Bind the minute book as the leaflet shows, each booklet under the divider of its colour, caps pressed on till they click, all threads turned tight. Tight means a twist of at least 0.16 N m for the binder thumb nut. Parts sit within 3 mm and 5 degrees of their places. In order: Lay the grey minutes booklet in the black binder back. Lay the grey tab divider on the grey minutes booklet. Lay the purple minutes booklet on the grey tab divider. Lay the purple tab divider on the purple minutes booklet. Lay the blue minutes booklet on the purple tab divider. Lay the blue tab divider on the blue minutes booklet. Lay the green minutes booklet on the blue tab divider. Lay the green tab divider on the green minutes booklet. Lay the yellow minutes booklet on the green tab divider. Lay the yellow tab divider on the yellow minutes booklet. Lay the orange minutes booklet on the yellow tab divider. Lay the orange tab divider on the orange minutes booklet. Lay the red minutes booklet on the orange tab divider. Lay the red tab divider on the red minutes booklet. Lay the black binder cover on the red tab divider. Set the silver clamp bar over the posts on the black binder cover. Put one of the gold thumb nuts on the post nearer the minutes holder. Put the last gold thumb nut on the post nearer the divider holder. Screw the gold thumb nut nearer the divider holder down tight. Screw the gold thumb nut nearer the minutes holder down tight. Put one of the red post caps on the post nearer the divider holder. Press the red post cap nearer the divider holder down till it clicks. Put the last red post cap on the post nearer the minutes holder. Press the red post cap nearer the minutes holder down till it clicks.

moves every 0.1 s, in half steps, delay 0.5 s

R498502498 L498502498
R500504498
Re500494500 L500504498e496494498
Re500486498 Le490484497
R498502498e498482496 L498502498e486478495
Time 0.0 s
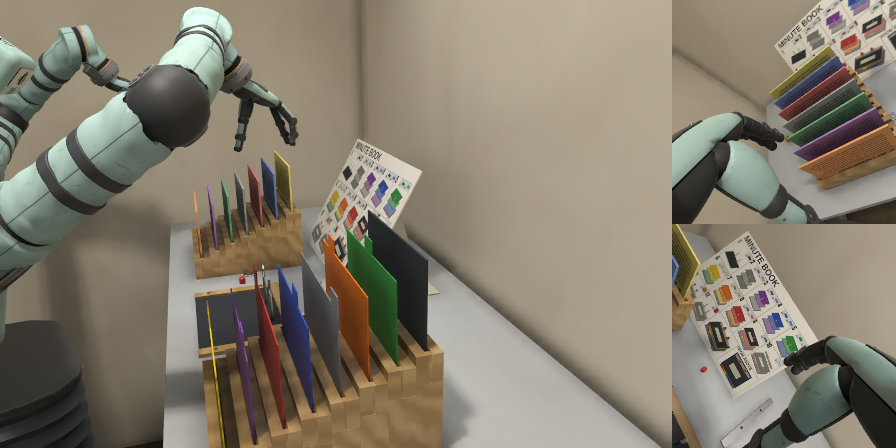C518 R467542497500600500582500557081t513490603i518589604m503590605e453517411 L387543572500600500418500443080t513510603i518411604m503410605e307537580

Re498480496 Le486476495
Re498478496 Le486474495
Re498474496 Le484470495
R498504498e498476496 L498502498e486470495
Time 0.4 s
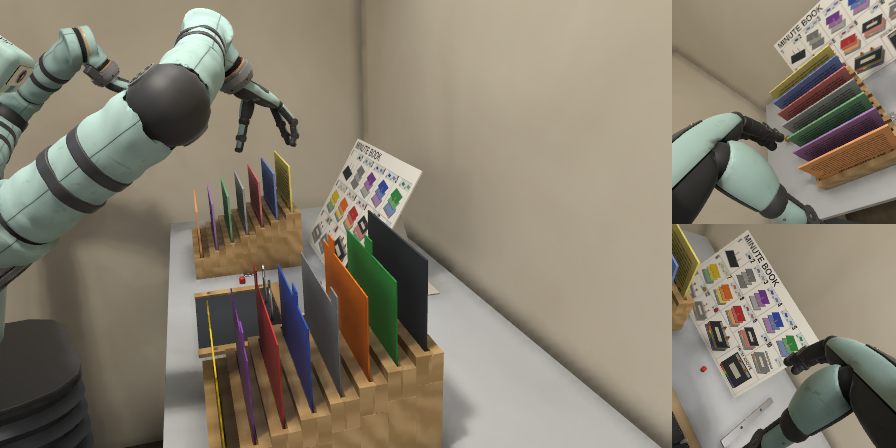C518 R468542498500600500582500557081t513490603i518589604m503590605e453516411 L387543572500600500418500443080t513510603i518411604m503410605e306535580

R496502498e498478498 Le488472495
R498502498e498482498 L498502498e492478497
R500500498e498486498 L500500498e494482496
Re498492498
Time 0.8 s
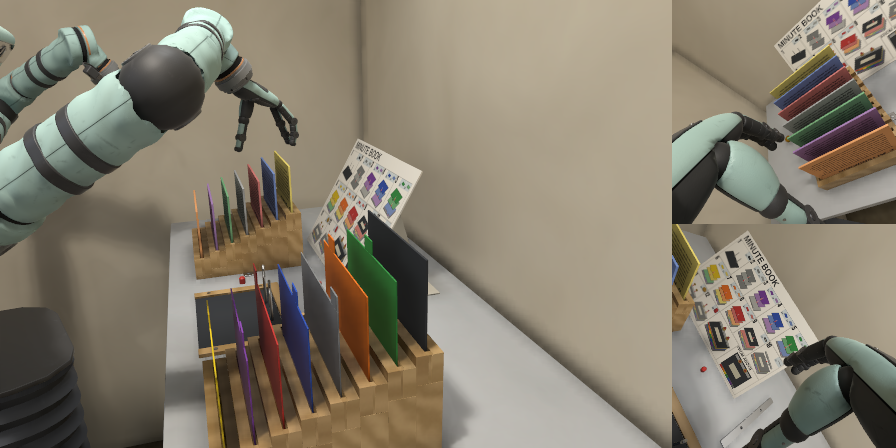C518 R468543497500600500582500557081t513490603i518589604m503590605e452511410 L387543572500600500418500443080t513510603i518411604m503410605e302529578

hold
hold
hold
hold
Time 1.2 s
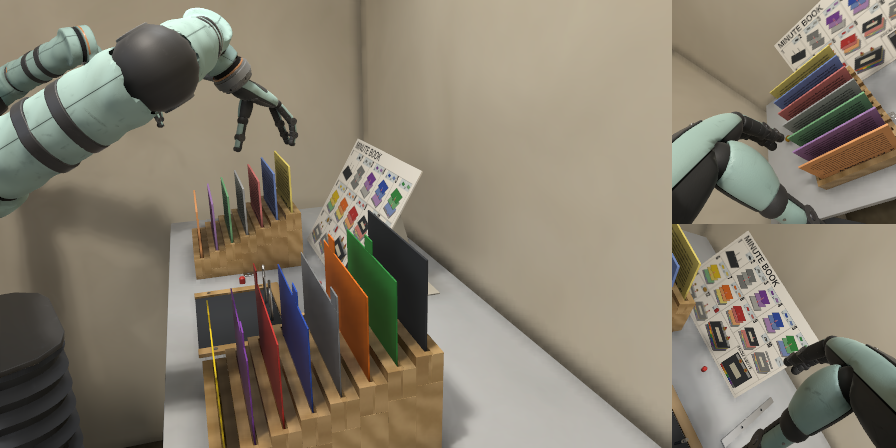C518 R467542497500600500582500557081t513490603i518589604m503590605e451506409 L387543572500600500418500443080t513510603i518411604m503410605e300524577

B498503494
B495511480
B491520463
B488528449
B486533441
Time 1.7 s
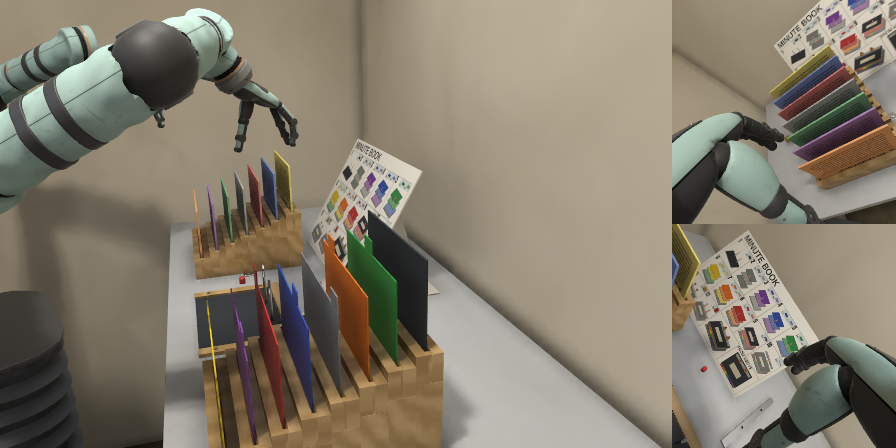C518 R467543497500600500582500557081t513490603i518589604m503590605e451506409 L387543572500600500418500443080t513510603i518411604m503410605e300524577

B486534437
B486533439
B487529446
B490522458
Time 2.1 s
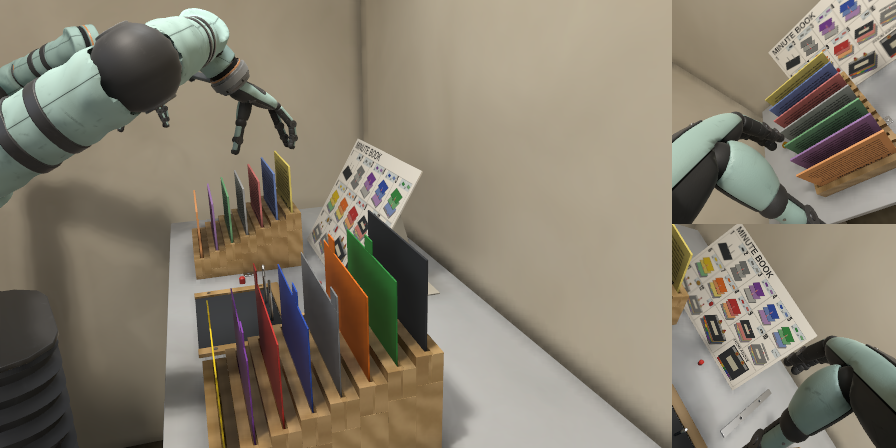C518 R466543489499600500587501550081t513490603i518589604m503590605e439506402 L392543570500600500413500450080t513510603i518411604m503410605e306524585

B494514475
hold
hold
hold
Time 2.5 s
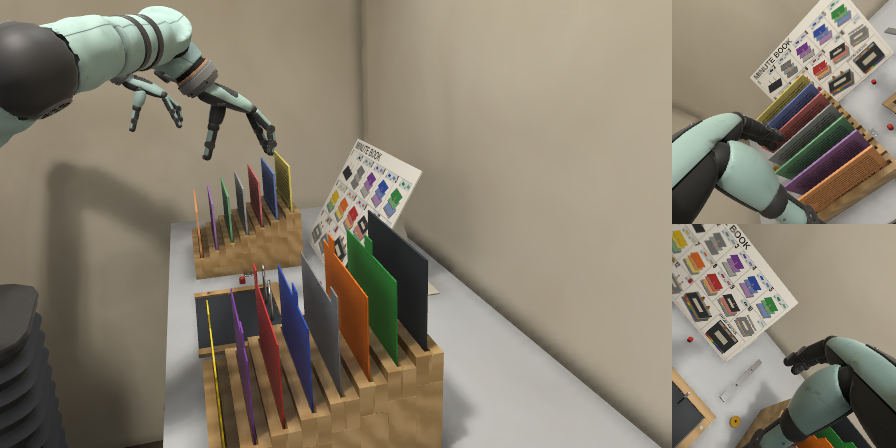C518 R458542474500600500595500532081t513490603i518589604m503590605e416506392 L400543567500600500405500467080t513510603i518411604m503410605e319524597

hold
L494500500
hold
hold
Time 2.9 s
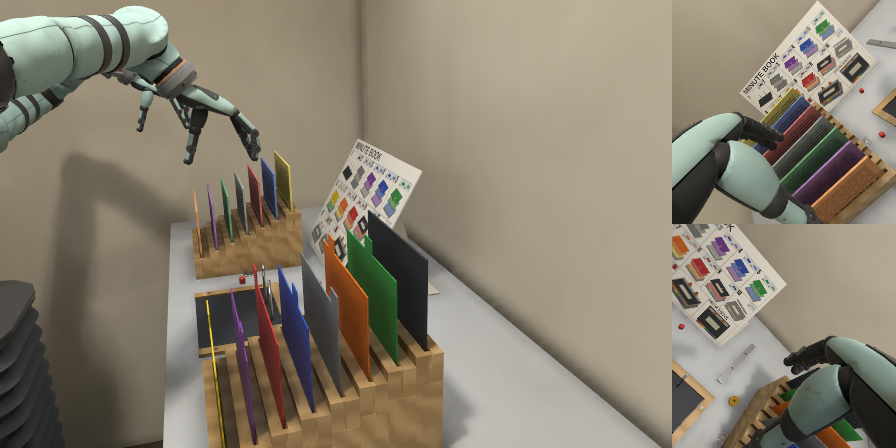C518 R454542469500600500596500526081t513490603i518589604m503590605e410506391 L403543566500600500404500474080t513510603i518411604m503410605e323524599

hold
hold
hold
Li501500500m501500500
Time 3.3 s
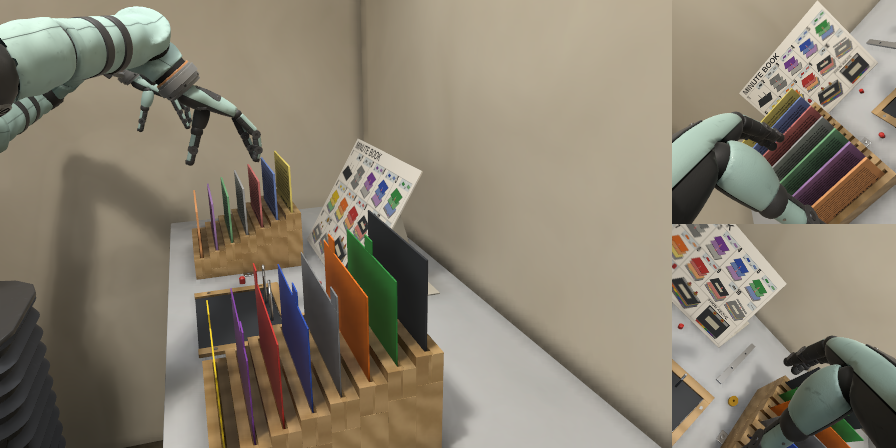C518 R454542469500600500596500526081t513490603i518589604m503590605e410506391 L403543566500600500404500473080t513510603i518411604m503410605e322524599

Li502500500
Lm502500500
hold
hold
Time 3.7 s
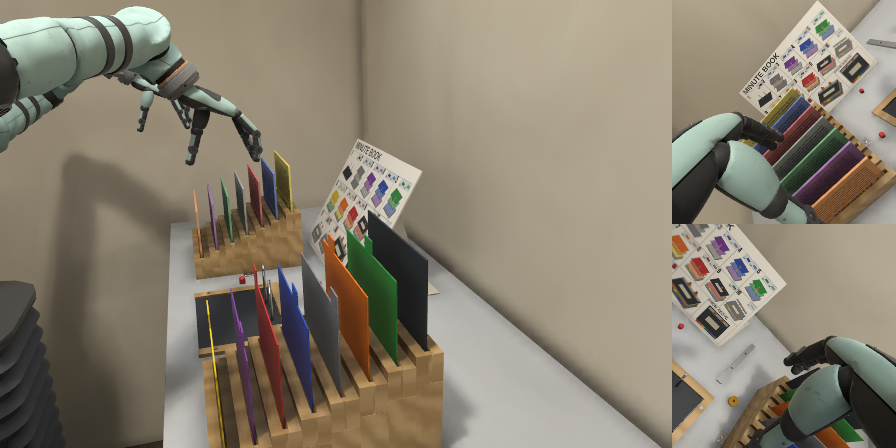C518 R455542469500600500596500526081t513490603i518589604m503590605e410506391 L403543565500600500404500473080t513510603i518411604m503410605e322524599

hold
hold
hold
hold
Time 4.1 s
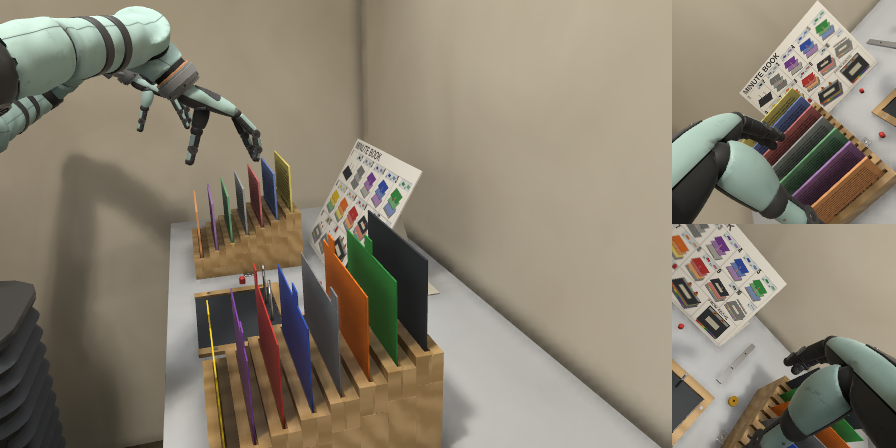C518 R455542469500600500596500526081t513490603i518589604m503590605e410506391 L403543566500600500404500473080t513510603i520411604m505410605e322524599

Ri501500500m501500500
Ri502500500
Rm502500500
hold
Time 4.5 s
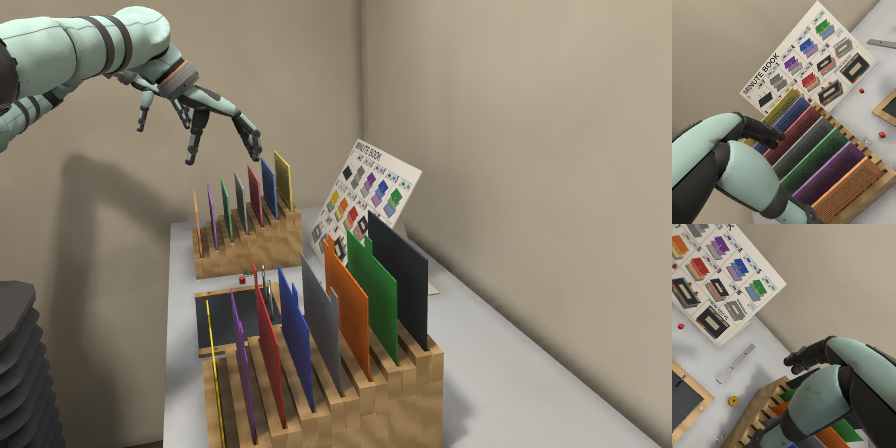C518 R455542469500600500596500526081t513490603i518589604m503590605e410506391 L403543566500600500404500473080t513510603i520411604m506410605e322524599

hold
hold
hold
hold
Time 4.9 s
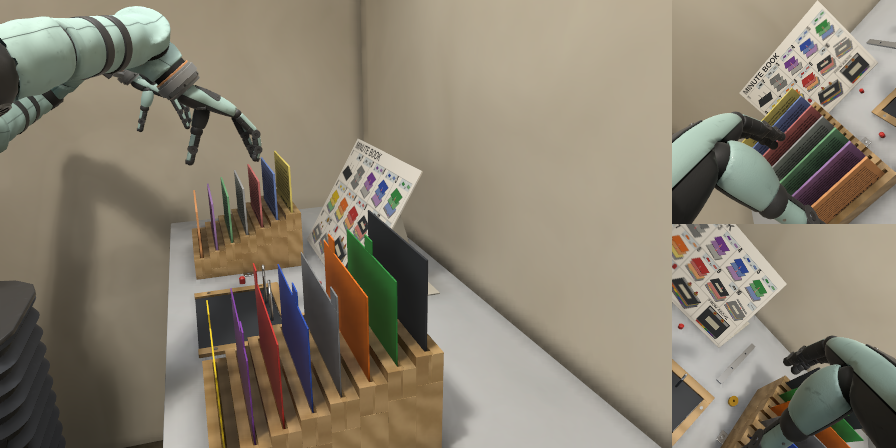C518 R455542469500600500596500526081t513490603i519589604m504590605e410506391 L403543566500600500404500473080t513510603i520411604m506410605e322524599

R496502502504500502500
R491506509510502507500
R485510517517504515500e504508500
R478510526526504522500e504510498
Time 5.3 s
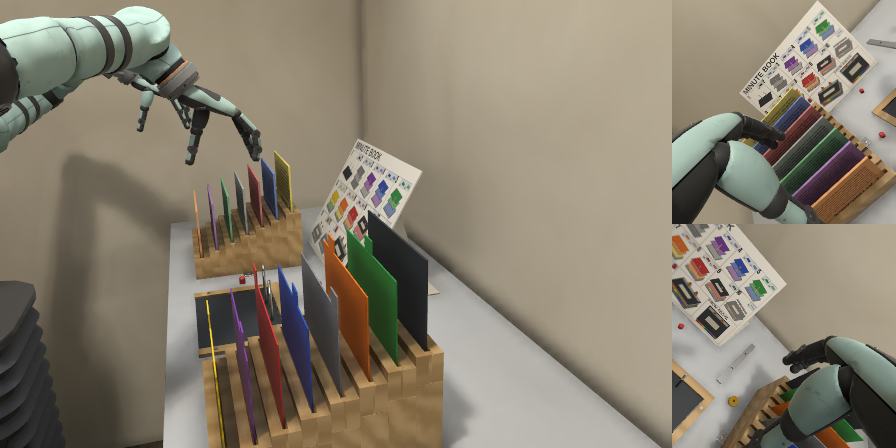C518 R455542469500600500596500526081t513490603i520589604m505590605e410506391 L403543566500600500404500473080t513510603i520411604m506410605e322524599

R470508534534506530500e506516494
R467504540543510537500e507522491
R463496545551516547500e509528489
R461484549558520556500e509534485
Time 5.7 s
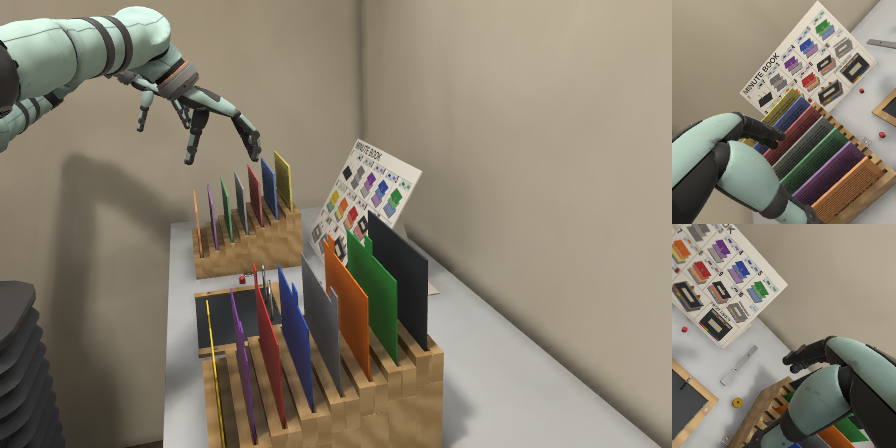C518 R453543471495600505597503525081t513490603i520589604m506590605e411507391 L403543566500600500404500473080t513510603i520411604m506410605e322524599

R463468551562524566500e509536487
R469450548567528576500e509542483
R482430537572532586500e509546479
R501414522574536597500e505544478
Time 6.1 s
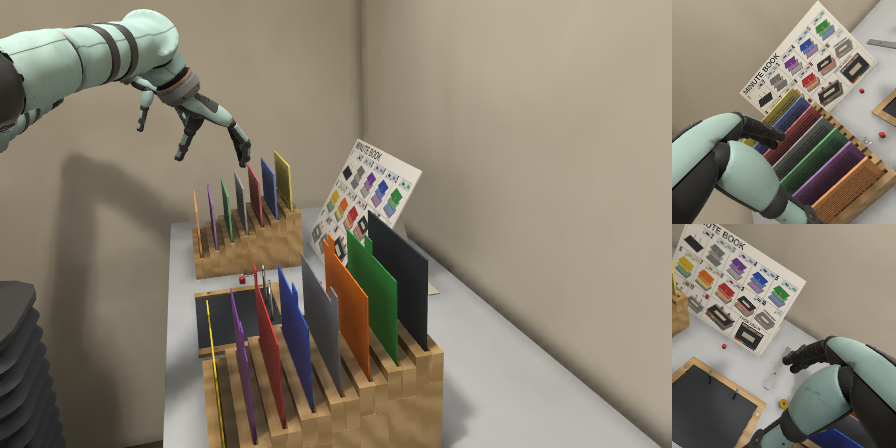C518 R446544480472590534595521522081t513490603i520589604m506590605e413512389 L403543566500600500404500473080t513510603i520411604m506410605e322524599

R524402504575538609500e502550476
R553398483576540617500e500552474
R579406457576540625500e498552474
R604424433577536631500e496554474
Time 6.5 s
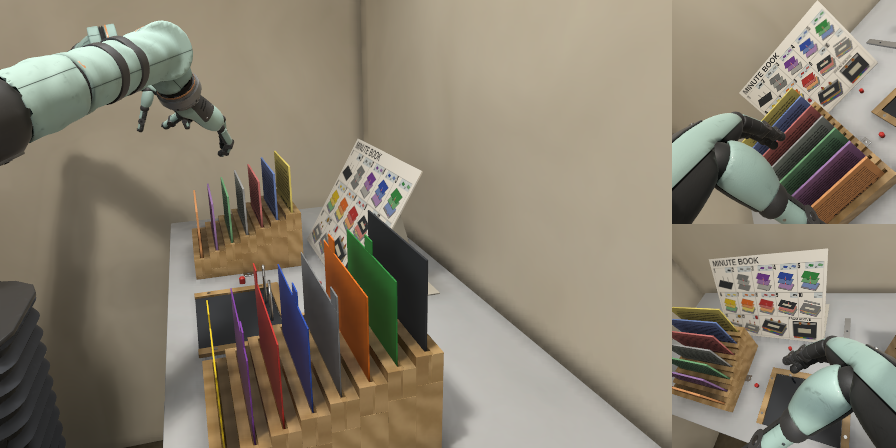C518 R438533493448540575578557524081t513490603i520589604m506590605e414520386 L403543566500600500404500473080t513510603i520411604m506410605e322523599

R622448408579534635500e492552472
R633478389581532639500e490550473
R636508379583530641500
R632536375583534639500
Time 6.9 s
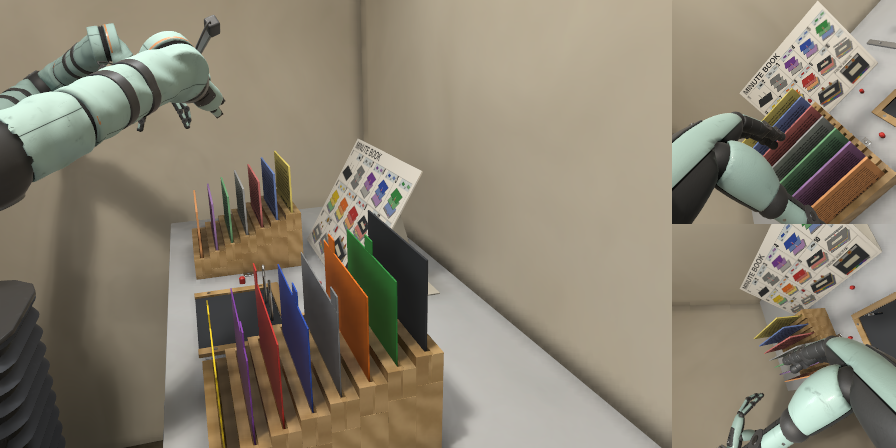C518 R447509492478455586525583550081t513490603i520589604m506590605e414530380 L403543565500600500404500473080t513510603i520411604m506410605e322524599

R615554382581538631500
R585570396576540619500
R558580410571540610500
R533588422567540602500e500504500
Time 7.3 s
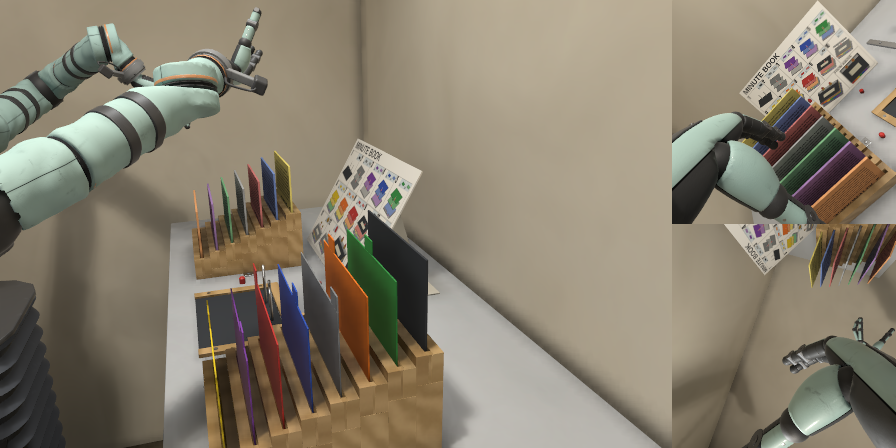C518 R478498470563435543473535590081t513490603i520589604m506590605e412540374 L403543565500600500404500473080t513510603i520411604m506410605e322524599

R512590433560538592500
R492582444553538583500
R479574455545536575500
R472562466538532566500e500500500
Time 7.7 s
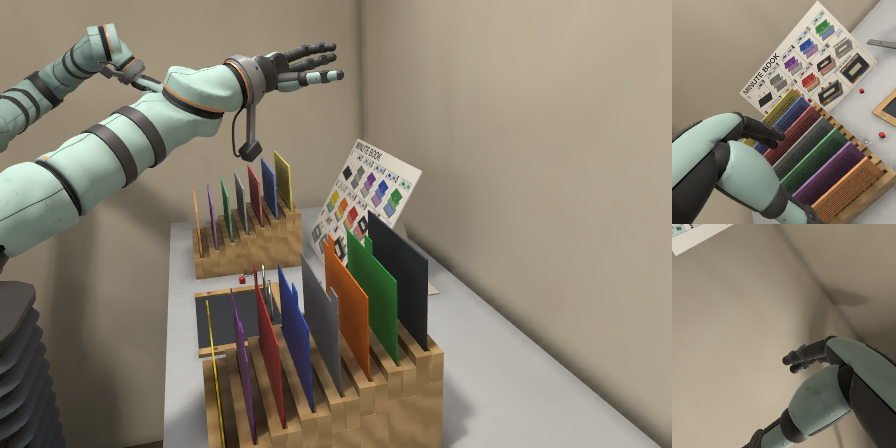C518 R503514444600509500504461592081t513490603i520589604m506590605e411543373 L403543565500600500404500473080t513510603i520411604m506410605e322524599

R468552472532528556500e502502502
R469542478523524549500e502502504
R471534482517522539500e502502504
R475526486512518529500
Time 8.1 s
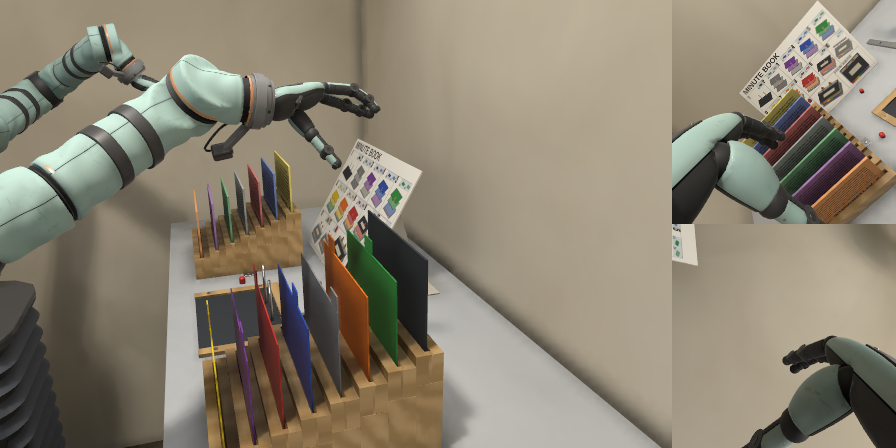C518 R504535430569572494560448560081t513490603i520589604m506590605e410543371 L403543565500600500404500473080t513510603i520411604m506410605e322524599

R481516491509512521500
R488508495505506514500
R494504496
hold
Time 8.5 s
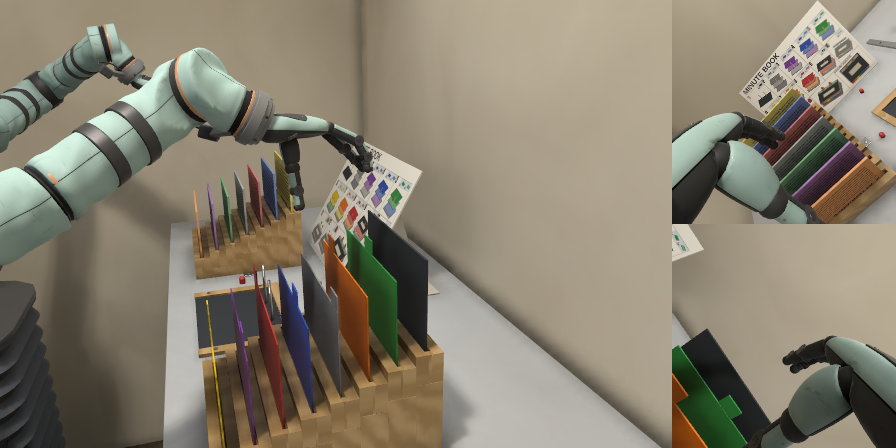C518 R496546425533594502588468535081t513490603i520589604m506590605e410544371 L403543565500600500404500473080t513510603i520411604m506410605e322524599

hold
hold
hold
R496500500
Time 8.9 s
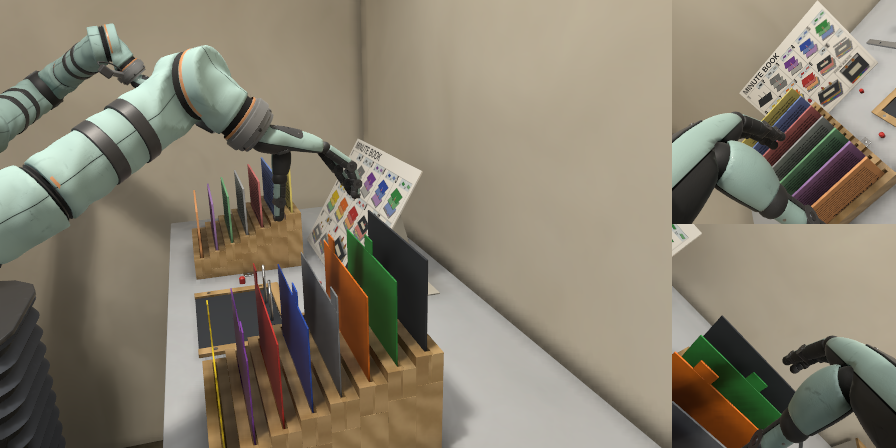C518 R492549423520598506594479526081t513490603i520589604m506590605e410543371 L403543565500600500404500473080t513510603i520411604m506410605e322524599

hold
R496502498
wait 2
R498518500t500501500i500497501m500499500 L519518513502500496500t500499500i500503501m500501500
R498538500t500506501i500491501m500493500 L542534529501500492500t500494501i500509501m500507500
R500552500t500511501i500486501m500488500 L561542540501500490500t500489501i500514501m500512500
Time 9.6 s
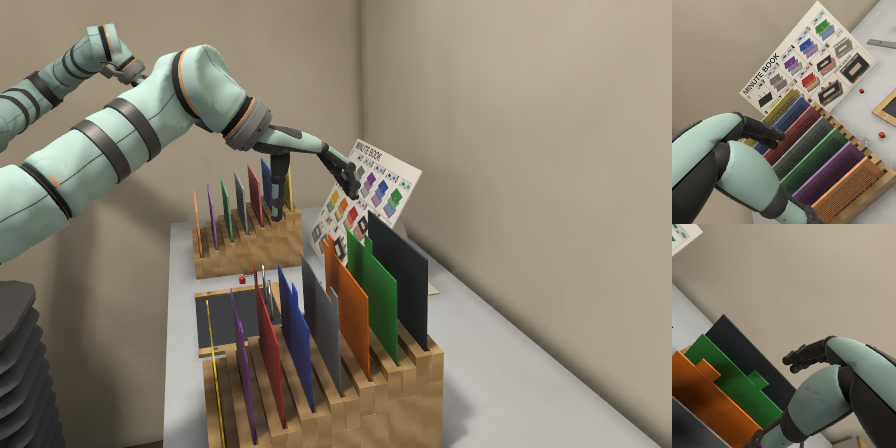C518 R492550423520598505594479526081t513490603i520589604m506590605e410543371 L403543565500600500404500473080t513510603i520411604m506410605e322524599

R498558500502502500500t500515501i500488500m500488500 L573546547503500486500t500485501i500512500m500512500
R498552500t500513500i500490500m500488500 L577546549505500484500t500487500i500510500m500512500
R498540500500500500500t500512500i500489500m500488500 L577546549505500484500t500489500i500511500m500512500
R496522500t500512500i500489500m500488500 L571554545505500486500t500488500i500511500m500512500
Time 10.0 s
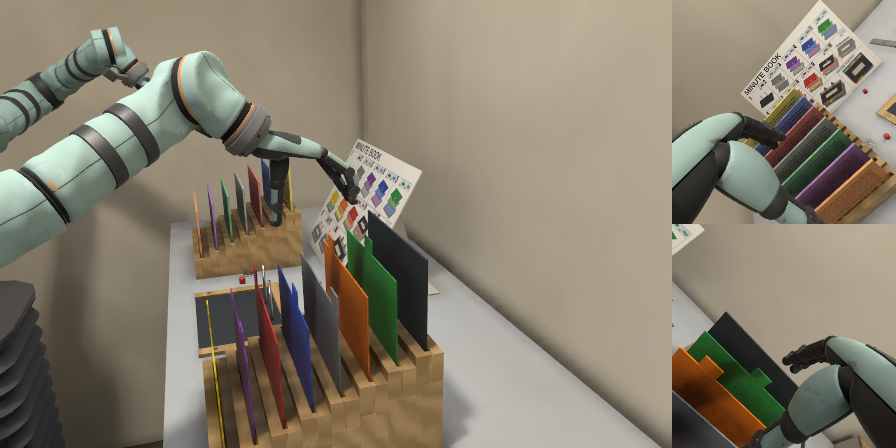C518 R492554423520598505594479526081t513491604i520585605m505588605e409545370 L408546569503600500404503474080t513508604i520415605m506412605e324526600

Rt500513500i500489500m500488500 L561560540505500488500t500487500i500511500m500512500
R498500498t500511500i500489500m500488500 L546556531503500490500t500489500i500511500m500512500
Rt500509500i500494500m500495500 L533548522501500492500t500491500i500506500m500505500
Rt500503500i500495500m500495500 L517530511t500497500i500505500m500505500
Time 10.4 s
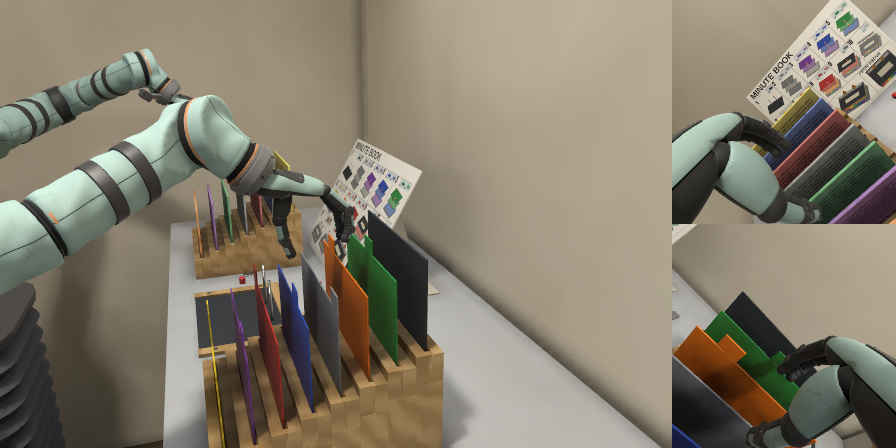C518 R492564423520598506594479525051t513507605i520570606m505572605e408550368 L425556579513599503404513474051t513493605i520430606m505428605e331536600

Ri500498500m500499500 L504510502502498498500i500501500m500501500
Rt500505499i500495499m500495499 Lt500494499i500505499m500505499
Rt500502500i500499500m500498500 L498500498t500498500i500501500m500502500
Rt500506499i500498499m500497499 Lt500494499i500503499m500503499
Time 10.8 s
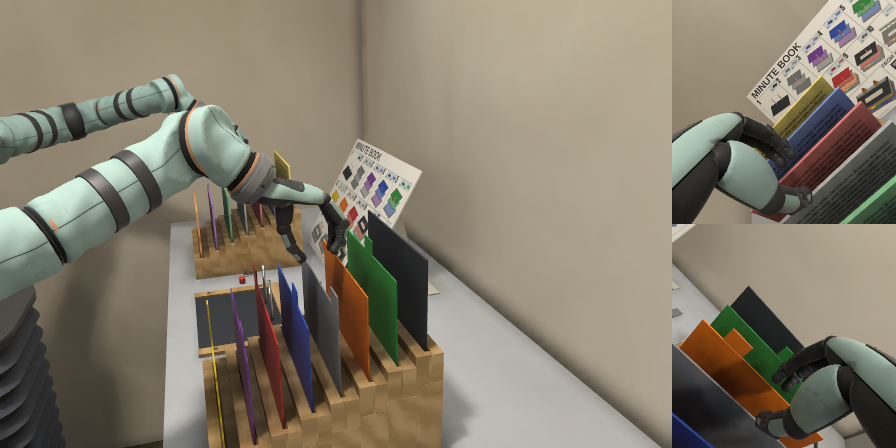C518 R492565423520598506594479526025t513520605i520557606m505559605e408550368 L437568587519598505405520474025t513480605i520443606m505441605e336545600

Rt500499500i500502500m500500501 Lt500501500i500498500m500500501
hold
Rm500501500 L496500500m500499500
hold
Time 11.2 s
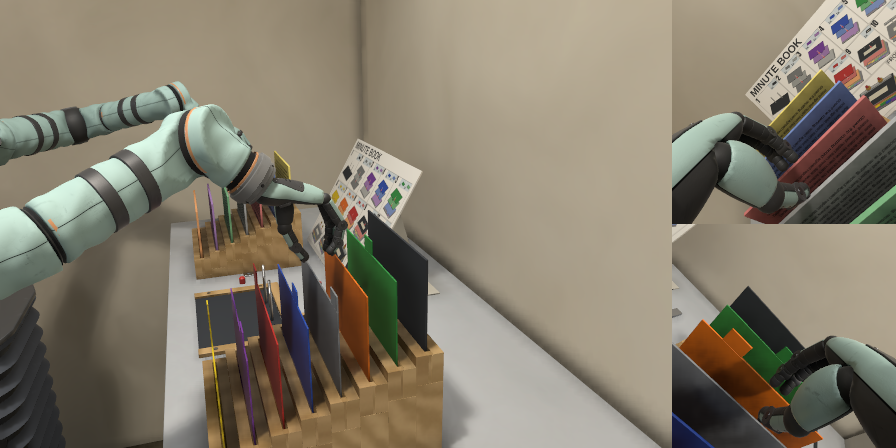C518 R492565423520598506594479525018t513524604i520553605m505555605e408550368 L438569587520598505406521474017t513476604i520446605m505445605e337545599

hold
hold
R498516500 L498518498
R496532500 L498534498
R496538500 L498538500
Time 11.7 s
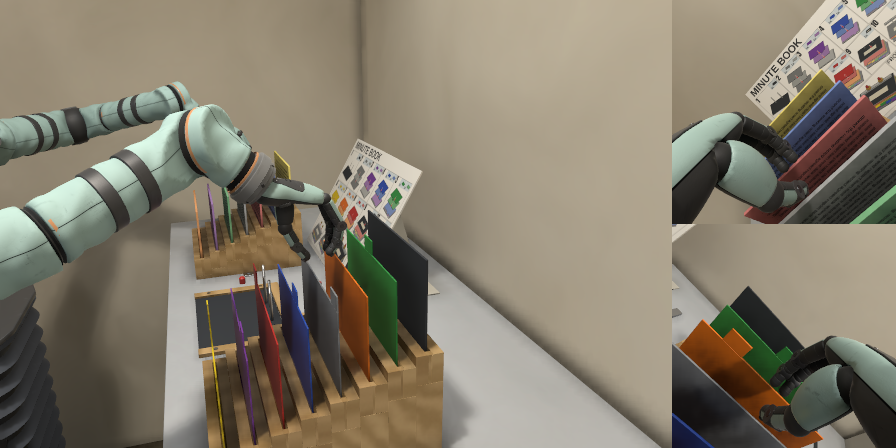C518 R492565423520598506594479525019t513523604i520555605m505555605e408550368 L437569587520598506406521474019t513476604i520444605m505445605e337545599

R498536500 L498536500
R498534500 L496534500
R498532500 L496530500
R498518500 L498518500
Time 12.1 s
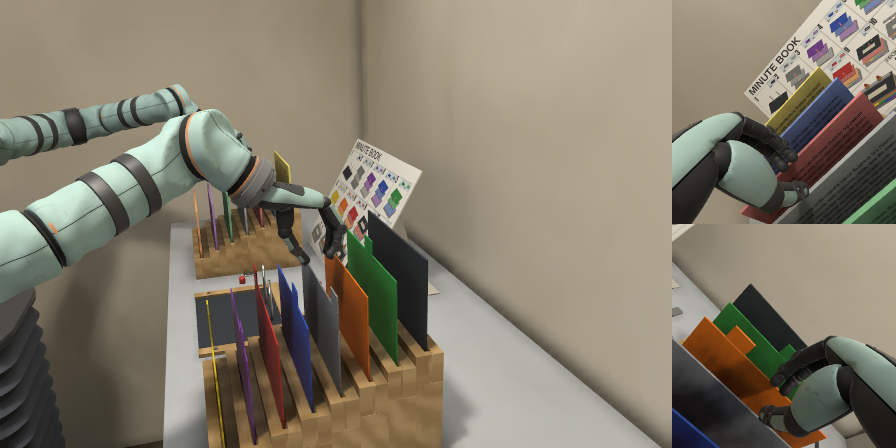C518 R492569423520598506594479525020t513523604i520555605m505556605e407552368 L437573587520598505406521474019t513477604i520444605m505444605e336547600

R498506498
hold
hold
Lt500498500i500502500m500502500
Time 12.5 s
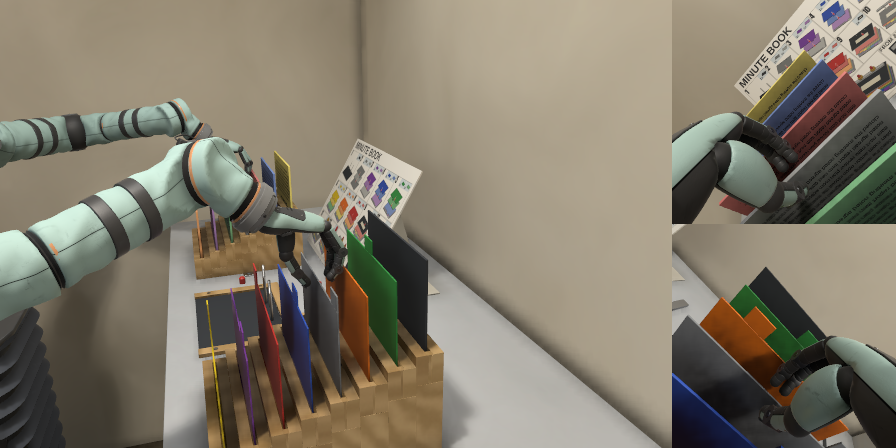C518 R492576423520598506594479525020t513523604i520555605m505556605e406555367 L437580587520598506406521474019t513477604i520444605m505444605e335550600

Lt500495500i500504500m500504500
Li500504500m500504500
Lt500496500i500505500m500505500
Lt500496500i500505500m500505500
Lt500496500i500505500m500505500
Lt500496500i500505500m500505500
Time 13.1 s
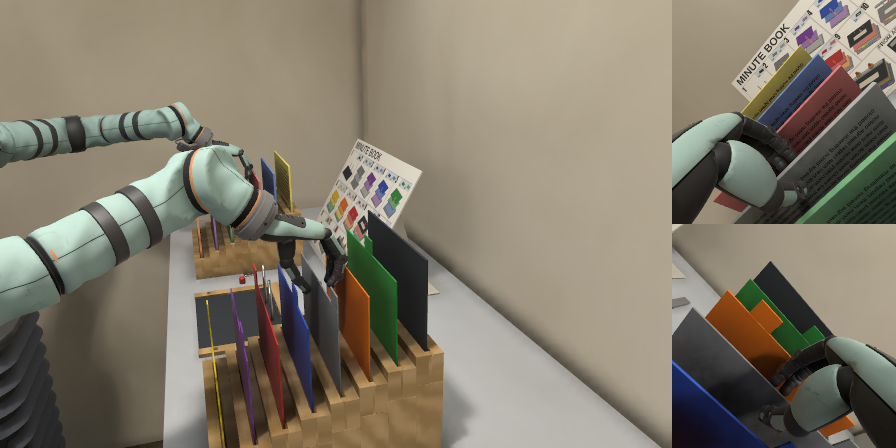C518 R492577423520598506594479525020t513523604i520555605m505556605e406556367 L437580587520598505406521474016t513475604i520446605m505446605e335550600

Lt500496500i500505500m500505500
Lt500501500i500505500m500503500
Lt501489496i499505498m499505497
Lt503476489i497510495m499509494
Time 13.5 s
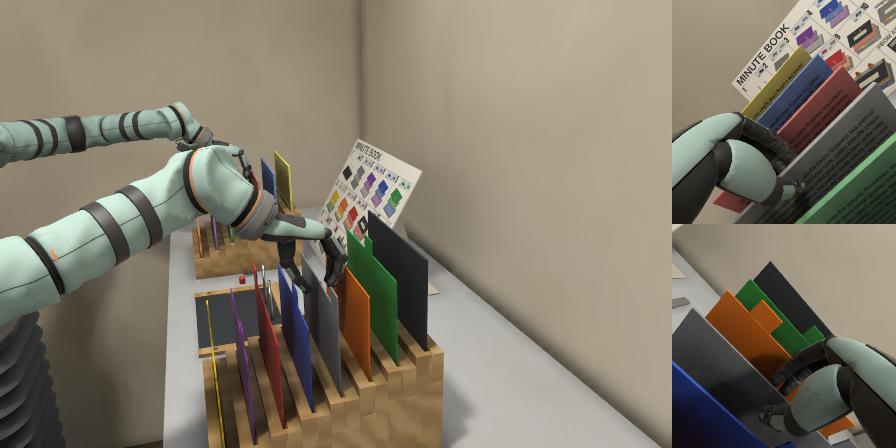C518 R492577423520598506594479525020t513523604i520555605m505556605e406556367 L437580587520598505406521474005t513470604i520452605m505452605e335550600

Lt504467482i496513492m499513491
Lt504470483m499513492
Li498516492m499515491
hold
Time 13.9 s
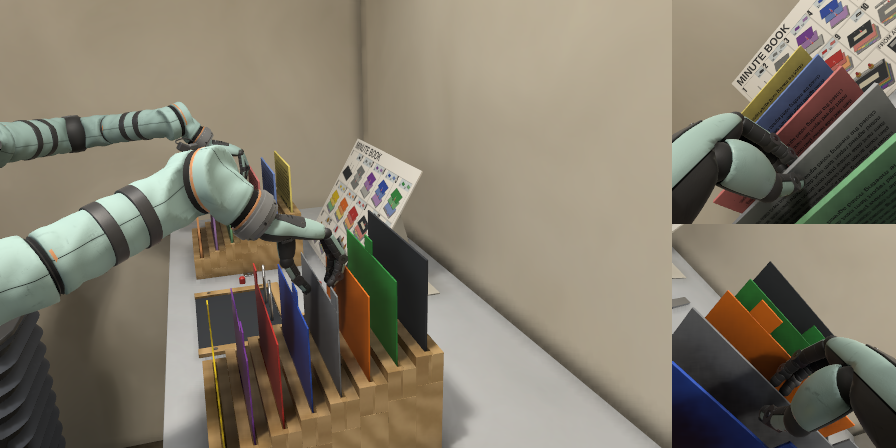C518 R492577423520598506594479525020t513523604i520555605m505556605e406556367 L437580587520598506406521474001t513469605i520456606m505455605e335550600

hold
hold
hold
Lt505472484i495515492
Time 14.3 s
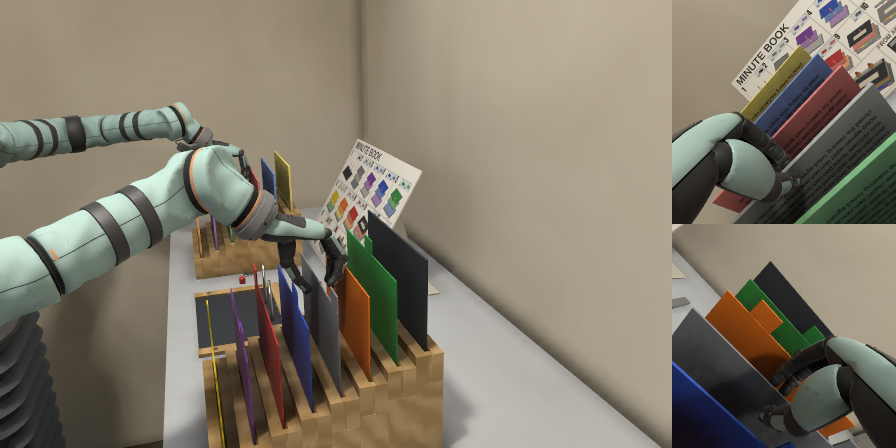C518 R492577423520598506594479525020t513523604i520555605m505556605e406556367 L437581587520598505406521474000t511466603i516455605m504455605e335550600

hold
hold
Li495515493
Lt503471484
hold
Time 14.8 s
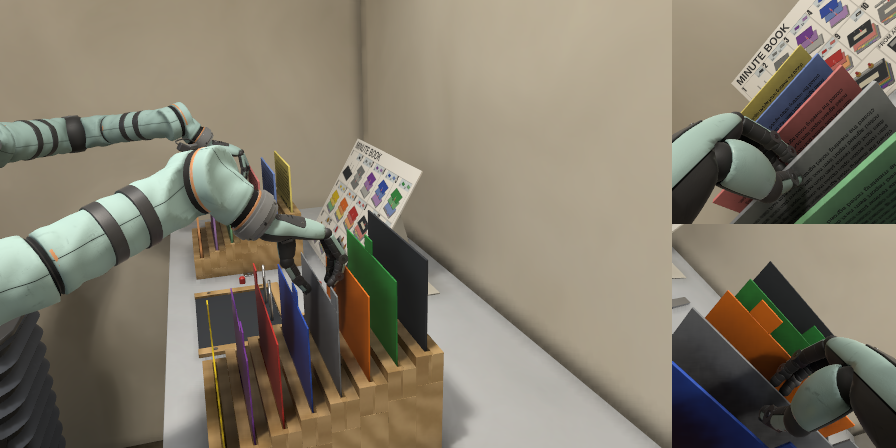C518 R492577423520598506594479525020t513523604i520555605m505556605e406556367 L437581587520598506406521474000t514466604i521455605m505455605e335550600

hold
hold
hold
L498470498
L498440498
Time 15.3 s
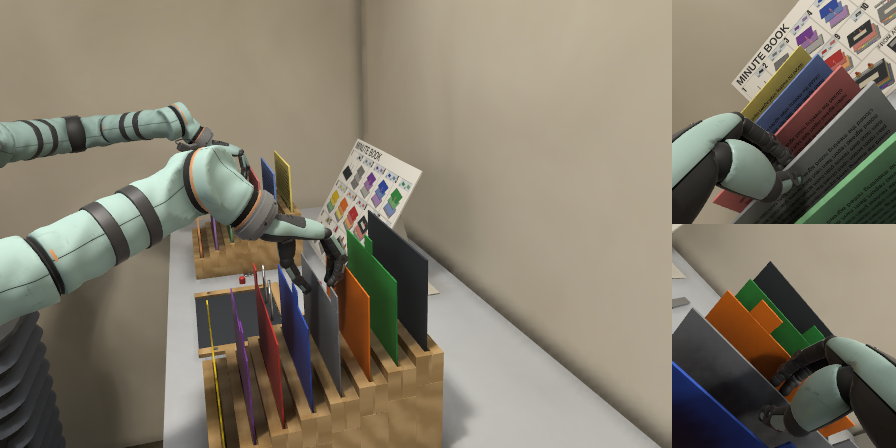C518 R492577423520598506594479525020t513523604i520555605m505556605e406556367 L437580587520598505406521474000t512466603i517455605m505455605e335550600

L497424492
L501420480500500498500
L509440447502500494500
L516468413501500492500
L519482397503500490500
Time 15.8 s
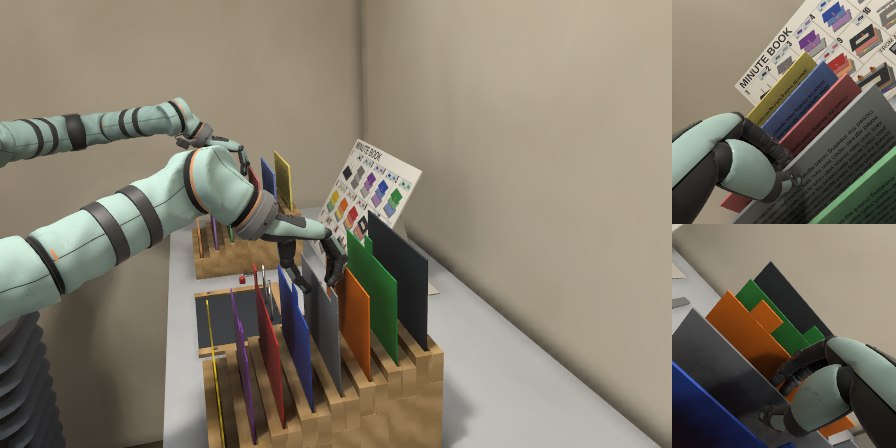C518 R492577423520598506594479525020t513523604i520555605m505556605e406556367 L437574587520598505406521474000t512466603i516455605m505455605e336548600

L521484392503500490500
L519484395501502490500
L517488395501502490500
L517488393503500490500
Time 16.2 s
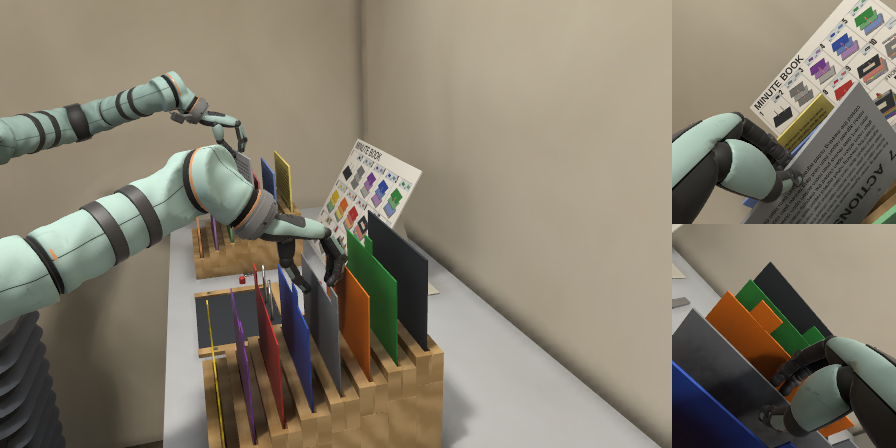C518 R492577423520598505594479525020t513523604i520555605m505556605e406556367 L440561576523597506406524474000t514466603i516454605m505456604e342544598

L517490395503500486500
L510502401505500478500
L498514412508500471500
L491522428510502467500
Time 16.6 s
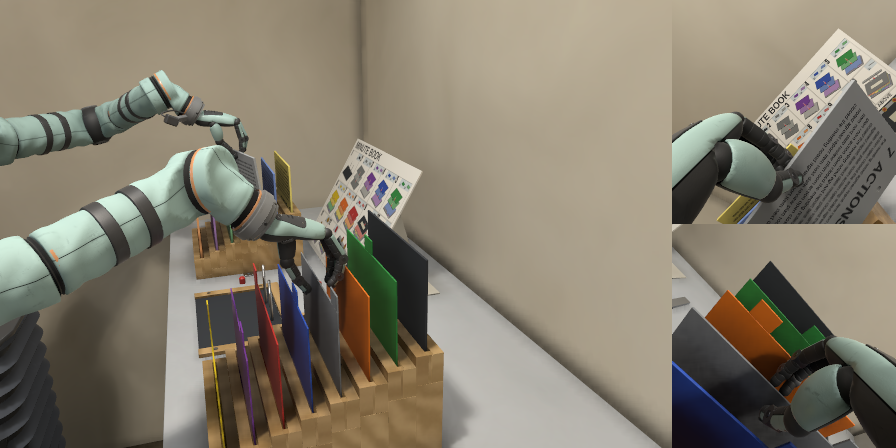C518 R492577423520598505594479525020t513523604i520555605m505556605e406556367 L445558552531595508409532475000t514466604i516454605m505456604e356545591

L486530445510502463500
L485532451508500463500e513548477
L485532451510500463500e512546473
L485532453510500463500e512548469
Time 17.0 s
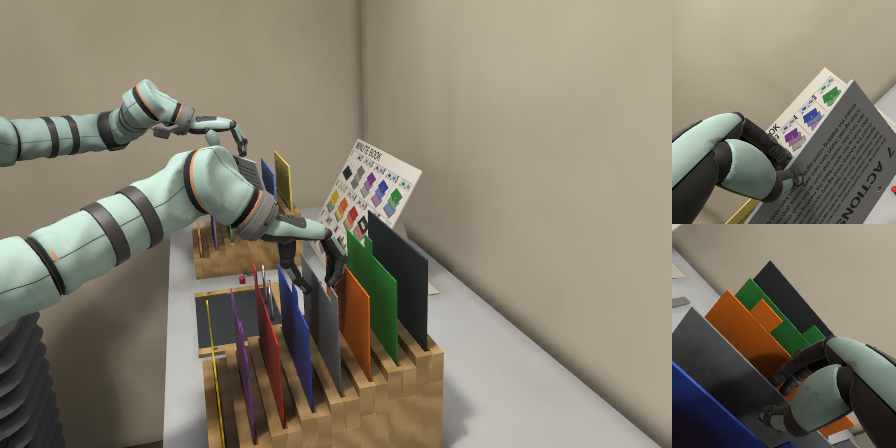C518 R492577423520598506594479525020t513523604i520555605m505556605e406556367 L448557530545588513415547477000t514466604i516454605m505457604e369549581

L483534453510500463500e510548467
L479538455510500463500e508550467
L475540458510500463500e504548466
L471542460510500463500e500548466
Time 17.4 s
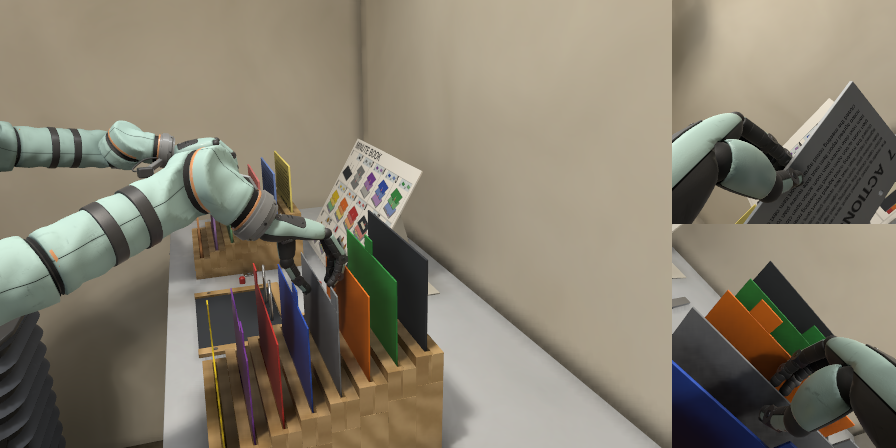C518 R492577423520598506594479525020t513523604i520555605m505556605e406556367 L446563519568571518431570481000t514466603i516454606m505457604e372560575

L465546462510500463500e498548466
L462550464510500463500e494550466
L460552467510500463500e490550465
L458554469512500463500
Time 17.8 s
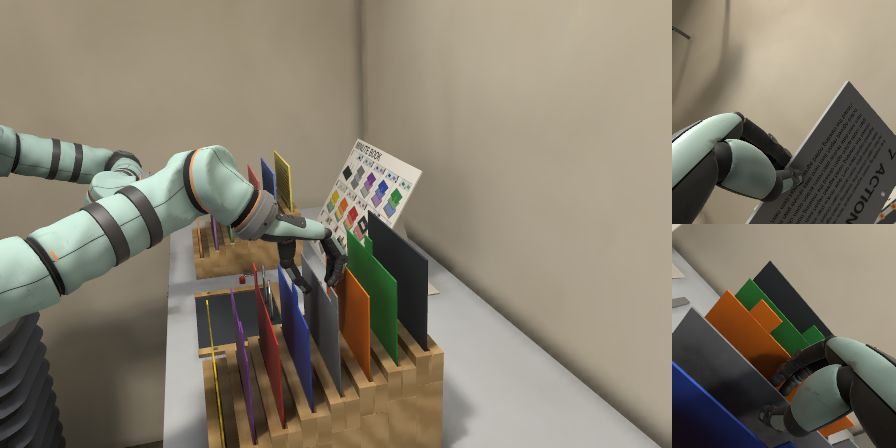C518 R492577423520598506594479525020t513523604i520555605m505556605e406556367 L442571508585548523453588487000t514465603i516454606m505457604e374571567

L458556471510500465500
L471558480508500471500
L485554489507500480500
L494534496503500490500
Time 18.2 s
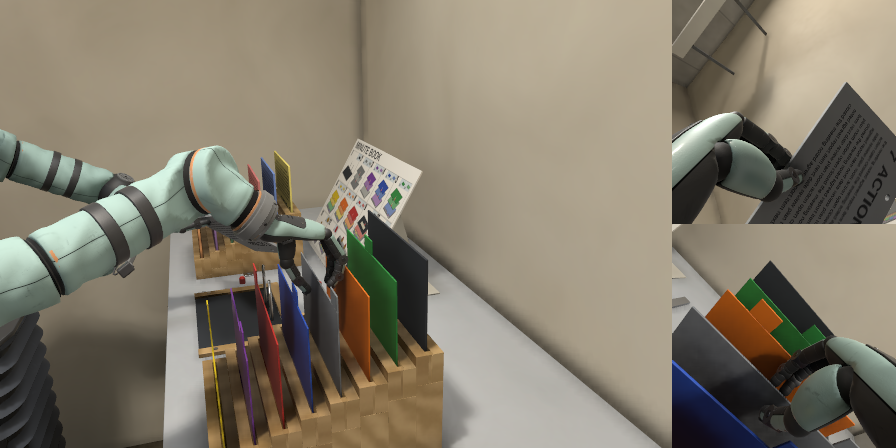C518 R492577423520598506594479525020t513523604i520555605m505556605e406556367 L435581500594521526480598494000t515465603i516453606m505457604e372582560

hold
hold
hold
hold
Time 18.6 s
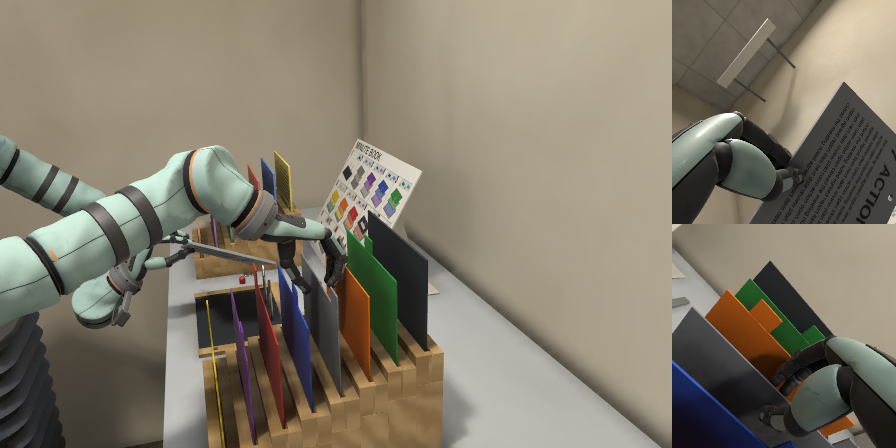C518 R492577423520598506594479525020t513523604i520555605m505556605e406556367 L429592495596498526502600501000t515465603i516453606m505457604e368593552

L498484500502500498500e512486505
L498472502504502498500e517476511
L500486504512504499500
L504506504522504499500
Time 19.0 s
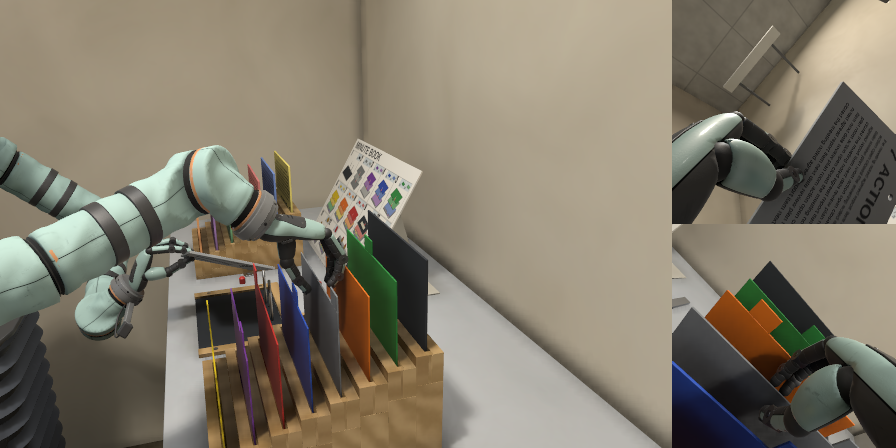C518 R492577423520598506594479525020t513523604i520555605m505556605e406556367 L428593495596497526503600501000t516465603i516453606m505457604e367594552

L504516506526504496500
L504518506528506496500
L506518506530506498500
L506518506528506498500
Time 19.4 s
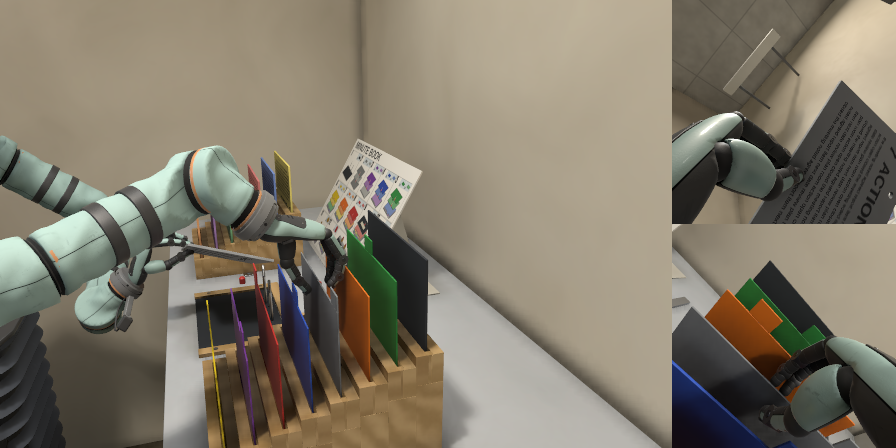C518 R492577423520598506594479525020t513523604i520555605m505556605e406556367 L429590495597495525503600506000t516464603i516453606m505457604e370590554

L504514506522506499500e514470507
L502510504516504499500
L500506502510502499500
hold
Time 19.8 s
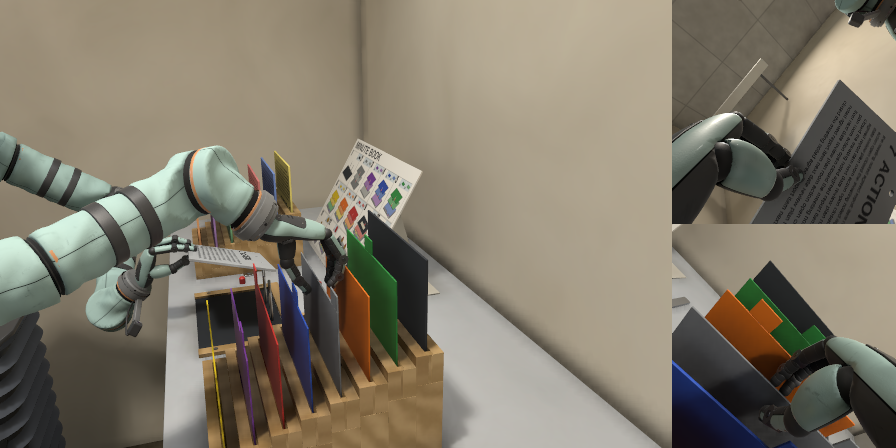C518 R492577423520598506594479525020t513523604i520555605m505556605e406556367 L430593496598489519506596527000t516464603i516453606m505457604e372584557

hold
Rt500503500i500498500m500498500 L498514498502496498500
Rt500505500i500496500m500496500 L496528496506490498500
Ri500496500m500496500 L496528496504492498500
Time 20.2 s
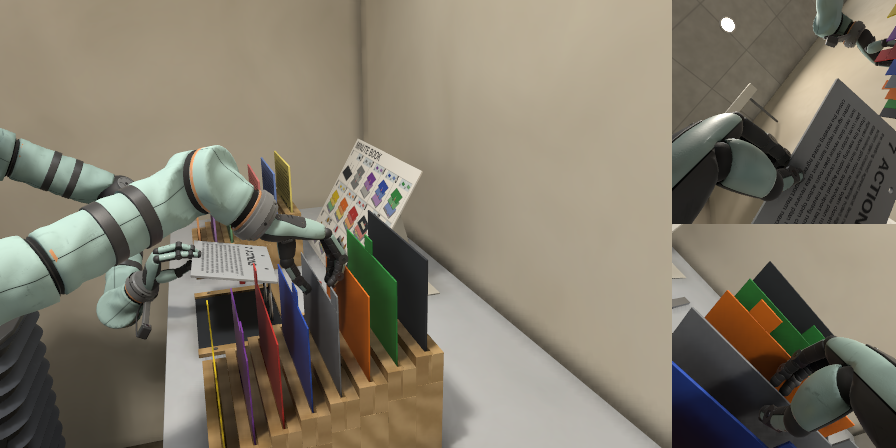C518 R492577423520598506594479525020t513523604i520555605m505556605e406556367 L431596497598486514508592539000t516464603i516453606m505457604e375579558

Rt500504500i500496500m500495500 L498524500
Rt500504500i500496500m500495500 L498522500
Rt500504500i500495500m500495500 L500520500502500500500
Rt500504500i500495500m500495500 L500518502
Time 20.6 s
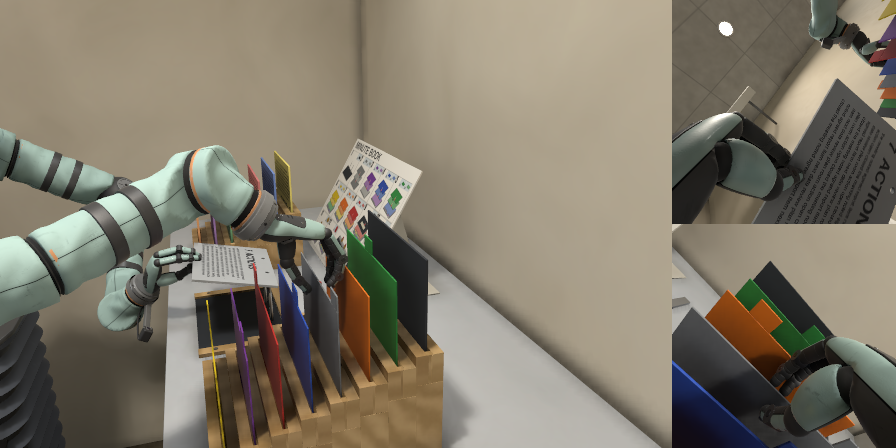C518 R492577423520598506594479525016t513525604i520554605m505554605e406556367 L431599497597485517507591542000t516464603i516453606m505457604e374582557

Rt500504500i500495500m500495500 L500518502
Rt500504500i500495500m500495500 L500512500
Rt500502500m500498500
Rt501512496i499495498m499495497
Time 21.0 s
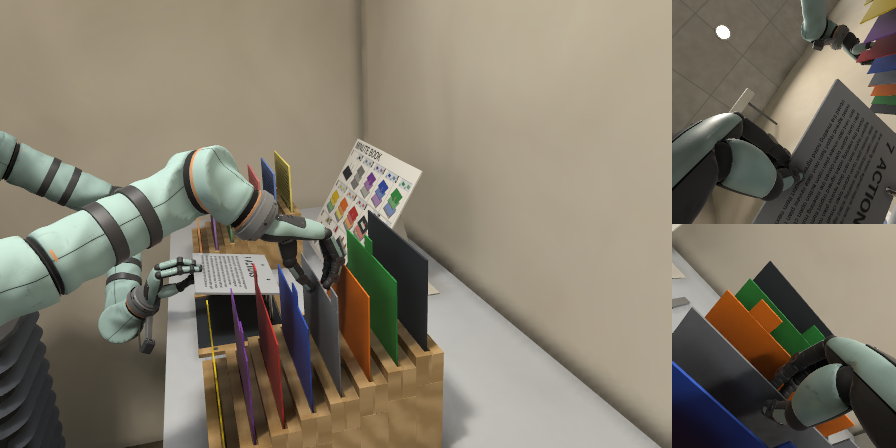C518 R492577423520598506594479525006t513530604i520549605m505548605e406556367 L431603496597484518507590542000t516464603i516453606m505457604e372586555

Rt503524488i497490494m499490493
Rt505528485i496488493m499488492
hold
Rt505524487i498487494m498487492
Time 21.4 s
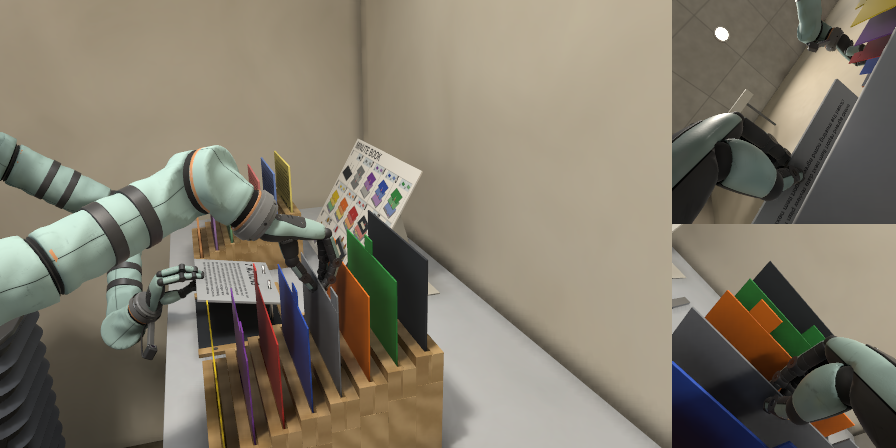C518 R492577423520598506594479525000t513532605i520544606m506544606e406556367 L432606496597484518507590543000t516464603i516453606m505457604e372587554

Ri502486494
Ri502486493
Rt507524487m501487492
hold
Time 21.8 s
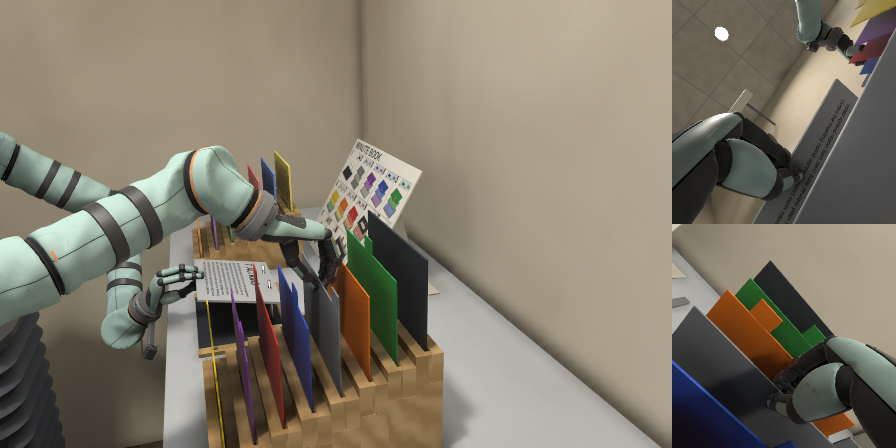C518 R492577423520598506594479526000t512536604i515544605m504544605e406556367 L432606497597484518507590543000t516464603i516453606m505457604e372587554

hold
hold
hold
R496470502 L498506500490498505500t501486494i500509497m500507497
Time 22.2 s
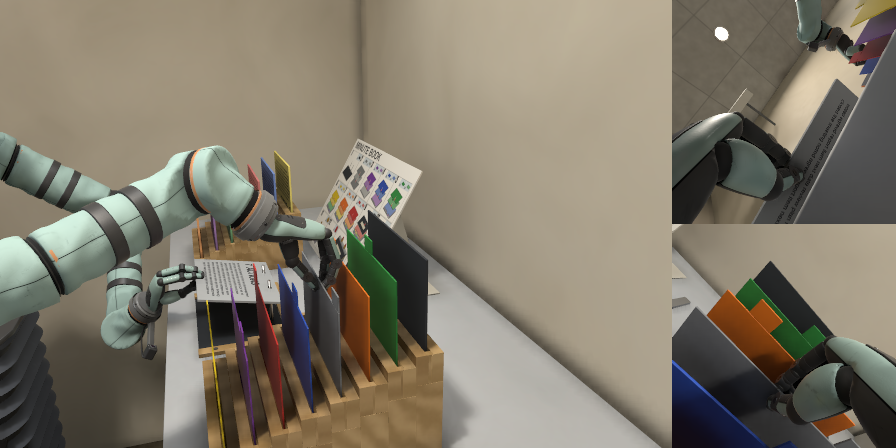C518 R492577423520598506594479526000t514535604i521543605m504544605e406556367 L432606497597484518507590543000t516464603i516453606m505457604e372587554

R496440502 L500514500481496509500t501500500i500501500m500501500
R494424506 L502518500473494514500t500501500i500499500m500499500e489524487
R491420519502500498500 L504520500469494516500t500501500i500499500m500499500e489524485
R481442551502500494500 L504522500467496516500t500501499i499498499m500498499
R469468584501500492500 L504522500467496516500t500502500i499497500m500497500
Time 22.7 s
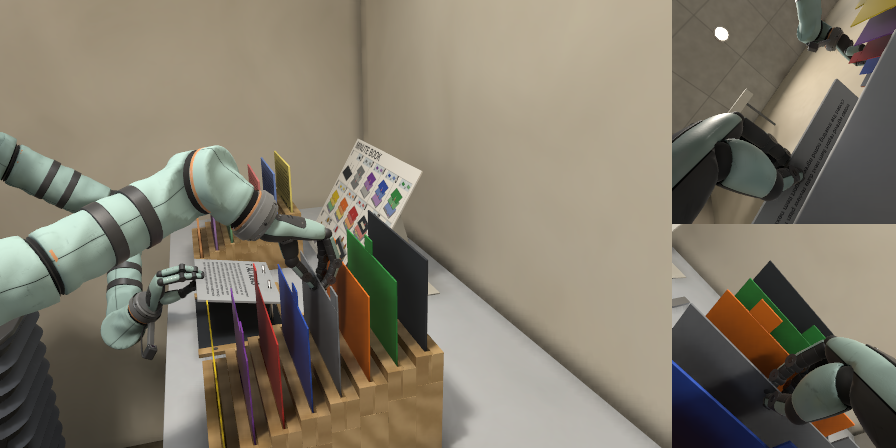C518 R492576423520598505595480525000t515534604i523543604m504543604e407554367 L432606497597485519506591542000t516464603i516453606m505457604e371588553

R464480601501500490500 L502522500469494518500t500503500i499496500m499496500
R463484605503500490500 L502524502469494520500i500497500m500498500
R463486603503500490500 L500528500476496526500t499502499i500499500
R463488603503498490500 L496528498482498531500
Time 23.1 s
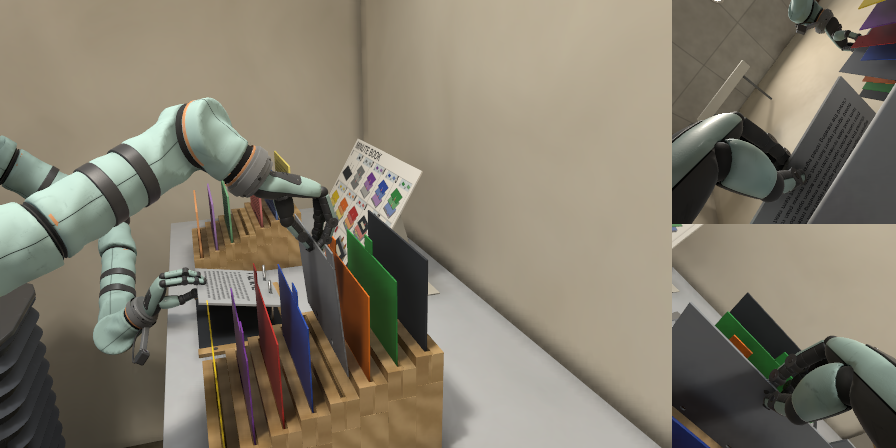C518 R491559426521598506594478525000t515534604i523542604m504543604e410548370 L433610496597500524494598521001t517467604i516451606m505455605e368594550

R461488603503498490500 L490526499488498529500e499498508
R458492599505500488500 L484522497492500527500t500499500
R454504589507500480500 L468508494495500520500t500498500
R449516575508500471500 L455488493497500512500
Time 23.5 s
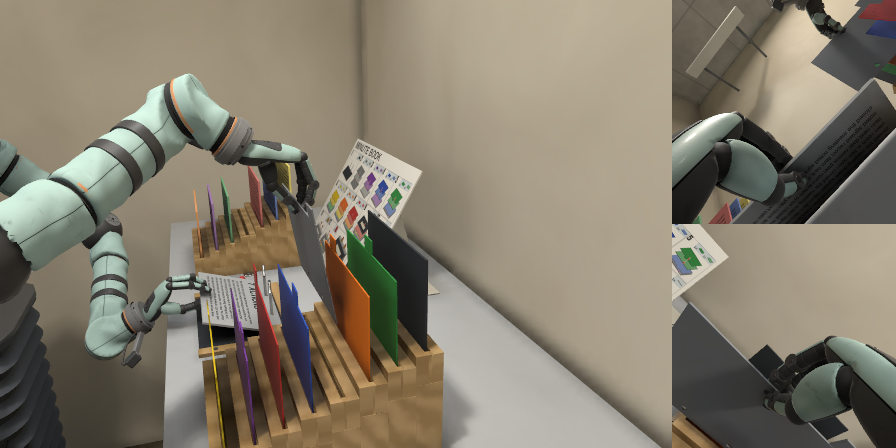C518 R483555449528596507592471525000t515534604i523542604m504543604e416548381 L434616497594521526479598497008t517470604i515448606m504452604e364599548

R449528555510500465500 L468448504497500514500t500498500
R453534541510498463500 L489414521495500522500t499500500i501500500m500499500e511466545
R454538535510498465500 L500404536494500526500t498501501i502500500m500498501e515452553
R454540531510500465500 L505406550494498526500t498502501i503500500e508452556
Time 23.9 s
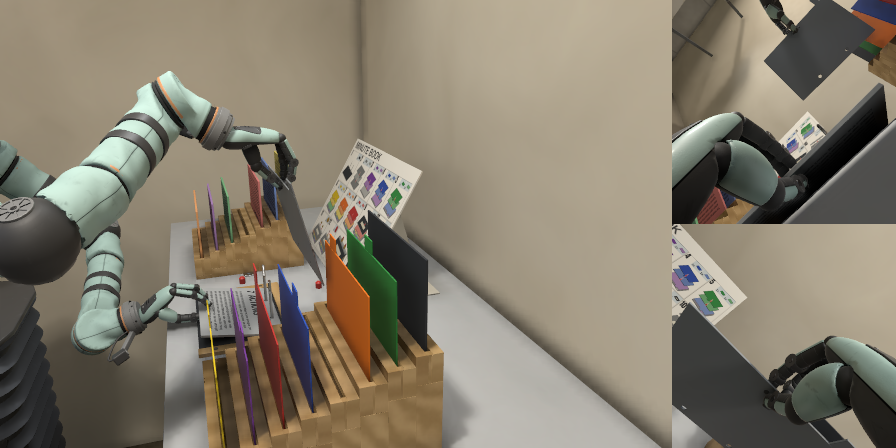C518 R476553468535593510590463524000t515534604i523542604m504543604e420549392 L432622496588541524460591489009t516472603i515448606m505452604e363599550

R454540531510500463500 L510414563492498527500t498502501m501498501e500448560
R452540531510500463500 L515422575492500527500i502500499e494440569
R450540527512500463500 L515428581494500526500i502501499e491434571
R447544523510500463500 L512432585494500528500e484428569
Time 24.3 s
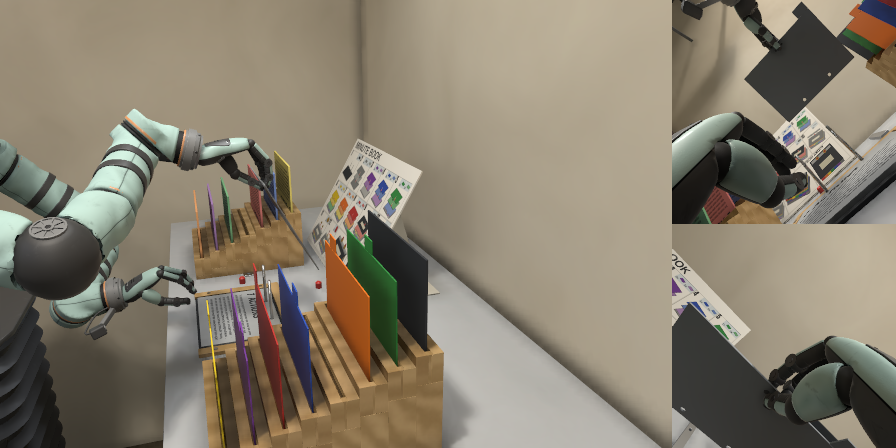C518 R466558482557580516578441521000t515534604i523542604m504543604e420558398 L425611497581554522448584486007t516470603i515448606m505451604e362596557

R445546518510500463500 L504440588492500529500i501500500e470422570
R441548514510500463500 L492448593492498529500e456416569
R437550510510500463500 L480458595492498531500t499500500
R436552506510500463500 L472468598492500531500
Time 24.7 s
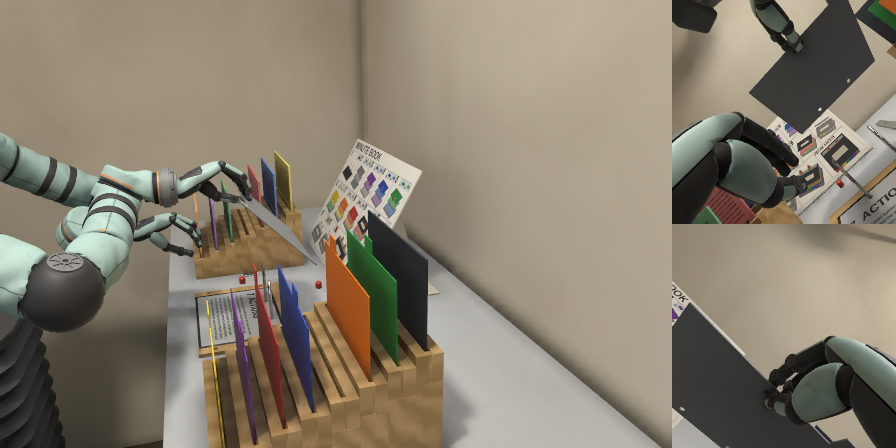C518 R455567490579558522556418515000t515534604i523542604m504543604e416573404 L428590514566573518429568481011t514472604i519448605m506449605e362580575

R436554502510500463500e469546520 L468478600492500529500
R440556502510500463500e467544522 L471484602494498524500
R458558501508500469500e467540520 L481494603495498520500
R478554499507500480500e473530516 L489504605497500514500
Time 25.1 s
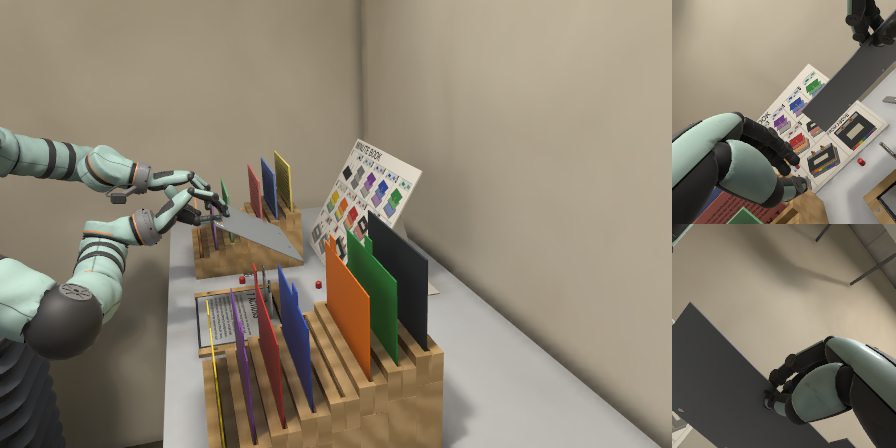C518 R443576494591532525531405508000t515534604i523542604m504543604e411585408 L427578534547587513416549477011t513472604i520449605m506449606e352562591

R492534499503500490500 L495512607497500510500
L499518600499500508500
L501534572
L501552540500498502500
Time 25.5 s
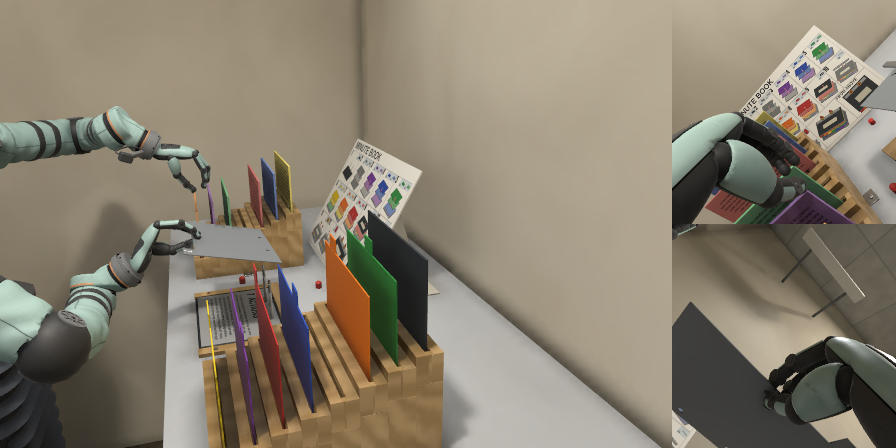C518 R430588495596504527504400501000t515534604i523542604m504543604e403595412 L421573556529596508408530475011t513472604i520449605m506449606e332547601

L499556516500498502500
L498548502
L498528498
hold
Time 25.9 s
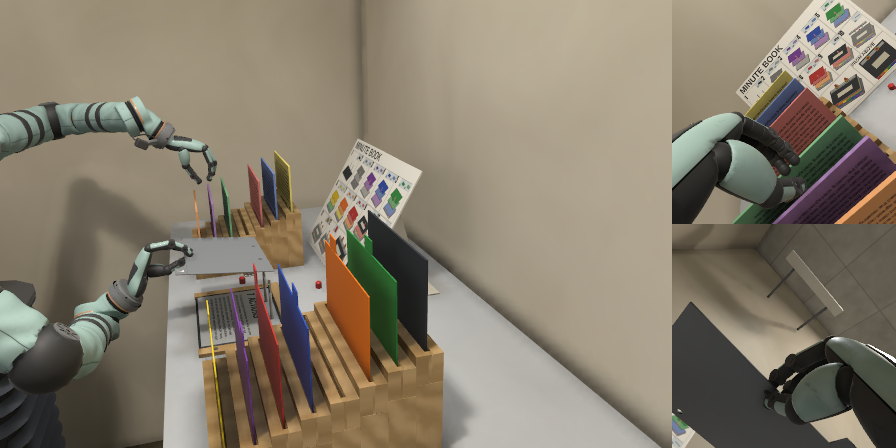C518 R428593495596496527497400499000t515534604i523542604m504543604e401597413 L420576579521598505406522475011t513472604i520449605m506449606e320542602

hold
hold
hold
hold
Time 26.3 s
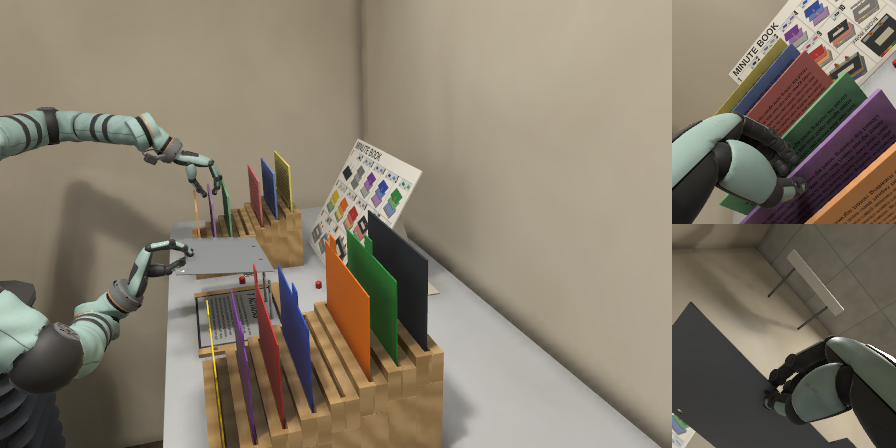C518 R428593495596497527497400499000t515534604i523542604m504543604e401597413 L420587583520598505406521474011t513472604i520449605m506449606e320546602

R500502498 L498500496
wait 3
R504512498500502502500 L500502498t500495500i500504500m500506500
R510526497500506506500 L502502498
R512530499500506506500 Li500504500m500506499
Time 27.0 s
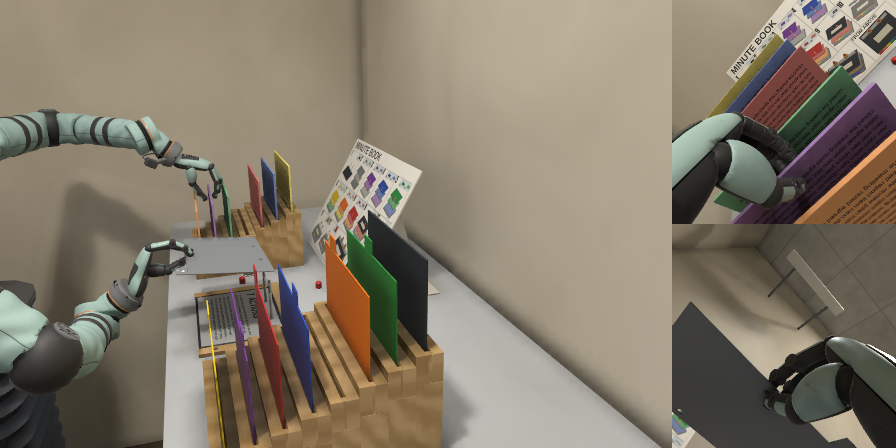C518 R429593495596497527497400499000t515534604i523542604m504543604e401597413 L420587582520598505406521474011t513472604i520449605m506449606e320546602

R510528499500504506500 Lt500495500i500505500m500505499
R504524498 Lt500501500m500501499
R500522498502502502500 Li500505500
R500520500 Lt501491497i499503499m499505498
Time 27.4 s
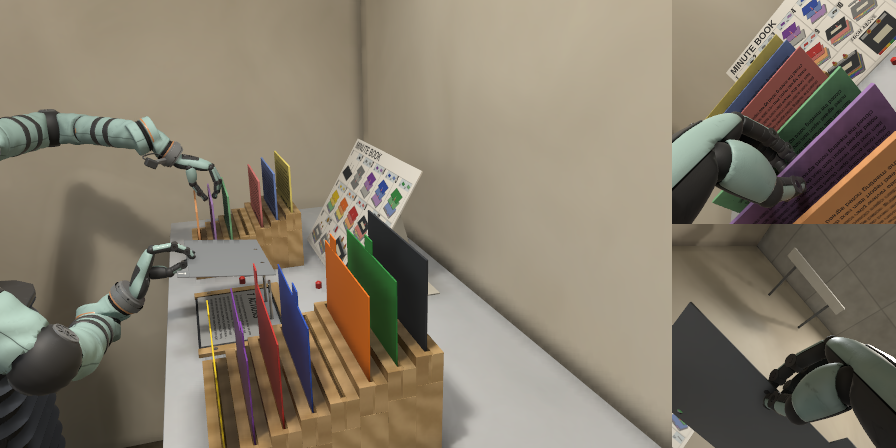C518 R430596495597499525499400499000t515534604i523542604m504543604e400599414 L420587582520598505406521474005t513469604i520451605m506453606e320547602

R500518500 Lt502478491i498507496m499510495
R500518498 Lt504468483i496512493m498515492
R500518498 Lt505467482i496514493m498516491
R500510498 Lt505469483i497515493
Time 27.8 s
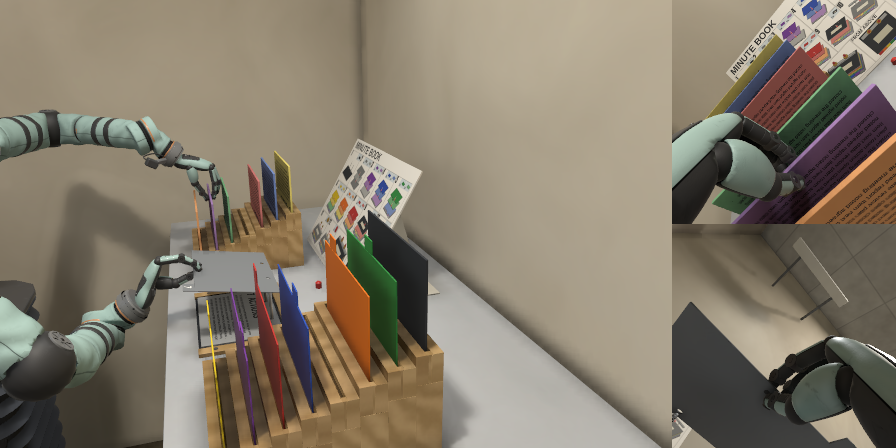C518 R432601495597502522502400498000t515534604i523542604m504543604e397601415 L420587582520598505406521474003t512470605i521455606m506454605e320547602

Lm498516490
Lt505470483m498517489
hold
Lt507470483i499515492
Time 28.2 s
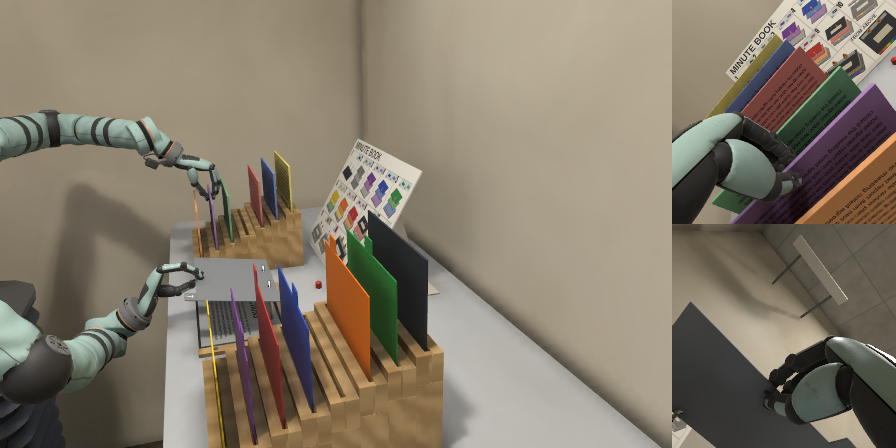C518 R432605495597502522502400498000t515534604i523542604m504543604e395603416 L420588582520598505406521474000t512466604i518455605m506455605e320547602

hold
hold
Li495515492
Li493516492m497516490
hold
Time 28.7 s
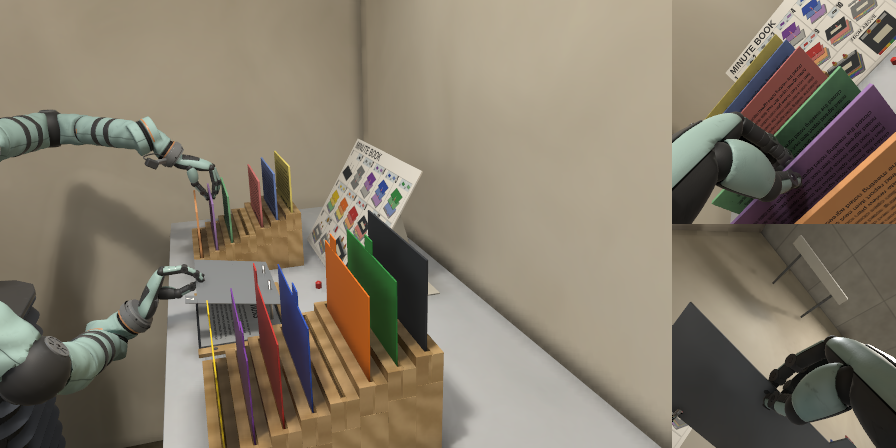C518 R432606495597502522502400498000t515534604i523542604m504543604e395603416 L420588582520598505406521474000t512466604i518455605m506455605e320547602

hold
hold
hold
hold
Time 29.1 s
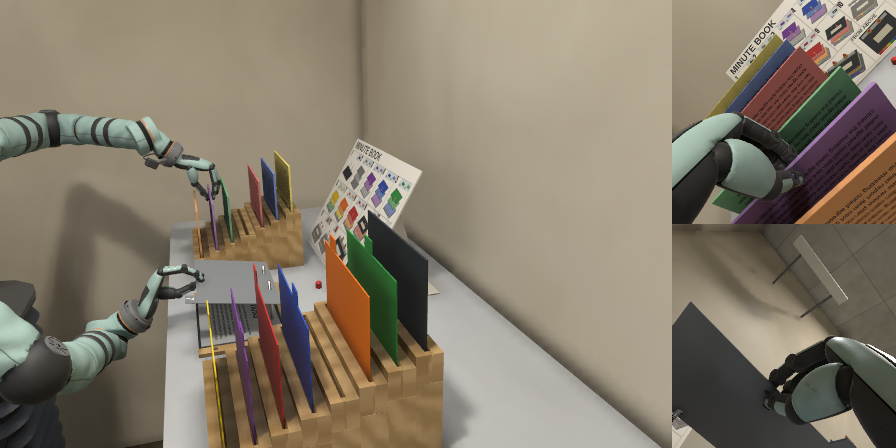C518 R432606495597502522502400498000t515534604i523542604m504543604e395603416 L420588582520598505406521474000t513466604i519455605m506455605e320547602

R502516502497498508500t501513494i497494497m500494496 L498470498
R506532504493494518500t500501500i500499500m500499500e508494497 L498438498
R508540503492494527500t500499500i500501500m500501500 L499420492
R510546503490494533500t500499500i500502500m500502500 L505420480500500498500
R506544502488496535500t501499499i500503500m500503500 L510442445502500496500
R498534500490498535500t500499499i501503500m500504500 L516468411503500492500
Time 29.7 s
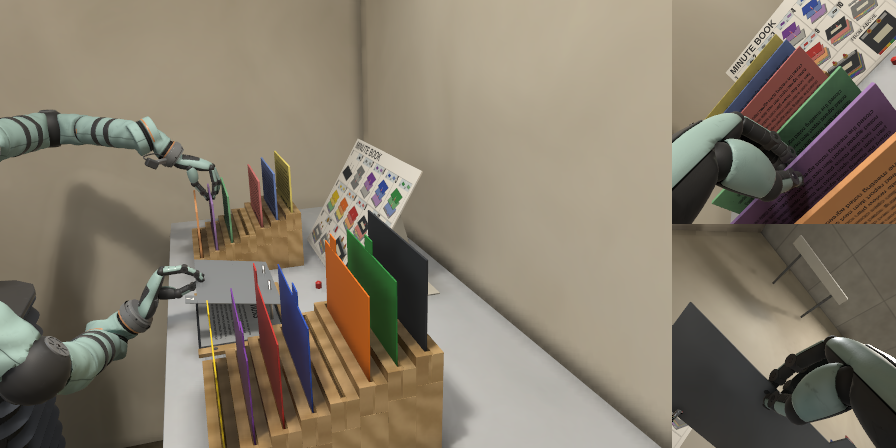C518 R432607496597505523505400499000t515534604i523542604m505543604e395603416 L420585582520598505406521474000t513466604i520455605m506455605e320545602

R486524495492500529500t500497500i501505500m500504501 L519482397503500490500
R473512490493500520500t500497500i501503500m500503500 L521484392501500490500
R467490486497500514500e501500482 L519486393501502490500
R471466482497500514500 L519486393503502490500
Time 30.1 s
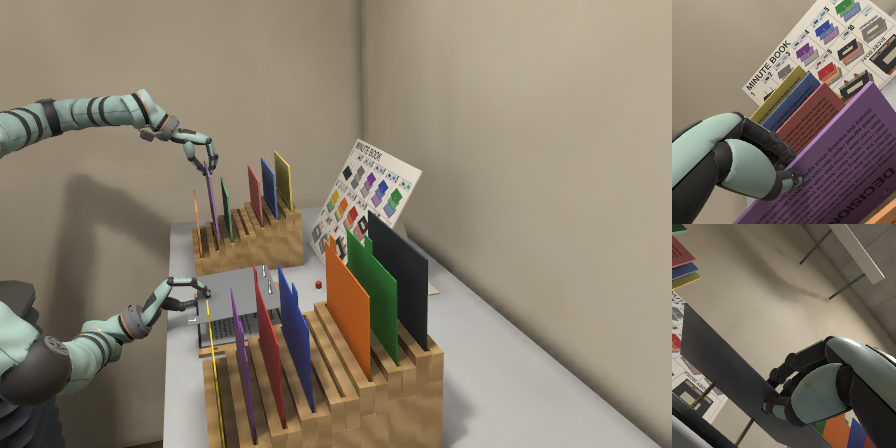C518 R434617497592528525528404507002t515530604i523544604m505545604e396602414 L421569576522597506406522474000t513466604i520455605m506455605e324541602

R488436477495500518500t500501500i500501500 L519488393503500490500
R508412471494500524500t499500500i498502500m500501500e528470466 L519490393503500488500
R526408462492502527500t498500500i497502501m500502501e534462464 L516496401505500478500
R537414453492502527500m501502501e531460458 L510504411508500469500
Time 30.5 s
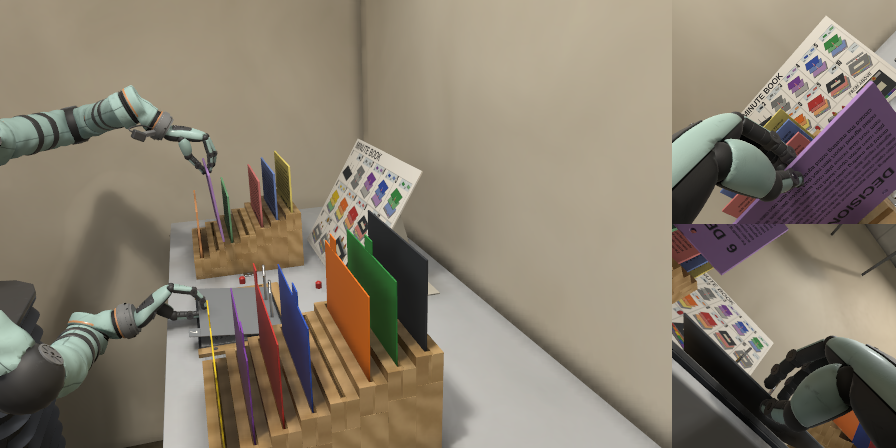C518 R429619495586545524544411512009t515527604i524548604m505549604e395603410 L426565553529595508408530475000t513466604i520455605m506455605e342546598

R547422447494500526500i498501501e529456452 L506512431510500465500
R552428442494500526500i498501500e527450450 L503516448510502463500
R552432438492500527500e523446448 L501518454510502465500
R548438433492500527500e519442447 L499518456510500463500
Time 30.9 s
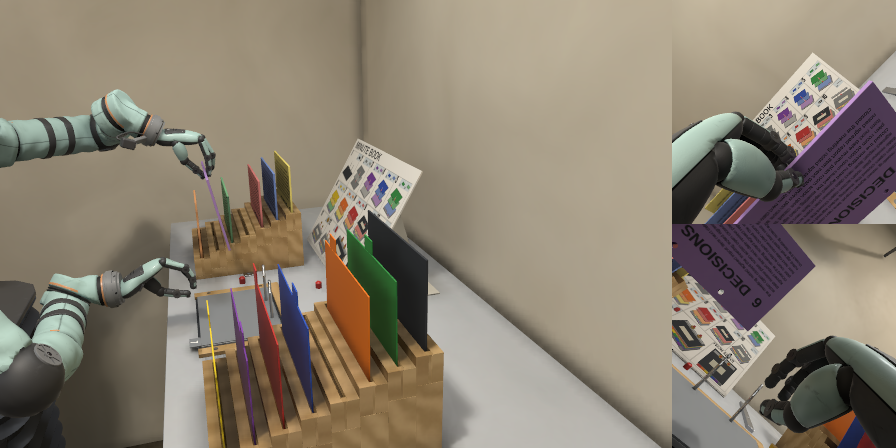C518 R430603488576562521559421516010t514528604i523550604m505550604e400597402 L431563530540591511412541476000t513466604i520455605m506455605e362550586

R541446423492502529500e512436437 L499520456510500463500e520534465
R537454415492502529500e503432430 L499524456510500463500e518530463
R528464408492500529500e489430419 L497526458510500463500e516530463
R522474402492500529500e476430415 L494530462510500463500e512534465
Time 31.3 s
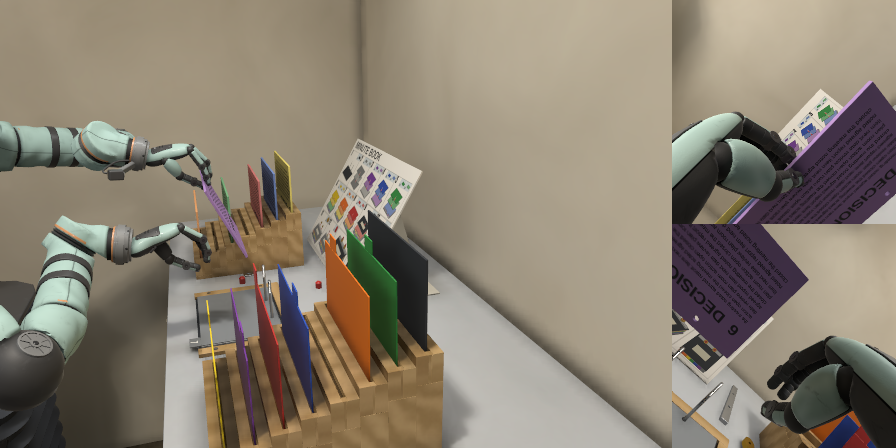C518 R441586476561577517575437520011t513528604i520551605m506551605e406586391 L434565517562576517426565480000t513466604i520455605m506455605e370559577

R522482400492500527500 L490536465510500463500e508534465
R526488402493500522500 L486542467510500463500e506536464
R534498406495502518500 L482546471510500463500
R544506407495502514500 L482550473510500463500
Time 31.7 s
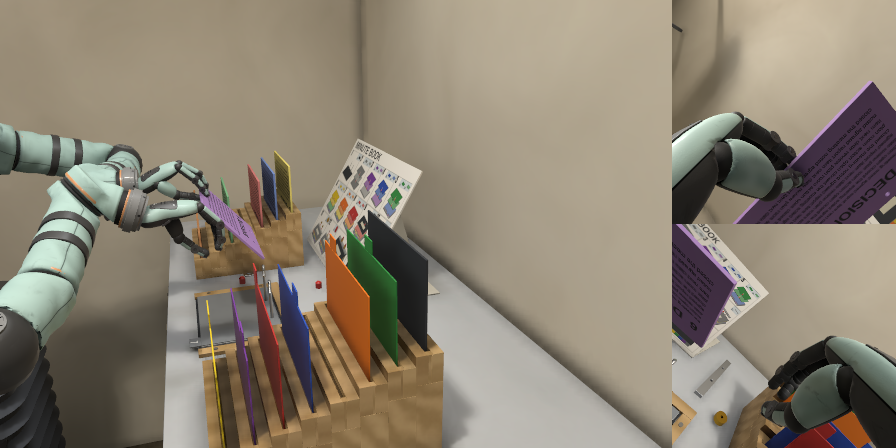C518 R449576457543590512587456524011t513528604i520551605m506551605e407571375 L434570508581554522448584486000t513466604i520455605m506455605e375567569

R548514413497500508500 L480554473510500465500e482562465
R547522419498500506500 L480558475510500465500e474568466
R532536442498500504500 L485558485508502471500e474556470
R516550469 L491552493507502480500e476542477
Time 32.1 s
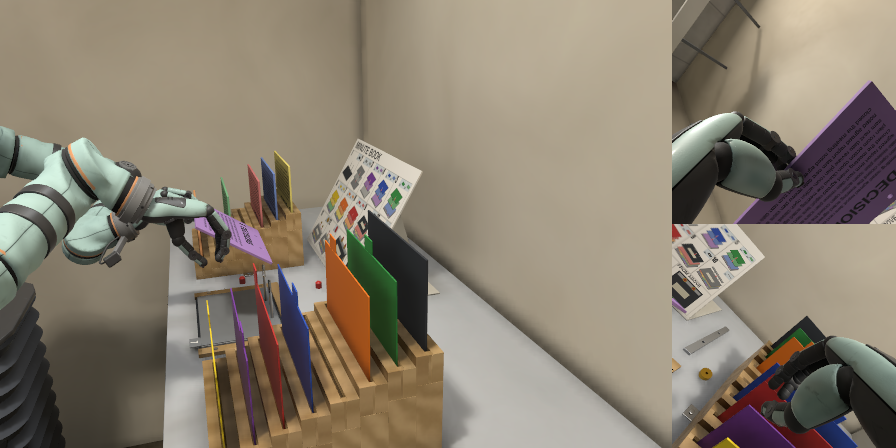C518 R455573435526596508593473525011t513528604i520551605m506551605e397558357 L432578500593528525473596492000t513466604i520455605m506455605e376576561

R505552490498502500500 L496532498503500488500e487524485
R500546498
R498528500 L498502502
hold
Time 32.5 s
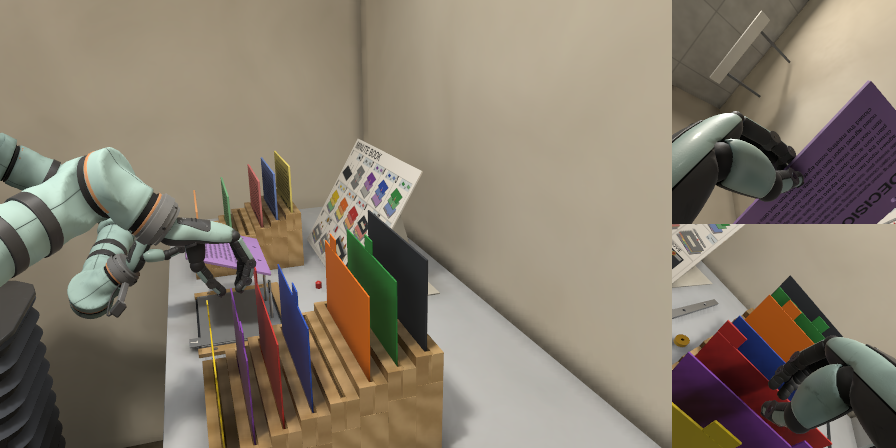C518 R465578417520598507594479526011t513528604i520551605m506551605e389556351 L429589495596502526498600500000t513466604i520455605m506455605e371589553

hold
hold
hold
R498500502
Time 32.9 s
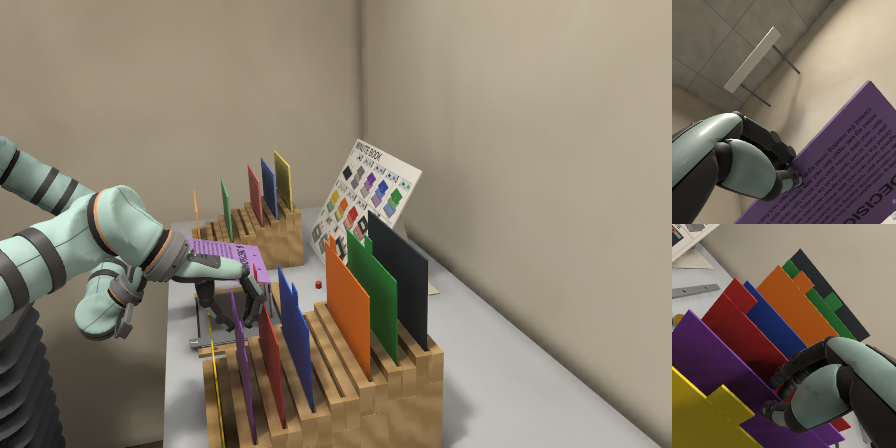C518 R466587416520598506595479525011t513528604i520551605m506551605e387561351 L428593495596496526504600501000t513466604i520455605m506455605e369592551

R496500504 L498500504
hold
hold
hold
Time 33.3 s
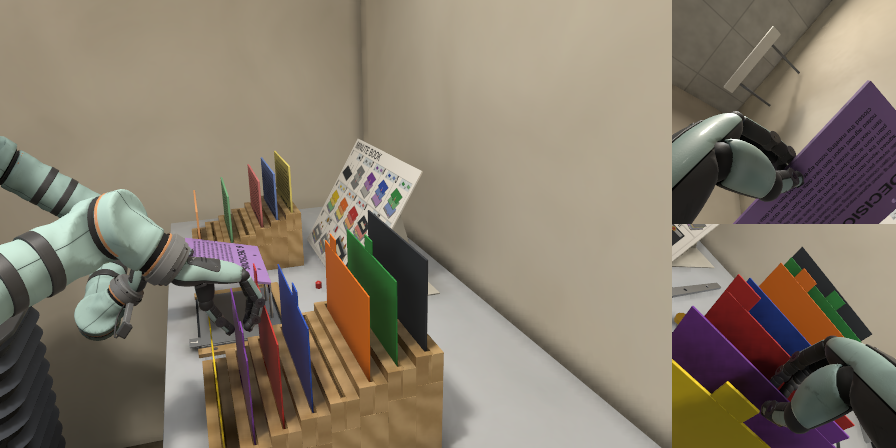C518 R466587416520598506595479525011t513528604i520551605m506551605e387561351 L428593495596497526503600501000t513466604i520455605m506455605e369592551

R498500500t500503500i500496500m500495500 L502514502502500496500
L508528503505498492500e487520489
Rt500503500i500496500m500495500 L510532503507498490500
Rt499503500i500495500m500495500 L510532503505500492500
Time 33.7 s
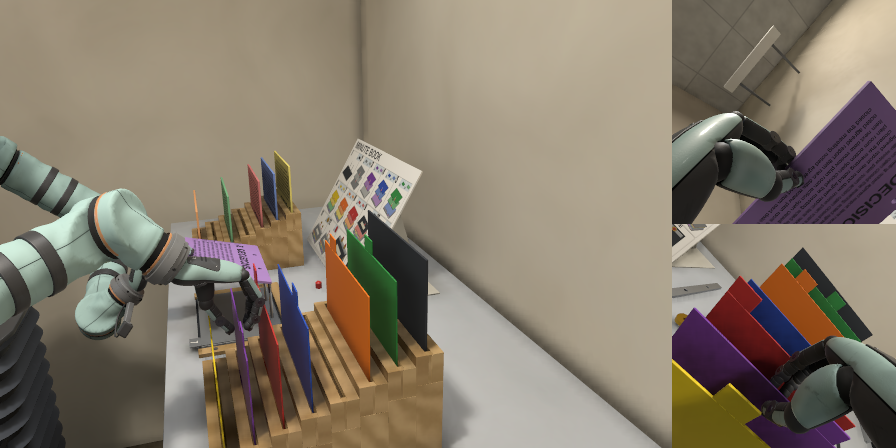C518 R466587416520598506595479525011t513528604i520551605m506551605e388561351 L428593495596497526503600501000t513466604i520455605m506455605e369592552

Rt499503500m500495500 L506526502504500494500
Rt500503501i500495500 L500522500
Rt500504499i499498499m499497498 L498518500
Rt502516493i498493496m499492495 L500518502
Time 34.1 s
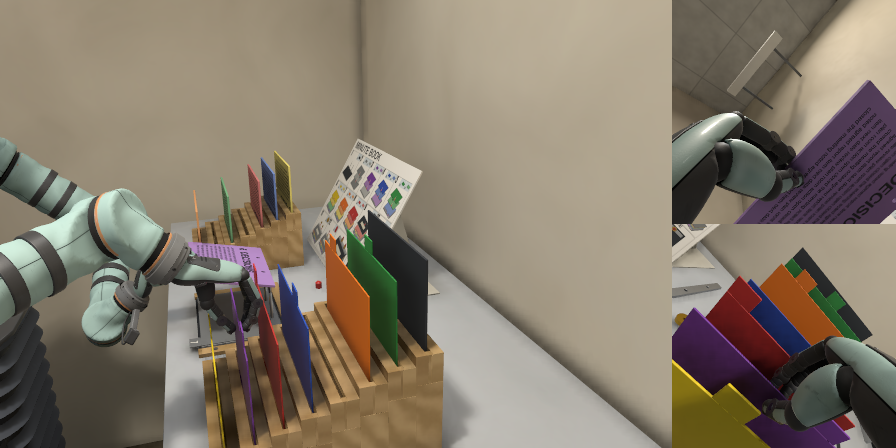C518 R466587416520598506595479525005t513530604i520548605m506547605e388561351 L430597496596492527507600504000t513466604i520455605m506455605e367594550

Rt504527485i497488493m498487491 L500520502
Rt504529483i497487493m498485491 L500518500
Ri495487494m498485491 L498510500
hold
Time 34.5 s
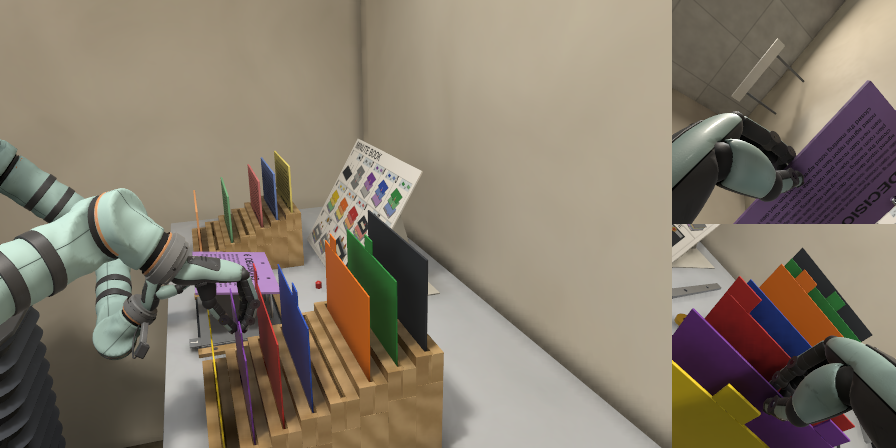C518 R466587416520598506594479525000t513532605i520544605m506543606e388561351 L431603496596488527511599506000t514466604i520455605m506455605e365598546

Rt504527485i497485493m498484490
Ri494487493
Rt505528485
Ri496487494
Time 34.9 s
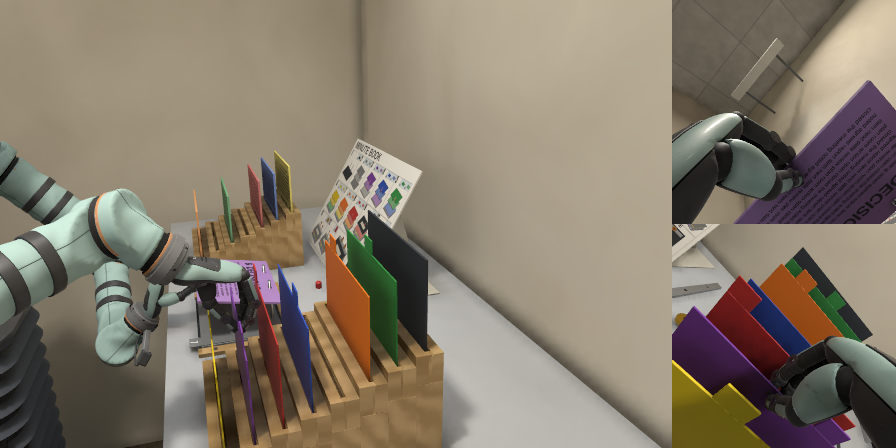C518 R466587416520598506595479525000t513535603i519543604m506543605e388561351 L432606496596488527511599506000t514466604i520455605m506455605e364600545

hold
Rt506527485
Ri494488494
hold
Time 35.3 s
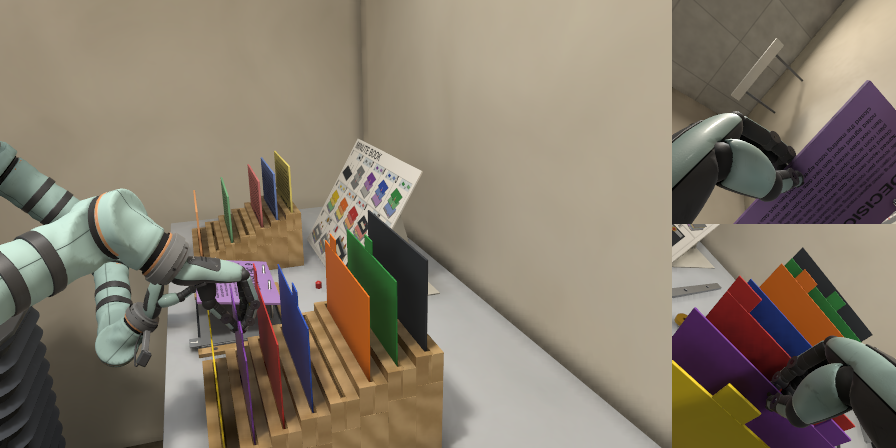C518 R466587416520598506594479525000t512534603i518543604m505543605e388561351 L432606496596488527511599506000t514466604i520455605m506455605e364600545

hold
hold
hold
hold
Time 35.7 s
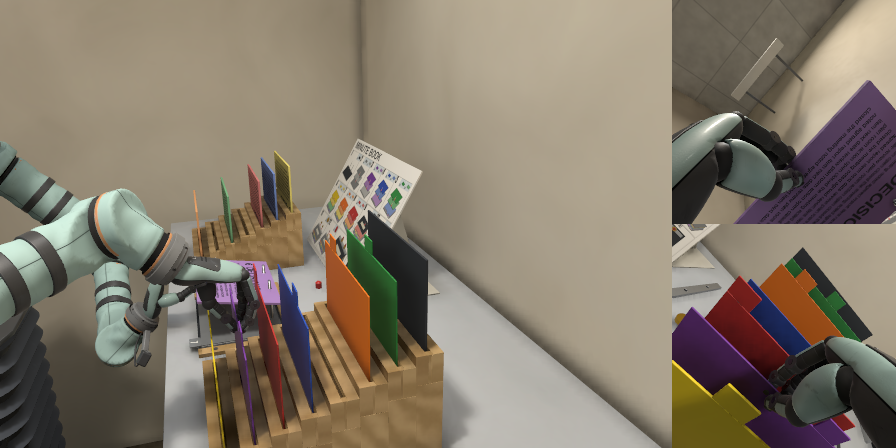C518 R466587416520598506595479525000t514534604i522542605m505542605e388561351 L432606496596488527511599506000t514466604i520455605m506455605e364600545

R498470500500500500500 L500508502497500510500t503484493i498509496m499509495
R498438502 L502518502491500521500t500501500i500501500m500501500
R495424508e514464503 L504524504490500527500i500499500m500499500
R489420519500500498500e519468509 L506526504488502533500t500501500i500498500m499498500
R479442551502500494500 L504530502486502535500t500501500i500498500m500498500
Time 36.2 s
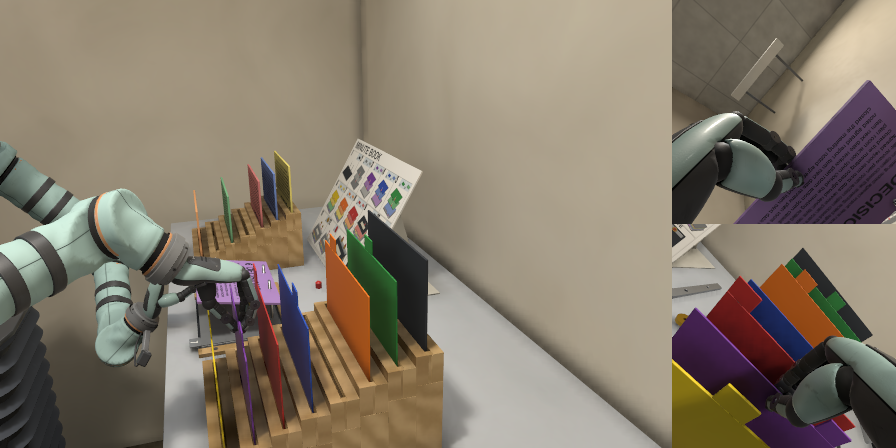C518 R466587416520598506594479525000t512534603i515543605m505543605e388561351 L432606496596488527511599506000t514466604i520455605m506455605e364600545

R469468584503500492500 L502532504488500535500t500502500i500497500m500497500
R464482601503500492500 L500532502490500535500t500504500i499496500m499495500
R463484603503500490500 L494530500490500533500t499504500
R463486603503500490500 L480520495494500526500t499503500
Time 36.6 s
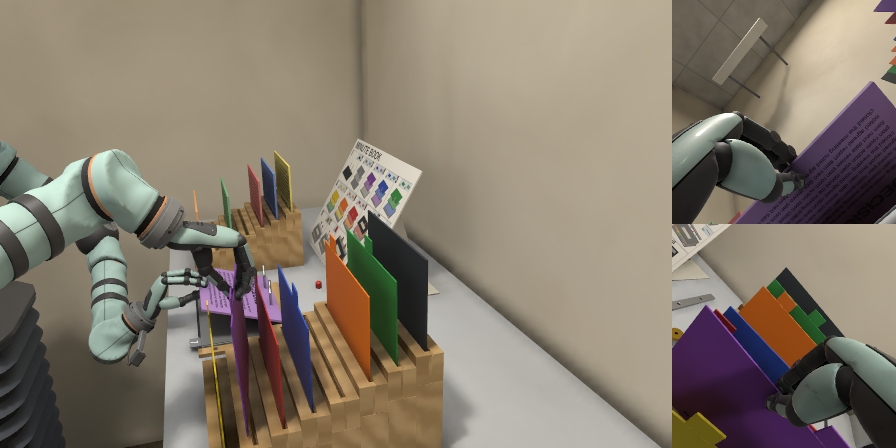C518 R465572418521598506594479526000t514535603i515544605m505541604e391553352 L433611496596510526490600498002t514469604i521454605m507454606e364599547

R463486603503500490500 L465504492495500518500
R463486603503500490500 L464478498495500514500
R460490601503498488500 L470450508495500518500t500500499e500486534
R462496593507498480500 L487422523493500522500t500499500e511470543
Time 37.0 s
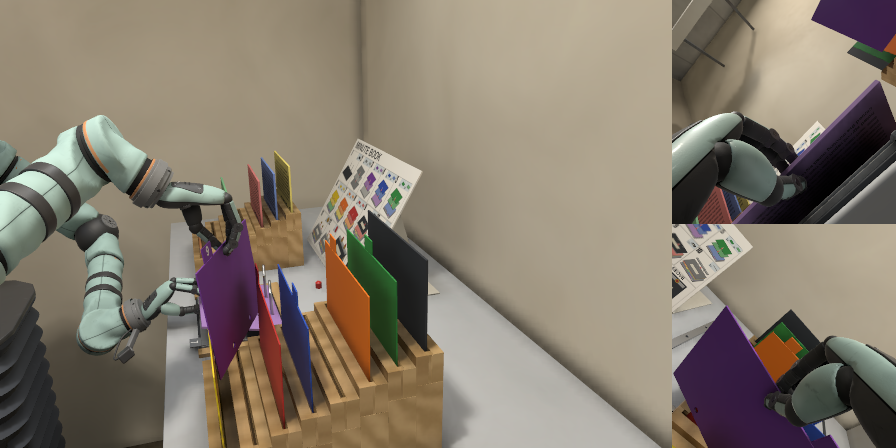C518 R458566439527596508593472525000t515535603i515544605m505540604e402555362 L433619497590537524465593490011t513473605i520450605m506449606e362599550

R467504580510500471500 L502406536494500524500e513460547
R472512562510500467500 L519408549493500522500t500499500e513452549
R475516546510500465500 L532418558493500520500t500499500e513444551
R477518540512500463500 L540424564495498520500e513436551
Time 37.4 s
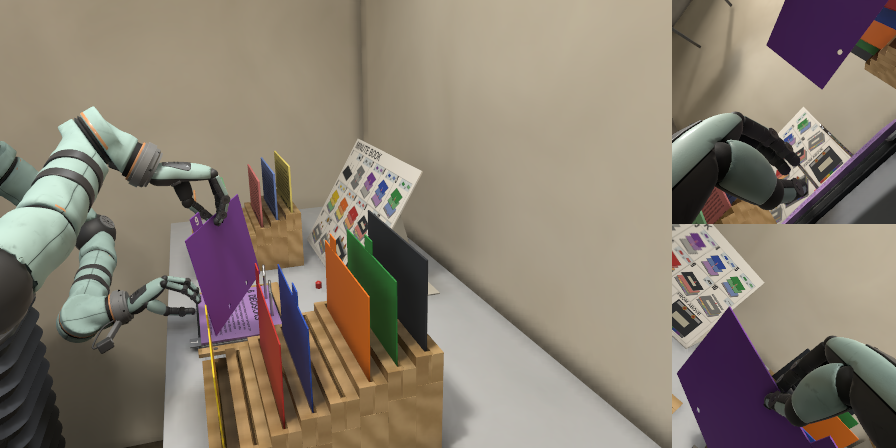C518 R450563461535593510590463524000t515535603i515544605m505540604e414557381 L426615496583551523451586487013t513474605i520449605m506448606e360599555

R477520540510500463500t498524486m499491494 L542426567495498520500e511432551
R479520539510500463500t492519489m500497498 L543428569495500520500e507428550
R478522537510500463500t489513493i502486494m500497498 L543428569493500520500e503424548
R476526534510500463500t488510494i502487494 L543432573493500520500e497420544
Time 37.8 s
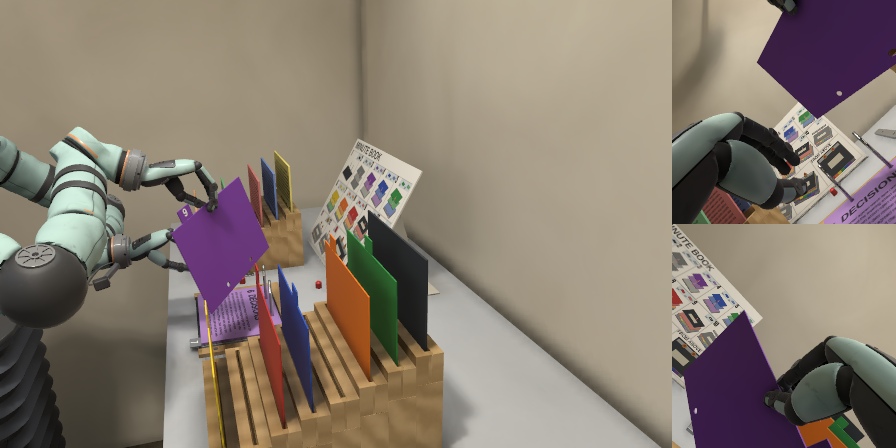C518 R445564476557581516578441521000t518537603i515545605m504537602e417565394 L430595507572566519436575483012t513473604i520449605m506448606e363589566

R476530530510500463500t487509495i502488495 L539438578495500522500e491422543
R474536526510498463500 L536444584493500522500e485426539
R473542522510498465500 L534452590493500522500e478432533
R471546518510500465500 L530458594494500524500
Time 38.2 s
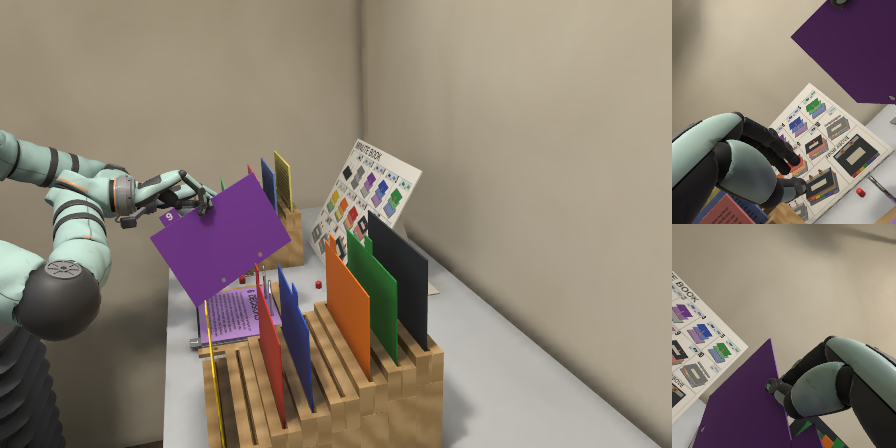C518 R441568485577560521558420515000t523544599i514545605m504530597e417572402 L439579522560578516425563479012t513473604i520449605m506448606e364572578

R469550514510500463500 L526462596494500524500
R471556512512500463500 L524470599493500522500
R473556512510500465500 L523476601495498518500
R480556507508500471500e477536524 L515490605497498516500
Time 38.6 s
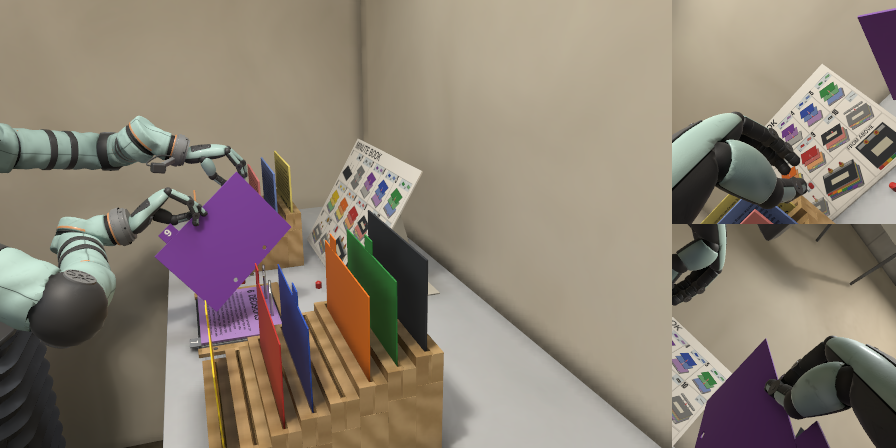C518 R436575492590535525534406509000t522544600i514546605m504528596e415578408 L448567541546588512415547477012t513473604i520449605m506448606e361556586

R488554503505500480500e479528517 L509500606497500512500
R494534500501500490500t490509495 L505510604497500508500
Rt487510494m500498498 L500518598498500506500
L499536570500500506500
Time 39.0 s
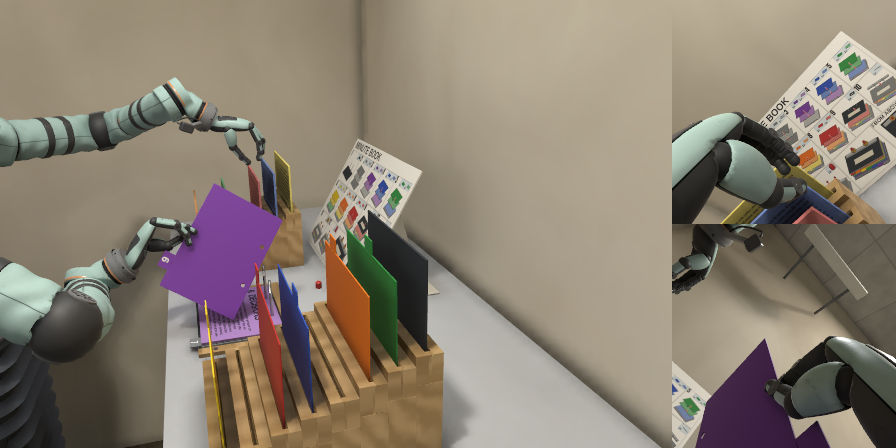C518 R430586495596507526507400501000t522544600i514546605m504528596e408588414 L453560563529595508408530475012t513473604i520449605m506448606e357547590

L499552540
L499554516
Rm500497497 L498546502
R500502498 L498528496
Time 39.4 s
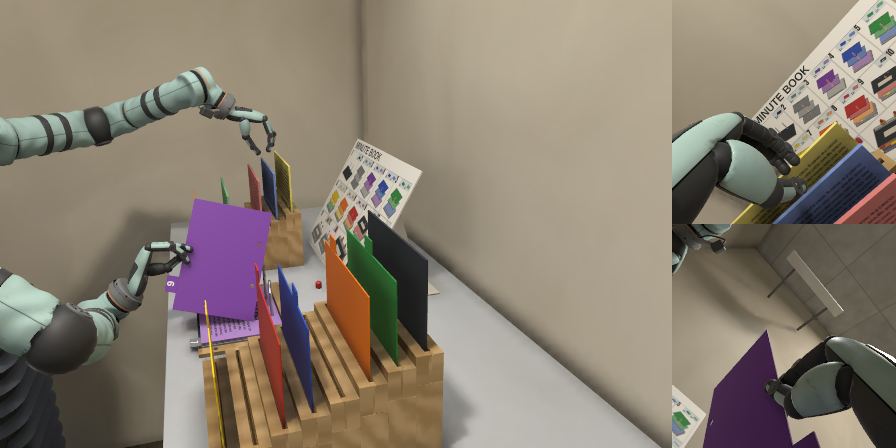C518 R428593496596496526496400499000t522544600i515546606m504529597e405592417 L454561587522598504406522474012t513473604i520449605m506448606e353546592

R500502498502498500500
hold
hold
hold
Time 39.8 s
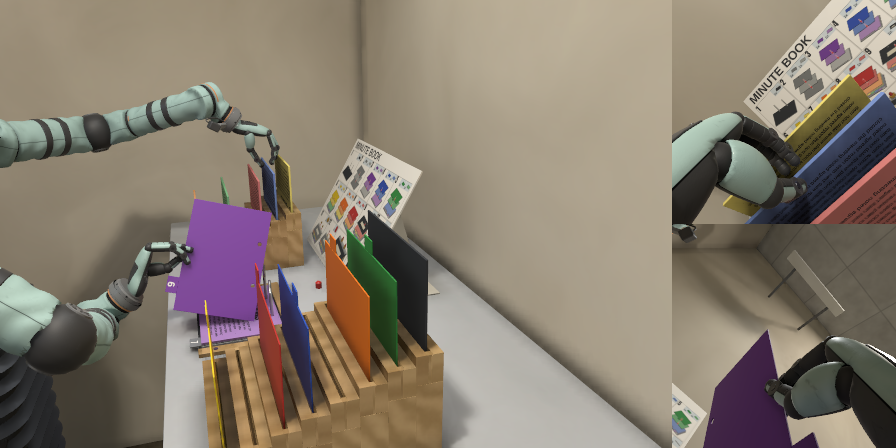C518 R428593496596497526497400499000t522544600i515547606m504529597e405592417 L454572592520598505406521474012t513473604i520449605m506448606e352550593

hold
L500500498
L500500496
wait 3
R498480500
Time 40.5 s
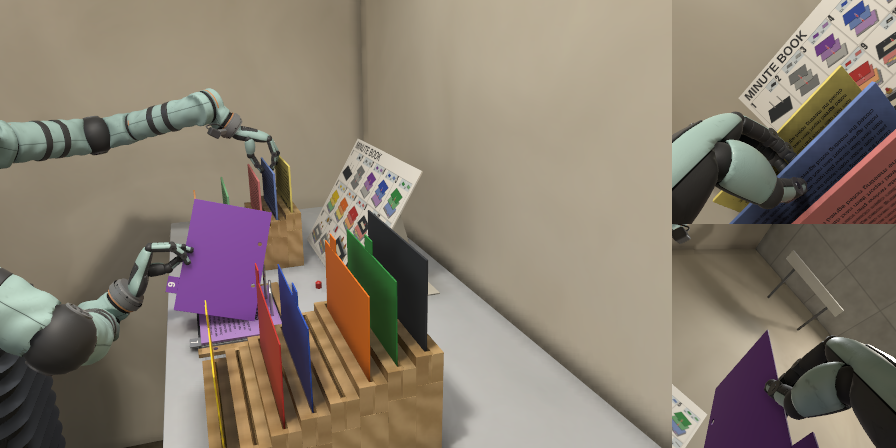C518 R428593496596496527496400499000t522544600i515546606m504529597e405592416 L455573592520598505406521474012t513473604i520449605m506448606e352551593

R500462500498500500500
R500472498492498499500
R500488498484494495500t489510494
R502500498475490492500t487511494e531452488
R504506496469490490500m500499499
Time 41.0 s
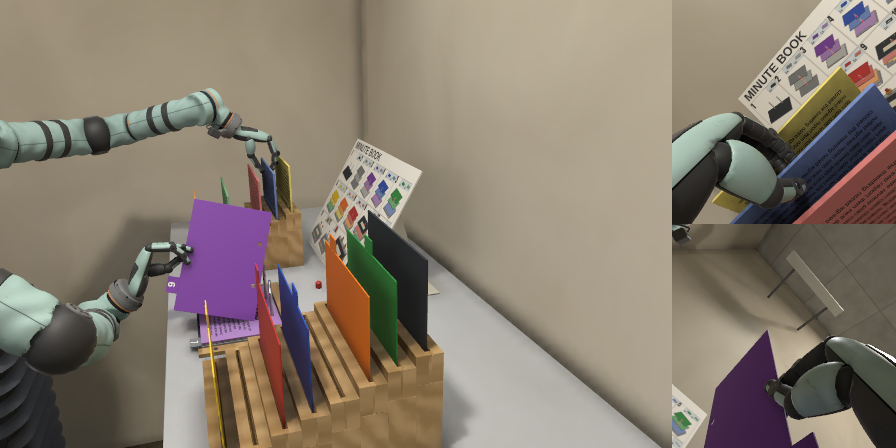C518 R428592496596496527496400499000t522543600i515546606m504529597e406591416 L455573592520598505406521474012t513473604i520449605m506448606e352551593

R504510498467490490500
R504512498467488490500
R504512498467488490500e526440496
R504510498467490490500e524440500
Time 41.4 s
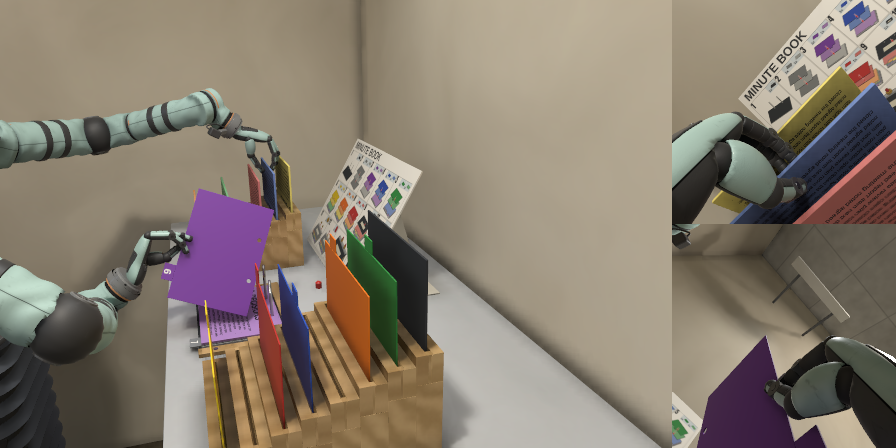C518 R429587496595497530494401508000t522543600i515546605m504528595e412583414 L455573592520598505406521474012t513473604i520449605m506448606e352551593

R502510498469490490500e520442501
R502510498469488490500e516440503
R504510498467488490500e514438505
R504510498467490490500e512438507
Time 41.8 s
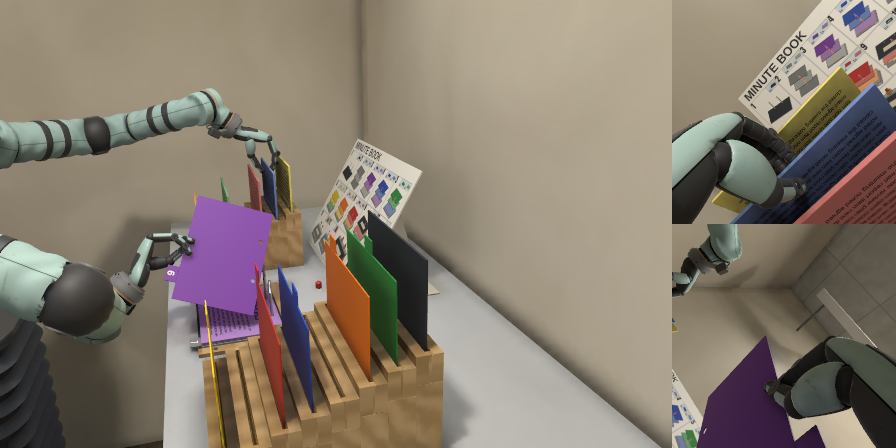C518 R430589496592498539485407532000t522543600i515546606m504528596e418571412 L455573592520598505406521474012t513473604i520449605m506448606e352551593

R504510498467490492500e509438511
R504510498467490492500e507438514
R502510498467490490500
R504510498469490490500
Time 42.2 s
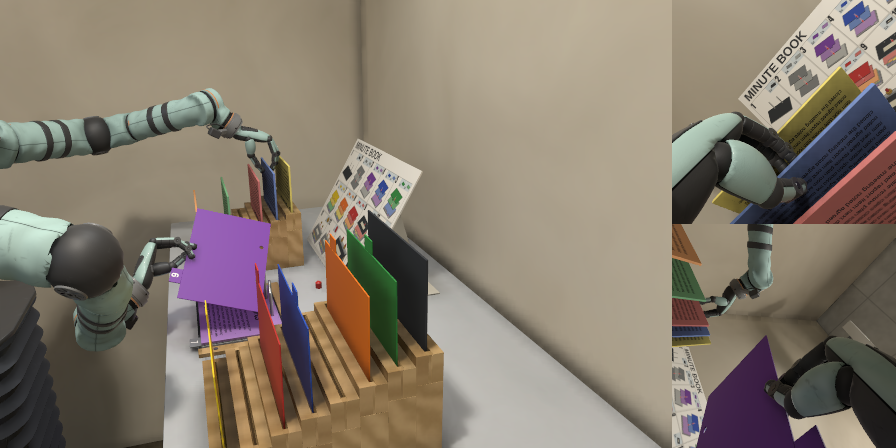C518 R431592496588502547474419552000t522543600i515546606m504528596e422558413 L455573592520598505406521474012t513473604i520449605m506448606e352551593

R504508498473490492500e500460500
R502506498480492495500e499474490
R500502498490496497500
R498500500496500498500
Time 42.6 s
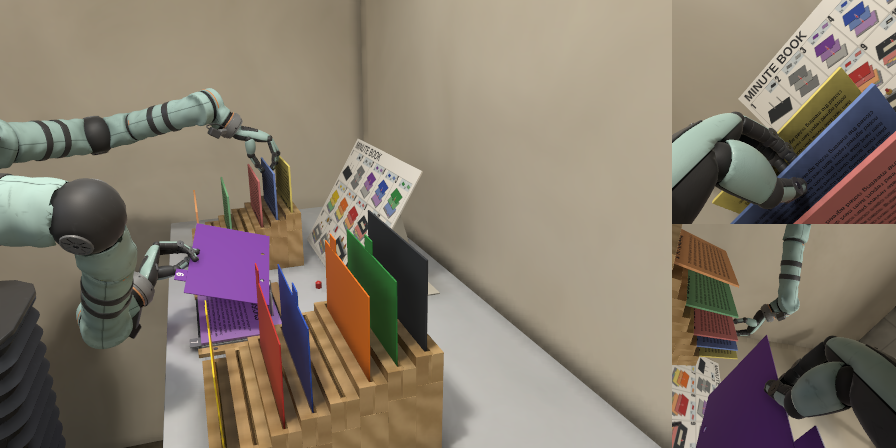C518 R432594496585508553464436568000t522543600i515546606m504528595e423545416 L455574592520598505406521474012t513473604i520449605m506448606e352551593

hold
hold
hold
R498502498
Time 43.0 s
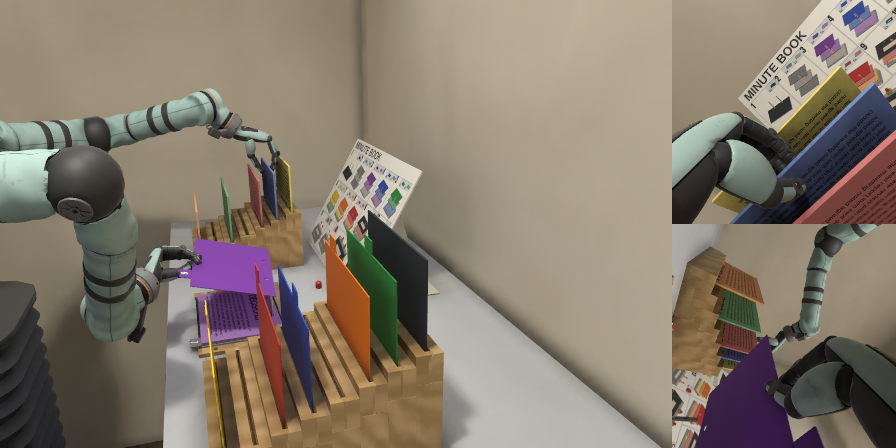C518 R433596495582514556456452576000t522544600i515546606m504528595e423538415 L455573592520598505406521474012t513473604i520449605m506448606e352551593

hold
R498502496
hold
R498502498
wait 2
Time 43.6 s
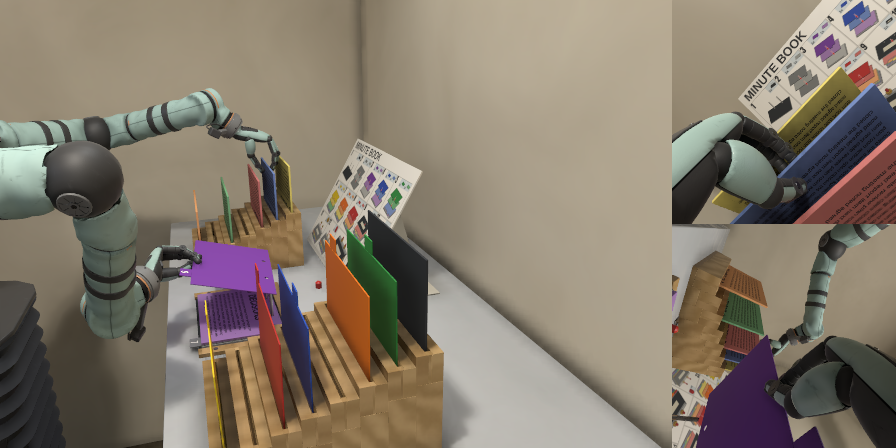C518 R432596496582514556456453576000t522544600i515546606m504528595e423538415 L455573592520598505406521474012t513473604i520449605m506448606e352551593

R496506500500494494500e500506496 Lt500495500i500505500m500506500
R496512500499490490500
R498520498499490490500e501520492 Lt500495500i500505500m500506499
R498526500499492492500e501532486 Lt500495500i500506500m500506499
R500526500500496494500e499530488 Lt500495498i499503499m499503498
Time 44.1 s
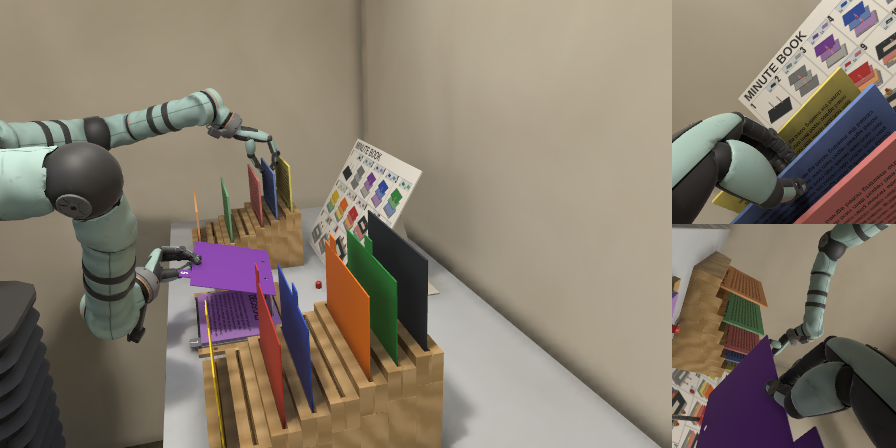C518 R432596495582514556456453576000t522544600i515546606m504528595e423538415 L455573592520598505406521474012t513473604i520449605m506448606e352551593

R502524498e498528494 Lt502483493i498508496m499508496
R500524498e500524494 Lt504472485i496514492m498513492
R500520500e500522494 Lt505469482i496515491m499514491
R500512500e500512496 Lt504470483i497516492m498516491
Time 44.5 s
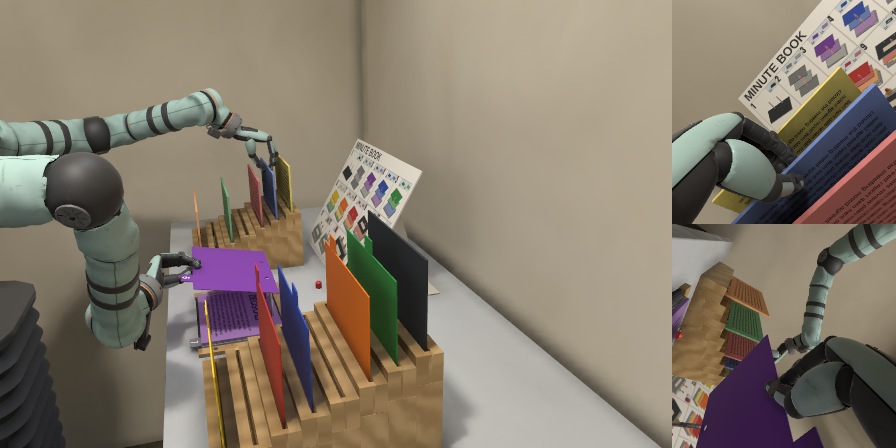C518 R432600496578509561447456573000t522544600i515546606m504528595e423543413 L455573592520598505406521474002t513469605i520454606m506454606e352551593

Re500500498
R498502498 Lt504471484
Li497517492
Lt507471484
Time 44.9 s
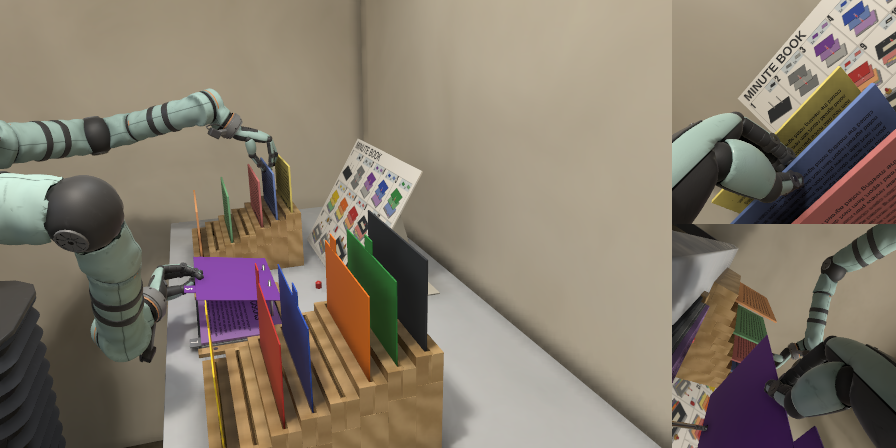C518 R432605496578508562447457573000t522544600i515546606m504528595e423549412 L455574592520598505406521474000t513466604i519455605m507455605e352551593

hold
hold
Lt506471484
hold
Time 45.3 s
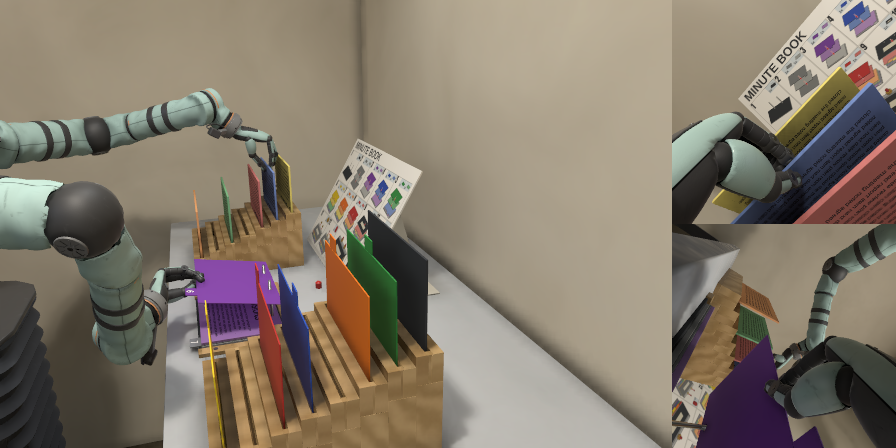C518 R433605496578508562447457573000t522544600i515546606m504528595e423550412 L455573592520598505406521474000t512466604i518455605m504455605e352551593

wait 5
R498504500508504505500t496505498i501493498
R498506500517508511500t499500500i500499500m500499500
R500506500523512515500t500499500i500501500m500501500
R500508500527516516500t499498500i499502500m500502500 L498496498
R498510500529516518500t498498500i499502500m500503500 L498470498
R498510502529516518500t497496501i499503500m500505501e482560497 L498442498
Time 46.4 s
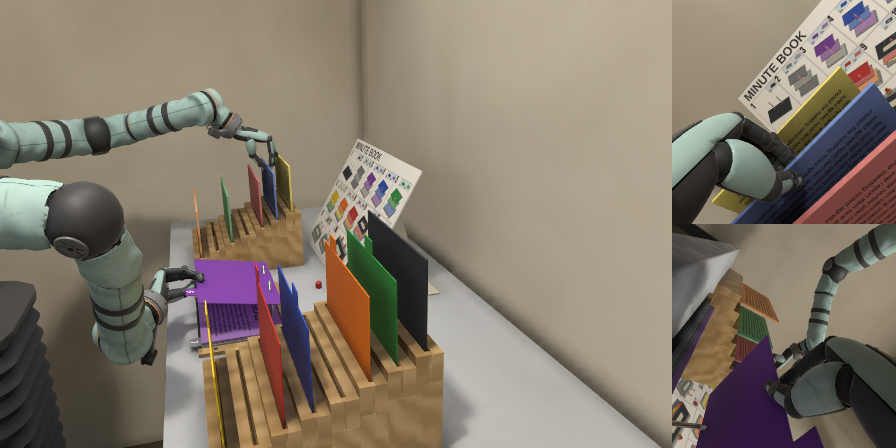C518 R433605496578508561447456573000t522544600i515546606m504528595e423551411 L455573592520598505406521474000t513466604i520455605m504455605e352551593

R500508502529516518500t493488504i501503500m500514506e480558501 L499422492
R502510502529516516500t488485504i504502500m501521508e476560500 L503420480502500498500
R500510500529516518500t486484503i505501499m501523508e474560502 L508442445502500496500
R498508500529516518500t492492501m501511504 L516466411501500492500
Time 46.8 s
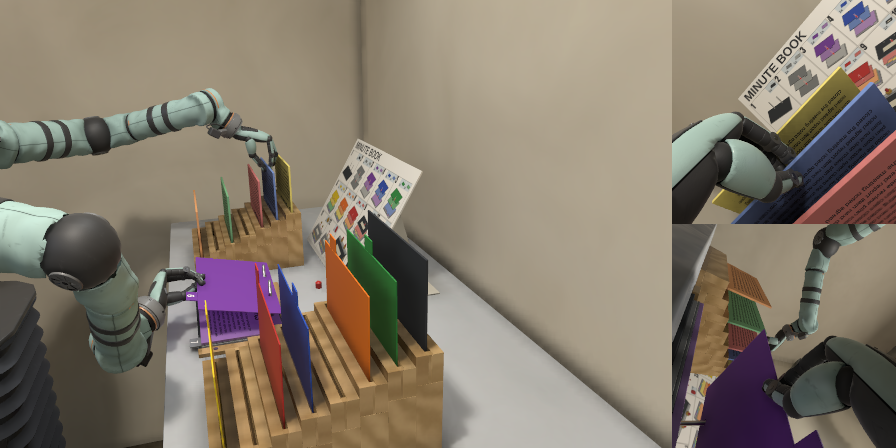C518 R433607496583507555461438568000t525542600i514548606m504529596e420564408 L455572592520598505406521474000t513466604i520455605m504455605e352550593

R498510500529514518500t497498501i502500500m501502502 L519480395503500490500
R498508500529514518500t501502500i501500500m500497500 L519486393503500490500
R500508500529516516500t501502500i501500500m500498500 L519486393501500490500
R500508502529516516500 L519486393501500490500
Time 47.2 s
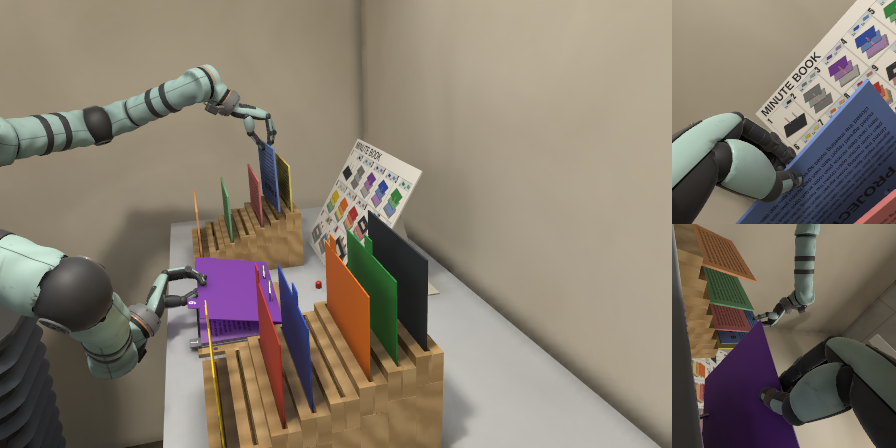C518 R433609496589508546479419555006t517530604i516551606m505546603e415577408 L455556588521598506406522474000t513466604i520455606m504456605e356543591

R498508502527516518500e467542518 L517488393503500490500
R498510500527516518500e469536518 L513492393503502488500
R498512500525514520500 L501504398505502478500
R498514500520514525500 L490520408508500469500
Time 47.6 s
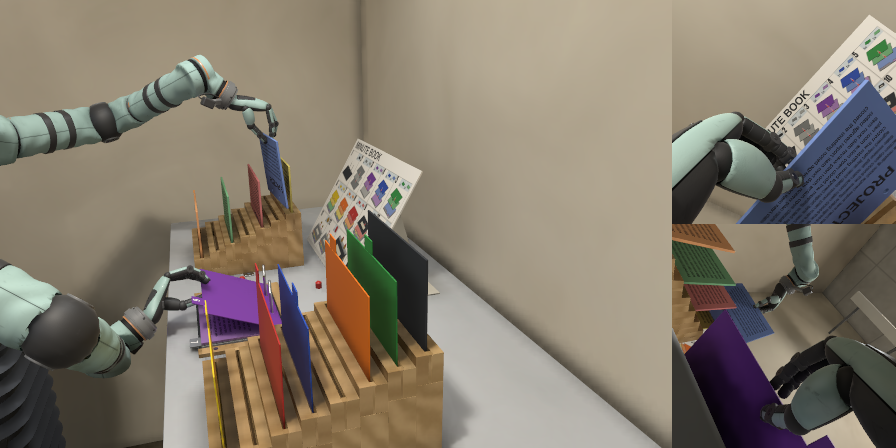C518 R434610496592512538497407537013t512525605i519551605m505552605e408590409 L460552566528596508408529475000t514466604i520455606m504456605e364543585

R498522500508510530500 L479532425510500467500e509538485
R494526500498504530500 L472540440510500465500e501546492
R484522497496500526500 L468542446510500463500e499556490
R473512492495500520500 L468542446510500463500e501560484
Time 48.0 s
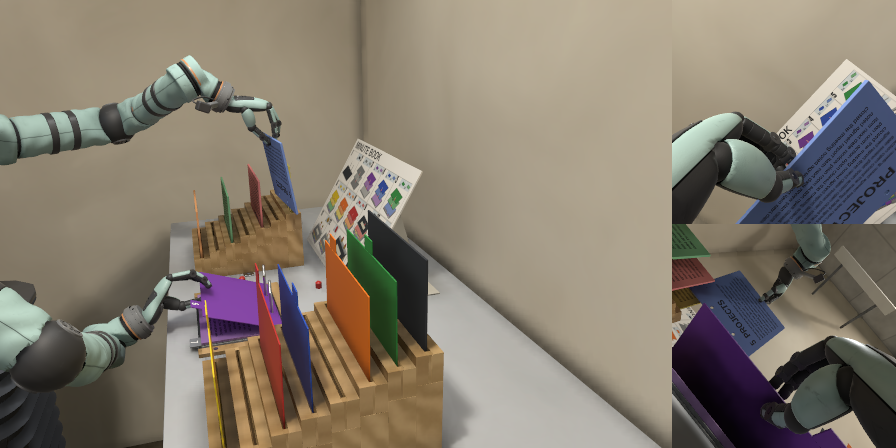C518 R434613496594518529514402515013t513526604i520551605m505551605e400598413 L464550542537592510411538476000t514466604i520455606m504456605e373544576

R469490486495500516500 L468544446510500463500e501560478
R471468480495500516500 L466544446510500463500e500560474
R488436475493500520500 L463546448510500463500e498560472
R510410469494500526500t500501500 L457548451512500463500e496562472
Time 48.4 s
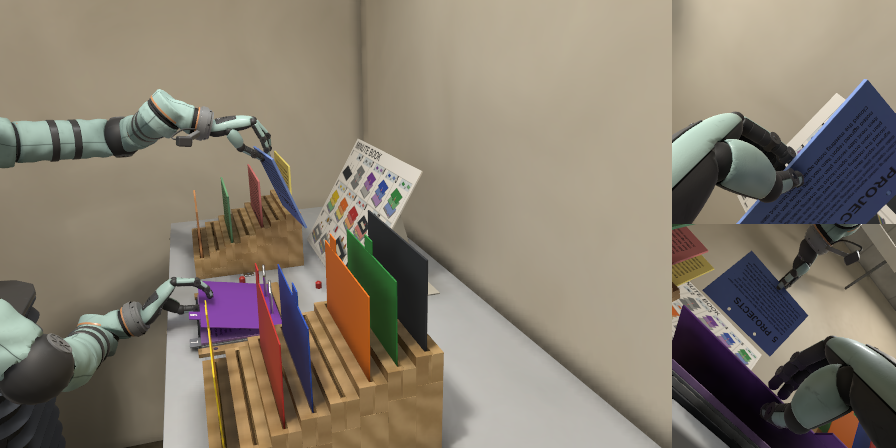C518 R433618496590537525536407509013t513526604i520551605m505551605e397601412 L461556526560579516424562479000t514466604i520455606m504456605e374555574

R531406460494500528500 L453550453512500463500e492560470
R498502500500500500500 L498502500500500500500
R479542519
hold
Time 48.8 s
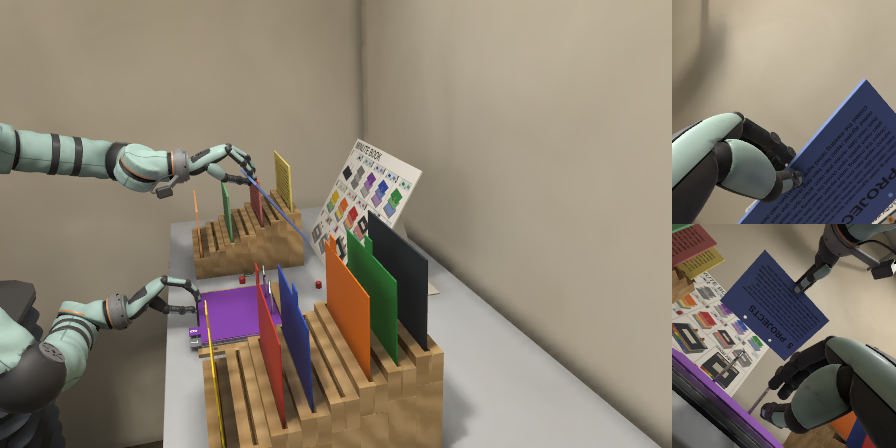C518 R427614493583551523549414513012t513526604i520551605m505551605e398600406 L454565514579557521445582484000t514466604i520455606m504456605e374568568

hold
L500498498
hold
R503494486500500502500e509488485
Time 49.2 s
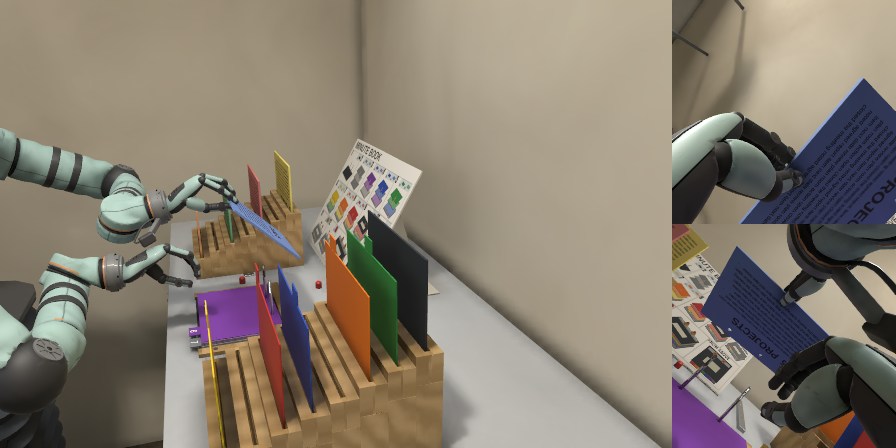C518 R428606490577559522557419515012t513527604i520551605m505551605e399599404 L450569510585547523454588487000t514466604i520455606m504456605e374573566

R513482461498500504500e515476461
R524466440497500510500e518466439
R535454428495500514500e519454427
R542442431493500518500e522442430 L490508493502500494500
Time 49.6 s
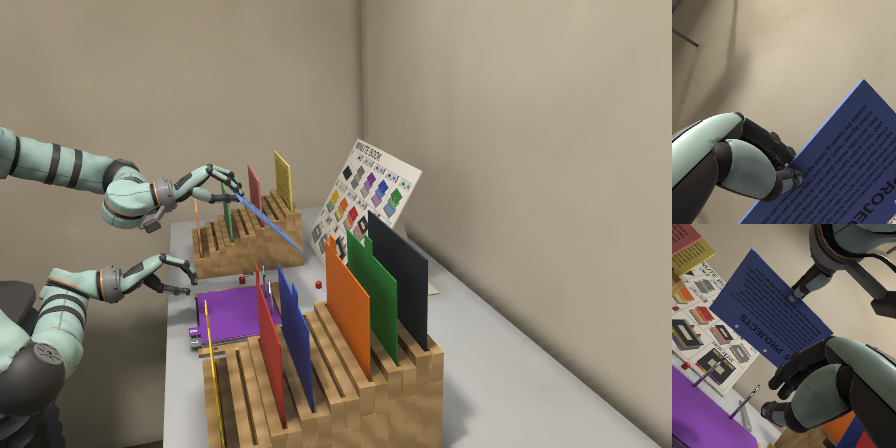C518 R428606490578558522556419515012t513527604i520551605m505551605e399599404 L451569510585548523454588487000t514466604i520455606m504456605e374572566

R546430443492502525500e522434444 L475522484505500486500e495518492
R551424451492502527500e525426454 L460534475507500478500e491534485
R555426452492500527500e523418456 L450544467508500471500e486548477
R557432450492500529500e517412455 L446550463508500467500e486552471
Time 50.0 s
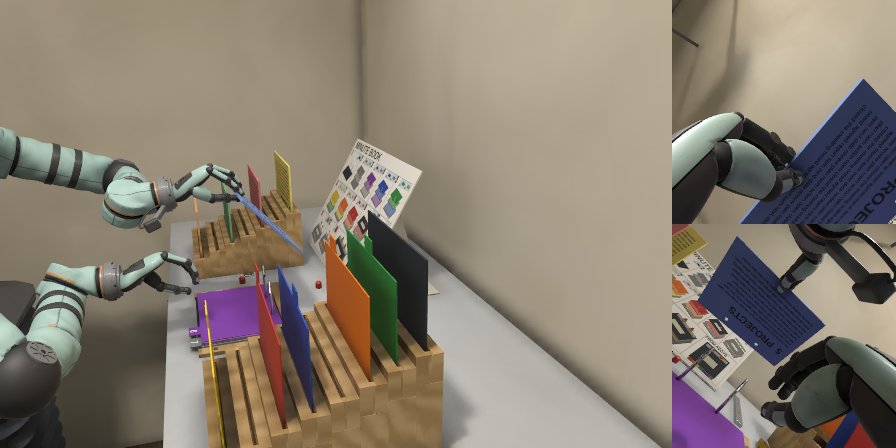C518 R433600480574563521561423516012t513527604i520551605m505551605e403591392 L451569510585548523454588487000t514466604i520455606m504456605e374573566

R561438446492500531500 L446550463508500465500e484550467
R564446442492500531500 L446550465510500465500e482550465
R566452438492502529500 L448552465510500467500e482548463
R568460433492502527500 L460554473508500471500e484542465
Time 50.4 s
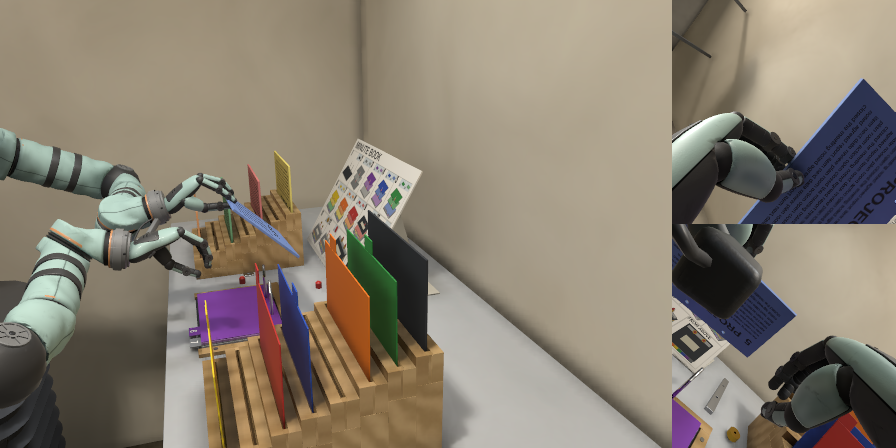C518 R444585467561577517575437521012t513527604i520551605m505551605e408574380 L444574506590536525465593491000t514466604i520455606m504456605e372580563

R568470429494500524500 L479552485505500480500e484534471
R563484424495500518500 L492538495503500488500e489520483
R559498418497500512500
R555510414497500510500
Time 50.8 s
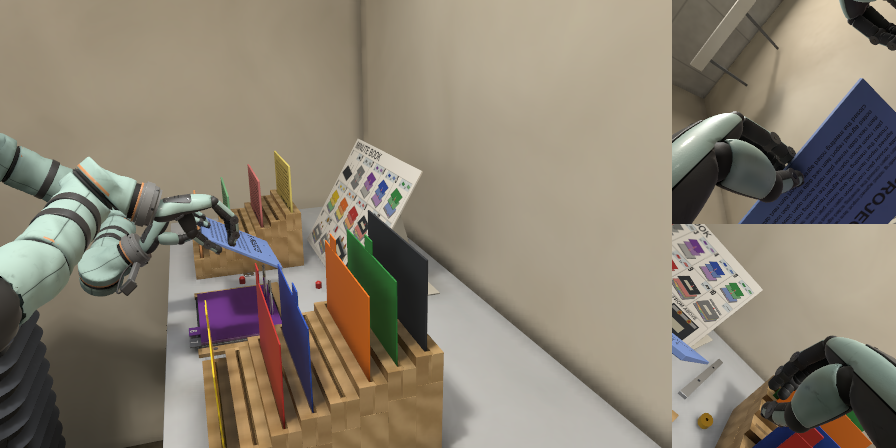C518 R458572455542590512587457524012t513527604i520551605m505551605e408555370 L433584498596510526490599497000t514466604i520455606m504456605e368591556

R551518417497500508500 L498500502
R538530435
R521546461498500502500
R507552482
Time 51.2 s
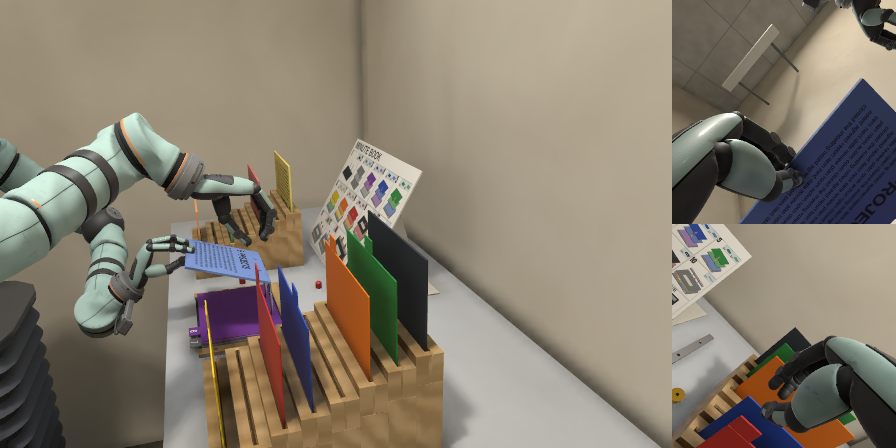C518 R472566438526596507593473525012t513527604i520551605m505551605e404547363 L429593495596496526503600501000t514466604i520455606m504456605e365596551

R500550496
R498536502
hold
R496502500
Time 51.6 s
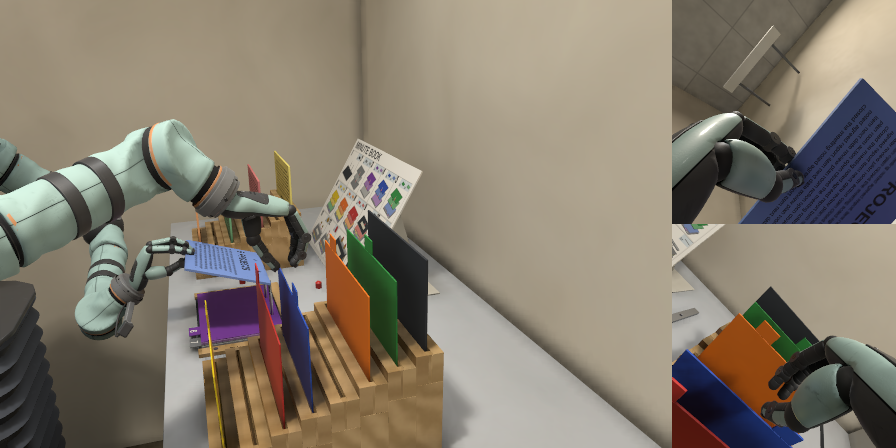C518 R482572422521598506594478526012t513527604i520551605m505551605e401548360 L429593495596497526503600501000t514466604i520455606m504456605e365596552

hold
hold
L498502500
hold
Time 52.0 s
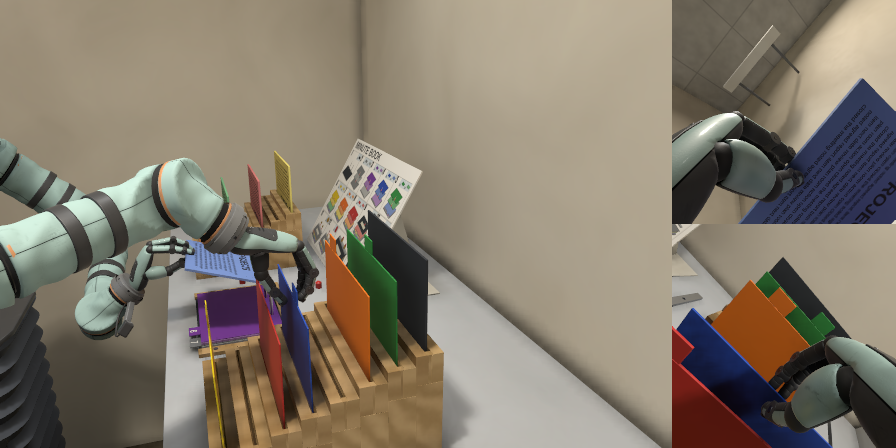C518 R483581421520598506594479526012t513527604i520551605m505551605e400551359 L429593495596497526503600501000t514466604i520455606m504456605e365596552

R498498502
hold
R498500502
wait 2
Rt500503500i500497500m500497500 L500508502506498494500
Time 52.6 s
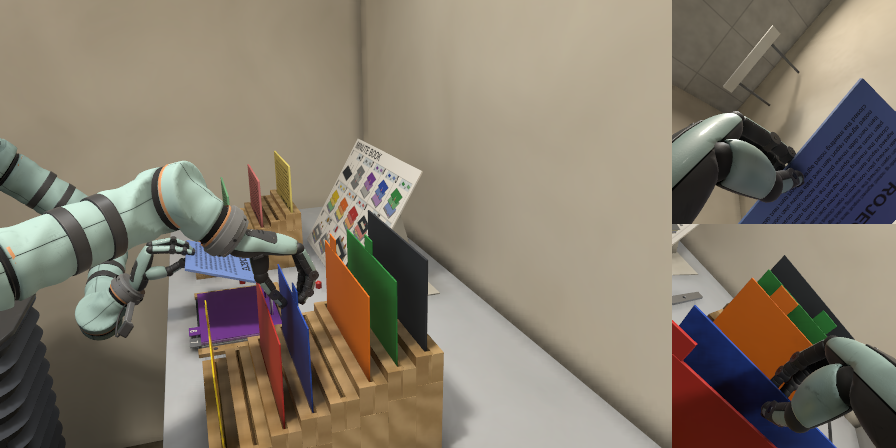C518 R483581420520598506594479526012t513527604i520551605m505551605e400551359 L429593495596497526503600501000t514466604i520455606m504456605e365596552

Rt500505500i500496500m500495500 L504516504511498489500
Ri500496500m500495500 L508524503513498487500
Rt500505500i500495500m500495500 L510532503515498487500
Rt500505500i500495500m500495500 L506532502511498491500
Rt500505500i500495500m500496500 L502526502506498496500
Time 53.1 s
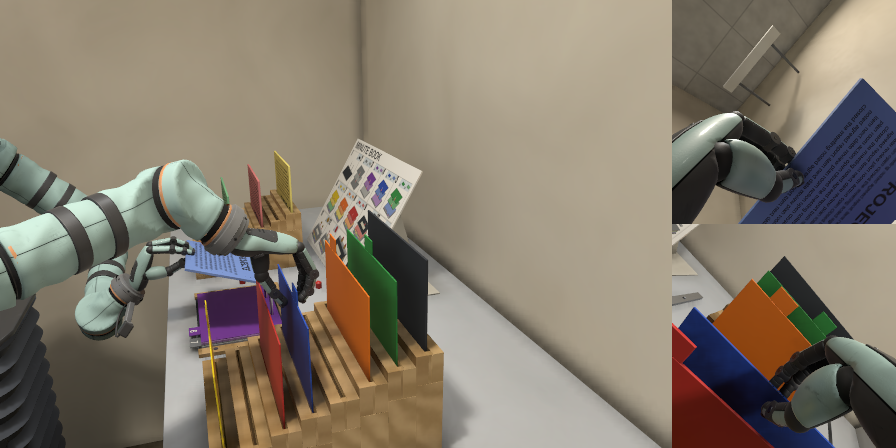C518 R483580421520598506594479526011t513527604i520551605m505551605e400551359 L429593495596496526504600502000t514466604i520455606m504456605e365596551

Rt500506498i499498499m500497498 L500522502
Rt502518492i498493496m499492495 L500522502
Rt504529484i497487493m498487491 L500522502
Rt504530482i497486492m498485490 L500518502
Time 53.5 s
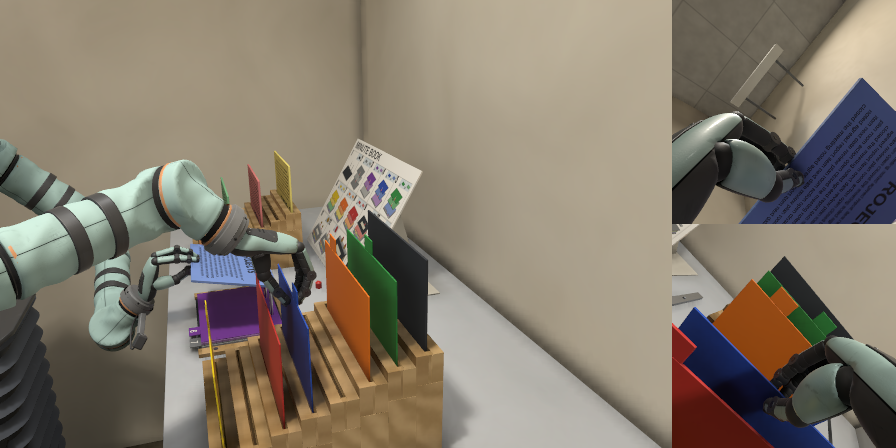C518 R483580421520598506594479526001t513532605i520546605m505546606e400551359 L431599496595484527513598512000t514466604i520455606m504456605e365598548

Rt504530483i495485493m498484491 L498510500
Rm497484491 L498504500
Rt505529483
Rm498484490
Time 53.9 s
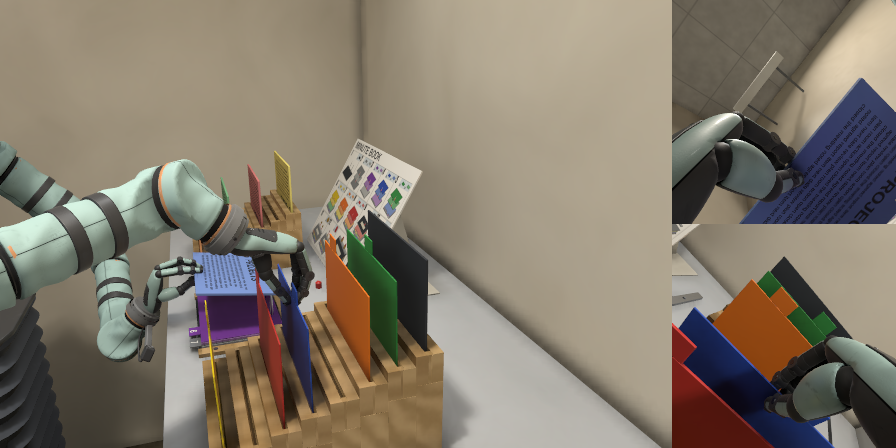C518 R483580421520598506594479526000t513535604i520544605m506544605e400551359 L432604496595483528514598514000t514466604i520455606m504456605e363600546

hold
hold
hold
L498500502
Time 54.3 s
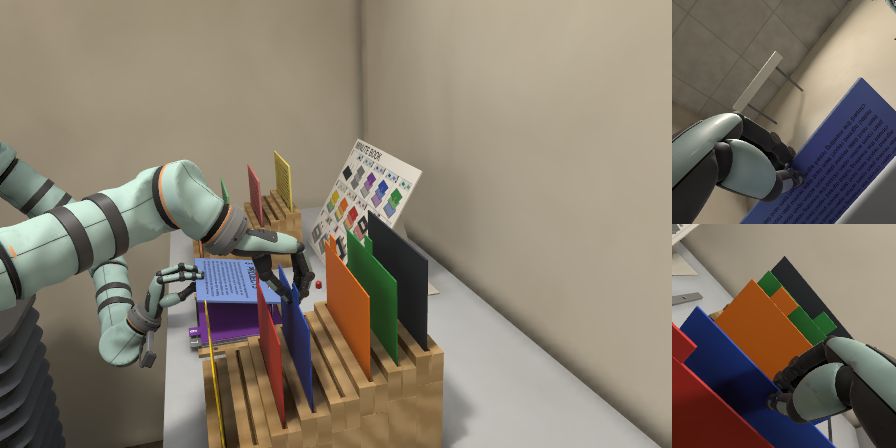C518 R483580421520598506594479526000t513536604i520544605m506544605e400551359 L432605496595483528514598514000t514466604i520455606m504456605e363601545

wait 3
Rt503510495i497497498m498494495
Rt504514493
Rt505518491
Rt507523489m500494496
Rt508524487
Rt508524487i499495498
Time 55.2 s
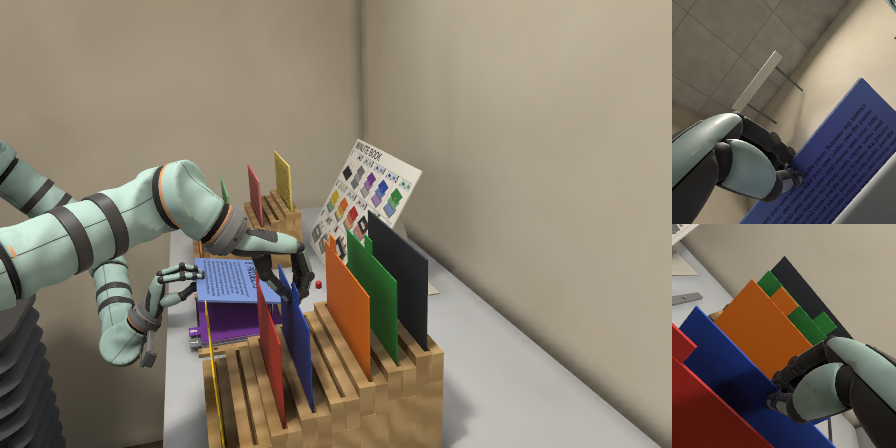C518 R483580421520598506594479526000t513535604i519544605m505544605e400551359 L432605496595483528514598514000t514466604i520455606m504456605e363601545

hold
hold
hold
Rt501502499i500497499m500496498
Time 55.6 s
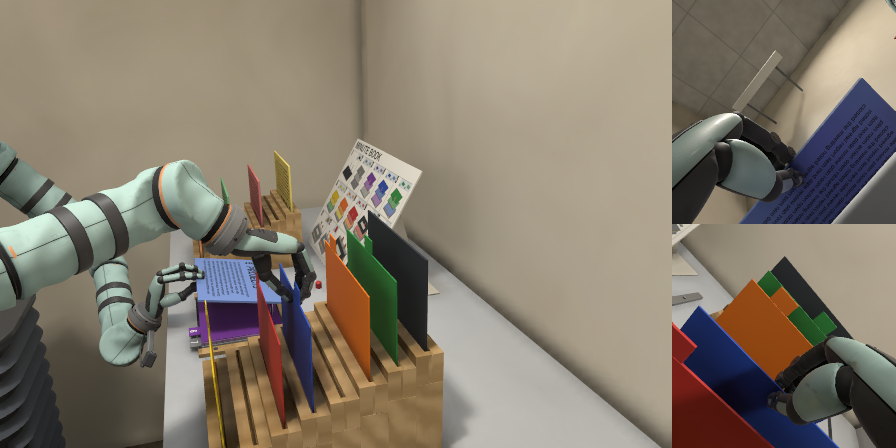C518 R483580421520598506594479526000t513537603i517547605m503546605e400551359 L432605496595483528514598514000t514466604i520455606m504456605e363601545

Rt500499500i501500500m500499500
Ri500501500m500501500
Rt501500500i500502500m500502500
Rt501500500i499503500m500503500
Rt500499499i499503500m500503500
Rt500499499i500501500m500501500
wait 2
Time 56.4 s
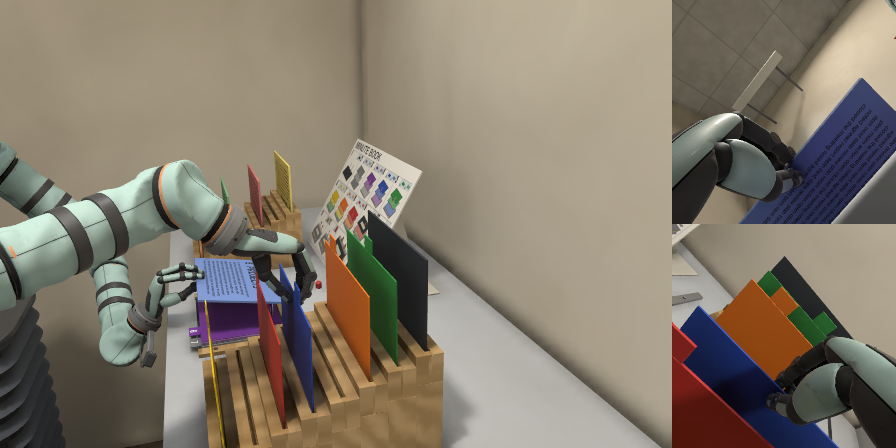C518 R483580421520598506594479526001t513535603i517548605m503548605e400551359 L432605496595483528514598514000t514466604i520455606m504456605e363601545

hold
Rt499499502i504496500m503496500
hold
Rt499500501i503495500m502496500
Rt500503500i501495500m500495500
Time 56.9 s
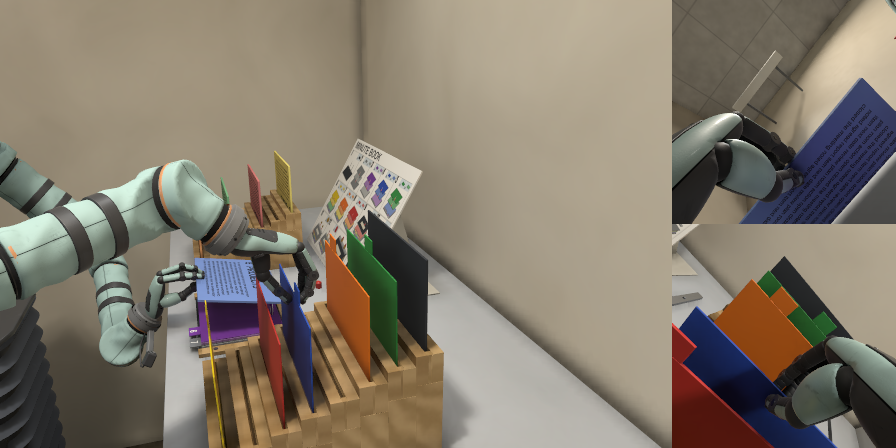C518 R483580421520598506594479526004t513534603i516550605m503550605e400551359 L432605496595483528514598514000t514466604i520455606m504456605e363601545

Rt500504500i500495500m500495500
Rt501507497i499497498m500497498
Rt502516493i498494496m499495496
Rt503523489i497491495m499492494
Rt503521490m499491495
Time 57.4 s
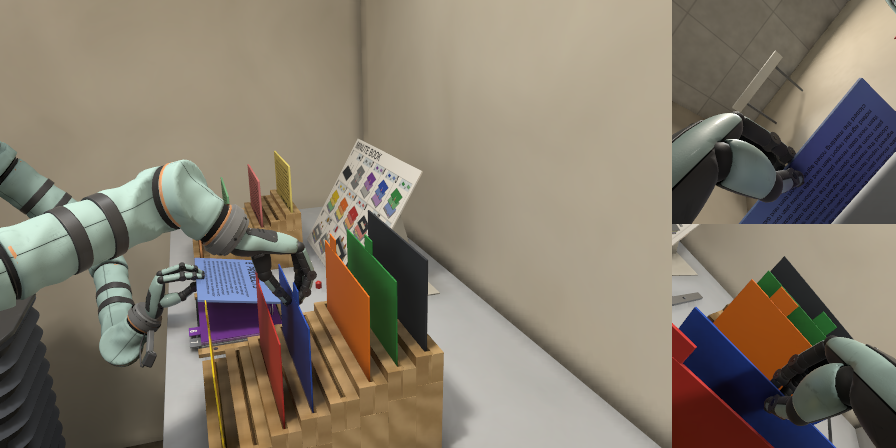C518 R483580421520598506594479526000t513533604i521546606m505546605e400551359 L432605496595483528514598514000t514466604i520455606m504456605e363601545

Ri497490496m499490495
hold
Ri497489495
hold
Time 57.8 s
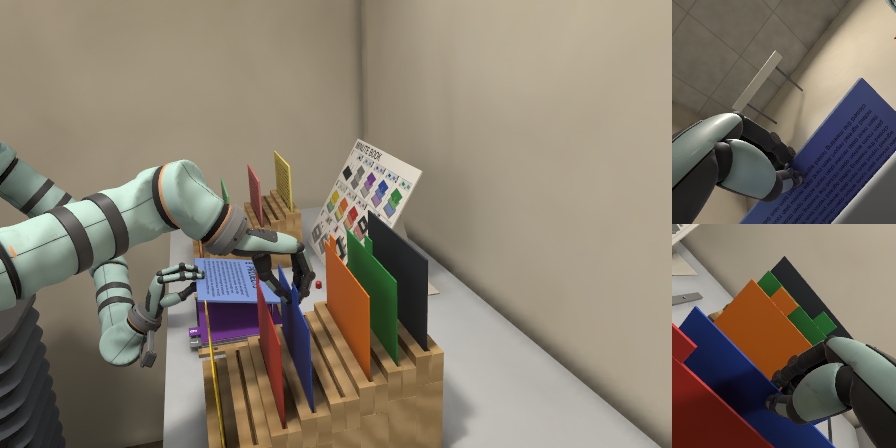C518 R483580421520598506594479526000t513536604i520545605m505545605e400551359 L432605496595483528514598514000t514466604i520455606m504456605e363601545

hold
Rt505519491
hold
Rt506519491
hold
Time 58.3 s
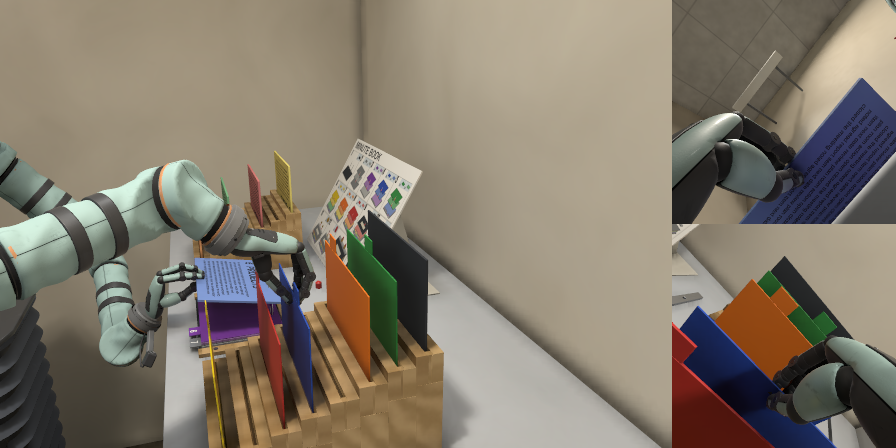C518 R483580421520598506594479526000t513536604i518545605m504545605e400551359 L432605496595483528514598514000t514466604i520455606m504456605e363601545

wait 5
R498470500 L498506502495500508500t503484494i498509497m500508496
R498438502 L502512502489500519500t500499500i500501500m500501500e503496508
R495422508 L504516504486502525500t500501500i500499500m500499500
R491422521500502498500 L508518503482502531500t500501500i499498500m500498500
R481444551502502494500 L510520503482500533500t500501499i500498499m500498499
R469468584503500492500 L506522502484500533500t500502499i500497499m500497499
R464480599501500492500 L500526502486500533500t500505500i500495500m500495500
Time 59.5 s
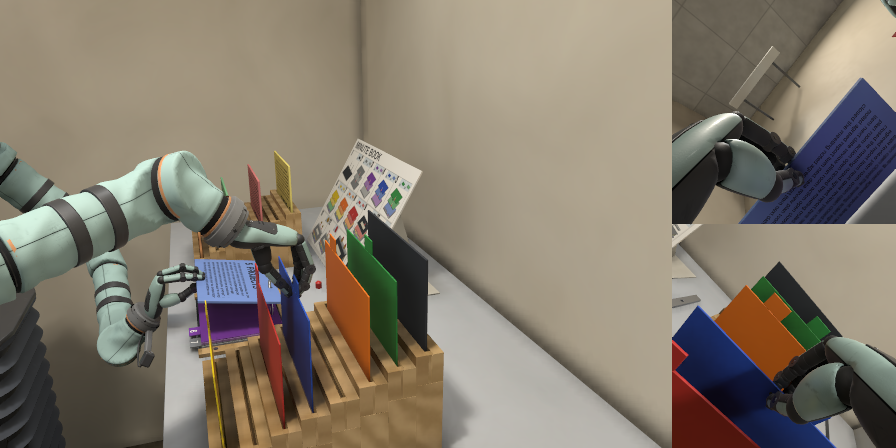C518 R483573421520598506594479526000t513536604i518545605m504545605e401548360 L432607496596491528507599510000t514467604i521454606m505455606e363601546

R463484603501500490500 L496528502488500533500t499505500i500496500e497496510
R463486603503498490500 L490526499490500531500t499504500m501497500e497498510
R463488603503498490500 L480520495492500525500t499503501e493502509
R462490601503500490500 L466504494495500518500
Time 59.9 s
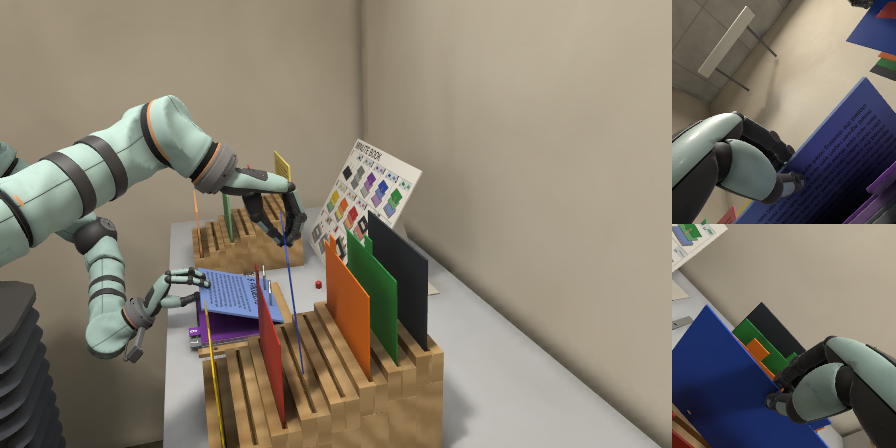C518 R479561432524597507594475525000t513536604i518545605m504544604e405545364 L434612497595518527482598497004t514469604i521452605m504453605e362601549

R458490601505500488500 L458484495497500514500t499500500
R456500591507500480500 L471448510495500518500t499498500
R455512579508500469500 L490416529492500525500t500497500e507472546
R458524559510498465500 L503408546492500529500t500497500e511460553
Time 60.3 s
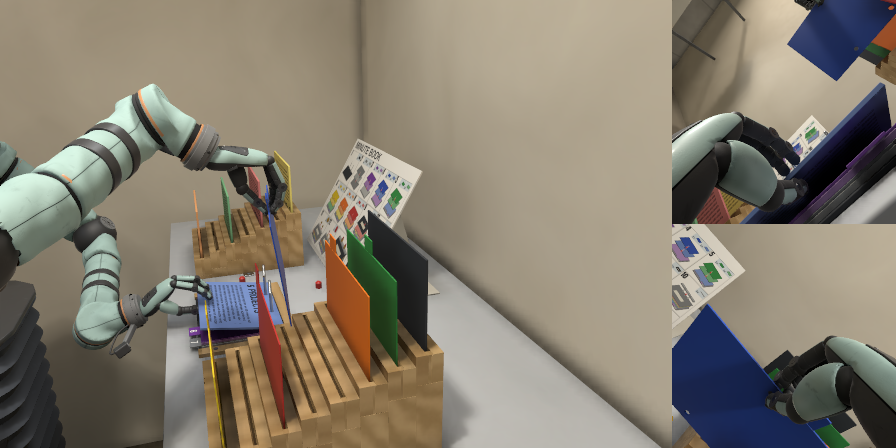C518 R472558455531595508591468525000t513536604i518545605m504544604e414546377 L432618496588541524460591489014t513476604i520448605m505449605e360601551

R461530543510498465500 L510412559492500529500e506458556
R460532535510500463500 L515420569492498527500e500454556
R460532535510500463500 L515426577494498526500e496450558
R462532535510500463500 L515432583494500528500e494444561
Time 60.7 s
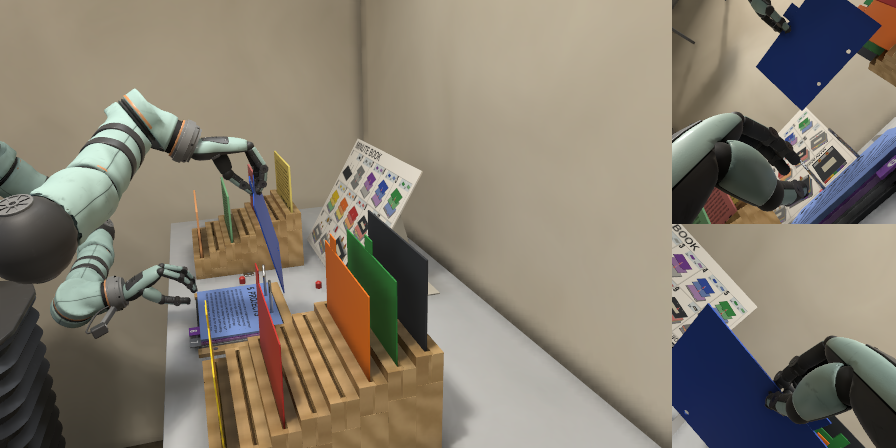C518 R463557475546588512585453523000t513536604i518545605m504544604e420550392 L426608499580556522446583485014t512475605i521448605m505448605e359599558

R462534533512500463500 L514436585492500529500e490440561
R460536529512500463500 L508442590492500529500e482434561
R458538525510500463500 L504448592494500528500e472430562
R453542521510500463500 L500456596494498526500e462428559
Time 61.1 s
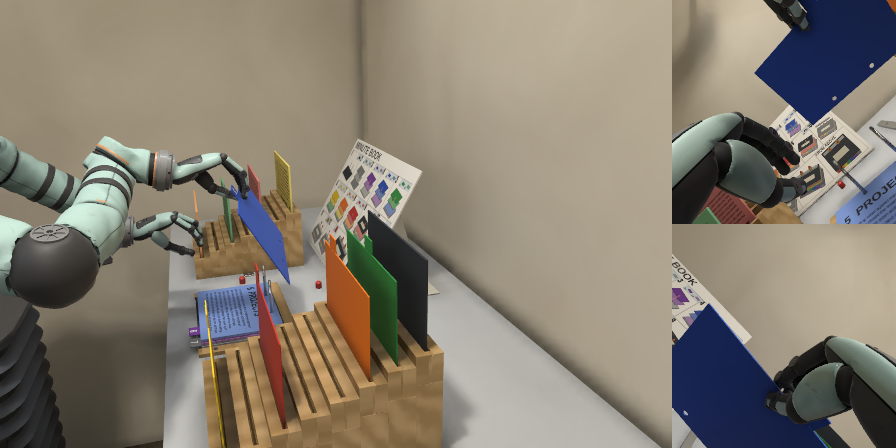C518 R455563484568571518569430519000t514536604i518545605m504544604e419561398 L428590514566573518429568481012t512473605i521448605m505448605e359588571

R451546517510500463500 L496462598492498527500
R449550511510500463500 L493470603492500527500
R448554507510500463500 L495478603494500524500
R448556507510500463500e474546526 L497490604495498518500
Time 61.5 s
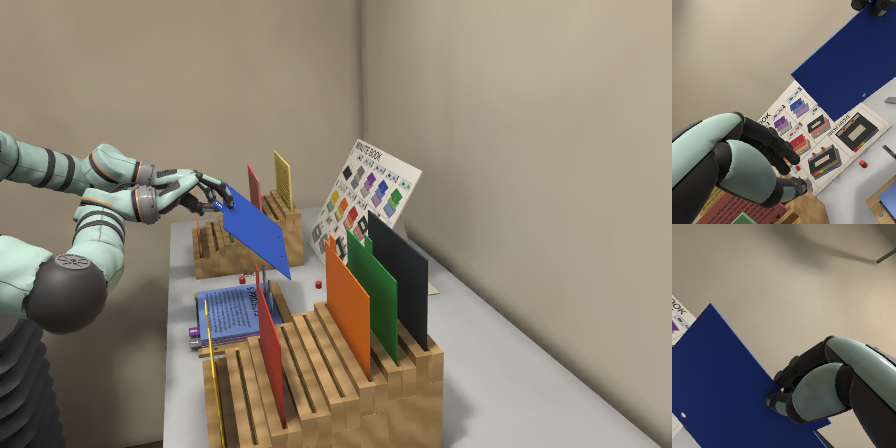C518 R447570491585548523546412512000t514536604i518546605m504544604e417573405 L430577534548587513416549478012t512473605i521448605m505448605e354573585

R450556507510500465500e472544528 L499502604497498512500
R464556504508500471500e471542522 L499512604499500510500
R482554501507500480500 L498520596501500508500
R494534498503500490500 L498536568500500504500
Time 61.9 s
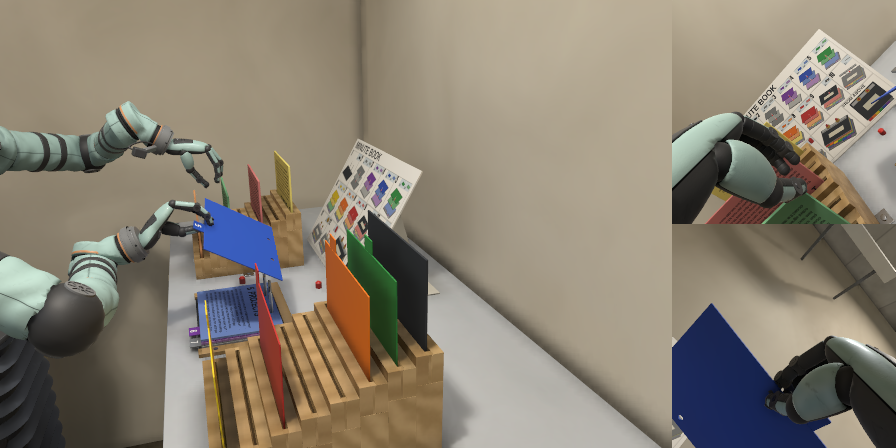C518 R436580494594521526520402505000t514536604i518546605m504544604e411584410 L429570557529595508408530475012t512473605i521448605m505448605e343559596

L500550538
L499554516
L498548502
R498500498 L498528498
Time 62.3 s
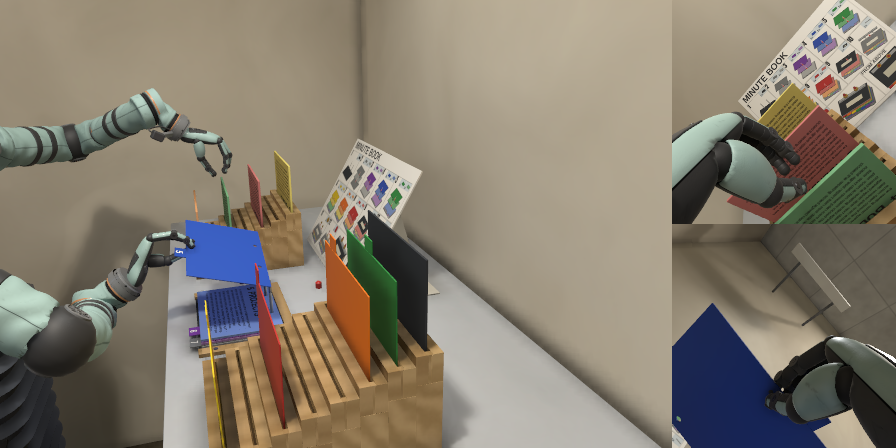C518 R429592496596498526498400499000t514536604i518546605m504544604e405594415 L429572580521598506406522474012t512473605i521448605m505448605e332556600

hold
hold
hold
R500502498500500498500
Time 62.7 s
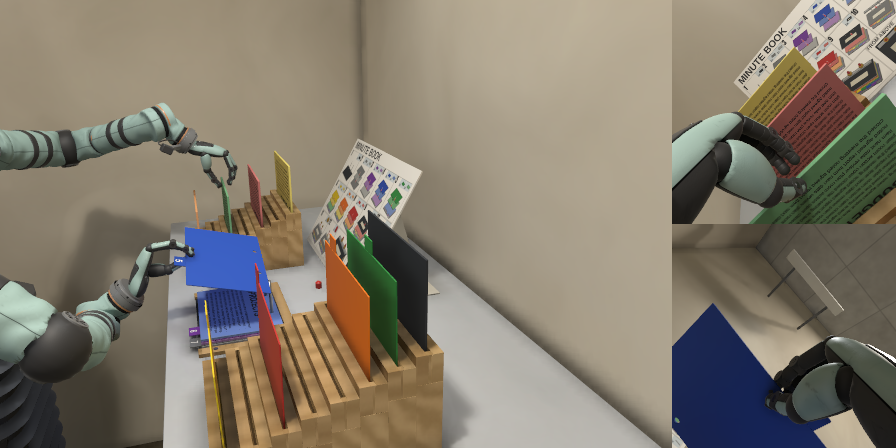C518 R429593496596497526497400499000t514536604i518546605m504544604e404594415 L429583585521598506406521475012t512473605i521448605m505448605e329561600

hold
L500500496
R498500498
hold
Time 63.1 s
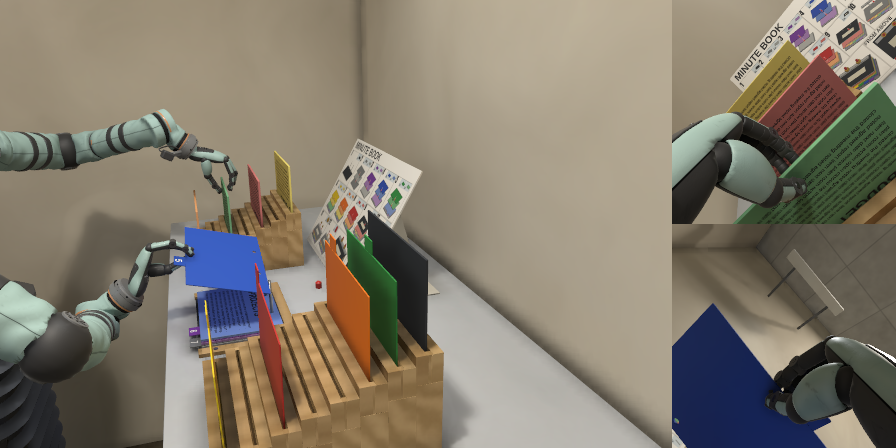C518 R428593496596497526497400499000t514536604i518546605m504544604e404594415 L429584585521598506406522474012t512473605i521448605m505448605e328561600

hold
R502506500496498496500
R506510500491498491500
R508514499487498487500
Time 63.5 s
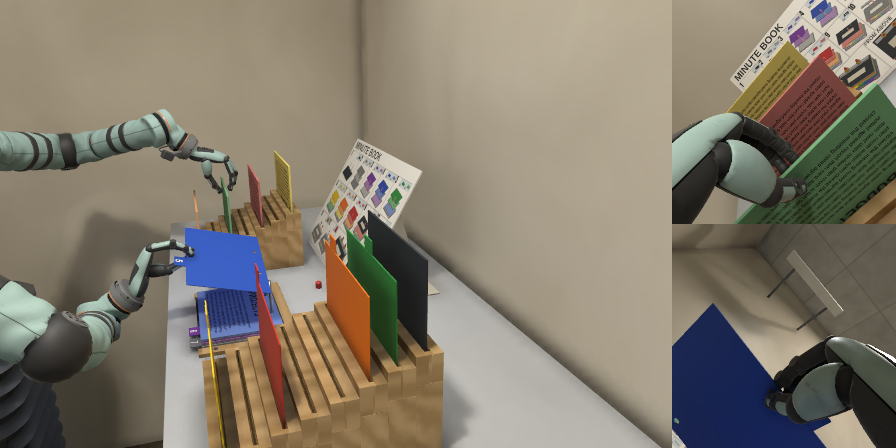C518 R429593495596496526496400499000t514536604i518546605m504544604e404594415 L429584585521598506406522474012t512473605i521448605m505448605e329561600

R508516499485498485500
R508514499487498487500
R506510500489500489500
hold
hold
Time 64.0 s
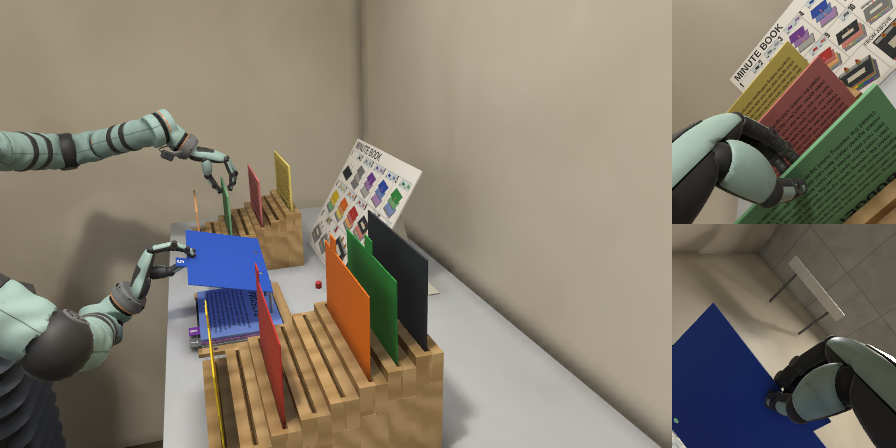C518 R430594496596493527491400504000t514536604i518546605m504544604e405593415 L429584585521598506406522474012t512473605i521448605m505448605e329561600

R498502498
hold
hold
hold
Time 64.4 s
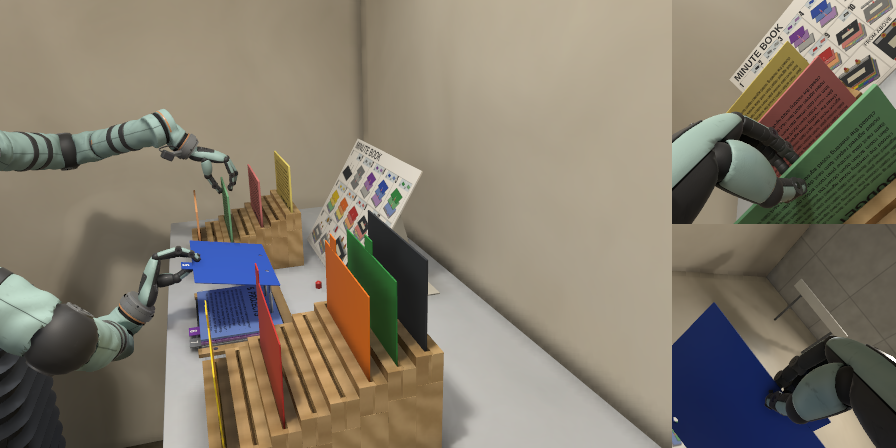C518 R431597496595486529482402513000t514536604i518546605m504544604e407591415 L429584585521598506406522474012t512473605i521448605m505448605e329561600

hold
R498502496
hold
hold
hold
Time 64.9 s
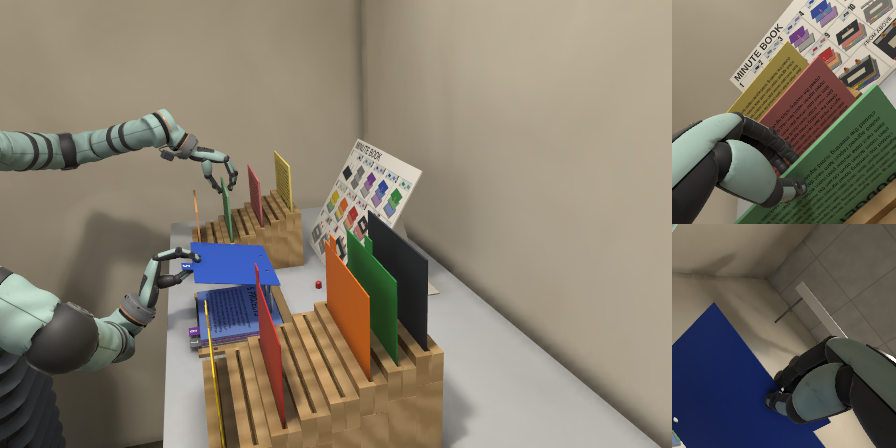C518 R431597496595487529482402513000t514536604i518546605m504544604e407591415 L429584585521598506406522474012t512473605i521448605m505448605e329561600

R500514500500500498500 L498502498t500494500i499505500m500505500
R500526502 L498504498
R498526500500500498500 Lt500494500i500506500m500505500
R498522498e495506508 Lt500494500i500506500m500505500
R500520498 Lt500499500i500506500m500501500
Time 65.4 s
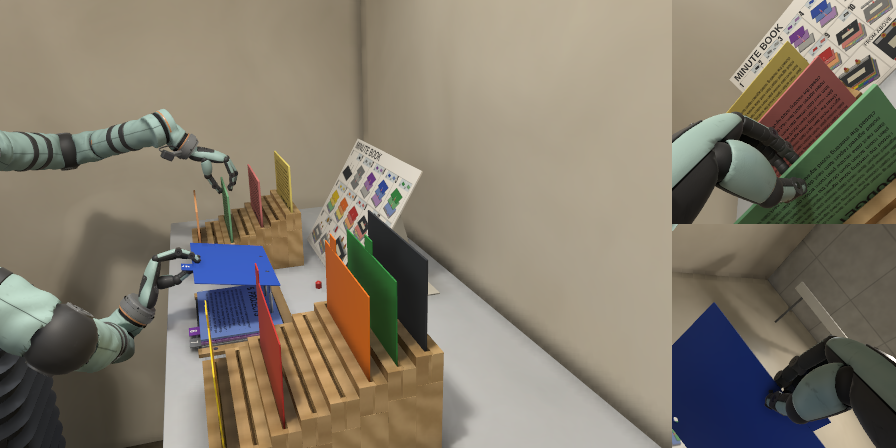C518 R431597496595487529482402513000t514536604i518546605m504544604e407591415 L429584585521598506406522474012t512473605i521448605m505448605e329561600

R500518500 Lt502487495i498506497m499505497
R500518500 Lt503475487i497511494m499510493
R500516500 Lt505466480i496515491m499514491
R500510500 Lt505469482
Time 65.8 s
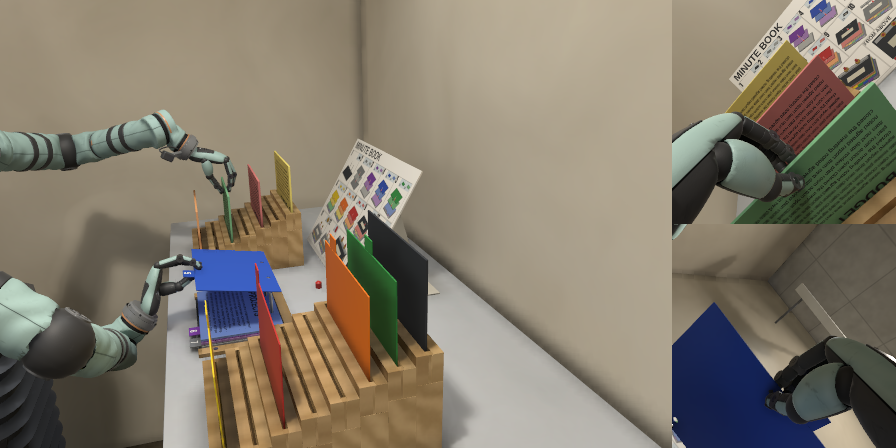C518 R431602496595486529481403513000t514536604i518546605m504544604e404594416 L429584585521598506406522474003t512468605i520453606m506453605e329561600

R500504498 Li496517492m499515492
Lm500516491
hold
Lt506471483
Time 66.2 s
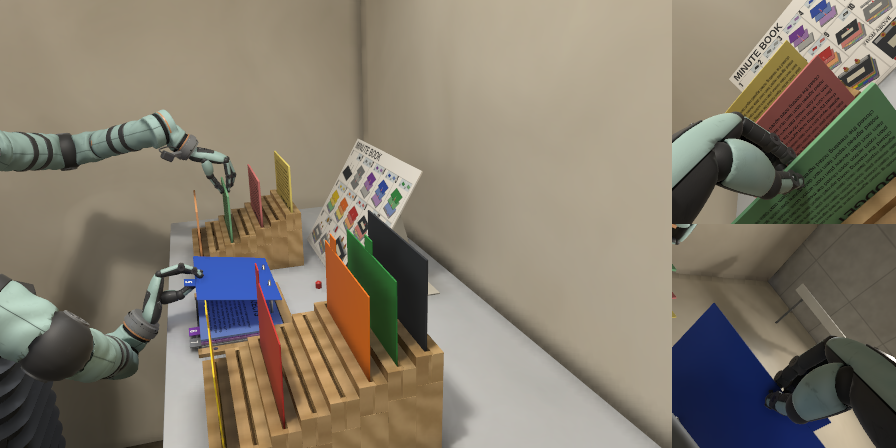C518 R432606496595485529481403513000t514536604i518546605m504544604e403596418 L429584585521598506406521474000t513466604i520454605m506454605e329561600

hold
hold
hold
hold
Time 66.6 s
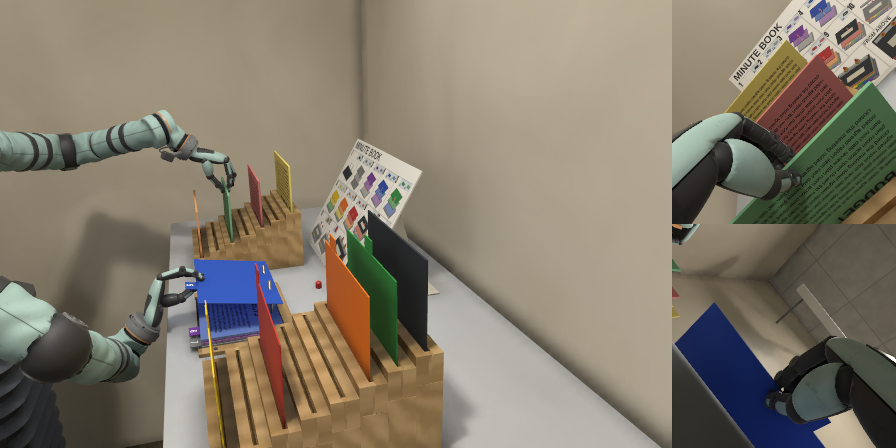C518 R432606496595486529481403513000t514536604i518546605m504544604e402596418 L429584585521598506406521474000t512465604i520454605m505454605e329561600

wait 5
R500504500503502510500t502510496i499494498m500496498
R502508500503502522500t500501500i500499500m500499500 L498496498
R504512500506502530500t500499500i500501500m500501500 L498470498
R508514501508504534500t500498500i500501500m500502500 L500442496
R508516501506504536500t500498500i500502500 L501424492
R506518500504502536500t500498500i500503500m500503500e500500494 L503420480
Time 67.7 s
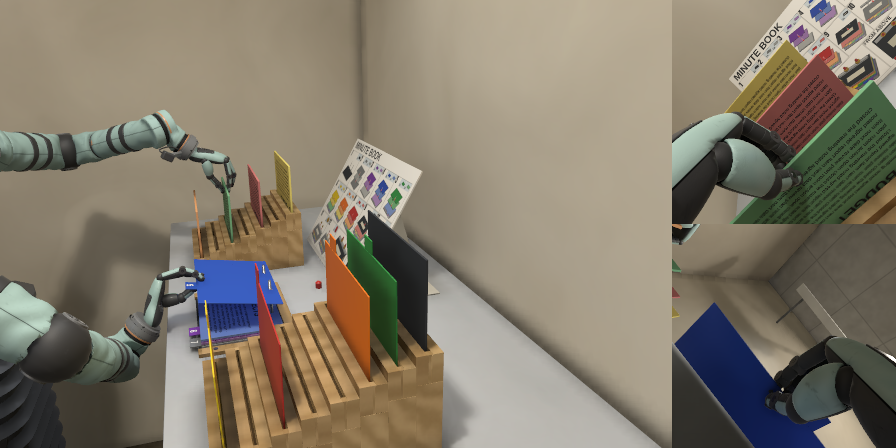C518 R432606496595487529482402513000t514536604i518546605m504544604e402596418 L429584585521598506406521474000t513465604i521454606m506454605e329561600

R502520498500502536500t500497500m500503500e504496494 L508440445502500496500
R496524498496502536500 L514466411501500492500
R490526497494500532500t501497500 L519482395501500492500
R482520493494500526500t501499499 L521486392503500490500
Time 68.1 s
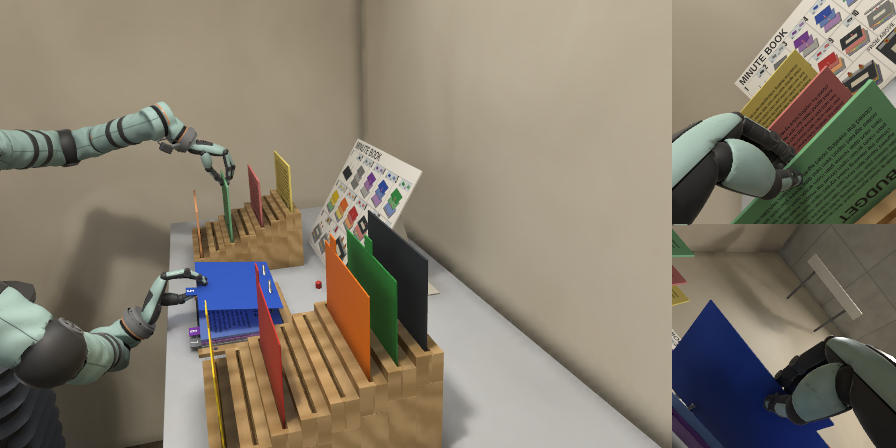C518 R433610497596508526506401508001t514533604i519548606m504546605e400598416 L429575584521598506406522474000t513465604i521454606m506454605e331556600

R467504488495500518500 L519486393503500490500
R463482482497500514500 L519484393501500490500
R484446475495500518500t500501500e518480471 L519486393501502490500
R510416471492500527500t499499501i500501500m501501500e534460464 L517490393503502488500
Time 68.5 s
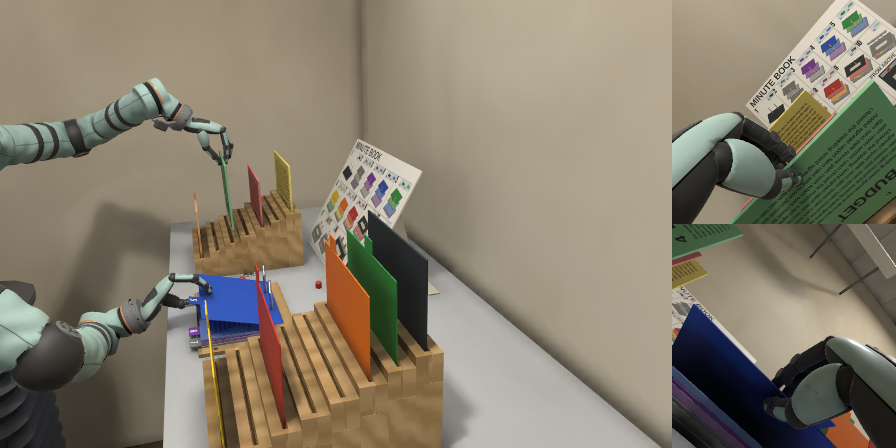C518 R433615497591534525533406509007t513530604i519550606m504549605e400598414 L432564571524597507407525474000t513465604i521454605m506454605e342553597

R536406470492500527500i501501500m501502500e540450463 L511500399505500480500
R554412470493500520500t499498501m501502500e540442465 L504508412506500470500
R566418474495500518500e540436467 L499516430508500465500
R573422475495502516500t499499500m501501500e538430469 L494522444510500465500
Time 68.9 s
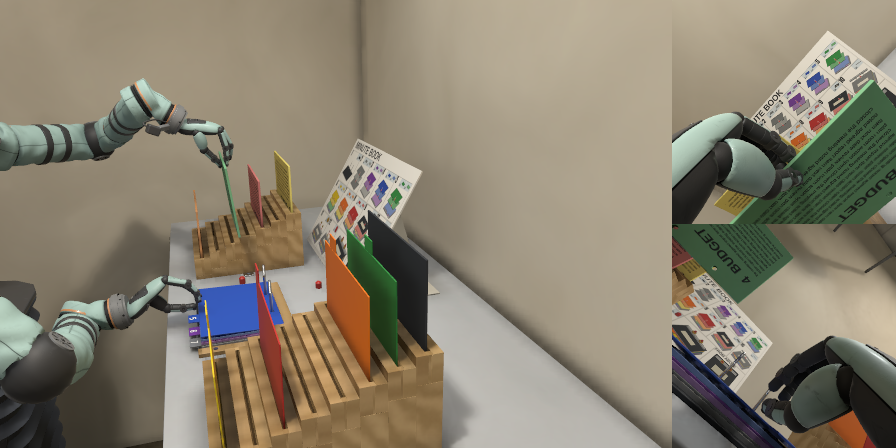C518 R427614494584549523547413513008t514529603i519550606m504549605e401597409 L437561547531595509409533475000t513465604i521454605m506454605e358554588

R575426475495502516500e534426470 L493526452510500463500
R574426473495500516500e528422470 L493526454510502463500
R572426473495500516500e524420470 L491528454510500463500
R574426471497500516500e518422475 L491526452510500463500
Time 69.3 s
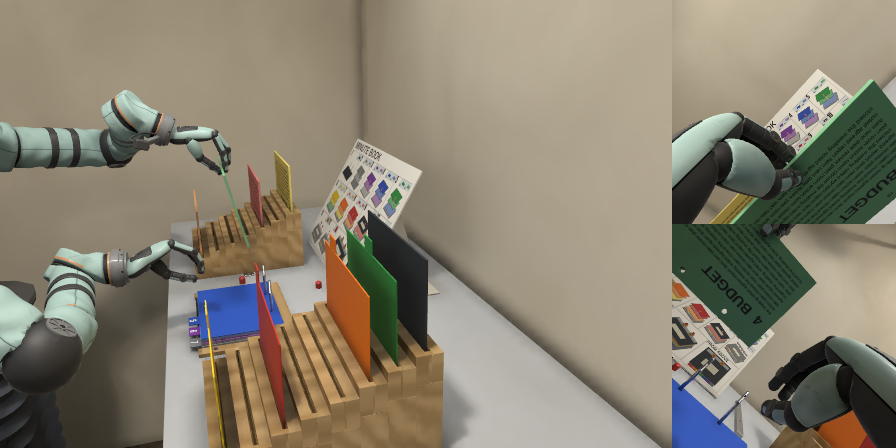C518 R436594487573565520563424518010t513528604i519551606m505551605e410585400 L440561526548587513416550477000t513465604i521454605m506454605e369560578

R576430467495500518500e512424473 L489530457510500463500
R576434461495500520500e508426473 L485536461510500463500
R575440453495500520500e502432474 L479540461510500463500
R576446443493500520500 L476542464510500463500
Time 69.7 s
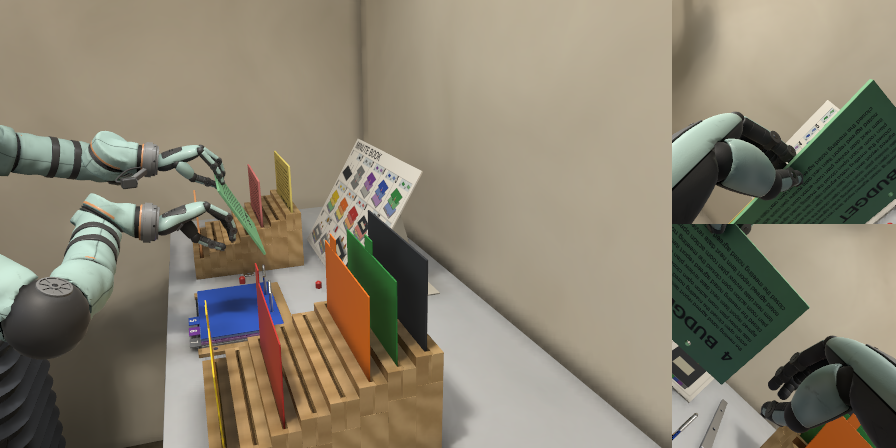C518 R453578481564575517573434520011t513527604i520551606m505551605e416567394 L440566515570569519433572482000t513465604i521454605m506454605e371569572

R574454435493500522500 L474546468512500463500
R574464431494500524500 L470552470512500463500
R573470427493502522500 L468554470510500463500e492540464
R571476423493502520500 L470556474510500465500e490538463
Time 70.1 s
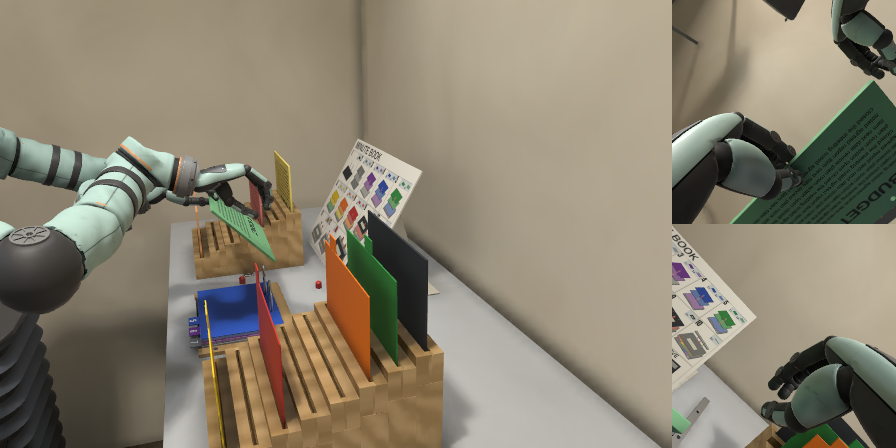C518 R470563473551585514582447522011t513527604i520551606m505551605e418551388 L438572506586546523456589487000t513465604i521454605m506454605e372578565

R567488417495500516500 L479558481508500471500e486538467
R561500414497500512500 L489554491505500480500
R556510412497500508500 L496532496503500490500
R551518415496500506500 L496510500
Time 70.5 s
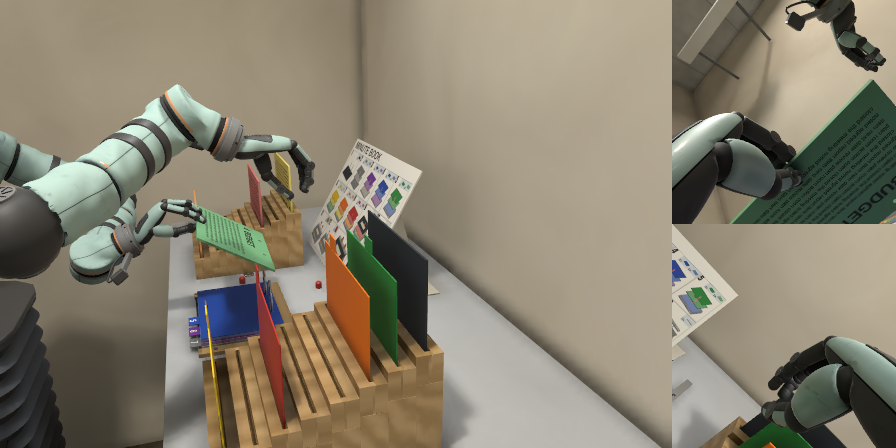C518 R487553459535593510590464525011t513527604i520551606m505551605e417542385 L432582498595518526483598495000t513465604i521454606m506454605e370587557

R534536438
R518552465498500500500
R507554486
R500546498 L500500500500500498500
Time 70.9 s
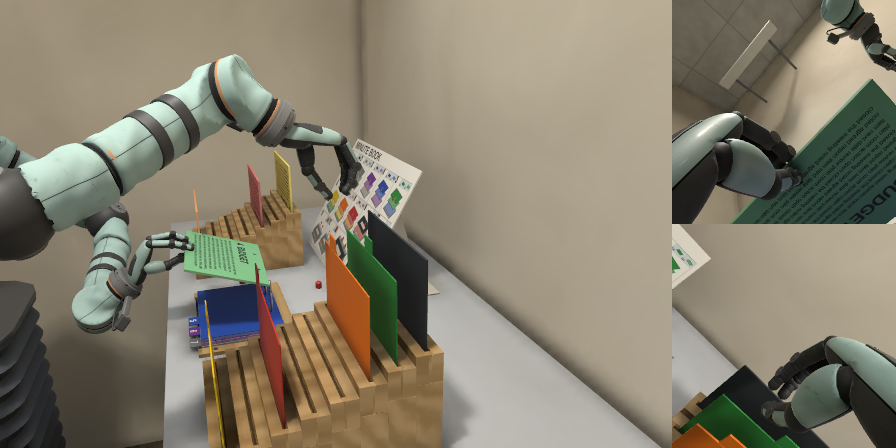C518 R502551440523597507594476525011t513527604i520551606m505551605e417539384 L429593495596498527502600500000t513465604i521454606m506454605e368594551

R496528500
hold
hold
R498500502
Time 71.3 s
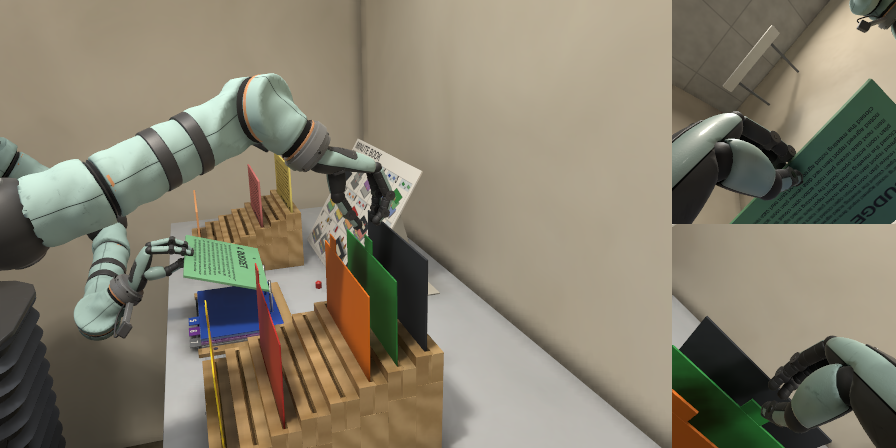C518 R509560428520598506594479526011t513527604i520551606m505551605e417544383 L428593495596497527502600501000t513465604i521454606m506453605e367594551

hold
hold
hold
L496502502
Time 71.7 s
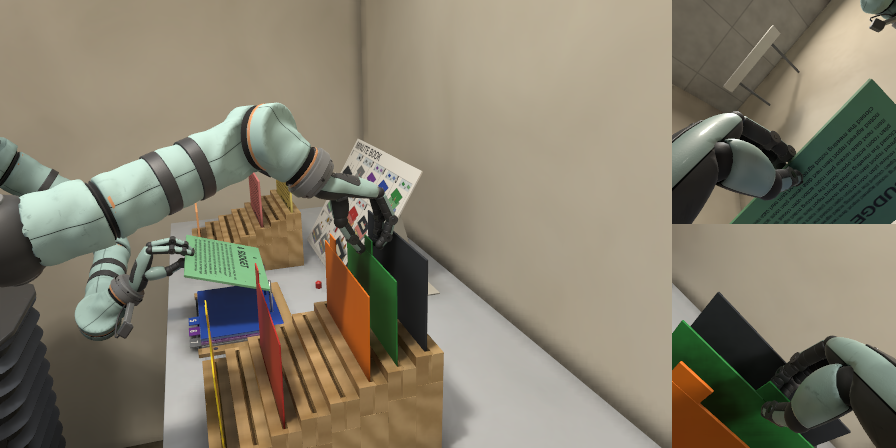C518 R509565428521598506594479526011t513527604i520551606m505551605e416545382 L429593495596497527503600501000t513465604i521454606m506453605e367594551

R496498502
hold
L498500502
hold
hold
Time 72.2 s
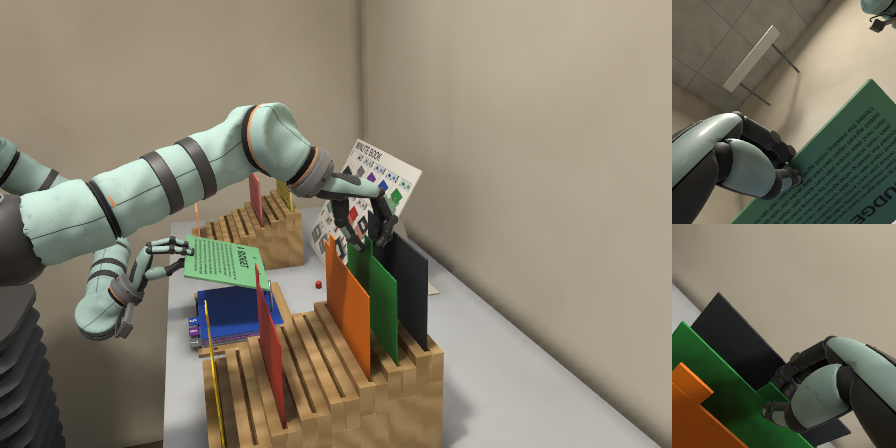C518 R509565428521598506594479526011t513527604i520551606m505551605e416545382 L428593495596497527503600501000t513465604i521454606m506453605e367594551

Rt500505500i500494500m500496500 L502512502502498494500
L508526503503496486500
Ri500494499m500496500 L510530503503496484500
Rt500505500i500494499m500495500 L510530503503498486500
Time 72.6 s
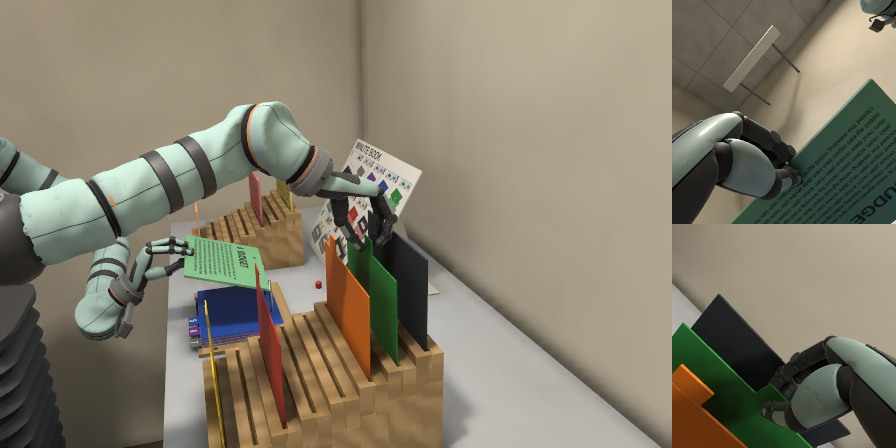C518 R509565428521598506594479526011t513527604i520551606m505551605e416545382 L428593495596497527503600501000t513465604i521454606m506453605e367594551

Rt500504500 L504526502501498490500
Rt500499500i501500500m500495500 L500522502e485518485
Rt500505498i499498499m500499499 L500520502
Rt501514494i498494497m499496497 L500520502
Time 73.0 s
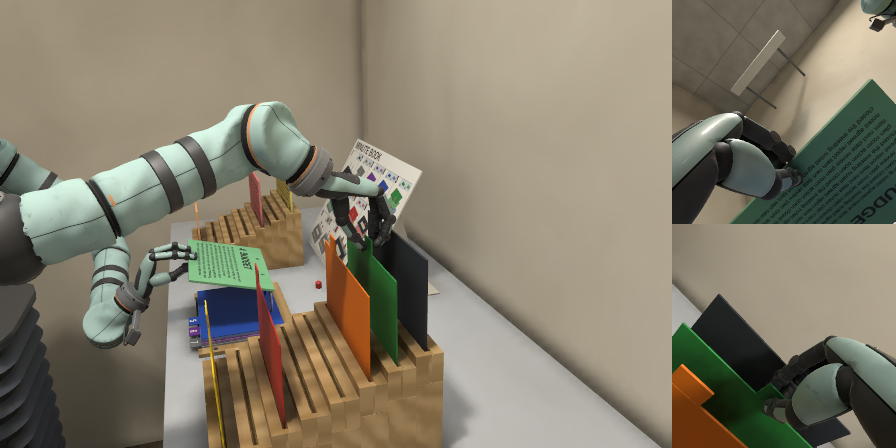C518 R509565428521598506594479526003t513531604i520546606m505548605e416545382 L430597496595489529511599503000t513465604i521454606m506453605e366597548

Rt503523490i497490496m499493495 L500520500
Rt503522490i497489495m499491495 L500518500
hold
hold
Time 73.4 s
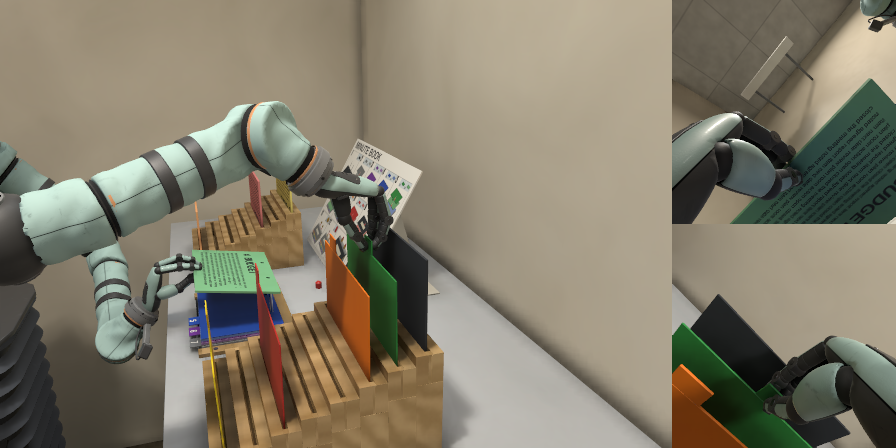C518 R509565428521598506594479526000t513532605i520544605m506544605e416545382 L431602496594484530515599503000t513465604i521454606m506454605e363601544

Rt503520491
hold
Rt504519491
hold
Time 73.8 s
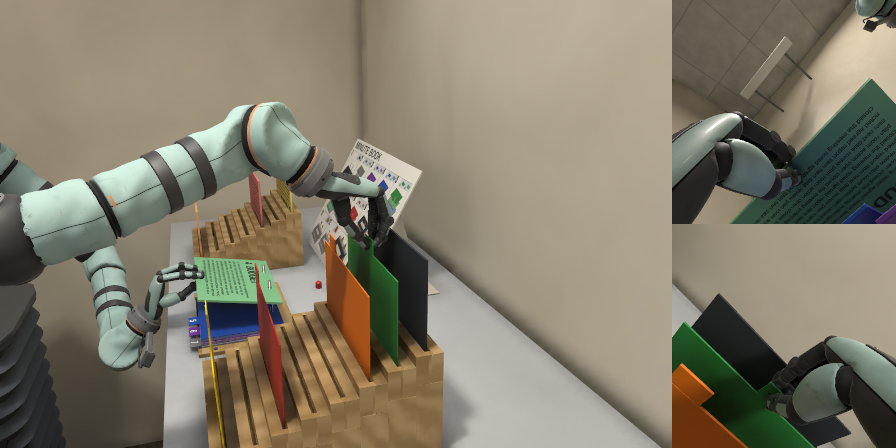C518 R509565428521598506594479526000t513535604i519544605m505544605e416545382 L432606496594484530515599503000t513465604i521454606m506453605e362602542

hold
hold
Rt504519491
hold
hold
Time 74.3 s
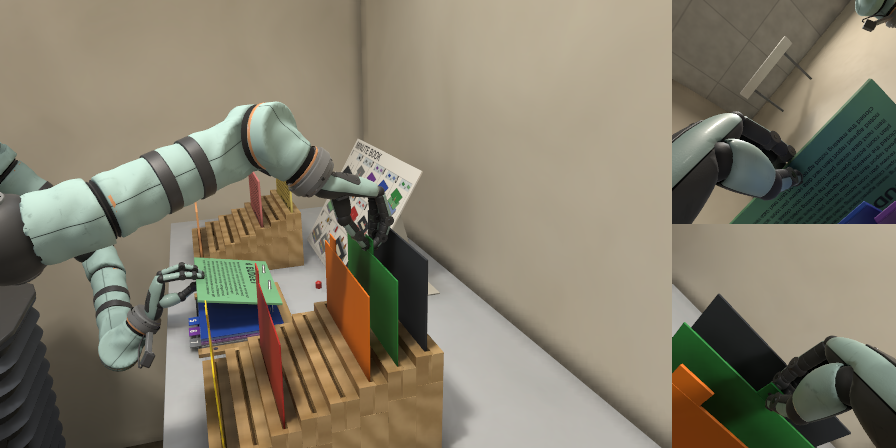C518 R509565428521598506594479526000t513535604i519544605m505544605e416545382 L432606496594485530515599503000t513465604i521454606m506453605e362602542

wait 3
L500506500497502510500t503484494i497509497m499509496
R498496500 L502510502495502520500t500501500i500501500m500501500
R496472500 L502510502494502526500i500499500m500499500
R496444502 L504512502492504533500t500501499i500498499m500498499
R496426504 L504514502490504535500t500501499i500498499m500498499e508486524
R493422514 L504518502490502535500t500502500i500497500m500497500e507488520
R483442545502502496500 L502524502492502535500t500505500i500496500m500496500e501492516
R471466576501502492500 L496526500492500533500t500505500i499497500m499498500e497496512
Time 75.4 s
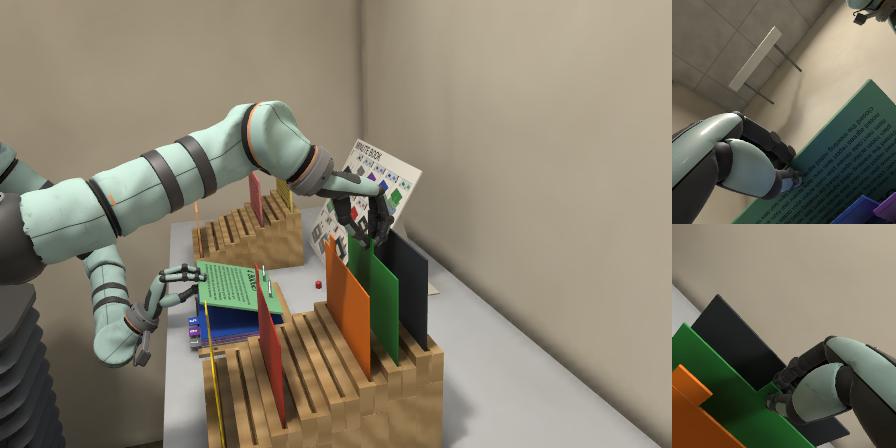C518 R509562428520598506594479526000t513535604i519544605m505544605e417544383 L433608496596499529501600500002t513467604i521453606m506453606e362601545

R464478595501500490500 L488524499492500529500t500505500
R464484597501500492500 L478518495492500525500
R464486599503500492500 L466502494495500518500t500501501
R464488597503498490500 L460482499497500514500
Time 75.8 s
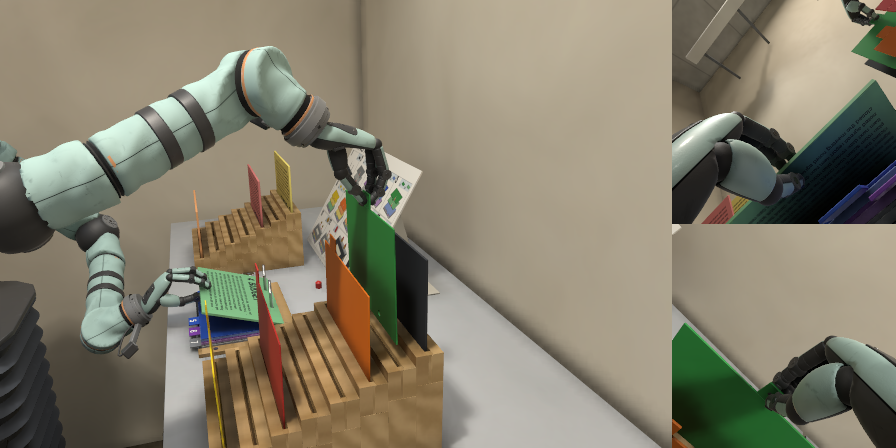C518 R508547433522597506594477525000t513535604i519544605m505544605e418537387 L434613497593527526474596493008t513470604i521450606m506449605e363599550

R462488597503498490500 L475448514493500520500e498486532
R460490597503500490500e509490548 L498416530492498527500t500498500e511466545
R456500593505500484500 L519410545494500524500e517454549
R447512582507500478500 L534418554493500522500e517448549
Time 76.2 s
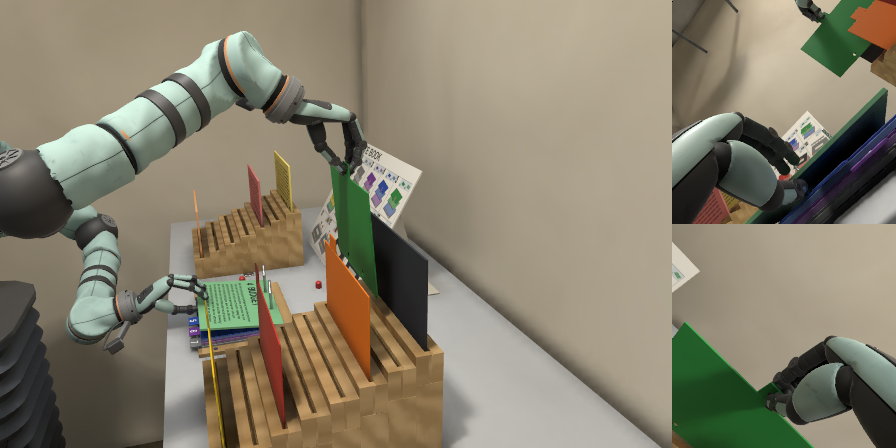C518 R501543454528596507592471525000t513535604i519544605m505544605e420536393 L429616496586545524456589488014t513475604i520448605m505448605e360600552

R442528562508498471500 L544424559495500520500e517442549
R440540540510498467500 L550428561495500516500e517436547
R440546530510500467500 L552432561495500516500e517432543
R442548528510500467500 L554432563495498516500e515428539
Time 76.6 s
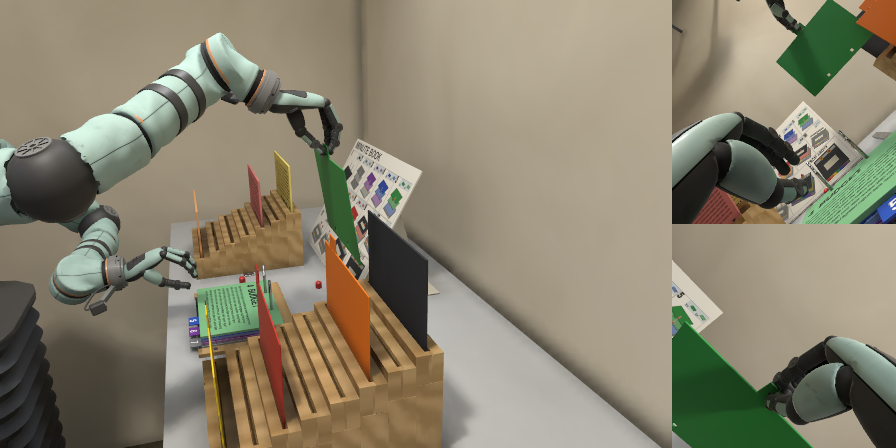C518 R492541475538592510589461524000t513535604i519544605m505544605e422535403 L428601502576561521441579484013t513474605i520448605m505448605e361594561

R442548528510500465500 L552434565495498516500e510424535
R440548526508500465500 L550434565495500518500
R435550522508500465500 L549438569495500520500
R433552518510500465500 L545442575495500520500
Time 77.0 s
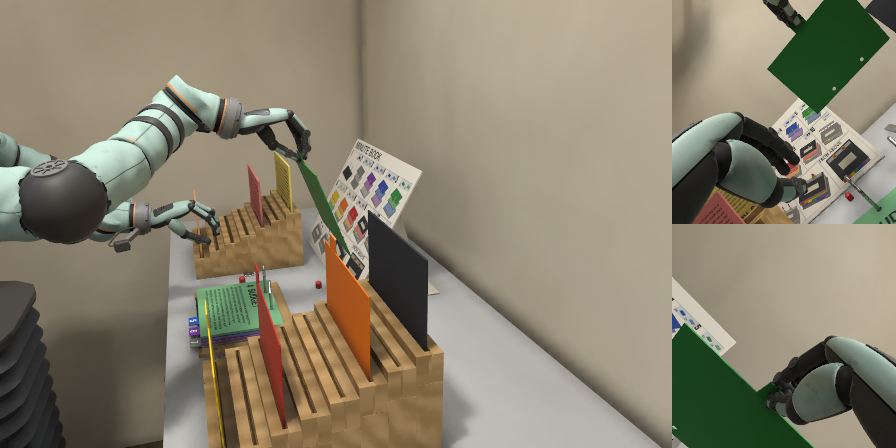C518 R480548486558580516577440521000t513535604i519544605m505544605e422545402 L438585515566573518430569481012t513473605i520448605m505448605e365580572

R429554517510500465500e483568517 L539448582495500520500
R425554513510500465500e481566519 L536452588493500520500
R418556507510500465500e475568518 L530458594493500522500
R414560502508502465500e469568516 L528464596493500522500
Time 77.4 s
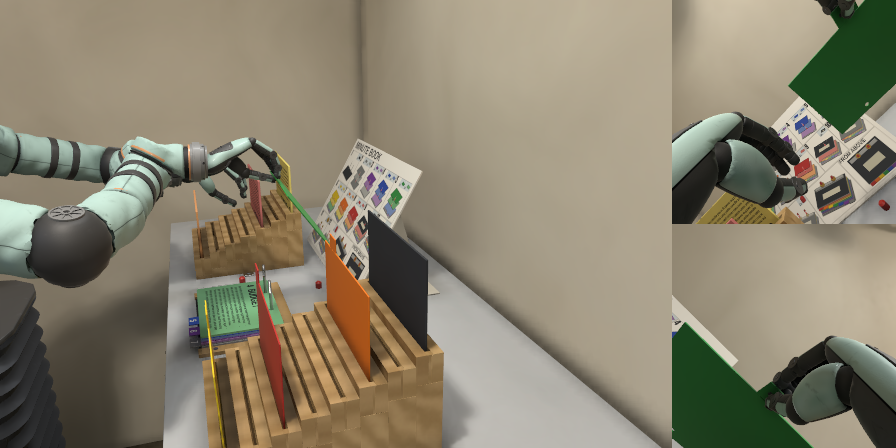C518 R467559492577560521558420516000t513535604i519544605m505544605e421559404 L450571530555582515421557478012t513473605i520448605m505448605e366563579

R412560498508502465500e467566514 L524472599493500520500
R411560494508500467500e465564514 L518480599495500518500
R415560493508500467500e461560515 L513490601497500516500
R424560495508502469500e459554515 L507502604499500512500
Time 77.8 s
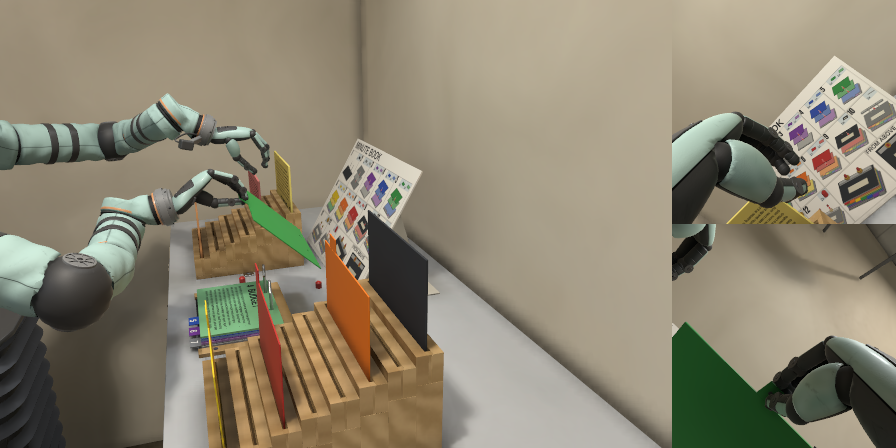C518 R451570495590536525535407509000t513535604i519544605m505544605e416575408 L458560550540591511412541476012t513473605i520448605m505448605e364551585

R450560495506502476500e465544514 L503510602499498508500
R476556498503500482500 L500520594498498506500
R492534499501500490500 L500536568500500504500
R500512498 L500550538
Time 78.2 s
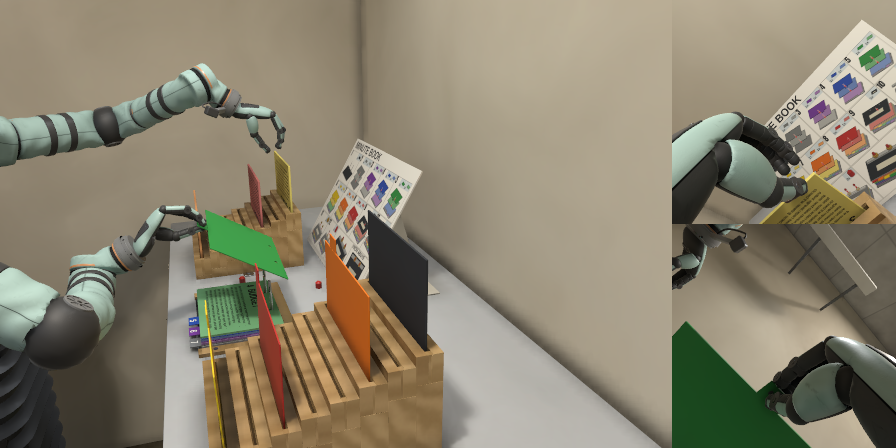C518 R431582495596511527511401502000t513535604i519544605m505544605e408590411 L463556572525597506407526475012t513473605i520448605m505448605e363544586

L497554514
L496546502
L498526498
hold
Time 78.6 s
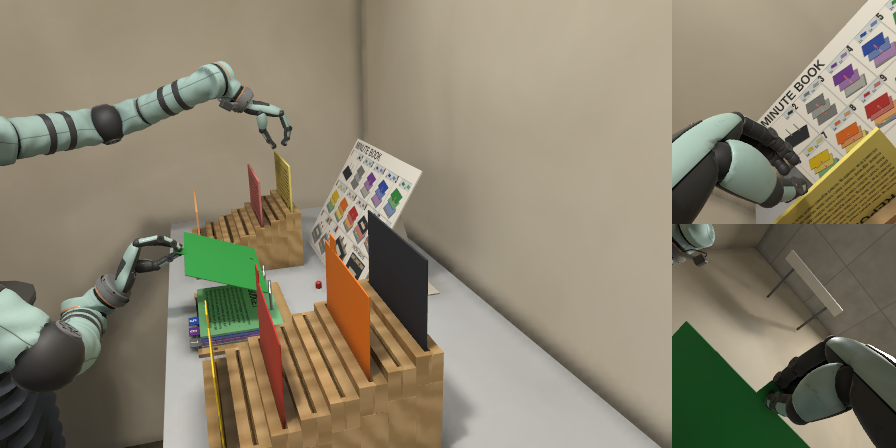C518 R423591494596497527497400498000t513535604i519545605m505545605e402597413 L463561592520598505406520474012t513473605i520448605m505448605e362545587

R498500498500500498500
hold
L498500498
hold
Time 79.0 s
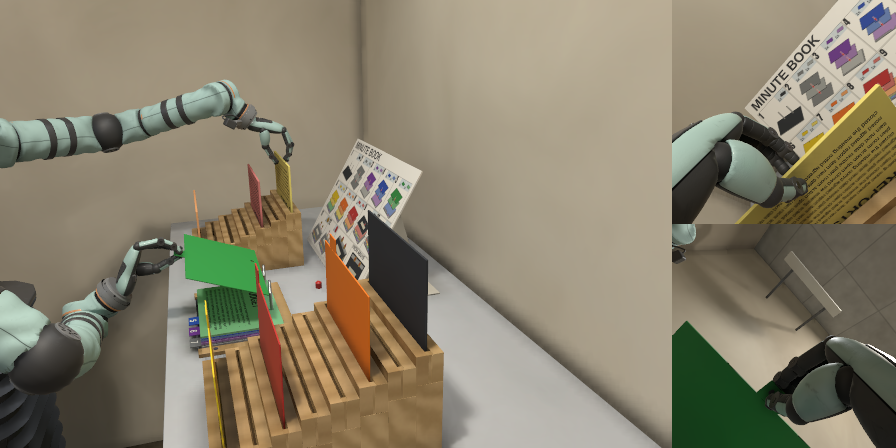C518 R424592494596497527497400499000t513535604i519545605m505545605e401597413 L463570595520598505406521474012t513473605i520448605m505448605e361549588

R500502498
R500504498 L498500496
hold
hold
hold
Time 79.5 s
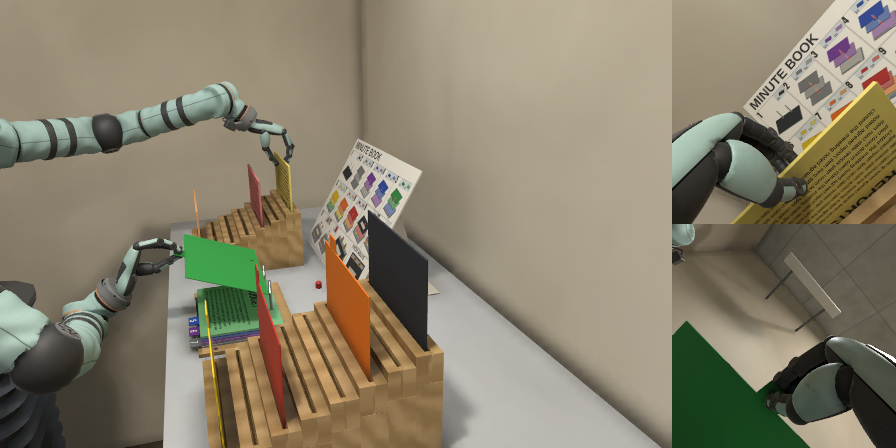C518 R424592494596496527496400499000t513535604i519545605m505545605e402597413 L463570595520598505406521474012t513473605i520448605m505448605e361549588

R500496498500500496500 Lt500494500i500505500m500505500
R502496498499500490500
R504514500501500486500 Lt500494500i500505500m500505500
R506530502501500482500 Lt500494500i500506500m500505500
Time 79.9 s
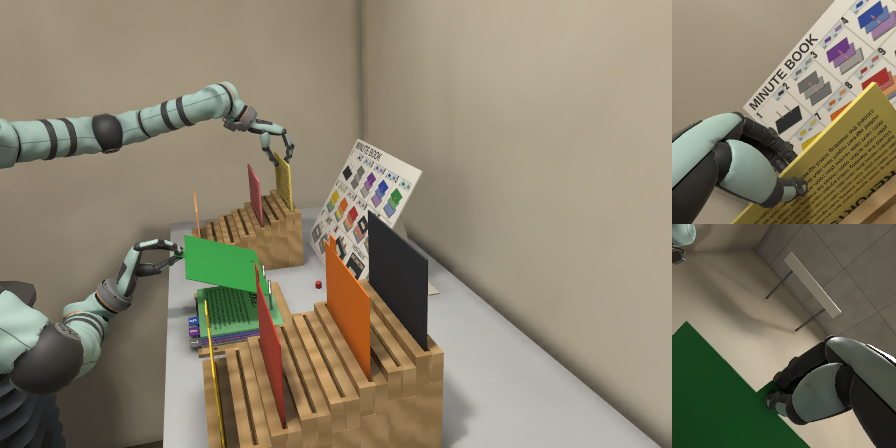C518 R424592494596496527496400499000t513535604i519545605m505545605e401597413 L463570594520598505406521474012t513473605i520448605m505448605e361549588

R508536501501500482500 Lt500499500m500501500
R508536499501500482500 Lt500492497i499503498m500503498
R504532500501500488500 Lt502479491i497508496m499508495
R502526500500498494500 Lt504468483i496513493m499513492
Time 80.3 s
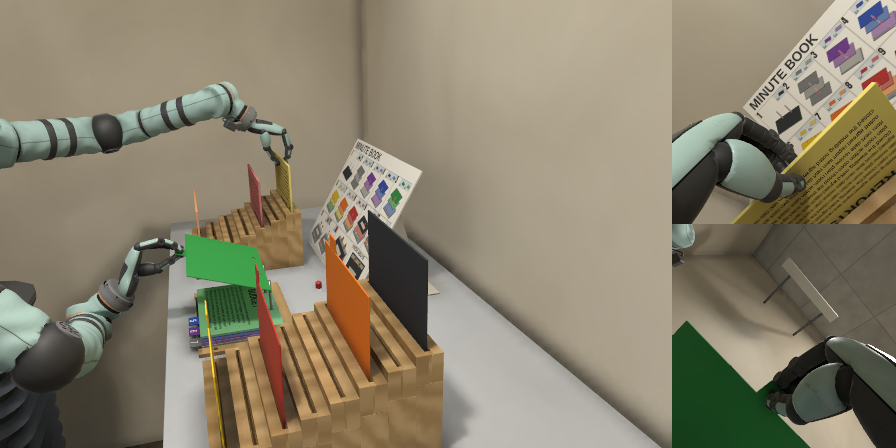C518 R425592494596490527490401499000t513535604i519545605m505545605e401597413 L463570594520598505406521474003t513469605i520452605m505453605e361549588

R500522500 Lt505468481i496516492m498515491
R500520498500500500500 Lt505469482
R500520498 Lm502516491
R500520500e493504510
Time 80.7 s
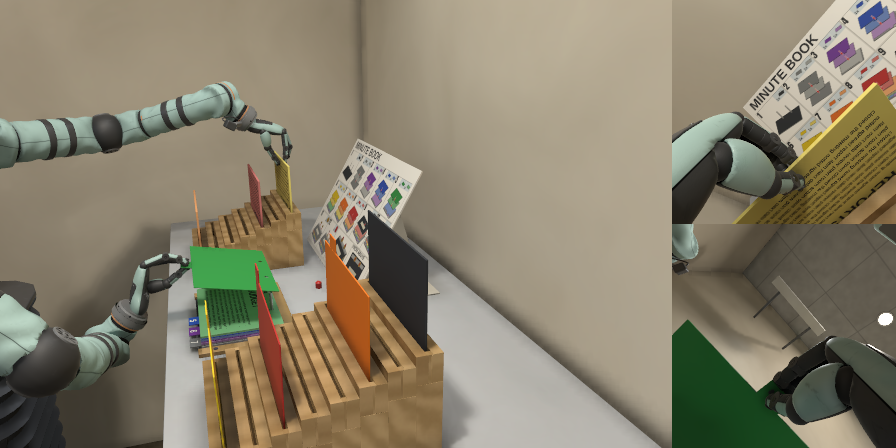C518 R426599495594478526477403498000t513535604i519545605m505545605e398601416 L463570594520598505406521474000t513467605i520454605m506454605e361549588

Lm498515491
hold
R498502498
hold
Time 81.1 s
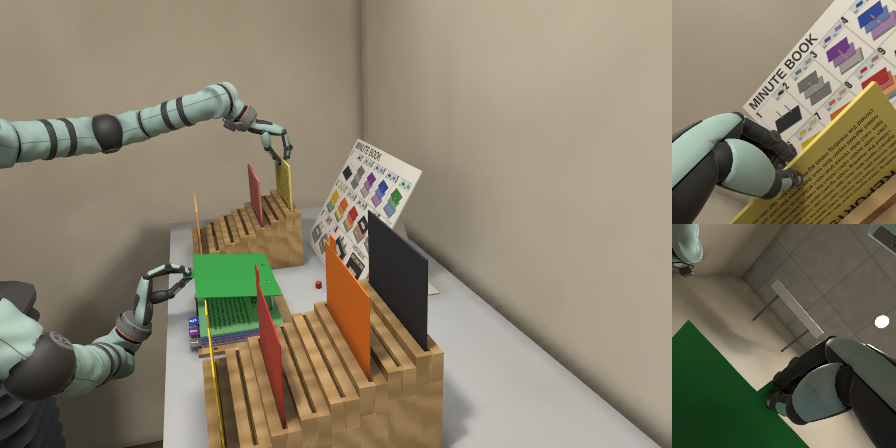C518 R427604495593477527476403498000t513535604i519545605m505544605e395603417 L463570594520598505406521474000t514465604i523455605m506454605e361549588

Lt505469482
hold
Lt504469482
hold
hold
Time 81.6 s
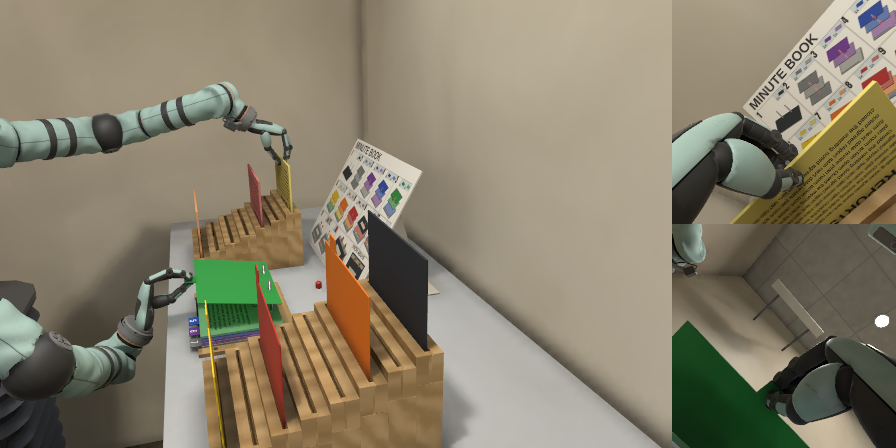C518 R427605495594477527477403498000t513535604i519545605m505544605e395603418 L463570594520598505406521474000t514466604i523455605m505454605e361549588

Lt503469482
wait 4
R500502500499500510500t502510497i499494498m499495498 L498470498
R502506500497500520500t501500500i500499500m500499500 L498438496
R504508498496502528500t500499500i500501500m500501500 L499422490
R504508500494502534500t500499499i500501499m500502499 L503420478
R504510502494500536500t500499499i500502499m500502499 L508440443502500496500
R506510500494500536500t500498500i500503500m500503500e511492487 L516468411503500492500
R504514500494500534500t500496500i499504500m500504500e511492489 L519482395503500490500
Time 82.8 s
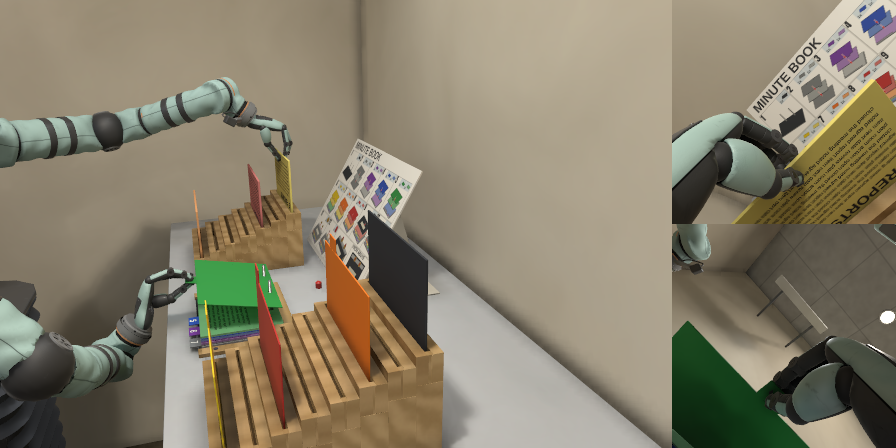C518 R427606495595485527484401499000t513534604i519545606m505545605e395602417 L463563594520598505406521474000t514466604i523455605m505454605e362546587

R502520500492500535500e505496490 L519484393501500490500
R498524498490500535500e499500490 L519486393501500490500
R492526497492500531500e497502490 L519486393503500490500
R476518494495500522500e491508491 L517488391503502490500
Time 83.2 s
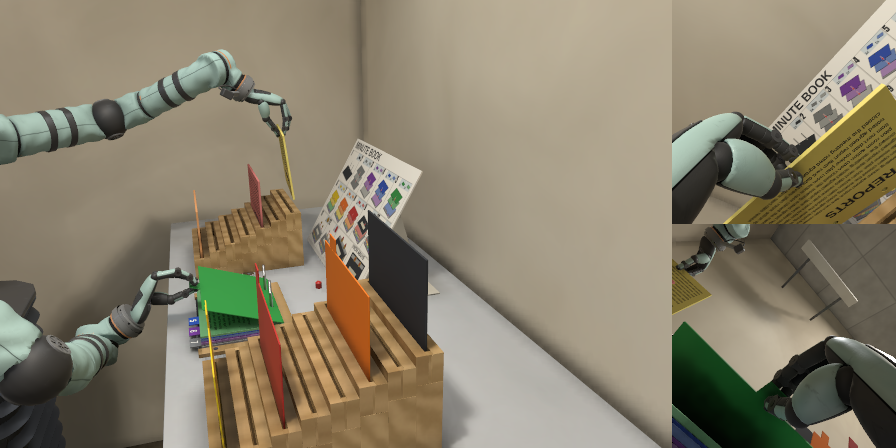C518 R429609495596513526512401504003t513532604i519547605m505547605e397601414 L466551583523597507406524474000t513466604i523456605m505454605e366541584

R465504486497500516500e489510487 L513492391503502486500
R477470479495502516500e503496478 L499506398505500478500
R498438476493502522500t500501500 L484520407506500472500
R522422469492500529500i501501500 L471536424510500467500
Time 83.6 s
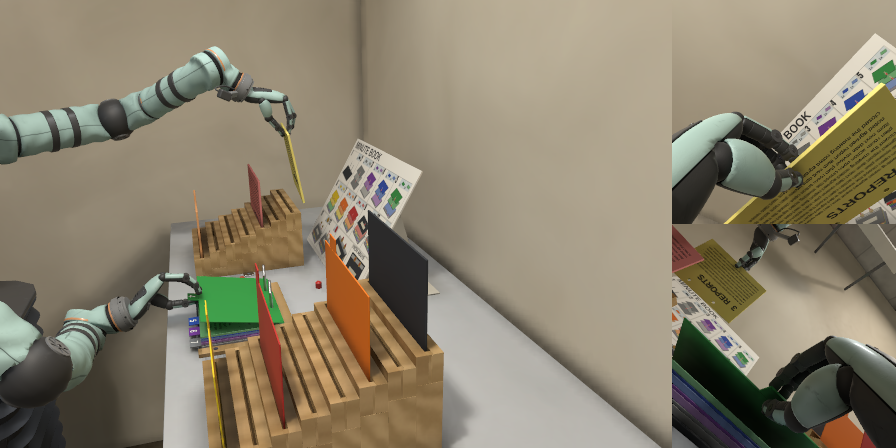C518 R428615495589538525537408510009t513529604i518550605m505551605e397601411 L471547559530595509409531474000t513466604i523456605m505454605e373540577

R541418459492500531500t500499500e535456456 L464544438510500465500e492550505
R553420450492500529500i501501500e537448451 L462546442510500463500e492554503
R559428446492500527500t499498501m500501501e533446448 L460546444510500463500e495560492
R558432442492500527500e529444448 L460546444510500463500e497564486
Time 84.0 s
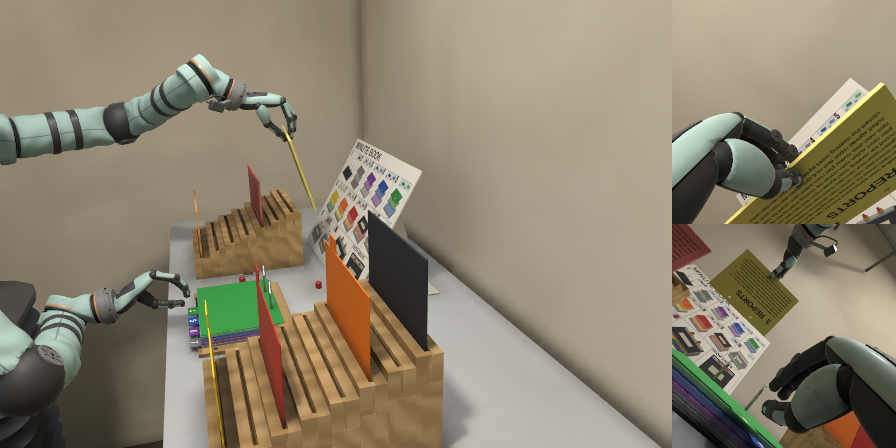C518 R424609491582553522551415513009t513529604i518550605m505551605e398601406 L472548536545589512415547476000t513466604i523456605m505454605e377544571

R556434436492500527500i501500500e524438444 L458548445510502463500
R551444427492502529500e516432435 L452550447512500465500
R545454417492502531500e503426426 L447552449512498463500
R534466408492500531500e488424415 L441554452510500463500
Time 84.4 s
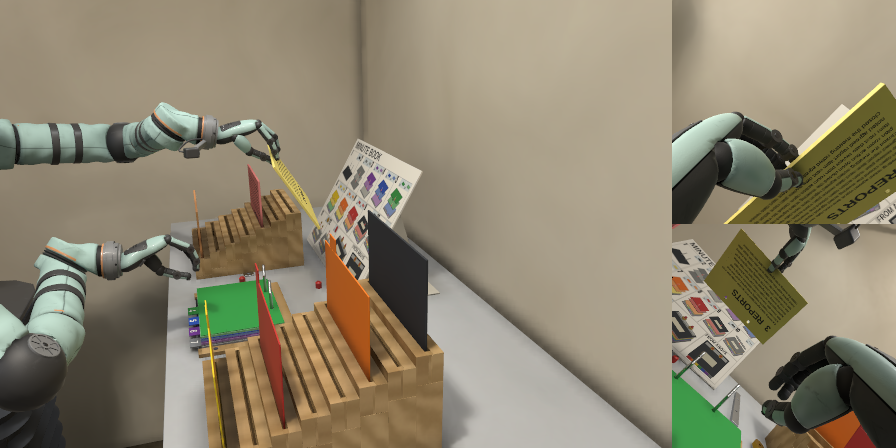C518 R435592481567571519569430519011t513528604i519551605m505551605e405590395 L465557523567572519431570481000t513466604i523456605m505454605e376556571

R526480400492500529500e474426409 L435558452510500463500
R519490399492502527500e460428410 L431562454512498463500
R517494397492502525500e448432417 L427564457512498463500
R519500397493500520500 L423564459512500463500
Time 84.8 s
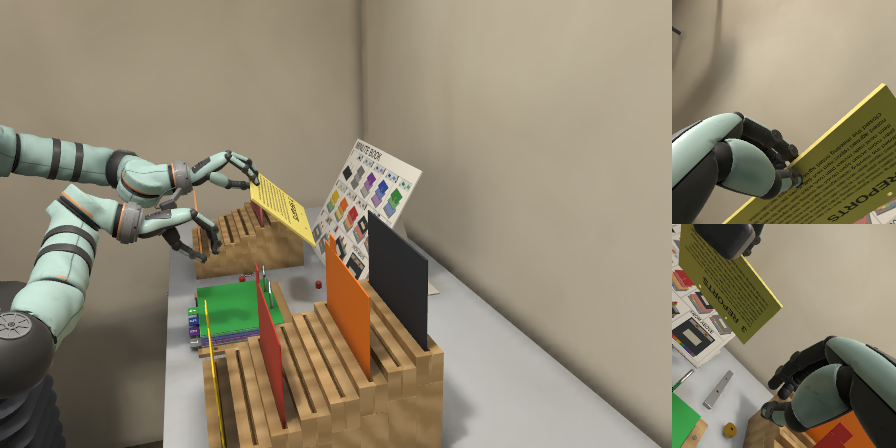C518 R447579464550586514583448523012t512527605i520551605m505552606e408574380 L455567512584548524453587487000t512466604i523456605m505454605e375571566

R519508399497500516500 L427566463510500465500
R519514399497500510500 L450564475508500471500
R518522405497500508500 L477558487507500478500e484530475
R514536433 L492536499505498488500
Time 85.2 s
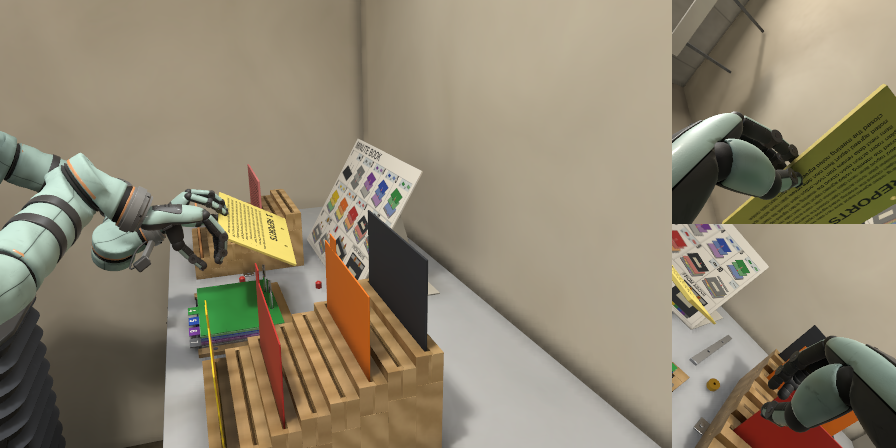C518 R451576441531595508591468525012t512527605i520551605m505552606e399558360 L440579501594521526480598494000t512466604i523456605m505453605e370586559

R508550463498502502500
R503554484
R498548496
R496528500500500500500
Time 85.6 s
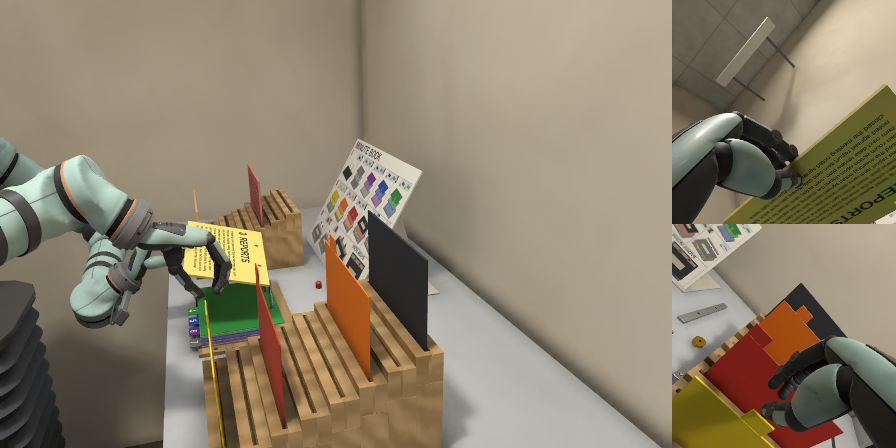C518 R456579419521597506594478526012t512527605i520551605m505552606e384546347 L428592495597498526502600500000t512465604i523456605m505453605e364597552

hold
hold
hold
L498502500
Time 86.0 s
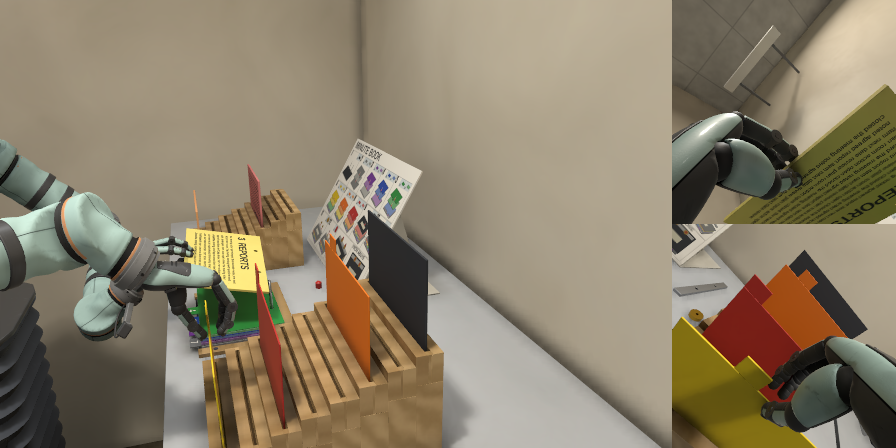C518 R457589413520598506594479526012t512527605i520551605m505552606e381548345 L428593495596497526503600501000t512465604i523456605m505453605e364598551

hold
R498500502
hold
R498500502
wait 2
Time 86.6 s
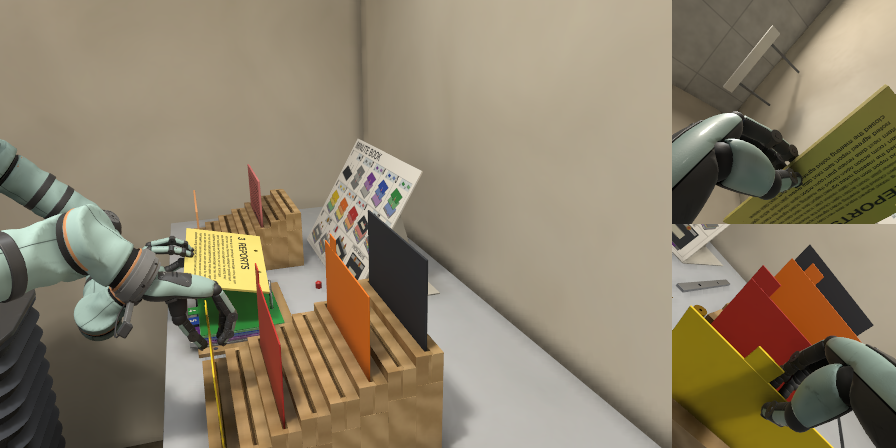C518 R457591413520598506594479526012t512527605i520551605m505552606e381550345 L428593495596497527503600501000t512465604i523456605m505453605e364598551

L504508502491496493500
L508514505483494487500
L510516505481494487500
L508514503483494487500
L504510502
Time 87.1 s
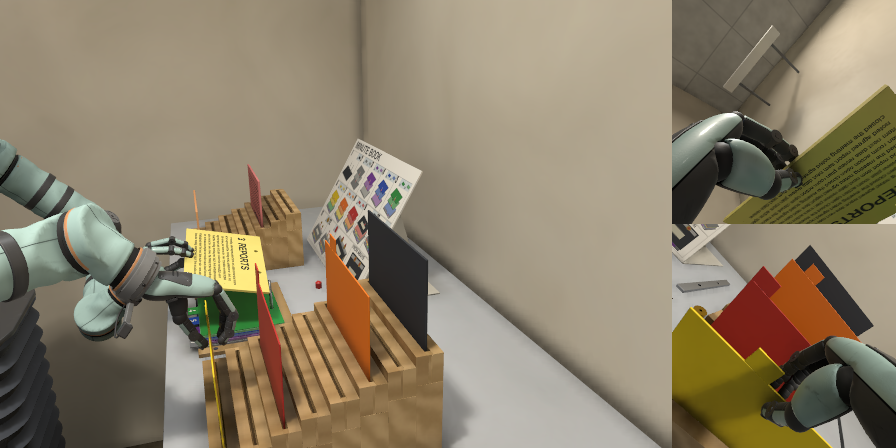C518 R457591414520598506594479526012t512527605i520551605m505552606e381550345 L428593495596497527503600501000t512465604i523456605m505453605e364598551

L500504500498498498500
hold
hold
hold
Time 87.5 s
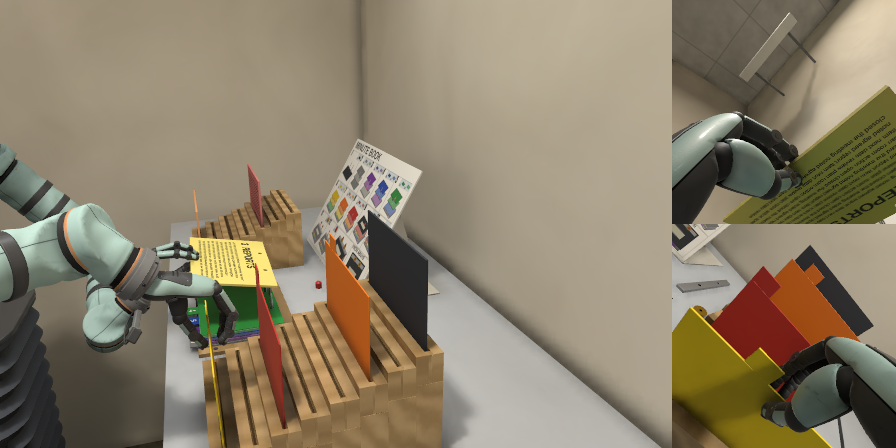C518 R457591414520598506594479526012t512527605i520551605m505552606e382550345 L431596496594491532513598488000t512465604i523456605m505453605e361603543

hold
L498500502
hold
hold
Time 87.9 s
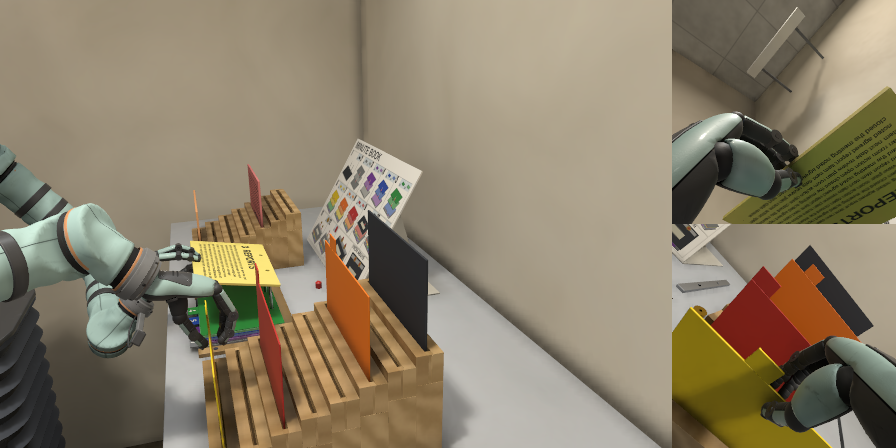C518 R457591414520598506594479526012t512527605i520551605m505552606e382550345 L431597496594491533514598488000t512465604i523456605m505453605e360604542

hold
R494500500t500506500i500496500m500494500 L498514500498502496500
R492500501 L496528500498502494500
Ri500495500m500494499 L496528498
Rt500506500i500495500m500494499 L498522500500502498500
Ri500495500 L498518502
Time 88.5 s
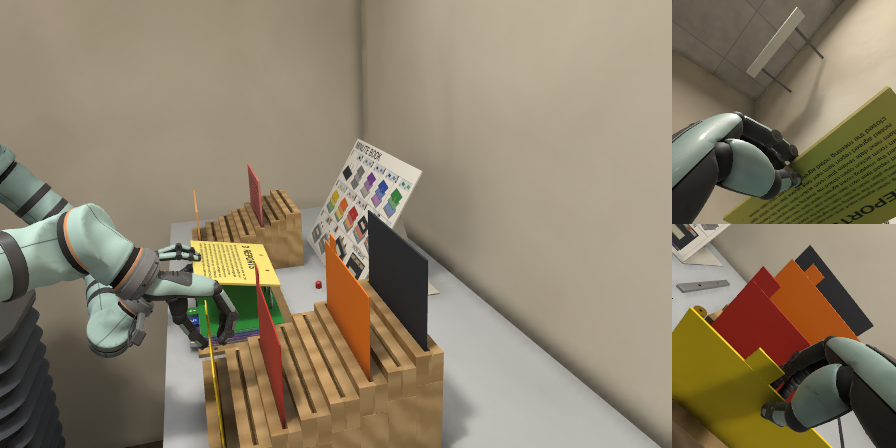C518 R457591414520598506594479526012t512527605i520551605m505552606e382550345 L431596496594491533514598488000t512465604i523456605m505453605e360604543

Rt500502499m500499499 L500518502
R498502500t501510496i499497498m499496497 L500518500
Rt502519491i498494496m499492495 L500518500
Rt503524488i497491495m499489494
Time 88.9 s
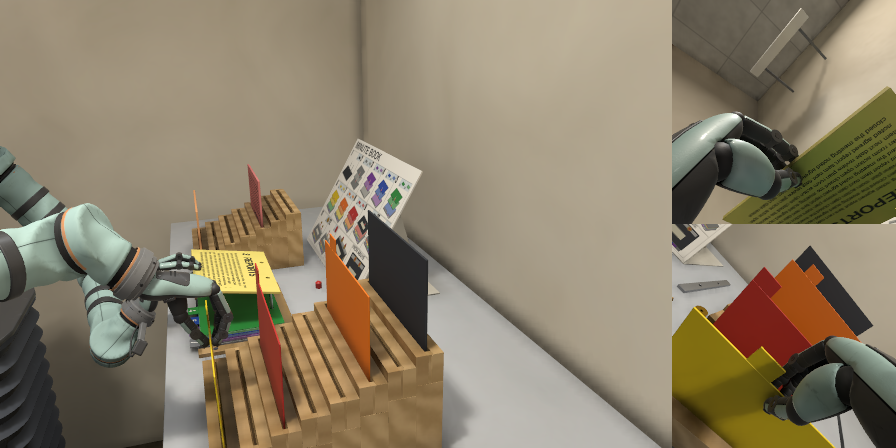C518 R456591414520598506594479526001t513533605i520546605m505545605e381550345 L431602496594489532516598486000t512465604i523456605m505453605e358606540

Rt503522490 L498504502
Rt503520490i497490496
L498500500
Rt504520490
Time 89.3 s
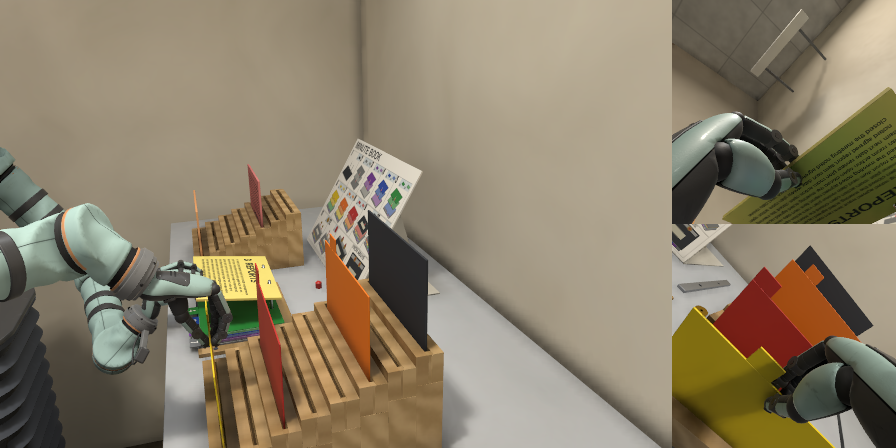C518 R457591413520598506594479526000t512535604i520545605m505545605e381550345 L431606496594489531516598486000t512465604i523456605m505453606e357607538

hold
hold
hold
Rt503520491
hold
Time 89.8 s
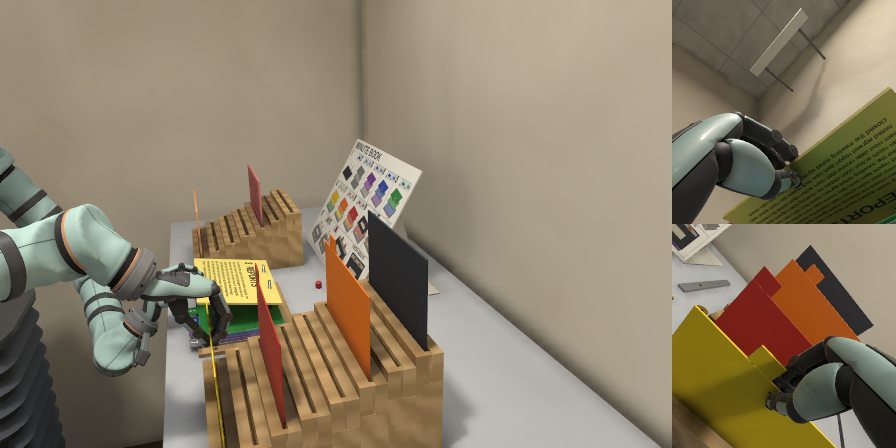C518 R457591413520598506594479526000t513535604i520545605m507544605e381550345 L432606496594489531516598486000t512465604i523456605m505453606e357607537

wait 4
L500504502503500508500t503484493i497507497m499509496e509492513
R496496500 L502506504503502520500t500501500i500501500m500501500
R496470500 L504506504506504528500i500499500m500499500
R498442502 L504504504506506532500t500501500i500498500m500498500
R497424508 L504508504506506534500t500500499i500498499m500497499
R493422520500500498500 L506512504506506534500t500502500i500497500m500497500
R485442553502500496500 L502518502500504534500t501505500i500495500m500497500
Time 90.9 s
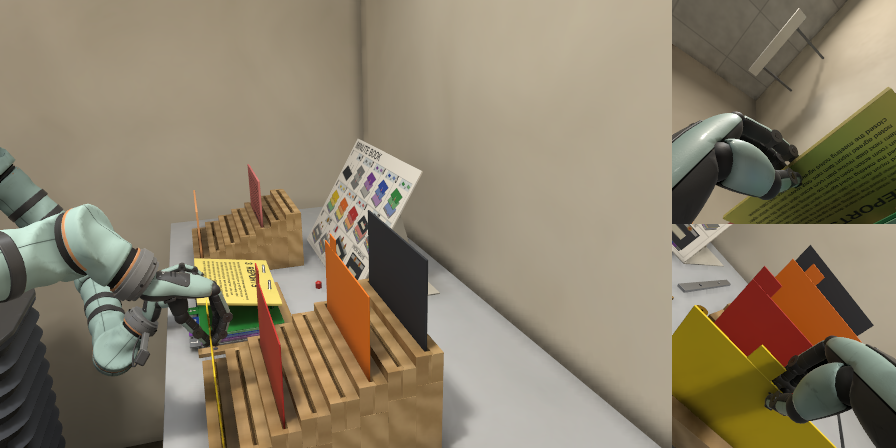C518 R456591413520598506594479526000t513535604i520545605m507544605e381550345 L432607496595493531511599488000t512466604i523456605m505453606e358606540

R478468586503500492500 L498524500494502534500t501505500i499496501m500499500e503490518
R475482602503500490500 L492524501494502530500t502504500i498497501
R473484606503500490500 L484520497494502524500t501502500
R471486606503500490500 L470510494495500516500t501501500i498500500
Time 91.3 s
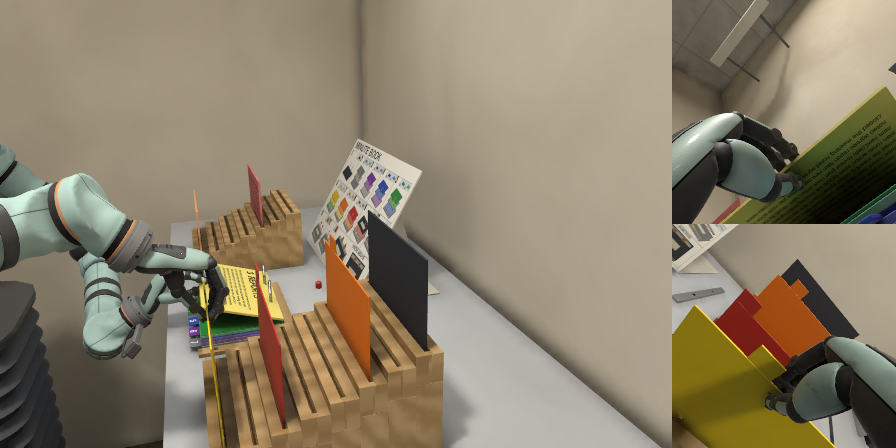C518 R456577415521598505594479526000t514535604i520545605m507544605e382541346 L433609496595516527486599492004t511469604i523454605m505450605e360602549

R471486604503500490500 L458494495497500512500
R471486604503498490500 L469458510495500518500t501499500
R473488602503498488500 L488428529492498529500t500498500i499500500e503476540
R474494594507500478500 L501418548490498531500e507466550
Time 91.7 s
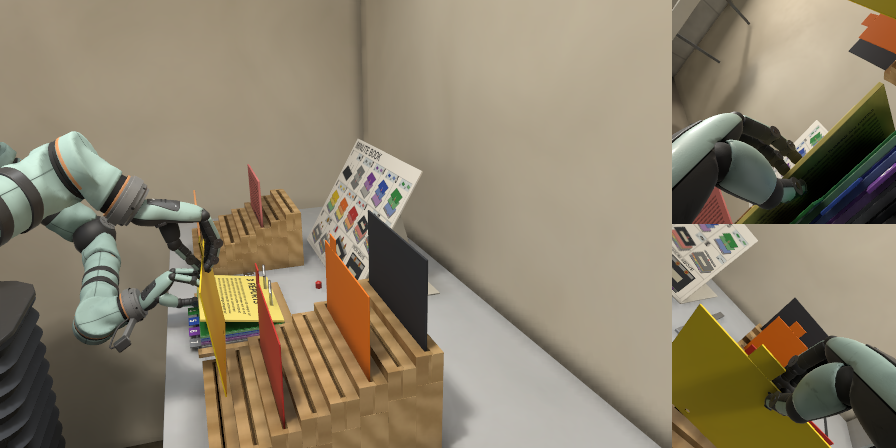C518 R452570434526596507593473525000t514535604i520545605m507544605e398550357 L432614496589539524462592490013t513475605i522449606m505449606e359601552

R473500584510500469500 L508420564492500529500e504462554
R476506566510500467500 L513424571494500528500e502460556
R479510549510500465500 L515428575494500526500e500456554
R483512539510500463500 L511434577492498527500e495454552
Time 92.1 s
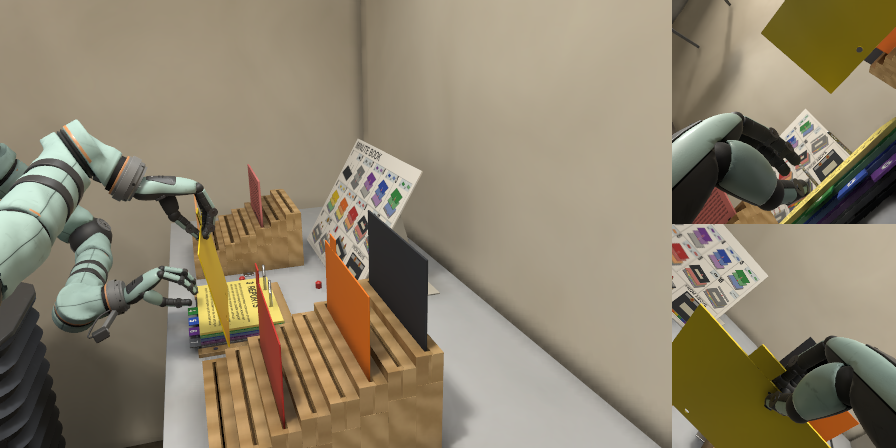C518 R446567457534594509590465525000t514535604i520545605m507544605e413555378 L426609497582553522449585486013t513475605i521449605m505449605e357600557

R483512539510500463500 L507440582492498529500e491450553
R483514539510500463500 L498450588492500529500e480448559
R482516537510500463500 L488460593492500529500e468444564
R482520535510500463500 L476474596494500528500e452442565
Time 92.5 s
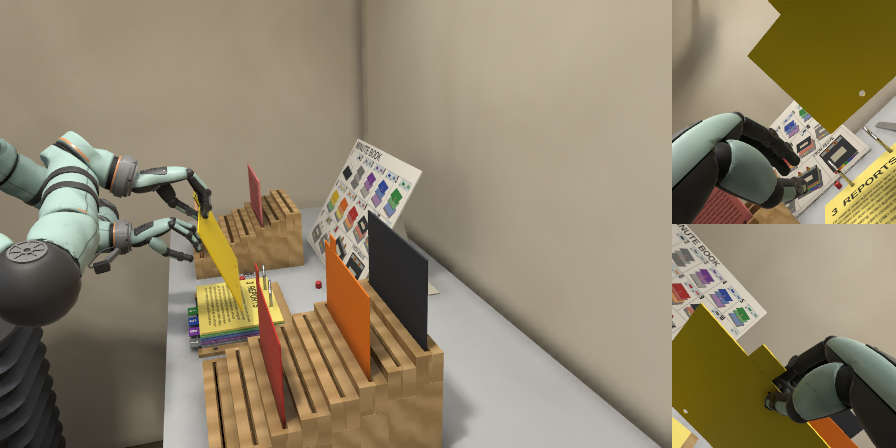C518 R442567474554583515580444522000t514535604i520545605m507544605e418564394 L428592512567572518430569481012t513473605i520449605m505449605e357591570

R480526531512500463500 L468484594494500528500
R478534528512498463500 L464492595492498527500
R477540524510498463500 L464496597493498522500
R477546518510500465500e488528529 L466502594495500518500
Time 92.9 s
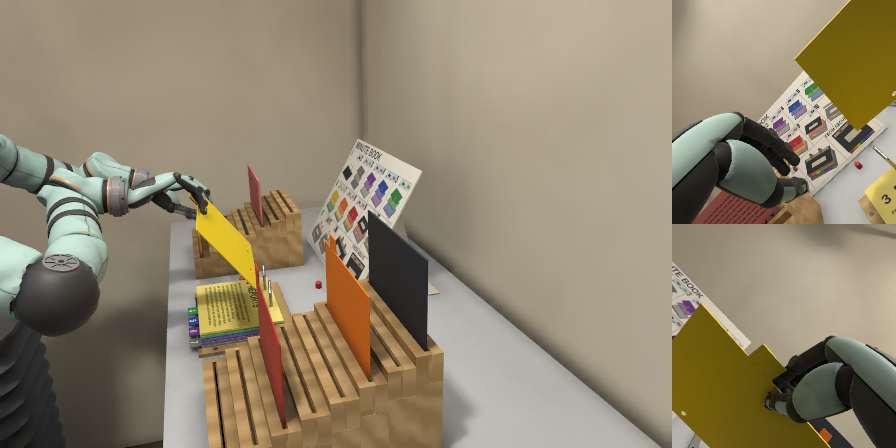C518 R439569484575563520561422517000t514535604i520545605m507544605e417570402 L428580531550586513417551477012t513473605i520449605m505449605e352579583

R475550516510500465500 L466510594497500514500
R475554514510500463500 L468516594499498510500
R477556512510500465500 L472522588498498506500
R484556507508500471500e467550516 L480536559500500504500e448506501
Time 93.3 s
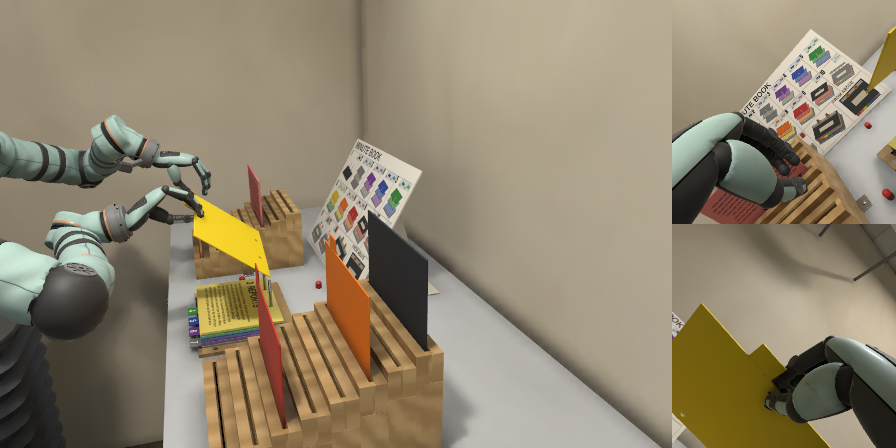C518 R435574491589538525536407510000t514535604i520545605m507544605e415577409 L421576552531595508409532475012t513473605i520449605m505449605e336567596

R492554503507500480500e466546508 L488550531e472526496
R496534500503500490500e480526503 L495552512e486532493
Re494508500 L496546502
R500502498 L498528498
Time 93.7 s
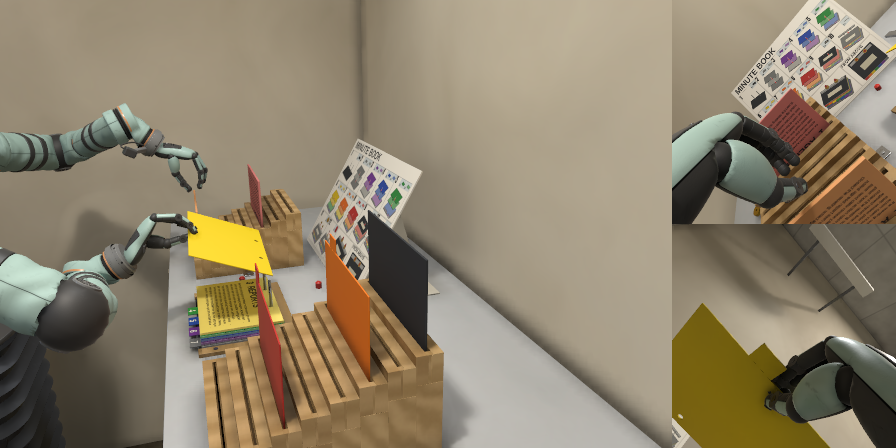C518 R430585495596510526509400503000t514535604i520545605m507544605e410586415 L413579573521598506406522474012t513473605i520449605m505449605e317560601

hold
hold
hold
R498500498
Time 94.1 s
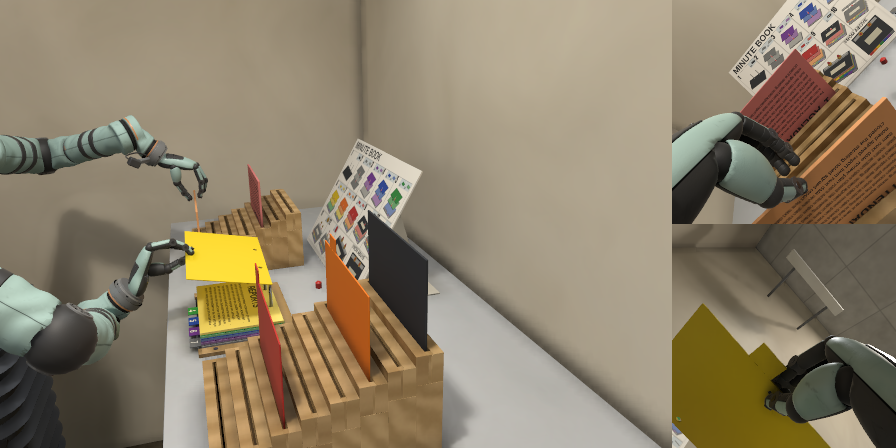C518 R429593496596496526496400499000t514535604i520545605m507544605e405593417 L411589580520598506406521474012t513473605i520449605m505449605e313566600

hold
R498500496 L498500496
hold
hold
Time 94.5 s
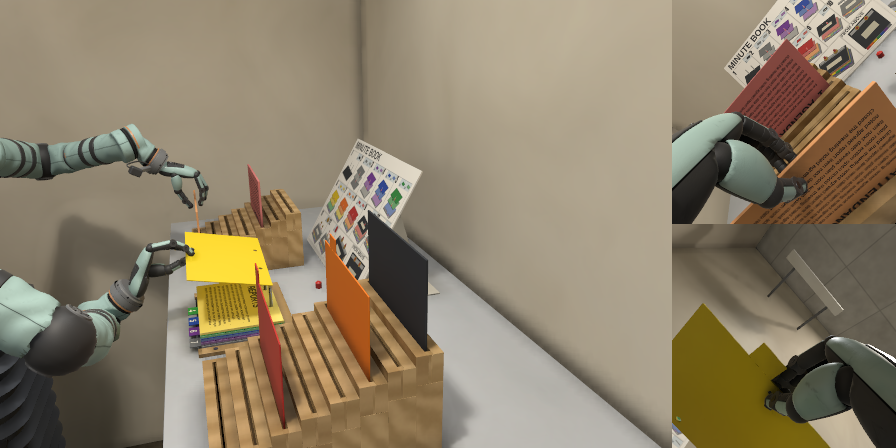C518 R429593496596496526497400499000t514535604i520545605m507544605e405593417 L411591580520598506406521474012t513473605i520449605m505449605e313567600

hold
R504514498496498496500 Lt500495500i500505500m500505500
R510528499491498493500
R510532499491500491500 Lt500495500i500506500m500506500
R510532499491500493500 Lt500495500i500506500m500506500
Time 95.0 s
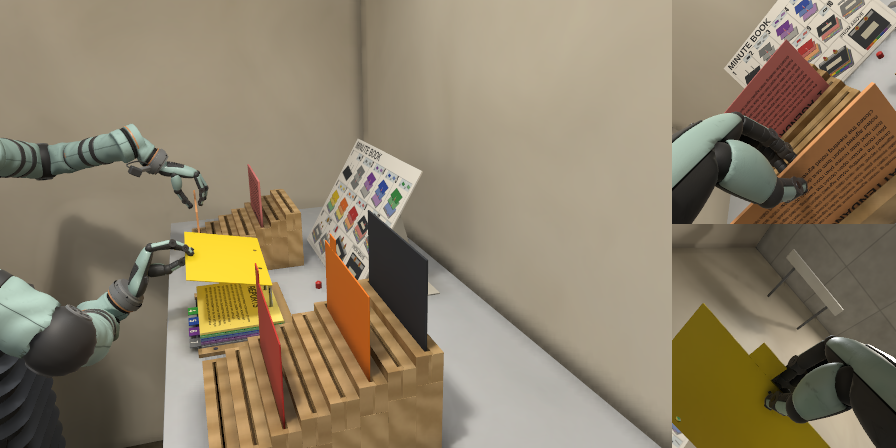C518 R428593495596497526497400499000t514535604i520545605m507544605e405593416 L411591580520598506406521474012t513473605i520449605m505449605e313567600

R506528500494498494500 Lt500498499i500504499m500502499
R502522498 Lt501487495i498506497m500505497
R500520498 Lt503475488i497511494m499510493
R498520500 Lt504467481i496514491m499514491
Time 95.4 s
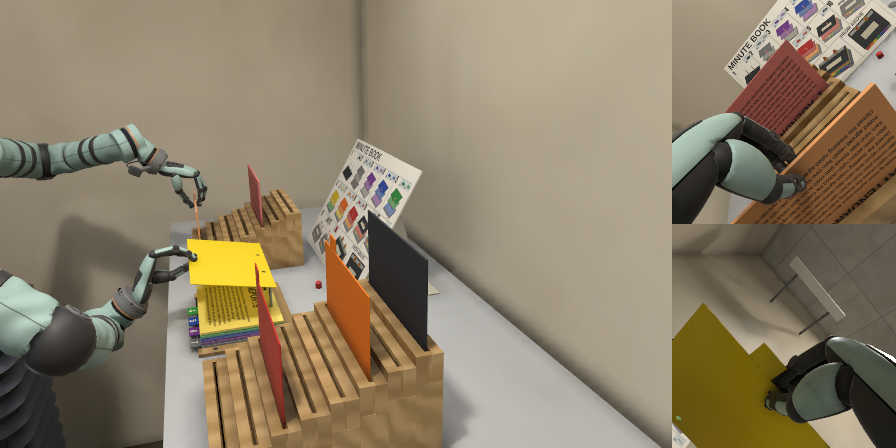C518 R430598495596493527492400503000t514535604i520545605m507544605e405593416 L411591580520598506406521474003t513469605i520453606m505453606e313567600

R500518500 Lt504468482m499513492
R500516498 L498500498500500500500i495516492m499515492
R500512498
Lm499515491
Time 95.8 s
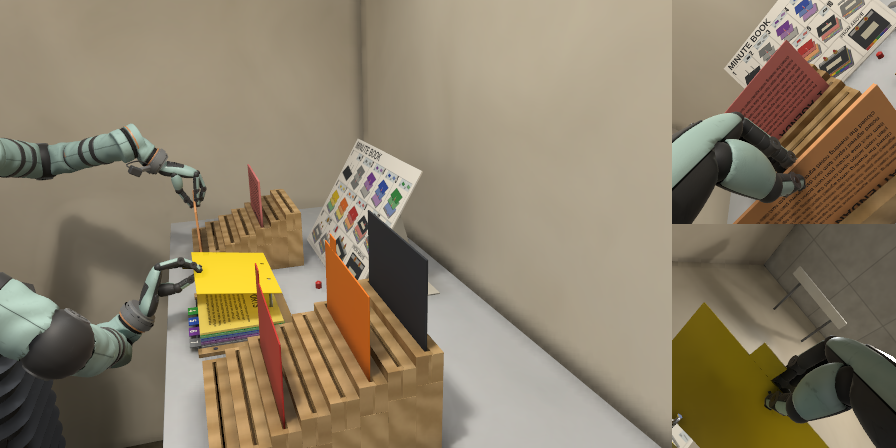C518 R432603495596491528489401506000t514535604i520545605m507544605e404595417 L411591580520598506406521474000t513468604i520456606m505456605e313567600

hold
hold
Lt505470483
hold
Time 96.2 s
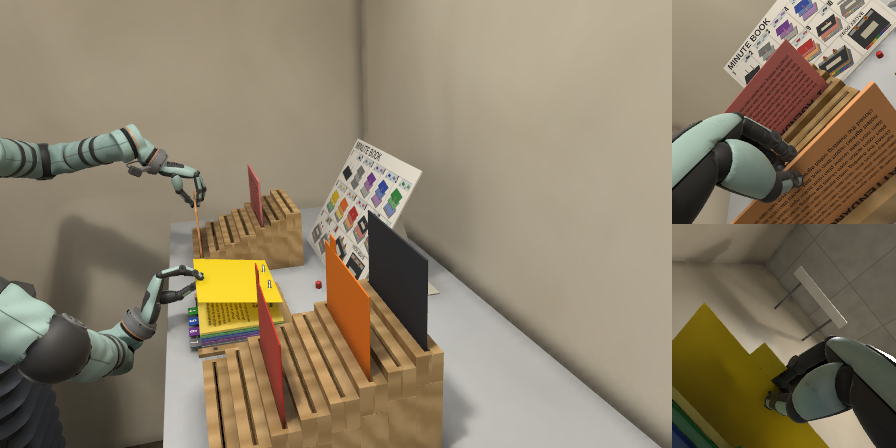C518 R432606496596492528489401506000t514535604i520545605m507544605e402596418 L411591580520598506406521474000t513466604i522456605m505455605e313567600

Lt504469483
hold
hold
Lt503469483
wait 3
R502502500501502510500t502511496i499495498m499495497 L498470498
R504502502501502520500t499500500i500499500m500499500 L500438498
R506502502502502528500t500499500i500501500m500501500 L501422492
R508506501500502534500t500499500i500502500m500502500 L503420480
R508510501498502536500t500498500i500503500m500502500 L512442445502500496500
R504516502496502536500t500498500i500503500m500503500 L524468412501500492500
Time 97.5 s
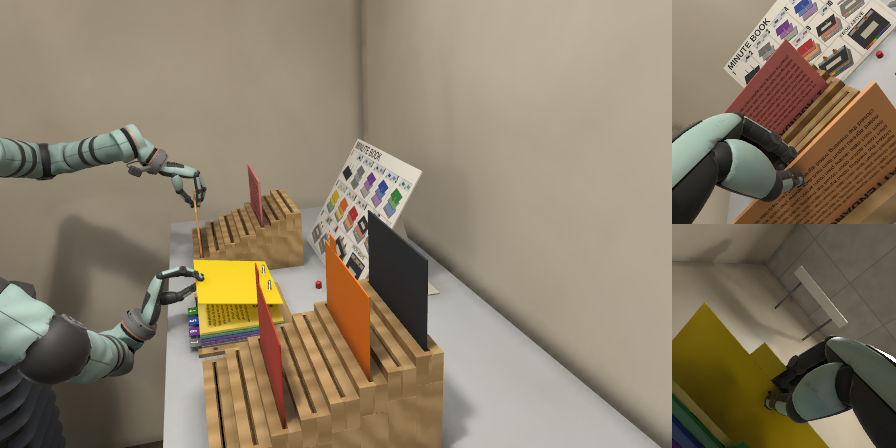C518 R432606496596493528491401506000t514535604i520545605m507544605e402596418 L411590580520598506406521474000t514466604i522456606m506455605e313565600

R500522500494500534500t500495500i500504500m499506500 L529480398501500490500e589522484
R494526496494500530500t500494499m499505500 L527484396501500490500e598526474
R480520493493500522500t499495499m498503500 L527486394501502490500
R467506488495500516500t499496499 L527486394503502490500
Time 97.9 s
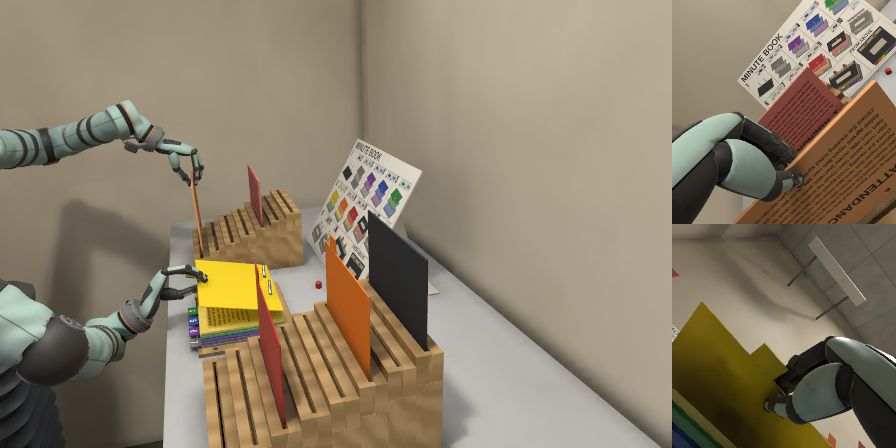C518 R433608496595515526514401506001t514533605i520547605m508546605e402596415 L412574576520598506406521474000t514467604i522456605m506455605e320556602

R469480480495500516500t499498500 L527486394503500490500
R482456475495500520500t500501500 L525488396503500486500
R508436469494500526500t500502501e526470464 L522494402505502478500
R532420466492500529500e538452461 L518500415506502470500
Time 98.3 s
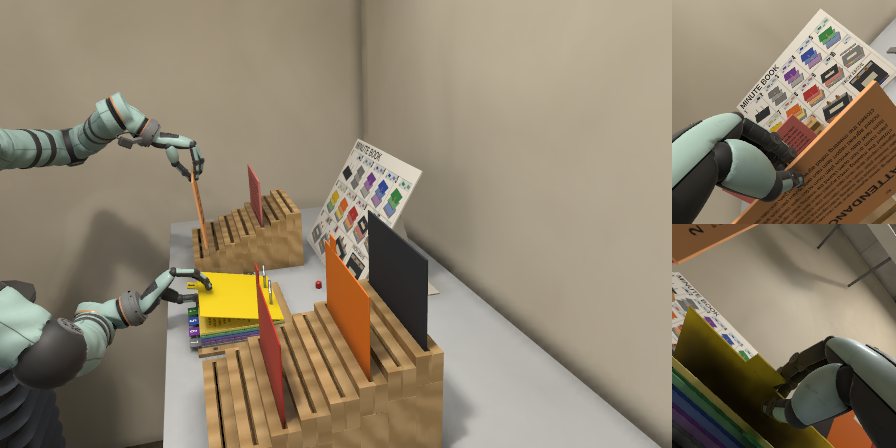C518 R433613496589539524538408510011t513527604i520551605m507551605e402597413 L419569555527596508408528474000t514467604i522456605m506455605e341560596

R552420465492500525500e537442457 L514506433508500465500
R564426464493502520500t500501500e535436458 L507510449510500465500
R568428464495502520500e533430460 L505512456510500463500
R568430466495500520500e529426460 L505512456510500463500
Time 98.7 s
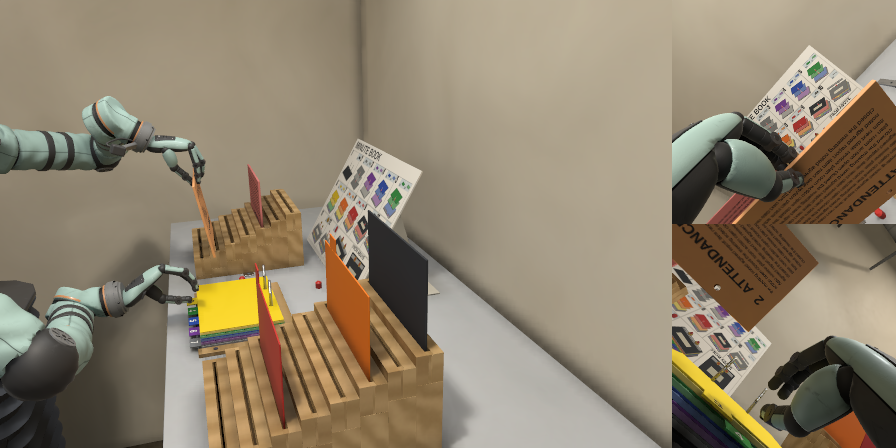C518 R428607492581554523552416514013t513525604i520551605m505551605e404594406 L426566532537592511411538475000t514467604i522456605m506455605e362562584

R570430463493500520500e525422460 L505514458510500463500
R571432459493500520500e519420461 L505516460510500463500
R569438457495500520500e513420459 L501520460510500463500
R571442451495500520500 L498526462510500463500
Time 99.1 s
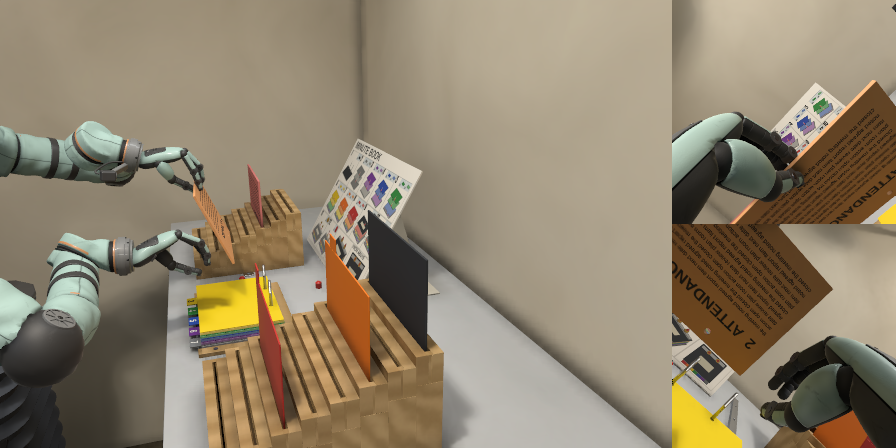C518 R440590484569570519567428518012t513527605i520551605m505551605e412580397 L430567518559579516424561479000t514467604i522456605m506455605e369569574

R573448445493500522500 L496532466510502463500e508516473
R570454439493500522500 L494538468510502463500e506516472
R570460435493502522500 L488546473510500463500e502526468
R572466431493502522500 L486550475510500463500e498534466
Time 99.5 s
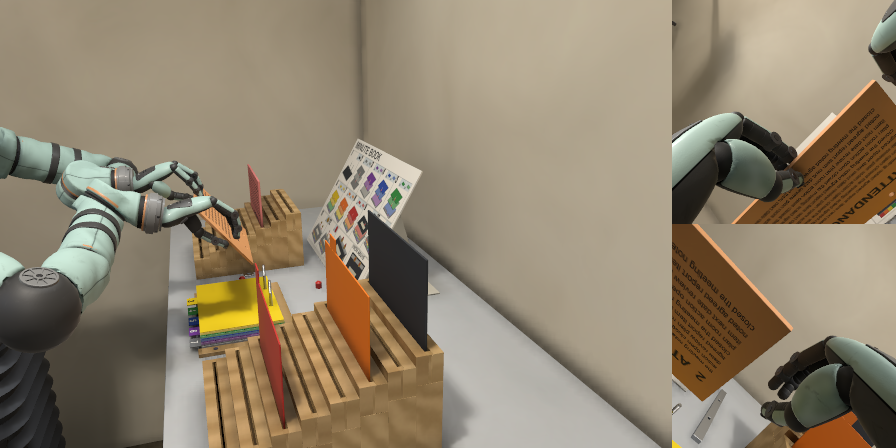C518 R456575475557581516578441522012t513527605i520551605m505551605e416562388 L432570508579558522444582484000t513467604i522456605m506455605e372574567

R569474427495500520500 L486554477510500465500e496540464
R565482426495500518500 L487556479510500465500e488548465
R561492420495500514500 L491556485508500471500e478550469
R559502414497500510500 L493552492505500480500e474544476
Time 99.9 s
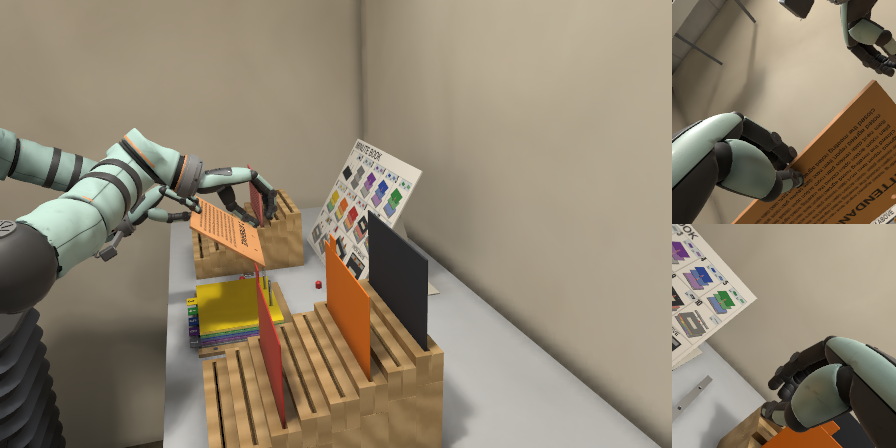C518 R472564462542590512587456524012t513527605i520551605m505551605e415548379 L431577501591532525470595491000t513466604i522456605m506455605e374579561

R553512414497500508500 L494534496503500490500
R547520421496500506500
R532536444
R516550469498500502500
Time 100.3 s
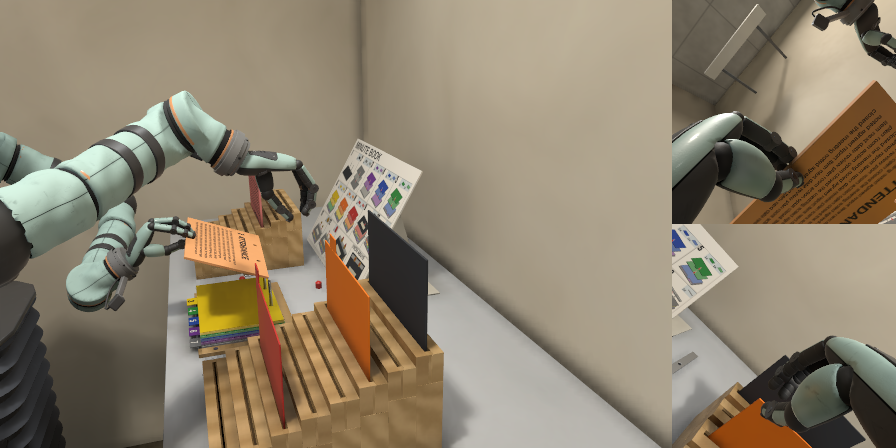C518 R485560448528596508592470525012t513527605i520551605m505551605e414543377 L429586496596507526493600498000t513466604i522456605m506455605e372587555

R505552488
R500546498 L498500502500500498500
R496528502
R496508502
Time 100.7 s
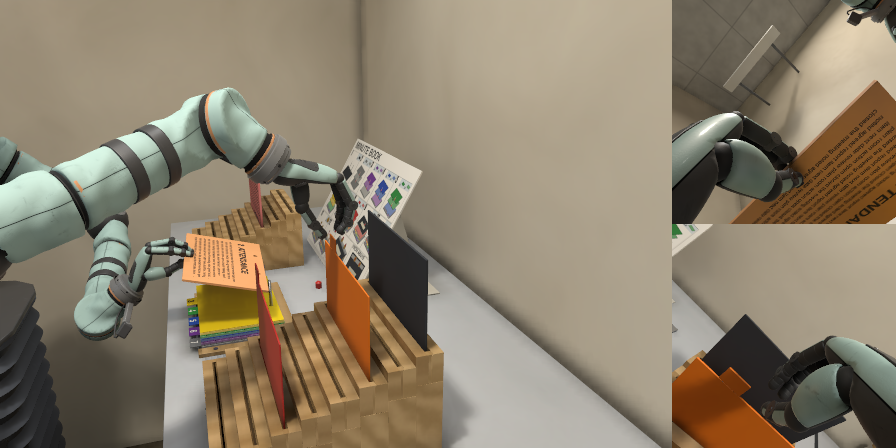C518 R499562428521598506594478526012t513527605i520551605m505551605e412544373 L428593495596497527503600501000t513466604i522456605m506455605e369593551

hold
hold
hold
hold
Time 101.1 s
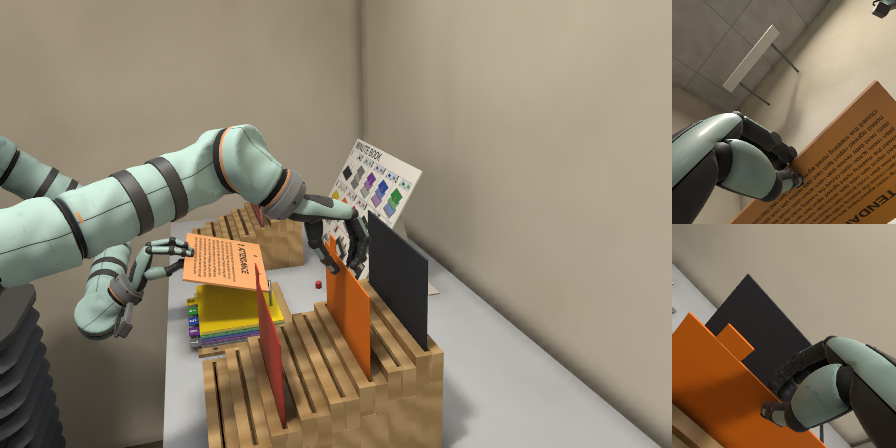C518 R500573425520598506594479526012t513527605i520551605m505551605e411548372 L428593495596497527503600501000t513466604i522456605m506455605e369593551

R498500502 L498502502
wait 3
Rt500505500i500495500m500495500 L502514502500498494500
L508526501497496486500
Rt500505500i500495500m500495500 L508530501495494484500e476538468
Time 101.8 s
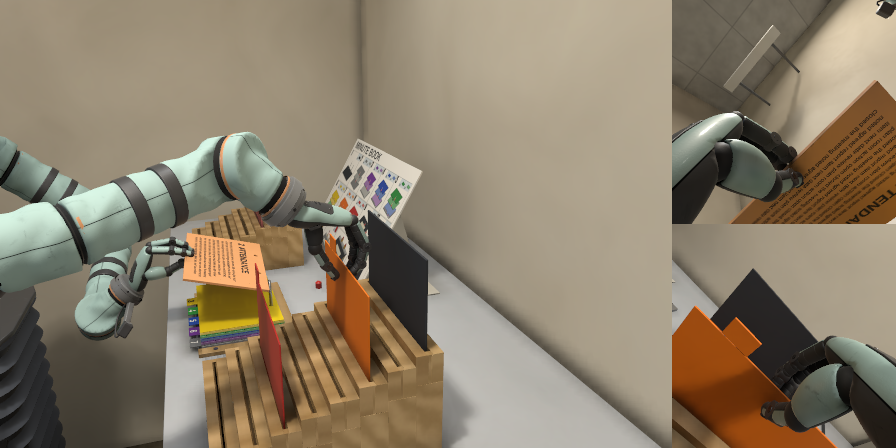C518 R500573425520598506594479526012t513527605i520551605m505551605e411548373 L428593495596497527503600501000t513466604i522456605m506455605e368593551

Rt500505500i500495500m500495500 L508530503497494486500e472540468
Rt500505500i500495500m500495500 L504526504497496490500e478528475
Rt500504498i500498499m500499499 L500522502e485516483
Rt501512495i498495497m499496497 L500520500
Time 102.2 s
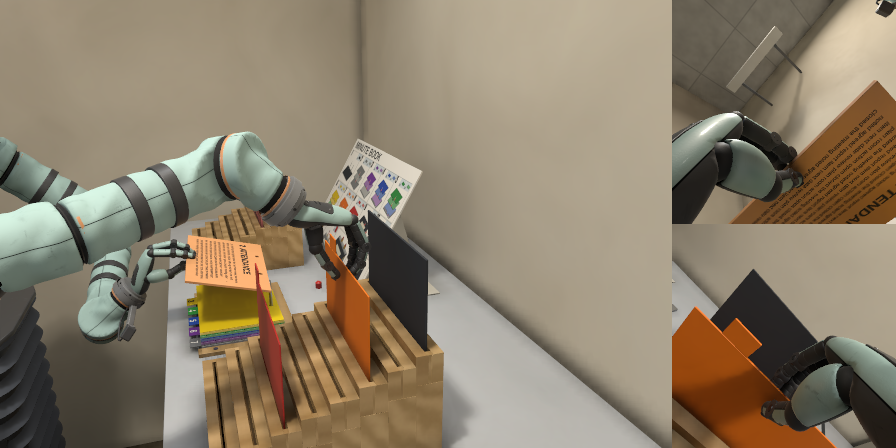C518 R500573425520598506594479526005t513530605i520548605m506548605e411548373 L430596495596492528508600500000t513466604i522456605m506455605e367595549

Rt502520490i497492495m499492494 L500520500
Rt503522489i497490495m499491494 L500520502
Rt503520491m499490495 L500518502
L498510500
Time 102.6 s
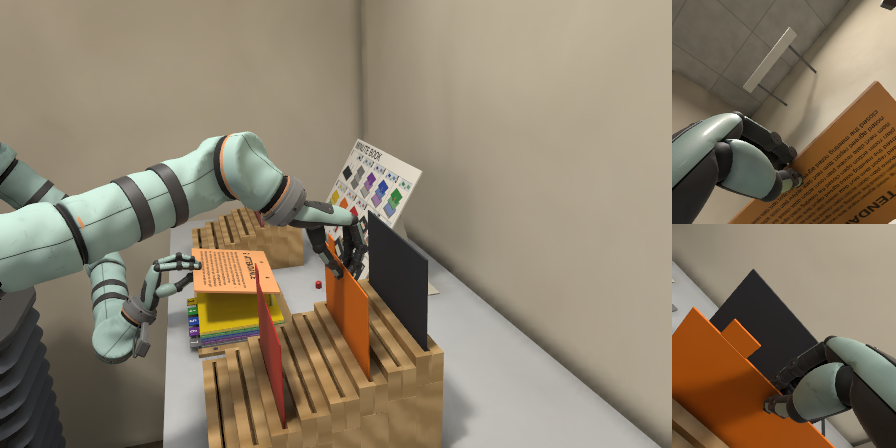C518 R500573425520598506594479526000t513533605i520544606m506545606e411548373 L431601496594486532515599498000t513466604i522456605m506455605e362602543

hold
hold
Rt504519491
hold
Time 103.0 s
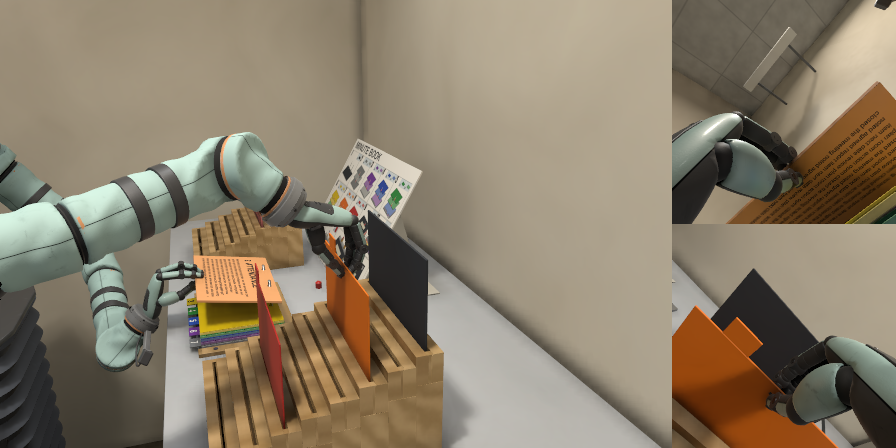C518 R500573425520598506594479526000t513535603i519545605m505545604e411548373 L432606496594486531515599498000t513466604i522456605m506454606e361604540

hold
hold
Rt504519491
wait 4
R496470502 L500502502499502508500t503484494i497508497m498508496
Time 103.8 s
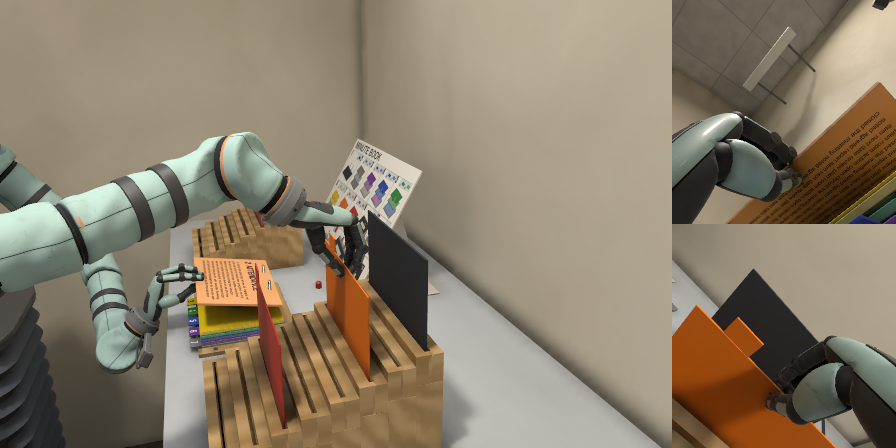C518 R500573425520598506594479526000t513535604i519545605m505545605e411548373 L432606496594486531515599498000t513466604i522456605m506454606e361604540

R496438502 L502502502497504520500t501500500i500501500m500501500
R495422508500502498500 L504502504498504528500t500501500i500499500m500499500
R491420519 L506502504496504532500t500501500i500499500m501498500
R479442551502500496500 L506504504496504534500t500501499i500498499m500498499
R470468586501500492500 L504508504496504534500t500502499i500497499m500497499e510480529
R464482601501500490500 L502516502492504535500t500505500i499494500m500496500e507486522
R463484603503500490500 L498524500490502533500t499505500i499495500m499497500e499496514
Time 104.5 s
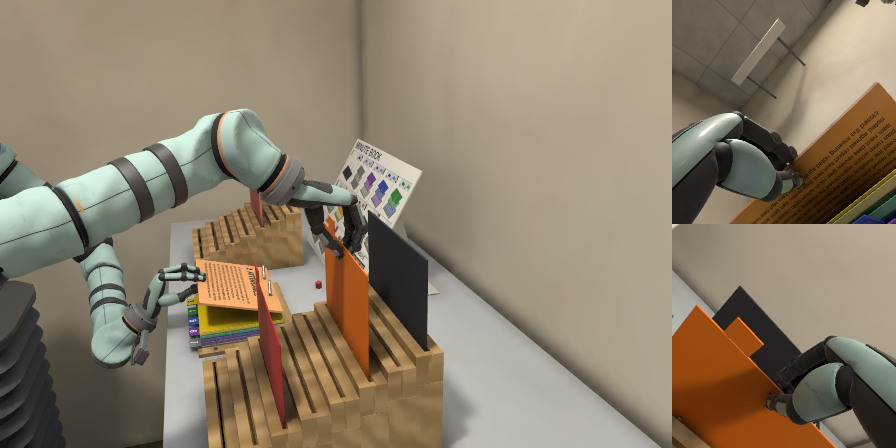C518 R500562426521598506594479526000t513535604i519545605m505544605e412543374 L433607496596500529501600496002t513468605i522455606m506453606e361602545

R463486603503500490500 L488522497492500529500t499504500
R463486603503498490500 L480516495493500522500t500502500i499499500
R461488603503498490500 L468504494495500516500t500501500i499500500
R458492599505500488500 L458490497497500514500
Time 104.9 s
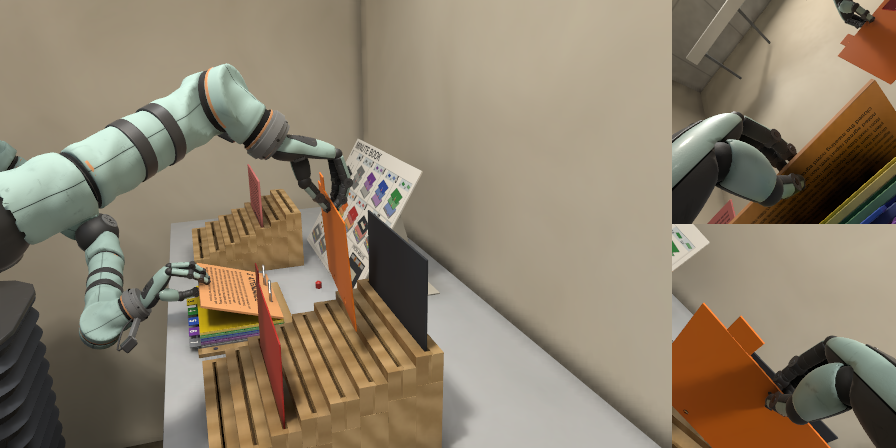C518 R495553442525596507593474525000t513535604i519545605m505544605e415540380 L434610497593527526474596493008t513471604i522451605m506450605e363599551

R450504589507500478500 L471458514495500520500t500499500e494488530
R443520574508500469500 L494430534492500529500t500497500e507470546
R443532554510500467500 L509420550492500529500e509462551
R446540538510498465500 L518420561494500526500e508456554
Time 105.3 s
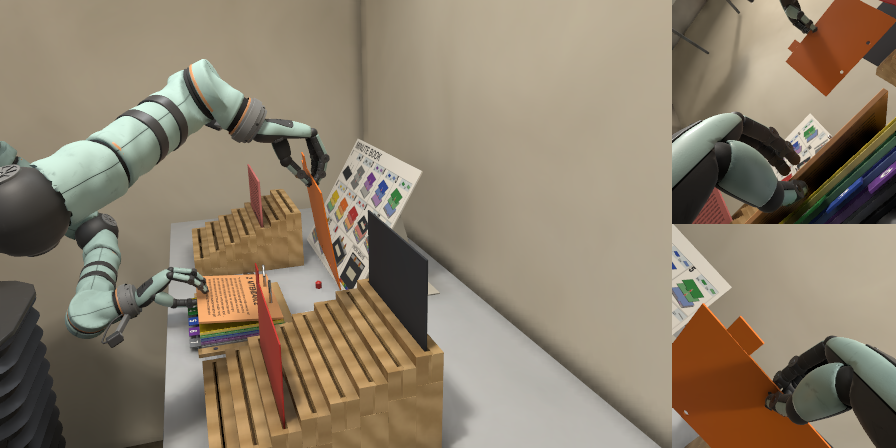C518 R487550465533594509591466525000t513535604i519545605m505544605e420540392 L429613495586545524457589488015t512476604i521448605m505449605e360600552

R446542532510498463500 L524424567494500524500e506450554
R446542530510500463500 L527426570493498522500e505446552
R446544530510500463500 L527428572493498522500e503442550
R446544530510500463500 L529432572494500524500e501436548
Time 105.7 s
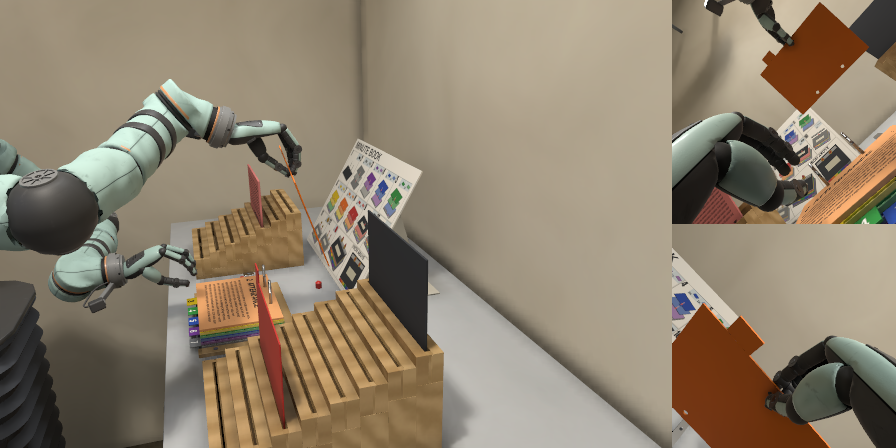C518 R476553482552585514582447522000t513535604i519545605m505544605e422546399 L427600502576562521440578484012t513474604i520449605m505449605e360595562

R442546526510500463500 L529438576494500524500e497432548
R437548520510500463500e484560525 L527444580493500522500e491430549
R435550514510500463500e479560523 L526450587493500522500e483430547
R431552511510500463500e475562524 L526456591494498524500
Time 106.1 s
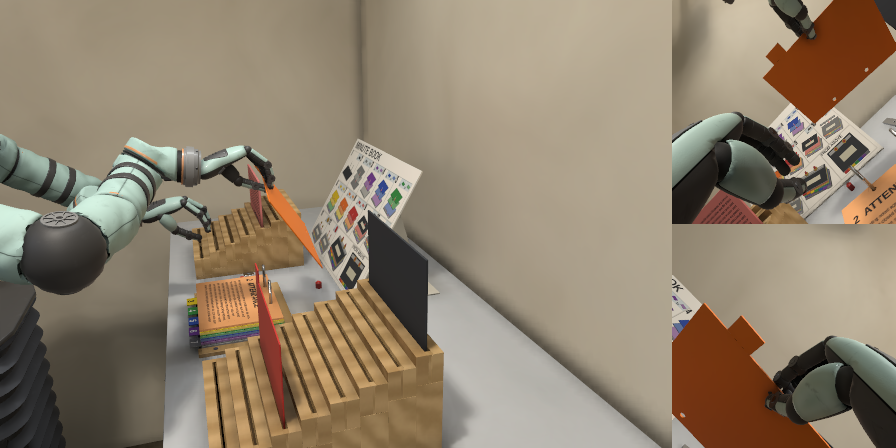C518 R465562489573566520563425517000t513535604i519545605m505544605e420559402 L432584518563576517427565480011t513473604i520449605m505449605e361583574

R428556507510500463500e471562522 L526462592494498524500
R426558503510500463500e467562522 L526466594495500522500
R424560501510500463500e463560522 L522472595495500520500
R430560499510500465500e459556523 L518482597495500518500
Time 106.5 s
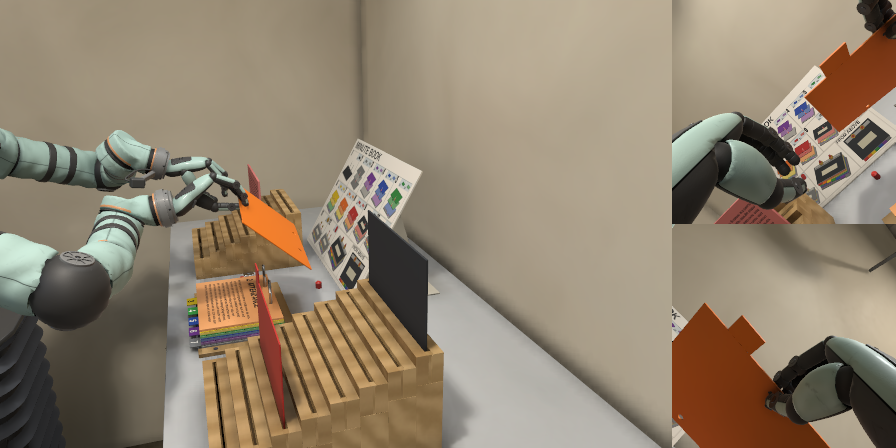C518 R452571494588541524540409511000t513535604i519545605m505544605e417574407 L439571536547587513416549477011t513473604i520449605m505449605e359568585

R452560499508500471500e463546518 L513492601497500512500
R476556500505500480500e471536516 L507504602497500510500
R490534499503500488500e485520509 L502514598499500508500
R498512498 L500522592500498506500
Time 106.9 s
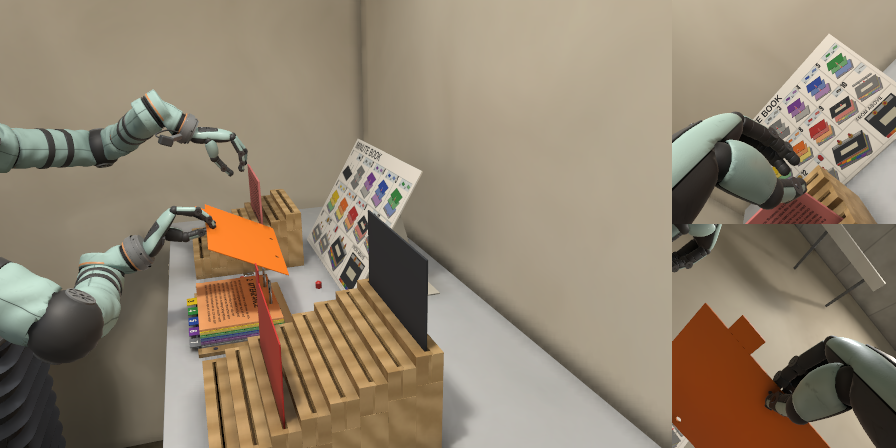C518 R435583496595513527513401504000t513535604i519545605m505544605e409588412 L444564557531595509409532475011t513473604i520449605m505449605e354556591

L498536564500498504500
L498550534500500502500
L499552512
L498544500
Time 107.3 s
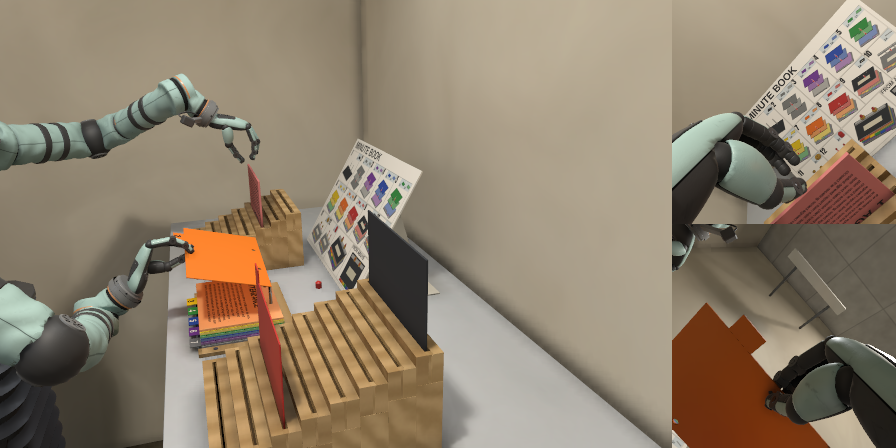C518 R428593496596496527496400499000t514535604i519545605m505544605e403596415 L446564580522597506406523474011t513473604i520449605m505449605e349553594

L498526496
hold
L498502498
hold
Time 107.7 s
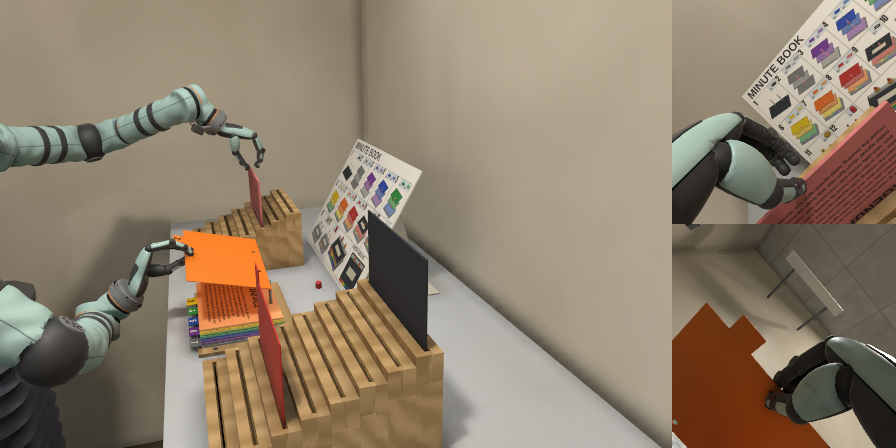C518 R428593496596496527496400499000t514535604i519545605m505544605e403596415 L446574590520598505406520474011t513473604i520449605m505449605e345557595

hold
hold
R500502498 L500500496
R500502496
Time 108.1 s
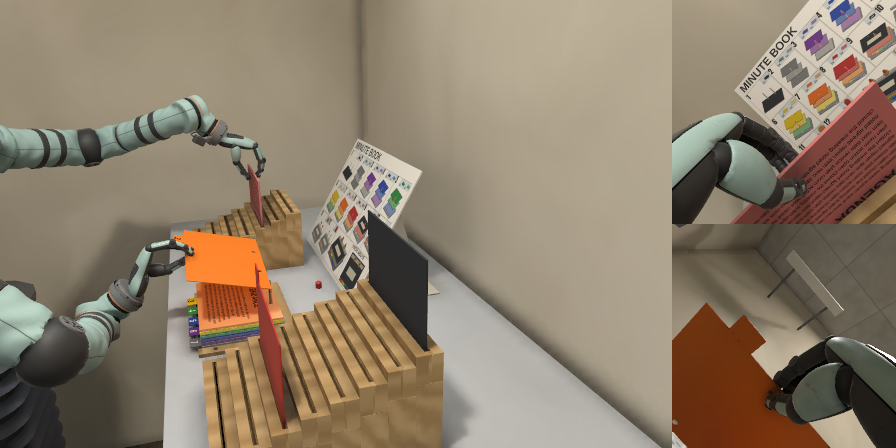C518 R428593496596496527496400499000t514535604i519545605m505544605e403596415 L446577590520598505406520474011t513473604i520449605m505449605e345558595

R500502496 L498500496
hold
hold
hold
R502514500496502494500 Lt500496500i500505500m500505500
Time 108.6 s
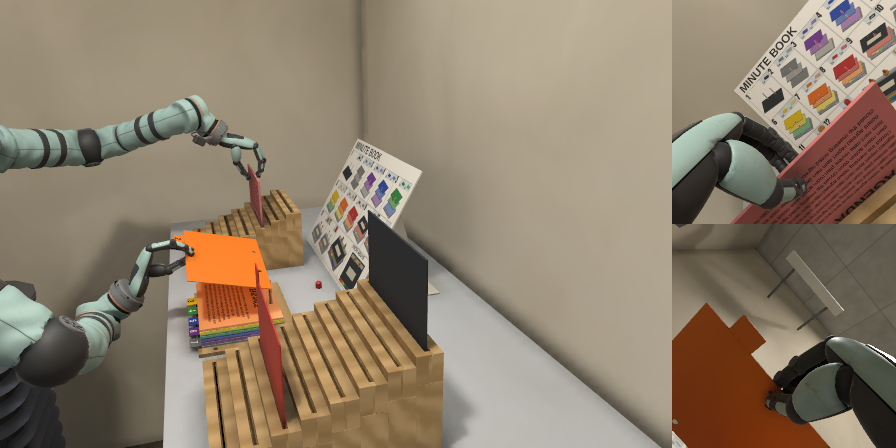C518 R429593495596496527496400499000t514535604i519545605m505544605e403596414 L446577590520598505406520474011t513473604i520449605m505449605e345558595

R508526499491502489500
R510532501491500485500 Lt500496500i500505500m500505500
R510532501491500487500 Lt500496500i500506500m500505500
R504528500493500492500 Lt500496500i500505500m500505500
R500522498496500496500 Lt501494498i499503498m500503498
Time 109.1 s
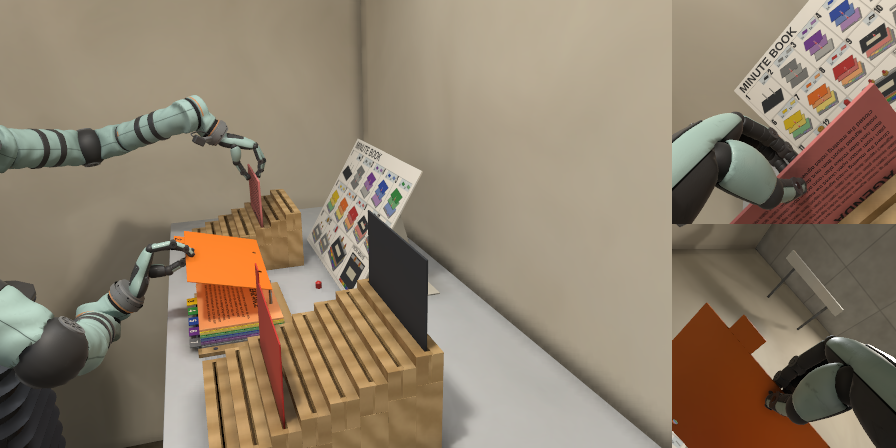C518 R429594495596496527496400499000t514535604i519545605m505544605e403596415 L446577589520598505406520474011t513473604i520449605m505449605e345558595

R500520498 Lt502482492i497508496m499508495
R502520500 Lt504471484i496512493m498512491
R502520500 Lt504470483i496514493m498514491
R500518498 Lt504471484i497516492m498515491
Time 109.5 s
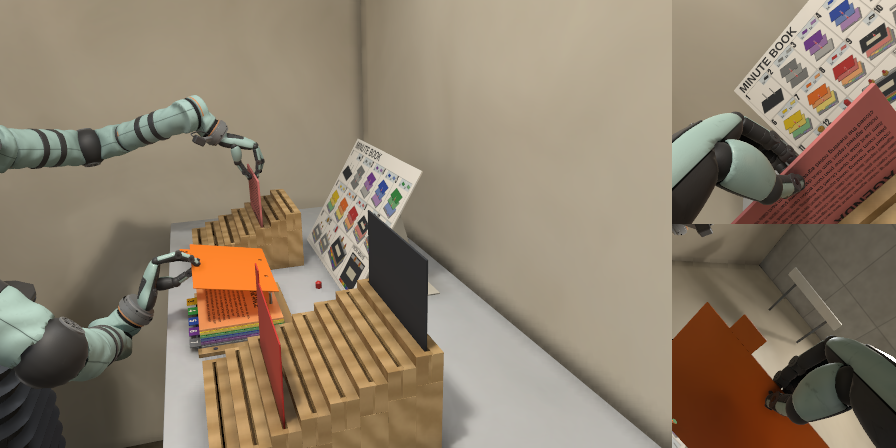C518 R431600496596488527486401506000t514535604i519545605m505544605e402597416 L446577589520598505406520474002t513469605i521454606m506454606e345558595

R498510498
hold
hold
Lt507472484
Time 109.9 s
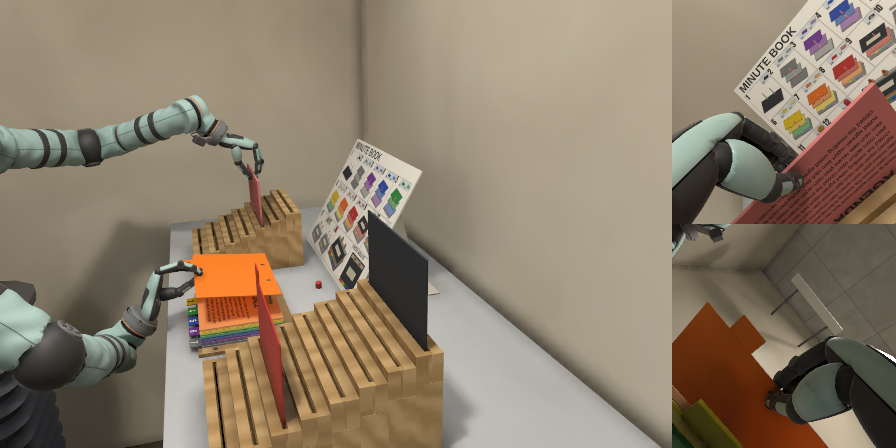C518 R432604496595487527485401507000t514535604i519545605m505544605e400599417 L446577589520598505406520474000t513466604i519455605m507455605e345558595

hold
hold
Lt507472485
hold
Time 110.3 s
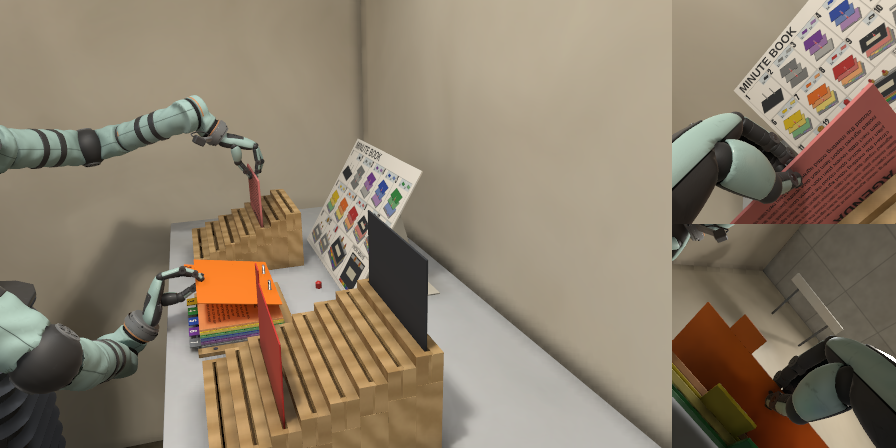C518 R432606496596487527485401507000t514535604i519545605m505544605e399599417 L446577589520598505406520474000t512466603i518455605m504455605e345558595

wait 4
R502500500501500510500t502510496i499495498m500495498 L498470498
R504500502501500520500t500501500i500499500m500499500e508492497 L498438498
R504498500502502528500t500499500i500501500m500501500 L499420492
R506498500502502532500t500499500i500501500m500501500 L503418478500500498500
R506500502502500534500t500498499i500502499m500502499 L508440443502498494500
R506504500500500536500t500498500i500503500m500503500 L516468411503498492500
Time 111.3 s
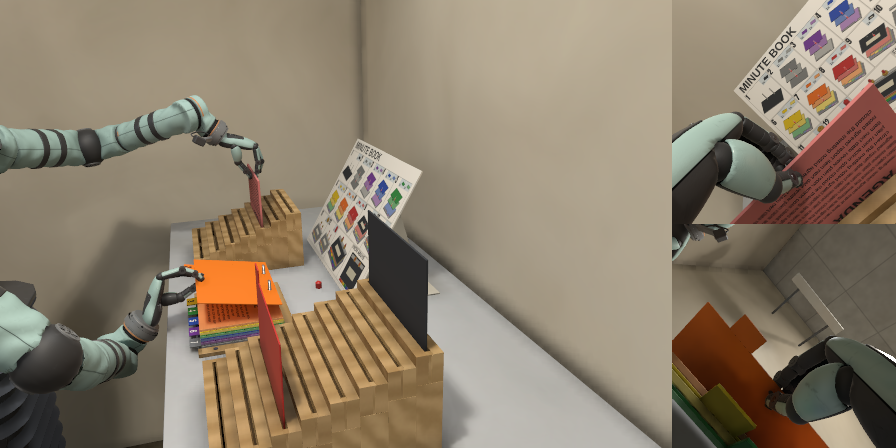C518 R432606496596491527488401507000t514535604i519545605m505544605e399599417 L446575589520598505406520474000t513466604i518455605m504455605e345557595

R502516500496502536500t500496500i500503500m500504500e505496492 L521482396503500492500
R498524498494502532500 L521484392501502490500
R488522495494500526500t501497500m500501500 L519486393501500490500
R477516491493500522500 L517486393503500490500
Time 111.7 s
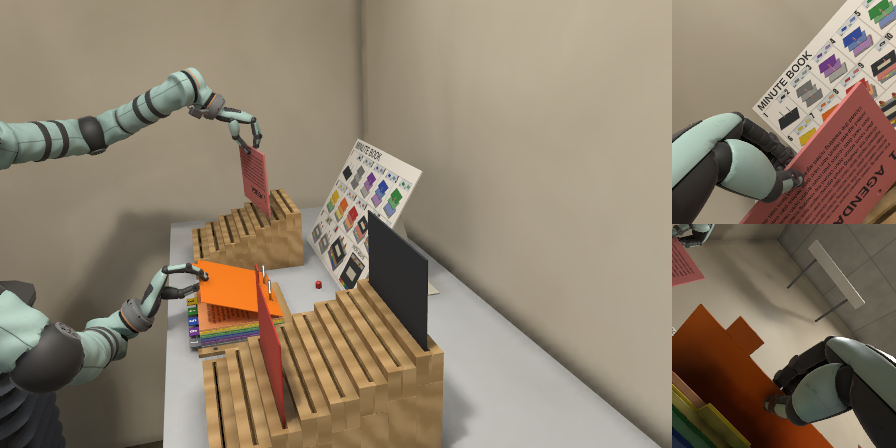C518 R434607497596513526512401506001t513533604i519547605m505546605e400598415 L447559583522597506406522474000t514466604i518455605m504457604e350550594

R469502488495500518500 L517486393503502490500
R465484482497500514500t500500499 L515490393503502486500
R484454473493500520500t500501500e512484471 L505504399505500478500
R514430465492500529500t499501500i500501500m500501500e530464462 L496518408508500471500
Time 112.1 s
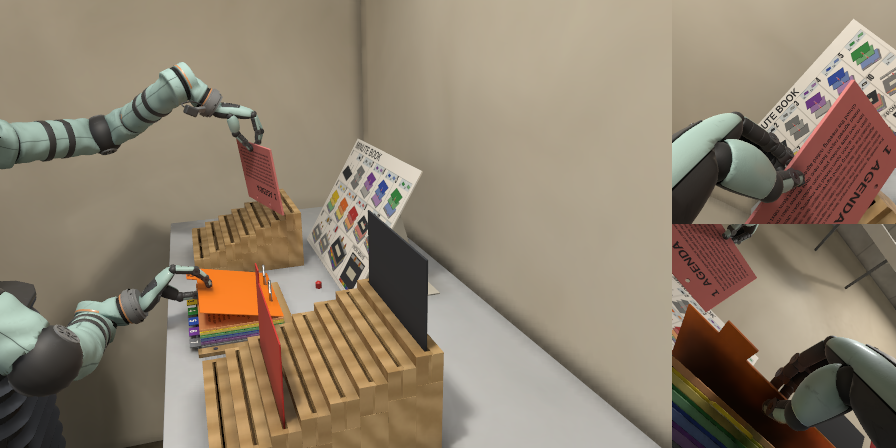C518 R433611496589538524536407510008t513529604i519550605m505550605e400598412 L453555560528596508408529474000t515466604i518454605m504457604e361550587

R533422456492500531500t499500501m500502500e531458452 L487528427510500467500
R545426447492500531500i501501500e529454446 L480536441510500463500
R550428443492500529500t499499500e528446444 L477538447510500463500
R552432440492502527500e524440444 L477538449510500463500
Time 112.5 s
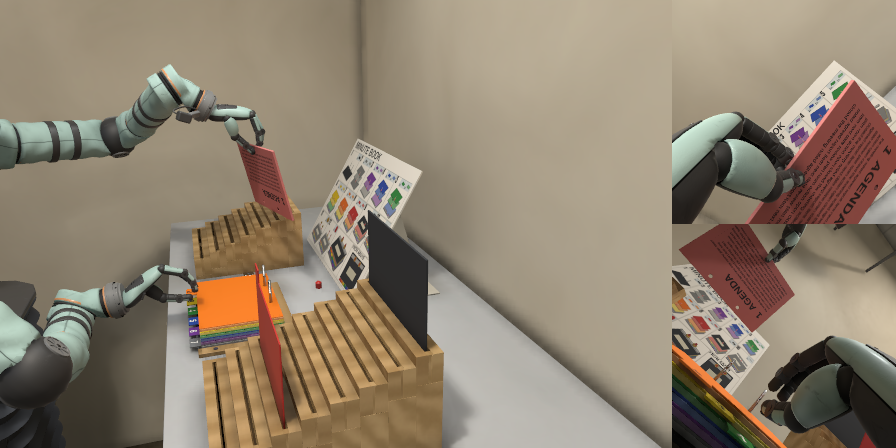C518 R427608492582552523550415514009t514528604i519550605m505549605e400598407 L456553537540591511412541476000t515466604i518454605m504457604e371552578

R554438436492502527500e520434441 L475538450510502463500
R554444430492500527500e516428435 L473540450510500463500
R551448427492500529500e508424431 L471544452510500463500
R549454421492500529500e497420430 L469544454510500463500
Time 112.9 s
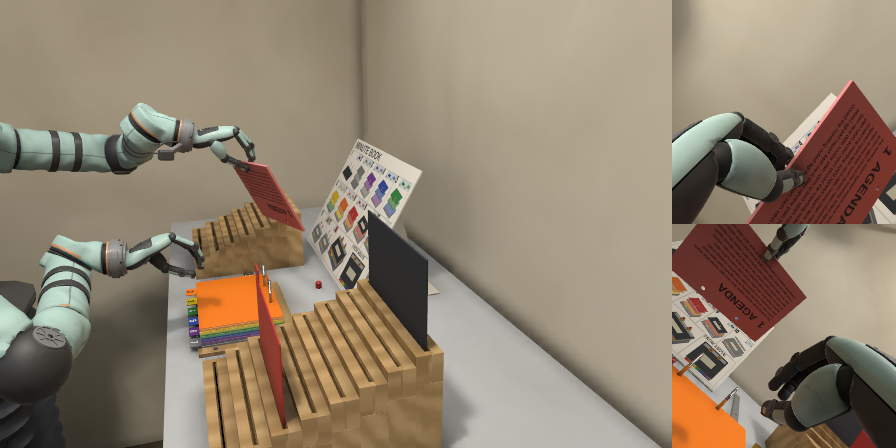C518 R437591481567572519569430519010t513528604i520551605m505551605e407587395 L453560523562576518426564479000t515466604i518454605m504458604e373562573

R545460417492502527500e485420429 L461544456512500463500
R542466413494502526500 L455548459512500463500
R544472413494500524500 L449550461510500463500
R546484413493500520500 L448554463510500463500e486550469
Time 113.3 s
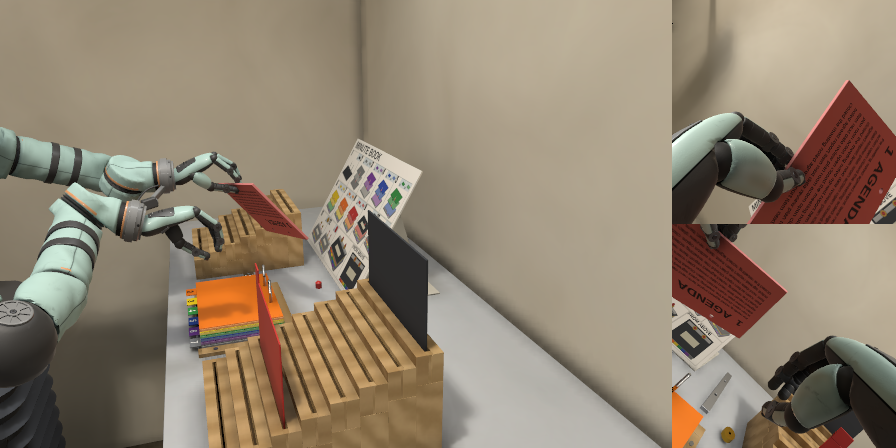C518 R448579466550585514582448523011t513528604i520551605m505551605e410571381 L448568512581555522447584485000t516466604i518454605m504458604e372574567

R548496411495500516500 L448556465510500463500e486546465
R550506411497500512500 L450556467510500465500e482546463
R550512413497502508500 L464556476508500471500e480538467
R545520421496502506500 L481554489507500478500e484530473
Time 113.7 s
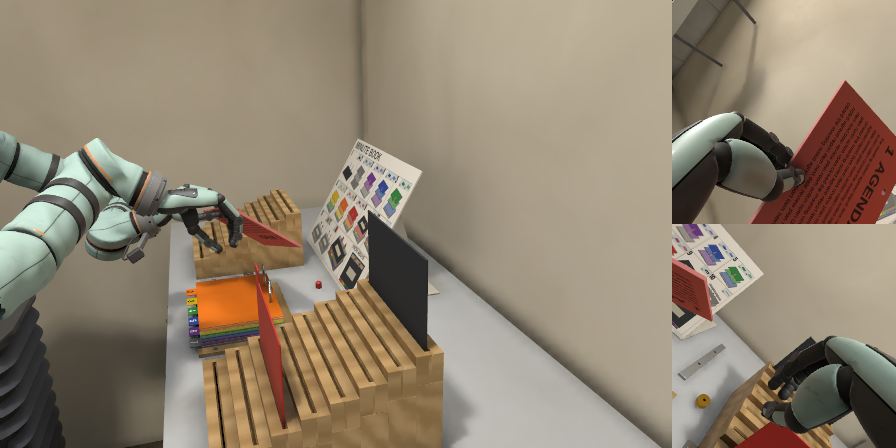C518 R458571446532594509591467525011t513528604i520551605m505551605e405555366 L439578502592529525473596492000t516466604i518454606m504458604e369585561

R533536446 L492532499
R516550471
R505552490500500500500
R500546498 L498500502
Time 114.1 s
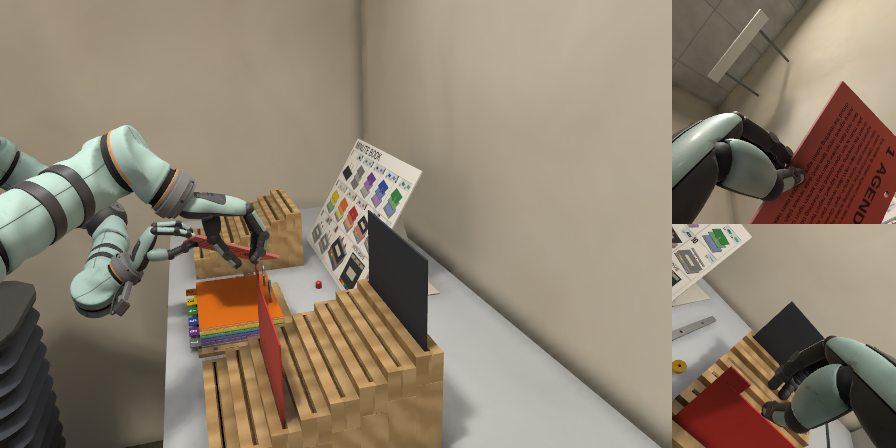C518 R470571426522597507594477526011t513528604i520551605m505551605e397549356 L429589495597503526498600499000t516466604i518453606m504458604e365595553

R496526502
R496508502 L498502500500500498500
hold
hold
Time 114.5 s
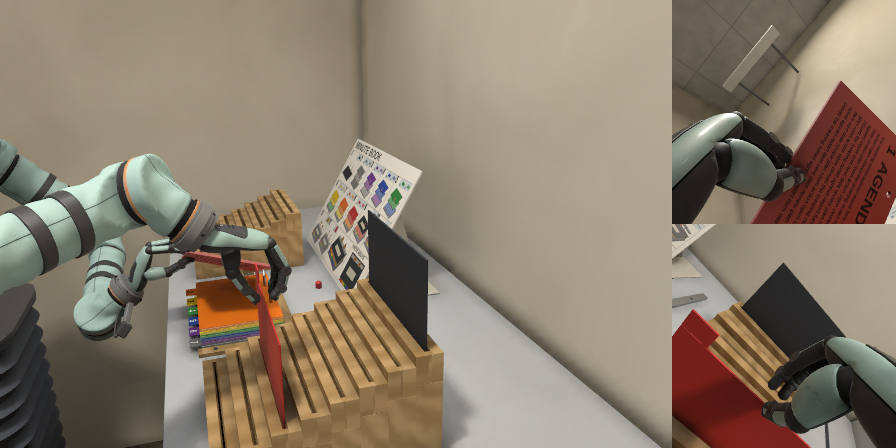C518 R475581418520598506594479525011t513528604i520551605m505551605e394552354 L428593495597497526502600501000t517466604i518453606m504458604e364597552

hold
hold
R496500502 L498500504
hold
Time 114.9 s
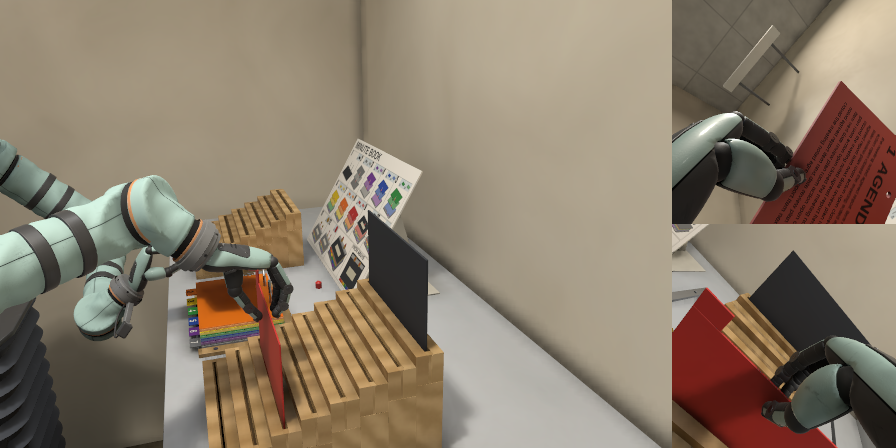C518 R475584418520598506594479525011t513528604i520551605m505551605e394554354 L428593495597497526503600501000t517466604i518453606m504458604e364598551

hold
hold
L498486502502500500500
L500476502506500500500
L502490502514502497500
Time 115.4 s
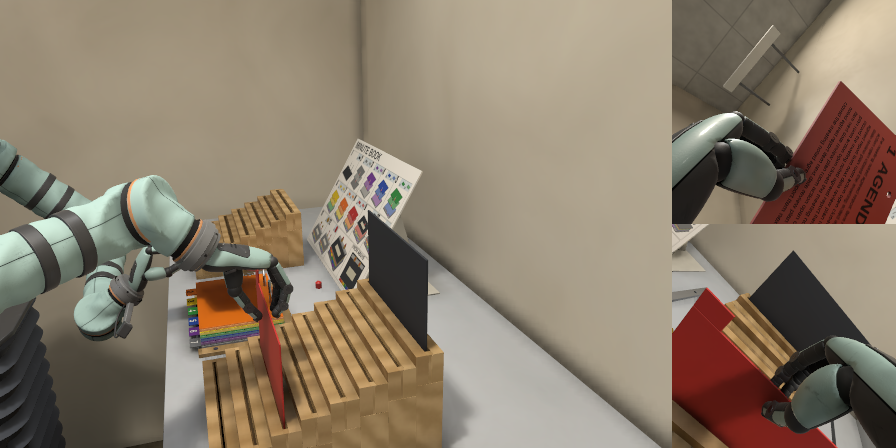C518 R475584418520598506594479525011t513528604i520551605m505551605e394554354 L428593495596497526503600501000t517466604i518453606m504458604e364597552

L502510504524504496500
L504516506530504496500
R498500502 L506520506530504498500
L504520506530506498500e517468517
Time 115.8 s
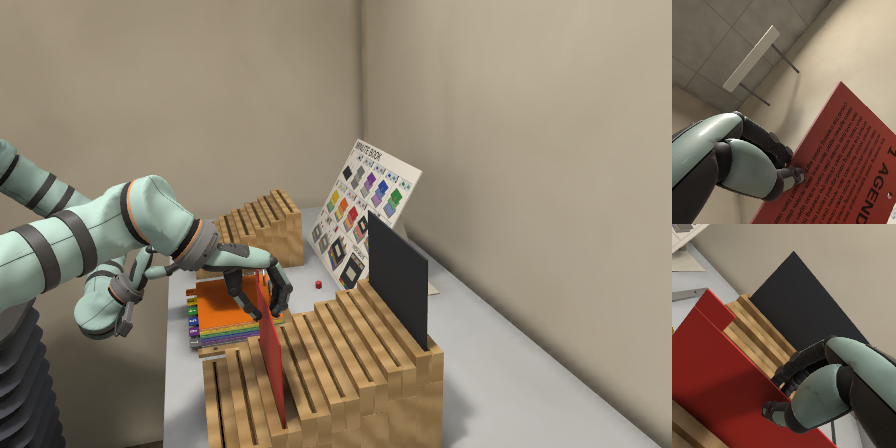C518 R475584418520598506594479525011t513528604i520551605m505551605e394554354 L429591495597497526503600502000t517465604i518453606m504458604e365596553

L504518506530506496500e519466515
L504516506524504496500
L502512504518502499500
L500506502
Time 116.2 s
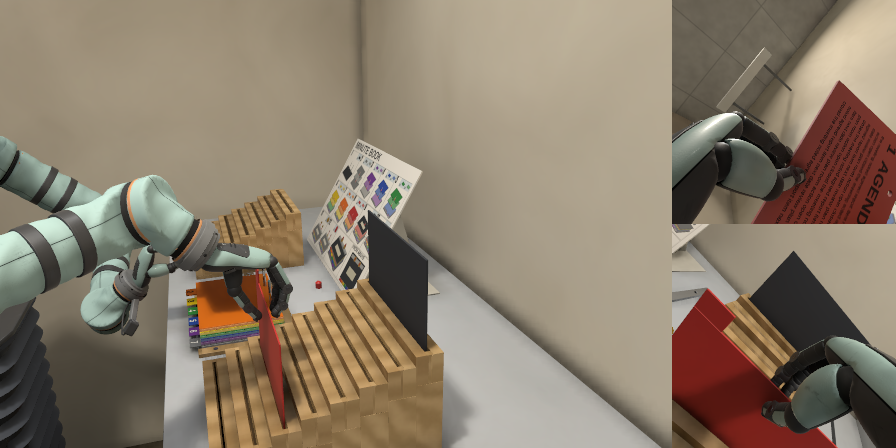C518 R475584418520598506594479525011t513528604i520551605m505551605e394554354 L430592496597491523505598518000t517465604i518453606m504458604e367592556

hold
hold
hold
hold
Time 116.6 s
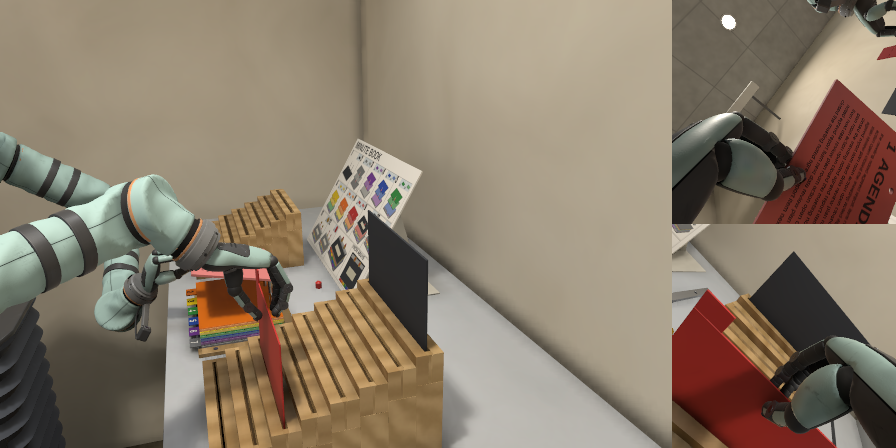C518 R475584418520598506594479525011t513528604i520551605m505551605e394554354 L431596497597485516508592539000t517465604i518453606m504458604e370585560

L498500498
hold
hold
hold
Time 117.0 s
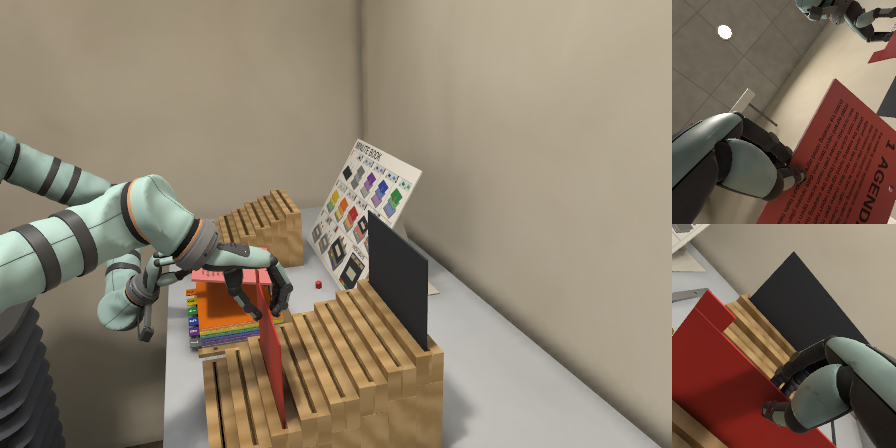C518 R475584418520598506594479525011t513528604i520551605m505551605e394554354 L431596497597484516508591542000t517465604i518453606m504458604e370585560

Rt500504500i500496500m500495500 L496514500506498498500
L496526500510494497500
Ri500495500m500495500 L496526500
Rt500504500i500495500m500495500 L496522500502498500500
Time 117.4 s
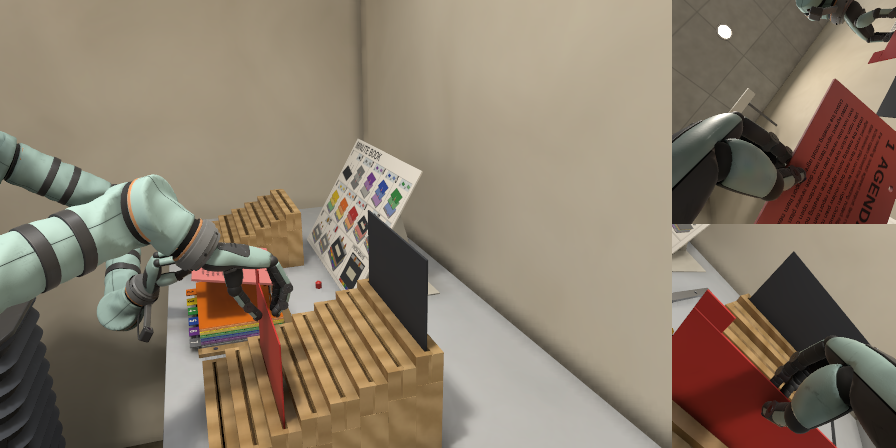C518 R475584418520598506594479525011t513528604i520551605m505551605e394554354 L431596496597484516508591541000t517465604i518453606m504458604e370585560

Ri500495500m500495500 L498520500502498500500
Rt500504500i500496500 L500520500
Rt501504499i499498499m500498499 L500520500
Rt502513495i498495497m500495496 L500518500
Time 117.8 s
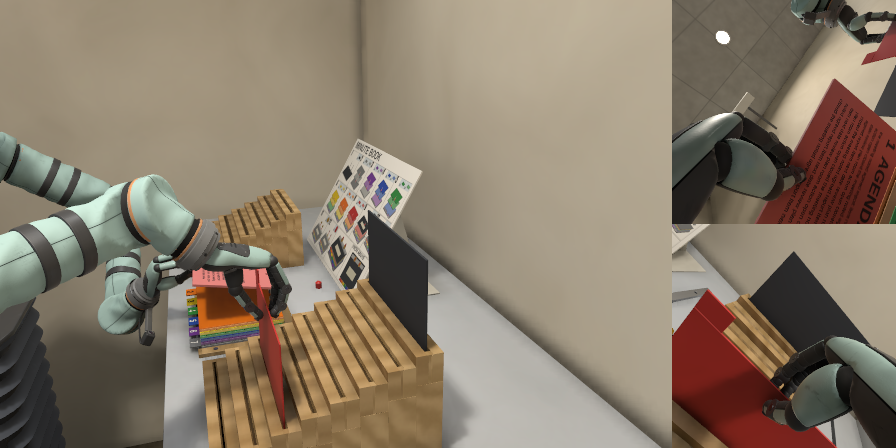C518 R475584418520598506594479525004t513530604i520548605m505547605e394554354 L431600496597483518508589546000t517465604i518453606m504458604e370587558

Rt503521490i497491495m499491494
Rt502521490m499490494 L498504502
Ri497489496m499489494
hold
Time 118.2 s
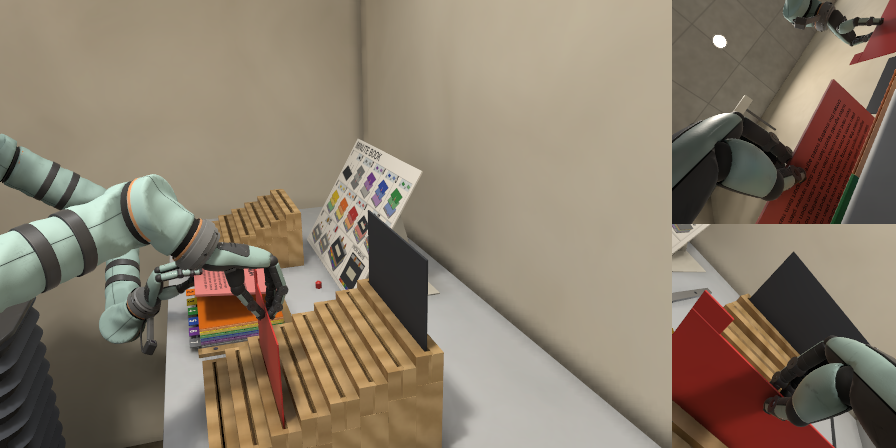C518 R475584418520598506594479525000t513532605i521544606m505544606e394554354 L431604496597483518507588546000t518465604i518453606m504459604e368590556

Rt504519491i498489495 L498500500
hold
hold
hold
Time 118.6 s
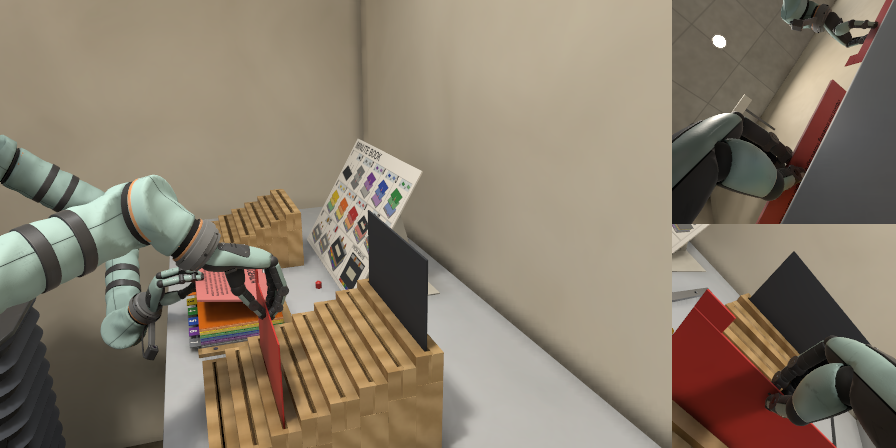C518 R475584418520598506594479525000t513535604i519544605m505544605e394554354 L431606497597483518507588546000t518465604i518453606m504459604e368591556

hold
hold
hold
hold
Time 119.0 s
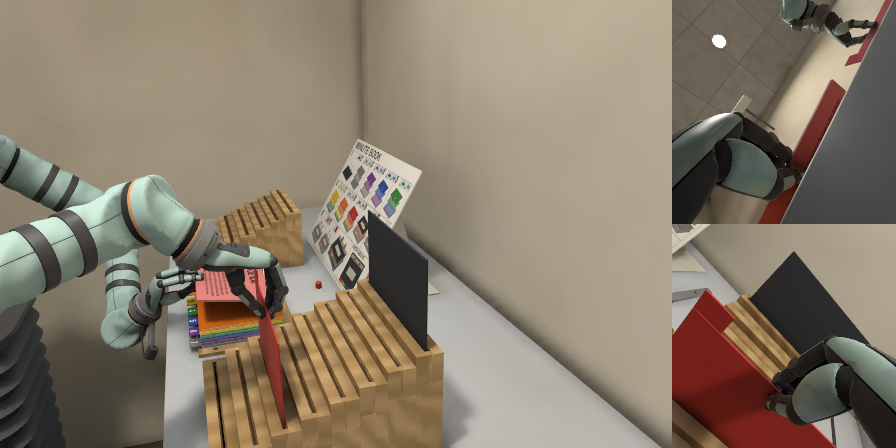C518 R475584418520598506594479525000t513534604i520543605m505543605e394554354 L431606496597483519507588546000t518465604i518453606m504459604e368591556

hold
hold
L500500500490498505500t500485494i499510497m500506497
R498496500 L502500500481498509500t499500500i500501500m500501500e497508492
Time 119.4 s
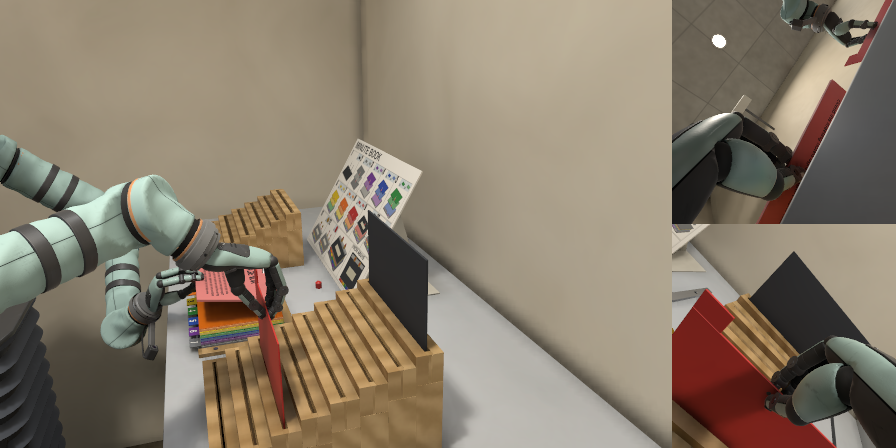C518 R475584418520598506594479525000t513534604i521543605m505543605e394554354 L431606496597483518507588546000t518465604i518453606m504459604e368591556

R496470500 L502498500475496512500t500501500i500499500m500499500
R496442502 L504498500469494514500t500501499i500499499m500499499
R497426508 L506498500467494516500t500501499i499498499m500498499
R493422518500500498500 L504498500467496516500t500502500i499497500m500497500
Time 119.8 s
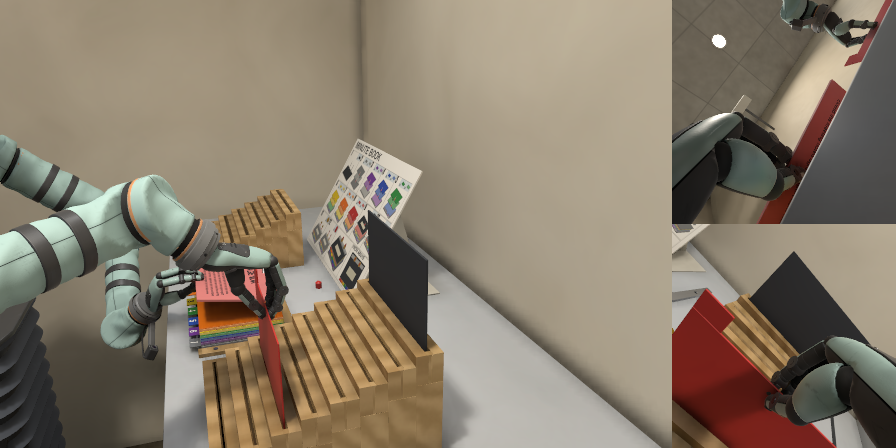C518 R475584418520598506594479525000t513534604i521543605m505543605e394554354 L432606497597484519506589545000t518465604i518453606m504459604e368591555

R481440551502500496500 L502498500467496516500t500503500i499496500m500496500
R467466584501500492500 L502498500469494516500t500503500i500497500
R462482599501500490500 L502504500471494520500e493510492
R463486603503500490500 L500512500476496526500
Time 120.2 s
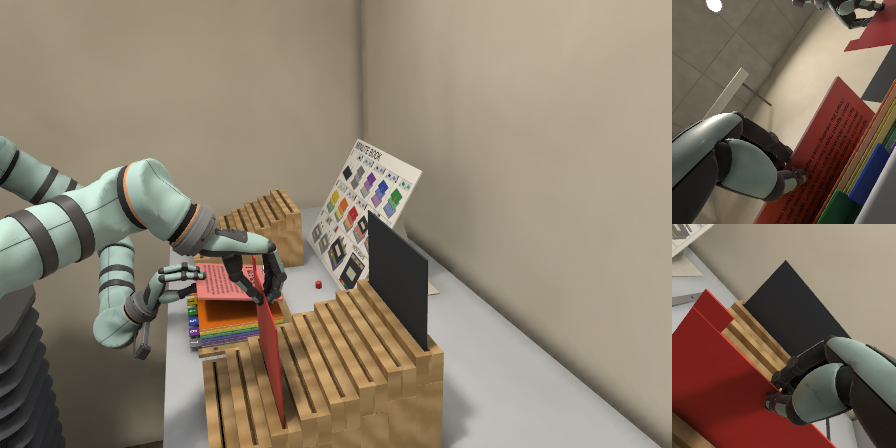C518 R474575419520598506594479525000t513534604i521543605m505543605e395549355 L432606496597498524495597526001t518468604i518451606m504457604e365595554

R463486605503498490500 L498522500484498529500
R463486603503498490500 L494526500490500529500t501499499m500501500
R463488603503500490500 L478518495493500522500
R460490601505500488500 L461506492495500516500
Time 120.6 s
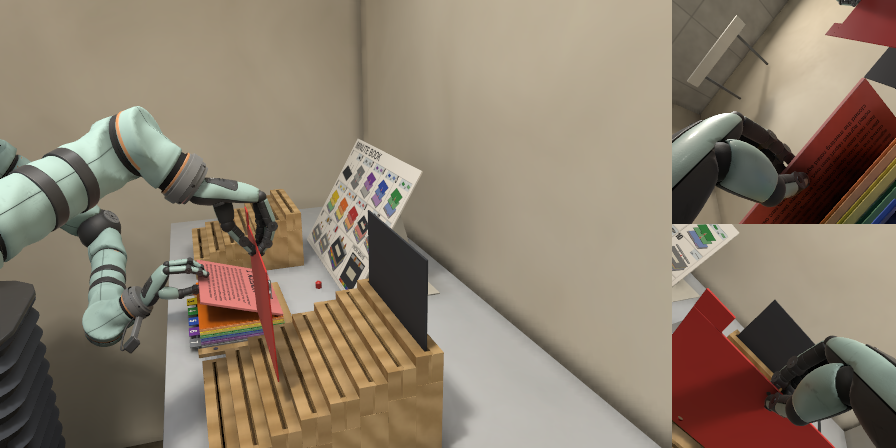C518 R470564432525597506593475525000t513534604i521543605m505543605e403548362 L434606496595518526481598501009t517472604i518448606m504453604e363599552

R460498591507500480500 L464478502495500516500t501498500e489500517
R459508579508498471500 L473452516493500522500e498486530
R464518562510498465500 L488436537492500531500t498500501i501501500m500497501e499478542
R467524546512500463500 L500428556492498533500t496501501m501496501e499470550
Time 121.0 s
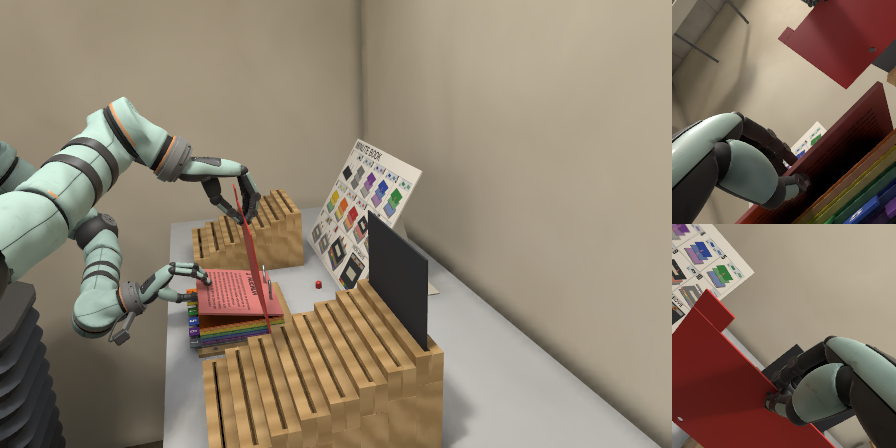C518 R462561455532594509591467525000t513534604i521543605m505543605e414550378 L433611496588540524461591489010t518472603i518447606m504453604e360601552

R468526538510500465500 L507432574492498533500t495502501i502501500m501496501
R470526536510500465500 L512438585492500535500
R470526536510500463500 L512444591490500533500e488450567
R470528536510500463500 L510448594490500533500t499500500m500499500e488442567
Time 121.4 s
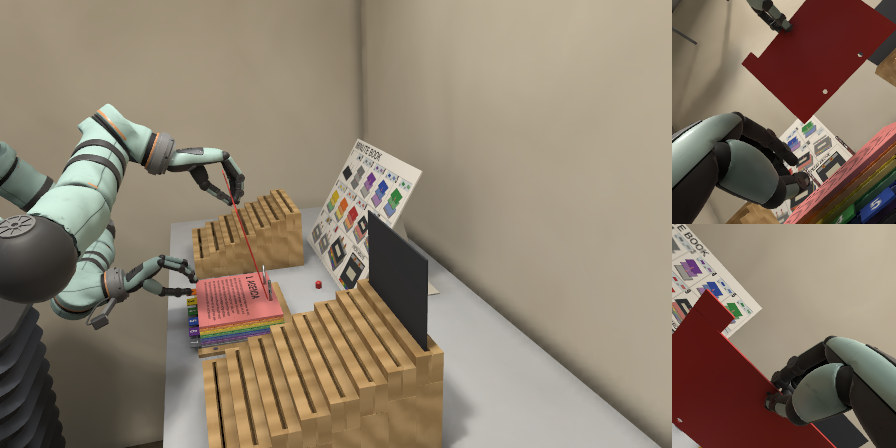C518 R454561475548587513583450523000t513534604i521543605m505543605e419557392 L426605498580556522446583485008t519471603i518447606m504454604e358599559

R468530532510500463500e494532532 L504456596492500533500t499500500e480438565
R466534528510500463500e490532531 L501466600492500533500e468432566
R463540522510500463500e486536529 L495474603492498533500e458430565
R463544518512500463500e484538527 L491482603492498533500
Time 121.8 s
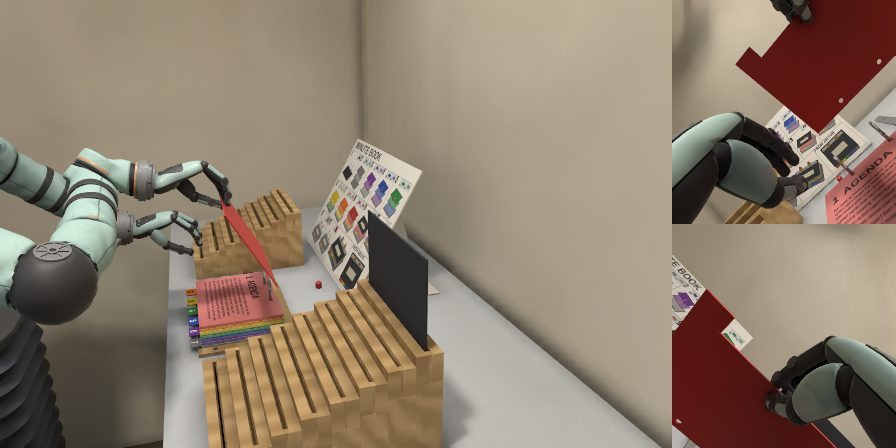C518 R449566484570569519567428518000t513534604i521543605m505543605e418567400 L427591515562576517426565480011t514473604i520448606m505449605e356589573

R461548515512500463500 L489488605492500531500
R459552511510500463500 L489488603492500529500
R458554509510500463500 L490490585494498524500
R460556509510500465500 L490494563495498518500
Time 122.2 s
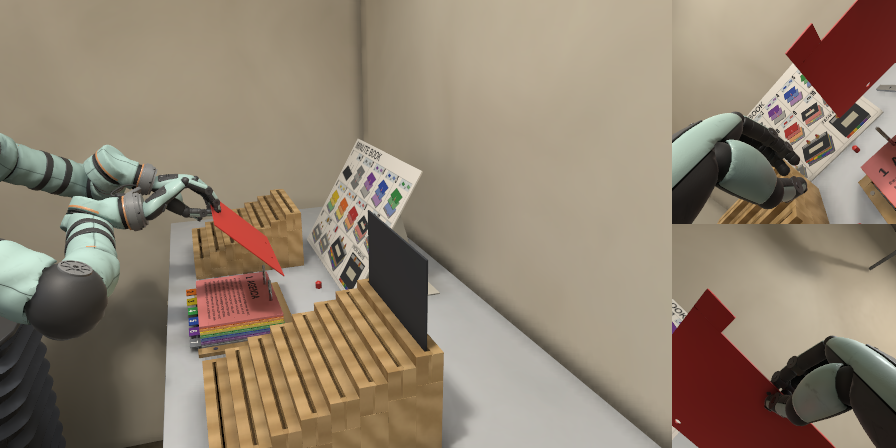C518 R442572491586545523544411512000t513534604i521543605m505543605e416576407 L428582537541590511413543477011t513473604i520448606m505449605e349574588

R472558506508500471500e473536524 L494498534497500510500
R486554501505498480500
R494532498503500488500
R498510498
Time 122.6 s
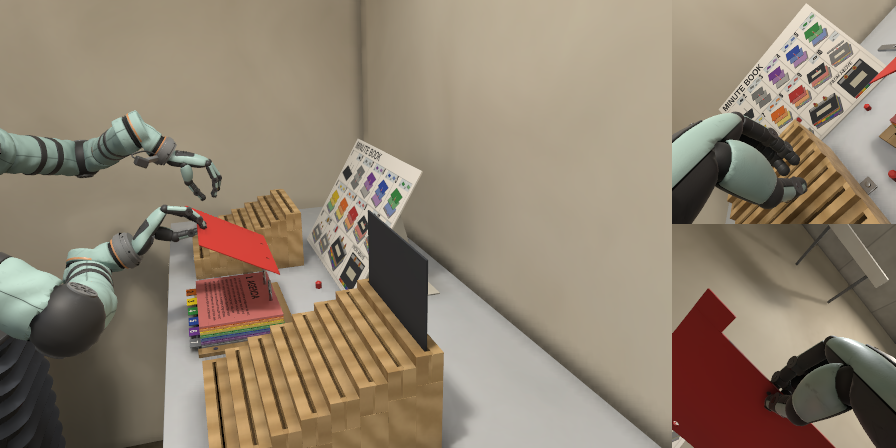C518 R434582494595517526517401504000t513534604i521543605m505543605e410586412 L425579560520598506406520474012t513473604i520448606m505449605e338561597

hold
L498500498
hold
hold
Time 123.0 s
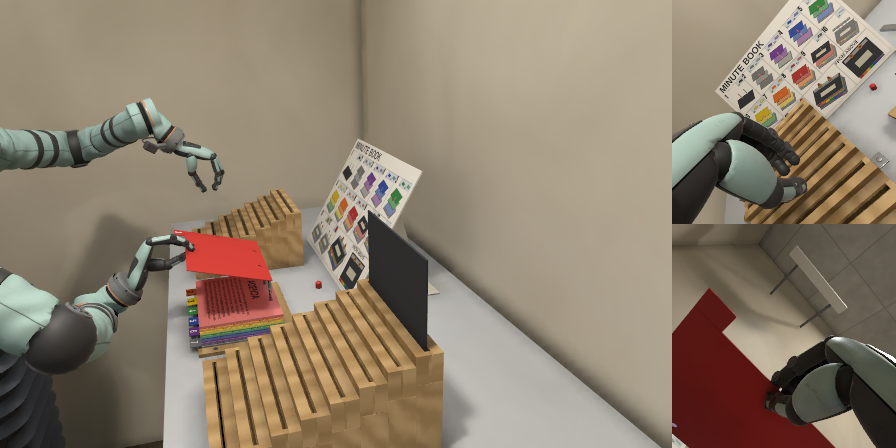C518 R429593496596497527497400499000t513534604i521543605m505543605e405593416 L424578567513599503404513474012t513473604i520448606m505449605e336559598

hold
R500502496
hold
hold
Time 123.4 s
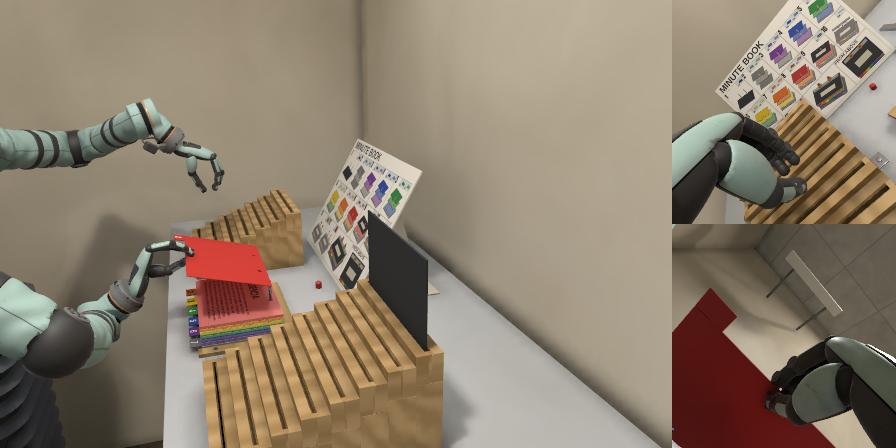C518 R429593496596496526496400499000t513534604i521543605m505544605e404593416 L424578567513599504404514474012t513473604i520448606m505449605e336559598

hold
R504514500500498494500
R508526501501498490500
R510532501503500488500
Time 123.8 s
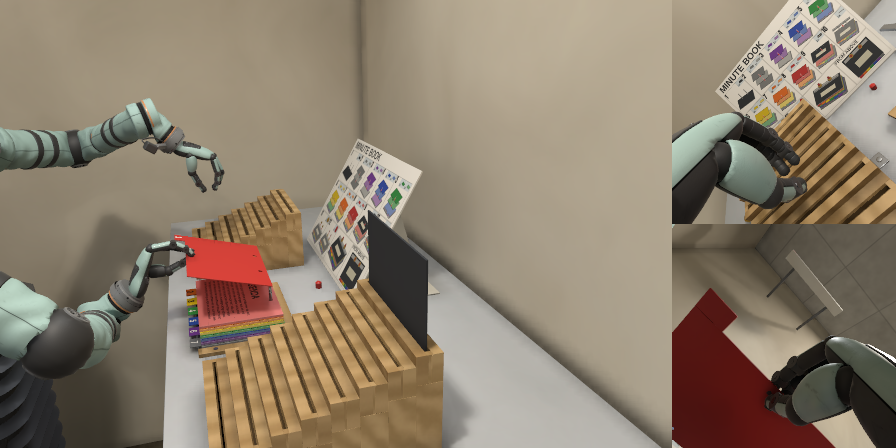C518 R429593495596496526496400499000t513534604i521543605m505544605e404593416 L424578567513599504404514474012t513473604i520448606m505449605e336559598

R508532501501500488500e478524507
R504526500499500492500
R500520498
R500520498
R500520498
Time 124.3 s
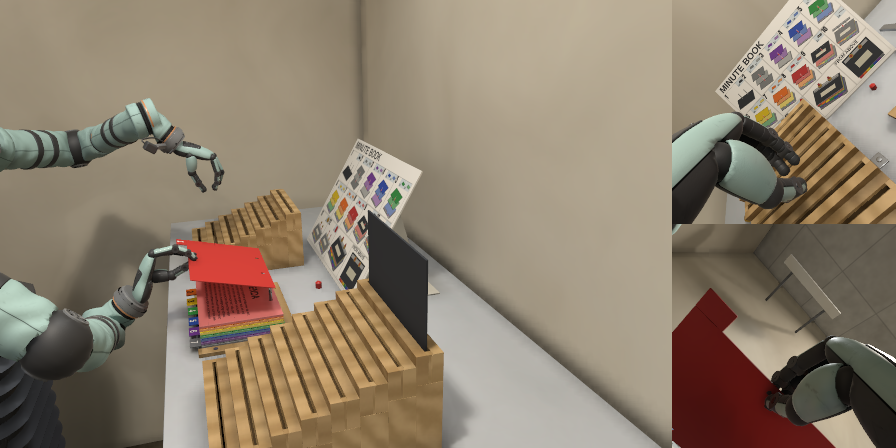C518 R430597496596491527491400498000t513534604i521543605m505544605e402595417 L424578567513599504404514474012t513473604i520448606m505449605e336559598

R500518500
R500516500
R500512498
R500504498
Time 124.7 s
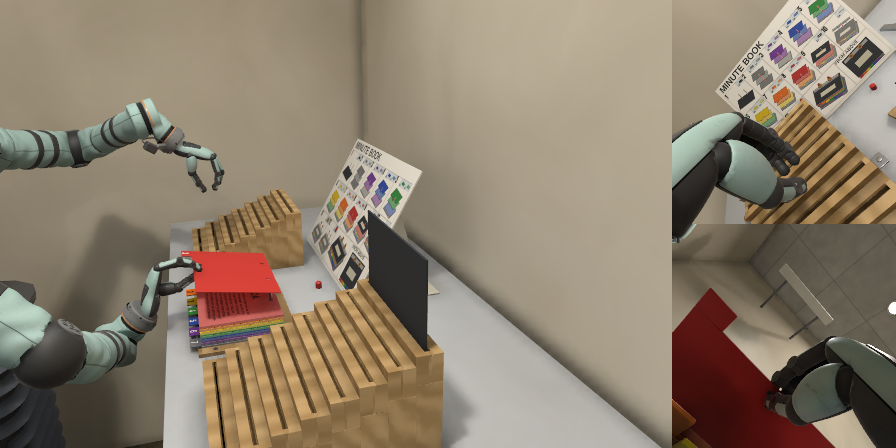C518 R431602496595486527486401498000t513534604i521543605m505543605e399599418 L424578567513599504404514474012t513473604i520448606m505449605e336559598

hold
hold
R500498500499500510500t503515494i497492497m499492496
R504496502495500520500t501505498i499497499m500497499
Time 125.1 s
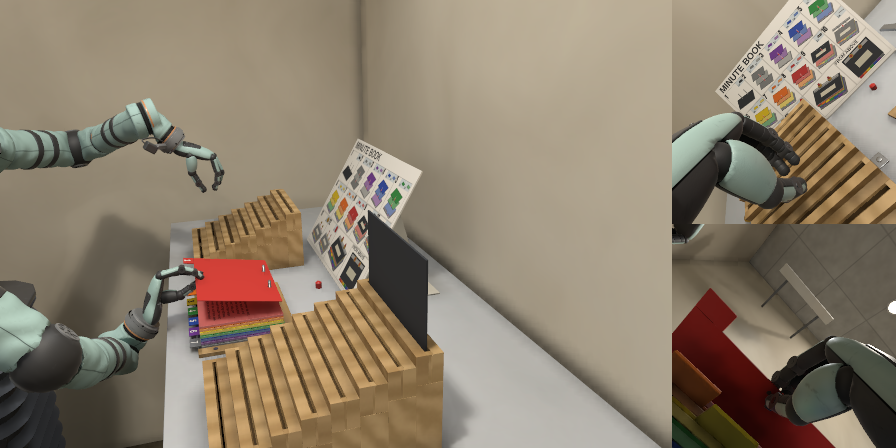C518 R432606496595486527486401498000t514534604i521543605m505543605e397601419 L424578567513599504404514474012t513473604i520448606m505449605e336559598

R506494502494500528500t500499500i500501500m500501500
R506494502492500535500t500499500e521480485
R506498502492500537500t500498500i500502500m500502500
R506504500492500535500t500498500i500502500m500502500
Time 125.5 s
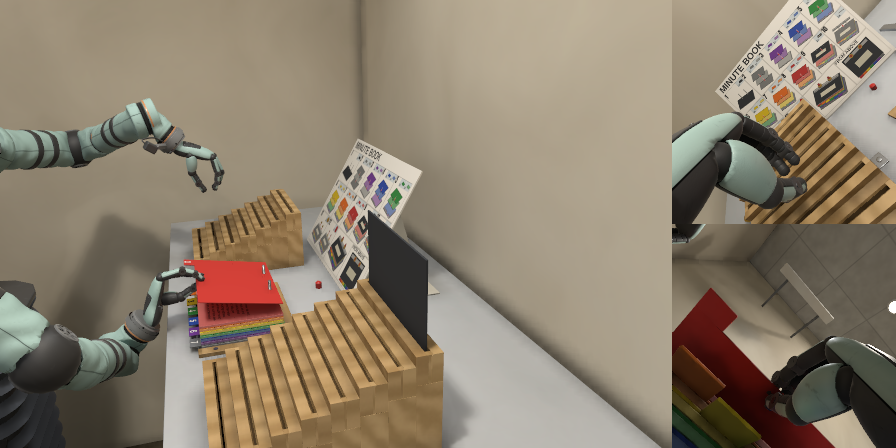C518 R432606496596488527488401498000t514534604i521543605m505543605e398600418 L424578567513599504404514474012t513473604i520448606m505449605e336559598

R502516500490500535500t500495500i500505500m500506500
R496524498490500533500t500494500i500505500
R482520493494500526500t500494500e497502492
R471510490495502520500
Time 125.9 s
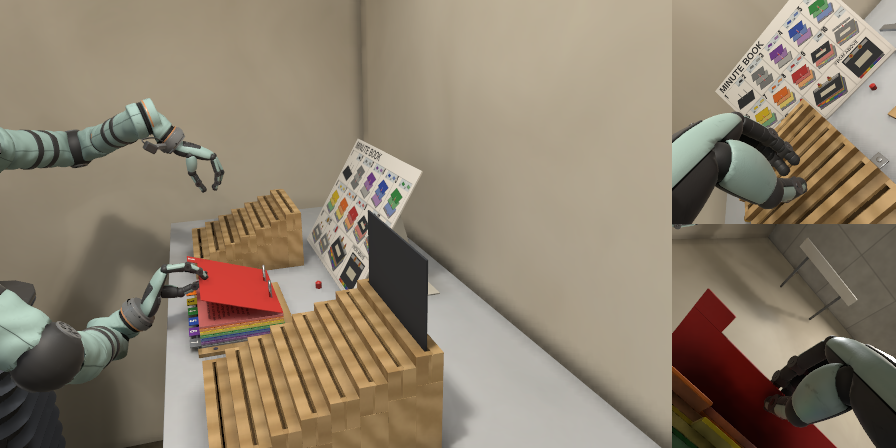C518 R433605497596512527511401503000t513533604i521545605m505545606e402597415 L424578567513599504404514474012t513473604i520448606m505449605e336559598

R471490484495500518500t499497500
R476466477495500518500t499500501
R504442472494502524500t500502501e520478469
R534422470492502529500t500503500e534458466
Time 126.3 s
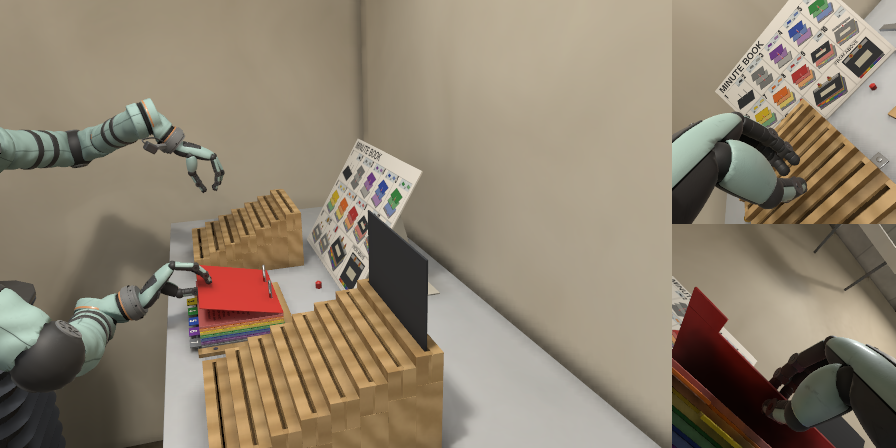C518 R433610496589538525536407510011t513527604i520550605m505550606e402596412 L424578567513599504404514474012t513473604i520448606m505449605e336559598

R556420472494500524500e540444467
R573428477495500518500e542434469
R581432479495500514500t500501500e538430471
R583432479495500514500e534426472
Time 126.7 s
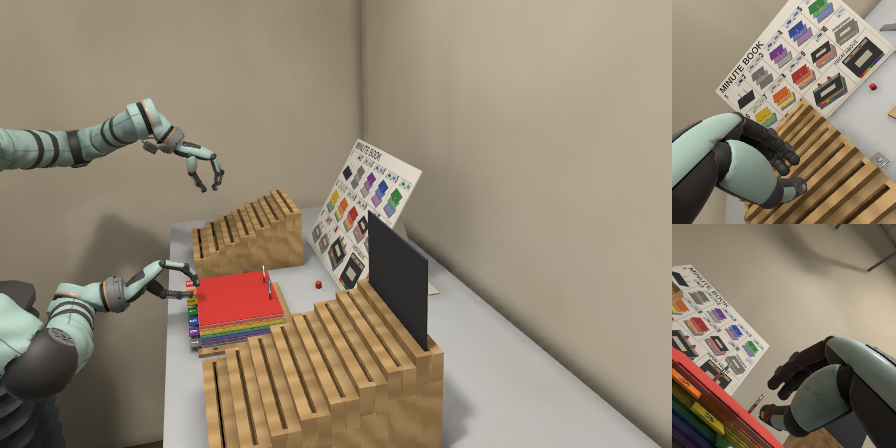C518 R428606492582553523551415514015t512524605i520551605m505551606e403595407 L424578567513599503404514474012t513473604i520448606m505449605e336559598

R583434479497500516500e530422474
R583434479497500516500e527422478
R583436477495500514500e521424481
R583436477495500514500e517428485
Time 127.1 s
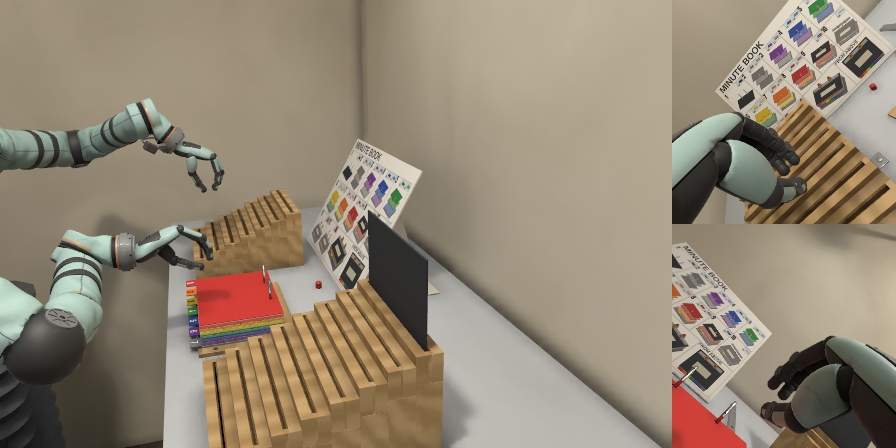C518 R442589487571567520565426518012t513527604i520551605m505551606e412581400 L424578567513599504404514474012t513473604i520448606m505449605e336559598

R582436471495500516500e511430487
R582442463495500518500e507434486
R581446453495500520500
R581452445495500522500
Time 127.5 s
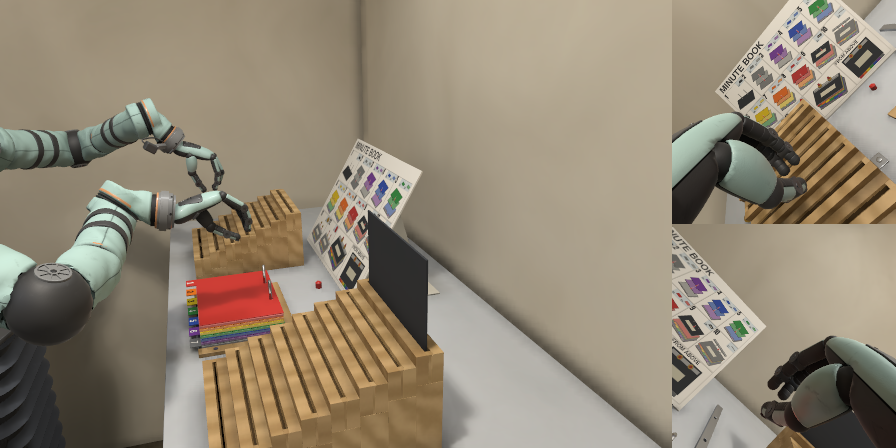C518 R460574482562576517574435520011t513527605i520551605m505551606e418564395 L424578567513599504404514474012t513473604i520448606m505449605e336559598

R578458437493500522500
R574466431493500522500
R571470425493502520500
R569478423493502518500
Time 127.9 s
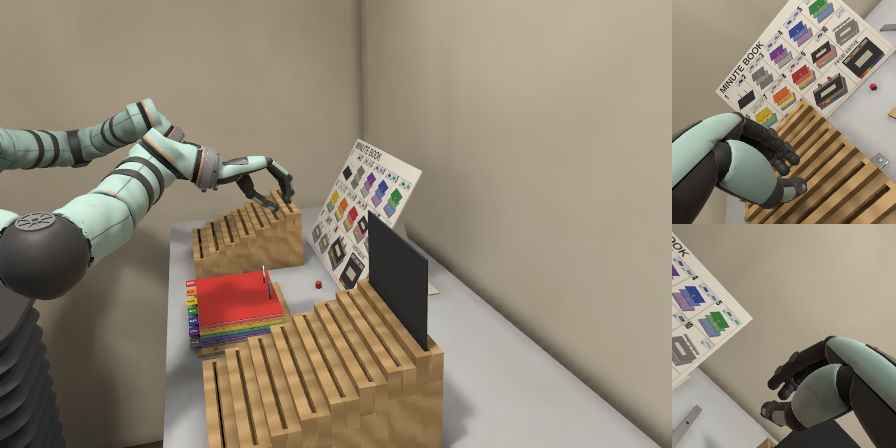C518 R479561475551585514582447523011t513527605i520551605m505551606e420549391 L424578567513599504404514474012t513473604i520448606m505449605e336559598

R567490417495500516500
R561502414497500512500
R556512410497500508500
R551522415496500506500
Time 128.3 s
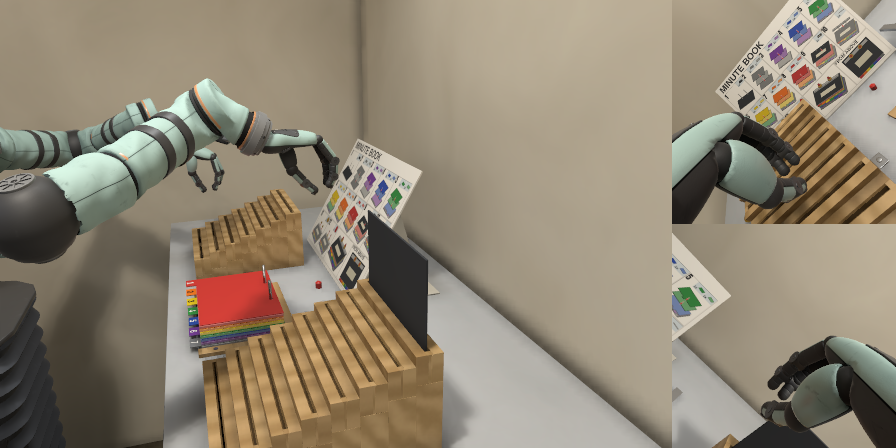C518 R496552461535593510590464525011t513527605i520551605m505551606e420540391 L424578567513599504404514474012t513473604i520448606m505449605e336559598

R534538438496500504500
R520552465
R507556484498502500500
R500550494
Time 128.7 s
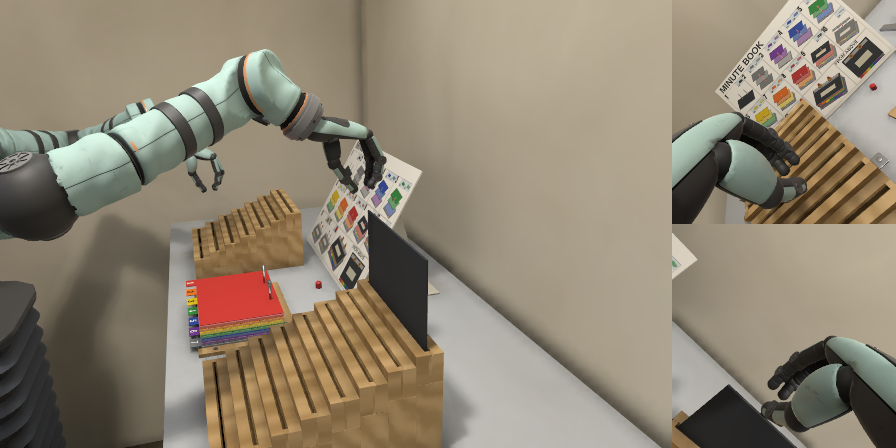C518 R511550442523597508594476525011t513527605i520551605m505551606e420537394 L424578567513599504404514474012t513473604i520448606m505449605e336559598

R498530498
hold
hold
hold
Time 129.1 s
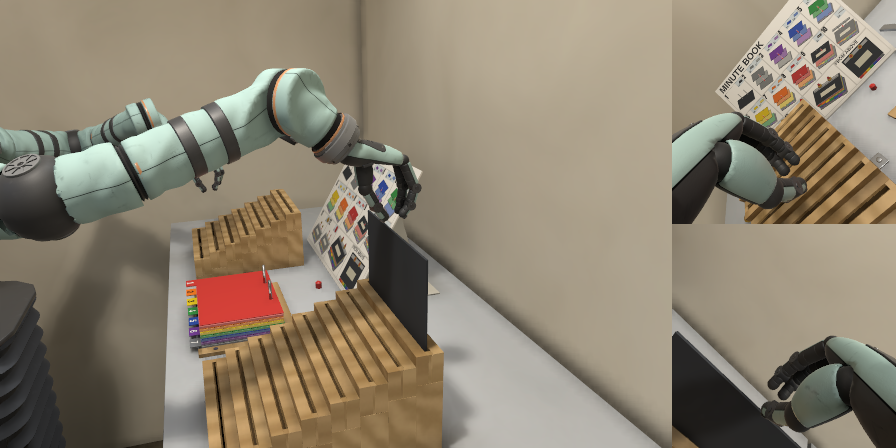C518 R518559430520598506594479526011t513527605i520551605m505551606e421541395 L424578567513599504404514474012t513473604i520448606m505449605e336559598

hold
hold
R496502500t500505500i500495500m500494500
R494502502
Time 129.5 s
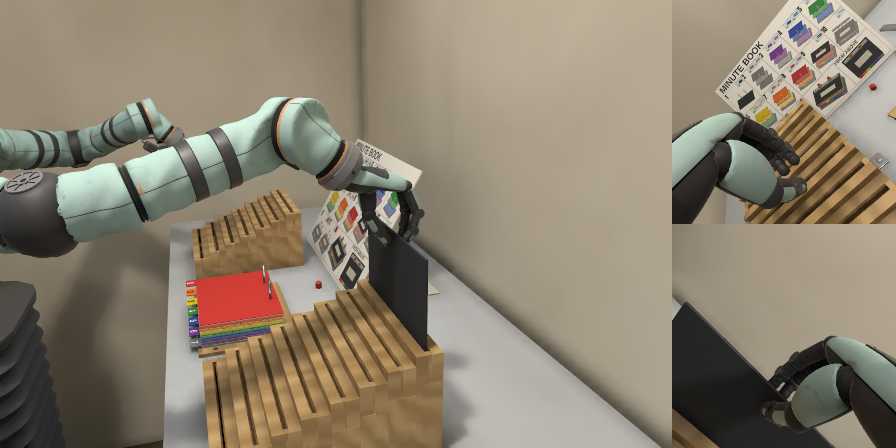C518 R518564430520598506594479526011t513527605i520551605m505551606e421543394 L424578567513599504404514474012t513473604i520448606m505449605e336559598

R494500500t500505500i499494500m500494500
Rt500505500i499494500m500494500
Rt500505500
Rt501512495i499494497m500494496
Rt503524488i497489494m499490492
Rt504532480i496485491m499485489
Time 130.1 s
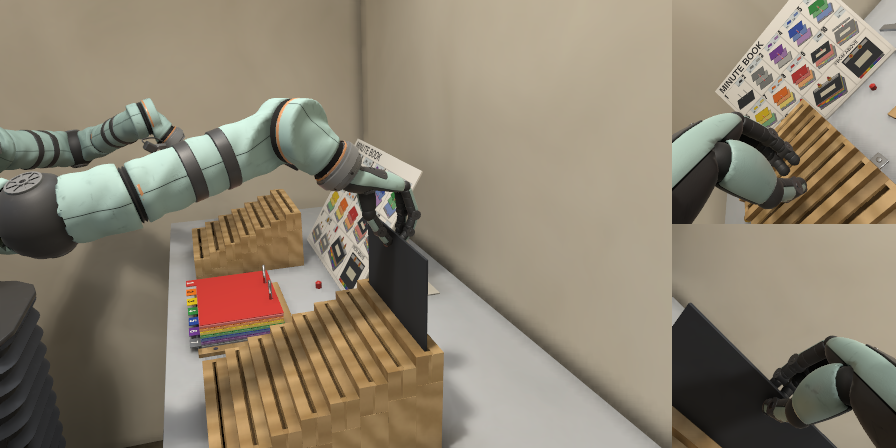C518 R518564430520598506594479525002t513531605i520546606m505546606e421543394 L424578566513599504404514474012t513473604i520448606m505449605e336559598

Rt504530482i496486492
Rt505529483i496484492
hold
hold
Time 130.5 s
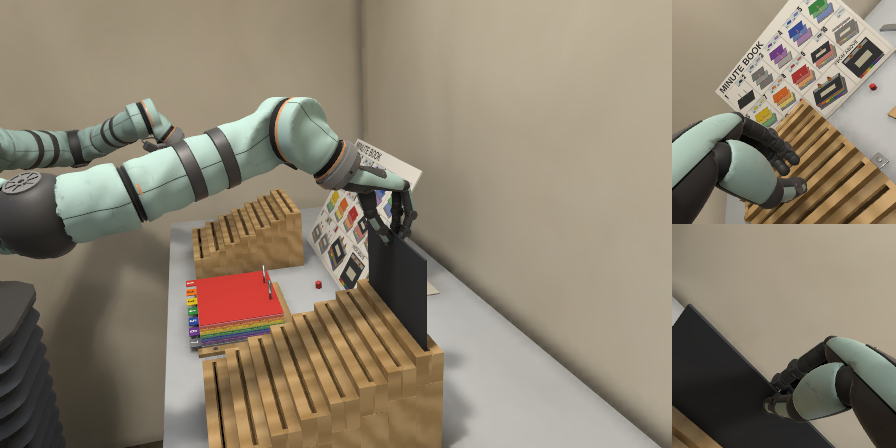C518 R517564430520598506594479526000t513533604i520544605m505544605e421543394 L424578566513599504404514474012t513473604i520448606m505449605e336559598

hold
R496500500
hold
hold
Rt505529484
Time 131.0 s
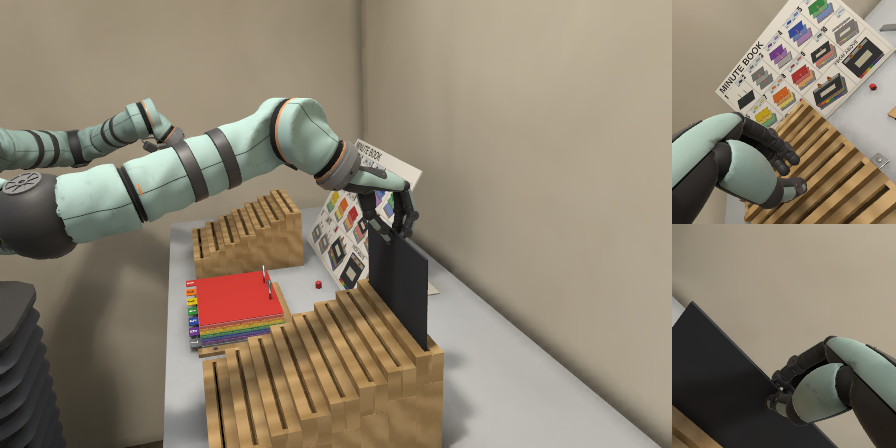C518 R517564430520598506594479526000t513535604i521544605m504544605e421543394 L424578566513599504404514474012t513473604i520448606m505449605e336559598

hold
hold
hold
hold
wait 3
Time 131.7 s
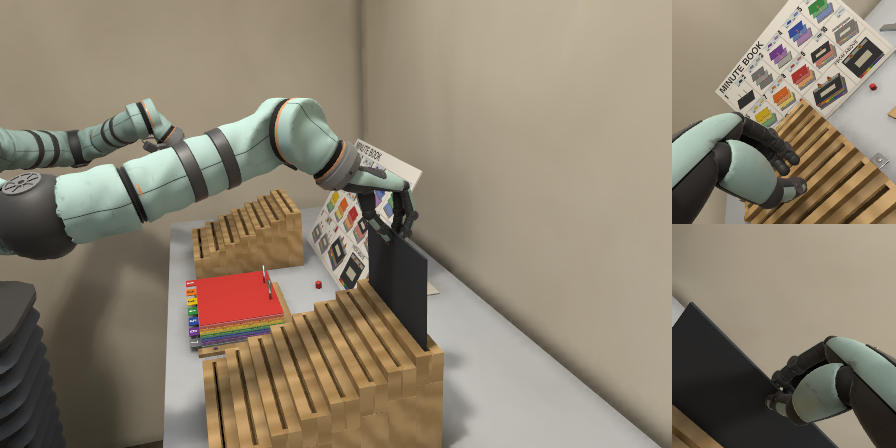C518 R517564431520598506594479526000t513535604i521544605m504544605e420543393 L424578566513599504404514474012t513473604i520448606m505449605e336559598

hold
R498472500
R498442500
R494426504
R491422513500500498500
R481440543500500496500e499466514
R471464576501500492500
R466480592503500490500
R464486597503500492500
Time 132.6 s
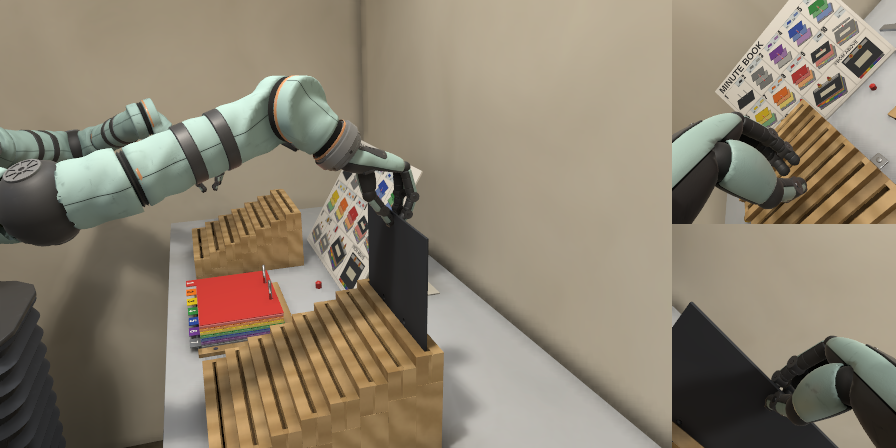C518 R517553431520598506594479526000t513535604i521544605m504544605e421537396 L424578566513599504404514474012t513473604i520448606m505449605e336559598

R464488597503500492500
R464486597503500490500
R462486597503498490500
R460490595503498490500
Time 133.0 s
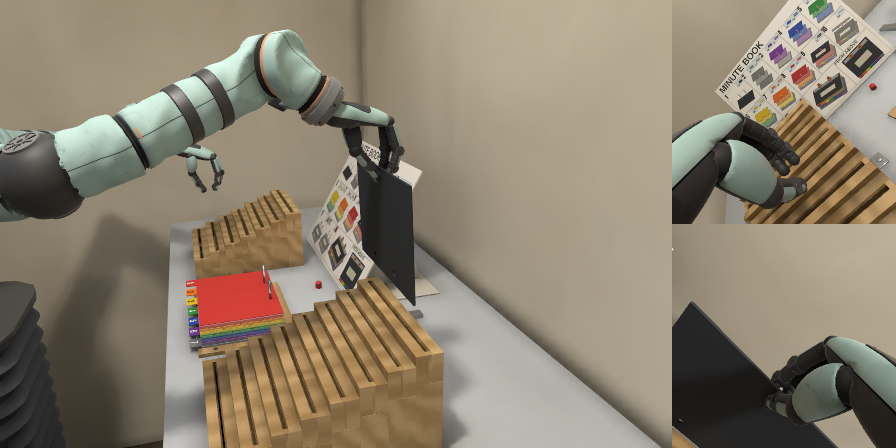C518 R512544446526596507593474525000t513535604i521544605m504544605e421533399 L424578566513599504404514474012t513473604i520448606m505449605e336559598

R452502589505500484500
R443514578507500478500e503514510
R437530554508500471500
R434542534510500467500
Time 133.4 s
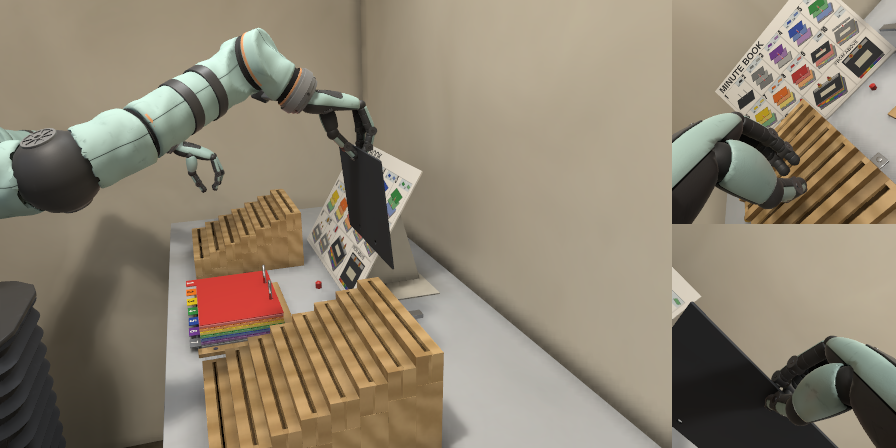C518 R505540468532594509591466525000t513535604i521544605m504544605e422533406 L424578567513599504404514474012t513473604i520448606m505449605e336559598

R434548526510500465500
R433550524510500465500
R433550524510498467500
R431550523510500467500
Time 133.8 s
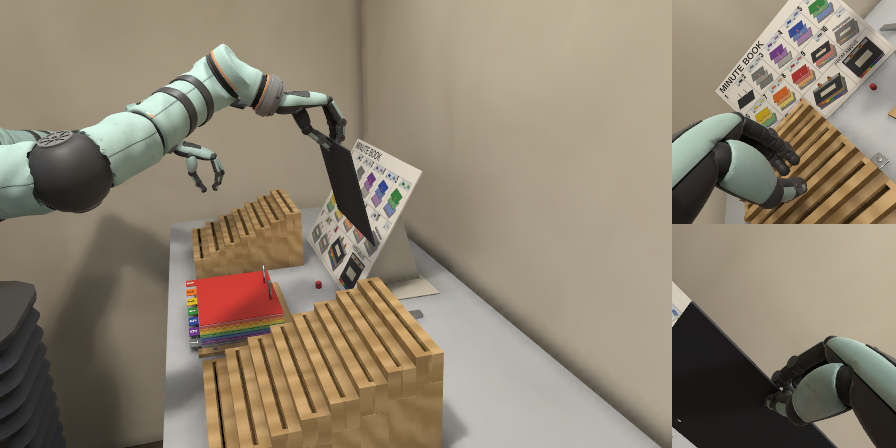C518 R493543485548587513584451523000t513535604i521544605m504544605e423537408 L424578567513599503404514474012t513473604i520448606m505449605e336559598

R429552521510502465500e491568511
R427556517508500465500e487568513
R425558513508500465500e483572513
R420560509510502465500e477574514
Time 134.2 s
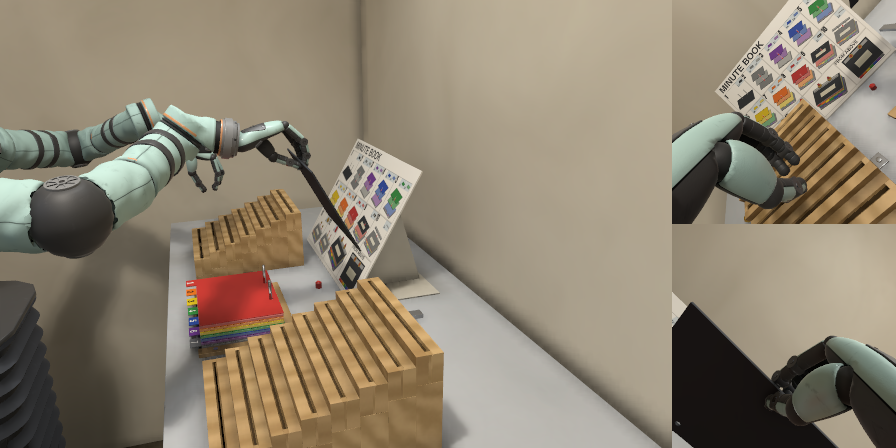C518 R479553491569570519568429519000t513535604i521544605m504544605e422550405 L424578567513599503404514474012t513473604i520448606m505449605e336559598

R416562503510502465500e473576514
R412564500508500465500e469574512
R412564496508500465500e465570510
R413562492508502467500e461564513
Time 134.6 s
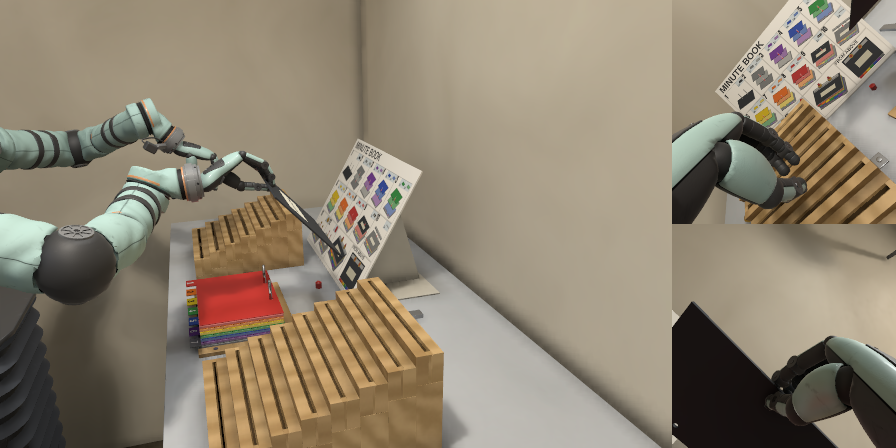C518 R463564496584548524547412513000t513535604i521544605m504544605e419566407 L424578567513599504404514474012t513473604i520448606m505449605e336559598

R413566492508502469500e459562515
R421566493506502470500
R450564495504502474500
R478556497503502482500
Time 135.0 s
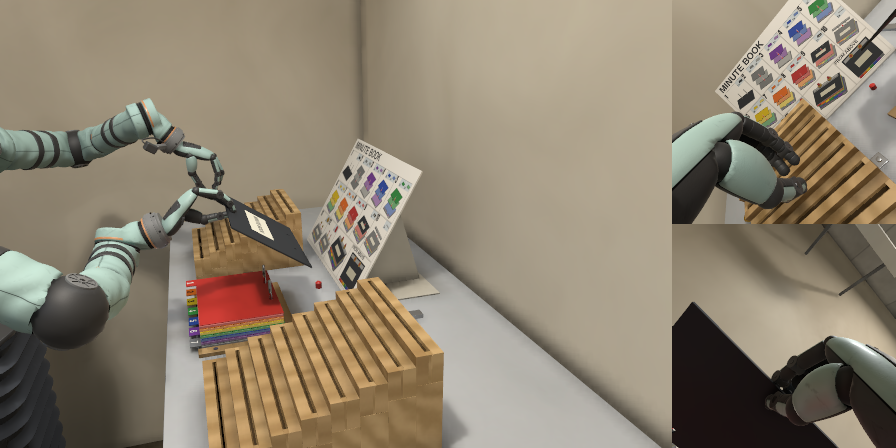C518 R444576496594523527522403506000t513535604i521544605m504544605e412582410 L424578567513599504404514474012t513473604i520448606m505449605e336559598

R492534499501502490500
R498514498
hold
hold
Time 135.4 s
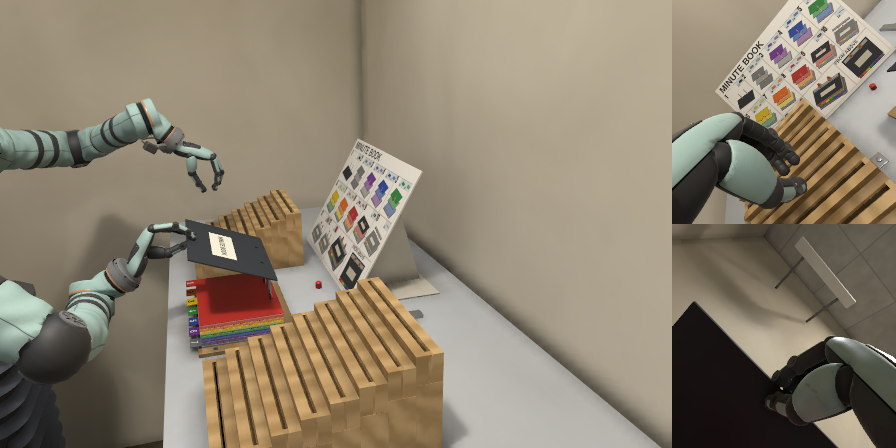C518 R428589495596501527501400500000t513535604i521544605m504544605e403595413 L424578567513599504404514474012t513473604i520448606m505449605e336559598

hold
hold
hold
R500502498
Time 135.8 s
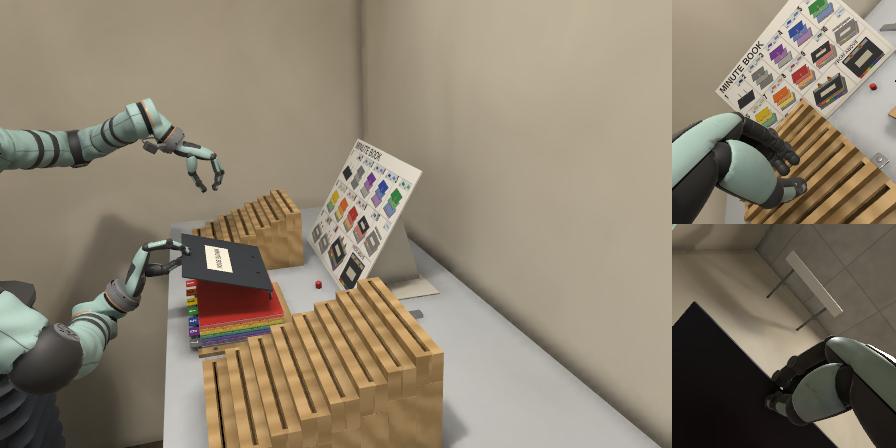C518 R427593495596496526496400499000t513535604i521544605m504544605e401598413 L424578567513599504404514474012t513473604i520448606m505449605e336559598

hold
hold
R504510498502500494500
R508520499503498486500
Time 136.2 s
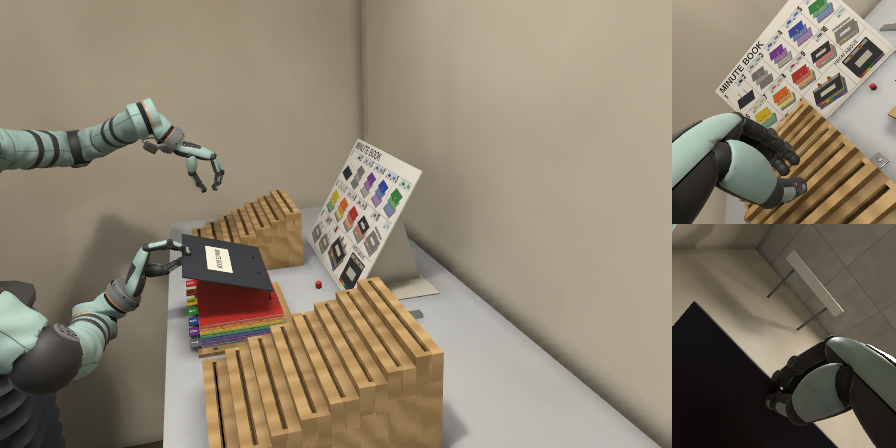C518 R427593495596496526497400499000t513535604i521544605m504544605e401598413 L424578567513599504404514474012t513473604i520448606m505449605e336559598

R508528501503498484500
R508534501501500484500
R506530502501500488500e491508517
R504526500502498494500
R500522500
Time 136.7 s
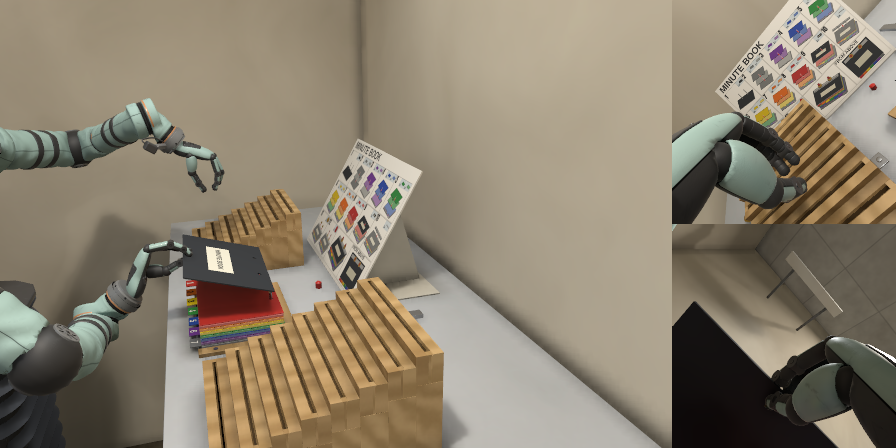C518 R428594495596493526493400498000t513535604i521544605m504544605e400598414 L424578567513599504404514474012t513473604i520448606m505449605e336559598

R500520500500500498500
R500522500
R500520498
R500512498
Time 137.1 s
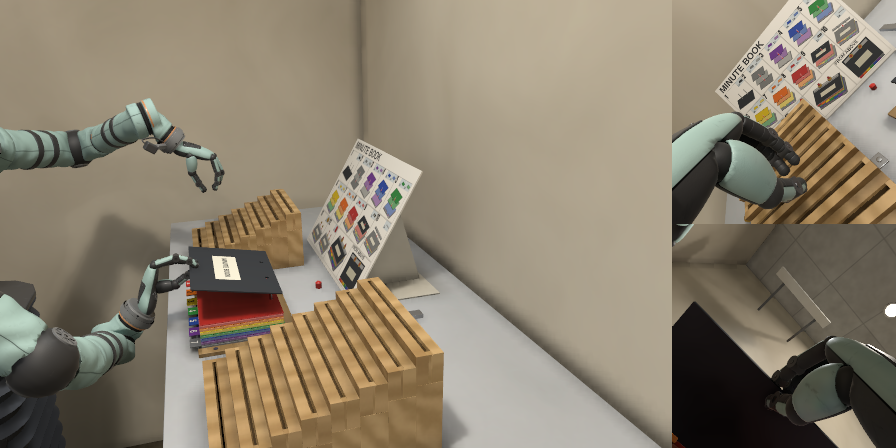C518 R430600496595483527483402497000t513535604i521544605m504544605e398601417 L424578567513599504404514474012t513473604i520448606m505449605e336559598

hold
hold
hold
R500498500499500510500t503515494i497492497m500492496
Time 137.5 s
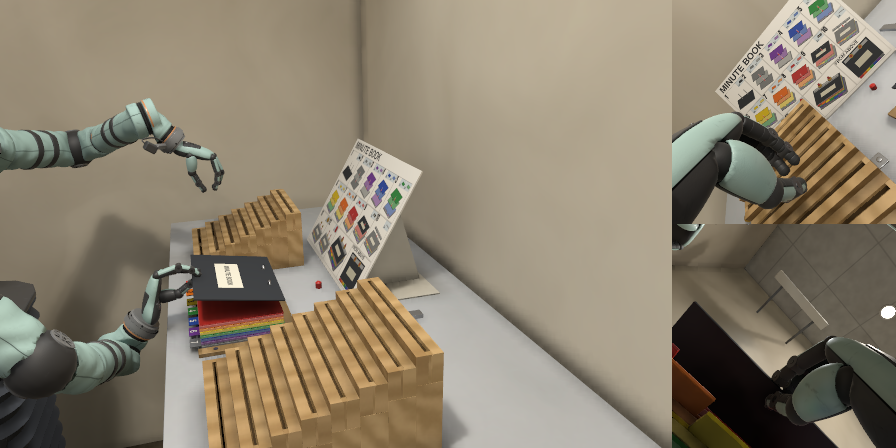C518 R431605496594482527482402497000t513535604i521544605m504544605e395603418 L424578567513599504404514474012t513473604i520448606m505449605e336559598

R504494500495500520500t500499500i500499500m500499500
R506492500494502526500i500501500m500501500
R504492500494502532500t500499500i500501500m500501500e519484485
R506492500492502535500t500499499i500502499m500502499
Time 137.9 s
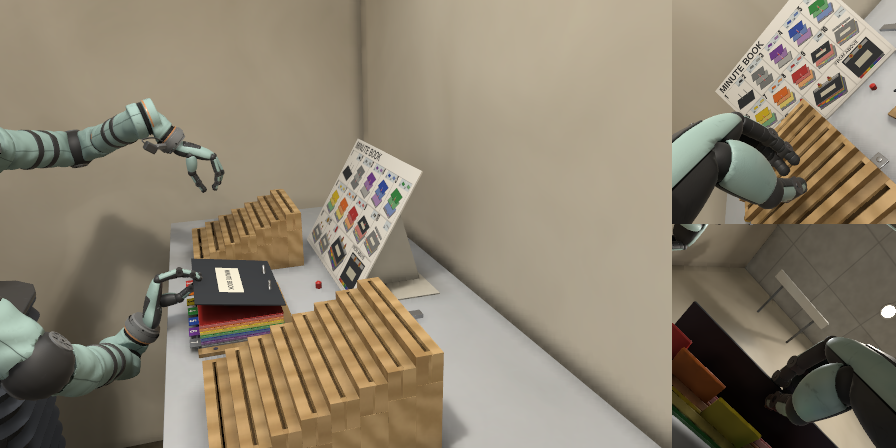C518 R431606496594482527482402497000t513535604i521544605m504544605e395603419 L424578567513599504404514474012t513473604i520448606m505449605e336559598

R506496502492500535500t500498499i500503499m500503499
R504506500492500533500t500495500i500505500m500505500
R498516498492500533500t499494501
R494522498492500531500t499494501
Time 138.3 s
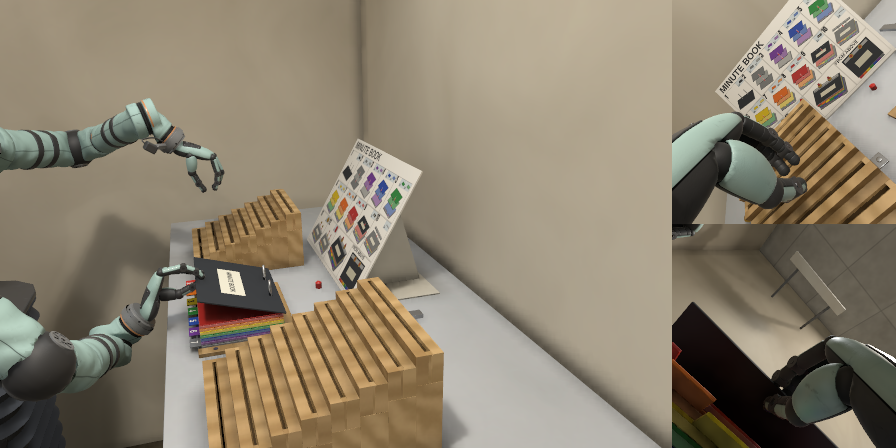C518 R432605496596503527502400501001t513533604i521546606m505546606e398600415 L424578567513599504404514474012t513473604i520448606m505449605e336559598

R488522497492500527500i499501500m501501500
R471514490495500518500e491506491
R461498485497500512500e491508489
R476468477495502518500t500501500e503498480
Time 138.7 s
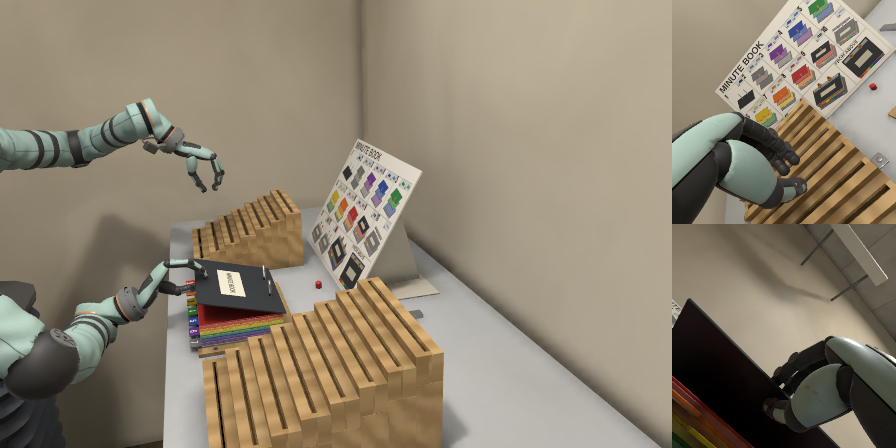C518 R433607496592530526529404508010t513528604i521550605m505550605e400599412 L424578567513599504404514474012t513473604i520448606m505449605e336559598

R502442470494502526500t500502500e516482469
R525430458492500531500t500503500e523470458
R539432447490500533500e525464450
R548440439490500533500e524456444
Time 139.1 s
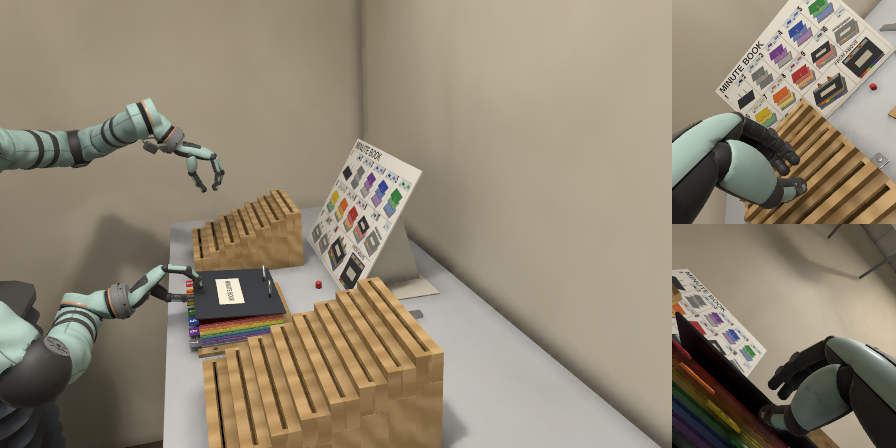C518 R427610495586545524543411512015t512524604i520551605m505551605e398601409 L424578567513599504404514474012t513473604i520448606m505449605e336559598

R556446432492500533500e522448438
R557452426492502533500e520444435
R555456424490502533500e518436433
R553464420490500533500e509430429
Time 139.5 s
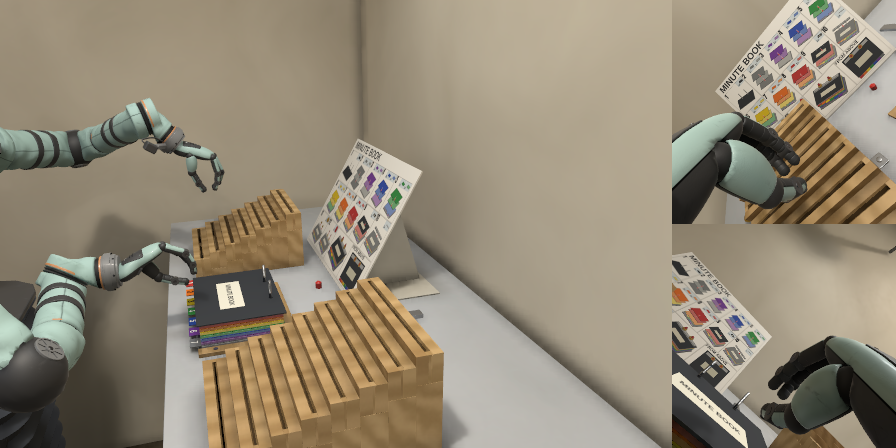C518 R431596486573565520563424517012t512527604i520551605m506551605e402595400 L424578567513599503404514474012t513473604i520448606m505449605e336559598

R549470415490500533500e499426424
R546478409490500531500e489426423
R544486409492500529500e479428427
R542490407492502529500
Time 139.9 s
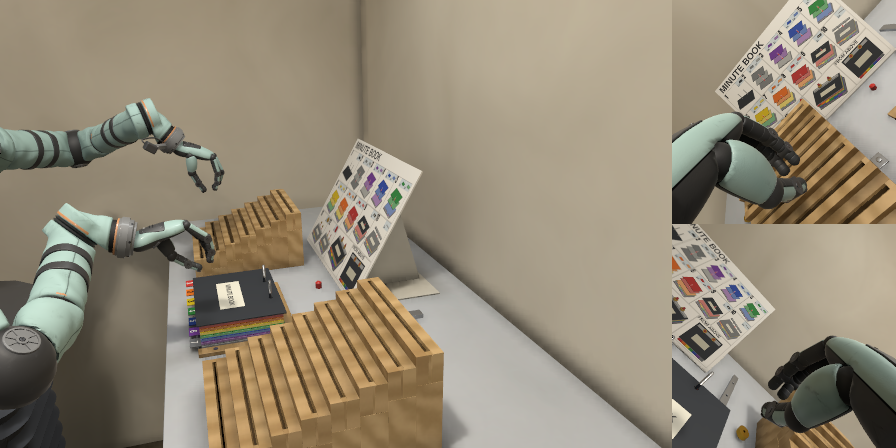C518 R444585470554583515580444522012t512527604i520551605m506551605e407582385 L424578567513599503404514474012t513473604i520448606m505449605e336559598

R540490409492502529500
R533490424494500524500
R524492444495500516500
R512498469497500508500
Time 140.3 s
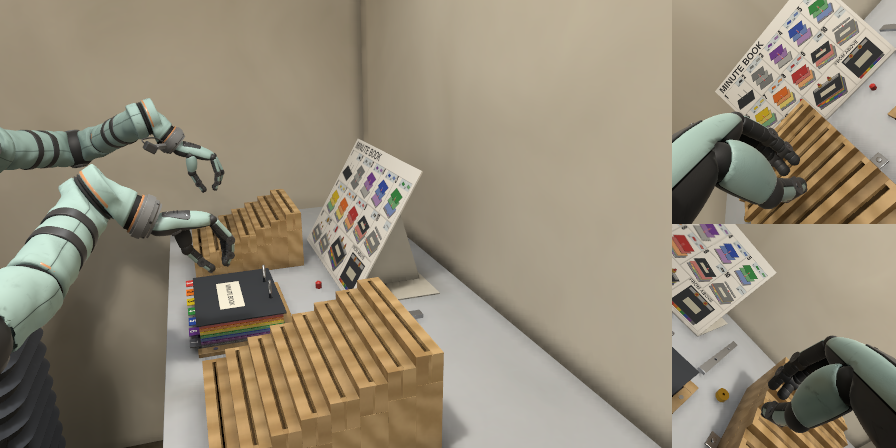C518 R454580450533594509591466525012t512527604i520551605m506551605e404565368 L424578566513599504404514474012t513473604i520448606m505449605e336559598

hold
R498502500500502500500
hold
R498500500500500500500
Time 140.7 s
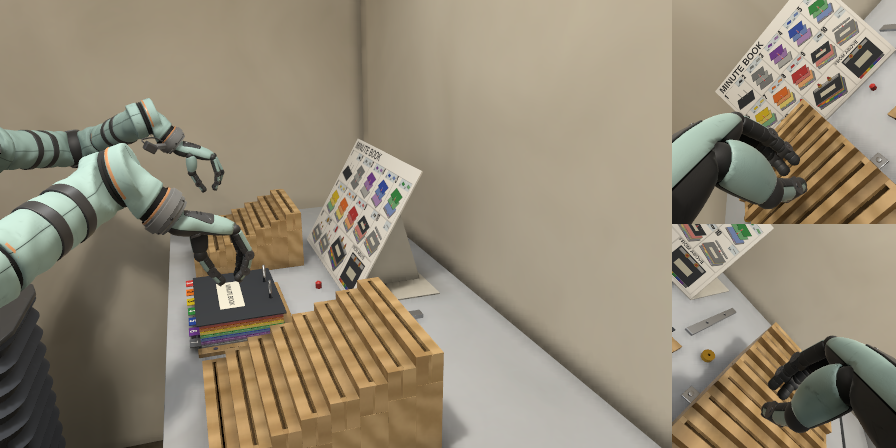C518 R461578433515599504595484526012t512527604i520551605m506551605e399555359 L424578566513599504404514474012t513473604i520448606m505449605e336559598

hold
L498500500
R496488498e496482498 L498488498e496474500
R496468498500500498500e494456498 L496468498e492444501
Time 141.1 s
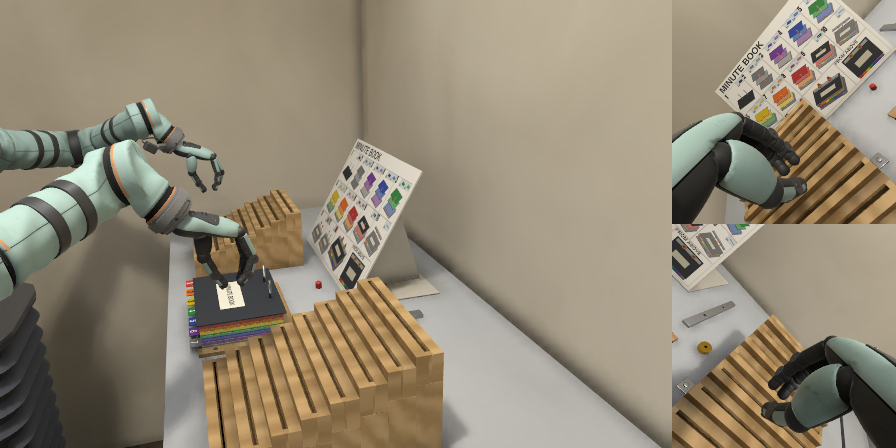C518 R462578432514599504596486526012t512527604i520551605m506551605e399554359 L424578566513599504404514474012t513473604i520448606m505449605e336559598

R496454498e492442501 L494454500e490432499
R496456500e494444502 L496454500e492434497
R498462500e494450504 L500462500e494440496
R500476500500500502500e494462502 L502476500e496454496
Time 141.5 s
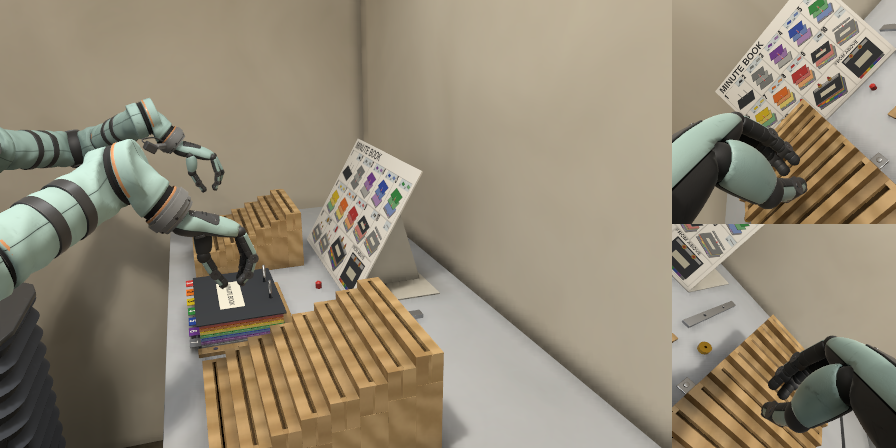C518 R462577432514599504596486526012t512527604i520551605m506551605e399553359 L424577566513599504404514474012t513473604i520448606m505449605e336557598

R502492500e498478502 Le498474496
R500502500
R498504500 L498504500
hold
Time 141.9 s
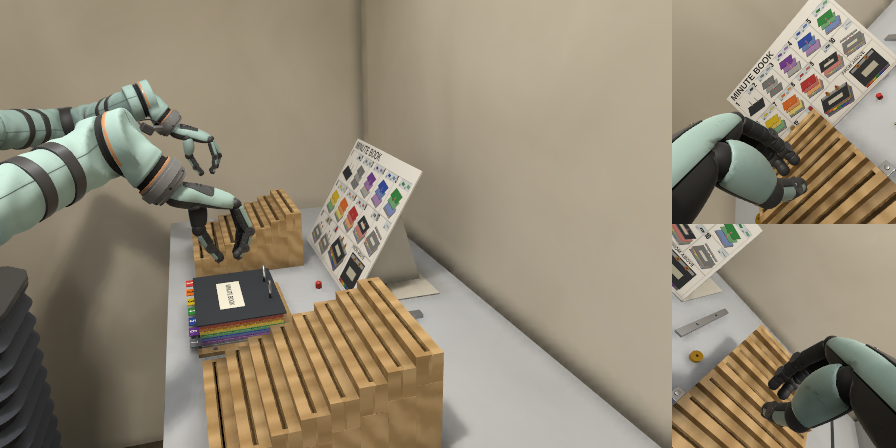C518 R461566432515599504595485526012t512527604i520551605m506551605e397540359 L424566566513599504405514474012t513473604i520448606m505449605e334542598

hold
hold
B504500506
B511500518
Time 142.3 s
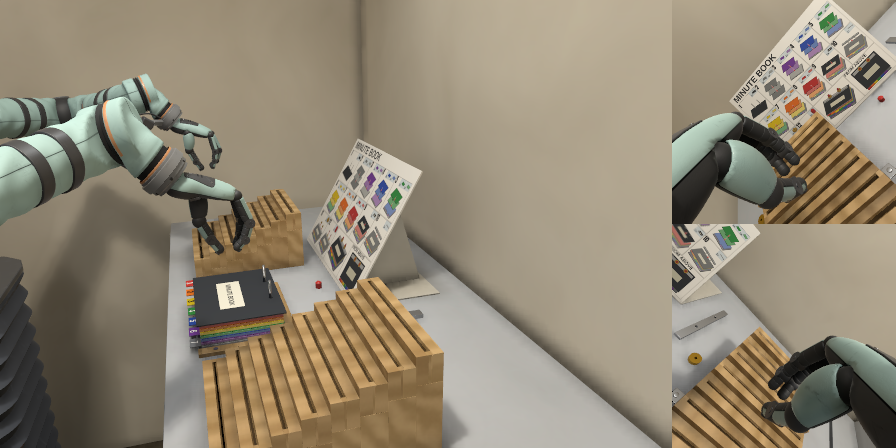C518 R462566432514599504596486526012t512527604i520551605m506551605e397538359 L424566566513599504404514474012t513473604i520448606m505449605e333539597

B519500532
B527500544
B534501555
B539501564
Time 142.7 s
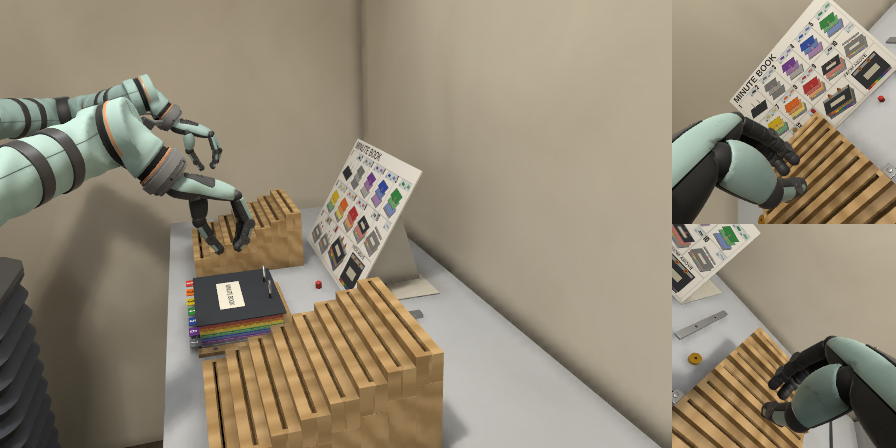C518 R462565433514599504595485527012t512527604i520551605m506551605e398538360 L423565567513599504405514473012t513473604i520448606m505449605e333539598

B542501569
B543502570
B542502569
B539501565
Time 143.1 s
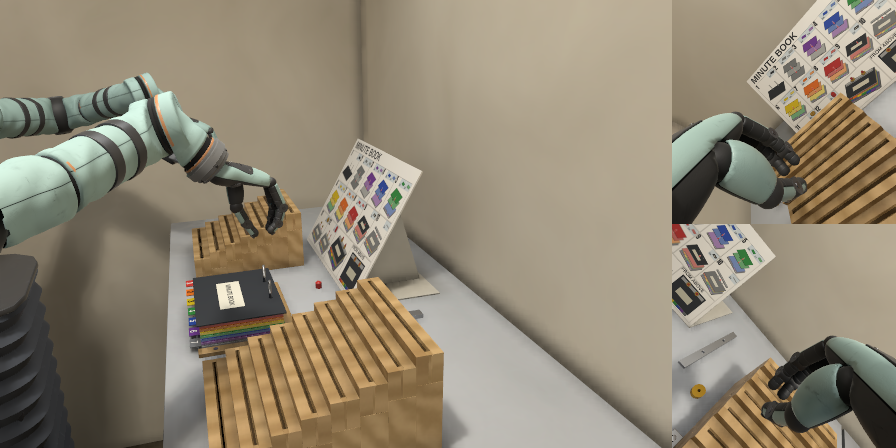C518 R476565456513599506591486539012t512527604i520551605m506551605e422538375 L420565584513599506409514461012t513473604i520448606m505449605e326539603

B535501557
B529501546
B521500534
B512500521
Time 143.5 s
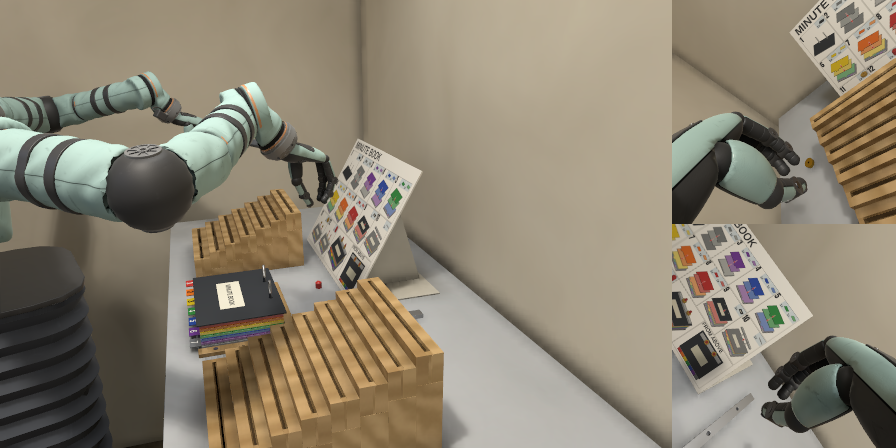C518 R492566498511599508581486558012t512527604i520551605m506551605e456538408 L410566611511599508420514442012t513473604i520448606m505449605e314539609

hold
hold
hold
hold
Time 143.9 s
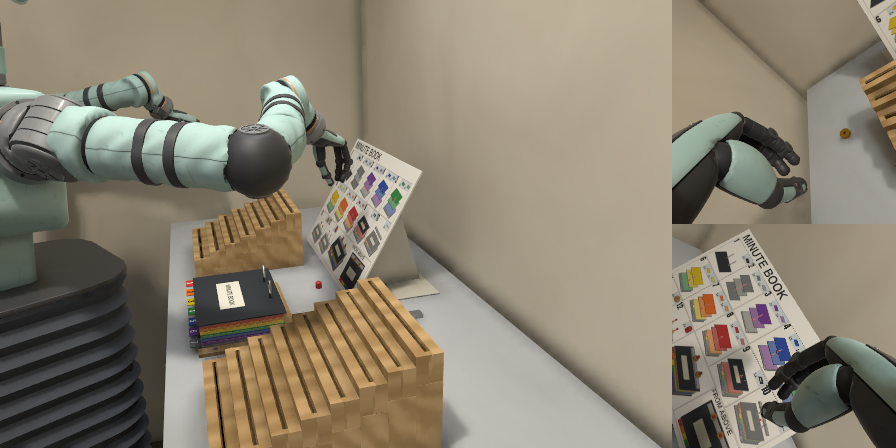C518 R498566529510599510571486569012t512527604i520551605m506551605e476537433 L400566629510599509429513431012t513473604i520448606m505449605e305539612

hold
hold
hold
R490514475500494500500t500499500i500501500m500501500
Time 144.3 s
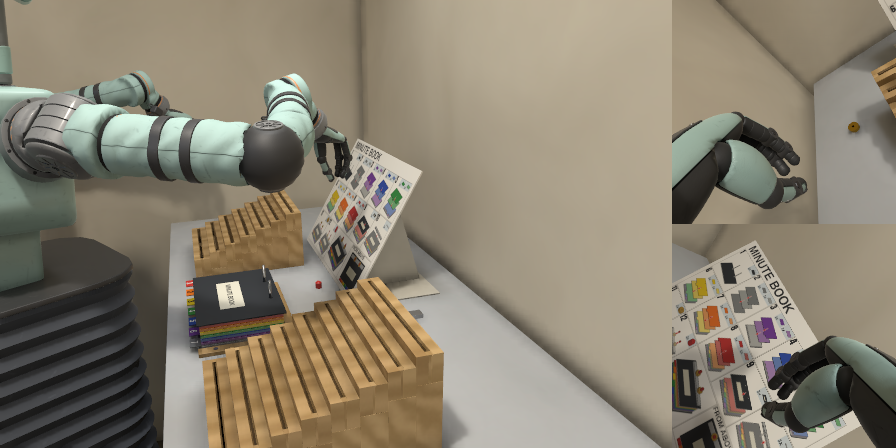C518 R497565530510599510570485570012t512527604i520551605m506551605e477537436 L398565629510599510430514430012t513473604i520448606m505449605e304539612

R483530451498488500500t500493500i500507500m500507500
R482544433496482502500t500489500i500511500m500511500
R485554423496476502500
R493560422496472502500
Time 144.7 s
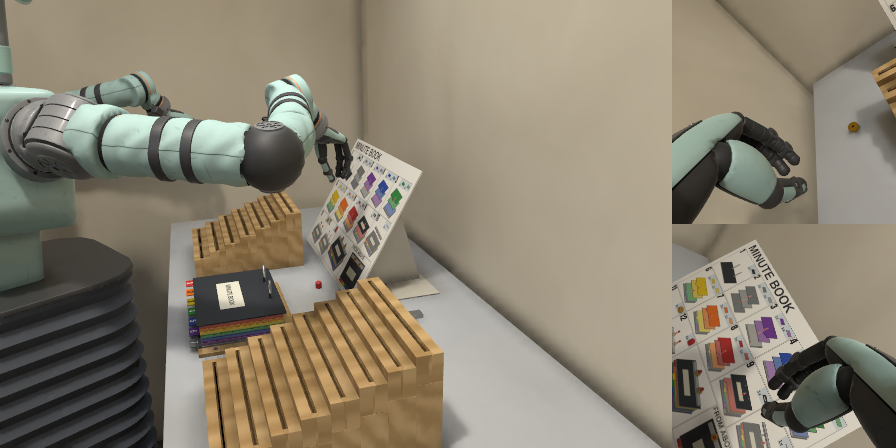C518 R498565531510599510570486570012t512527604i520551605m506551605e477537436 L399565630510599510430514430012t513473604i520448606m505449605e304539612

R503564426494468502500
R516564435494466504500
R526564442494466504500
R533562448494466502500
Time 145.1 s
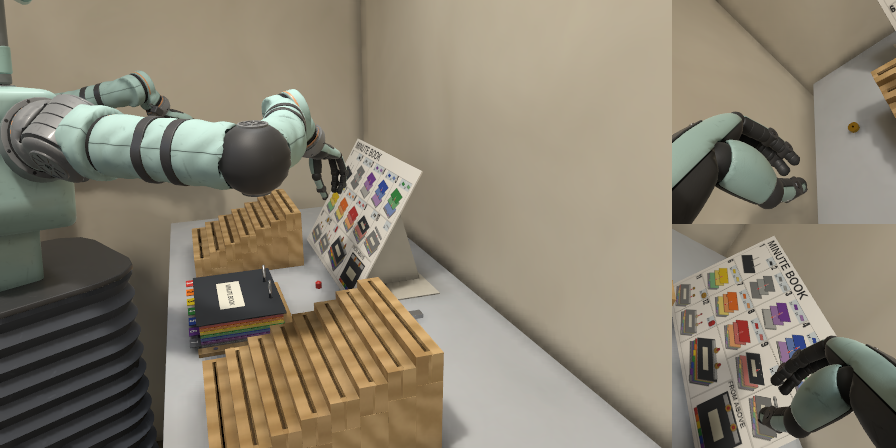C518 R494575517508599509560488579029t512519605i520561605m506561605e471534420 L399565629510599510430514430012t513473604i520448606m505449605e304539612

R537562451494466500500
R545562459494468500500
R554560466494470500500
R557556478494474500500
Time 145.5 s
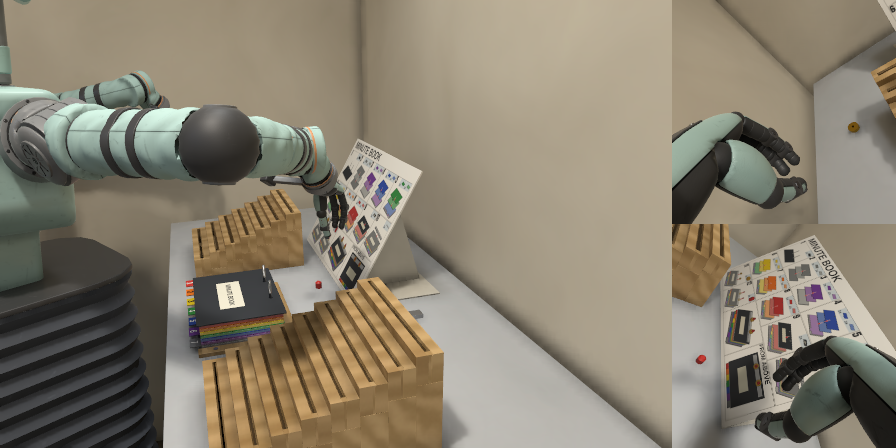C518 R497589502504600507539492592033t512516604i520562605m506562605e466528410 L398565629510599510430514430012t513473604i520448606m505449605e304539612

R557550488496478500500
R558542496496482500500
R556538500496486500500
R550532505498488498500
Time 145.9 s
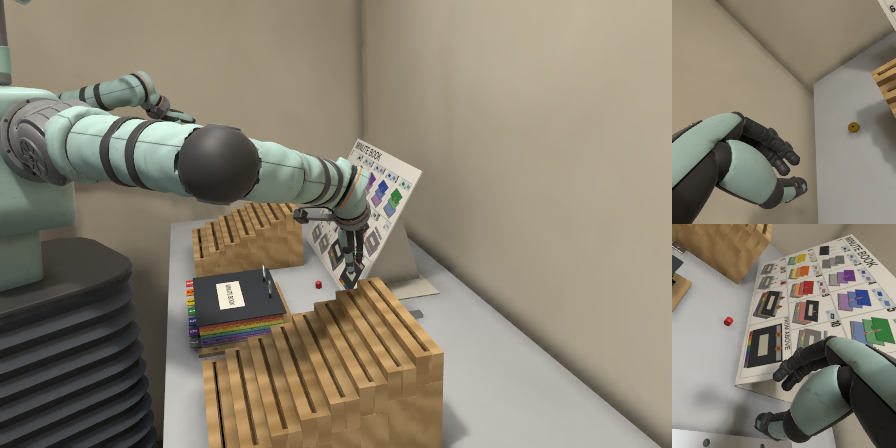C518 R508602493501600503516496599033t512516604i520562605m506562605e466538411 L398565629510599510430514430012t513473604i520448606m505449605e304539612

R540524505498492498500
R522514505498496498500
R506504502
hold
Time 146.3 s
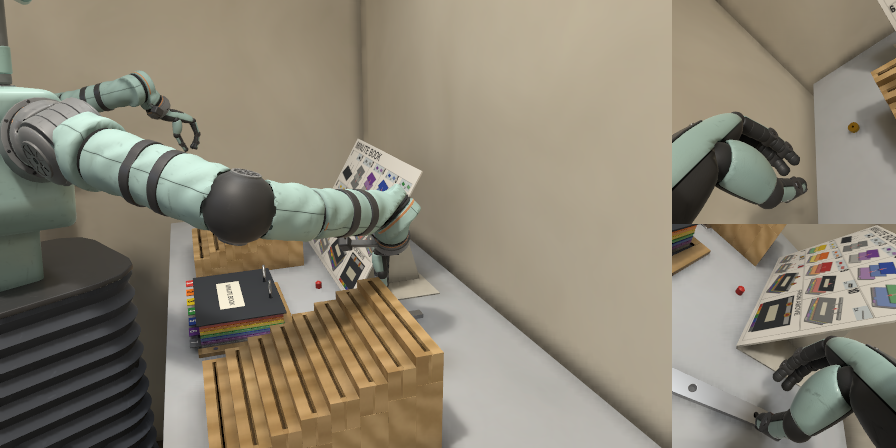C518 R521613491499600501501499600034t512516604i520562605m506562605e470552422 L399565629510599510430514430012t513473604i520448606m505449605e304539612

hold
hold
hold
R498500500
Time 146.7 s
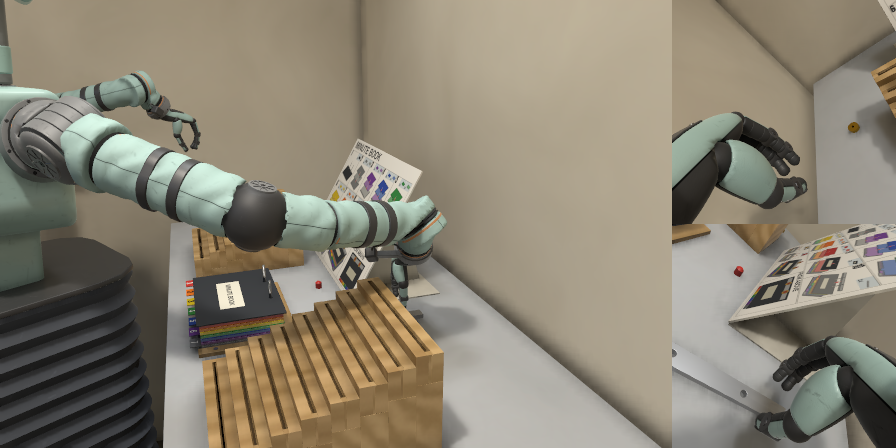C518 R527616492499600500497500600034t512516604i520562605m506562605e471556430 L399565629510599510430514430012t513473604i520448606m505449605e304539612

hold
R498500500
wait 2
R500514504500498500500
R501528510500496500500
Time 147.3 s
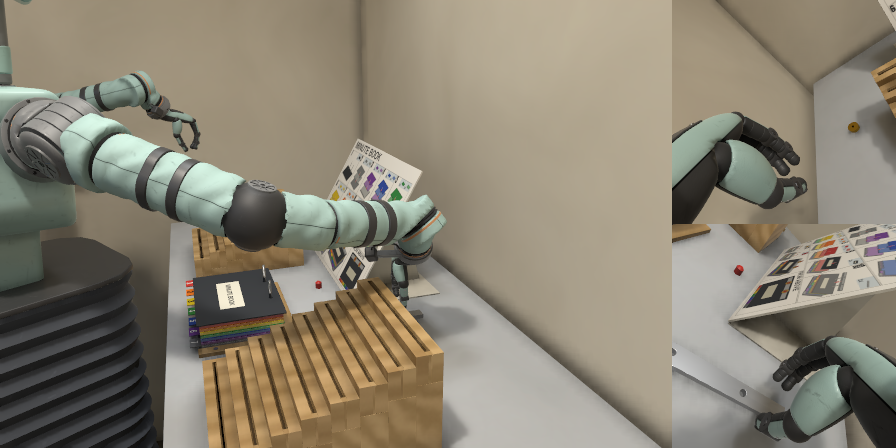C518 R527616492500600500497500600034t512516604i520562605m506562605e471556430 L398565629510599510430514430012t513473604i520448606m505449605e304539612

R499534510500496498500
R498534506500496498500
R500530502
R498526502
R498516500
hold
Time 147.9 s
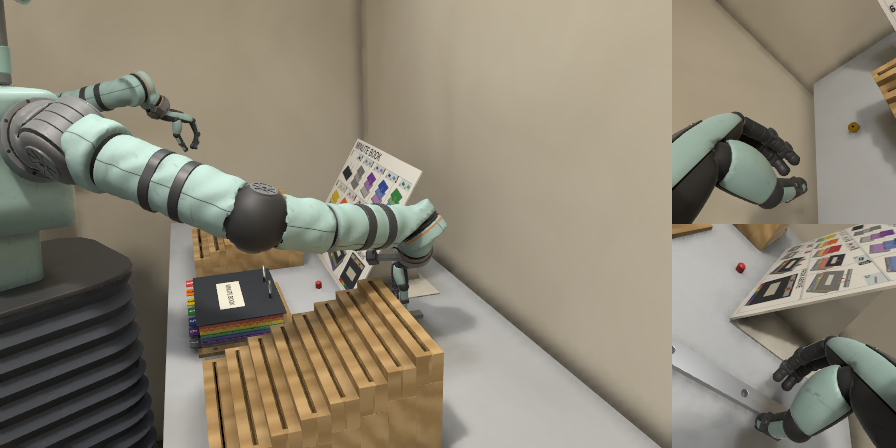C518 R527620494500600500495500600034t512516604i520562605m506562605e471559434 L399565629510599510430514430012t513473604i520448606m505449605e304539612

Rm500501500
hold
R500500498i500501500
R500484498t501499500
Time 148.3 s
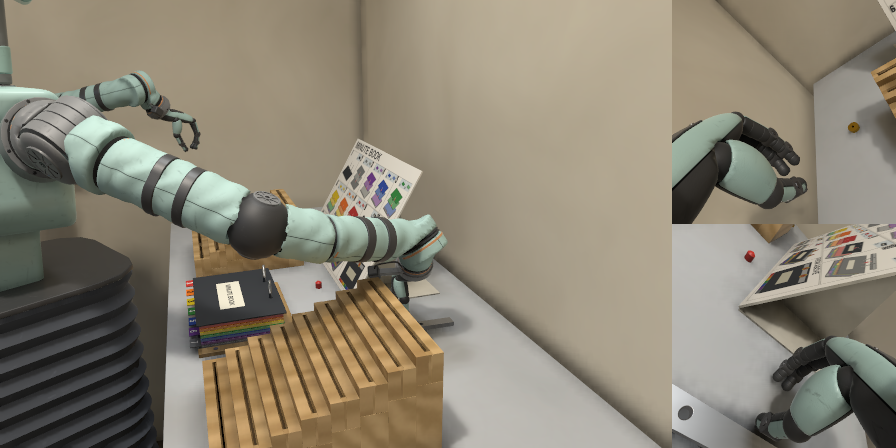C518 R527626495500600500494500600033t512516604i520562605m506562605e471562437 L399565629510599510430514430012t513473604i520448606m505449605e304539612

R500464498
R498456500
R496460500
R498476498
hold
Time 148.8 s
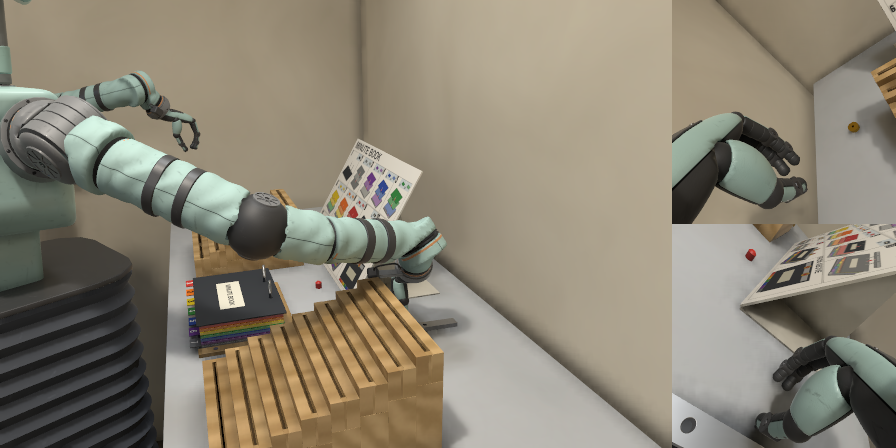C518 R527625495500600500494500600034t512516604i520563605m506563605e471561436 L399565629510599510430514430012t513473604i520448606m505449605e304539612

hold
Rt500501500
R496496498500502500500 L500498496
R484478495500508500500 L507484484498500502500
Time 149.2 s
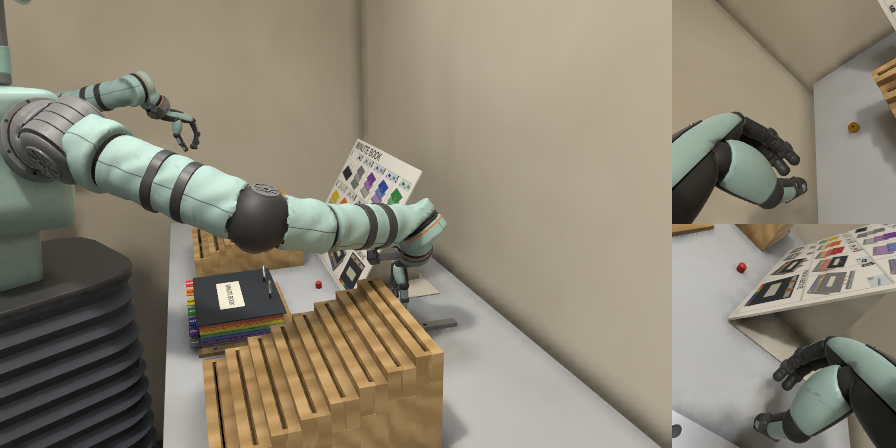C518 R527616495501600500494500600035t513515604i520563605m506563605e472557433 L398565629510599510430514430012t513473604i520448606m505449605e304539612

R467458490500516500500 L518470467494500506500
R453438485500524500500 L530474444491500509500
R443426484500530500500 L539488429489500511500
R441430488502534502500e480402435 L534508440491500511500
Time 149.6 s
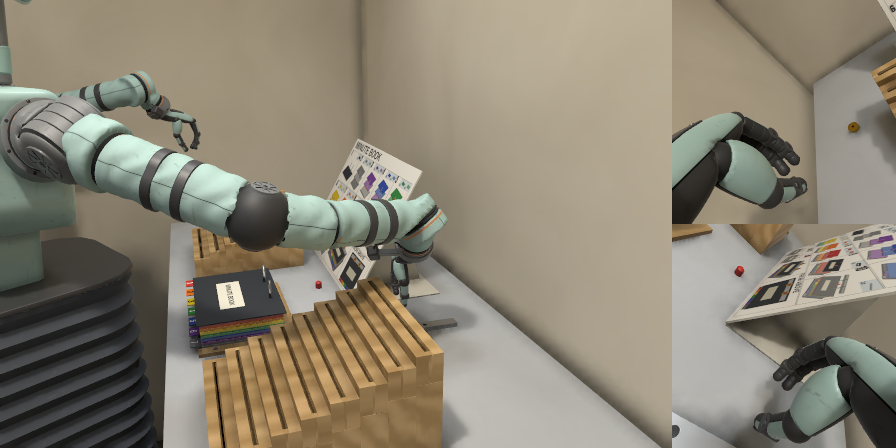C518 R527616495500600500494500600035t513516604i520563605m506563605e472557432 L399565629510599510430514430012t513473604i520448606m505449605e304539612

R443438492502534502500e481402455 L523520458494500506500
R450450499500534502500 L511516479496500502500
R458462505500534502500
R464476508500534500500
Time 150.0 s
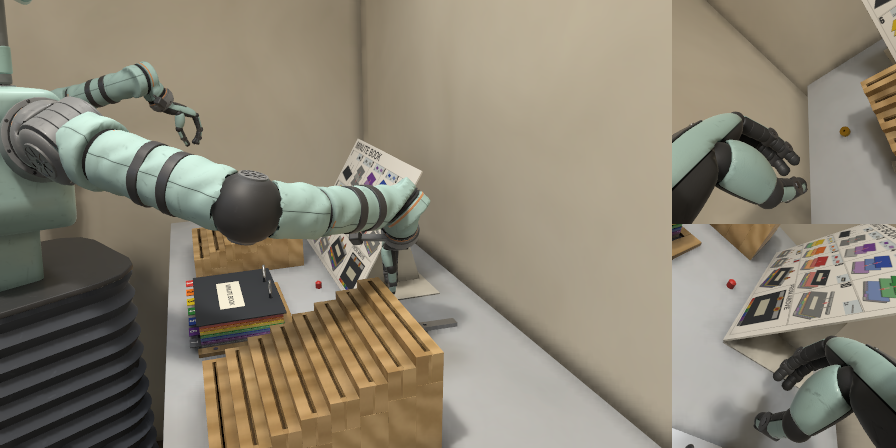C518 R519605492501600499509501600034t513516604i520563605m506563605e469544416 L404560620504600504429506429012t513473604i520448606m505449605e316536614

R471488512500536500500
R475494516502536502500
R477498518502534502500
R479502517500536500500
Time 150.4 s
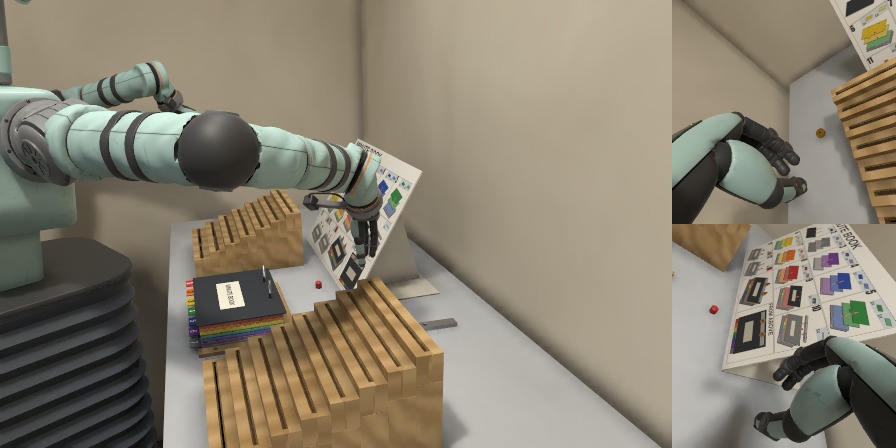C518 R508592491501600499535500594034t513516604i520563605m506563605e465525409 L408563612500600500429500429012t513473604i520448606m505449605e321536614

R481500517500536500500
R479500519502536500500
R479502517502536500500
R479500517500536500500
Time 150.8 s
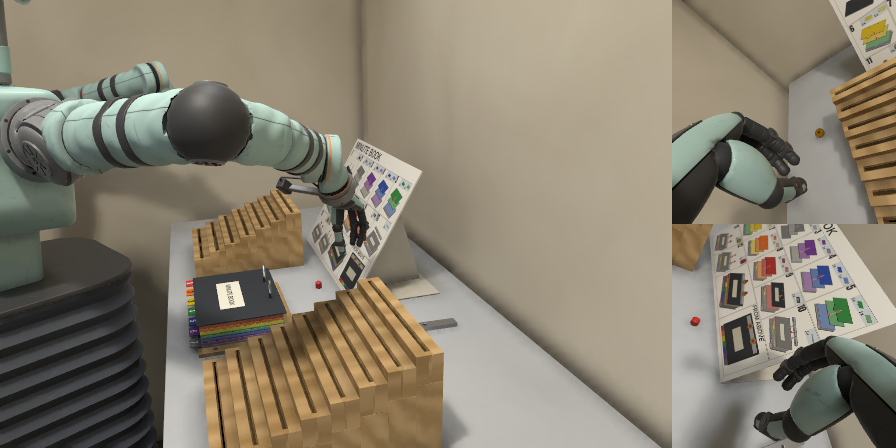C518 R502589494500600500559500581034t513516604i520563605m506563605e465523410 L409563612500600500429500429012t513473604i520448606m505449605e321536614

R479500519500536500500
R481502521500534500500
R486504525500534500500
R490506535500536500500
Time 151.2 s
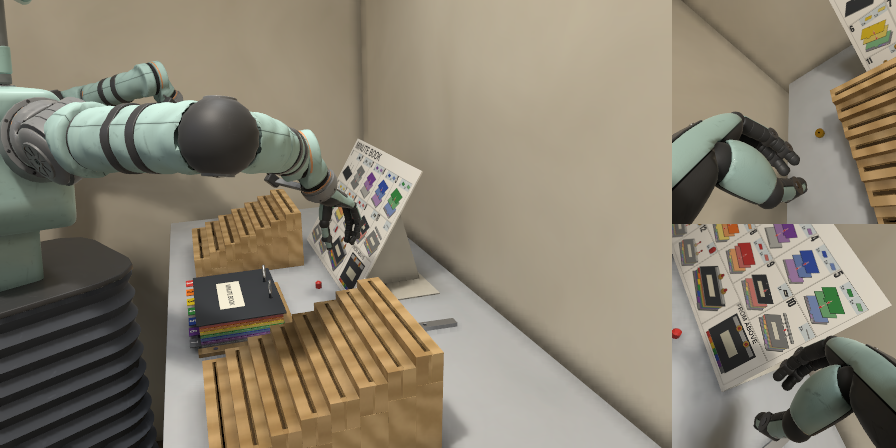C518 R498589498500600500579500562034t513516604i520563605m506563605e467529413 L409563612500600500429500429012t513473604i520448606m505449605e321536614

R497508544500536500500
R506512558500534498500
R510514565500534498500
R512512561500528498500
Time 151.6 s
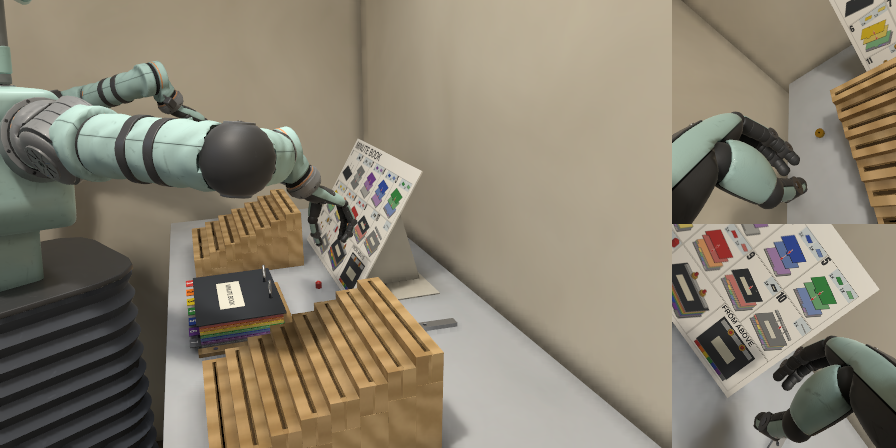C518 R494589503500600500592500539034t513516604i520563605m506563605e472537421 L408563612500600500429500429012t513473604i520448606m505449605e321536614

R513510551500520498500
R508506528
R502502506502502500500
hold
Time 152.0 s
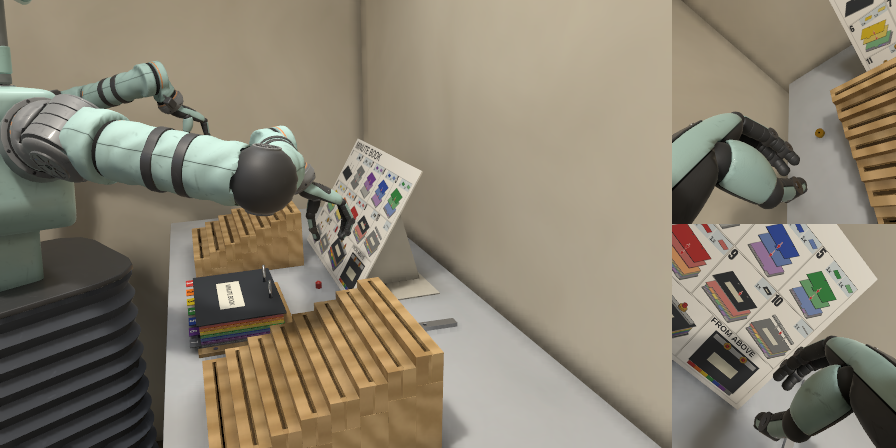C518 R494591515500600500599500512034t513516604i520563605m506563605e476547439 L409563612500600500429500429012t513473604i520448606m505449605e321536614

hold
hold
hold
hold
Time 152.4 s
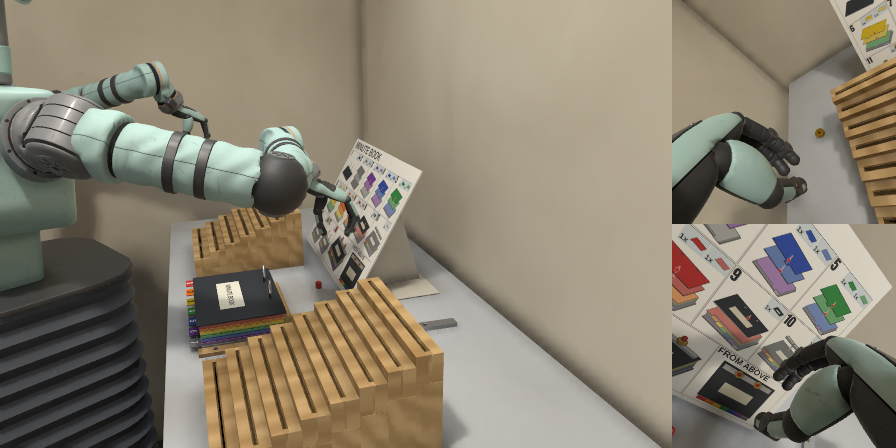C518 R496593524500600500600500500034t513516604i520563605m506563605e477550448 L409563612500600500429500429012t513473604i520448606m505449605e321536614

L500502498
hold
L498502500
L498502500
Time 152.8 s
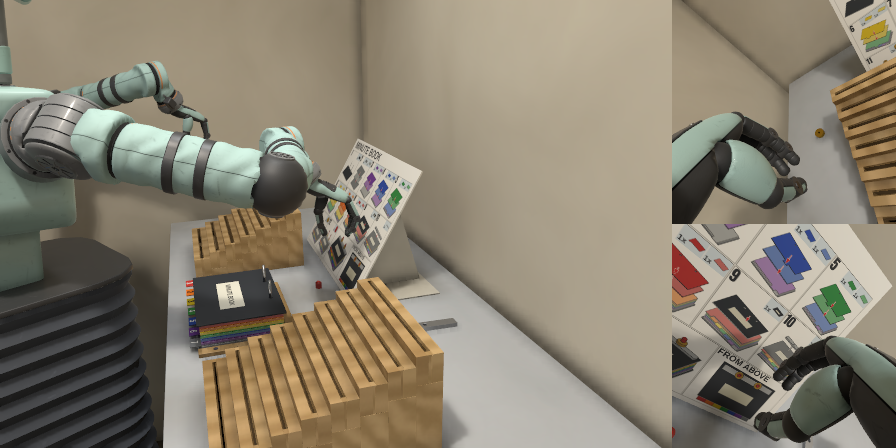C518 R497593524500600500600500500034t513516604i520563605m506563605e477550448 L408563612500600500429500429012t513473604i520448606m505449605e321536614

hold
B501502497
B502507487
B505514472
B508521458
B511526447
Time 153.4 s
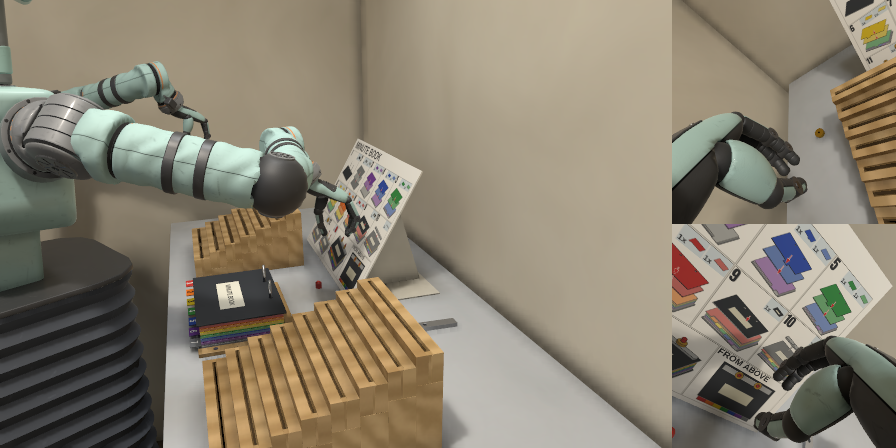C518 R497593524500600500600500500034t513516604i520563605m506563605e477550448 L409563612500600500429500429012t513473604i520448606m505449605e321536614

B513530439
B514534433
R498502500 B515535430
B515534430
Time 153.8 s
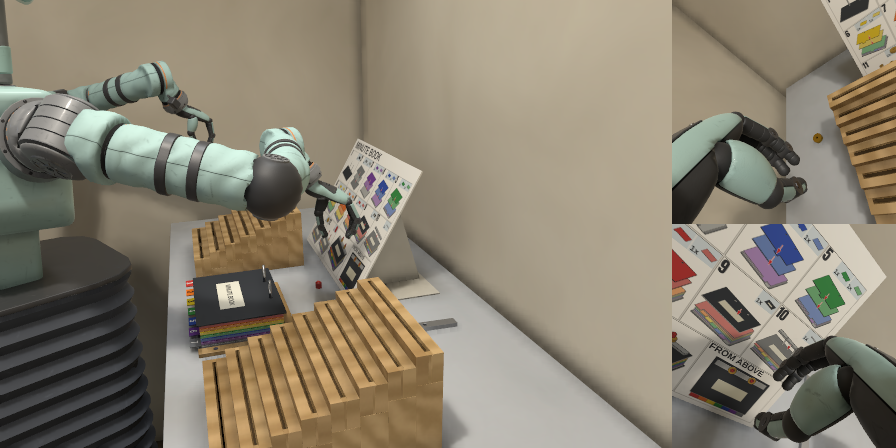C518 R497593518500600501600500494034t513516604i520563605m506563605e471550444 L414563612500600500425500434012t513473604i520448606m505449605e329536622

B514533433
B512529440
B510525450
B507519462
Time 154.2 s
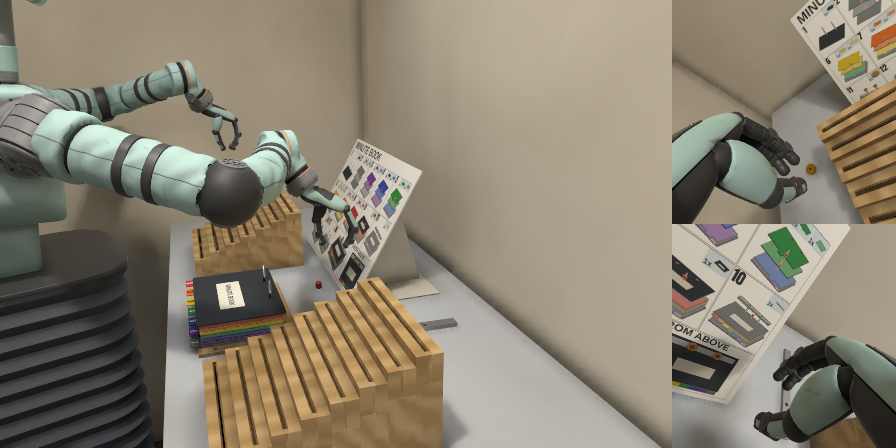C518 R495593504500600500597500475034t513516604i520563605m506563605e455550436 L433563613500600500414500449012t513473604i520448606m505449605e352536638

B505512475
B502505489
hold
hold
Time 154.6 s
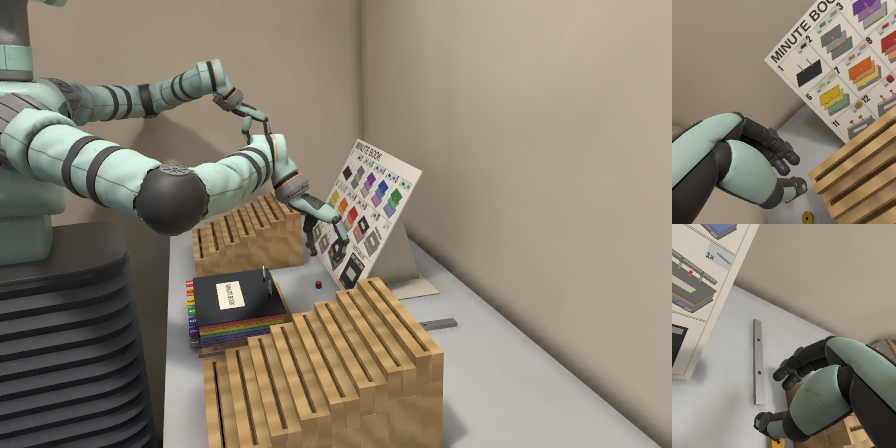C518 R491593490500600500590500456034t513516604i520563605m506563605e439550431 L451563609500600500405500468012t513473604i520448606m505449605e375536649

hold
hold
hold
hold
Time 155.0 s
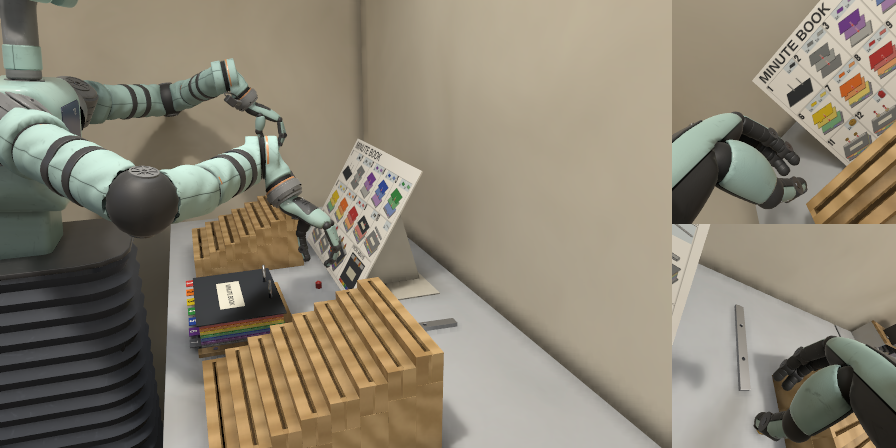C518 R489593486500600500587500450034t513516604i520563605m506563605e434550430 L457563607500600500404500474012t513473604i520448606m505449605e381536651

hold
R506510496500510500500
R516520493500520500500
R522526493500526500500
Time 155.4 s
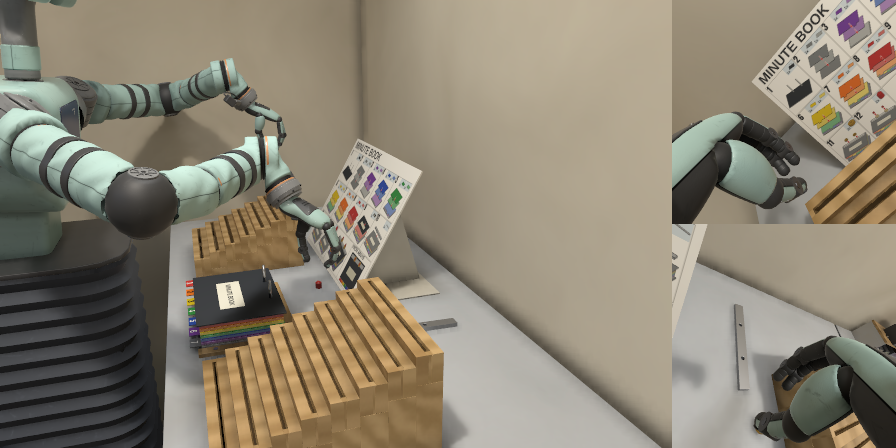C518 R489593486500600500587500450034t513516604i520563605m506563605e435550430 L456563606500600500404500473012t513473604i520448606m505449605e381536651

R525528490500532498500
R525524490500536498500
R521520491500536500500
R521516491500534500500
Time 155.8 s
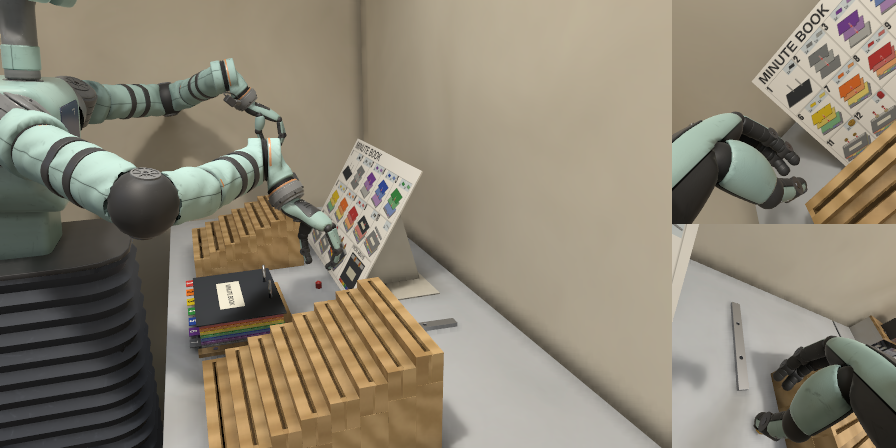C518 R491595485500600500583500444034t513516604i520563605m506563605e435551432 L456563606500600500404500473012t513473604i520448606m505449605e381536651

R523514490500534498500
R523518490500534498500
R521522491500534500500
R523536488500534500500
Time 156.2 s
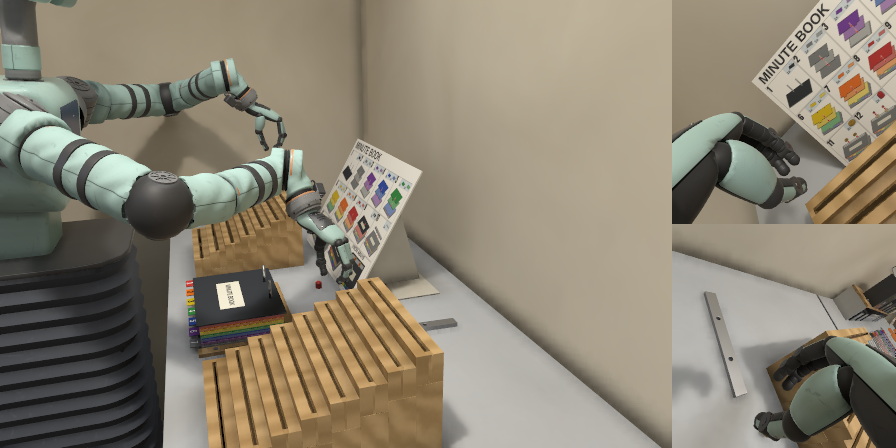C518 R497600483500600500565500424034t513516604i520563605m506563605e439554439 L456563606500600500404500473012t513473604i520448606m505449605e381536651

R525546488498532498500
R521550491500526498500
R516548493500518498500
R508530495
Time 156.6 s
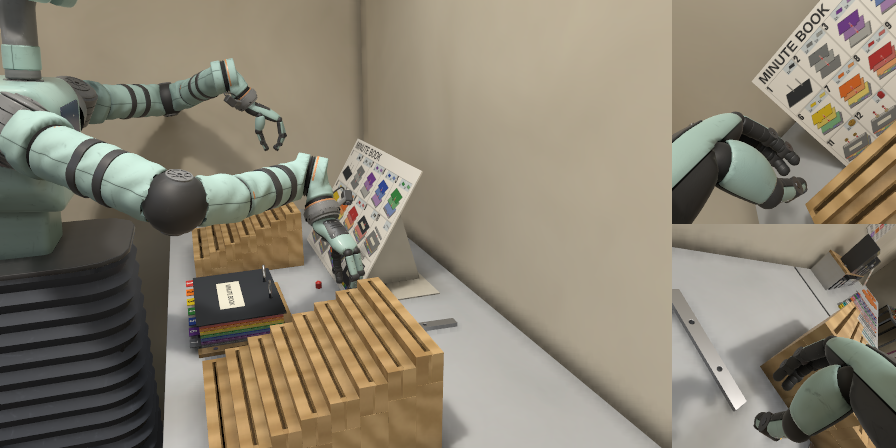C518 R502604481500600500543501410034t513516604i520563605m506563605e442555447 L456563606500600500404500473012t513473604i520448606m505449605e381536651

R502510498500502500500
hold
hold
R498520498500500498500
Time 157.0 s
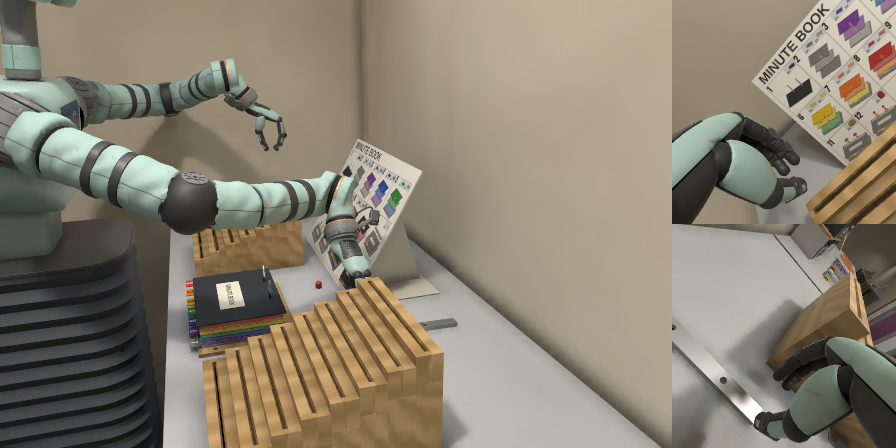C518 R507615479500600500523500403034t513516604i520563605m506563605e443558457 L456563606500600500404500473012t513473604i520448606m505449605e381536651

R498542496
R498546496
R498540498
R498524500
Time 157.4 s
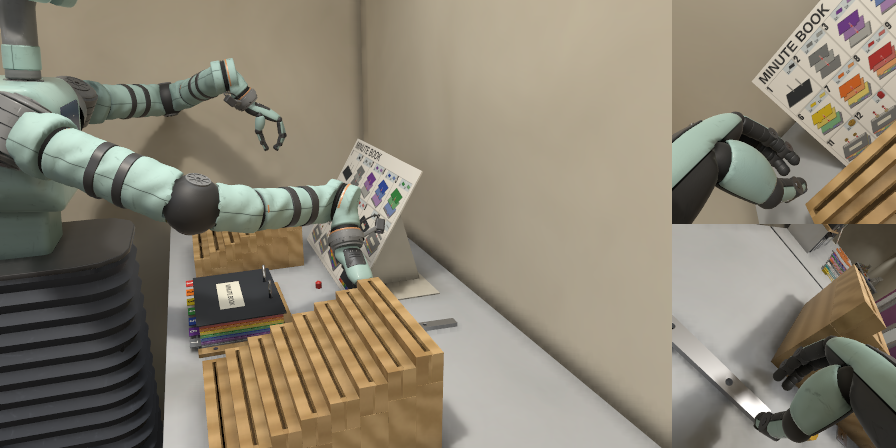C518 R508616479500600500522500402034t513516604i520563605m506563605e443559458 L456563606500600500404500473012t513473604i520448606m505449605e381536651

hold
hold
Rt499499500
Rt499502500i500497500m500497500
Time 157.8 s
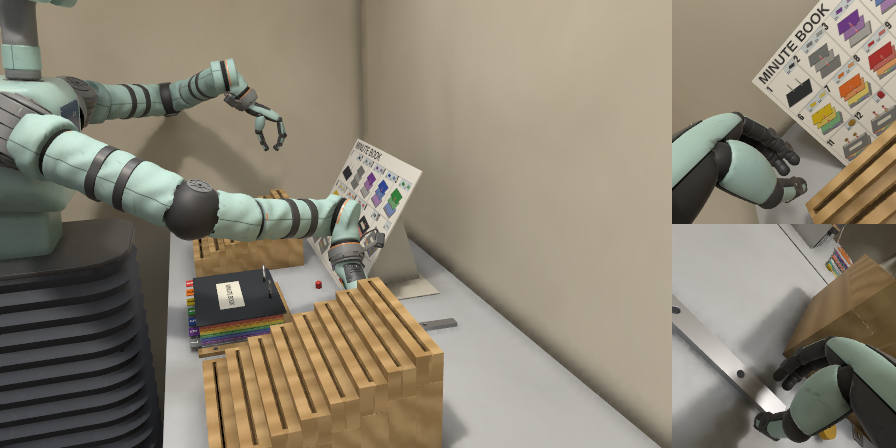C518 R508625478500600500522500402034t513516604i520563605m506563605e442562461 L456563606500600500404500473012t513473604i520448606m505449605e381536651

Rt500504500i500495500m500495500
hold
Rt500505500i500495500m500495500
Rt500505500i500495500m500495500
Rt500505500i500495500m500495500
Rt500505500i500495500m500495500
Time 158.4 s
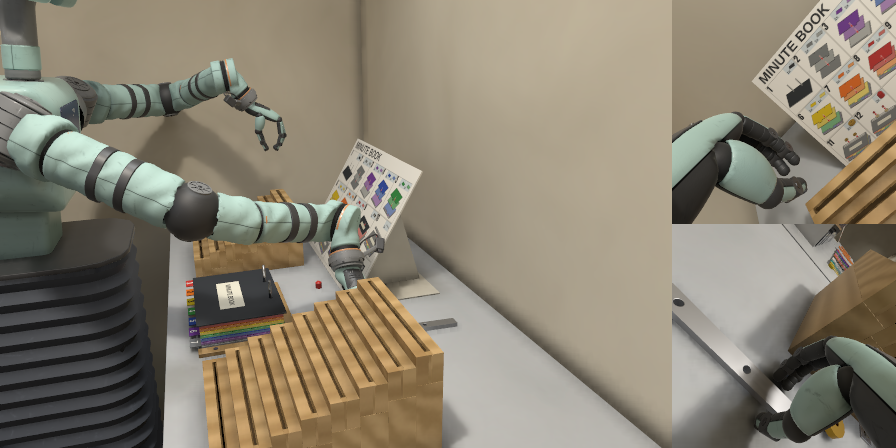C518 R508626478500600500522500402033t513516604i520562605m506562605e442563461 L456563606500600500404500473012t513473604i520448606m505449605e381536651

Rt500506500i500495500m500495500
Rt500506500i500495500m500495500
Rt500502500i500494500m500495500
Rt500505498i500498499m500499499
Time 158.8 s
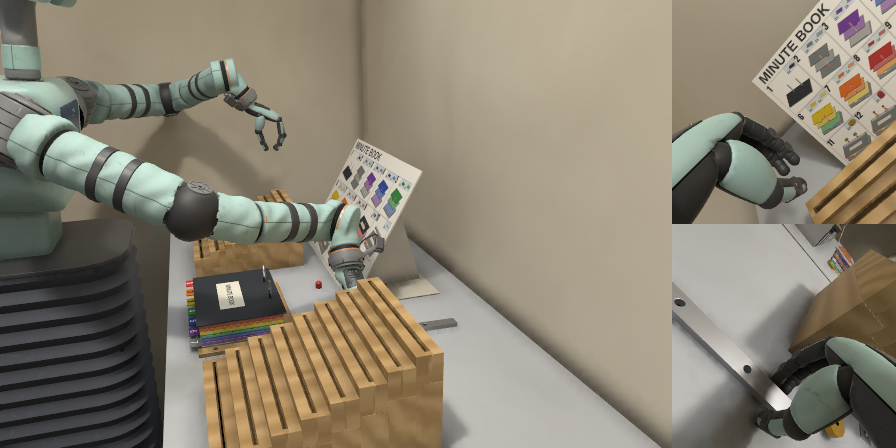C518 R508626478500600500522500402024t513519605i520556605m505556605e442563461 L456563607500600500404500473012t513473604i520448606m505449605e381536651

Rt500510497i499497498m500498498
Rt501515496i499497498m499497498
Ri499496498
Rm500496498
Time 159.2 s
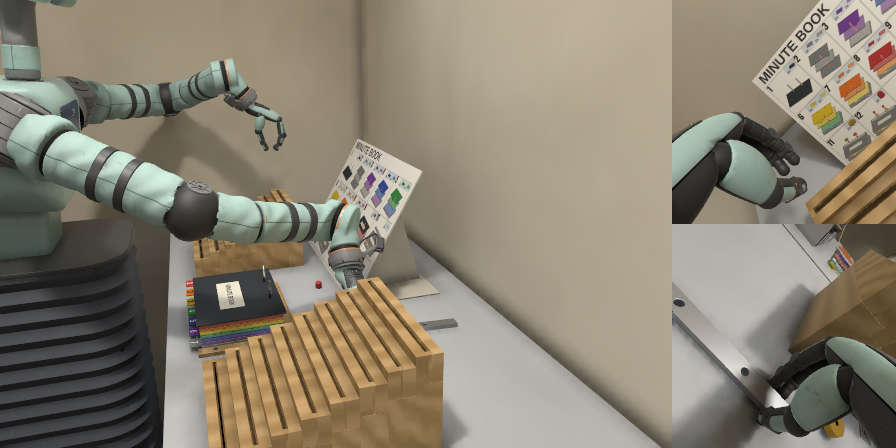C518 R508626478500600500522500402017t513521605i520551606m506551606e442563461 L456563607500600500404500473012t513473604i520448606m505449605e381536651

Ri499495498m500495498
hold
hold
R489502485
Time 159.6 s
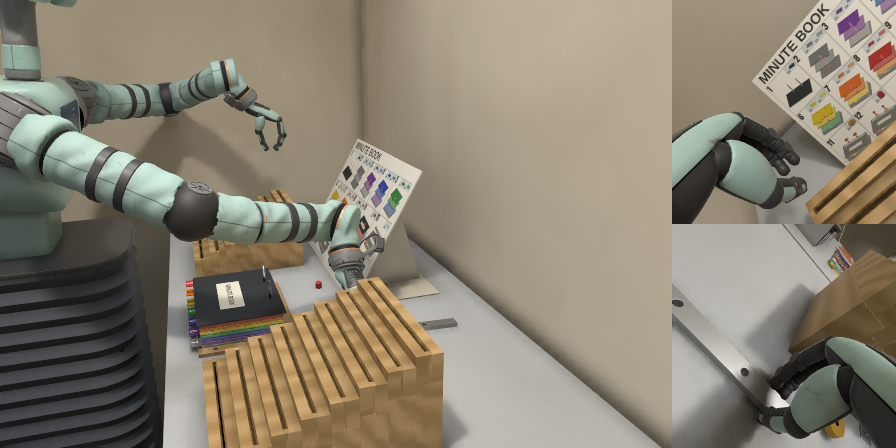C518 R508626478500600500522500402016t513522604i520551605m505550605e442563461 L456563607500600500404500473012t513473604i520448606m505449605e381536651

R482500473
R482500471
R482500473
R489502485
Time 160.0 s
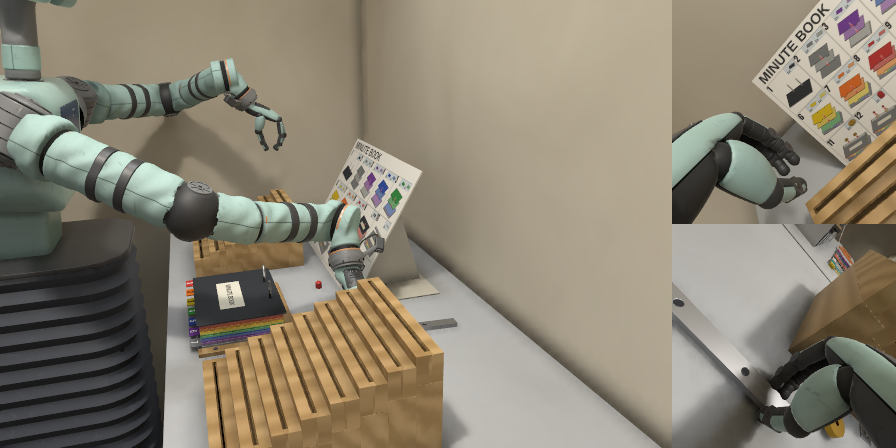C518 R508626478500600500522500402016t513522604i520551605m505550605e442563461 L456563607500600500404500473012t513473604i520448606m505449605e381536651

R496502496
hold
hold
Rt500509498i500496499m500496498
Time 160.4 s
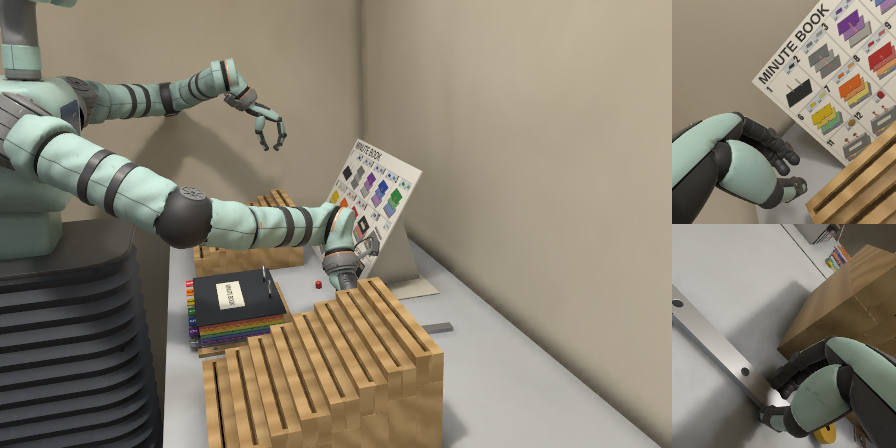C518 R504626472500600500522500402016t513523604i520551605m505551605e440563453 L456563606500600500404500474012t513473604i520448606m505449605e381536651

R498500498t500503500i500498500m500499500
Rt500499500i500501500m500501500
Rt500499500m500501500
Rt500498500i500502500m500502500
Rt500498500i500503500m500502500
Rt500494500i500507500m500507500
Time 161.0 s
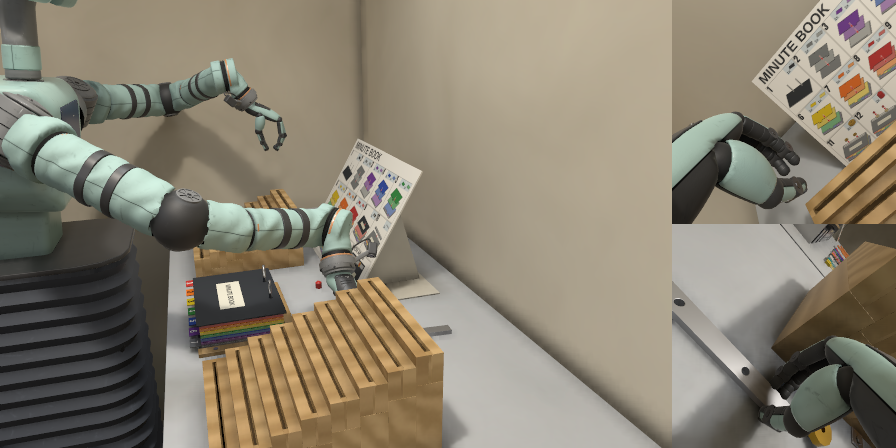C518 R504626472500600500522500402016t513523604i520551605m506551605e440563452 L456563606500600500404500473012t513473604i520448606m505449605e381536651

Rt500493500i500508500m500510500
Rt500496500i500507500m500508500
Rt500499500
hold
hold
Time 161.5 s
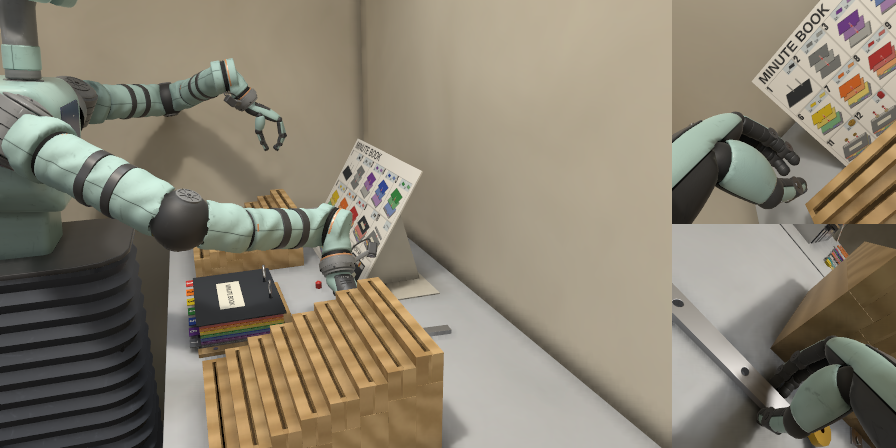C518 R504626472500600500522500402021t513520605i520554605m506554605e440563452 L456563606500600500404500473012t513473604i520448606m505449605e381536651

hold
hold
R498498500
R498482500
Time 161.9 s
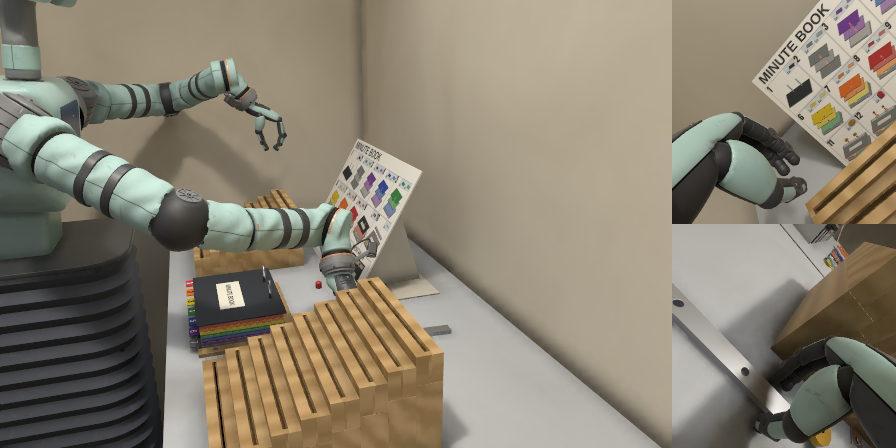C518 R504626472500600500522500402034t513515605i520562605m506563605e440563452 L456563606500600500404500473012t513473604i520448606m505449605e381536651

R498464500
R498456500
R498460500
R500478498
hold
R498500500
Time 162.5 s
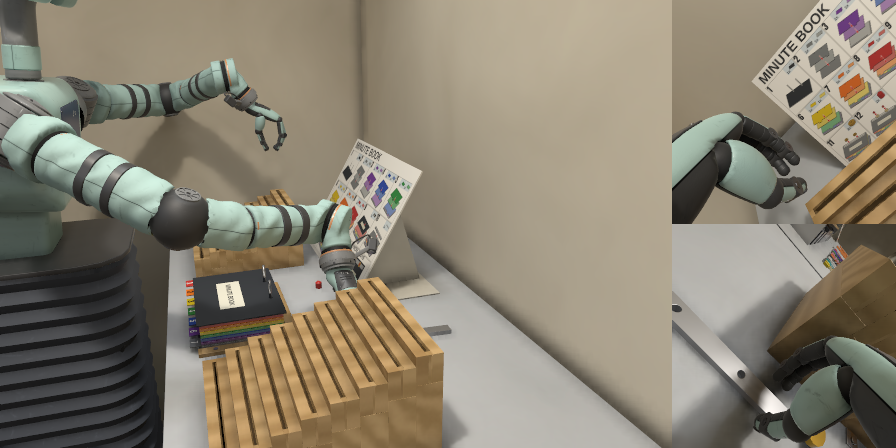C518 R504621472500600500522500402034t513515605i520562605m506563605e440562451 L456563606500600500404500473012t513473604i520448606m505449605e381536651

hold
R498496502500498500500
R503474508500494500500
R509446517500490500500
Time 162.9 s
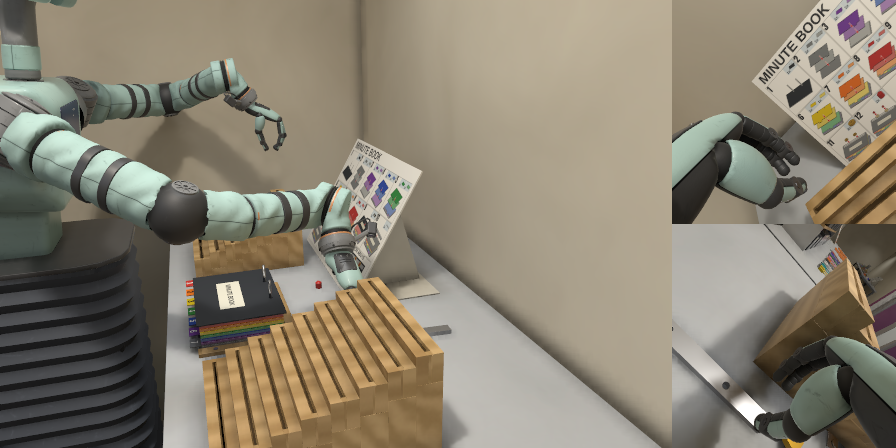C518 R504616472500600500522500402034t513515605i520562605m506563605e441559449 L456563606500600500404500473012t513473604i520448606m505449605e381536651

R516422525500486500500
R518408529500484500500
R518404531500484500500
R518404531500482500500
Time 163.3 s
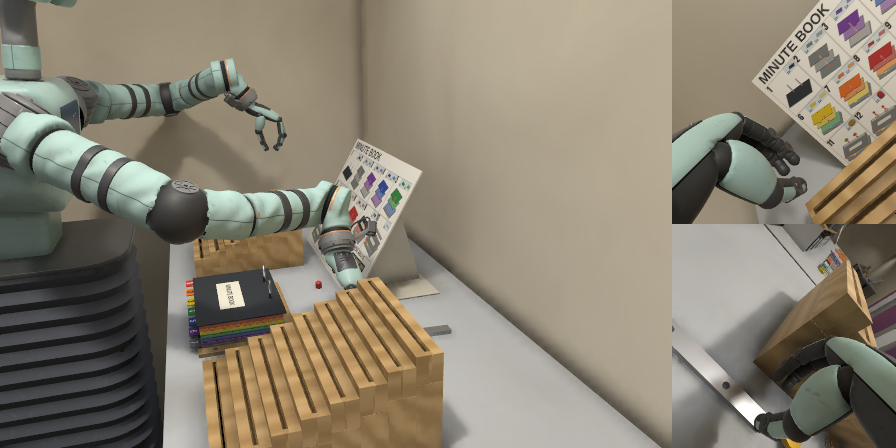C518 R504613473500600500524500403034t513515605i520562605m506563605e441558449 L456563606500600500404500473012t513473604i520448606m505449605e381536651

R518402531500480500500
R516406533500476500500
R510420533500470500500
R502438530500466500500
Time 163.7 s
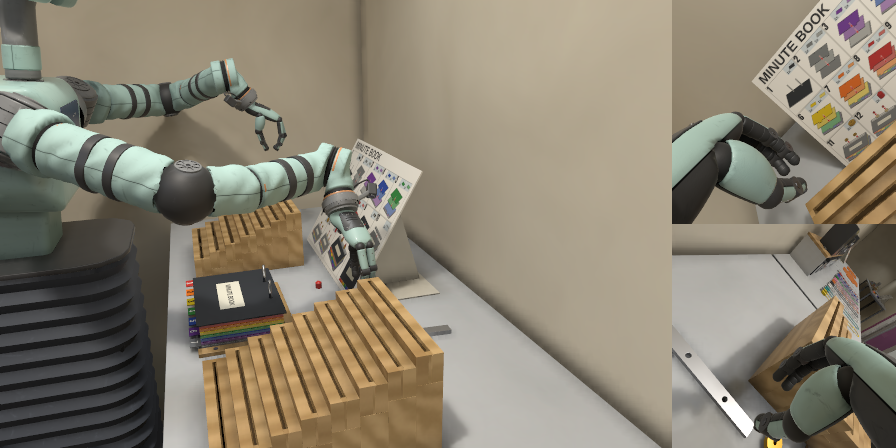C518 R508593479500600500535500406034t513515605i520562605m506563605e444550450 L456563606500600500404500473012t513473604i520448606m505449605e381536651

R496460524500464500500
R491478519500464500500
R489492517500464500500
R487500515500464500500
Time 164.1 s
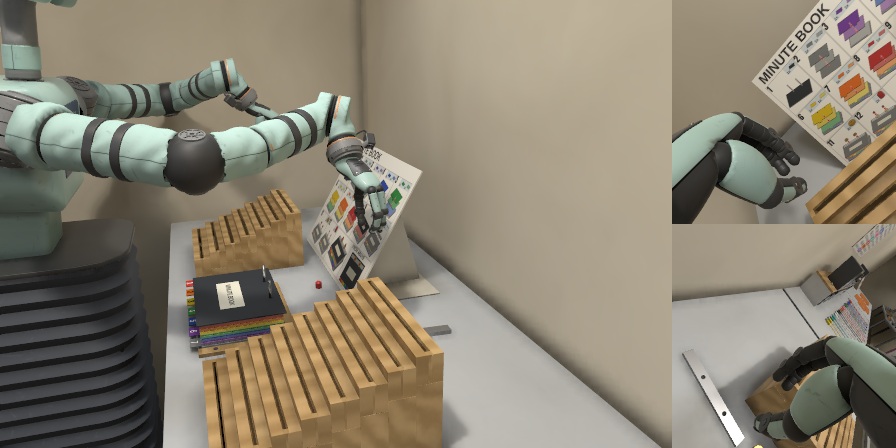C518 R512573487500600500553500415034t513515605i520562605m506563605e447540453 L456563606500600500404500473012t513473604i520448606m505449605e381536651

R485502515500464500500
R485502515500464500500
R485502513502464500500
R481502513502464500500
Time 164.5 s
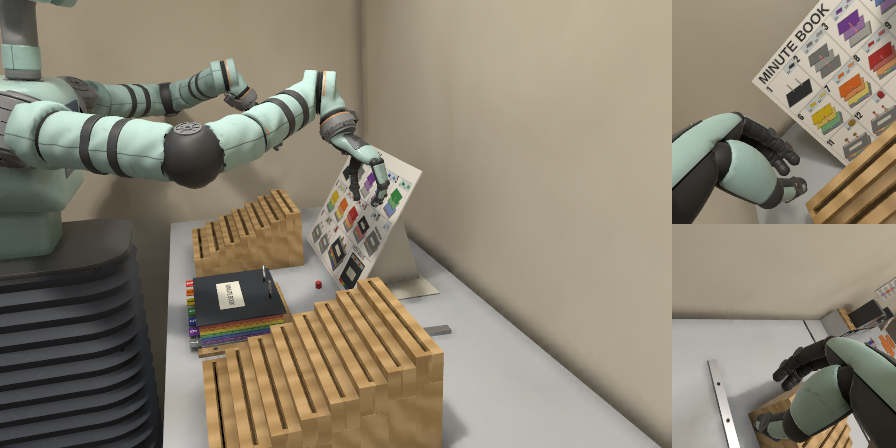C518 R511567492500600500574500433034t513515605i520562605m506563605e447540451 L456563606500600500404500473012t513473604i520448606m505449605e381536651

R472504508500464500500
R462508500500464502500
R447510491500464502500
R435514484500466500500
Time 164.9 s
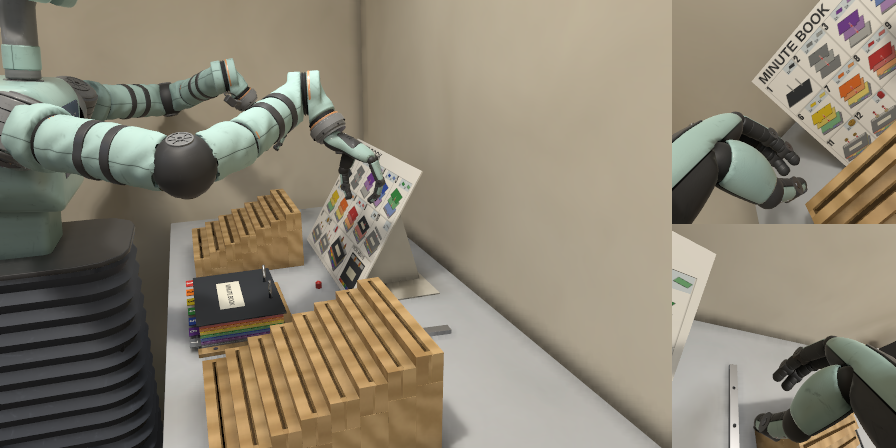C518 R508567495501600500590500457034t513515605i520562605m506563605e444542446 L456563606500600500404500473012t513473604i520448606m505449605e381536651

R437514480500472500500
R445512480500478502500
R467508486
R488504495500498502500
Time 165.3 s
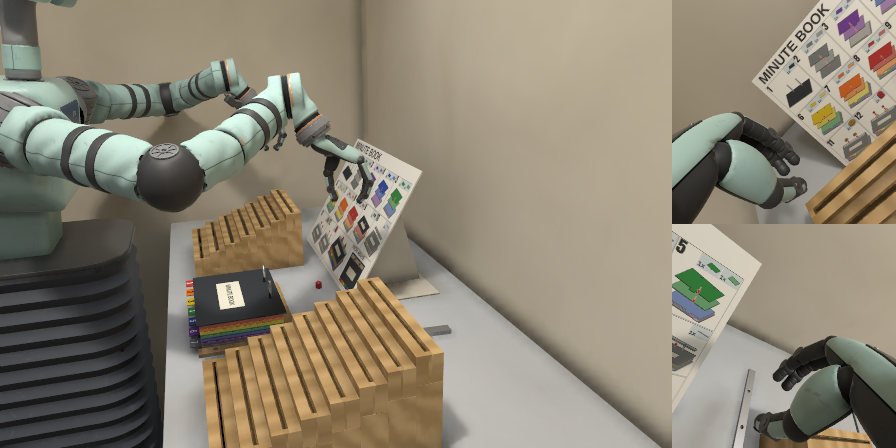C518 R500568495500600500599500484034t513515605i520562605m506563605e440545436 L456563606500600500404500474012t513473604i520448606m505449605e381536651

hold
R500502500
B500499499
B501493492
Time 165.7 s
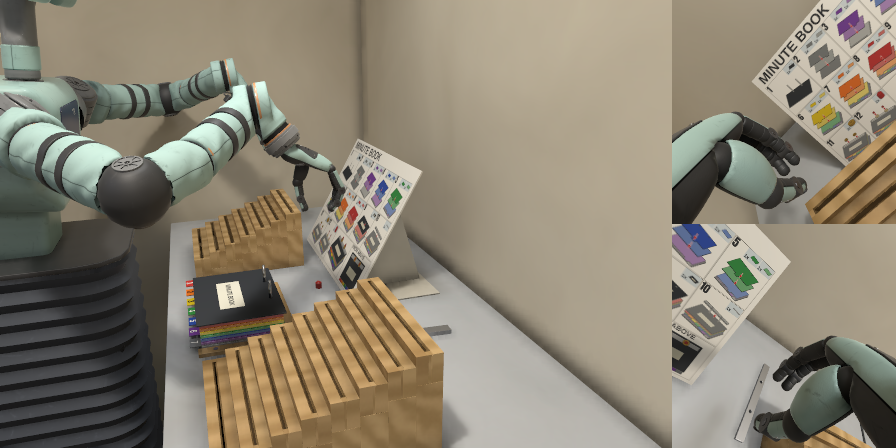C518 R489570492501600500600499500034t513515605i520562605m506563605e433546426 L456563606500600500404500473012t513473604i520448606m505449605e381536651

B503483480
B505470466
B506459454
B507450444
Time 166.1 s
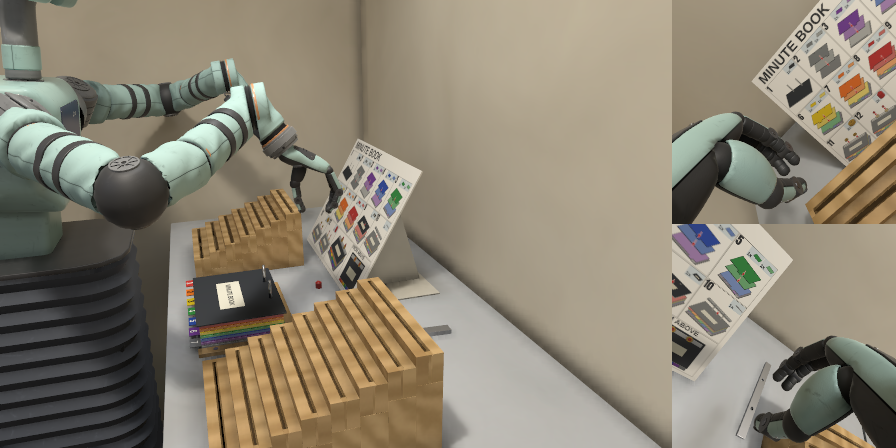C518 R489570491500600500600500500034t513515605i520562605m506563605e433546426 L457563606500600500404500474012t513473604i520448606m505449605e381536651

B508444436
B508440432
B508439431
B507440432
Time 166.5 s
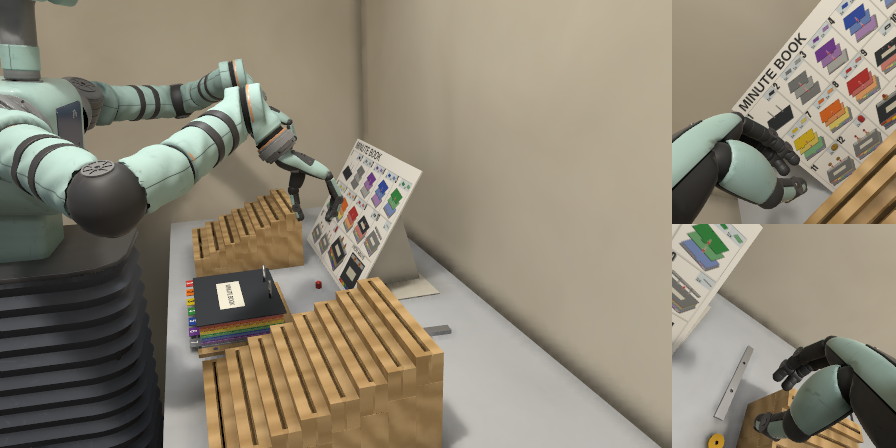C518 R490570467500600499599500490034t513515605i520562605m506563605e428546406 L469563584500600500401500483012t513473604i520448606m505449605e398536635

B507445437
B507453446
B506461456
B504472468
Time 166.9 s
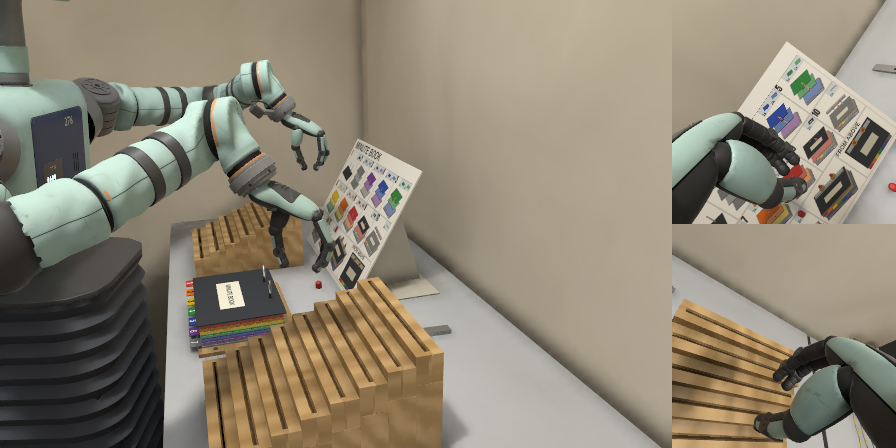C518 R484571412500600500595500470034t513515605i520562605m506563605e411546367 L488563532500600500400500504012t513473604i520448606m505449605e429536597

B502485483
hold
hold
hold
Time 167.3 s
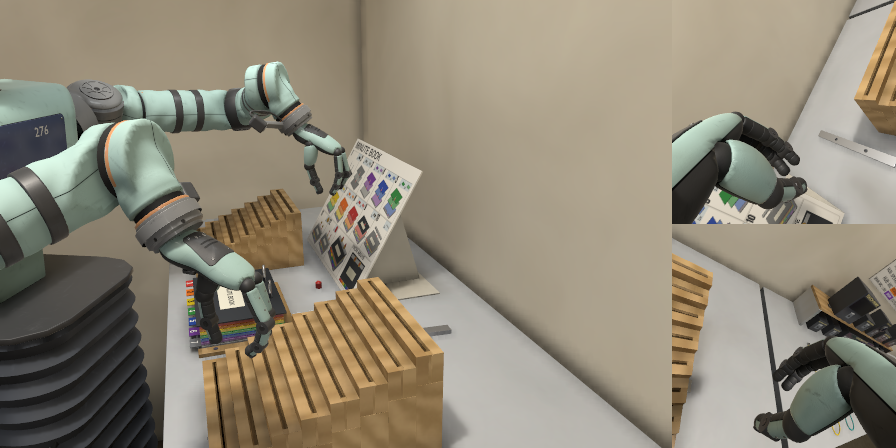C518 R470571369500600500589500454034t513515605i520562605m506563605e391546337 L494563486500600500402500521012t513473604i520448606m505449605e448536561

hold
hold
hold
hold
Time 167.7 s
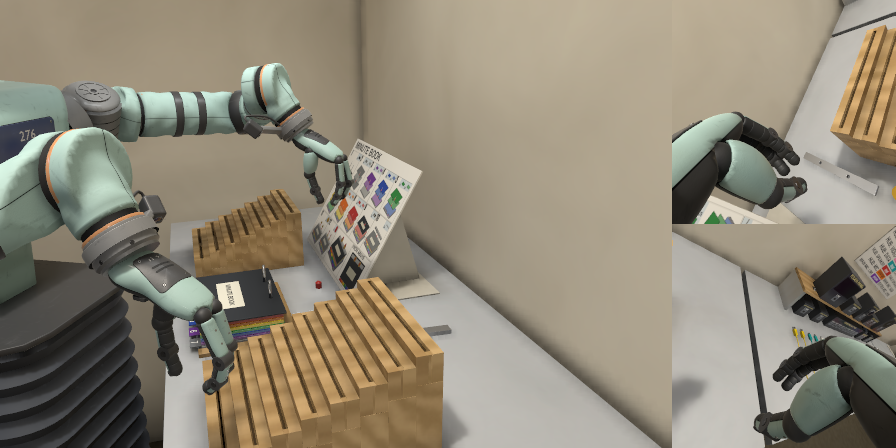C518 R467570363500600500587500451034t513515605i520562605m506563605e387546333 L495563479500600500403500524012t513473604i520448606m505449605e451536554

hold
hold
hold
R498506500 L498506500
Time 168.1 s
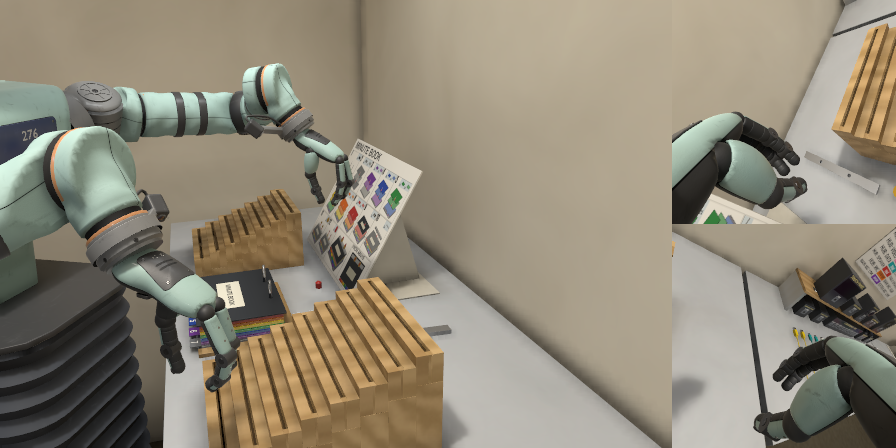C518 R467571362500600500587500451034t513515605i520562605m506563605e387546333 L495563478500600500403500524012t513473604i520448606m505449605e451536554

R498520500e499494492 L500520500e504498504
R500538502e501496486 L500538500e508504505
R500548500500500502500e503508486 L500548502500500502500e509518507
R500546500e503512488 L500546500e508520505
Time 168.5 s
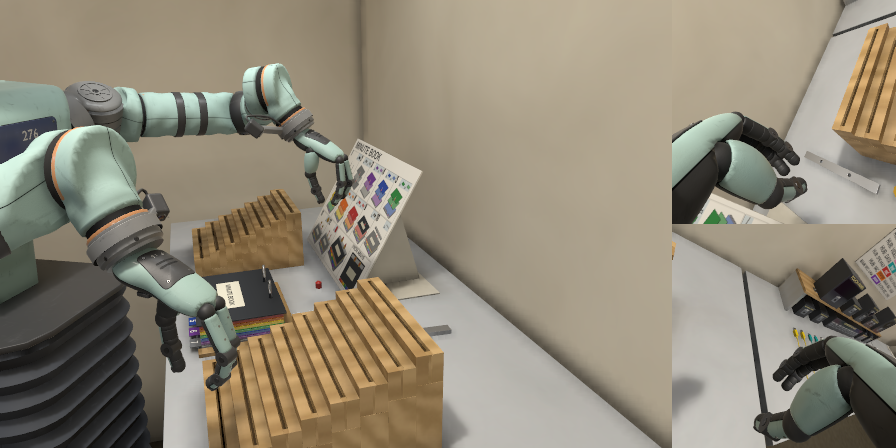C518 R467570363500600500587500451034t513515605i520562605m506563605e387546333 L495563479500600500403500524012t513473604i520448606m505449605e451536554

R498536500e503512490 L498536500e508518505
R496520500500500498500e501506490 L494520502500500498500e506510506
R494504500e500494494 L494504502e502498504
R496496502 Le500490500
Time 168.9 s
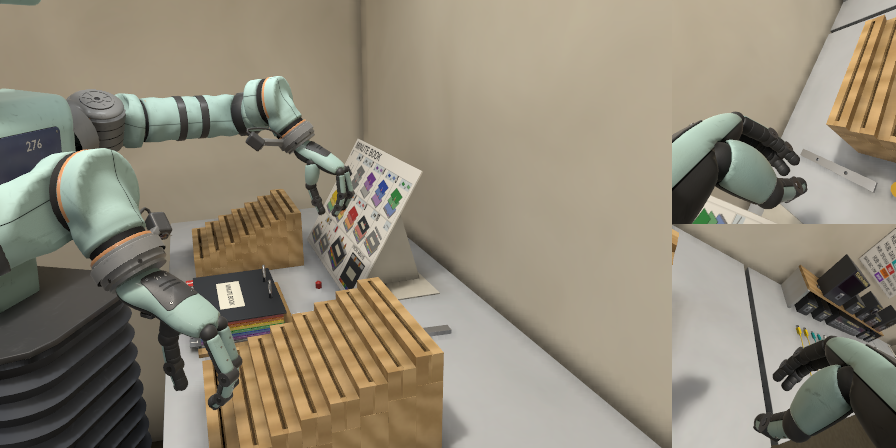C518 R467578363499600500587501451034t513515605i520562605m506563605e387546331 L495571479499600500403499524012t513473604i520448606m505449605e452538555

hold
hold
hold
L508516499500510500500t500504500i500496500m500496500
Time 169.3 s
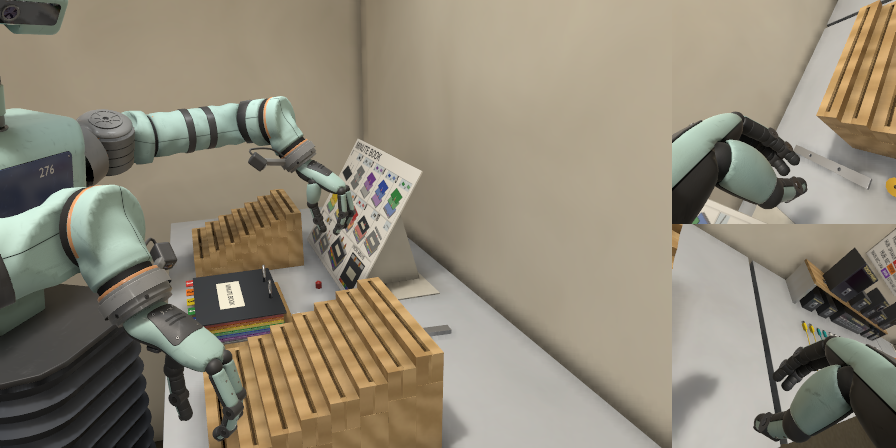C518 R467583362500600500587500451034t513515605i520562605m506563605e387547328 L495576479500600500403500524012t513473604i520448606m505449605e453541557

R498502500 L516528499500520500500t500510500i500491500m500490500
L522538501500528500500t500511500i500490500m500489500
L528544500500534500500
L528544500498536500500
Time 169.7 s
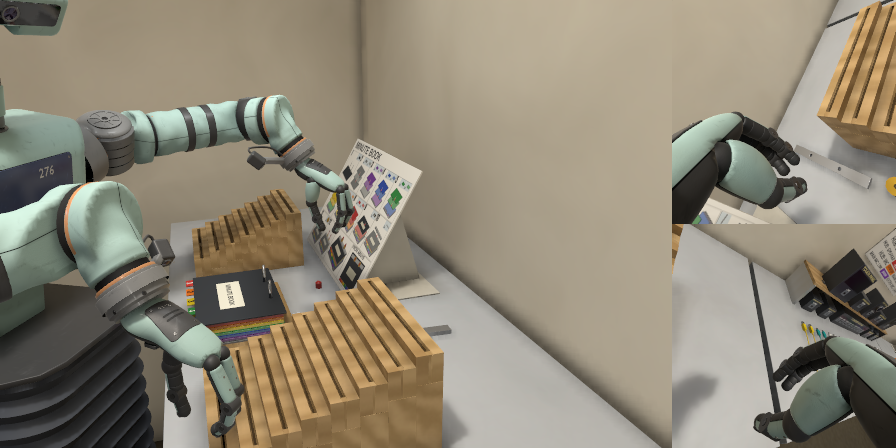C518 R467583363500600500587500451034t513515605i520562605m506563605e387547329 L495576479500600500403500524012t513473604i520448606m505449605e453540557

L528542500498536500500
L526540500500536498500
L524536498500534498500
L524536500500534500500
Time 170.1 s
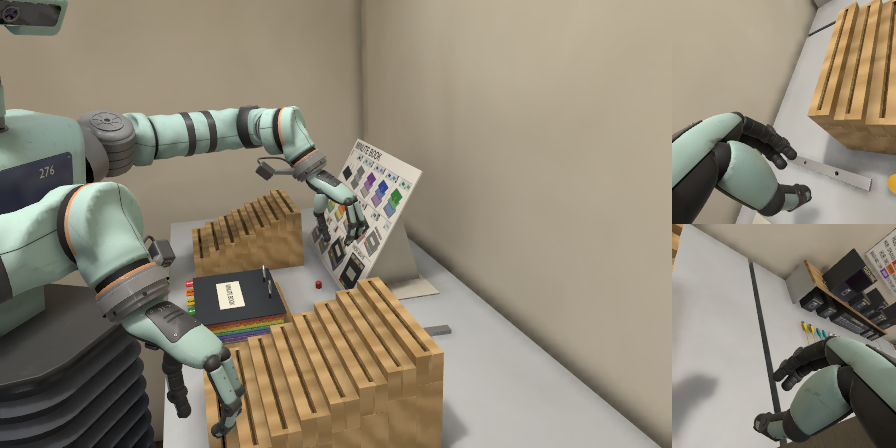C518 R467583363500600500587500451034t513515605i520562605m506563605e387547329 L500583478500600500410499543031t513483604i520439606m505438605e452546558

L524536500500536500500
L524534500500536498500
L524532498500536498500
L524536498500536498500
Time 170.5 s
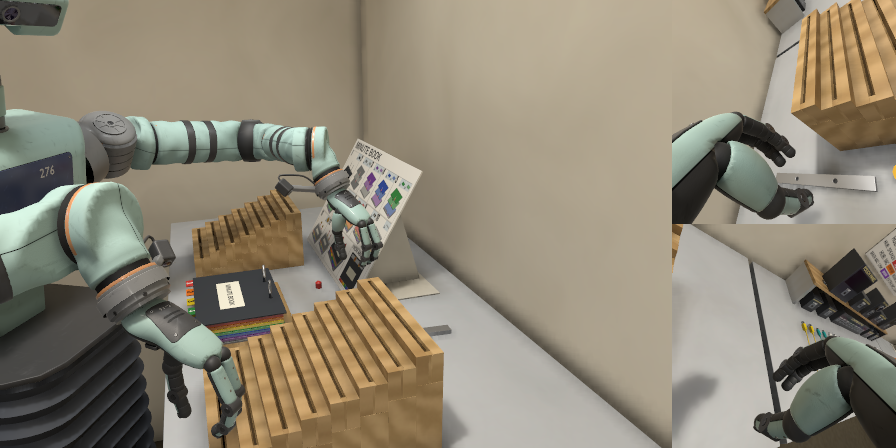C518 R467583363500600500587500451034t513515605i520562605m506563605e387547329 L506592478500600500425500566034t513484604i520438606m505437605e452553557

L526542498500536498500
L528550500500534500500
L530556500500534500500
L528554500502528498500
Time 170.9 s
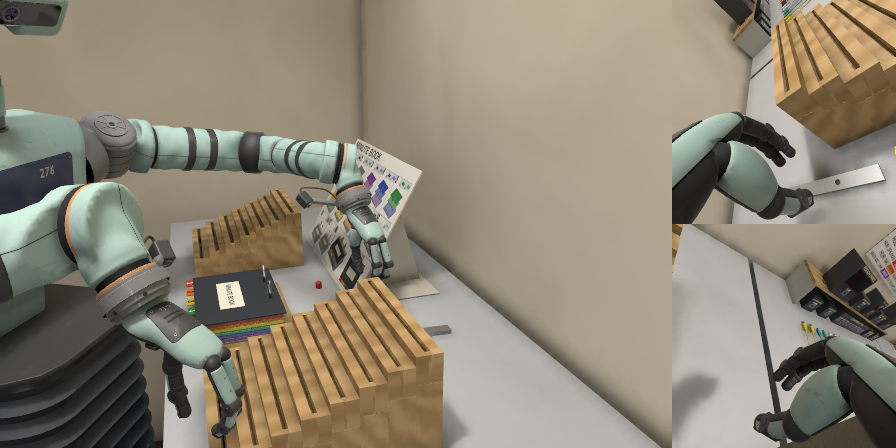C518 R467583363500600500587500451034t513515605i520562605m506563605e387547329 L512599478499600500446500584034t513484604i520438606m505437605e453559553

L522546499502520498500
L510526499500512498500
L500508500
L498502502
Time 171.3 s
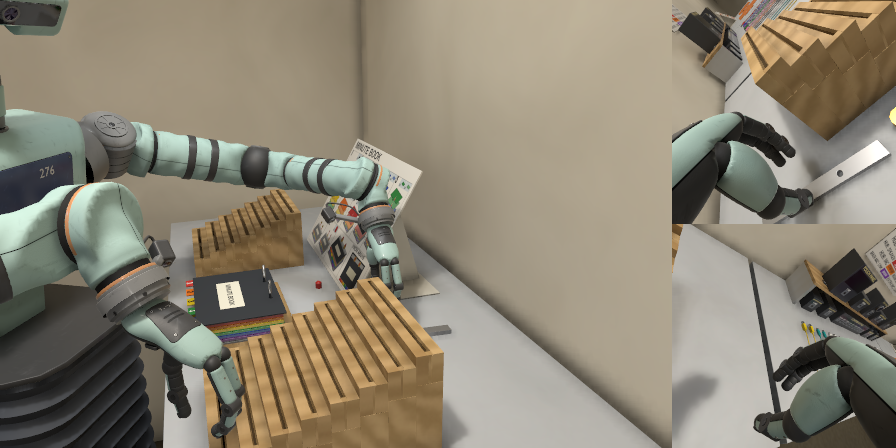C518 R467583363500600500587500451034t513515605i520562605m506563605e387547329 L519610478499600499470500596034t513484604i520438606m505437605e456566544

hold
L494502500
L476500496
L455500489
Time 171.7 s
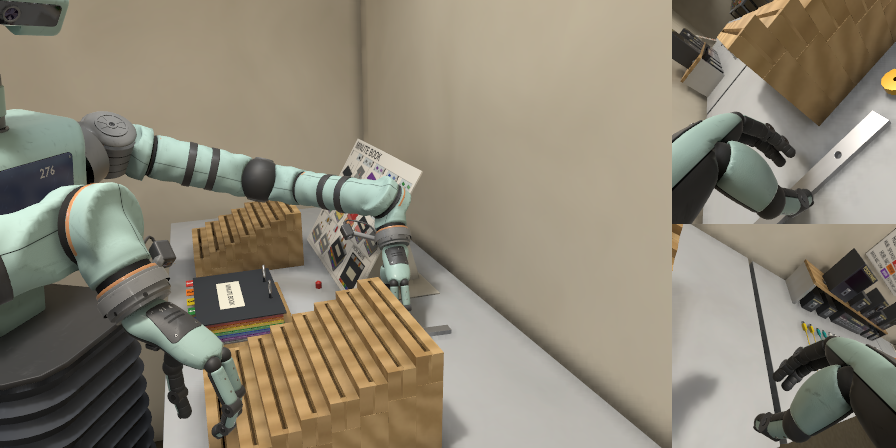C518 R467583363500600500587500451034t513515605i520562605m506563605e387547329 L522616477500600499480500598034t513484604i520438606m505437605e458569537

L439500484
L431500482
L437500484
L451500487
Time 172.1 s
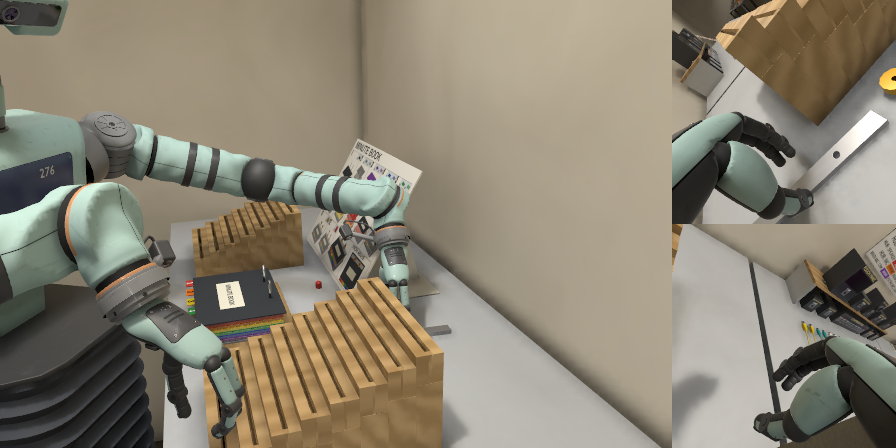C518 R467583363500600500587500451034t513515605i520562605m506563605e387547329 L520616477500600500480500598034t513484604i520438606m505437605e457569539

L472500494
hold
hold
L498502500502500500500
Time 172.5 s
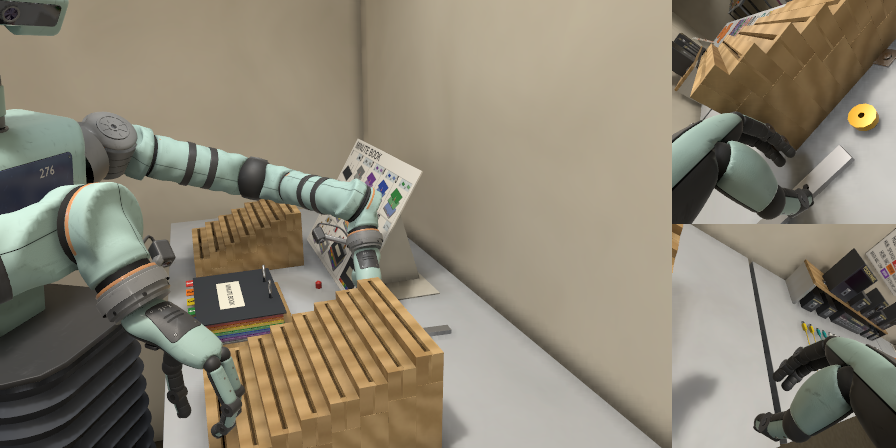C518 R467583363500600500587500451034t513515605i520562605m506563605e387547329 L506616473500600500480500598034t513484604i520438606m505437605e453570548

hold
hold
L523500509
L547502515
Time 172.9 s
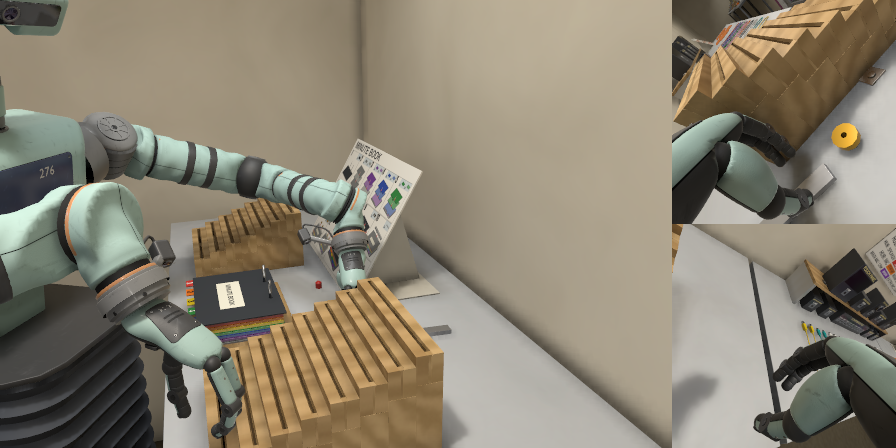C518 R467583363500600500587500451034t513515605i520562605m506563605e387547329 L503616472500600500480500598034t513484604i520438606m505437605e452570549

L561502516498500500500
L567502516
L563500510
L550500503
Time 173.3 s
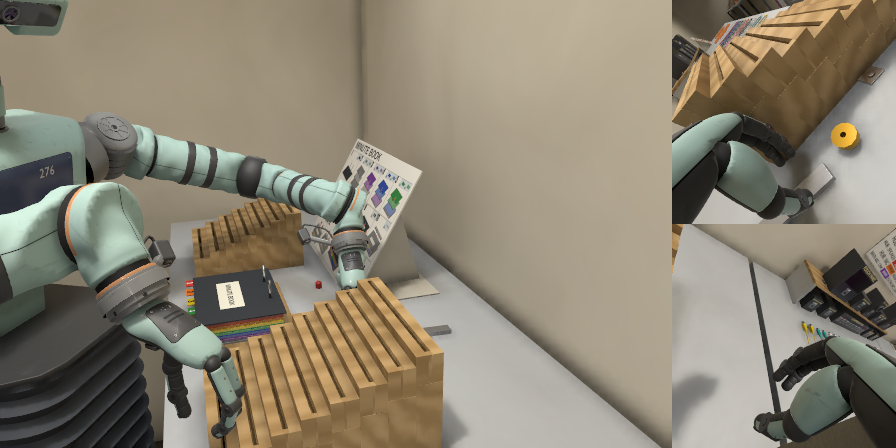C518 R467583363500600500587500451034t513515605i520562605m506563605e387547329 L505616473500600501480499598034t513484604i520438606m505437605e453570548

L526502500
L506502500
hold
hold
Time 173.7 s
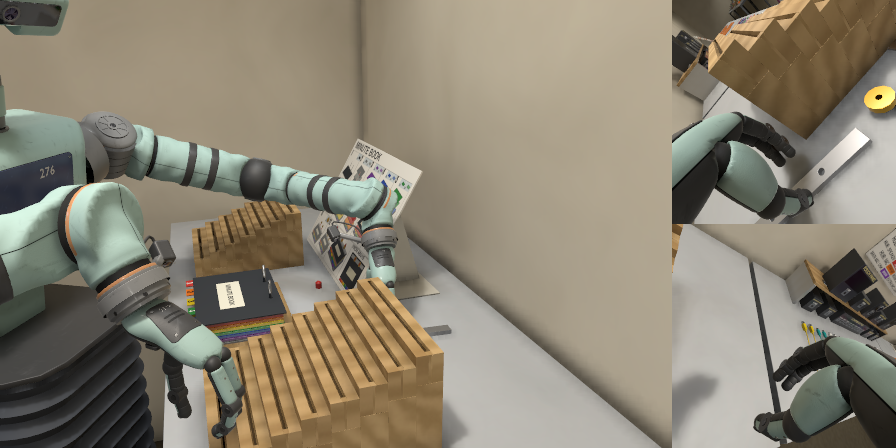C518 R467583363500600500587500451034t513515605i520562605m506563605e387547329 L519616476499600500480500598034t513484604i520438606m505437605e457569539

hold
L498500500
hold
L498498500
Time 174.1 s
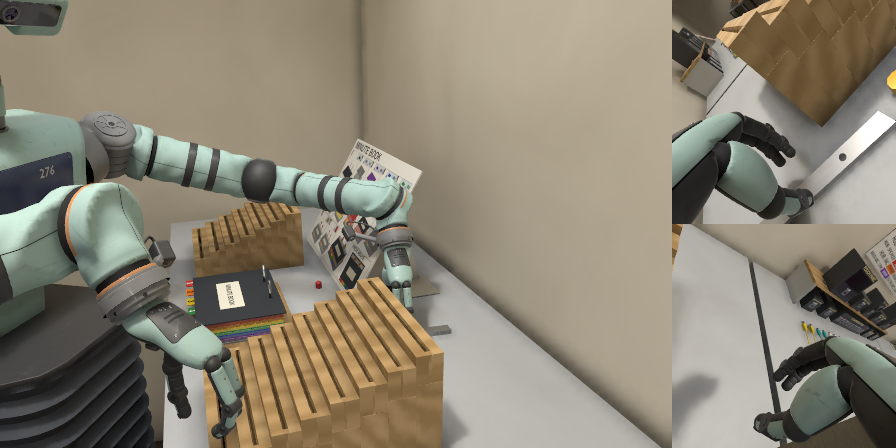C518 R467583363500600500587500451034t513515605i520562605m506563605e387547329 L523616476500600500480500598034t513484604i520438606m505437605e458569535

hold
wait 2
L496516500500502500500
L496530500
L498534502
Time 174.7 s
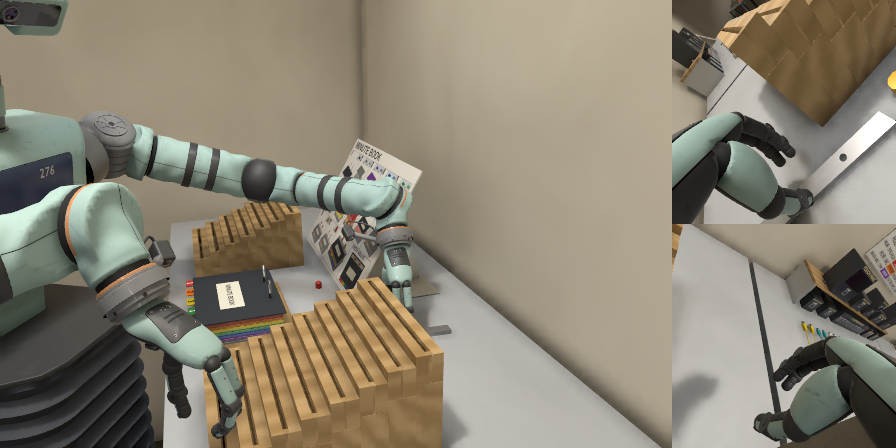C518 R467583363500600500587500451034t513515605i520562605m506563605e387547329 L523616476500600500480500598034t513484604i520438606m505437605e458569536

L498532502
L498530500
L498526500
L498514502
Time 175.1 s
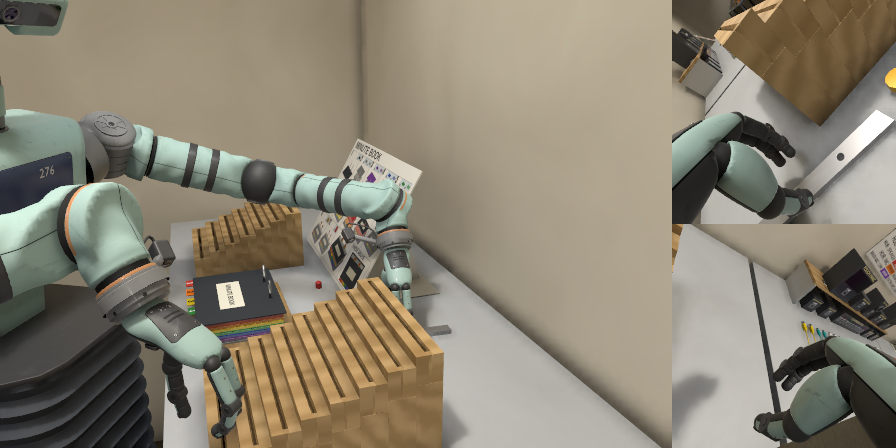C518 R467583363500600500587500451034t513515605i520562605m506563605e387547329 L523619476500600500481500598034t513484604i520438606m505437605e458570535

hold
hold
Lt500497500i500503500m500502500
Lt500495500i500505500m500504500
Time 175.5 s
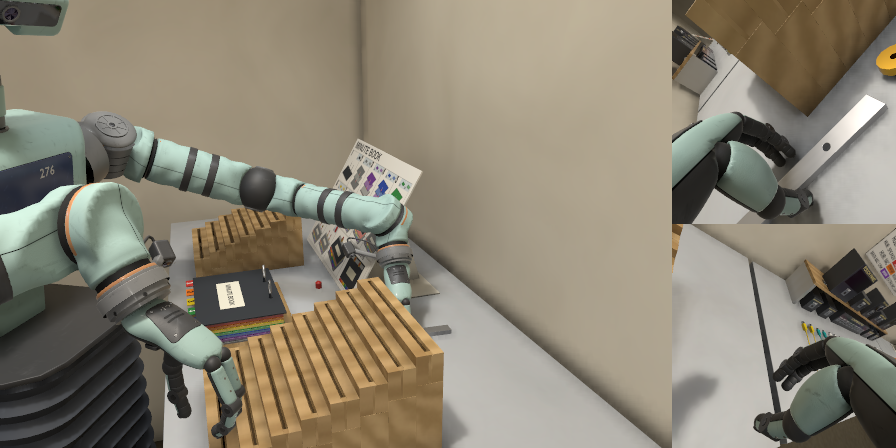C518 R467583363500600500587500451034t513515605i520562605m506563605e387547329 L523626476500600500481500598034t513484604i520438606m505437605e457573533

Li500506500
Lt500496500i500506499m500504500
Lt500496500i500507499m500504500
Li500506500m500504500
L498504500t500496500i500504500m500504500
Lt500496500i500504500m500504500
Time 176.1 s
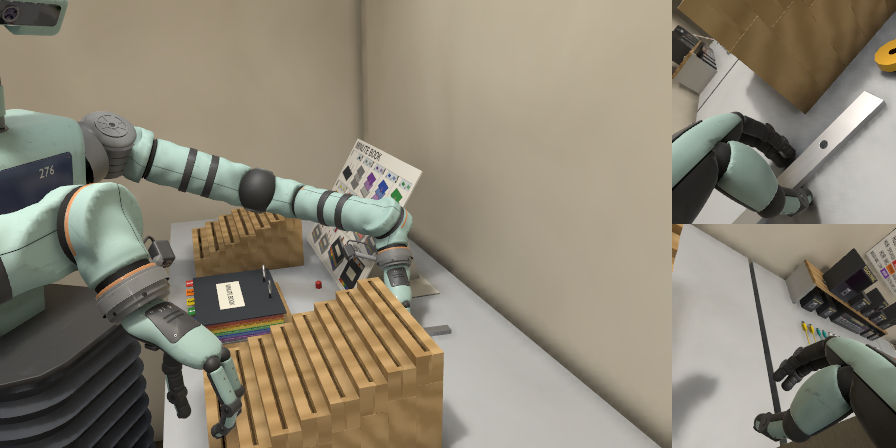C518 R467583363500600500587500451034t513515605i520562605m506563605e387547329 L523626476500600500481500598029t513481604i520439606m505440605e457573533

Lt500495500i500506500m500504500
Lt500499500i499500500m500504500
L498506500m500505500
Lt500491498i499504499m500502499
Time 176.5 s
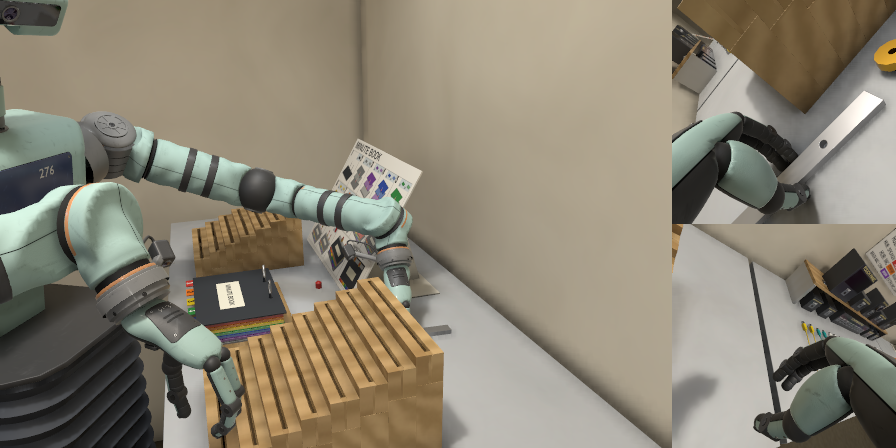C518 R467583363500600500587500451034t513515605i520562605m506563605e387547329 L523626476500600500481500598020t513478604i520446605m505444605e457573533

Lt501483495i499509497m500505497
Lt502476492i499512496m500508496
Lt502477492
Li498510497
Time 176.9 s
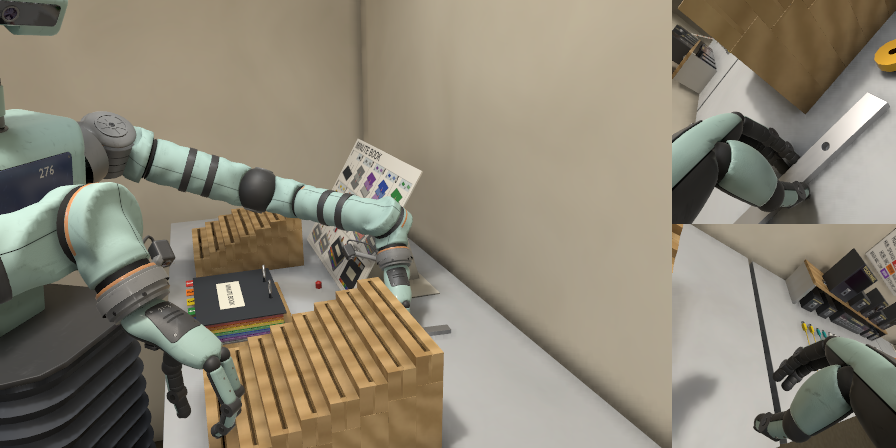C518 R467583363500600500587500451034t513515605i520562605m506563605e387547329 L523626476500600500481500598017t513478605i520448606m505448605e457573533

hold
hold
L498480500
L498452498
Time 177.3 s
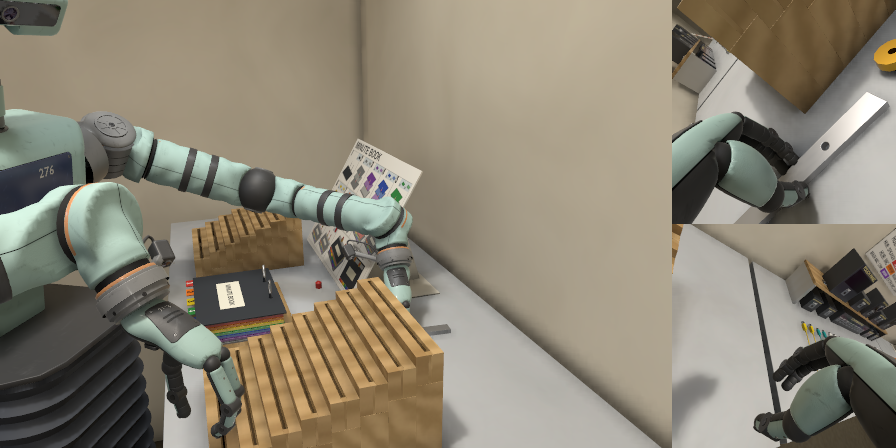C518 R467583363500600500587500451034t513515605i520562605m506563605e387547329 L523626476500600500481500598015t513477605i520449605m505449605e457573533

L496426498500496500500
L490410499500492500500
L488402497500490500500
L488402493500488500500e508444526
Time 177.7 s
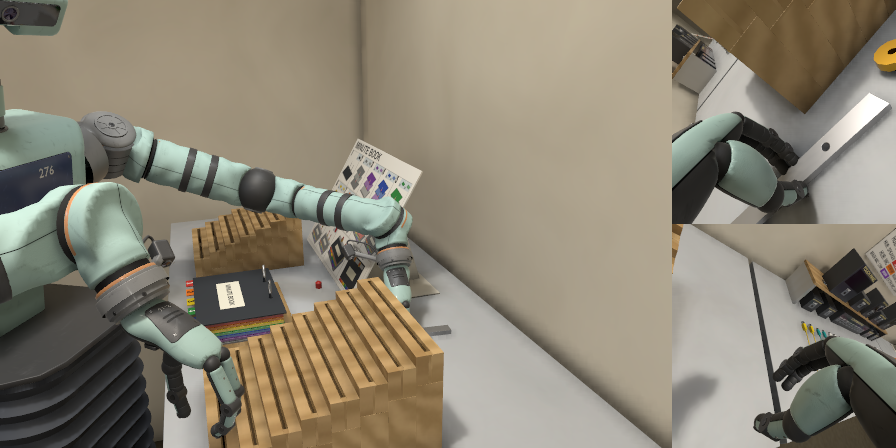C518 R467583363500600500587500451034t513515605i520562605m506563605e387547329 L522625476500600500481500598014t513476604i520449606m506448605e457573533

L481404489500486500500
L469408486498482500500
L452426477498474500500
L438450468500468502500
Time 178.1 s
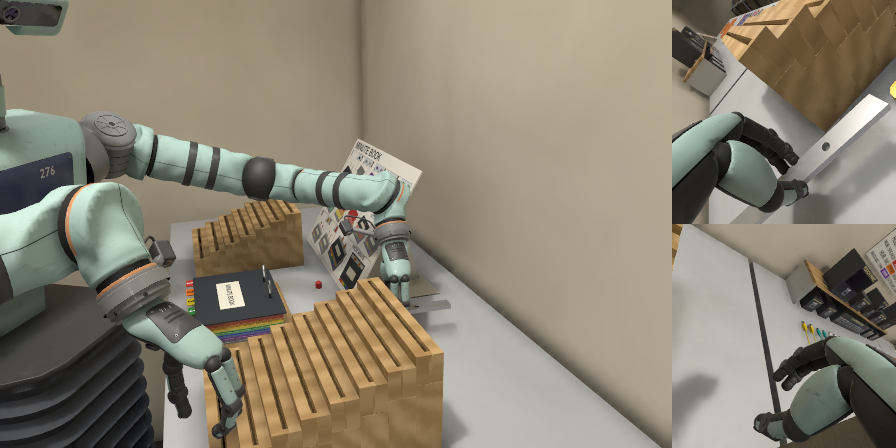C518 R467583363500600500587500451034t513515605i520562605m506563605e387547329 L521608475500600500477500597014t513476604i520449606m506448605e458564540

L427474461500466502500t503479493i499511496m499509496
L423492459500466502500
L423500459498466502500
L423500459498466500500
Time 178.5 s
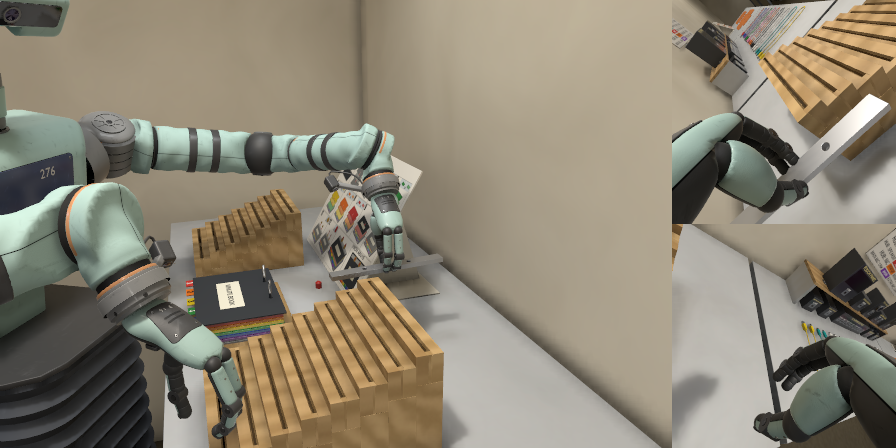C518 R467583363500600500587500451034t513515605i520562605m506563605e387547329 L516587472501600500464500593014t513476604i520449606m506448605e458553546

L423502459498466500500
L423500457500464502500
L421502457500464502500
L421504457498464502500
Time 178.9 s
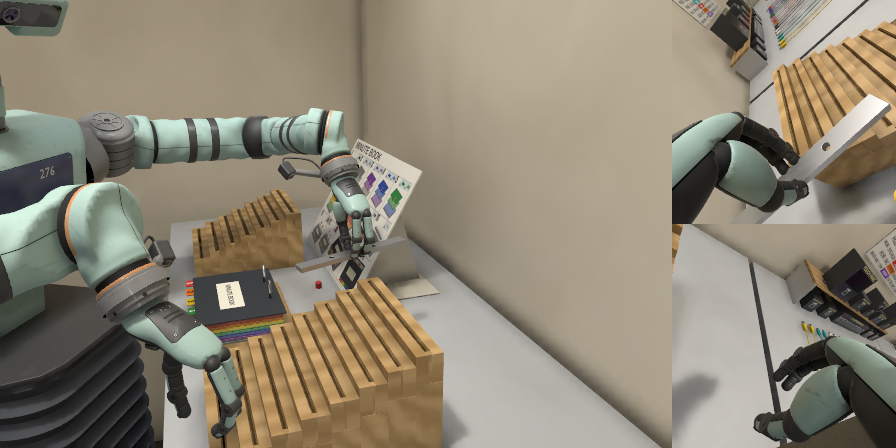C518 R467583363500600500587500451034t513515605i520562605m506563605e387547329 L500582464500600501441499581014t513476604i521449606m505448605e457547549

L421510457498464502500
L419520455500466500500
L417532455500468500500
L421540459500470502500
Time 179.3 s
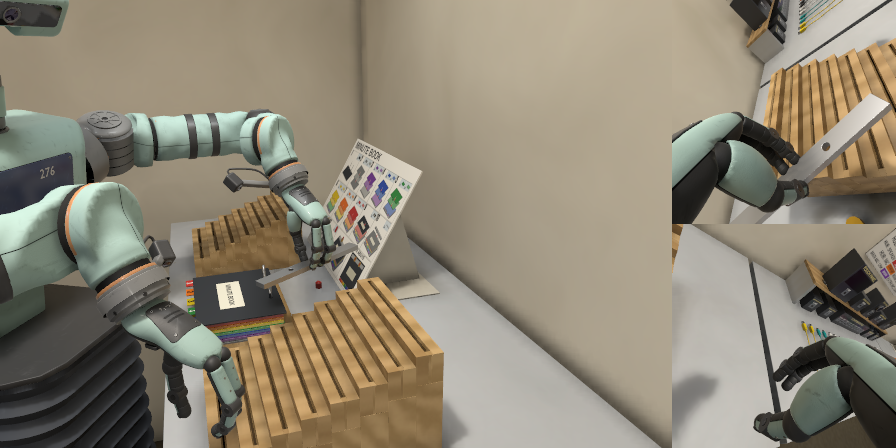C518 R467583363500600500587500451034t513515605i520562605m506563605e387547329 L483582454500600501422500562014t513476604i521449606m505448605e461543542

L436538466500476502500
L454532477498484500500
L475518490t504479493i497511496
L492506499500498502500e499508492
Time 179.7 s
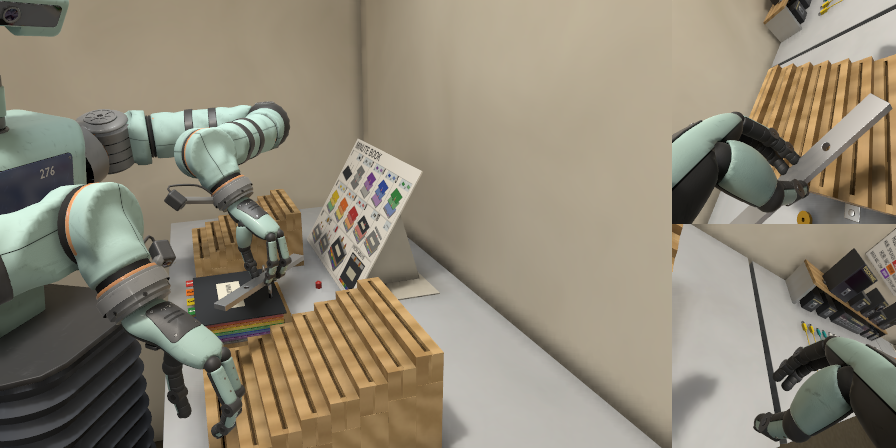C518 R467583363500600500587500451034t513515605i520562605m506563605e387547329 L466585444501600500408501540014t513476604i521449606m505448605e466538523

hold
hold
L498500500 B500500501
B501500508
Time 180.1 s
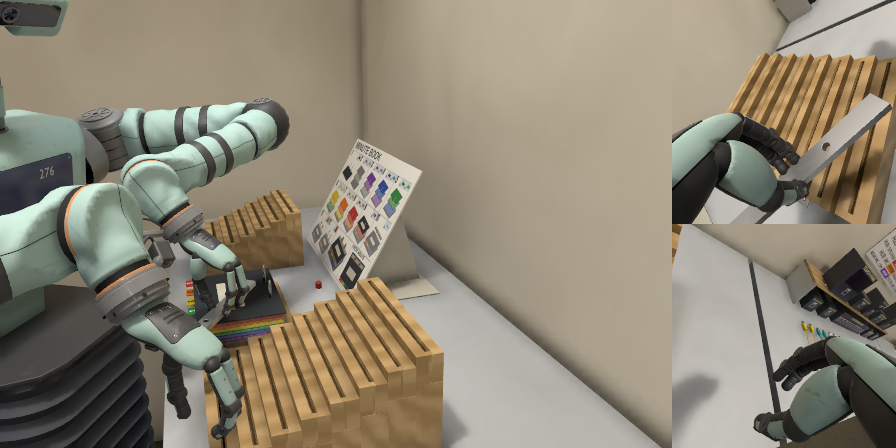C518 R467583362500600500587500451034t513515605i520562605m506563605e387547329 L453593437501600500403501525014t513476604i521449606m505448605e466537508

B501500520
B502501534
B503502547
B504502558
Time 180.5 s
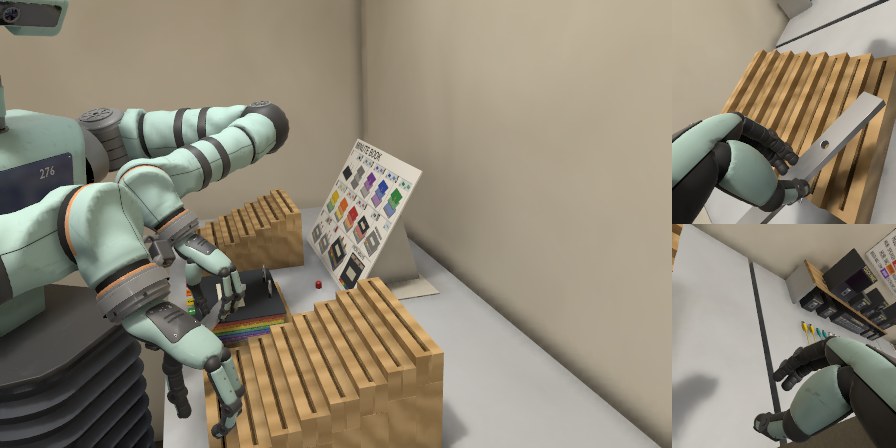C518 R467583363500600500587500451034t513515605i520562605m506563605e387547329 L453593437500600500403500525014t514476605i520449606m505449605e466538508

B504501565
Lt501479493i498512495m500508496 B504501569
B505502571
B505502569
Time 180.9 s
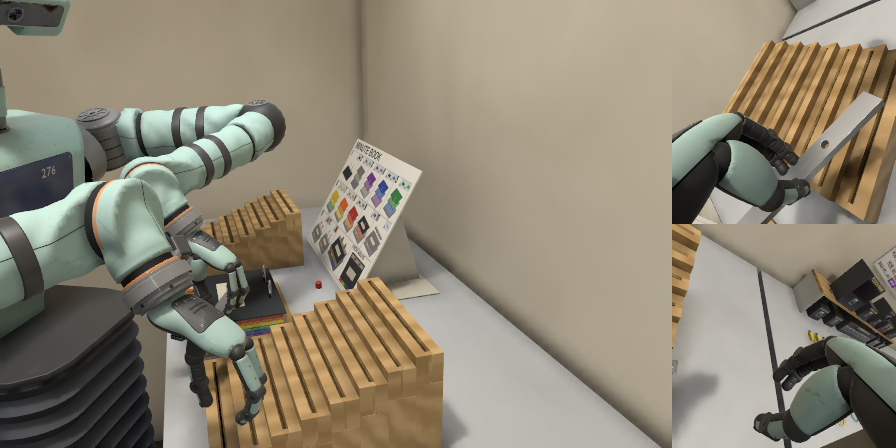C518 R475583371500600500591500458034t513515605i520562605m506563605e401547332 L455593445500600500401500517014t514476605i520449606m505449605e462538519

B504502564
B503502556
B503501546
B502500533
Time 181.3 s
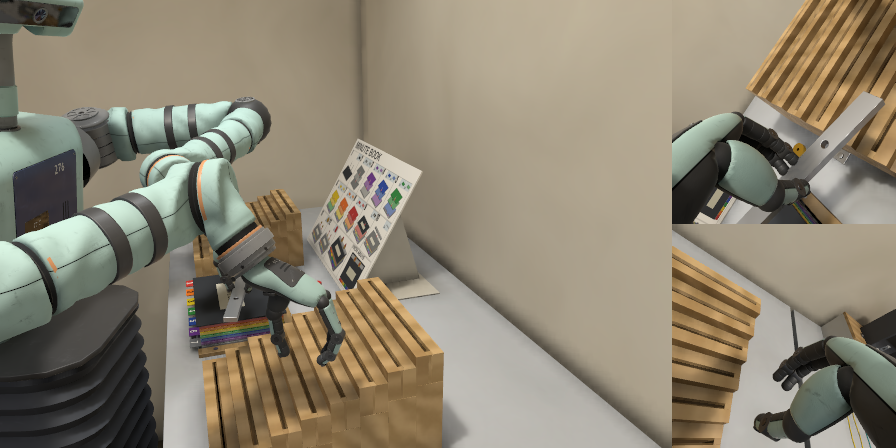C518 R493583398500600500598500478034t513515605i520562605m506563605e430547345 L459593466500600500400500497014t514476605i519449606m505449605e450538540

B501500519
hold
hold
hold
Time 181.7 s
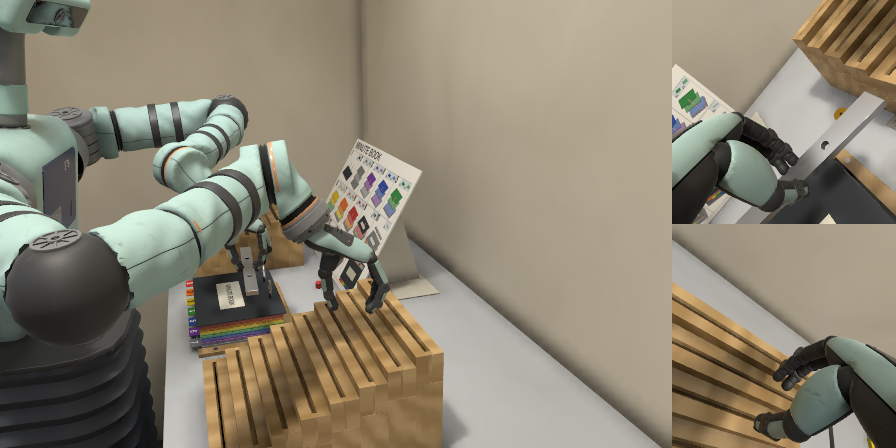C518 R505583425500600499600500497034t513515605i520562605m506563605e451547360 L458593485500600500402500478014t514476605i519449605m506449605e436538555

hold
hold
L506486526
L511478549
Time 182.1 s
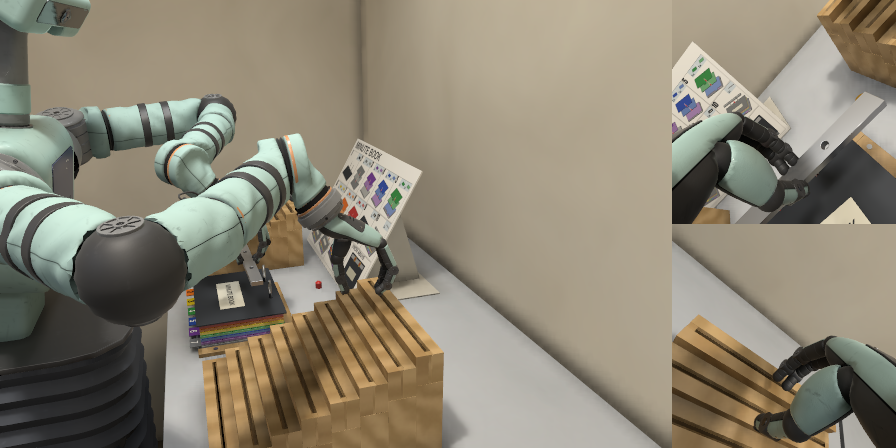C518 R507583432500600499600500502034t513515605i520562605m506563605e455547363 L457593490500600500404500473014t514476605i519449605m506449605e433538558

L512502559
L514530557
L511546541
L503548522
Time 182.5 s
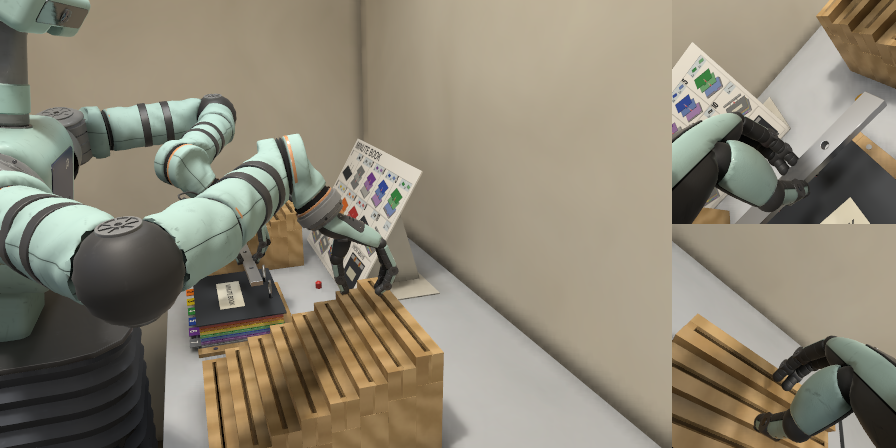C518 R507583432500600500600500501034t513515605i520562605m506563605e454547363 L458592492500600500404500473014t514476605i519449605m506449605e432537560

L499530508
hold
L498502500
hold
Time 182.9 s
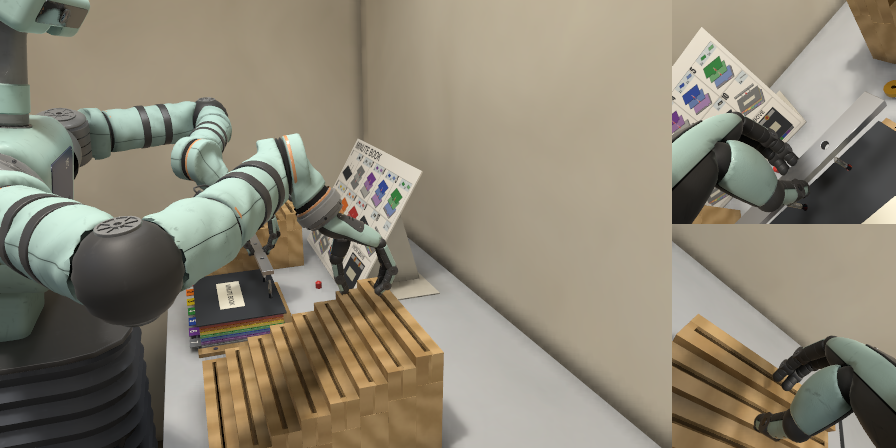C518 R507583432500600500600500501034t513515605i520562605m506563605e454547363 L461596504499600500404499473014t514476605i519449605m506449605e425543570

hold
hold
L500500500500502498500
L504502500498504498500
L506506500496504498500
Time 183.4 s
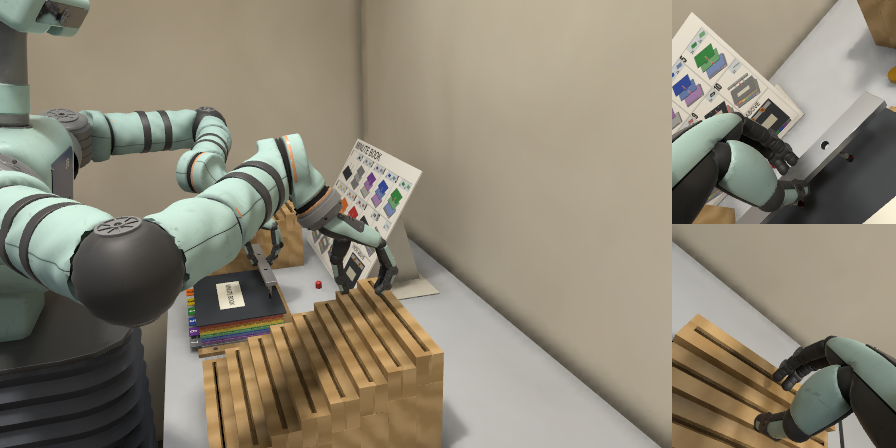C518 R507583432500600500600500501034t513515605i520562605m506563605e454547363 L461600505500600500404500473014t514476605i519449605m506449605e425546571

L504508500
L500510498498502500500t501479493i499511496m499507497
L500510498
L500510500
L498512500
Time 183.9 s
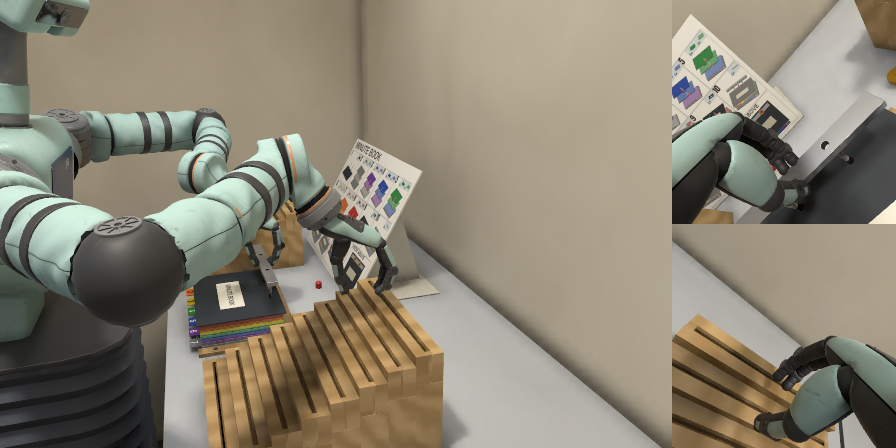C518 R507583432500600500600500501034t513515605i520562605m506563605e454547363 L463601505501600499403500475014t514476605i519449605m506449605e424547572

L496512500
L498512500
L498512500
L498512500
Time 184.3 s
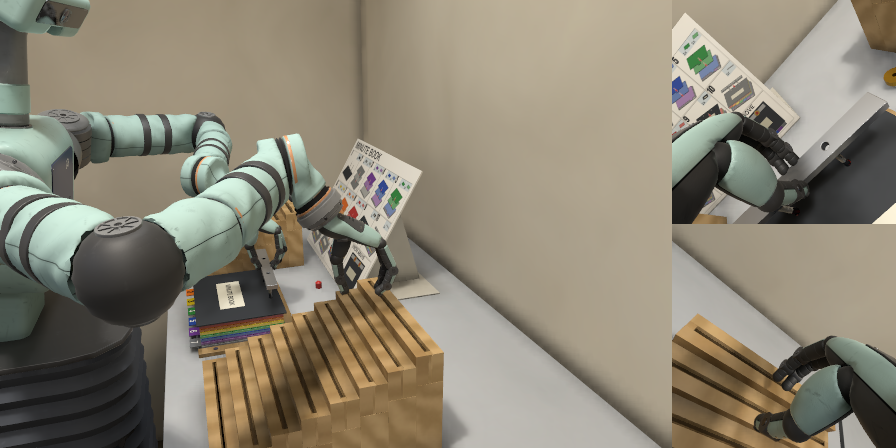C518 R507583432500600500600500501034t513515605i520562605m506563605e454547363 L463603504500600498403500476014t513476605i520449605m505449605e424549572

L498512500
L498510500
L498510500
L498512500
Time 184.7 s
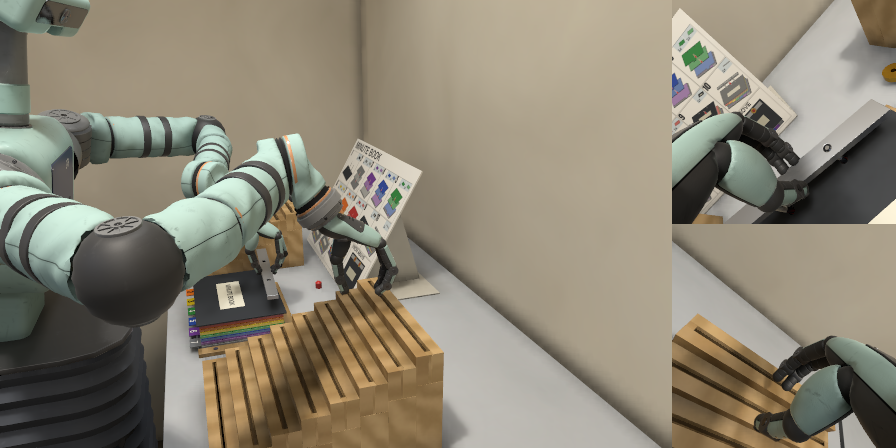C518 R507583432500600500600500501034t513515605i520562605m506563605e454547363 L463605504500600498403500476014t513476605i520449605m505449605e423551572

L498512502
L498512502
L498512500
L498510500
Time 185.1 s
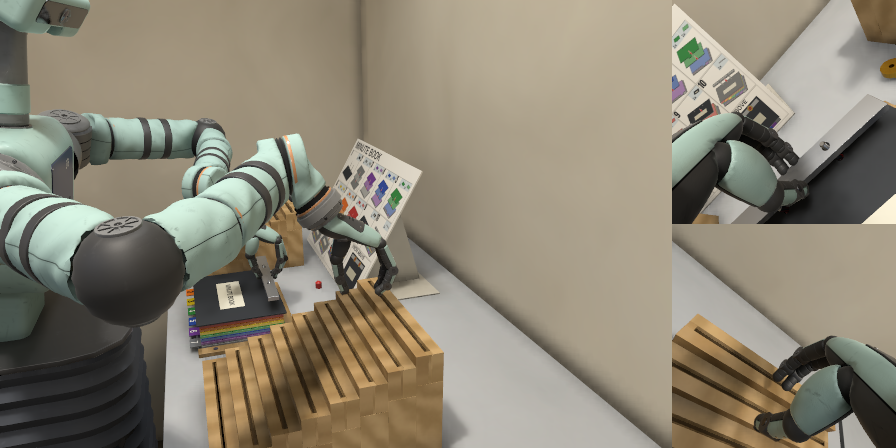C518 R507583432500600500600500501034t513515605i520562605m506563605e454547363 L463607504500600498403500476014t513476605i520449605m505449605e423553572

L498510500
L498514500
L498512500
L498500500
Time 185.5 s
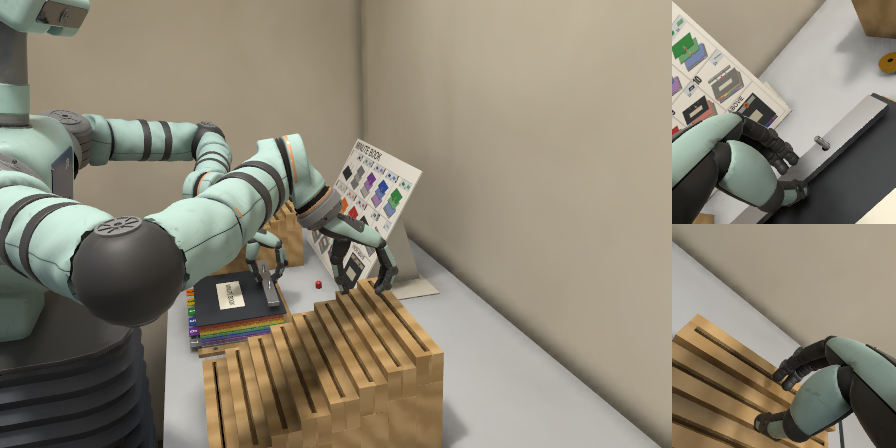C518 R507583432500600500600500501034t513515605i520562605m506563605e454547363 L463610505500600498403500476014t513476605i520449605m505449605e423555572

hold
hold
L498502500
hold
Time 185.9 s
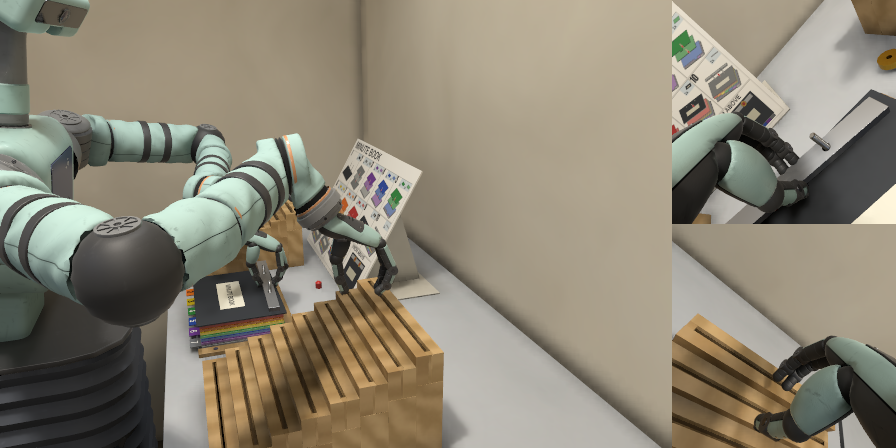C518 R506583432500600500600500501034t513515605i520562605m506563605e454547363 L463611505501600498403500476014t513476605i520449605m505449604e423556572

hold
hold
L498500500
L498498502
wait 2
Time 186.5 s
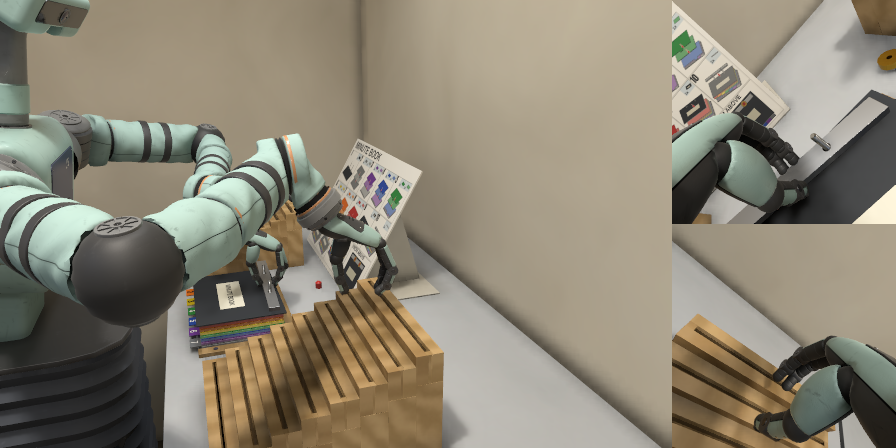C518 R507583432500600500600500501034t513515605i520562605m506563605e454547363 L463611505500600498403500476014t513476605i520449605m505449605e423555572

L498502500
L498506500
L498510500
L498512500
L498514500
L498500500
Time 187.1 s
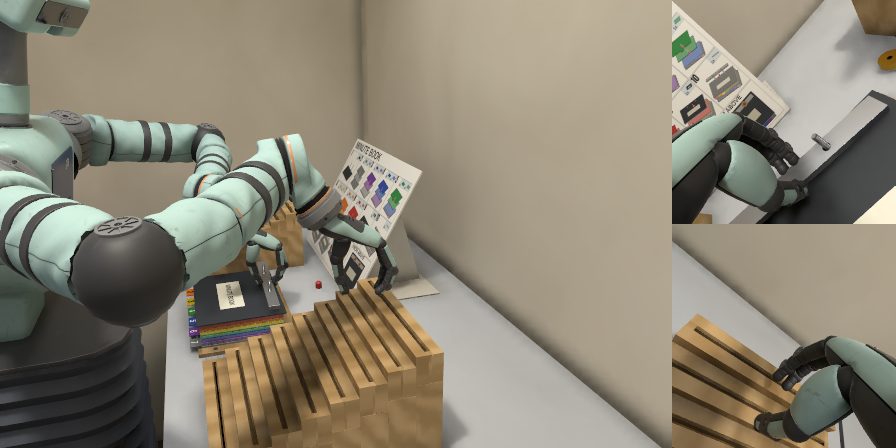C518 R507583432500600500600500501034t513515605i520562605m506563605e454547363 L463611505500600498403500476014t513476605i520449605m505449605e423555572

hold
hold
hold
hold
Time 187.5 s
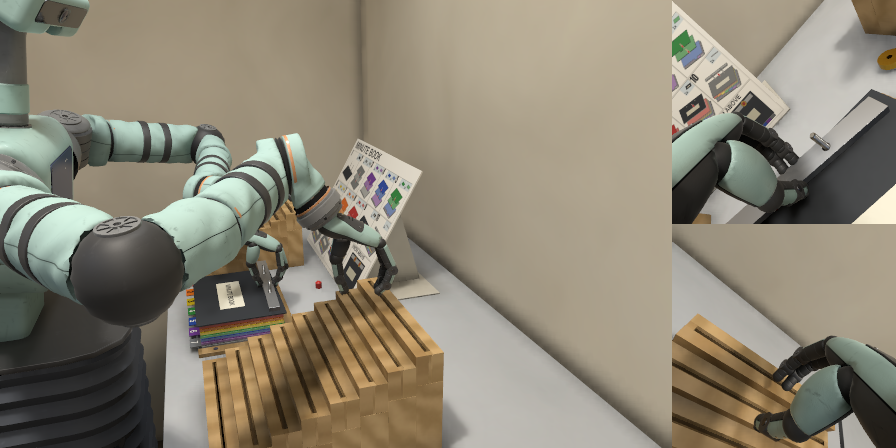C518 R506583432500600500600500501034t513515605i520562605m506563605e454547363 L463611505501600498403500476014t513476605i520449605m505449604e423556572

hold
hold
L498498500502500498500
hold
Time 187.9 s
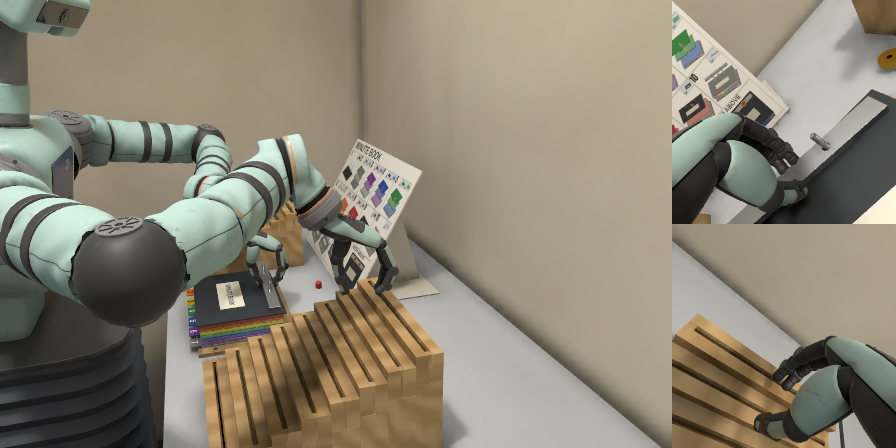C518 R507583432500600500600500501034t513515605i520562605m506563605e454547363 L463611505500600498403500476014t513476605i520449605m505449605e423556572

L496498500
L496502500
L498506500
L498510500
L498510500
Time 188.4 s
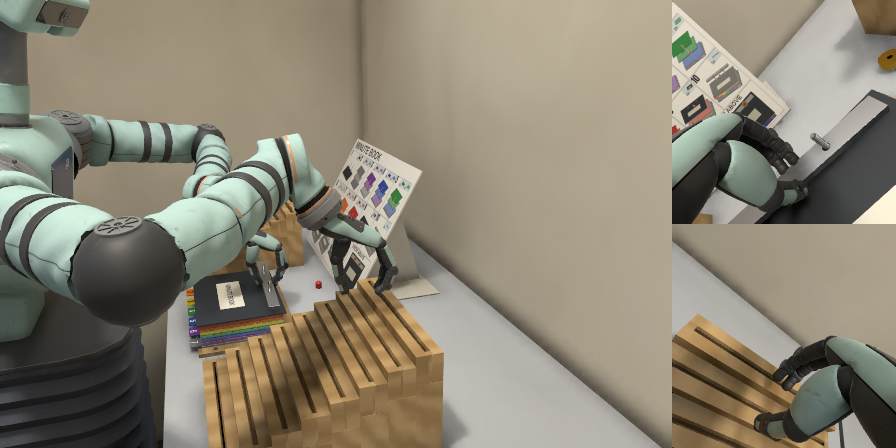C518 R507583432500600500600500501034t513515605i520562605m506563605e454547363 L463611505501600499403501476014t513476605i520449605m505449605e423555572

L498508500
hold
hold
hold
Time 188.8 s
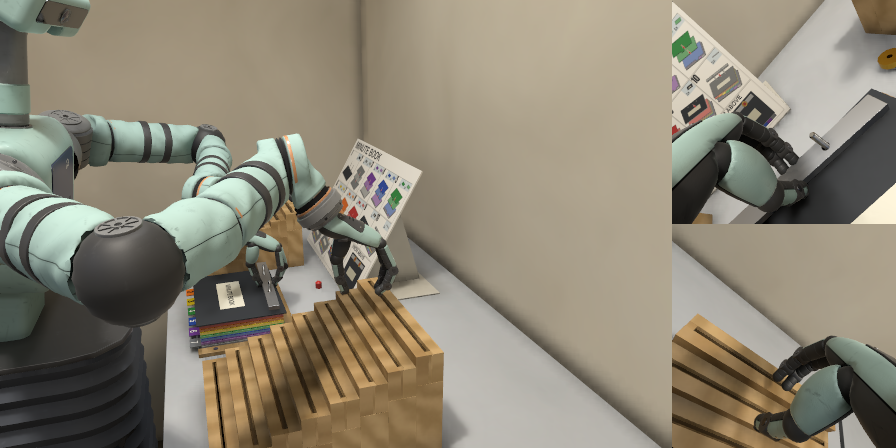C518 R507583432500600500600500501034t513515605i520562605m506563605e454547363 L463612505501600499403501476014t513476605i520449605m505449605e423556572

hold
Lt502487497i499507498m500505499
Lt500498500i500501500m500501500
Lt500501500i500499500m500499500
Lt500501500i500499500m500499500
Lt500502499i500498499m500498499
Lt500503500i500498500m500497500
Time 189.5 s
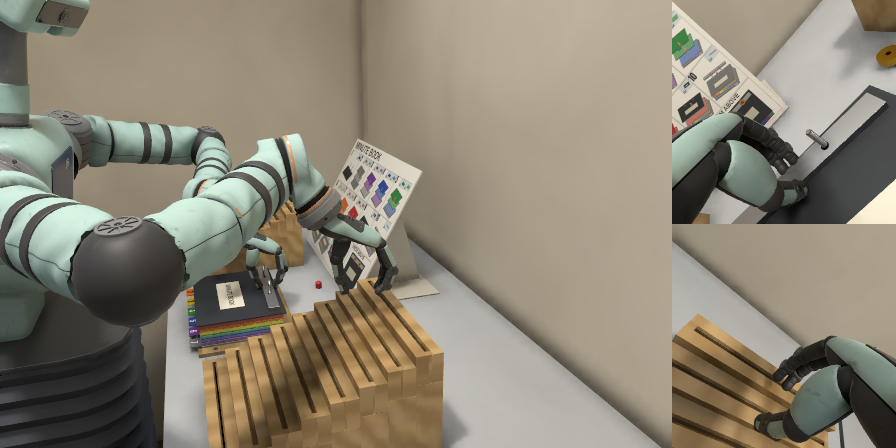C518 R507583432500600500600500501034t513515605i520562605m506563605e454547363 L463613505501600499403501476014t513476605i520449605m505449605e423557572

Lt500507500i500491500m500492500
Lt500513500i500487500m500488500
Lt500514499
Lt500512499
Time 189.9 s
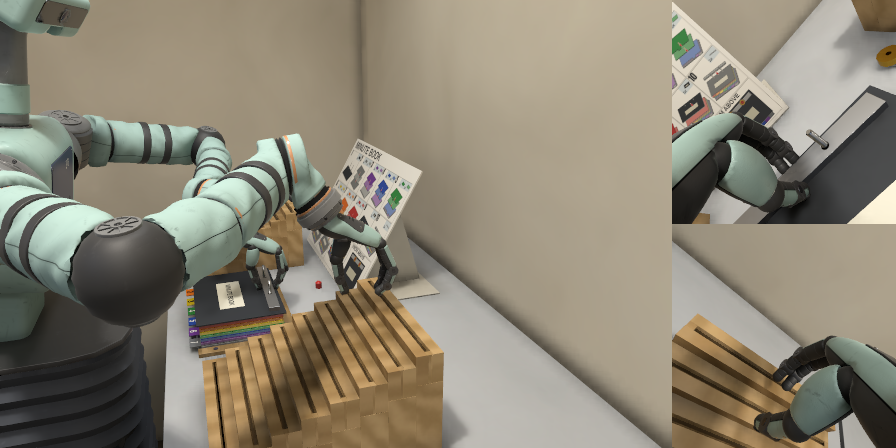C518 R507583432500600500600500501034t513515605i520562605m506563605e454547363 L463612505501600499403501476018t513478605i520447606m505447606e423557572

Lt500504500
Lt500497500m500499500
hold
Lt500496500
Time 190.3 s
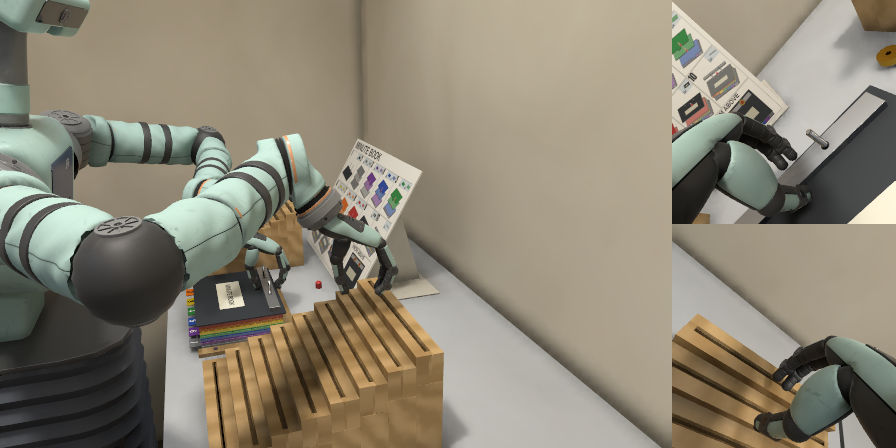C518 R507583432500600500600500501034t513515605i520562605m506563605e454547363 L463612505501600499403501476036t513486605i520437605m505437605e423557572

L498490502
L498466506
L495448522
L492444555
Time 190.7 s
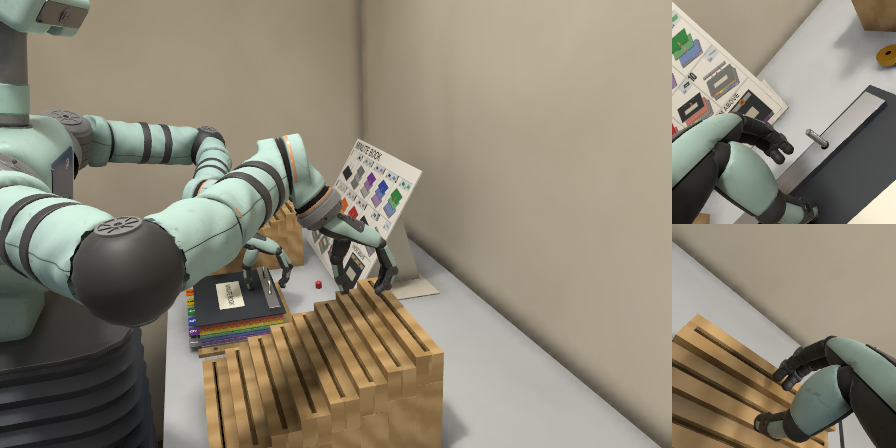C518 R507583432500600500600500501034t513515605i520562605m506563605e454547363 L463613505501600499403501476045t513491604i520433605m505434605e423557572

L491446583
L490448595
L488452597500498502500
L488456599
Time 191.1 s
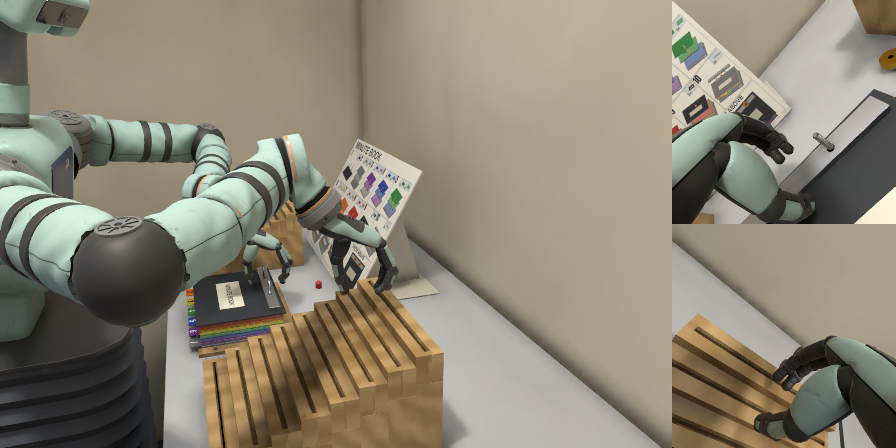C518 R507583432500600500600500501034t513515605i520562605m506563605e454547363 L463607506501600499403501476042t513489604i520433605m505434605e422552574

L490462599
L489472603502500500500
L489480605
L489488607
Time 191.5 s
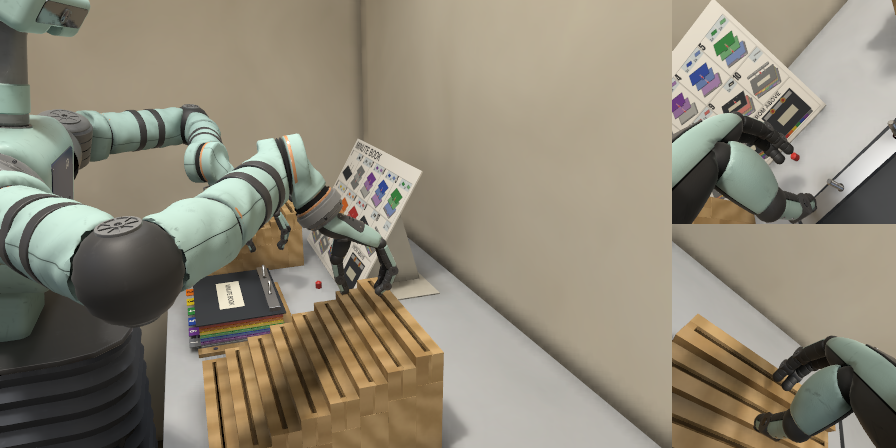C518 R507583432500600500600500501034t513515605i520562605m506563605e454547363 L461595524501600498403501476042t513489604i520433605m505434605e405542589

L489494607502498500500
L489498607
L489500607
L489502607
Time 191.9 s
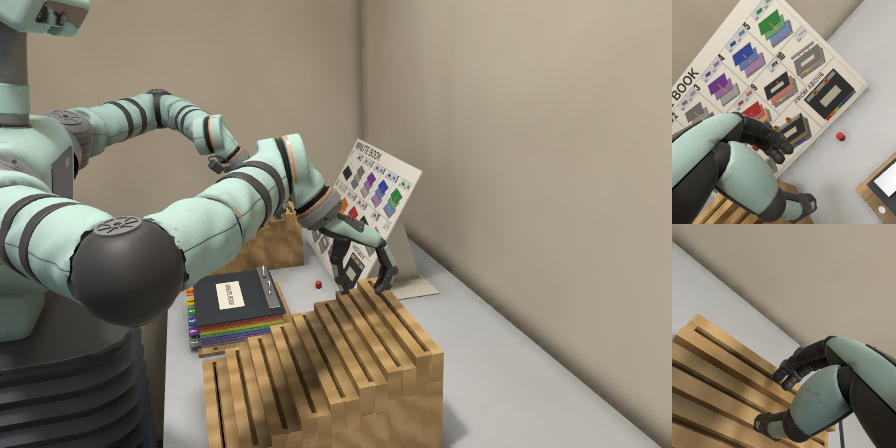C518 R507583432500600500600500501034t513515605i520562605m506563605e454547363 L459587547501600499403501476042t513489604i520433605m505434605e383534598

L487502607
L487502609502498500500
L489502607
L489500607
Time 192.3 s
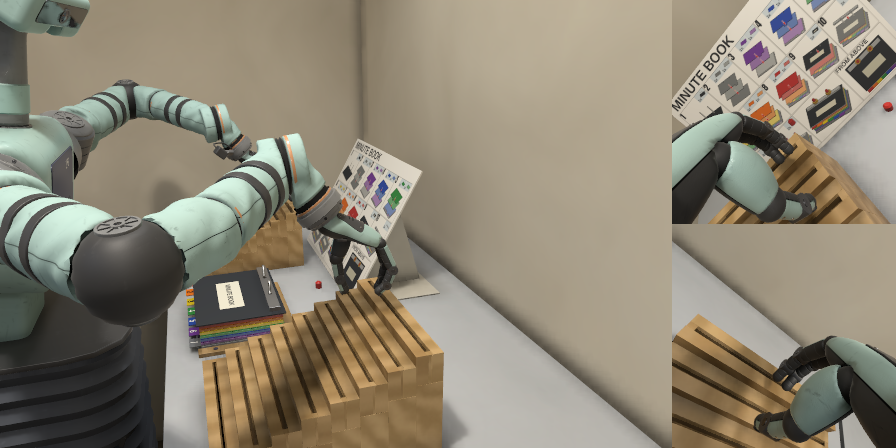C518 R507583432500600500600500501034t513515605i520562605m506563605e454547363 L457586571501600499403501475042t513489604i520433605m505434605e367529600

L489500607
L489500607
L489504605
L489512601
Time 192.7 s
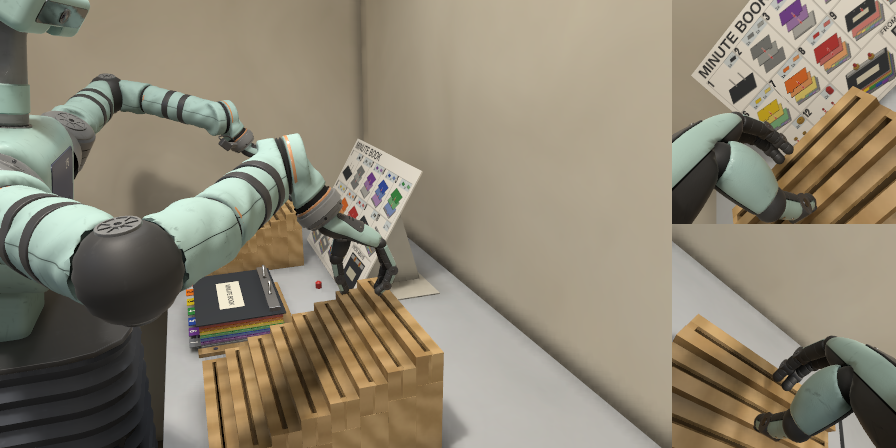C518 R507583432500600500600500501034t513515605i520562605m506563605e454547363 L454586595501600499403501474042t513489604i520433605m505434605e359527599

L488524593502498502500e526518504
L491540581
L494552567
L493564551
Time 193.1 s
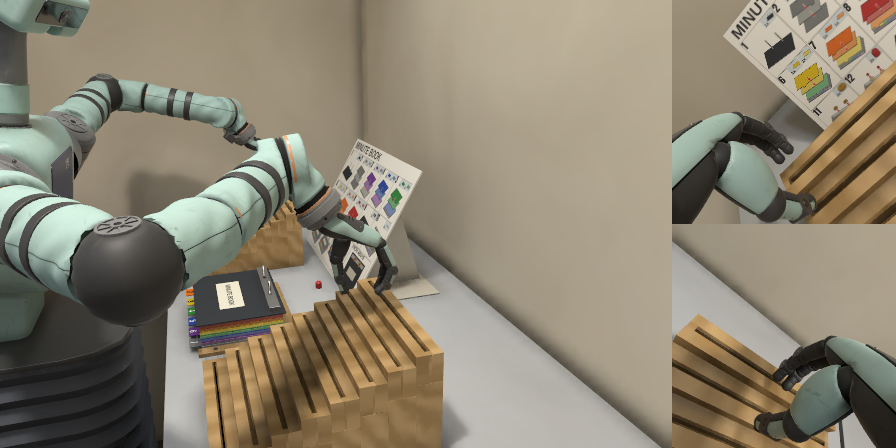C518 R507583432500600500600500501034t513515605i520562605m506563605e454547363 L452586620501600499403501474042t513489604i520433605m505434605e360528599

L494570534
L497570520
L499566512
L497562508
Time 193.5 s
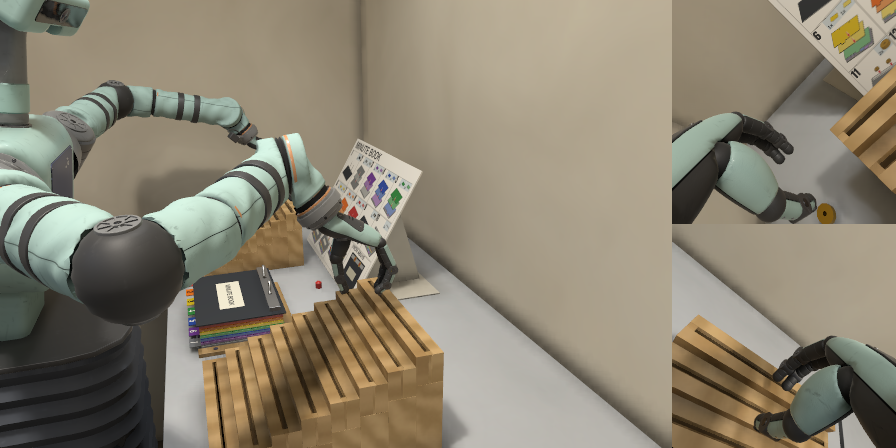C518 R507583432500600500600500501034t513515605i520562605m506563605e454547363 L450592640500600499404500473042t513489604i520433605m505434605e366535601

L496548506
L498524502
L498508500502500500500
hold
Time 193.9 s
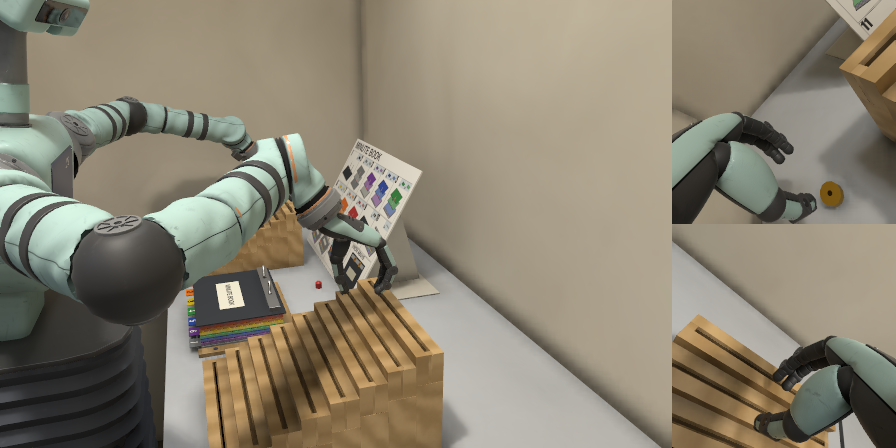C518 R507583432500600499600500501034t513515605i520562605m506563605e454547363 L450605647500600499404500473042t513489604i520433605m505434605e370542601

L500500498
L500508498
L500526496
L500540496
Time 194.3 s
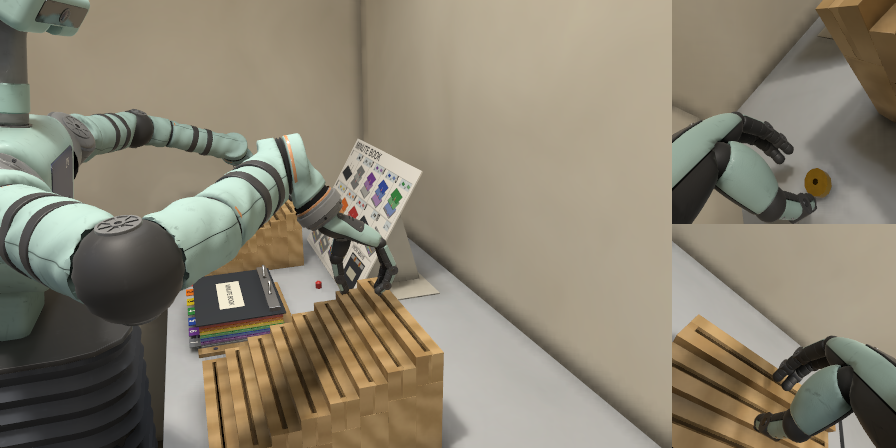C518 R507583432500600499600500501034t513515605i520562605m506563605e454547363 L449615648500600500404500473042t513489604i520433605m505434605e373549600

L500542496
L498534498
L498516498
hold
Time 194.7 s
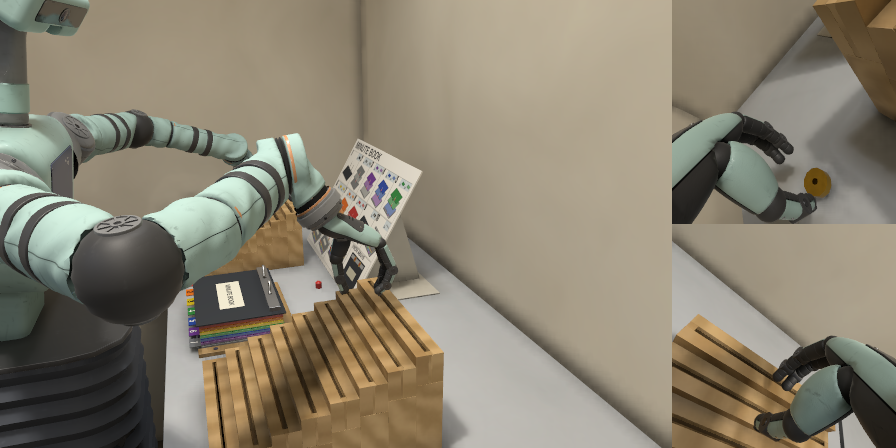C518 R507583432500600499600500501034t513515605i520562605m506563605e454547363 L449617648500600500404500473042t513489604i520433605m505434605e374550600

L498502498
hold
Lt500496500i500504500m500504500
Lt500495500i500505500m500505500
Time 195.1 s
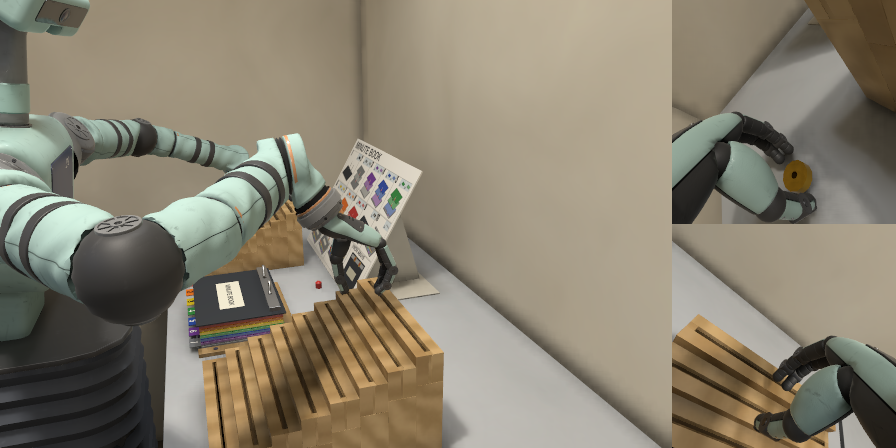C518 R507583432500600499600500501034t513515605i520562605m506563605e454547363 L450624648500600500404500473042t513489604i520433605m505434605e375554600

Li500505500
Lt500496500i500505500m500505500
Lt500497500i500505500m500505500
Lt500497500i500505500m500505500
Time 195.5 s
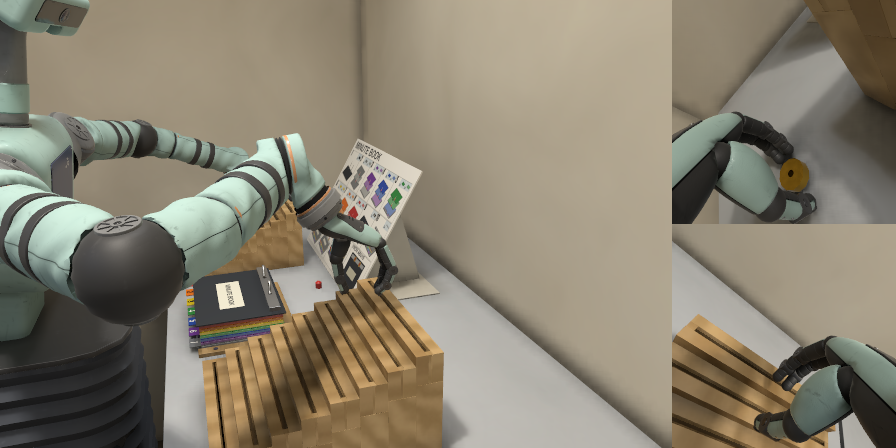C518 R507583432500600499600500501034t513515605i520562605m506563605e454547363 L450625648500600500404500473041t513488604i520434605m505434605e375555600

Lt499497500i500505500m500505500
Lt499496500i500505500m500505500
Li500505500m500505500
Lt500501500i500505500m500499500
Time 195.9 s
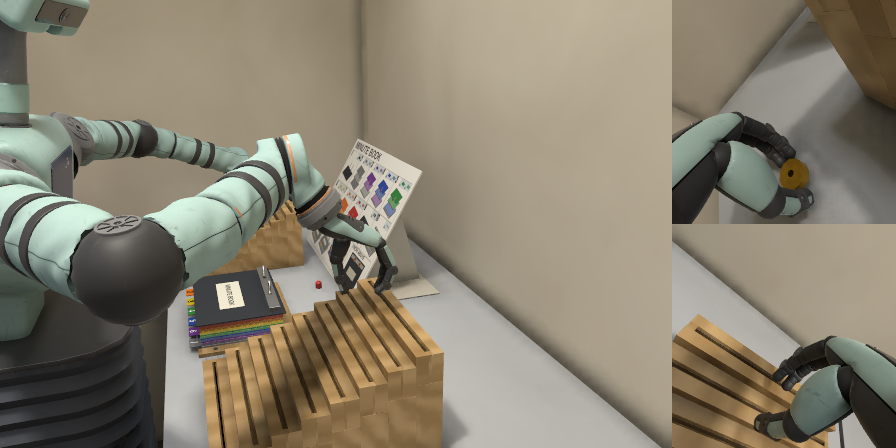C518 R507583432500600499600500501034t513515605i520562605m506563605e454547363 L450625648500600500404500473030t513483604i520440605m505441605e375555600

Lt501495499i499501499m500502499
Lt501489498i499503499m500504498
Lt501488498m500505498
Lt501490498
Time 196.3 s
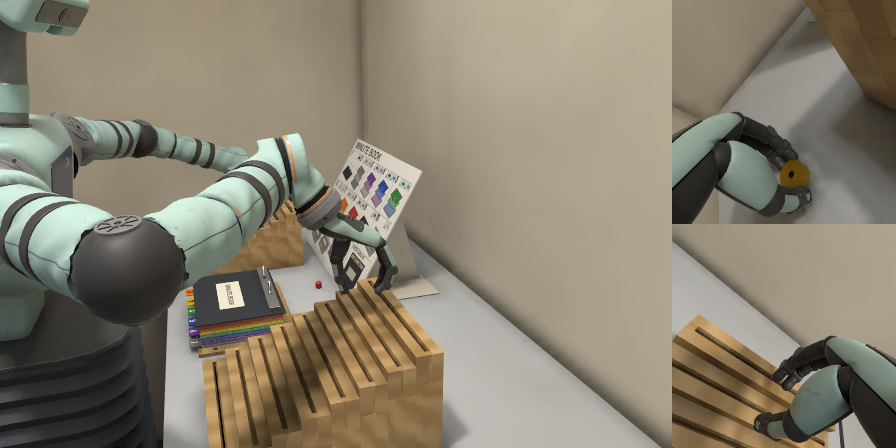C518 R507583432500600499600500501034t513515605i520562605m506563605e454547363 L450625648500600500404500473023t512481604i520446606m506445606e375555600

Li499505498m499506498
Lt501490498
hold
hold
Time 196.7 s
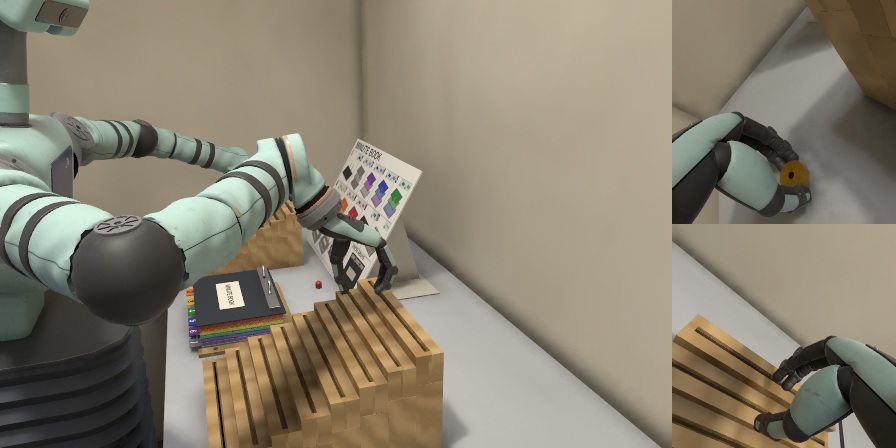C518 R507583432500600499600500501034t513515605i520562605m506563605e454547363 L450625648500600500404500473021t513480604i520446605m506445605e375555600

L498474500t501489497
L500446498
L499426492e484444507
L501410488t500488497i500505499
L501402486t500487497i500506499m500507498
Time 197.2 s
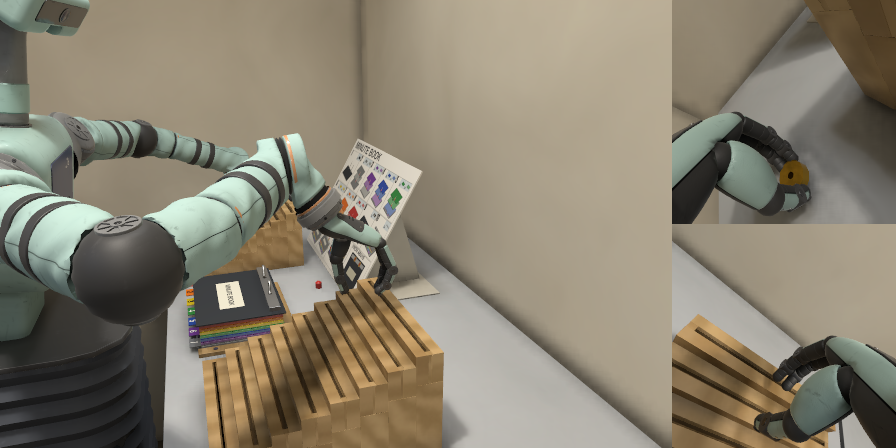C518 R507583432500600499600500501034t513515605i520562605m506563605e454547363 L450625648500600500404500473021t513480604i520446605m505446605e375555600

L503400482
L504406470
L509414455t501487497
L514434435
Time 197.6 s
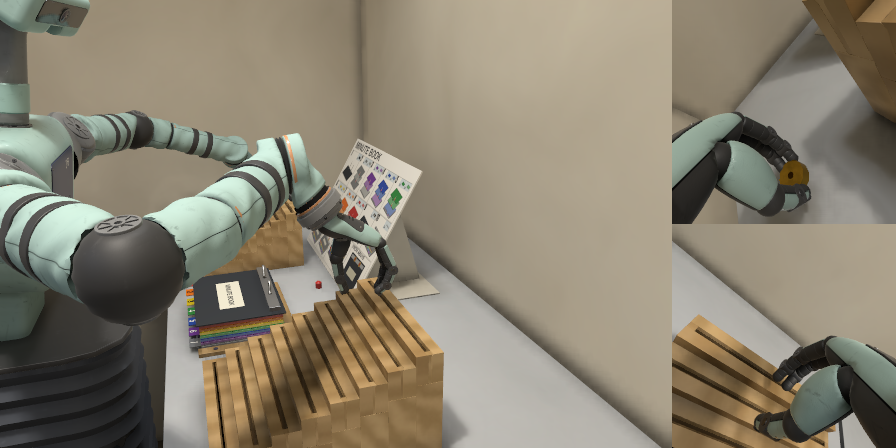C518 R507583432500600499600500501034t513515605i520562605m506563605e454547363 L450612647500600501404500473021t513480604i520446605m505446605e371544601

L519454417
L520476405
L522492400
L522498400
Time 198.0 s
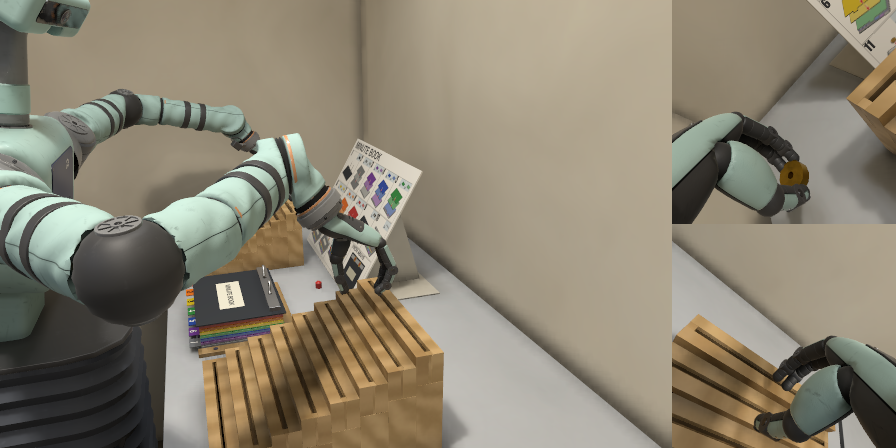C518 R507583432500600499600500501034t513515605i520562605m506563605e454547363 L451591642500600501404500473021t512479604i521447605m505445606e366533600

L522500400
L522502400
L522502400e522500501
L522500400e532502500
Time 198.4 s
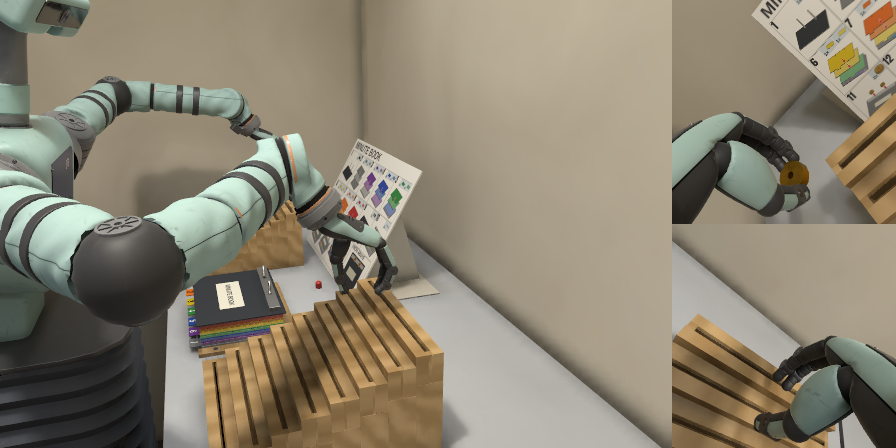C518 R507583432500600499600500501034t513515605i520562605m506563605e454547363 L455582623500600501404500473021t512479604i521447605m505445606e362528599

L520502401e536506500
L519506399e544512499
L522510400e554514496
L522518402e562516494
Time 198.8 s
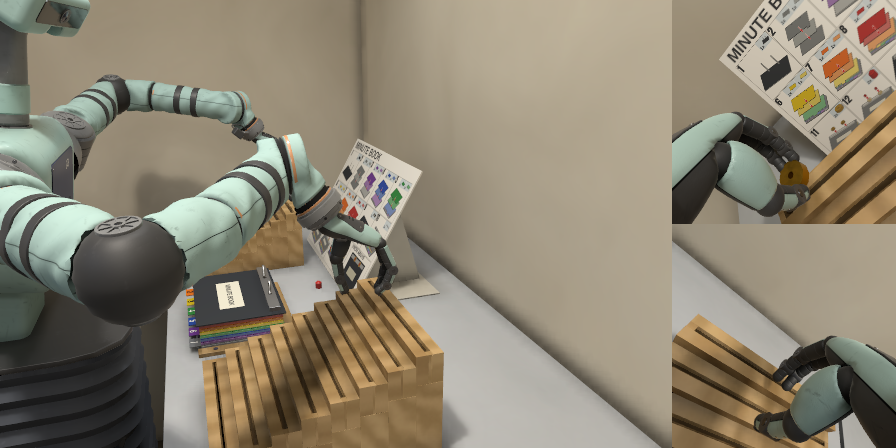C518 R507583432500600499600500501034t513515605i520562605m506563605e454547363 L461582601500600501404500473021t512479604i521447605m505445606e366528599

L520524405
L520530407
L518534411
L513534425
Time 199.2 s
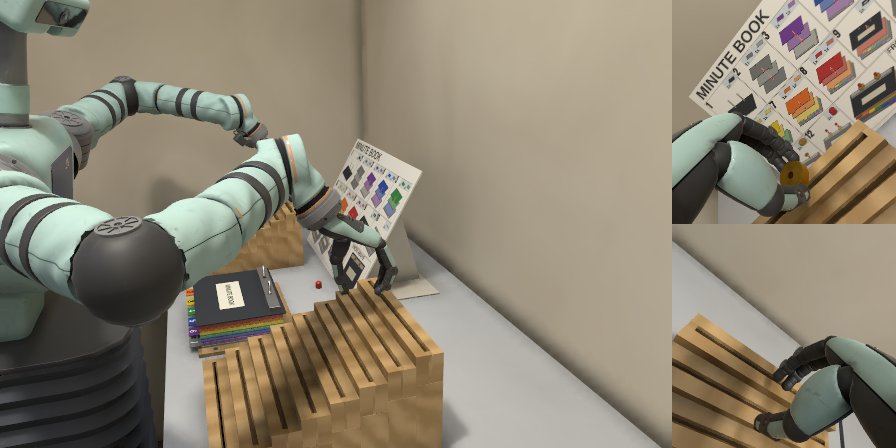C518 R507583432500600499600500501034t513515605i520562605m506563605e454547363 L466582579500600501404500473021t512479604i521447605m505445606e376530599

L510528445
L504516472
L499506492
hold
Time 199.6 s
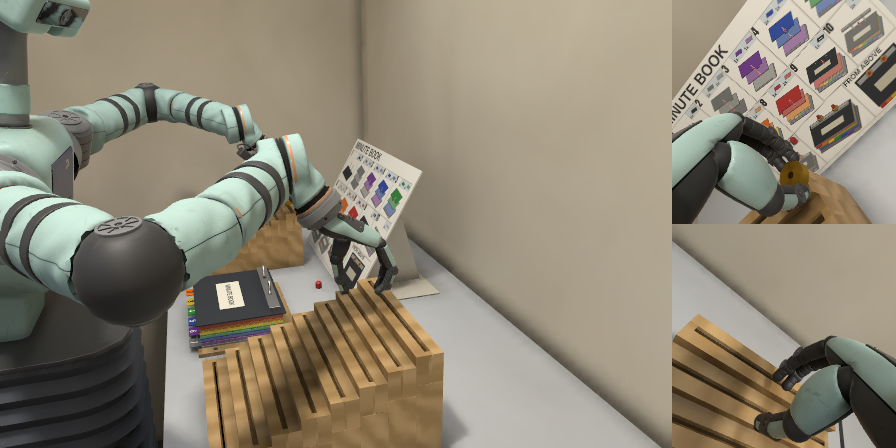C518 R507583432500600499600500501034t513515605i520562605m506563605e454547363 L471588557500600501404500473021t512479604i521447605m505445606e391536596

hold
hold
hold
R498496500 L498496500
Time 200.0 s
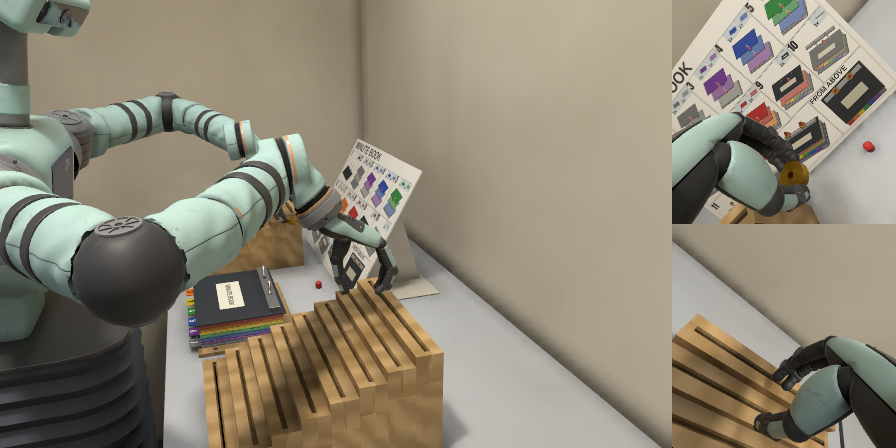C518 R507583432500600500600500501034t513515605i520562605m506563605e454547363 L473593548500600501404500473021t512479604i521447605m505445606e397539593

R496482500e496478500 L496482500t502487497i498506498m500508497e496490498
R496464498500500498500e492458501 L496464500500500498500e492480497
R496452498e490450501 L496452498e492474495
R496452498e492452505 L496452498e493472492
R498454500e492452505 L498456500e493466492
R500462500e492454505 L500462500e495466492
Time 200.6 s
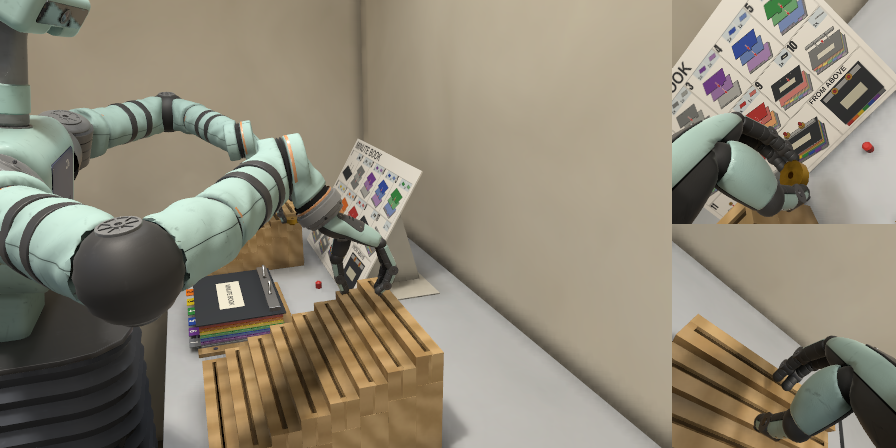C518 R507582432500600499600500501034t513515605i520562605m506563605e454545363 L473592548500600500404500473021t512479604i521447605m505445606e397538593

R500462500e492456503 L498460500e495468492
R498462500e494458502 L498460500e495468492
R498466500e494462502 L498466500e498472494
R498472500e496466502 L500472500e498478494
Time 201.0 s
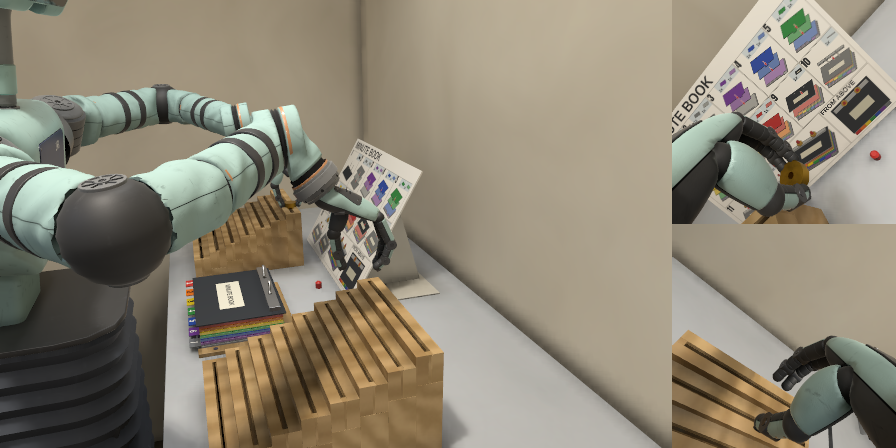C518 R506571432501600499600499502034t513515605i520562605m506563605e452534363 L472581547501600500404501473021t513480604i520447605m505446606e395531592

R500478500e496470502 L500478500e498484494
R500488500500500502500e496478502 Le498490494
L498500500500500502500
hold
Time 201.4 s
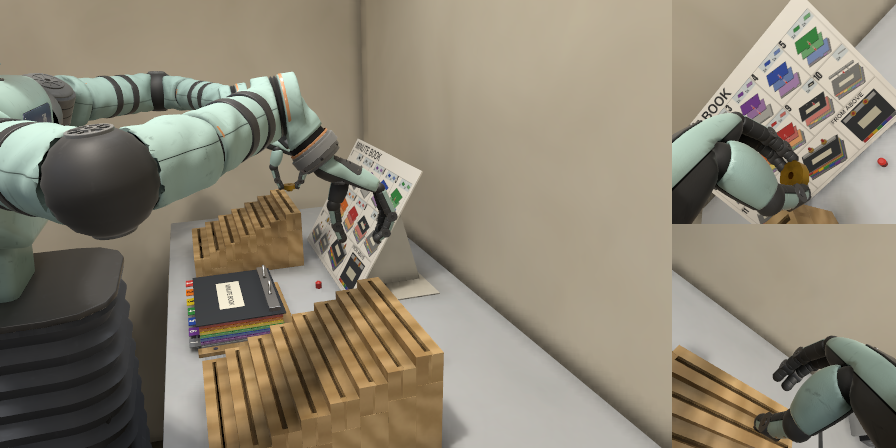C518 R506563432501600499600499501034t513515605i520562605m506563605e451526364 L472573548501600500404501473021t513480604i520447605m505446606e394525591

hold
hold
R498500498 L496500496
L489514481
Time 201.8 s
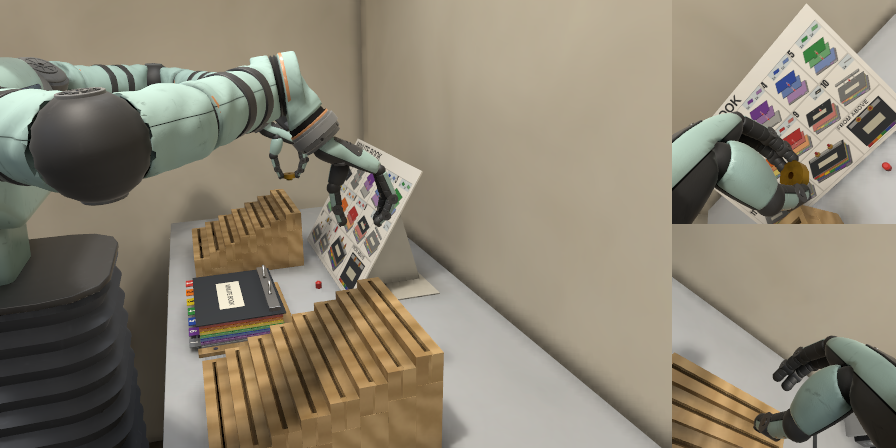C518 R507557432500600499600500502034t513515605i520562605m506563605e450519365 L473568548500600500404501473021t513480604i520447605m505446606e393521590

L484530465
R498500500 L479542449t500487497
L474552436
L471552432
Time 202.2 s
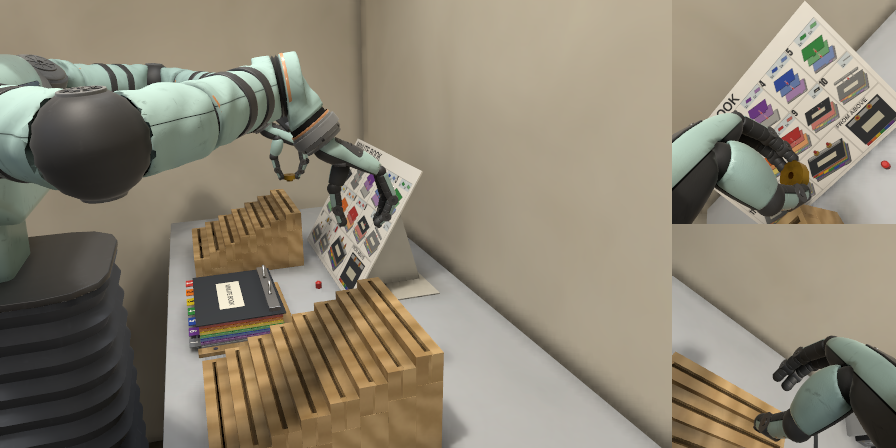C518 R507558432500600499600500502034t513515605i520562605m506563605e450520365 L473568548500600500404500473021t513480604i520447605m505446606e393521590

L471550430
L472550434
L476552441
L479552451
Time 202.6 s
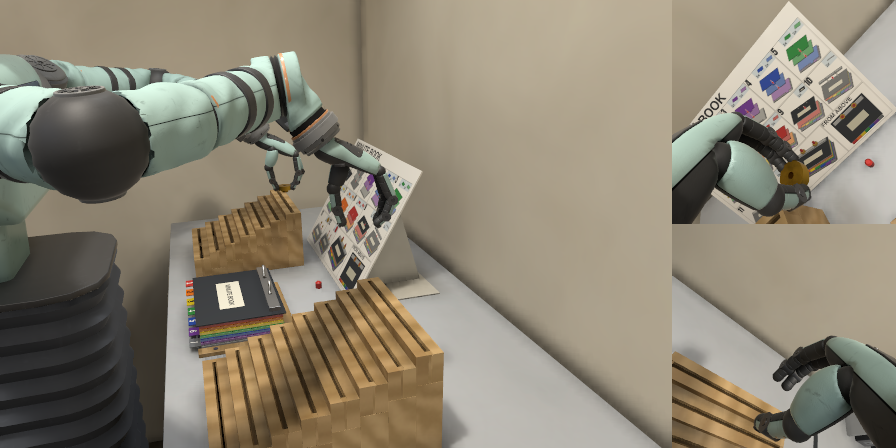C518 R507558432500600499600500502034t513515605i520562605m506563605e450520365 L469576539500600500404500473021t513480604i520447605m505446606e397527587

L481550459500500498500
L484546467
L488538475
L493522486
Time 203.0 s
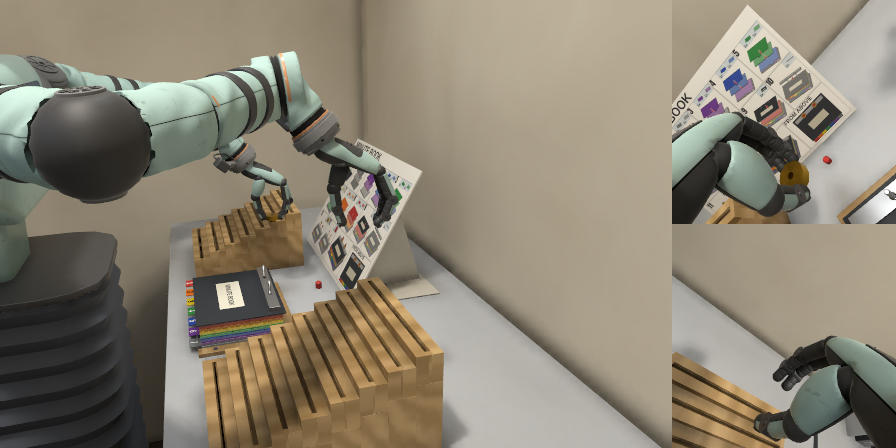C518 R507558432500600499600500502034t513515605i520562605m506563605e450520365 L463587524500600500404500473021t512480604i520447605m505446606e403537580

hold
hold
hold
hold
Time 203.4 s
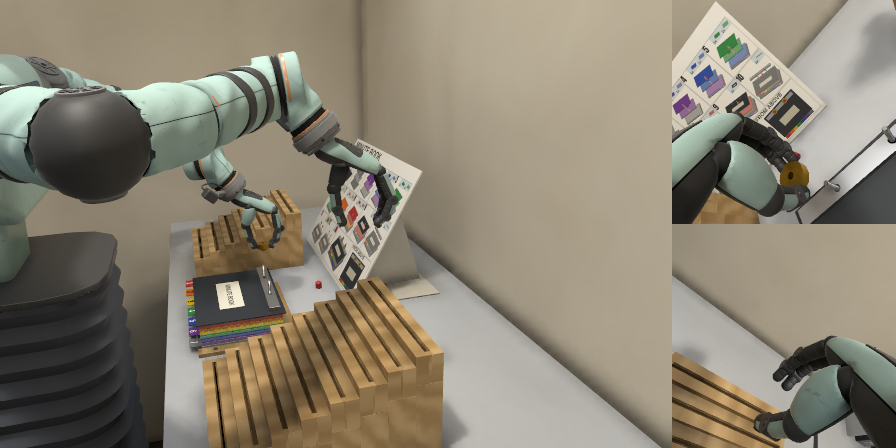C518 R507558432500600499600500502034t513515605i520562605m506563605e450520365 L460598515501600501404501473021t512480604i520447605m505446606e405545575

hold
L500504498498500502500
L502508498496500502500
L500510498496500502500
L498510500
L498510500
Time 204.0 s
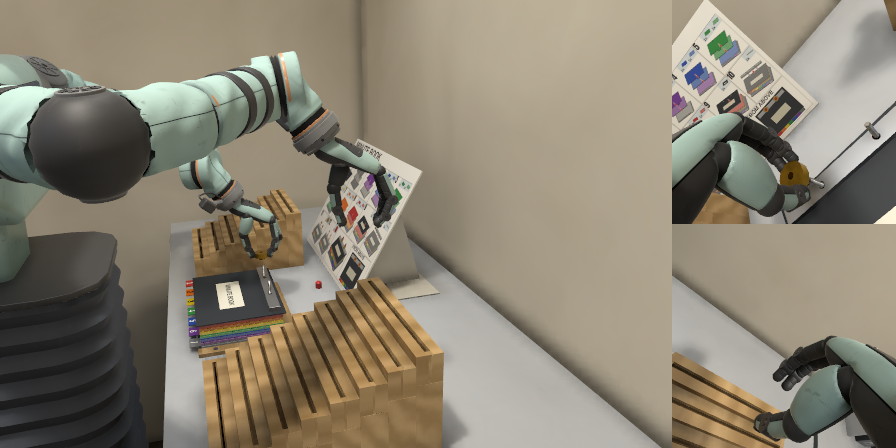C518 R507558432500600499600500502034t513515605i520562605m506563605e450520365 L460600514501600500404501473021t512480604i520447605m505446606e405546575

L498512500
L498512500
L498510500
L498510500
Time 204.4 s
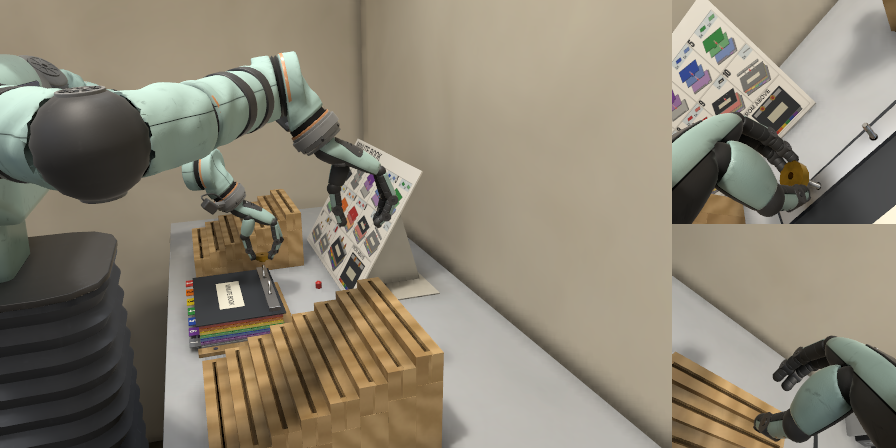C518 R507558432500600499600500502034t513515605i520562605m506563605e450520365 L460601514499600498404498473021t512480604i520447605m505446606e404547575

L498510500
L498512500
L498512500
L498512500
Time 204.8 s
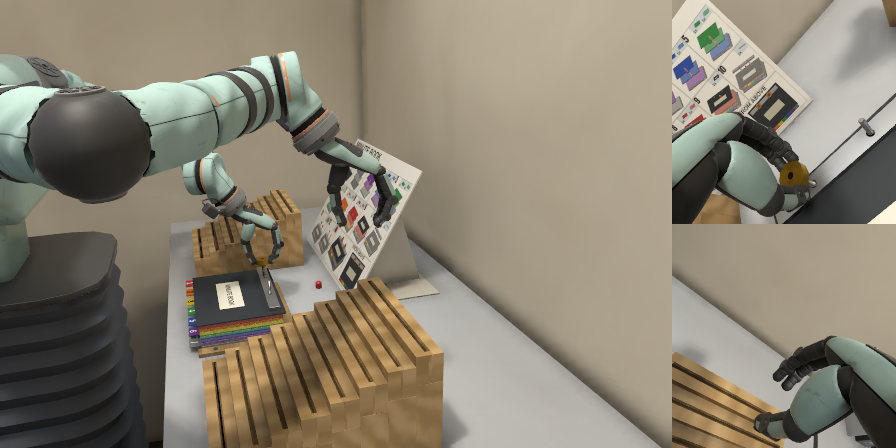C518 R507558432500600499600500502034t513515605i520562605m506563605e450520365 L460603514499600498404498473021t512480604i520447605m505446606e404548574

L498510500
L498510500
L498510500
hold
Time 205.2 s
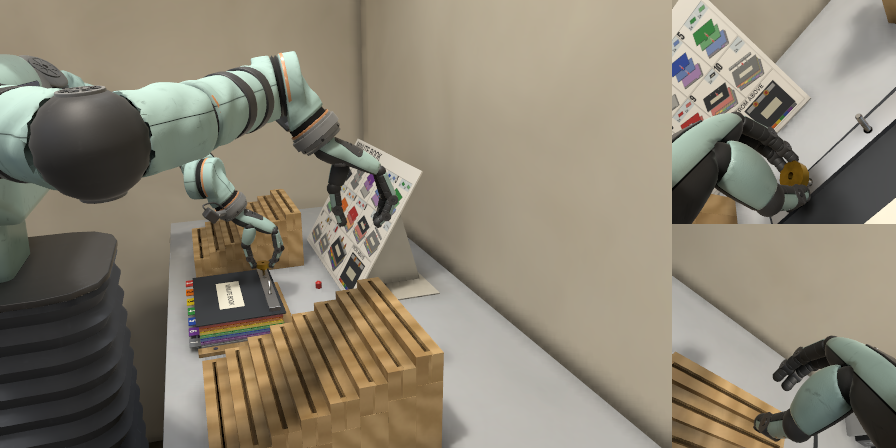C518 R507558432500600499600500502034t513515605i520562605m506563605e450520365 L460606514499600498404498473021t512480604i520447605m505446606e404549574

hold
hold
hold
L498502500t500490498i500504499m500506497
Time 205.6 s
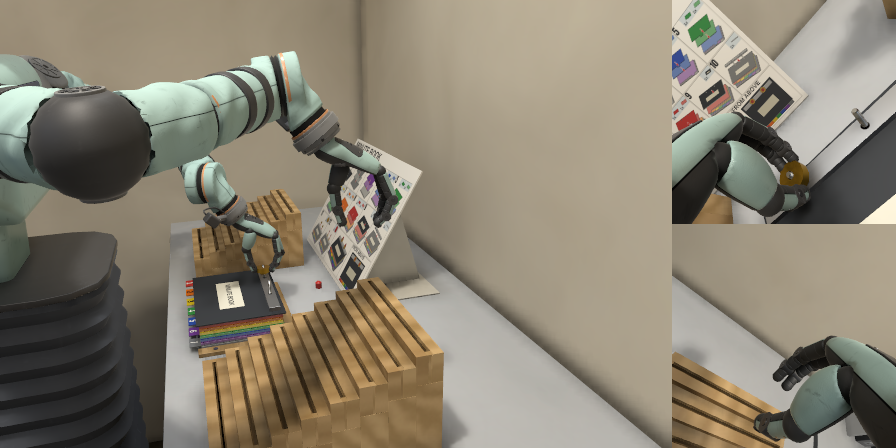C518 R507558432500600499600500502034t513515605i520562605m506563605e450520365 L460608514499600498404498473021t512480604i520447605m505446606e403550573

Lt500497499i500501499m500502499
Lt500501500i500499500m500499500
Lt500501500i500499500m500499500
Lt500502500i500498500m500498500
Lt500502500i500497500m500498500
Lt500505500i500492500m500492500
Lt500507500i500489500m500490500
Lt501505500
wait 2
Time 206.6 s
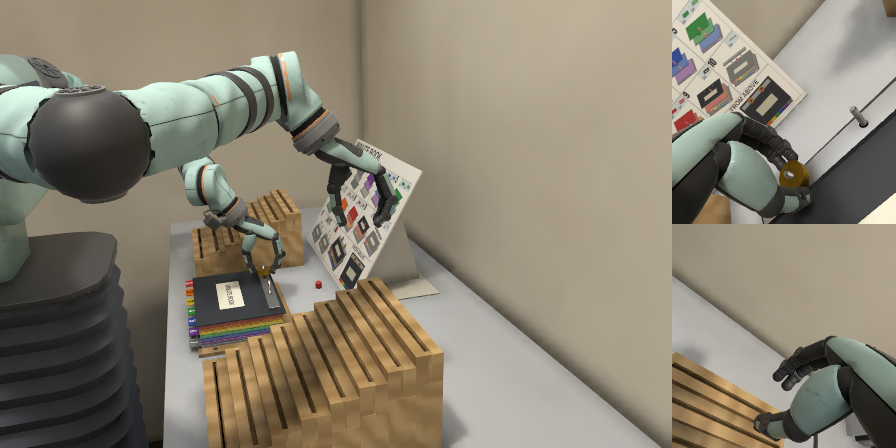C518 R507558432500600499600500502034t513515605i520562605m506563605e450520365 L460608514499600498404498473026t512483604i520444605m505443605e403550573

hold
hold
hold
L498498500
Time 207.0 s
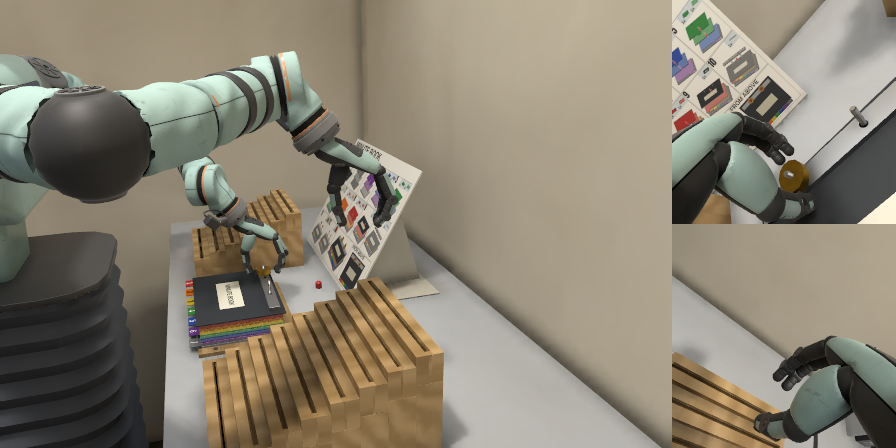C518 R507558432500600499600500502034t513515605i520562605m506563605e450520365 L460608514499600498404498473042t513488604i520433605m505434605e403550573

L500478496
L503458490
L520458465500504500500e533478478
L536468440502510500500e549484453
L545478425502512498500e552492440
L547488419500512498500e550498433
L549496419500514498500e545500429
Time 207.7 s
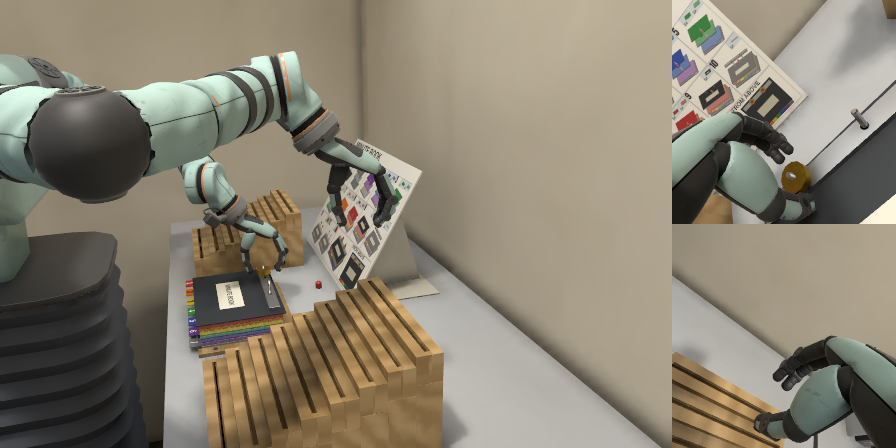C518 R507558432500600499600500502034t513515605i520562605m506563605e450520365 L461605513499600498404498473042t513489604i520433605m505433605e405548573

L549502419500516498500e539498427
L545510423500514498500
L541518427500512498500
L536530436500510498500
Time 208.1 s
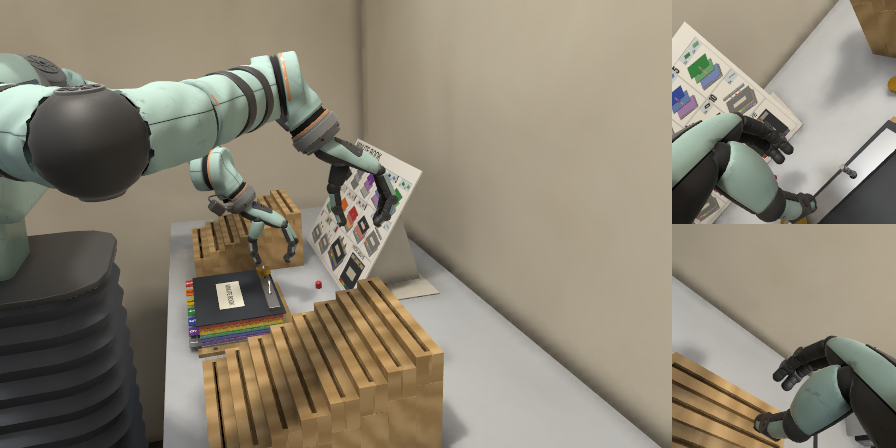C518 R507558432500600499600500502034t513515605i520562605m506563605e450520365 L469598499499600499402499480042t513489604i520433605m505433605e416546561

L533538446500508496500
L527544456500508496500
L522548463500506498500
L518546471500504498500
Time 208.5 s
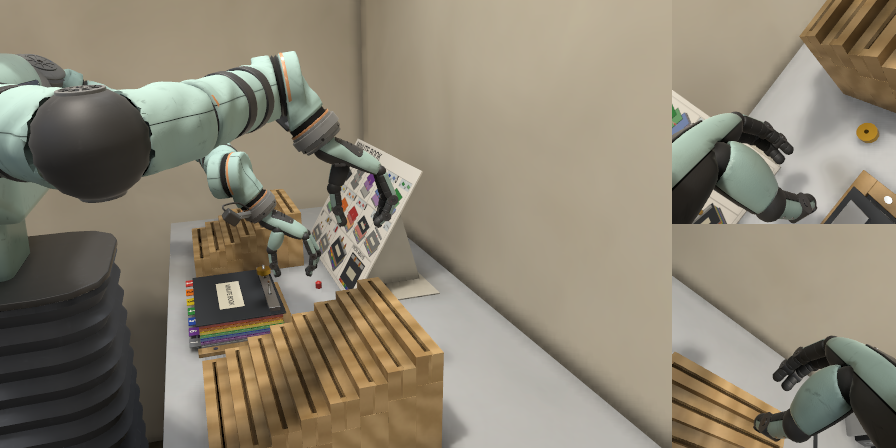C518 R507558432500600499600500502034t513515605i520562605m506563605e450519365 L480599482499600500400499490042t513489604i520433605m505433605e423547544

L513540477
L505524488498502498500
L500510498
hold
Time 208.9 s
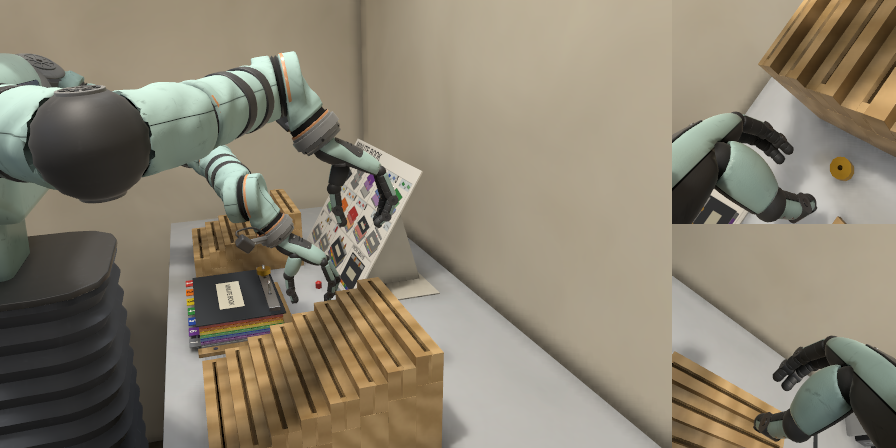C518 R507558432500600499600500502034t513515605i520562605m506563605e450519365 L487608470500600500400500497042t513489604i520433605m505433605e425550530

L498502502
L498504500
L496516500
L496528502
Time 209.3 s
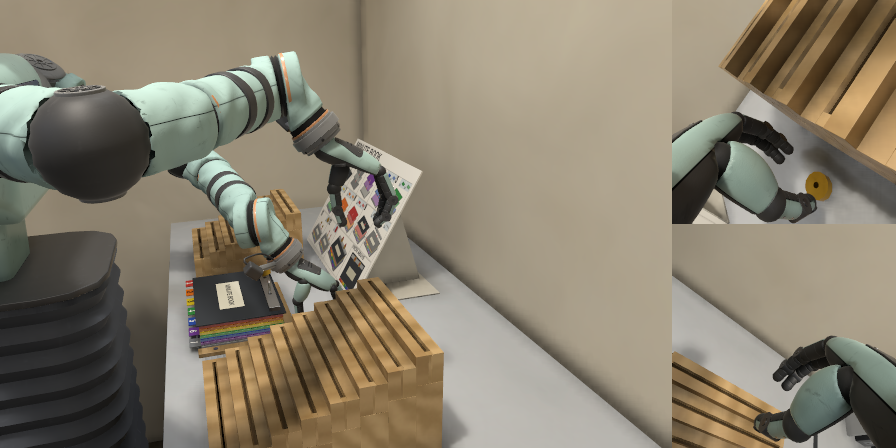C518 R507558432500600500600500502034t513515605i520562605m506563605e450519365 L490614465500600500400500499042t513489604i520433605m505433605e424552524

L496532504
L496532502500500500500e497506488
L496530502
L498526502
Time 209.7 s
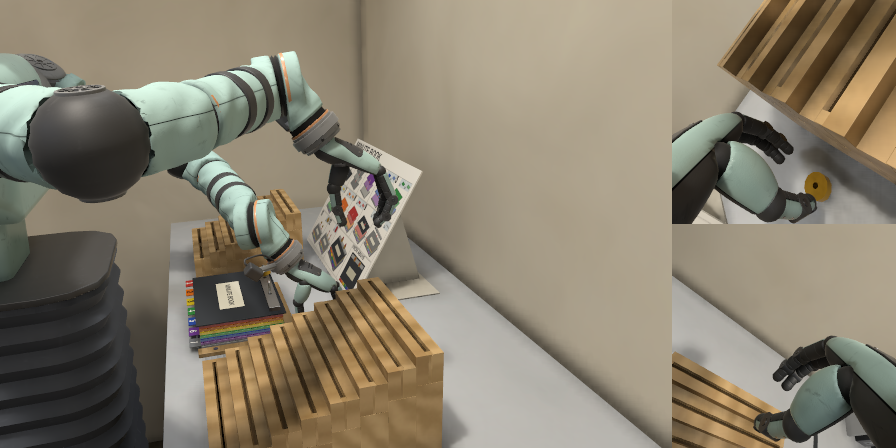C518 R507558432500600499600500502034t513515605i520562605m506563605e450519365 L490615466501600500400501499042t513489604i520433605m505433605e424553524

L498516500
hold
hold
hold
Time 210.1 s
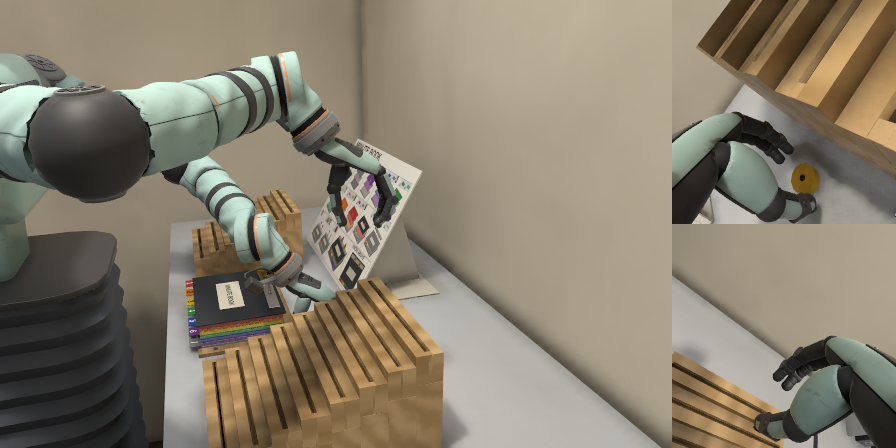C518 R507558432500600499600500502034t513515605i520562605m506563605e450519365 L489622466500600500400500499042t513489604i520433605m505433605e422555522

hold
L498502502
hold
L498502502
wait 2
Lt500494500i500505500m500505500
hold
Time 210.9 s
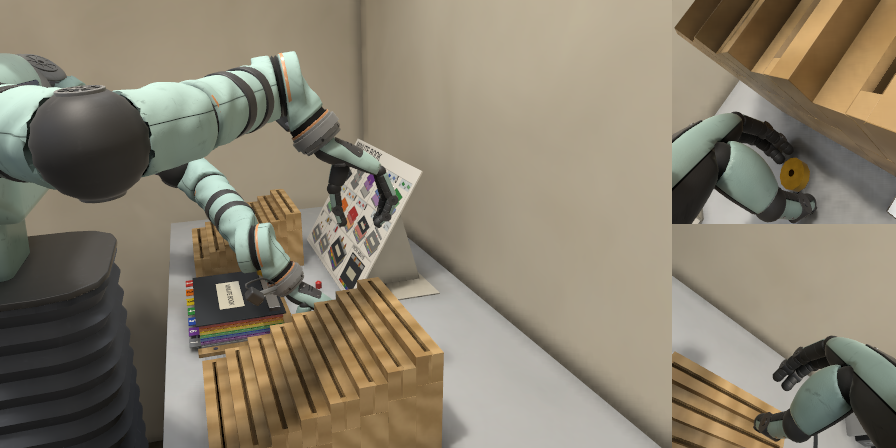C518 R507558432500600499600500502034t513515605i520562605m506563605e450519365 L489625466500600500400500499042t513489604i520433605m505433605e422555521

Li500505500m500505500
Lt500496500i500505500m500505500
Lt500496500i500504500m500505500
Li500504500m500505500
Lt500496500i500504500m500505500
Lt500496500i500504500m500505500
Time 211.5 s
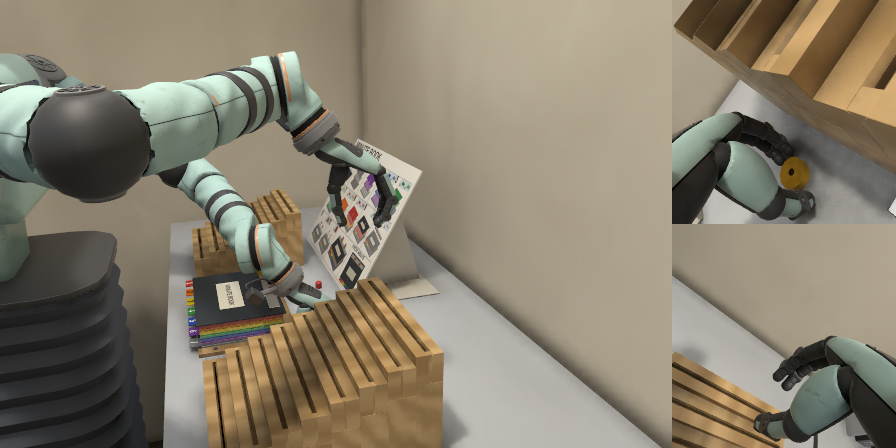C518 R507558432500600499600500502034t513515605i520562605m506563605e450519365 L489625466500600500400500499034t513484604i520437605m505437605e422555521

Lt500501500i500504500m500505500
Lt500497499i500501500m500501499
Lt500490498i499502499m500503498
Lt501484496i499504498m500504497
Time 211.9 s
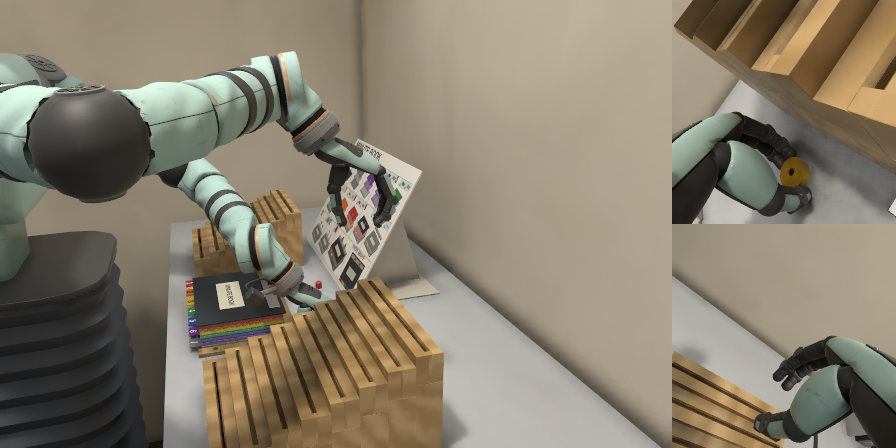C518 R507558432500600499600500502034t513515605i520562605m506563605e450519365 L489625466500600500400500499025t513481604i520442605m505443605e422555521

Lm500505498
Li499507499m500507498
hold
Li499508498
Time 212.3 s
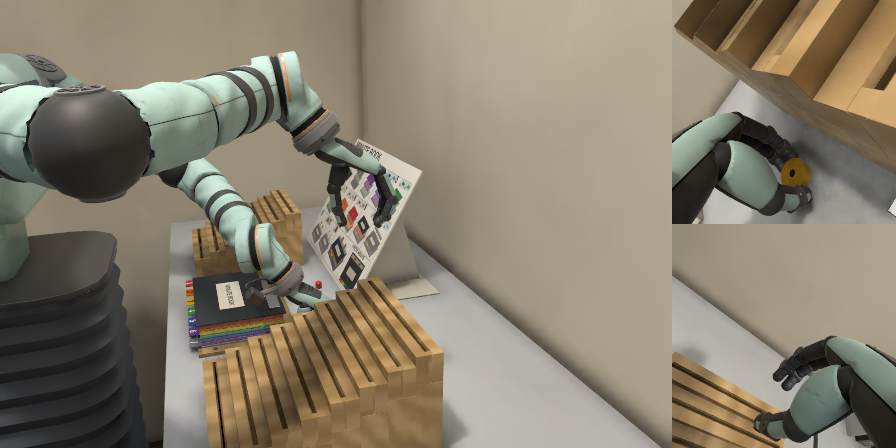C518 R507558432500600499600500502034t513515605i520562605m506563605e450519365 L489625466500600500400500499023t513481605i520444605m505446605e422555521

hold
L498486502
L496462502
L491438509500498500500
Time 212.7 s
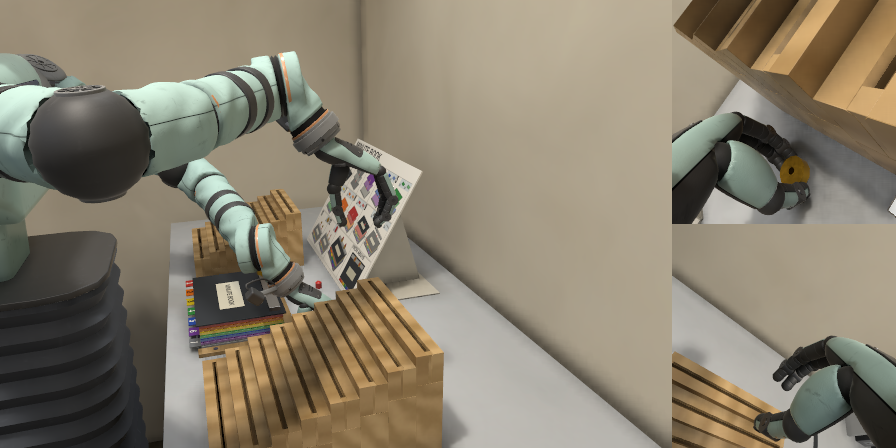C518 R507558432500600499600500502034t513515605i520562605m506563605e450519365 L489625466500600500400500499021t513478604i520443605m506445605e422555521

L483420519500496500500e513470551
L474414530500492500500e512466559
L466414538500490500500e506468564
L457430551500486502500
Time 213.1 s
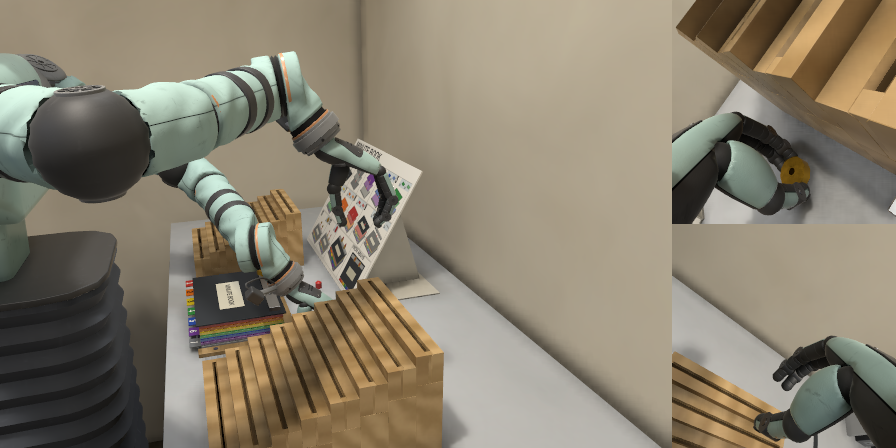C518 R507558432500600500600500502034t513515605i520562605m506563605e450519365 L489623467500600500400500499020t513478604i520444605m506446605e423554523

L444454564500482502500
L437480572502480500500
L437502572502480500500
L444514564500482502500e471510554
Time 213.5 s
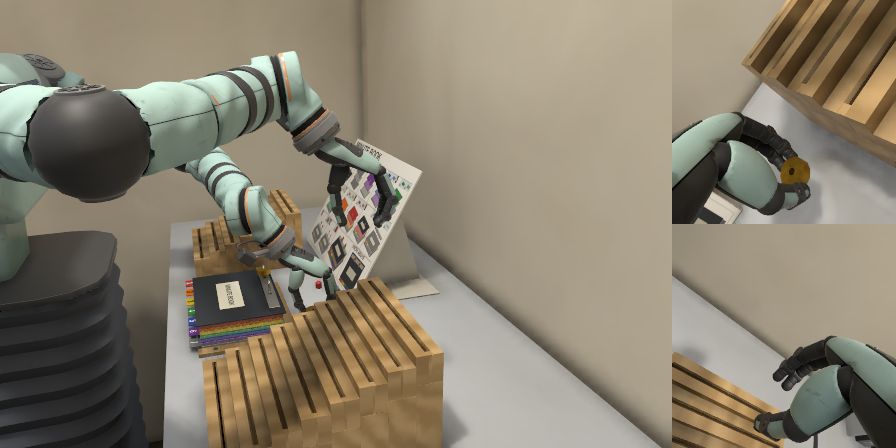C518 R507558432500600500600500502034t513515605i520562605m506563605e450519365 L485605471501600500400501494020t513478604i520444605m506446605e425548536

L455520551500486502500e475508542
L470518534e482508527
L487510513e493504510
hold
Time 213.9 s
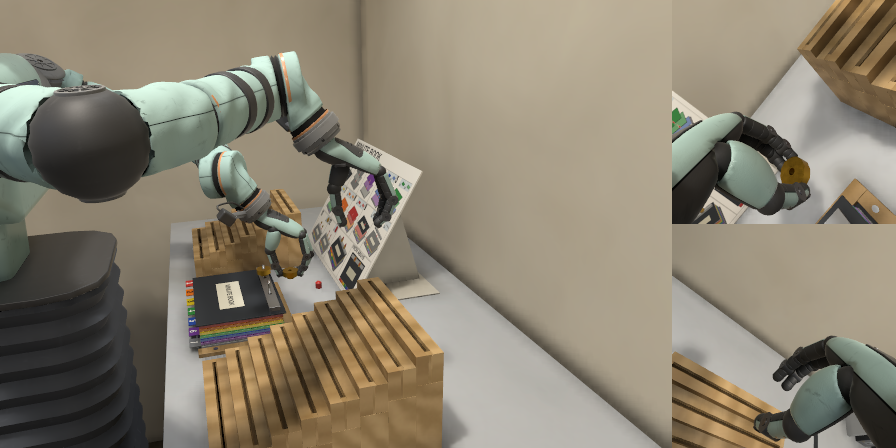C518 R507558432500600500600500502034t513515605i520562605m506563605e450519365 L473596485501600500402501481020t513478604i520444605m506446605e419549552

L498502500500498500500
hold
hold
L496502500
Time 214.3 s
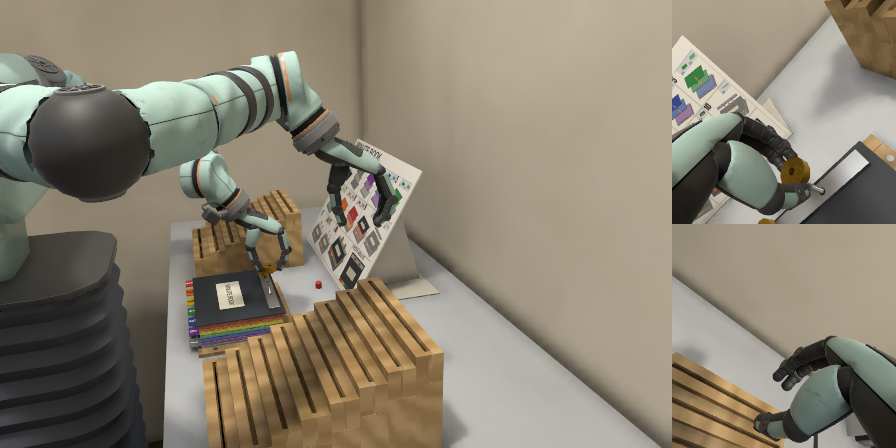C518 R507558432500600499600500502034t513515605i520562605m506563605e450520365 L465599495501600500404501473020t513478604i520444605m506446605e415550559

L496506502
L496510502
L496512500
L498512500
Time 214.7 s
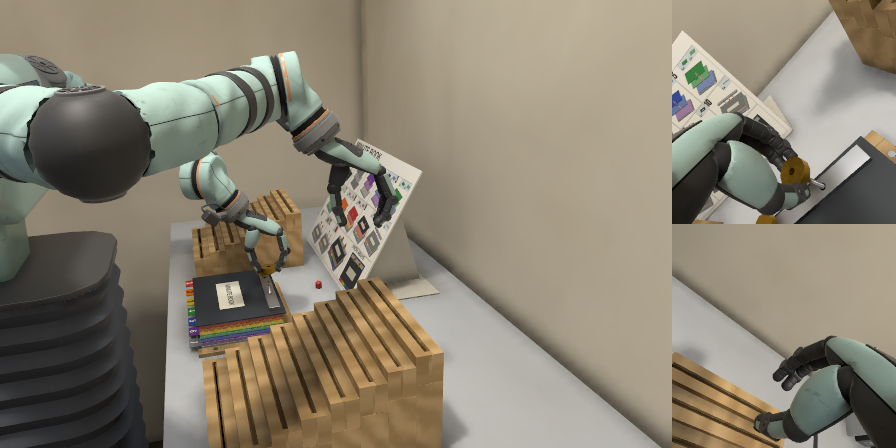C518 R507558432500600499600500502034t513515605i520562605m506563605e450520365 L465600495501600500404501473020t513478604i520444605m506446605e415550558

L498512500
L498512500
L498512502
L498512502
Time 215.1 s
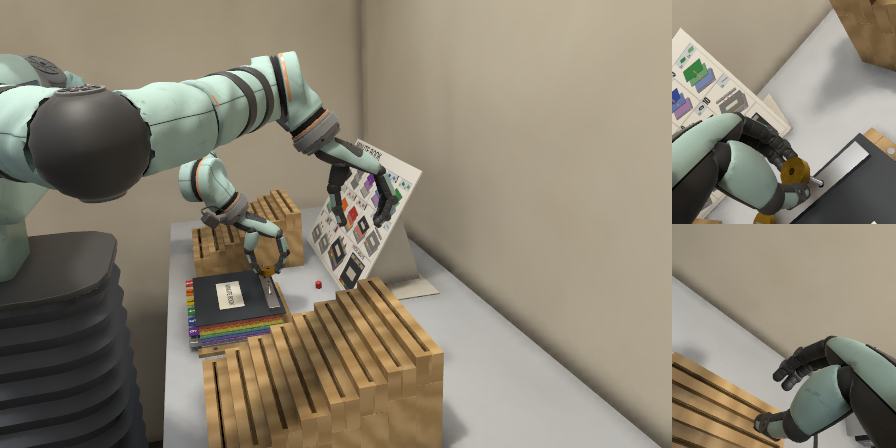C518 R507558432500600499600500502034t513515605i520562605m506563605e450520365 L465601495501600500404501473020t513478604i520444605m506446605e415551558

L498510500
L498510500
L498512500
L498512500
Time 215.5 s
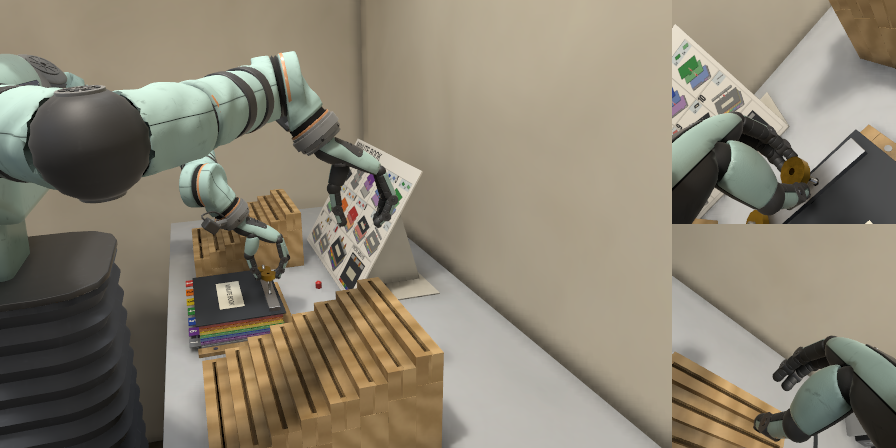C518 R507558432500600499600500502034t513515605i520562605m506563605e450520365 L465604495501600500404501473020t513478604i520444605m506446605e414552558

L498510500
L498510500
L498512500
L498510500
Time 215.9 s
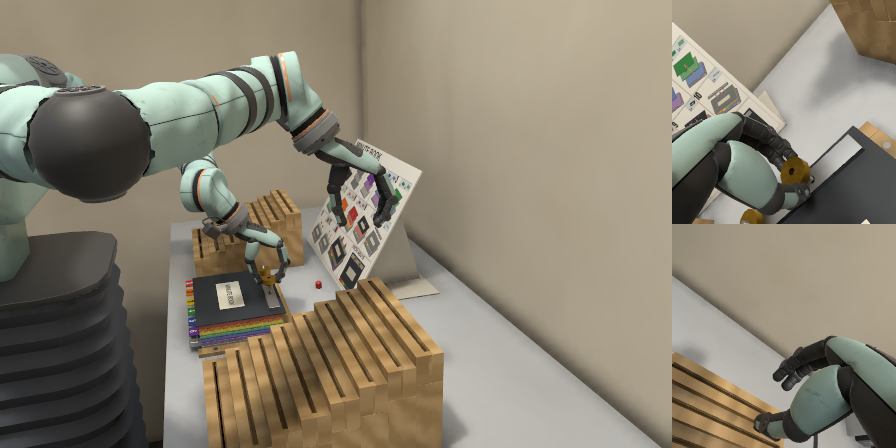C518 R507558432500600499600500502034t513515605i520562605m506563605e450520365 L465606495501600500404501473020t513478604i520444605m506446605e414553558

hold
hold
L498500500500512500500t501485496m499507497
L498496500500526500500t501483495i499509498m499509496
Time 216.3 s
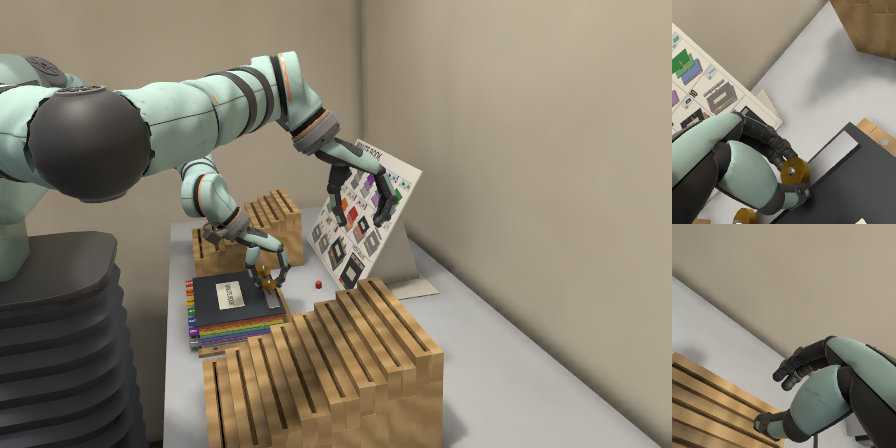C518 R507558432500600499600500502034t513515605i520562605m506563605e450520365 L465608495501600500404501473020t513478604i520444605m506446605e413555557

L498498500500546500500t501482495e498466532
L498498500500566500500
L496498500500586500500i499509497
L496500500500600500500e503430540
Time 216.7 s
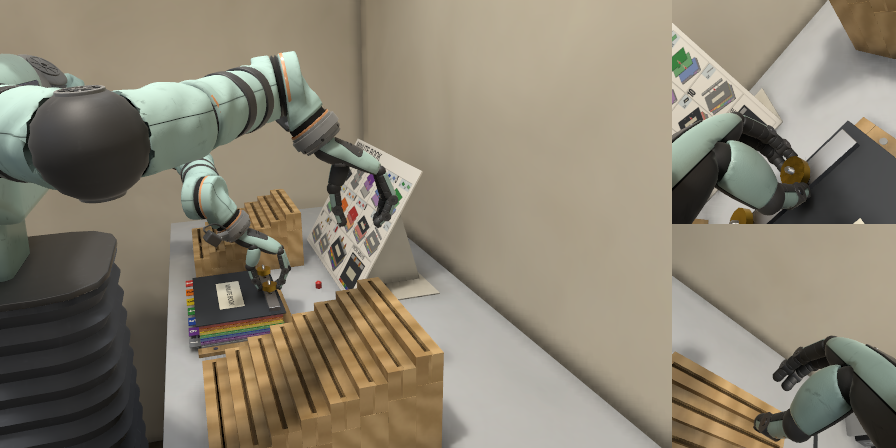C518 R507558432500600499600500502034t513515605i520562605m506563605e450520365 L465609495501600500403501476020t513478604i520444605m506446605e413554558

L494500500498604502500
L492500499498602502500e543386489
L496500500498580500500e554384460
L502498504500556500500e534434466
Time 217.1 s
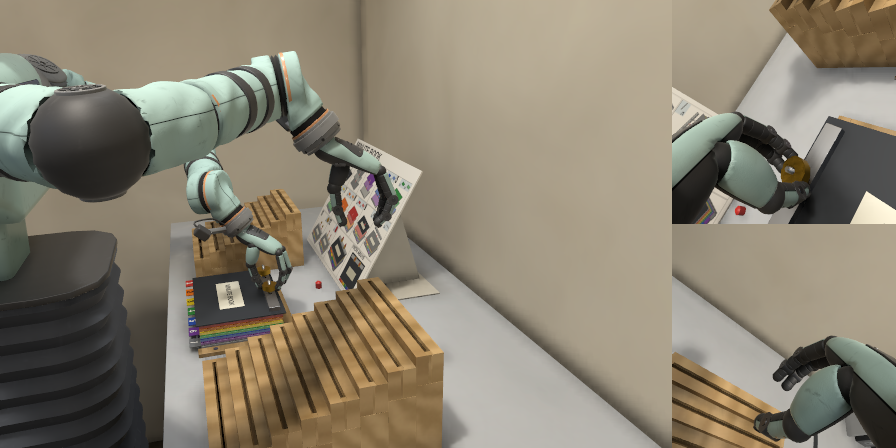C518 R507558432500600499600500502034t513515605i520562605m506563605e450519365 L465609495501600501403500525020t514477604i520444605m505446605e412546566

L504498504502546498500
L500498502500546500500
L498498502500560502500
L498500502500584502500t498484495i498511497m500508497
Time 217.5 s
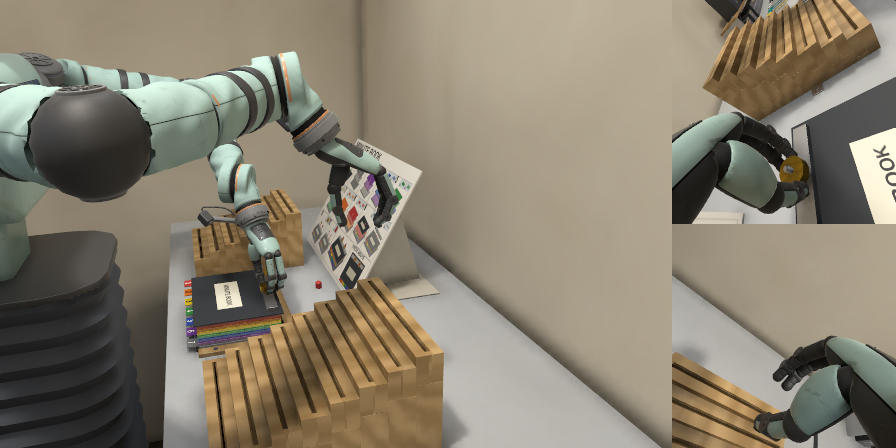C518 R507558432500600499600500502034t513515605i520562605m506563605e450520365 L464609495500600499444500583020t513477604i520443605m505445605e420523565

L496498500498600500500
L496498500498606500500e531530426
L496498502500608500500
L496498502500606500500
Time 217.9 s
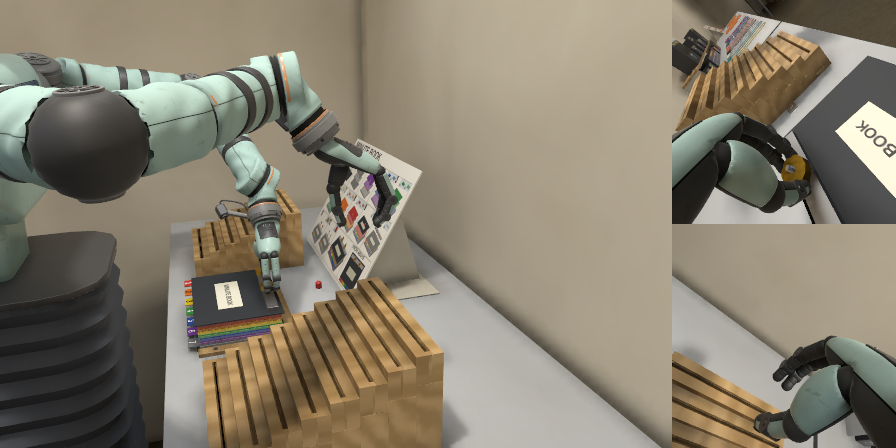C518 R507558432500600499600500502034t513515605i520562605m506563605e450520365 L465609495500600501480500598019t515477604i520443605m505446605e419531565

L498498502500606500500
L498498504502606500500
L496498504502606498500t501485495m500511496
L498498504502606498500
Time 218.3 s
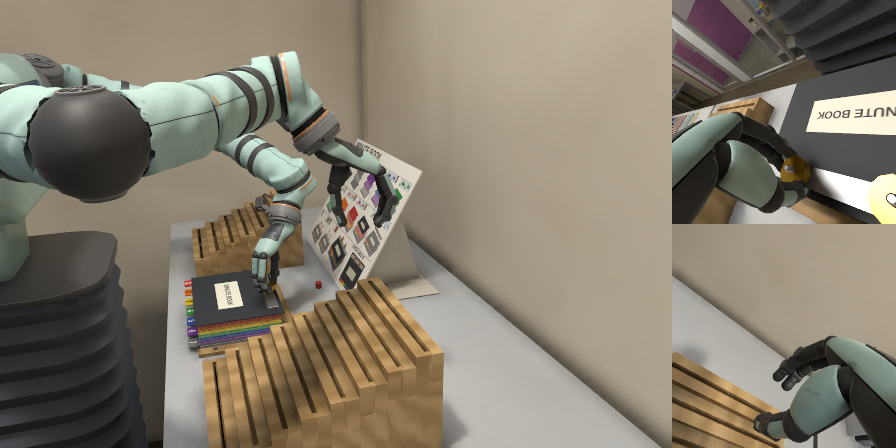C518 R507558432500600499600500502034t513515605i520562605m506563605e450519365 L465608495500600499556501583020t513476604i520443605m505445606e424540550

L498498506504606498500
L498498506502606498500e504490474
L498498504502604500500
L498498504502604500500t503483495m500509496
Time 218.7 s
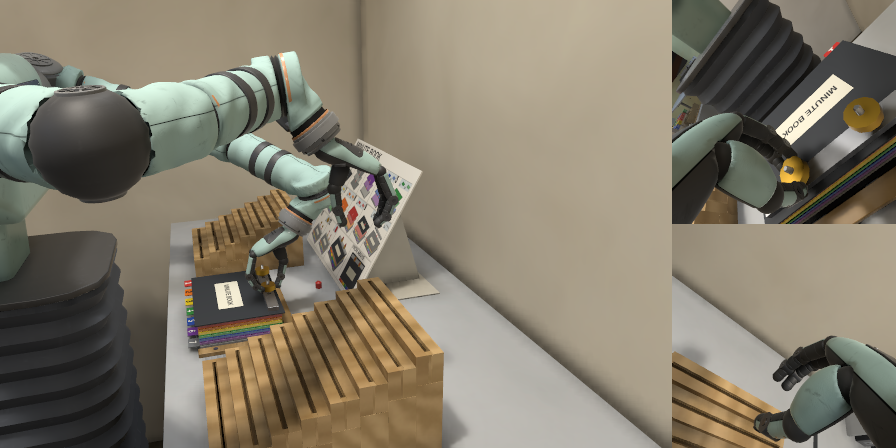C518 R507558432500600499600500502034t513515605i520562605m506563605e450519365 L465608495499600498599501515020t512477604i520443605m505445606e429541527

L500498504500606498500
L500498504500606498500
L500498504500604498500
L498498504500604498500
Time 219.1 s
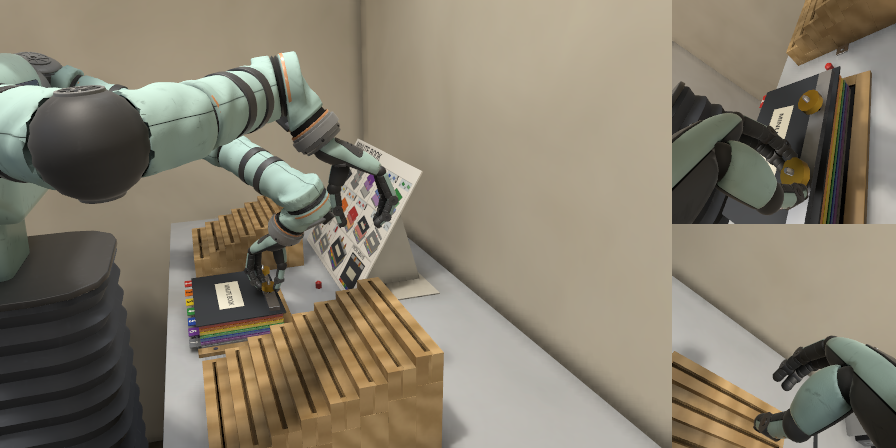C518 R507558432500600500600500502034t513515605i520562605m506563605e450519365 L465608495499600500579501439020t511478604i520445605m505446606e429540519

L498498502500584498500
L498498502500542500500
hold
hold
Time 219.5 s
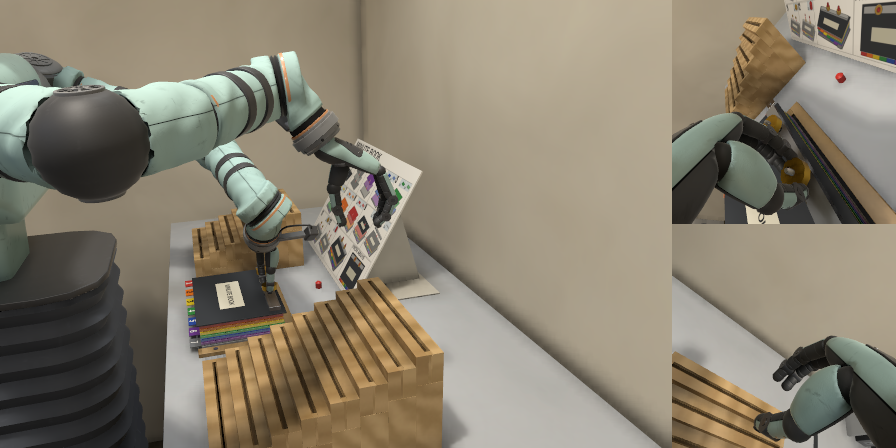C518 R507558432500600500600500502034t513515605i520562605m506563605e450519365 L465609495499600501509501400020t512478604i520445605m505446605e427544528

hold
L498500500500500500500
hold
L498500500
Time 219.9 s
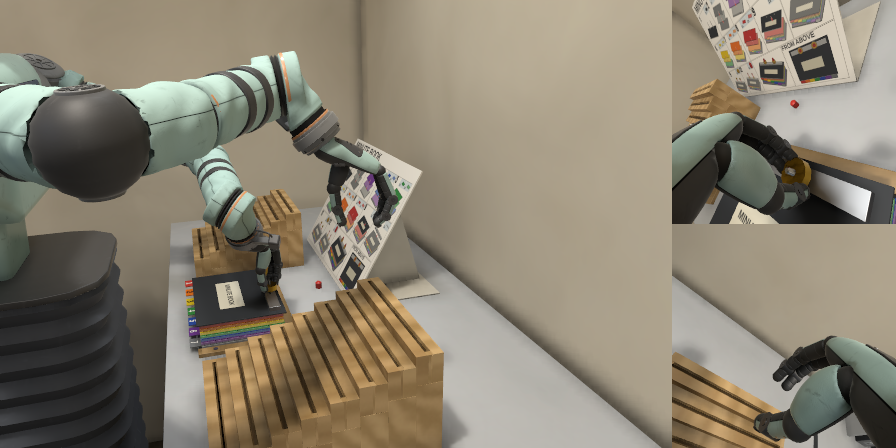C518 R507558432500600499600500502034t513515605i520562605m506563605e450519365 L465609495499600502470501405020t512478604i520445605m505447605e425548536

hold
L498500500500500500500
hold
Lt503482494
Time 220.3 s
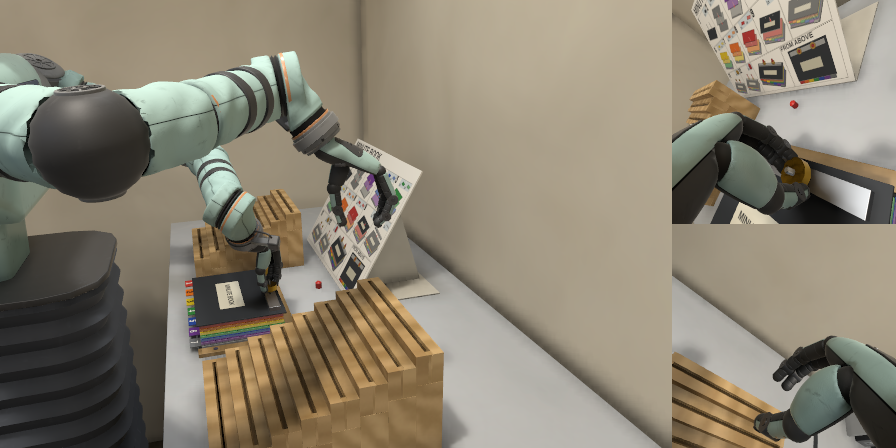C518 R507558432500600499600500502034t513515605i520562605m506563605e450519365 L465609495499600502469502405020t512478604i520445605m505447605e425548535

hold
Lt502486496i499507498m500506497
L498500500498496498500t500495499i500502499m500502499
L500498502496494498500t500501500i500499500m500499500
L500498502496490498500t500501500i500499500m500499500
L498500500498484498500t500501500i500498500m500498500
L496502500500468498500t500501500i500497500m500498500
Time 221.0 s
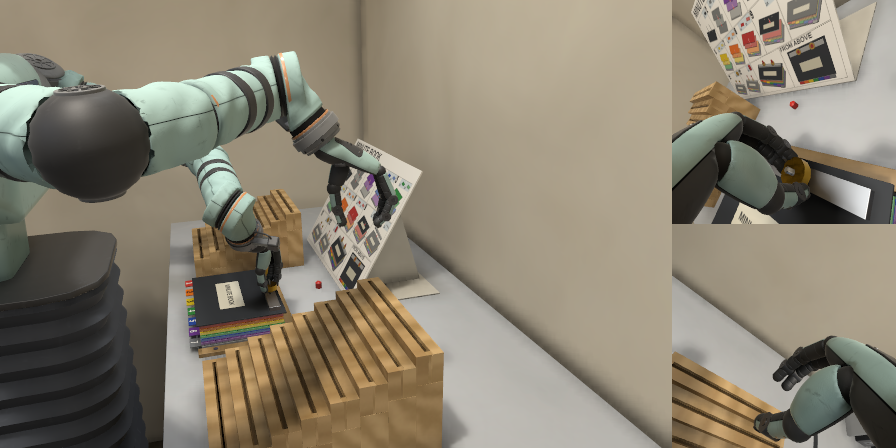C518 R507558432500600499600500502034t513515605i520562605m506563605e450519365 L465609495499600503469502405020t513478604i520445605m505447605e425548535

L498502500500448500500t501505500i500494500m500493500
L498502500498424500500m500493500
L498502500500406500500
L498500500500398500500t500501500
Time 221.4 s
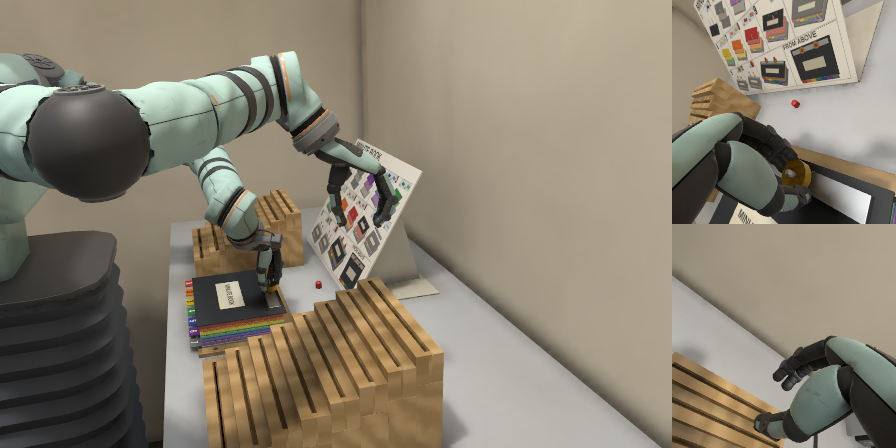C518 R507558432500600499600500502034t513515605i520562605m506563605e450519365 L465608495500600501476501403024t512481605i520443605m505444605e425547535

L498500502500398500500t500499500
L498500502500398500500
L498500500500398500500
L498500500498398498500
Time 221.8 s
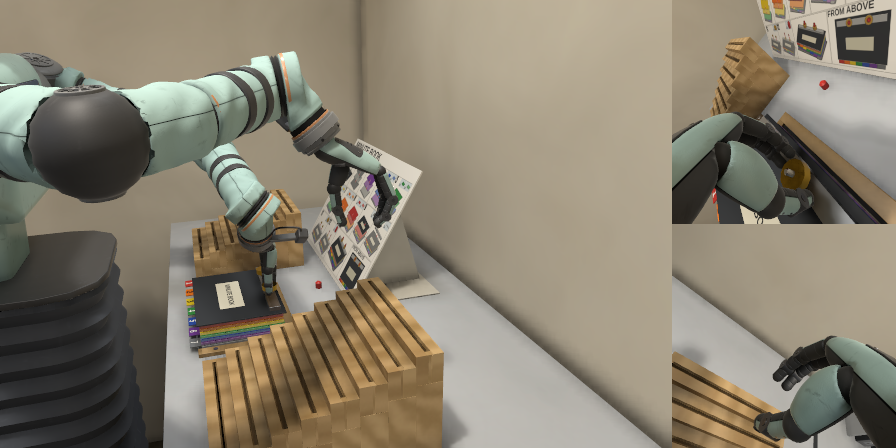C518 R507558432500600499600500502034t513515605i520562605m506563605e450519365 L465609495499600501530501405035t513485605i520438605m505438605e428542525

L498502502500398498500
L496502502500398500500
L496502502498398500500
L496502504498398500500e479526602
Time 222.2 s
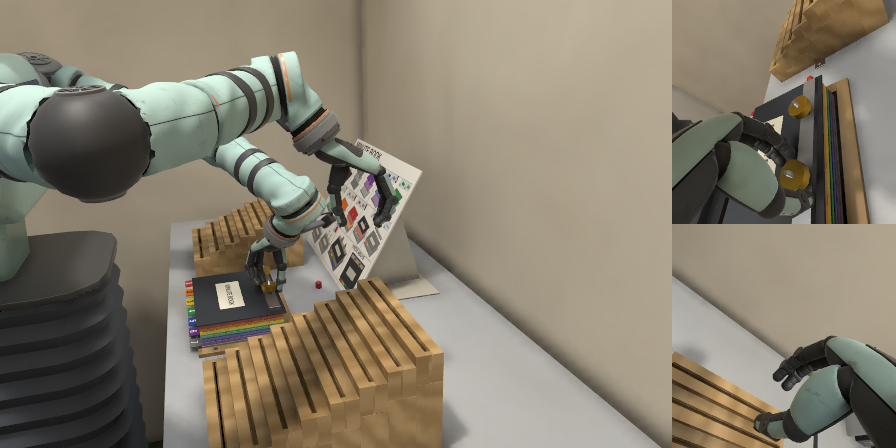C518 R507558432500600499600500502034t513515605i520562605m506563605e450519365 L465608495499600501590501456035t513485605i520437605m505437605e429540518

L498500504498398500500
L498500502500398498500
L496502502500398498500
L498502502498398498500
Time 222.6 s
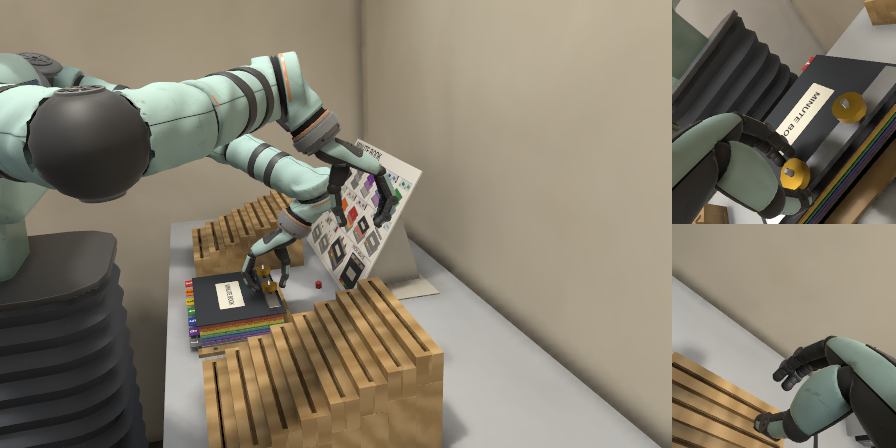C518 R507558432500600500600500502034t513515605i520562605m506563605e450519365 L465608495499600500594500533035t513484605i520437605m505437605e428541531

L498502502498396498500
L496502502500396498500
L496502500500400498500
L494500498498406498500e478488535
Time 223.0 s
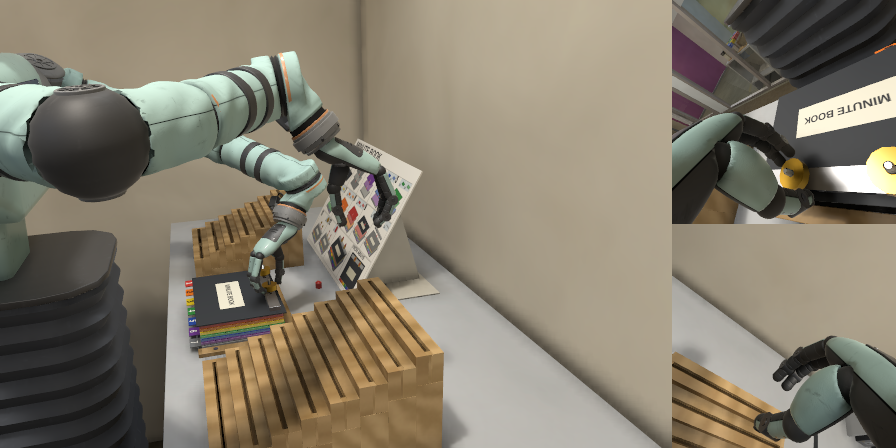C518 R507558432500600500600500502034t513515605i520562605m506563605e450519365 L465608495499600501542500591035t513484605i520437605m505437605e420546553

L494500496498410498500e469532518
L496500498500406498500
L498500500500398498500
L500500500500394498500
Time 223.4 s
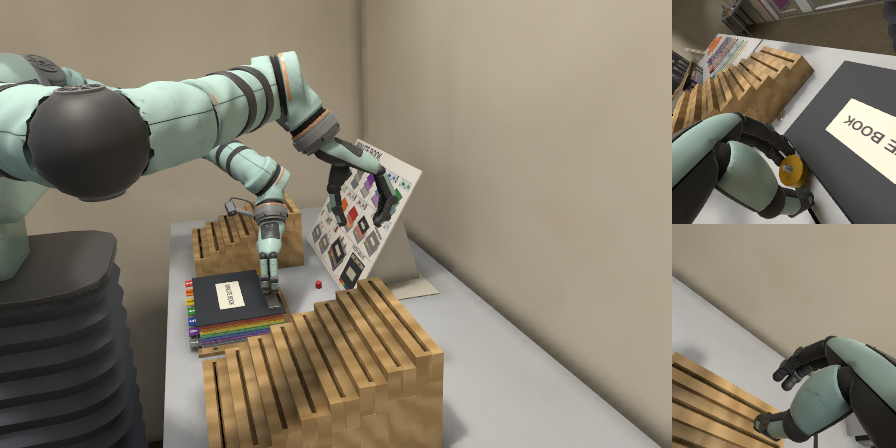C518 R507558432500600499600500502034t513515605i520562605m506563605e450519365 L465609496500600501465499594035t513484605i520437605m505437605e412543568

L500500500500394498500
L500500500502396498500
L498500500504396500500
L498502500504396500500e490568384
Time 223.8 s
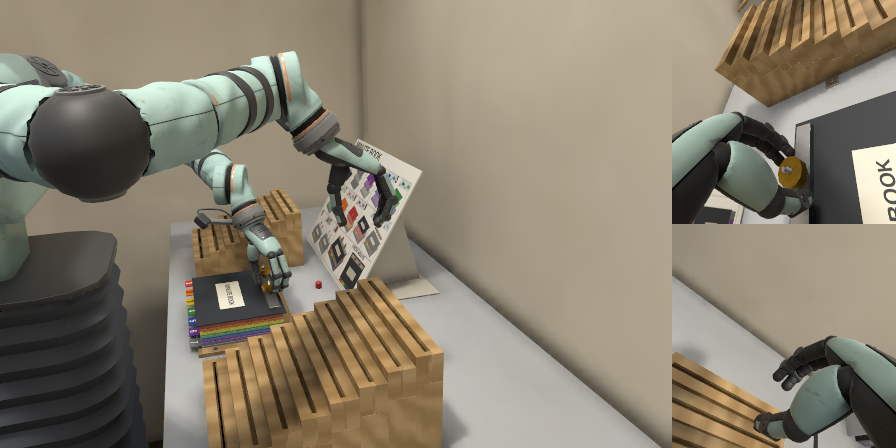C518 R507558432500600499600500502034t513515605i520562605m506563605e450519365 L464609495499600500411500546035t513484605i520437605m505437605e405554568

L498502500502398500500
L496502498504428500500e486540401
L494504498504470500500
L496502500502494500500
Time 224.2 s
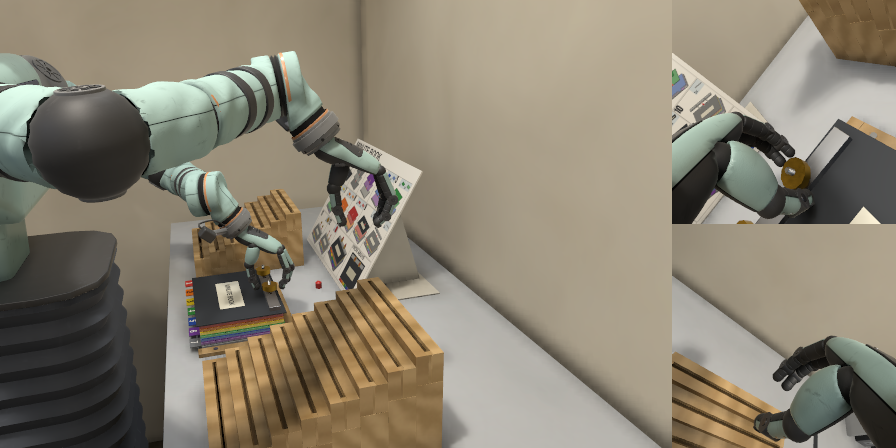C518 R507558432500600499600500502034t513515605i520562605m506563605e450519365 L465608495500600499405500468035t513484605i520437605m505437605e403570552

hold
Lt500499500m500501500
Lt500495500i500504500m500505500
L498502500500502500500
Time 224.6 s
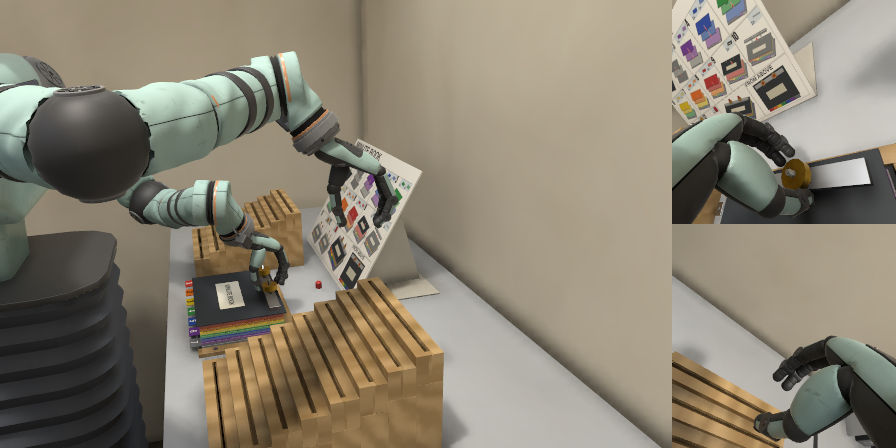C518 R507558432500600500600500502034t513515605i520562605m506563605e450520365 L465608495501600500434500425035t513484605i520437605m505437605e401579533

L498502500500506500500t500495500i500504500m500505500
L498500500500508500500t500496500i500504500m500505500
L498500500500514500500t499500500i500504500m500505500
L498502500500522500500i500504500m500503500
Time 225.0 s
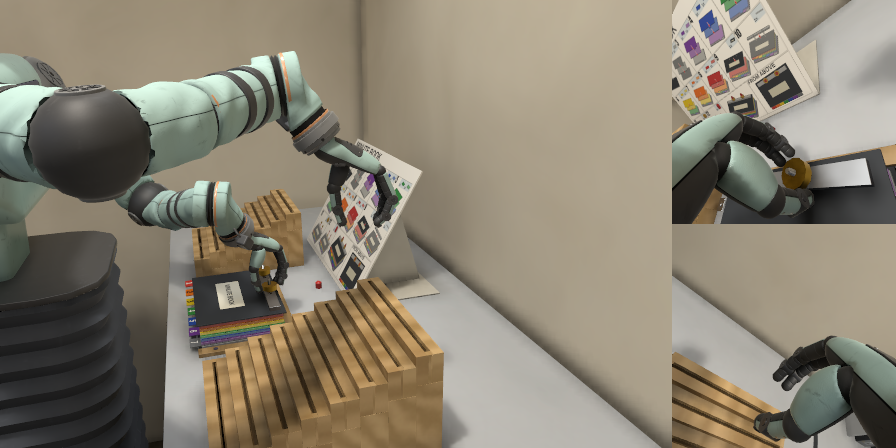C518 R507558432500600499600500502034t513515605i520562605m506563605e450520365 L465608495500600501434501425032t513483605i520438605m505438605e400579533

L498502500500540500500t500494499i500501500m500502499
L498500500500560500500t501486497i499503499m500505498
L498502500498578500500t502479494i499507498m500508496e520438597
L500502500498592500500m500509496
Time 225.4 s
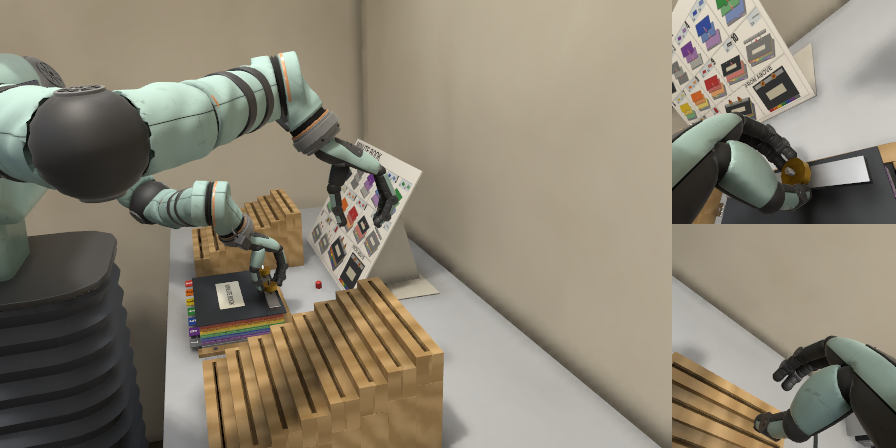C518 R507558432500600499600500502034t513515605i520562605m506563605e450520365 L465608495500600501429501430024t513480605i520443605m505444606e401578535

L500500502498600502500t501480494i499509498m500510497
L500500500498602502500t501481494m500509497
L498500498498602500500
L496502498498602500500e521418539
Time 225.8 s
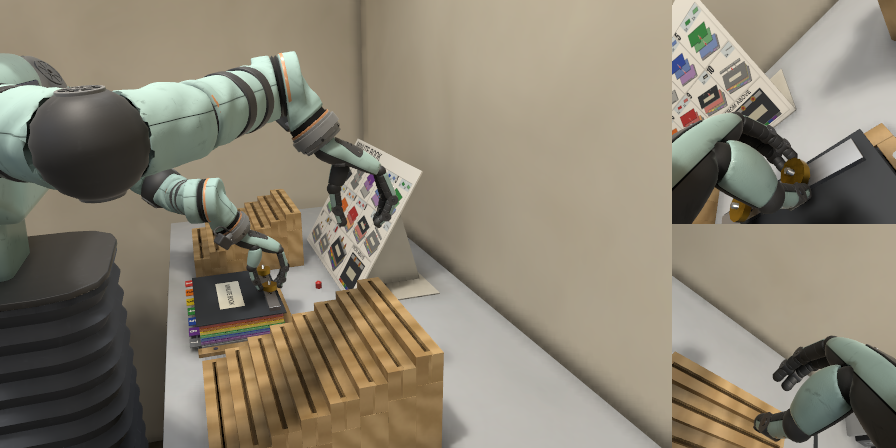C518 R507558432500600500600500502034t513515605i520562605m506563605e450520365 L465609495501600501406501466021t513478605i520443605m505444605e405569552

L498502500498596502500
L498500500498590502500e536430500
L500500502500588500500
L500500502500592500500
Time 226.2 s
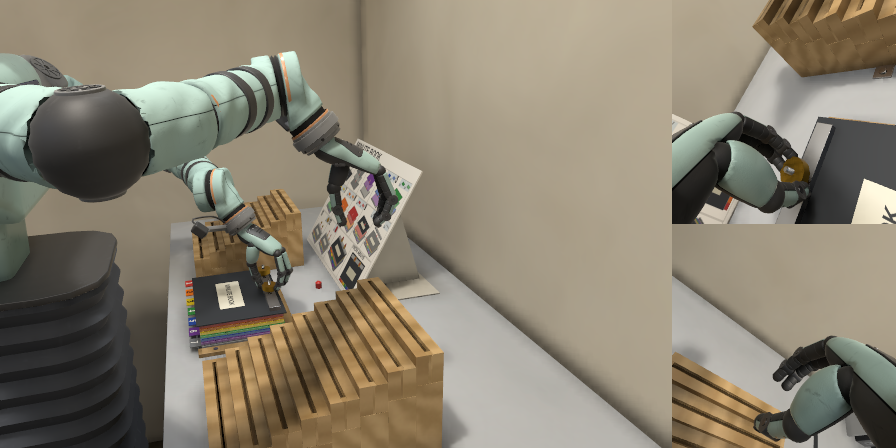C518 R507558432500600499600500502034t513515605i520562605m506563605e450520365 L465609495500600501409500542020t513477604i520444605m505445605e406554568

L498500500500598500500
L498500500498600500500t500483495i499511497m500510496
L498500500498600500500
L496500498500602500500
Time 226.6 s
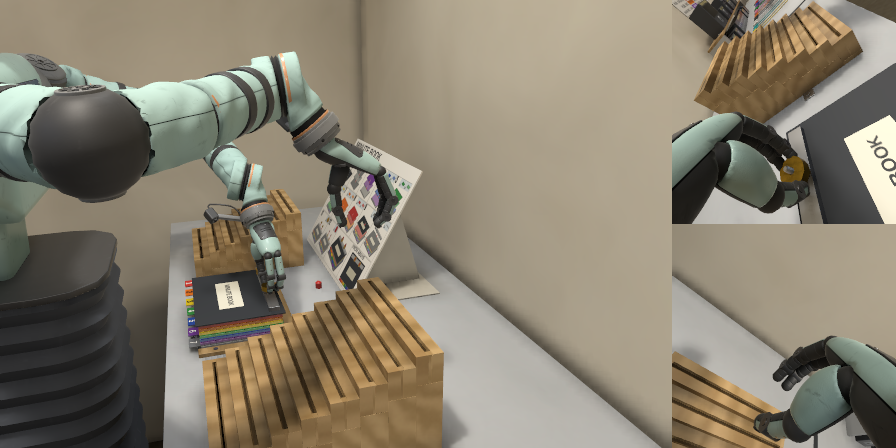C518 R507558432500600499600500502034t513515605i520562605m506563605e450519365 L465609495500600500458500591020t514477604i520443606m505445605e413539569

L496500500500602500500
L496500502502600500500
L498500502502600500500
L498500502502600500500t501487496i498508498m499508497
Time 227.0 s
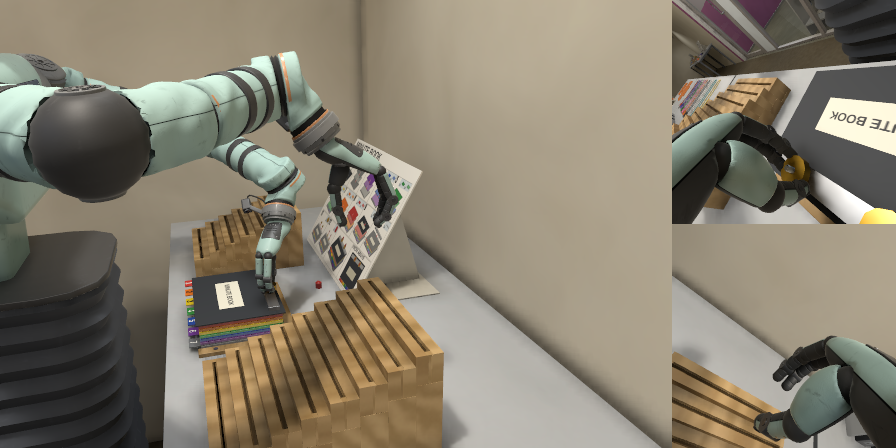C518 R507558432500600499600500502034t513515605i520562605m506563605e450519365 L465609495500600499532501595020t514476604i521443606m505444605e419544557

L498500504502600498500t501488497i498507498m499507498
L498500504502600498500
L498500504502600498500t501487496i499508498m500508497e503490458
L498500504502600500500t501488497m501507497
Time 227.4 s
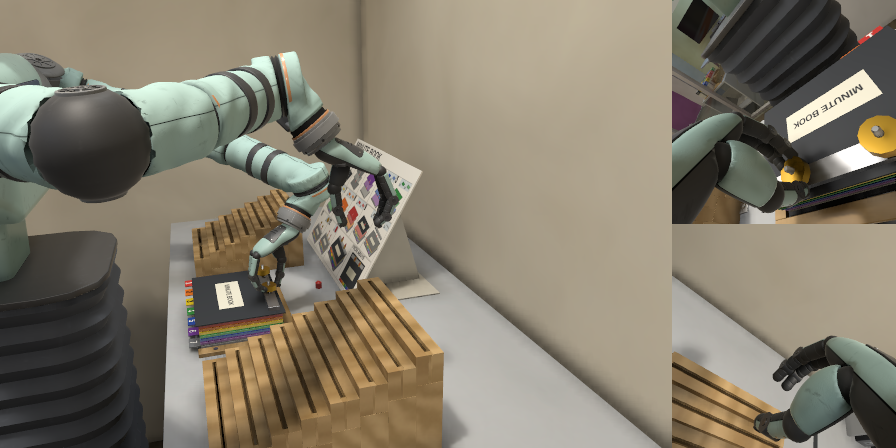C518 R507558432500600499600500502034t513515605i520562605m506563605e450519365 L465609495499600499589502545020t513477604i521443605m506445605e427543534

L498500504502600500500t501486496m501508497
L500500504500600498500t502483495i499509497m500509496
L500500506500600498500t502481494i499510497m500510496e502498538
L500500506500600498500
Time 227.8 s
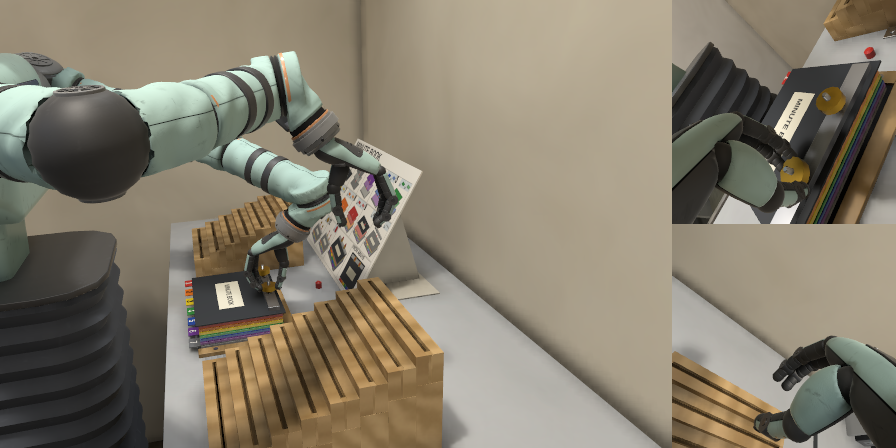C518 R507558432500600500600500502034t513515605i520562605m506563605e450519365 L465608495499600499595501469020t513477605i520443605m504444606e428542519

L500500504500600500500
L500500504500600500500
L500500504500582498500
L500500504500542498500
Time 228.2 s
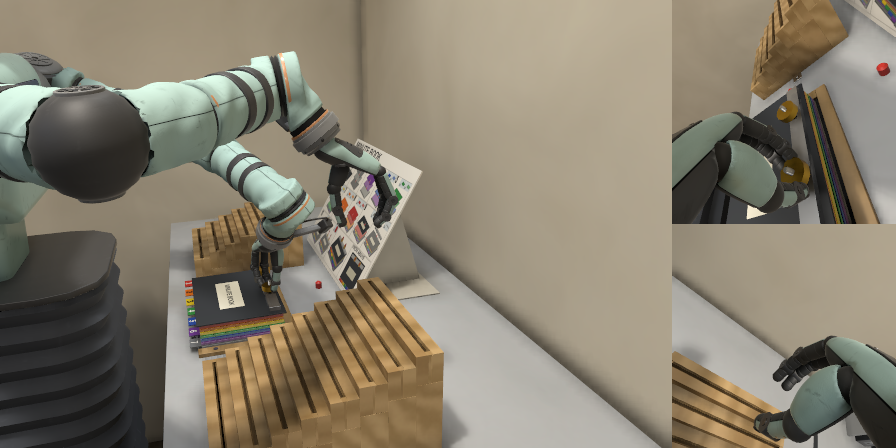C518 R507558432500600500600500502034t513515605i520562605m506563605e450519365 L465609495499600500546501411020t512477605i520444605m505445605e428542523

hold
L500500502498500498500
Lt504480494i499508498m499508497
hold
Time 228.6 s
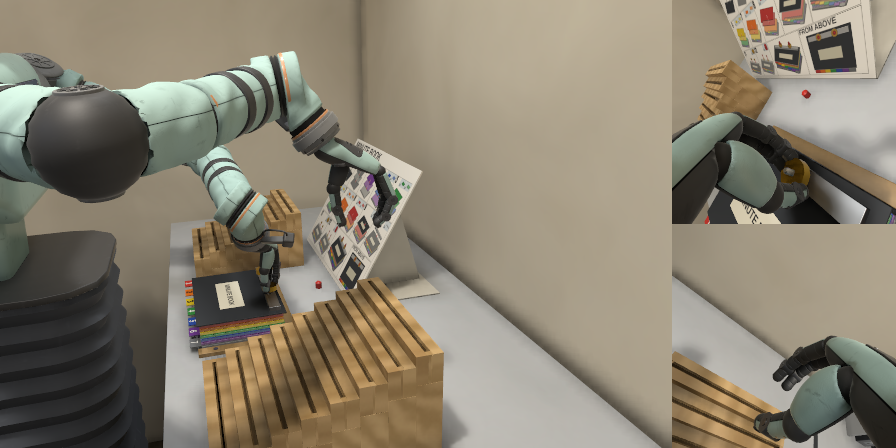C518 R507558432500600500600500502034t513515605i520562605m506563605e450519365 L465609495499600501475501403020t511478605i520445605m505445605e424549534

L498502502500500500500
hold
hold
hold
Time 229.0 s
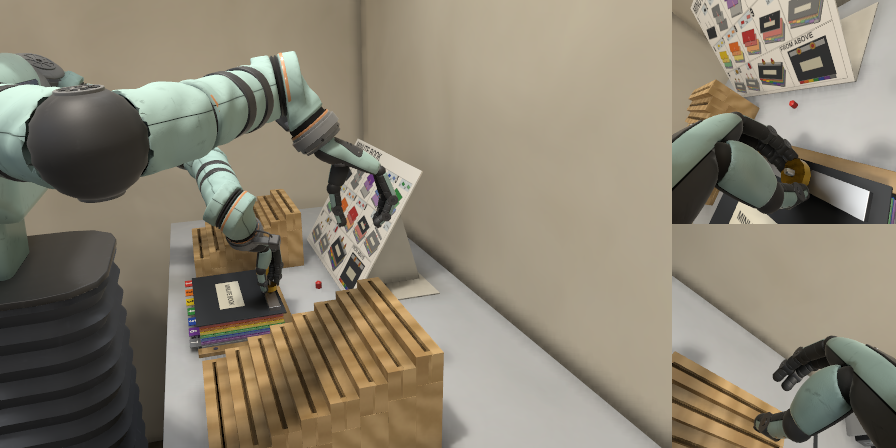C518 R507558432500600500600500502034t513515605i520562605m506563605e450519365 L465609495500600501470501405020t512478605i520445605m505446605e424550536

L498502500500500500500
hold
hold
hold
L500500502498496498500t503484495i498507497m500506497
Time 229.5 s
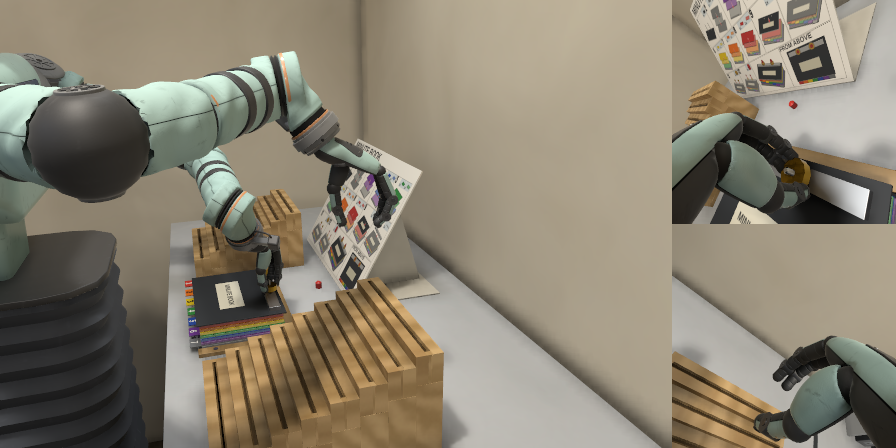C518 R507558432500600500600500502034t513515605i520562605m506563605e450519365 L465609495499600502469501405020t512478605i520445605m505446605e424550536

L502500504496492498500t501494499i499503499m500503499
L500500502498488498500t500501500i500499500m500499500
L500500502500482498500
L500502502498468498500t501501500i501498500m500498500
L498502502498448498500t501501500i500497500m500498500
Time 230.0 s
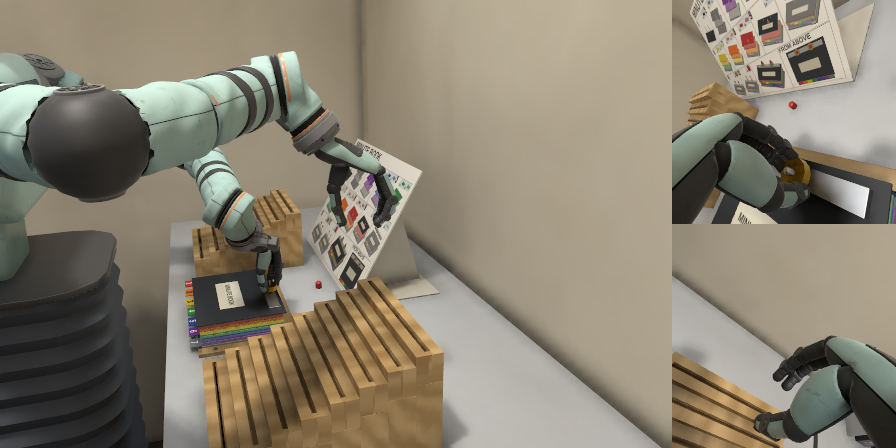C518 R507558432500600499600500502034t513515605i520562605m506563605e450519365 L465609495499600502469502405020t512478605i520445605m504446605e424550535

L498502502498424500500t502503500i500494500m500494500
L498502500500404500500t501504499m500494499
L498500500500396500500t501503499
L498500500500398498500t500501500m501498500
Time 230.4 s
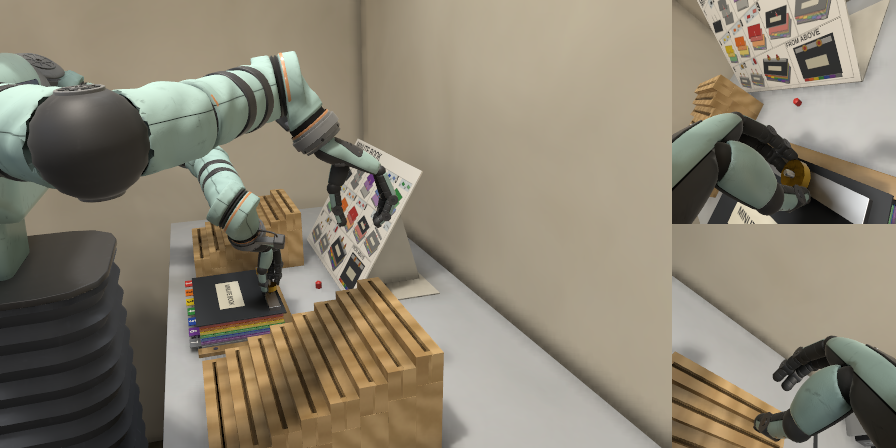C518 R507558432500600499600500502034t513515605i520562605m506563605e450519365 L465608495500600501482501402025t511481605i520444605m504444606e425548533

L498500500500398498500
L498500502500396500500
L498500502498398500500
L498502502498398500500
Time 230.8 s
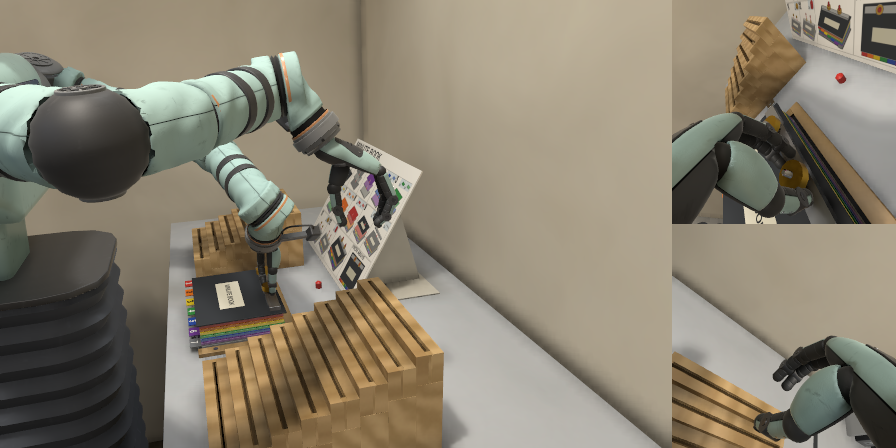C518 R507558432500600499600500502034t513515605i520562605m506563605e450519365 L465609495499600501549501413034t513485604i520438605m504438605e428542522

L498502502500398500500
L496502502500398500500
L496502504500398500500
L496502504498398500500
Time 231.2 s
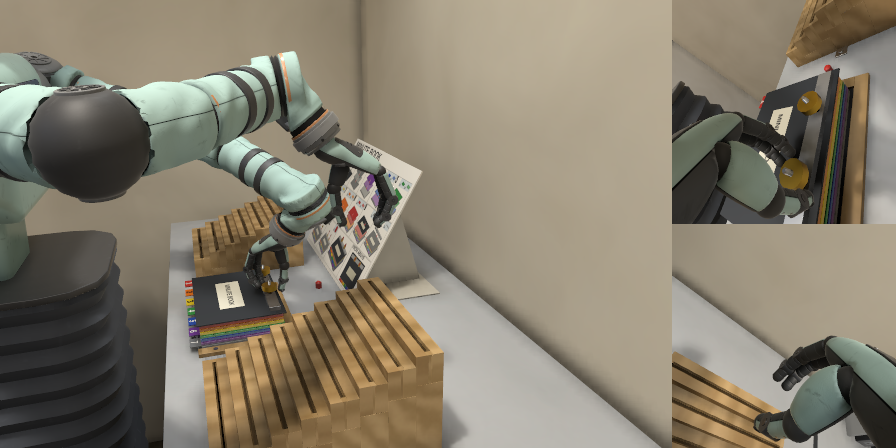C518 R507558432500600499600500502034t513515605i520562605m506563605e450519365 L465609495499600500594501465034t513485605i520438605m505437605e428541517

L496502502498398498500
L498500502500398498500
L498500502500398498500
L496502500498396498500
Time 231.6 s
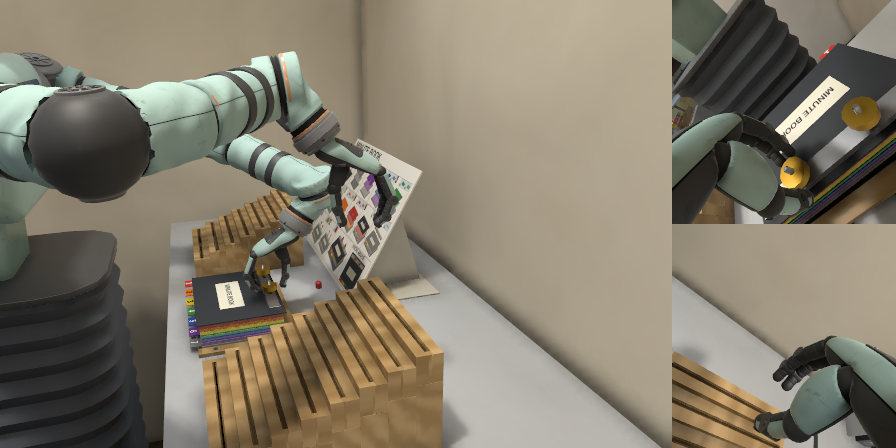C518 R507558432500600500600500502034t513515605i520562605m506563605e450519365 L465609495499600500586501551034t513484605i520438605m505437605e427542535

L496502502498396498500
L496502502500400498500
L494502498500408498500e482482533
L492500495498414498500e469532520
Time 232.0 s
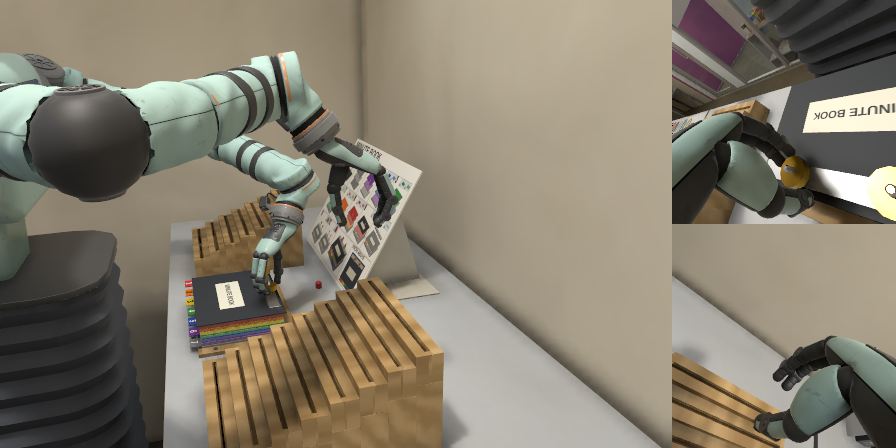C518 R507558432500600500600500502034t513515605i520562605m506563605e450519365 L466609495499600501524499597034t513484605i520438605m505437605e418544558

L494500496498410498500e462566504
L500500500500400498500
L502500502500396498500
L500500500500396498500
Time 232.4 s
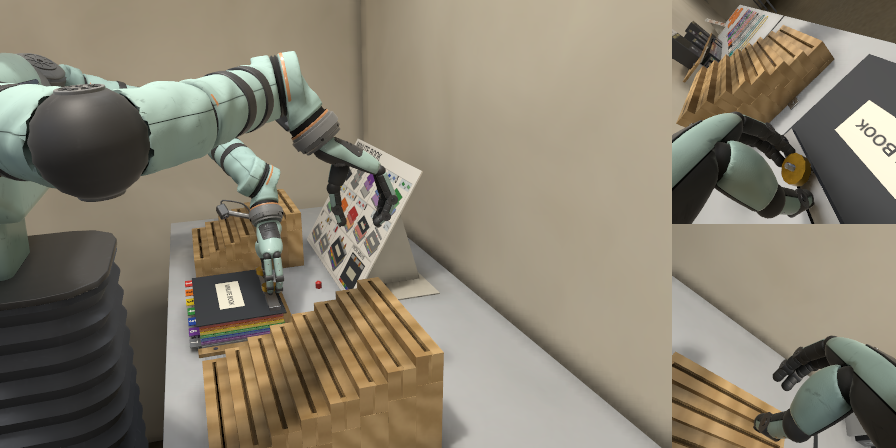C518 R507558432500600499600500502034t513515605i520562605m506563605e450519365 L465609496500600501450499586034t513484605i520438605m505437605e412540569

L498502500502394498500
L498502500504394498500
L498500500504396500500e493570392
L498500500502396500500
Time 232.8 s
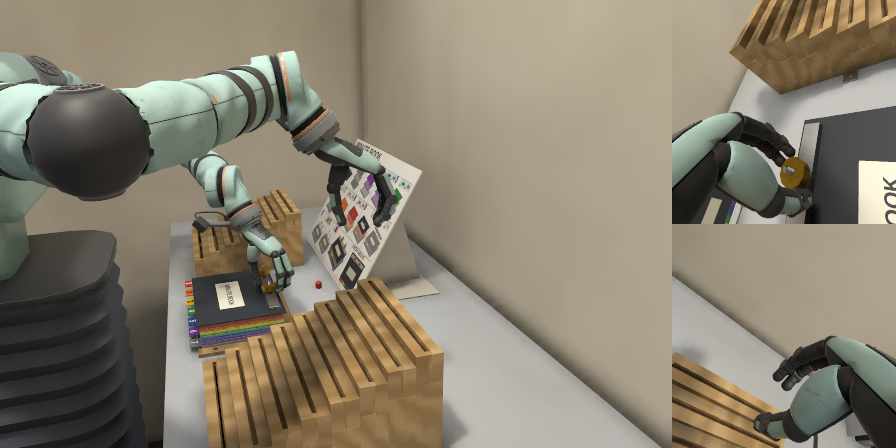C518 R507558432500600499600500502034t513515605i520562605m506563605e450519365 L465609495500600499405500530034t513484605i520438605m505437605e406555566

L496502498502424500500
L494504498504468502500
hold
L496502502502500500500
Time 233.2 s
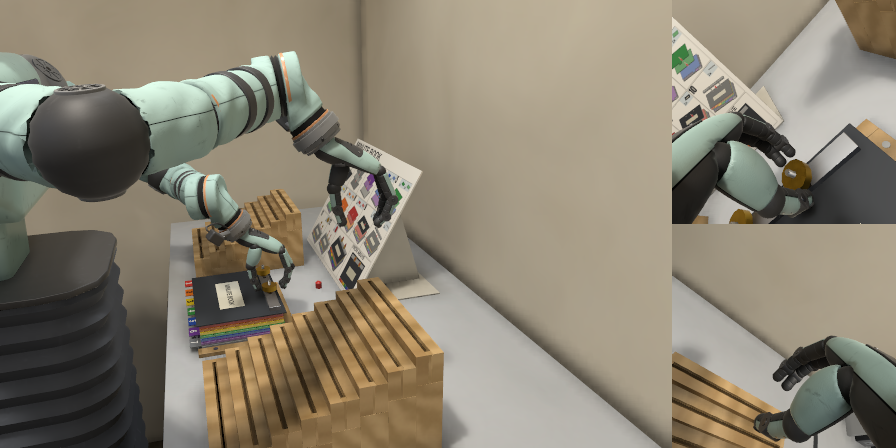C518 R507558432500600499600500502034t513515605i520562605m506563605e450519365 L465608495500600499412500452034t513484605i520438605m505437605e404571548

Lt500498500m500501500
Lt500494500i500505500m500505500
L498502498500502500500t500494500m500505500
L498502500500504500500t500494500i500505500m500505500
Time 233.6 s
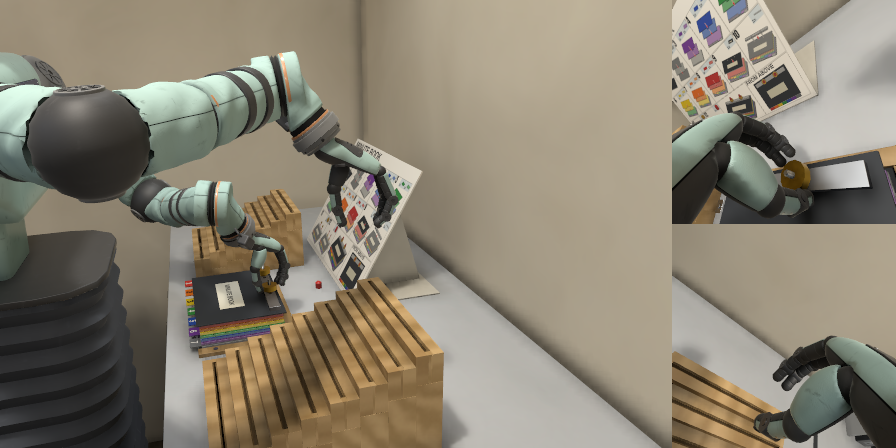C518 R507558432500600500600500502034t513515605i520562605m506563605e450519365 L465608495500600500434500425034t513485605i520438605m505438605e402577534

L498502502500506500500t500499500i500505500m500505500
L498502500500514500500i500505500m500505500
L496500500500522500500i500505500m500501500e510484535
L496500500500538500500t500493499i499501500m500502499
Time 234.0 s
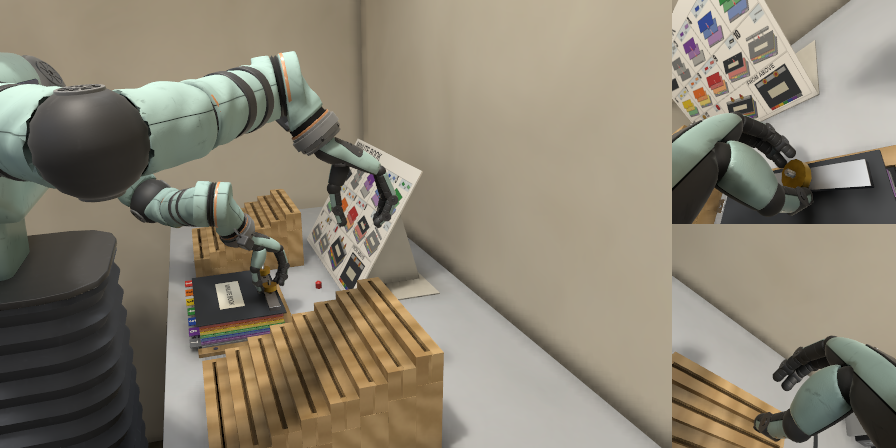C518 R507558432500600499600500502034t513515605i520562605m506563605e450519365 L465609495500600501433501425027t513481605i520441605m505441605e402577534

L498502500500558500500t501485496i499504498m500506497
L498502500498576500500t501479493i498508497m499509496
L498500502498592500500t501479493i499509497
L498500502500600502500t501481494m500509496e508426590
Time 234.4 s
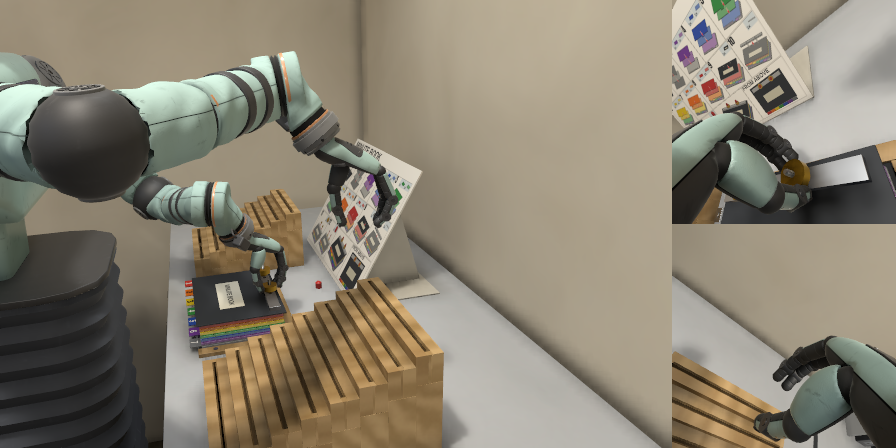C518 R507558432500600499600500502034t513515605i520562605m506563605e450519365 L465609495500600501426501433023t513481605i521445606m505444606e403575539

L498500502500600502500t500482494
L498500502498602500500
L498502502498602502500
L498500502498596502500
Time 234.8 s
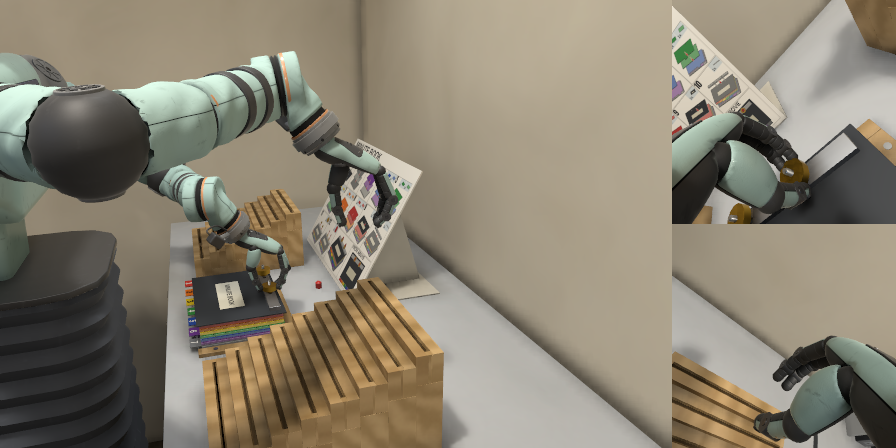C518 R507558432500600500600500502034t513515605i520562605m506563605e450519365 L465609495501600501402501483020t514478604i520445605m505445605e406564557

L498500502498590500500
L500500504498586500500e529458488
L502500504500590500500e516512473
L500500500498598500500
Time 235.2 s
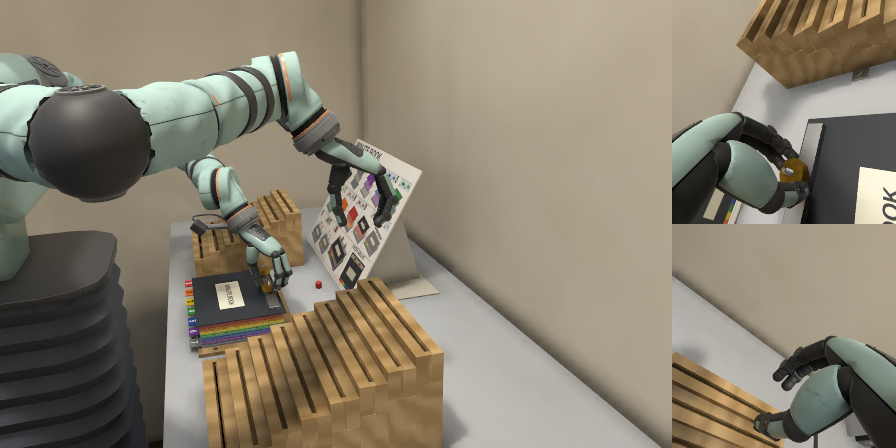C518 R507558432500600499600500502034t513515605i520562605m506563605e450519365 L465609495500600501418499557020t513477604i521445605m506444605e408548569

L500500500498602502500
L500500500498602502500
L498500500500602500500
L498500500500602500500t499484495i498510497m499511496
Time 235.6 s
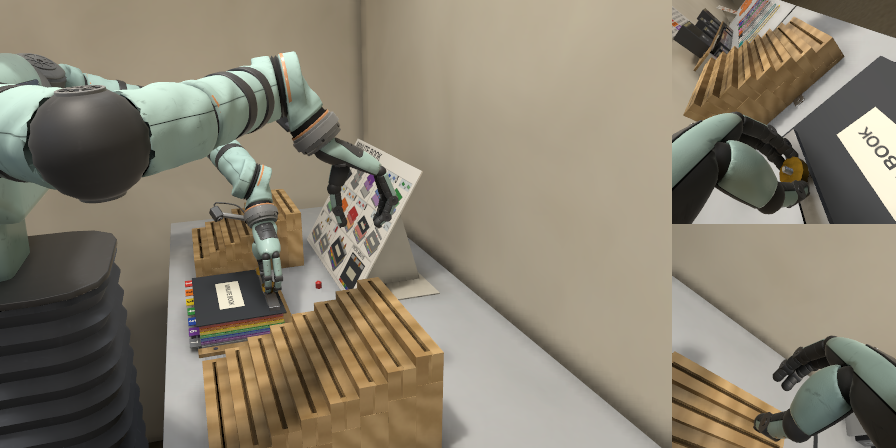C518 R507558432500600500600500502034t513515605i520562605m506563605e450519365 L465609495500600501472499596020t514477604i521444605m506443605e413541567

L498498500500602500500
L498498500502600500500
L498500500502600498500
L498500500502600498500
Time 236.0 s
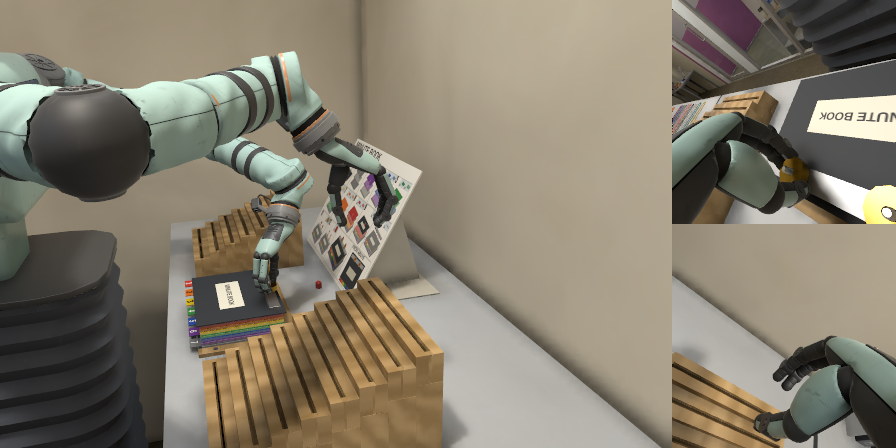C518 R507558432500600499600500502034t513515605i520562605m506563605e450519365 L465609495500600499548501587020t514477604i521444605m506443605e421545552

L498498500502600500500
L498498500502600500500e503490452
L498500500502600498500
L498500502502600498500e502494506
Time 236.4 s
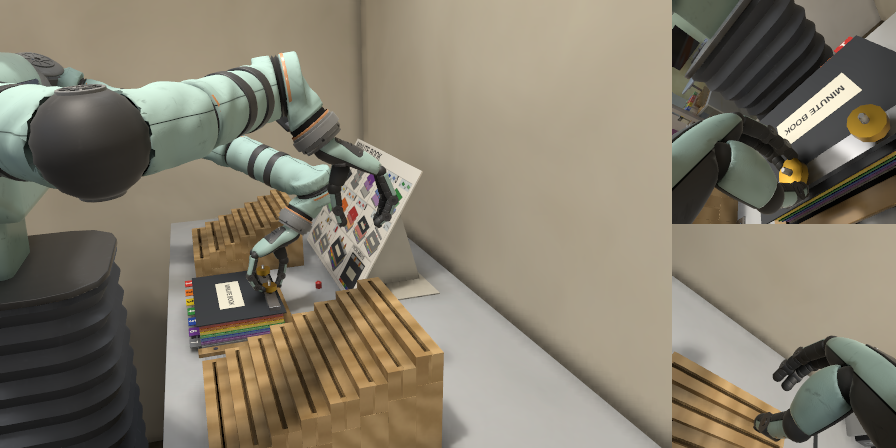C518 R507558432500600499600500502034t513515605i520562605m506563605e450519365 L465609495499600499596501528020t512477604i520445605m505444605e427543529

L498498502500600500500
L498500502500600500500
L498500502500600500500t502481495
L498500502500598500500
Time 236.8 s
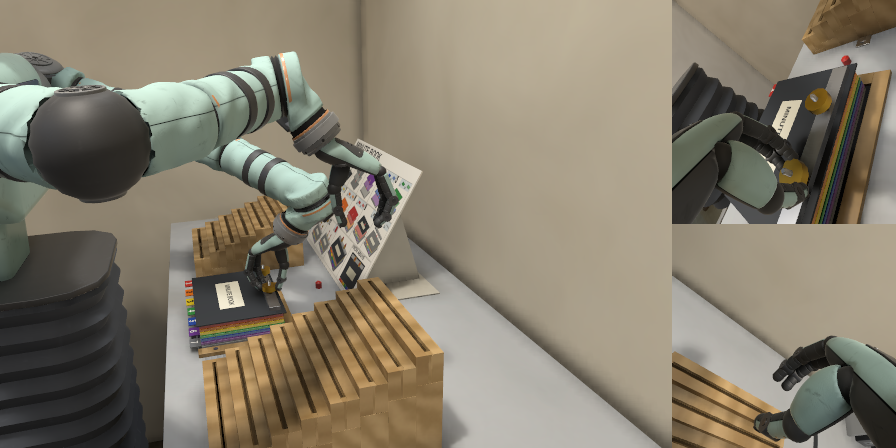C518 R507558432500600499600500502034t513515605i520562605m506563605e450519365 L465609495499600500588501453020t512477604i520445605m505444605e428542518

L498500502500598500500
L496498502500586500500
L498498502500548498500
L498500502
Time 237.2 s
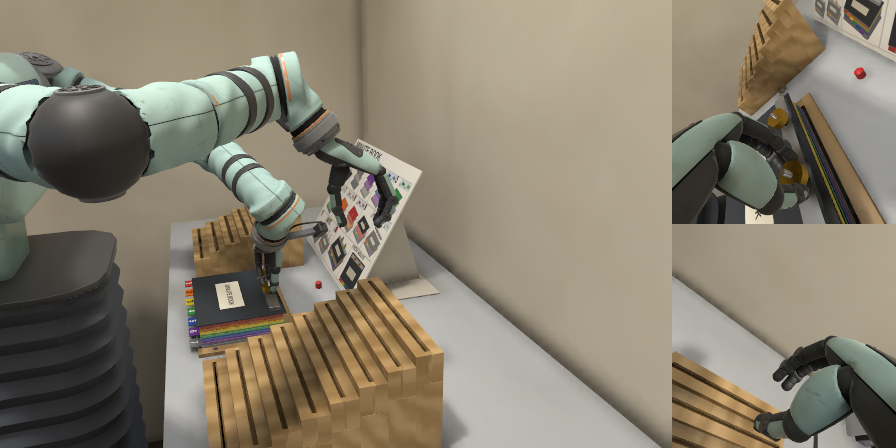C518 R507558432500600500600500502034t513515605i520562605m506563605e450519365 L465609495499600501529501404020t512478604i520446605m505445605e427544525

hold
hold
Lt500487496i499504499m500505498
L498500502500496500500t500497500i500501500m500501500
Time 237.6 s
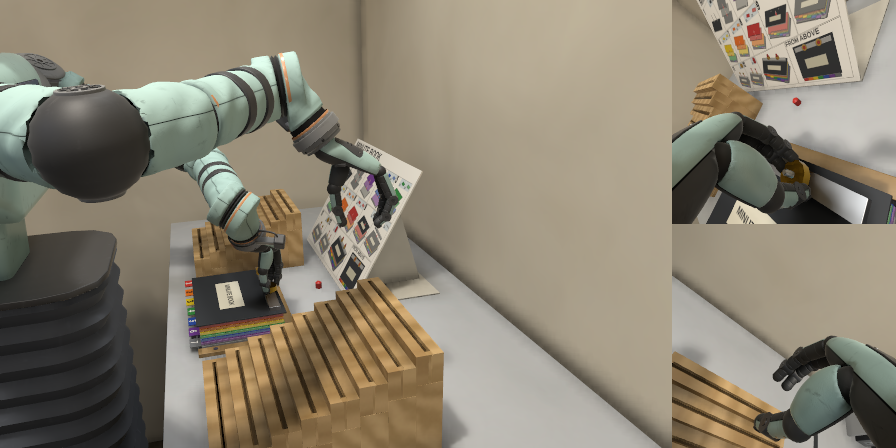C518 R507558432500600500600500502034t513515605i520562605m506563605e450519365 L465609495500600501470501405020t513479605i520446605m505446605e423552535

L498500502500492500500t500501500i500499500m500499500
L498502502500484500500t500501500i500499500m500499500
L498502502500468500500t500501500i500498500m500498500
L498502502498450500500t500502500i500497500m500497500
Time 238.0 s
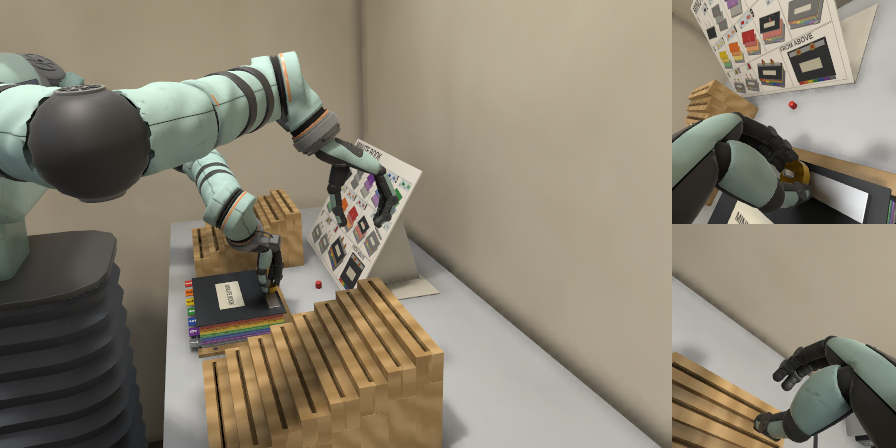C518 R507558432500600500600500502034t513515605i520562605m506563605e450519365 L465609495500600501470501405020t513479605i520446605m505445605e423552536

L498502500498426500500t500505499i500494500m500494500
L498502500500406502500t500504499i500494500e522454444
L498500500500398500500t500502499m500496500
L500498500500398500500
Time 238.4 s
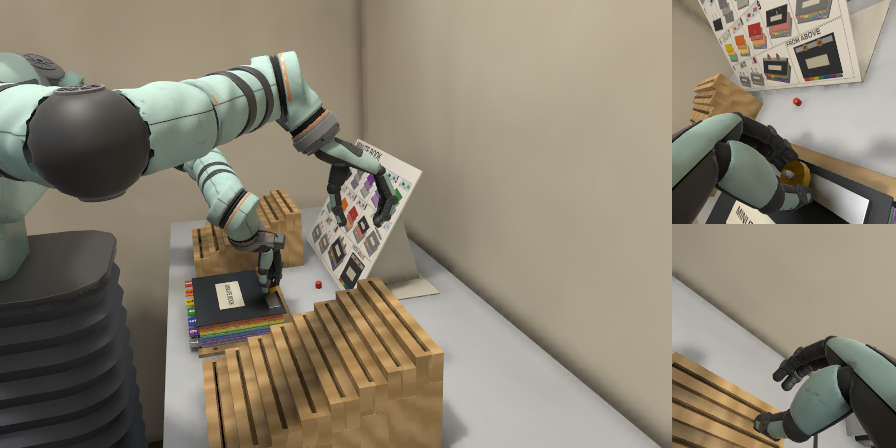C518 R507558432500600499600500502034t513515605i520562605m506563605e450519365 L465609495500600501484501401025t513482605i520445605m505444605e424550533

L498498500500398500500t500499500
L496500502500398500500
L498502502500398500500
L498502502500398500500
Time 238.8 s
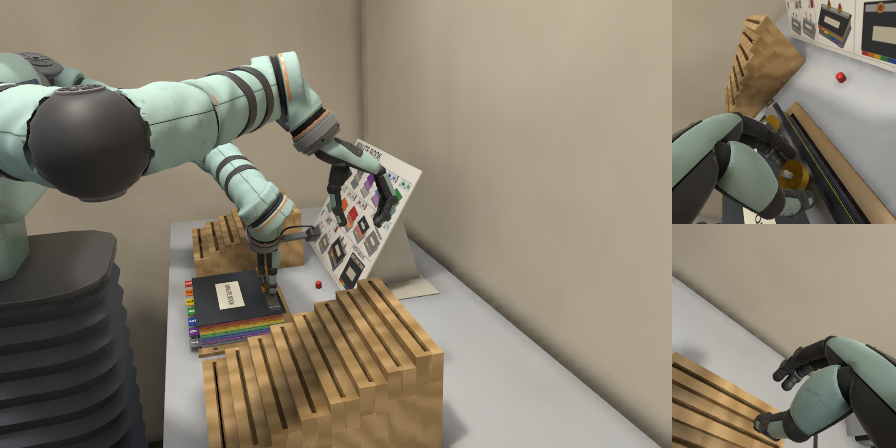C518 R507558432500600499600500502034t513515605i520562605m506563605e450519365 L465609495500600501549501413034t513486604i520438605m505438605e428542522

L498500502500398498500
L498502502498398498500
L496502502498398500500
L496502502498398500500
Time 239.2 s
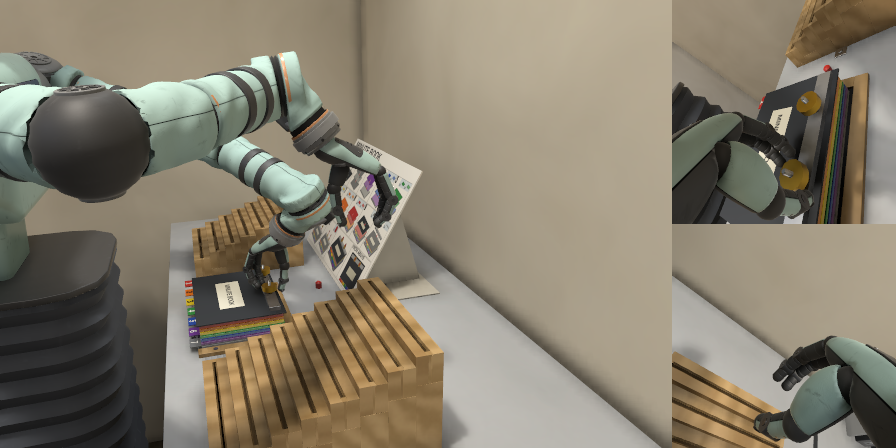C518 R507558432500600499600500502034t513515605i520562605m506563605e450519365 L465609495499600500597501474034t513485604i520438605m505437605e428541518

L496502502498398500500
L496500502498398498500
L496500502500398498500
L496502500500398498500e459488581
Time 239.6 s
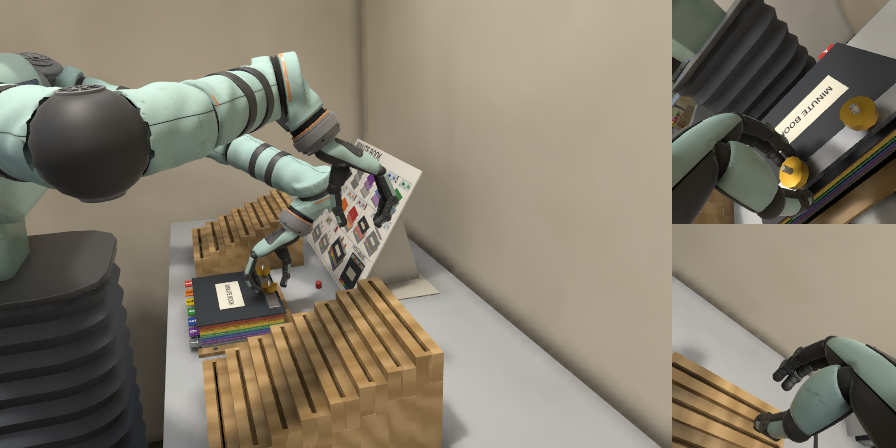C518 R507558432500600500600500502034t513515605i520562605m506563605e450519365 L465609495500600500591500542034t513485604i520438605m505437605e428542530

L496502500500400498500
L496502502500402498500
L494502500498412498500
L492500495496420498500e473522522
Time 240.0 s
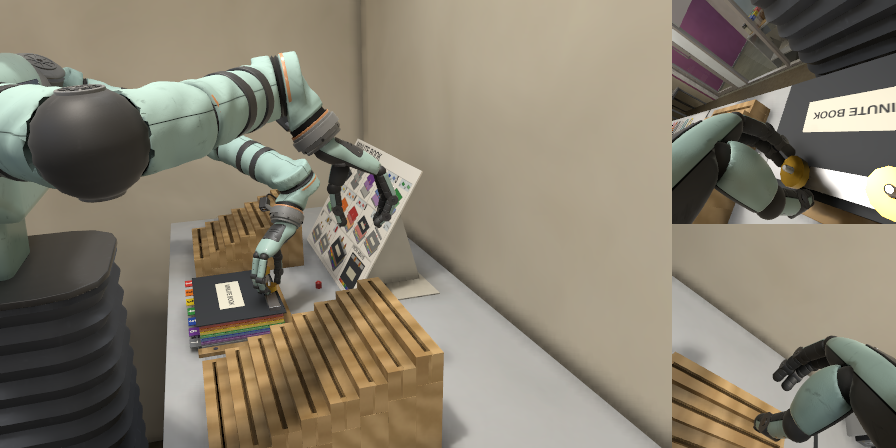C518 R507558432500600500600500502034t513515605i520562605m506563605e450519365 L465609495499600501523500597034t513485604i520438605m505437605e418544558

L494500496498418500500e459574511
L500500500500406500500
L500500500500398498500
L500500500502394496500
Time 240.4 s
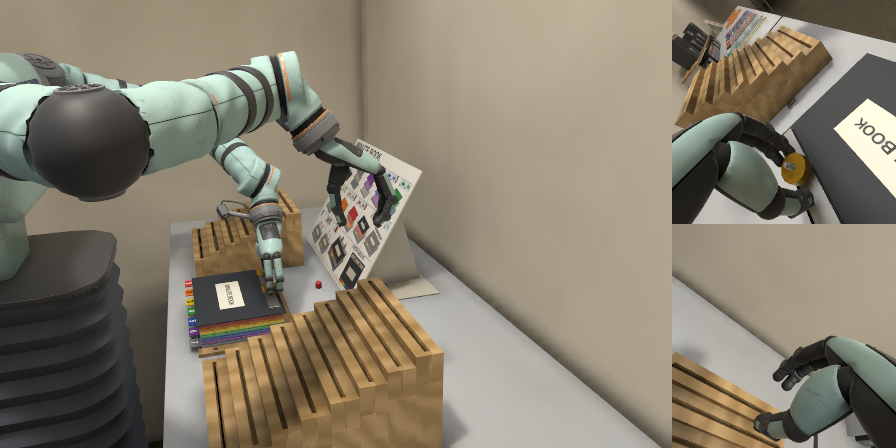C518 R507558432500600499600500502034t513515605i520562605m506563605e450519365 L465609496500600501451499587034t513485604i520438605m505437605e414536569

L500502500502394498500
L500502502502396498500
L498502502504396500500e495570400
L498500500504396500500
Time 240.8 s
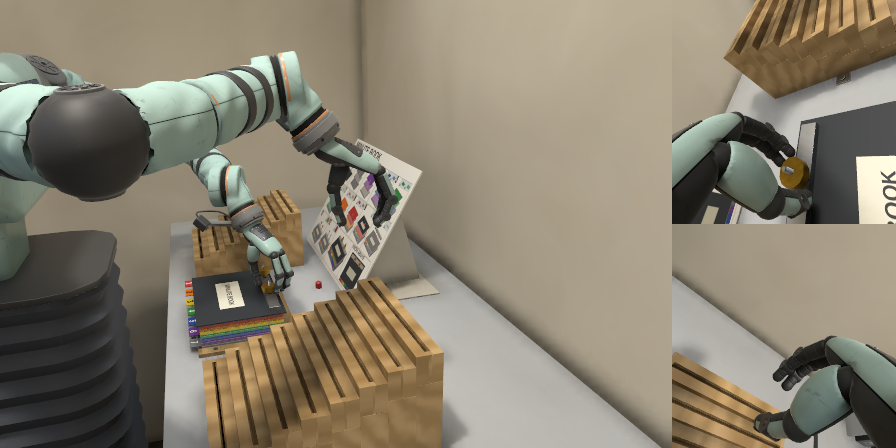C518 R507558432500600499600500502034t513515605i520562605m506563605e450519365 L465609495499600499407500536034t513485604i520438605m505437605e407553567

L496500498504412500500
L494504500504454502500
L494504500502488502500
L496502502502498500500
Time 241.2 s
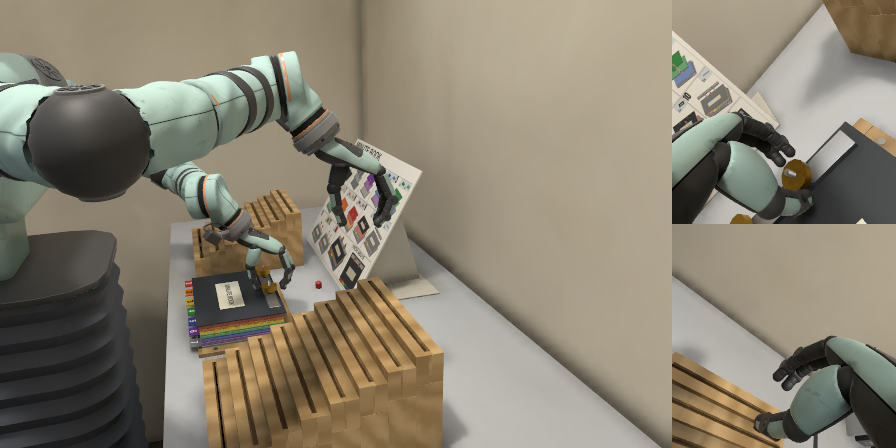C518 R507558432500600499600500502034t513515605i520562605m506563605e450519365 L465609495500600499410500457034t513485604i520438605m505437605e405569550

hold
hold
L498502498500502500500t500496500i500504500m500504500
Lt500495500m500505500
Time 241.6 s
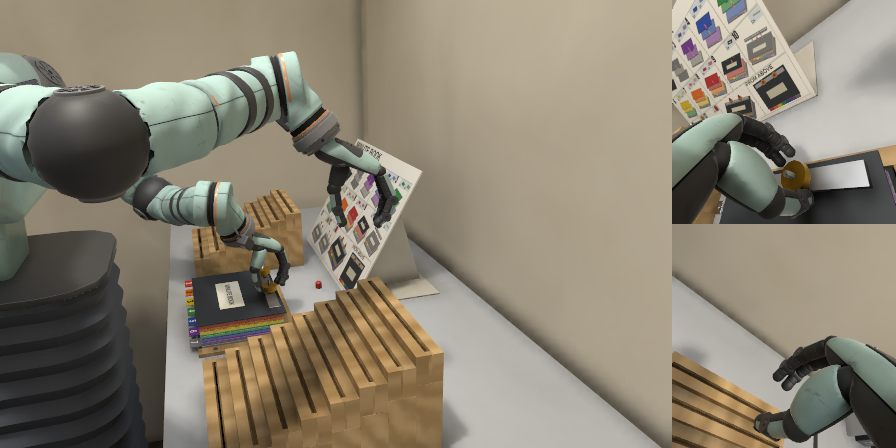C518 R507558432500600500600500502034t513515605i520562605m506563605e450519365 L465609495500600500434500425034t513485604i520438605m505437605e402577535

L496502500500506500500i500504500m500505500
L496502500500510500500t500496500i500504500m500505500e507492520
L496500502500516500500t500496500i500504500m500505500e510486529
L498500502500526500500t500501500i500504500m500505500
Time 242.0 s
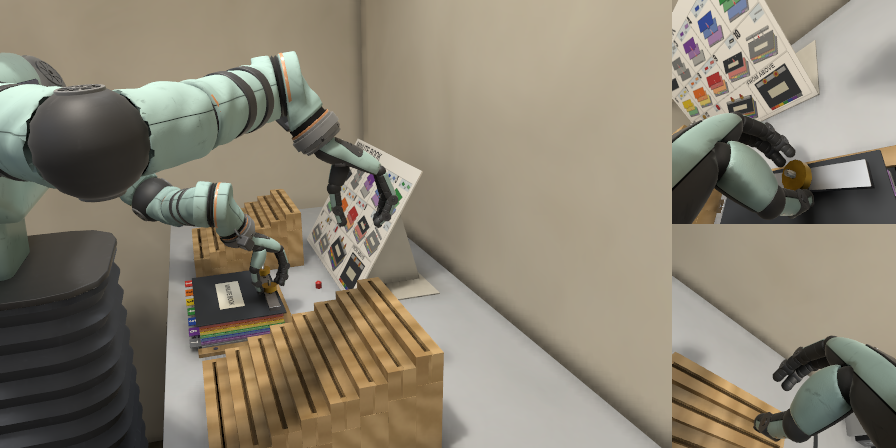C518 R507558432500600499600500502034t513515605i520562605m506563605e450519365 L465609495500600501434501425033t513484604i520438605m505438605e402577535

L498502500500546500500t500497499i499501500m500502499
L498502500498566500500t500489497i499504499m500504498
L498500500498582500500t501483495i499506498m500506497
L498500502500594502500t500482495i499507498m500507497e508428592
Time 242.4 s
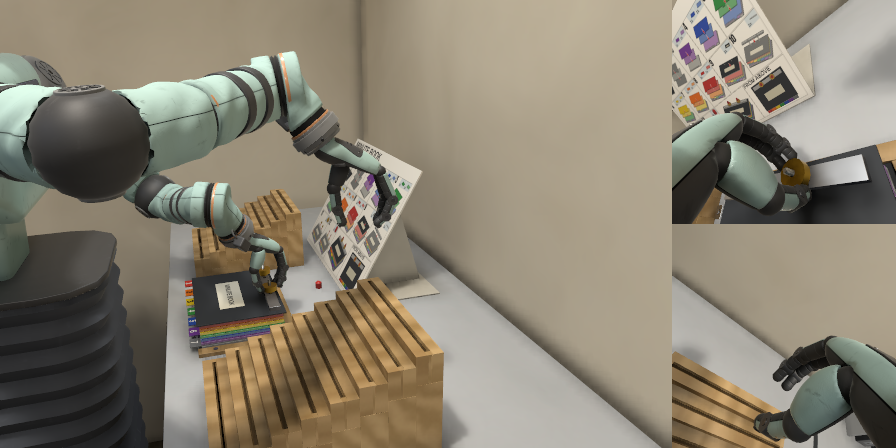C518 R507558432500600499600500502034t513515605i520562605m506563605e450520365 L465609495500600501428501431024t513480605i520443605m505443606e403575538

L498500502500600502500i499508498m500508497
L498500502498602500500
L498500502498602502500
L498500502498600502500m500509496
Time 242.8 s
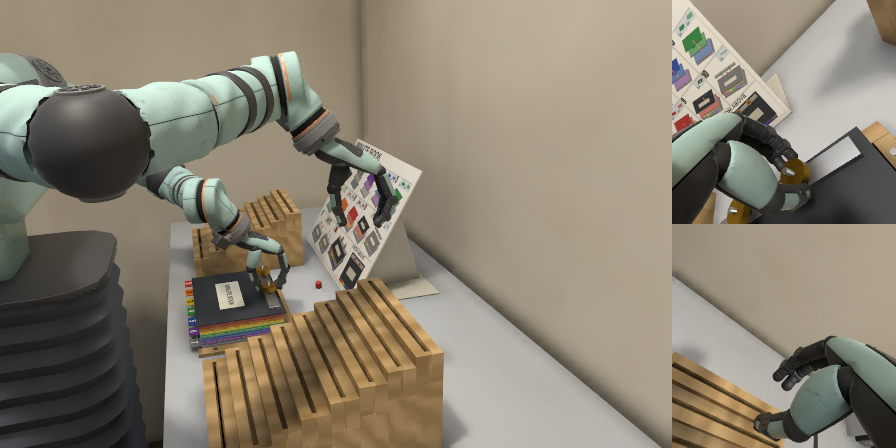C518 R507558432500600500600500502034t513515605i520562605m506563605e450519365 L465609495501600501404501472021t514478604i520444605m505445605e406566554

L498500500498592500500e537410512
L498500502498582500500
L500500504500578502500e527466482
L502500502500586502500
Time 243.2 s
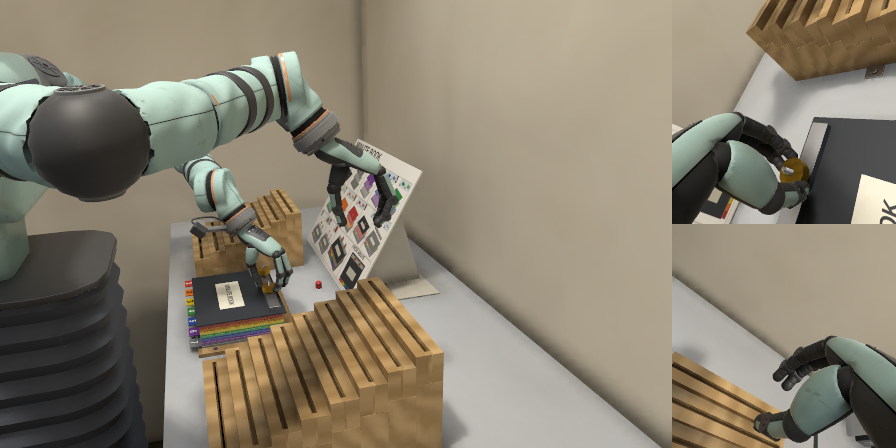C518 R507558432500600499600500502034t513515605i520562605m506563605e450519365 L465609495500600501412500547020t514477604i520444605m505444605e408550568

L500500502498596500500
L498500500496600500500
L498500500498602502500t498486495
L498500500500602502500
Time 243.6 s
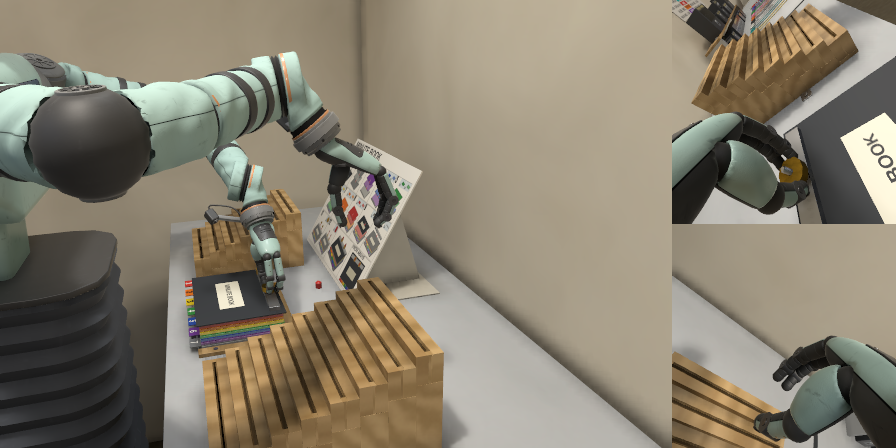C518 R507558432500600500600500502034t513515605i520562605m506563605e450519365 L465609495500600501459499591020t514477604i520443605m505444605e414536568

L498500500500600500500
L498498500500600500500
L498498500502600500500
L498500500502600498500t500487497i499507498m500509497
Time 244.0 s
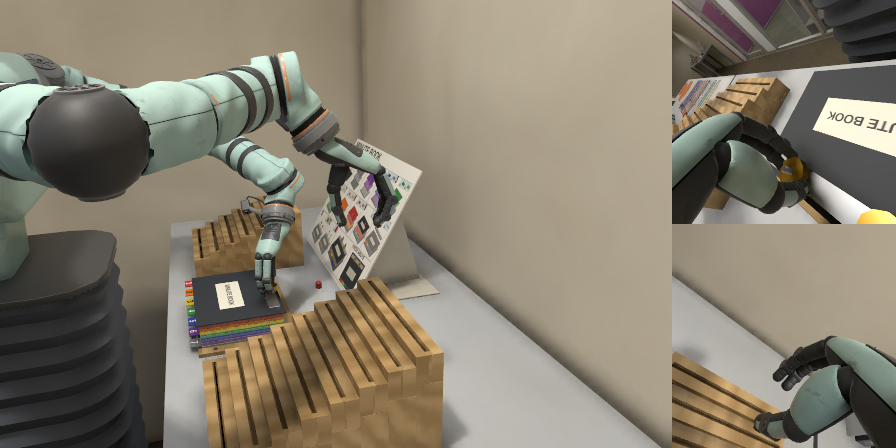C518 R507558432500600499600500502034t513515605i520562605m506563605e450519365 L465609495500600499533501594020t514476604i520443605m505443605e419543556

L498498500502600498500t501485496i499508497m500510496
L498498500502602498500
L498500502502602498500t501486496i499506498m500509497
L498498502502600500500t501485496
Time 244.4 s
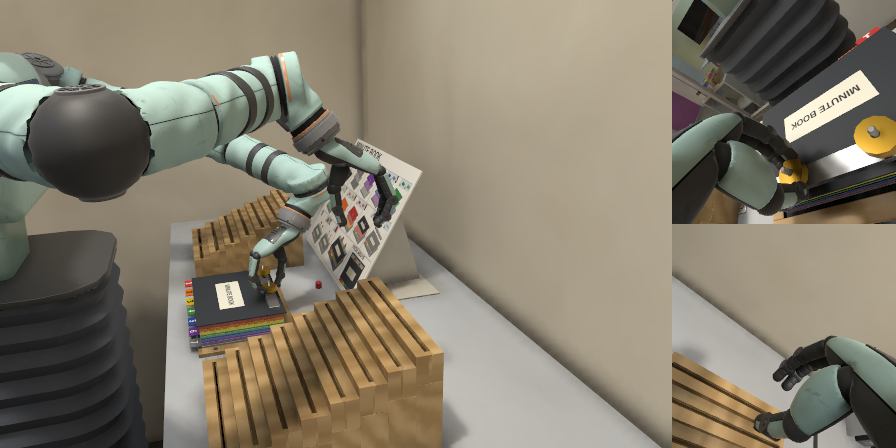C518 R507558432500600499600500502034t513515605i520562605m506563605e450519365 L465609495499600499590502545020t512477604i520444605m505443605e427543534

L498498502502600500500t501489497i499504499m500507498e503496508
L498500502500600498500
L498500502500598500500t501487497i499505499e498502538
L498500502500598500500t501485496m500508497
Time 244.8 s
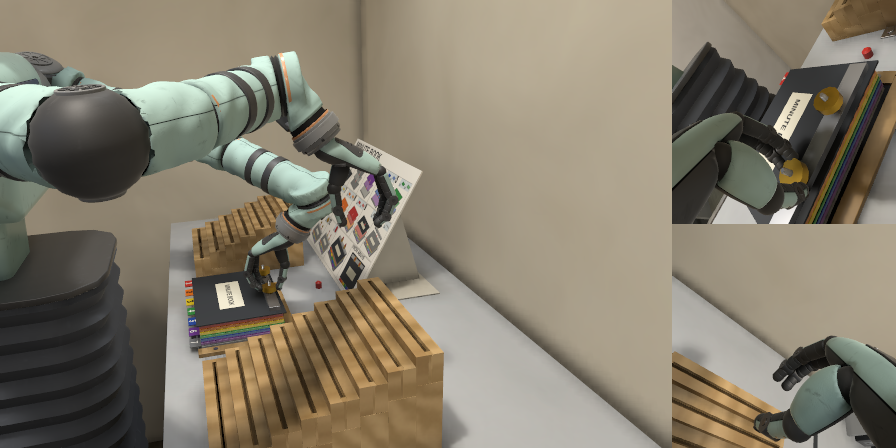C518 R507558432500600499600500502034t513515605i520562605m506563605e450519365 L465609495499600499595500468020t512477604i520445605m505444605e428542519

L498500502500600500500t501483495i499506498m500509496
L498500502500600500500
L498500504500582498500
L498500504500542498500m499508497
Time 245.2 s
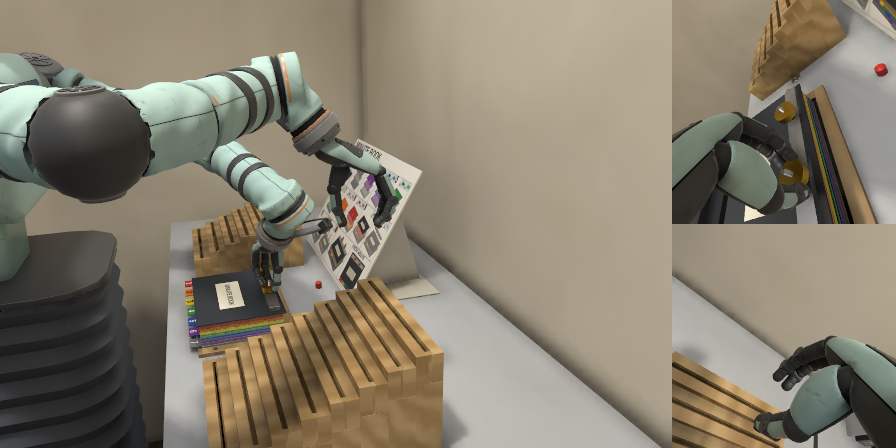C518 R507558432500600500600500502034t513515605i520562605m506563605e450519365 L465609495499600500545501411021t512478604i520445605m505444605e428543523

hold
L498500502
hold
L498502502500500500500
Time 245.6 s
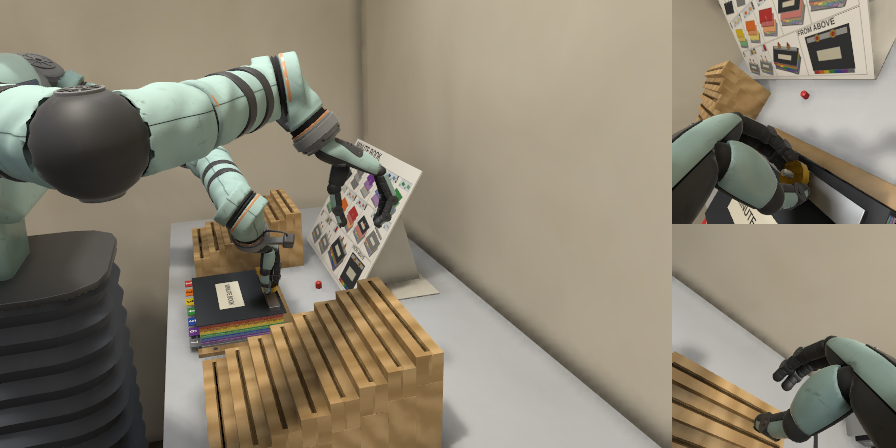C518 R507558432500600500600500502034t513515605i520562605m506563605e450519365 L465609495500600501475501403020t513478604i520446604m506445605e424550535

hold
hold
hold
L498500504498496500500t500487497i499503499m500505498
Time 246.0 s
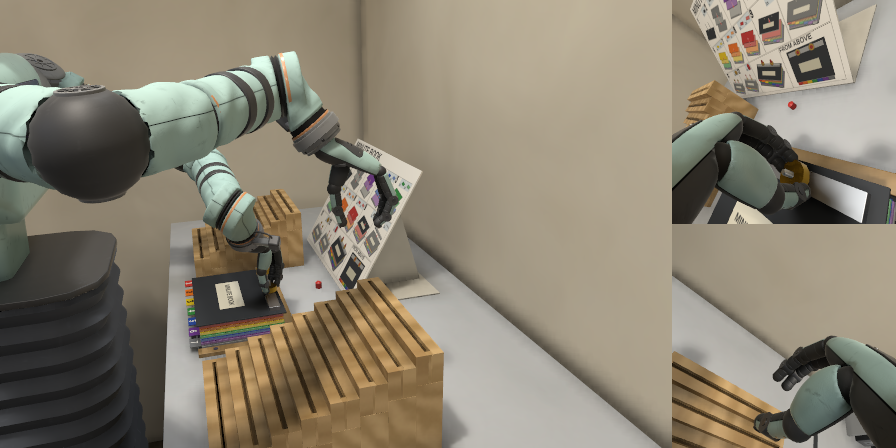C518 R507558432500600500600500502034t513515605i520562605m506563605e450519365 L465609495500600501469501405020t513479604i520446604m505445605e423551536

L498500504498494500500t500496500i500501500m500502500
L498500504498488500500t500501500i500499500m500499500
L498502502500482500500t500501500i500498500m500498500
L498502502500468500500t500501500i500498500m500497500
L498502502498450500500t500501500i500497500m500497500
L498502500500426500500t500504499i500495500m500494500
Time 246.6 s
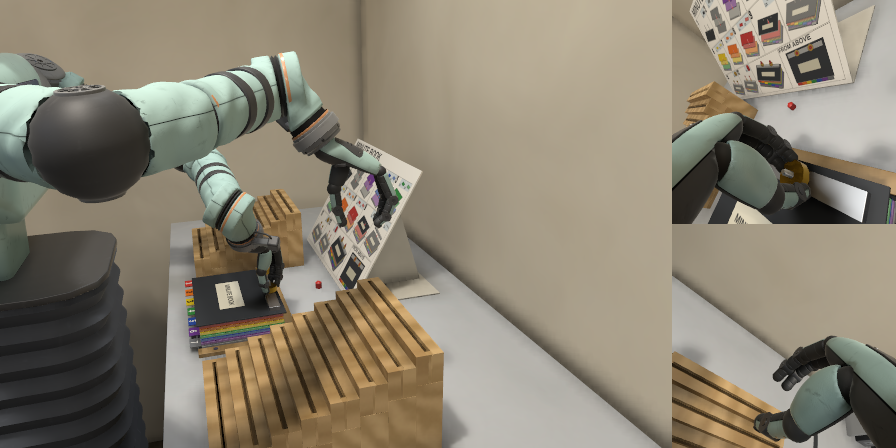C518 R507558432500600500600500502034t513515605i520562605m506563605e450519365 L465609495500600501469501405021t513479605i520446604m505445605e423551536

L498502500500408500500
L498500500500402500500t500502500i500496501
L498500500500400500500m501499500
L496500502500400500500t500499500
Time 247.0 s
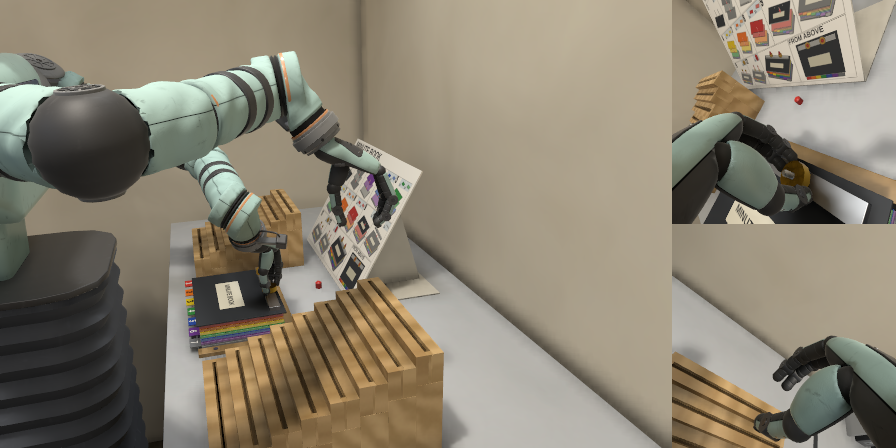C518 R507558432500600499600500502034t513515605i520562605m506563605e450519365 L465609495500600501488501401026t513482605i520444605m505443605e425548532

L496500502498402500500i500499500
L498500500498402500500
L498502502500402500500
L498502502500402500500
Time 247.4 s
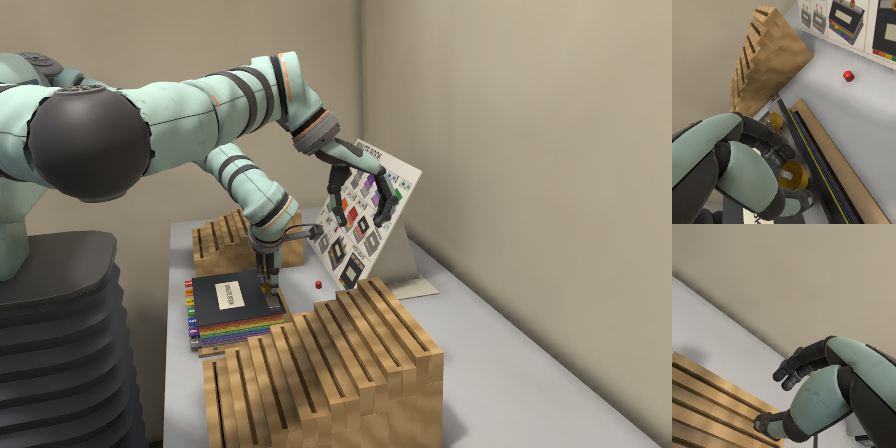C518 R507558432500600499600500502034t513515605i520562605m506563605e450519365 L465609495500600501555501417034t513485604i520439605m505438605e428542520

L498502502500402500500
L498500502500402500500
L496502502498402498500
L496502502498402498500
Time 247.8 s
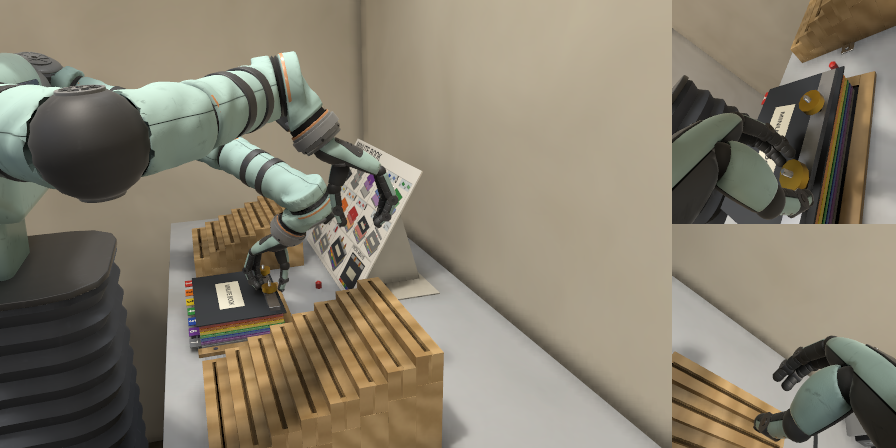C518 R507558432500600500600500502034t513515605i520562605m506563605e450519365 L465609495499600500598501479034t513484604i520437605m506438605e428542519

L496500502498400500500
L496500502500402498500
L496502502500402498500
L496502500498400498500
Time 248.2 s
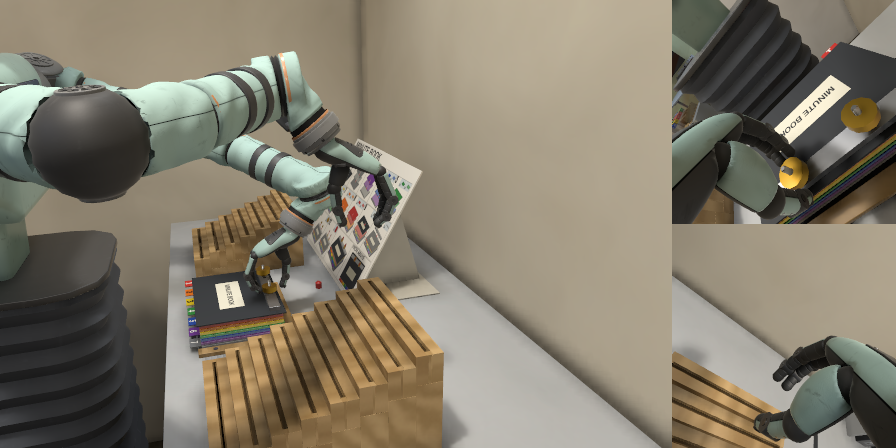C518 R507558432500600500600500502034t513515605i520562605m506563605e450519365 L465609495499600500585501553034t513484604i520437605m506438605e426543539

L496502500500402498500
L496502500500406498500e479474543
L494502498498410498500e474508528
L494500496498408498500e463550512
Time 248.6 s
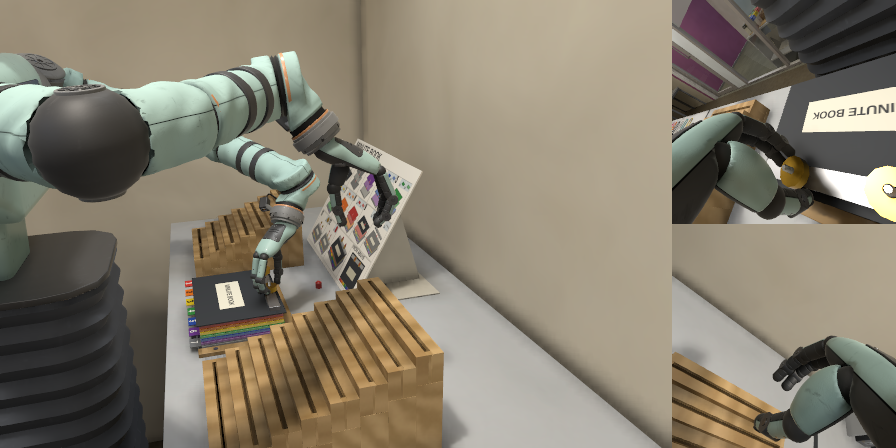C518 R507558432500600500600500502034t513515605i520562605m506563605e450519365 L465609496500600501524499597034t513484604i520437605m506438605e417545560

L496500498500402498500
L500500498500400498500
L500500500500398498500
L500500500502398498500
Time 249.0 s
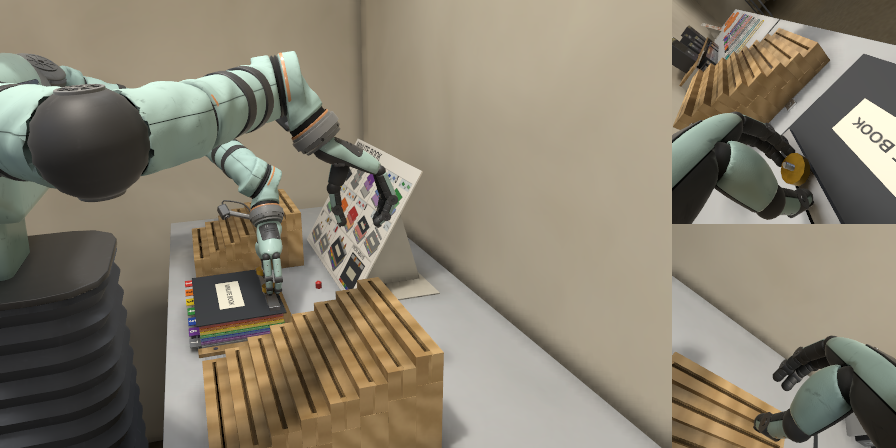C518 R507558432500600499600500502034t513515605i520562605m506563605e450519365 L465609496500600501452499588034t513484604i520437605m506438605e410543570

L500500500502398498500
L498502500502400498500
L496502500502404500500e491562394
L494502498504434500500e497536424
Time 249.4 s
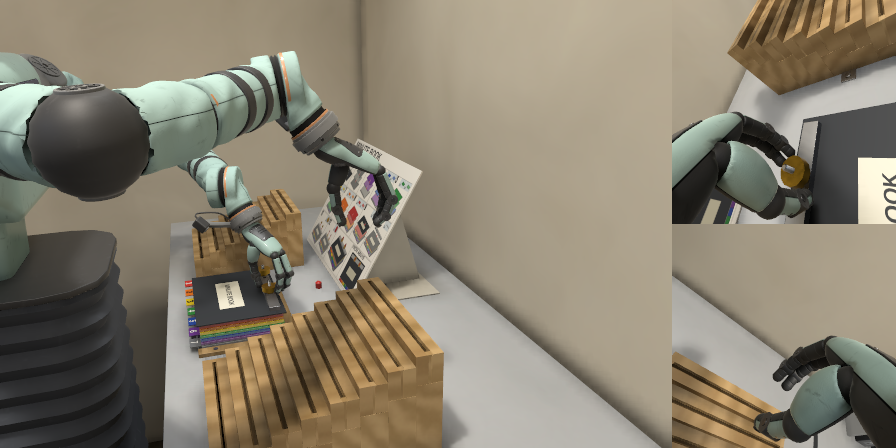C518 R507558432500600499600500502034t513515605i520562605m506563605e450519365 L465609495499600500405500532034t513484604i520437605m506438605e404558565

hold
L498502500502496502500
hold
hold
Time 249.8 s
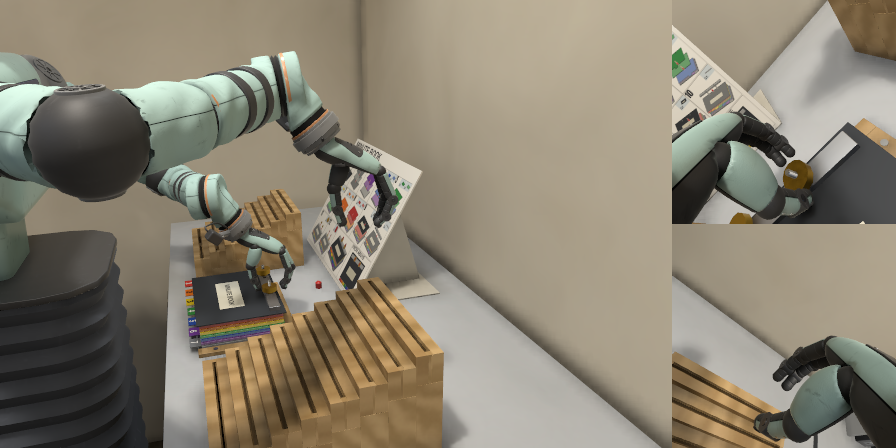C518 R507558432500600499600500502034t513515605i520562605m506563605e450519365 L465609495501600499410500457034t513484604i520437605m506438605e402573546

hold
hold
hold
L498502500
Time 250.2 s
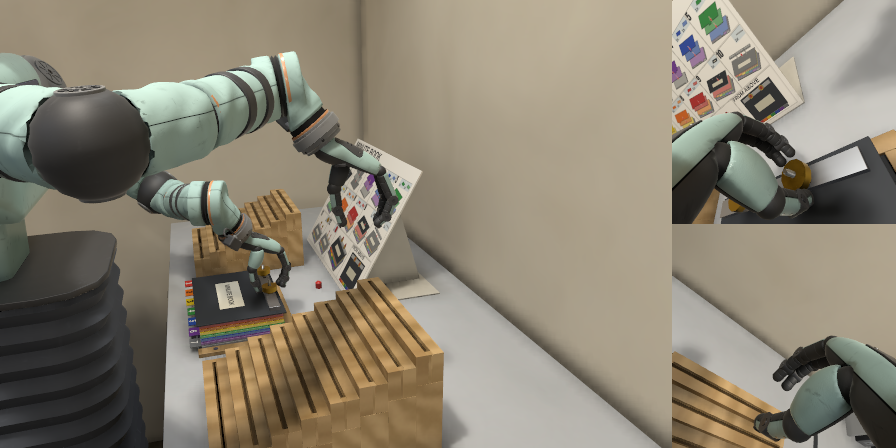C518 R507558432500600499600500502034t513515605i520562605m506563605e450519365 L465609495500600500421500439034t513484604i520437605m506438605e403575541

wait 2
Lt500499500i500502500m500502500
Lt500495500i500505500m500505500
L496502500500502498500
L496502500500504498500i500505500m500505500
L498500500500506500500t500501500i500505500m500505500
L498500500500510500500i500505500m500505500
L498502500500516500500t500499500i500501500m500501500
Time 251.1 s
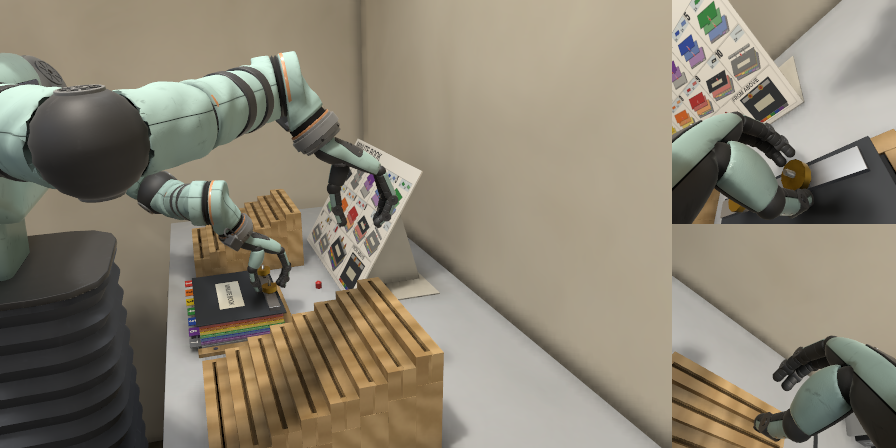C518 R507558432500600499600500502034t513515605i520562605m506563605e450519365 L465609495500600500420500439033t513484604i520438605m506439605e403575541

L496502500500526500500t501492499i499503499m500503499
L496502500500546500500t501485497i499506498m499506497
L498500500500566500500t501481495i499509497m499509496
L498500502498582502500t500483495i499509497e511436581
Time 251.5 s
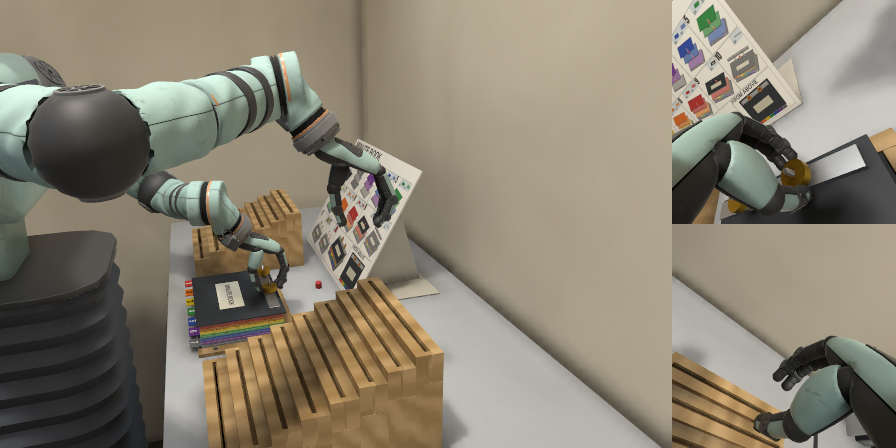C518 R507558432500600499600500502034t513515605i520562605m506563605e450519365 L465609495501600500418501443025t513481604i520444606m506444606e403574543

L498500502498592502500t500482495i499511497m500510496
L498500502500598500500
L498500502498600500500e511424551
L496502502498600502500i498510497
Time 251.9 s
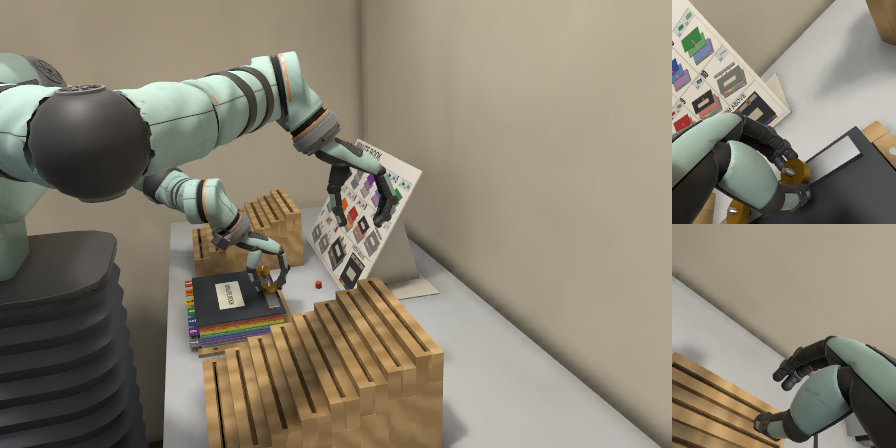C518 R507558432500600500600500502034t513515605i520562605m506563605e450519365 L465609495501600501405501468021t514479604i520445605m505445605e404567554

L496502500498598502500
L498502502498592500500e542424495
L500500504500586500500
L500500504500588500500
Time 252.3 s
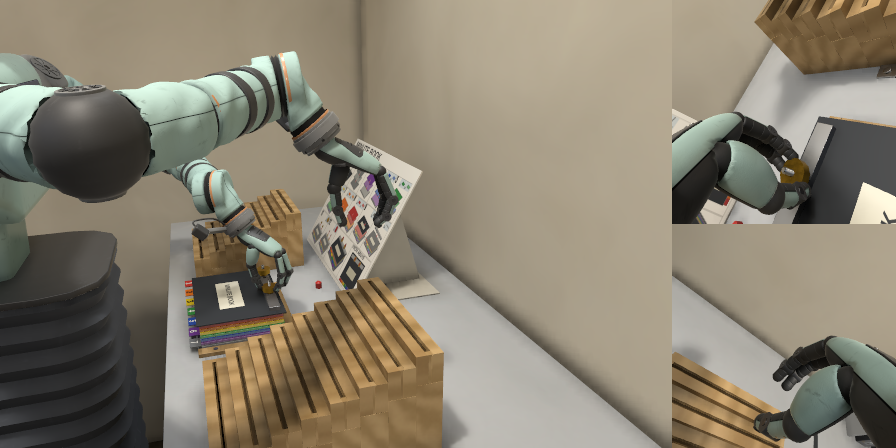C518 R507558432500600499600500502034t513515605i520562605m506563605e450519365 L465609495500600501407500538020t514478604i521445605m505445605e407552568

L500500502498594500500
L500500502498598500500
L500500502498600502500
L498500502500600502500
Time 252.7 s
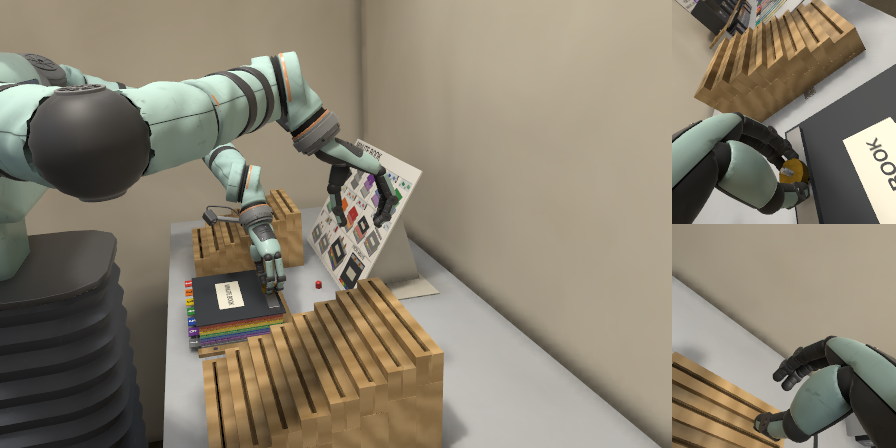C518 R507558432500600499600500502034t513515605i520562605m506563605e450520365 L465609495500600501456500590020t513478604i521445605m505445605e414538568

L498500502500600500500t499484495m500511496
L498500500500598500500
L498500500502598500500
L498500502502598498500
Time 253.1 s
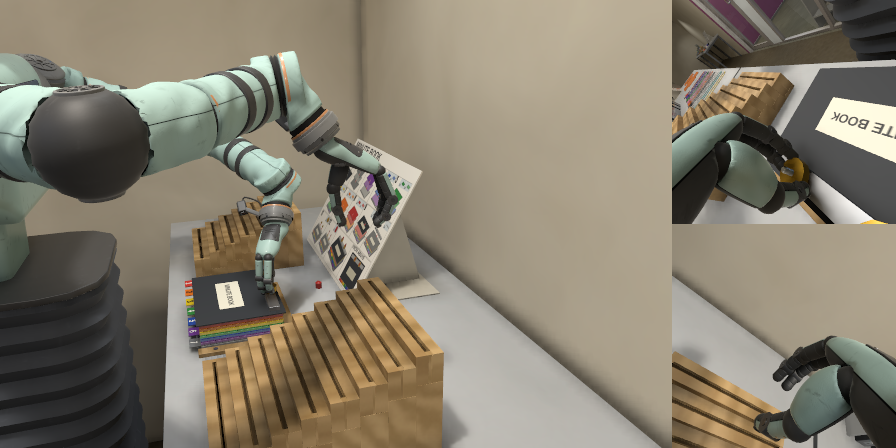C518 R507558432500600499600500502034t513515605i520562605m506563605e450519365 L465609495500600500526500597020t514477604i521445605m505444605e420544556

L498500502502598498500t494483494
L498500506502568500500
L499500508502528500500i499513496m500507497
hold
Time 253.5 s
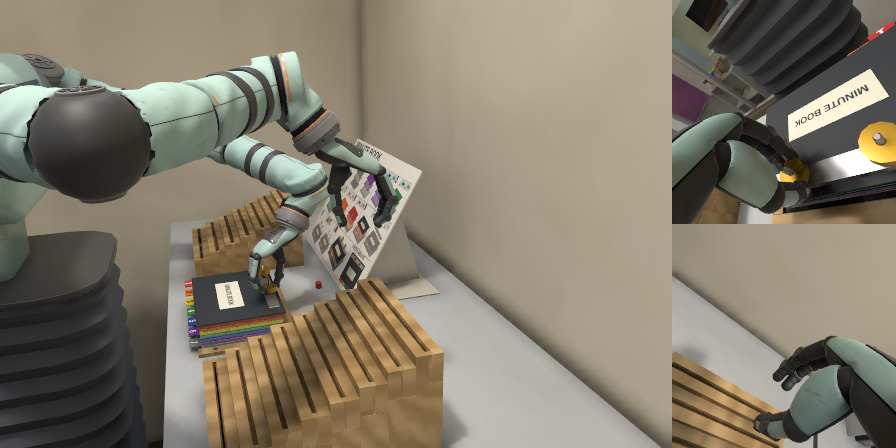C518 R507558432500600499600500502034t513515605i520562605m506563605e450519365 L465609495499600499585501552020t516478604i520445605m505445605e427543534

Lt494483495m500506497
L498502502500500500500
hold
hold
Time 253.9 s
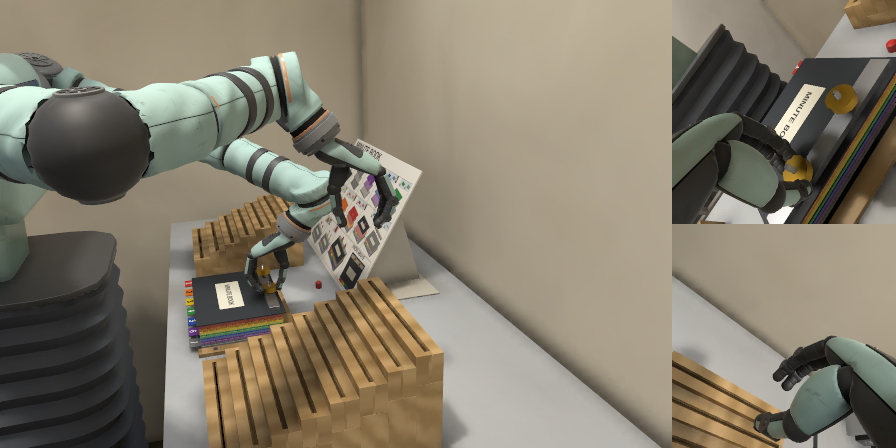C518 R507558432500600500600500502034t513515605i520562605m506563605e450519365 L465609494499600499600501497019t516477604i520443606m505448605e428543521

hold
Lt494483494m500505498
L498502502
hold
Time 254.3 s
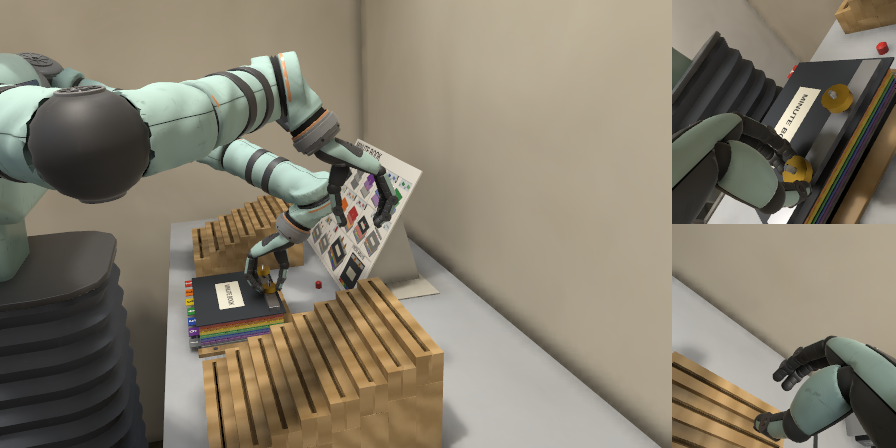C518 R507558432500600500600500502034t513515605i520562605m506563605e450519365 L465609494499600499600501496019t515478604i520443606m505448605e428543520

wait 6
L498500506502486500500t496488497i499509498m500503499
L499500510502470500500t499497499i500503499m500501499
L499500510500464498500t501501500i500499500m500499500
L499500508500464498500t502502500i500498500
L498500506500470500500t502502500i500498500m500499500
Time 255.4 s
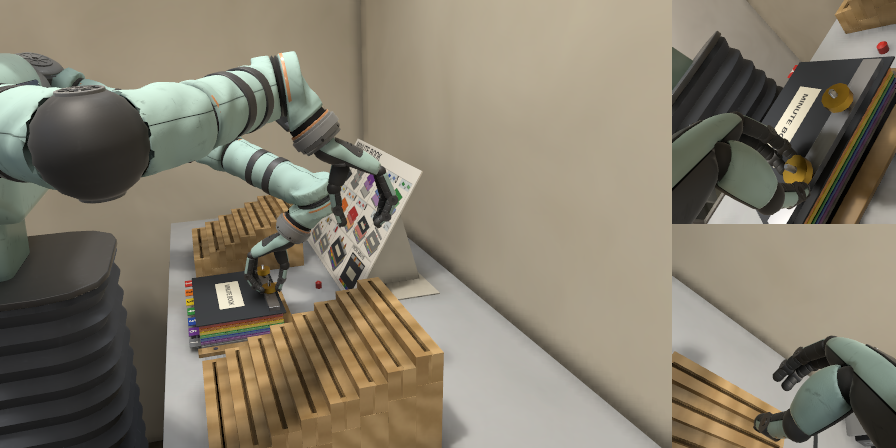C518 R507558432500600500600500502034t513515605i520562605m506563605e450519365 L465609494499600499600501496019t513478604i520443606m505448605e428543520

L498502504500476500500t501502500i500497500m500499499
L498502502500472500500t500505500i500495500m500494499
L498502502500462500500m501493499
L496502502500442500500i500498500m501493500
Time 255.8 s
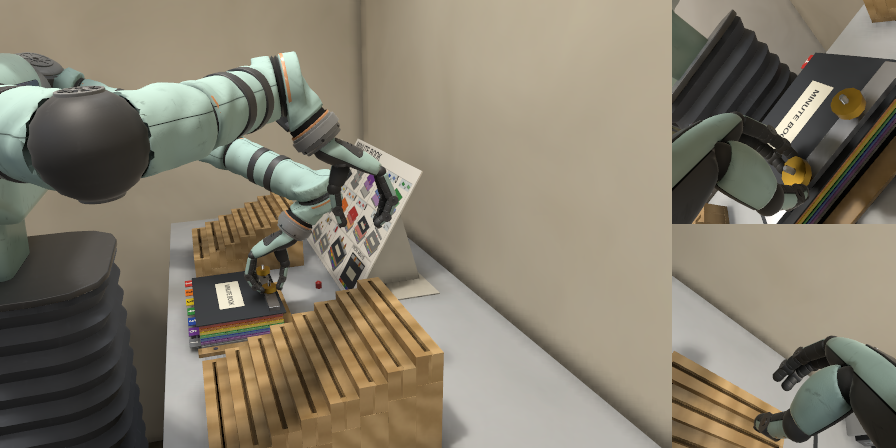C518 R507558432500600500600500502034t513515605i520562605m506563605e450519365 L465609495500600500598501520023t513479604i520442606m505445605e428543526

L496500500500432500500t500501500m501497500e483504573
L496500500498454500500
Lm500501500
L498502500498496500500
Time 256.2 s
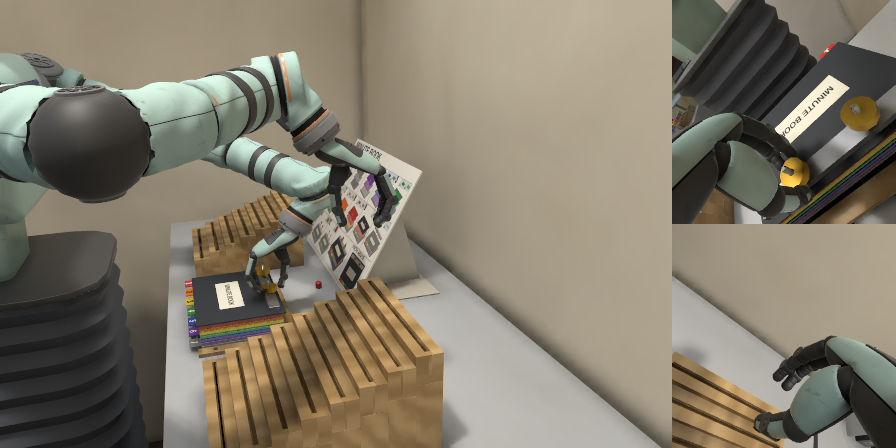C518 R507558432500600500600500502034t513515605i520562605m506563605e450519365 L465609495500600500591500541032t513483604i520437606m505440605e427544533

hold
Lt500498500i500504499m500502500
Lt500496500i500507499m500504500
L498502500500502500500i500506500
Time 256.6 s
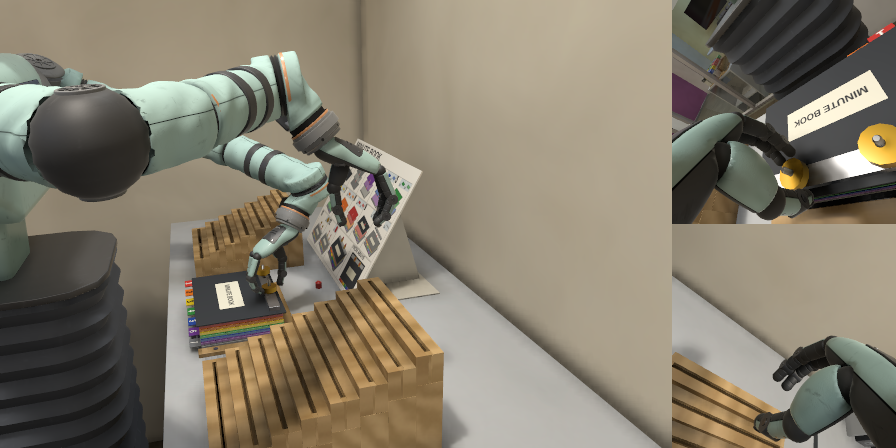C518 R507558432500600499600500502034t513515605i520562605m506563605e450519365 L465609495500600500573500568035t513484604i520437606m506437605e424545543

Lt500496500i500504500m500504500
Lt500497500i499499500m500504500
L498500500t500497500m500504500
L498500500500502500500t499497500m500499500
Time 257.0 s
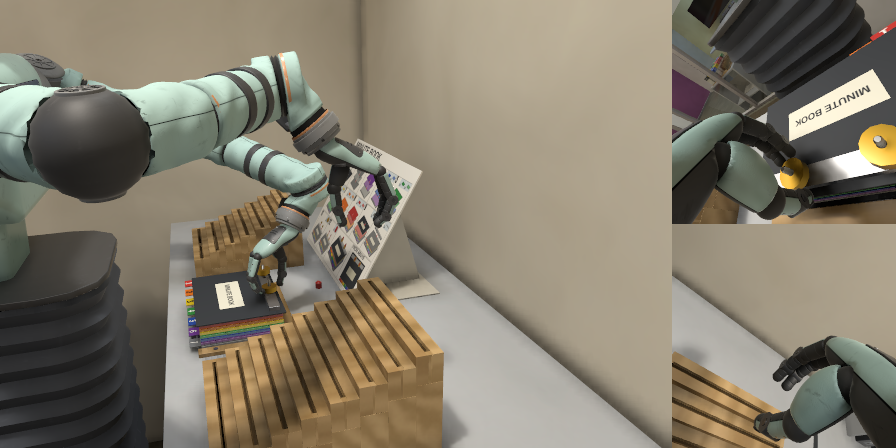C518 R507558432500600499600500502034t513515605i520562605m506563605e450519365 L465609495500600499573501569030t513483604i520440605m505439605e424545543

Lt500501500m500501500
L498502500500504500500t500493498i500505499m500505498
L498502500500506500500t501484496i499509498m499509497
L498502500500508500500t502478493i499511497m499511496
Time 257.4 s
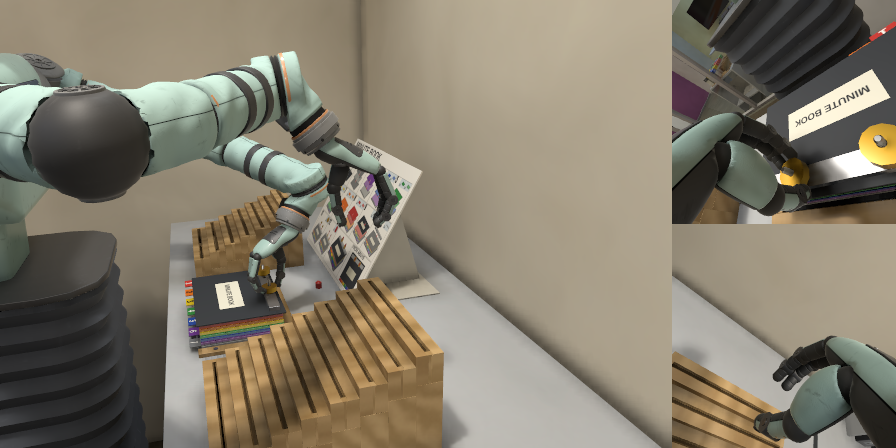C518 R507558432500600499600500502034t513515605i520562605m506563605e450519365 L465609495499600499573501568025t513479604i520442605m505442605e424545543

L498500500500516500500t501483495i499508498m500509497
L498500498500524498500t501485495
L498500498500532498500t500487496i499506499m500508498
L498500500502540500500t499485496i499507499
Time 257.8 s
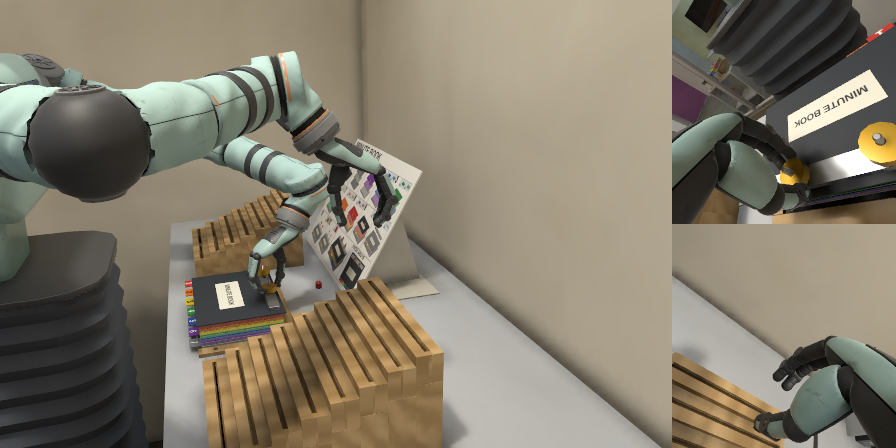C518 R507558432500600499600500502034t513515605i520562605m506563605e450519365 L465609495499600499576501566022t513478604i520443605m505443605e425545541

L498500500502542500500t498483495i499508498m500508497
L498502500500542500500t497481493i499510497m500509496
L498502500500542500500t495480493m500510496
L496500500502542500500
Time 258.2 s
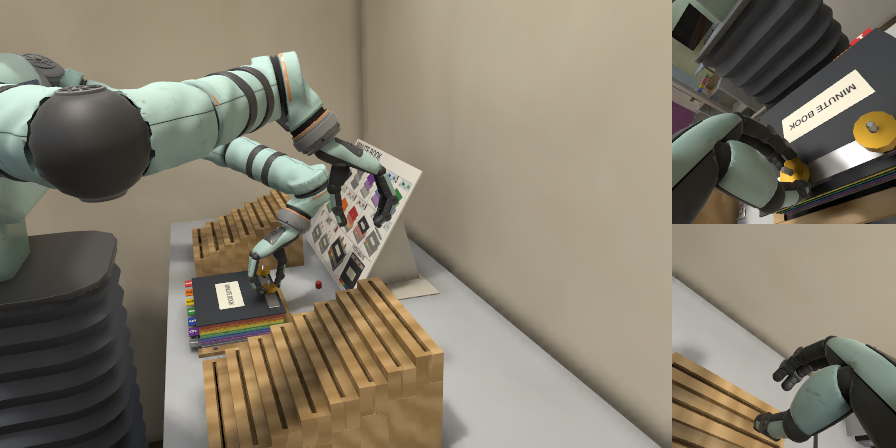C518 R507558432500600499600500502034t513515605i520562605m506563605e450519365 L465609495500600499586501551020t516477604i520444605m505444605e426545536

L496500500502542500500t491481493i499511497
L498500500500538498500
L498500502500524498500t488481493m501508497
Lt486481493
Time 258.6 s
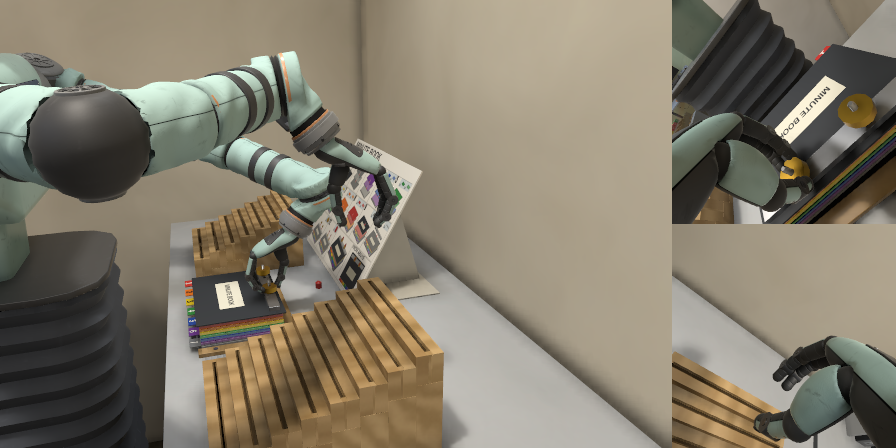C518 R507558432500600499600500502034t513515605i520562605m506563605e450519365 L465609495499600499598501522019t520476604i519444605m504445605e427544526

Lt484481493
hold
L498502502500500500500t490486495i499508497m501506497
L498502502500490500500t495495499i500503499m501502499
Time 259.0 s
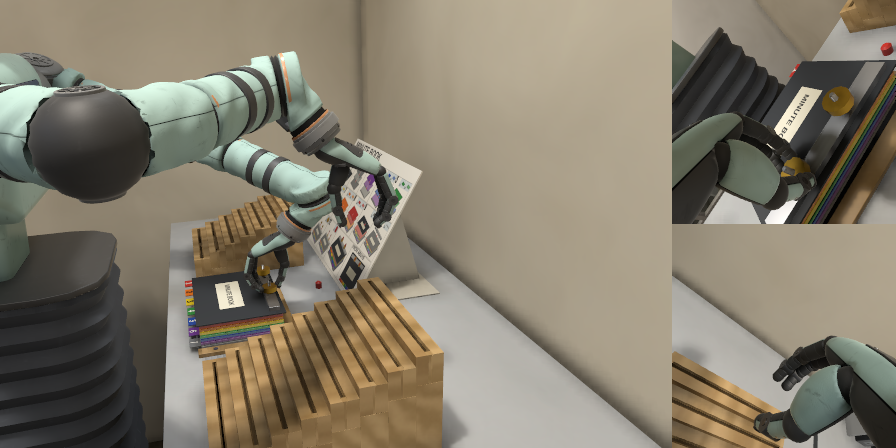C518 R507558432500600500600500502034t513515605i520562605m506563605e450519365 L465609495499600500600501497018t523475604i519443605m503446604e428543521

L498500502500478500500t500501500i500499500m500499500
L498500500500470500500t500502500i500499500m500499500
L498500500502470500500t501502500i500498500m500498500
L498500502500470500500t500502500i500498500m500498500e500496528
L498498500500470500500t499506500i500494500m500494500
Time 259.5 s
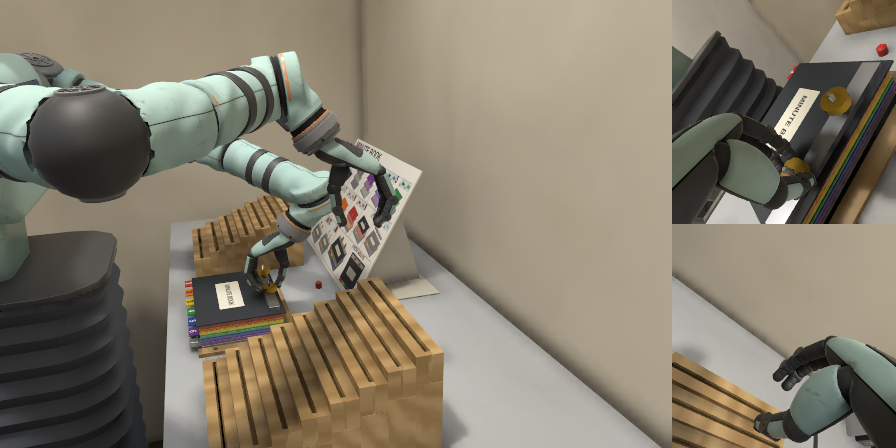C518 R507558432500600500600500502034t513515605i520562605m506563605e450519365 L465609495499600500600501498018t523475604i520443605m503446605e428543522

L496482500500472500500t494508500m501492500
L496468504500474500500t492507500
L495464514500472500500m502497500
L490468529498466500500t495502500
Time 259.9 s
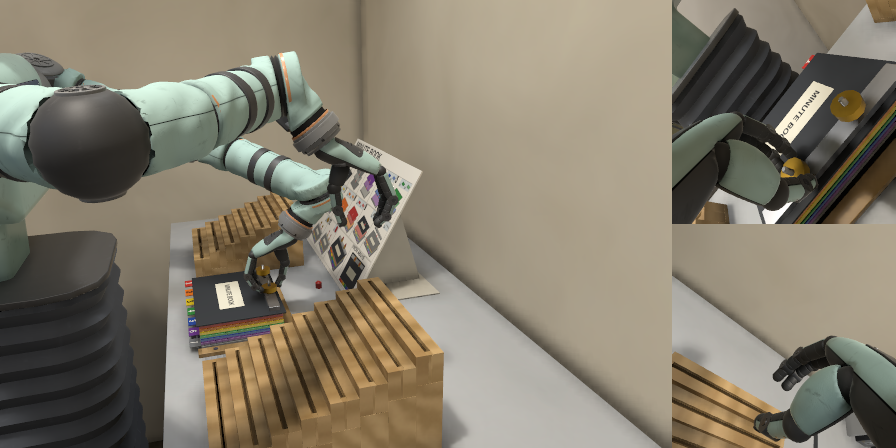C518 R507558432500600499600500502034t513515605i520562605m506563605e450519365 L465609495499600500598501521022t523477604i520441605m503443605e428543527

L483484551498464500500
L478498568500464500500m500499500
L478504570500462500500
L480508561498462500500e459498575
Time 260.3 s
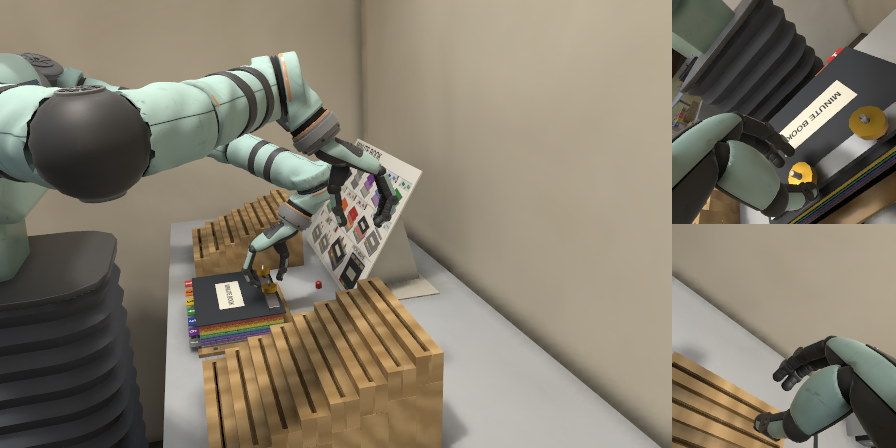C518 R507558432500600500600500502034t513515605i520562605m506563605e450519365 L465604495499600500591501541036t517484604i520436605m504436605e427541538

L487518539498464500500
L495528514500464502500
L498532502500464502500
L498530500500464500500
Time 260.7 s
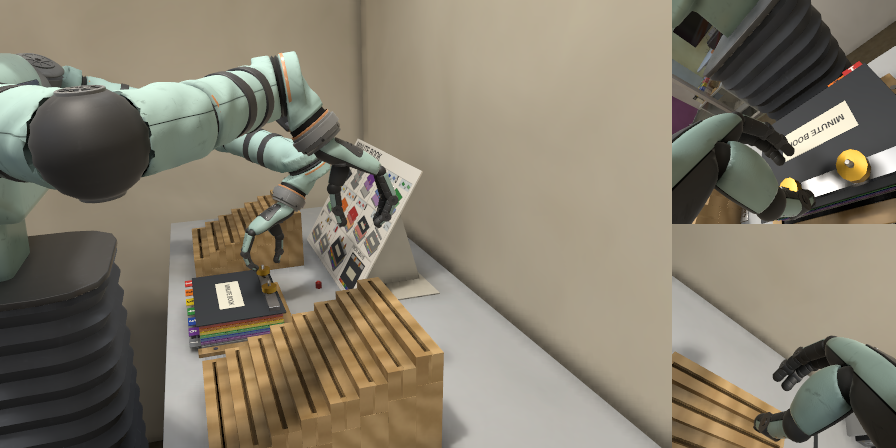C518 R507558432500600500600500502034t513515605i520562605m506563605e450519365 L461601507500600500576500565038t514486604i520435605m505435605e420541558

L498518500500462498500
L498506500500458498500
L498502500500434500500
L498502502500410500500
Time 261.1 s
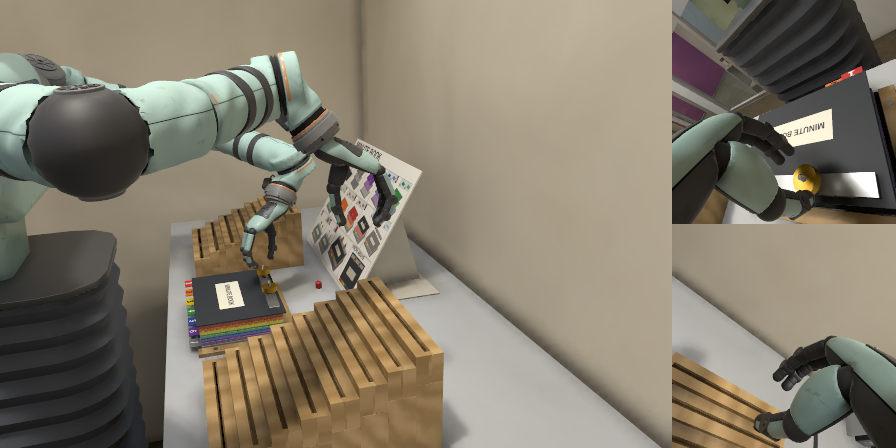C518 R507558432500600499600500502034t513515605i520562605m506563605e450519365 L459605514499600499554501584038t514486604i520435605m505435605e413543566

L498502502500400500500
L496502500500398500500
L496502498500402498500e468492528
L496500496498406498500e461534513
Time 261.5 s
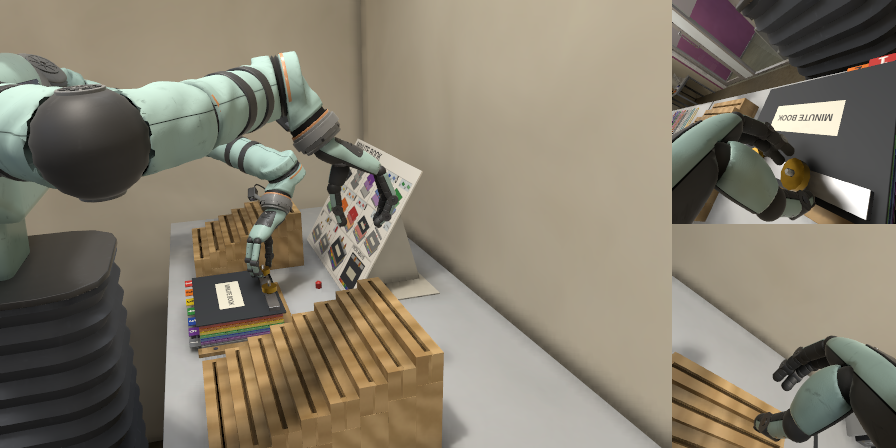C518 R507558432500600499600500502034t513515605i520562605m506563605e450519365 L460608514500600500523500597038t513486604i520435605m505435605e406545573

L498502496500402500500
L500502500500396498500
L502500502502394496500
L500500502502396498500
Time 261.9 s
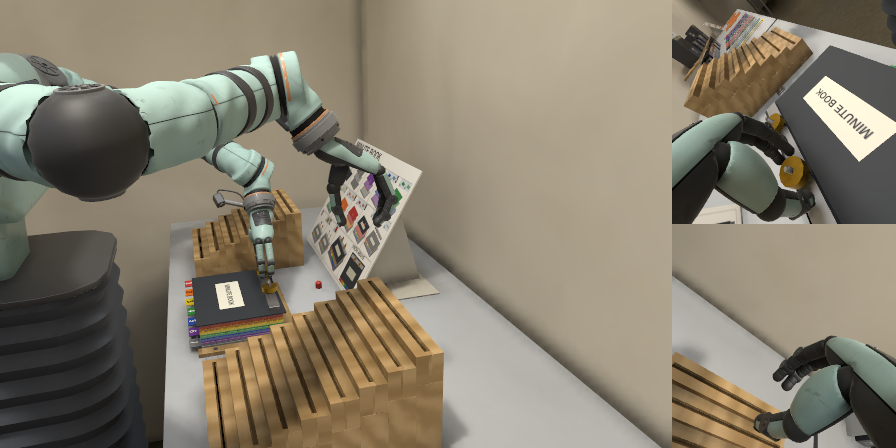C518 R507558432500600499600500502034t513515605i520562605m506563605e450519365 L459608515499600501449499586038t513486604i520435605m505435605e397543582

L500502500502396500500
L500502500502394500500
L500500500504394500500
L498500500504398500500
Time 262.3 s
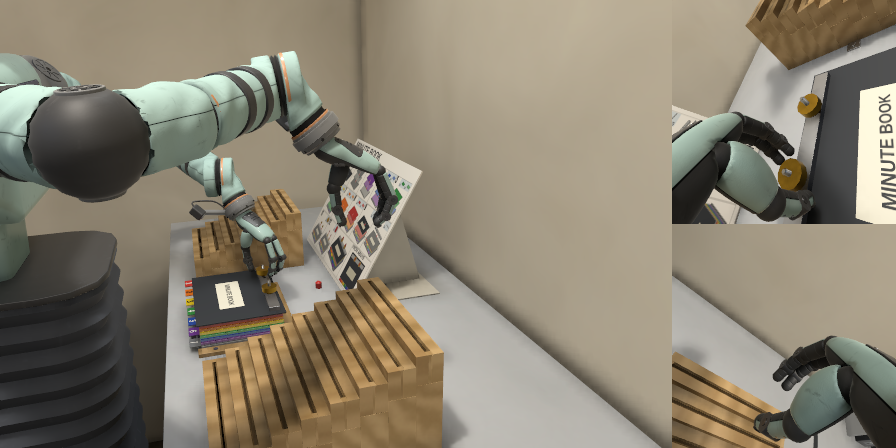C518 R507558432500600499600500502034t513515605i520562605m506563605e450519365 L459608514500600499404500528038t513486604i520435605m505435605e391558577

L496502498504432500500
L494504498504476502500
hold
hold
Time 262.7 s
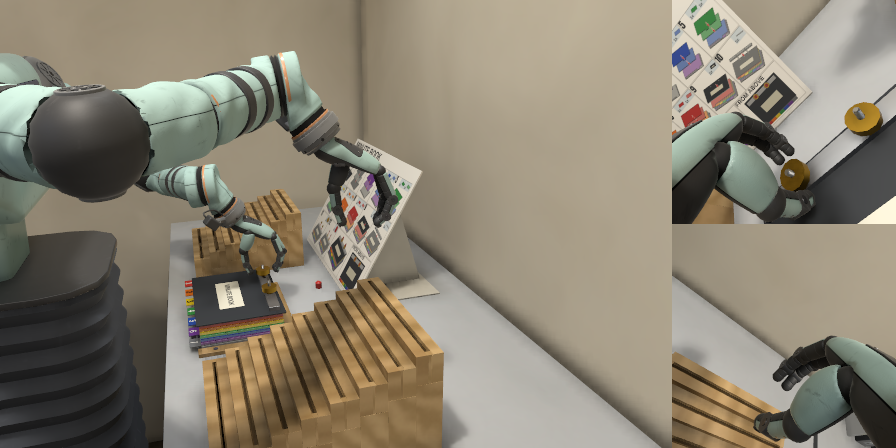C518 R507558432500600499600500502034t513515605i520562605m506563605e450519365 L460608514501600498414500450038t513486604i520435605m505435605e392576557

hold
hold
Lt499496500i500504500m500504500
L498502500500502500500i500505500
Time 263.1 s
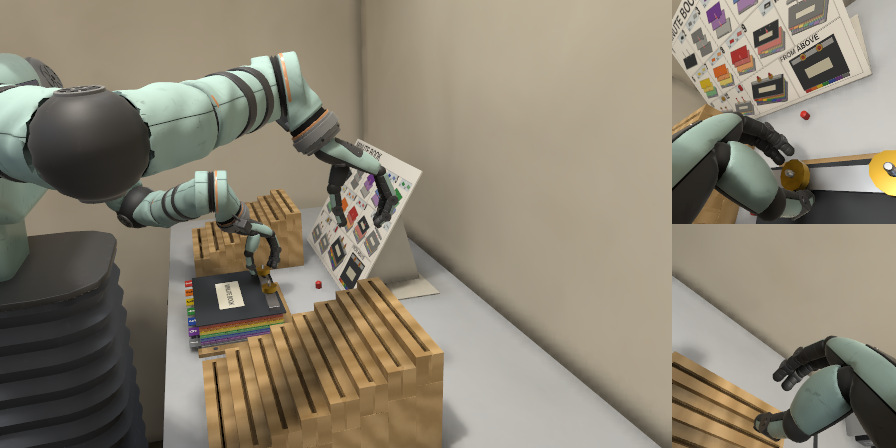C518 R507558432500600500600500502034t513515605i520562605m506563605e450519365 L459608514501600500441500420038t513486604i520435605m505435605e390583543

L498502500500504500500m500504500
L498502502500508500500t500497500i500505500m500504500
L498502502500518500500i500504500m500504500
L498500500500528500500t500497500i500505500m500504500e509474550
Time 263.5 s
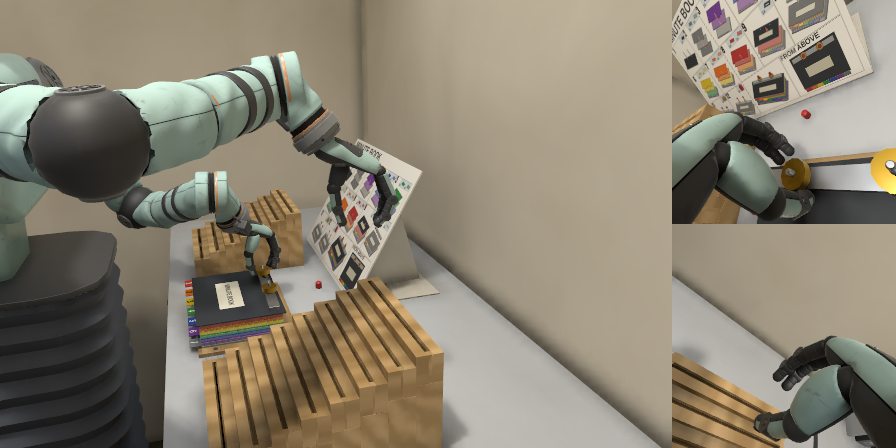C518 R507558432500600499600500502034t513515605i520562605m506563605e450519365 L459608514500600501440501420038t513486604i520435605m505435605e390583543

L500500500500546500500t500497500i500505500m500504500
L500502500498566500500i500501500m500504500
L498502500498582500500t500502501i500499500m500504501
L496500500498594500500t500497500i499503499m500501500
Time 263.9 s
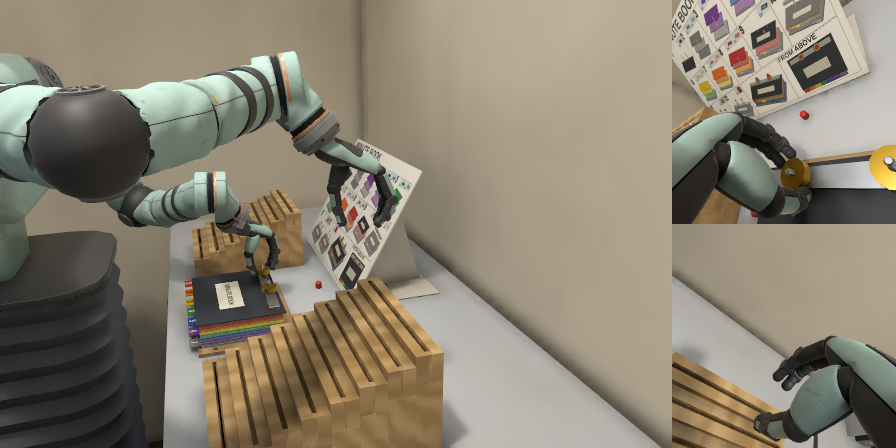C518 R507558432500600499600500502034t513515605i520562605m506563605e450519365 L459608514500600501436501423028t513481604i520442605m505440605e390581547

L496500500498602502500t500489498i499507498m500503498
L498500500498602502500t501482495i499510498m500506497e501416570
L498500500498602500500t501482495i499511497m500508497
L498500500498602500500t502482495i498513497m500509497
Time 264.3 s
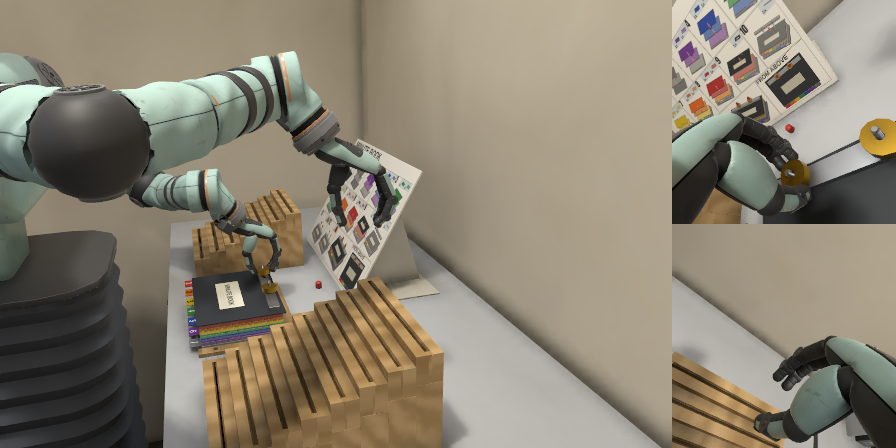C518 R507558432500600499600500502034t513515605i520562605m506563605e450519365 L460608514501600501411501455024t513480604i520444606m505444605e392570565

L498500500498598500500
L498500500498594500500t502483495
L500500502500594502500
L500500500498598502500
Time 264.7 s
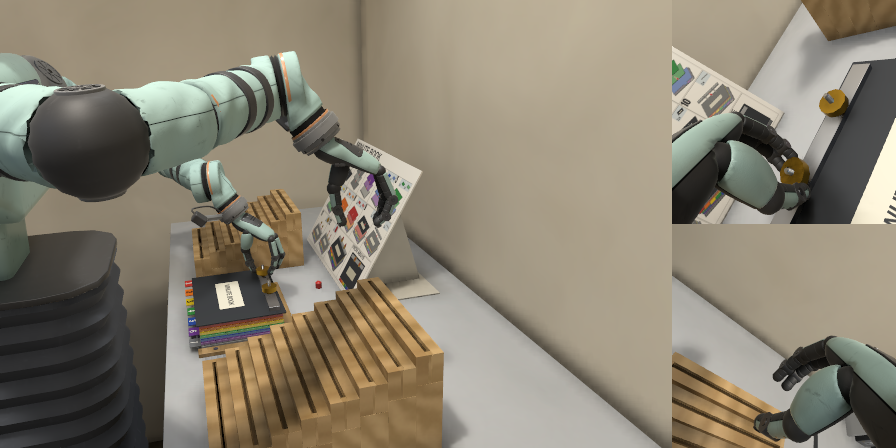C518 R507558432500600499600500502034t513515605i520562605m506563605e450520365 L459608514500600501405500530021t513478604i520444606m505445605e392552580

L498500500496600500500
L498500500498602500500
L498500500500602500500
L498500500500602500500
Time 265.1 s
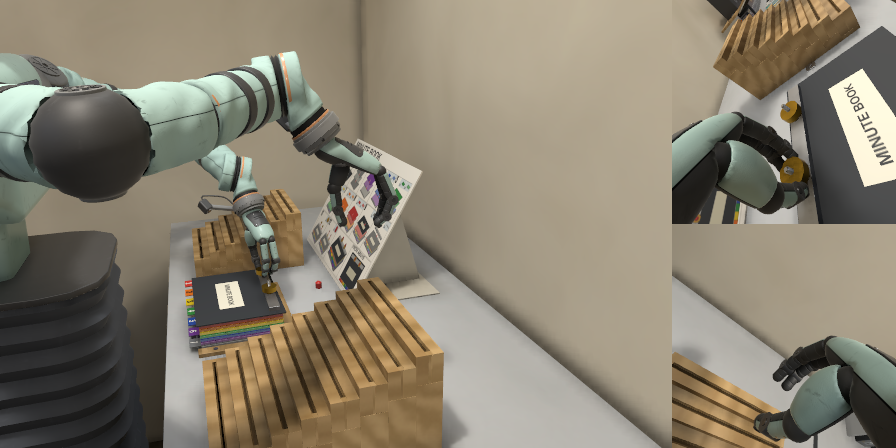C518 R507558432500600499600500502034t513515605i520562605m506563605e450519365 L460608514500600501450499586020t513477604i520444606m505445605e400539581

L498500500500600500500
L498500502502600500500t501488496i499511496m500507497
L498500502502600500500t501489497i499511497m500506498
L498500502502600500500t501488497
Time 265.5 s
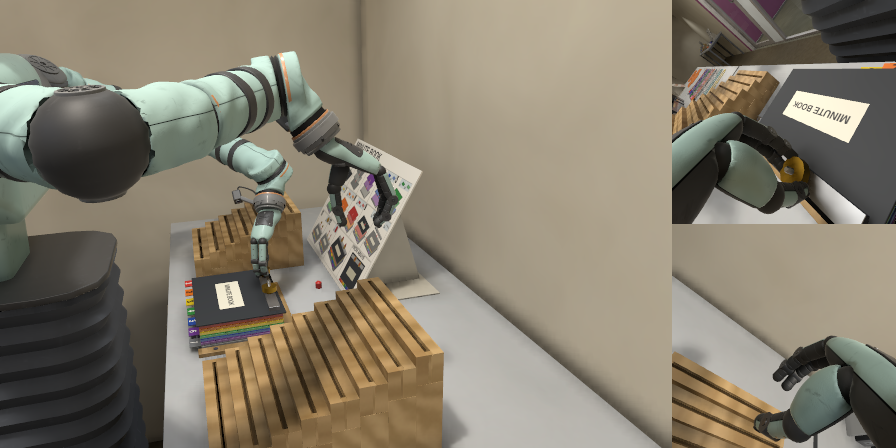C518 R507558432500600499600500502034t513515605i520562605m506563605e450519365 L460608514500600499525501597020t513477604i520444606m505445605e410544570

L498498502502602498500t501488497
L498500504502600498500t501487496m500507497e519488457
L498500504502600498500t502484495i498512496m500508496
L500498504502600500500t503482495m500509496
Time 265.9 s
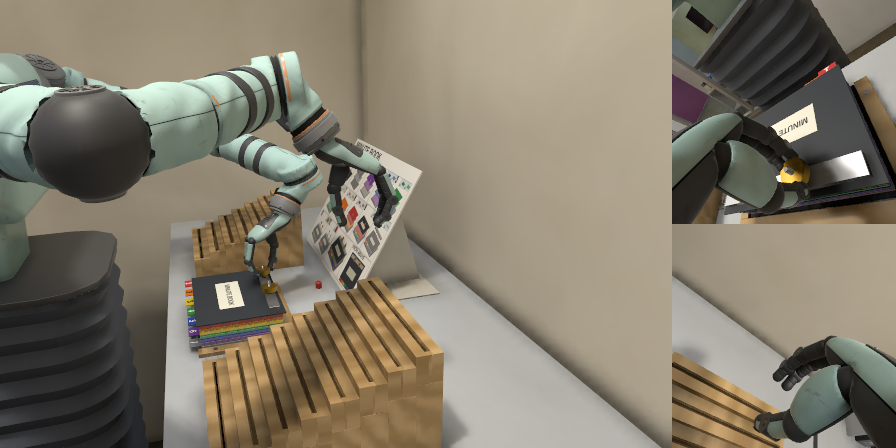C518 R507558432500600499600500502034t513515605i520562605m506563605e450519365 L460608514499600499585501552020t513477604i520444606m505445605e421543553

L500500502502600500500i498512496
L500500502500600498500e499496512
L498498502500600498500e497488522
L498500502500600498500
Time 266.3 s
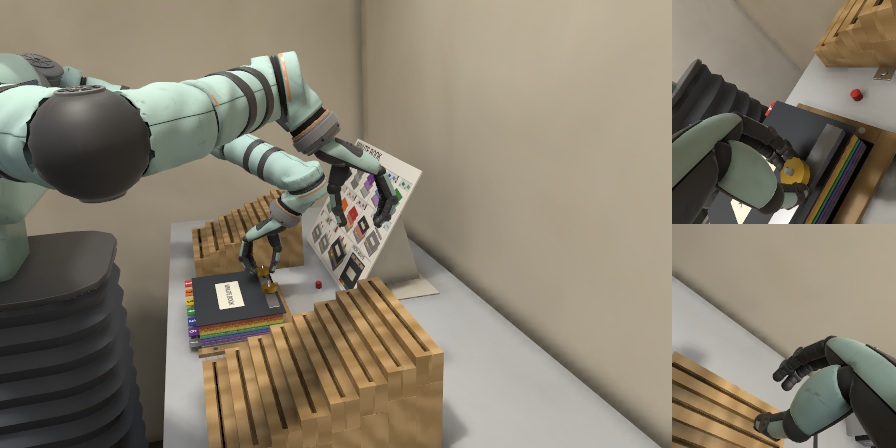C518 R507558432500600499600500502034t513515605i520562605m506563605e450519365 L459608514499600499597501477020t511478604i521445606m505445605e426541543

L498500502500598500500
L498500502500596500500
L500498502500564500500
L500498500500524498500
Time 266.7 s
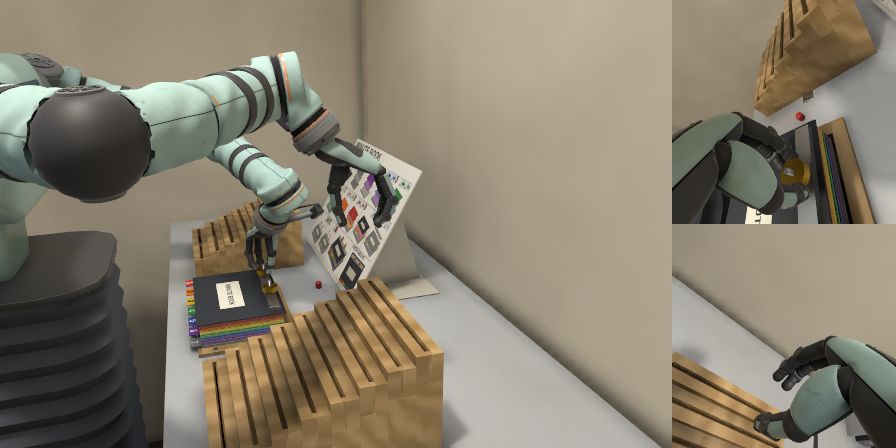C518 R507558432500600499600500502034t513515605i520562605m506563605e450519365 L460608514499600500553501415020t512478604i520445606m505446605e425541544

hold
hold
L500500500500496500500t503483495i498509497m500506498
Lt501493498i499504499m500502499
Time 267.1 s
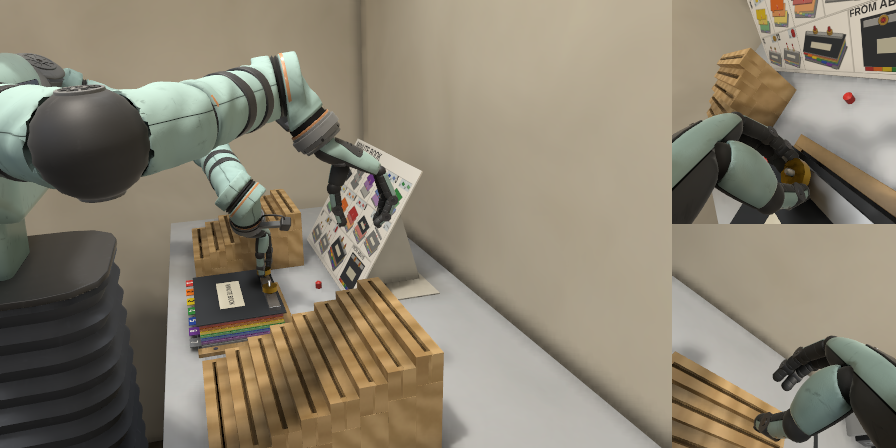C518 R507558432500600500600500502034t513515605i520562605m506563605e450519365 L460608515499600501483501401020t513479605i520445606m505446605e418549553

L498500500500492500500t500501500i500499500m500499500
L498500500500484500500t500501500m500499500
L500500500500468500500t500501500i500498500m500498500
L498502500500448500500t501502500i500498500m500498500
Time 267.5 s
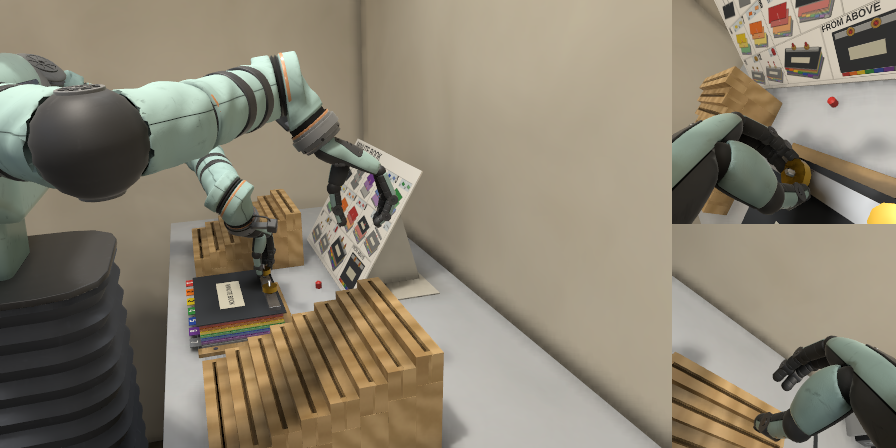C518 R507558432500600499600500502034t513515605i520562605m506563605e450519365 L460608515500600501478501403020t512479605i520446606m505446605e418550553

L498502500500424500500t501504500i500495500m500495500
L498502500500406500500t501505500i500494500m500494500
L498500500500398500500t500502500
L498500500500398500500
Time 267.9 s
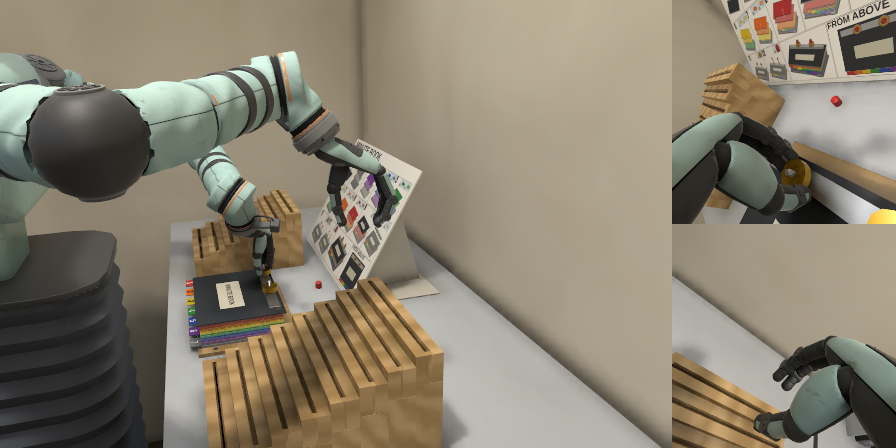C518 R507558432500600499600500502034t513515605i520562605m506563605e450519365 L460608515500600501487501401024t512481605i520444606m505445605e420547551

L498500500498398500500
L498500502498398498500t500499500
L498500502500398500500
L498500502500398500500
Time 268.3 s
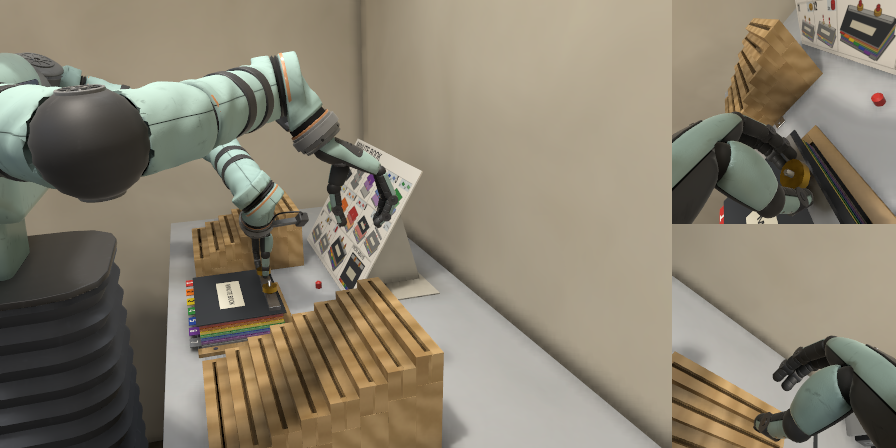C518 R507558432500600499600500502034t513515605i520562605m506563605e450519365 L460609514499600501547501412033t513485605i520439606m505439605e426539543

L498502500500398500500
L496502500498398500500
L496502502498398500500
L496502502500398500500
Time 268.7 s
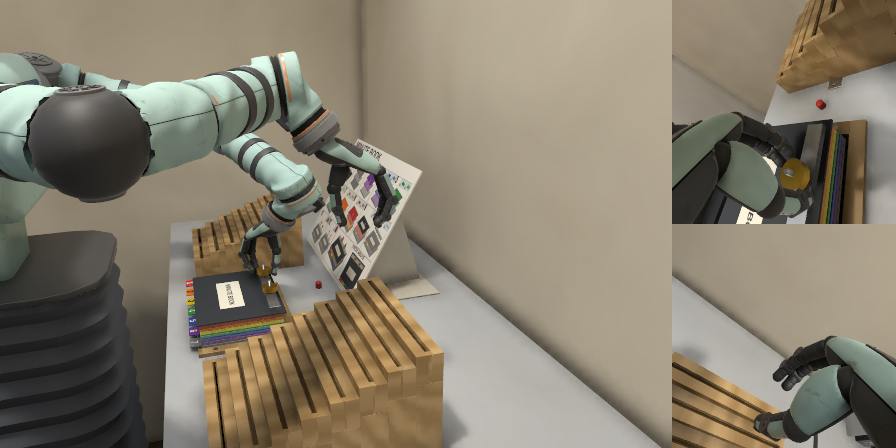C518 R507558432500600499600500502034t513515605i520562605m506563605e450519365 L460608514500600500596500472034t513485605i520437606m505438605e427538543

L496502502500398498500e451498583
L498502502498400498500
L496502500498398498500
L496502500500398498500e450476563
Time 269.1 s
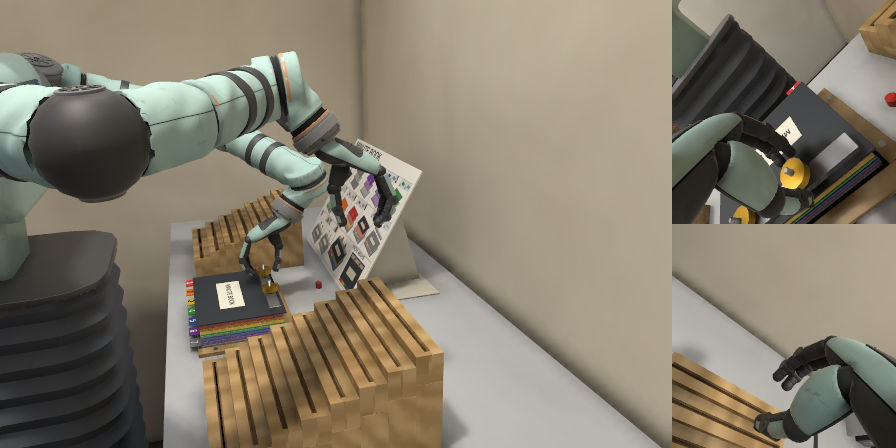C518 R507558432500600500600500502034t513515605i520562605m506563605e450519365 L460608514499600500587501550034t513484605i520437606m505438605e421539556

L496502500500400498500
L496502500502404498500e490432529
L494500498500420498500
L492498495496438498500e487490513
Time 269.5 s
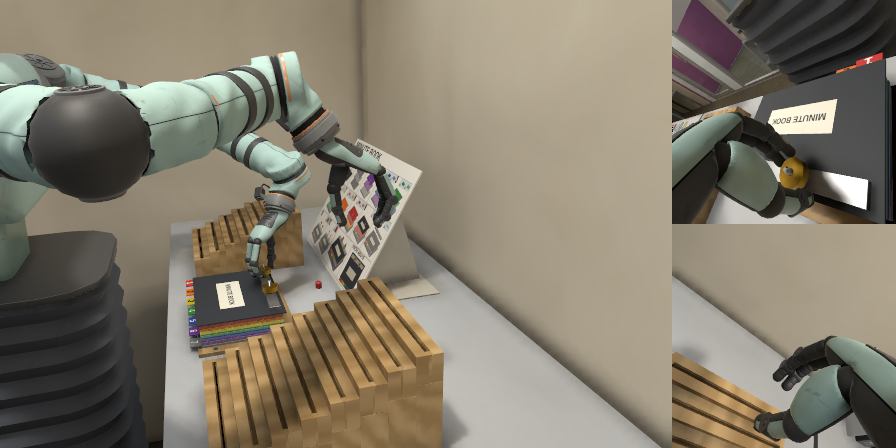C518 R507558432500600500600500502034t513515605i520562605m506563605e450519365 L460608515499600500525500597034t513484605i520437606m505438605e410538573

L494500494496444500500e457558523
L498502498500434500500e451588515
L498502502502416498500
L500500502502400498500
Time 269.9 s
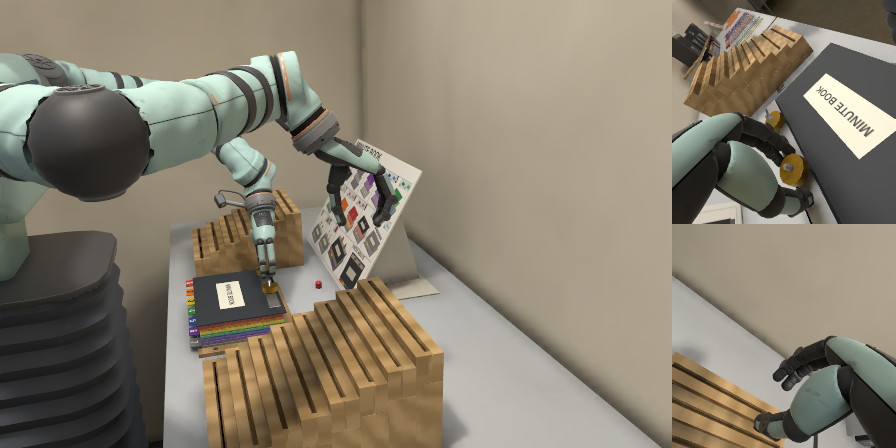C518 R507558432500600499600500502034t513515605i520562605m506563605e450520365 L460609515500600502452498587034t513484605i520437606m505438605e407525579

L502500500500394498500
L500500498500396498500
L498500498502396498500
L498502498504396500500e521574416
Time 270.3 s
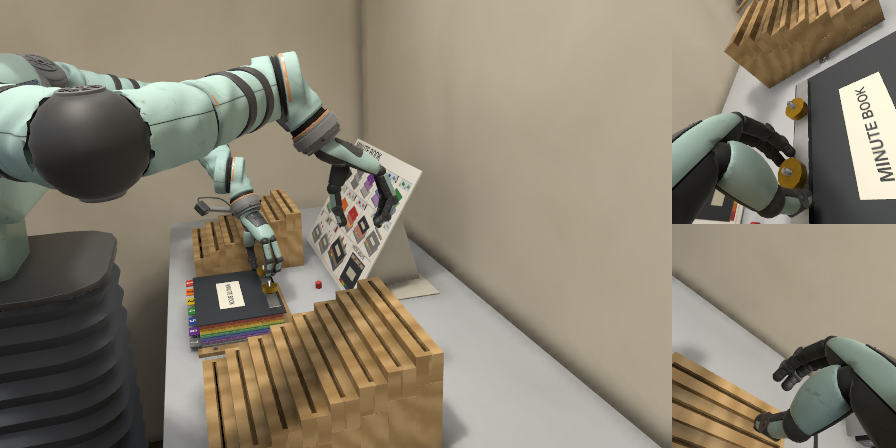C518 R507558432500600499600500502034t513515605i520562605m506563605e450519365 L459609514499600500416499554034t513484605i520437606m505438605e398541582

L498502498504396500500
L498502498504414500500
L498502496502454500500
hold
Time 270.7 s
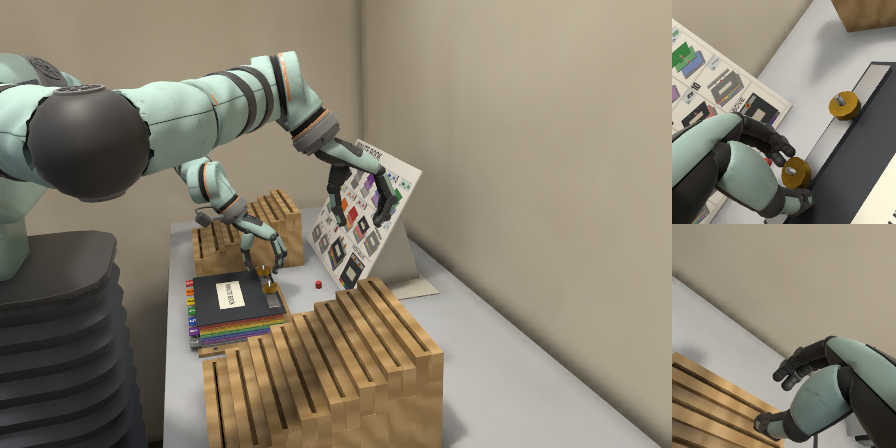C518 R507558432500600499600500502034t513515605i520562605m506563605e450519365 L460608515500600499403500478034t513484605i520437606m505438605e398558572

L496502500
hold
Lt500495500i500506500m500504500
Lt500494500i500507500m500505500
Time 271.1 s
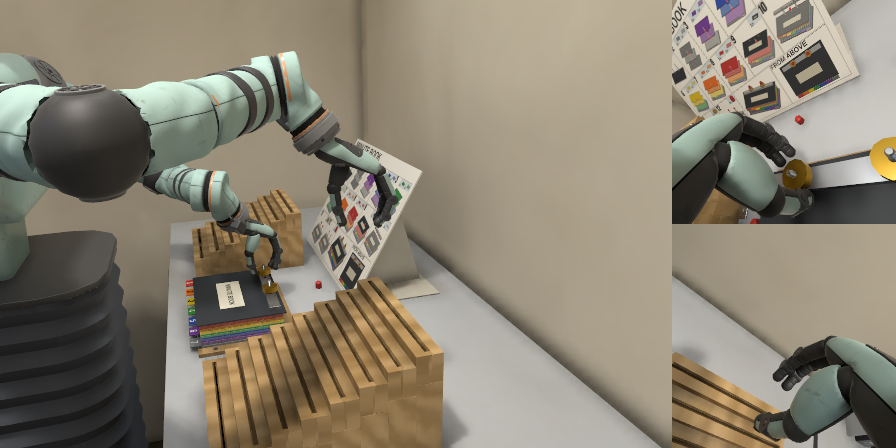C518 R507558432500600499600500502034t513515605i520562605m506563605e450519365 L460608515500600500439500421034t513484605i520437606m505438605e399571555

L498502500500504500500i500507500m500505500
L498502500500508500500t500495500i500507500m500505500
L498502500500512500500t500500499i500502500m500505500
L498502500500518500500m500505500e508480526
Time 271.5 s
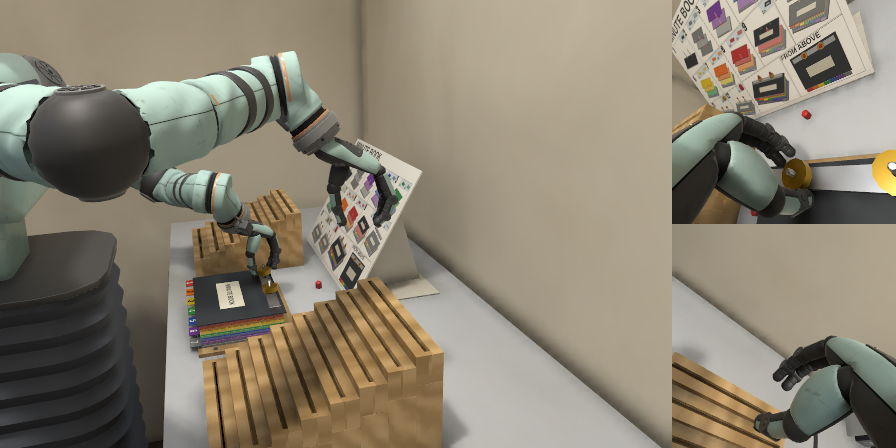C518 R507558432500600499600500502034t513515605i520562605m506563605e450519365 L460608515500600500441501420034t513484605i520437606m505438605e399572554

L498502500500532500500t500493498i499506498m500502499
L498502500500552500500t500485497i499510497m500504498
L498500500500570500500t500483496m500504497
L498500502498588500500t500483496i498510498m500506498
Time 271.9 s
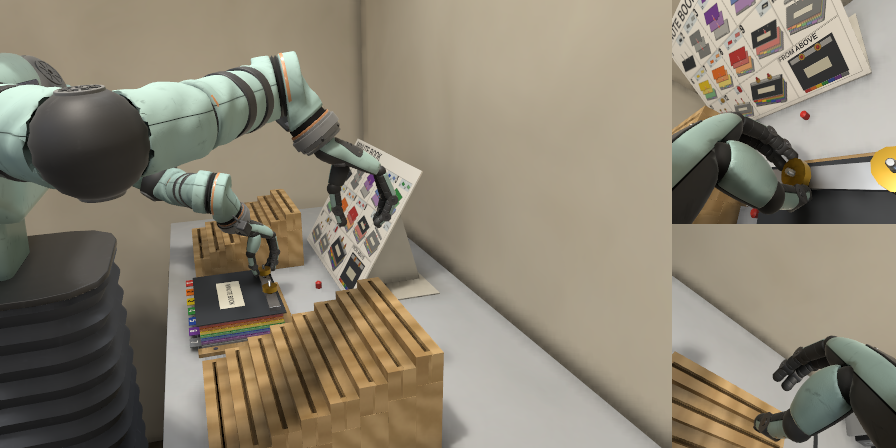C518 R507558432500600499600500502034t513515605i520562605m506563605e450519365 L460608514500600501437501422023t513480605i521444606m505444605e400570556

L498500502498598502500t501482495i498511497m500507497e483426573
L498500502500600500500t501480494i498512496m500508497
L498502502498600500500t501481494i498512496
L496502502498602502500e508416536
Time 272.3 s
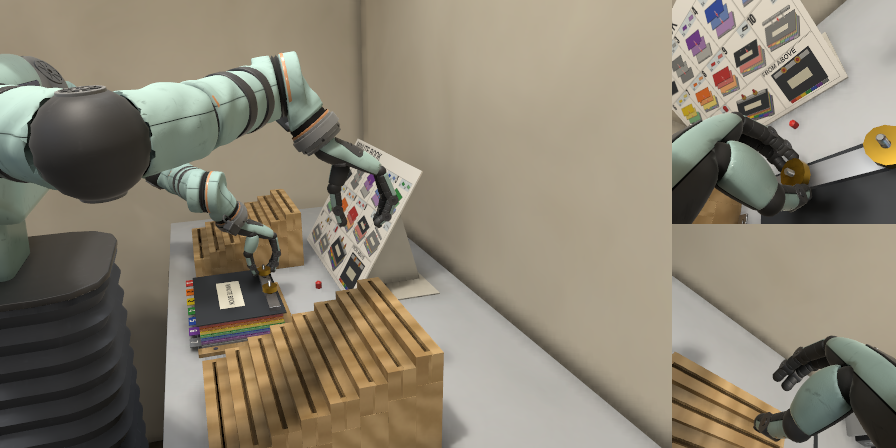C518 R507558432500600499600500502034t513515605i520562605m506563605e450520365 L460608514501600501416501446021t513479604i521446606m505445605e400562567

L496502502498596500500
L498500500498580500500e542412497
L496500500498566502500
L500500504500560500500e533456482
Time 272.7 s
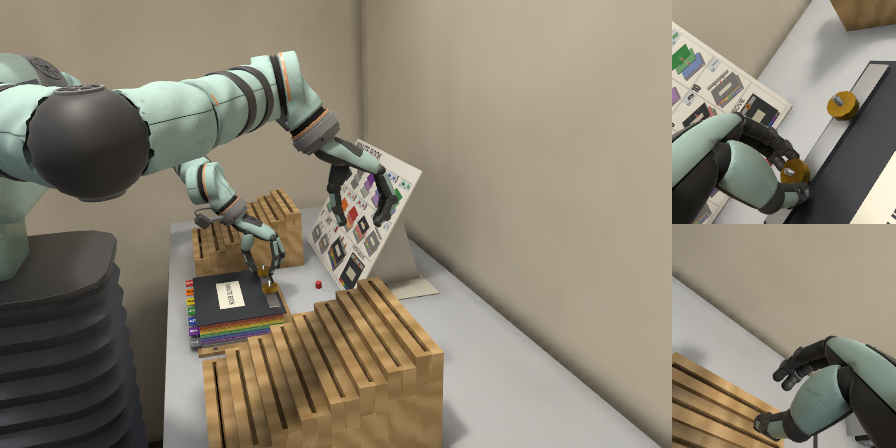C518 R507558432500600499600500502034t513515605i520562605m506563605e450519365 L460609514500600501401500517020t513478604i521446606m505444605e397547580

L502500504502570500500m499510496e505526490
L498500502500582500500
L498500502498592500500
L500500502498598500500
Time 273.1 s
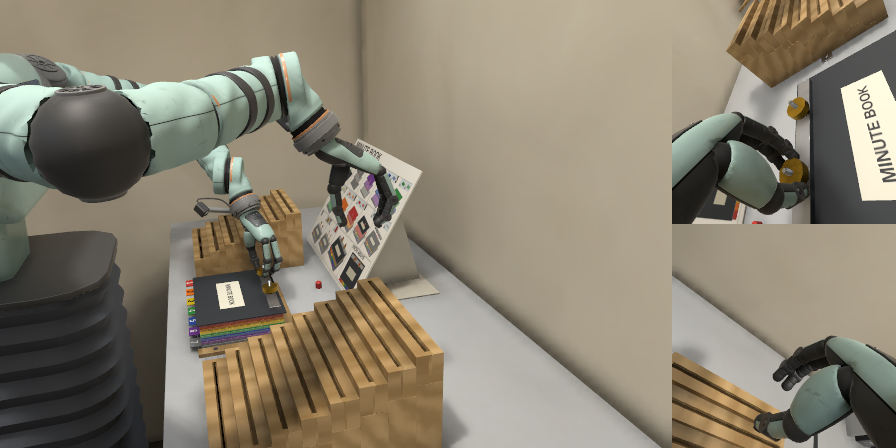C518 R507558432500600499600500502034t513515605i520562605m506563605e450519365 L459609514500600500433500575020t512477604i521445606m505444605e405528581

L498500500500602500500
L498500500500602500500e557506428
L498500502500602502500
L498500502502602500500
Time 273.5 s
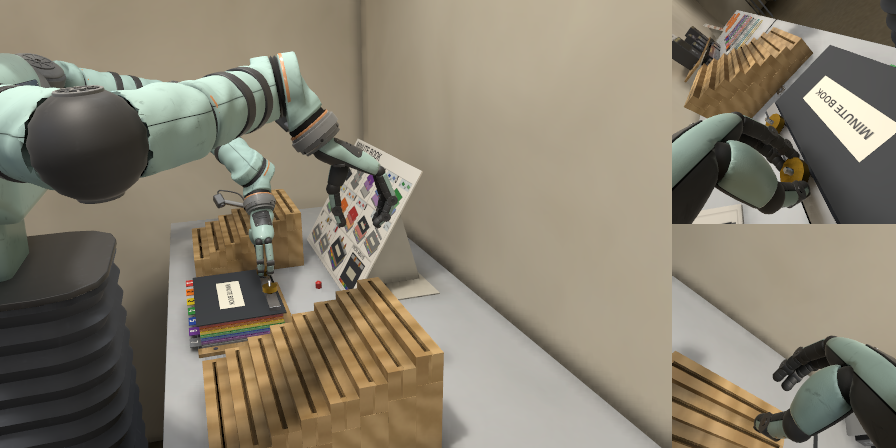C518 R507558432500600499600500502034t513515605i520562605m506563605e450520365 L460609515500600500484500599020t513477604i521445606m505444605e407536577

L498500500502602500500
L498500500502602500500
L498500500502600498500
L498500502502600498500e519490451
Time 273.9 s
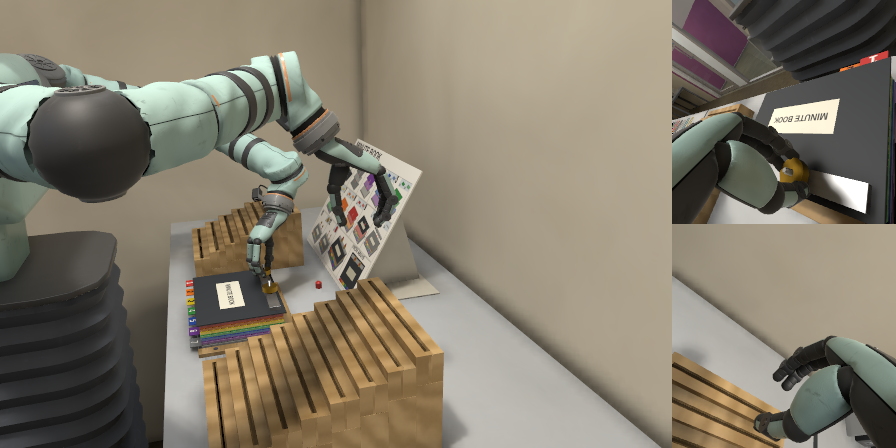C518 R507558432500600499600500502034t513515605i520562605m506563605e450519365 L460609515500600498557501582020t513477604i521445606m504444605e418539562

L498500502502600500500
L498500502502600500500
L498500502500600500500e504494498
L498500502500598500500
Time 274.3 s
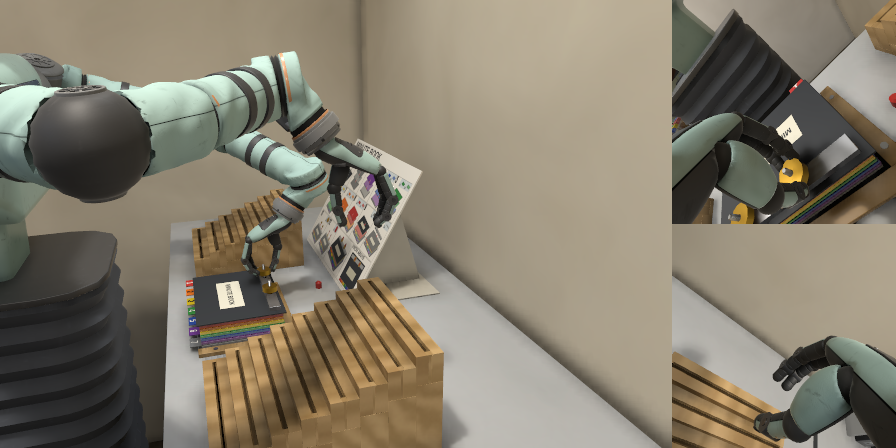C518 R507558432500600499600500502034t513515605i520562605m506563605e450519365 L460609515499600499599501517020t513477604i521445606m504444605e425539546

L498500502500598500500
L498500502500598500500
L496500502500598498500
L496500502498598498500
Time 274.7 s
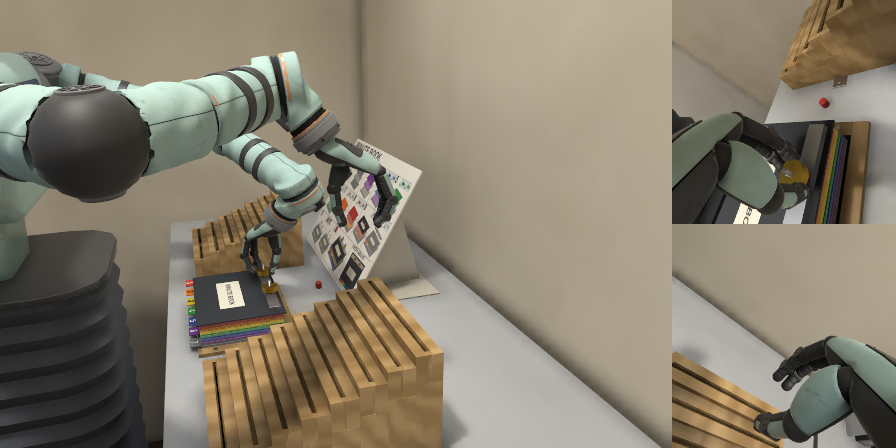C518 R507558432500600500600500502034t513515605i520562605m506563605e450519365 L460609515499600500582501443020t512478604i521446606m504444605e427538541

L498500502500568500500
L498498502500526500500
hold
hold
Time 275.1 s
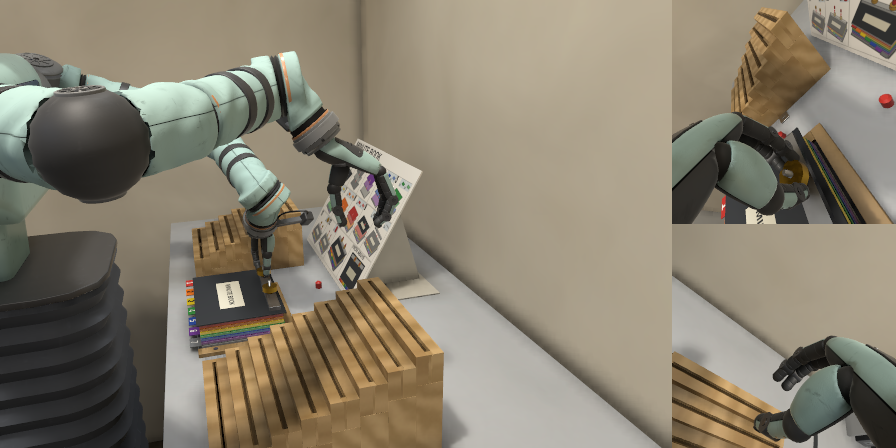C518 R507558432500600500600500502034t513515605i520562605m506563605e450519365 L460609514499600501519501402020t512478604i521447606m504445605e423543548

L498500502t501482495i498509497m500507497
L498500502500496500500t500492498i499504499m500503499
L498500502500492500500t500501500i500499500m500499500
L498500502500484498500e504498494
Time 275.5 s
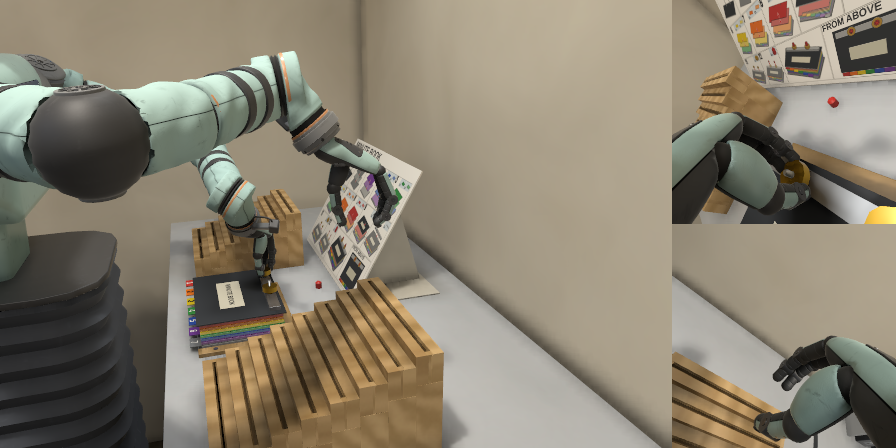C518 R507558432500600499600500502034t513515605i520562605m506563605e450519365 L460608514500600501478501403020t513479604i521447606m504446605e420547553

L498502502500468498500t500501500i500498500m500498500
L496502502498448500500t501501500i500497500m500498500
L498502500498424500500t501503500i500496500m500496500
L500502500500406500500t501505500i500492500m500494500
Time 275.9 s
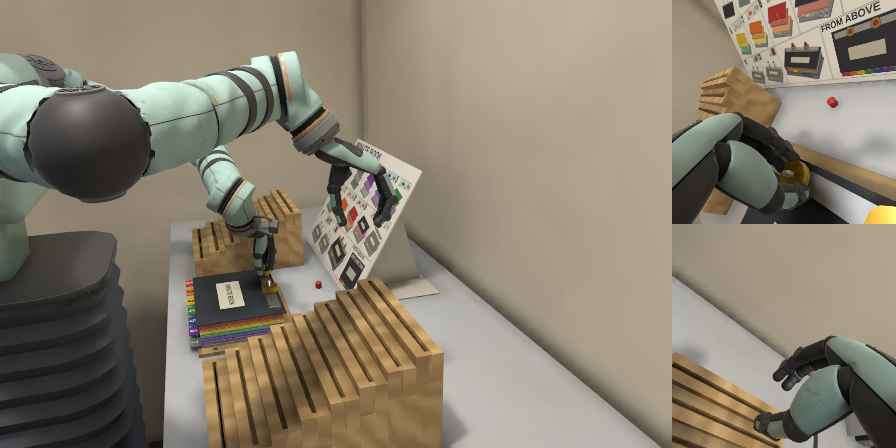C518 R507558432500600499600500502034t513515605i520562605m506563605e450519365 L460609514500600501479501402021t513480604i521447606m504445605e420547553

L498500500500398500500i499494500m501495501
L496500500500398500500t500501500
L498500500500398500500m501499500
L498500500498398500500t499498500
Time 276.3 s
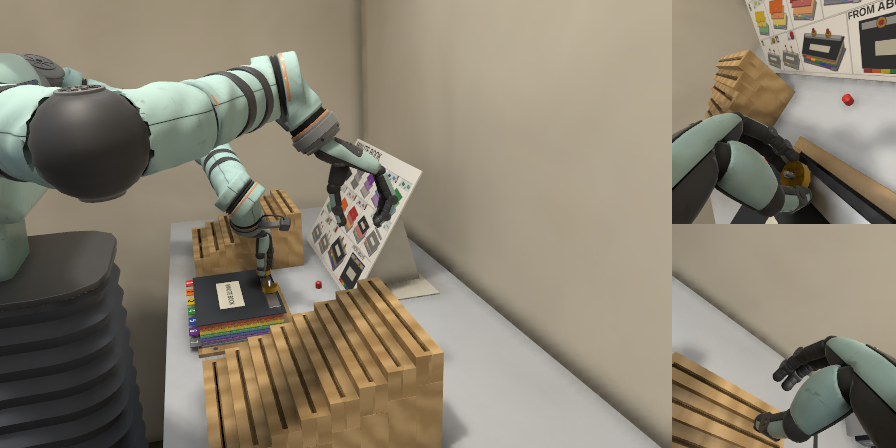C518 R507558432500600499600500502034t513515605i520562605m506563605e450519365 L460609515500600500511500401026t513482605i521444606m504443605e424542547

L498502502498398500500
L498502502500398500500
L496500500500398500500
L496500502498398500500
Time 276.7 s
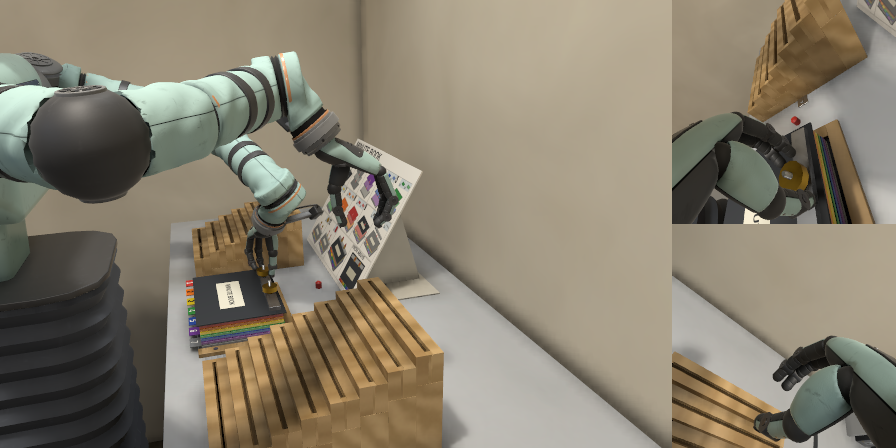C518 R507558432500600499600500502034t513515605i520562605m506563605e450519365 L460609515500600501578501437035t513486605i520437606m505438606e427537541

L498502502498398500500
L498502502500398498500e459498581
L496502500500398498500
L496502500498398498500
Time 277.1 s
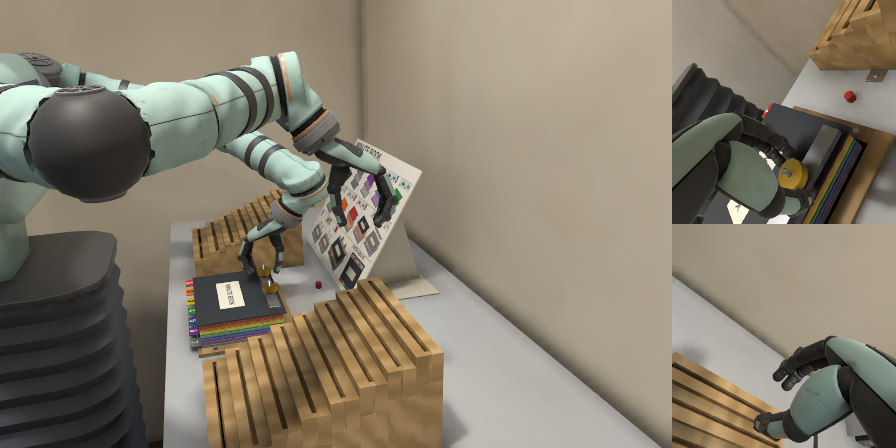C518 R507558432500600500600500502034t513515605i520562605m506563605e450519365 L460609515499600501599501512034t512484605i520437606m505438605e425538548

L496500500498398498500e447486574
L496502500500400498500
L496502500500404498500
L496502500500408498500e488438527
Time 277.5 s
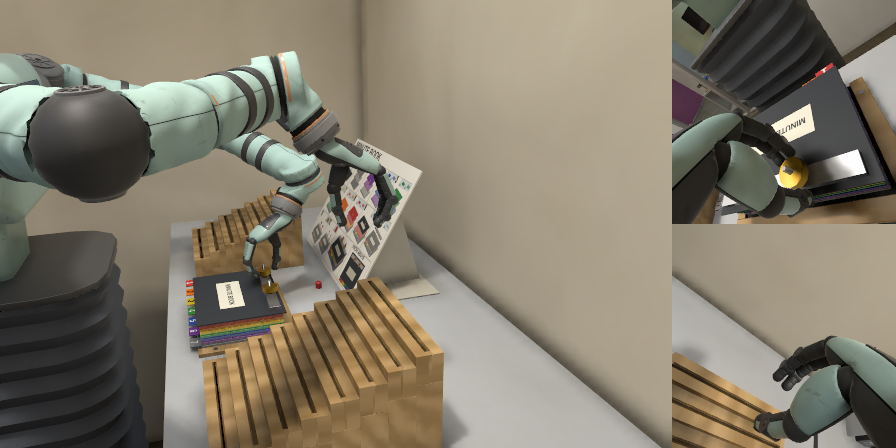C518 R507558432500600500600500502034t513515605i520562605m506563605e450519365 L460609515499600501560500580034t512484605i520437606m505438605e417538565

L496500500500422498500
L494498496496440498500e498470506
L493500492496448500500e469540520
L498502498500446500500e455574521
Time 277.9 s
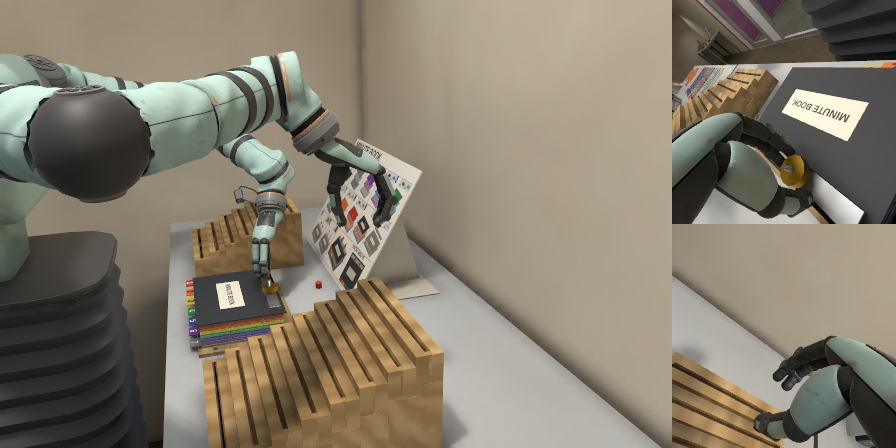C518 R507558432500600499600500502034t513515605i520562605m506563605e450520365 L460609515499600501486499599034t512484605i520437606m505438605e407533578

L500502502502428498500
L500500502500408498500
L500500500500398498500
L500500500502396498500
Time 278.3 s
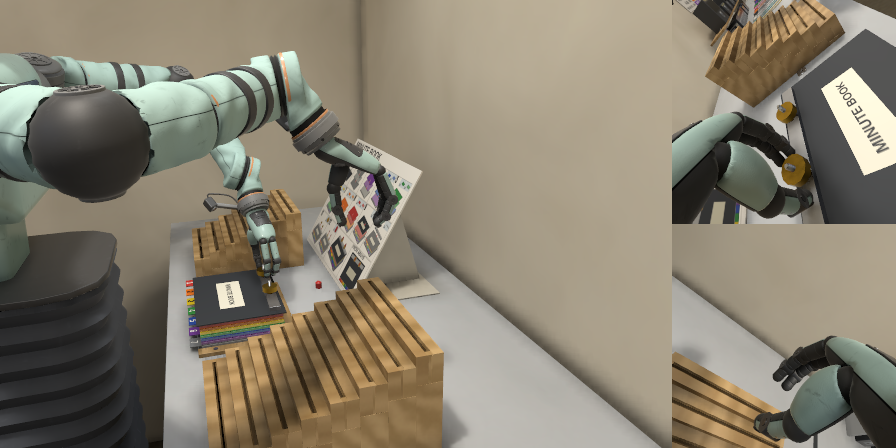C518 R507558432500600500600500502034t513515605i520562605m506563605e450520365 L460609515500600500436500577034t512484605i520437606m505438605e405527581

L500500500502394498500e518570443
L498502498502396498500
L498504498502396500500
L498502498502398500500e516570407
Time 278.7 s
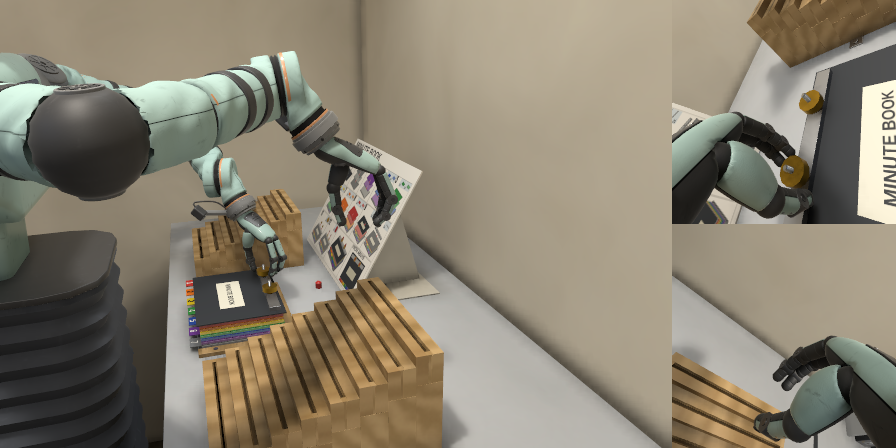C518 R507558432500600499600500502034t513515605i520562605m506563605e450519365 L460609515499600500404499527034t512484605i520437606m505438605e398546580

L496502496502434500500
L498502496502476502500
hold
L498502500502500500500
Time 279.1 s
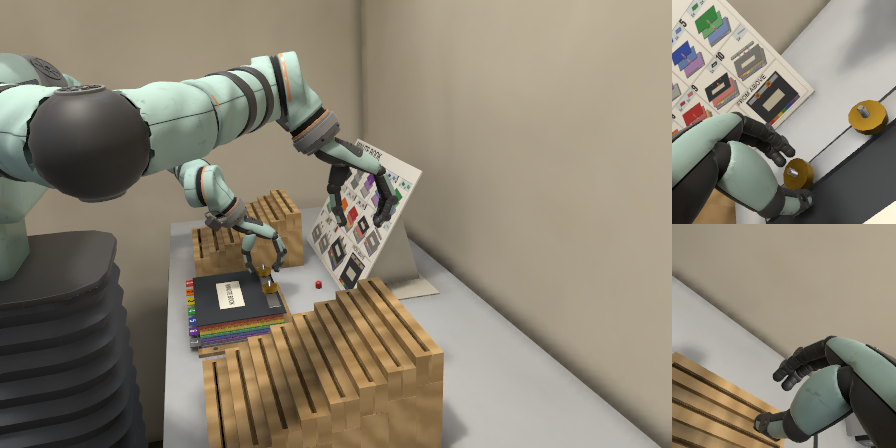C518 R507558432500600499600500502034t513515605i520562605m506563605e450519365 L460608515501600499414500450034t512484605i520437606m505438605e401562565

hold
Lt500498500i500503500m500501500
L498502500500502500500t500495500i500506500m500505500
L496502500t500495500i500506500
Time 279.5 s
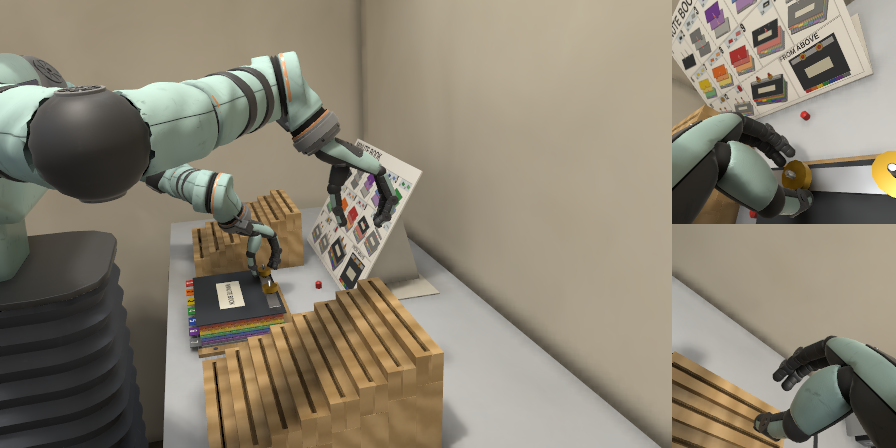C518 R507558432500600499600500502034t513515605i520562605m506563605e450519365 L460608515500600500441500419034t512484605i520437606m505438605e402568556

L496502500500504500500t500495500i500507500m500505500
L498502500500508500500t500501500i500507500m500505500
L498500500500516500500t500501500i500505500m500505500
L496500500500524500500i500501499m500505500
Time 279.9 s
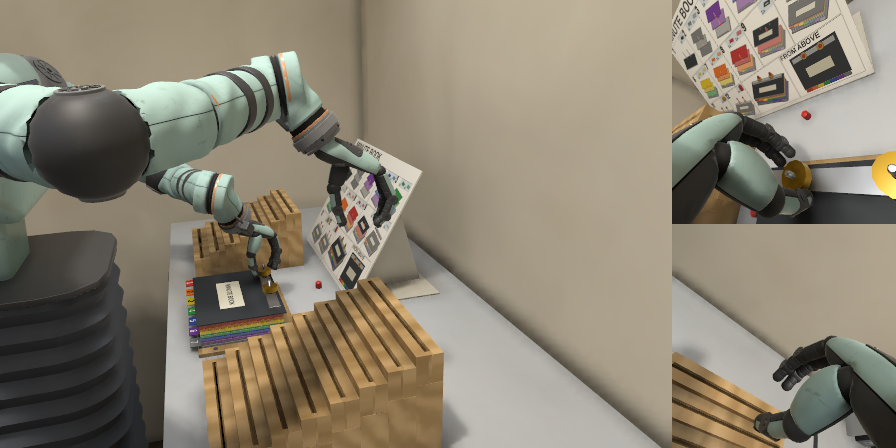C518 R507558432500600499600500502034t513515605i520562605m506563605e450519365 L460609515500600501440501420030t512483605i520440606m505439605e402568556

L496502500500542500500t501491498i499505498m500501499
L498502500500562500500t501484496i499510497m500504497
L498502500498580500500t501479494i498513496m500507496e490440569
L498502500498594500500m500508497
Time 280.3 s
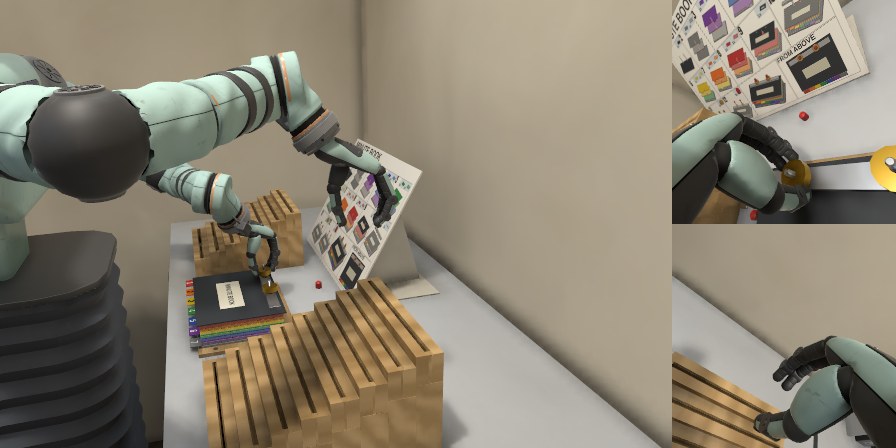C518 R507558432500600499600500502034t513515605i520562605m506563605e450519365 L460608515500600501435501424024t513482605i520445606m505445605e402566558

L498500500500600500500
L496500500500600502500e487426553
L496502500498600502500
L496502500498600502500
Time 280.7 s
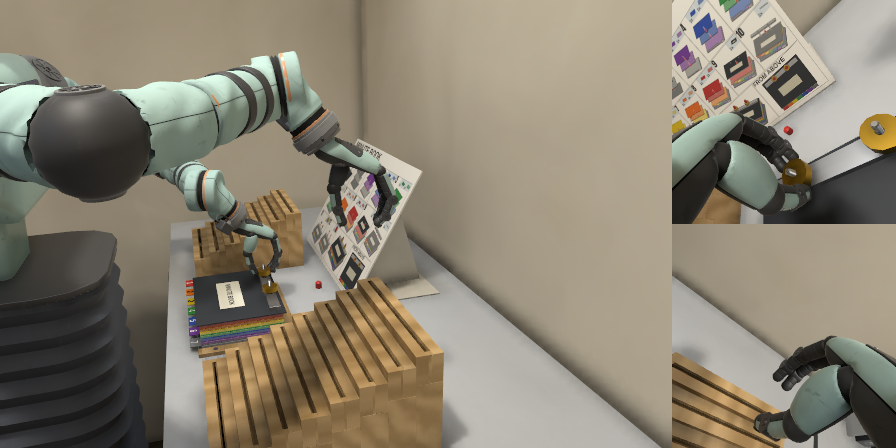C518 R507558432500600499600500502034t513515605i520562605m506563605e450520365 L460609515501600501408501460021t513479604i521445606m505445604e401557570

L496500502498584500500
L496500502498564500500e545412487
L496500502498554502500e550416475
L500500506500550502500e531464480
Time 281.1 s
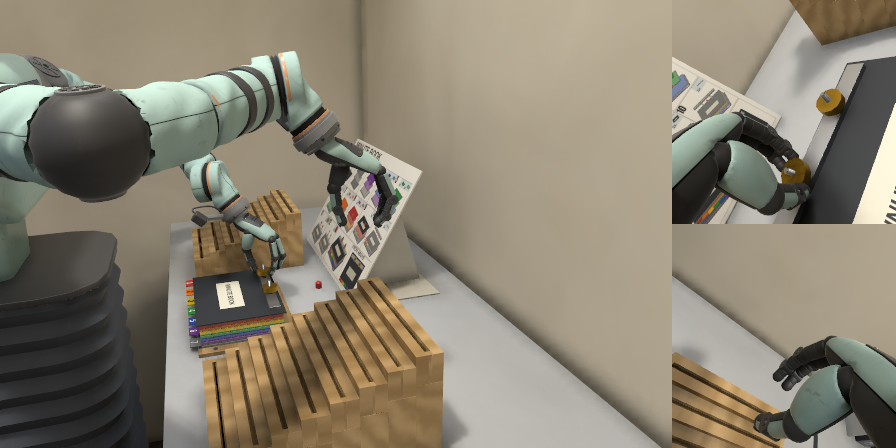C518 R507558432500600499600500502034t513515605i520562605m506563605e450519365 L460609514500600501407500536021t513478604i520445606m506445605e399542581

L500502506502562500500
L498500504500580500500
L498500502498590502500
L498500502498598502500t499484495i498515495m499510496
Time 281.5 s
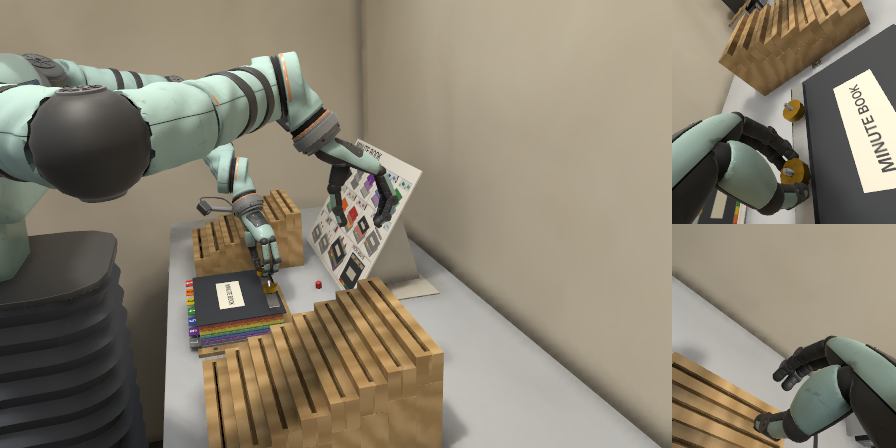C518 R507558432500600499600500502034t513515605i520562605m506563605e450519365 L460609514501600499439501580020t512478604i520445606m506444605e407524579

L498500502500602502500
L498500502500602502500e553510428
L498500504500600500500
L498500504502600500500
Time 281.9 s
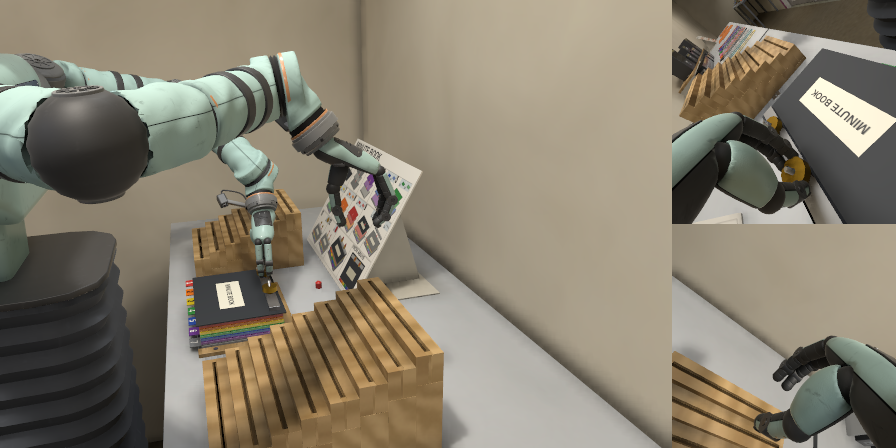C518 R507558432500600499600500502034t513515605i520562605m506563605e450520365 L460609514501600500492500600020t514477604i521444606m506444605e408534577

L498500502502602500500
L498500502502602500500e537492423
L500500504502602500500t502484495i497512496
L500498504502602500500
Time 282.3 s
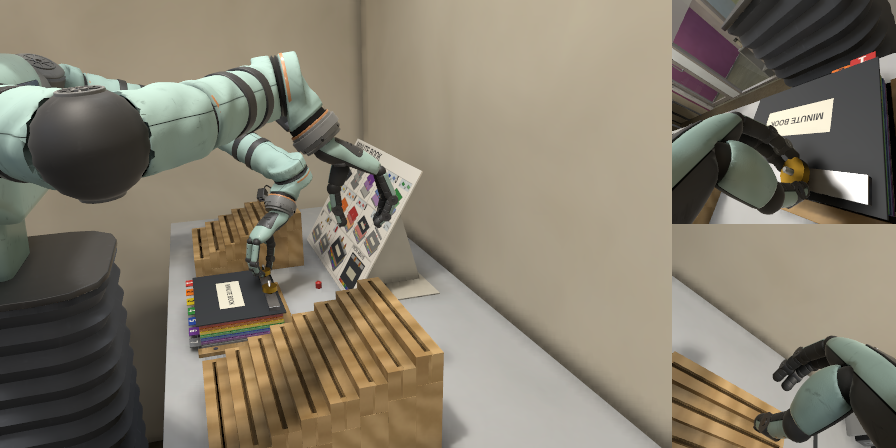C518 R507558432500600499600500502034t513515605i520562605m506563605e450520365 L460609514500600498564501577020t513477604i522445606m505444605e418538562

L500498502502602500500
L500500502502602500500
L500500502502600498500e505490492
L498500502502600498500
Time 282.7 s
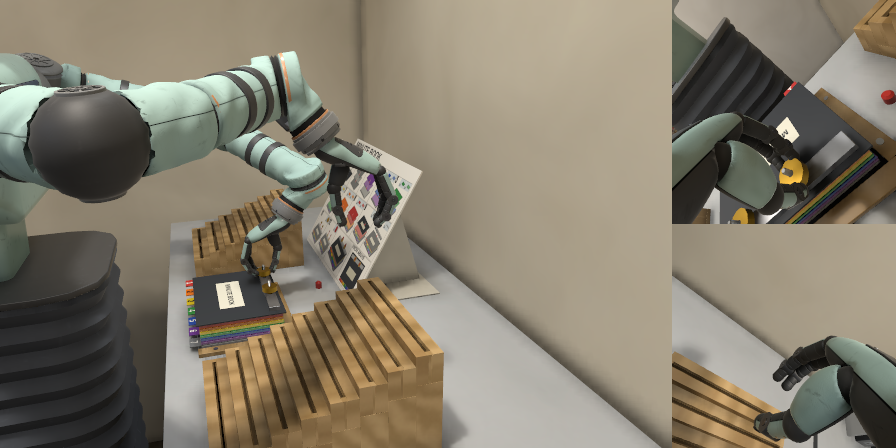C518 R507558432500600499600500502034t513515605i520562605m506563605e450519365 L460609515500600499599501510020t511477604i521446605m505444605e426538546

L498500502502600500500
L498500502500600500500
L498500502500600500500t503481495i498510497
L498500502500600500500
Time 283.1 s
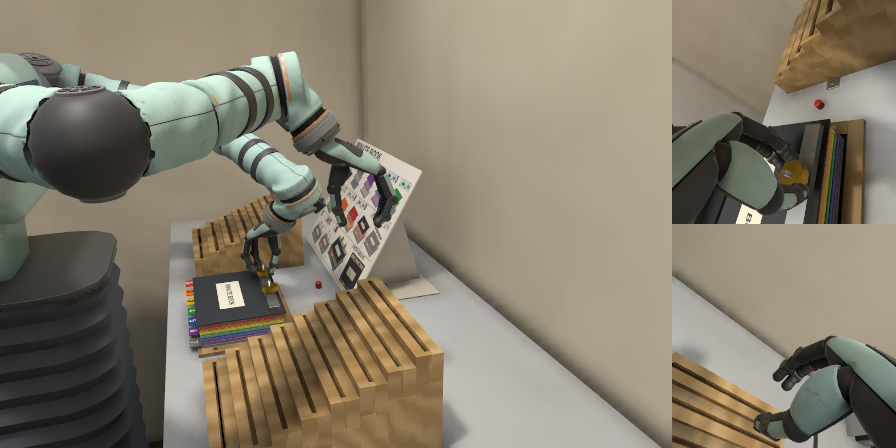C518 R507558432500600499600500502034t513515605i520562605m506563605e450519365 L460609515499600500578500437020t511478604i521447605m505444605e427537541

L498498502500572500500
L498498502500530498500
Lt501480494m500507497
hold
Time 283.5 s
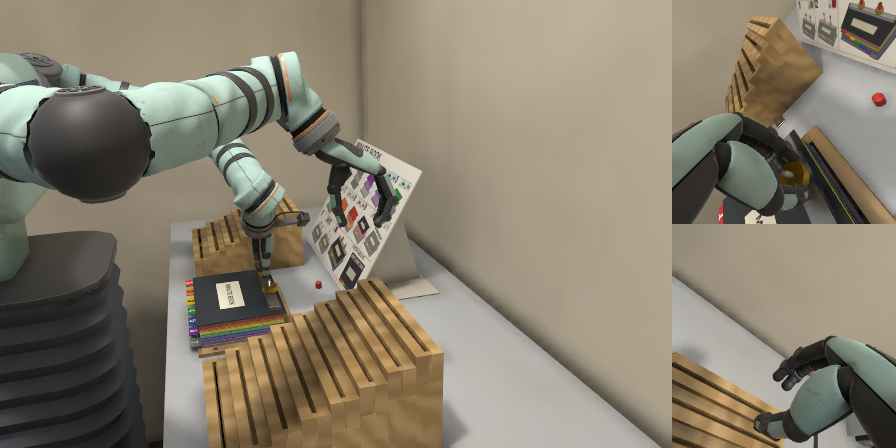C518 R507558432500600500600500502034t513515605i520562605m506563605e450519365 L460609515499600501511501401020t512479604i520448605m505446605e424541548

Lt501481494i498509497m500506497
L498500502t500491498i499504499m500503499
Lt500501500i501500500m500499500
L498500502500494500500i500499500
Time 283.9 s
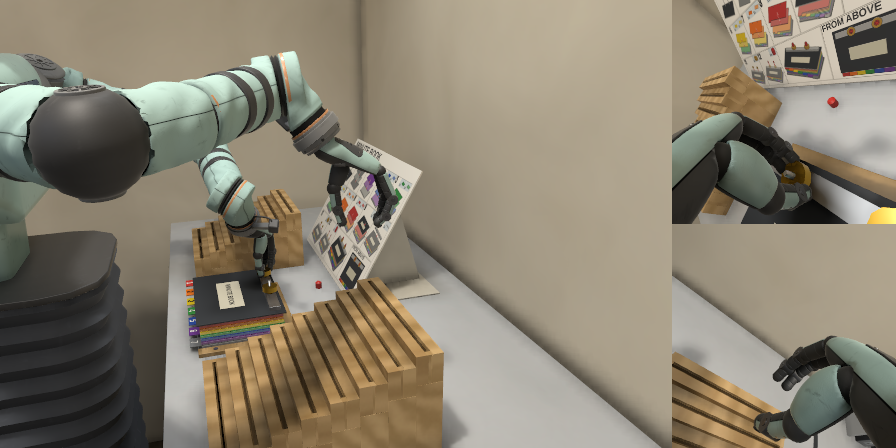C518 R507558432500600499600500502034t513515605i520562605m506563605e450519365 L460609515500600501478501403020t514480605i520448605m505447605e420545553

L498502500500488500500t500501500i500498500m500498500
L498502500500474500500t500501500i500497500m500498500
L498502500500458500500t500503500i500496500m500496500
L498502500500436500500t500505500i500492500m500494501
L498502500500412500500t500503500m500494501
L498500500500400500500t500500499
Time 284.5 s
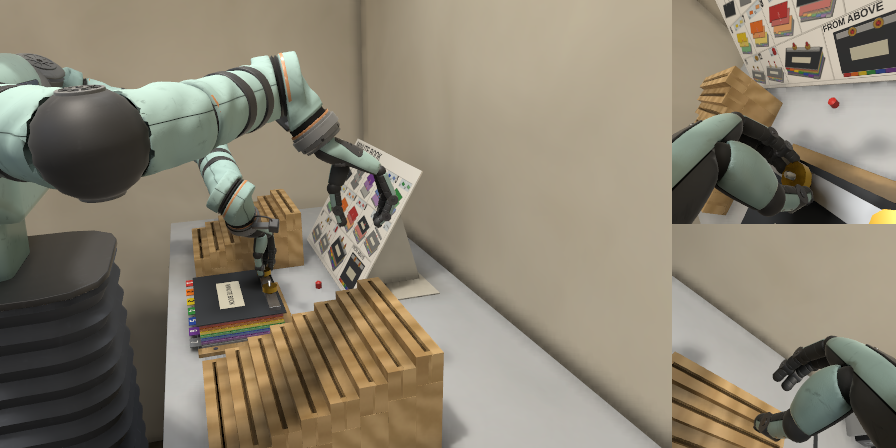C518 R507558432500600499600500502034t513515605i520562605m506563605e450519365 L460609515500600501480501402024t513483605i520447606m505446605e421544553

L500498500500398500500t500498500m501498500
L498500500500398500500
L498502500498398500500
L498500502498398500500
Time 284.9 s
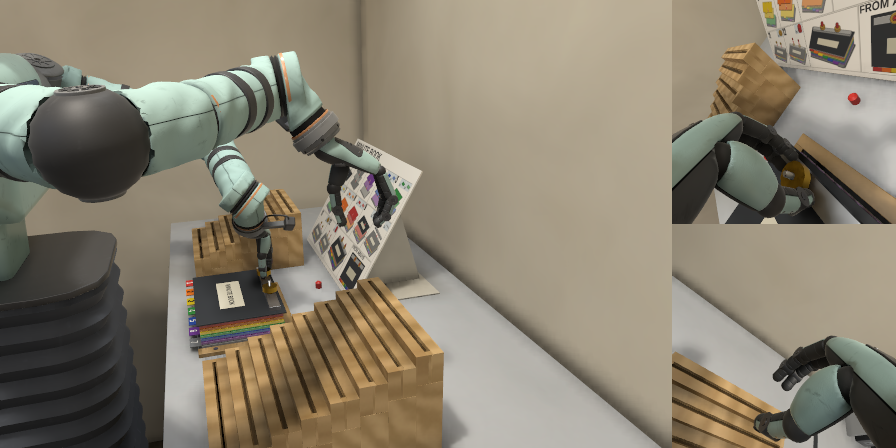C518 R507558432500600499600500502034t513515605i520562605m506563605e450519365 L460609515500600501521501402032t513486605i520440606m505441605e426539545

L498500502500398500500
L498502502500398500500
L496502502500398500500e474516562
L496502502500398500500
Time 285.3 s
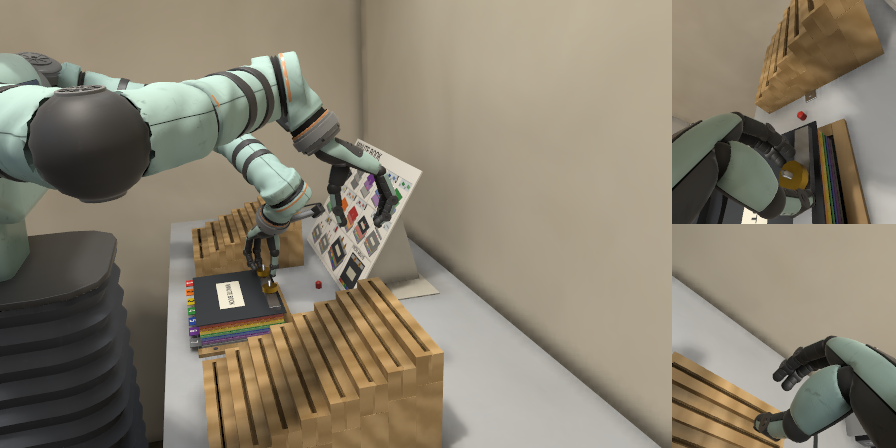C518 R507558432500600499600500502034t513515605i520562605m506563605e450519365 L460609515499600501585501447034t513485605i520437606m505438605e428536541

L498502502498398498500
L496502500498398498500
L496502500500398500500
L496502502500398498500e443492576
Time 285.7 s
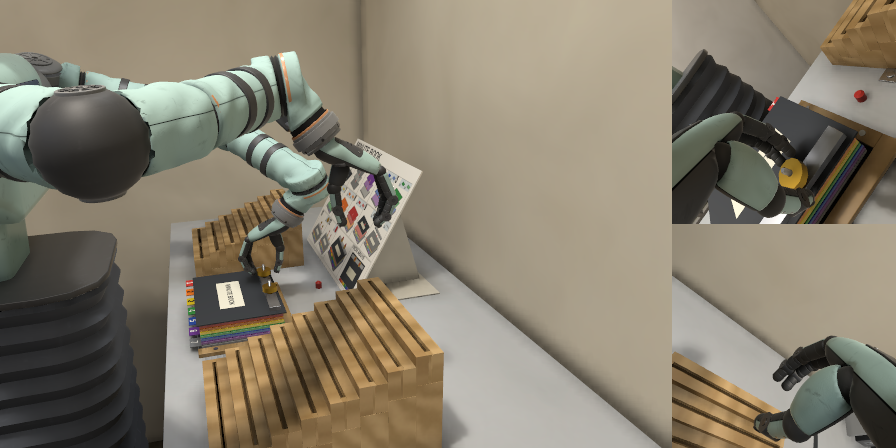C518 R507558432500600500600500502034t513515605i520562605m506563605e450520365 L460609515499600500597501524034t513484605i520437606m506438605e425538550

L496502502500398498500
L496500500500400498500
L496502500500404498500e475454540
L496502498500414496500
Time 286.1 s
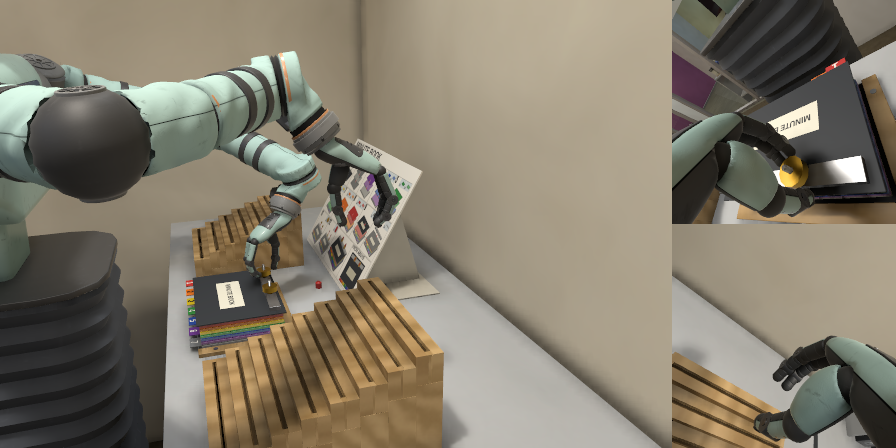C518 R507558432500600500600500502034t513515605i520562605m506563605e450520365 L460609515499600500551500586034t513484605i520437606m506438605e414539567

L494500496498428498500e491474515
L494500494496436500500e465540518
L496502496498430500500
L498500502500414498500
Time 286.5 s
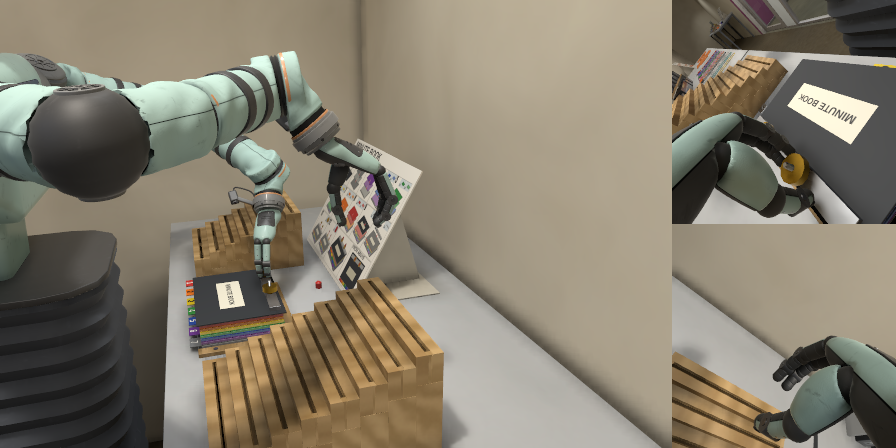C518 R507558432500600499600500502034t513515605i520562605m506563605e450519365 L460609515499600501474499597034t513484605i520437606m506438605e405532579

L500500502502400498500
L502500500502394498500
L502500498502394498500
L500502500502396498500
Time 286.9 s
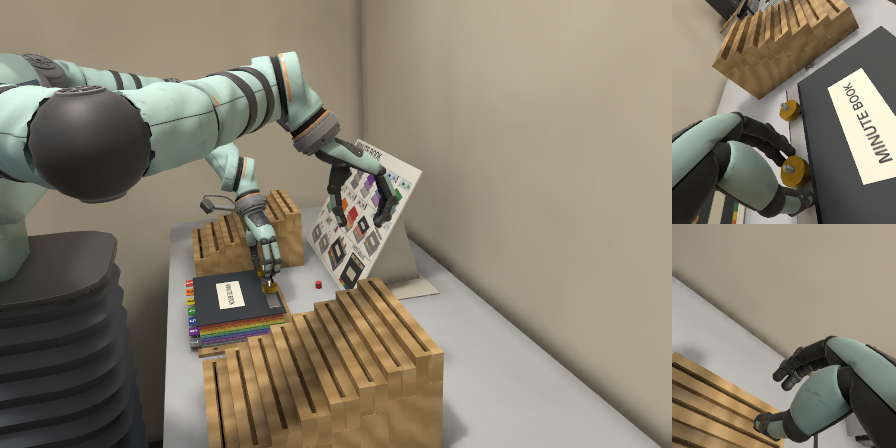C518 R507558432500600500600500502034t513515605i520562605m506563605e450519365 L460609515499600500427499568034t513484605i520437606m506438605e400536582

L498502500502396498500
L498502498502396500500
L496502498504410502500e508570401
L496502498504450502500
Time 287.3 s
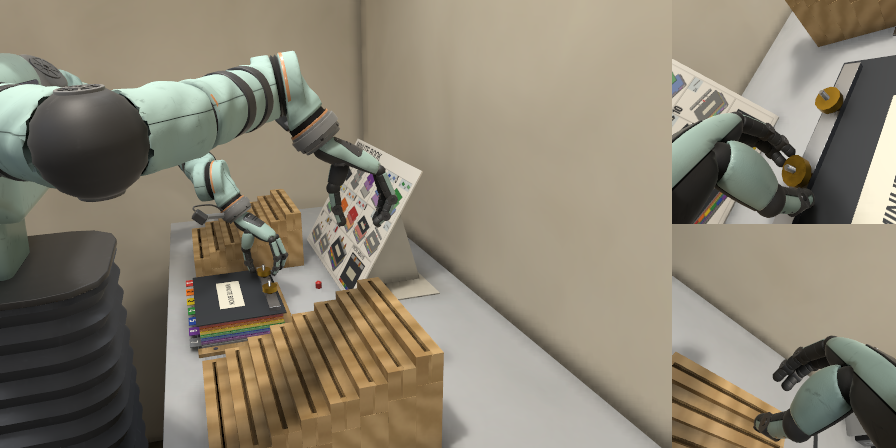C518 R507558432500600499600500502034t513515605i520562605m506563605e450519365 L460609515500600499400500500034t513484605i520437606m506438605e397554576

hold
hold
hold
hold
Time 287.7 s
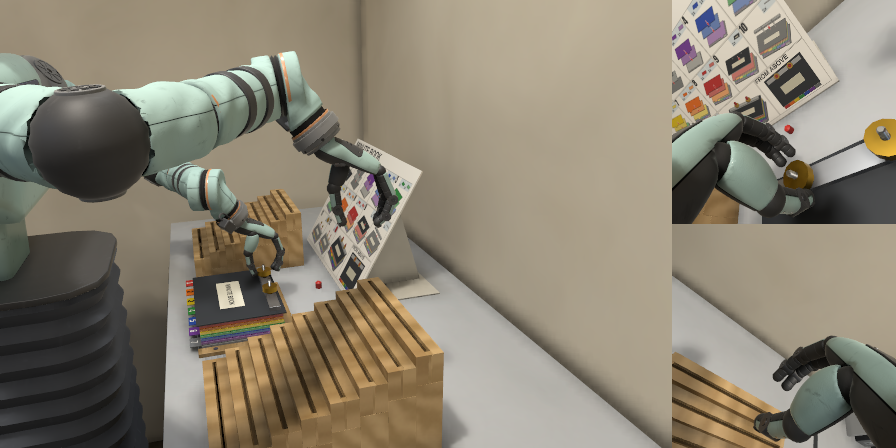C518 R507558432500600499600500502034t513515605i520562605m506563605e450520365 L460609515500600499430500429034t513484605i520437606m506438605e399571557

L498502498t499495500i500505500m500504500
L498502496t499494500i500506500m500505500
L496504498498504500500t500494500i500506500m500505500
L496504498498510500500t500499500i500506500m500506500
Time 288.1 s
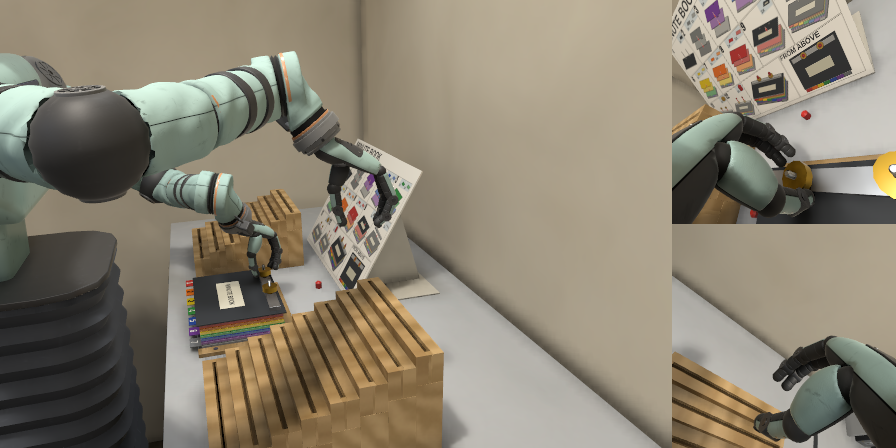C518 R507558432500600499600500502034t513515605i520562605m506563605e450520365 L460609515500600501440500420034t513484605i520437606m506438605e399572554

L498502498500516500500i500506500m500506500
L498502498500526500500t500496499i499503499m500502499
L496502496500546500500t501487497i499505498m500504498
L496502496498566500500t502481494i498508497m499507496
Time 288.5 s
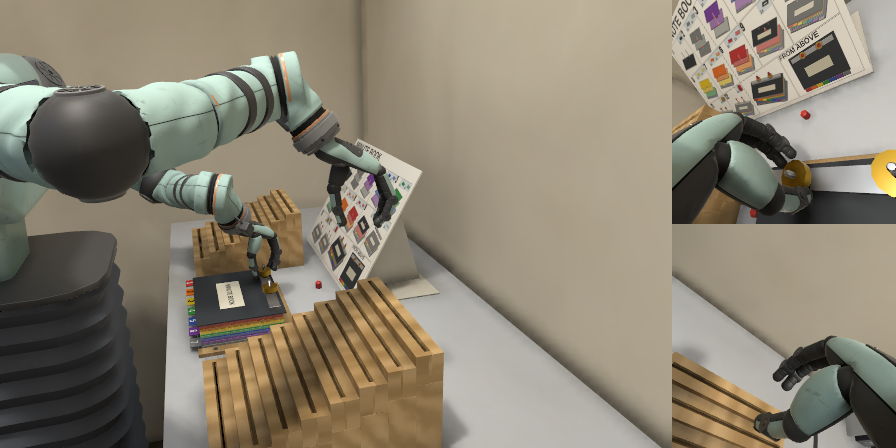C518 R507558432500600499600500502034t513515605i520562605m506563605e450520365 L460609514500600500440500420026t512481605i520442606m506441605e399572554

L498502498498584500500t502480494i498511497m499509496e495432576
L498502500498596500500m500510496
L498502500498600500500i499512497
L498502500498600500500
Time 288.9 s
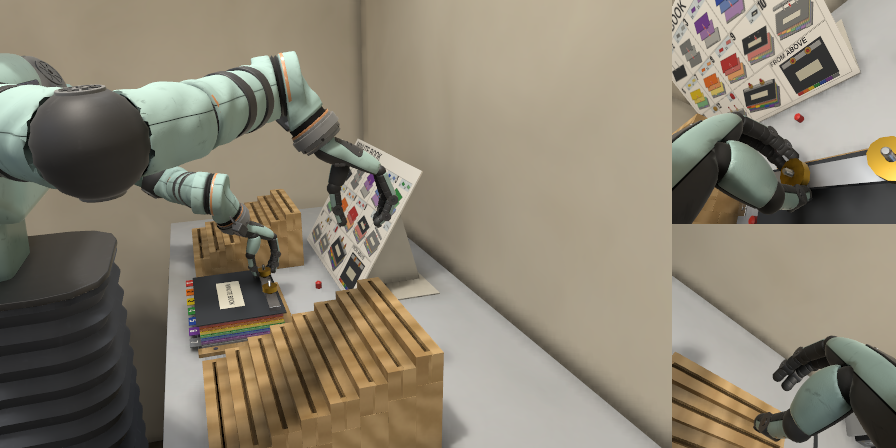C518 R507558432500600499600500502034t513515605i520562605m506563605e450520365 L460609514500600500427500432023t513480605i520444606m506444606e399567561

L498502498498600502500e506420538
L496502498498598502500
L496502498498586502500
L498502498498572500500e549416487
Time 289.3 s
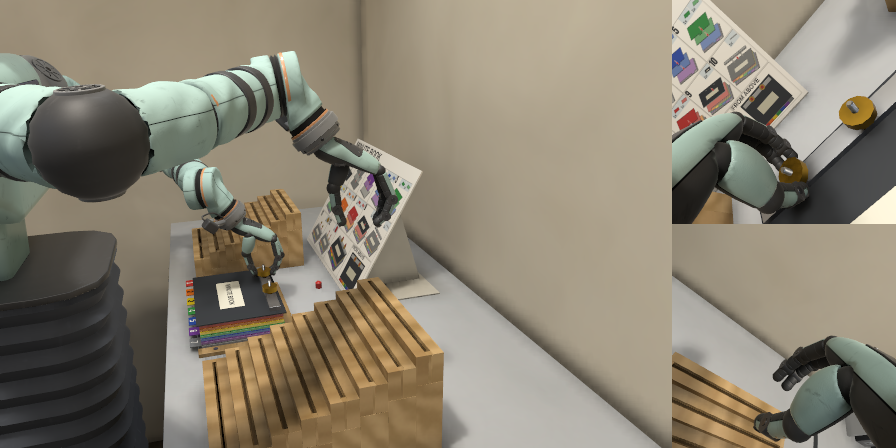C518 R507558432500600499600500502034t513515605i520562605m506563605e450519365 L460609514500600500400500492020t513477604i520443606m505444605e397553577

L500500500500566500500e541446481
L502502502502572500500e511516487
L500502500500582500500
L498500500498592500500
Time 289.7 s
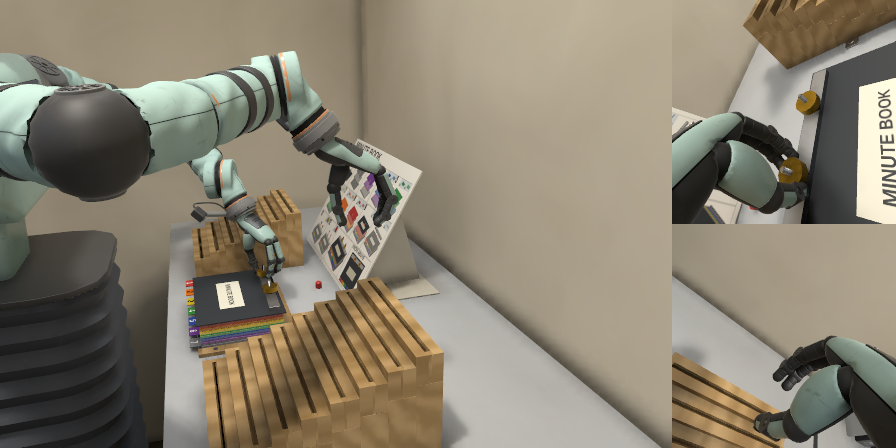C518 R507558432500600499600500502034t513515605i520562605m506563605e450519365 L459609514499600500422499562020t512477604i521444606m505444605e401535582

L498500500498598500500
L498500498498600500500
L498500498500602500500
L498500500500602500500e555500422
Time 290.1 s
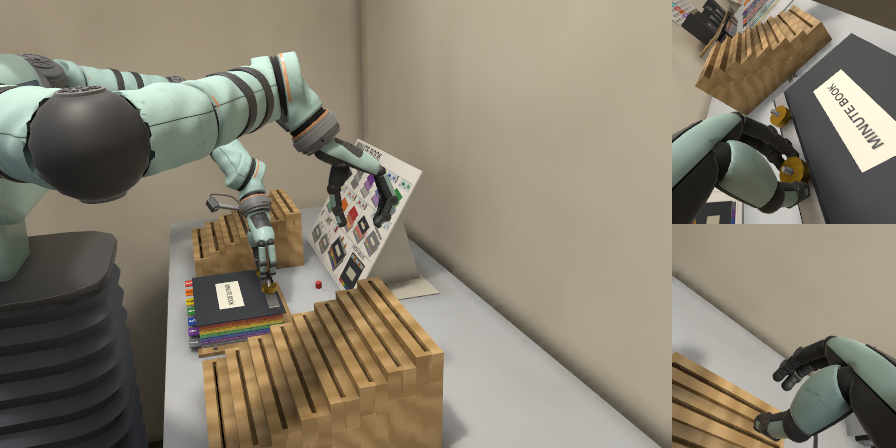C518 R507558432500600500600500502034t513515605i520562605m506563605e450520365 L460609514500600501466499594020t514477604i522444606m506445605e406534578

L498500500500600500500
L498500500502600498500
L498500500502600498500
L498500500502602500500
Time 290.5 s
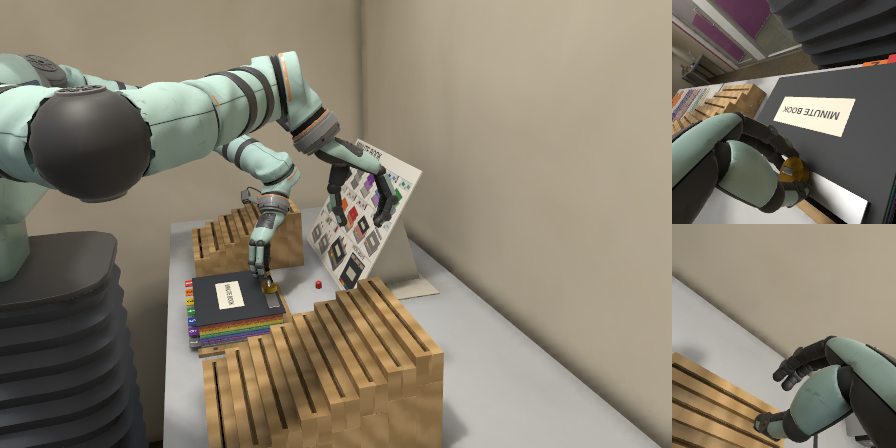C518 R507558432500600499600500502034t513515605i520562605m506563605e450520365 L460609514500600500539501592020t514477604i522444606m505444605e415540566

L500500500502600500500e520490445
L498500502502600498500t500488497i497509497m500506498
L498500502502600498500t500486496i497510497m500507498
L500500502500600500500t500487496i497509497m500506498e503494492
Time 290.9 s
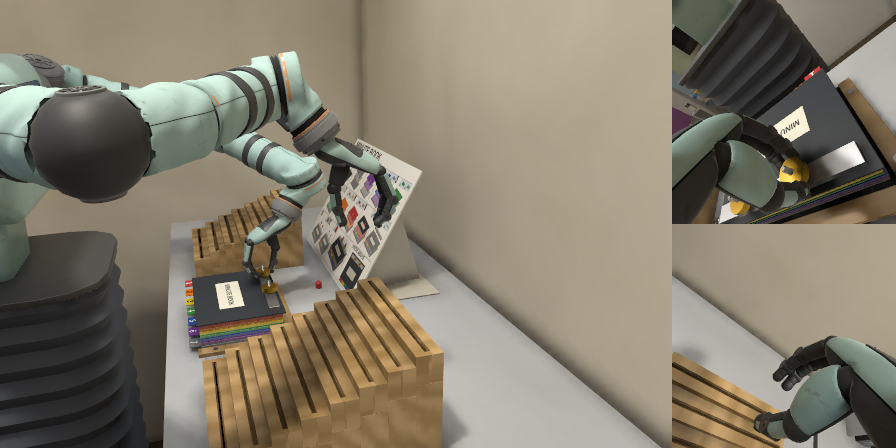C518 R507558432500600499600500502034t513515605i520562605m506563605e450520365 L460609514500600499592500538020t513477604i522444606m505444605e424540550

L500500500500600500500t501485496i498510497m500507498
L498500500500600498500t502483495i498511497m500508497
L498500500500598498500t502482494i498512496m500509496
L498502500500598500500
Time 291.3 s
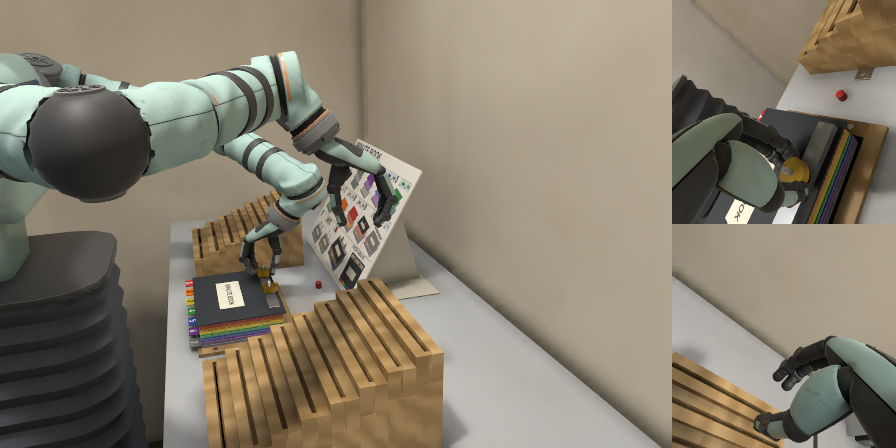C518 R507558432500600499600500502034t513515605i520562605m506563605e450519365 L460609514500600500593500462021t513477605i521444606m505444605e427539542

L498502500500598500500
L498500500500572500500m500508497
L498500500500532498500
L500500500
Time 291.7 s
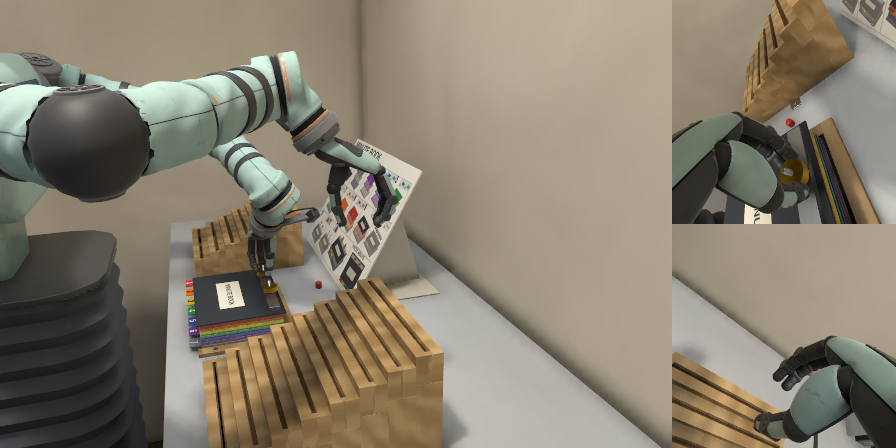C518 R507558432500600500600500502034t513515605i520562605m506563605e450519365 L460609514500600500539500408021t512477605i520444606m505444605e425541546

hold
Li498511497
Lt501491498i499505499m500504499
L498500500500498500500t501500500i500499500m501500500
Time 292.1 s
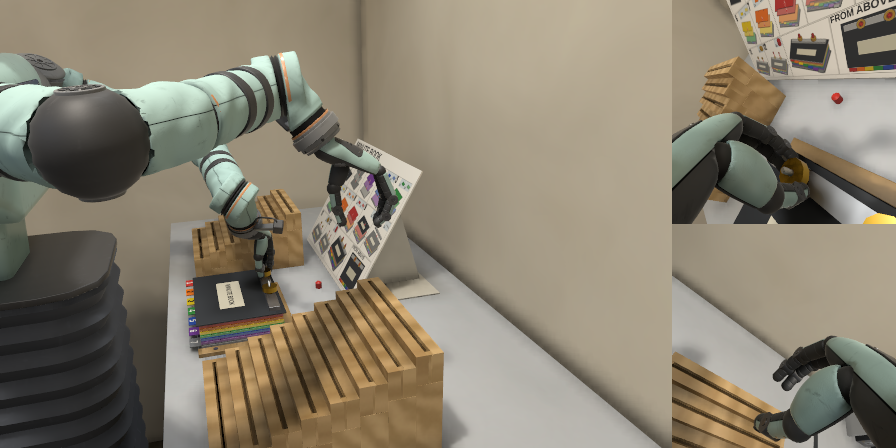C518 R507558432500600499600500502034t513515605i520562605m506563605e450519365 L460609514500600500479500402021t513478604i520444605m505444605e419548553

L498500500500494500500t500501500m500499500
L498502500500488500500t500502500i500499500m500498500
L500502500500476500500t500502500i500498500m500498500
L500502500500458500500t500503500i500497500m500497500
L498502500500438500500t501505500i500495500m500495500
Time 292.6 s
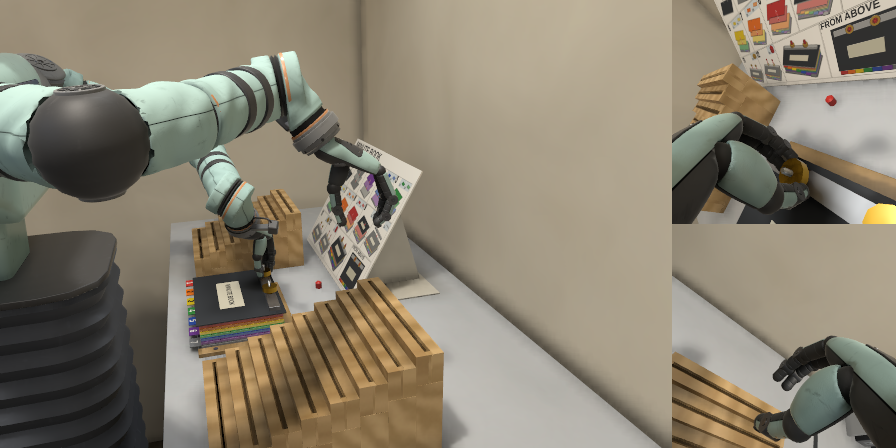C518 R507558432500600499600500502034t513515605i520562605m506563605e450519365 L460609514500600500478500402021t512478604i520444606m505444605e419547553

L498500500500418502500t501503500
L498500500500406502500
L498500500500402500500
L498500500500402500500
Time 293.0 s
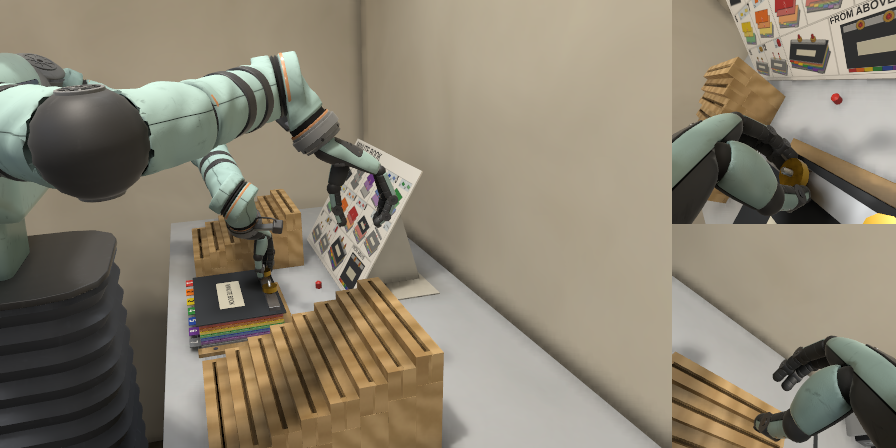C518 R507558432500600499600500502034t513515605i520562605m506563605e450519365 L460609514500600500493500400026t512481605i520442606m505442605e422545550

L498500500500404500500
L498500502500404500500
L498502502500402500500
L498502502500404500500
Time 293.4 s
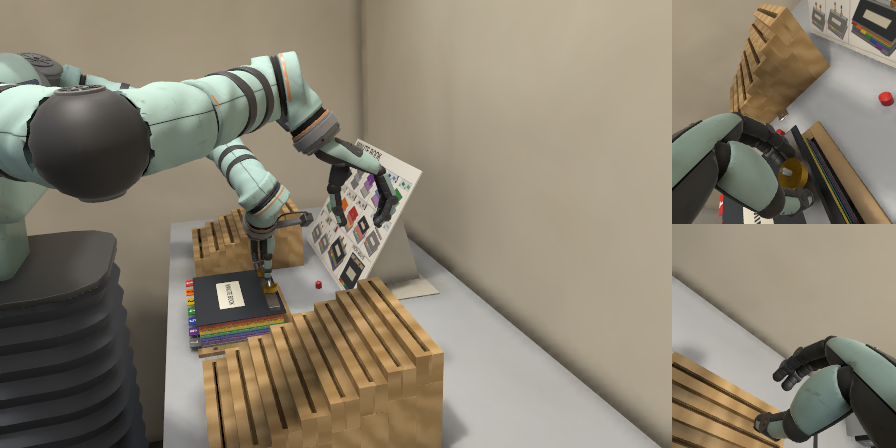C518 R507558432500600499600500502034t513515605i520562605m506563605e450519365 L460610514500600500555500416034t513484605i520437606m505437605e427539542

L498500500500404498500
L496502500500404498500
L496502502498404500500
L498502502498404500500
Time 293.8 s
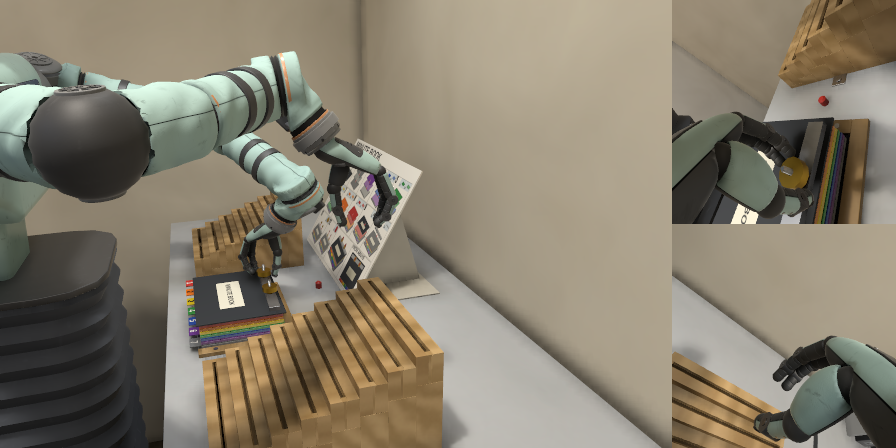C518 R507558432500600499600500502034t513515605i520562605m506563605e450519365 L460609514500600500597500478034t513484605i520437606m505437605e427538542

L498502502498404498500e455496579
L496500502500404498500
L496502500500402500500
L496502500498402498500
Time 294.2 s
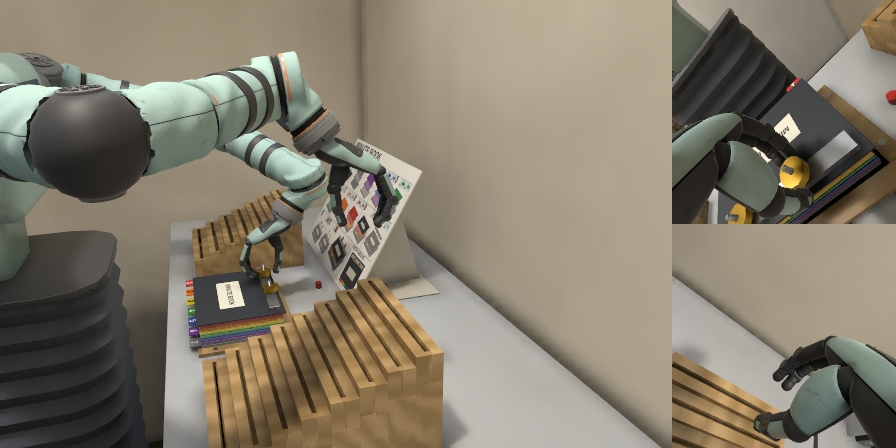C518 R507558432500600500600500502034t513515605i520562605m506563605e450519365 L460610514500600501586500551034t513484605i520437606m505437605e422539555

L496502500500404498500e463464551
L496500500500416498500
L496500498498436498500e503442512
L496502498500446498500e516442497
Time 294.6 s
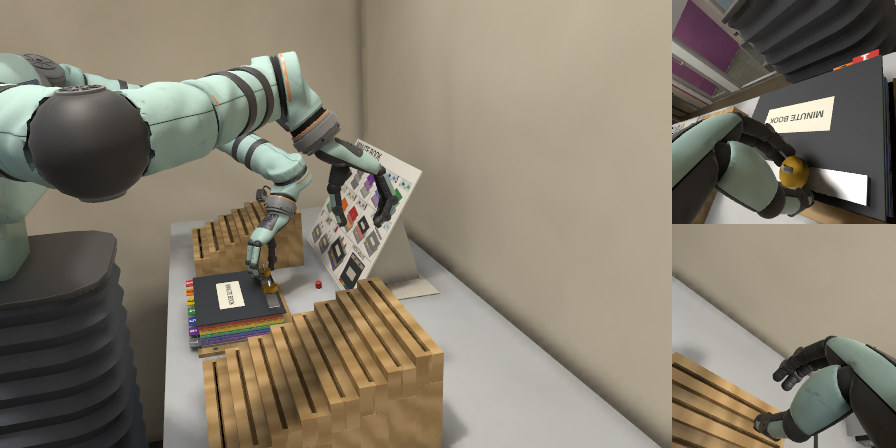C518 R507558432500600500600500502034t513515605i520562605m506563605e450519365 L460609514499600501528499596034t513484605i520437606m505437605e411538571

L496502496500450500500e500480504
L493500492498440500500e459560523
L496502498500424500500e439604524
L502500506500410498500
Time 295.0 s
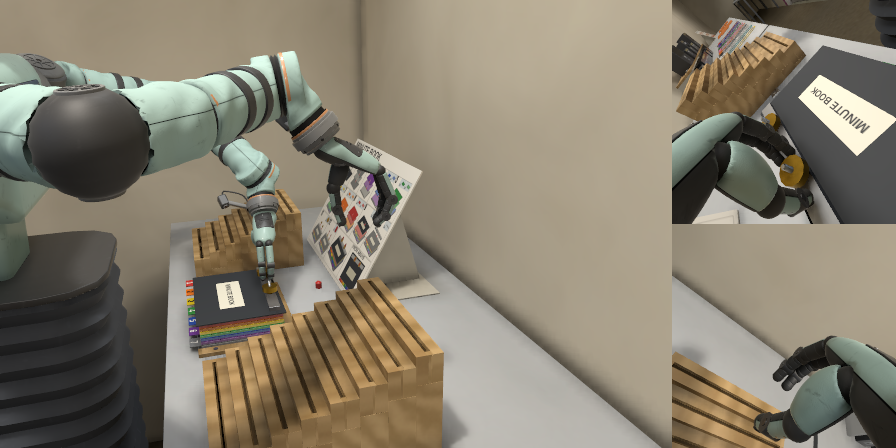C518 R507558432500600499600500502034t513515605i520562605m506563605e450519365 L460610515499600501461499592034t513484605i520437606m505437605e407528579

L502500504500404496500
L502500502502400498500
L500500500502400498500
L500500500502424498500e513550455
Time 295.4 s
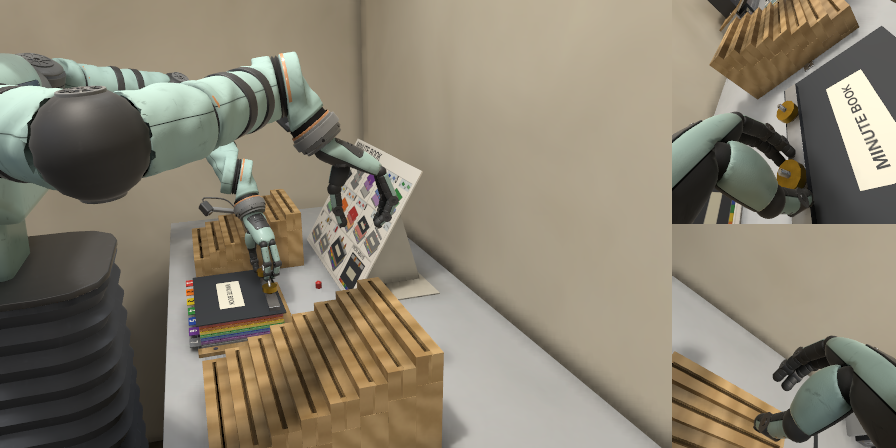C518 R507558432500600500600500502034t513515605i520562605m506563605e450519365 L459610514498600500425499566034t513484605i520437606m505437605e401536582

L498502500502464500500
L498502500502490500500
hold
hold
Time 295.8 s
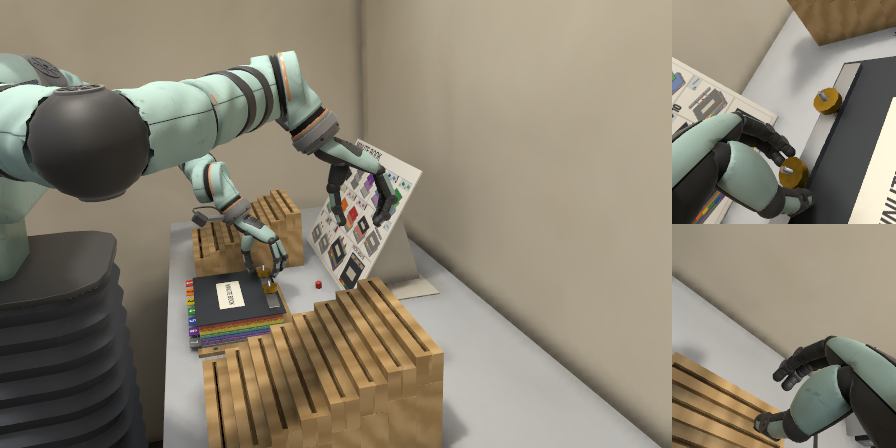C518 R507558432500600499600500502034t513515605i520562605m506563605e450520365 L460609514499600499400499499034t513484605i520437606m505437605e398553575

hold
Lt500496500i500504500m500503500
L498502500500502500500t500494500i500506500m500505500
Lt500494500i500506500m500505500
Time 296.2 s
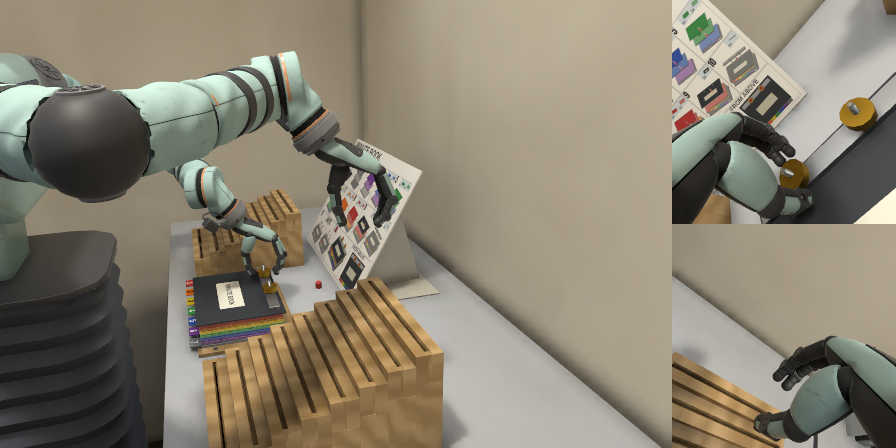C518 R507558432500600499600500502034t513515605i520562605m506563605e450519365 L460609514500600500404500473034t513484605i520437606m505437605e399556572

L496502500500504500500t500495500i500506500m500505500
L496502500500506500500t500501500i500506500m500505500
L498500502500508500500t500501500i500502500m500505500
L498500500500516500500t500493498i499505498m500503498
L498502500500528500500t501484496i499507497m500505497
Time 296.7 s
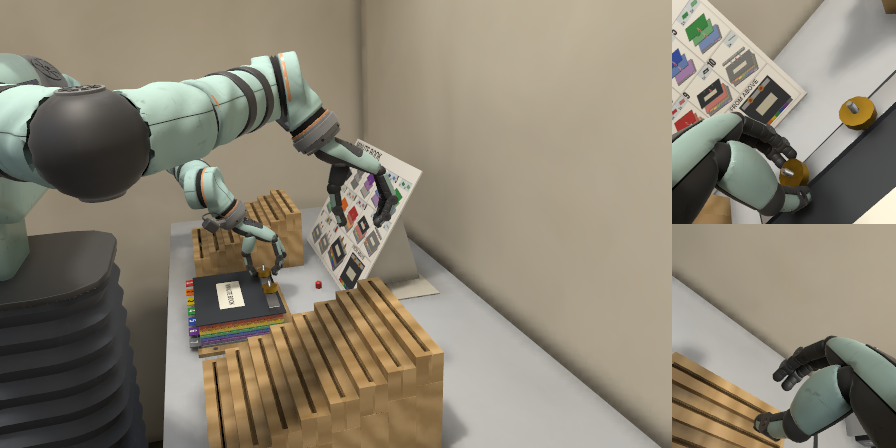C518 R507558432500600499600500502034t513515605i520562605m506563605e450519365 L460609514500600500403500474026t513480605i520442606m505441605e399556572

L496502500500546500500t501478493i498510496m500507496
L496500500500564500500t501480494
L498500500500582500500i498510497m500508497e500436534
L498502500500592500500i499511497
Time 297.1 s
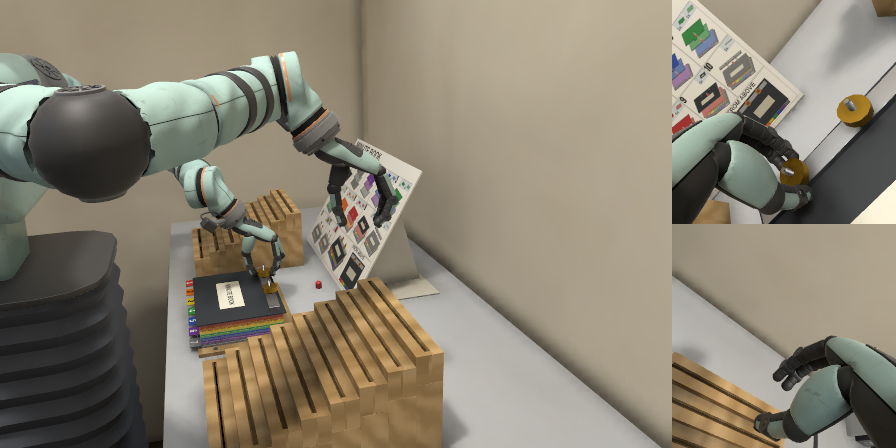C518 R507558432500600499600500502034t513515605i520562605m506563605e450519365 L460609514500600500402500482023t513480605i520444606m505444606e399554574

L498500500498586500500
L496500498498578502500e544410495
L496500498498570502500
L500500502500560500500
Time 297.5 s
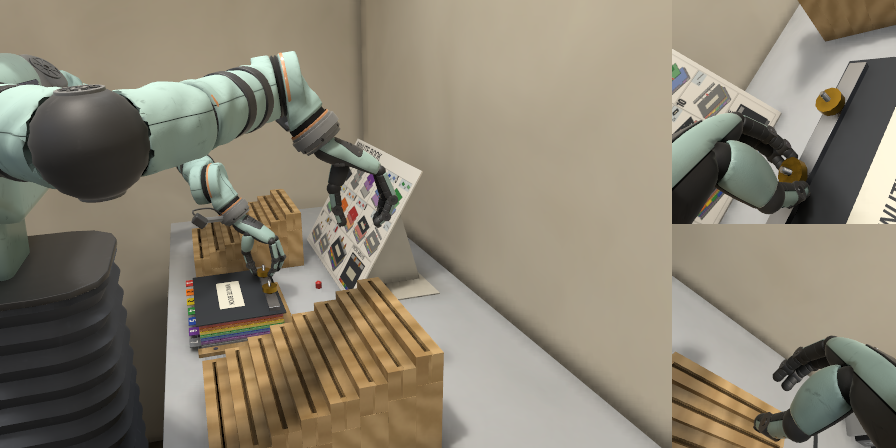C518 R507558432500600499600500502034t513515605i520562605m506563605e450519365 L460610514500600501404499529020t514477604i520445605m505444605e398545580

L502500502500556498500e504518494
L500500500500558498500
L498500500498570500500
L498500500500586500500
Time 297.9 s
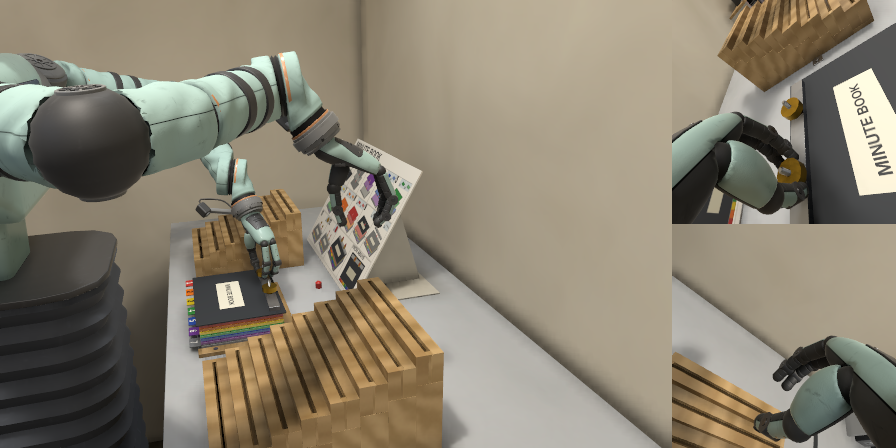C518 R507558432500600499600500502034t513515605i520562605m506563605e450519365 L459610514499600500439499579020t512477604i521446605m505444605e406527580

L498500500500596500500
L498500498500598500500
L498500498500600500500
L498500498500600500500e553500422
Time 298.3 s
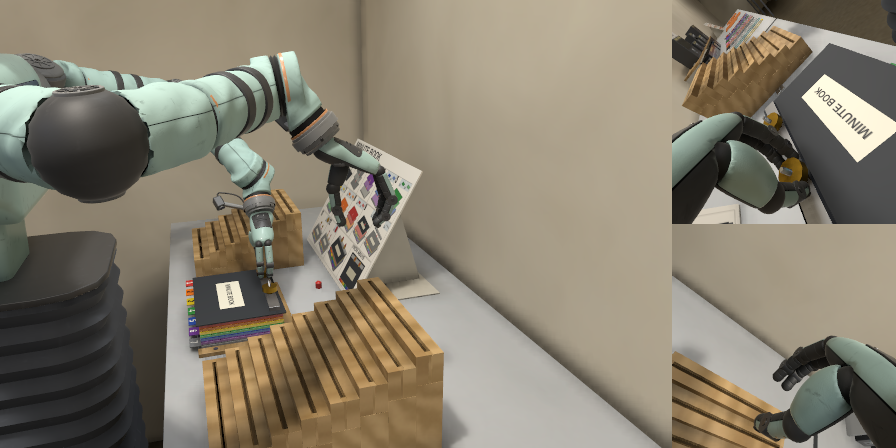C518 R507558432500600499600500502034t513515605i520562605m506563605e450520365 L460610514500600500481500598020t514477604i521445605m506444605e407534577

L498500498502598500500
L498500498502598500500
L498500500502600500500
L496500500502598500500
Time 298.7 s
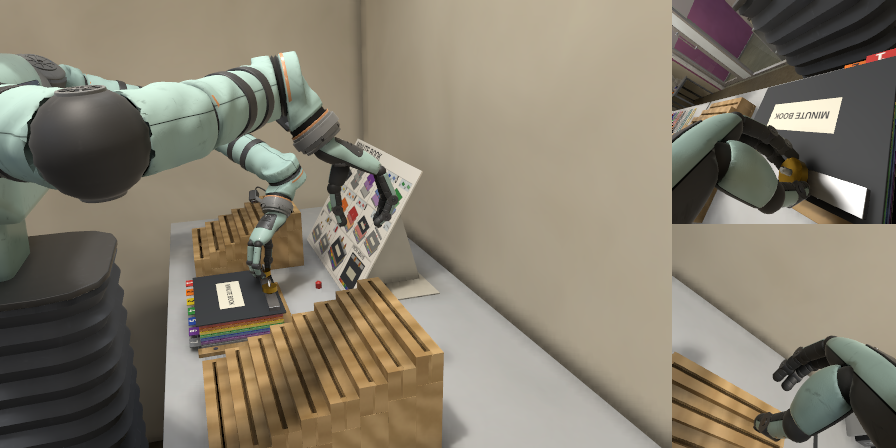C518 R507558432500600499600500502034t513515605i520562605m506563605e450520365 L460610514500600500552500585020t514477604i521445605m506444605e416539565

L498500500502570500500t495482494
hold
L498500502502506498500t491481494m500505498
hold
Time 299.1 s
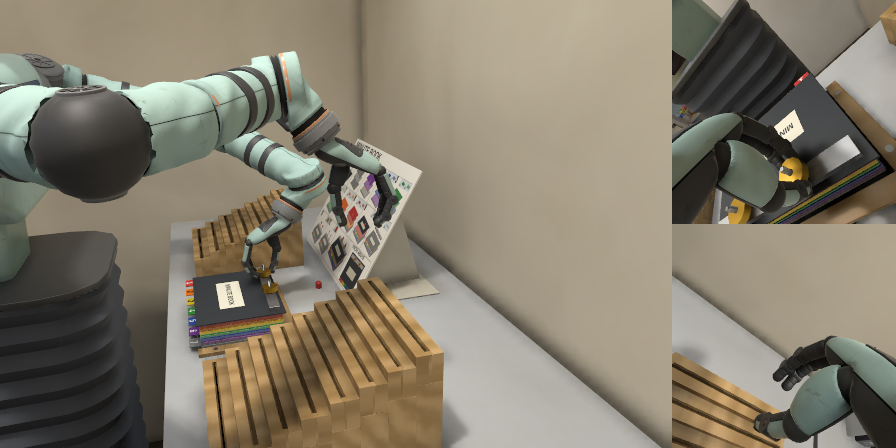C518 R507558432500600499600500502034t513515605i520562605m506563605e450520365 L460610514500600499596501526020t517477604i521445605m505445605e424539549

hold
L498500504502486500500t496484495i498511497e500492504
L498500504500470500500t499493498i499505499m500502499
L496502504500464500500t501500500i500499500m500500499
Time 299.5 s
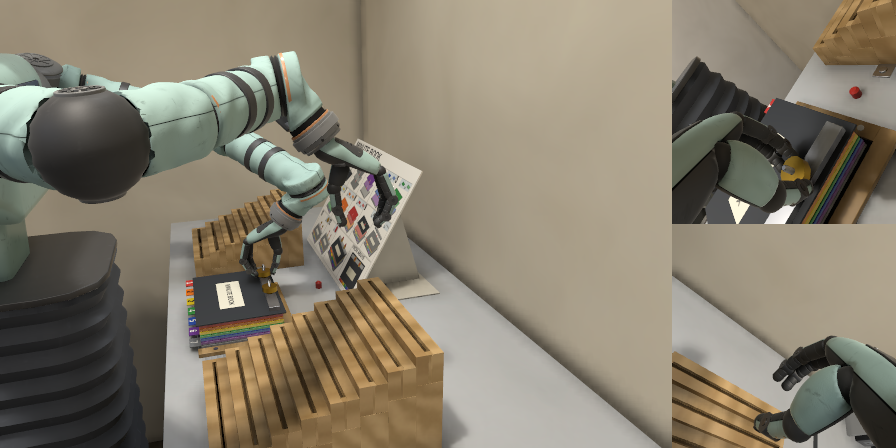C518 R507558432500600500600500502034t513515605i520562605m506563605e450520365 L460609514500600500600500496020t516477604i521444606m505446604e426539544

L496502502500464500500t502501500m500499500
L498500502500472500500t502501500i500498500m500499500
L498502502500476500500t502501500i500497500m500498500
L496502502500472500500t502503500i500496500m500497500
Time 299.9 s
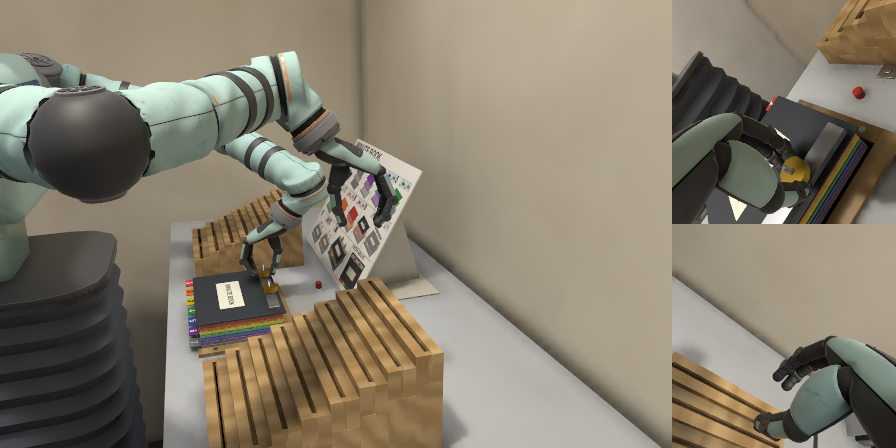C518 R507558432500600500600500502034t513515605i520562605m506563605e450519365 L460609514500600500600500507020t513477604i520443606m505445605e426539545

L496502500500464500500t500505500i500495500m500494500
L498502500500446500500
L498502502500434500500t498502500e477496550
L498500502500454500500
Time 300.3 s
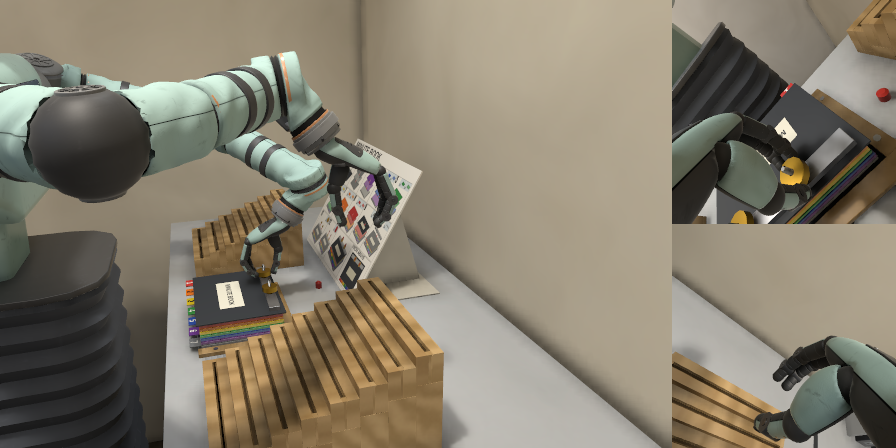C518 R507558432500600499600500502034t513515605i520562605m506563605e450519365 L460609514500600500596500529025t514480605i520442606m505443605e424539549

hold
Li500501500
L498502498
Lt500496500i500504500m500502501
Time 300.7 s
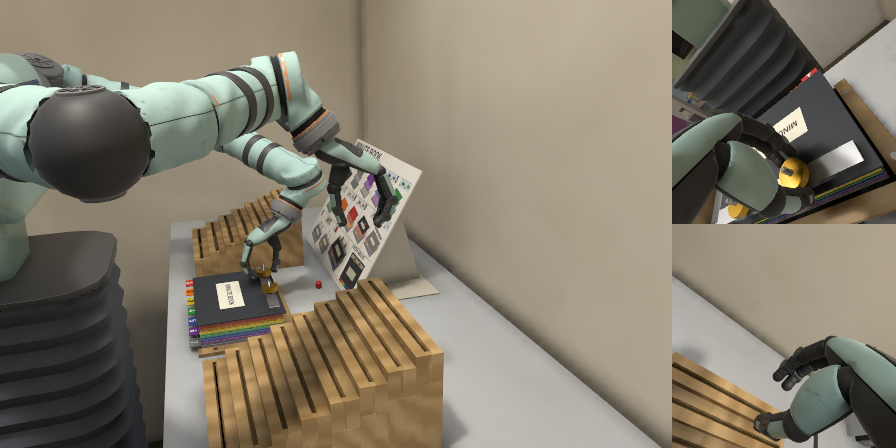C518 R507558432500600500600500502034t513515605i520562605m506563605e450519365 L460610514500600500577500563035t514485605i520437606m505437605e421539557

Lt500495500i500507500m500504501
Lt500495500
Lt500495500i499507500m500506500
L498502500500502500500t500496500m500506500
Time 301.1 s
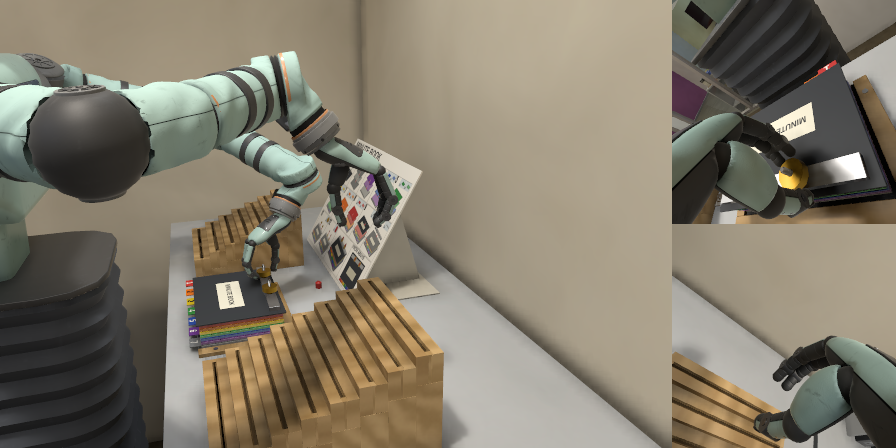C518 R507558432500600499600500502034t513515605i520562605m506563605e450519365 L460609514500600500573500569034t513484605i520437606m505437605e420539559

Lt500501500i500502500m500506500
L500502500500502498500t500495499i499505499m500502499
L500502500t501486496i499509497m500505497
L500502500500502500500t502477493i498513496m500509496
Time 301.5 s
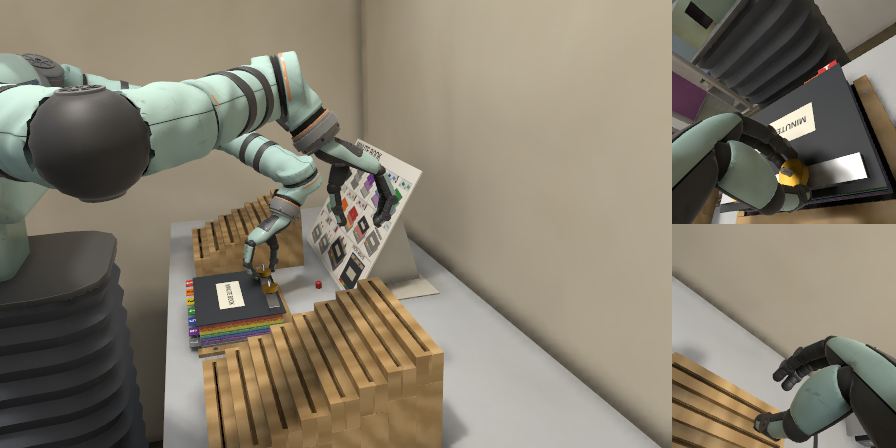C518 R507558432500600499600500502034t513515605i520562605m506563605e450519365 L460610514500600500573500569025t513480605i520443606m505441606e420539559

L500502500500506500500t502476492i498514495m500510495
L498500500500510500500i498515495m500511496
L498500500500516500500
L498500500500524500500
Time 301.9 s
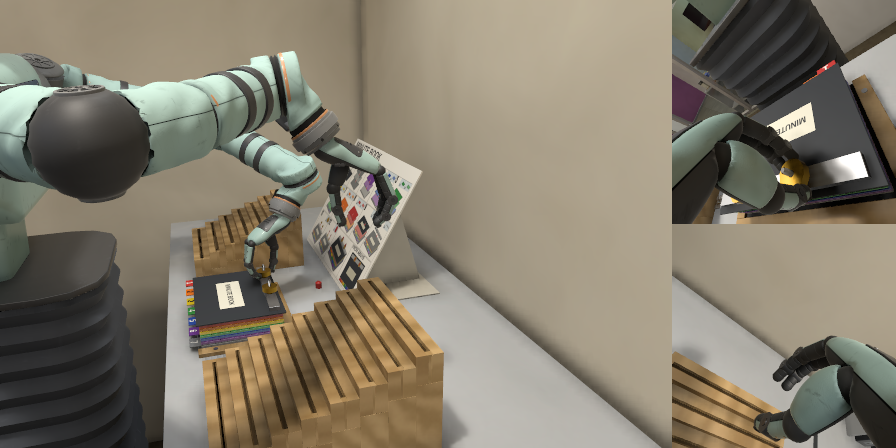C518 R507558432500600499600500502034t513515605i520562605m506563605e450520365 L460610514500600500574500567022t513479605i520444606m505444606e420539558

L498500500500534500500i497513496
L498500500500540500500
L498500498500540500500
L500502500500540500500t497478492
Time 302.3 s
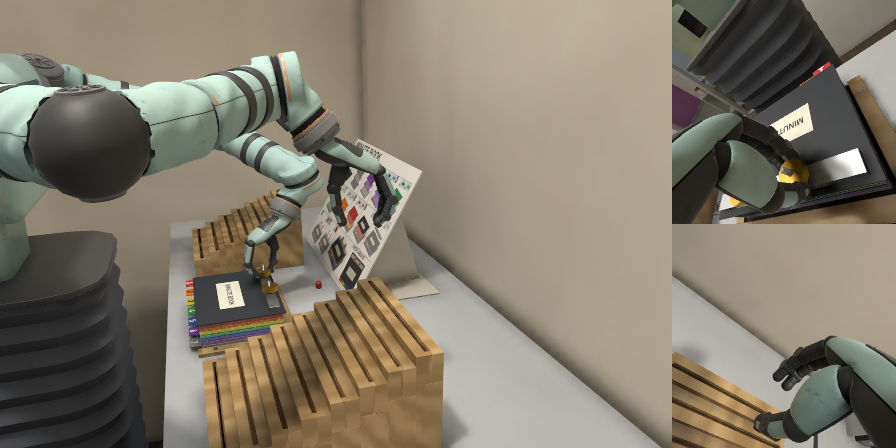C518 R507558432500600499600500502034t513515605i520562605m506563605e450520365 L460610514500600500579500561020t514477604i522446606m505444605e421539557

L498502500500542498500
L498500500502542498500
L500500500502542500500t492479492i497514495m500508496
L500500500500540500500
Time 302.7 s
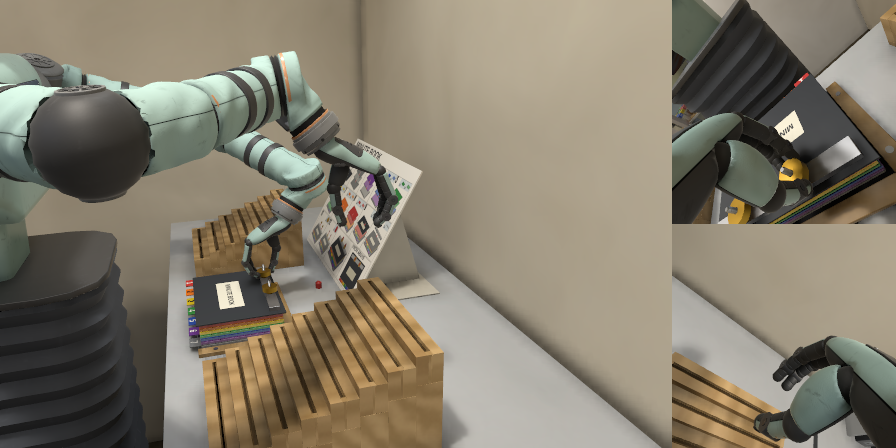C518 R507558432500600499600500502034t513515605i520562605m506563605e450519365 L460610514499600500593501537018t518477604i521446606m505446605e424539551

L500500500500524500500
Lt489480493m501508497
hold
L498500500500502498500t487480492
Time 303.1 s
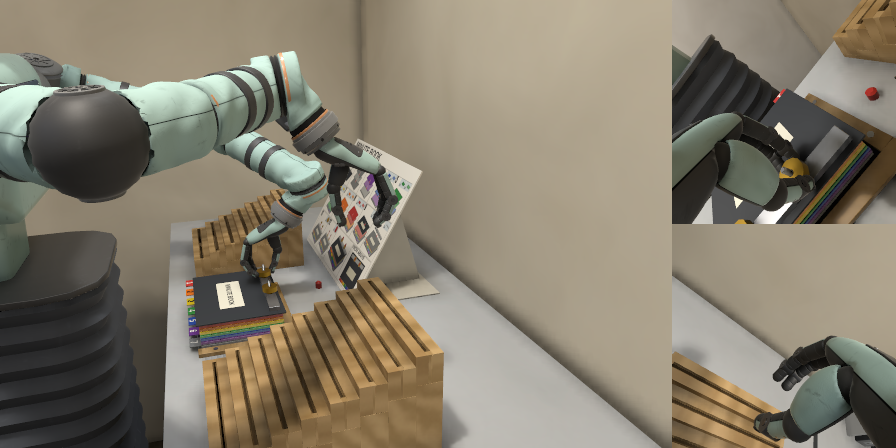C518 R507558432500600499600500502034t513515605i520562605m506563605e450519365 L460610514500600500600500506017t521476604i521445606m504446605e426539545

hold
hold
L500500498500488500500t494484495i499511497m500506498
L500500498500474500500t496495499i500504499m500502499e501492508
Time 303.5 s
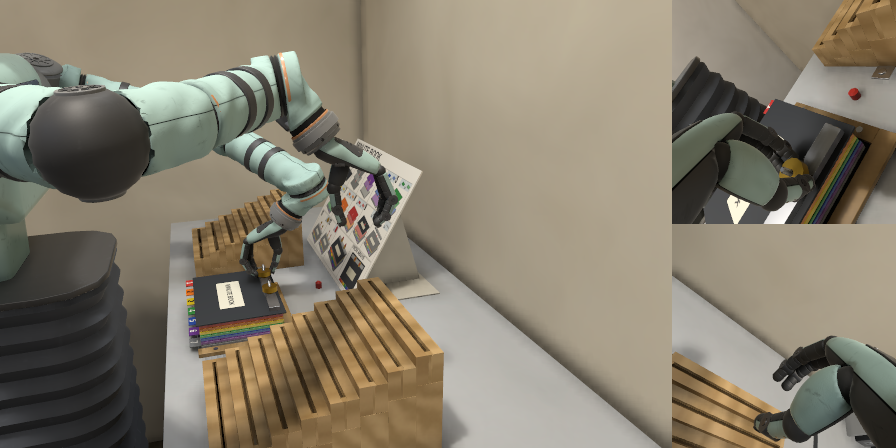C518 R507558432500600499600500502034t513515605i520562605m506563605e450519365 L460610514499600500600501496017t521476604i520445606m504446605e426539544

L498500500500470500500t500501500i500499500m500499500
L498500498500468500500i499499500
L498500498500468500500t501501500i499498500m500499500
L498498500500470500500t501502500i499498500m500498500
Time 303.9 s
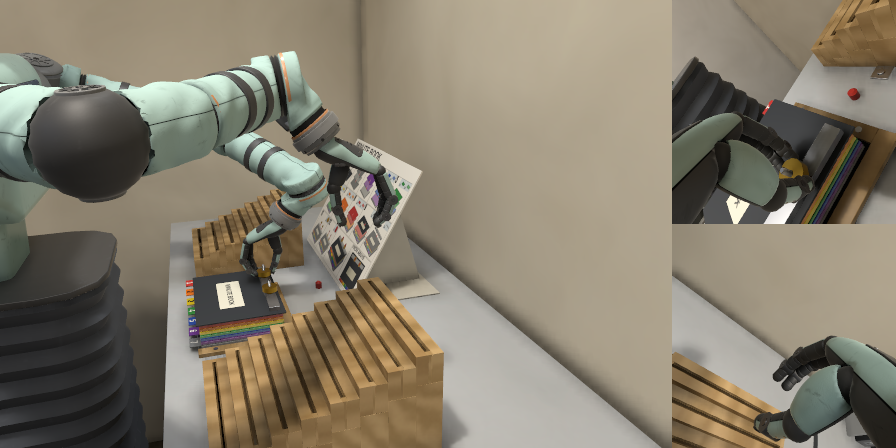C518 R507558432500600499600500502034t513515605i520562605m506563605e450519365 L460610514500600500600500500018t520476604i520445606m505446605e426539544

L498486500500472500500t499505500i500493500m500495500
L498474502500474500500t496509500i500490499m500492500
L498468500500470500500t495506500i500493499
L498468500500466500500t495504500i500497499
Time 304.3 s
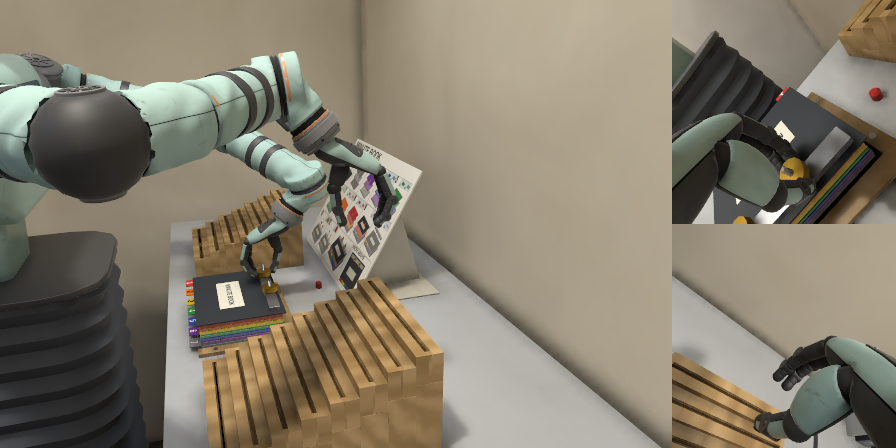C518 R507558432500600499600500502034t513515605i520562605m506563605e450520365 L460609514500600500597500524022t520479604i520443606m505444605e425539548

L498468500500464500500t496501500m501498500
L498472500498462500500i501501500
L498484500498462500500
L498496500500460500500e482492531
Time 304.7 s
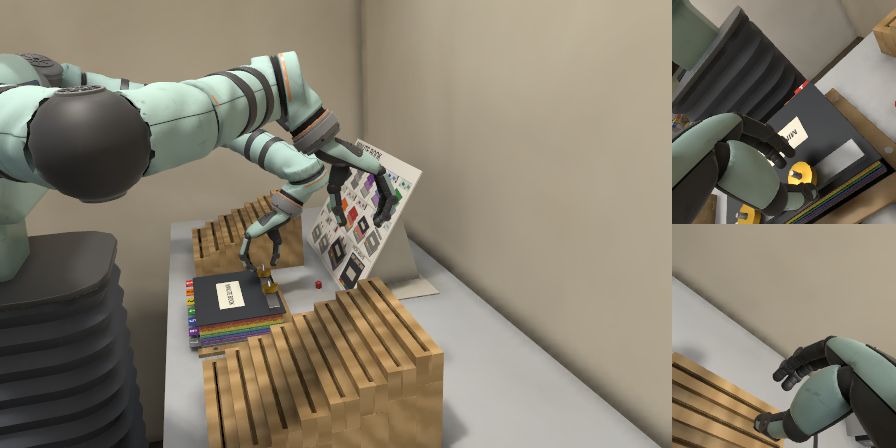C518 R507558432500600499600500502034t513515605i520562605m506563605e450520365 L460604514500600500590500545037t517485604i519435605m505437605e423536554

L498502502500446500500
L498502502500428500500
L496500500500420500500e457490555
L496502500498420498500
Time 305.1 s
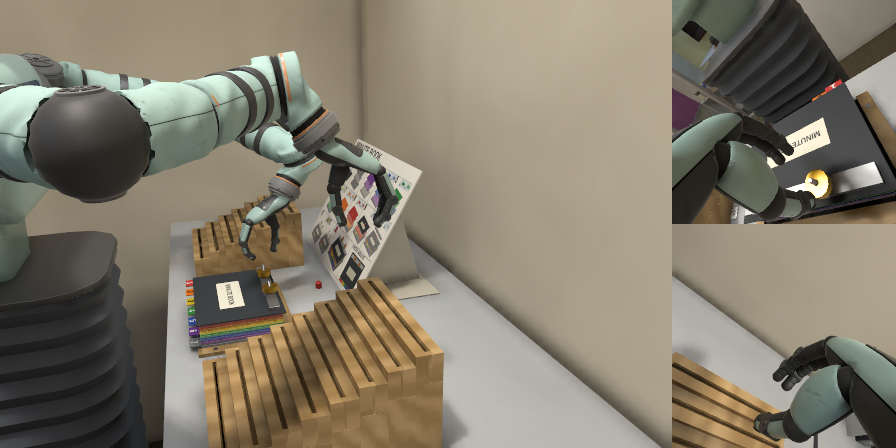C518 R507558432500600499600500502034t513515605i520562605m506563605e450520365 L460598514500600500573500568039t513487604i520435605m506435605e420532562

L498502500498420498500
L498502500500418500500e470466536
L498502500500418500500
L500500500500424498500
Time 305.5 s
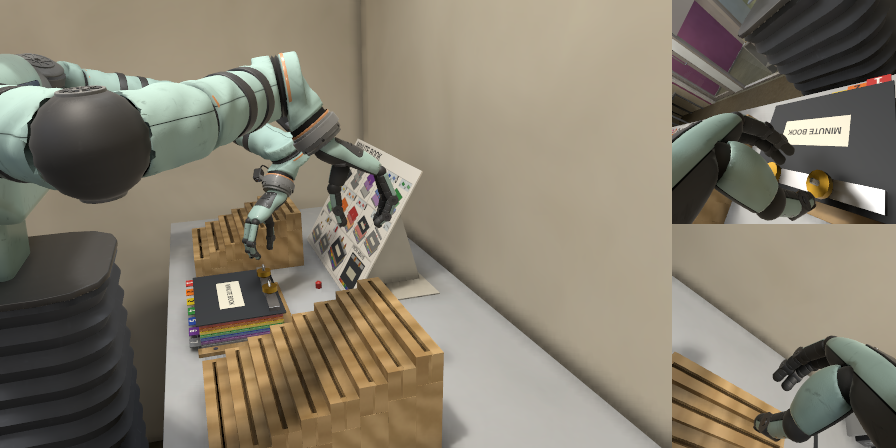C518 R507558432500600499600500502034t513515605i520562605m506563605e450520365 L460598514499600501530499595039t513487604i520435605m506435605e413531572

L498498498498454498500
hold
hold
hold
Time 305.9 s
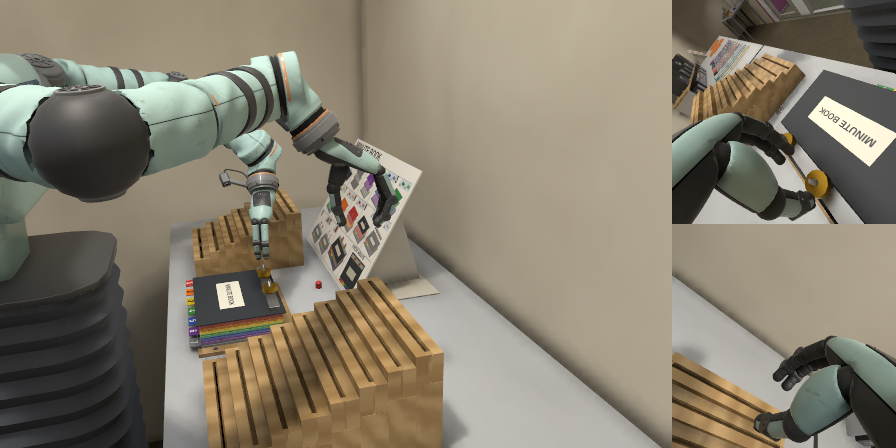C518 R507558432500600499600500502034t513515605i520562605m506563605e450520365 L460599514500600501468499595039t513487604i520435605m506435605e406524580

hold
L515512513500496500500t500497500i500503500m500503500
L534522526500490500500t500495500i500505500m500505500
L553522539500484500500t500495500m500505500
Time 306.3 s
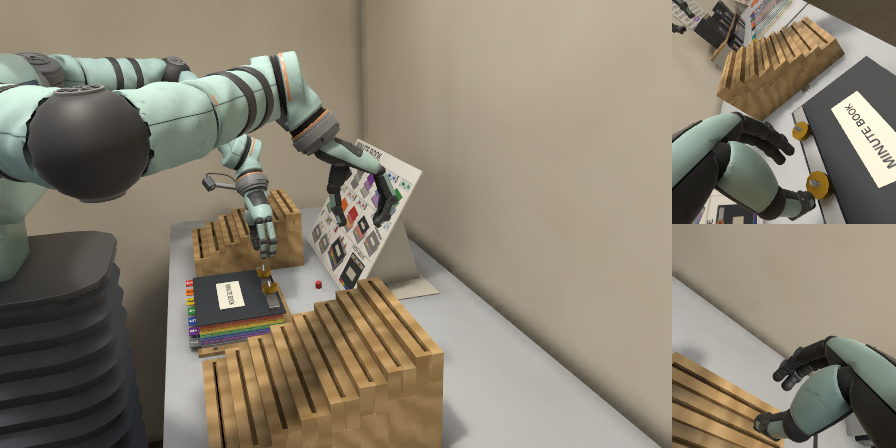C518 R507558432500600499600500502034t513515605i520562605m506563605e450520365 L460598514500600500450500586039t513487604i520435605m506435605e406519581

L565522548500480500500t500495500i500504500m500505500
L565522550500478500500t500495499i499502500m500503499
L561524546500480498500t500499500i500502500m500502500
L551534541500484498500t500496499i499503499m500503499e515530479
L542544531502486498500t500489498i499506499m499506499e515536477
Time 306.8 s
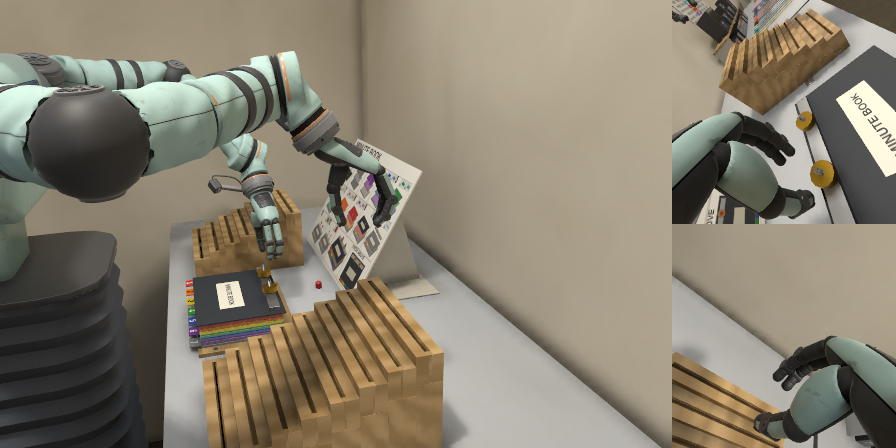C518 R507558432500600499600500502034t513515605i520562605m506563605e450520365 L465601518500600500445500584033t513484605i520438605m506438605e407523580

L531544522502490498500t499500500i500499500m500499500e511540477
L519540517e507536482
L509522509t500506501i501497501
hold
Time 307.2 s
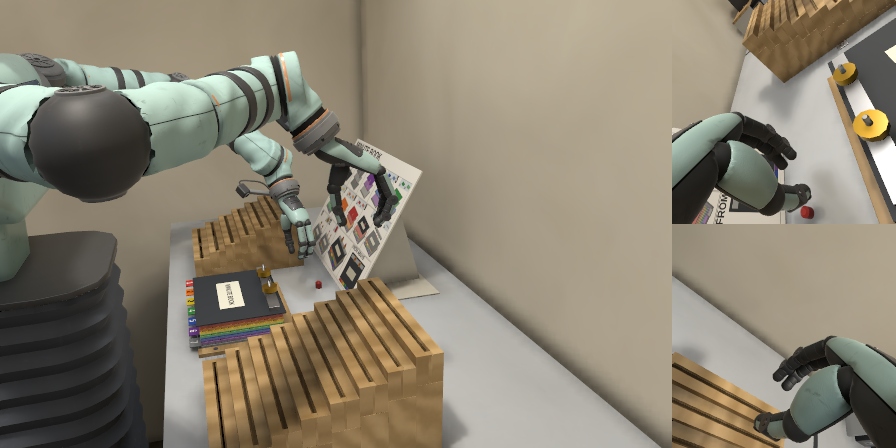C518 R507558432500600499600500502034t513515605i520562605m506563605e450519365 L479606529499600499433500574025t513479604i520442605m506442605e409530576

L498502500
hold
L498504498
L500522498
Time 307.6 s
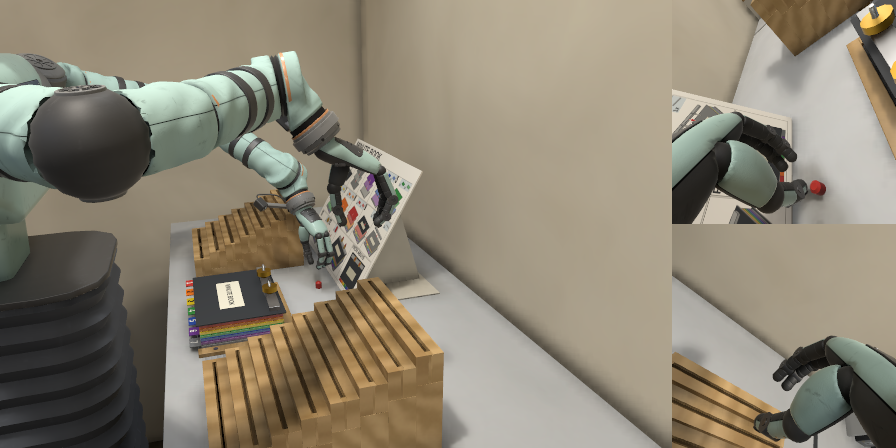C518 R507558432500600499600500502034t513515605i520562605m506563605e450520365 L486615533499600500429500571023t512477604i520442605m505442605e411537573

L500542500
L500546500
L498540500
L498524498
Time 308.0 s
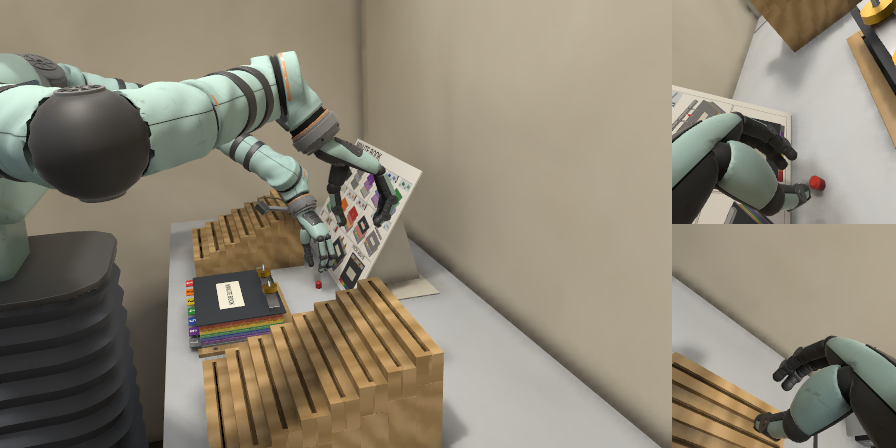C518 R507558432500600499600500502034t513515605i520562605m506563605e450520365 L486615533500600500429500571025t513479604i520442605m506441605e411537572

hold
L498502500
hold
hold
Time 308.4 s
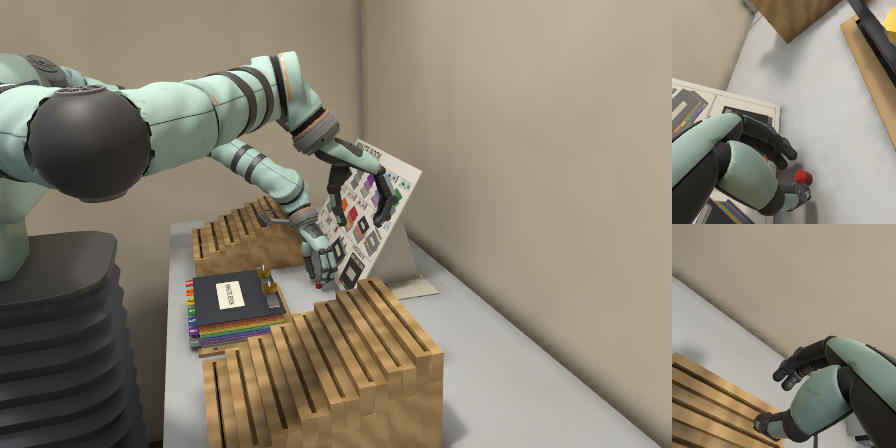C518 R507558432500600499600500502034t513515605i520562605m506563605e450520365 L486624533500600500429500571025t513479604i520442605m506441605e411545569

hold
Lt500495500i500506500m500504500
hold
Li500506500m500505500
Lt500497500i500506500m500505500
Lt500497500i500506500m500505500
Lt500497500i500506499m500505500
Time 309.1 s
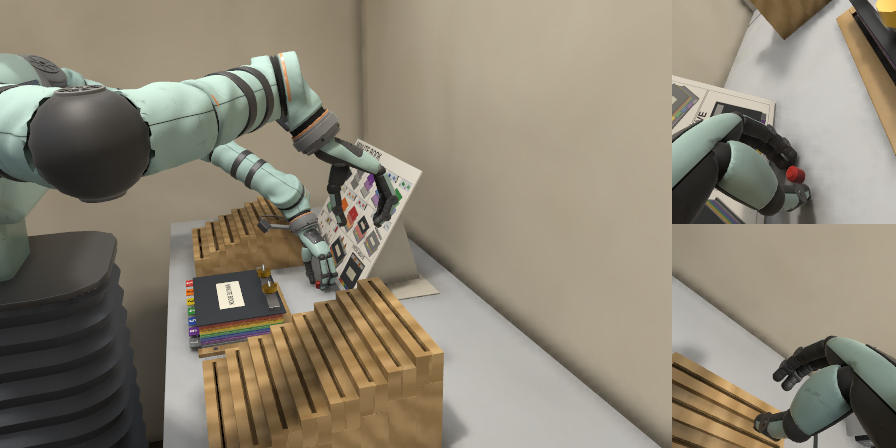C518 R507558432500600499600500502034t513515605i520562605m506563605e450520365 L486625533500600500429500571025t513479604i520442605m506441605e411546568

Lt500496500i500507499m500505500
Lt500501500i499501500m500505500
Lt500499500i499501500m500501500
Lt500494498i499502499m500501499
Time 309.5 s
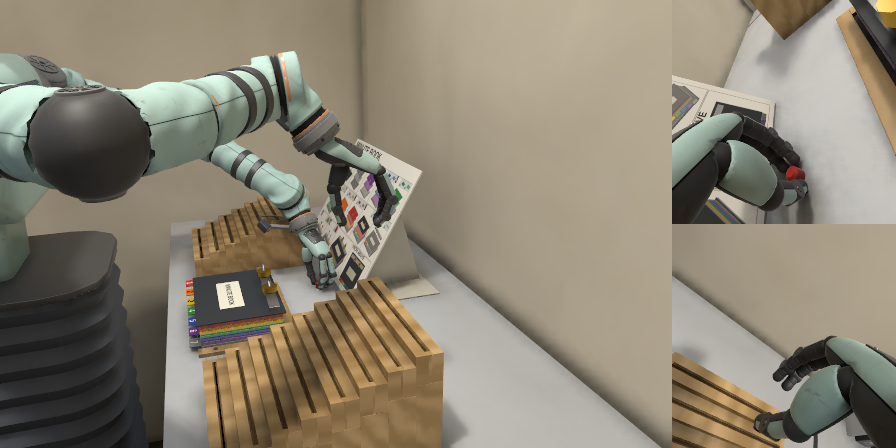C518 R507558432500600499600500502034t513515605i520562605m506563605e450520365 L486625533500600500429500571013t513474604i520450606m506448605e411546568

Lt501489497i499505498m499502498
Lt501491497i499504498
Lt501492498
Li499505499m500503499
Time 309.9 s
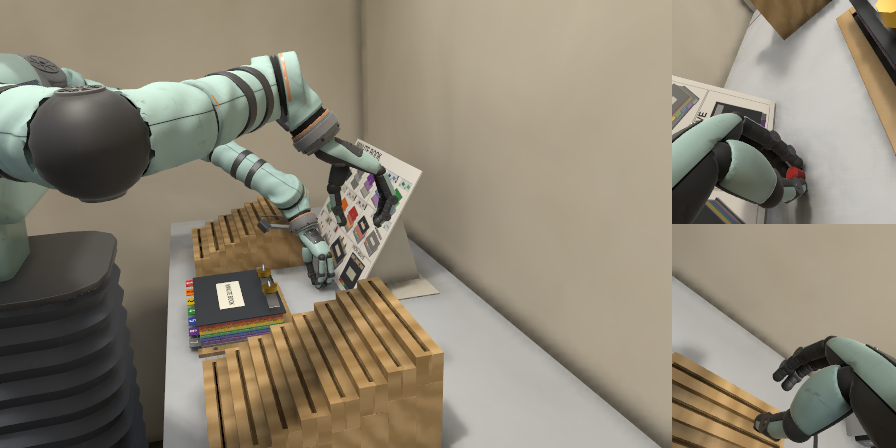C518 R507558432500600499600500502034t513515605i520562605m506563605e450520365 L486625533500600500429500571009t513474605i521453606m506452606e411546568

hold
Li499505498
hold
L498488500500498500500
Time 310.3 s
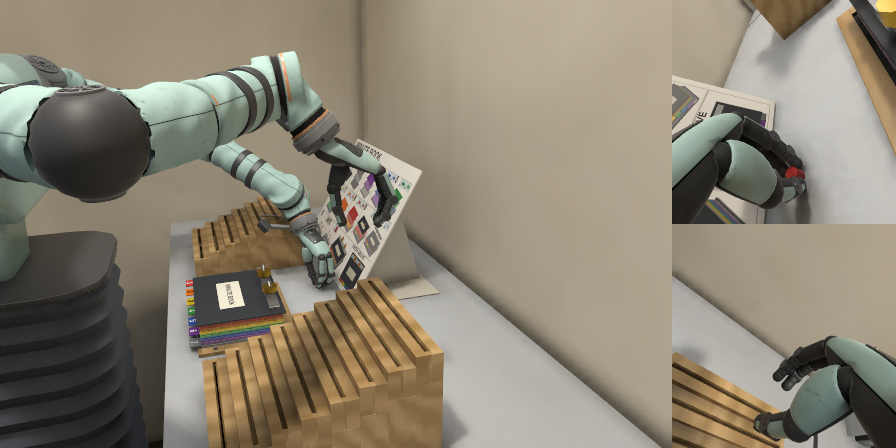C518 R507558432500600499600500502034t513515605i520562605m506563605e450520365 L486625533500600500429500571007t513472604i520453605m505452605e411546568

L498464498
L493438490500496500500
L487422479500490500500t501491498m500504499e510408525
L480416465500482500500t501490497i498506498m500504498e519382513
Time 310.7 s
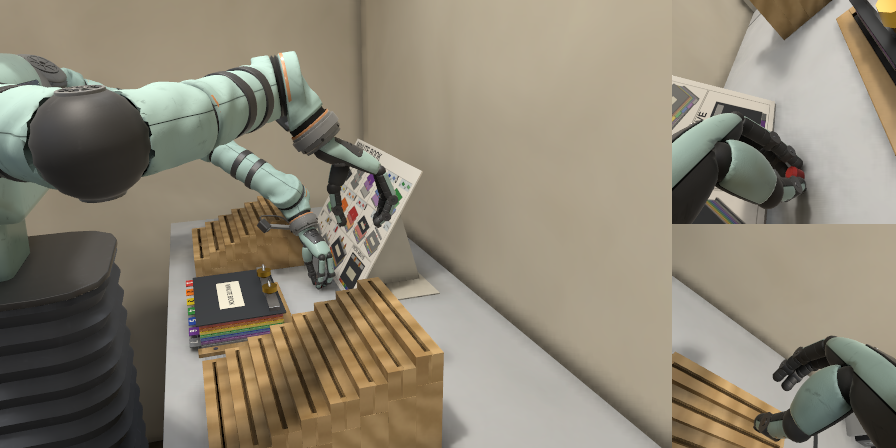C518 R507558432500600499600500502034t513515605i520562605m506563605e450520365 L486625533500600500429500571007t513472604i521454606m505452605e411546568

L475416458500476500500t501489497m500505498e524366494
L469430454500474502500e517392487
L467454450500472504500e500460500
L471474450498468502500
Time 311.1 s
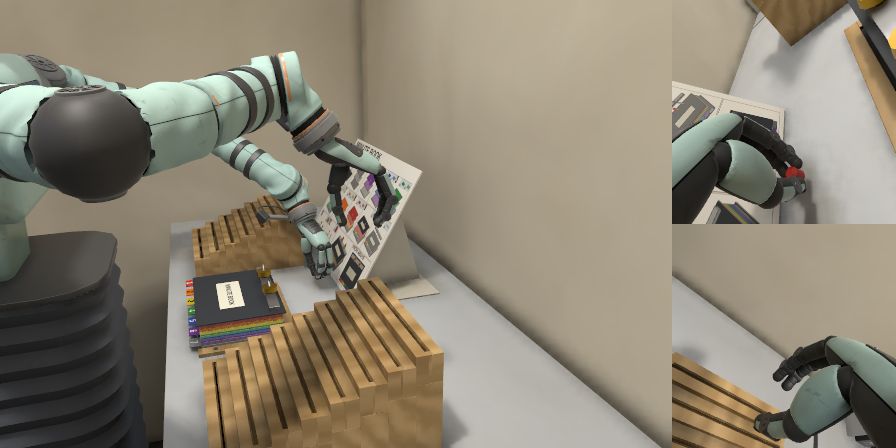C518 R507558432500600499600500502034t513515605i520562605m506563605e450519365 L485615532500600500427500568007t513472604i521454605m505452605e412532573

L473488452498466500500
L471496450500466498500
L471500448500464498500
L470504446498464500500
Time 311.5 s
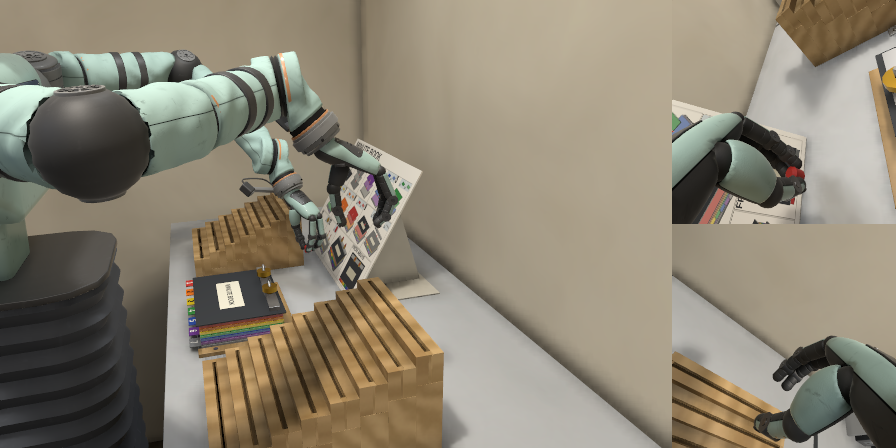C518 R507558432500600500600500502034t513515605i520562605m506563605e450519365 L480598522500600501416499554006t512472604i520453605m505452605e414512573

L468510444500466500500
L466514444500468500500
L469518450500474500500
L475518460500482500500e522520463
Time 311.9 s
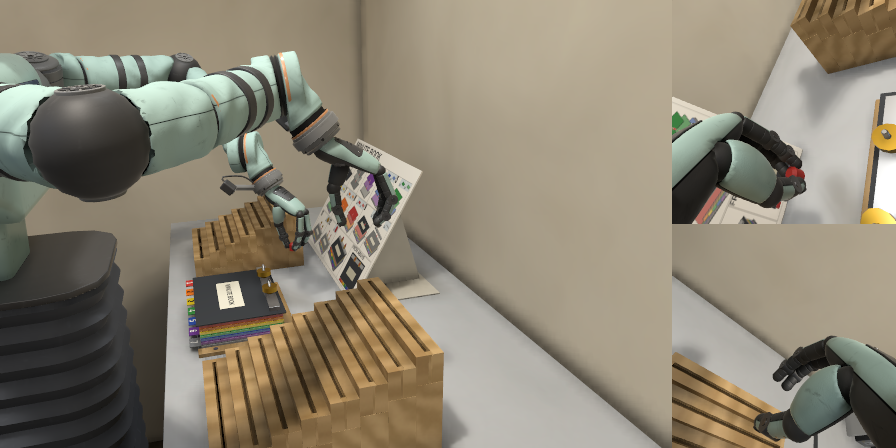C518 R507558432500600499600500502034t513515605i520562605m506563605e450520365 L474596511500600500405500531006t512472604i520453605m505452605e415519572

L487510479500490500500t501491497
Lt501493498i499505498m500503498
hold
hold
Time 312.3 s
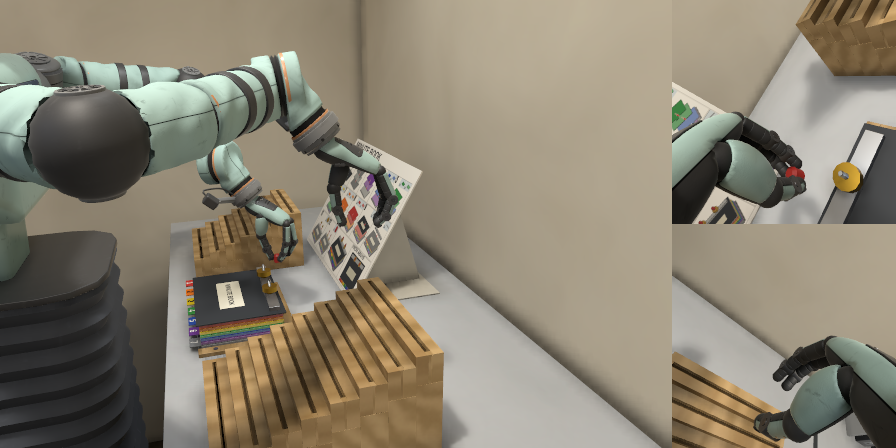C518 R507558432500600499600500502034t513515605i520562605m506563605e450519365 L467598499500600500400500506006t512472604i520453605m505452605e420527564

Li499504499
hold
L500504500
L502508500
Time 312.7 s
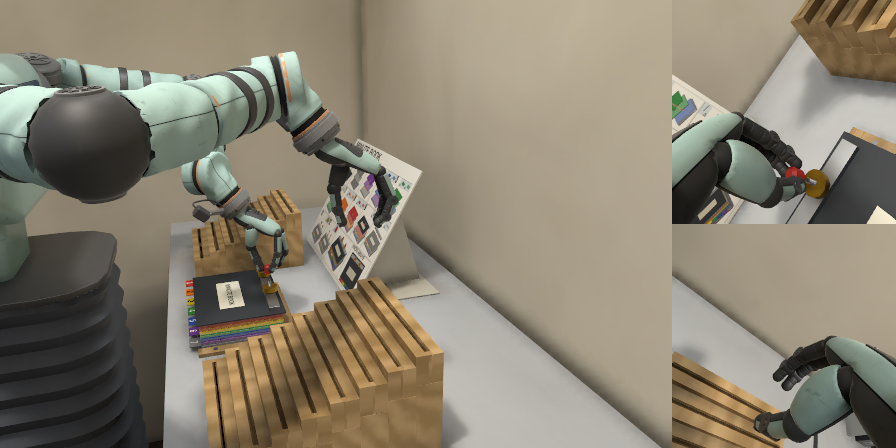C518 R507558432500600499600500502034t513515605i520562605m506563605e450520365 L465599495500600500400500499006t512472604i520454605m506452605e422528561

L500512500
L498512502
L498512502
L498512500
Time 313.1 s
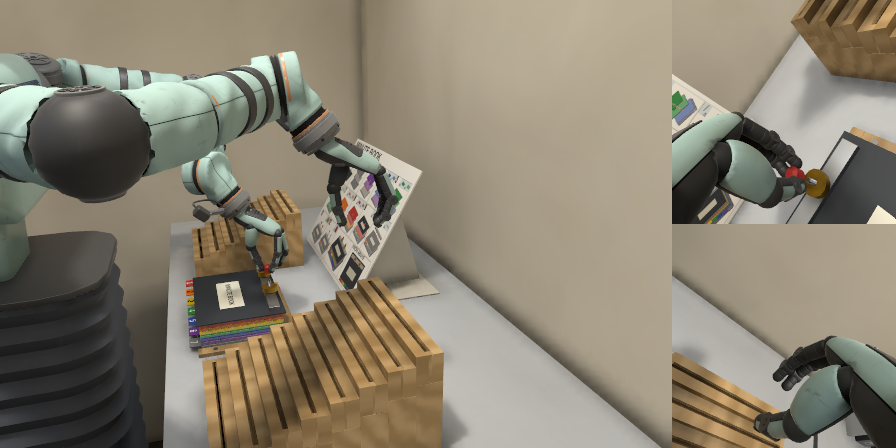C518 R507558432500600499600500502034t513515605i520562605m506563605e450520365 L465599495500600500400500499007t512472604i520453606m506452605e422528561

L498512500
L498514500
L498512500
L498512500
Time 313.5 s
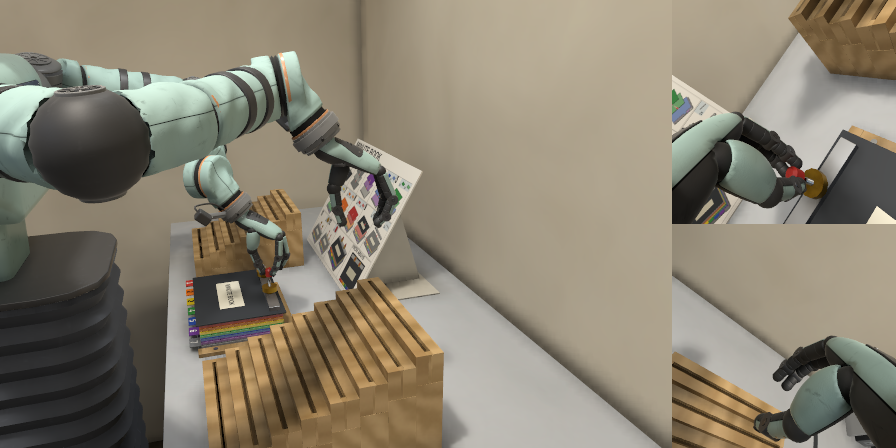C518 R507558432500600499600500502034t513515605i520562605m506563605e450520365 L465602495500600500400500499007t512472604i520453606m506452605e421529561

L498510500
hold
hold
Lm499503499
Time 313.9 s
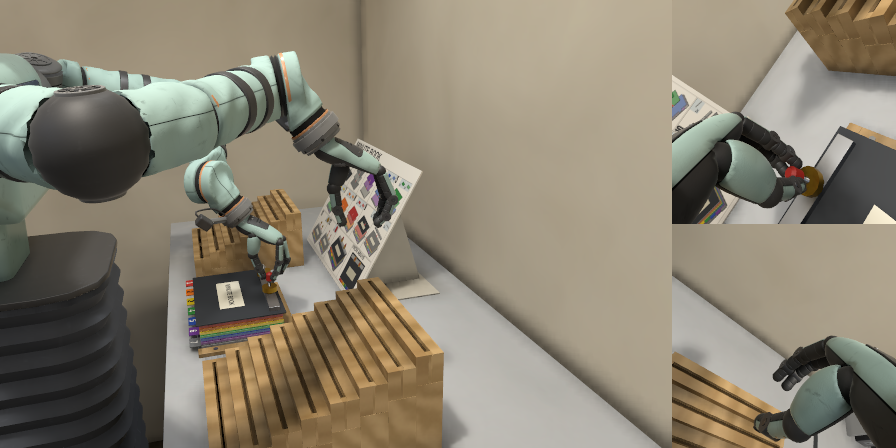C518 R507558432500600499600500502034t513515605i520562605m506563605e450520365 L465604495500600500400500500007t512472604i520453606m506452605e421531560

Lt501497499i500502499m500501500
Lt500501500i500499500m500499500
Lt500501500
Lt500501500i500498500m500498500
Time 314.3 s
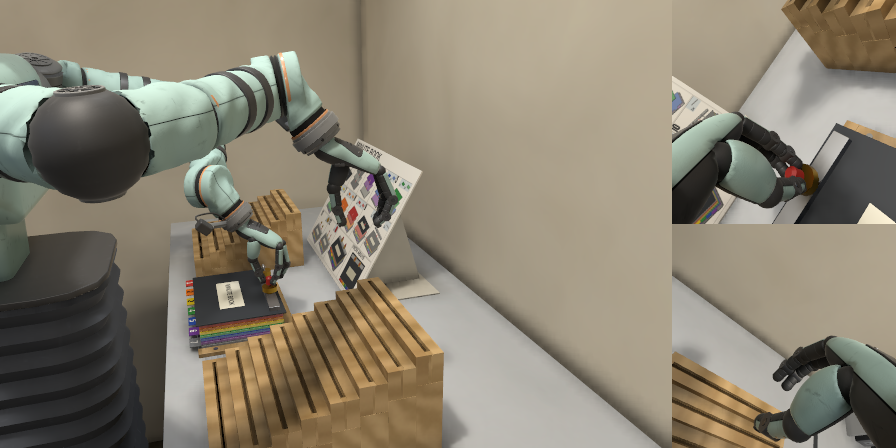C518 R507558432500600499600500502034t513515605i520562605m506563605e450520365 L465605495500600500400500500006t512472604i520454606m506452604e421532560

Lt500502500i500497500m500497500
Lt500503500i500496500m500496500
L498500500t500503500
Lt500501500i500495500
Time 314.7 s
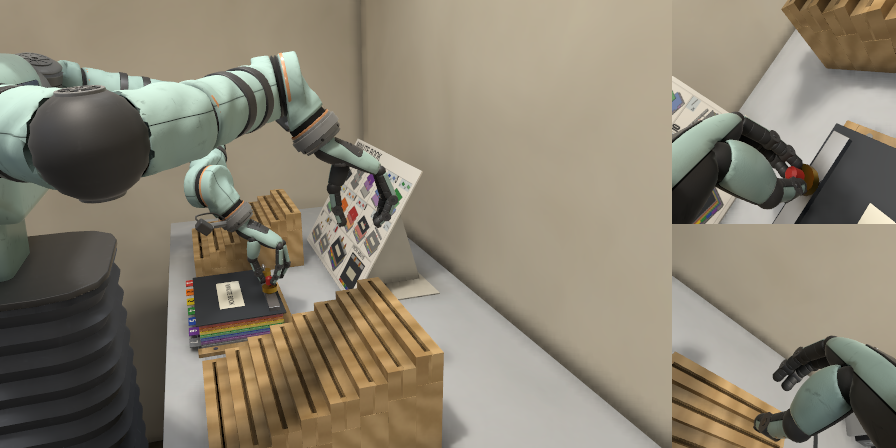C518 R507558432500600499600500502034t513515605i520562605m506563605e450520365 L465606495500600500400500500009t512474604i520453606m505451605e421532560

Lt501499500i500497500
hold
L498498500m500499501
L498494500
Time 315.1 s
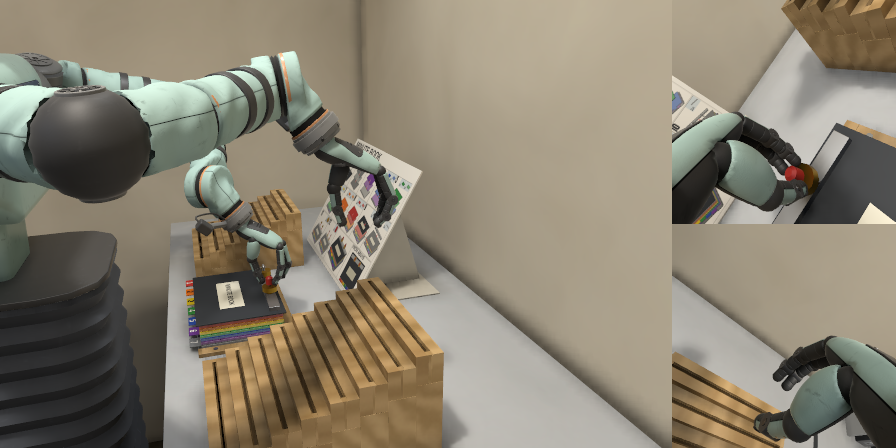C518 R507558432500600499600500502034t513515605i520562605m506563605e450520365 L465606495500600500400500500015t512476605i520449606m505447605e421532560

L498490502
L496490502
L496494500
L498498500
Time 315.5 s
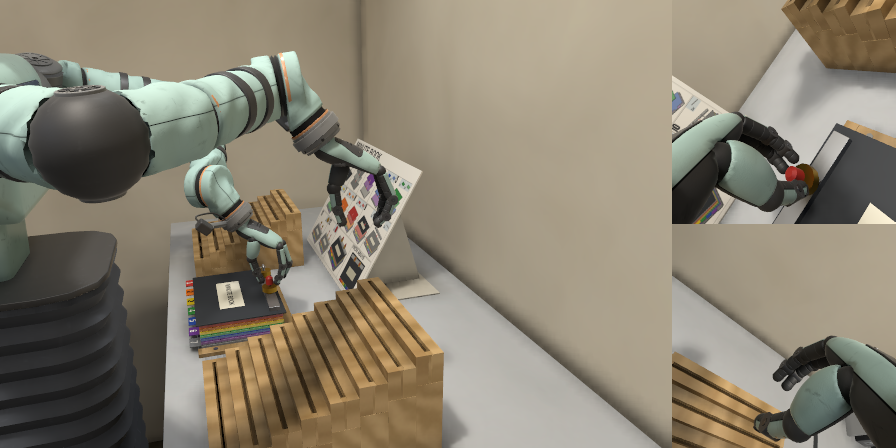C518 R507558432500600499600500502034t513515605i520562605m506563605e450520365 L465605495500600500400500500016t513475605i520446606m505447605e421532560

hold
hold
Lt500499500i500502500m500502500
Lt500495500i500506500m500506500
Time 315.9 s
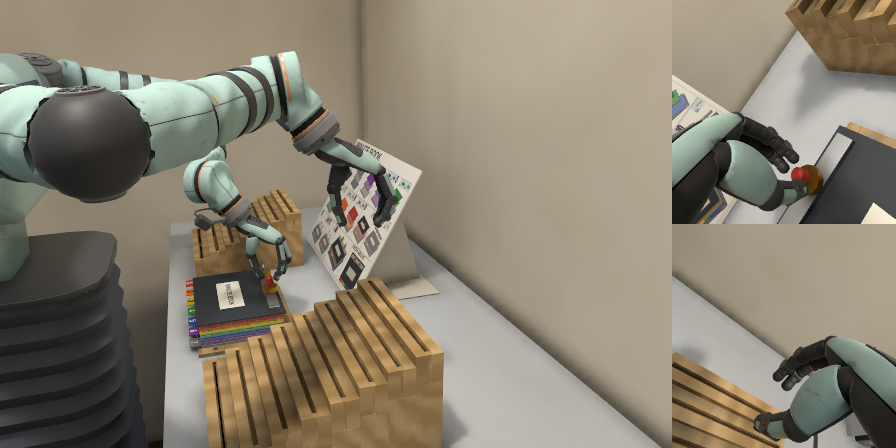C518 R507558432500600499600500502034t513515605i520562605m506563605e450520365 L465603495500600500400500499017t513475605i520446606m505446606e421531561

hold
L498500498t500495500i500506500m500506500
Lt500495500i499506500m500506500
Lt500495500i499506500m500506500
Lt500499499i499503499m500502499
Lt500495498i499503498m499503497
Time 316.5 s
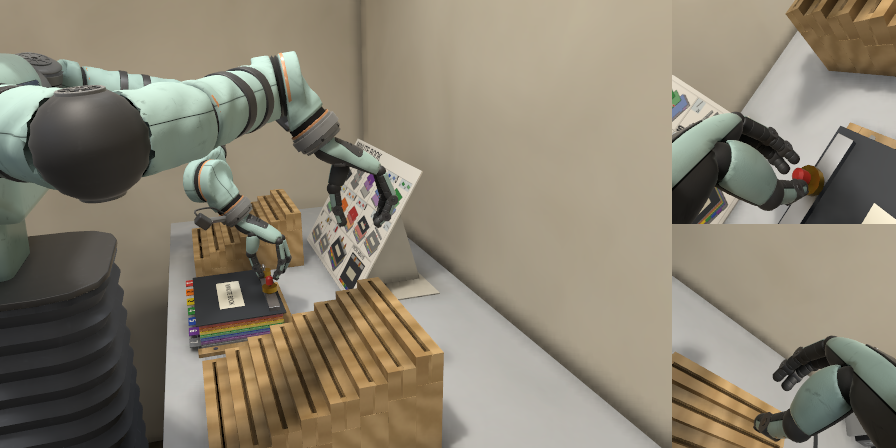C518 R507558432500600499600500502034t513515605i520562605m506563605e450520365 L465603495500600500400500499011t513473605i521449606m506449606e421531561

L496504500i499502498
Lt500494499i500502499m500504499
Lm500505499
Lt501494499
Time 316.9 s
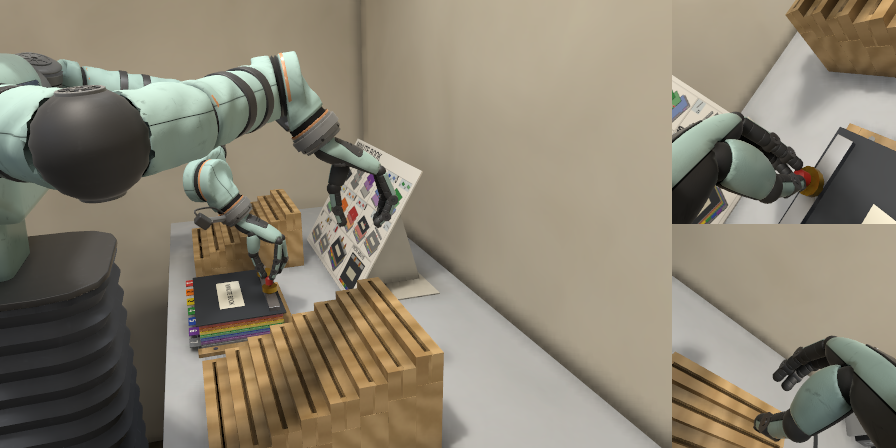C518 R507558432500600499600500502034t513515605i520562605m506563605e450520365 L465603495500600500400500499002t513470605i520455606m506454607e421530561

Lt501493498m500506497
hold
Lt501494498
hold
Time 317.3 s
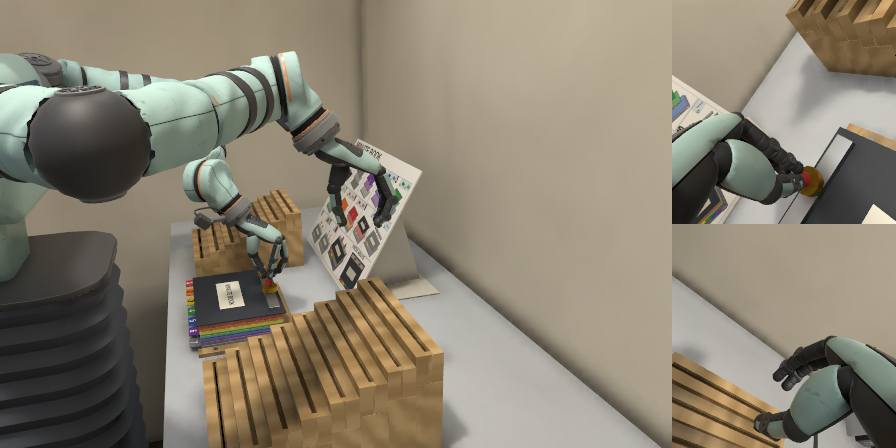C518 R507558432500600499600500502034t513515605i520562605m506563605e450520365 L465603495500600500400500500000t512469605i519459605m505454606e421530561

hold
L498508500
L498512500
L496518500
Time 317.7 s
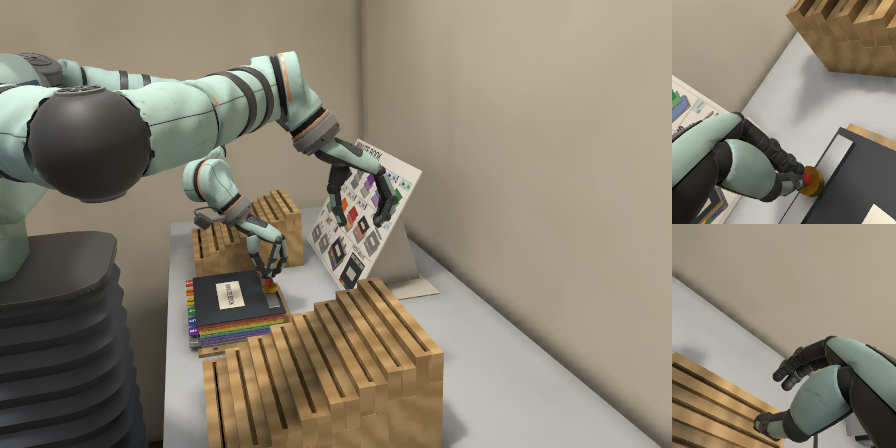C518 R507558432500600499600500502034t513515605i520562605m506563605e450520365 L465603495500600500400500500000t512468605i519460605m506453606e421530561

L496522502
L496526502
L494530502
L494532502
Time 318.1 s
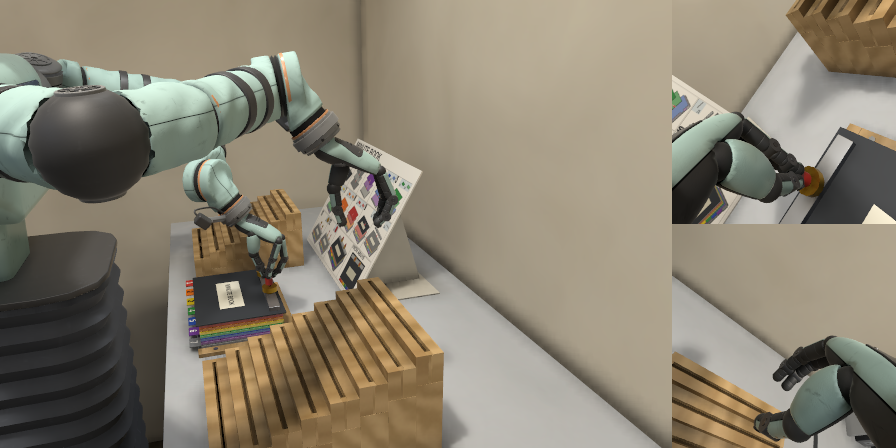C518 R507558432500600499600500502034t513515605i520562605m506563605e450520365 L465603495500600500400500500000t512469605i519460605m506454606e421531561

hold
hold
L493502509t501495499m499504499e500490504
L487478519500498502500t500499500i500499500m500501500e495472516
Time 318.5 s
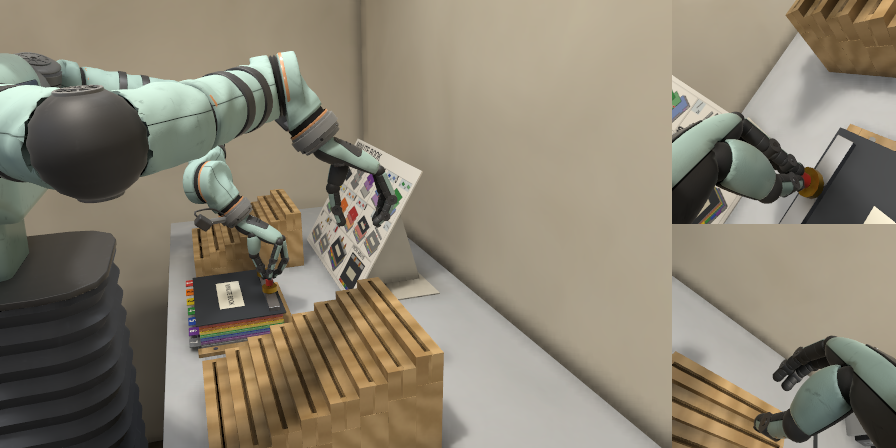C518 R506558432500600500600500502034t513515605i520562605m506563605e450520365 L465603495501600500400501500000t512469605i519461604m506454606e421531561

L475466550500492500500t499502500m500501499e477466544
L459466581500488500500t500506501i500495501m500495500e458466567
L452480595500484500500t501510500i502486502m500490500e447472572
L452494599500482500500t501512500i501481501m500488500
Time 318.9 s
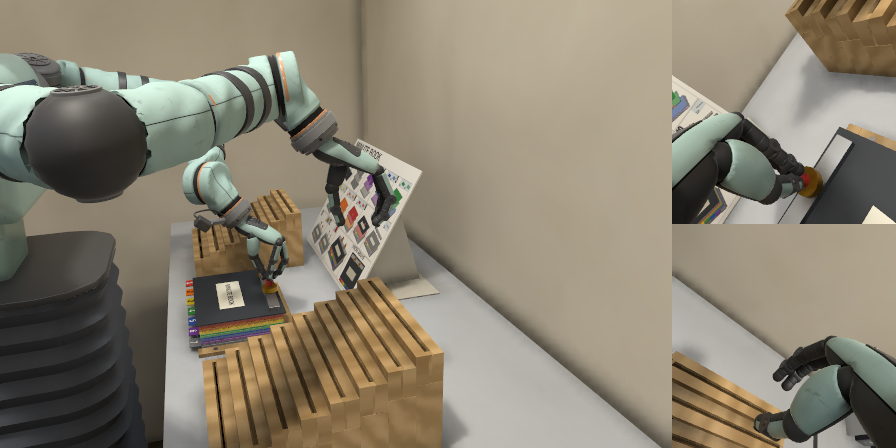C518 R506558432500600500600500502034t513515605i520562605m506563605e450520365 L465603495501600500400501500000t512468604i520460605m506452606e421530561

L456506597500484502500t501508500m500491500
L458516591500484502500
L461530581502486500500i500496500e441500544
L466542568502488500500e452508531
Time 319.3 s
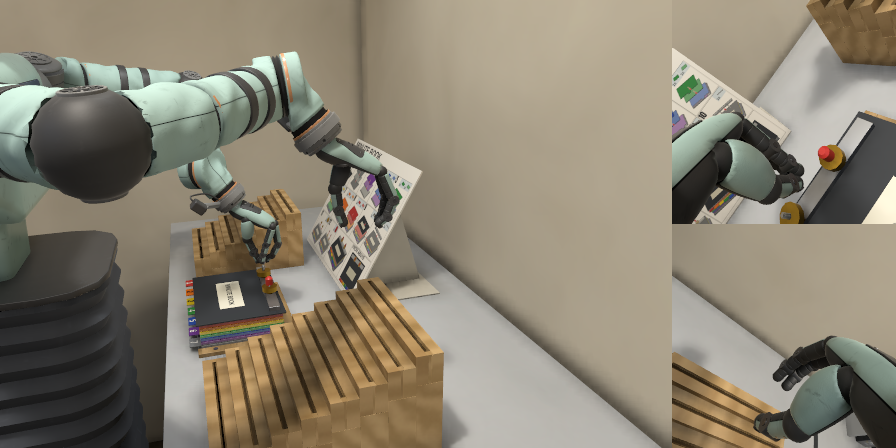C518 R507558432500600499600500502034t513515605i520562605m506563605e450520365 L459597508500600500400500493002t511471605i519460605m506452606e413524574

L474552556500492500500e461518521
L479556543500494500500
L482556533
L486548527502496500500
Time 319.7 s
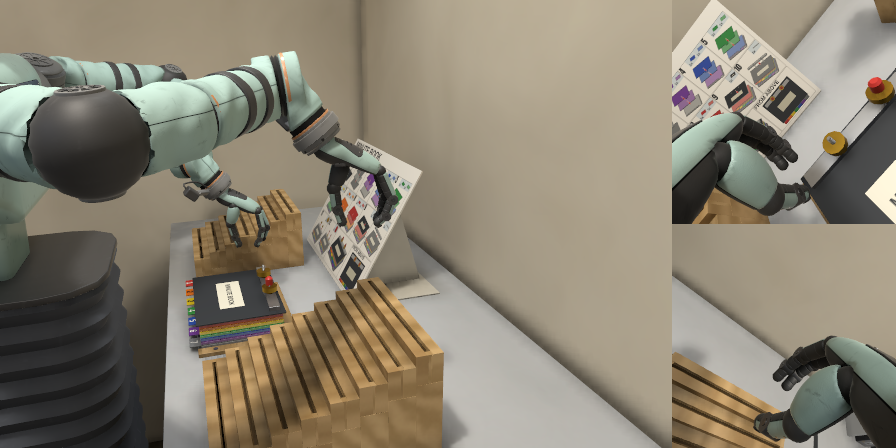C518 R507558432500600500600500502034t513515605i520562605m506563605e450520365 L449599529500600499402500480025t512480605i520443605m506442606e398523587

L491528515
L496510502500500500500
hold
hold
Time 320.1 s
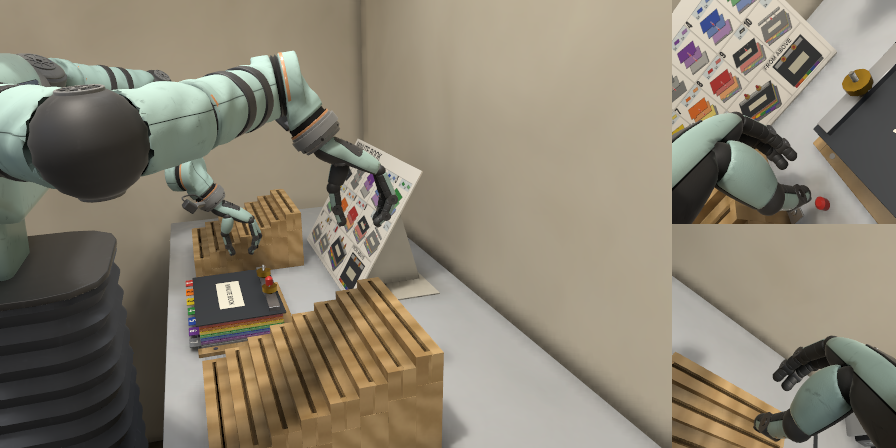C518 R507558432500600499600500502034t513515605i520562605m506563605e450520365 L444610540500600500403500475026t512480605i520442606m506441606e390528590

L500522498
L500544498
L498546498e507528490
L498538500e505522492
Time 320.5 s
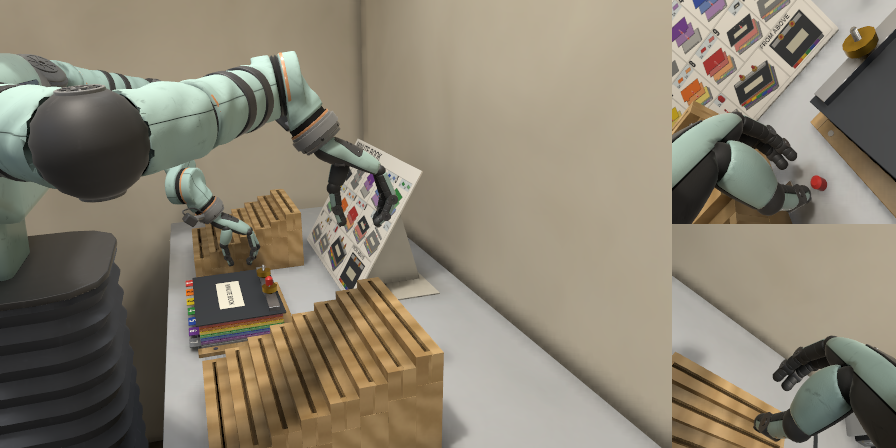C518 R507558432500600499600500502034t513515605i520562605m506563605e450520365 L443615543500600500404500474026t512480605i520442606m506441606e389530590

L498524500e502514496
Le502504498
hold
hold
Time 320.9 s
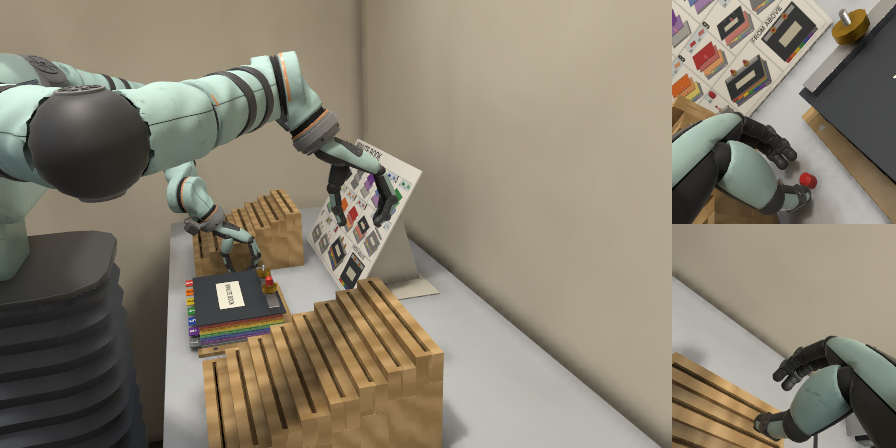C518 R507558432500600499600500502034t513515605i520562605m506563605e450520365 L443622543500600500404500474026t512480605i520442606m506441606e390535589

Lt500496500i500504500m500504500
Lt500493500i500506500m500506500
Li500506500
Lt500494500i500506500m500506500
Lt500495500i500506500m500506500
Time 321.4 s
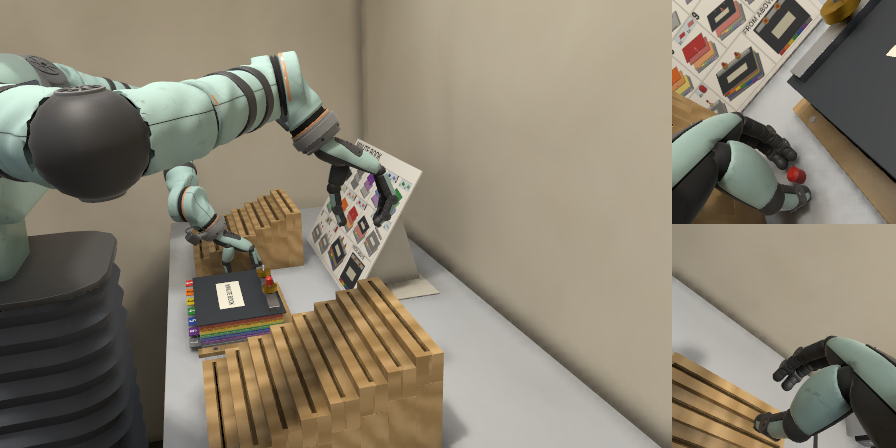C518 R507558432500600499600500502034t513515605i520562605m506563605e450520365 L443625543500600500404500474026t512480605i520442606m506441606e391536588

Lt500495500i500506500m500506500
Lt500499500i500507500m500506500
Lt501495498i500503498m499502498
Lt501490497i499503498m499503498
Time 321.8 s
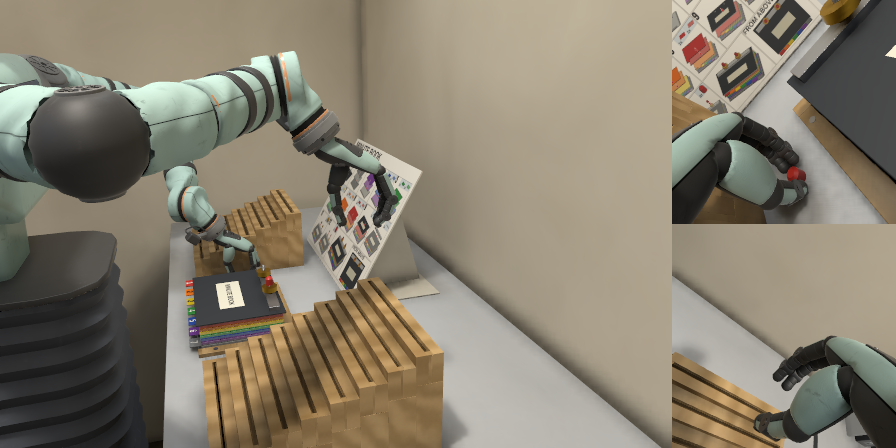C518 R507558432500600499600500502034t513515605i520562605m506563605e450520365 L443625543500600500404500474013t512474605i520448606m506447606e391536588

Lt502485495i499503497m499504497
Lt501487496
Li499506498m500506497
hold
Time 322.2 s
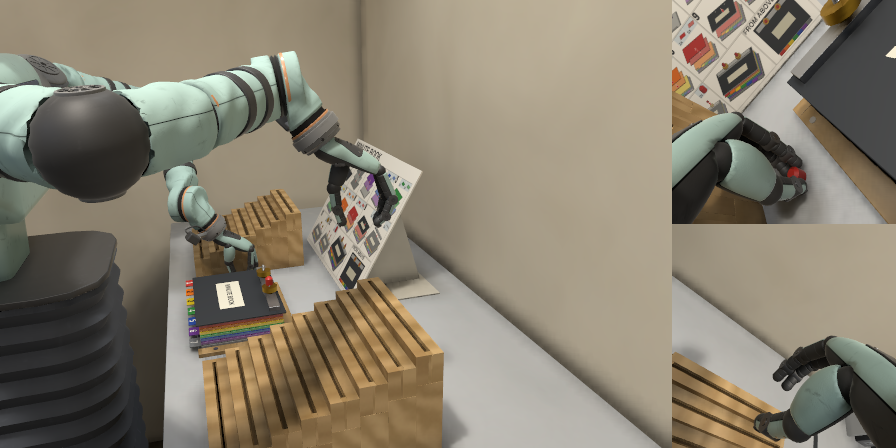C518 R507558432500600499600500502034t513515605i520562605m506563605e450520365 L443625543500600500404500474008t512474605i521453606m506452606e391536588

hold
L498478498
L500452496
L505432490
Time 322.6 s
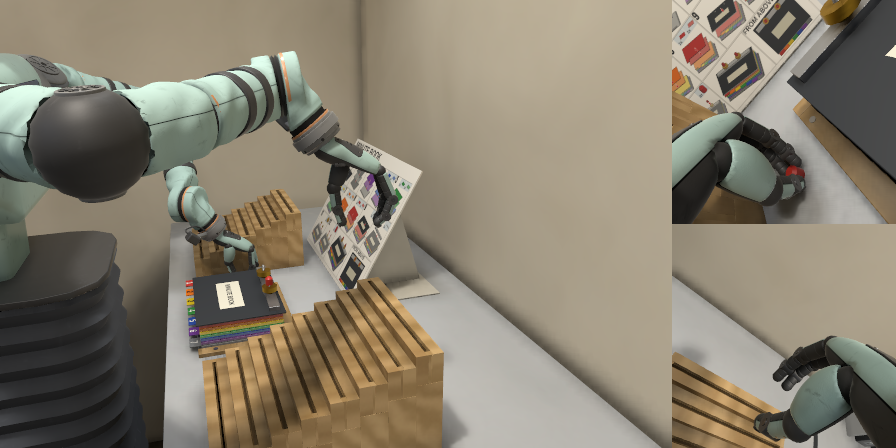C518 R507558432500600499600500502034t513515605i520562605m506563605e450520365 L443625543500600500404500474006t513470604i521452605m505451605e391536588

L511420479e512448503
L516416471e522446497
L522418463e527454490
L530438444e546474475
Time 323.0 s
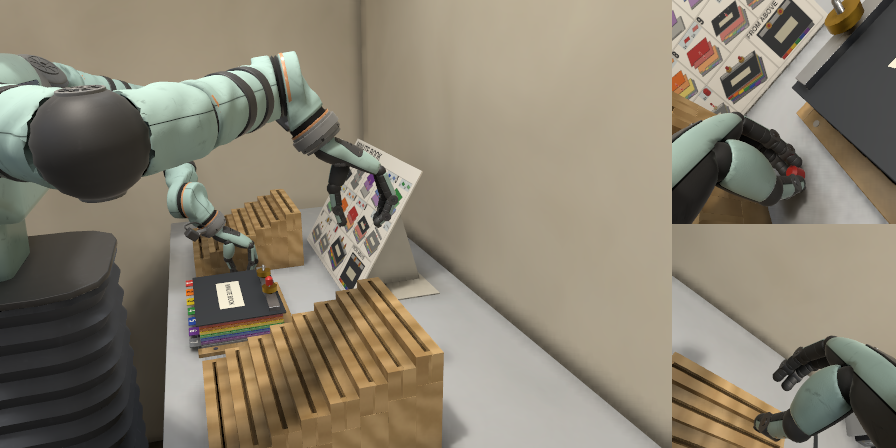C518 R507558432500600499600500502034t513515605i520562605m506563605e450520365 L443620542500600500404500474006t513470604i521452605m505451605e390533589

L539464429e565492458
L543490425e571508447
L541508427e564518444
L532516440
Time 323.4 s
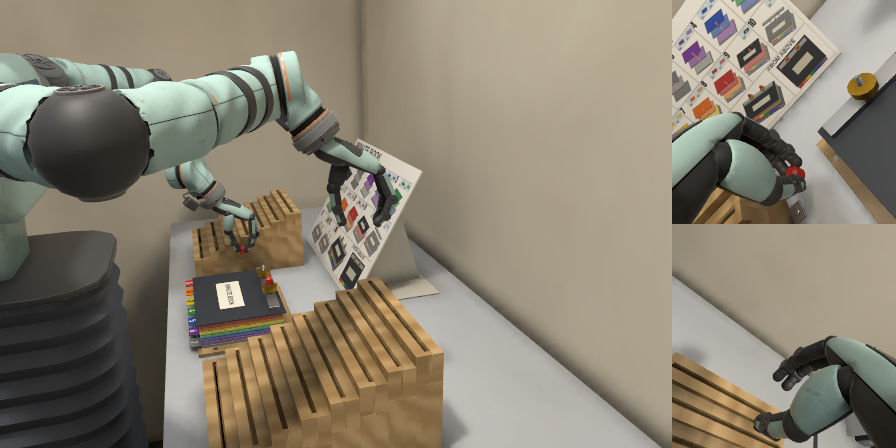C518 R507558432500600499600500502034t513515605i520562605m506563605e450520365 L447601536500600500404500474006t513470604i521452605m505451605e394522589

L521518457
L510514475
hold
hold
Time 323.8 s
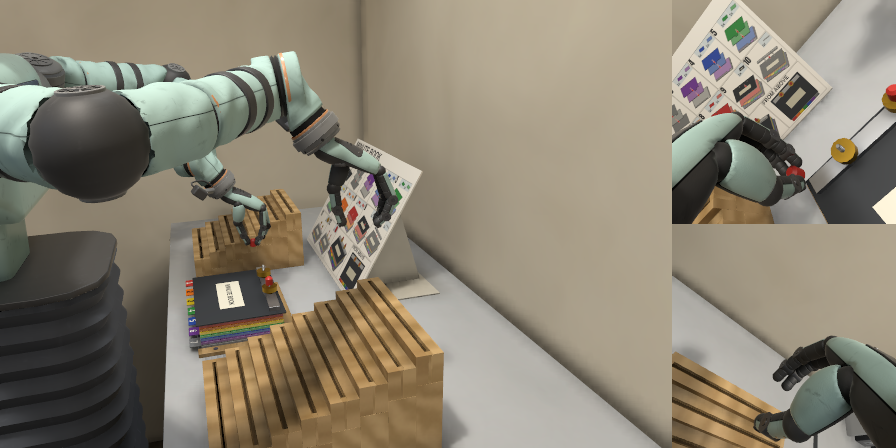C518 R507558432500600499600500502034t513515605i520562605m506563605e450520365 L456597520499600500404500474006t513470604i521452605m505451605e409523578

hold
hold
hold
L498502502
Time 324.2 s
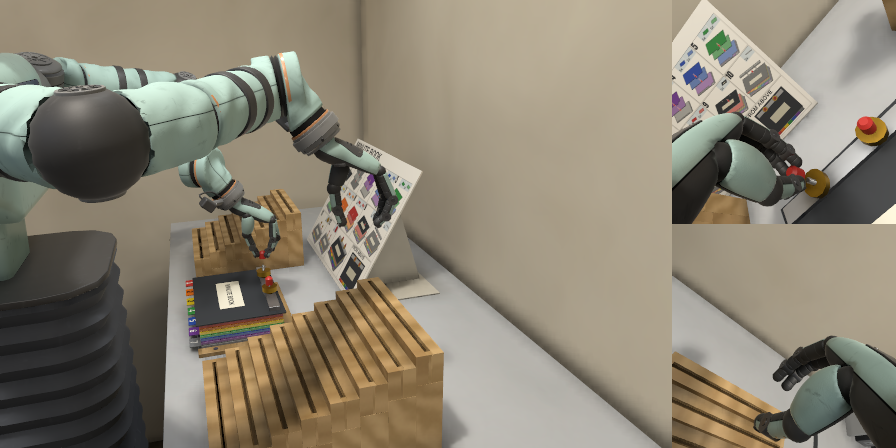C518 R507558432500600499600500502034t513515605i520562605m506563605e450519365 L460600514500600500404500474006t513470604i521452605m505451605e413527572

Li498507498
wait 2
L496502500
L496506500
L498510500
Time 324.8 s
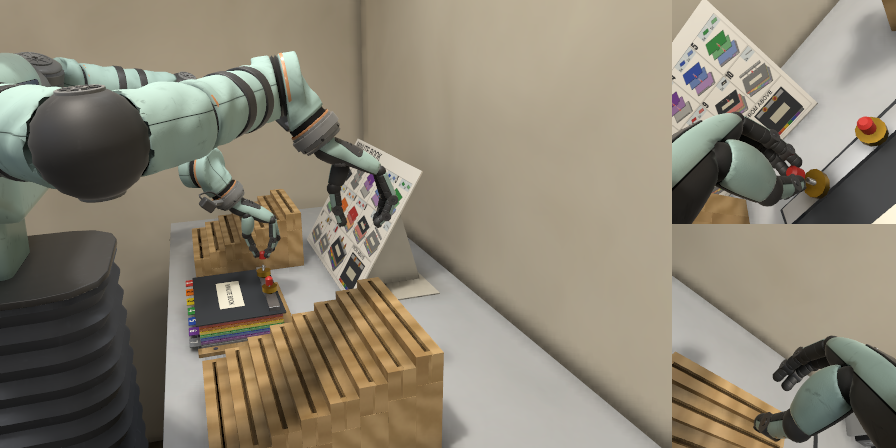C518 R507558432500600499600500502034t513515605i520562605m506563605e450519365 L460600514500600500404500474006t513470604i521452605m505451605e413527573

L498512498
L498510500
L498510500
L498512500
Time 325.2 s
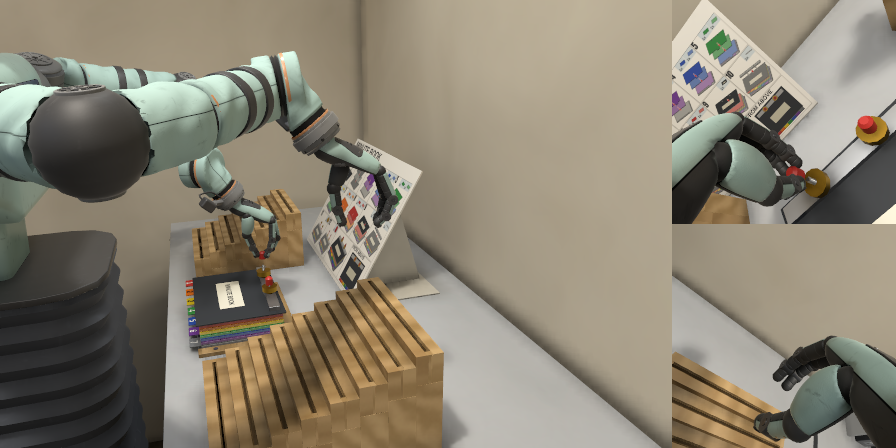C518 R507558432500600499600500502034t513515605i520562605m506563605e450519365 L459600514500600500404500474006t513471604i521453606m505451605e413527573

L498512500
L498510500
L498510500
L498508500
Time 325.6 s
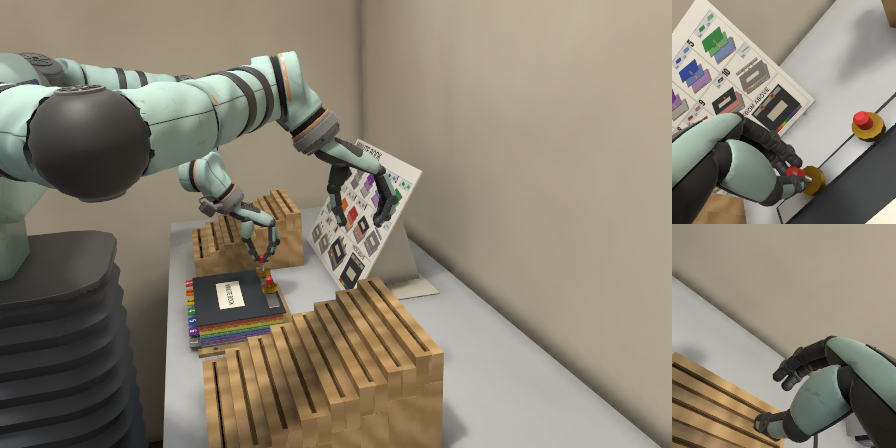C518 R507558432500600499600500502034t513515605i520562605m506563605e450519365 L459602514500600500403500474006t513471604i521453606m505451605e413529572

hold
hold
hold
Lt500494498i499503498m500503499
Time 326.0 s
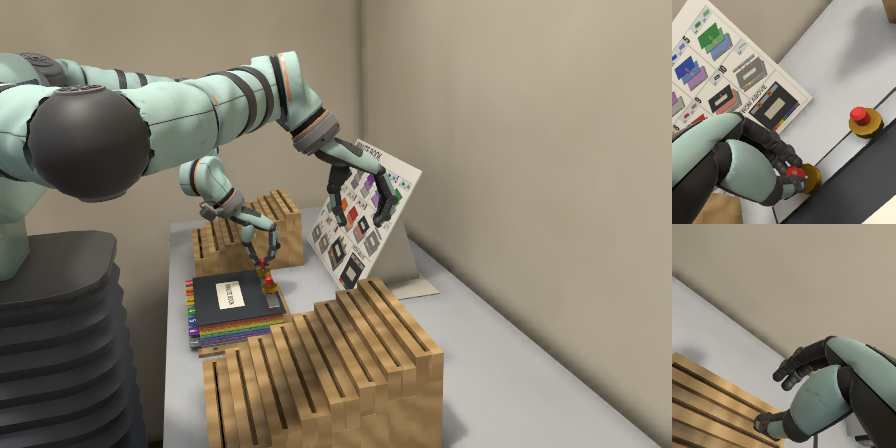C518 R507558432500600499600500502034t513515605i520562605m506563605e450519365 L459604514500600500404500474006t513471604i521453606m505451605e413530572

Lt500501500i500501500m500501500
Li500499500m500499500
Lt500501500i500498500m500498500
Lt500502500i500498500m500497500
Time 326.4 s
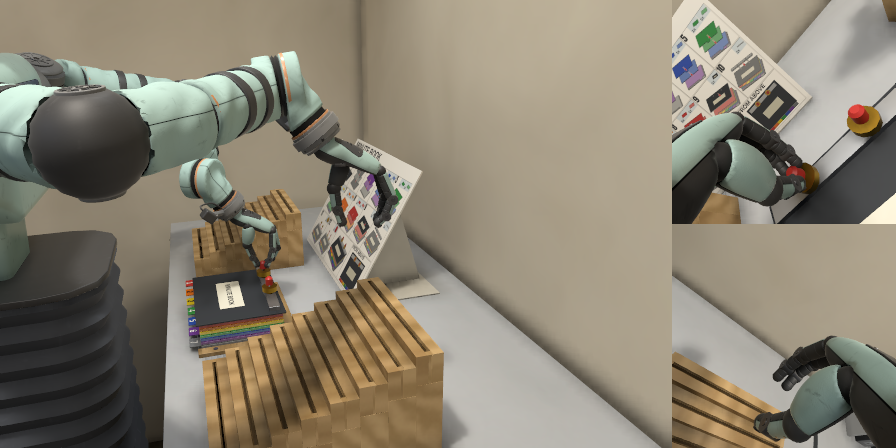C518 R507558432500600499600500502034t513515605i520562605m506563605e450519365 L459605514500600500404500474006t513471604i521453606m505451605e413530572

Lt500503500i500497500m500497500
Lt500504500i500496500m500496500
Lt500502500m500498500
Li499497500
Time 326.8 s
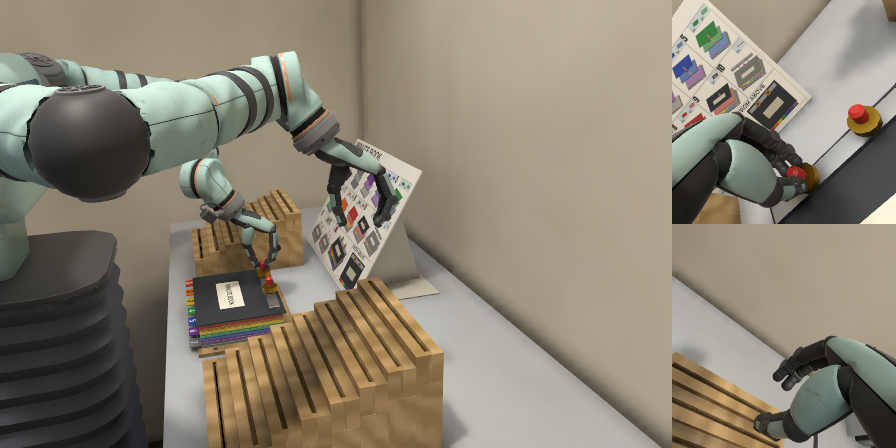C518 R507558432500600499600500502034t513515605i520562605m506563605e450519365 L459605514500600500404500474009t513472605i521451606m506450606e413530572

hold
L498498500
L500492502
L500490502
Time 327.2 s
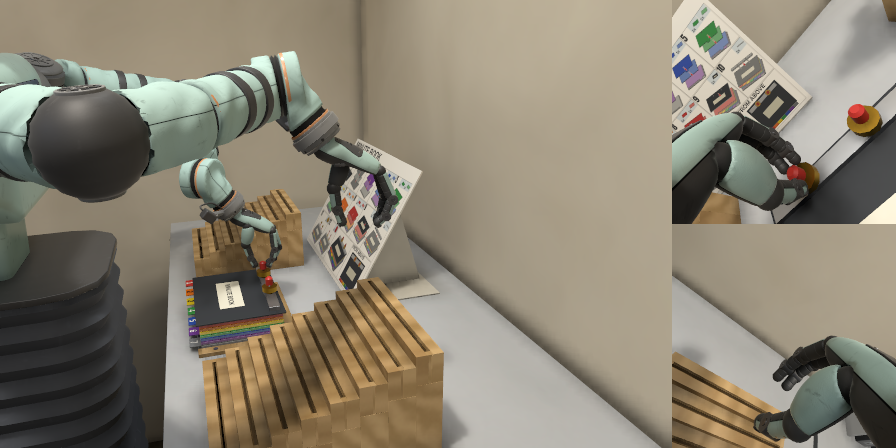C518 R507558432500600499600500502034t513515605i520562605m506563605e450519365 L459605514500600500404500474016t513476605i521447606m506446606e413530572

hold
hold
hold
Lt500494500i500507500m500506500
hold
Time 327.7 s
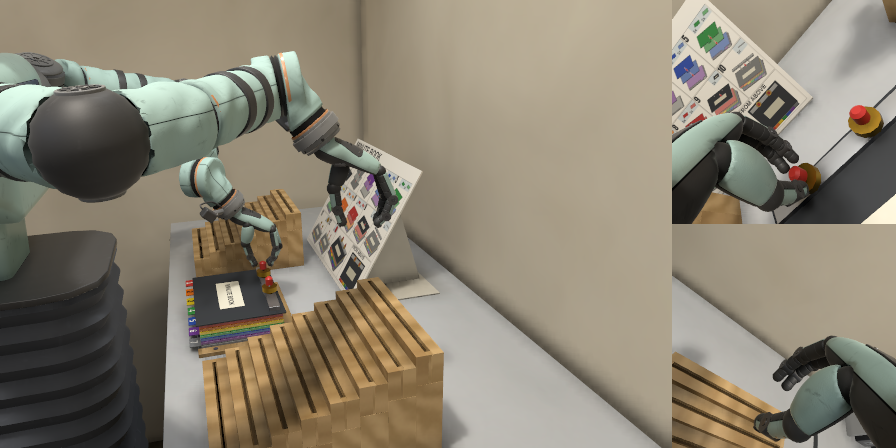C518 R507558432500600499600500502034t513515605i520562605m506563605e450519365 L460604514500600500404500474017t513476605i520446606m506446606e413529572

Lt500494500i500507500m500506500
Lt500495499i500508499m500506499
Lt500495499m500506499
Lt500498499i499503499m500501499
L498502498t501494498i499502498m499502498
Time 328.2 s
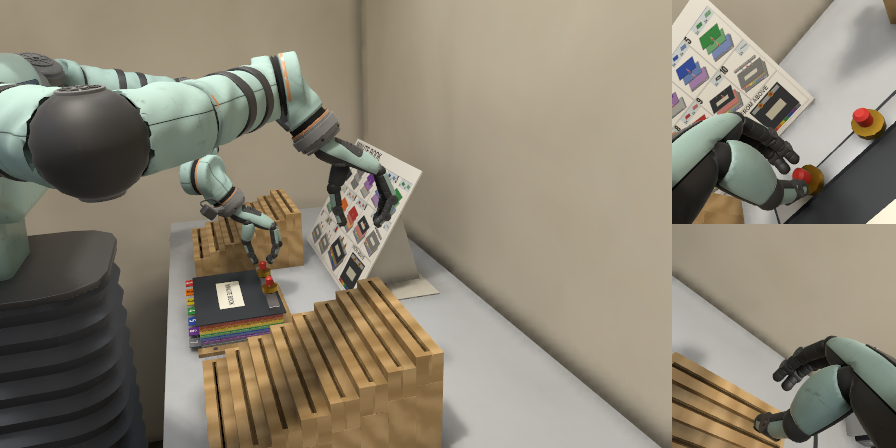C518 R507558432500600499600500502034t513515605i520562605m506563605e450519365 L460603515500600500404500474009t513472605i520450606m506450606e413529573

L498502498t501495499i499501499
Li499502499
hold
hold
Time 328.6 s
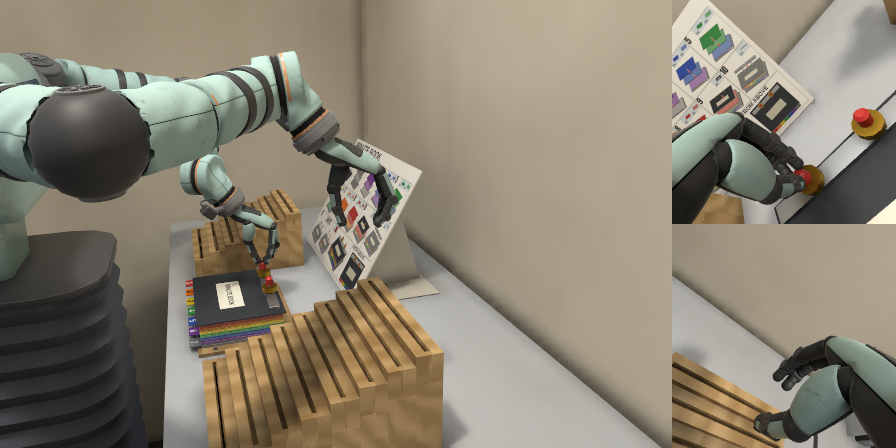C518 R507558432500600499600500502034t513515605i520562605m506563605e450519365 L460603515500600500404500474003t512470605i521455606m506454606e413529573

hold
hold
hold
hold
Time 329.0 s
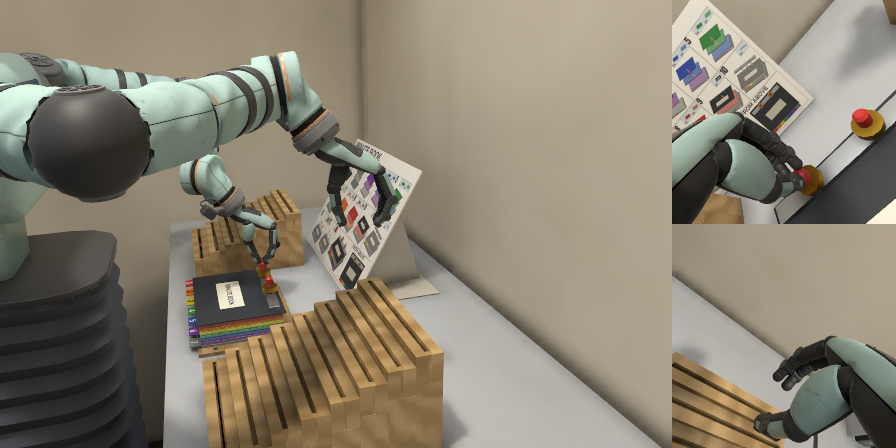C518 R507558432500600499600500502034t513515605i520562605m506563605e450519365 L460603514500600500404500474002t513468604i520455605m505454605e413529572

hold
L498504500
L498510500
L498514500
L498518500
L498522500t500495498i500503499
L498528500t501494498m500503499
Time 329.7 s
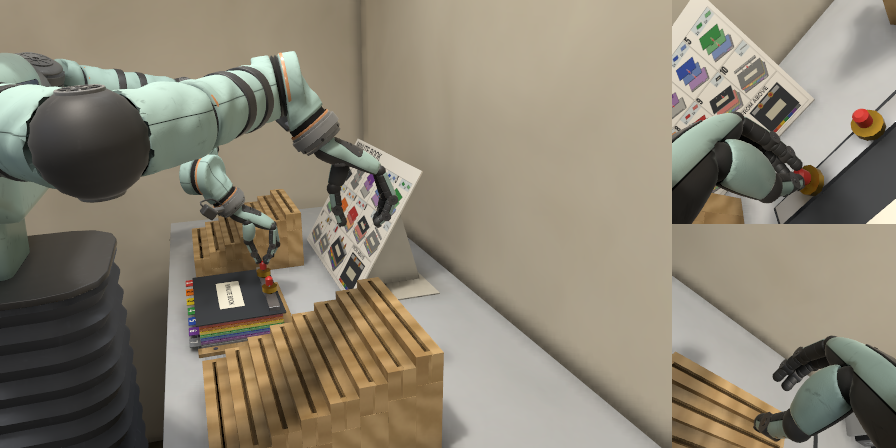C518 R507558432500600499600500502034t513515605i520562605m506563605e450519365 L460603514500600500404500474001t513468605i520455605m505454605e413529572

L498528502
L498526502
hold
hold
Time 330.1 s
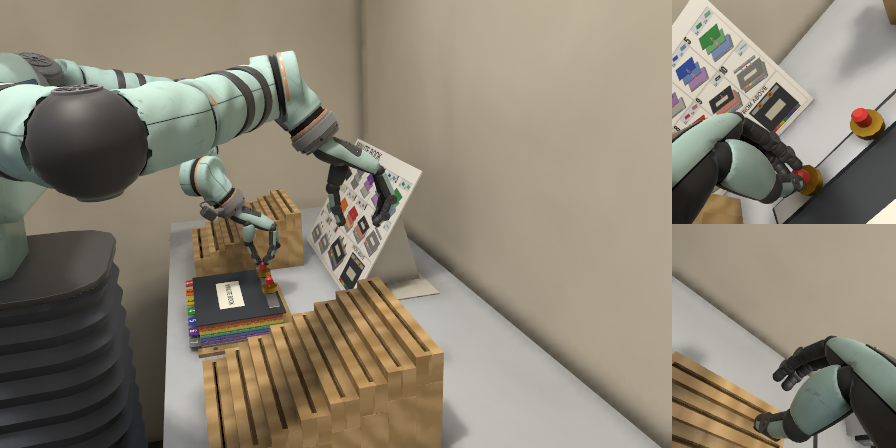C518 R506558432500600500600500502034t513515605i520562605m506563605e450519365 L460604514501600500403501474002t512469605i520455605m505454604e413530572

L498494500t501497499i499501500m500501500e504486500
L498462504t501500500i500500501m500501500e503464508
L499430522t500503500i500500499m500500499e488442525
L495414544t500508501i500491500m500493500e469430540
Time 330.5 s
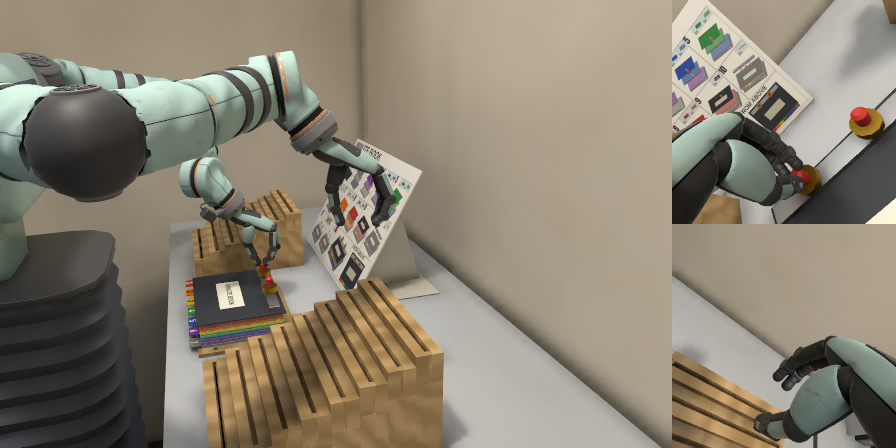C518 R506558432500600500600500502034t513515605i520562605m506563605e450520365 L460604514501600500403501474002t511470604i520456605m505454604e413531572

L490424569t500513501i500486500m500487501e449434549
L494440587t501516501i501481501m500482501
L496448594t501518500i500481500m501481500
L496452592t500514500i500485500m501485500
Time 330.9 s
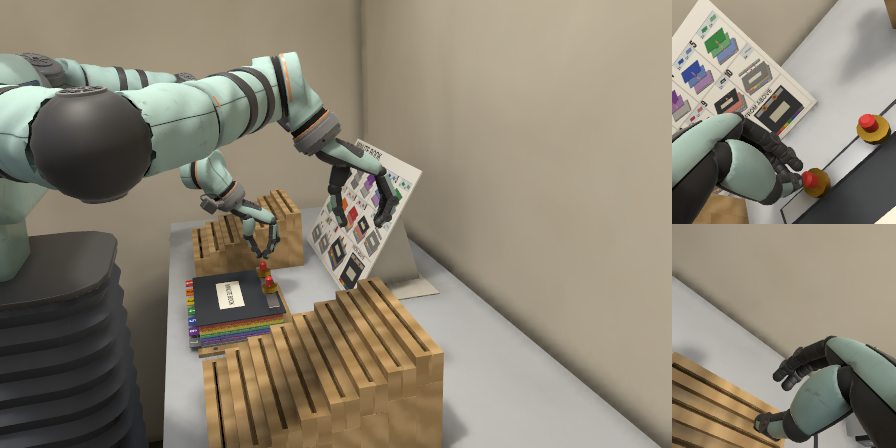C518 R507558432499600499600501502034t513515605i520562605m506563605e450520365 L460596517500600500404500474001t512469604i520456605m505455604e412523575

L495458578i499491500
L496468558
L496482532
L499496510
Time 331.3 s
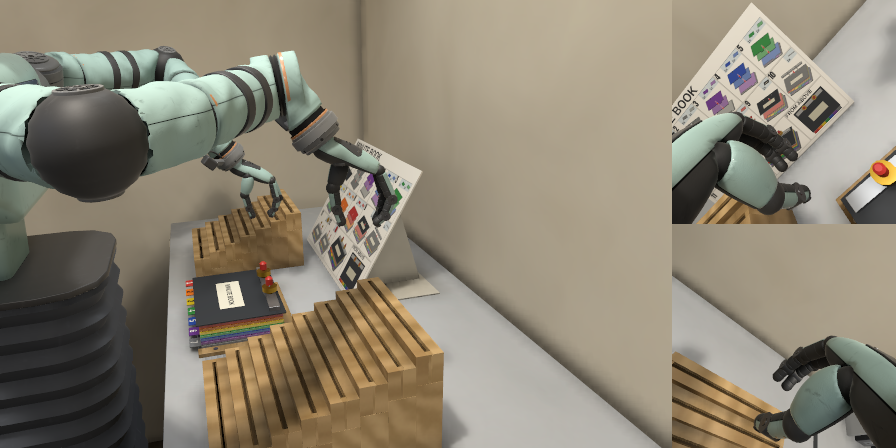C518 R507558432500600499600500502034t513515605i520562605m506563605e450519365 L459581534500600500403500474035t513485605i521437606m505437605e398510587

hold
hold
hold
hold
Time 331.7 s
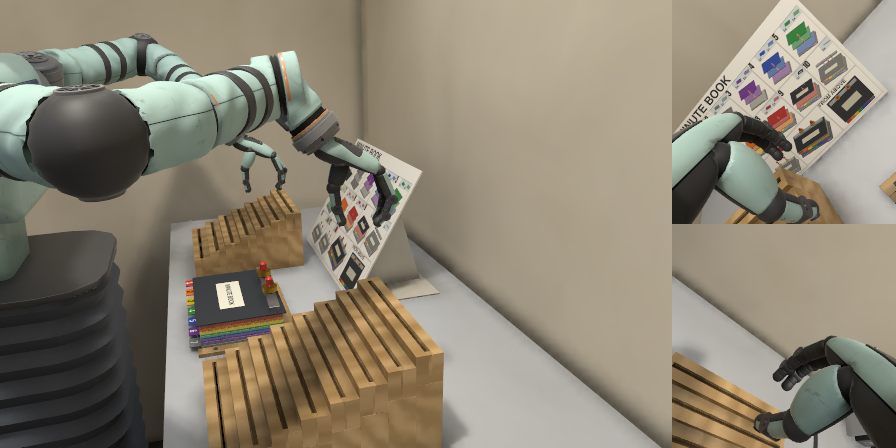C518 R507558432500600499600500502034t513515605i520562605m506563605e450519365 L458573548500600500403500474052t512494605i520428606m506428605e386505592

hold
L498502498
hold
hold
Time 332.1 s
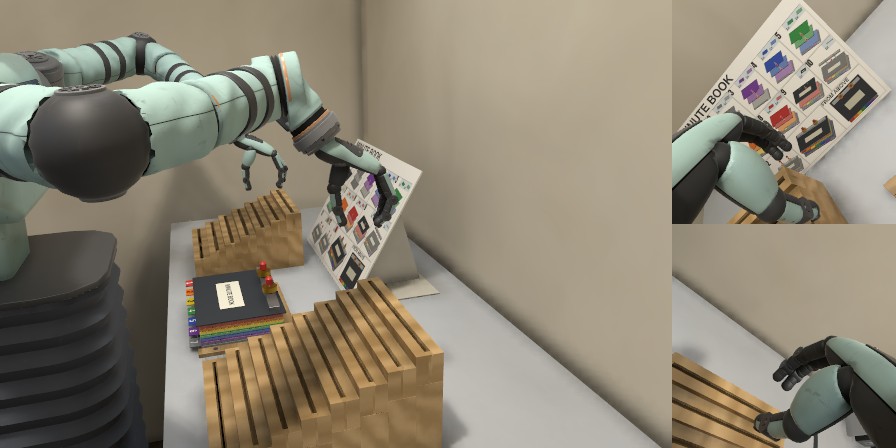C518 R507558432500600499600500502034t513515605i520562605m506563605e450519365 L458573548500600500404500474053t512494605i520428606m506428605e386505592

hold
hold
hold
hold
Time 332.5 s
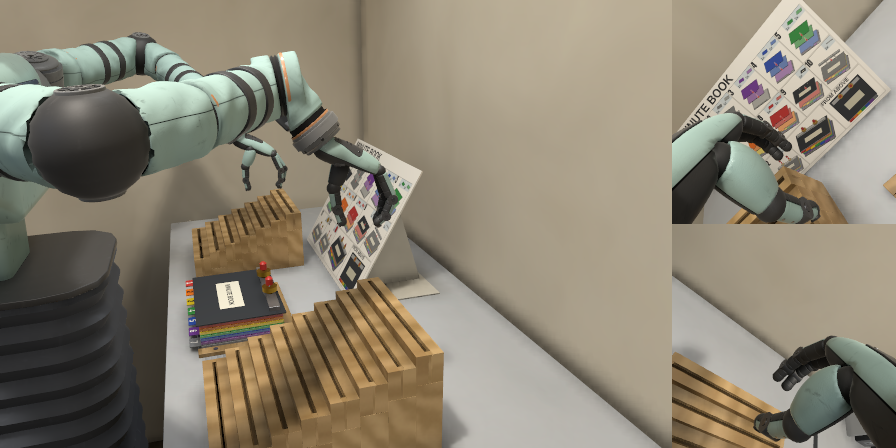C518 R507558432500600499600500502034t513515605i520562605m506563605e450519365 L458573548500600500404500474053t512494605i520428606m506428605e386505592

hold
hold
hold
hold
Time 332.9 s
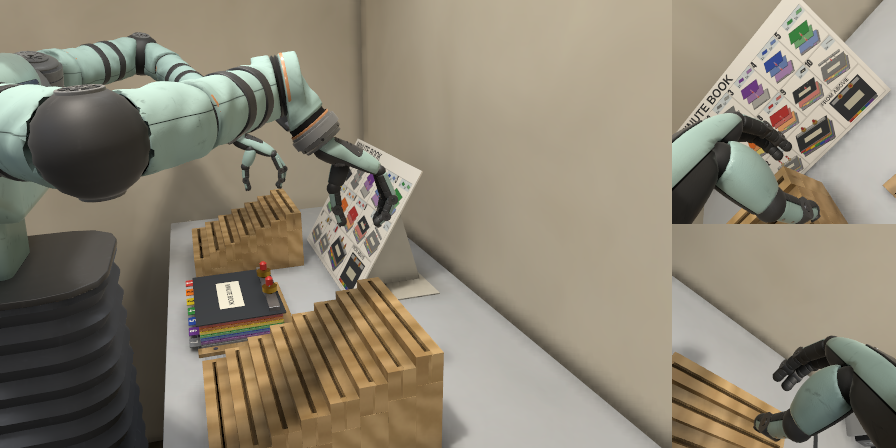C518 R507558432500600499600500502034t513515605i520562605m506563605e450519365 L458573548500600500404500474053t512494605i520428606m506428605e386505592

hold
hold
hold
hold
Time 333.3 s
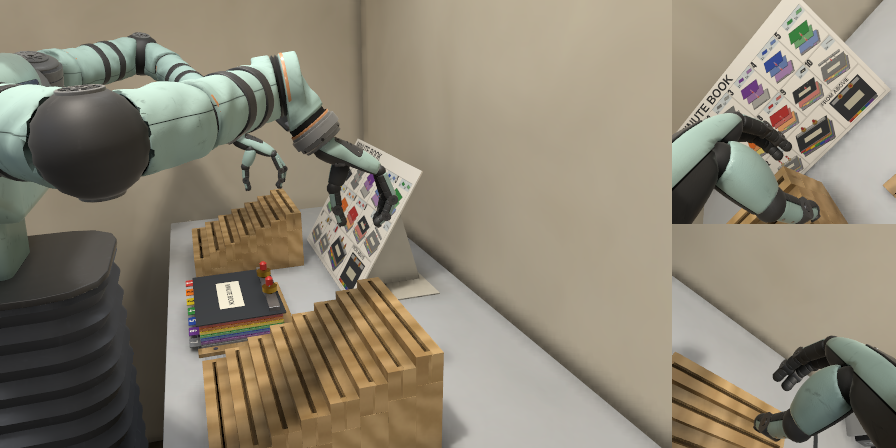C518 R507558432500600499600500502034t513515605i520562605m506563605e450519365 L458573548500600500404500474053t512494605i520428606m506428605e386505592

hold
hold
hold
hold
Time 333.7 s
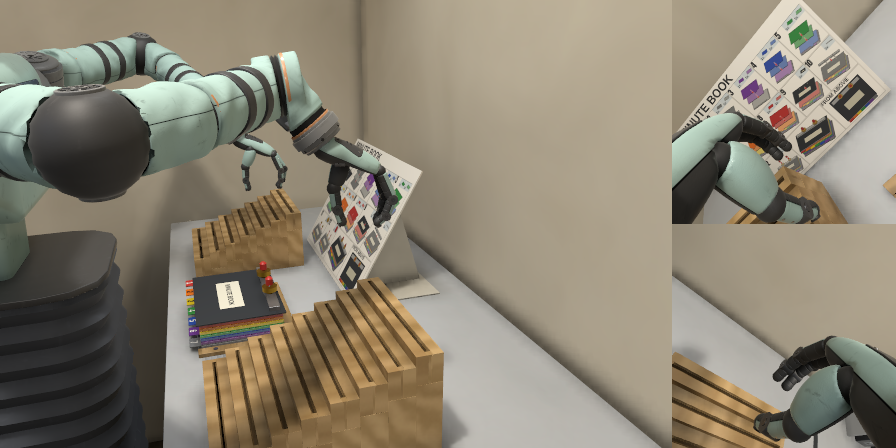C518 R507558432500600499600500502034t513515605i520562605m506563605e450519365 L458573548500600500404500474053t512494605i520428606m506428605e386505592

done
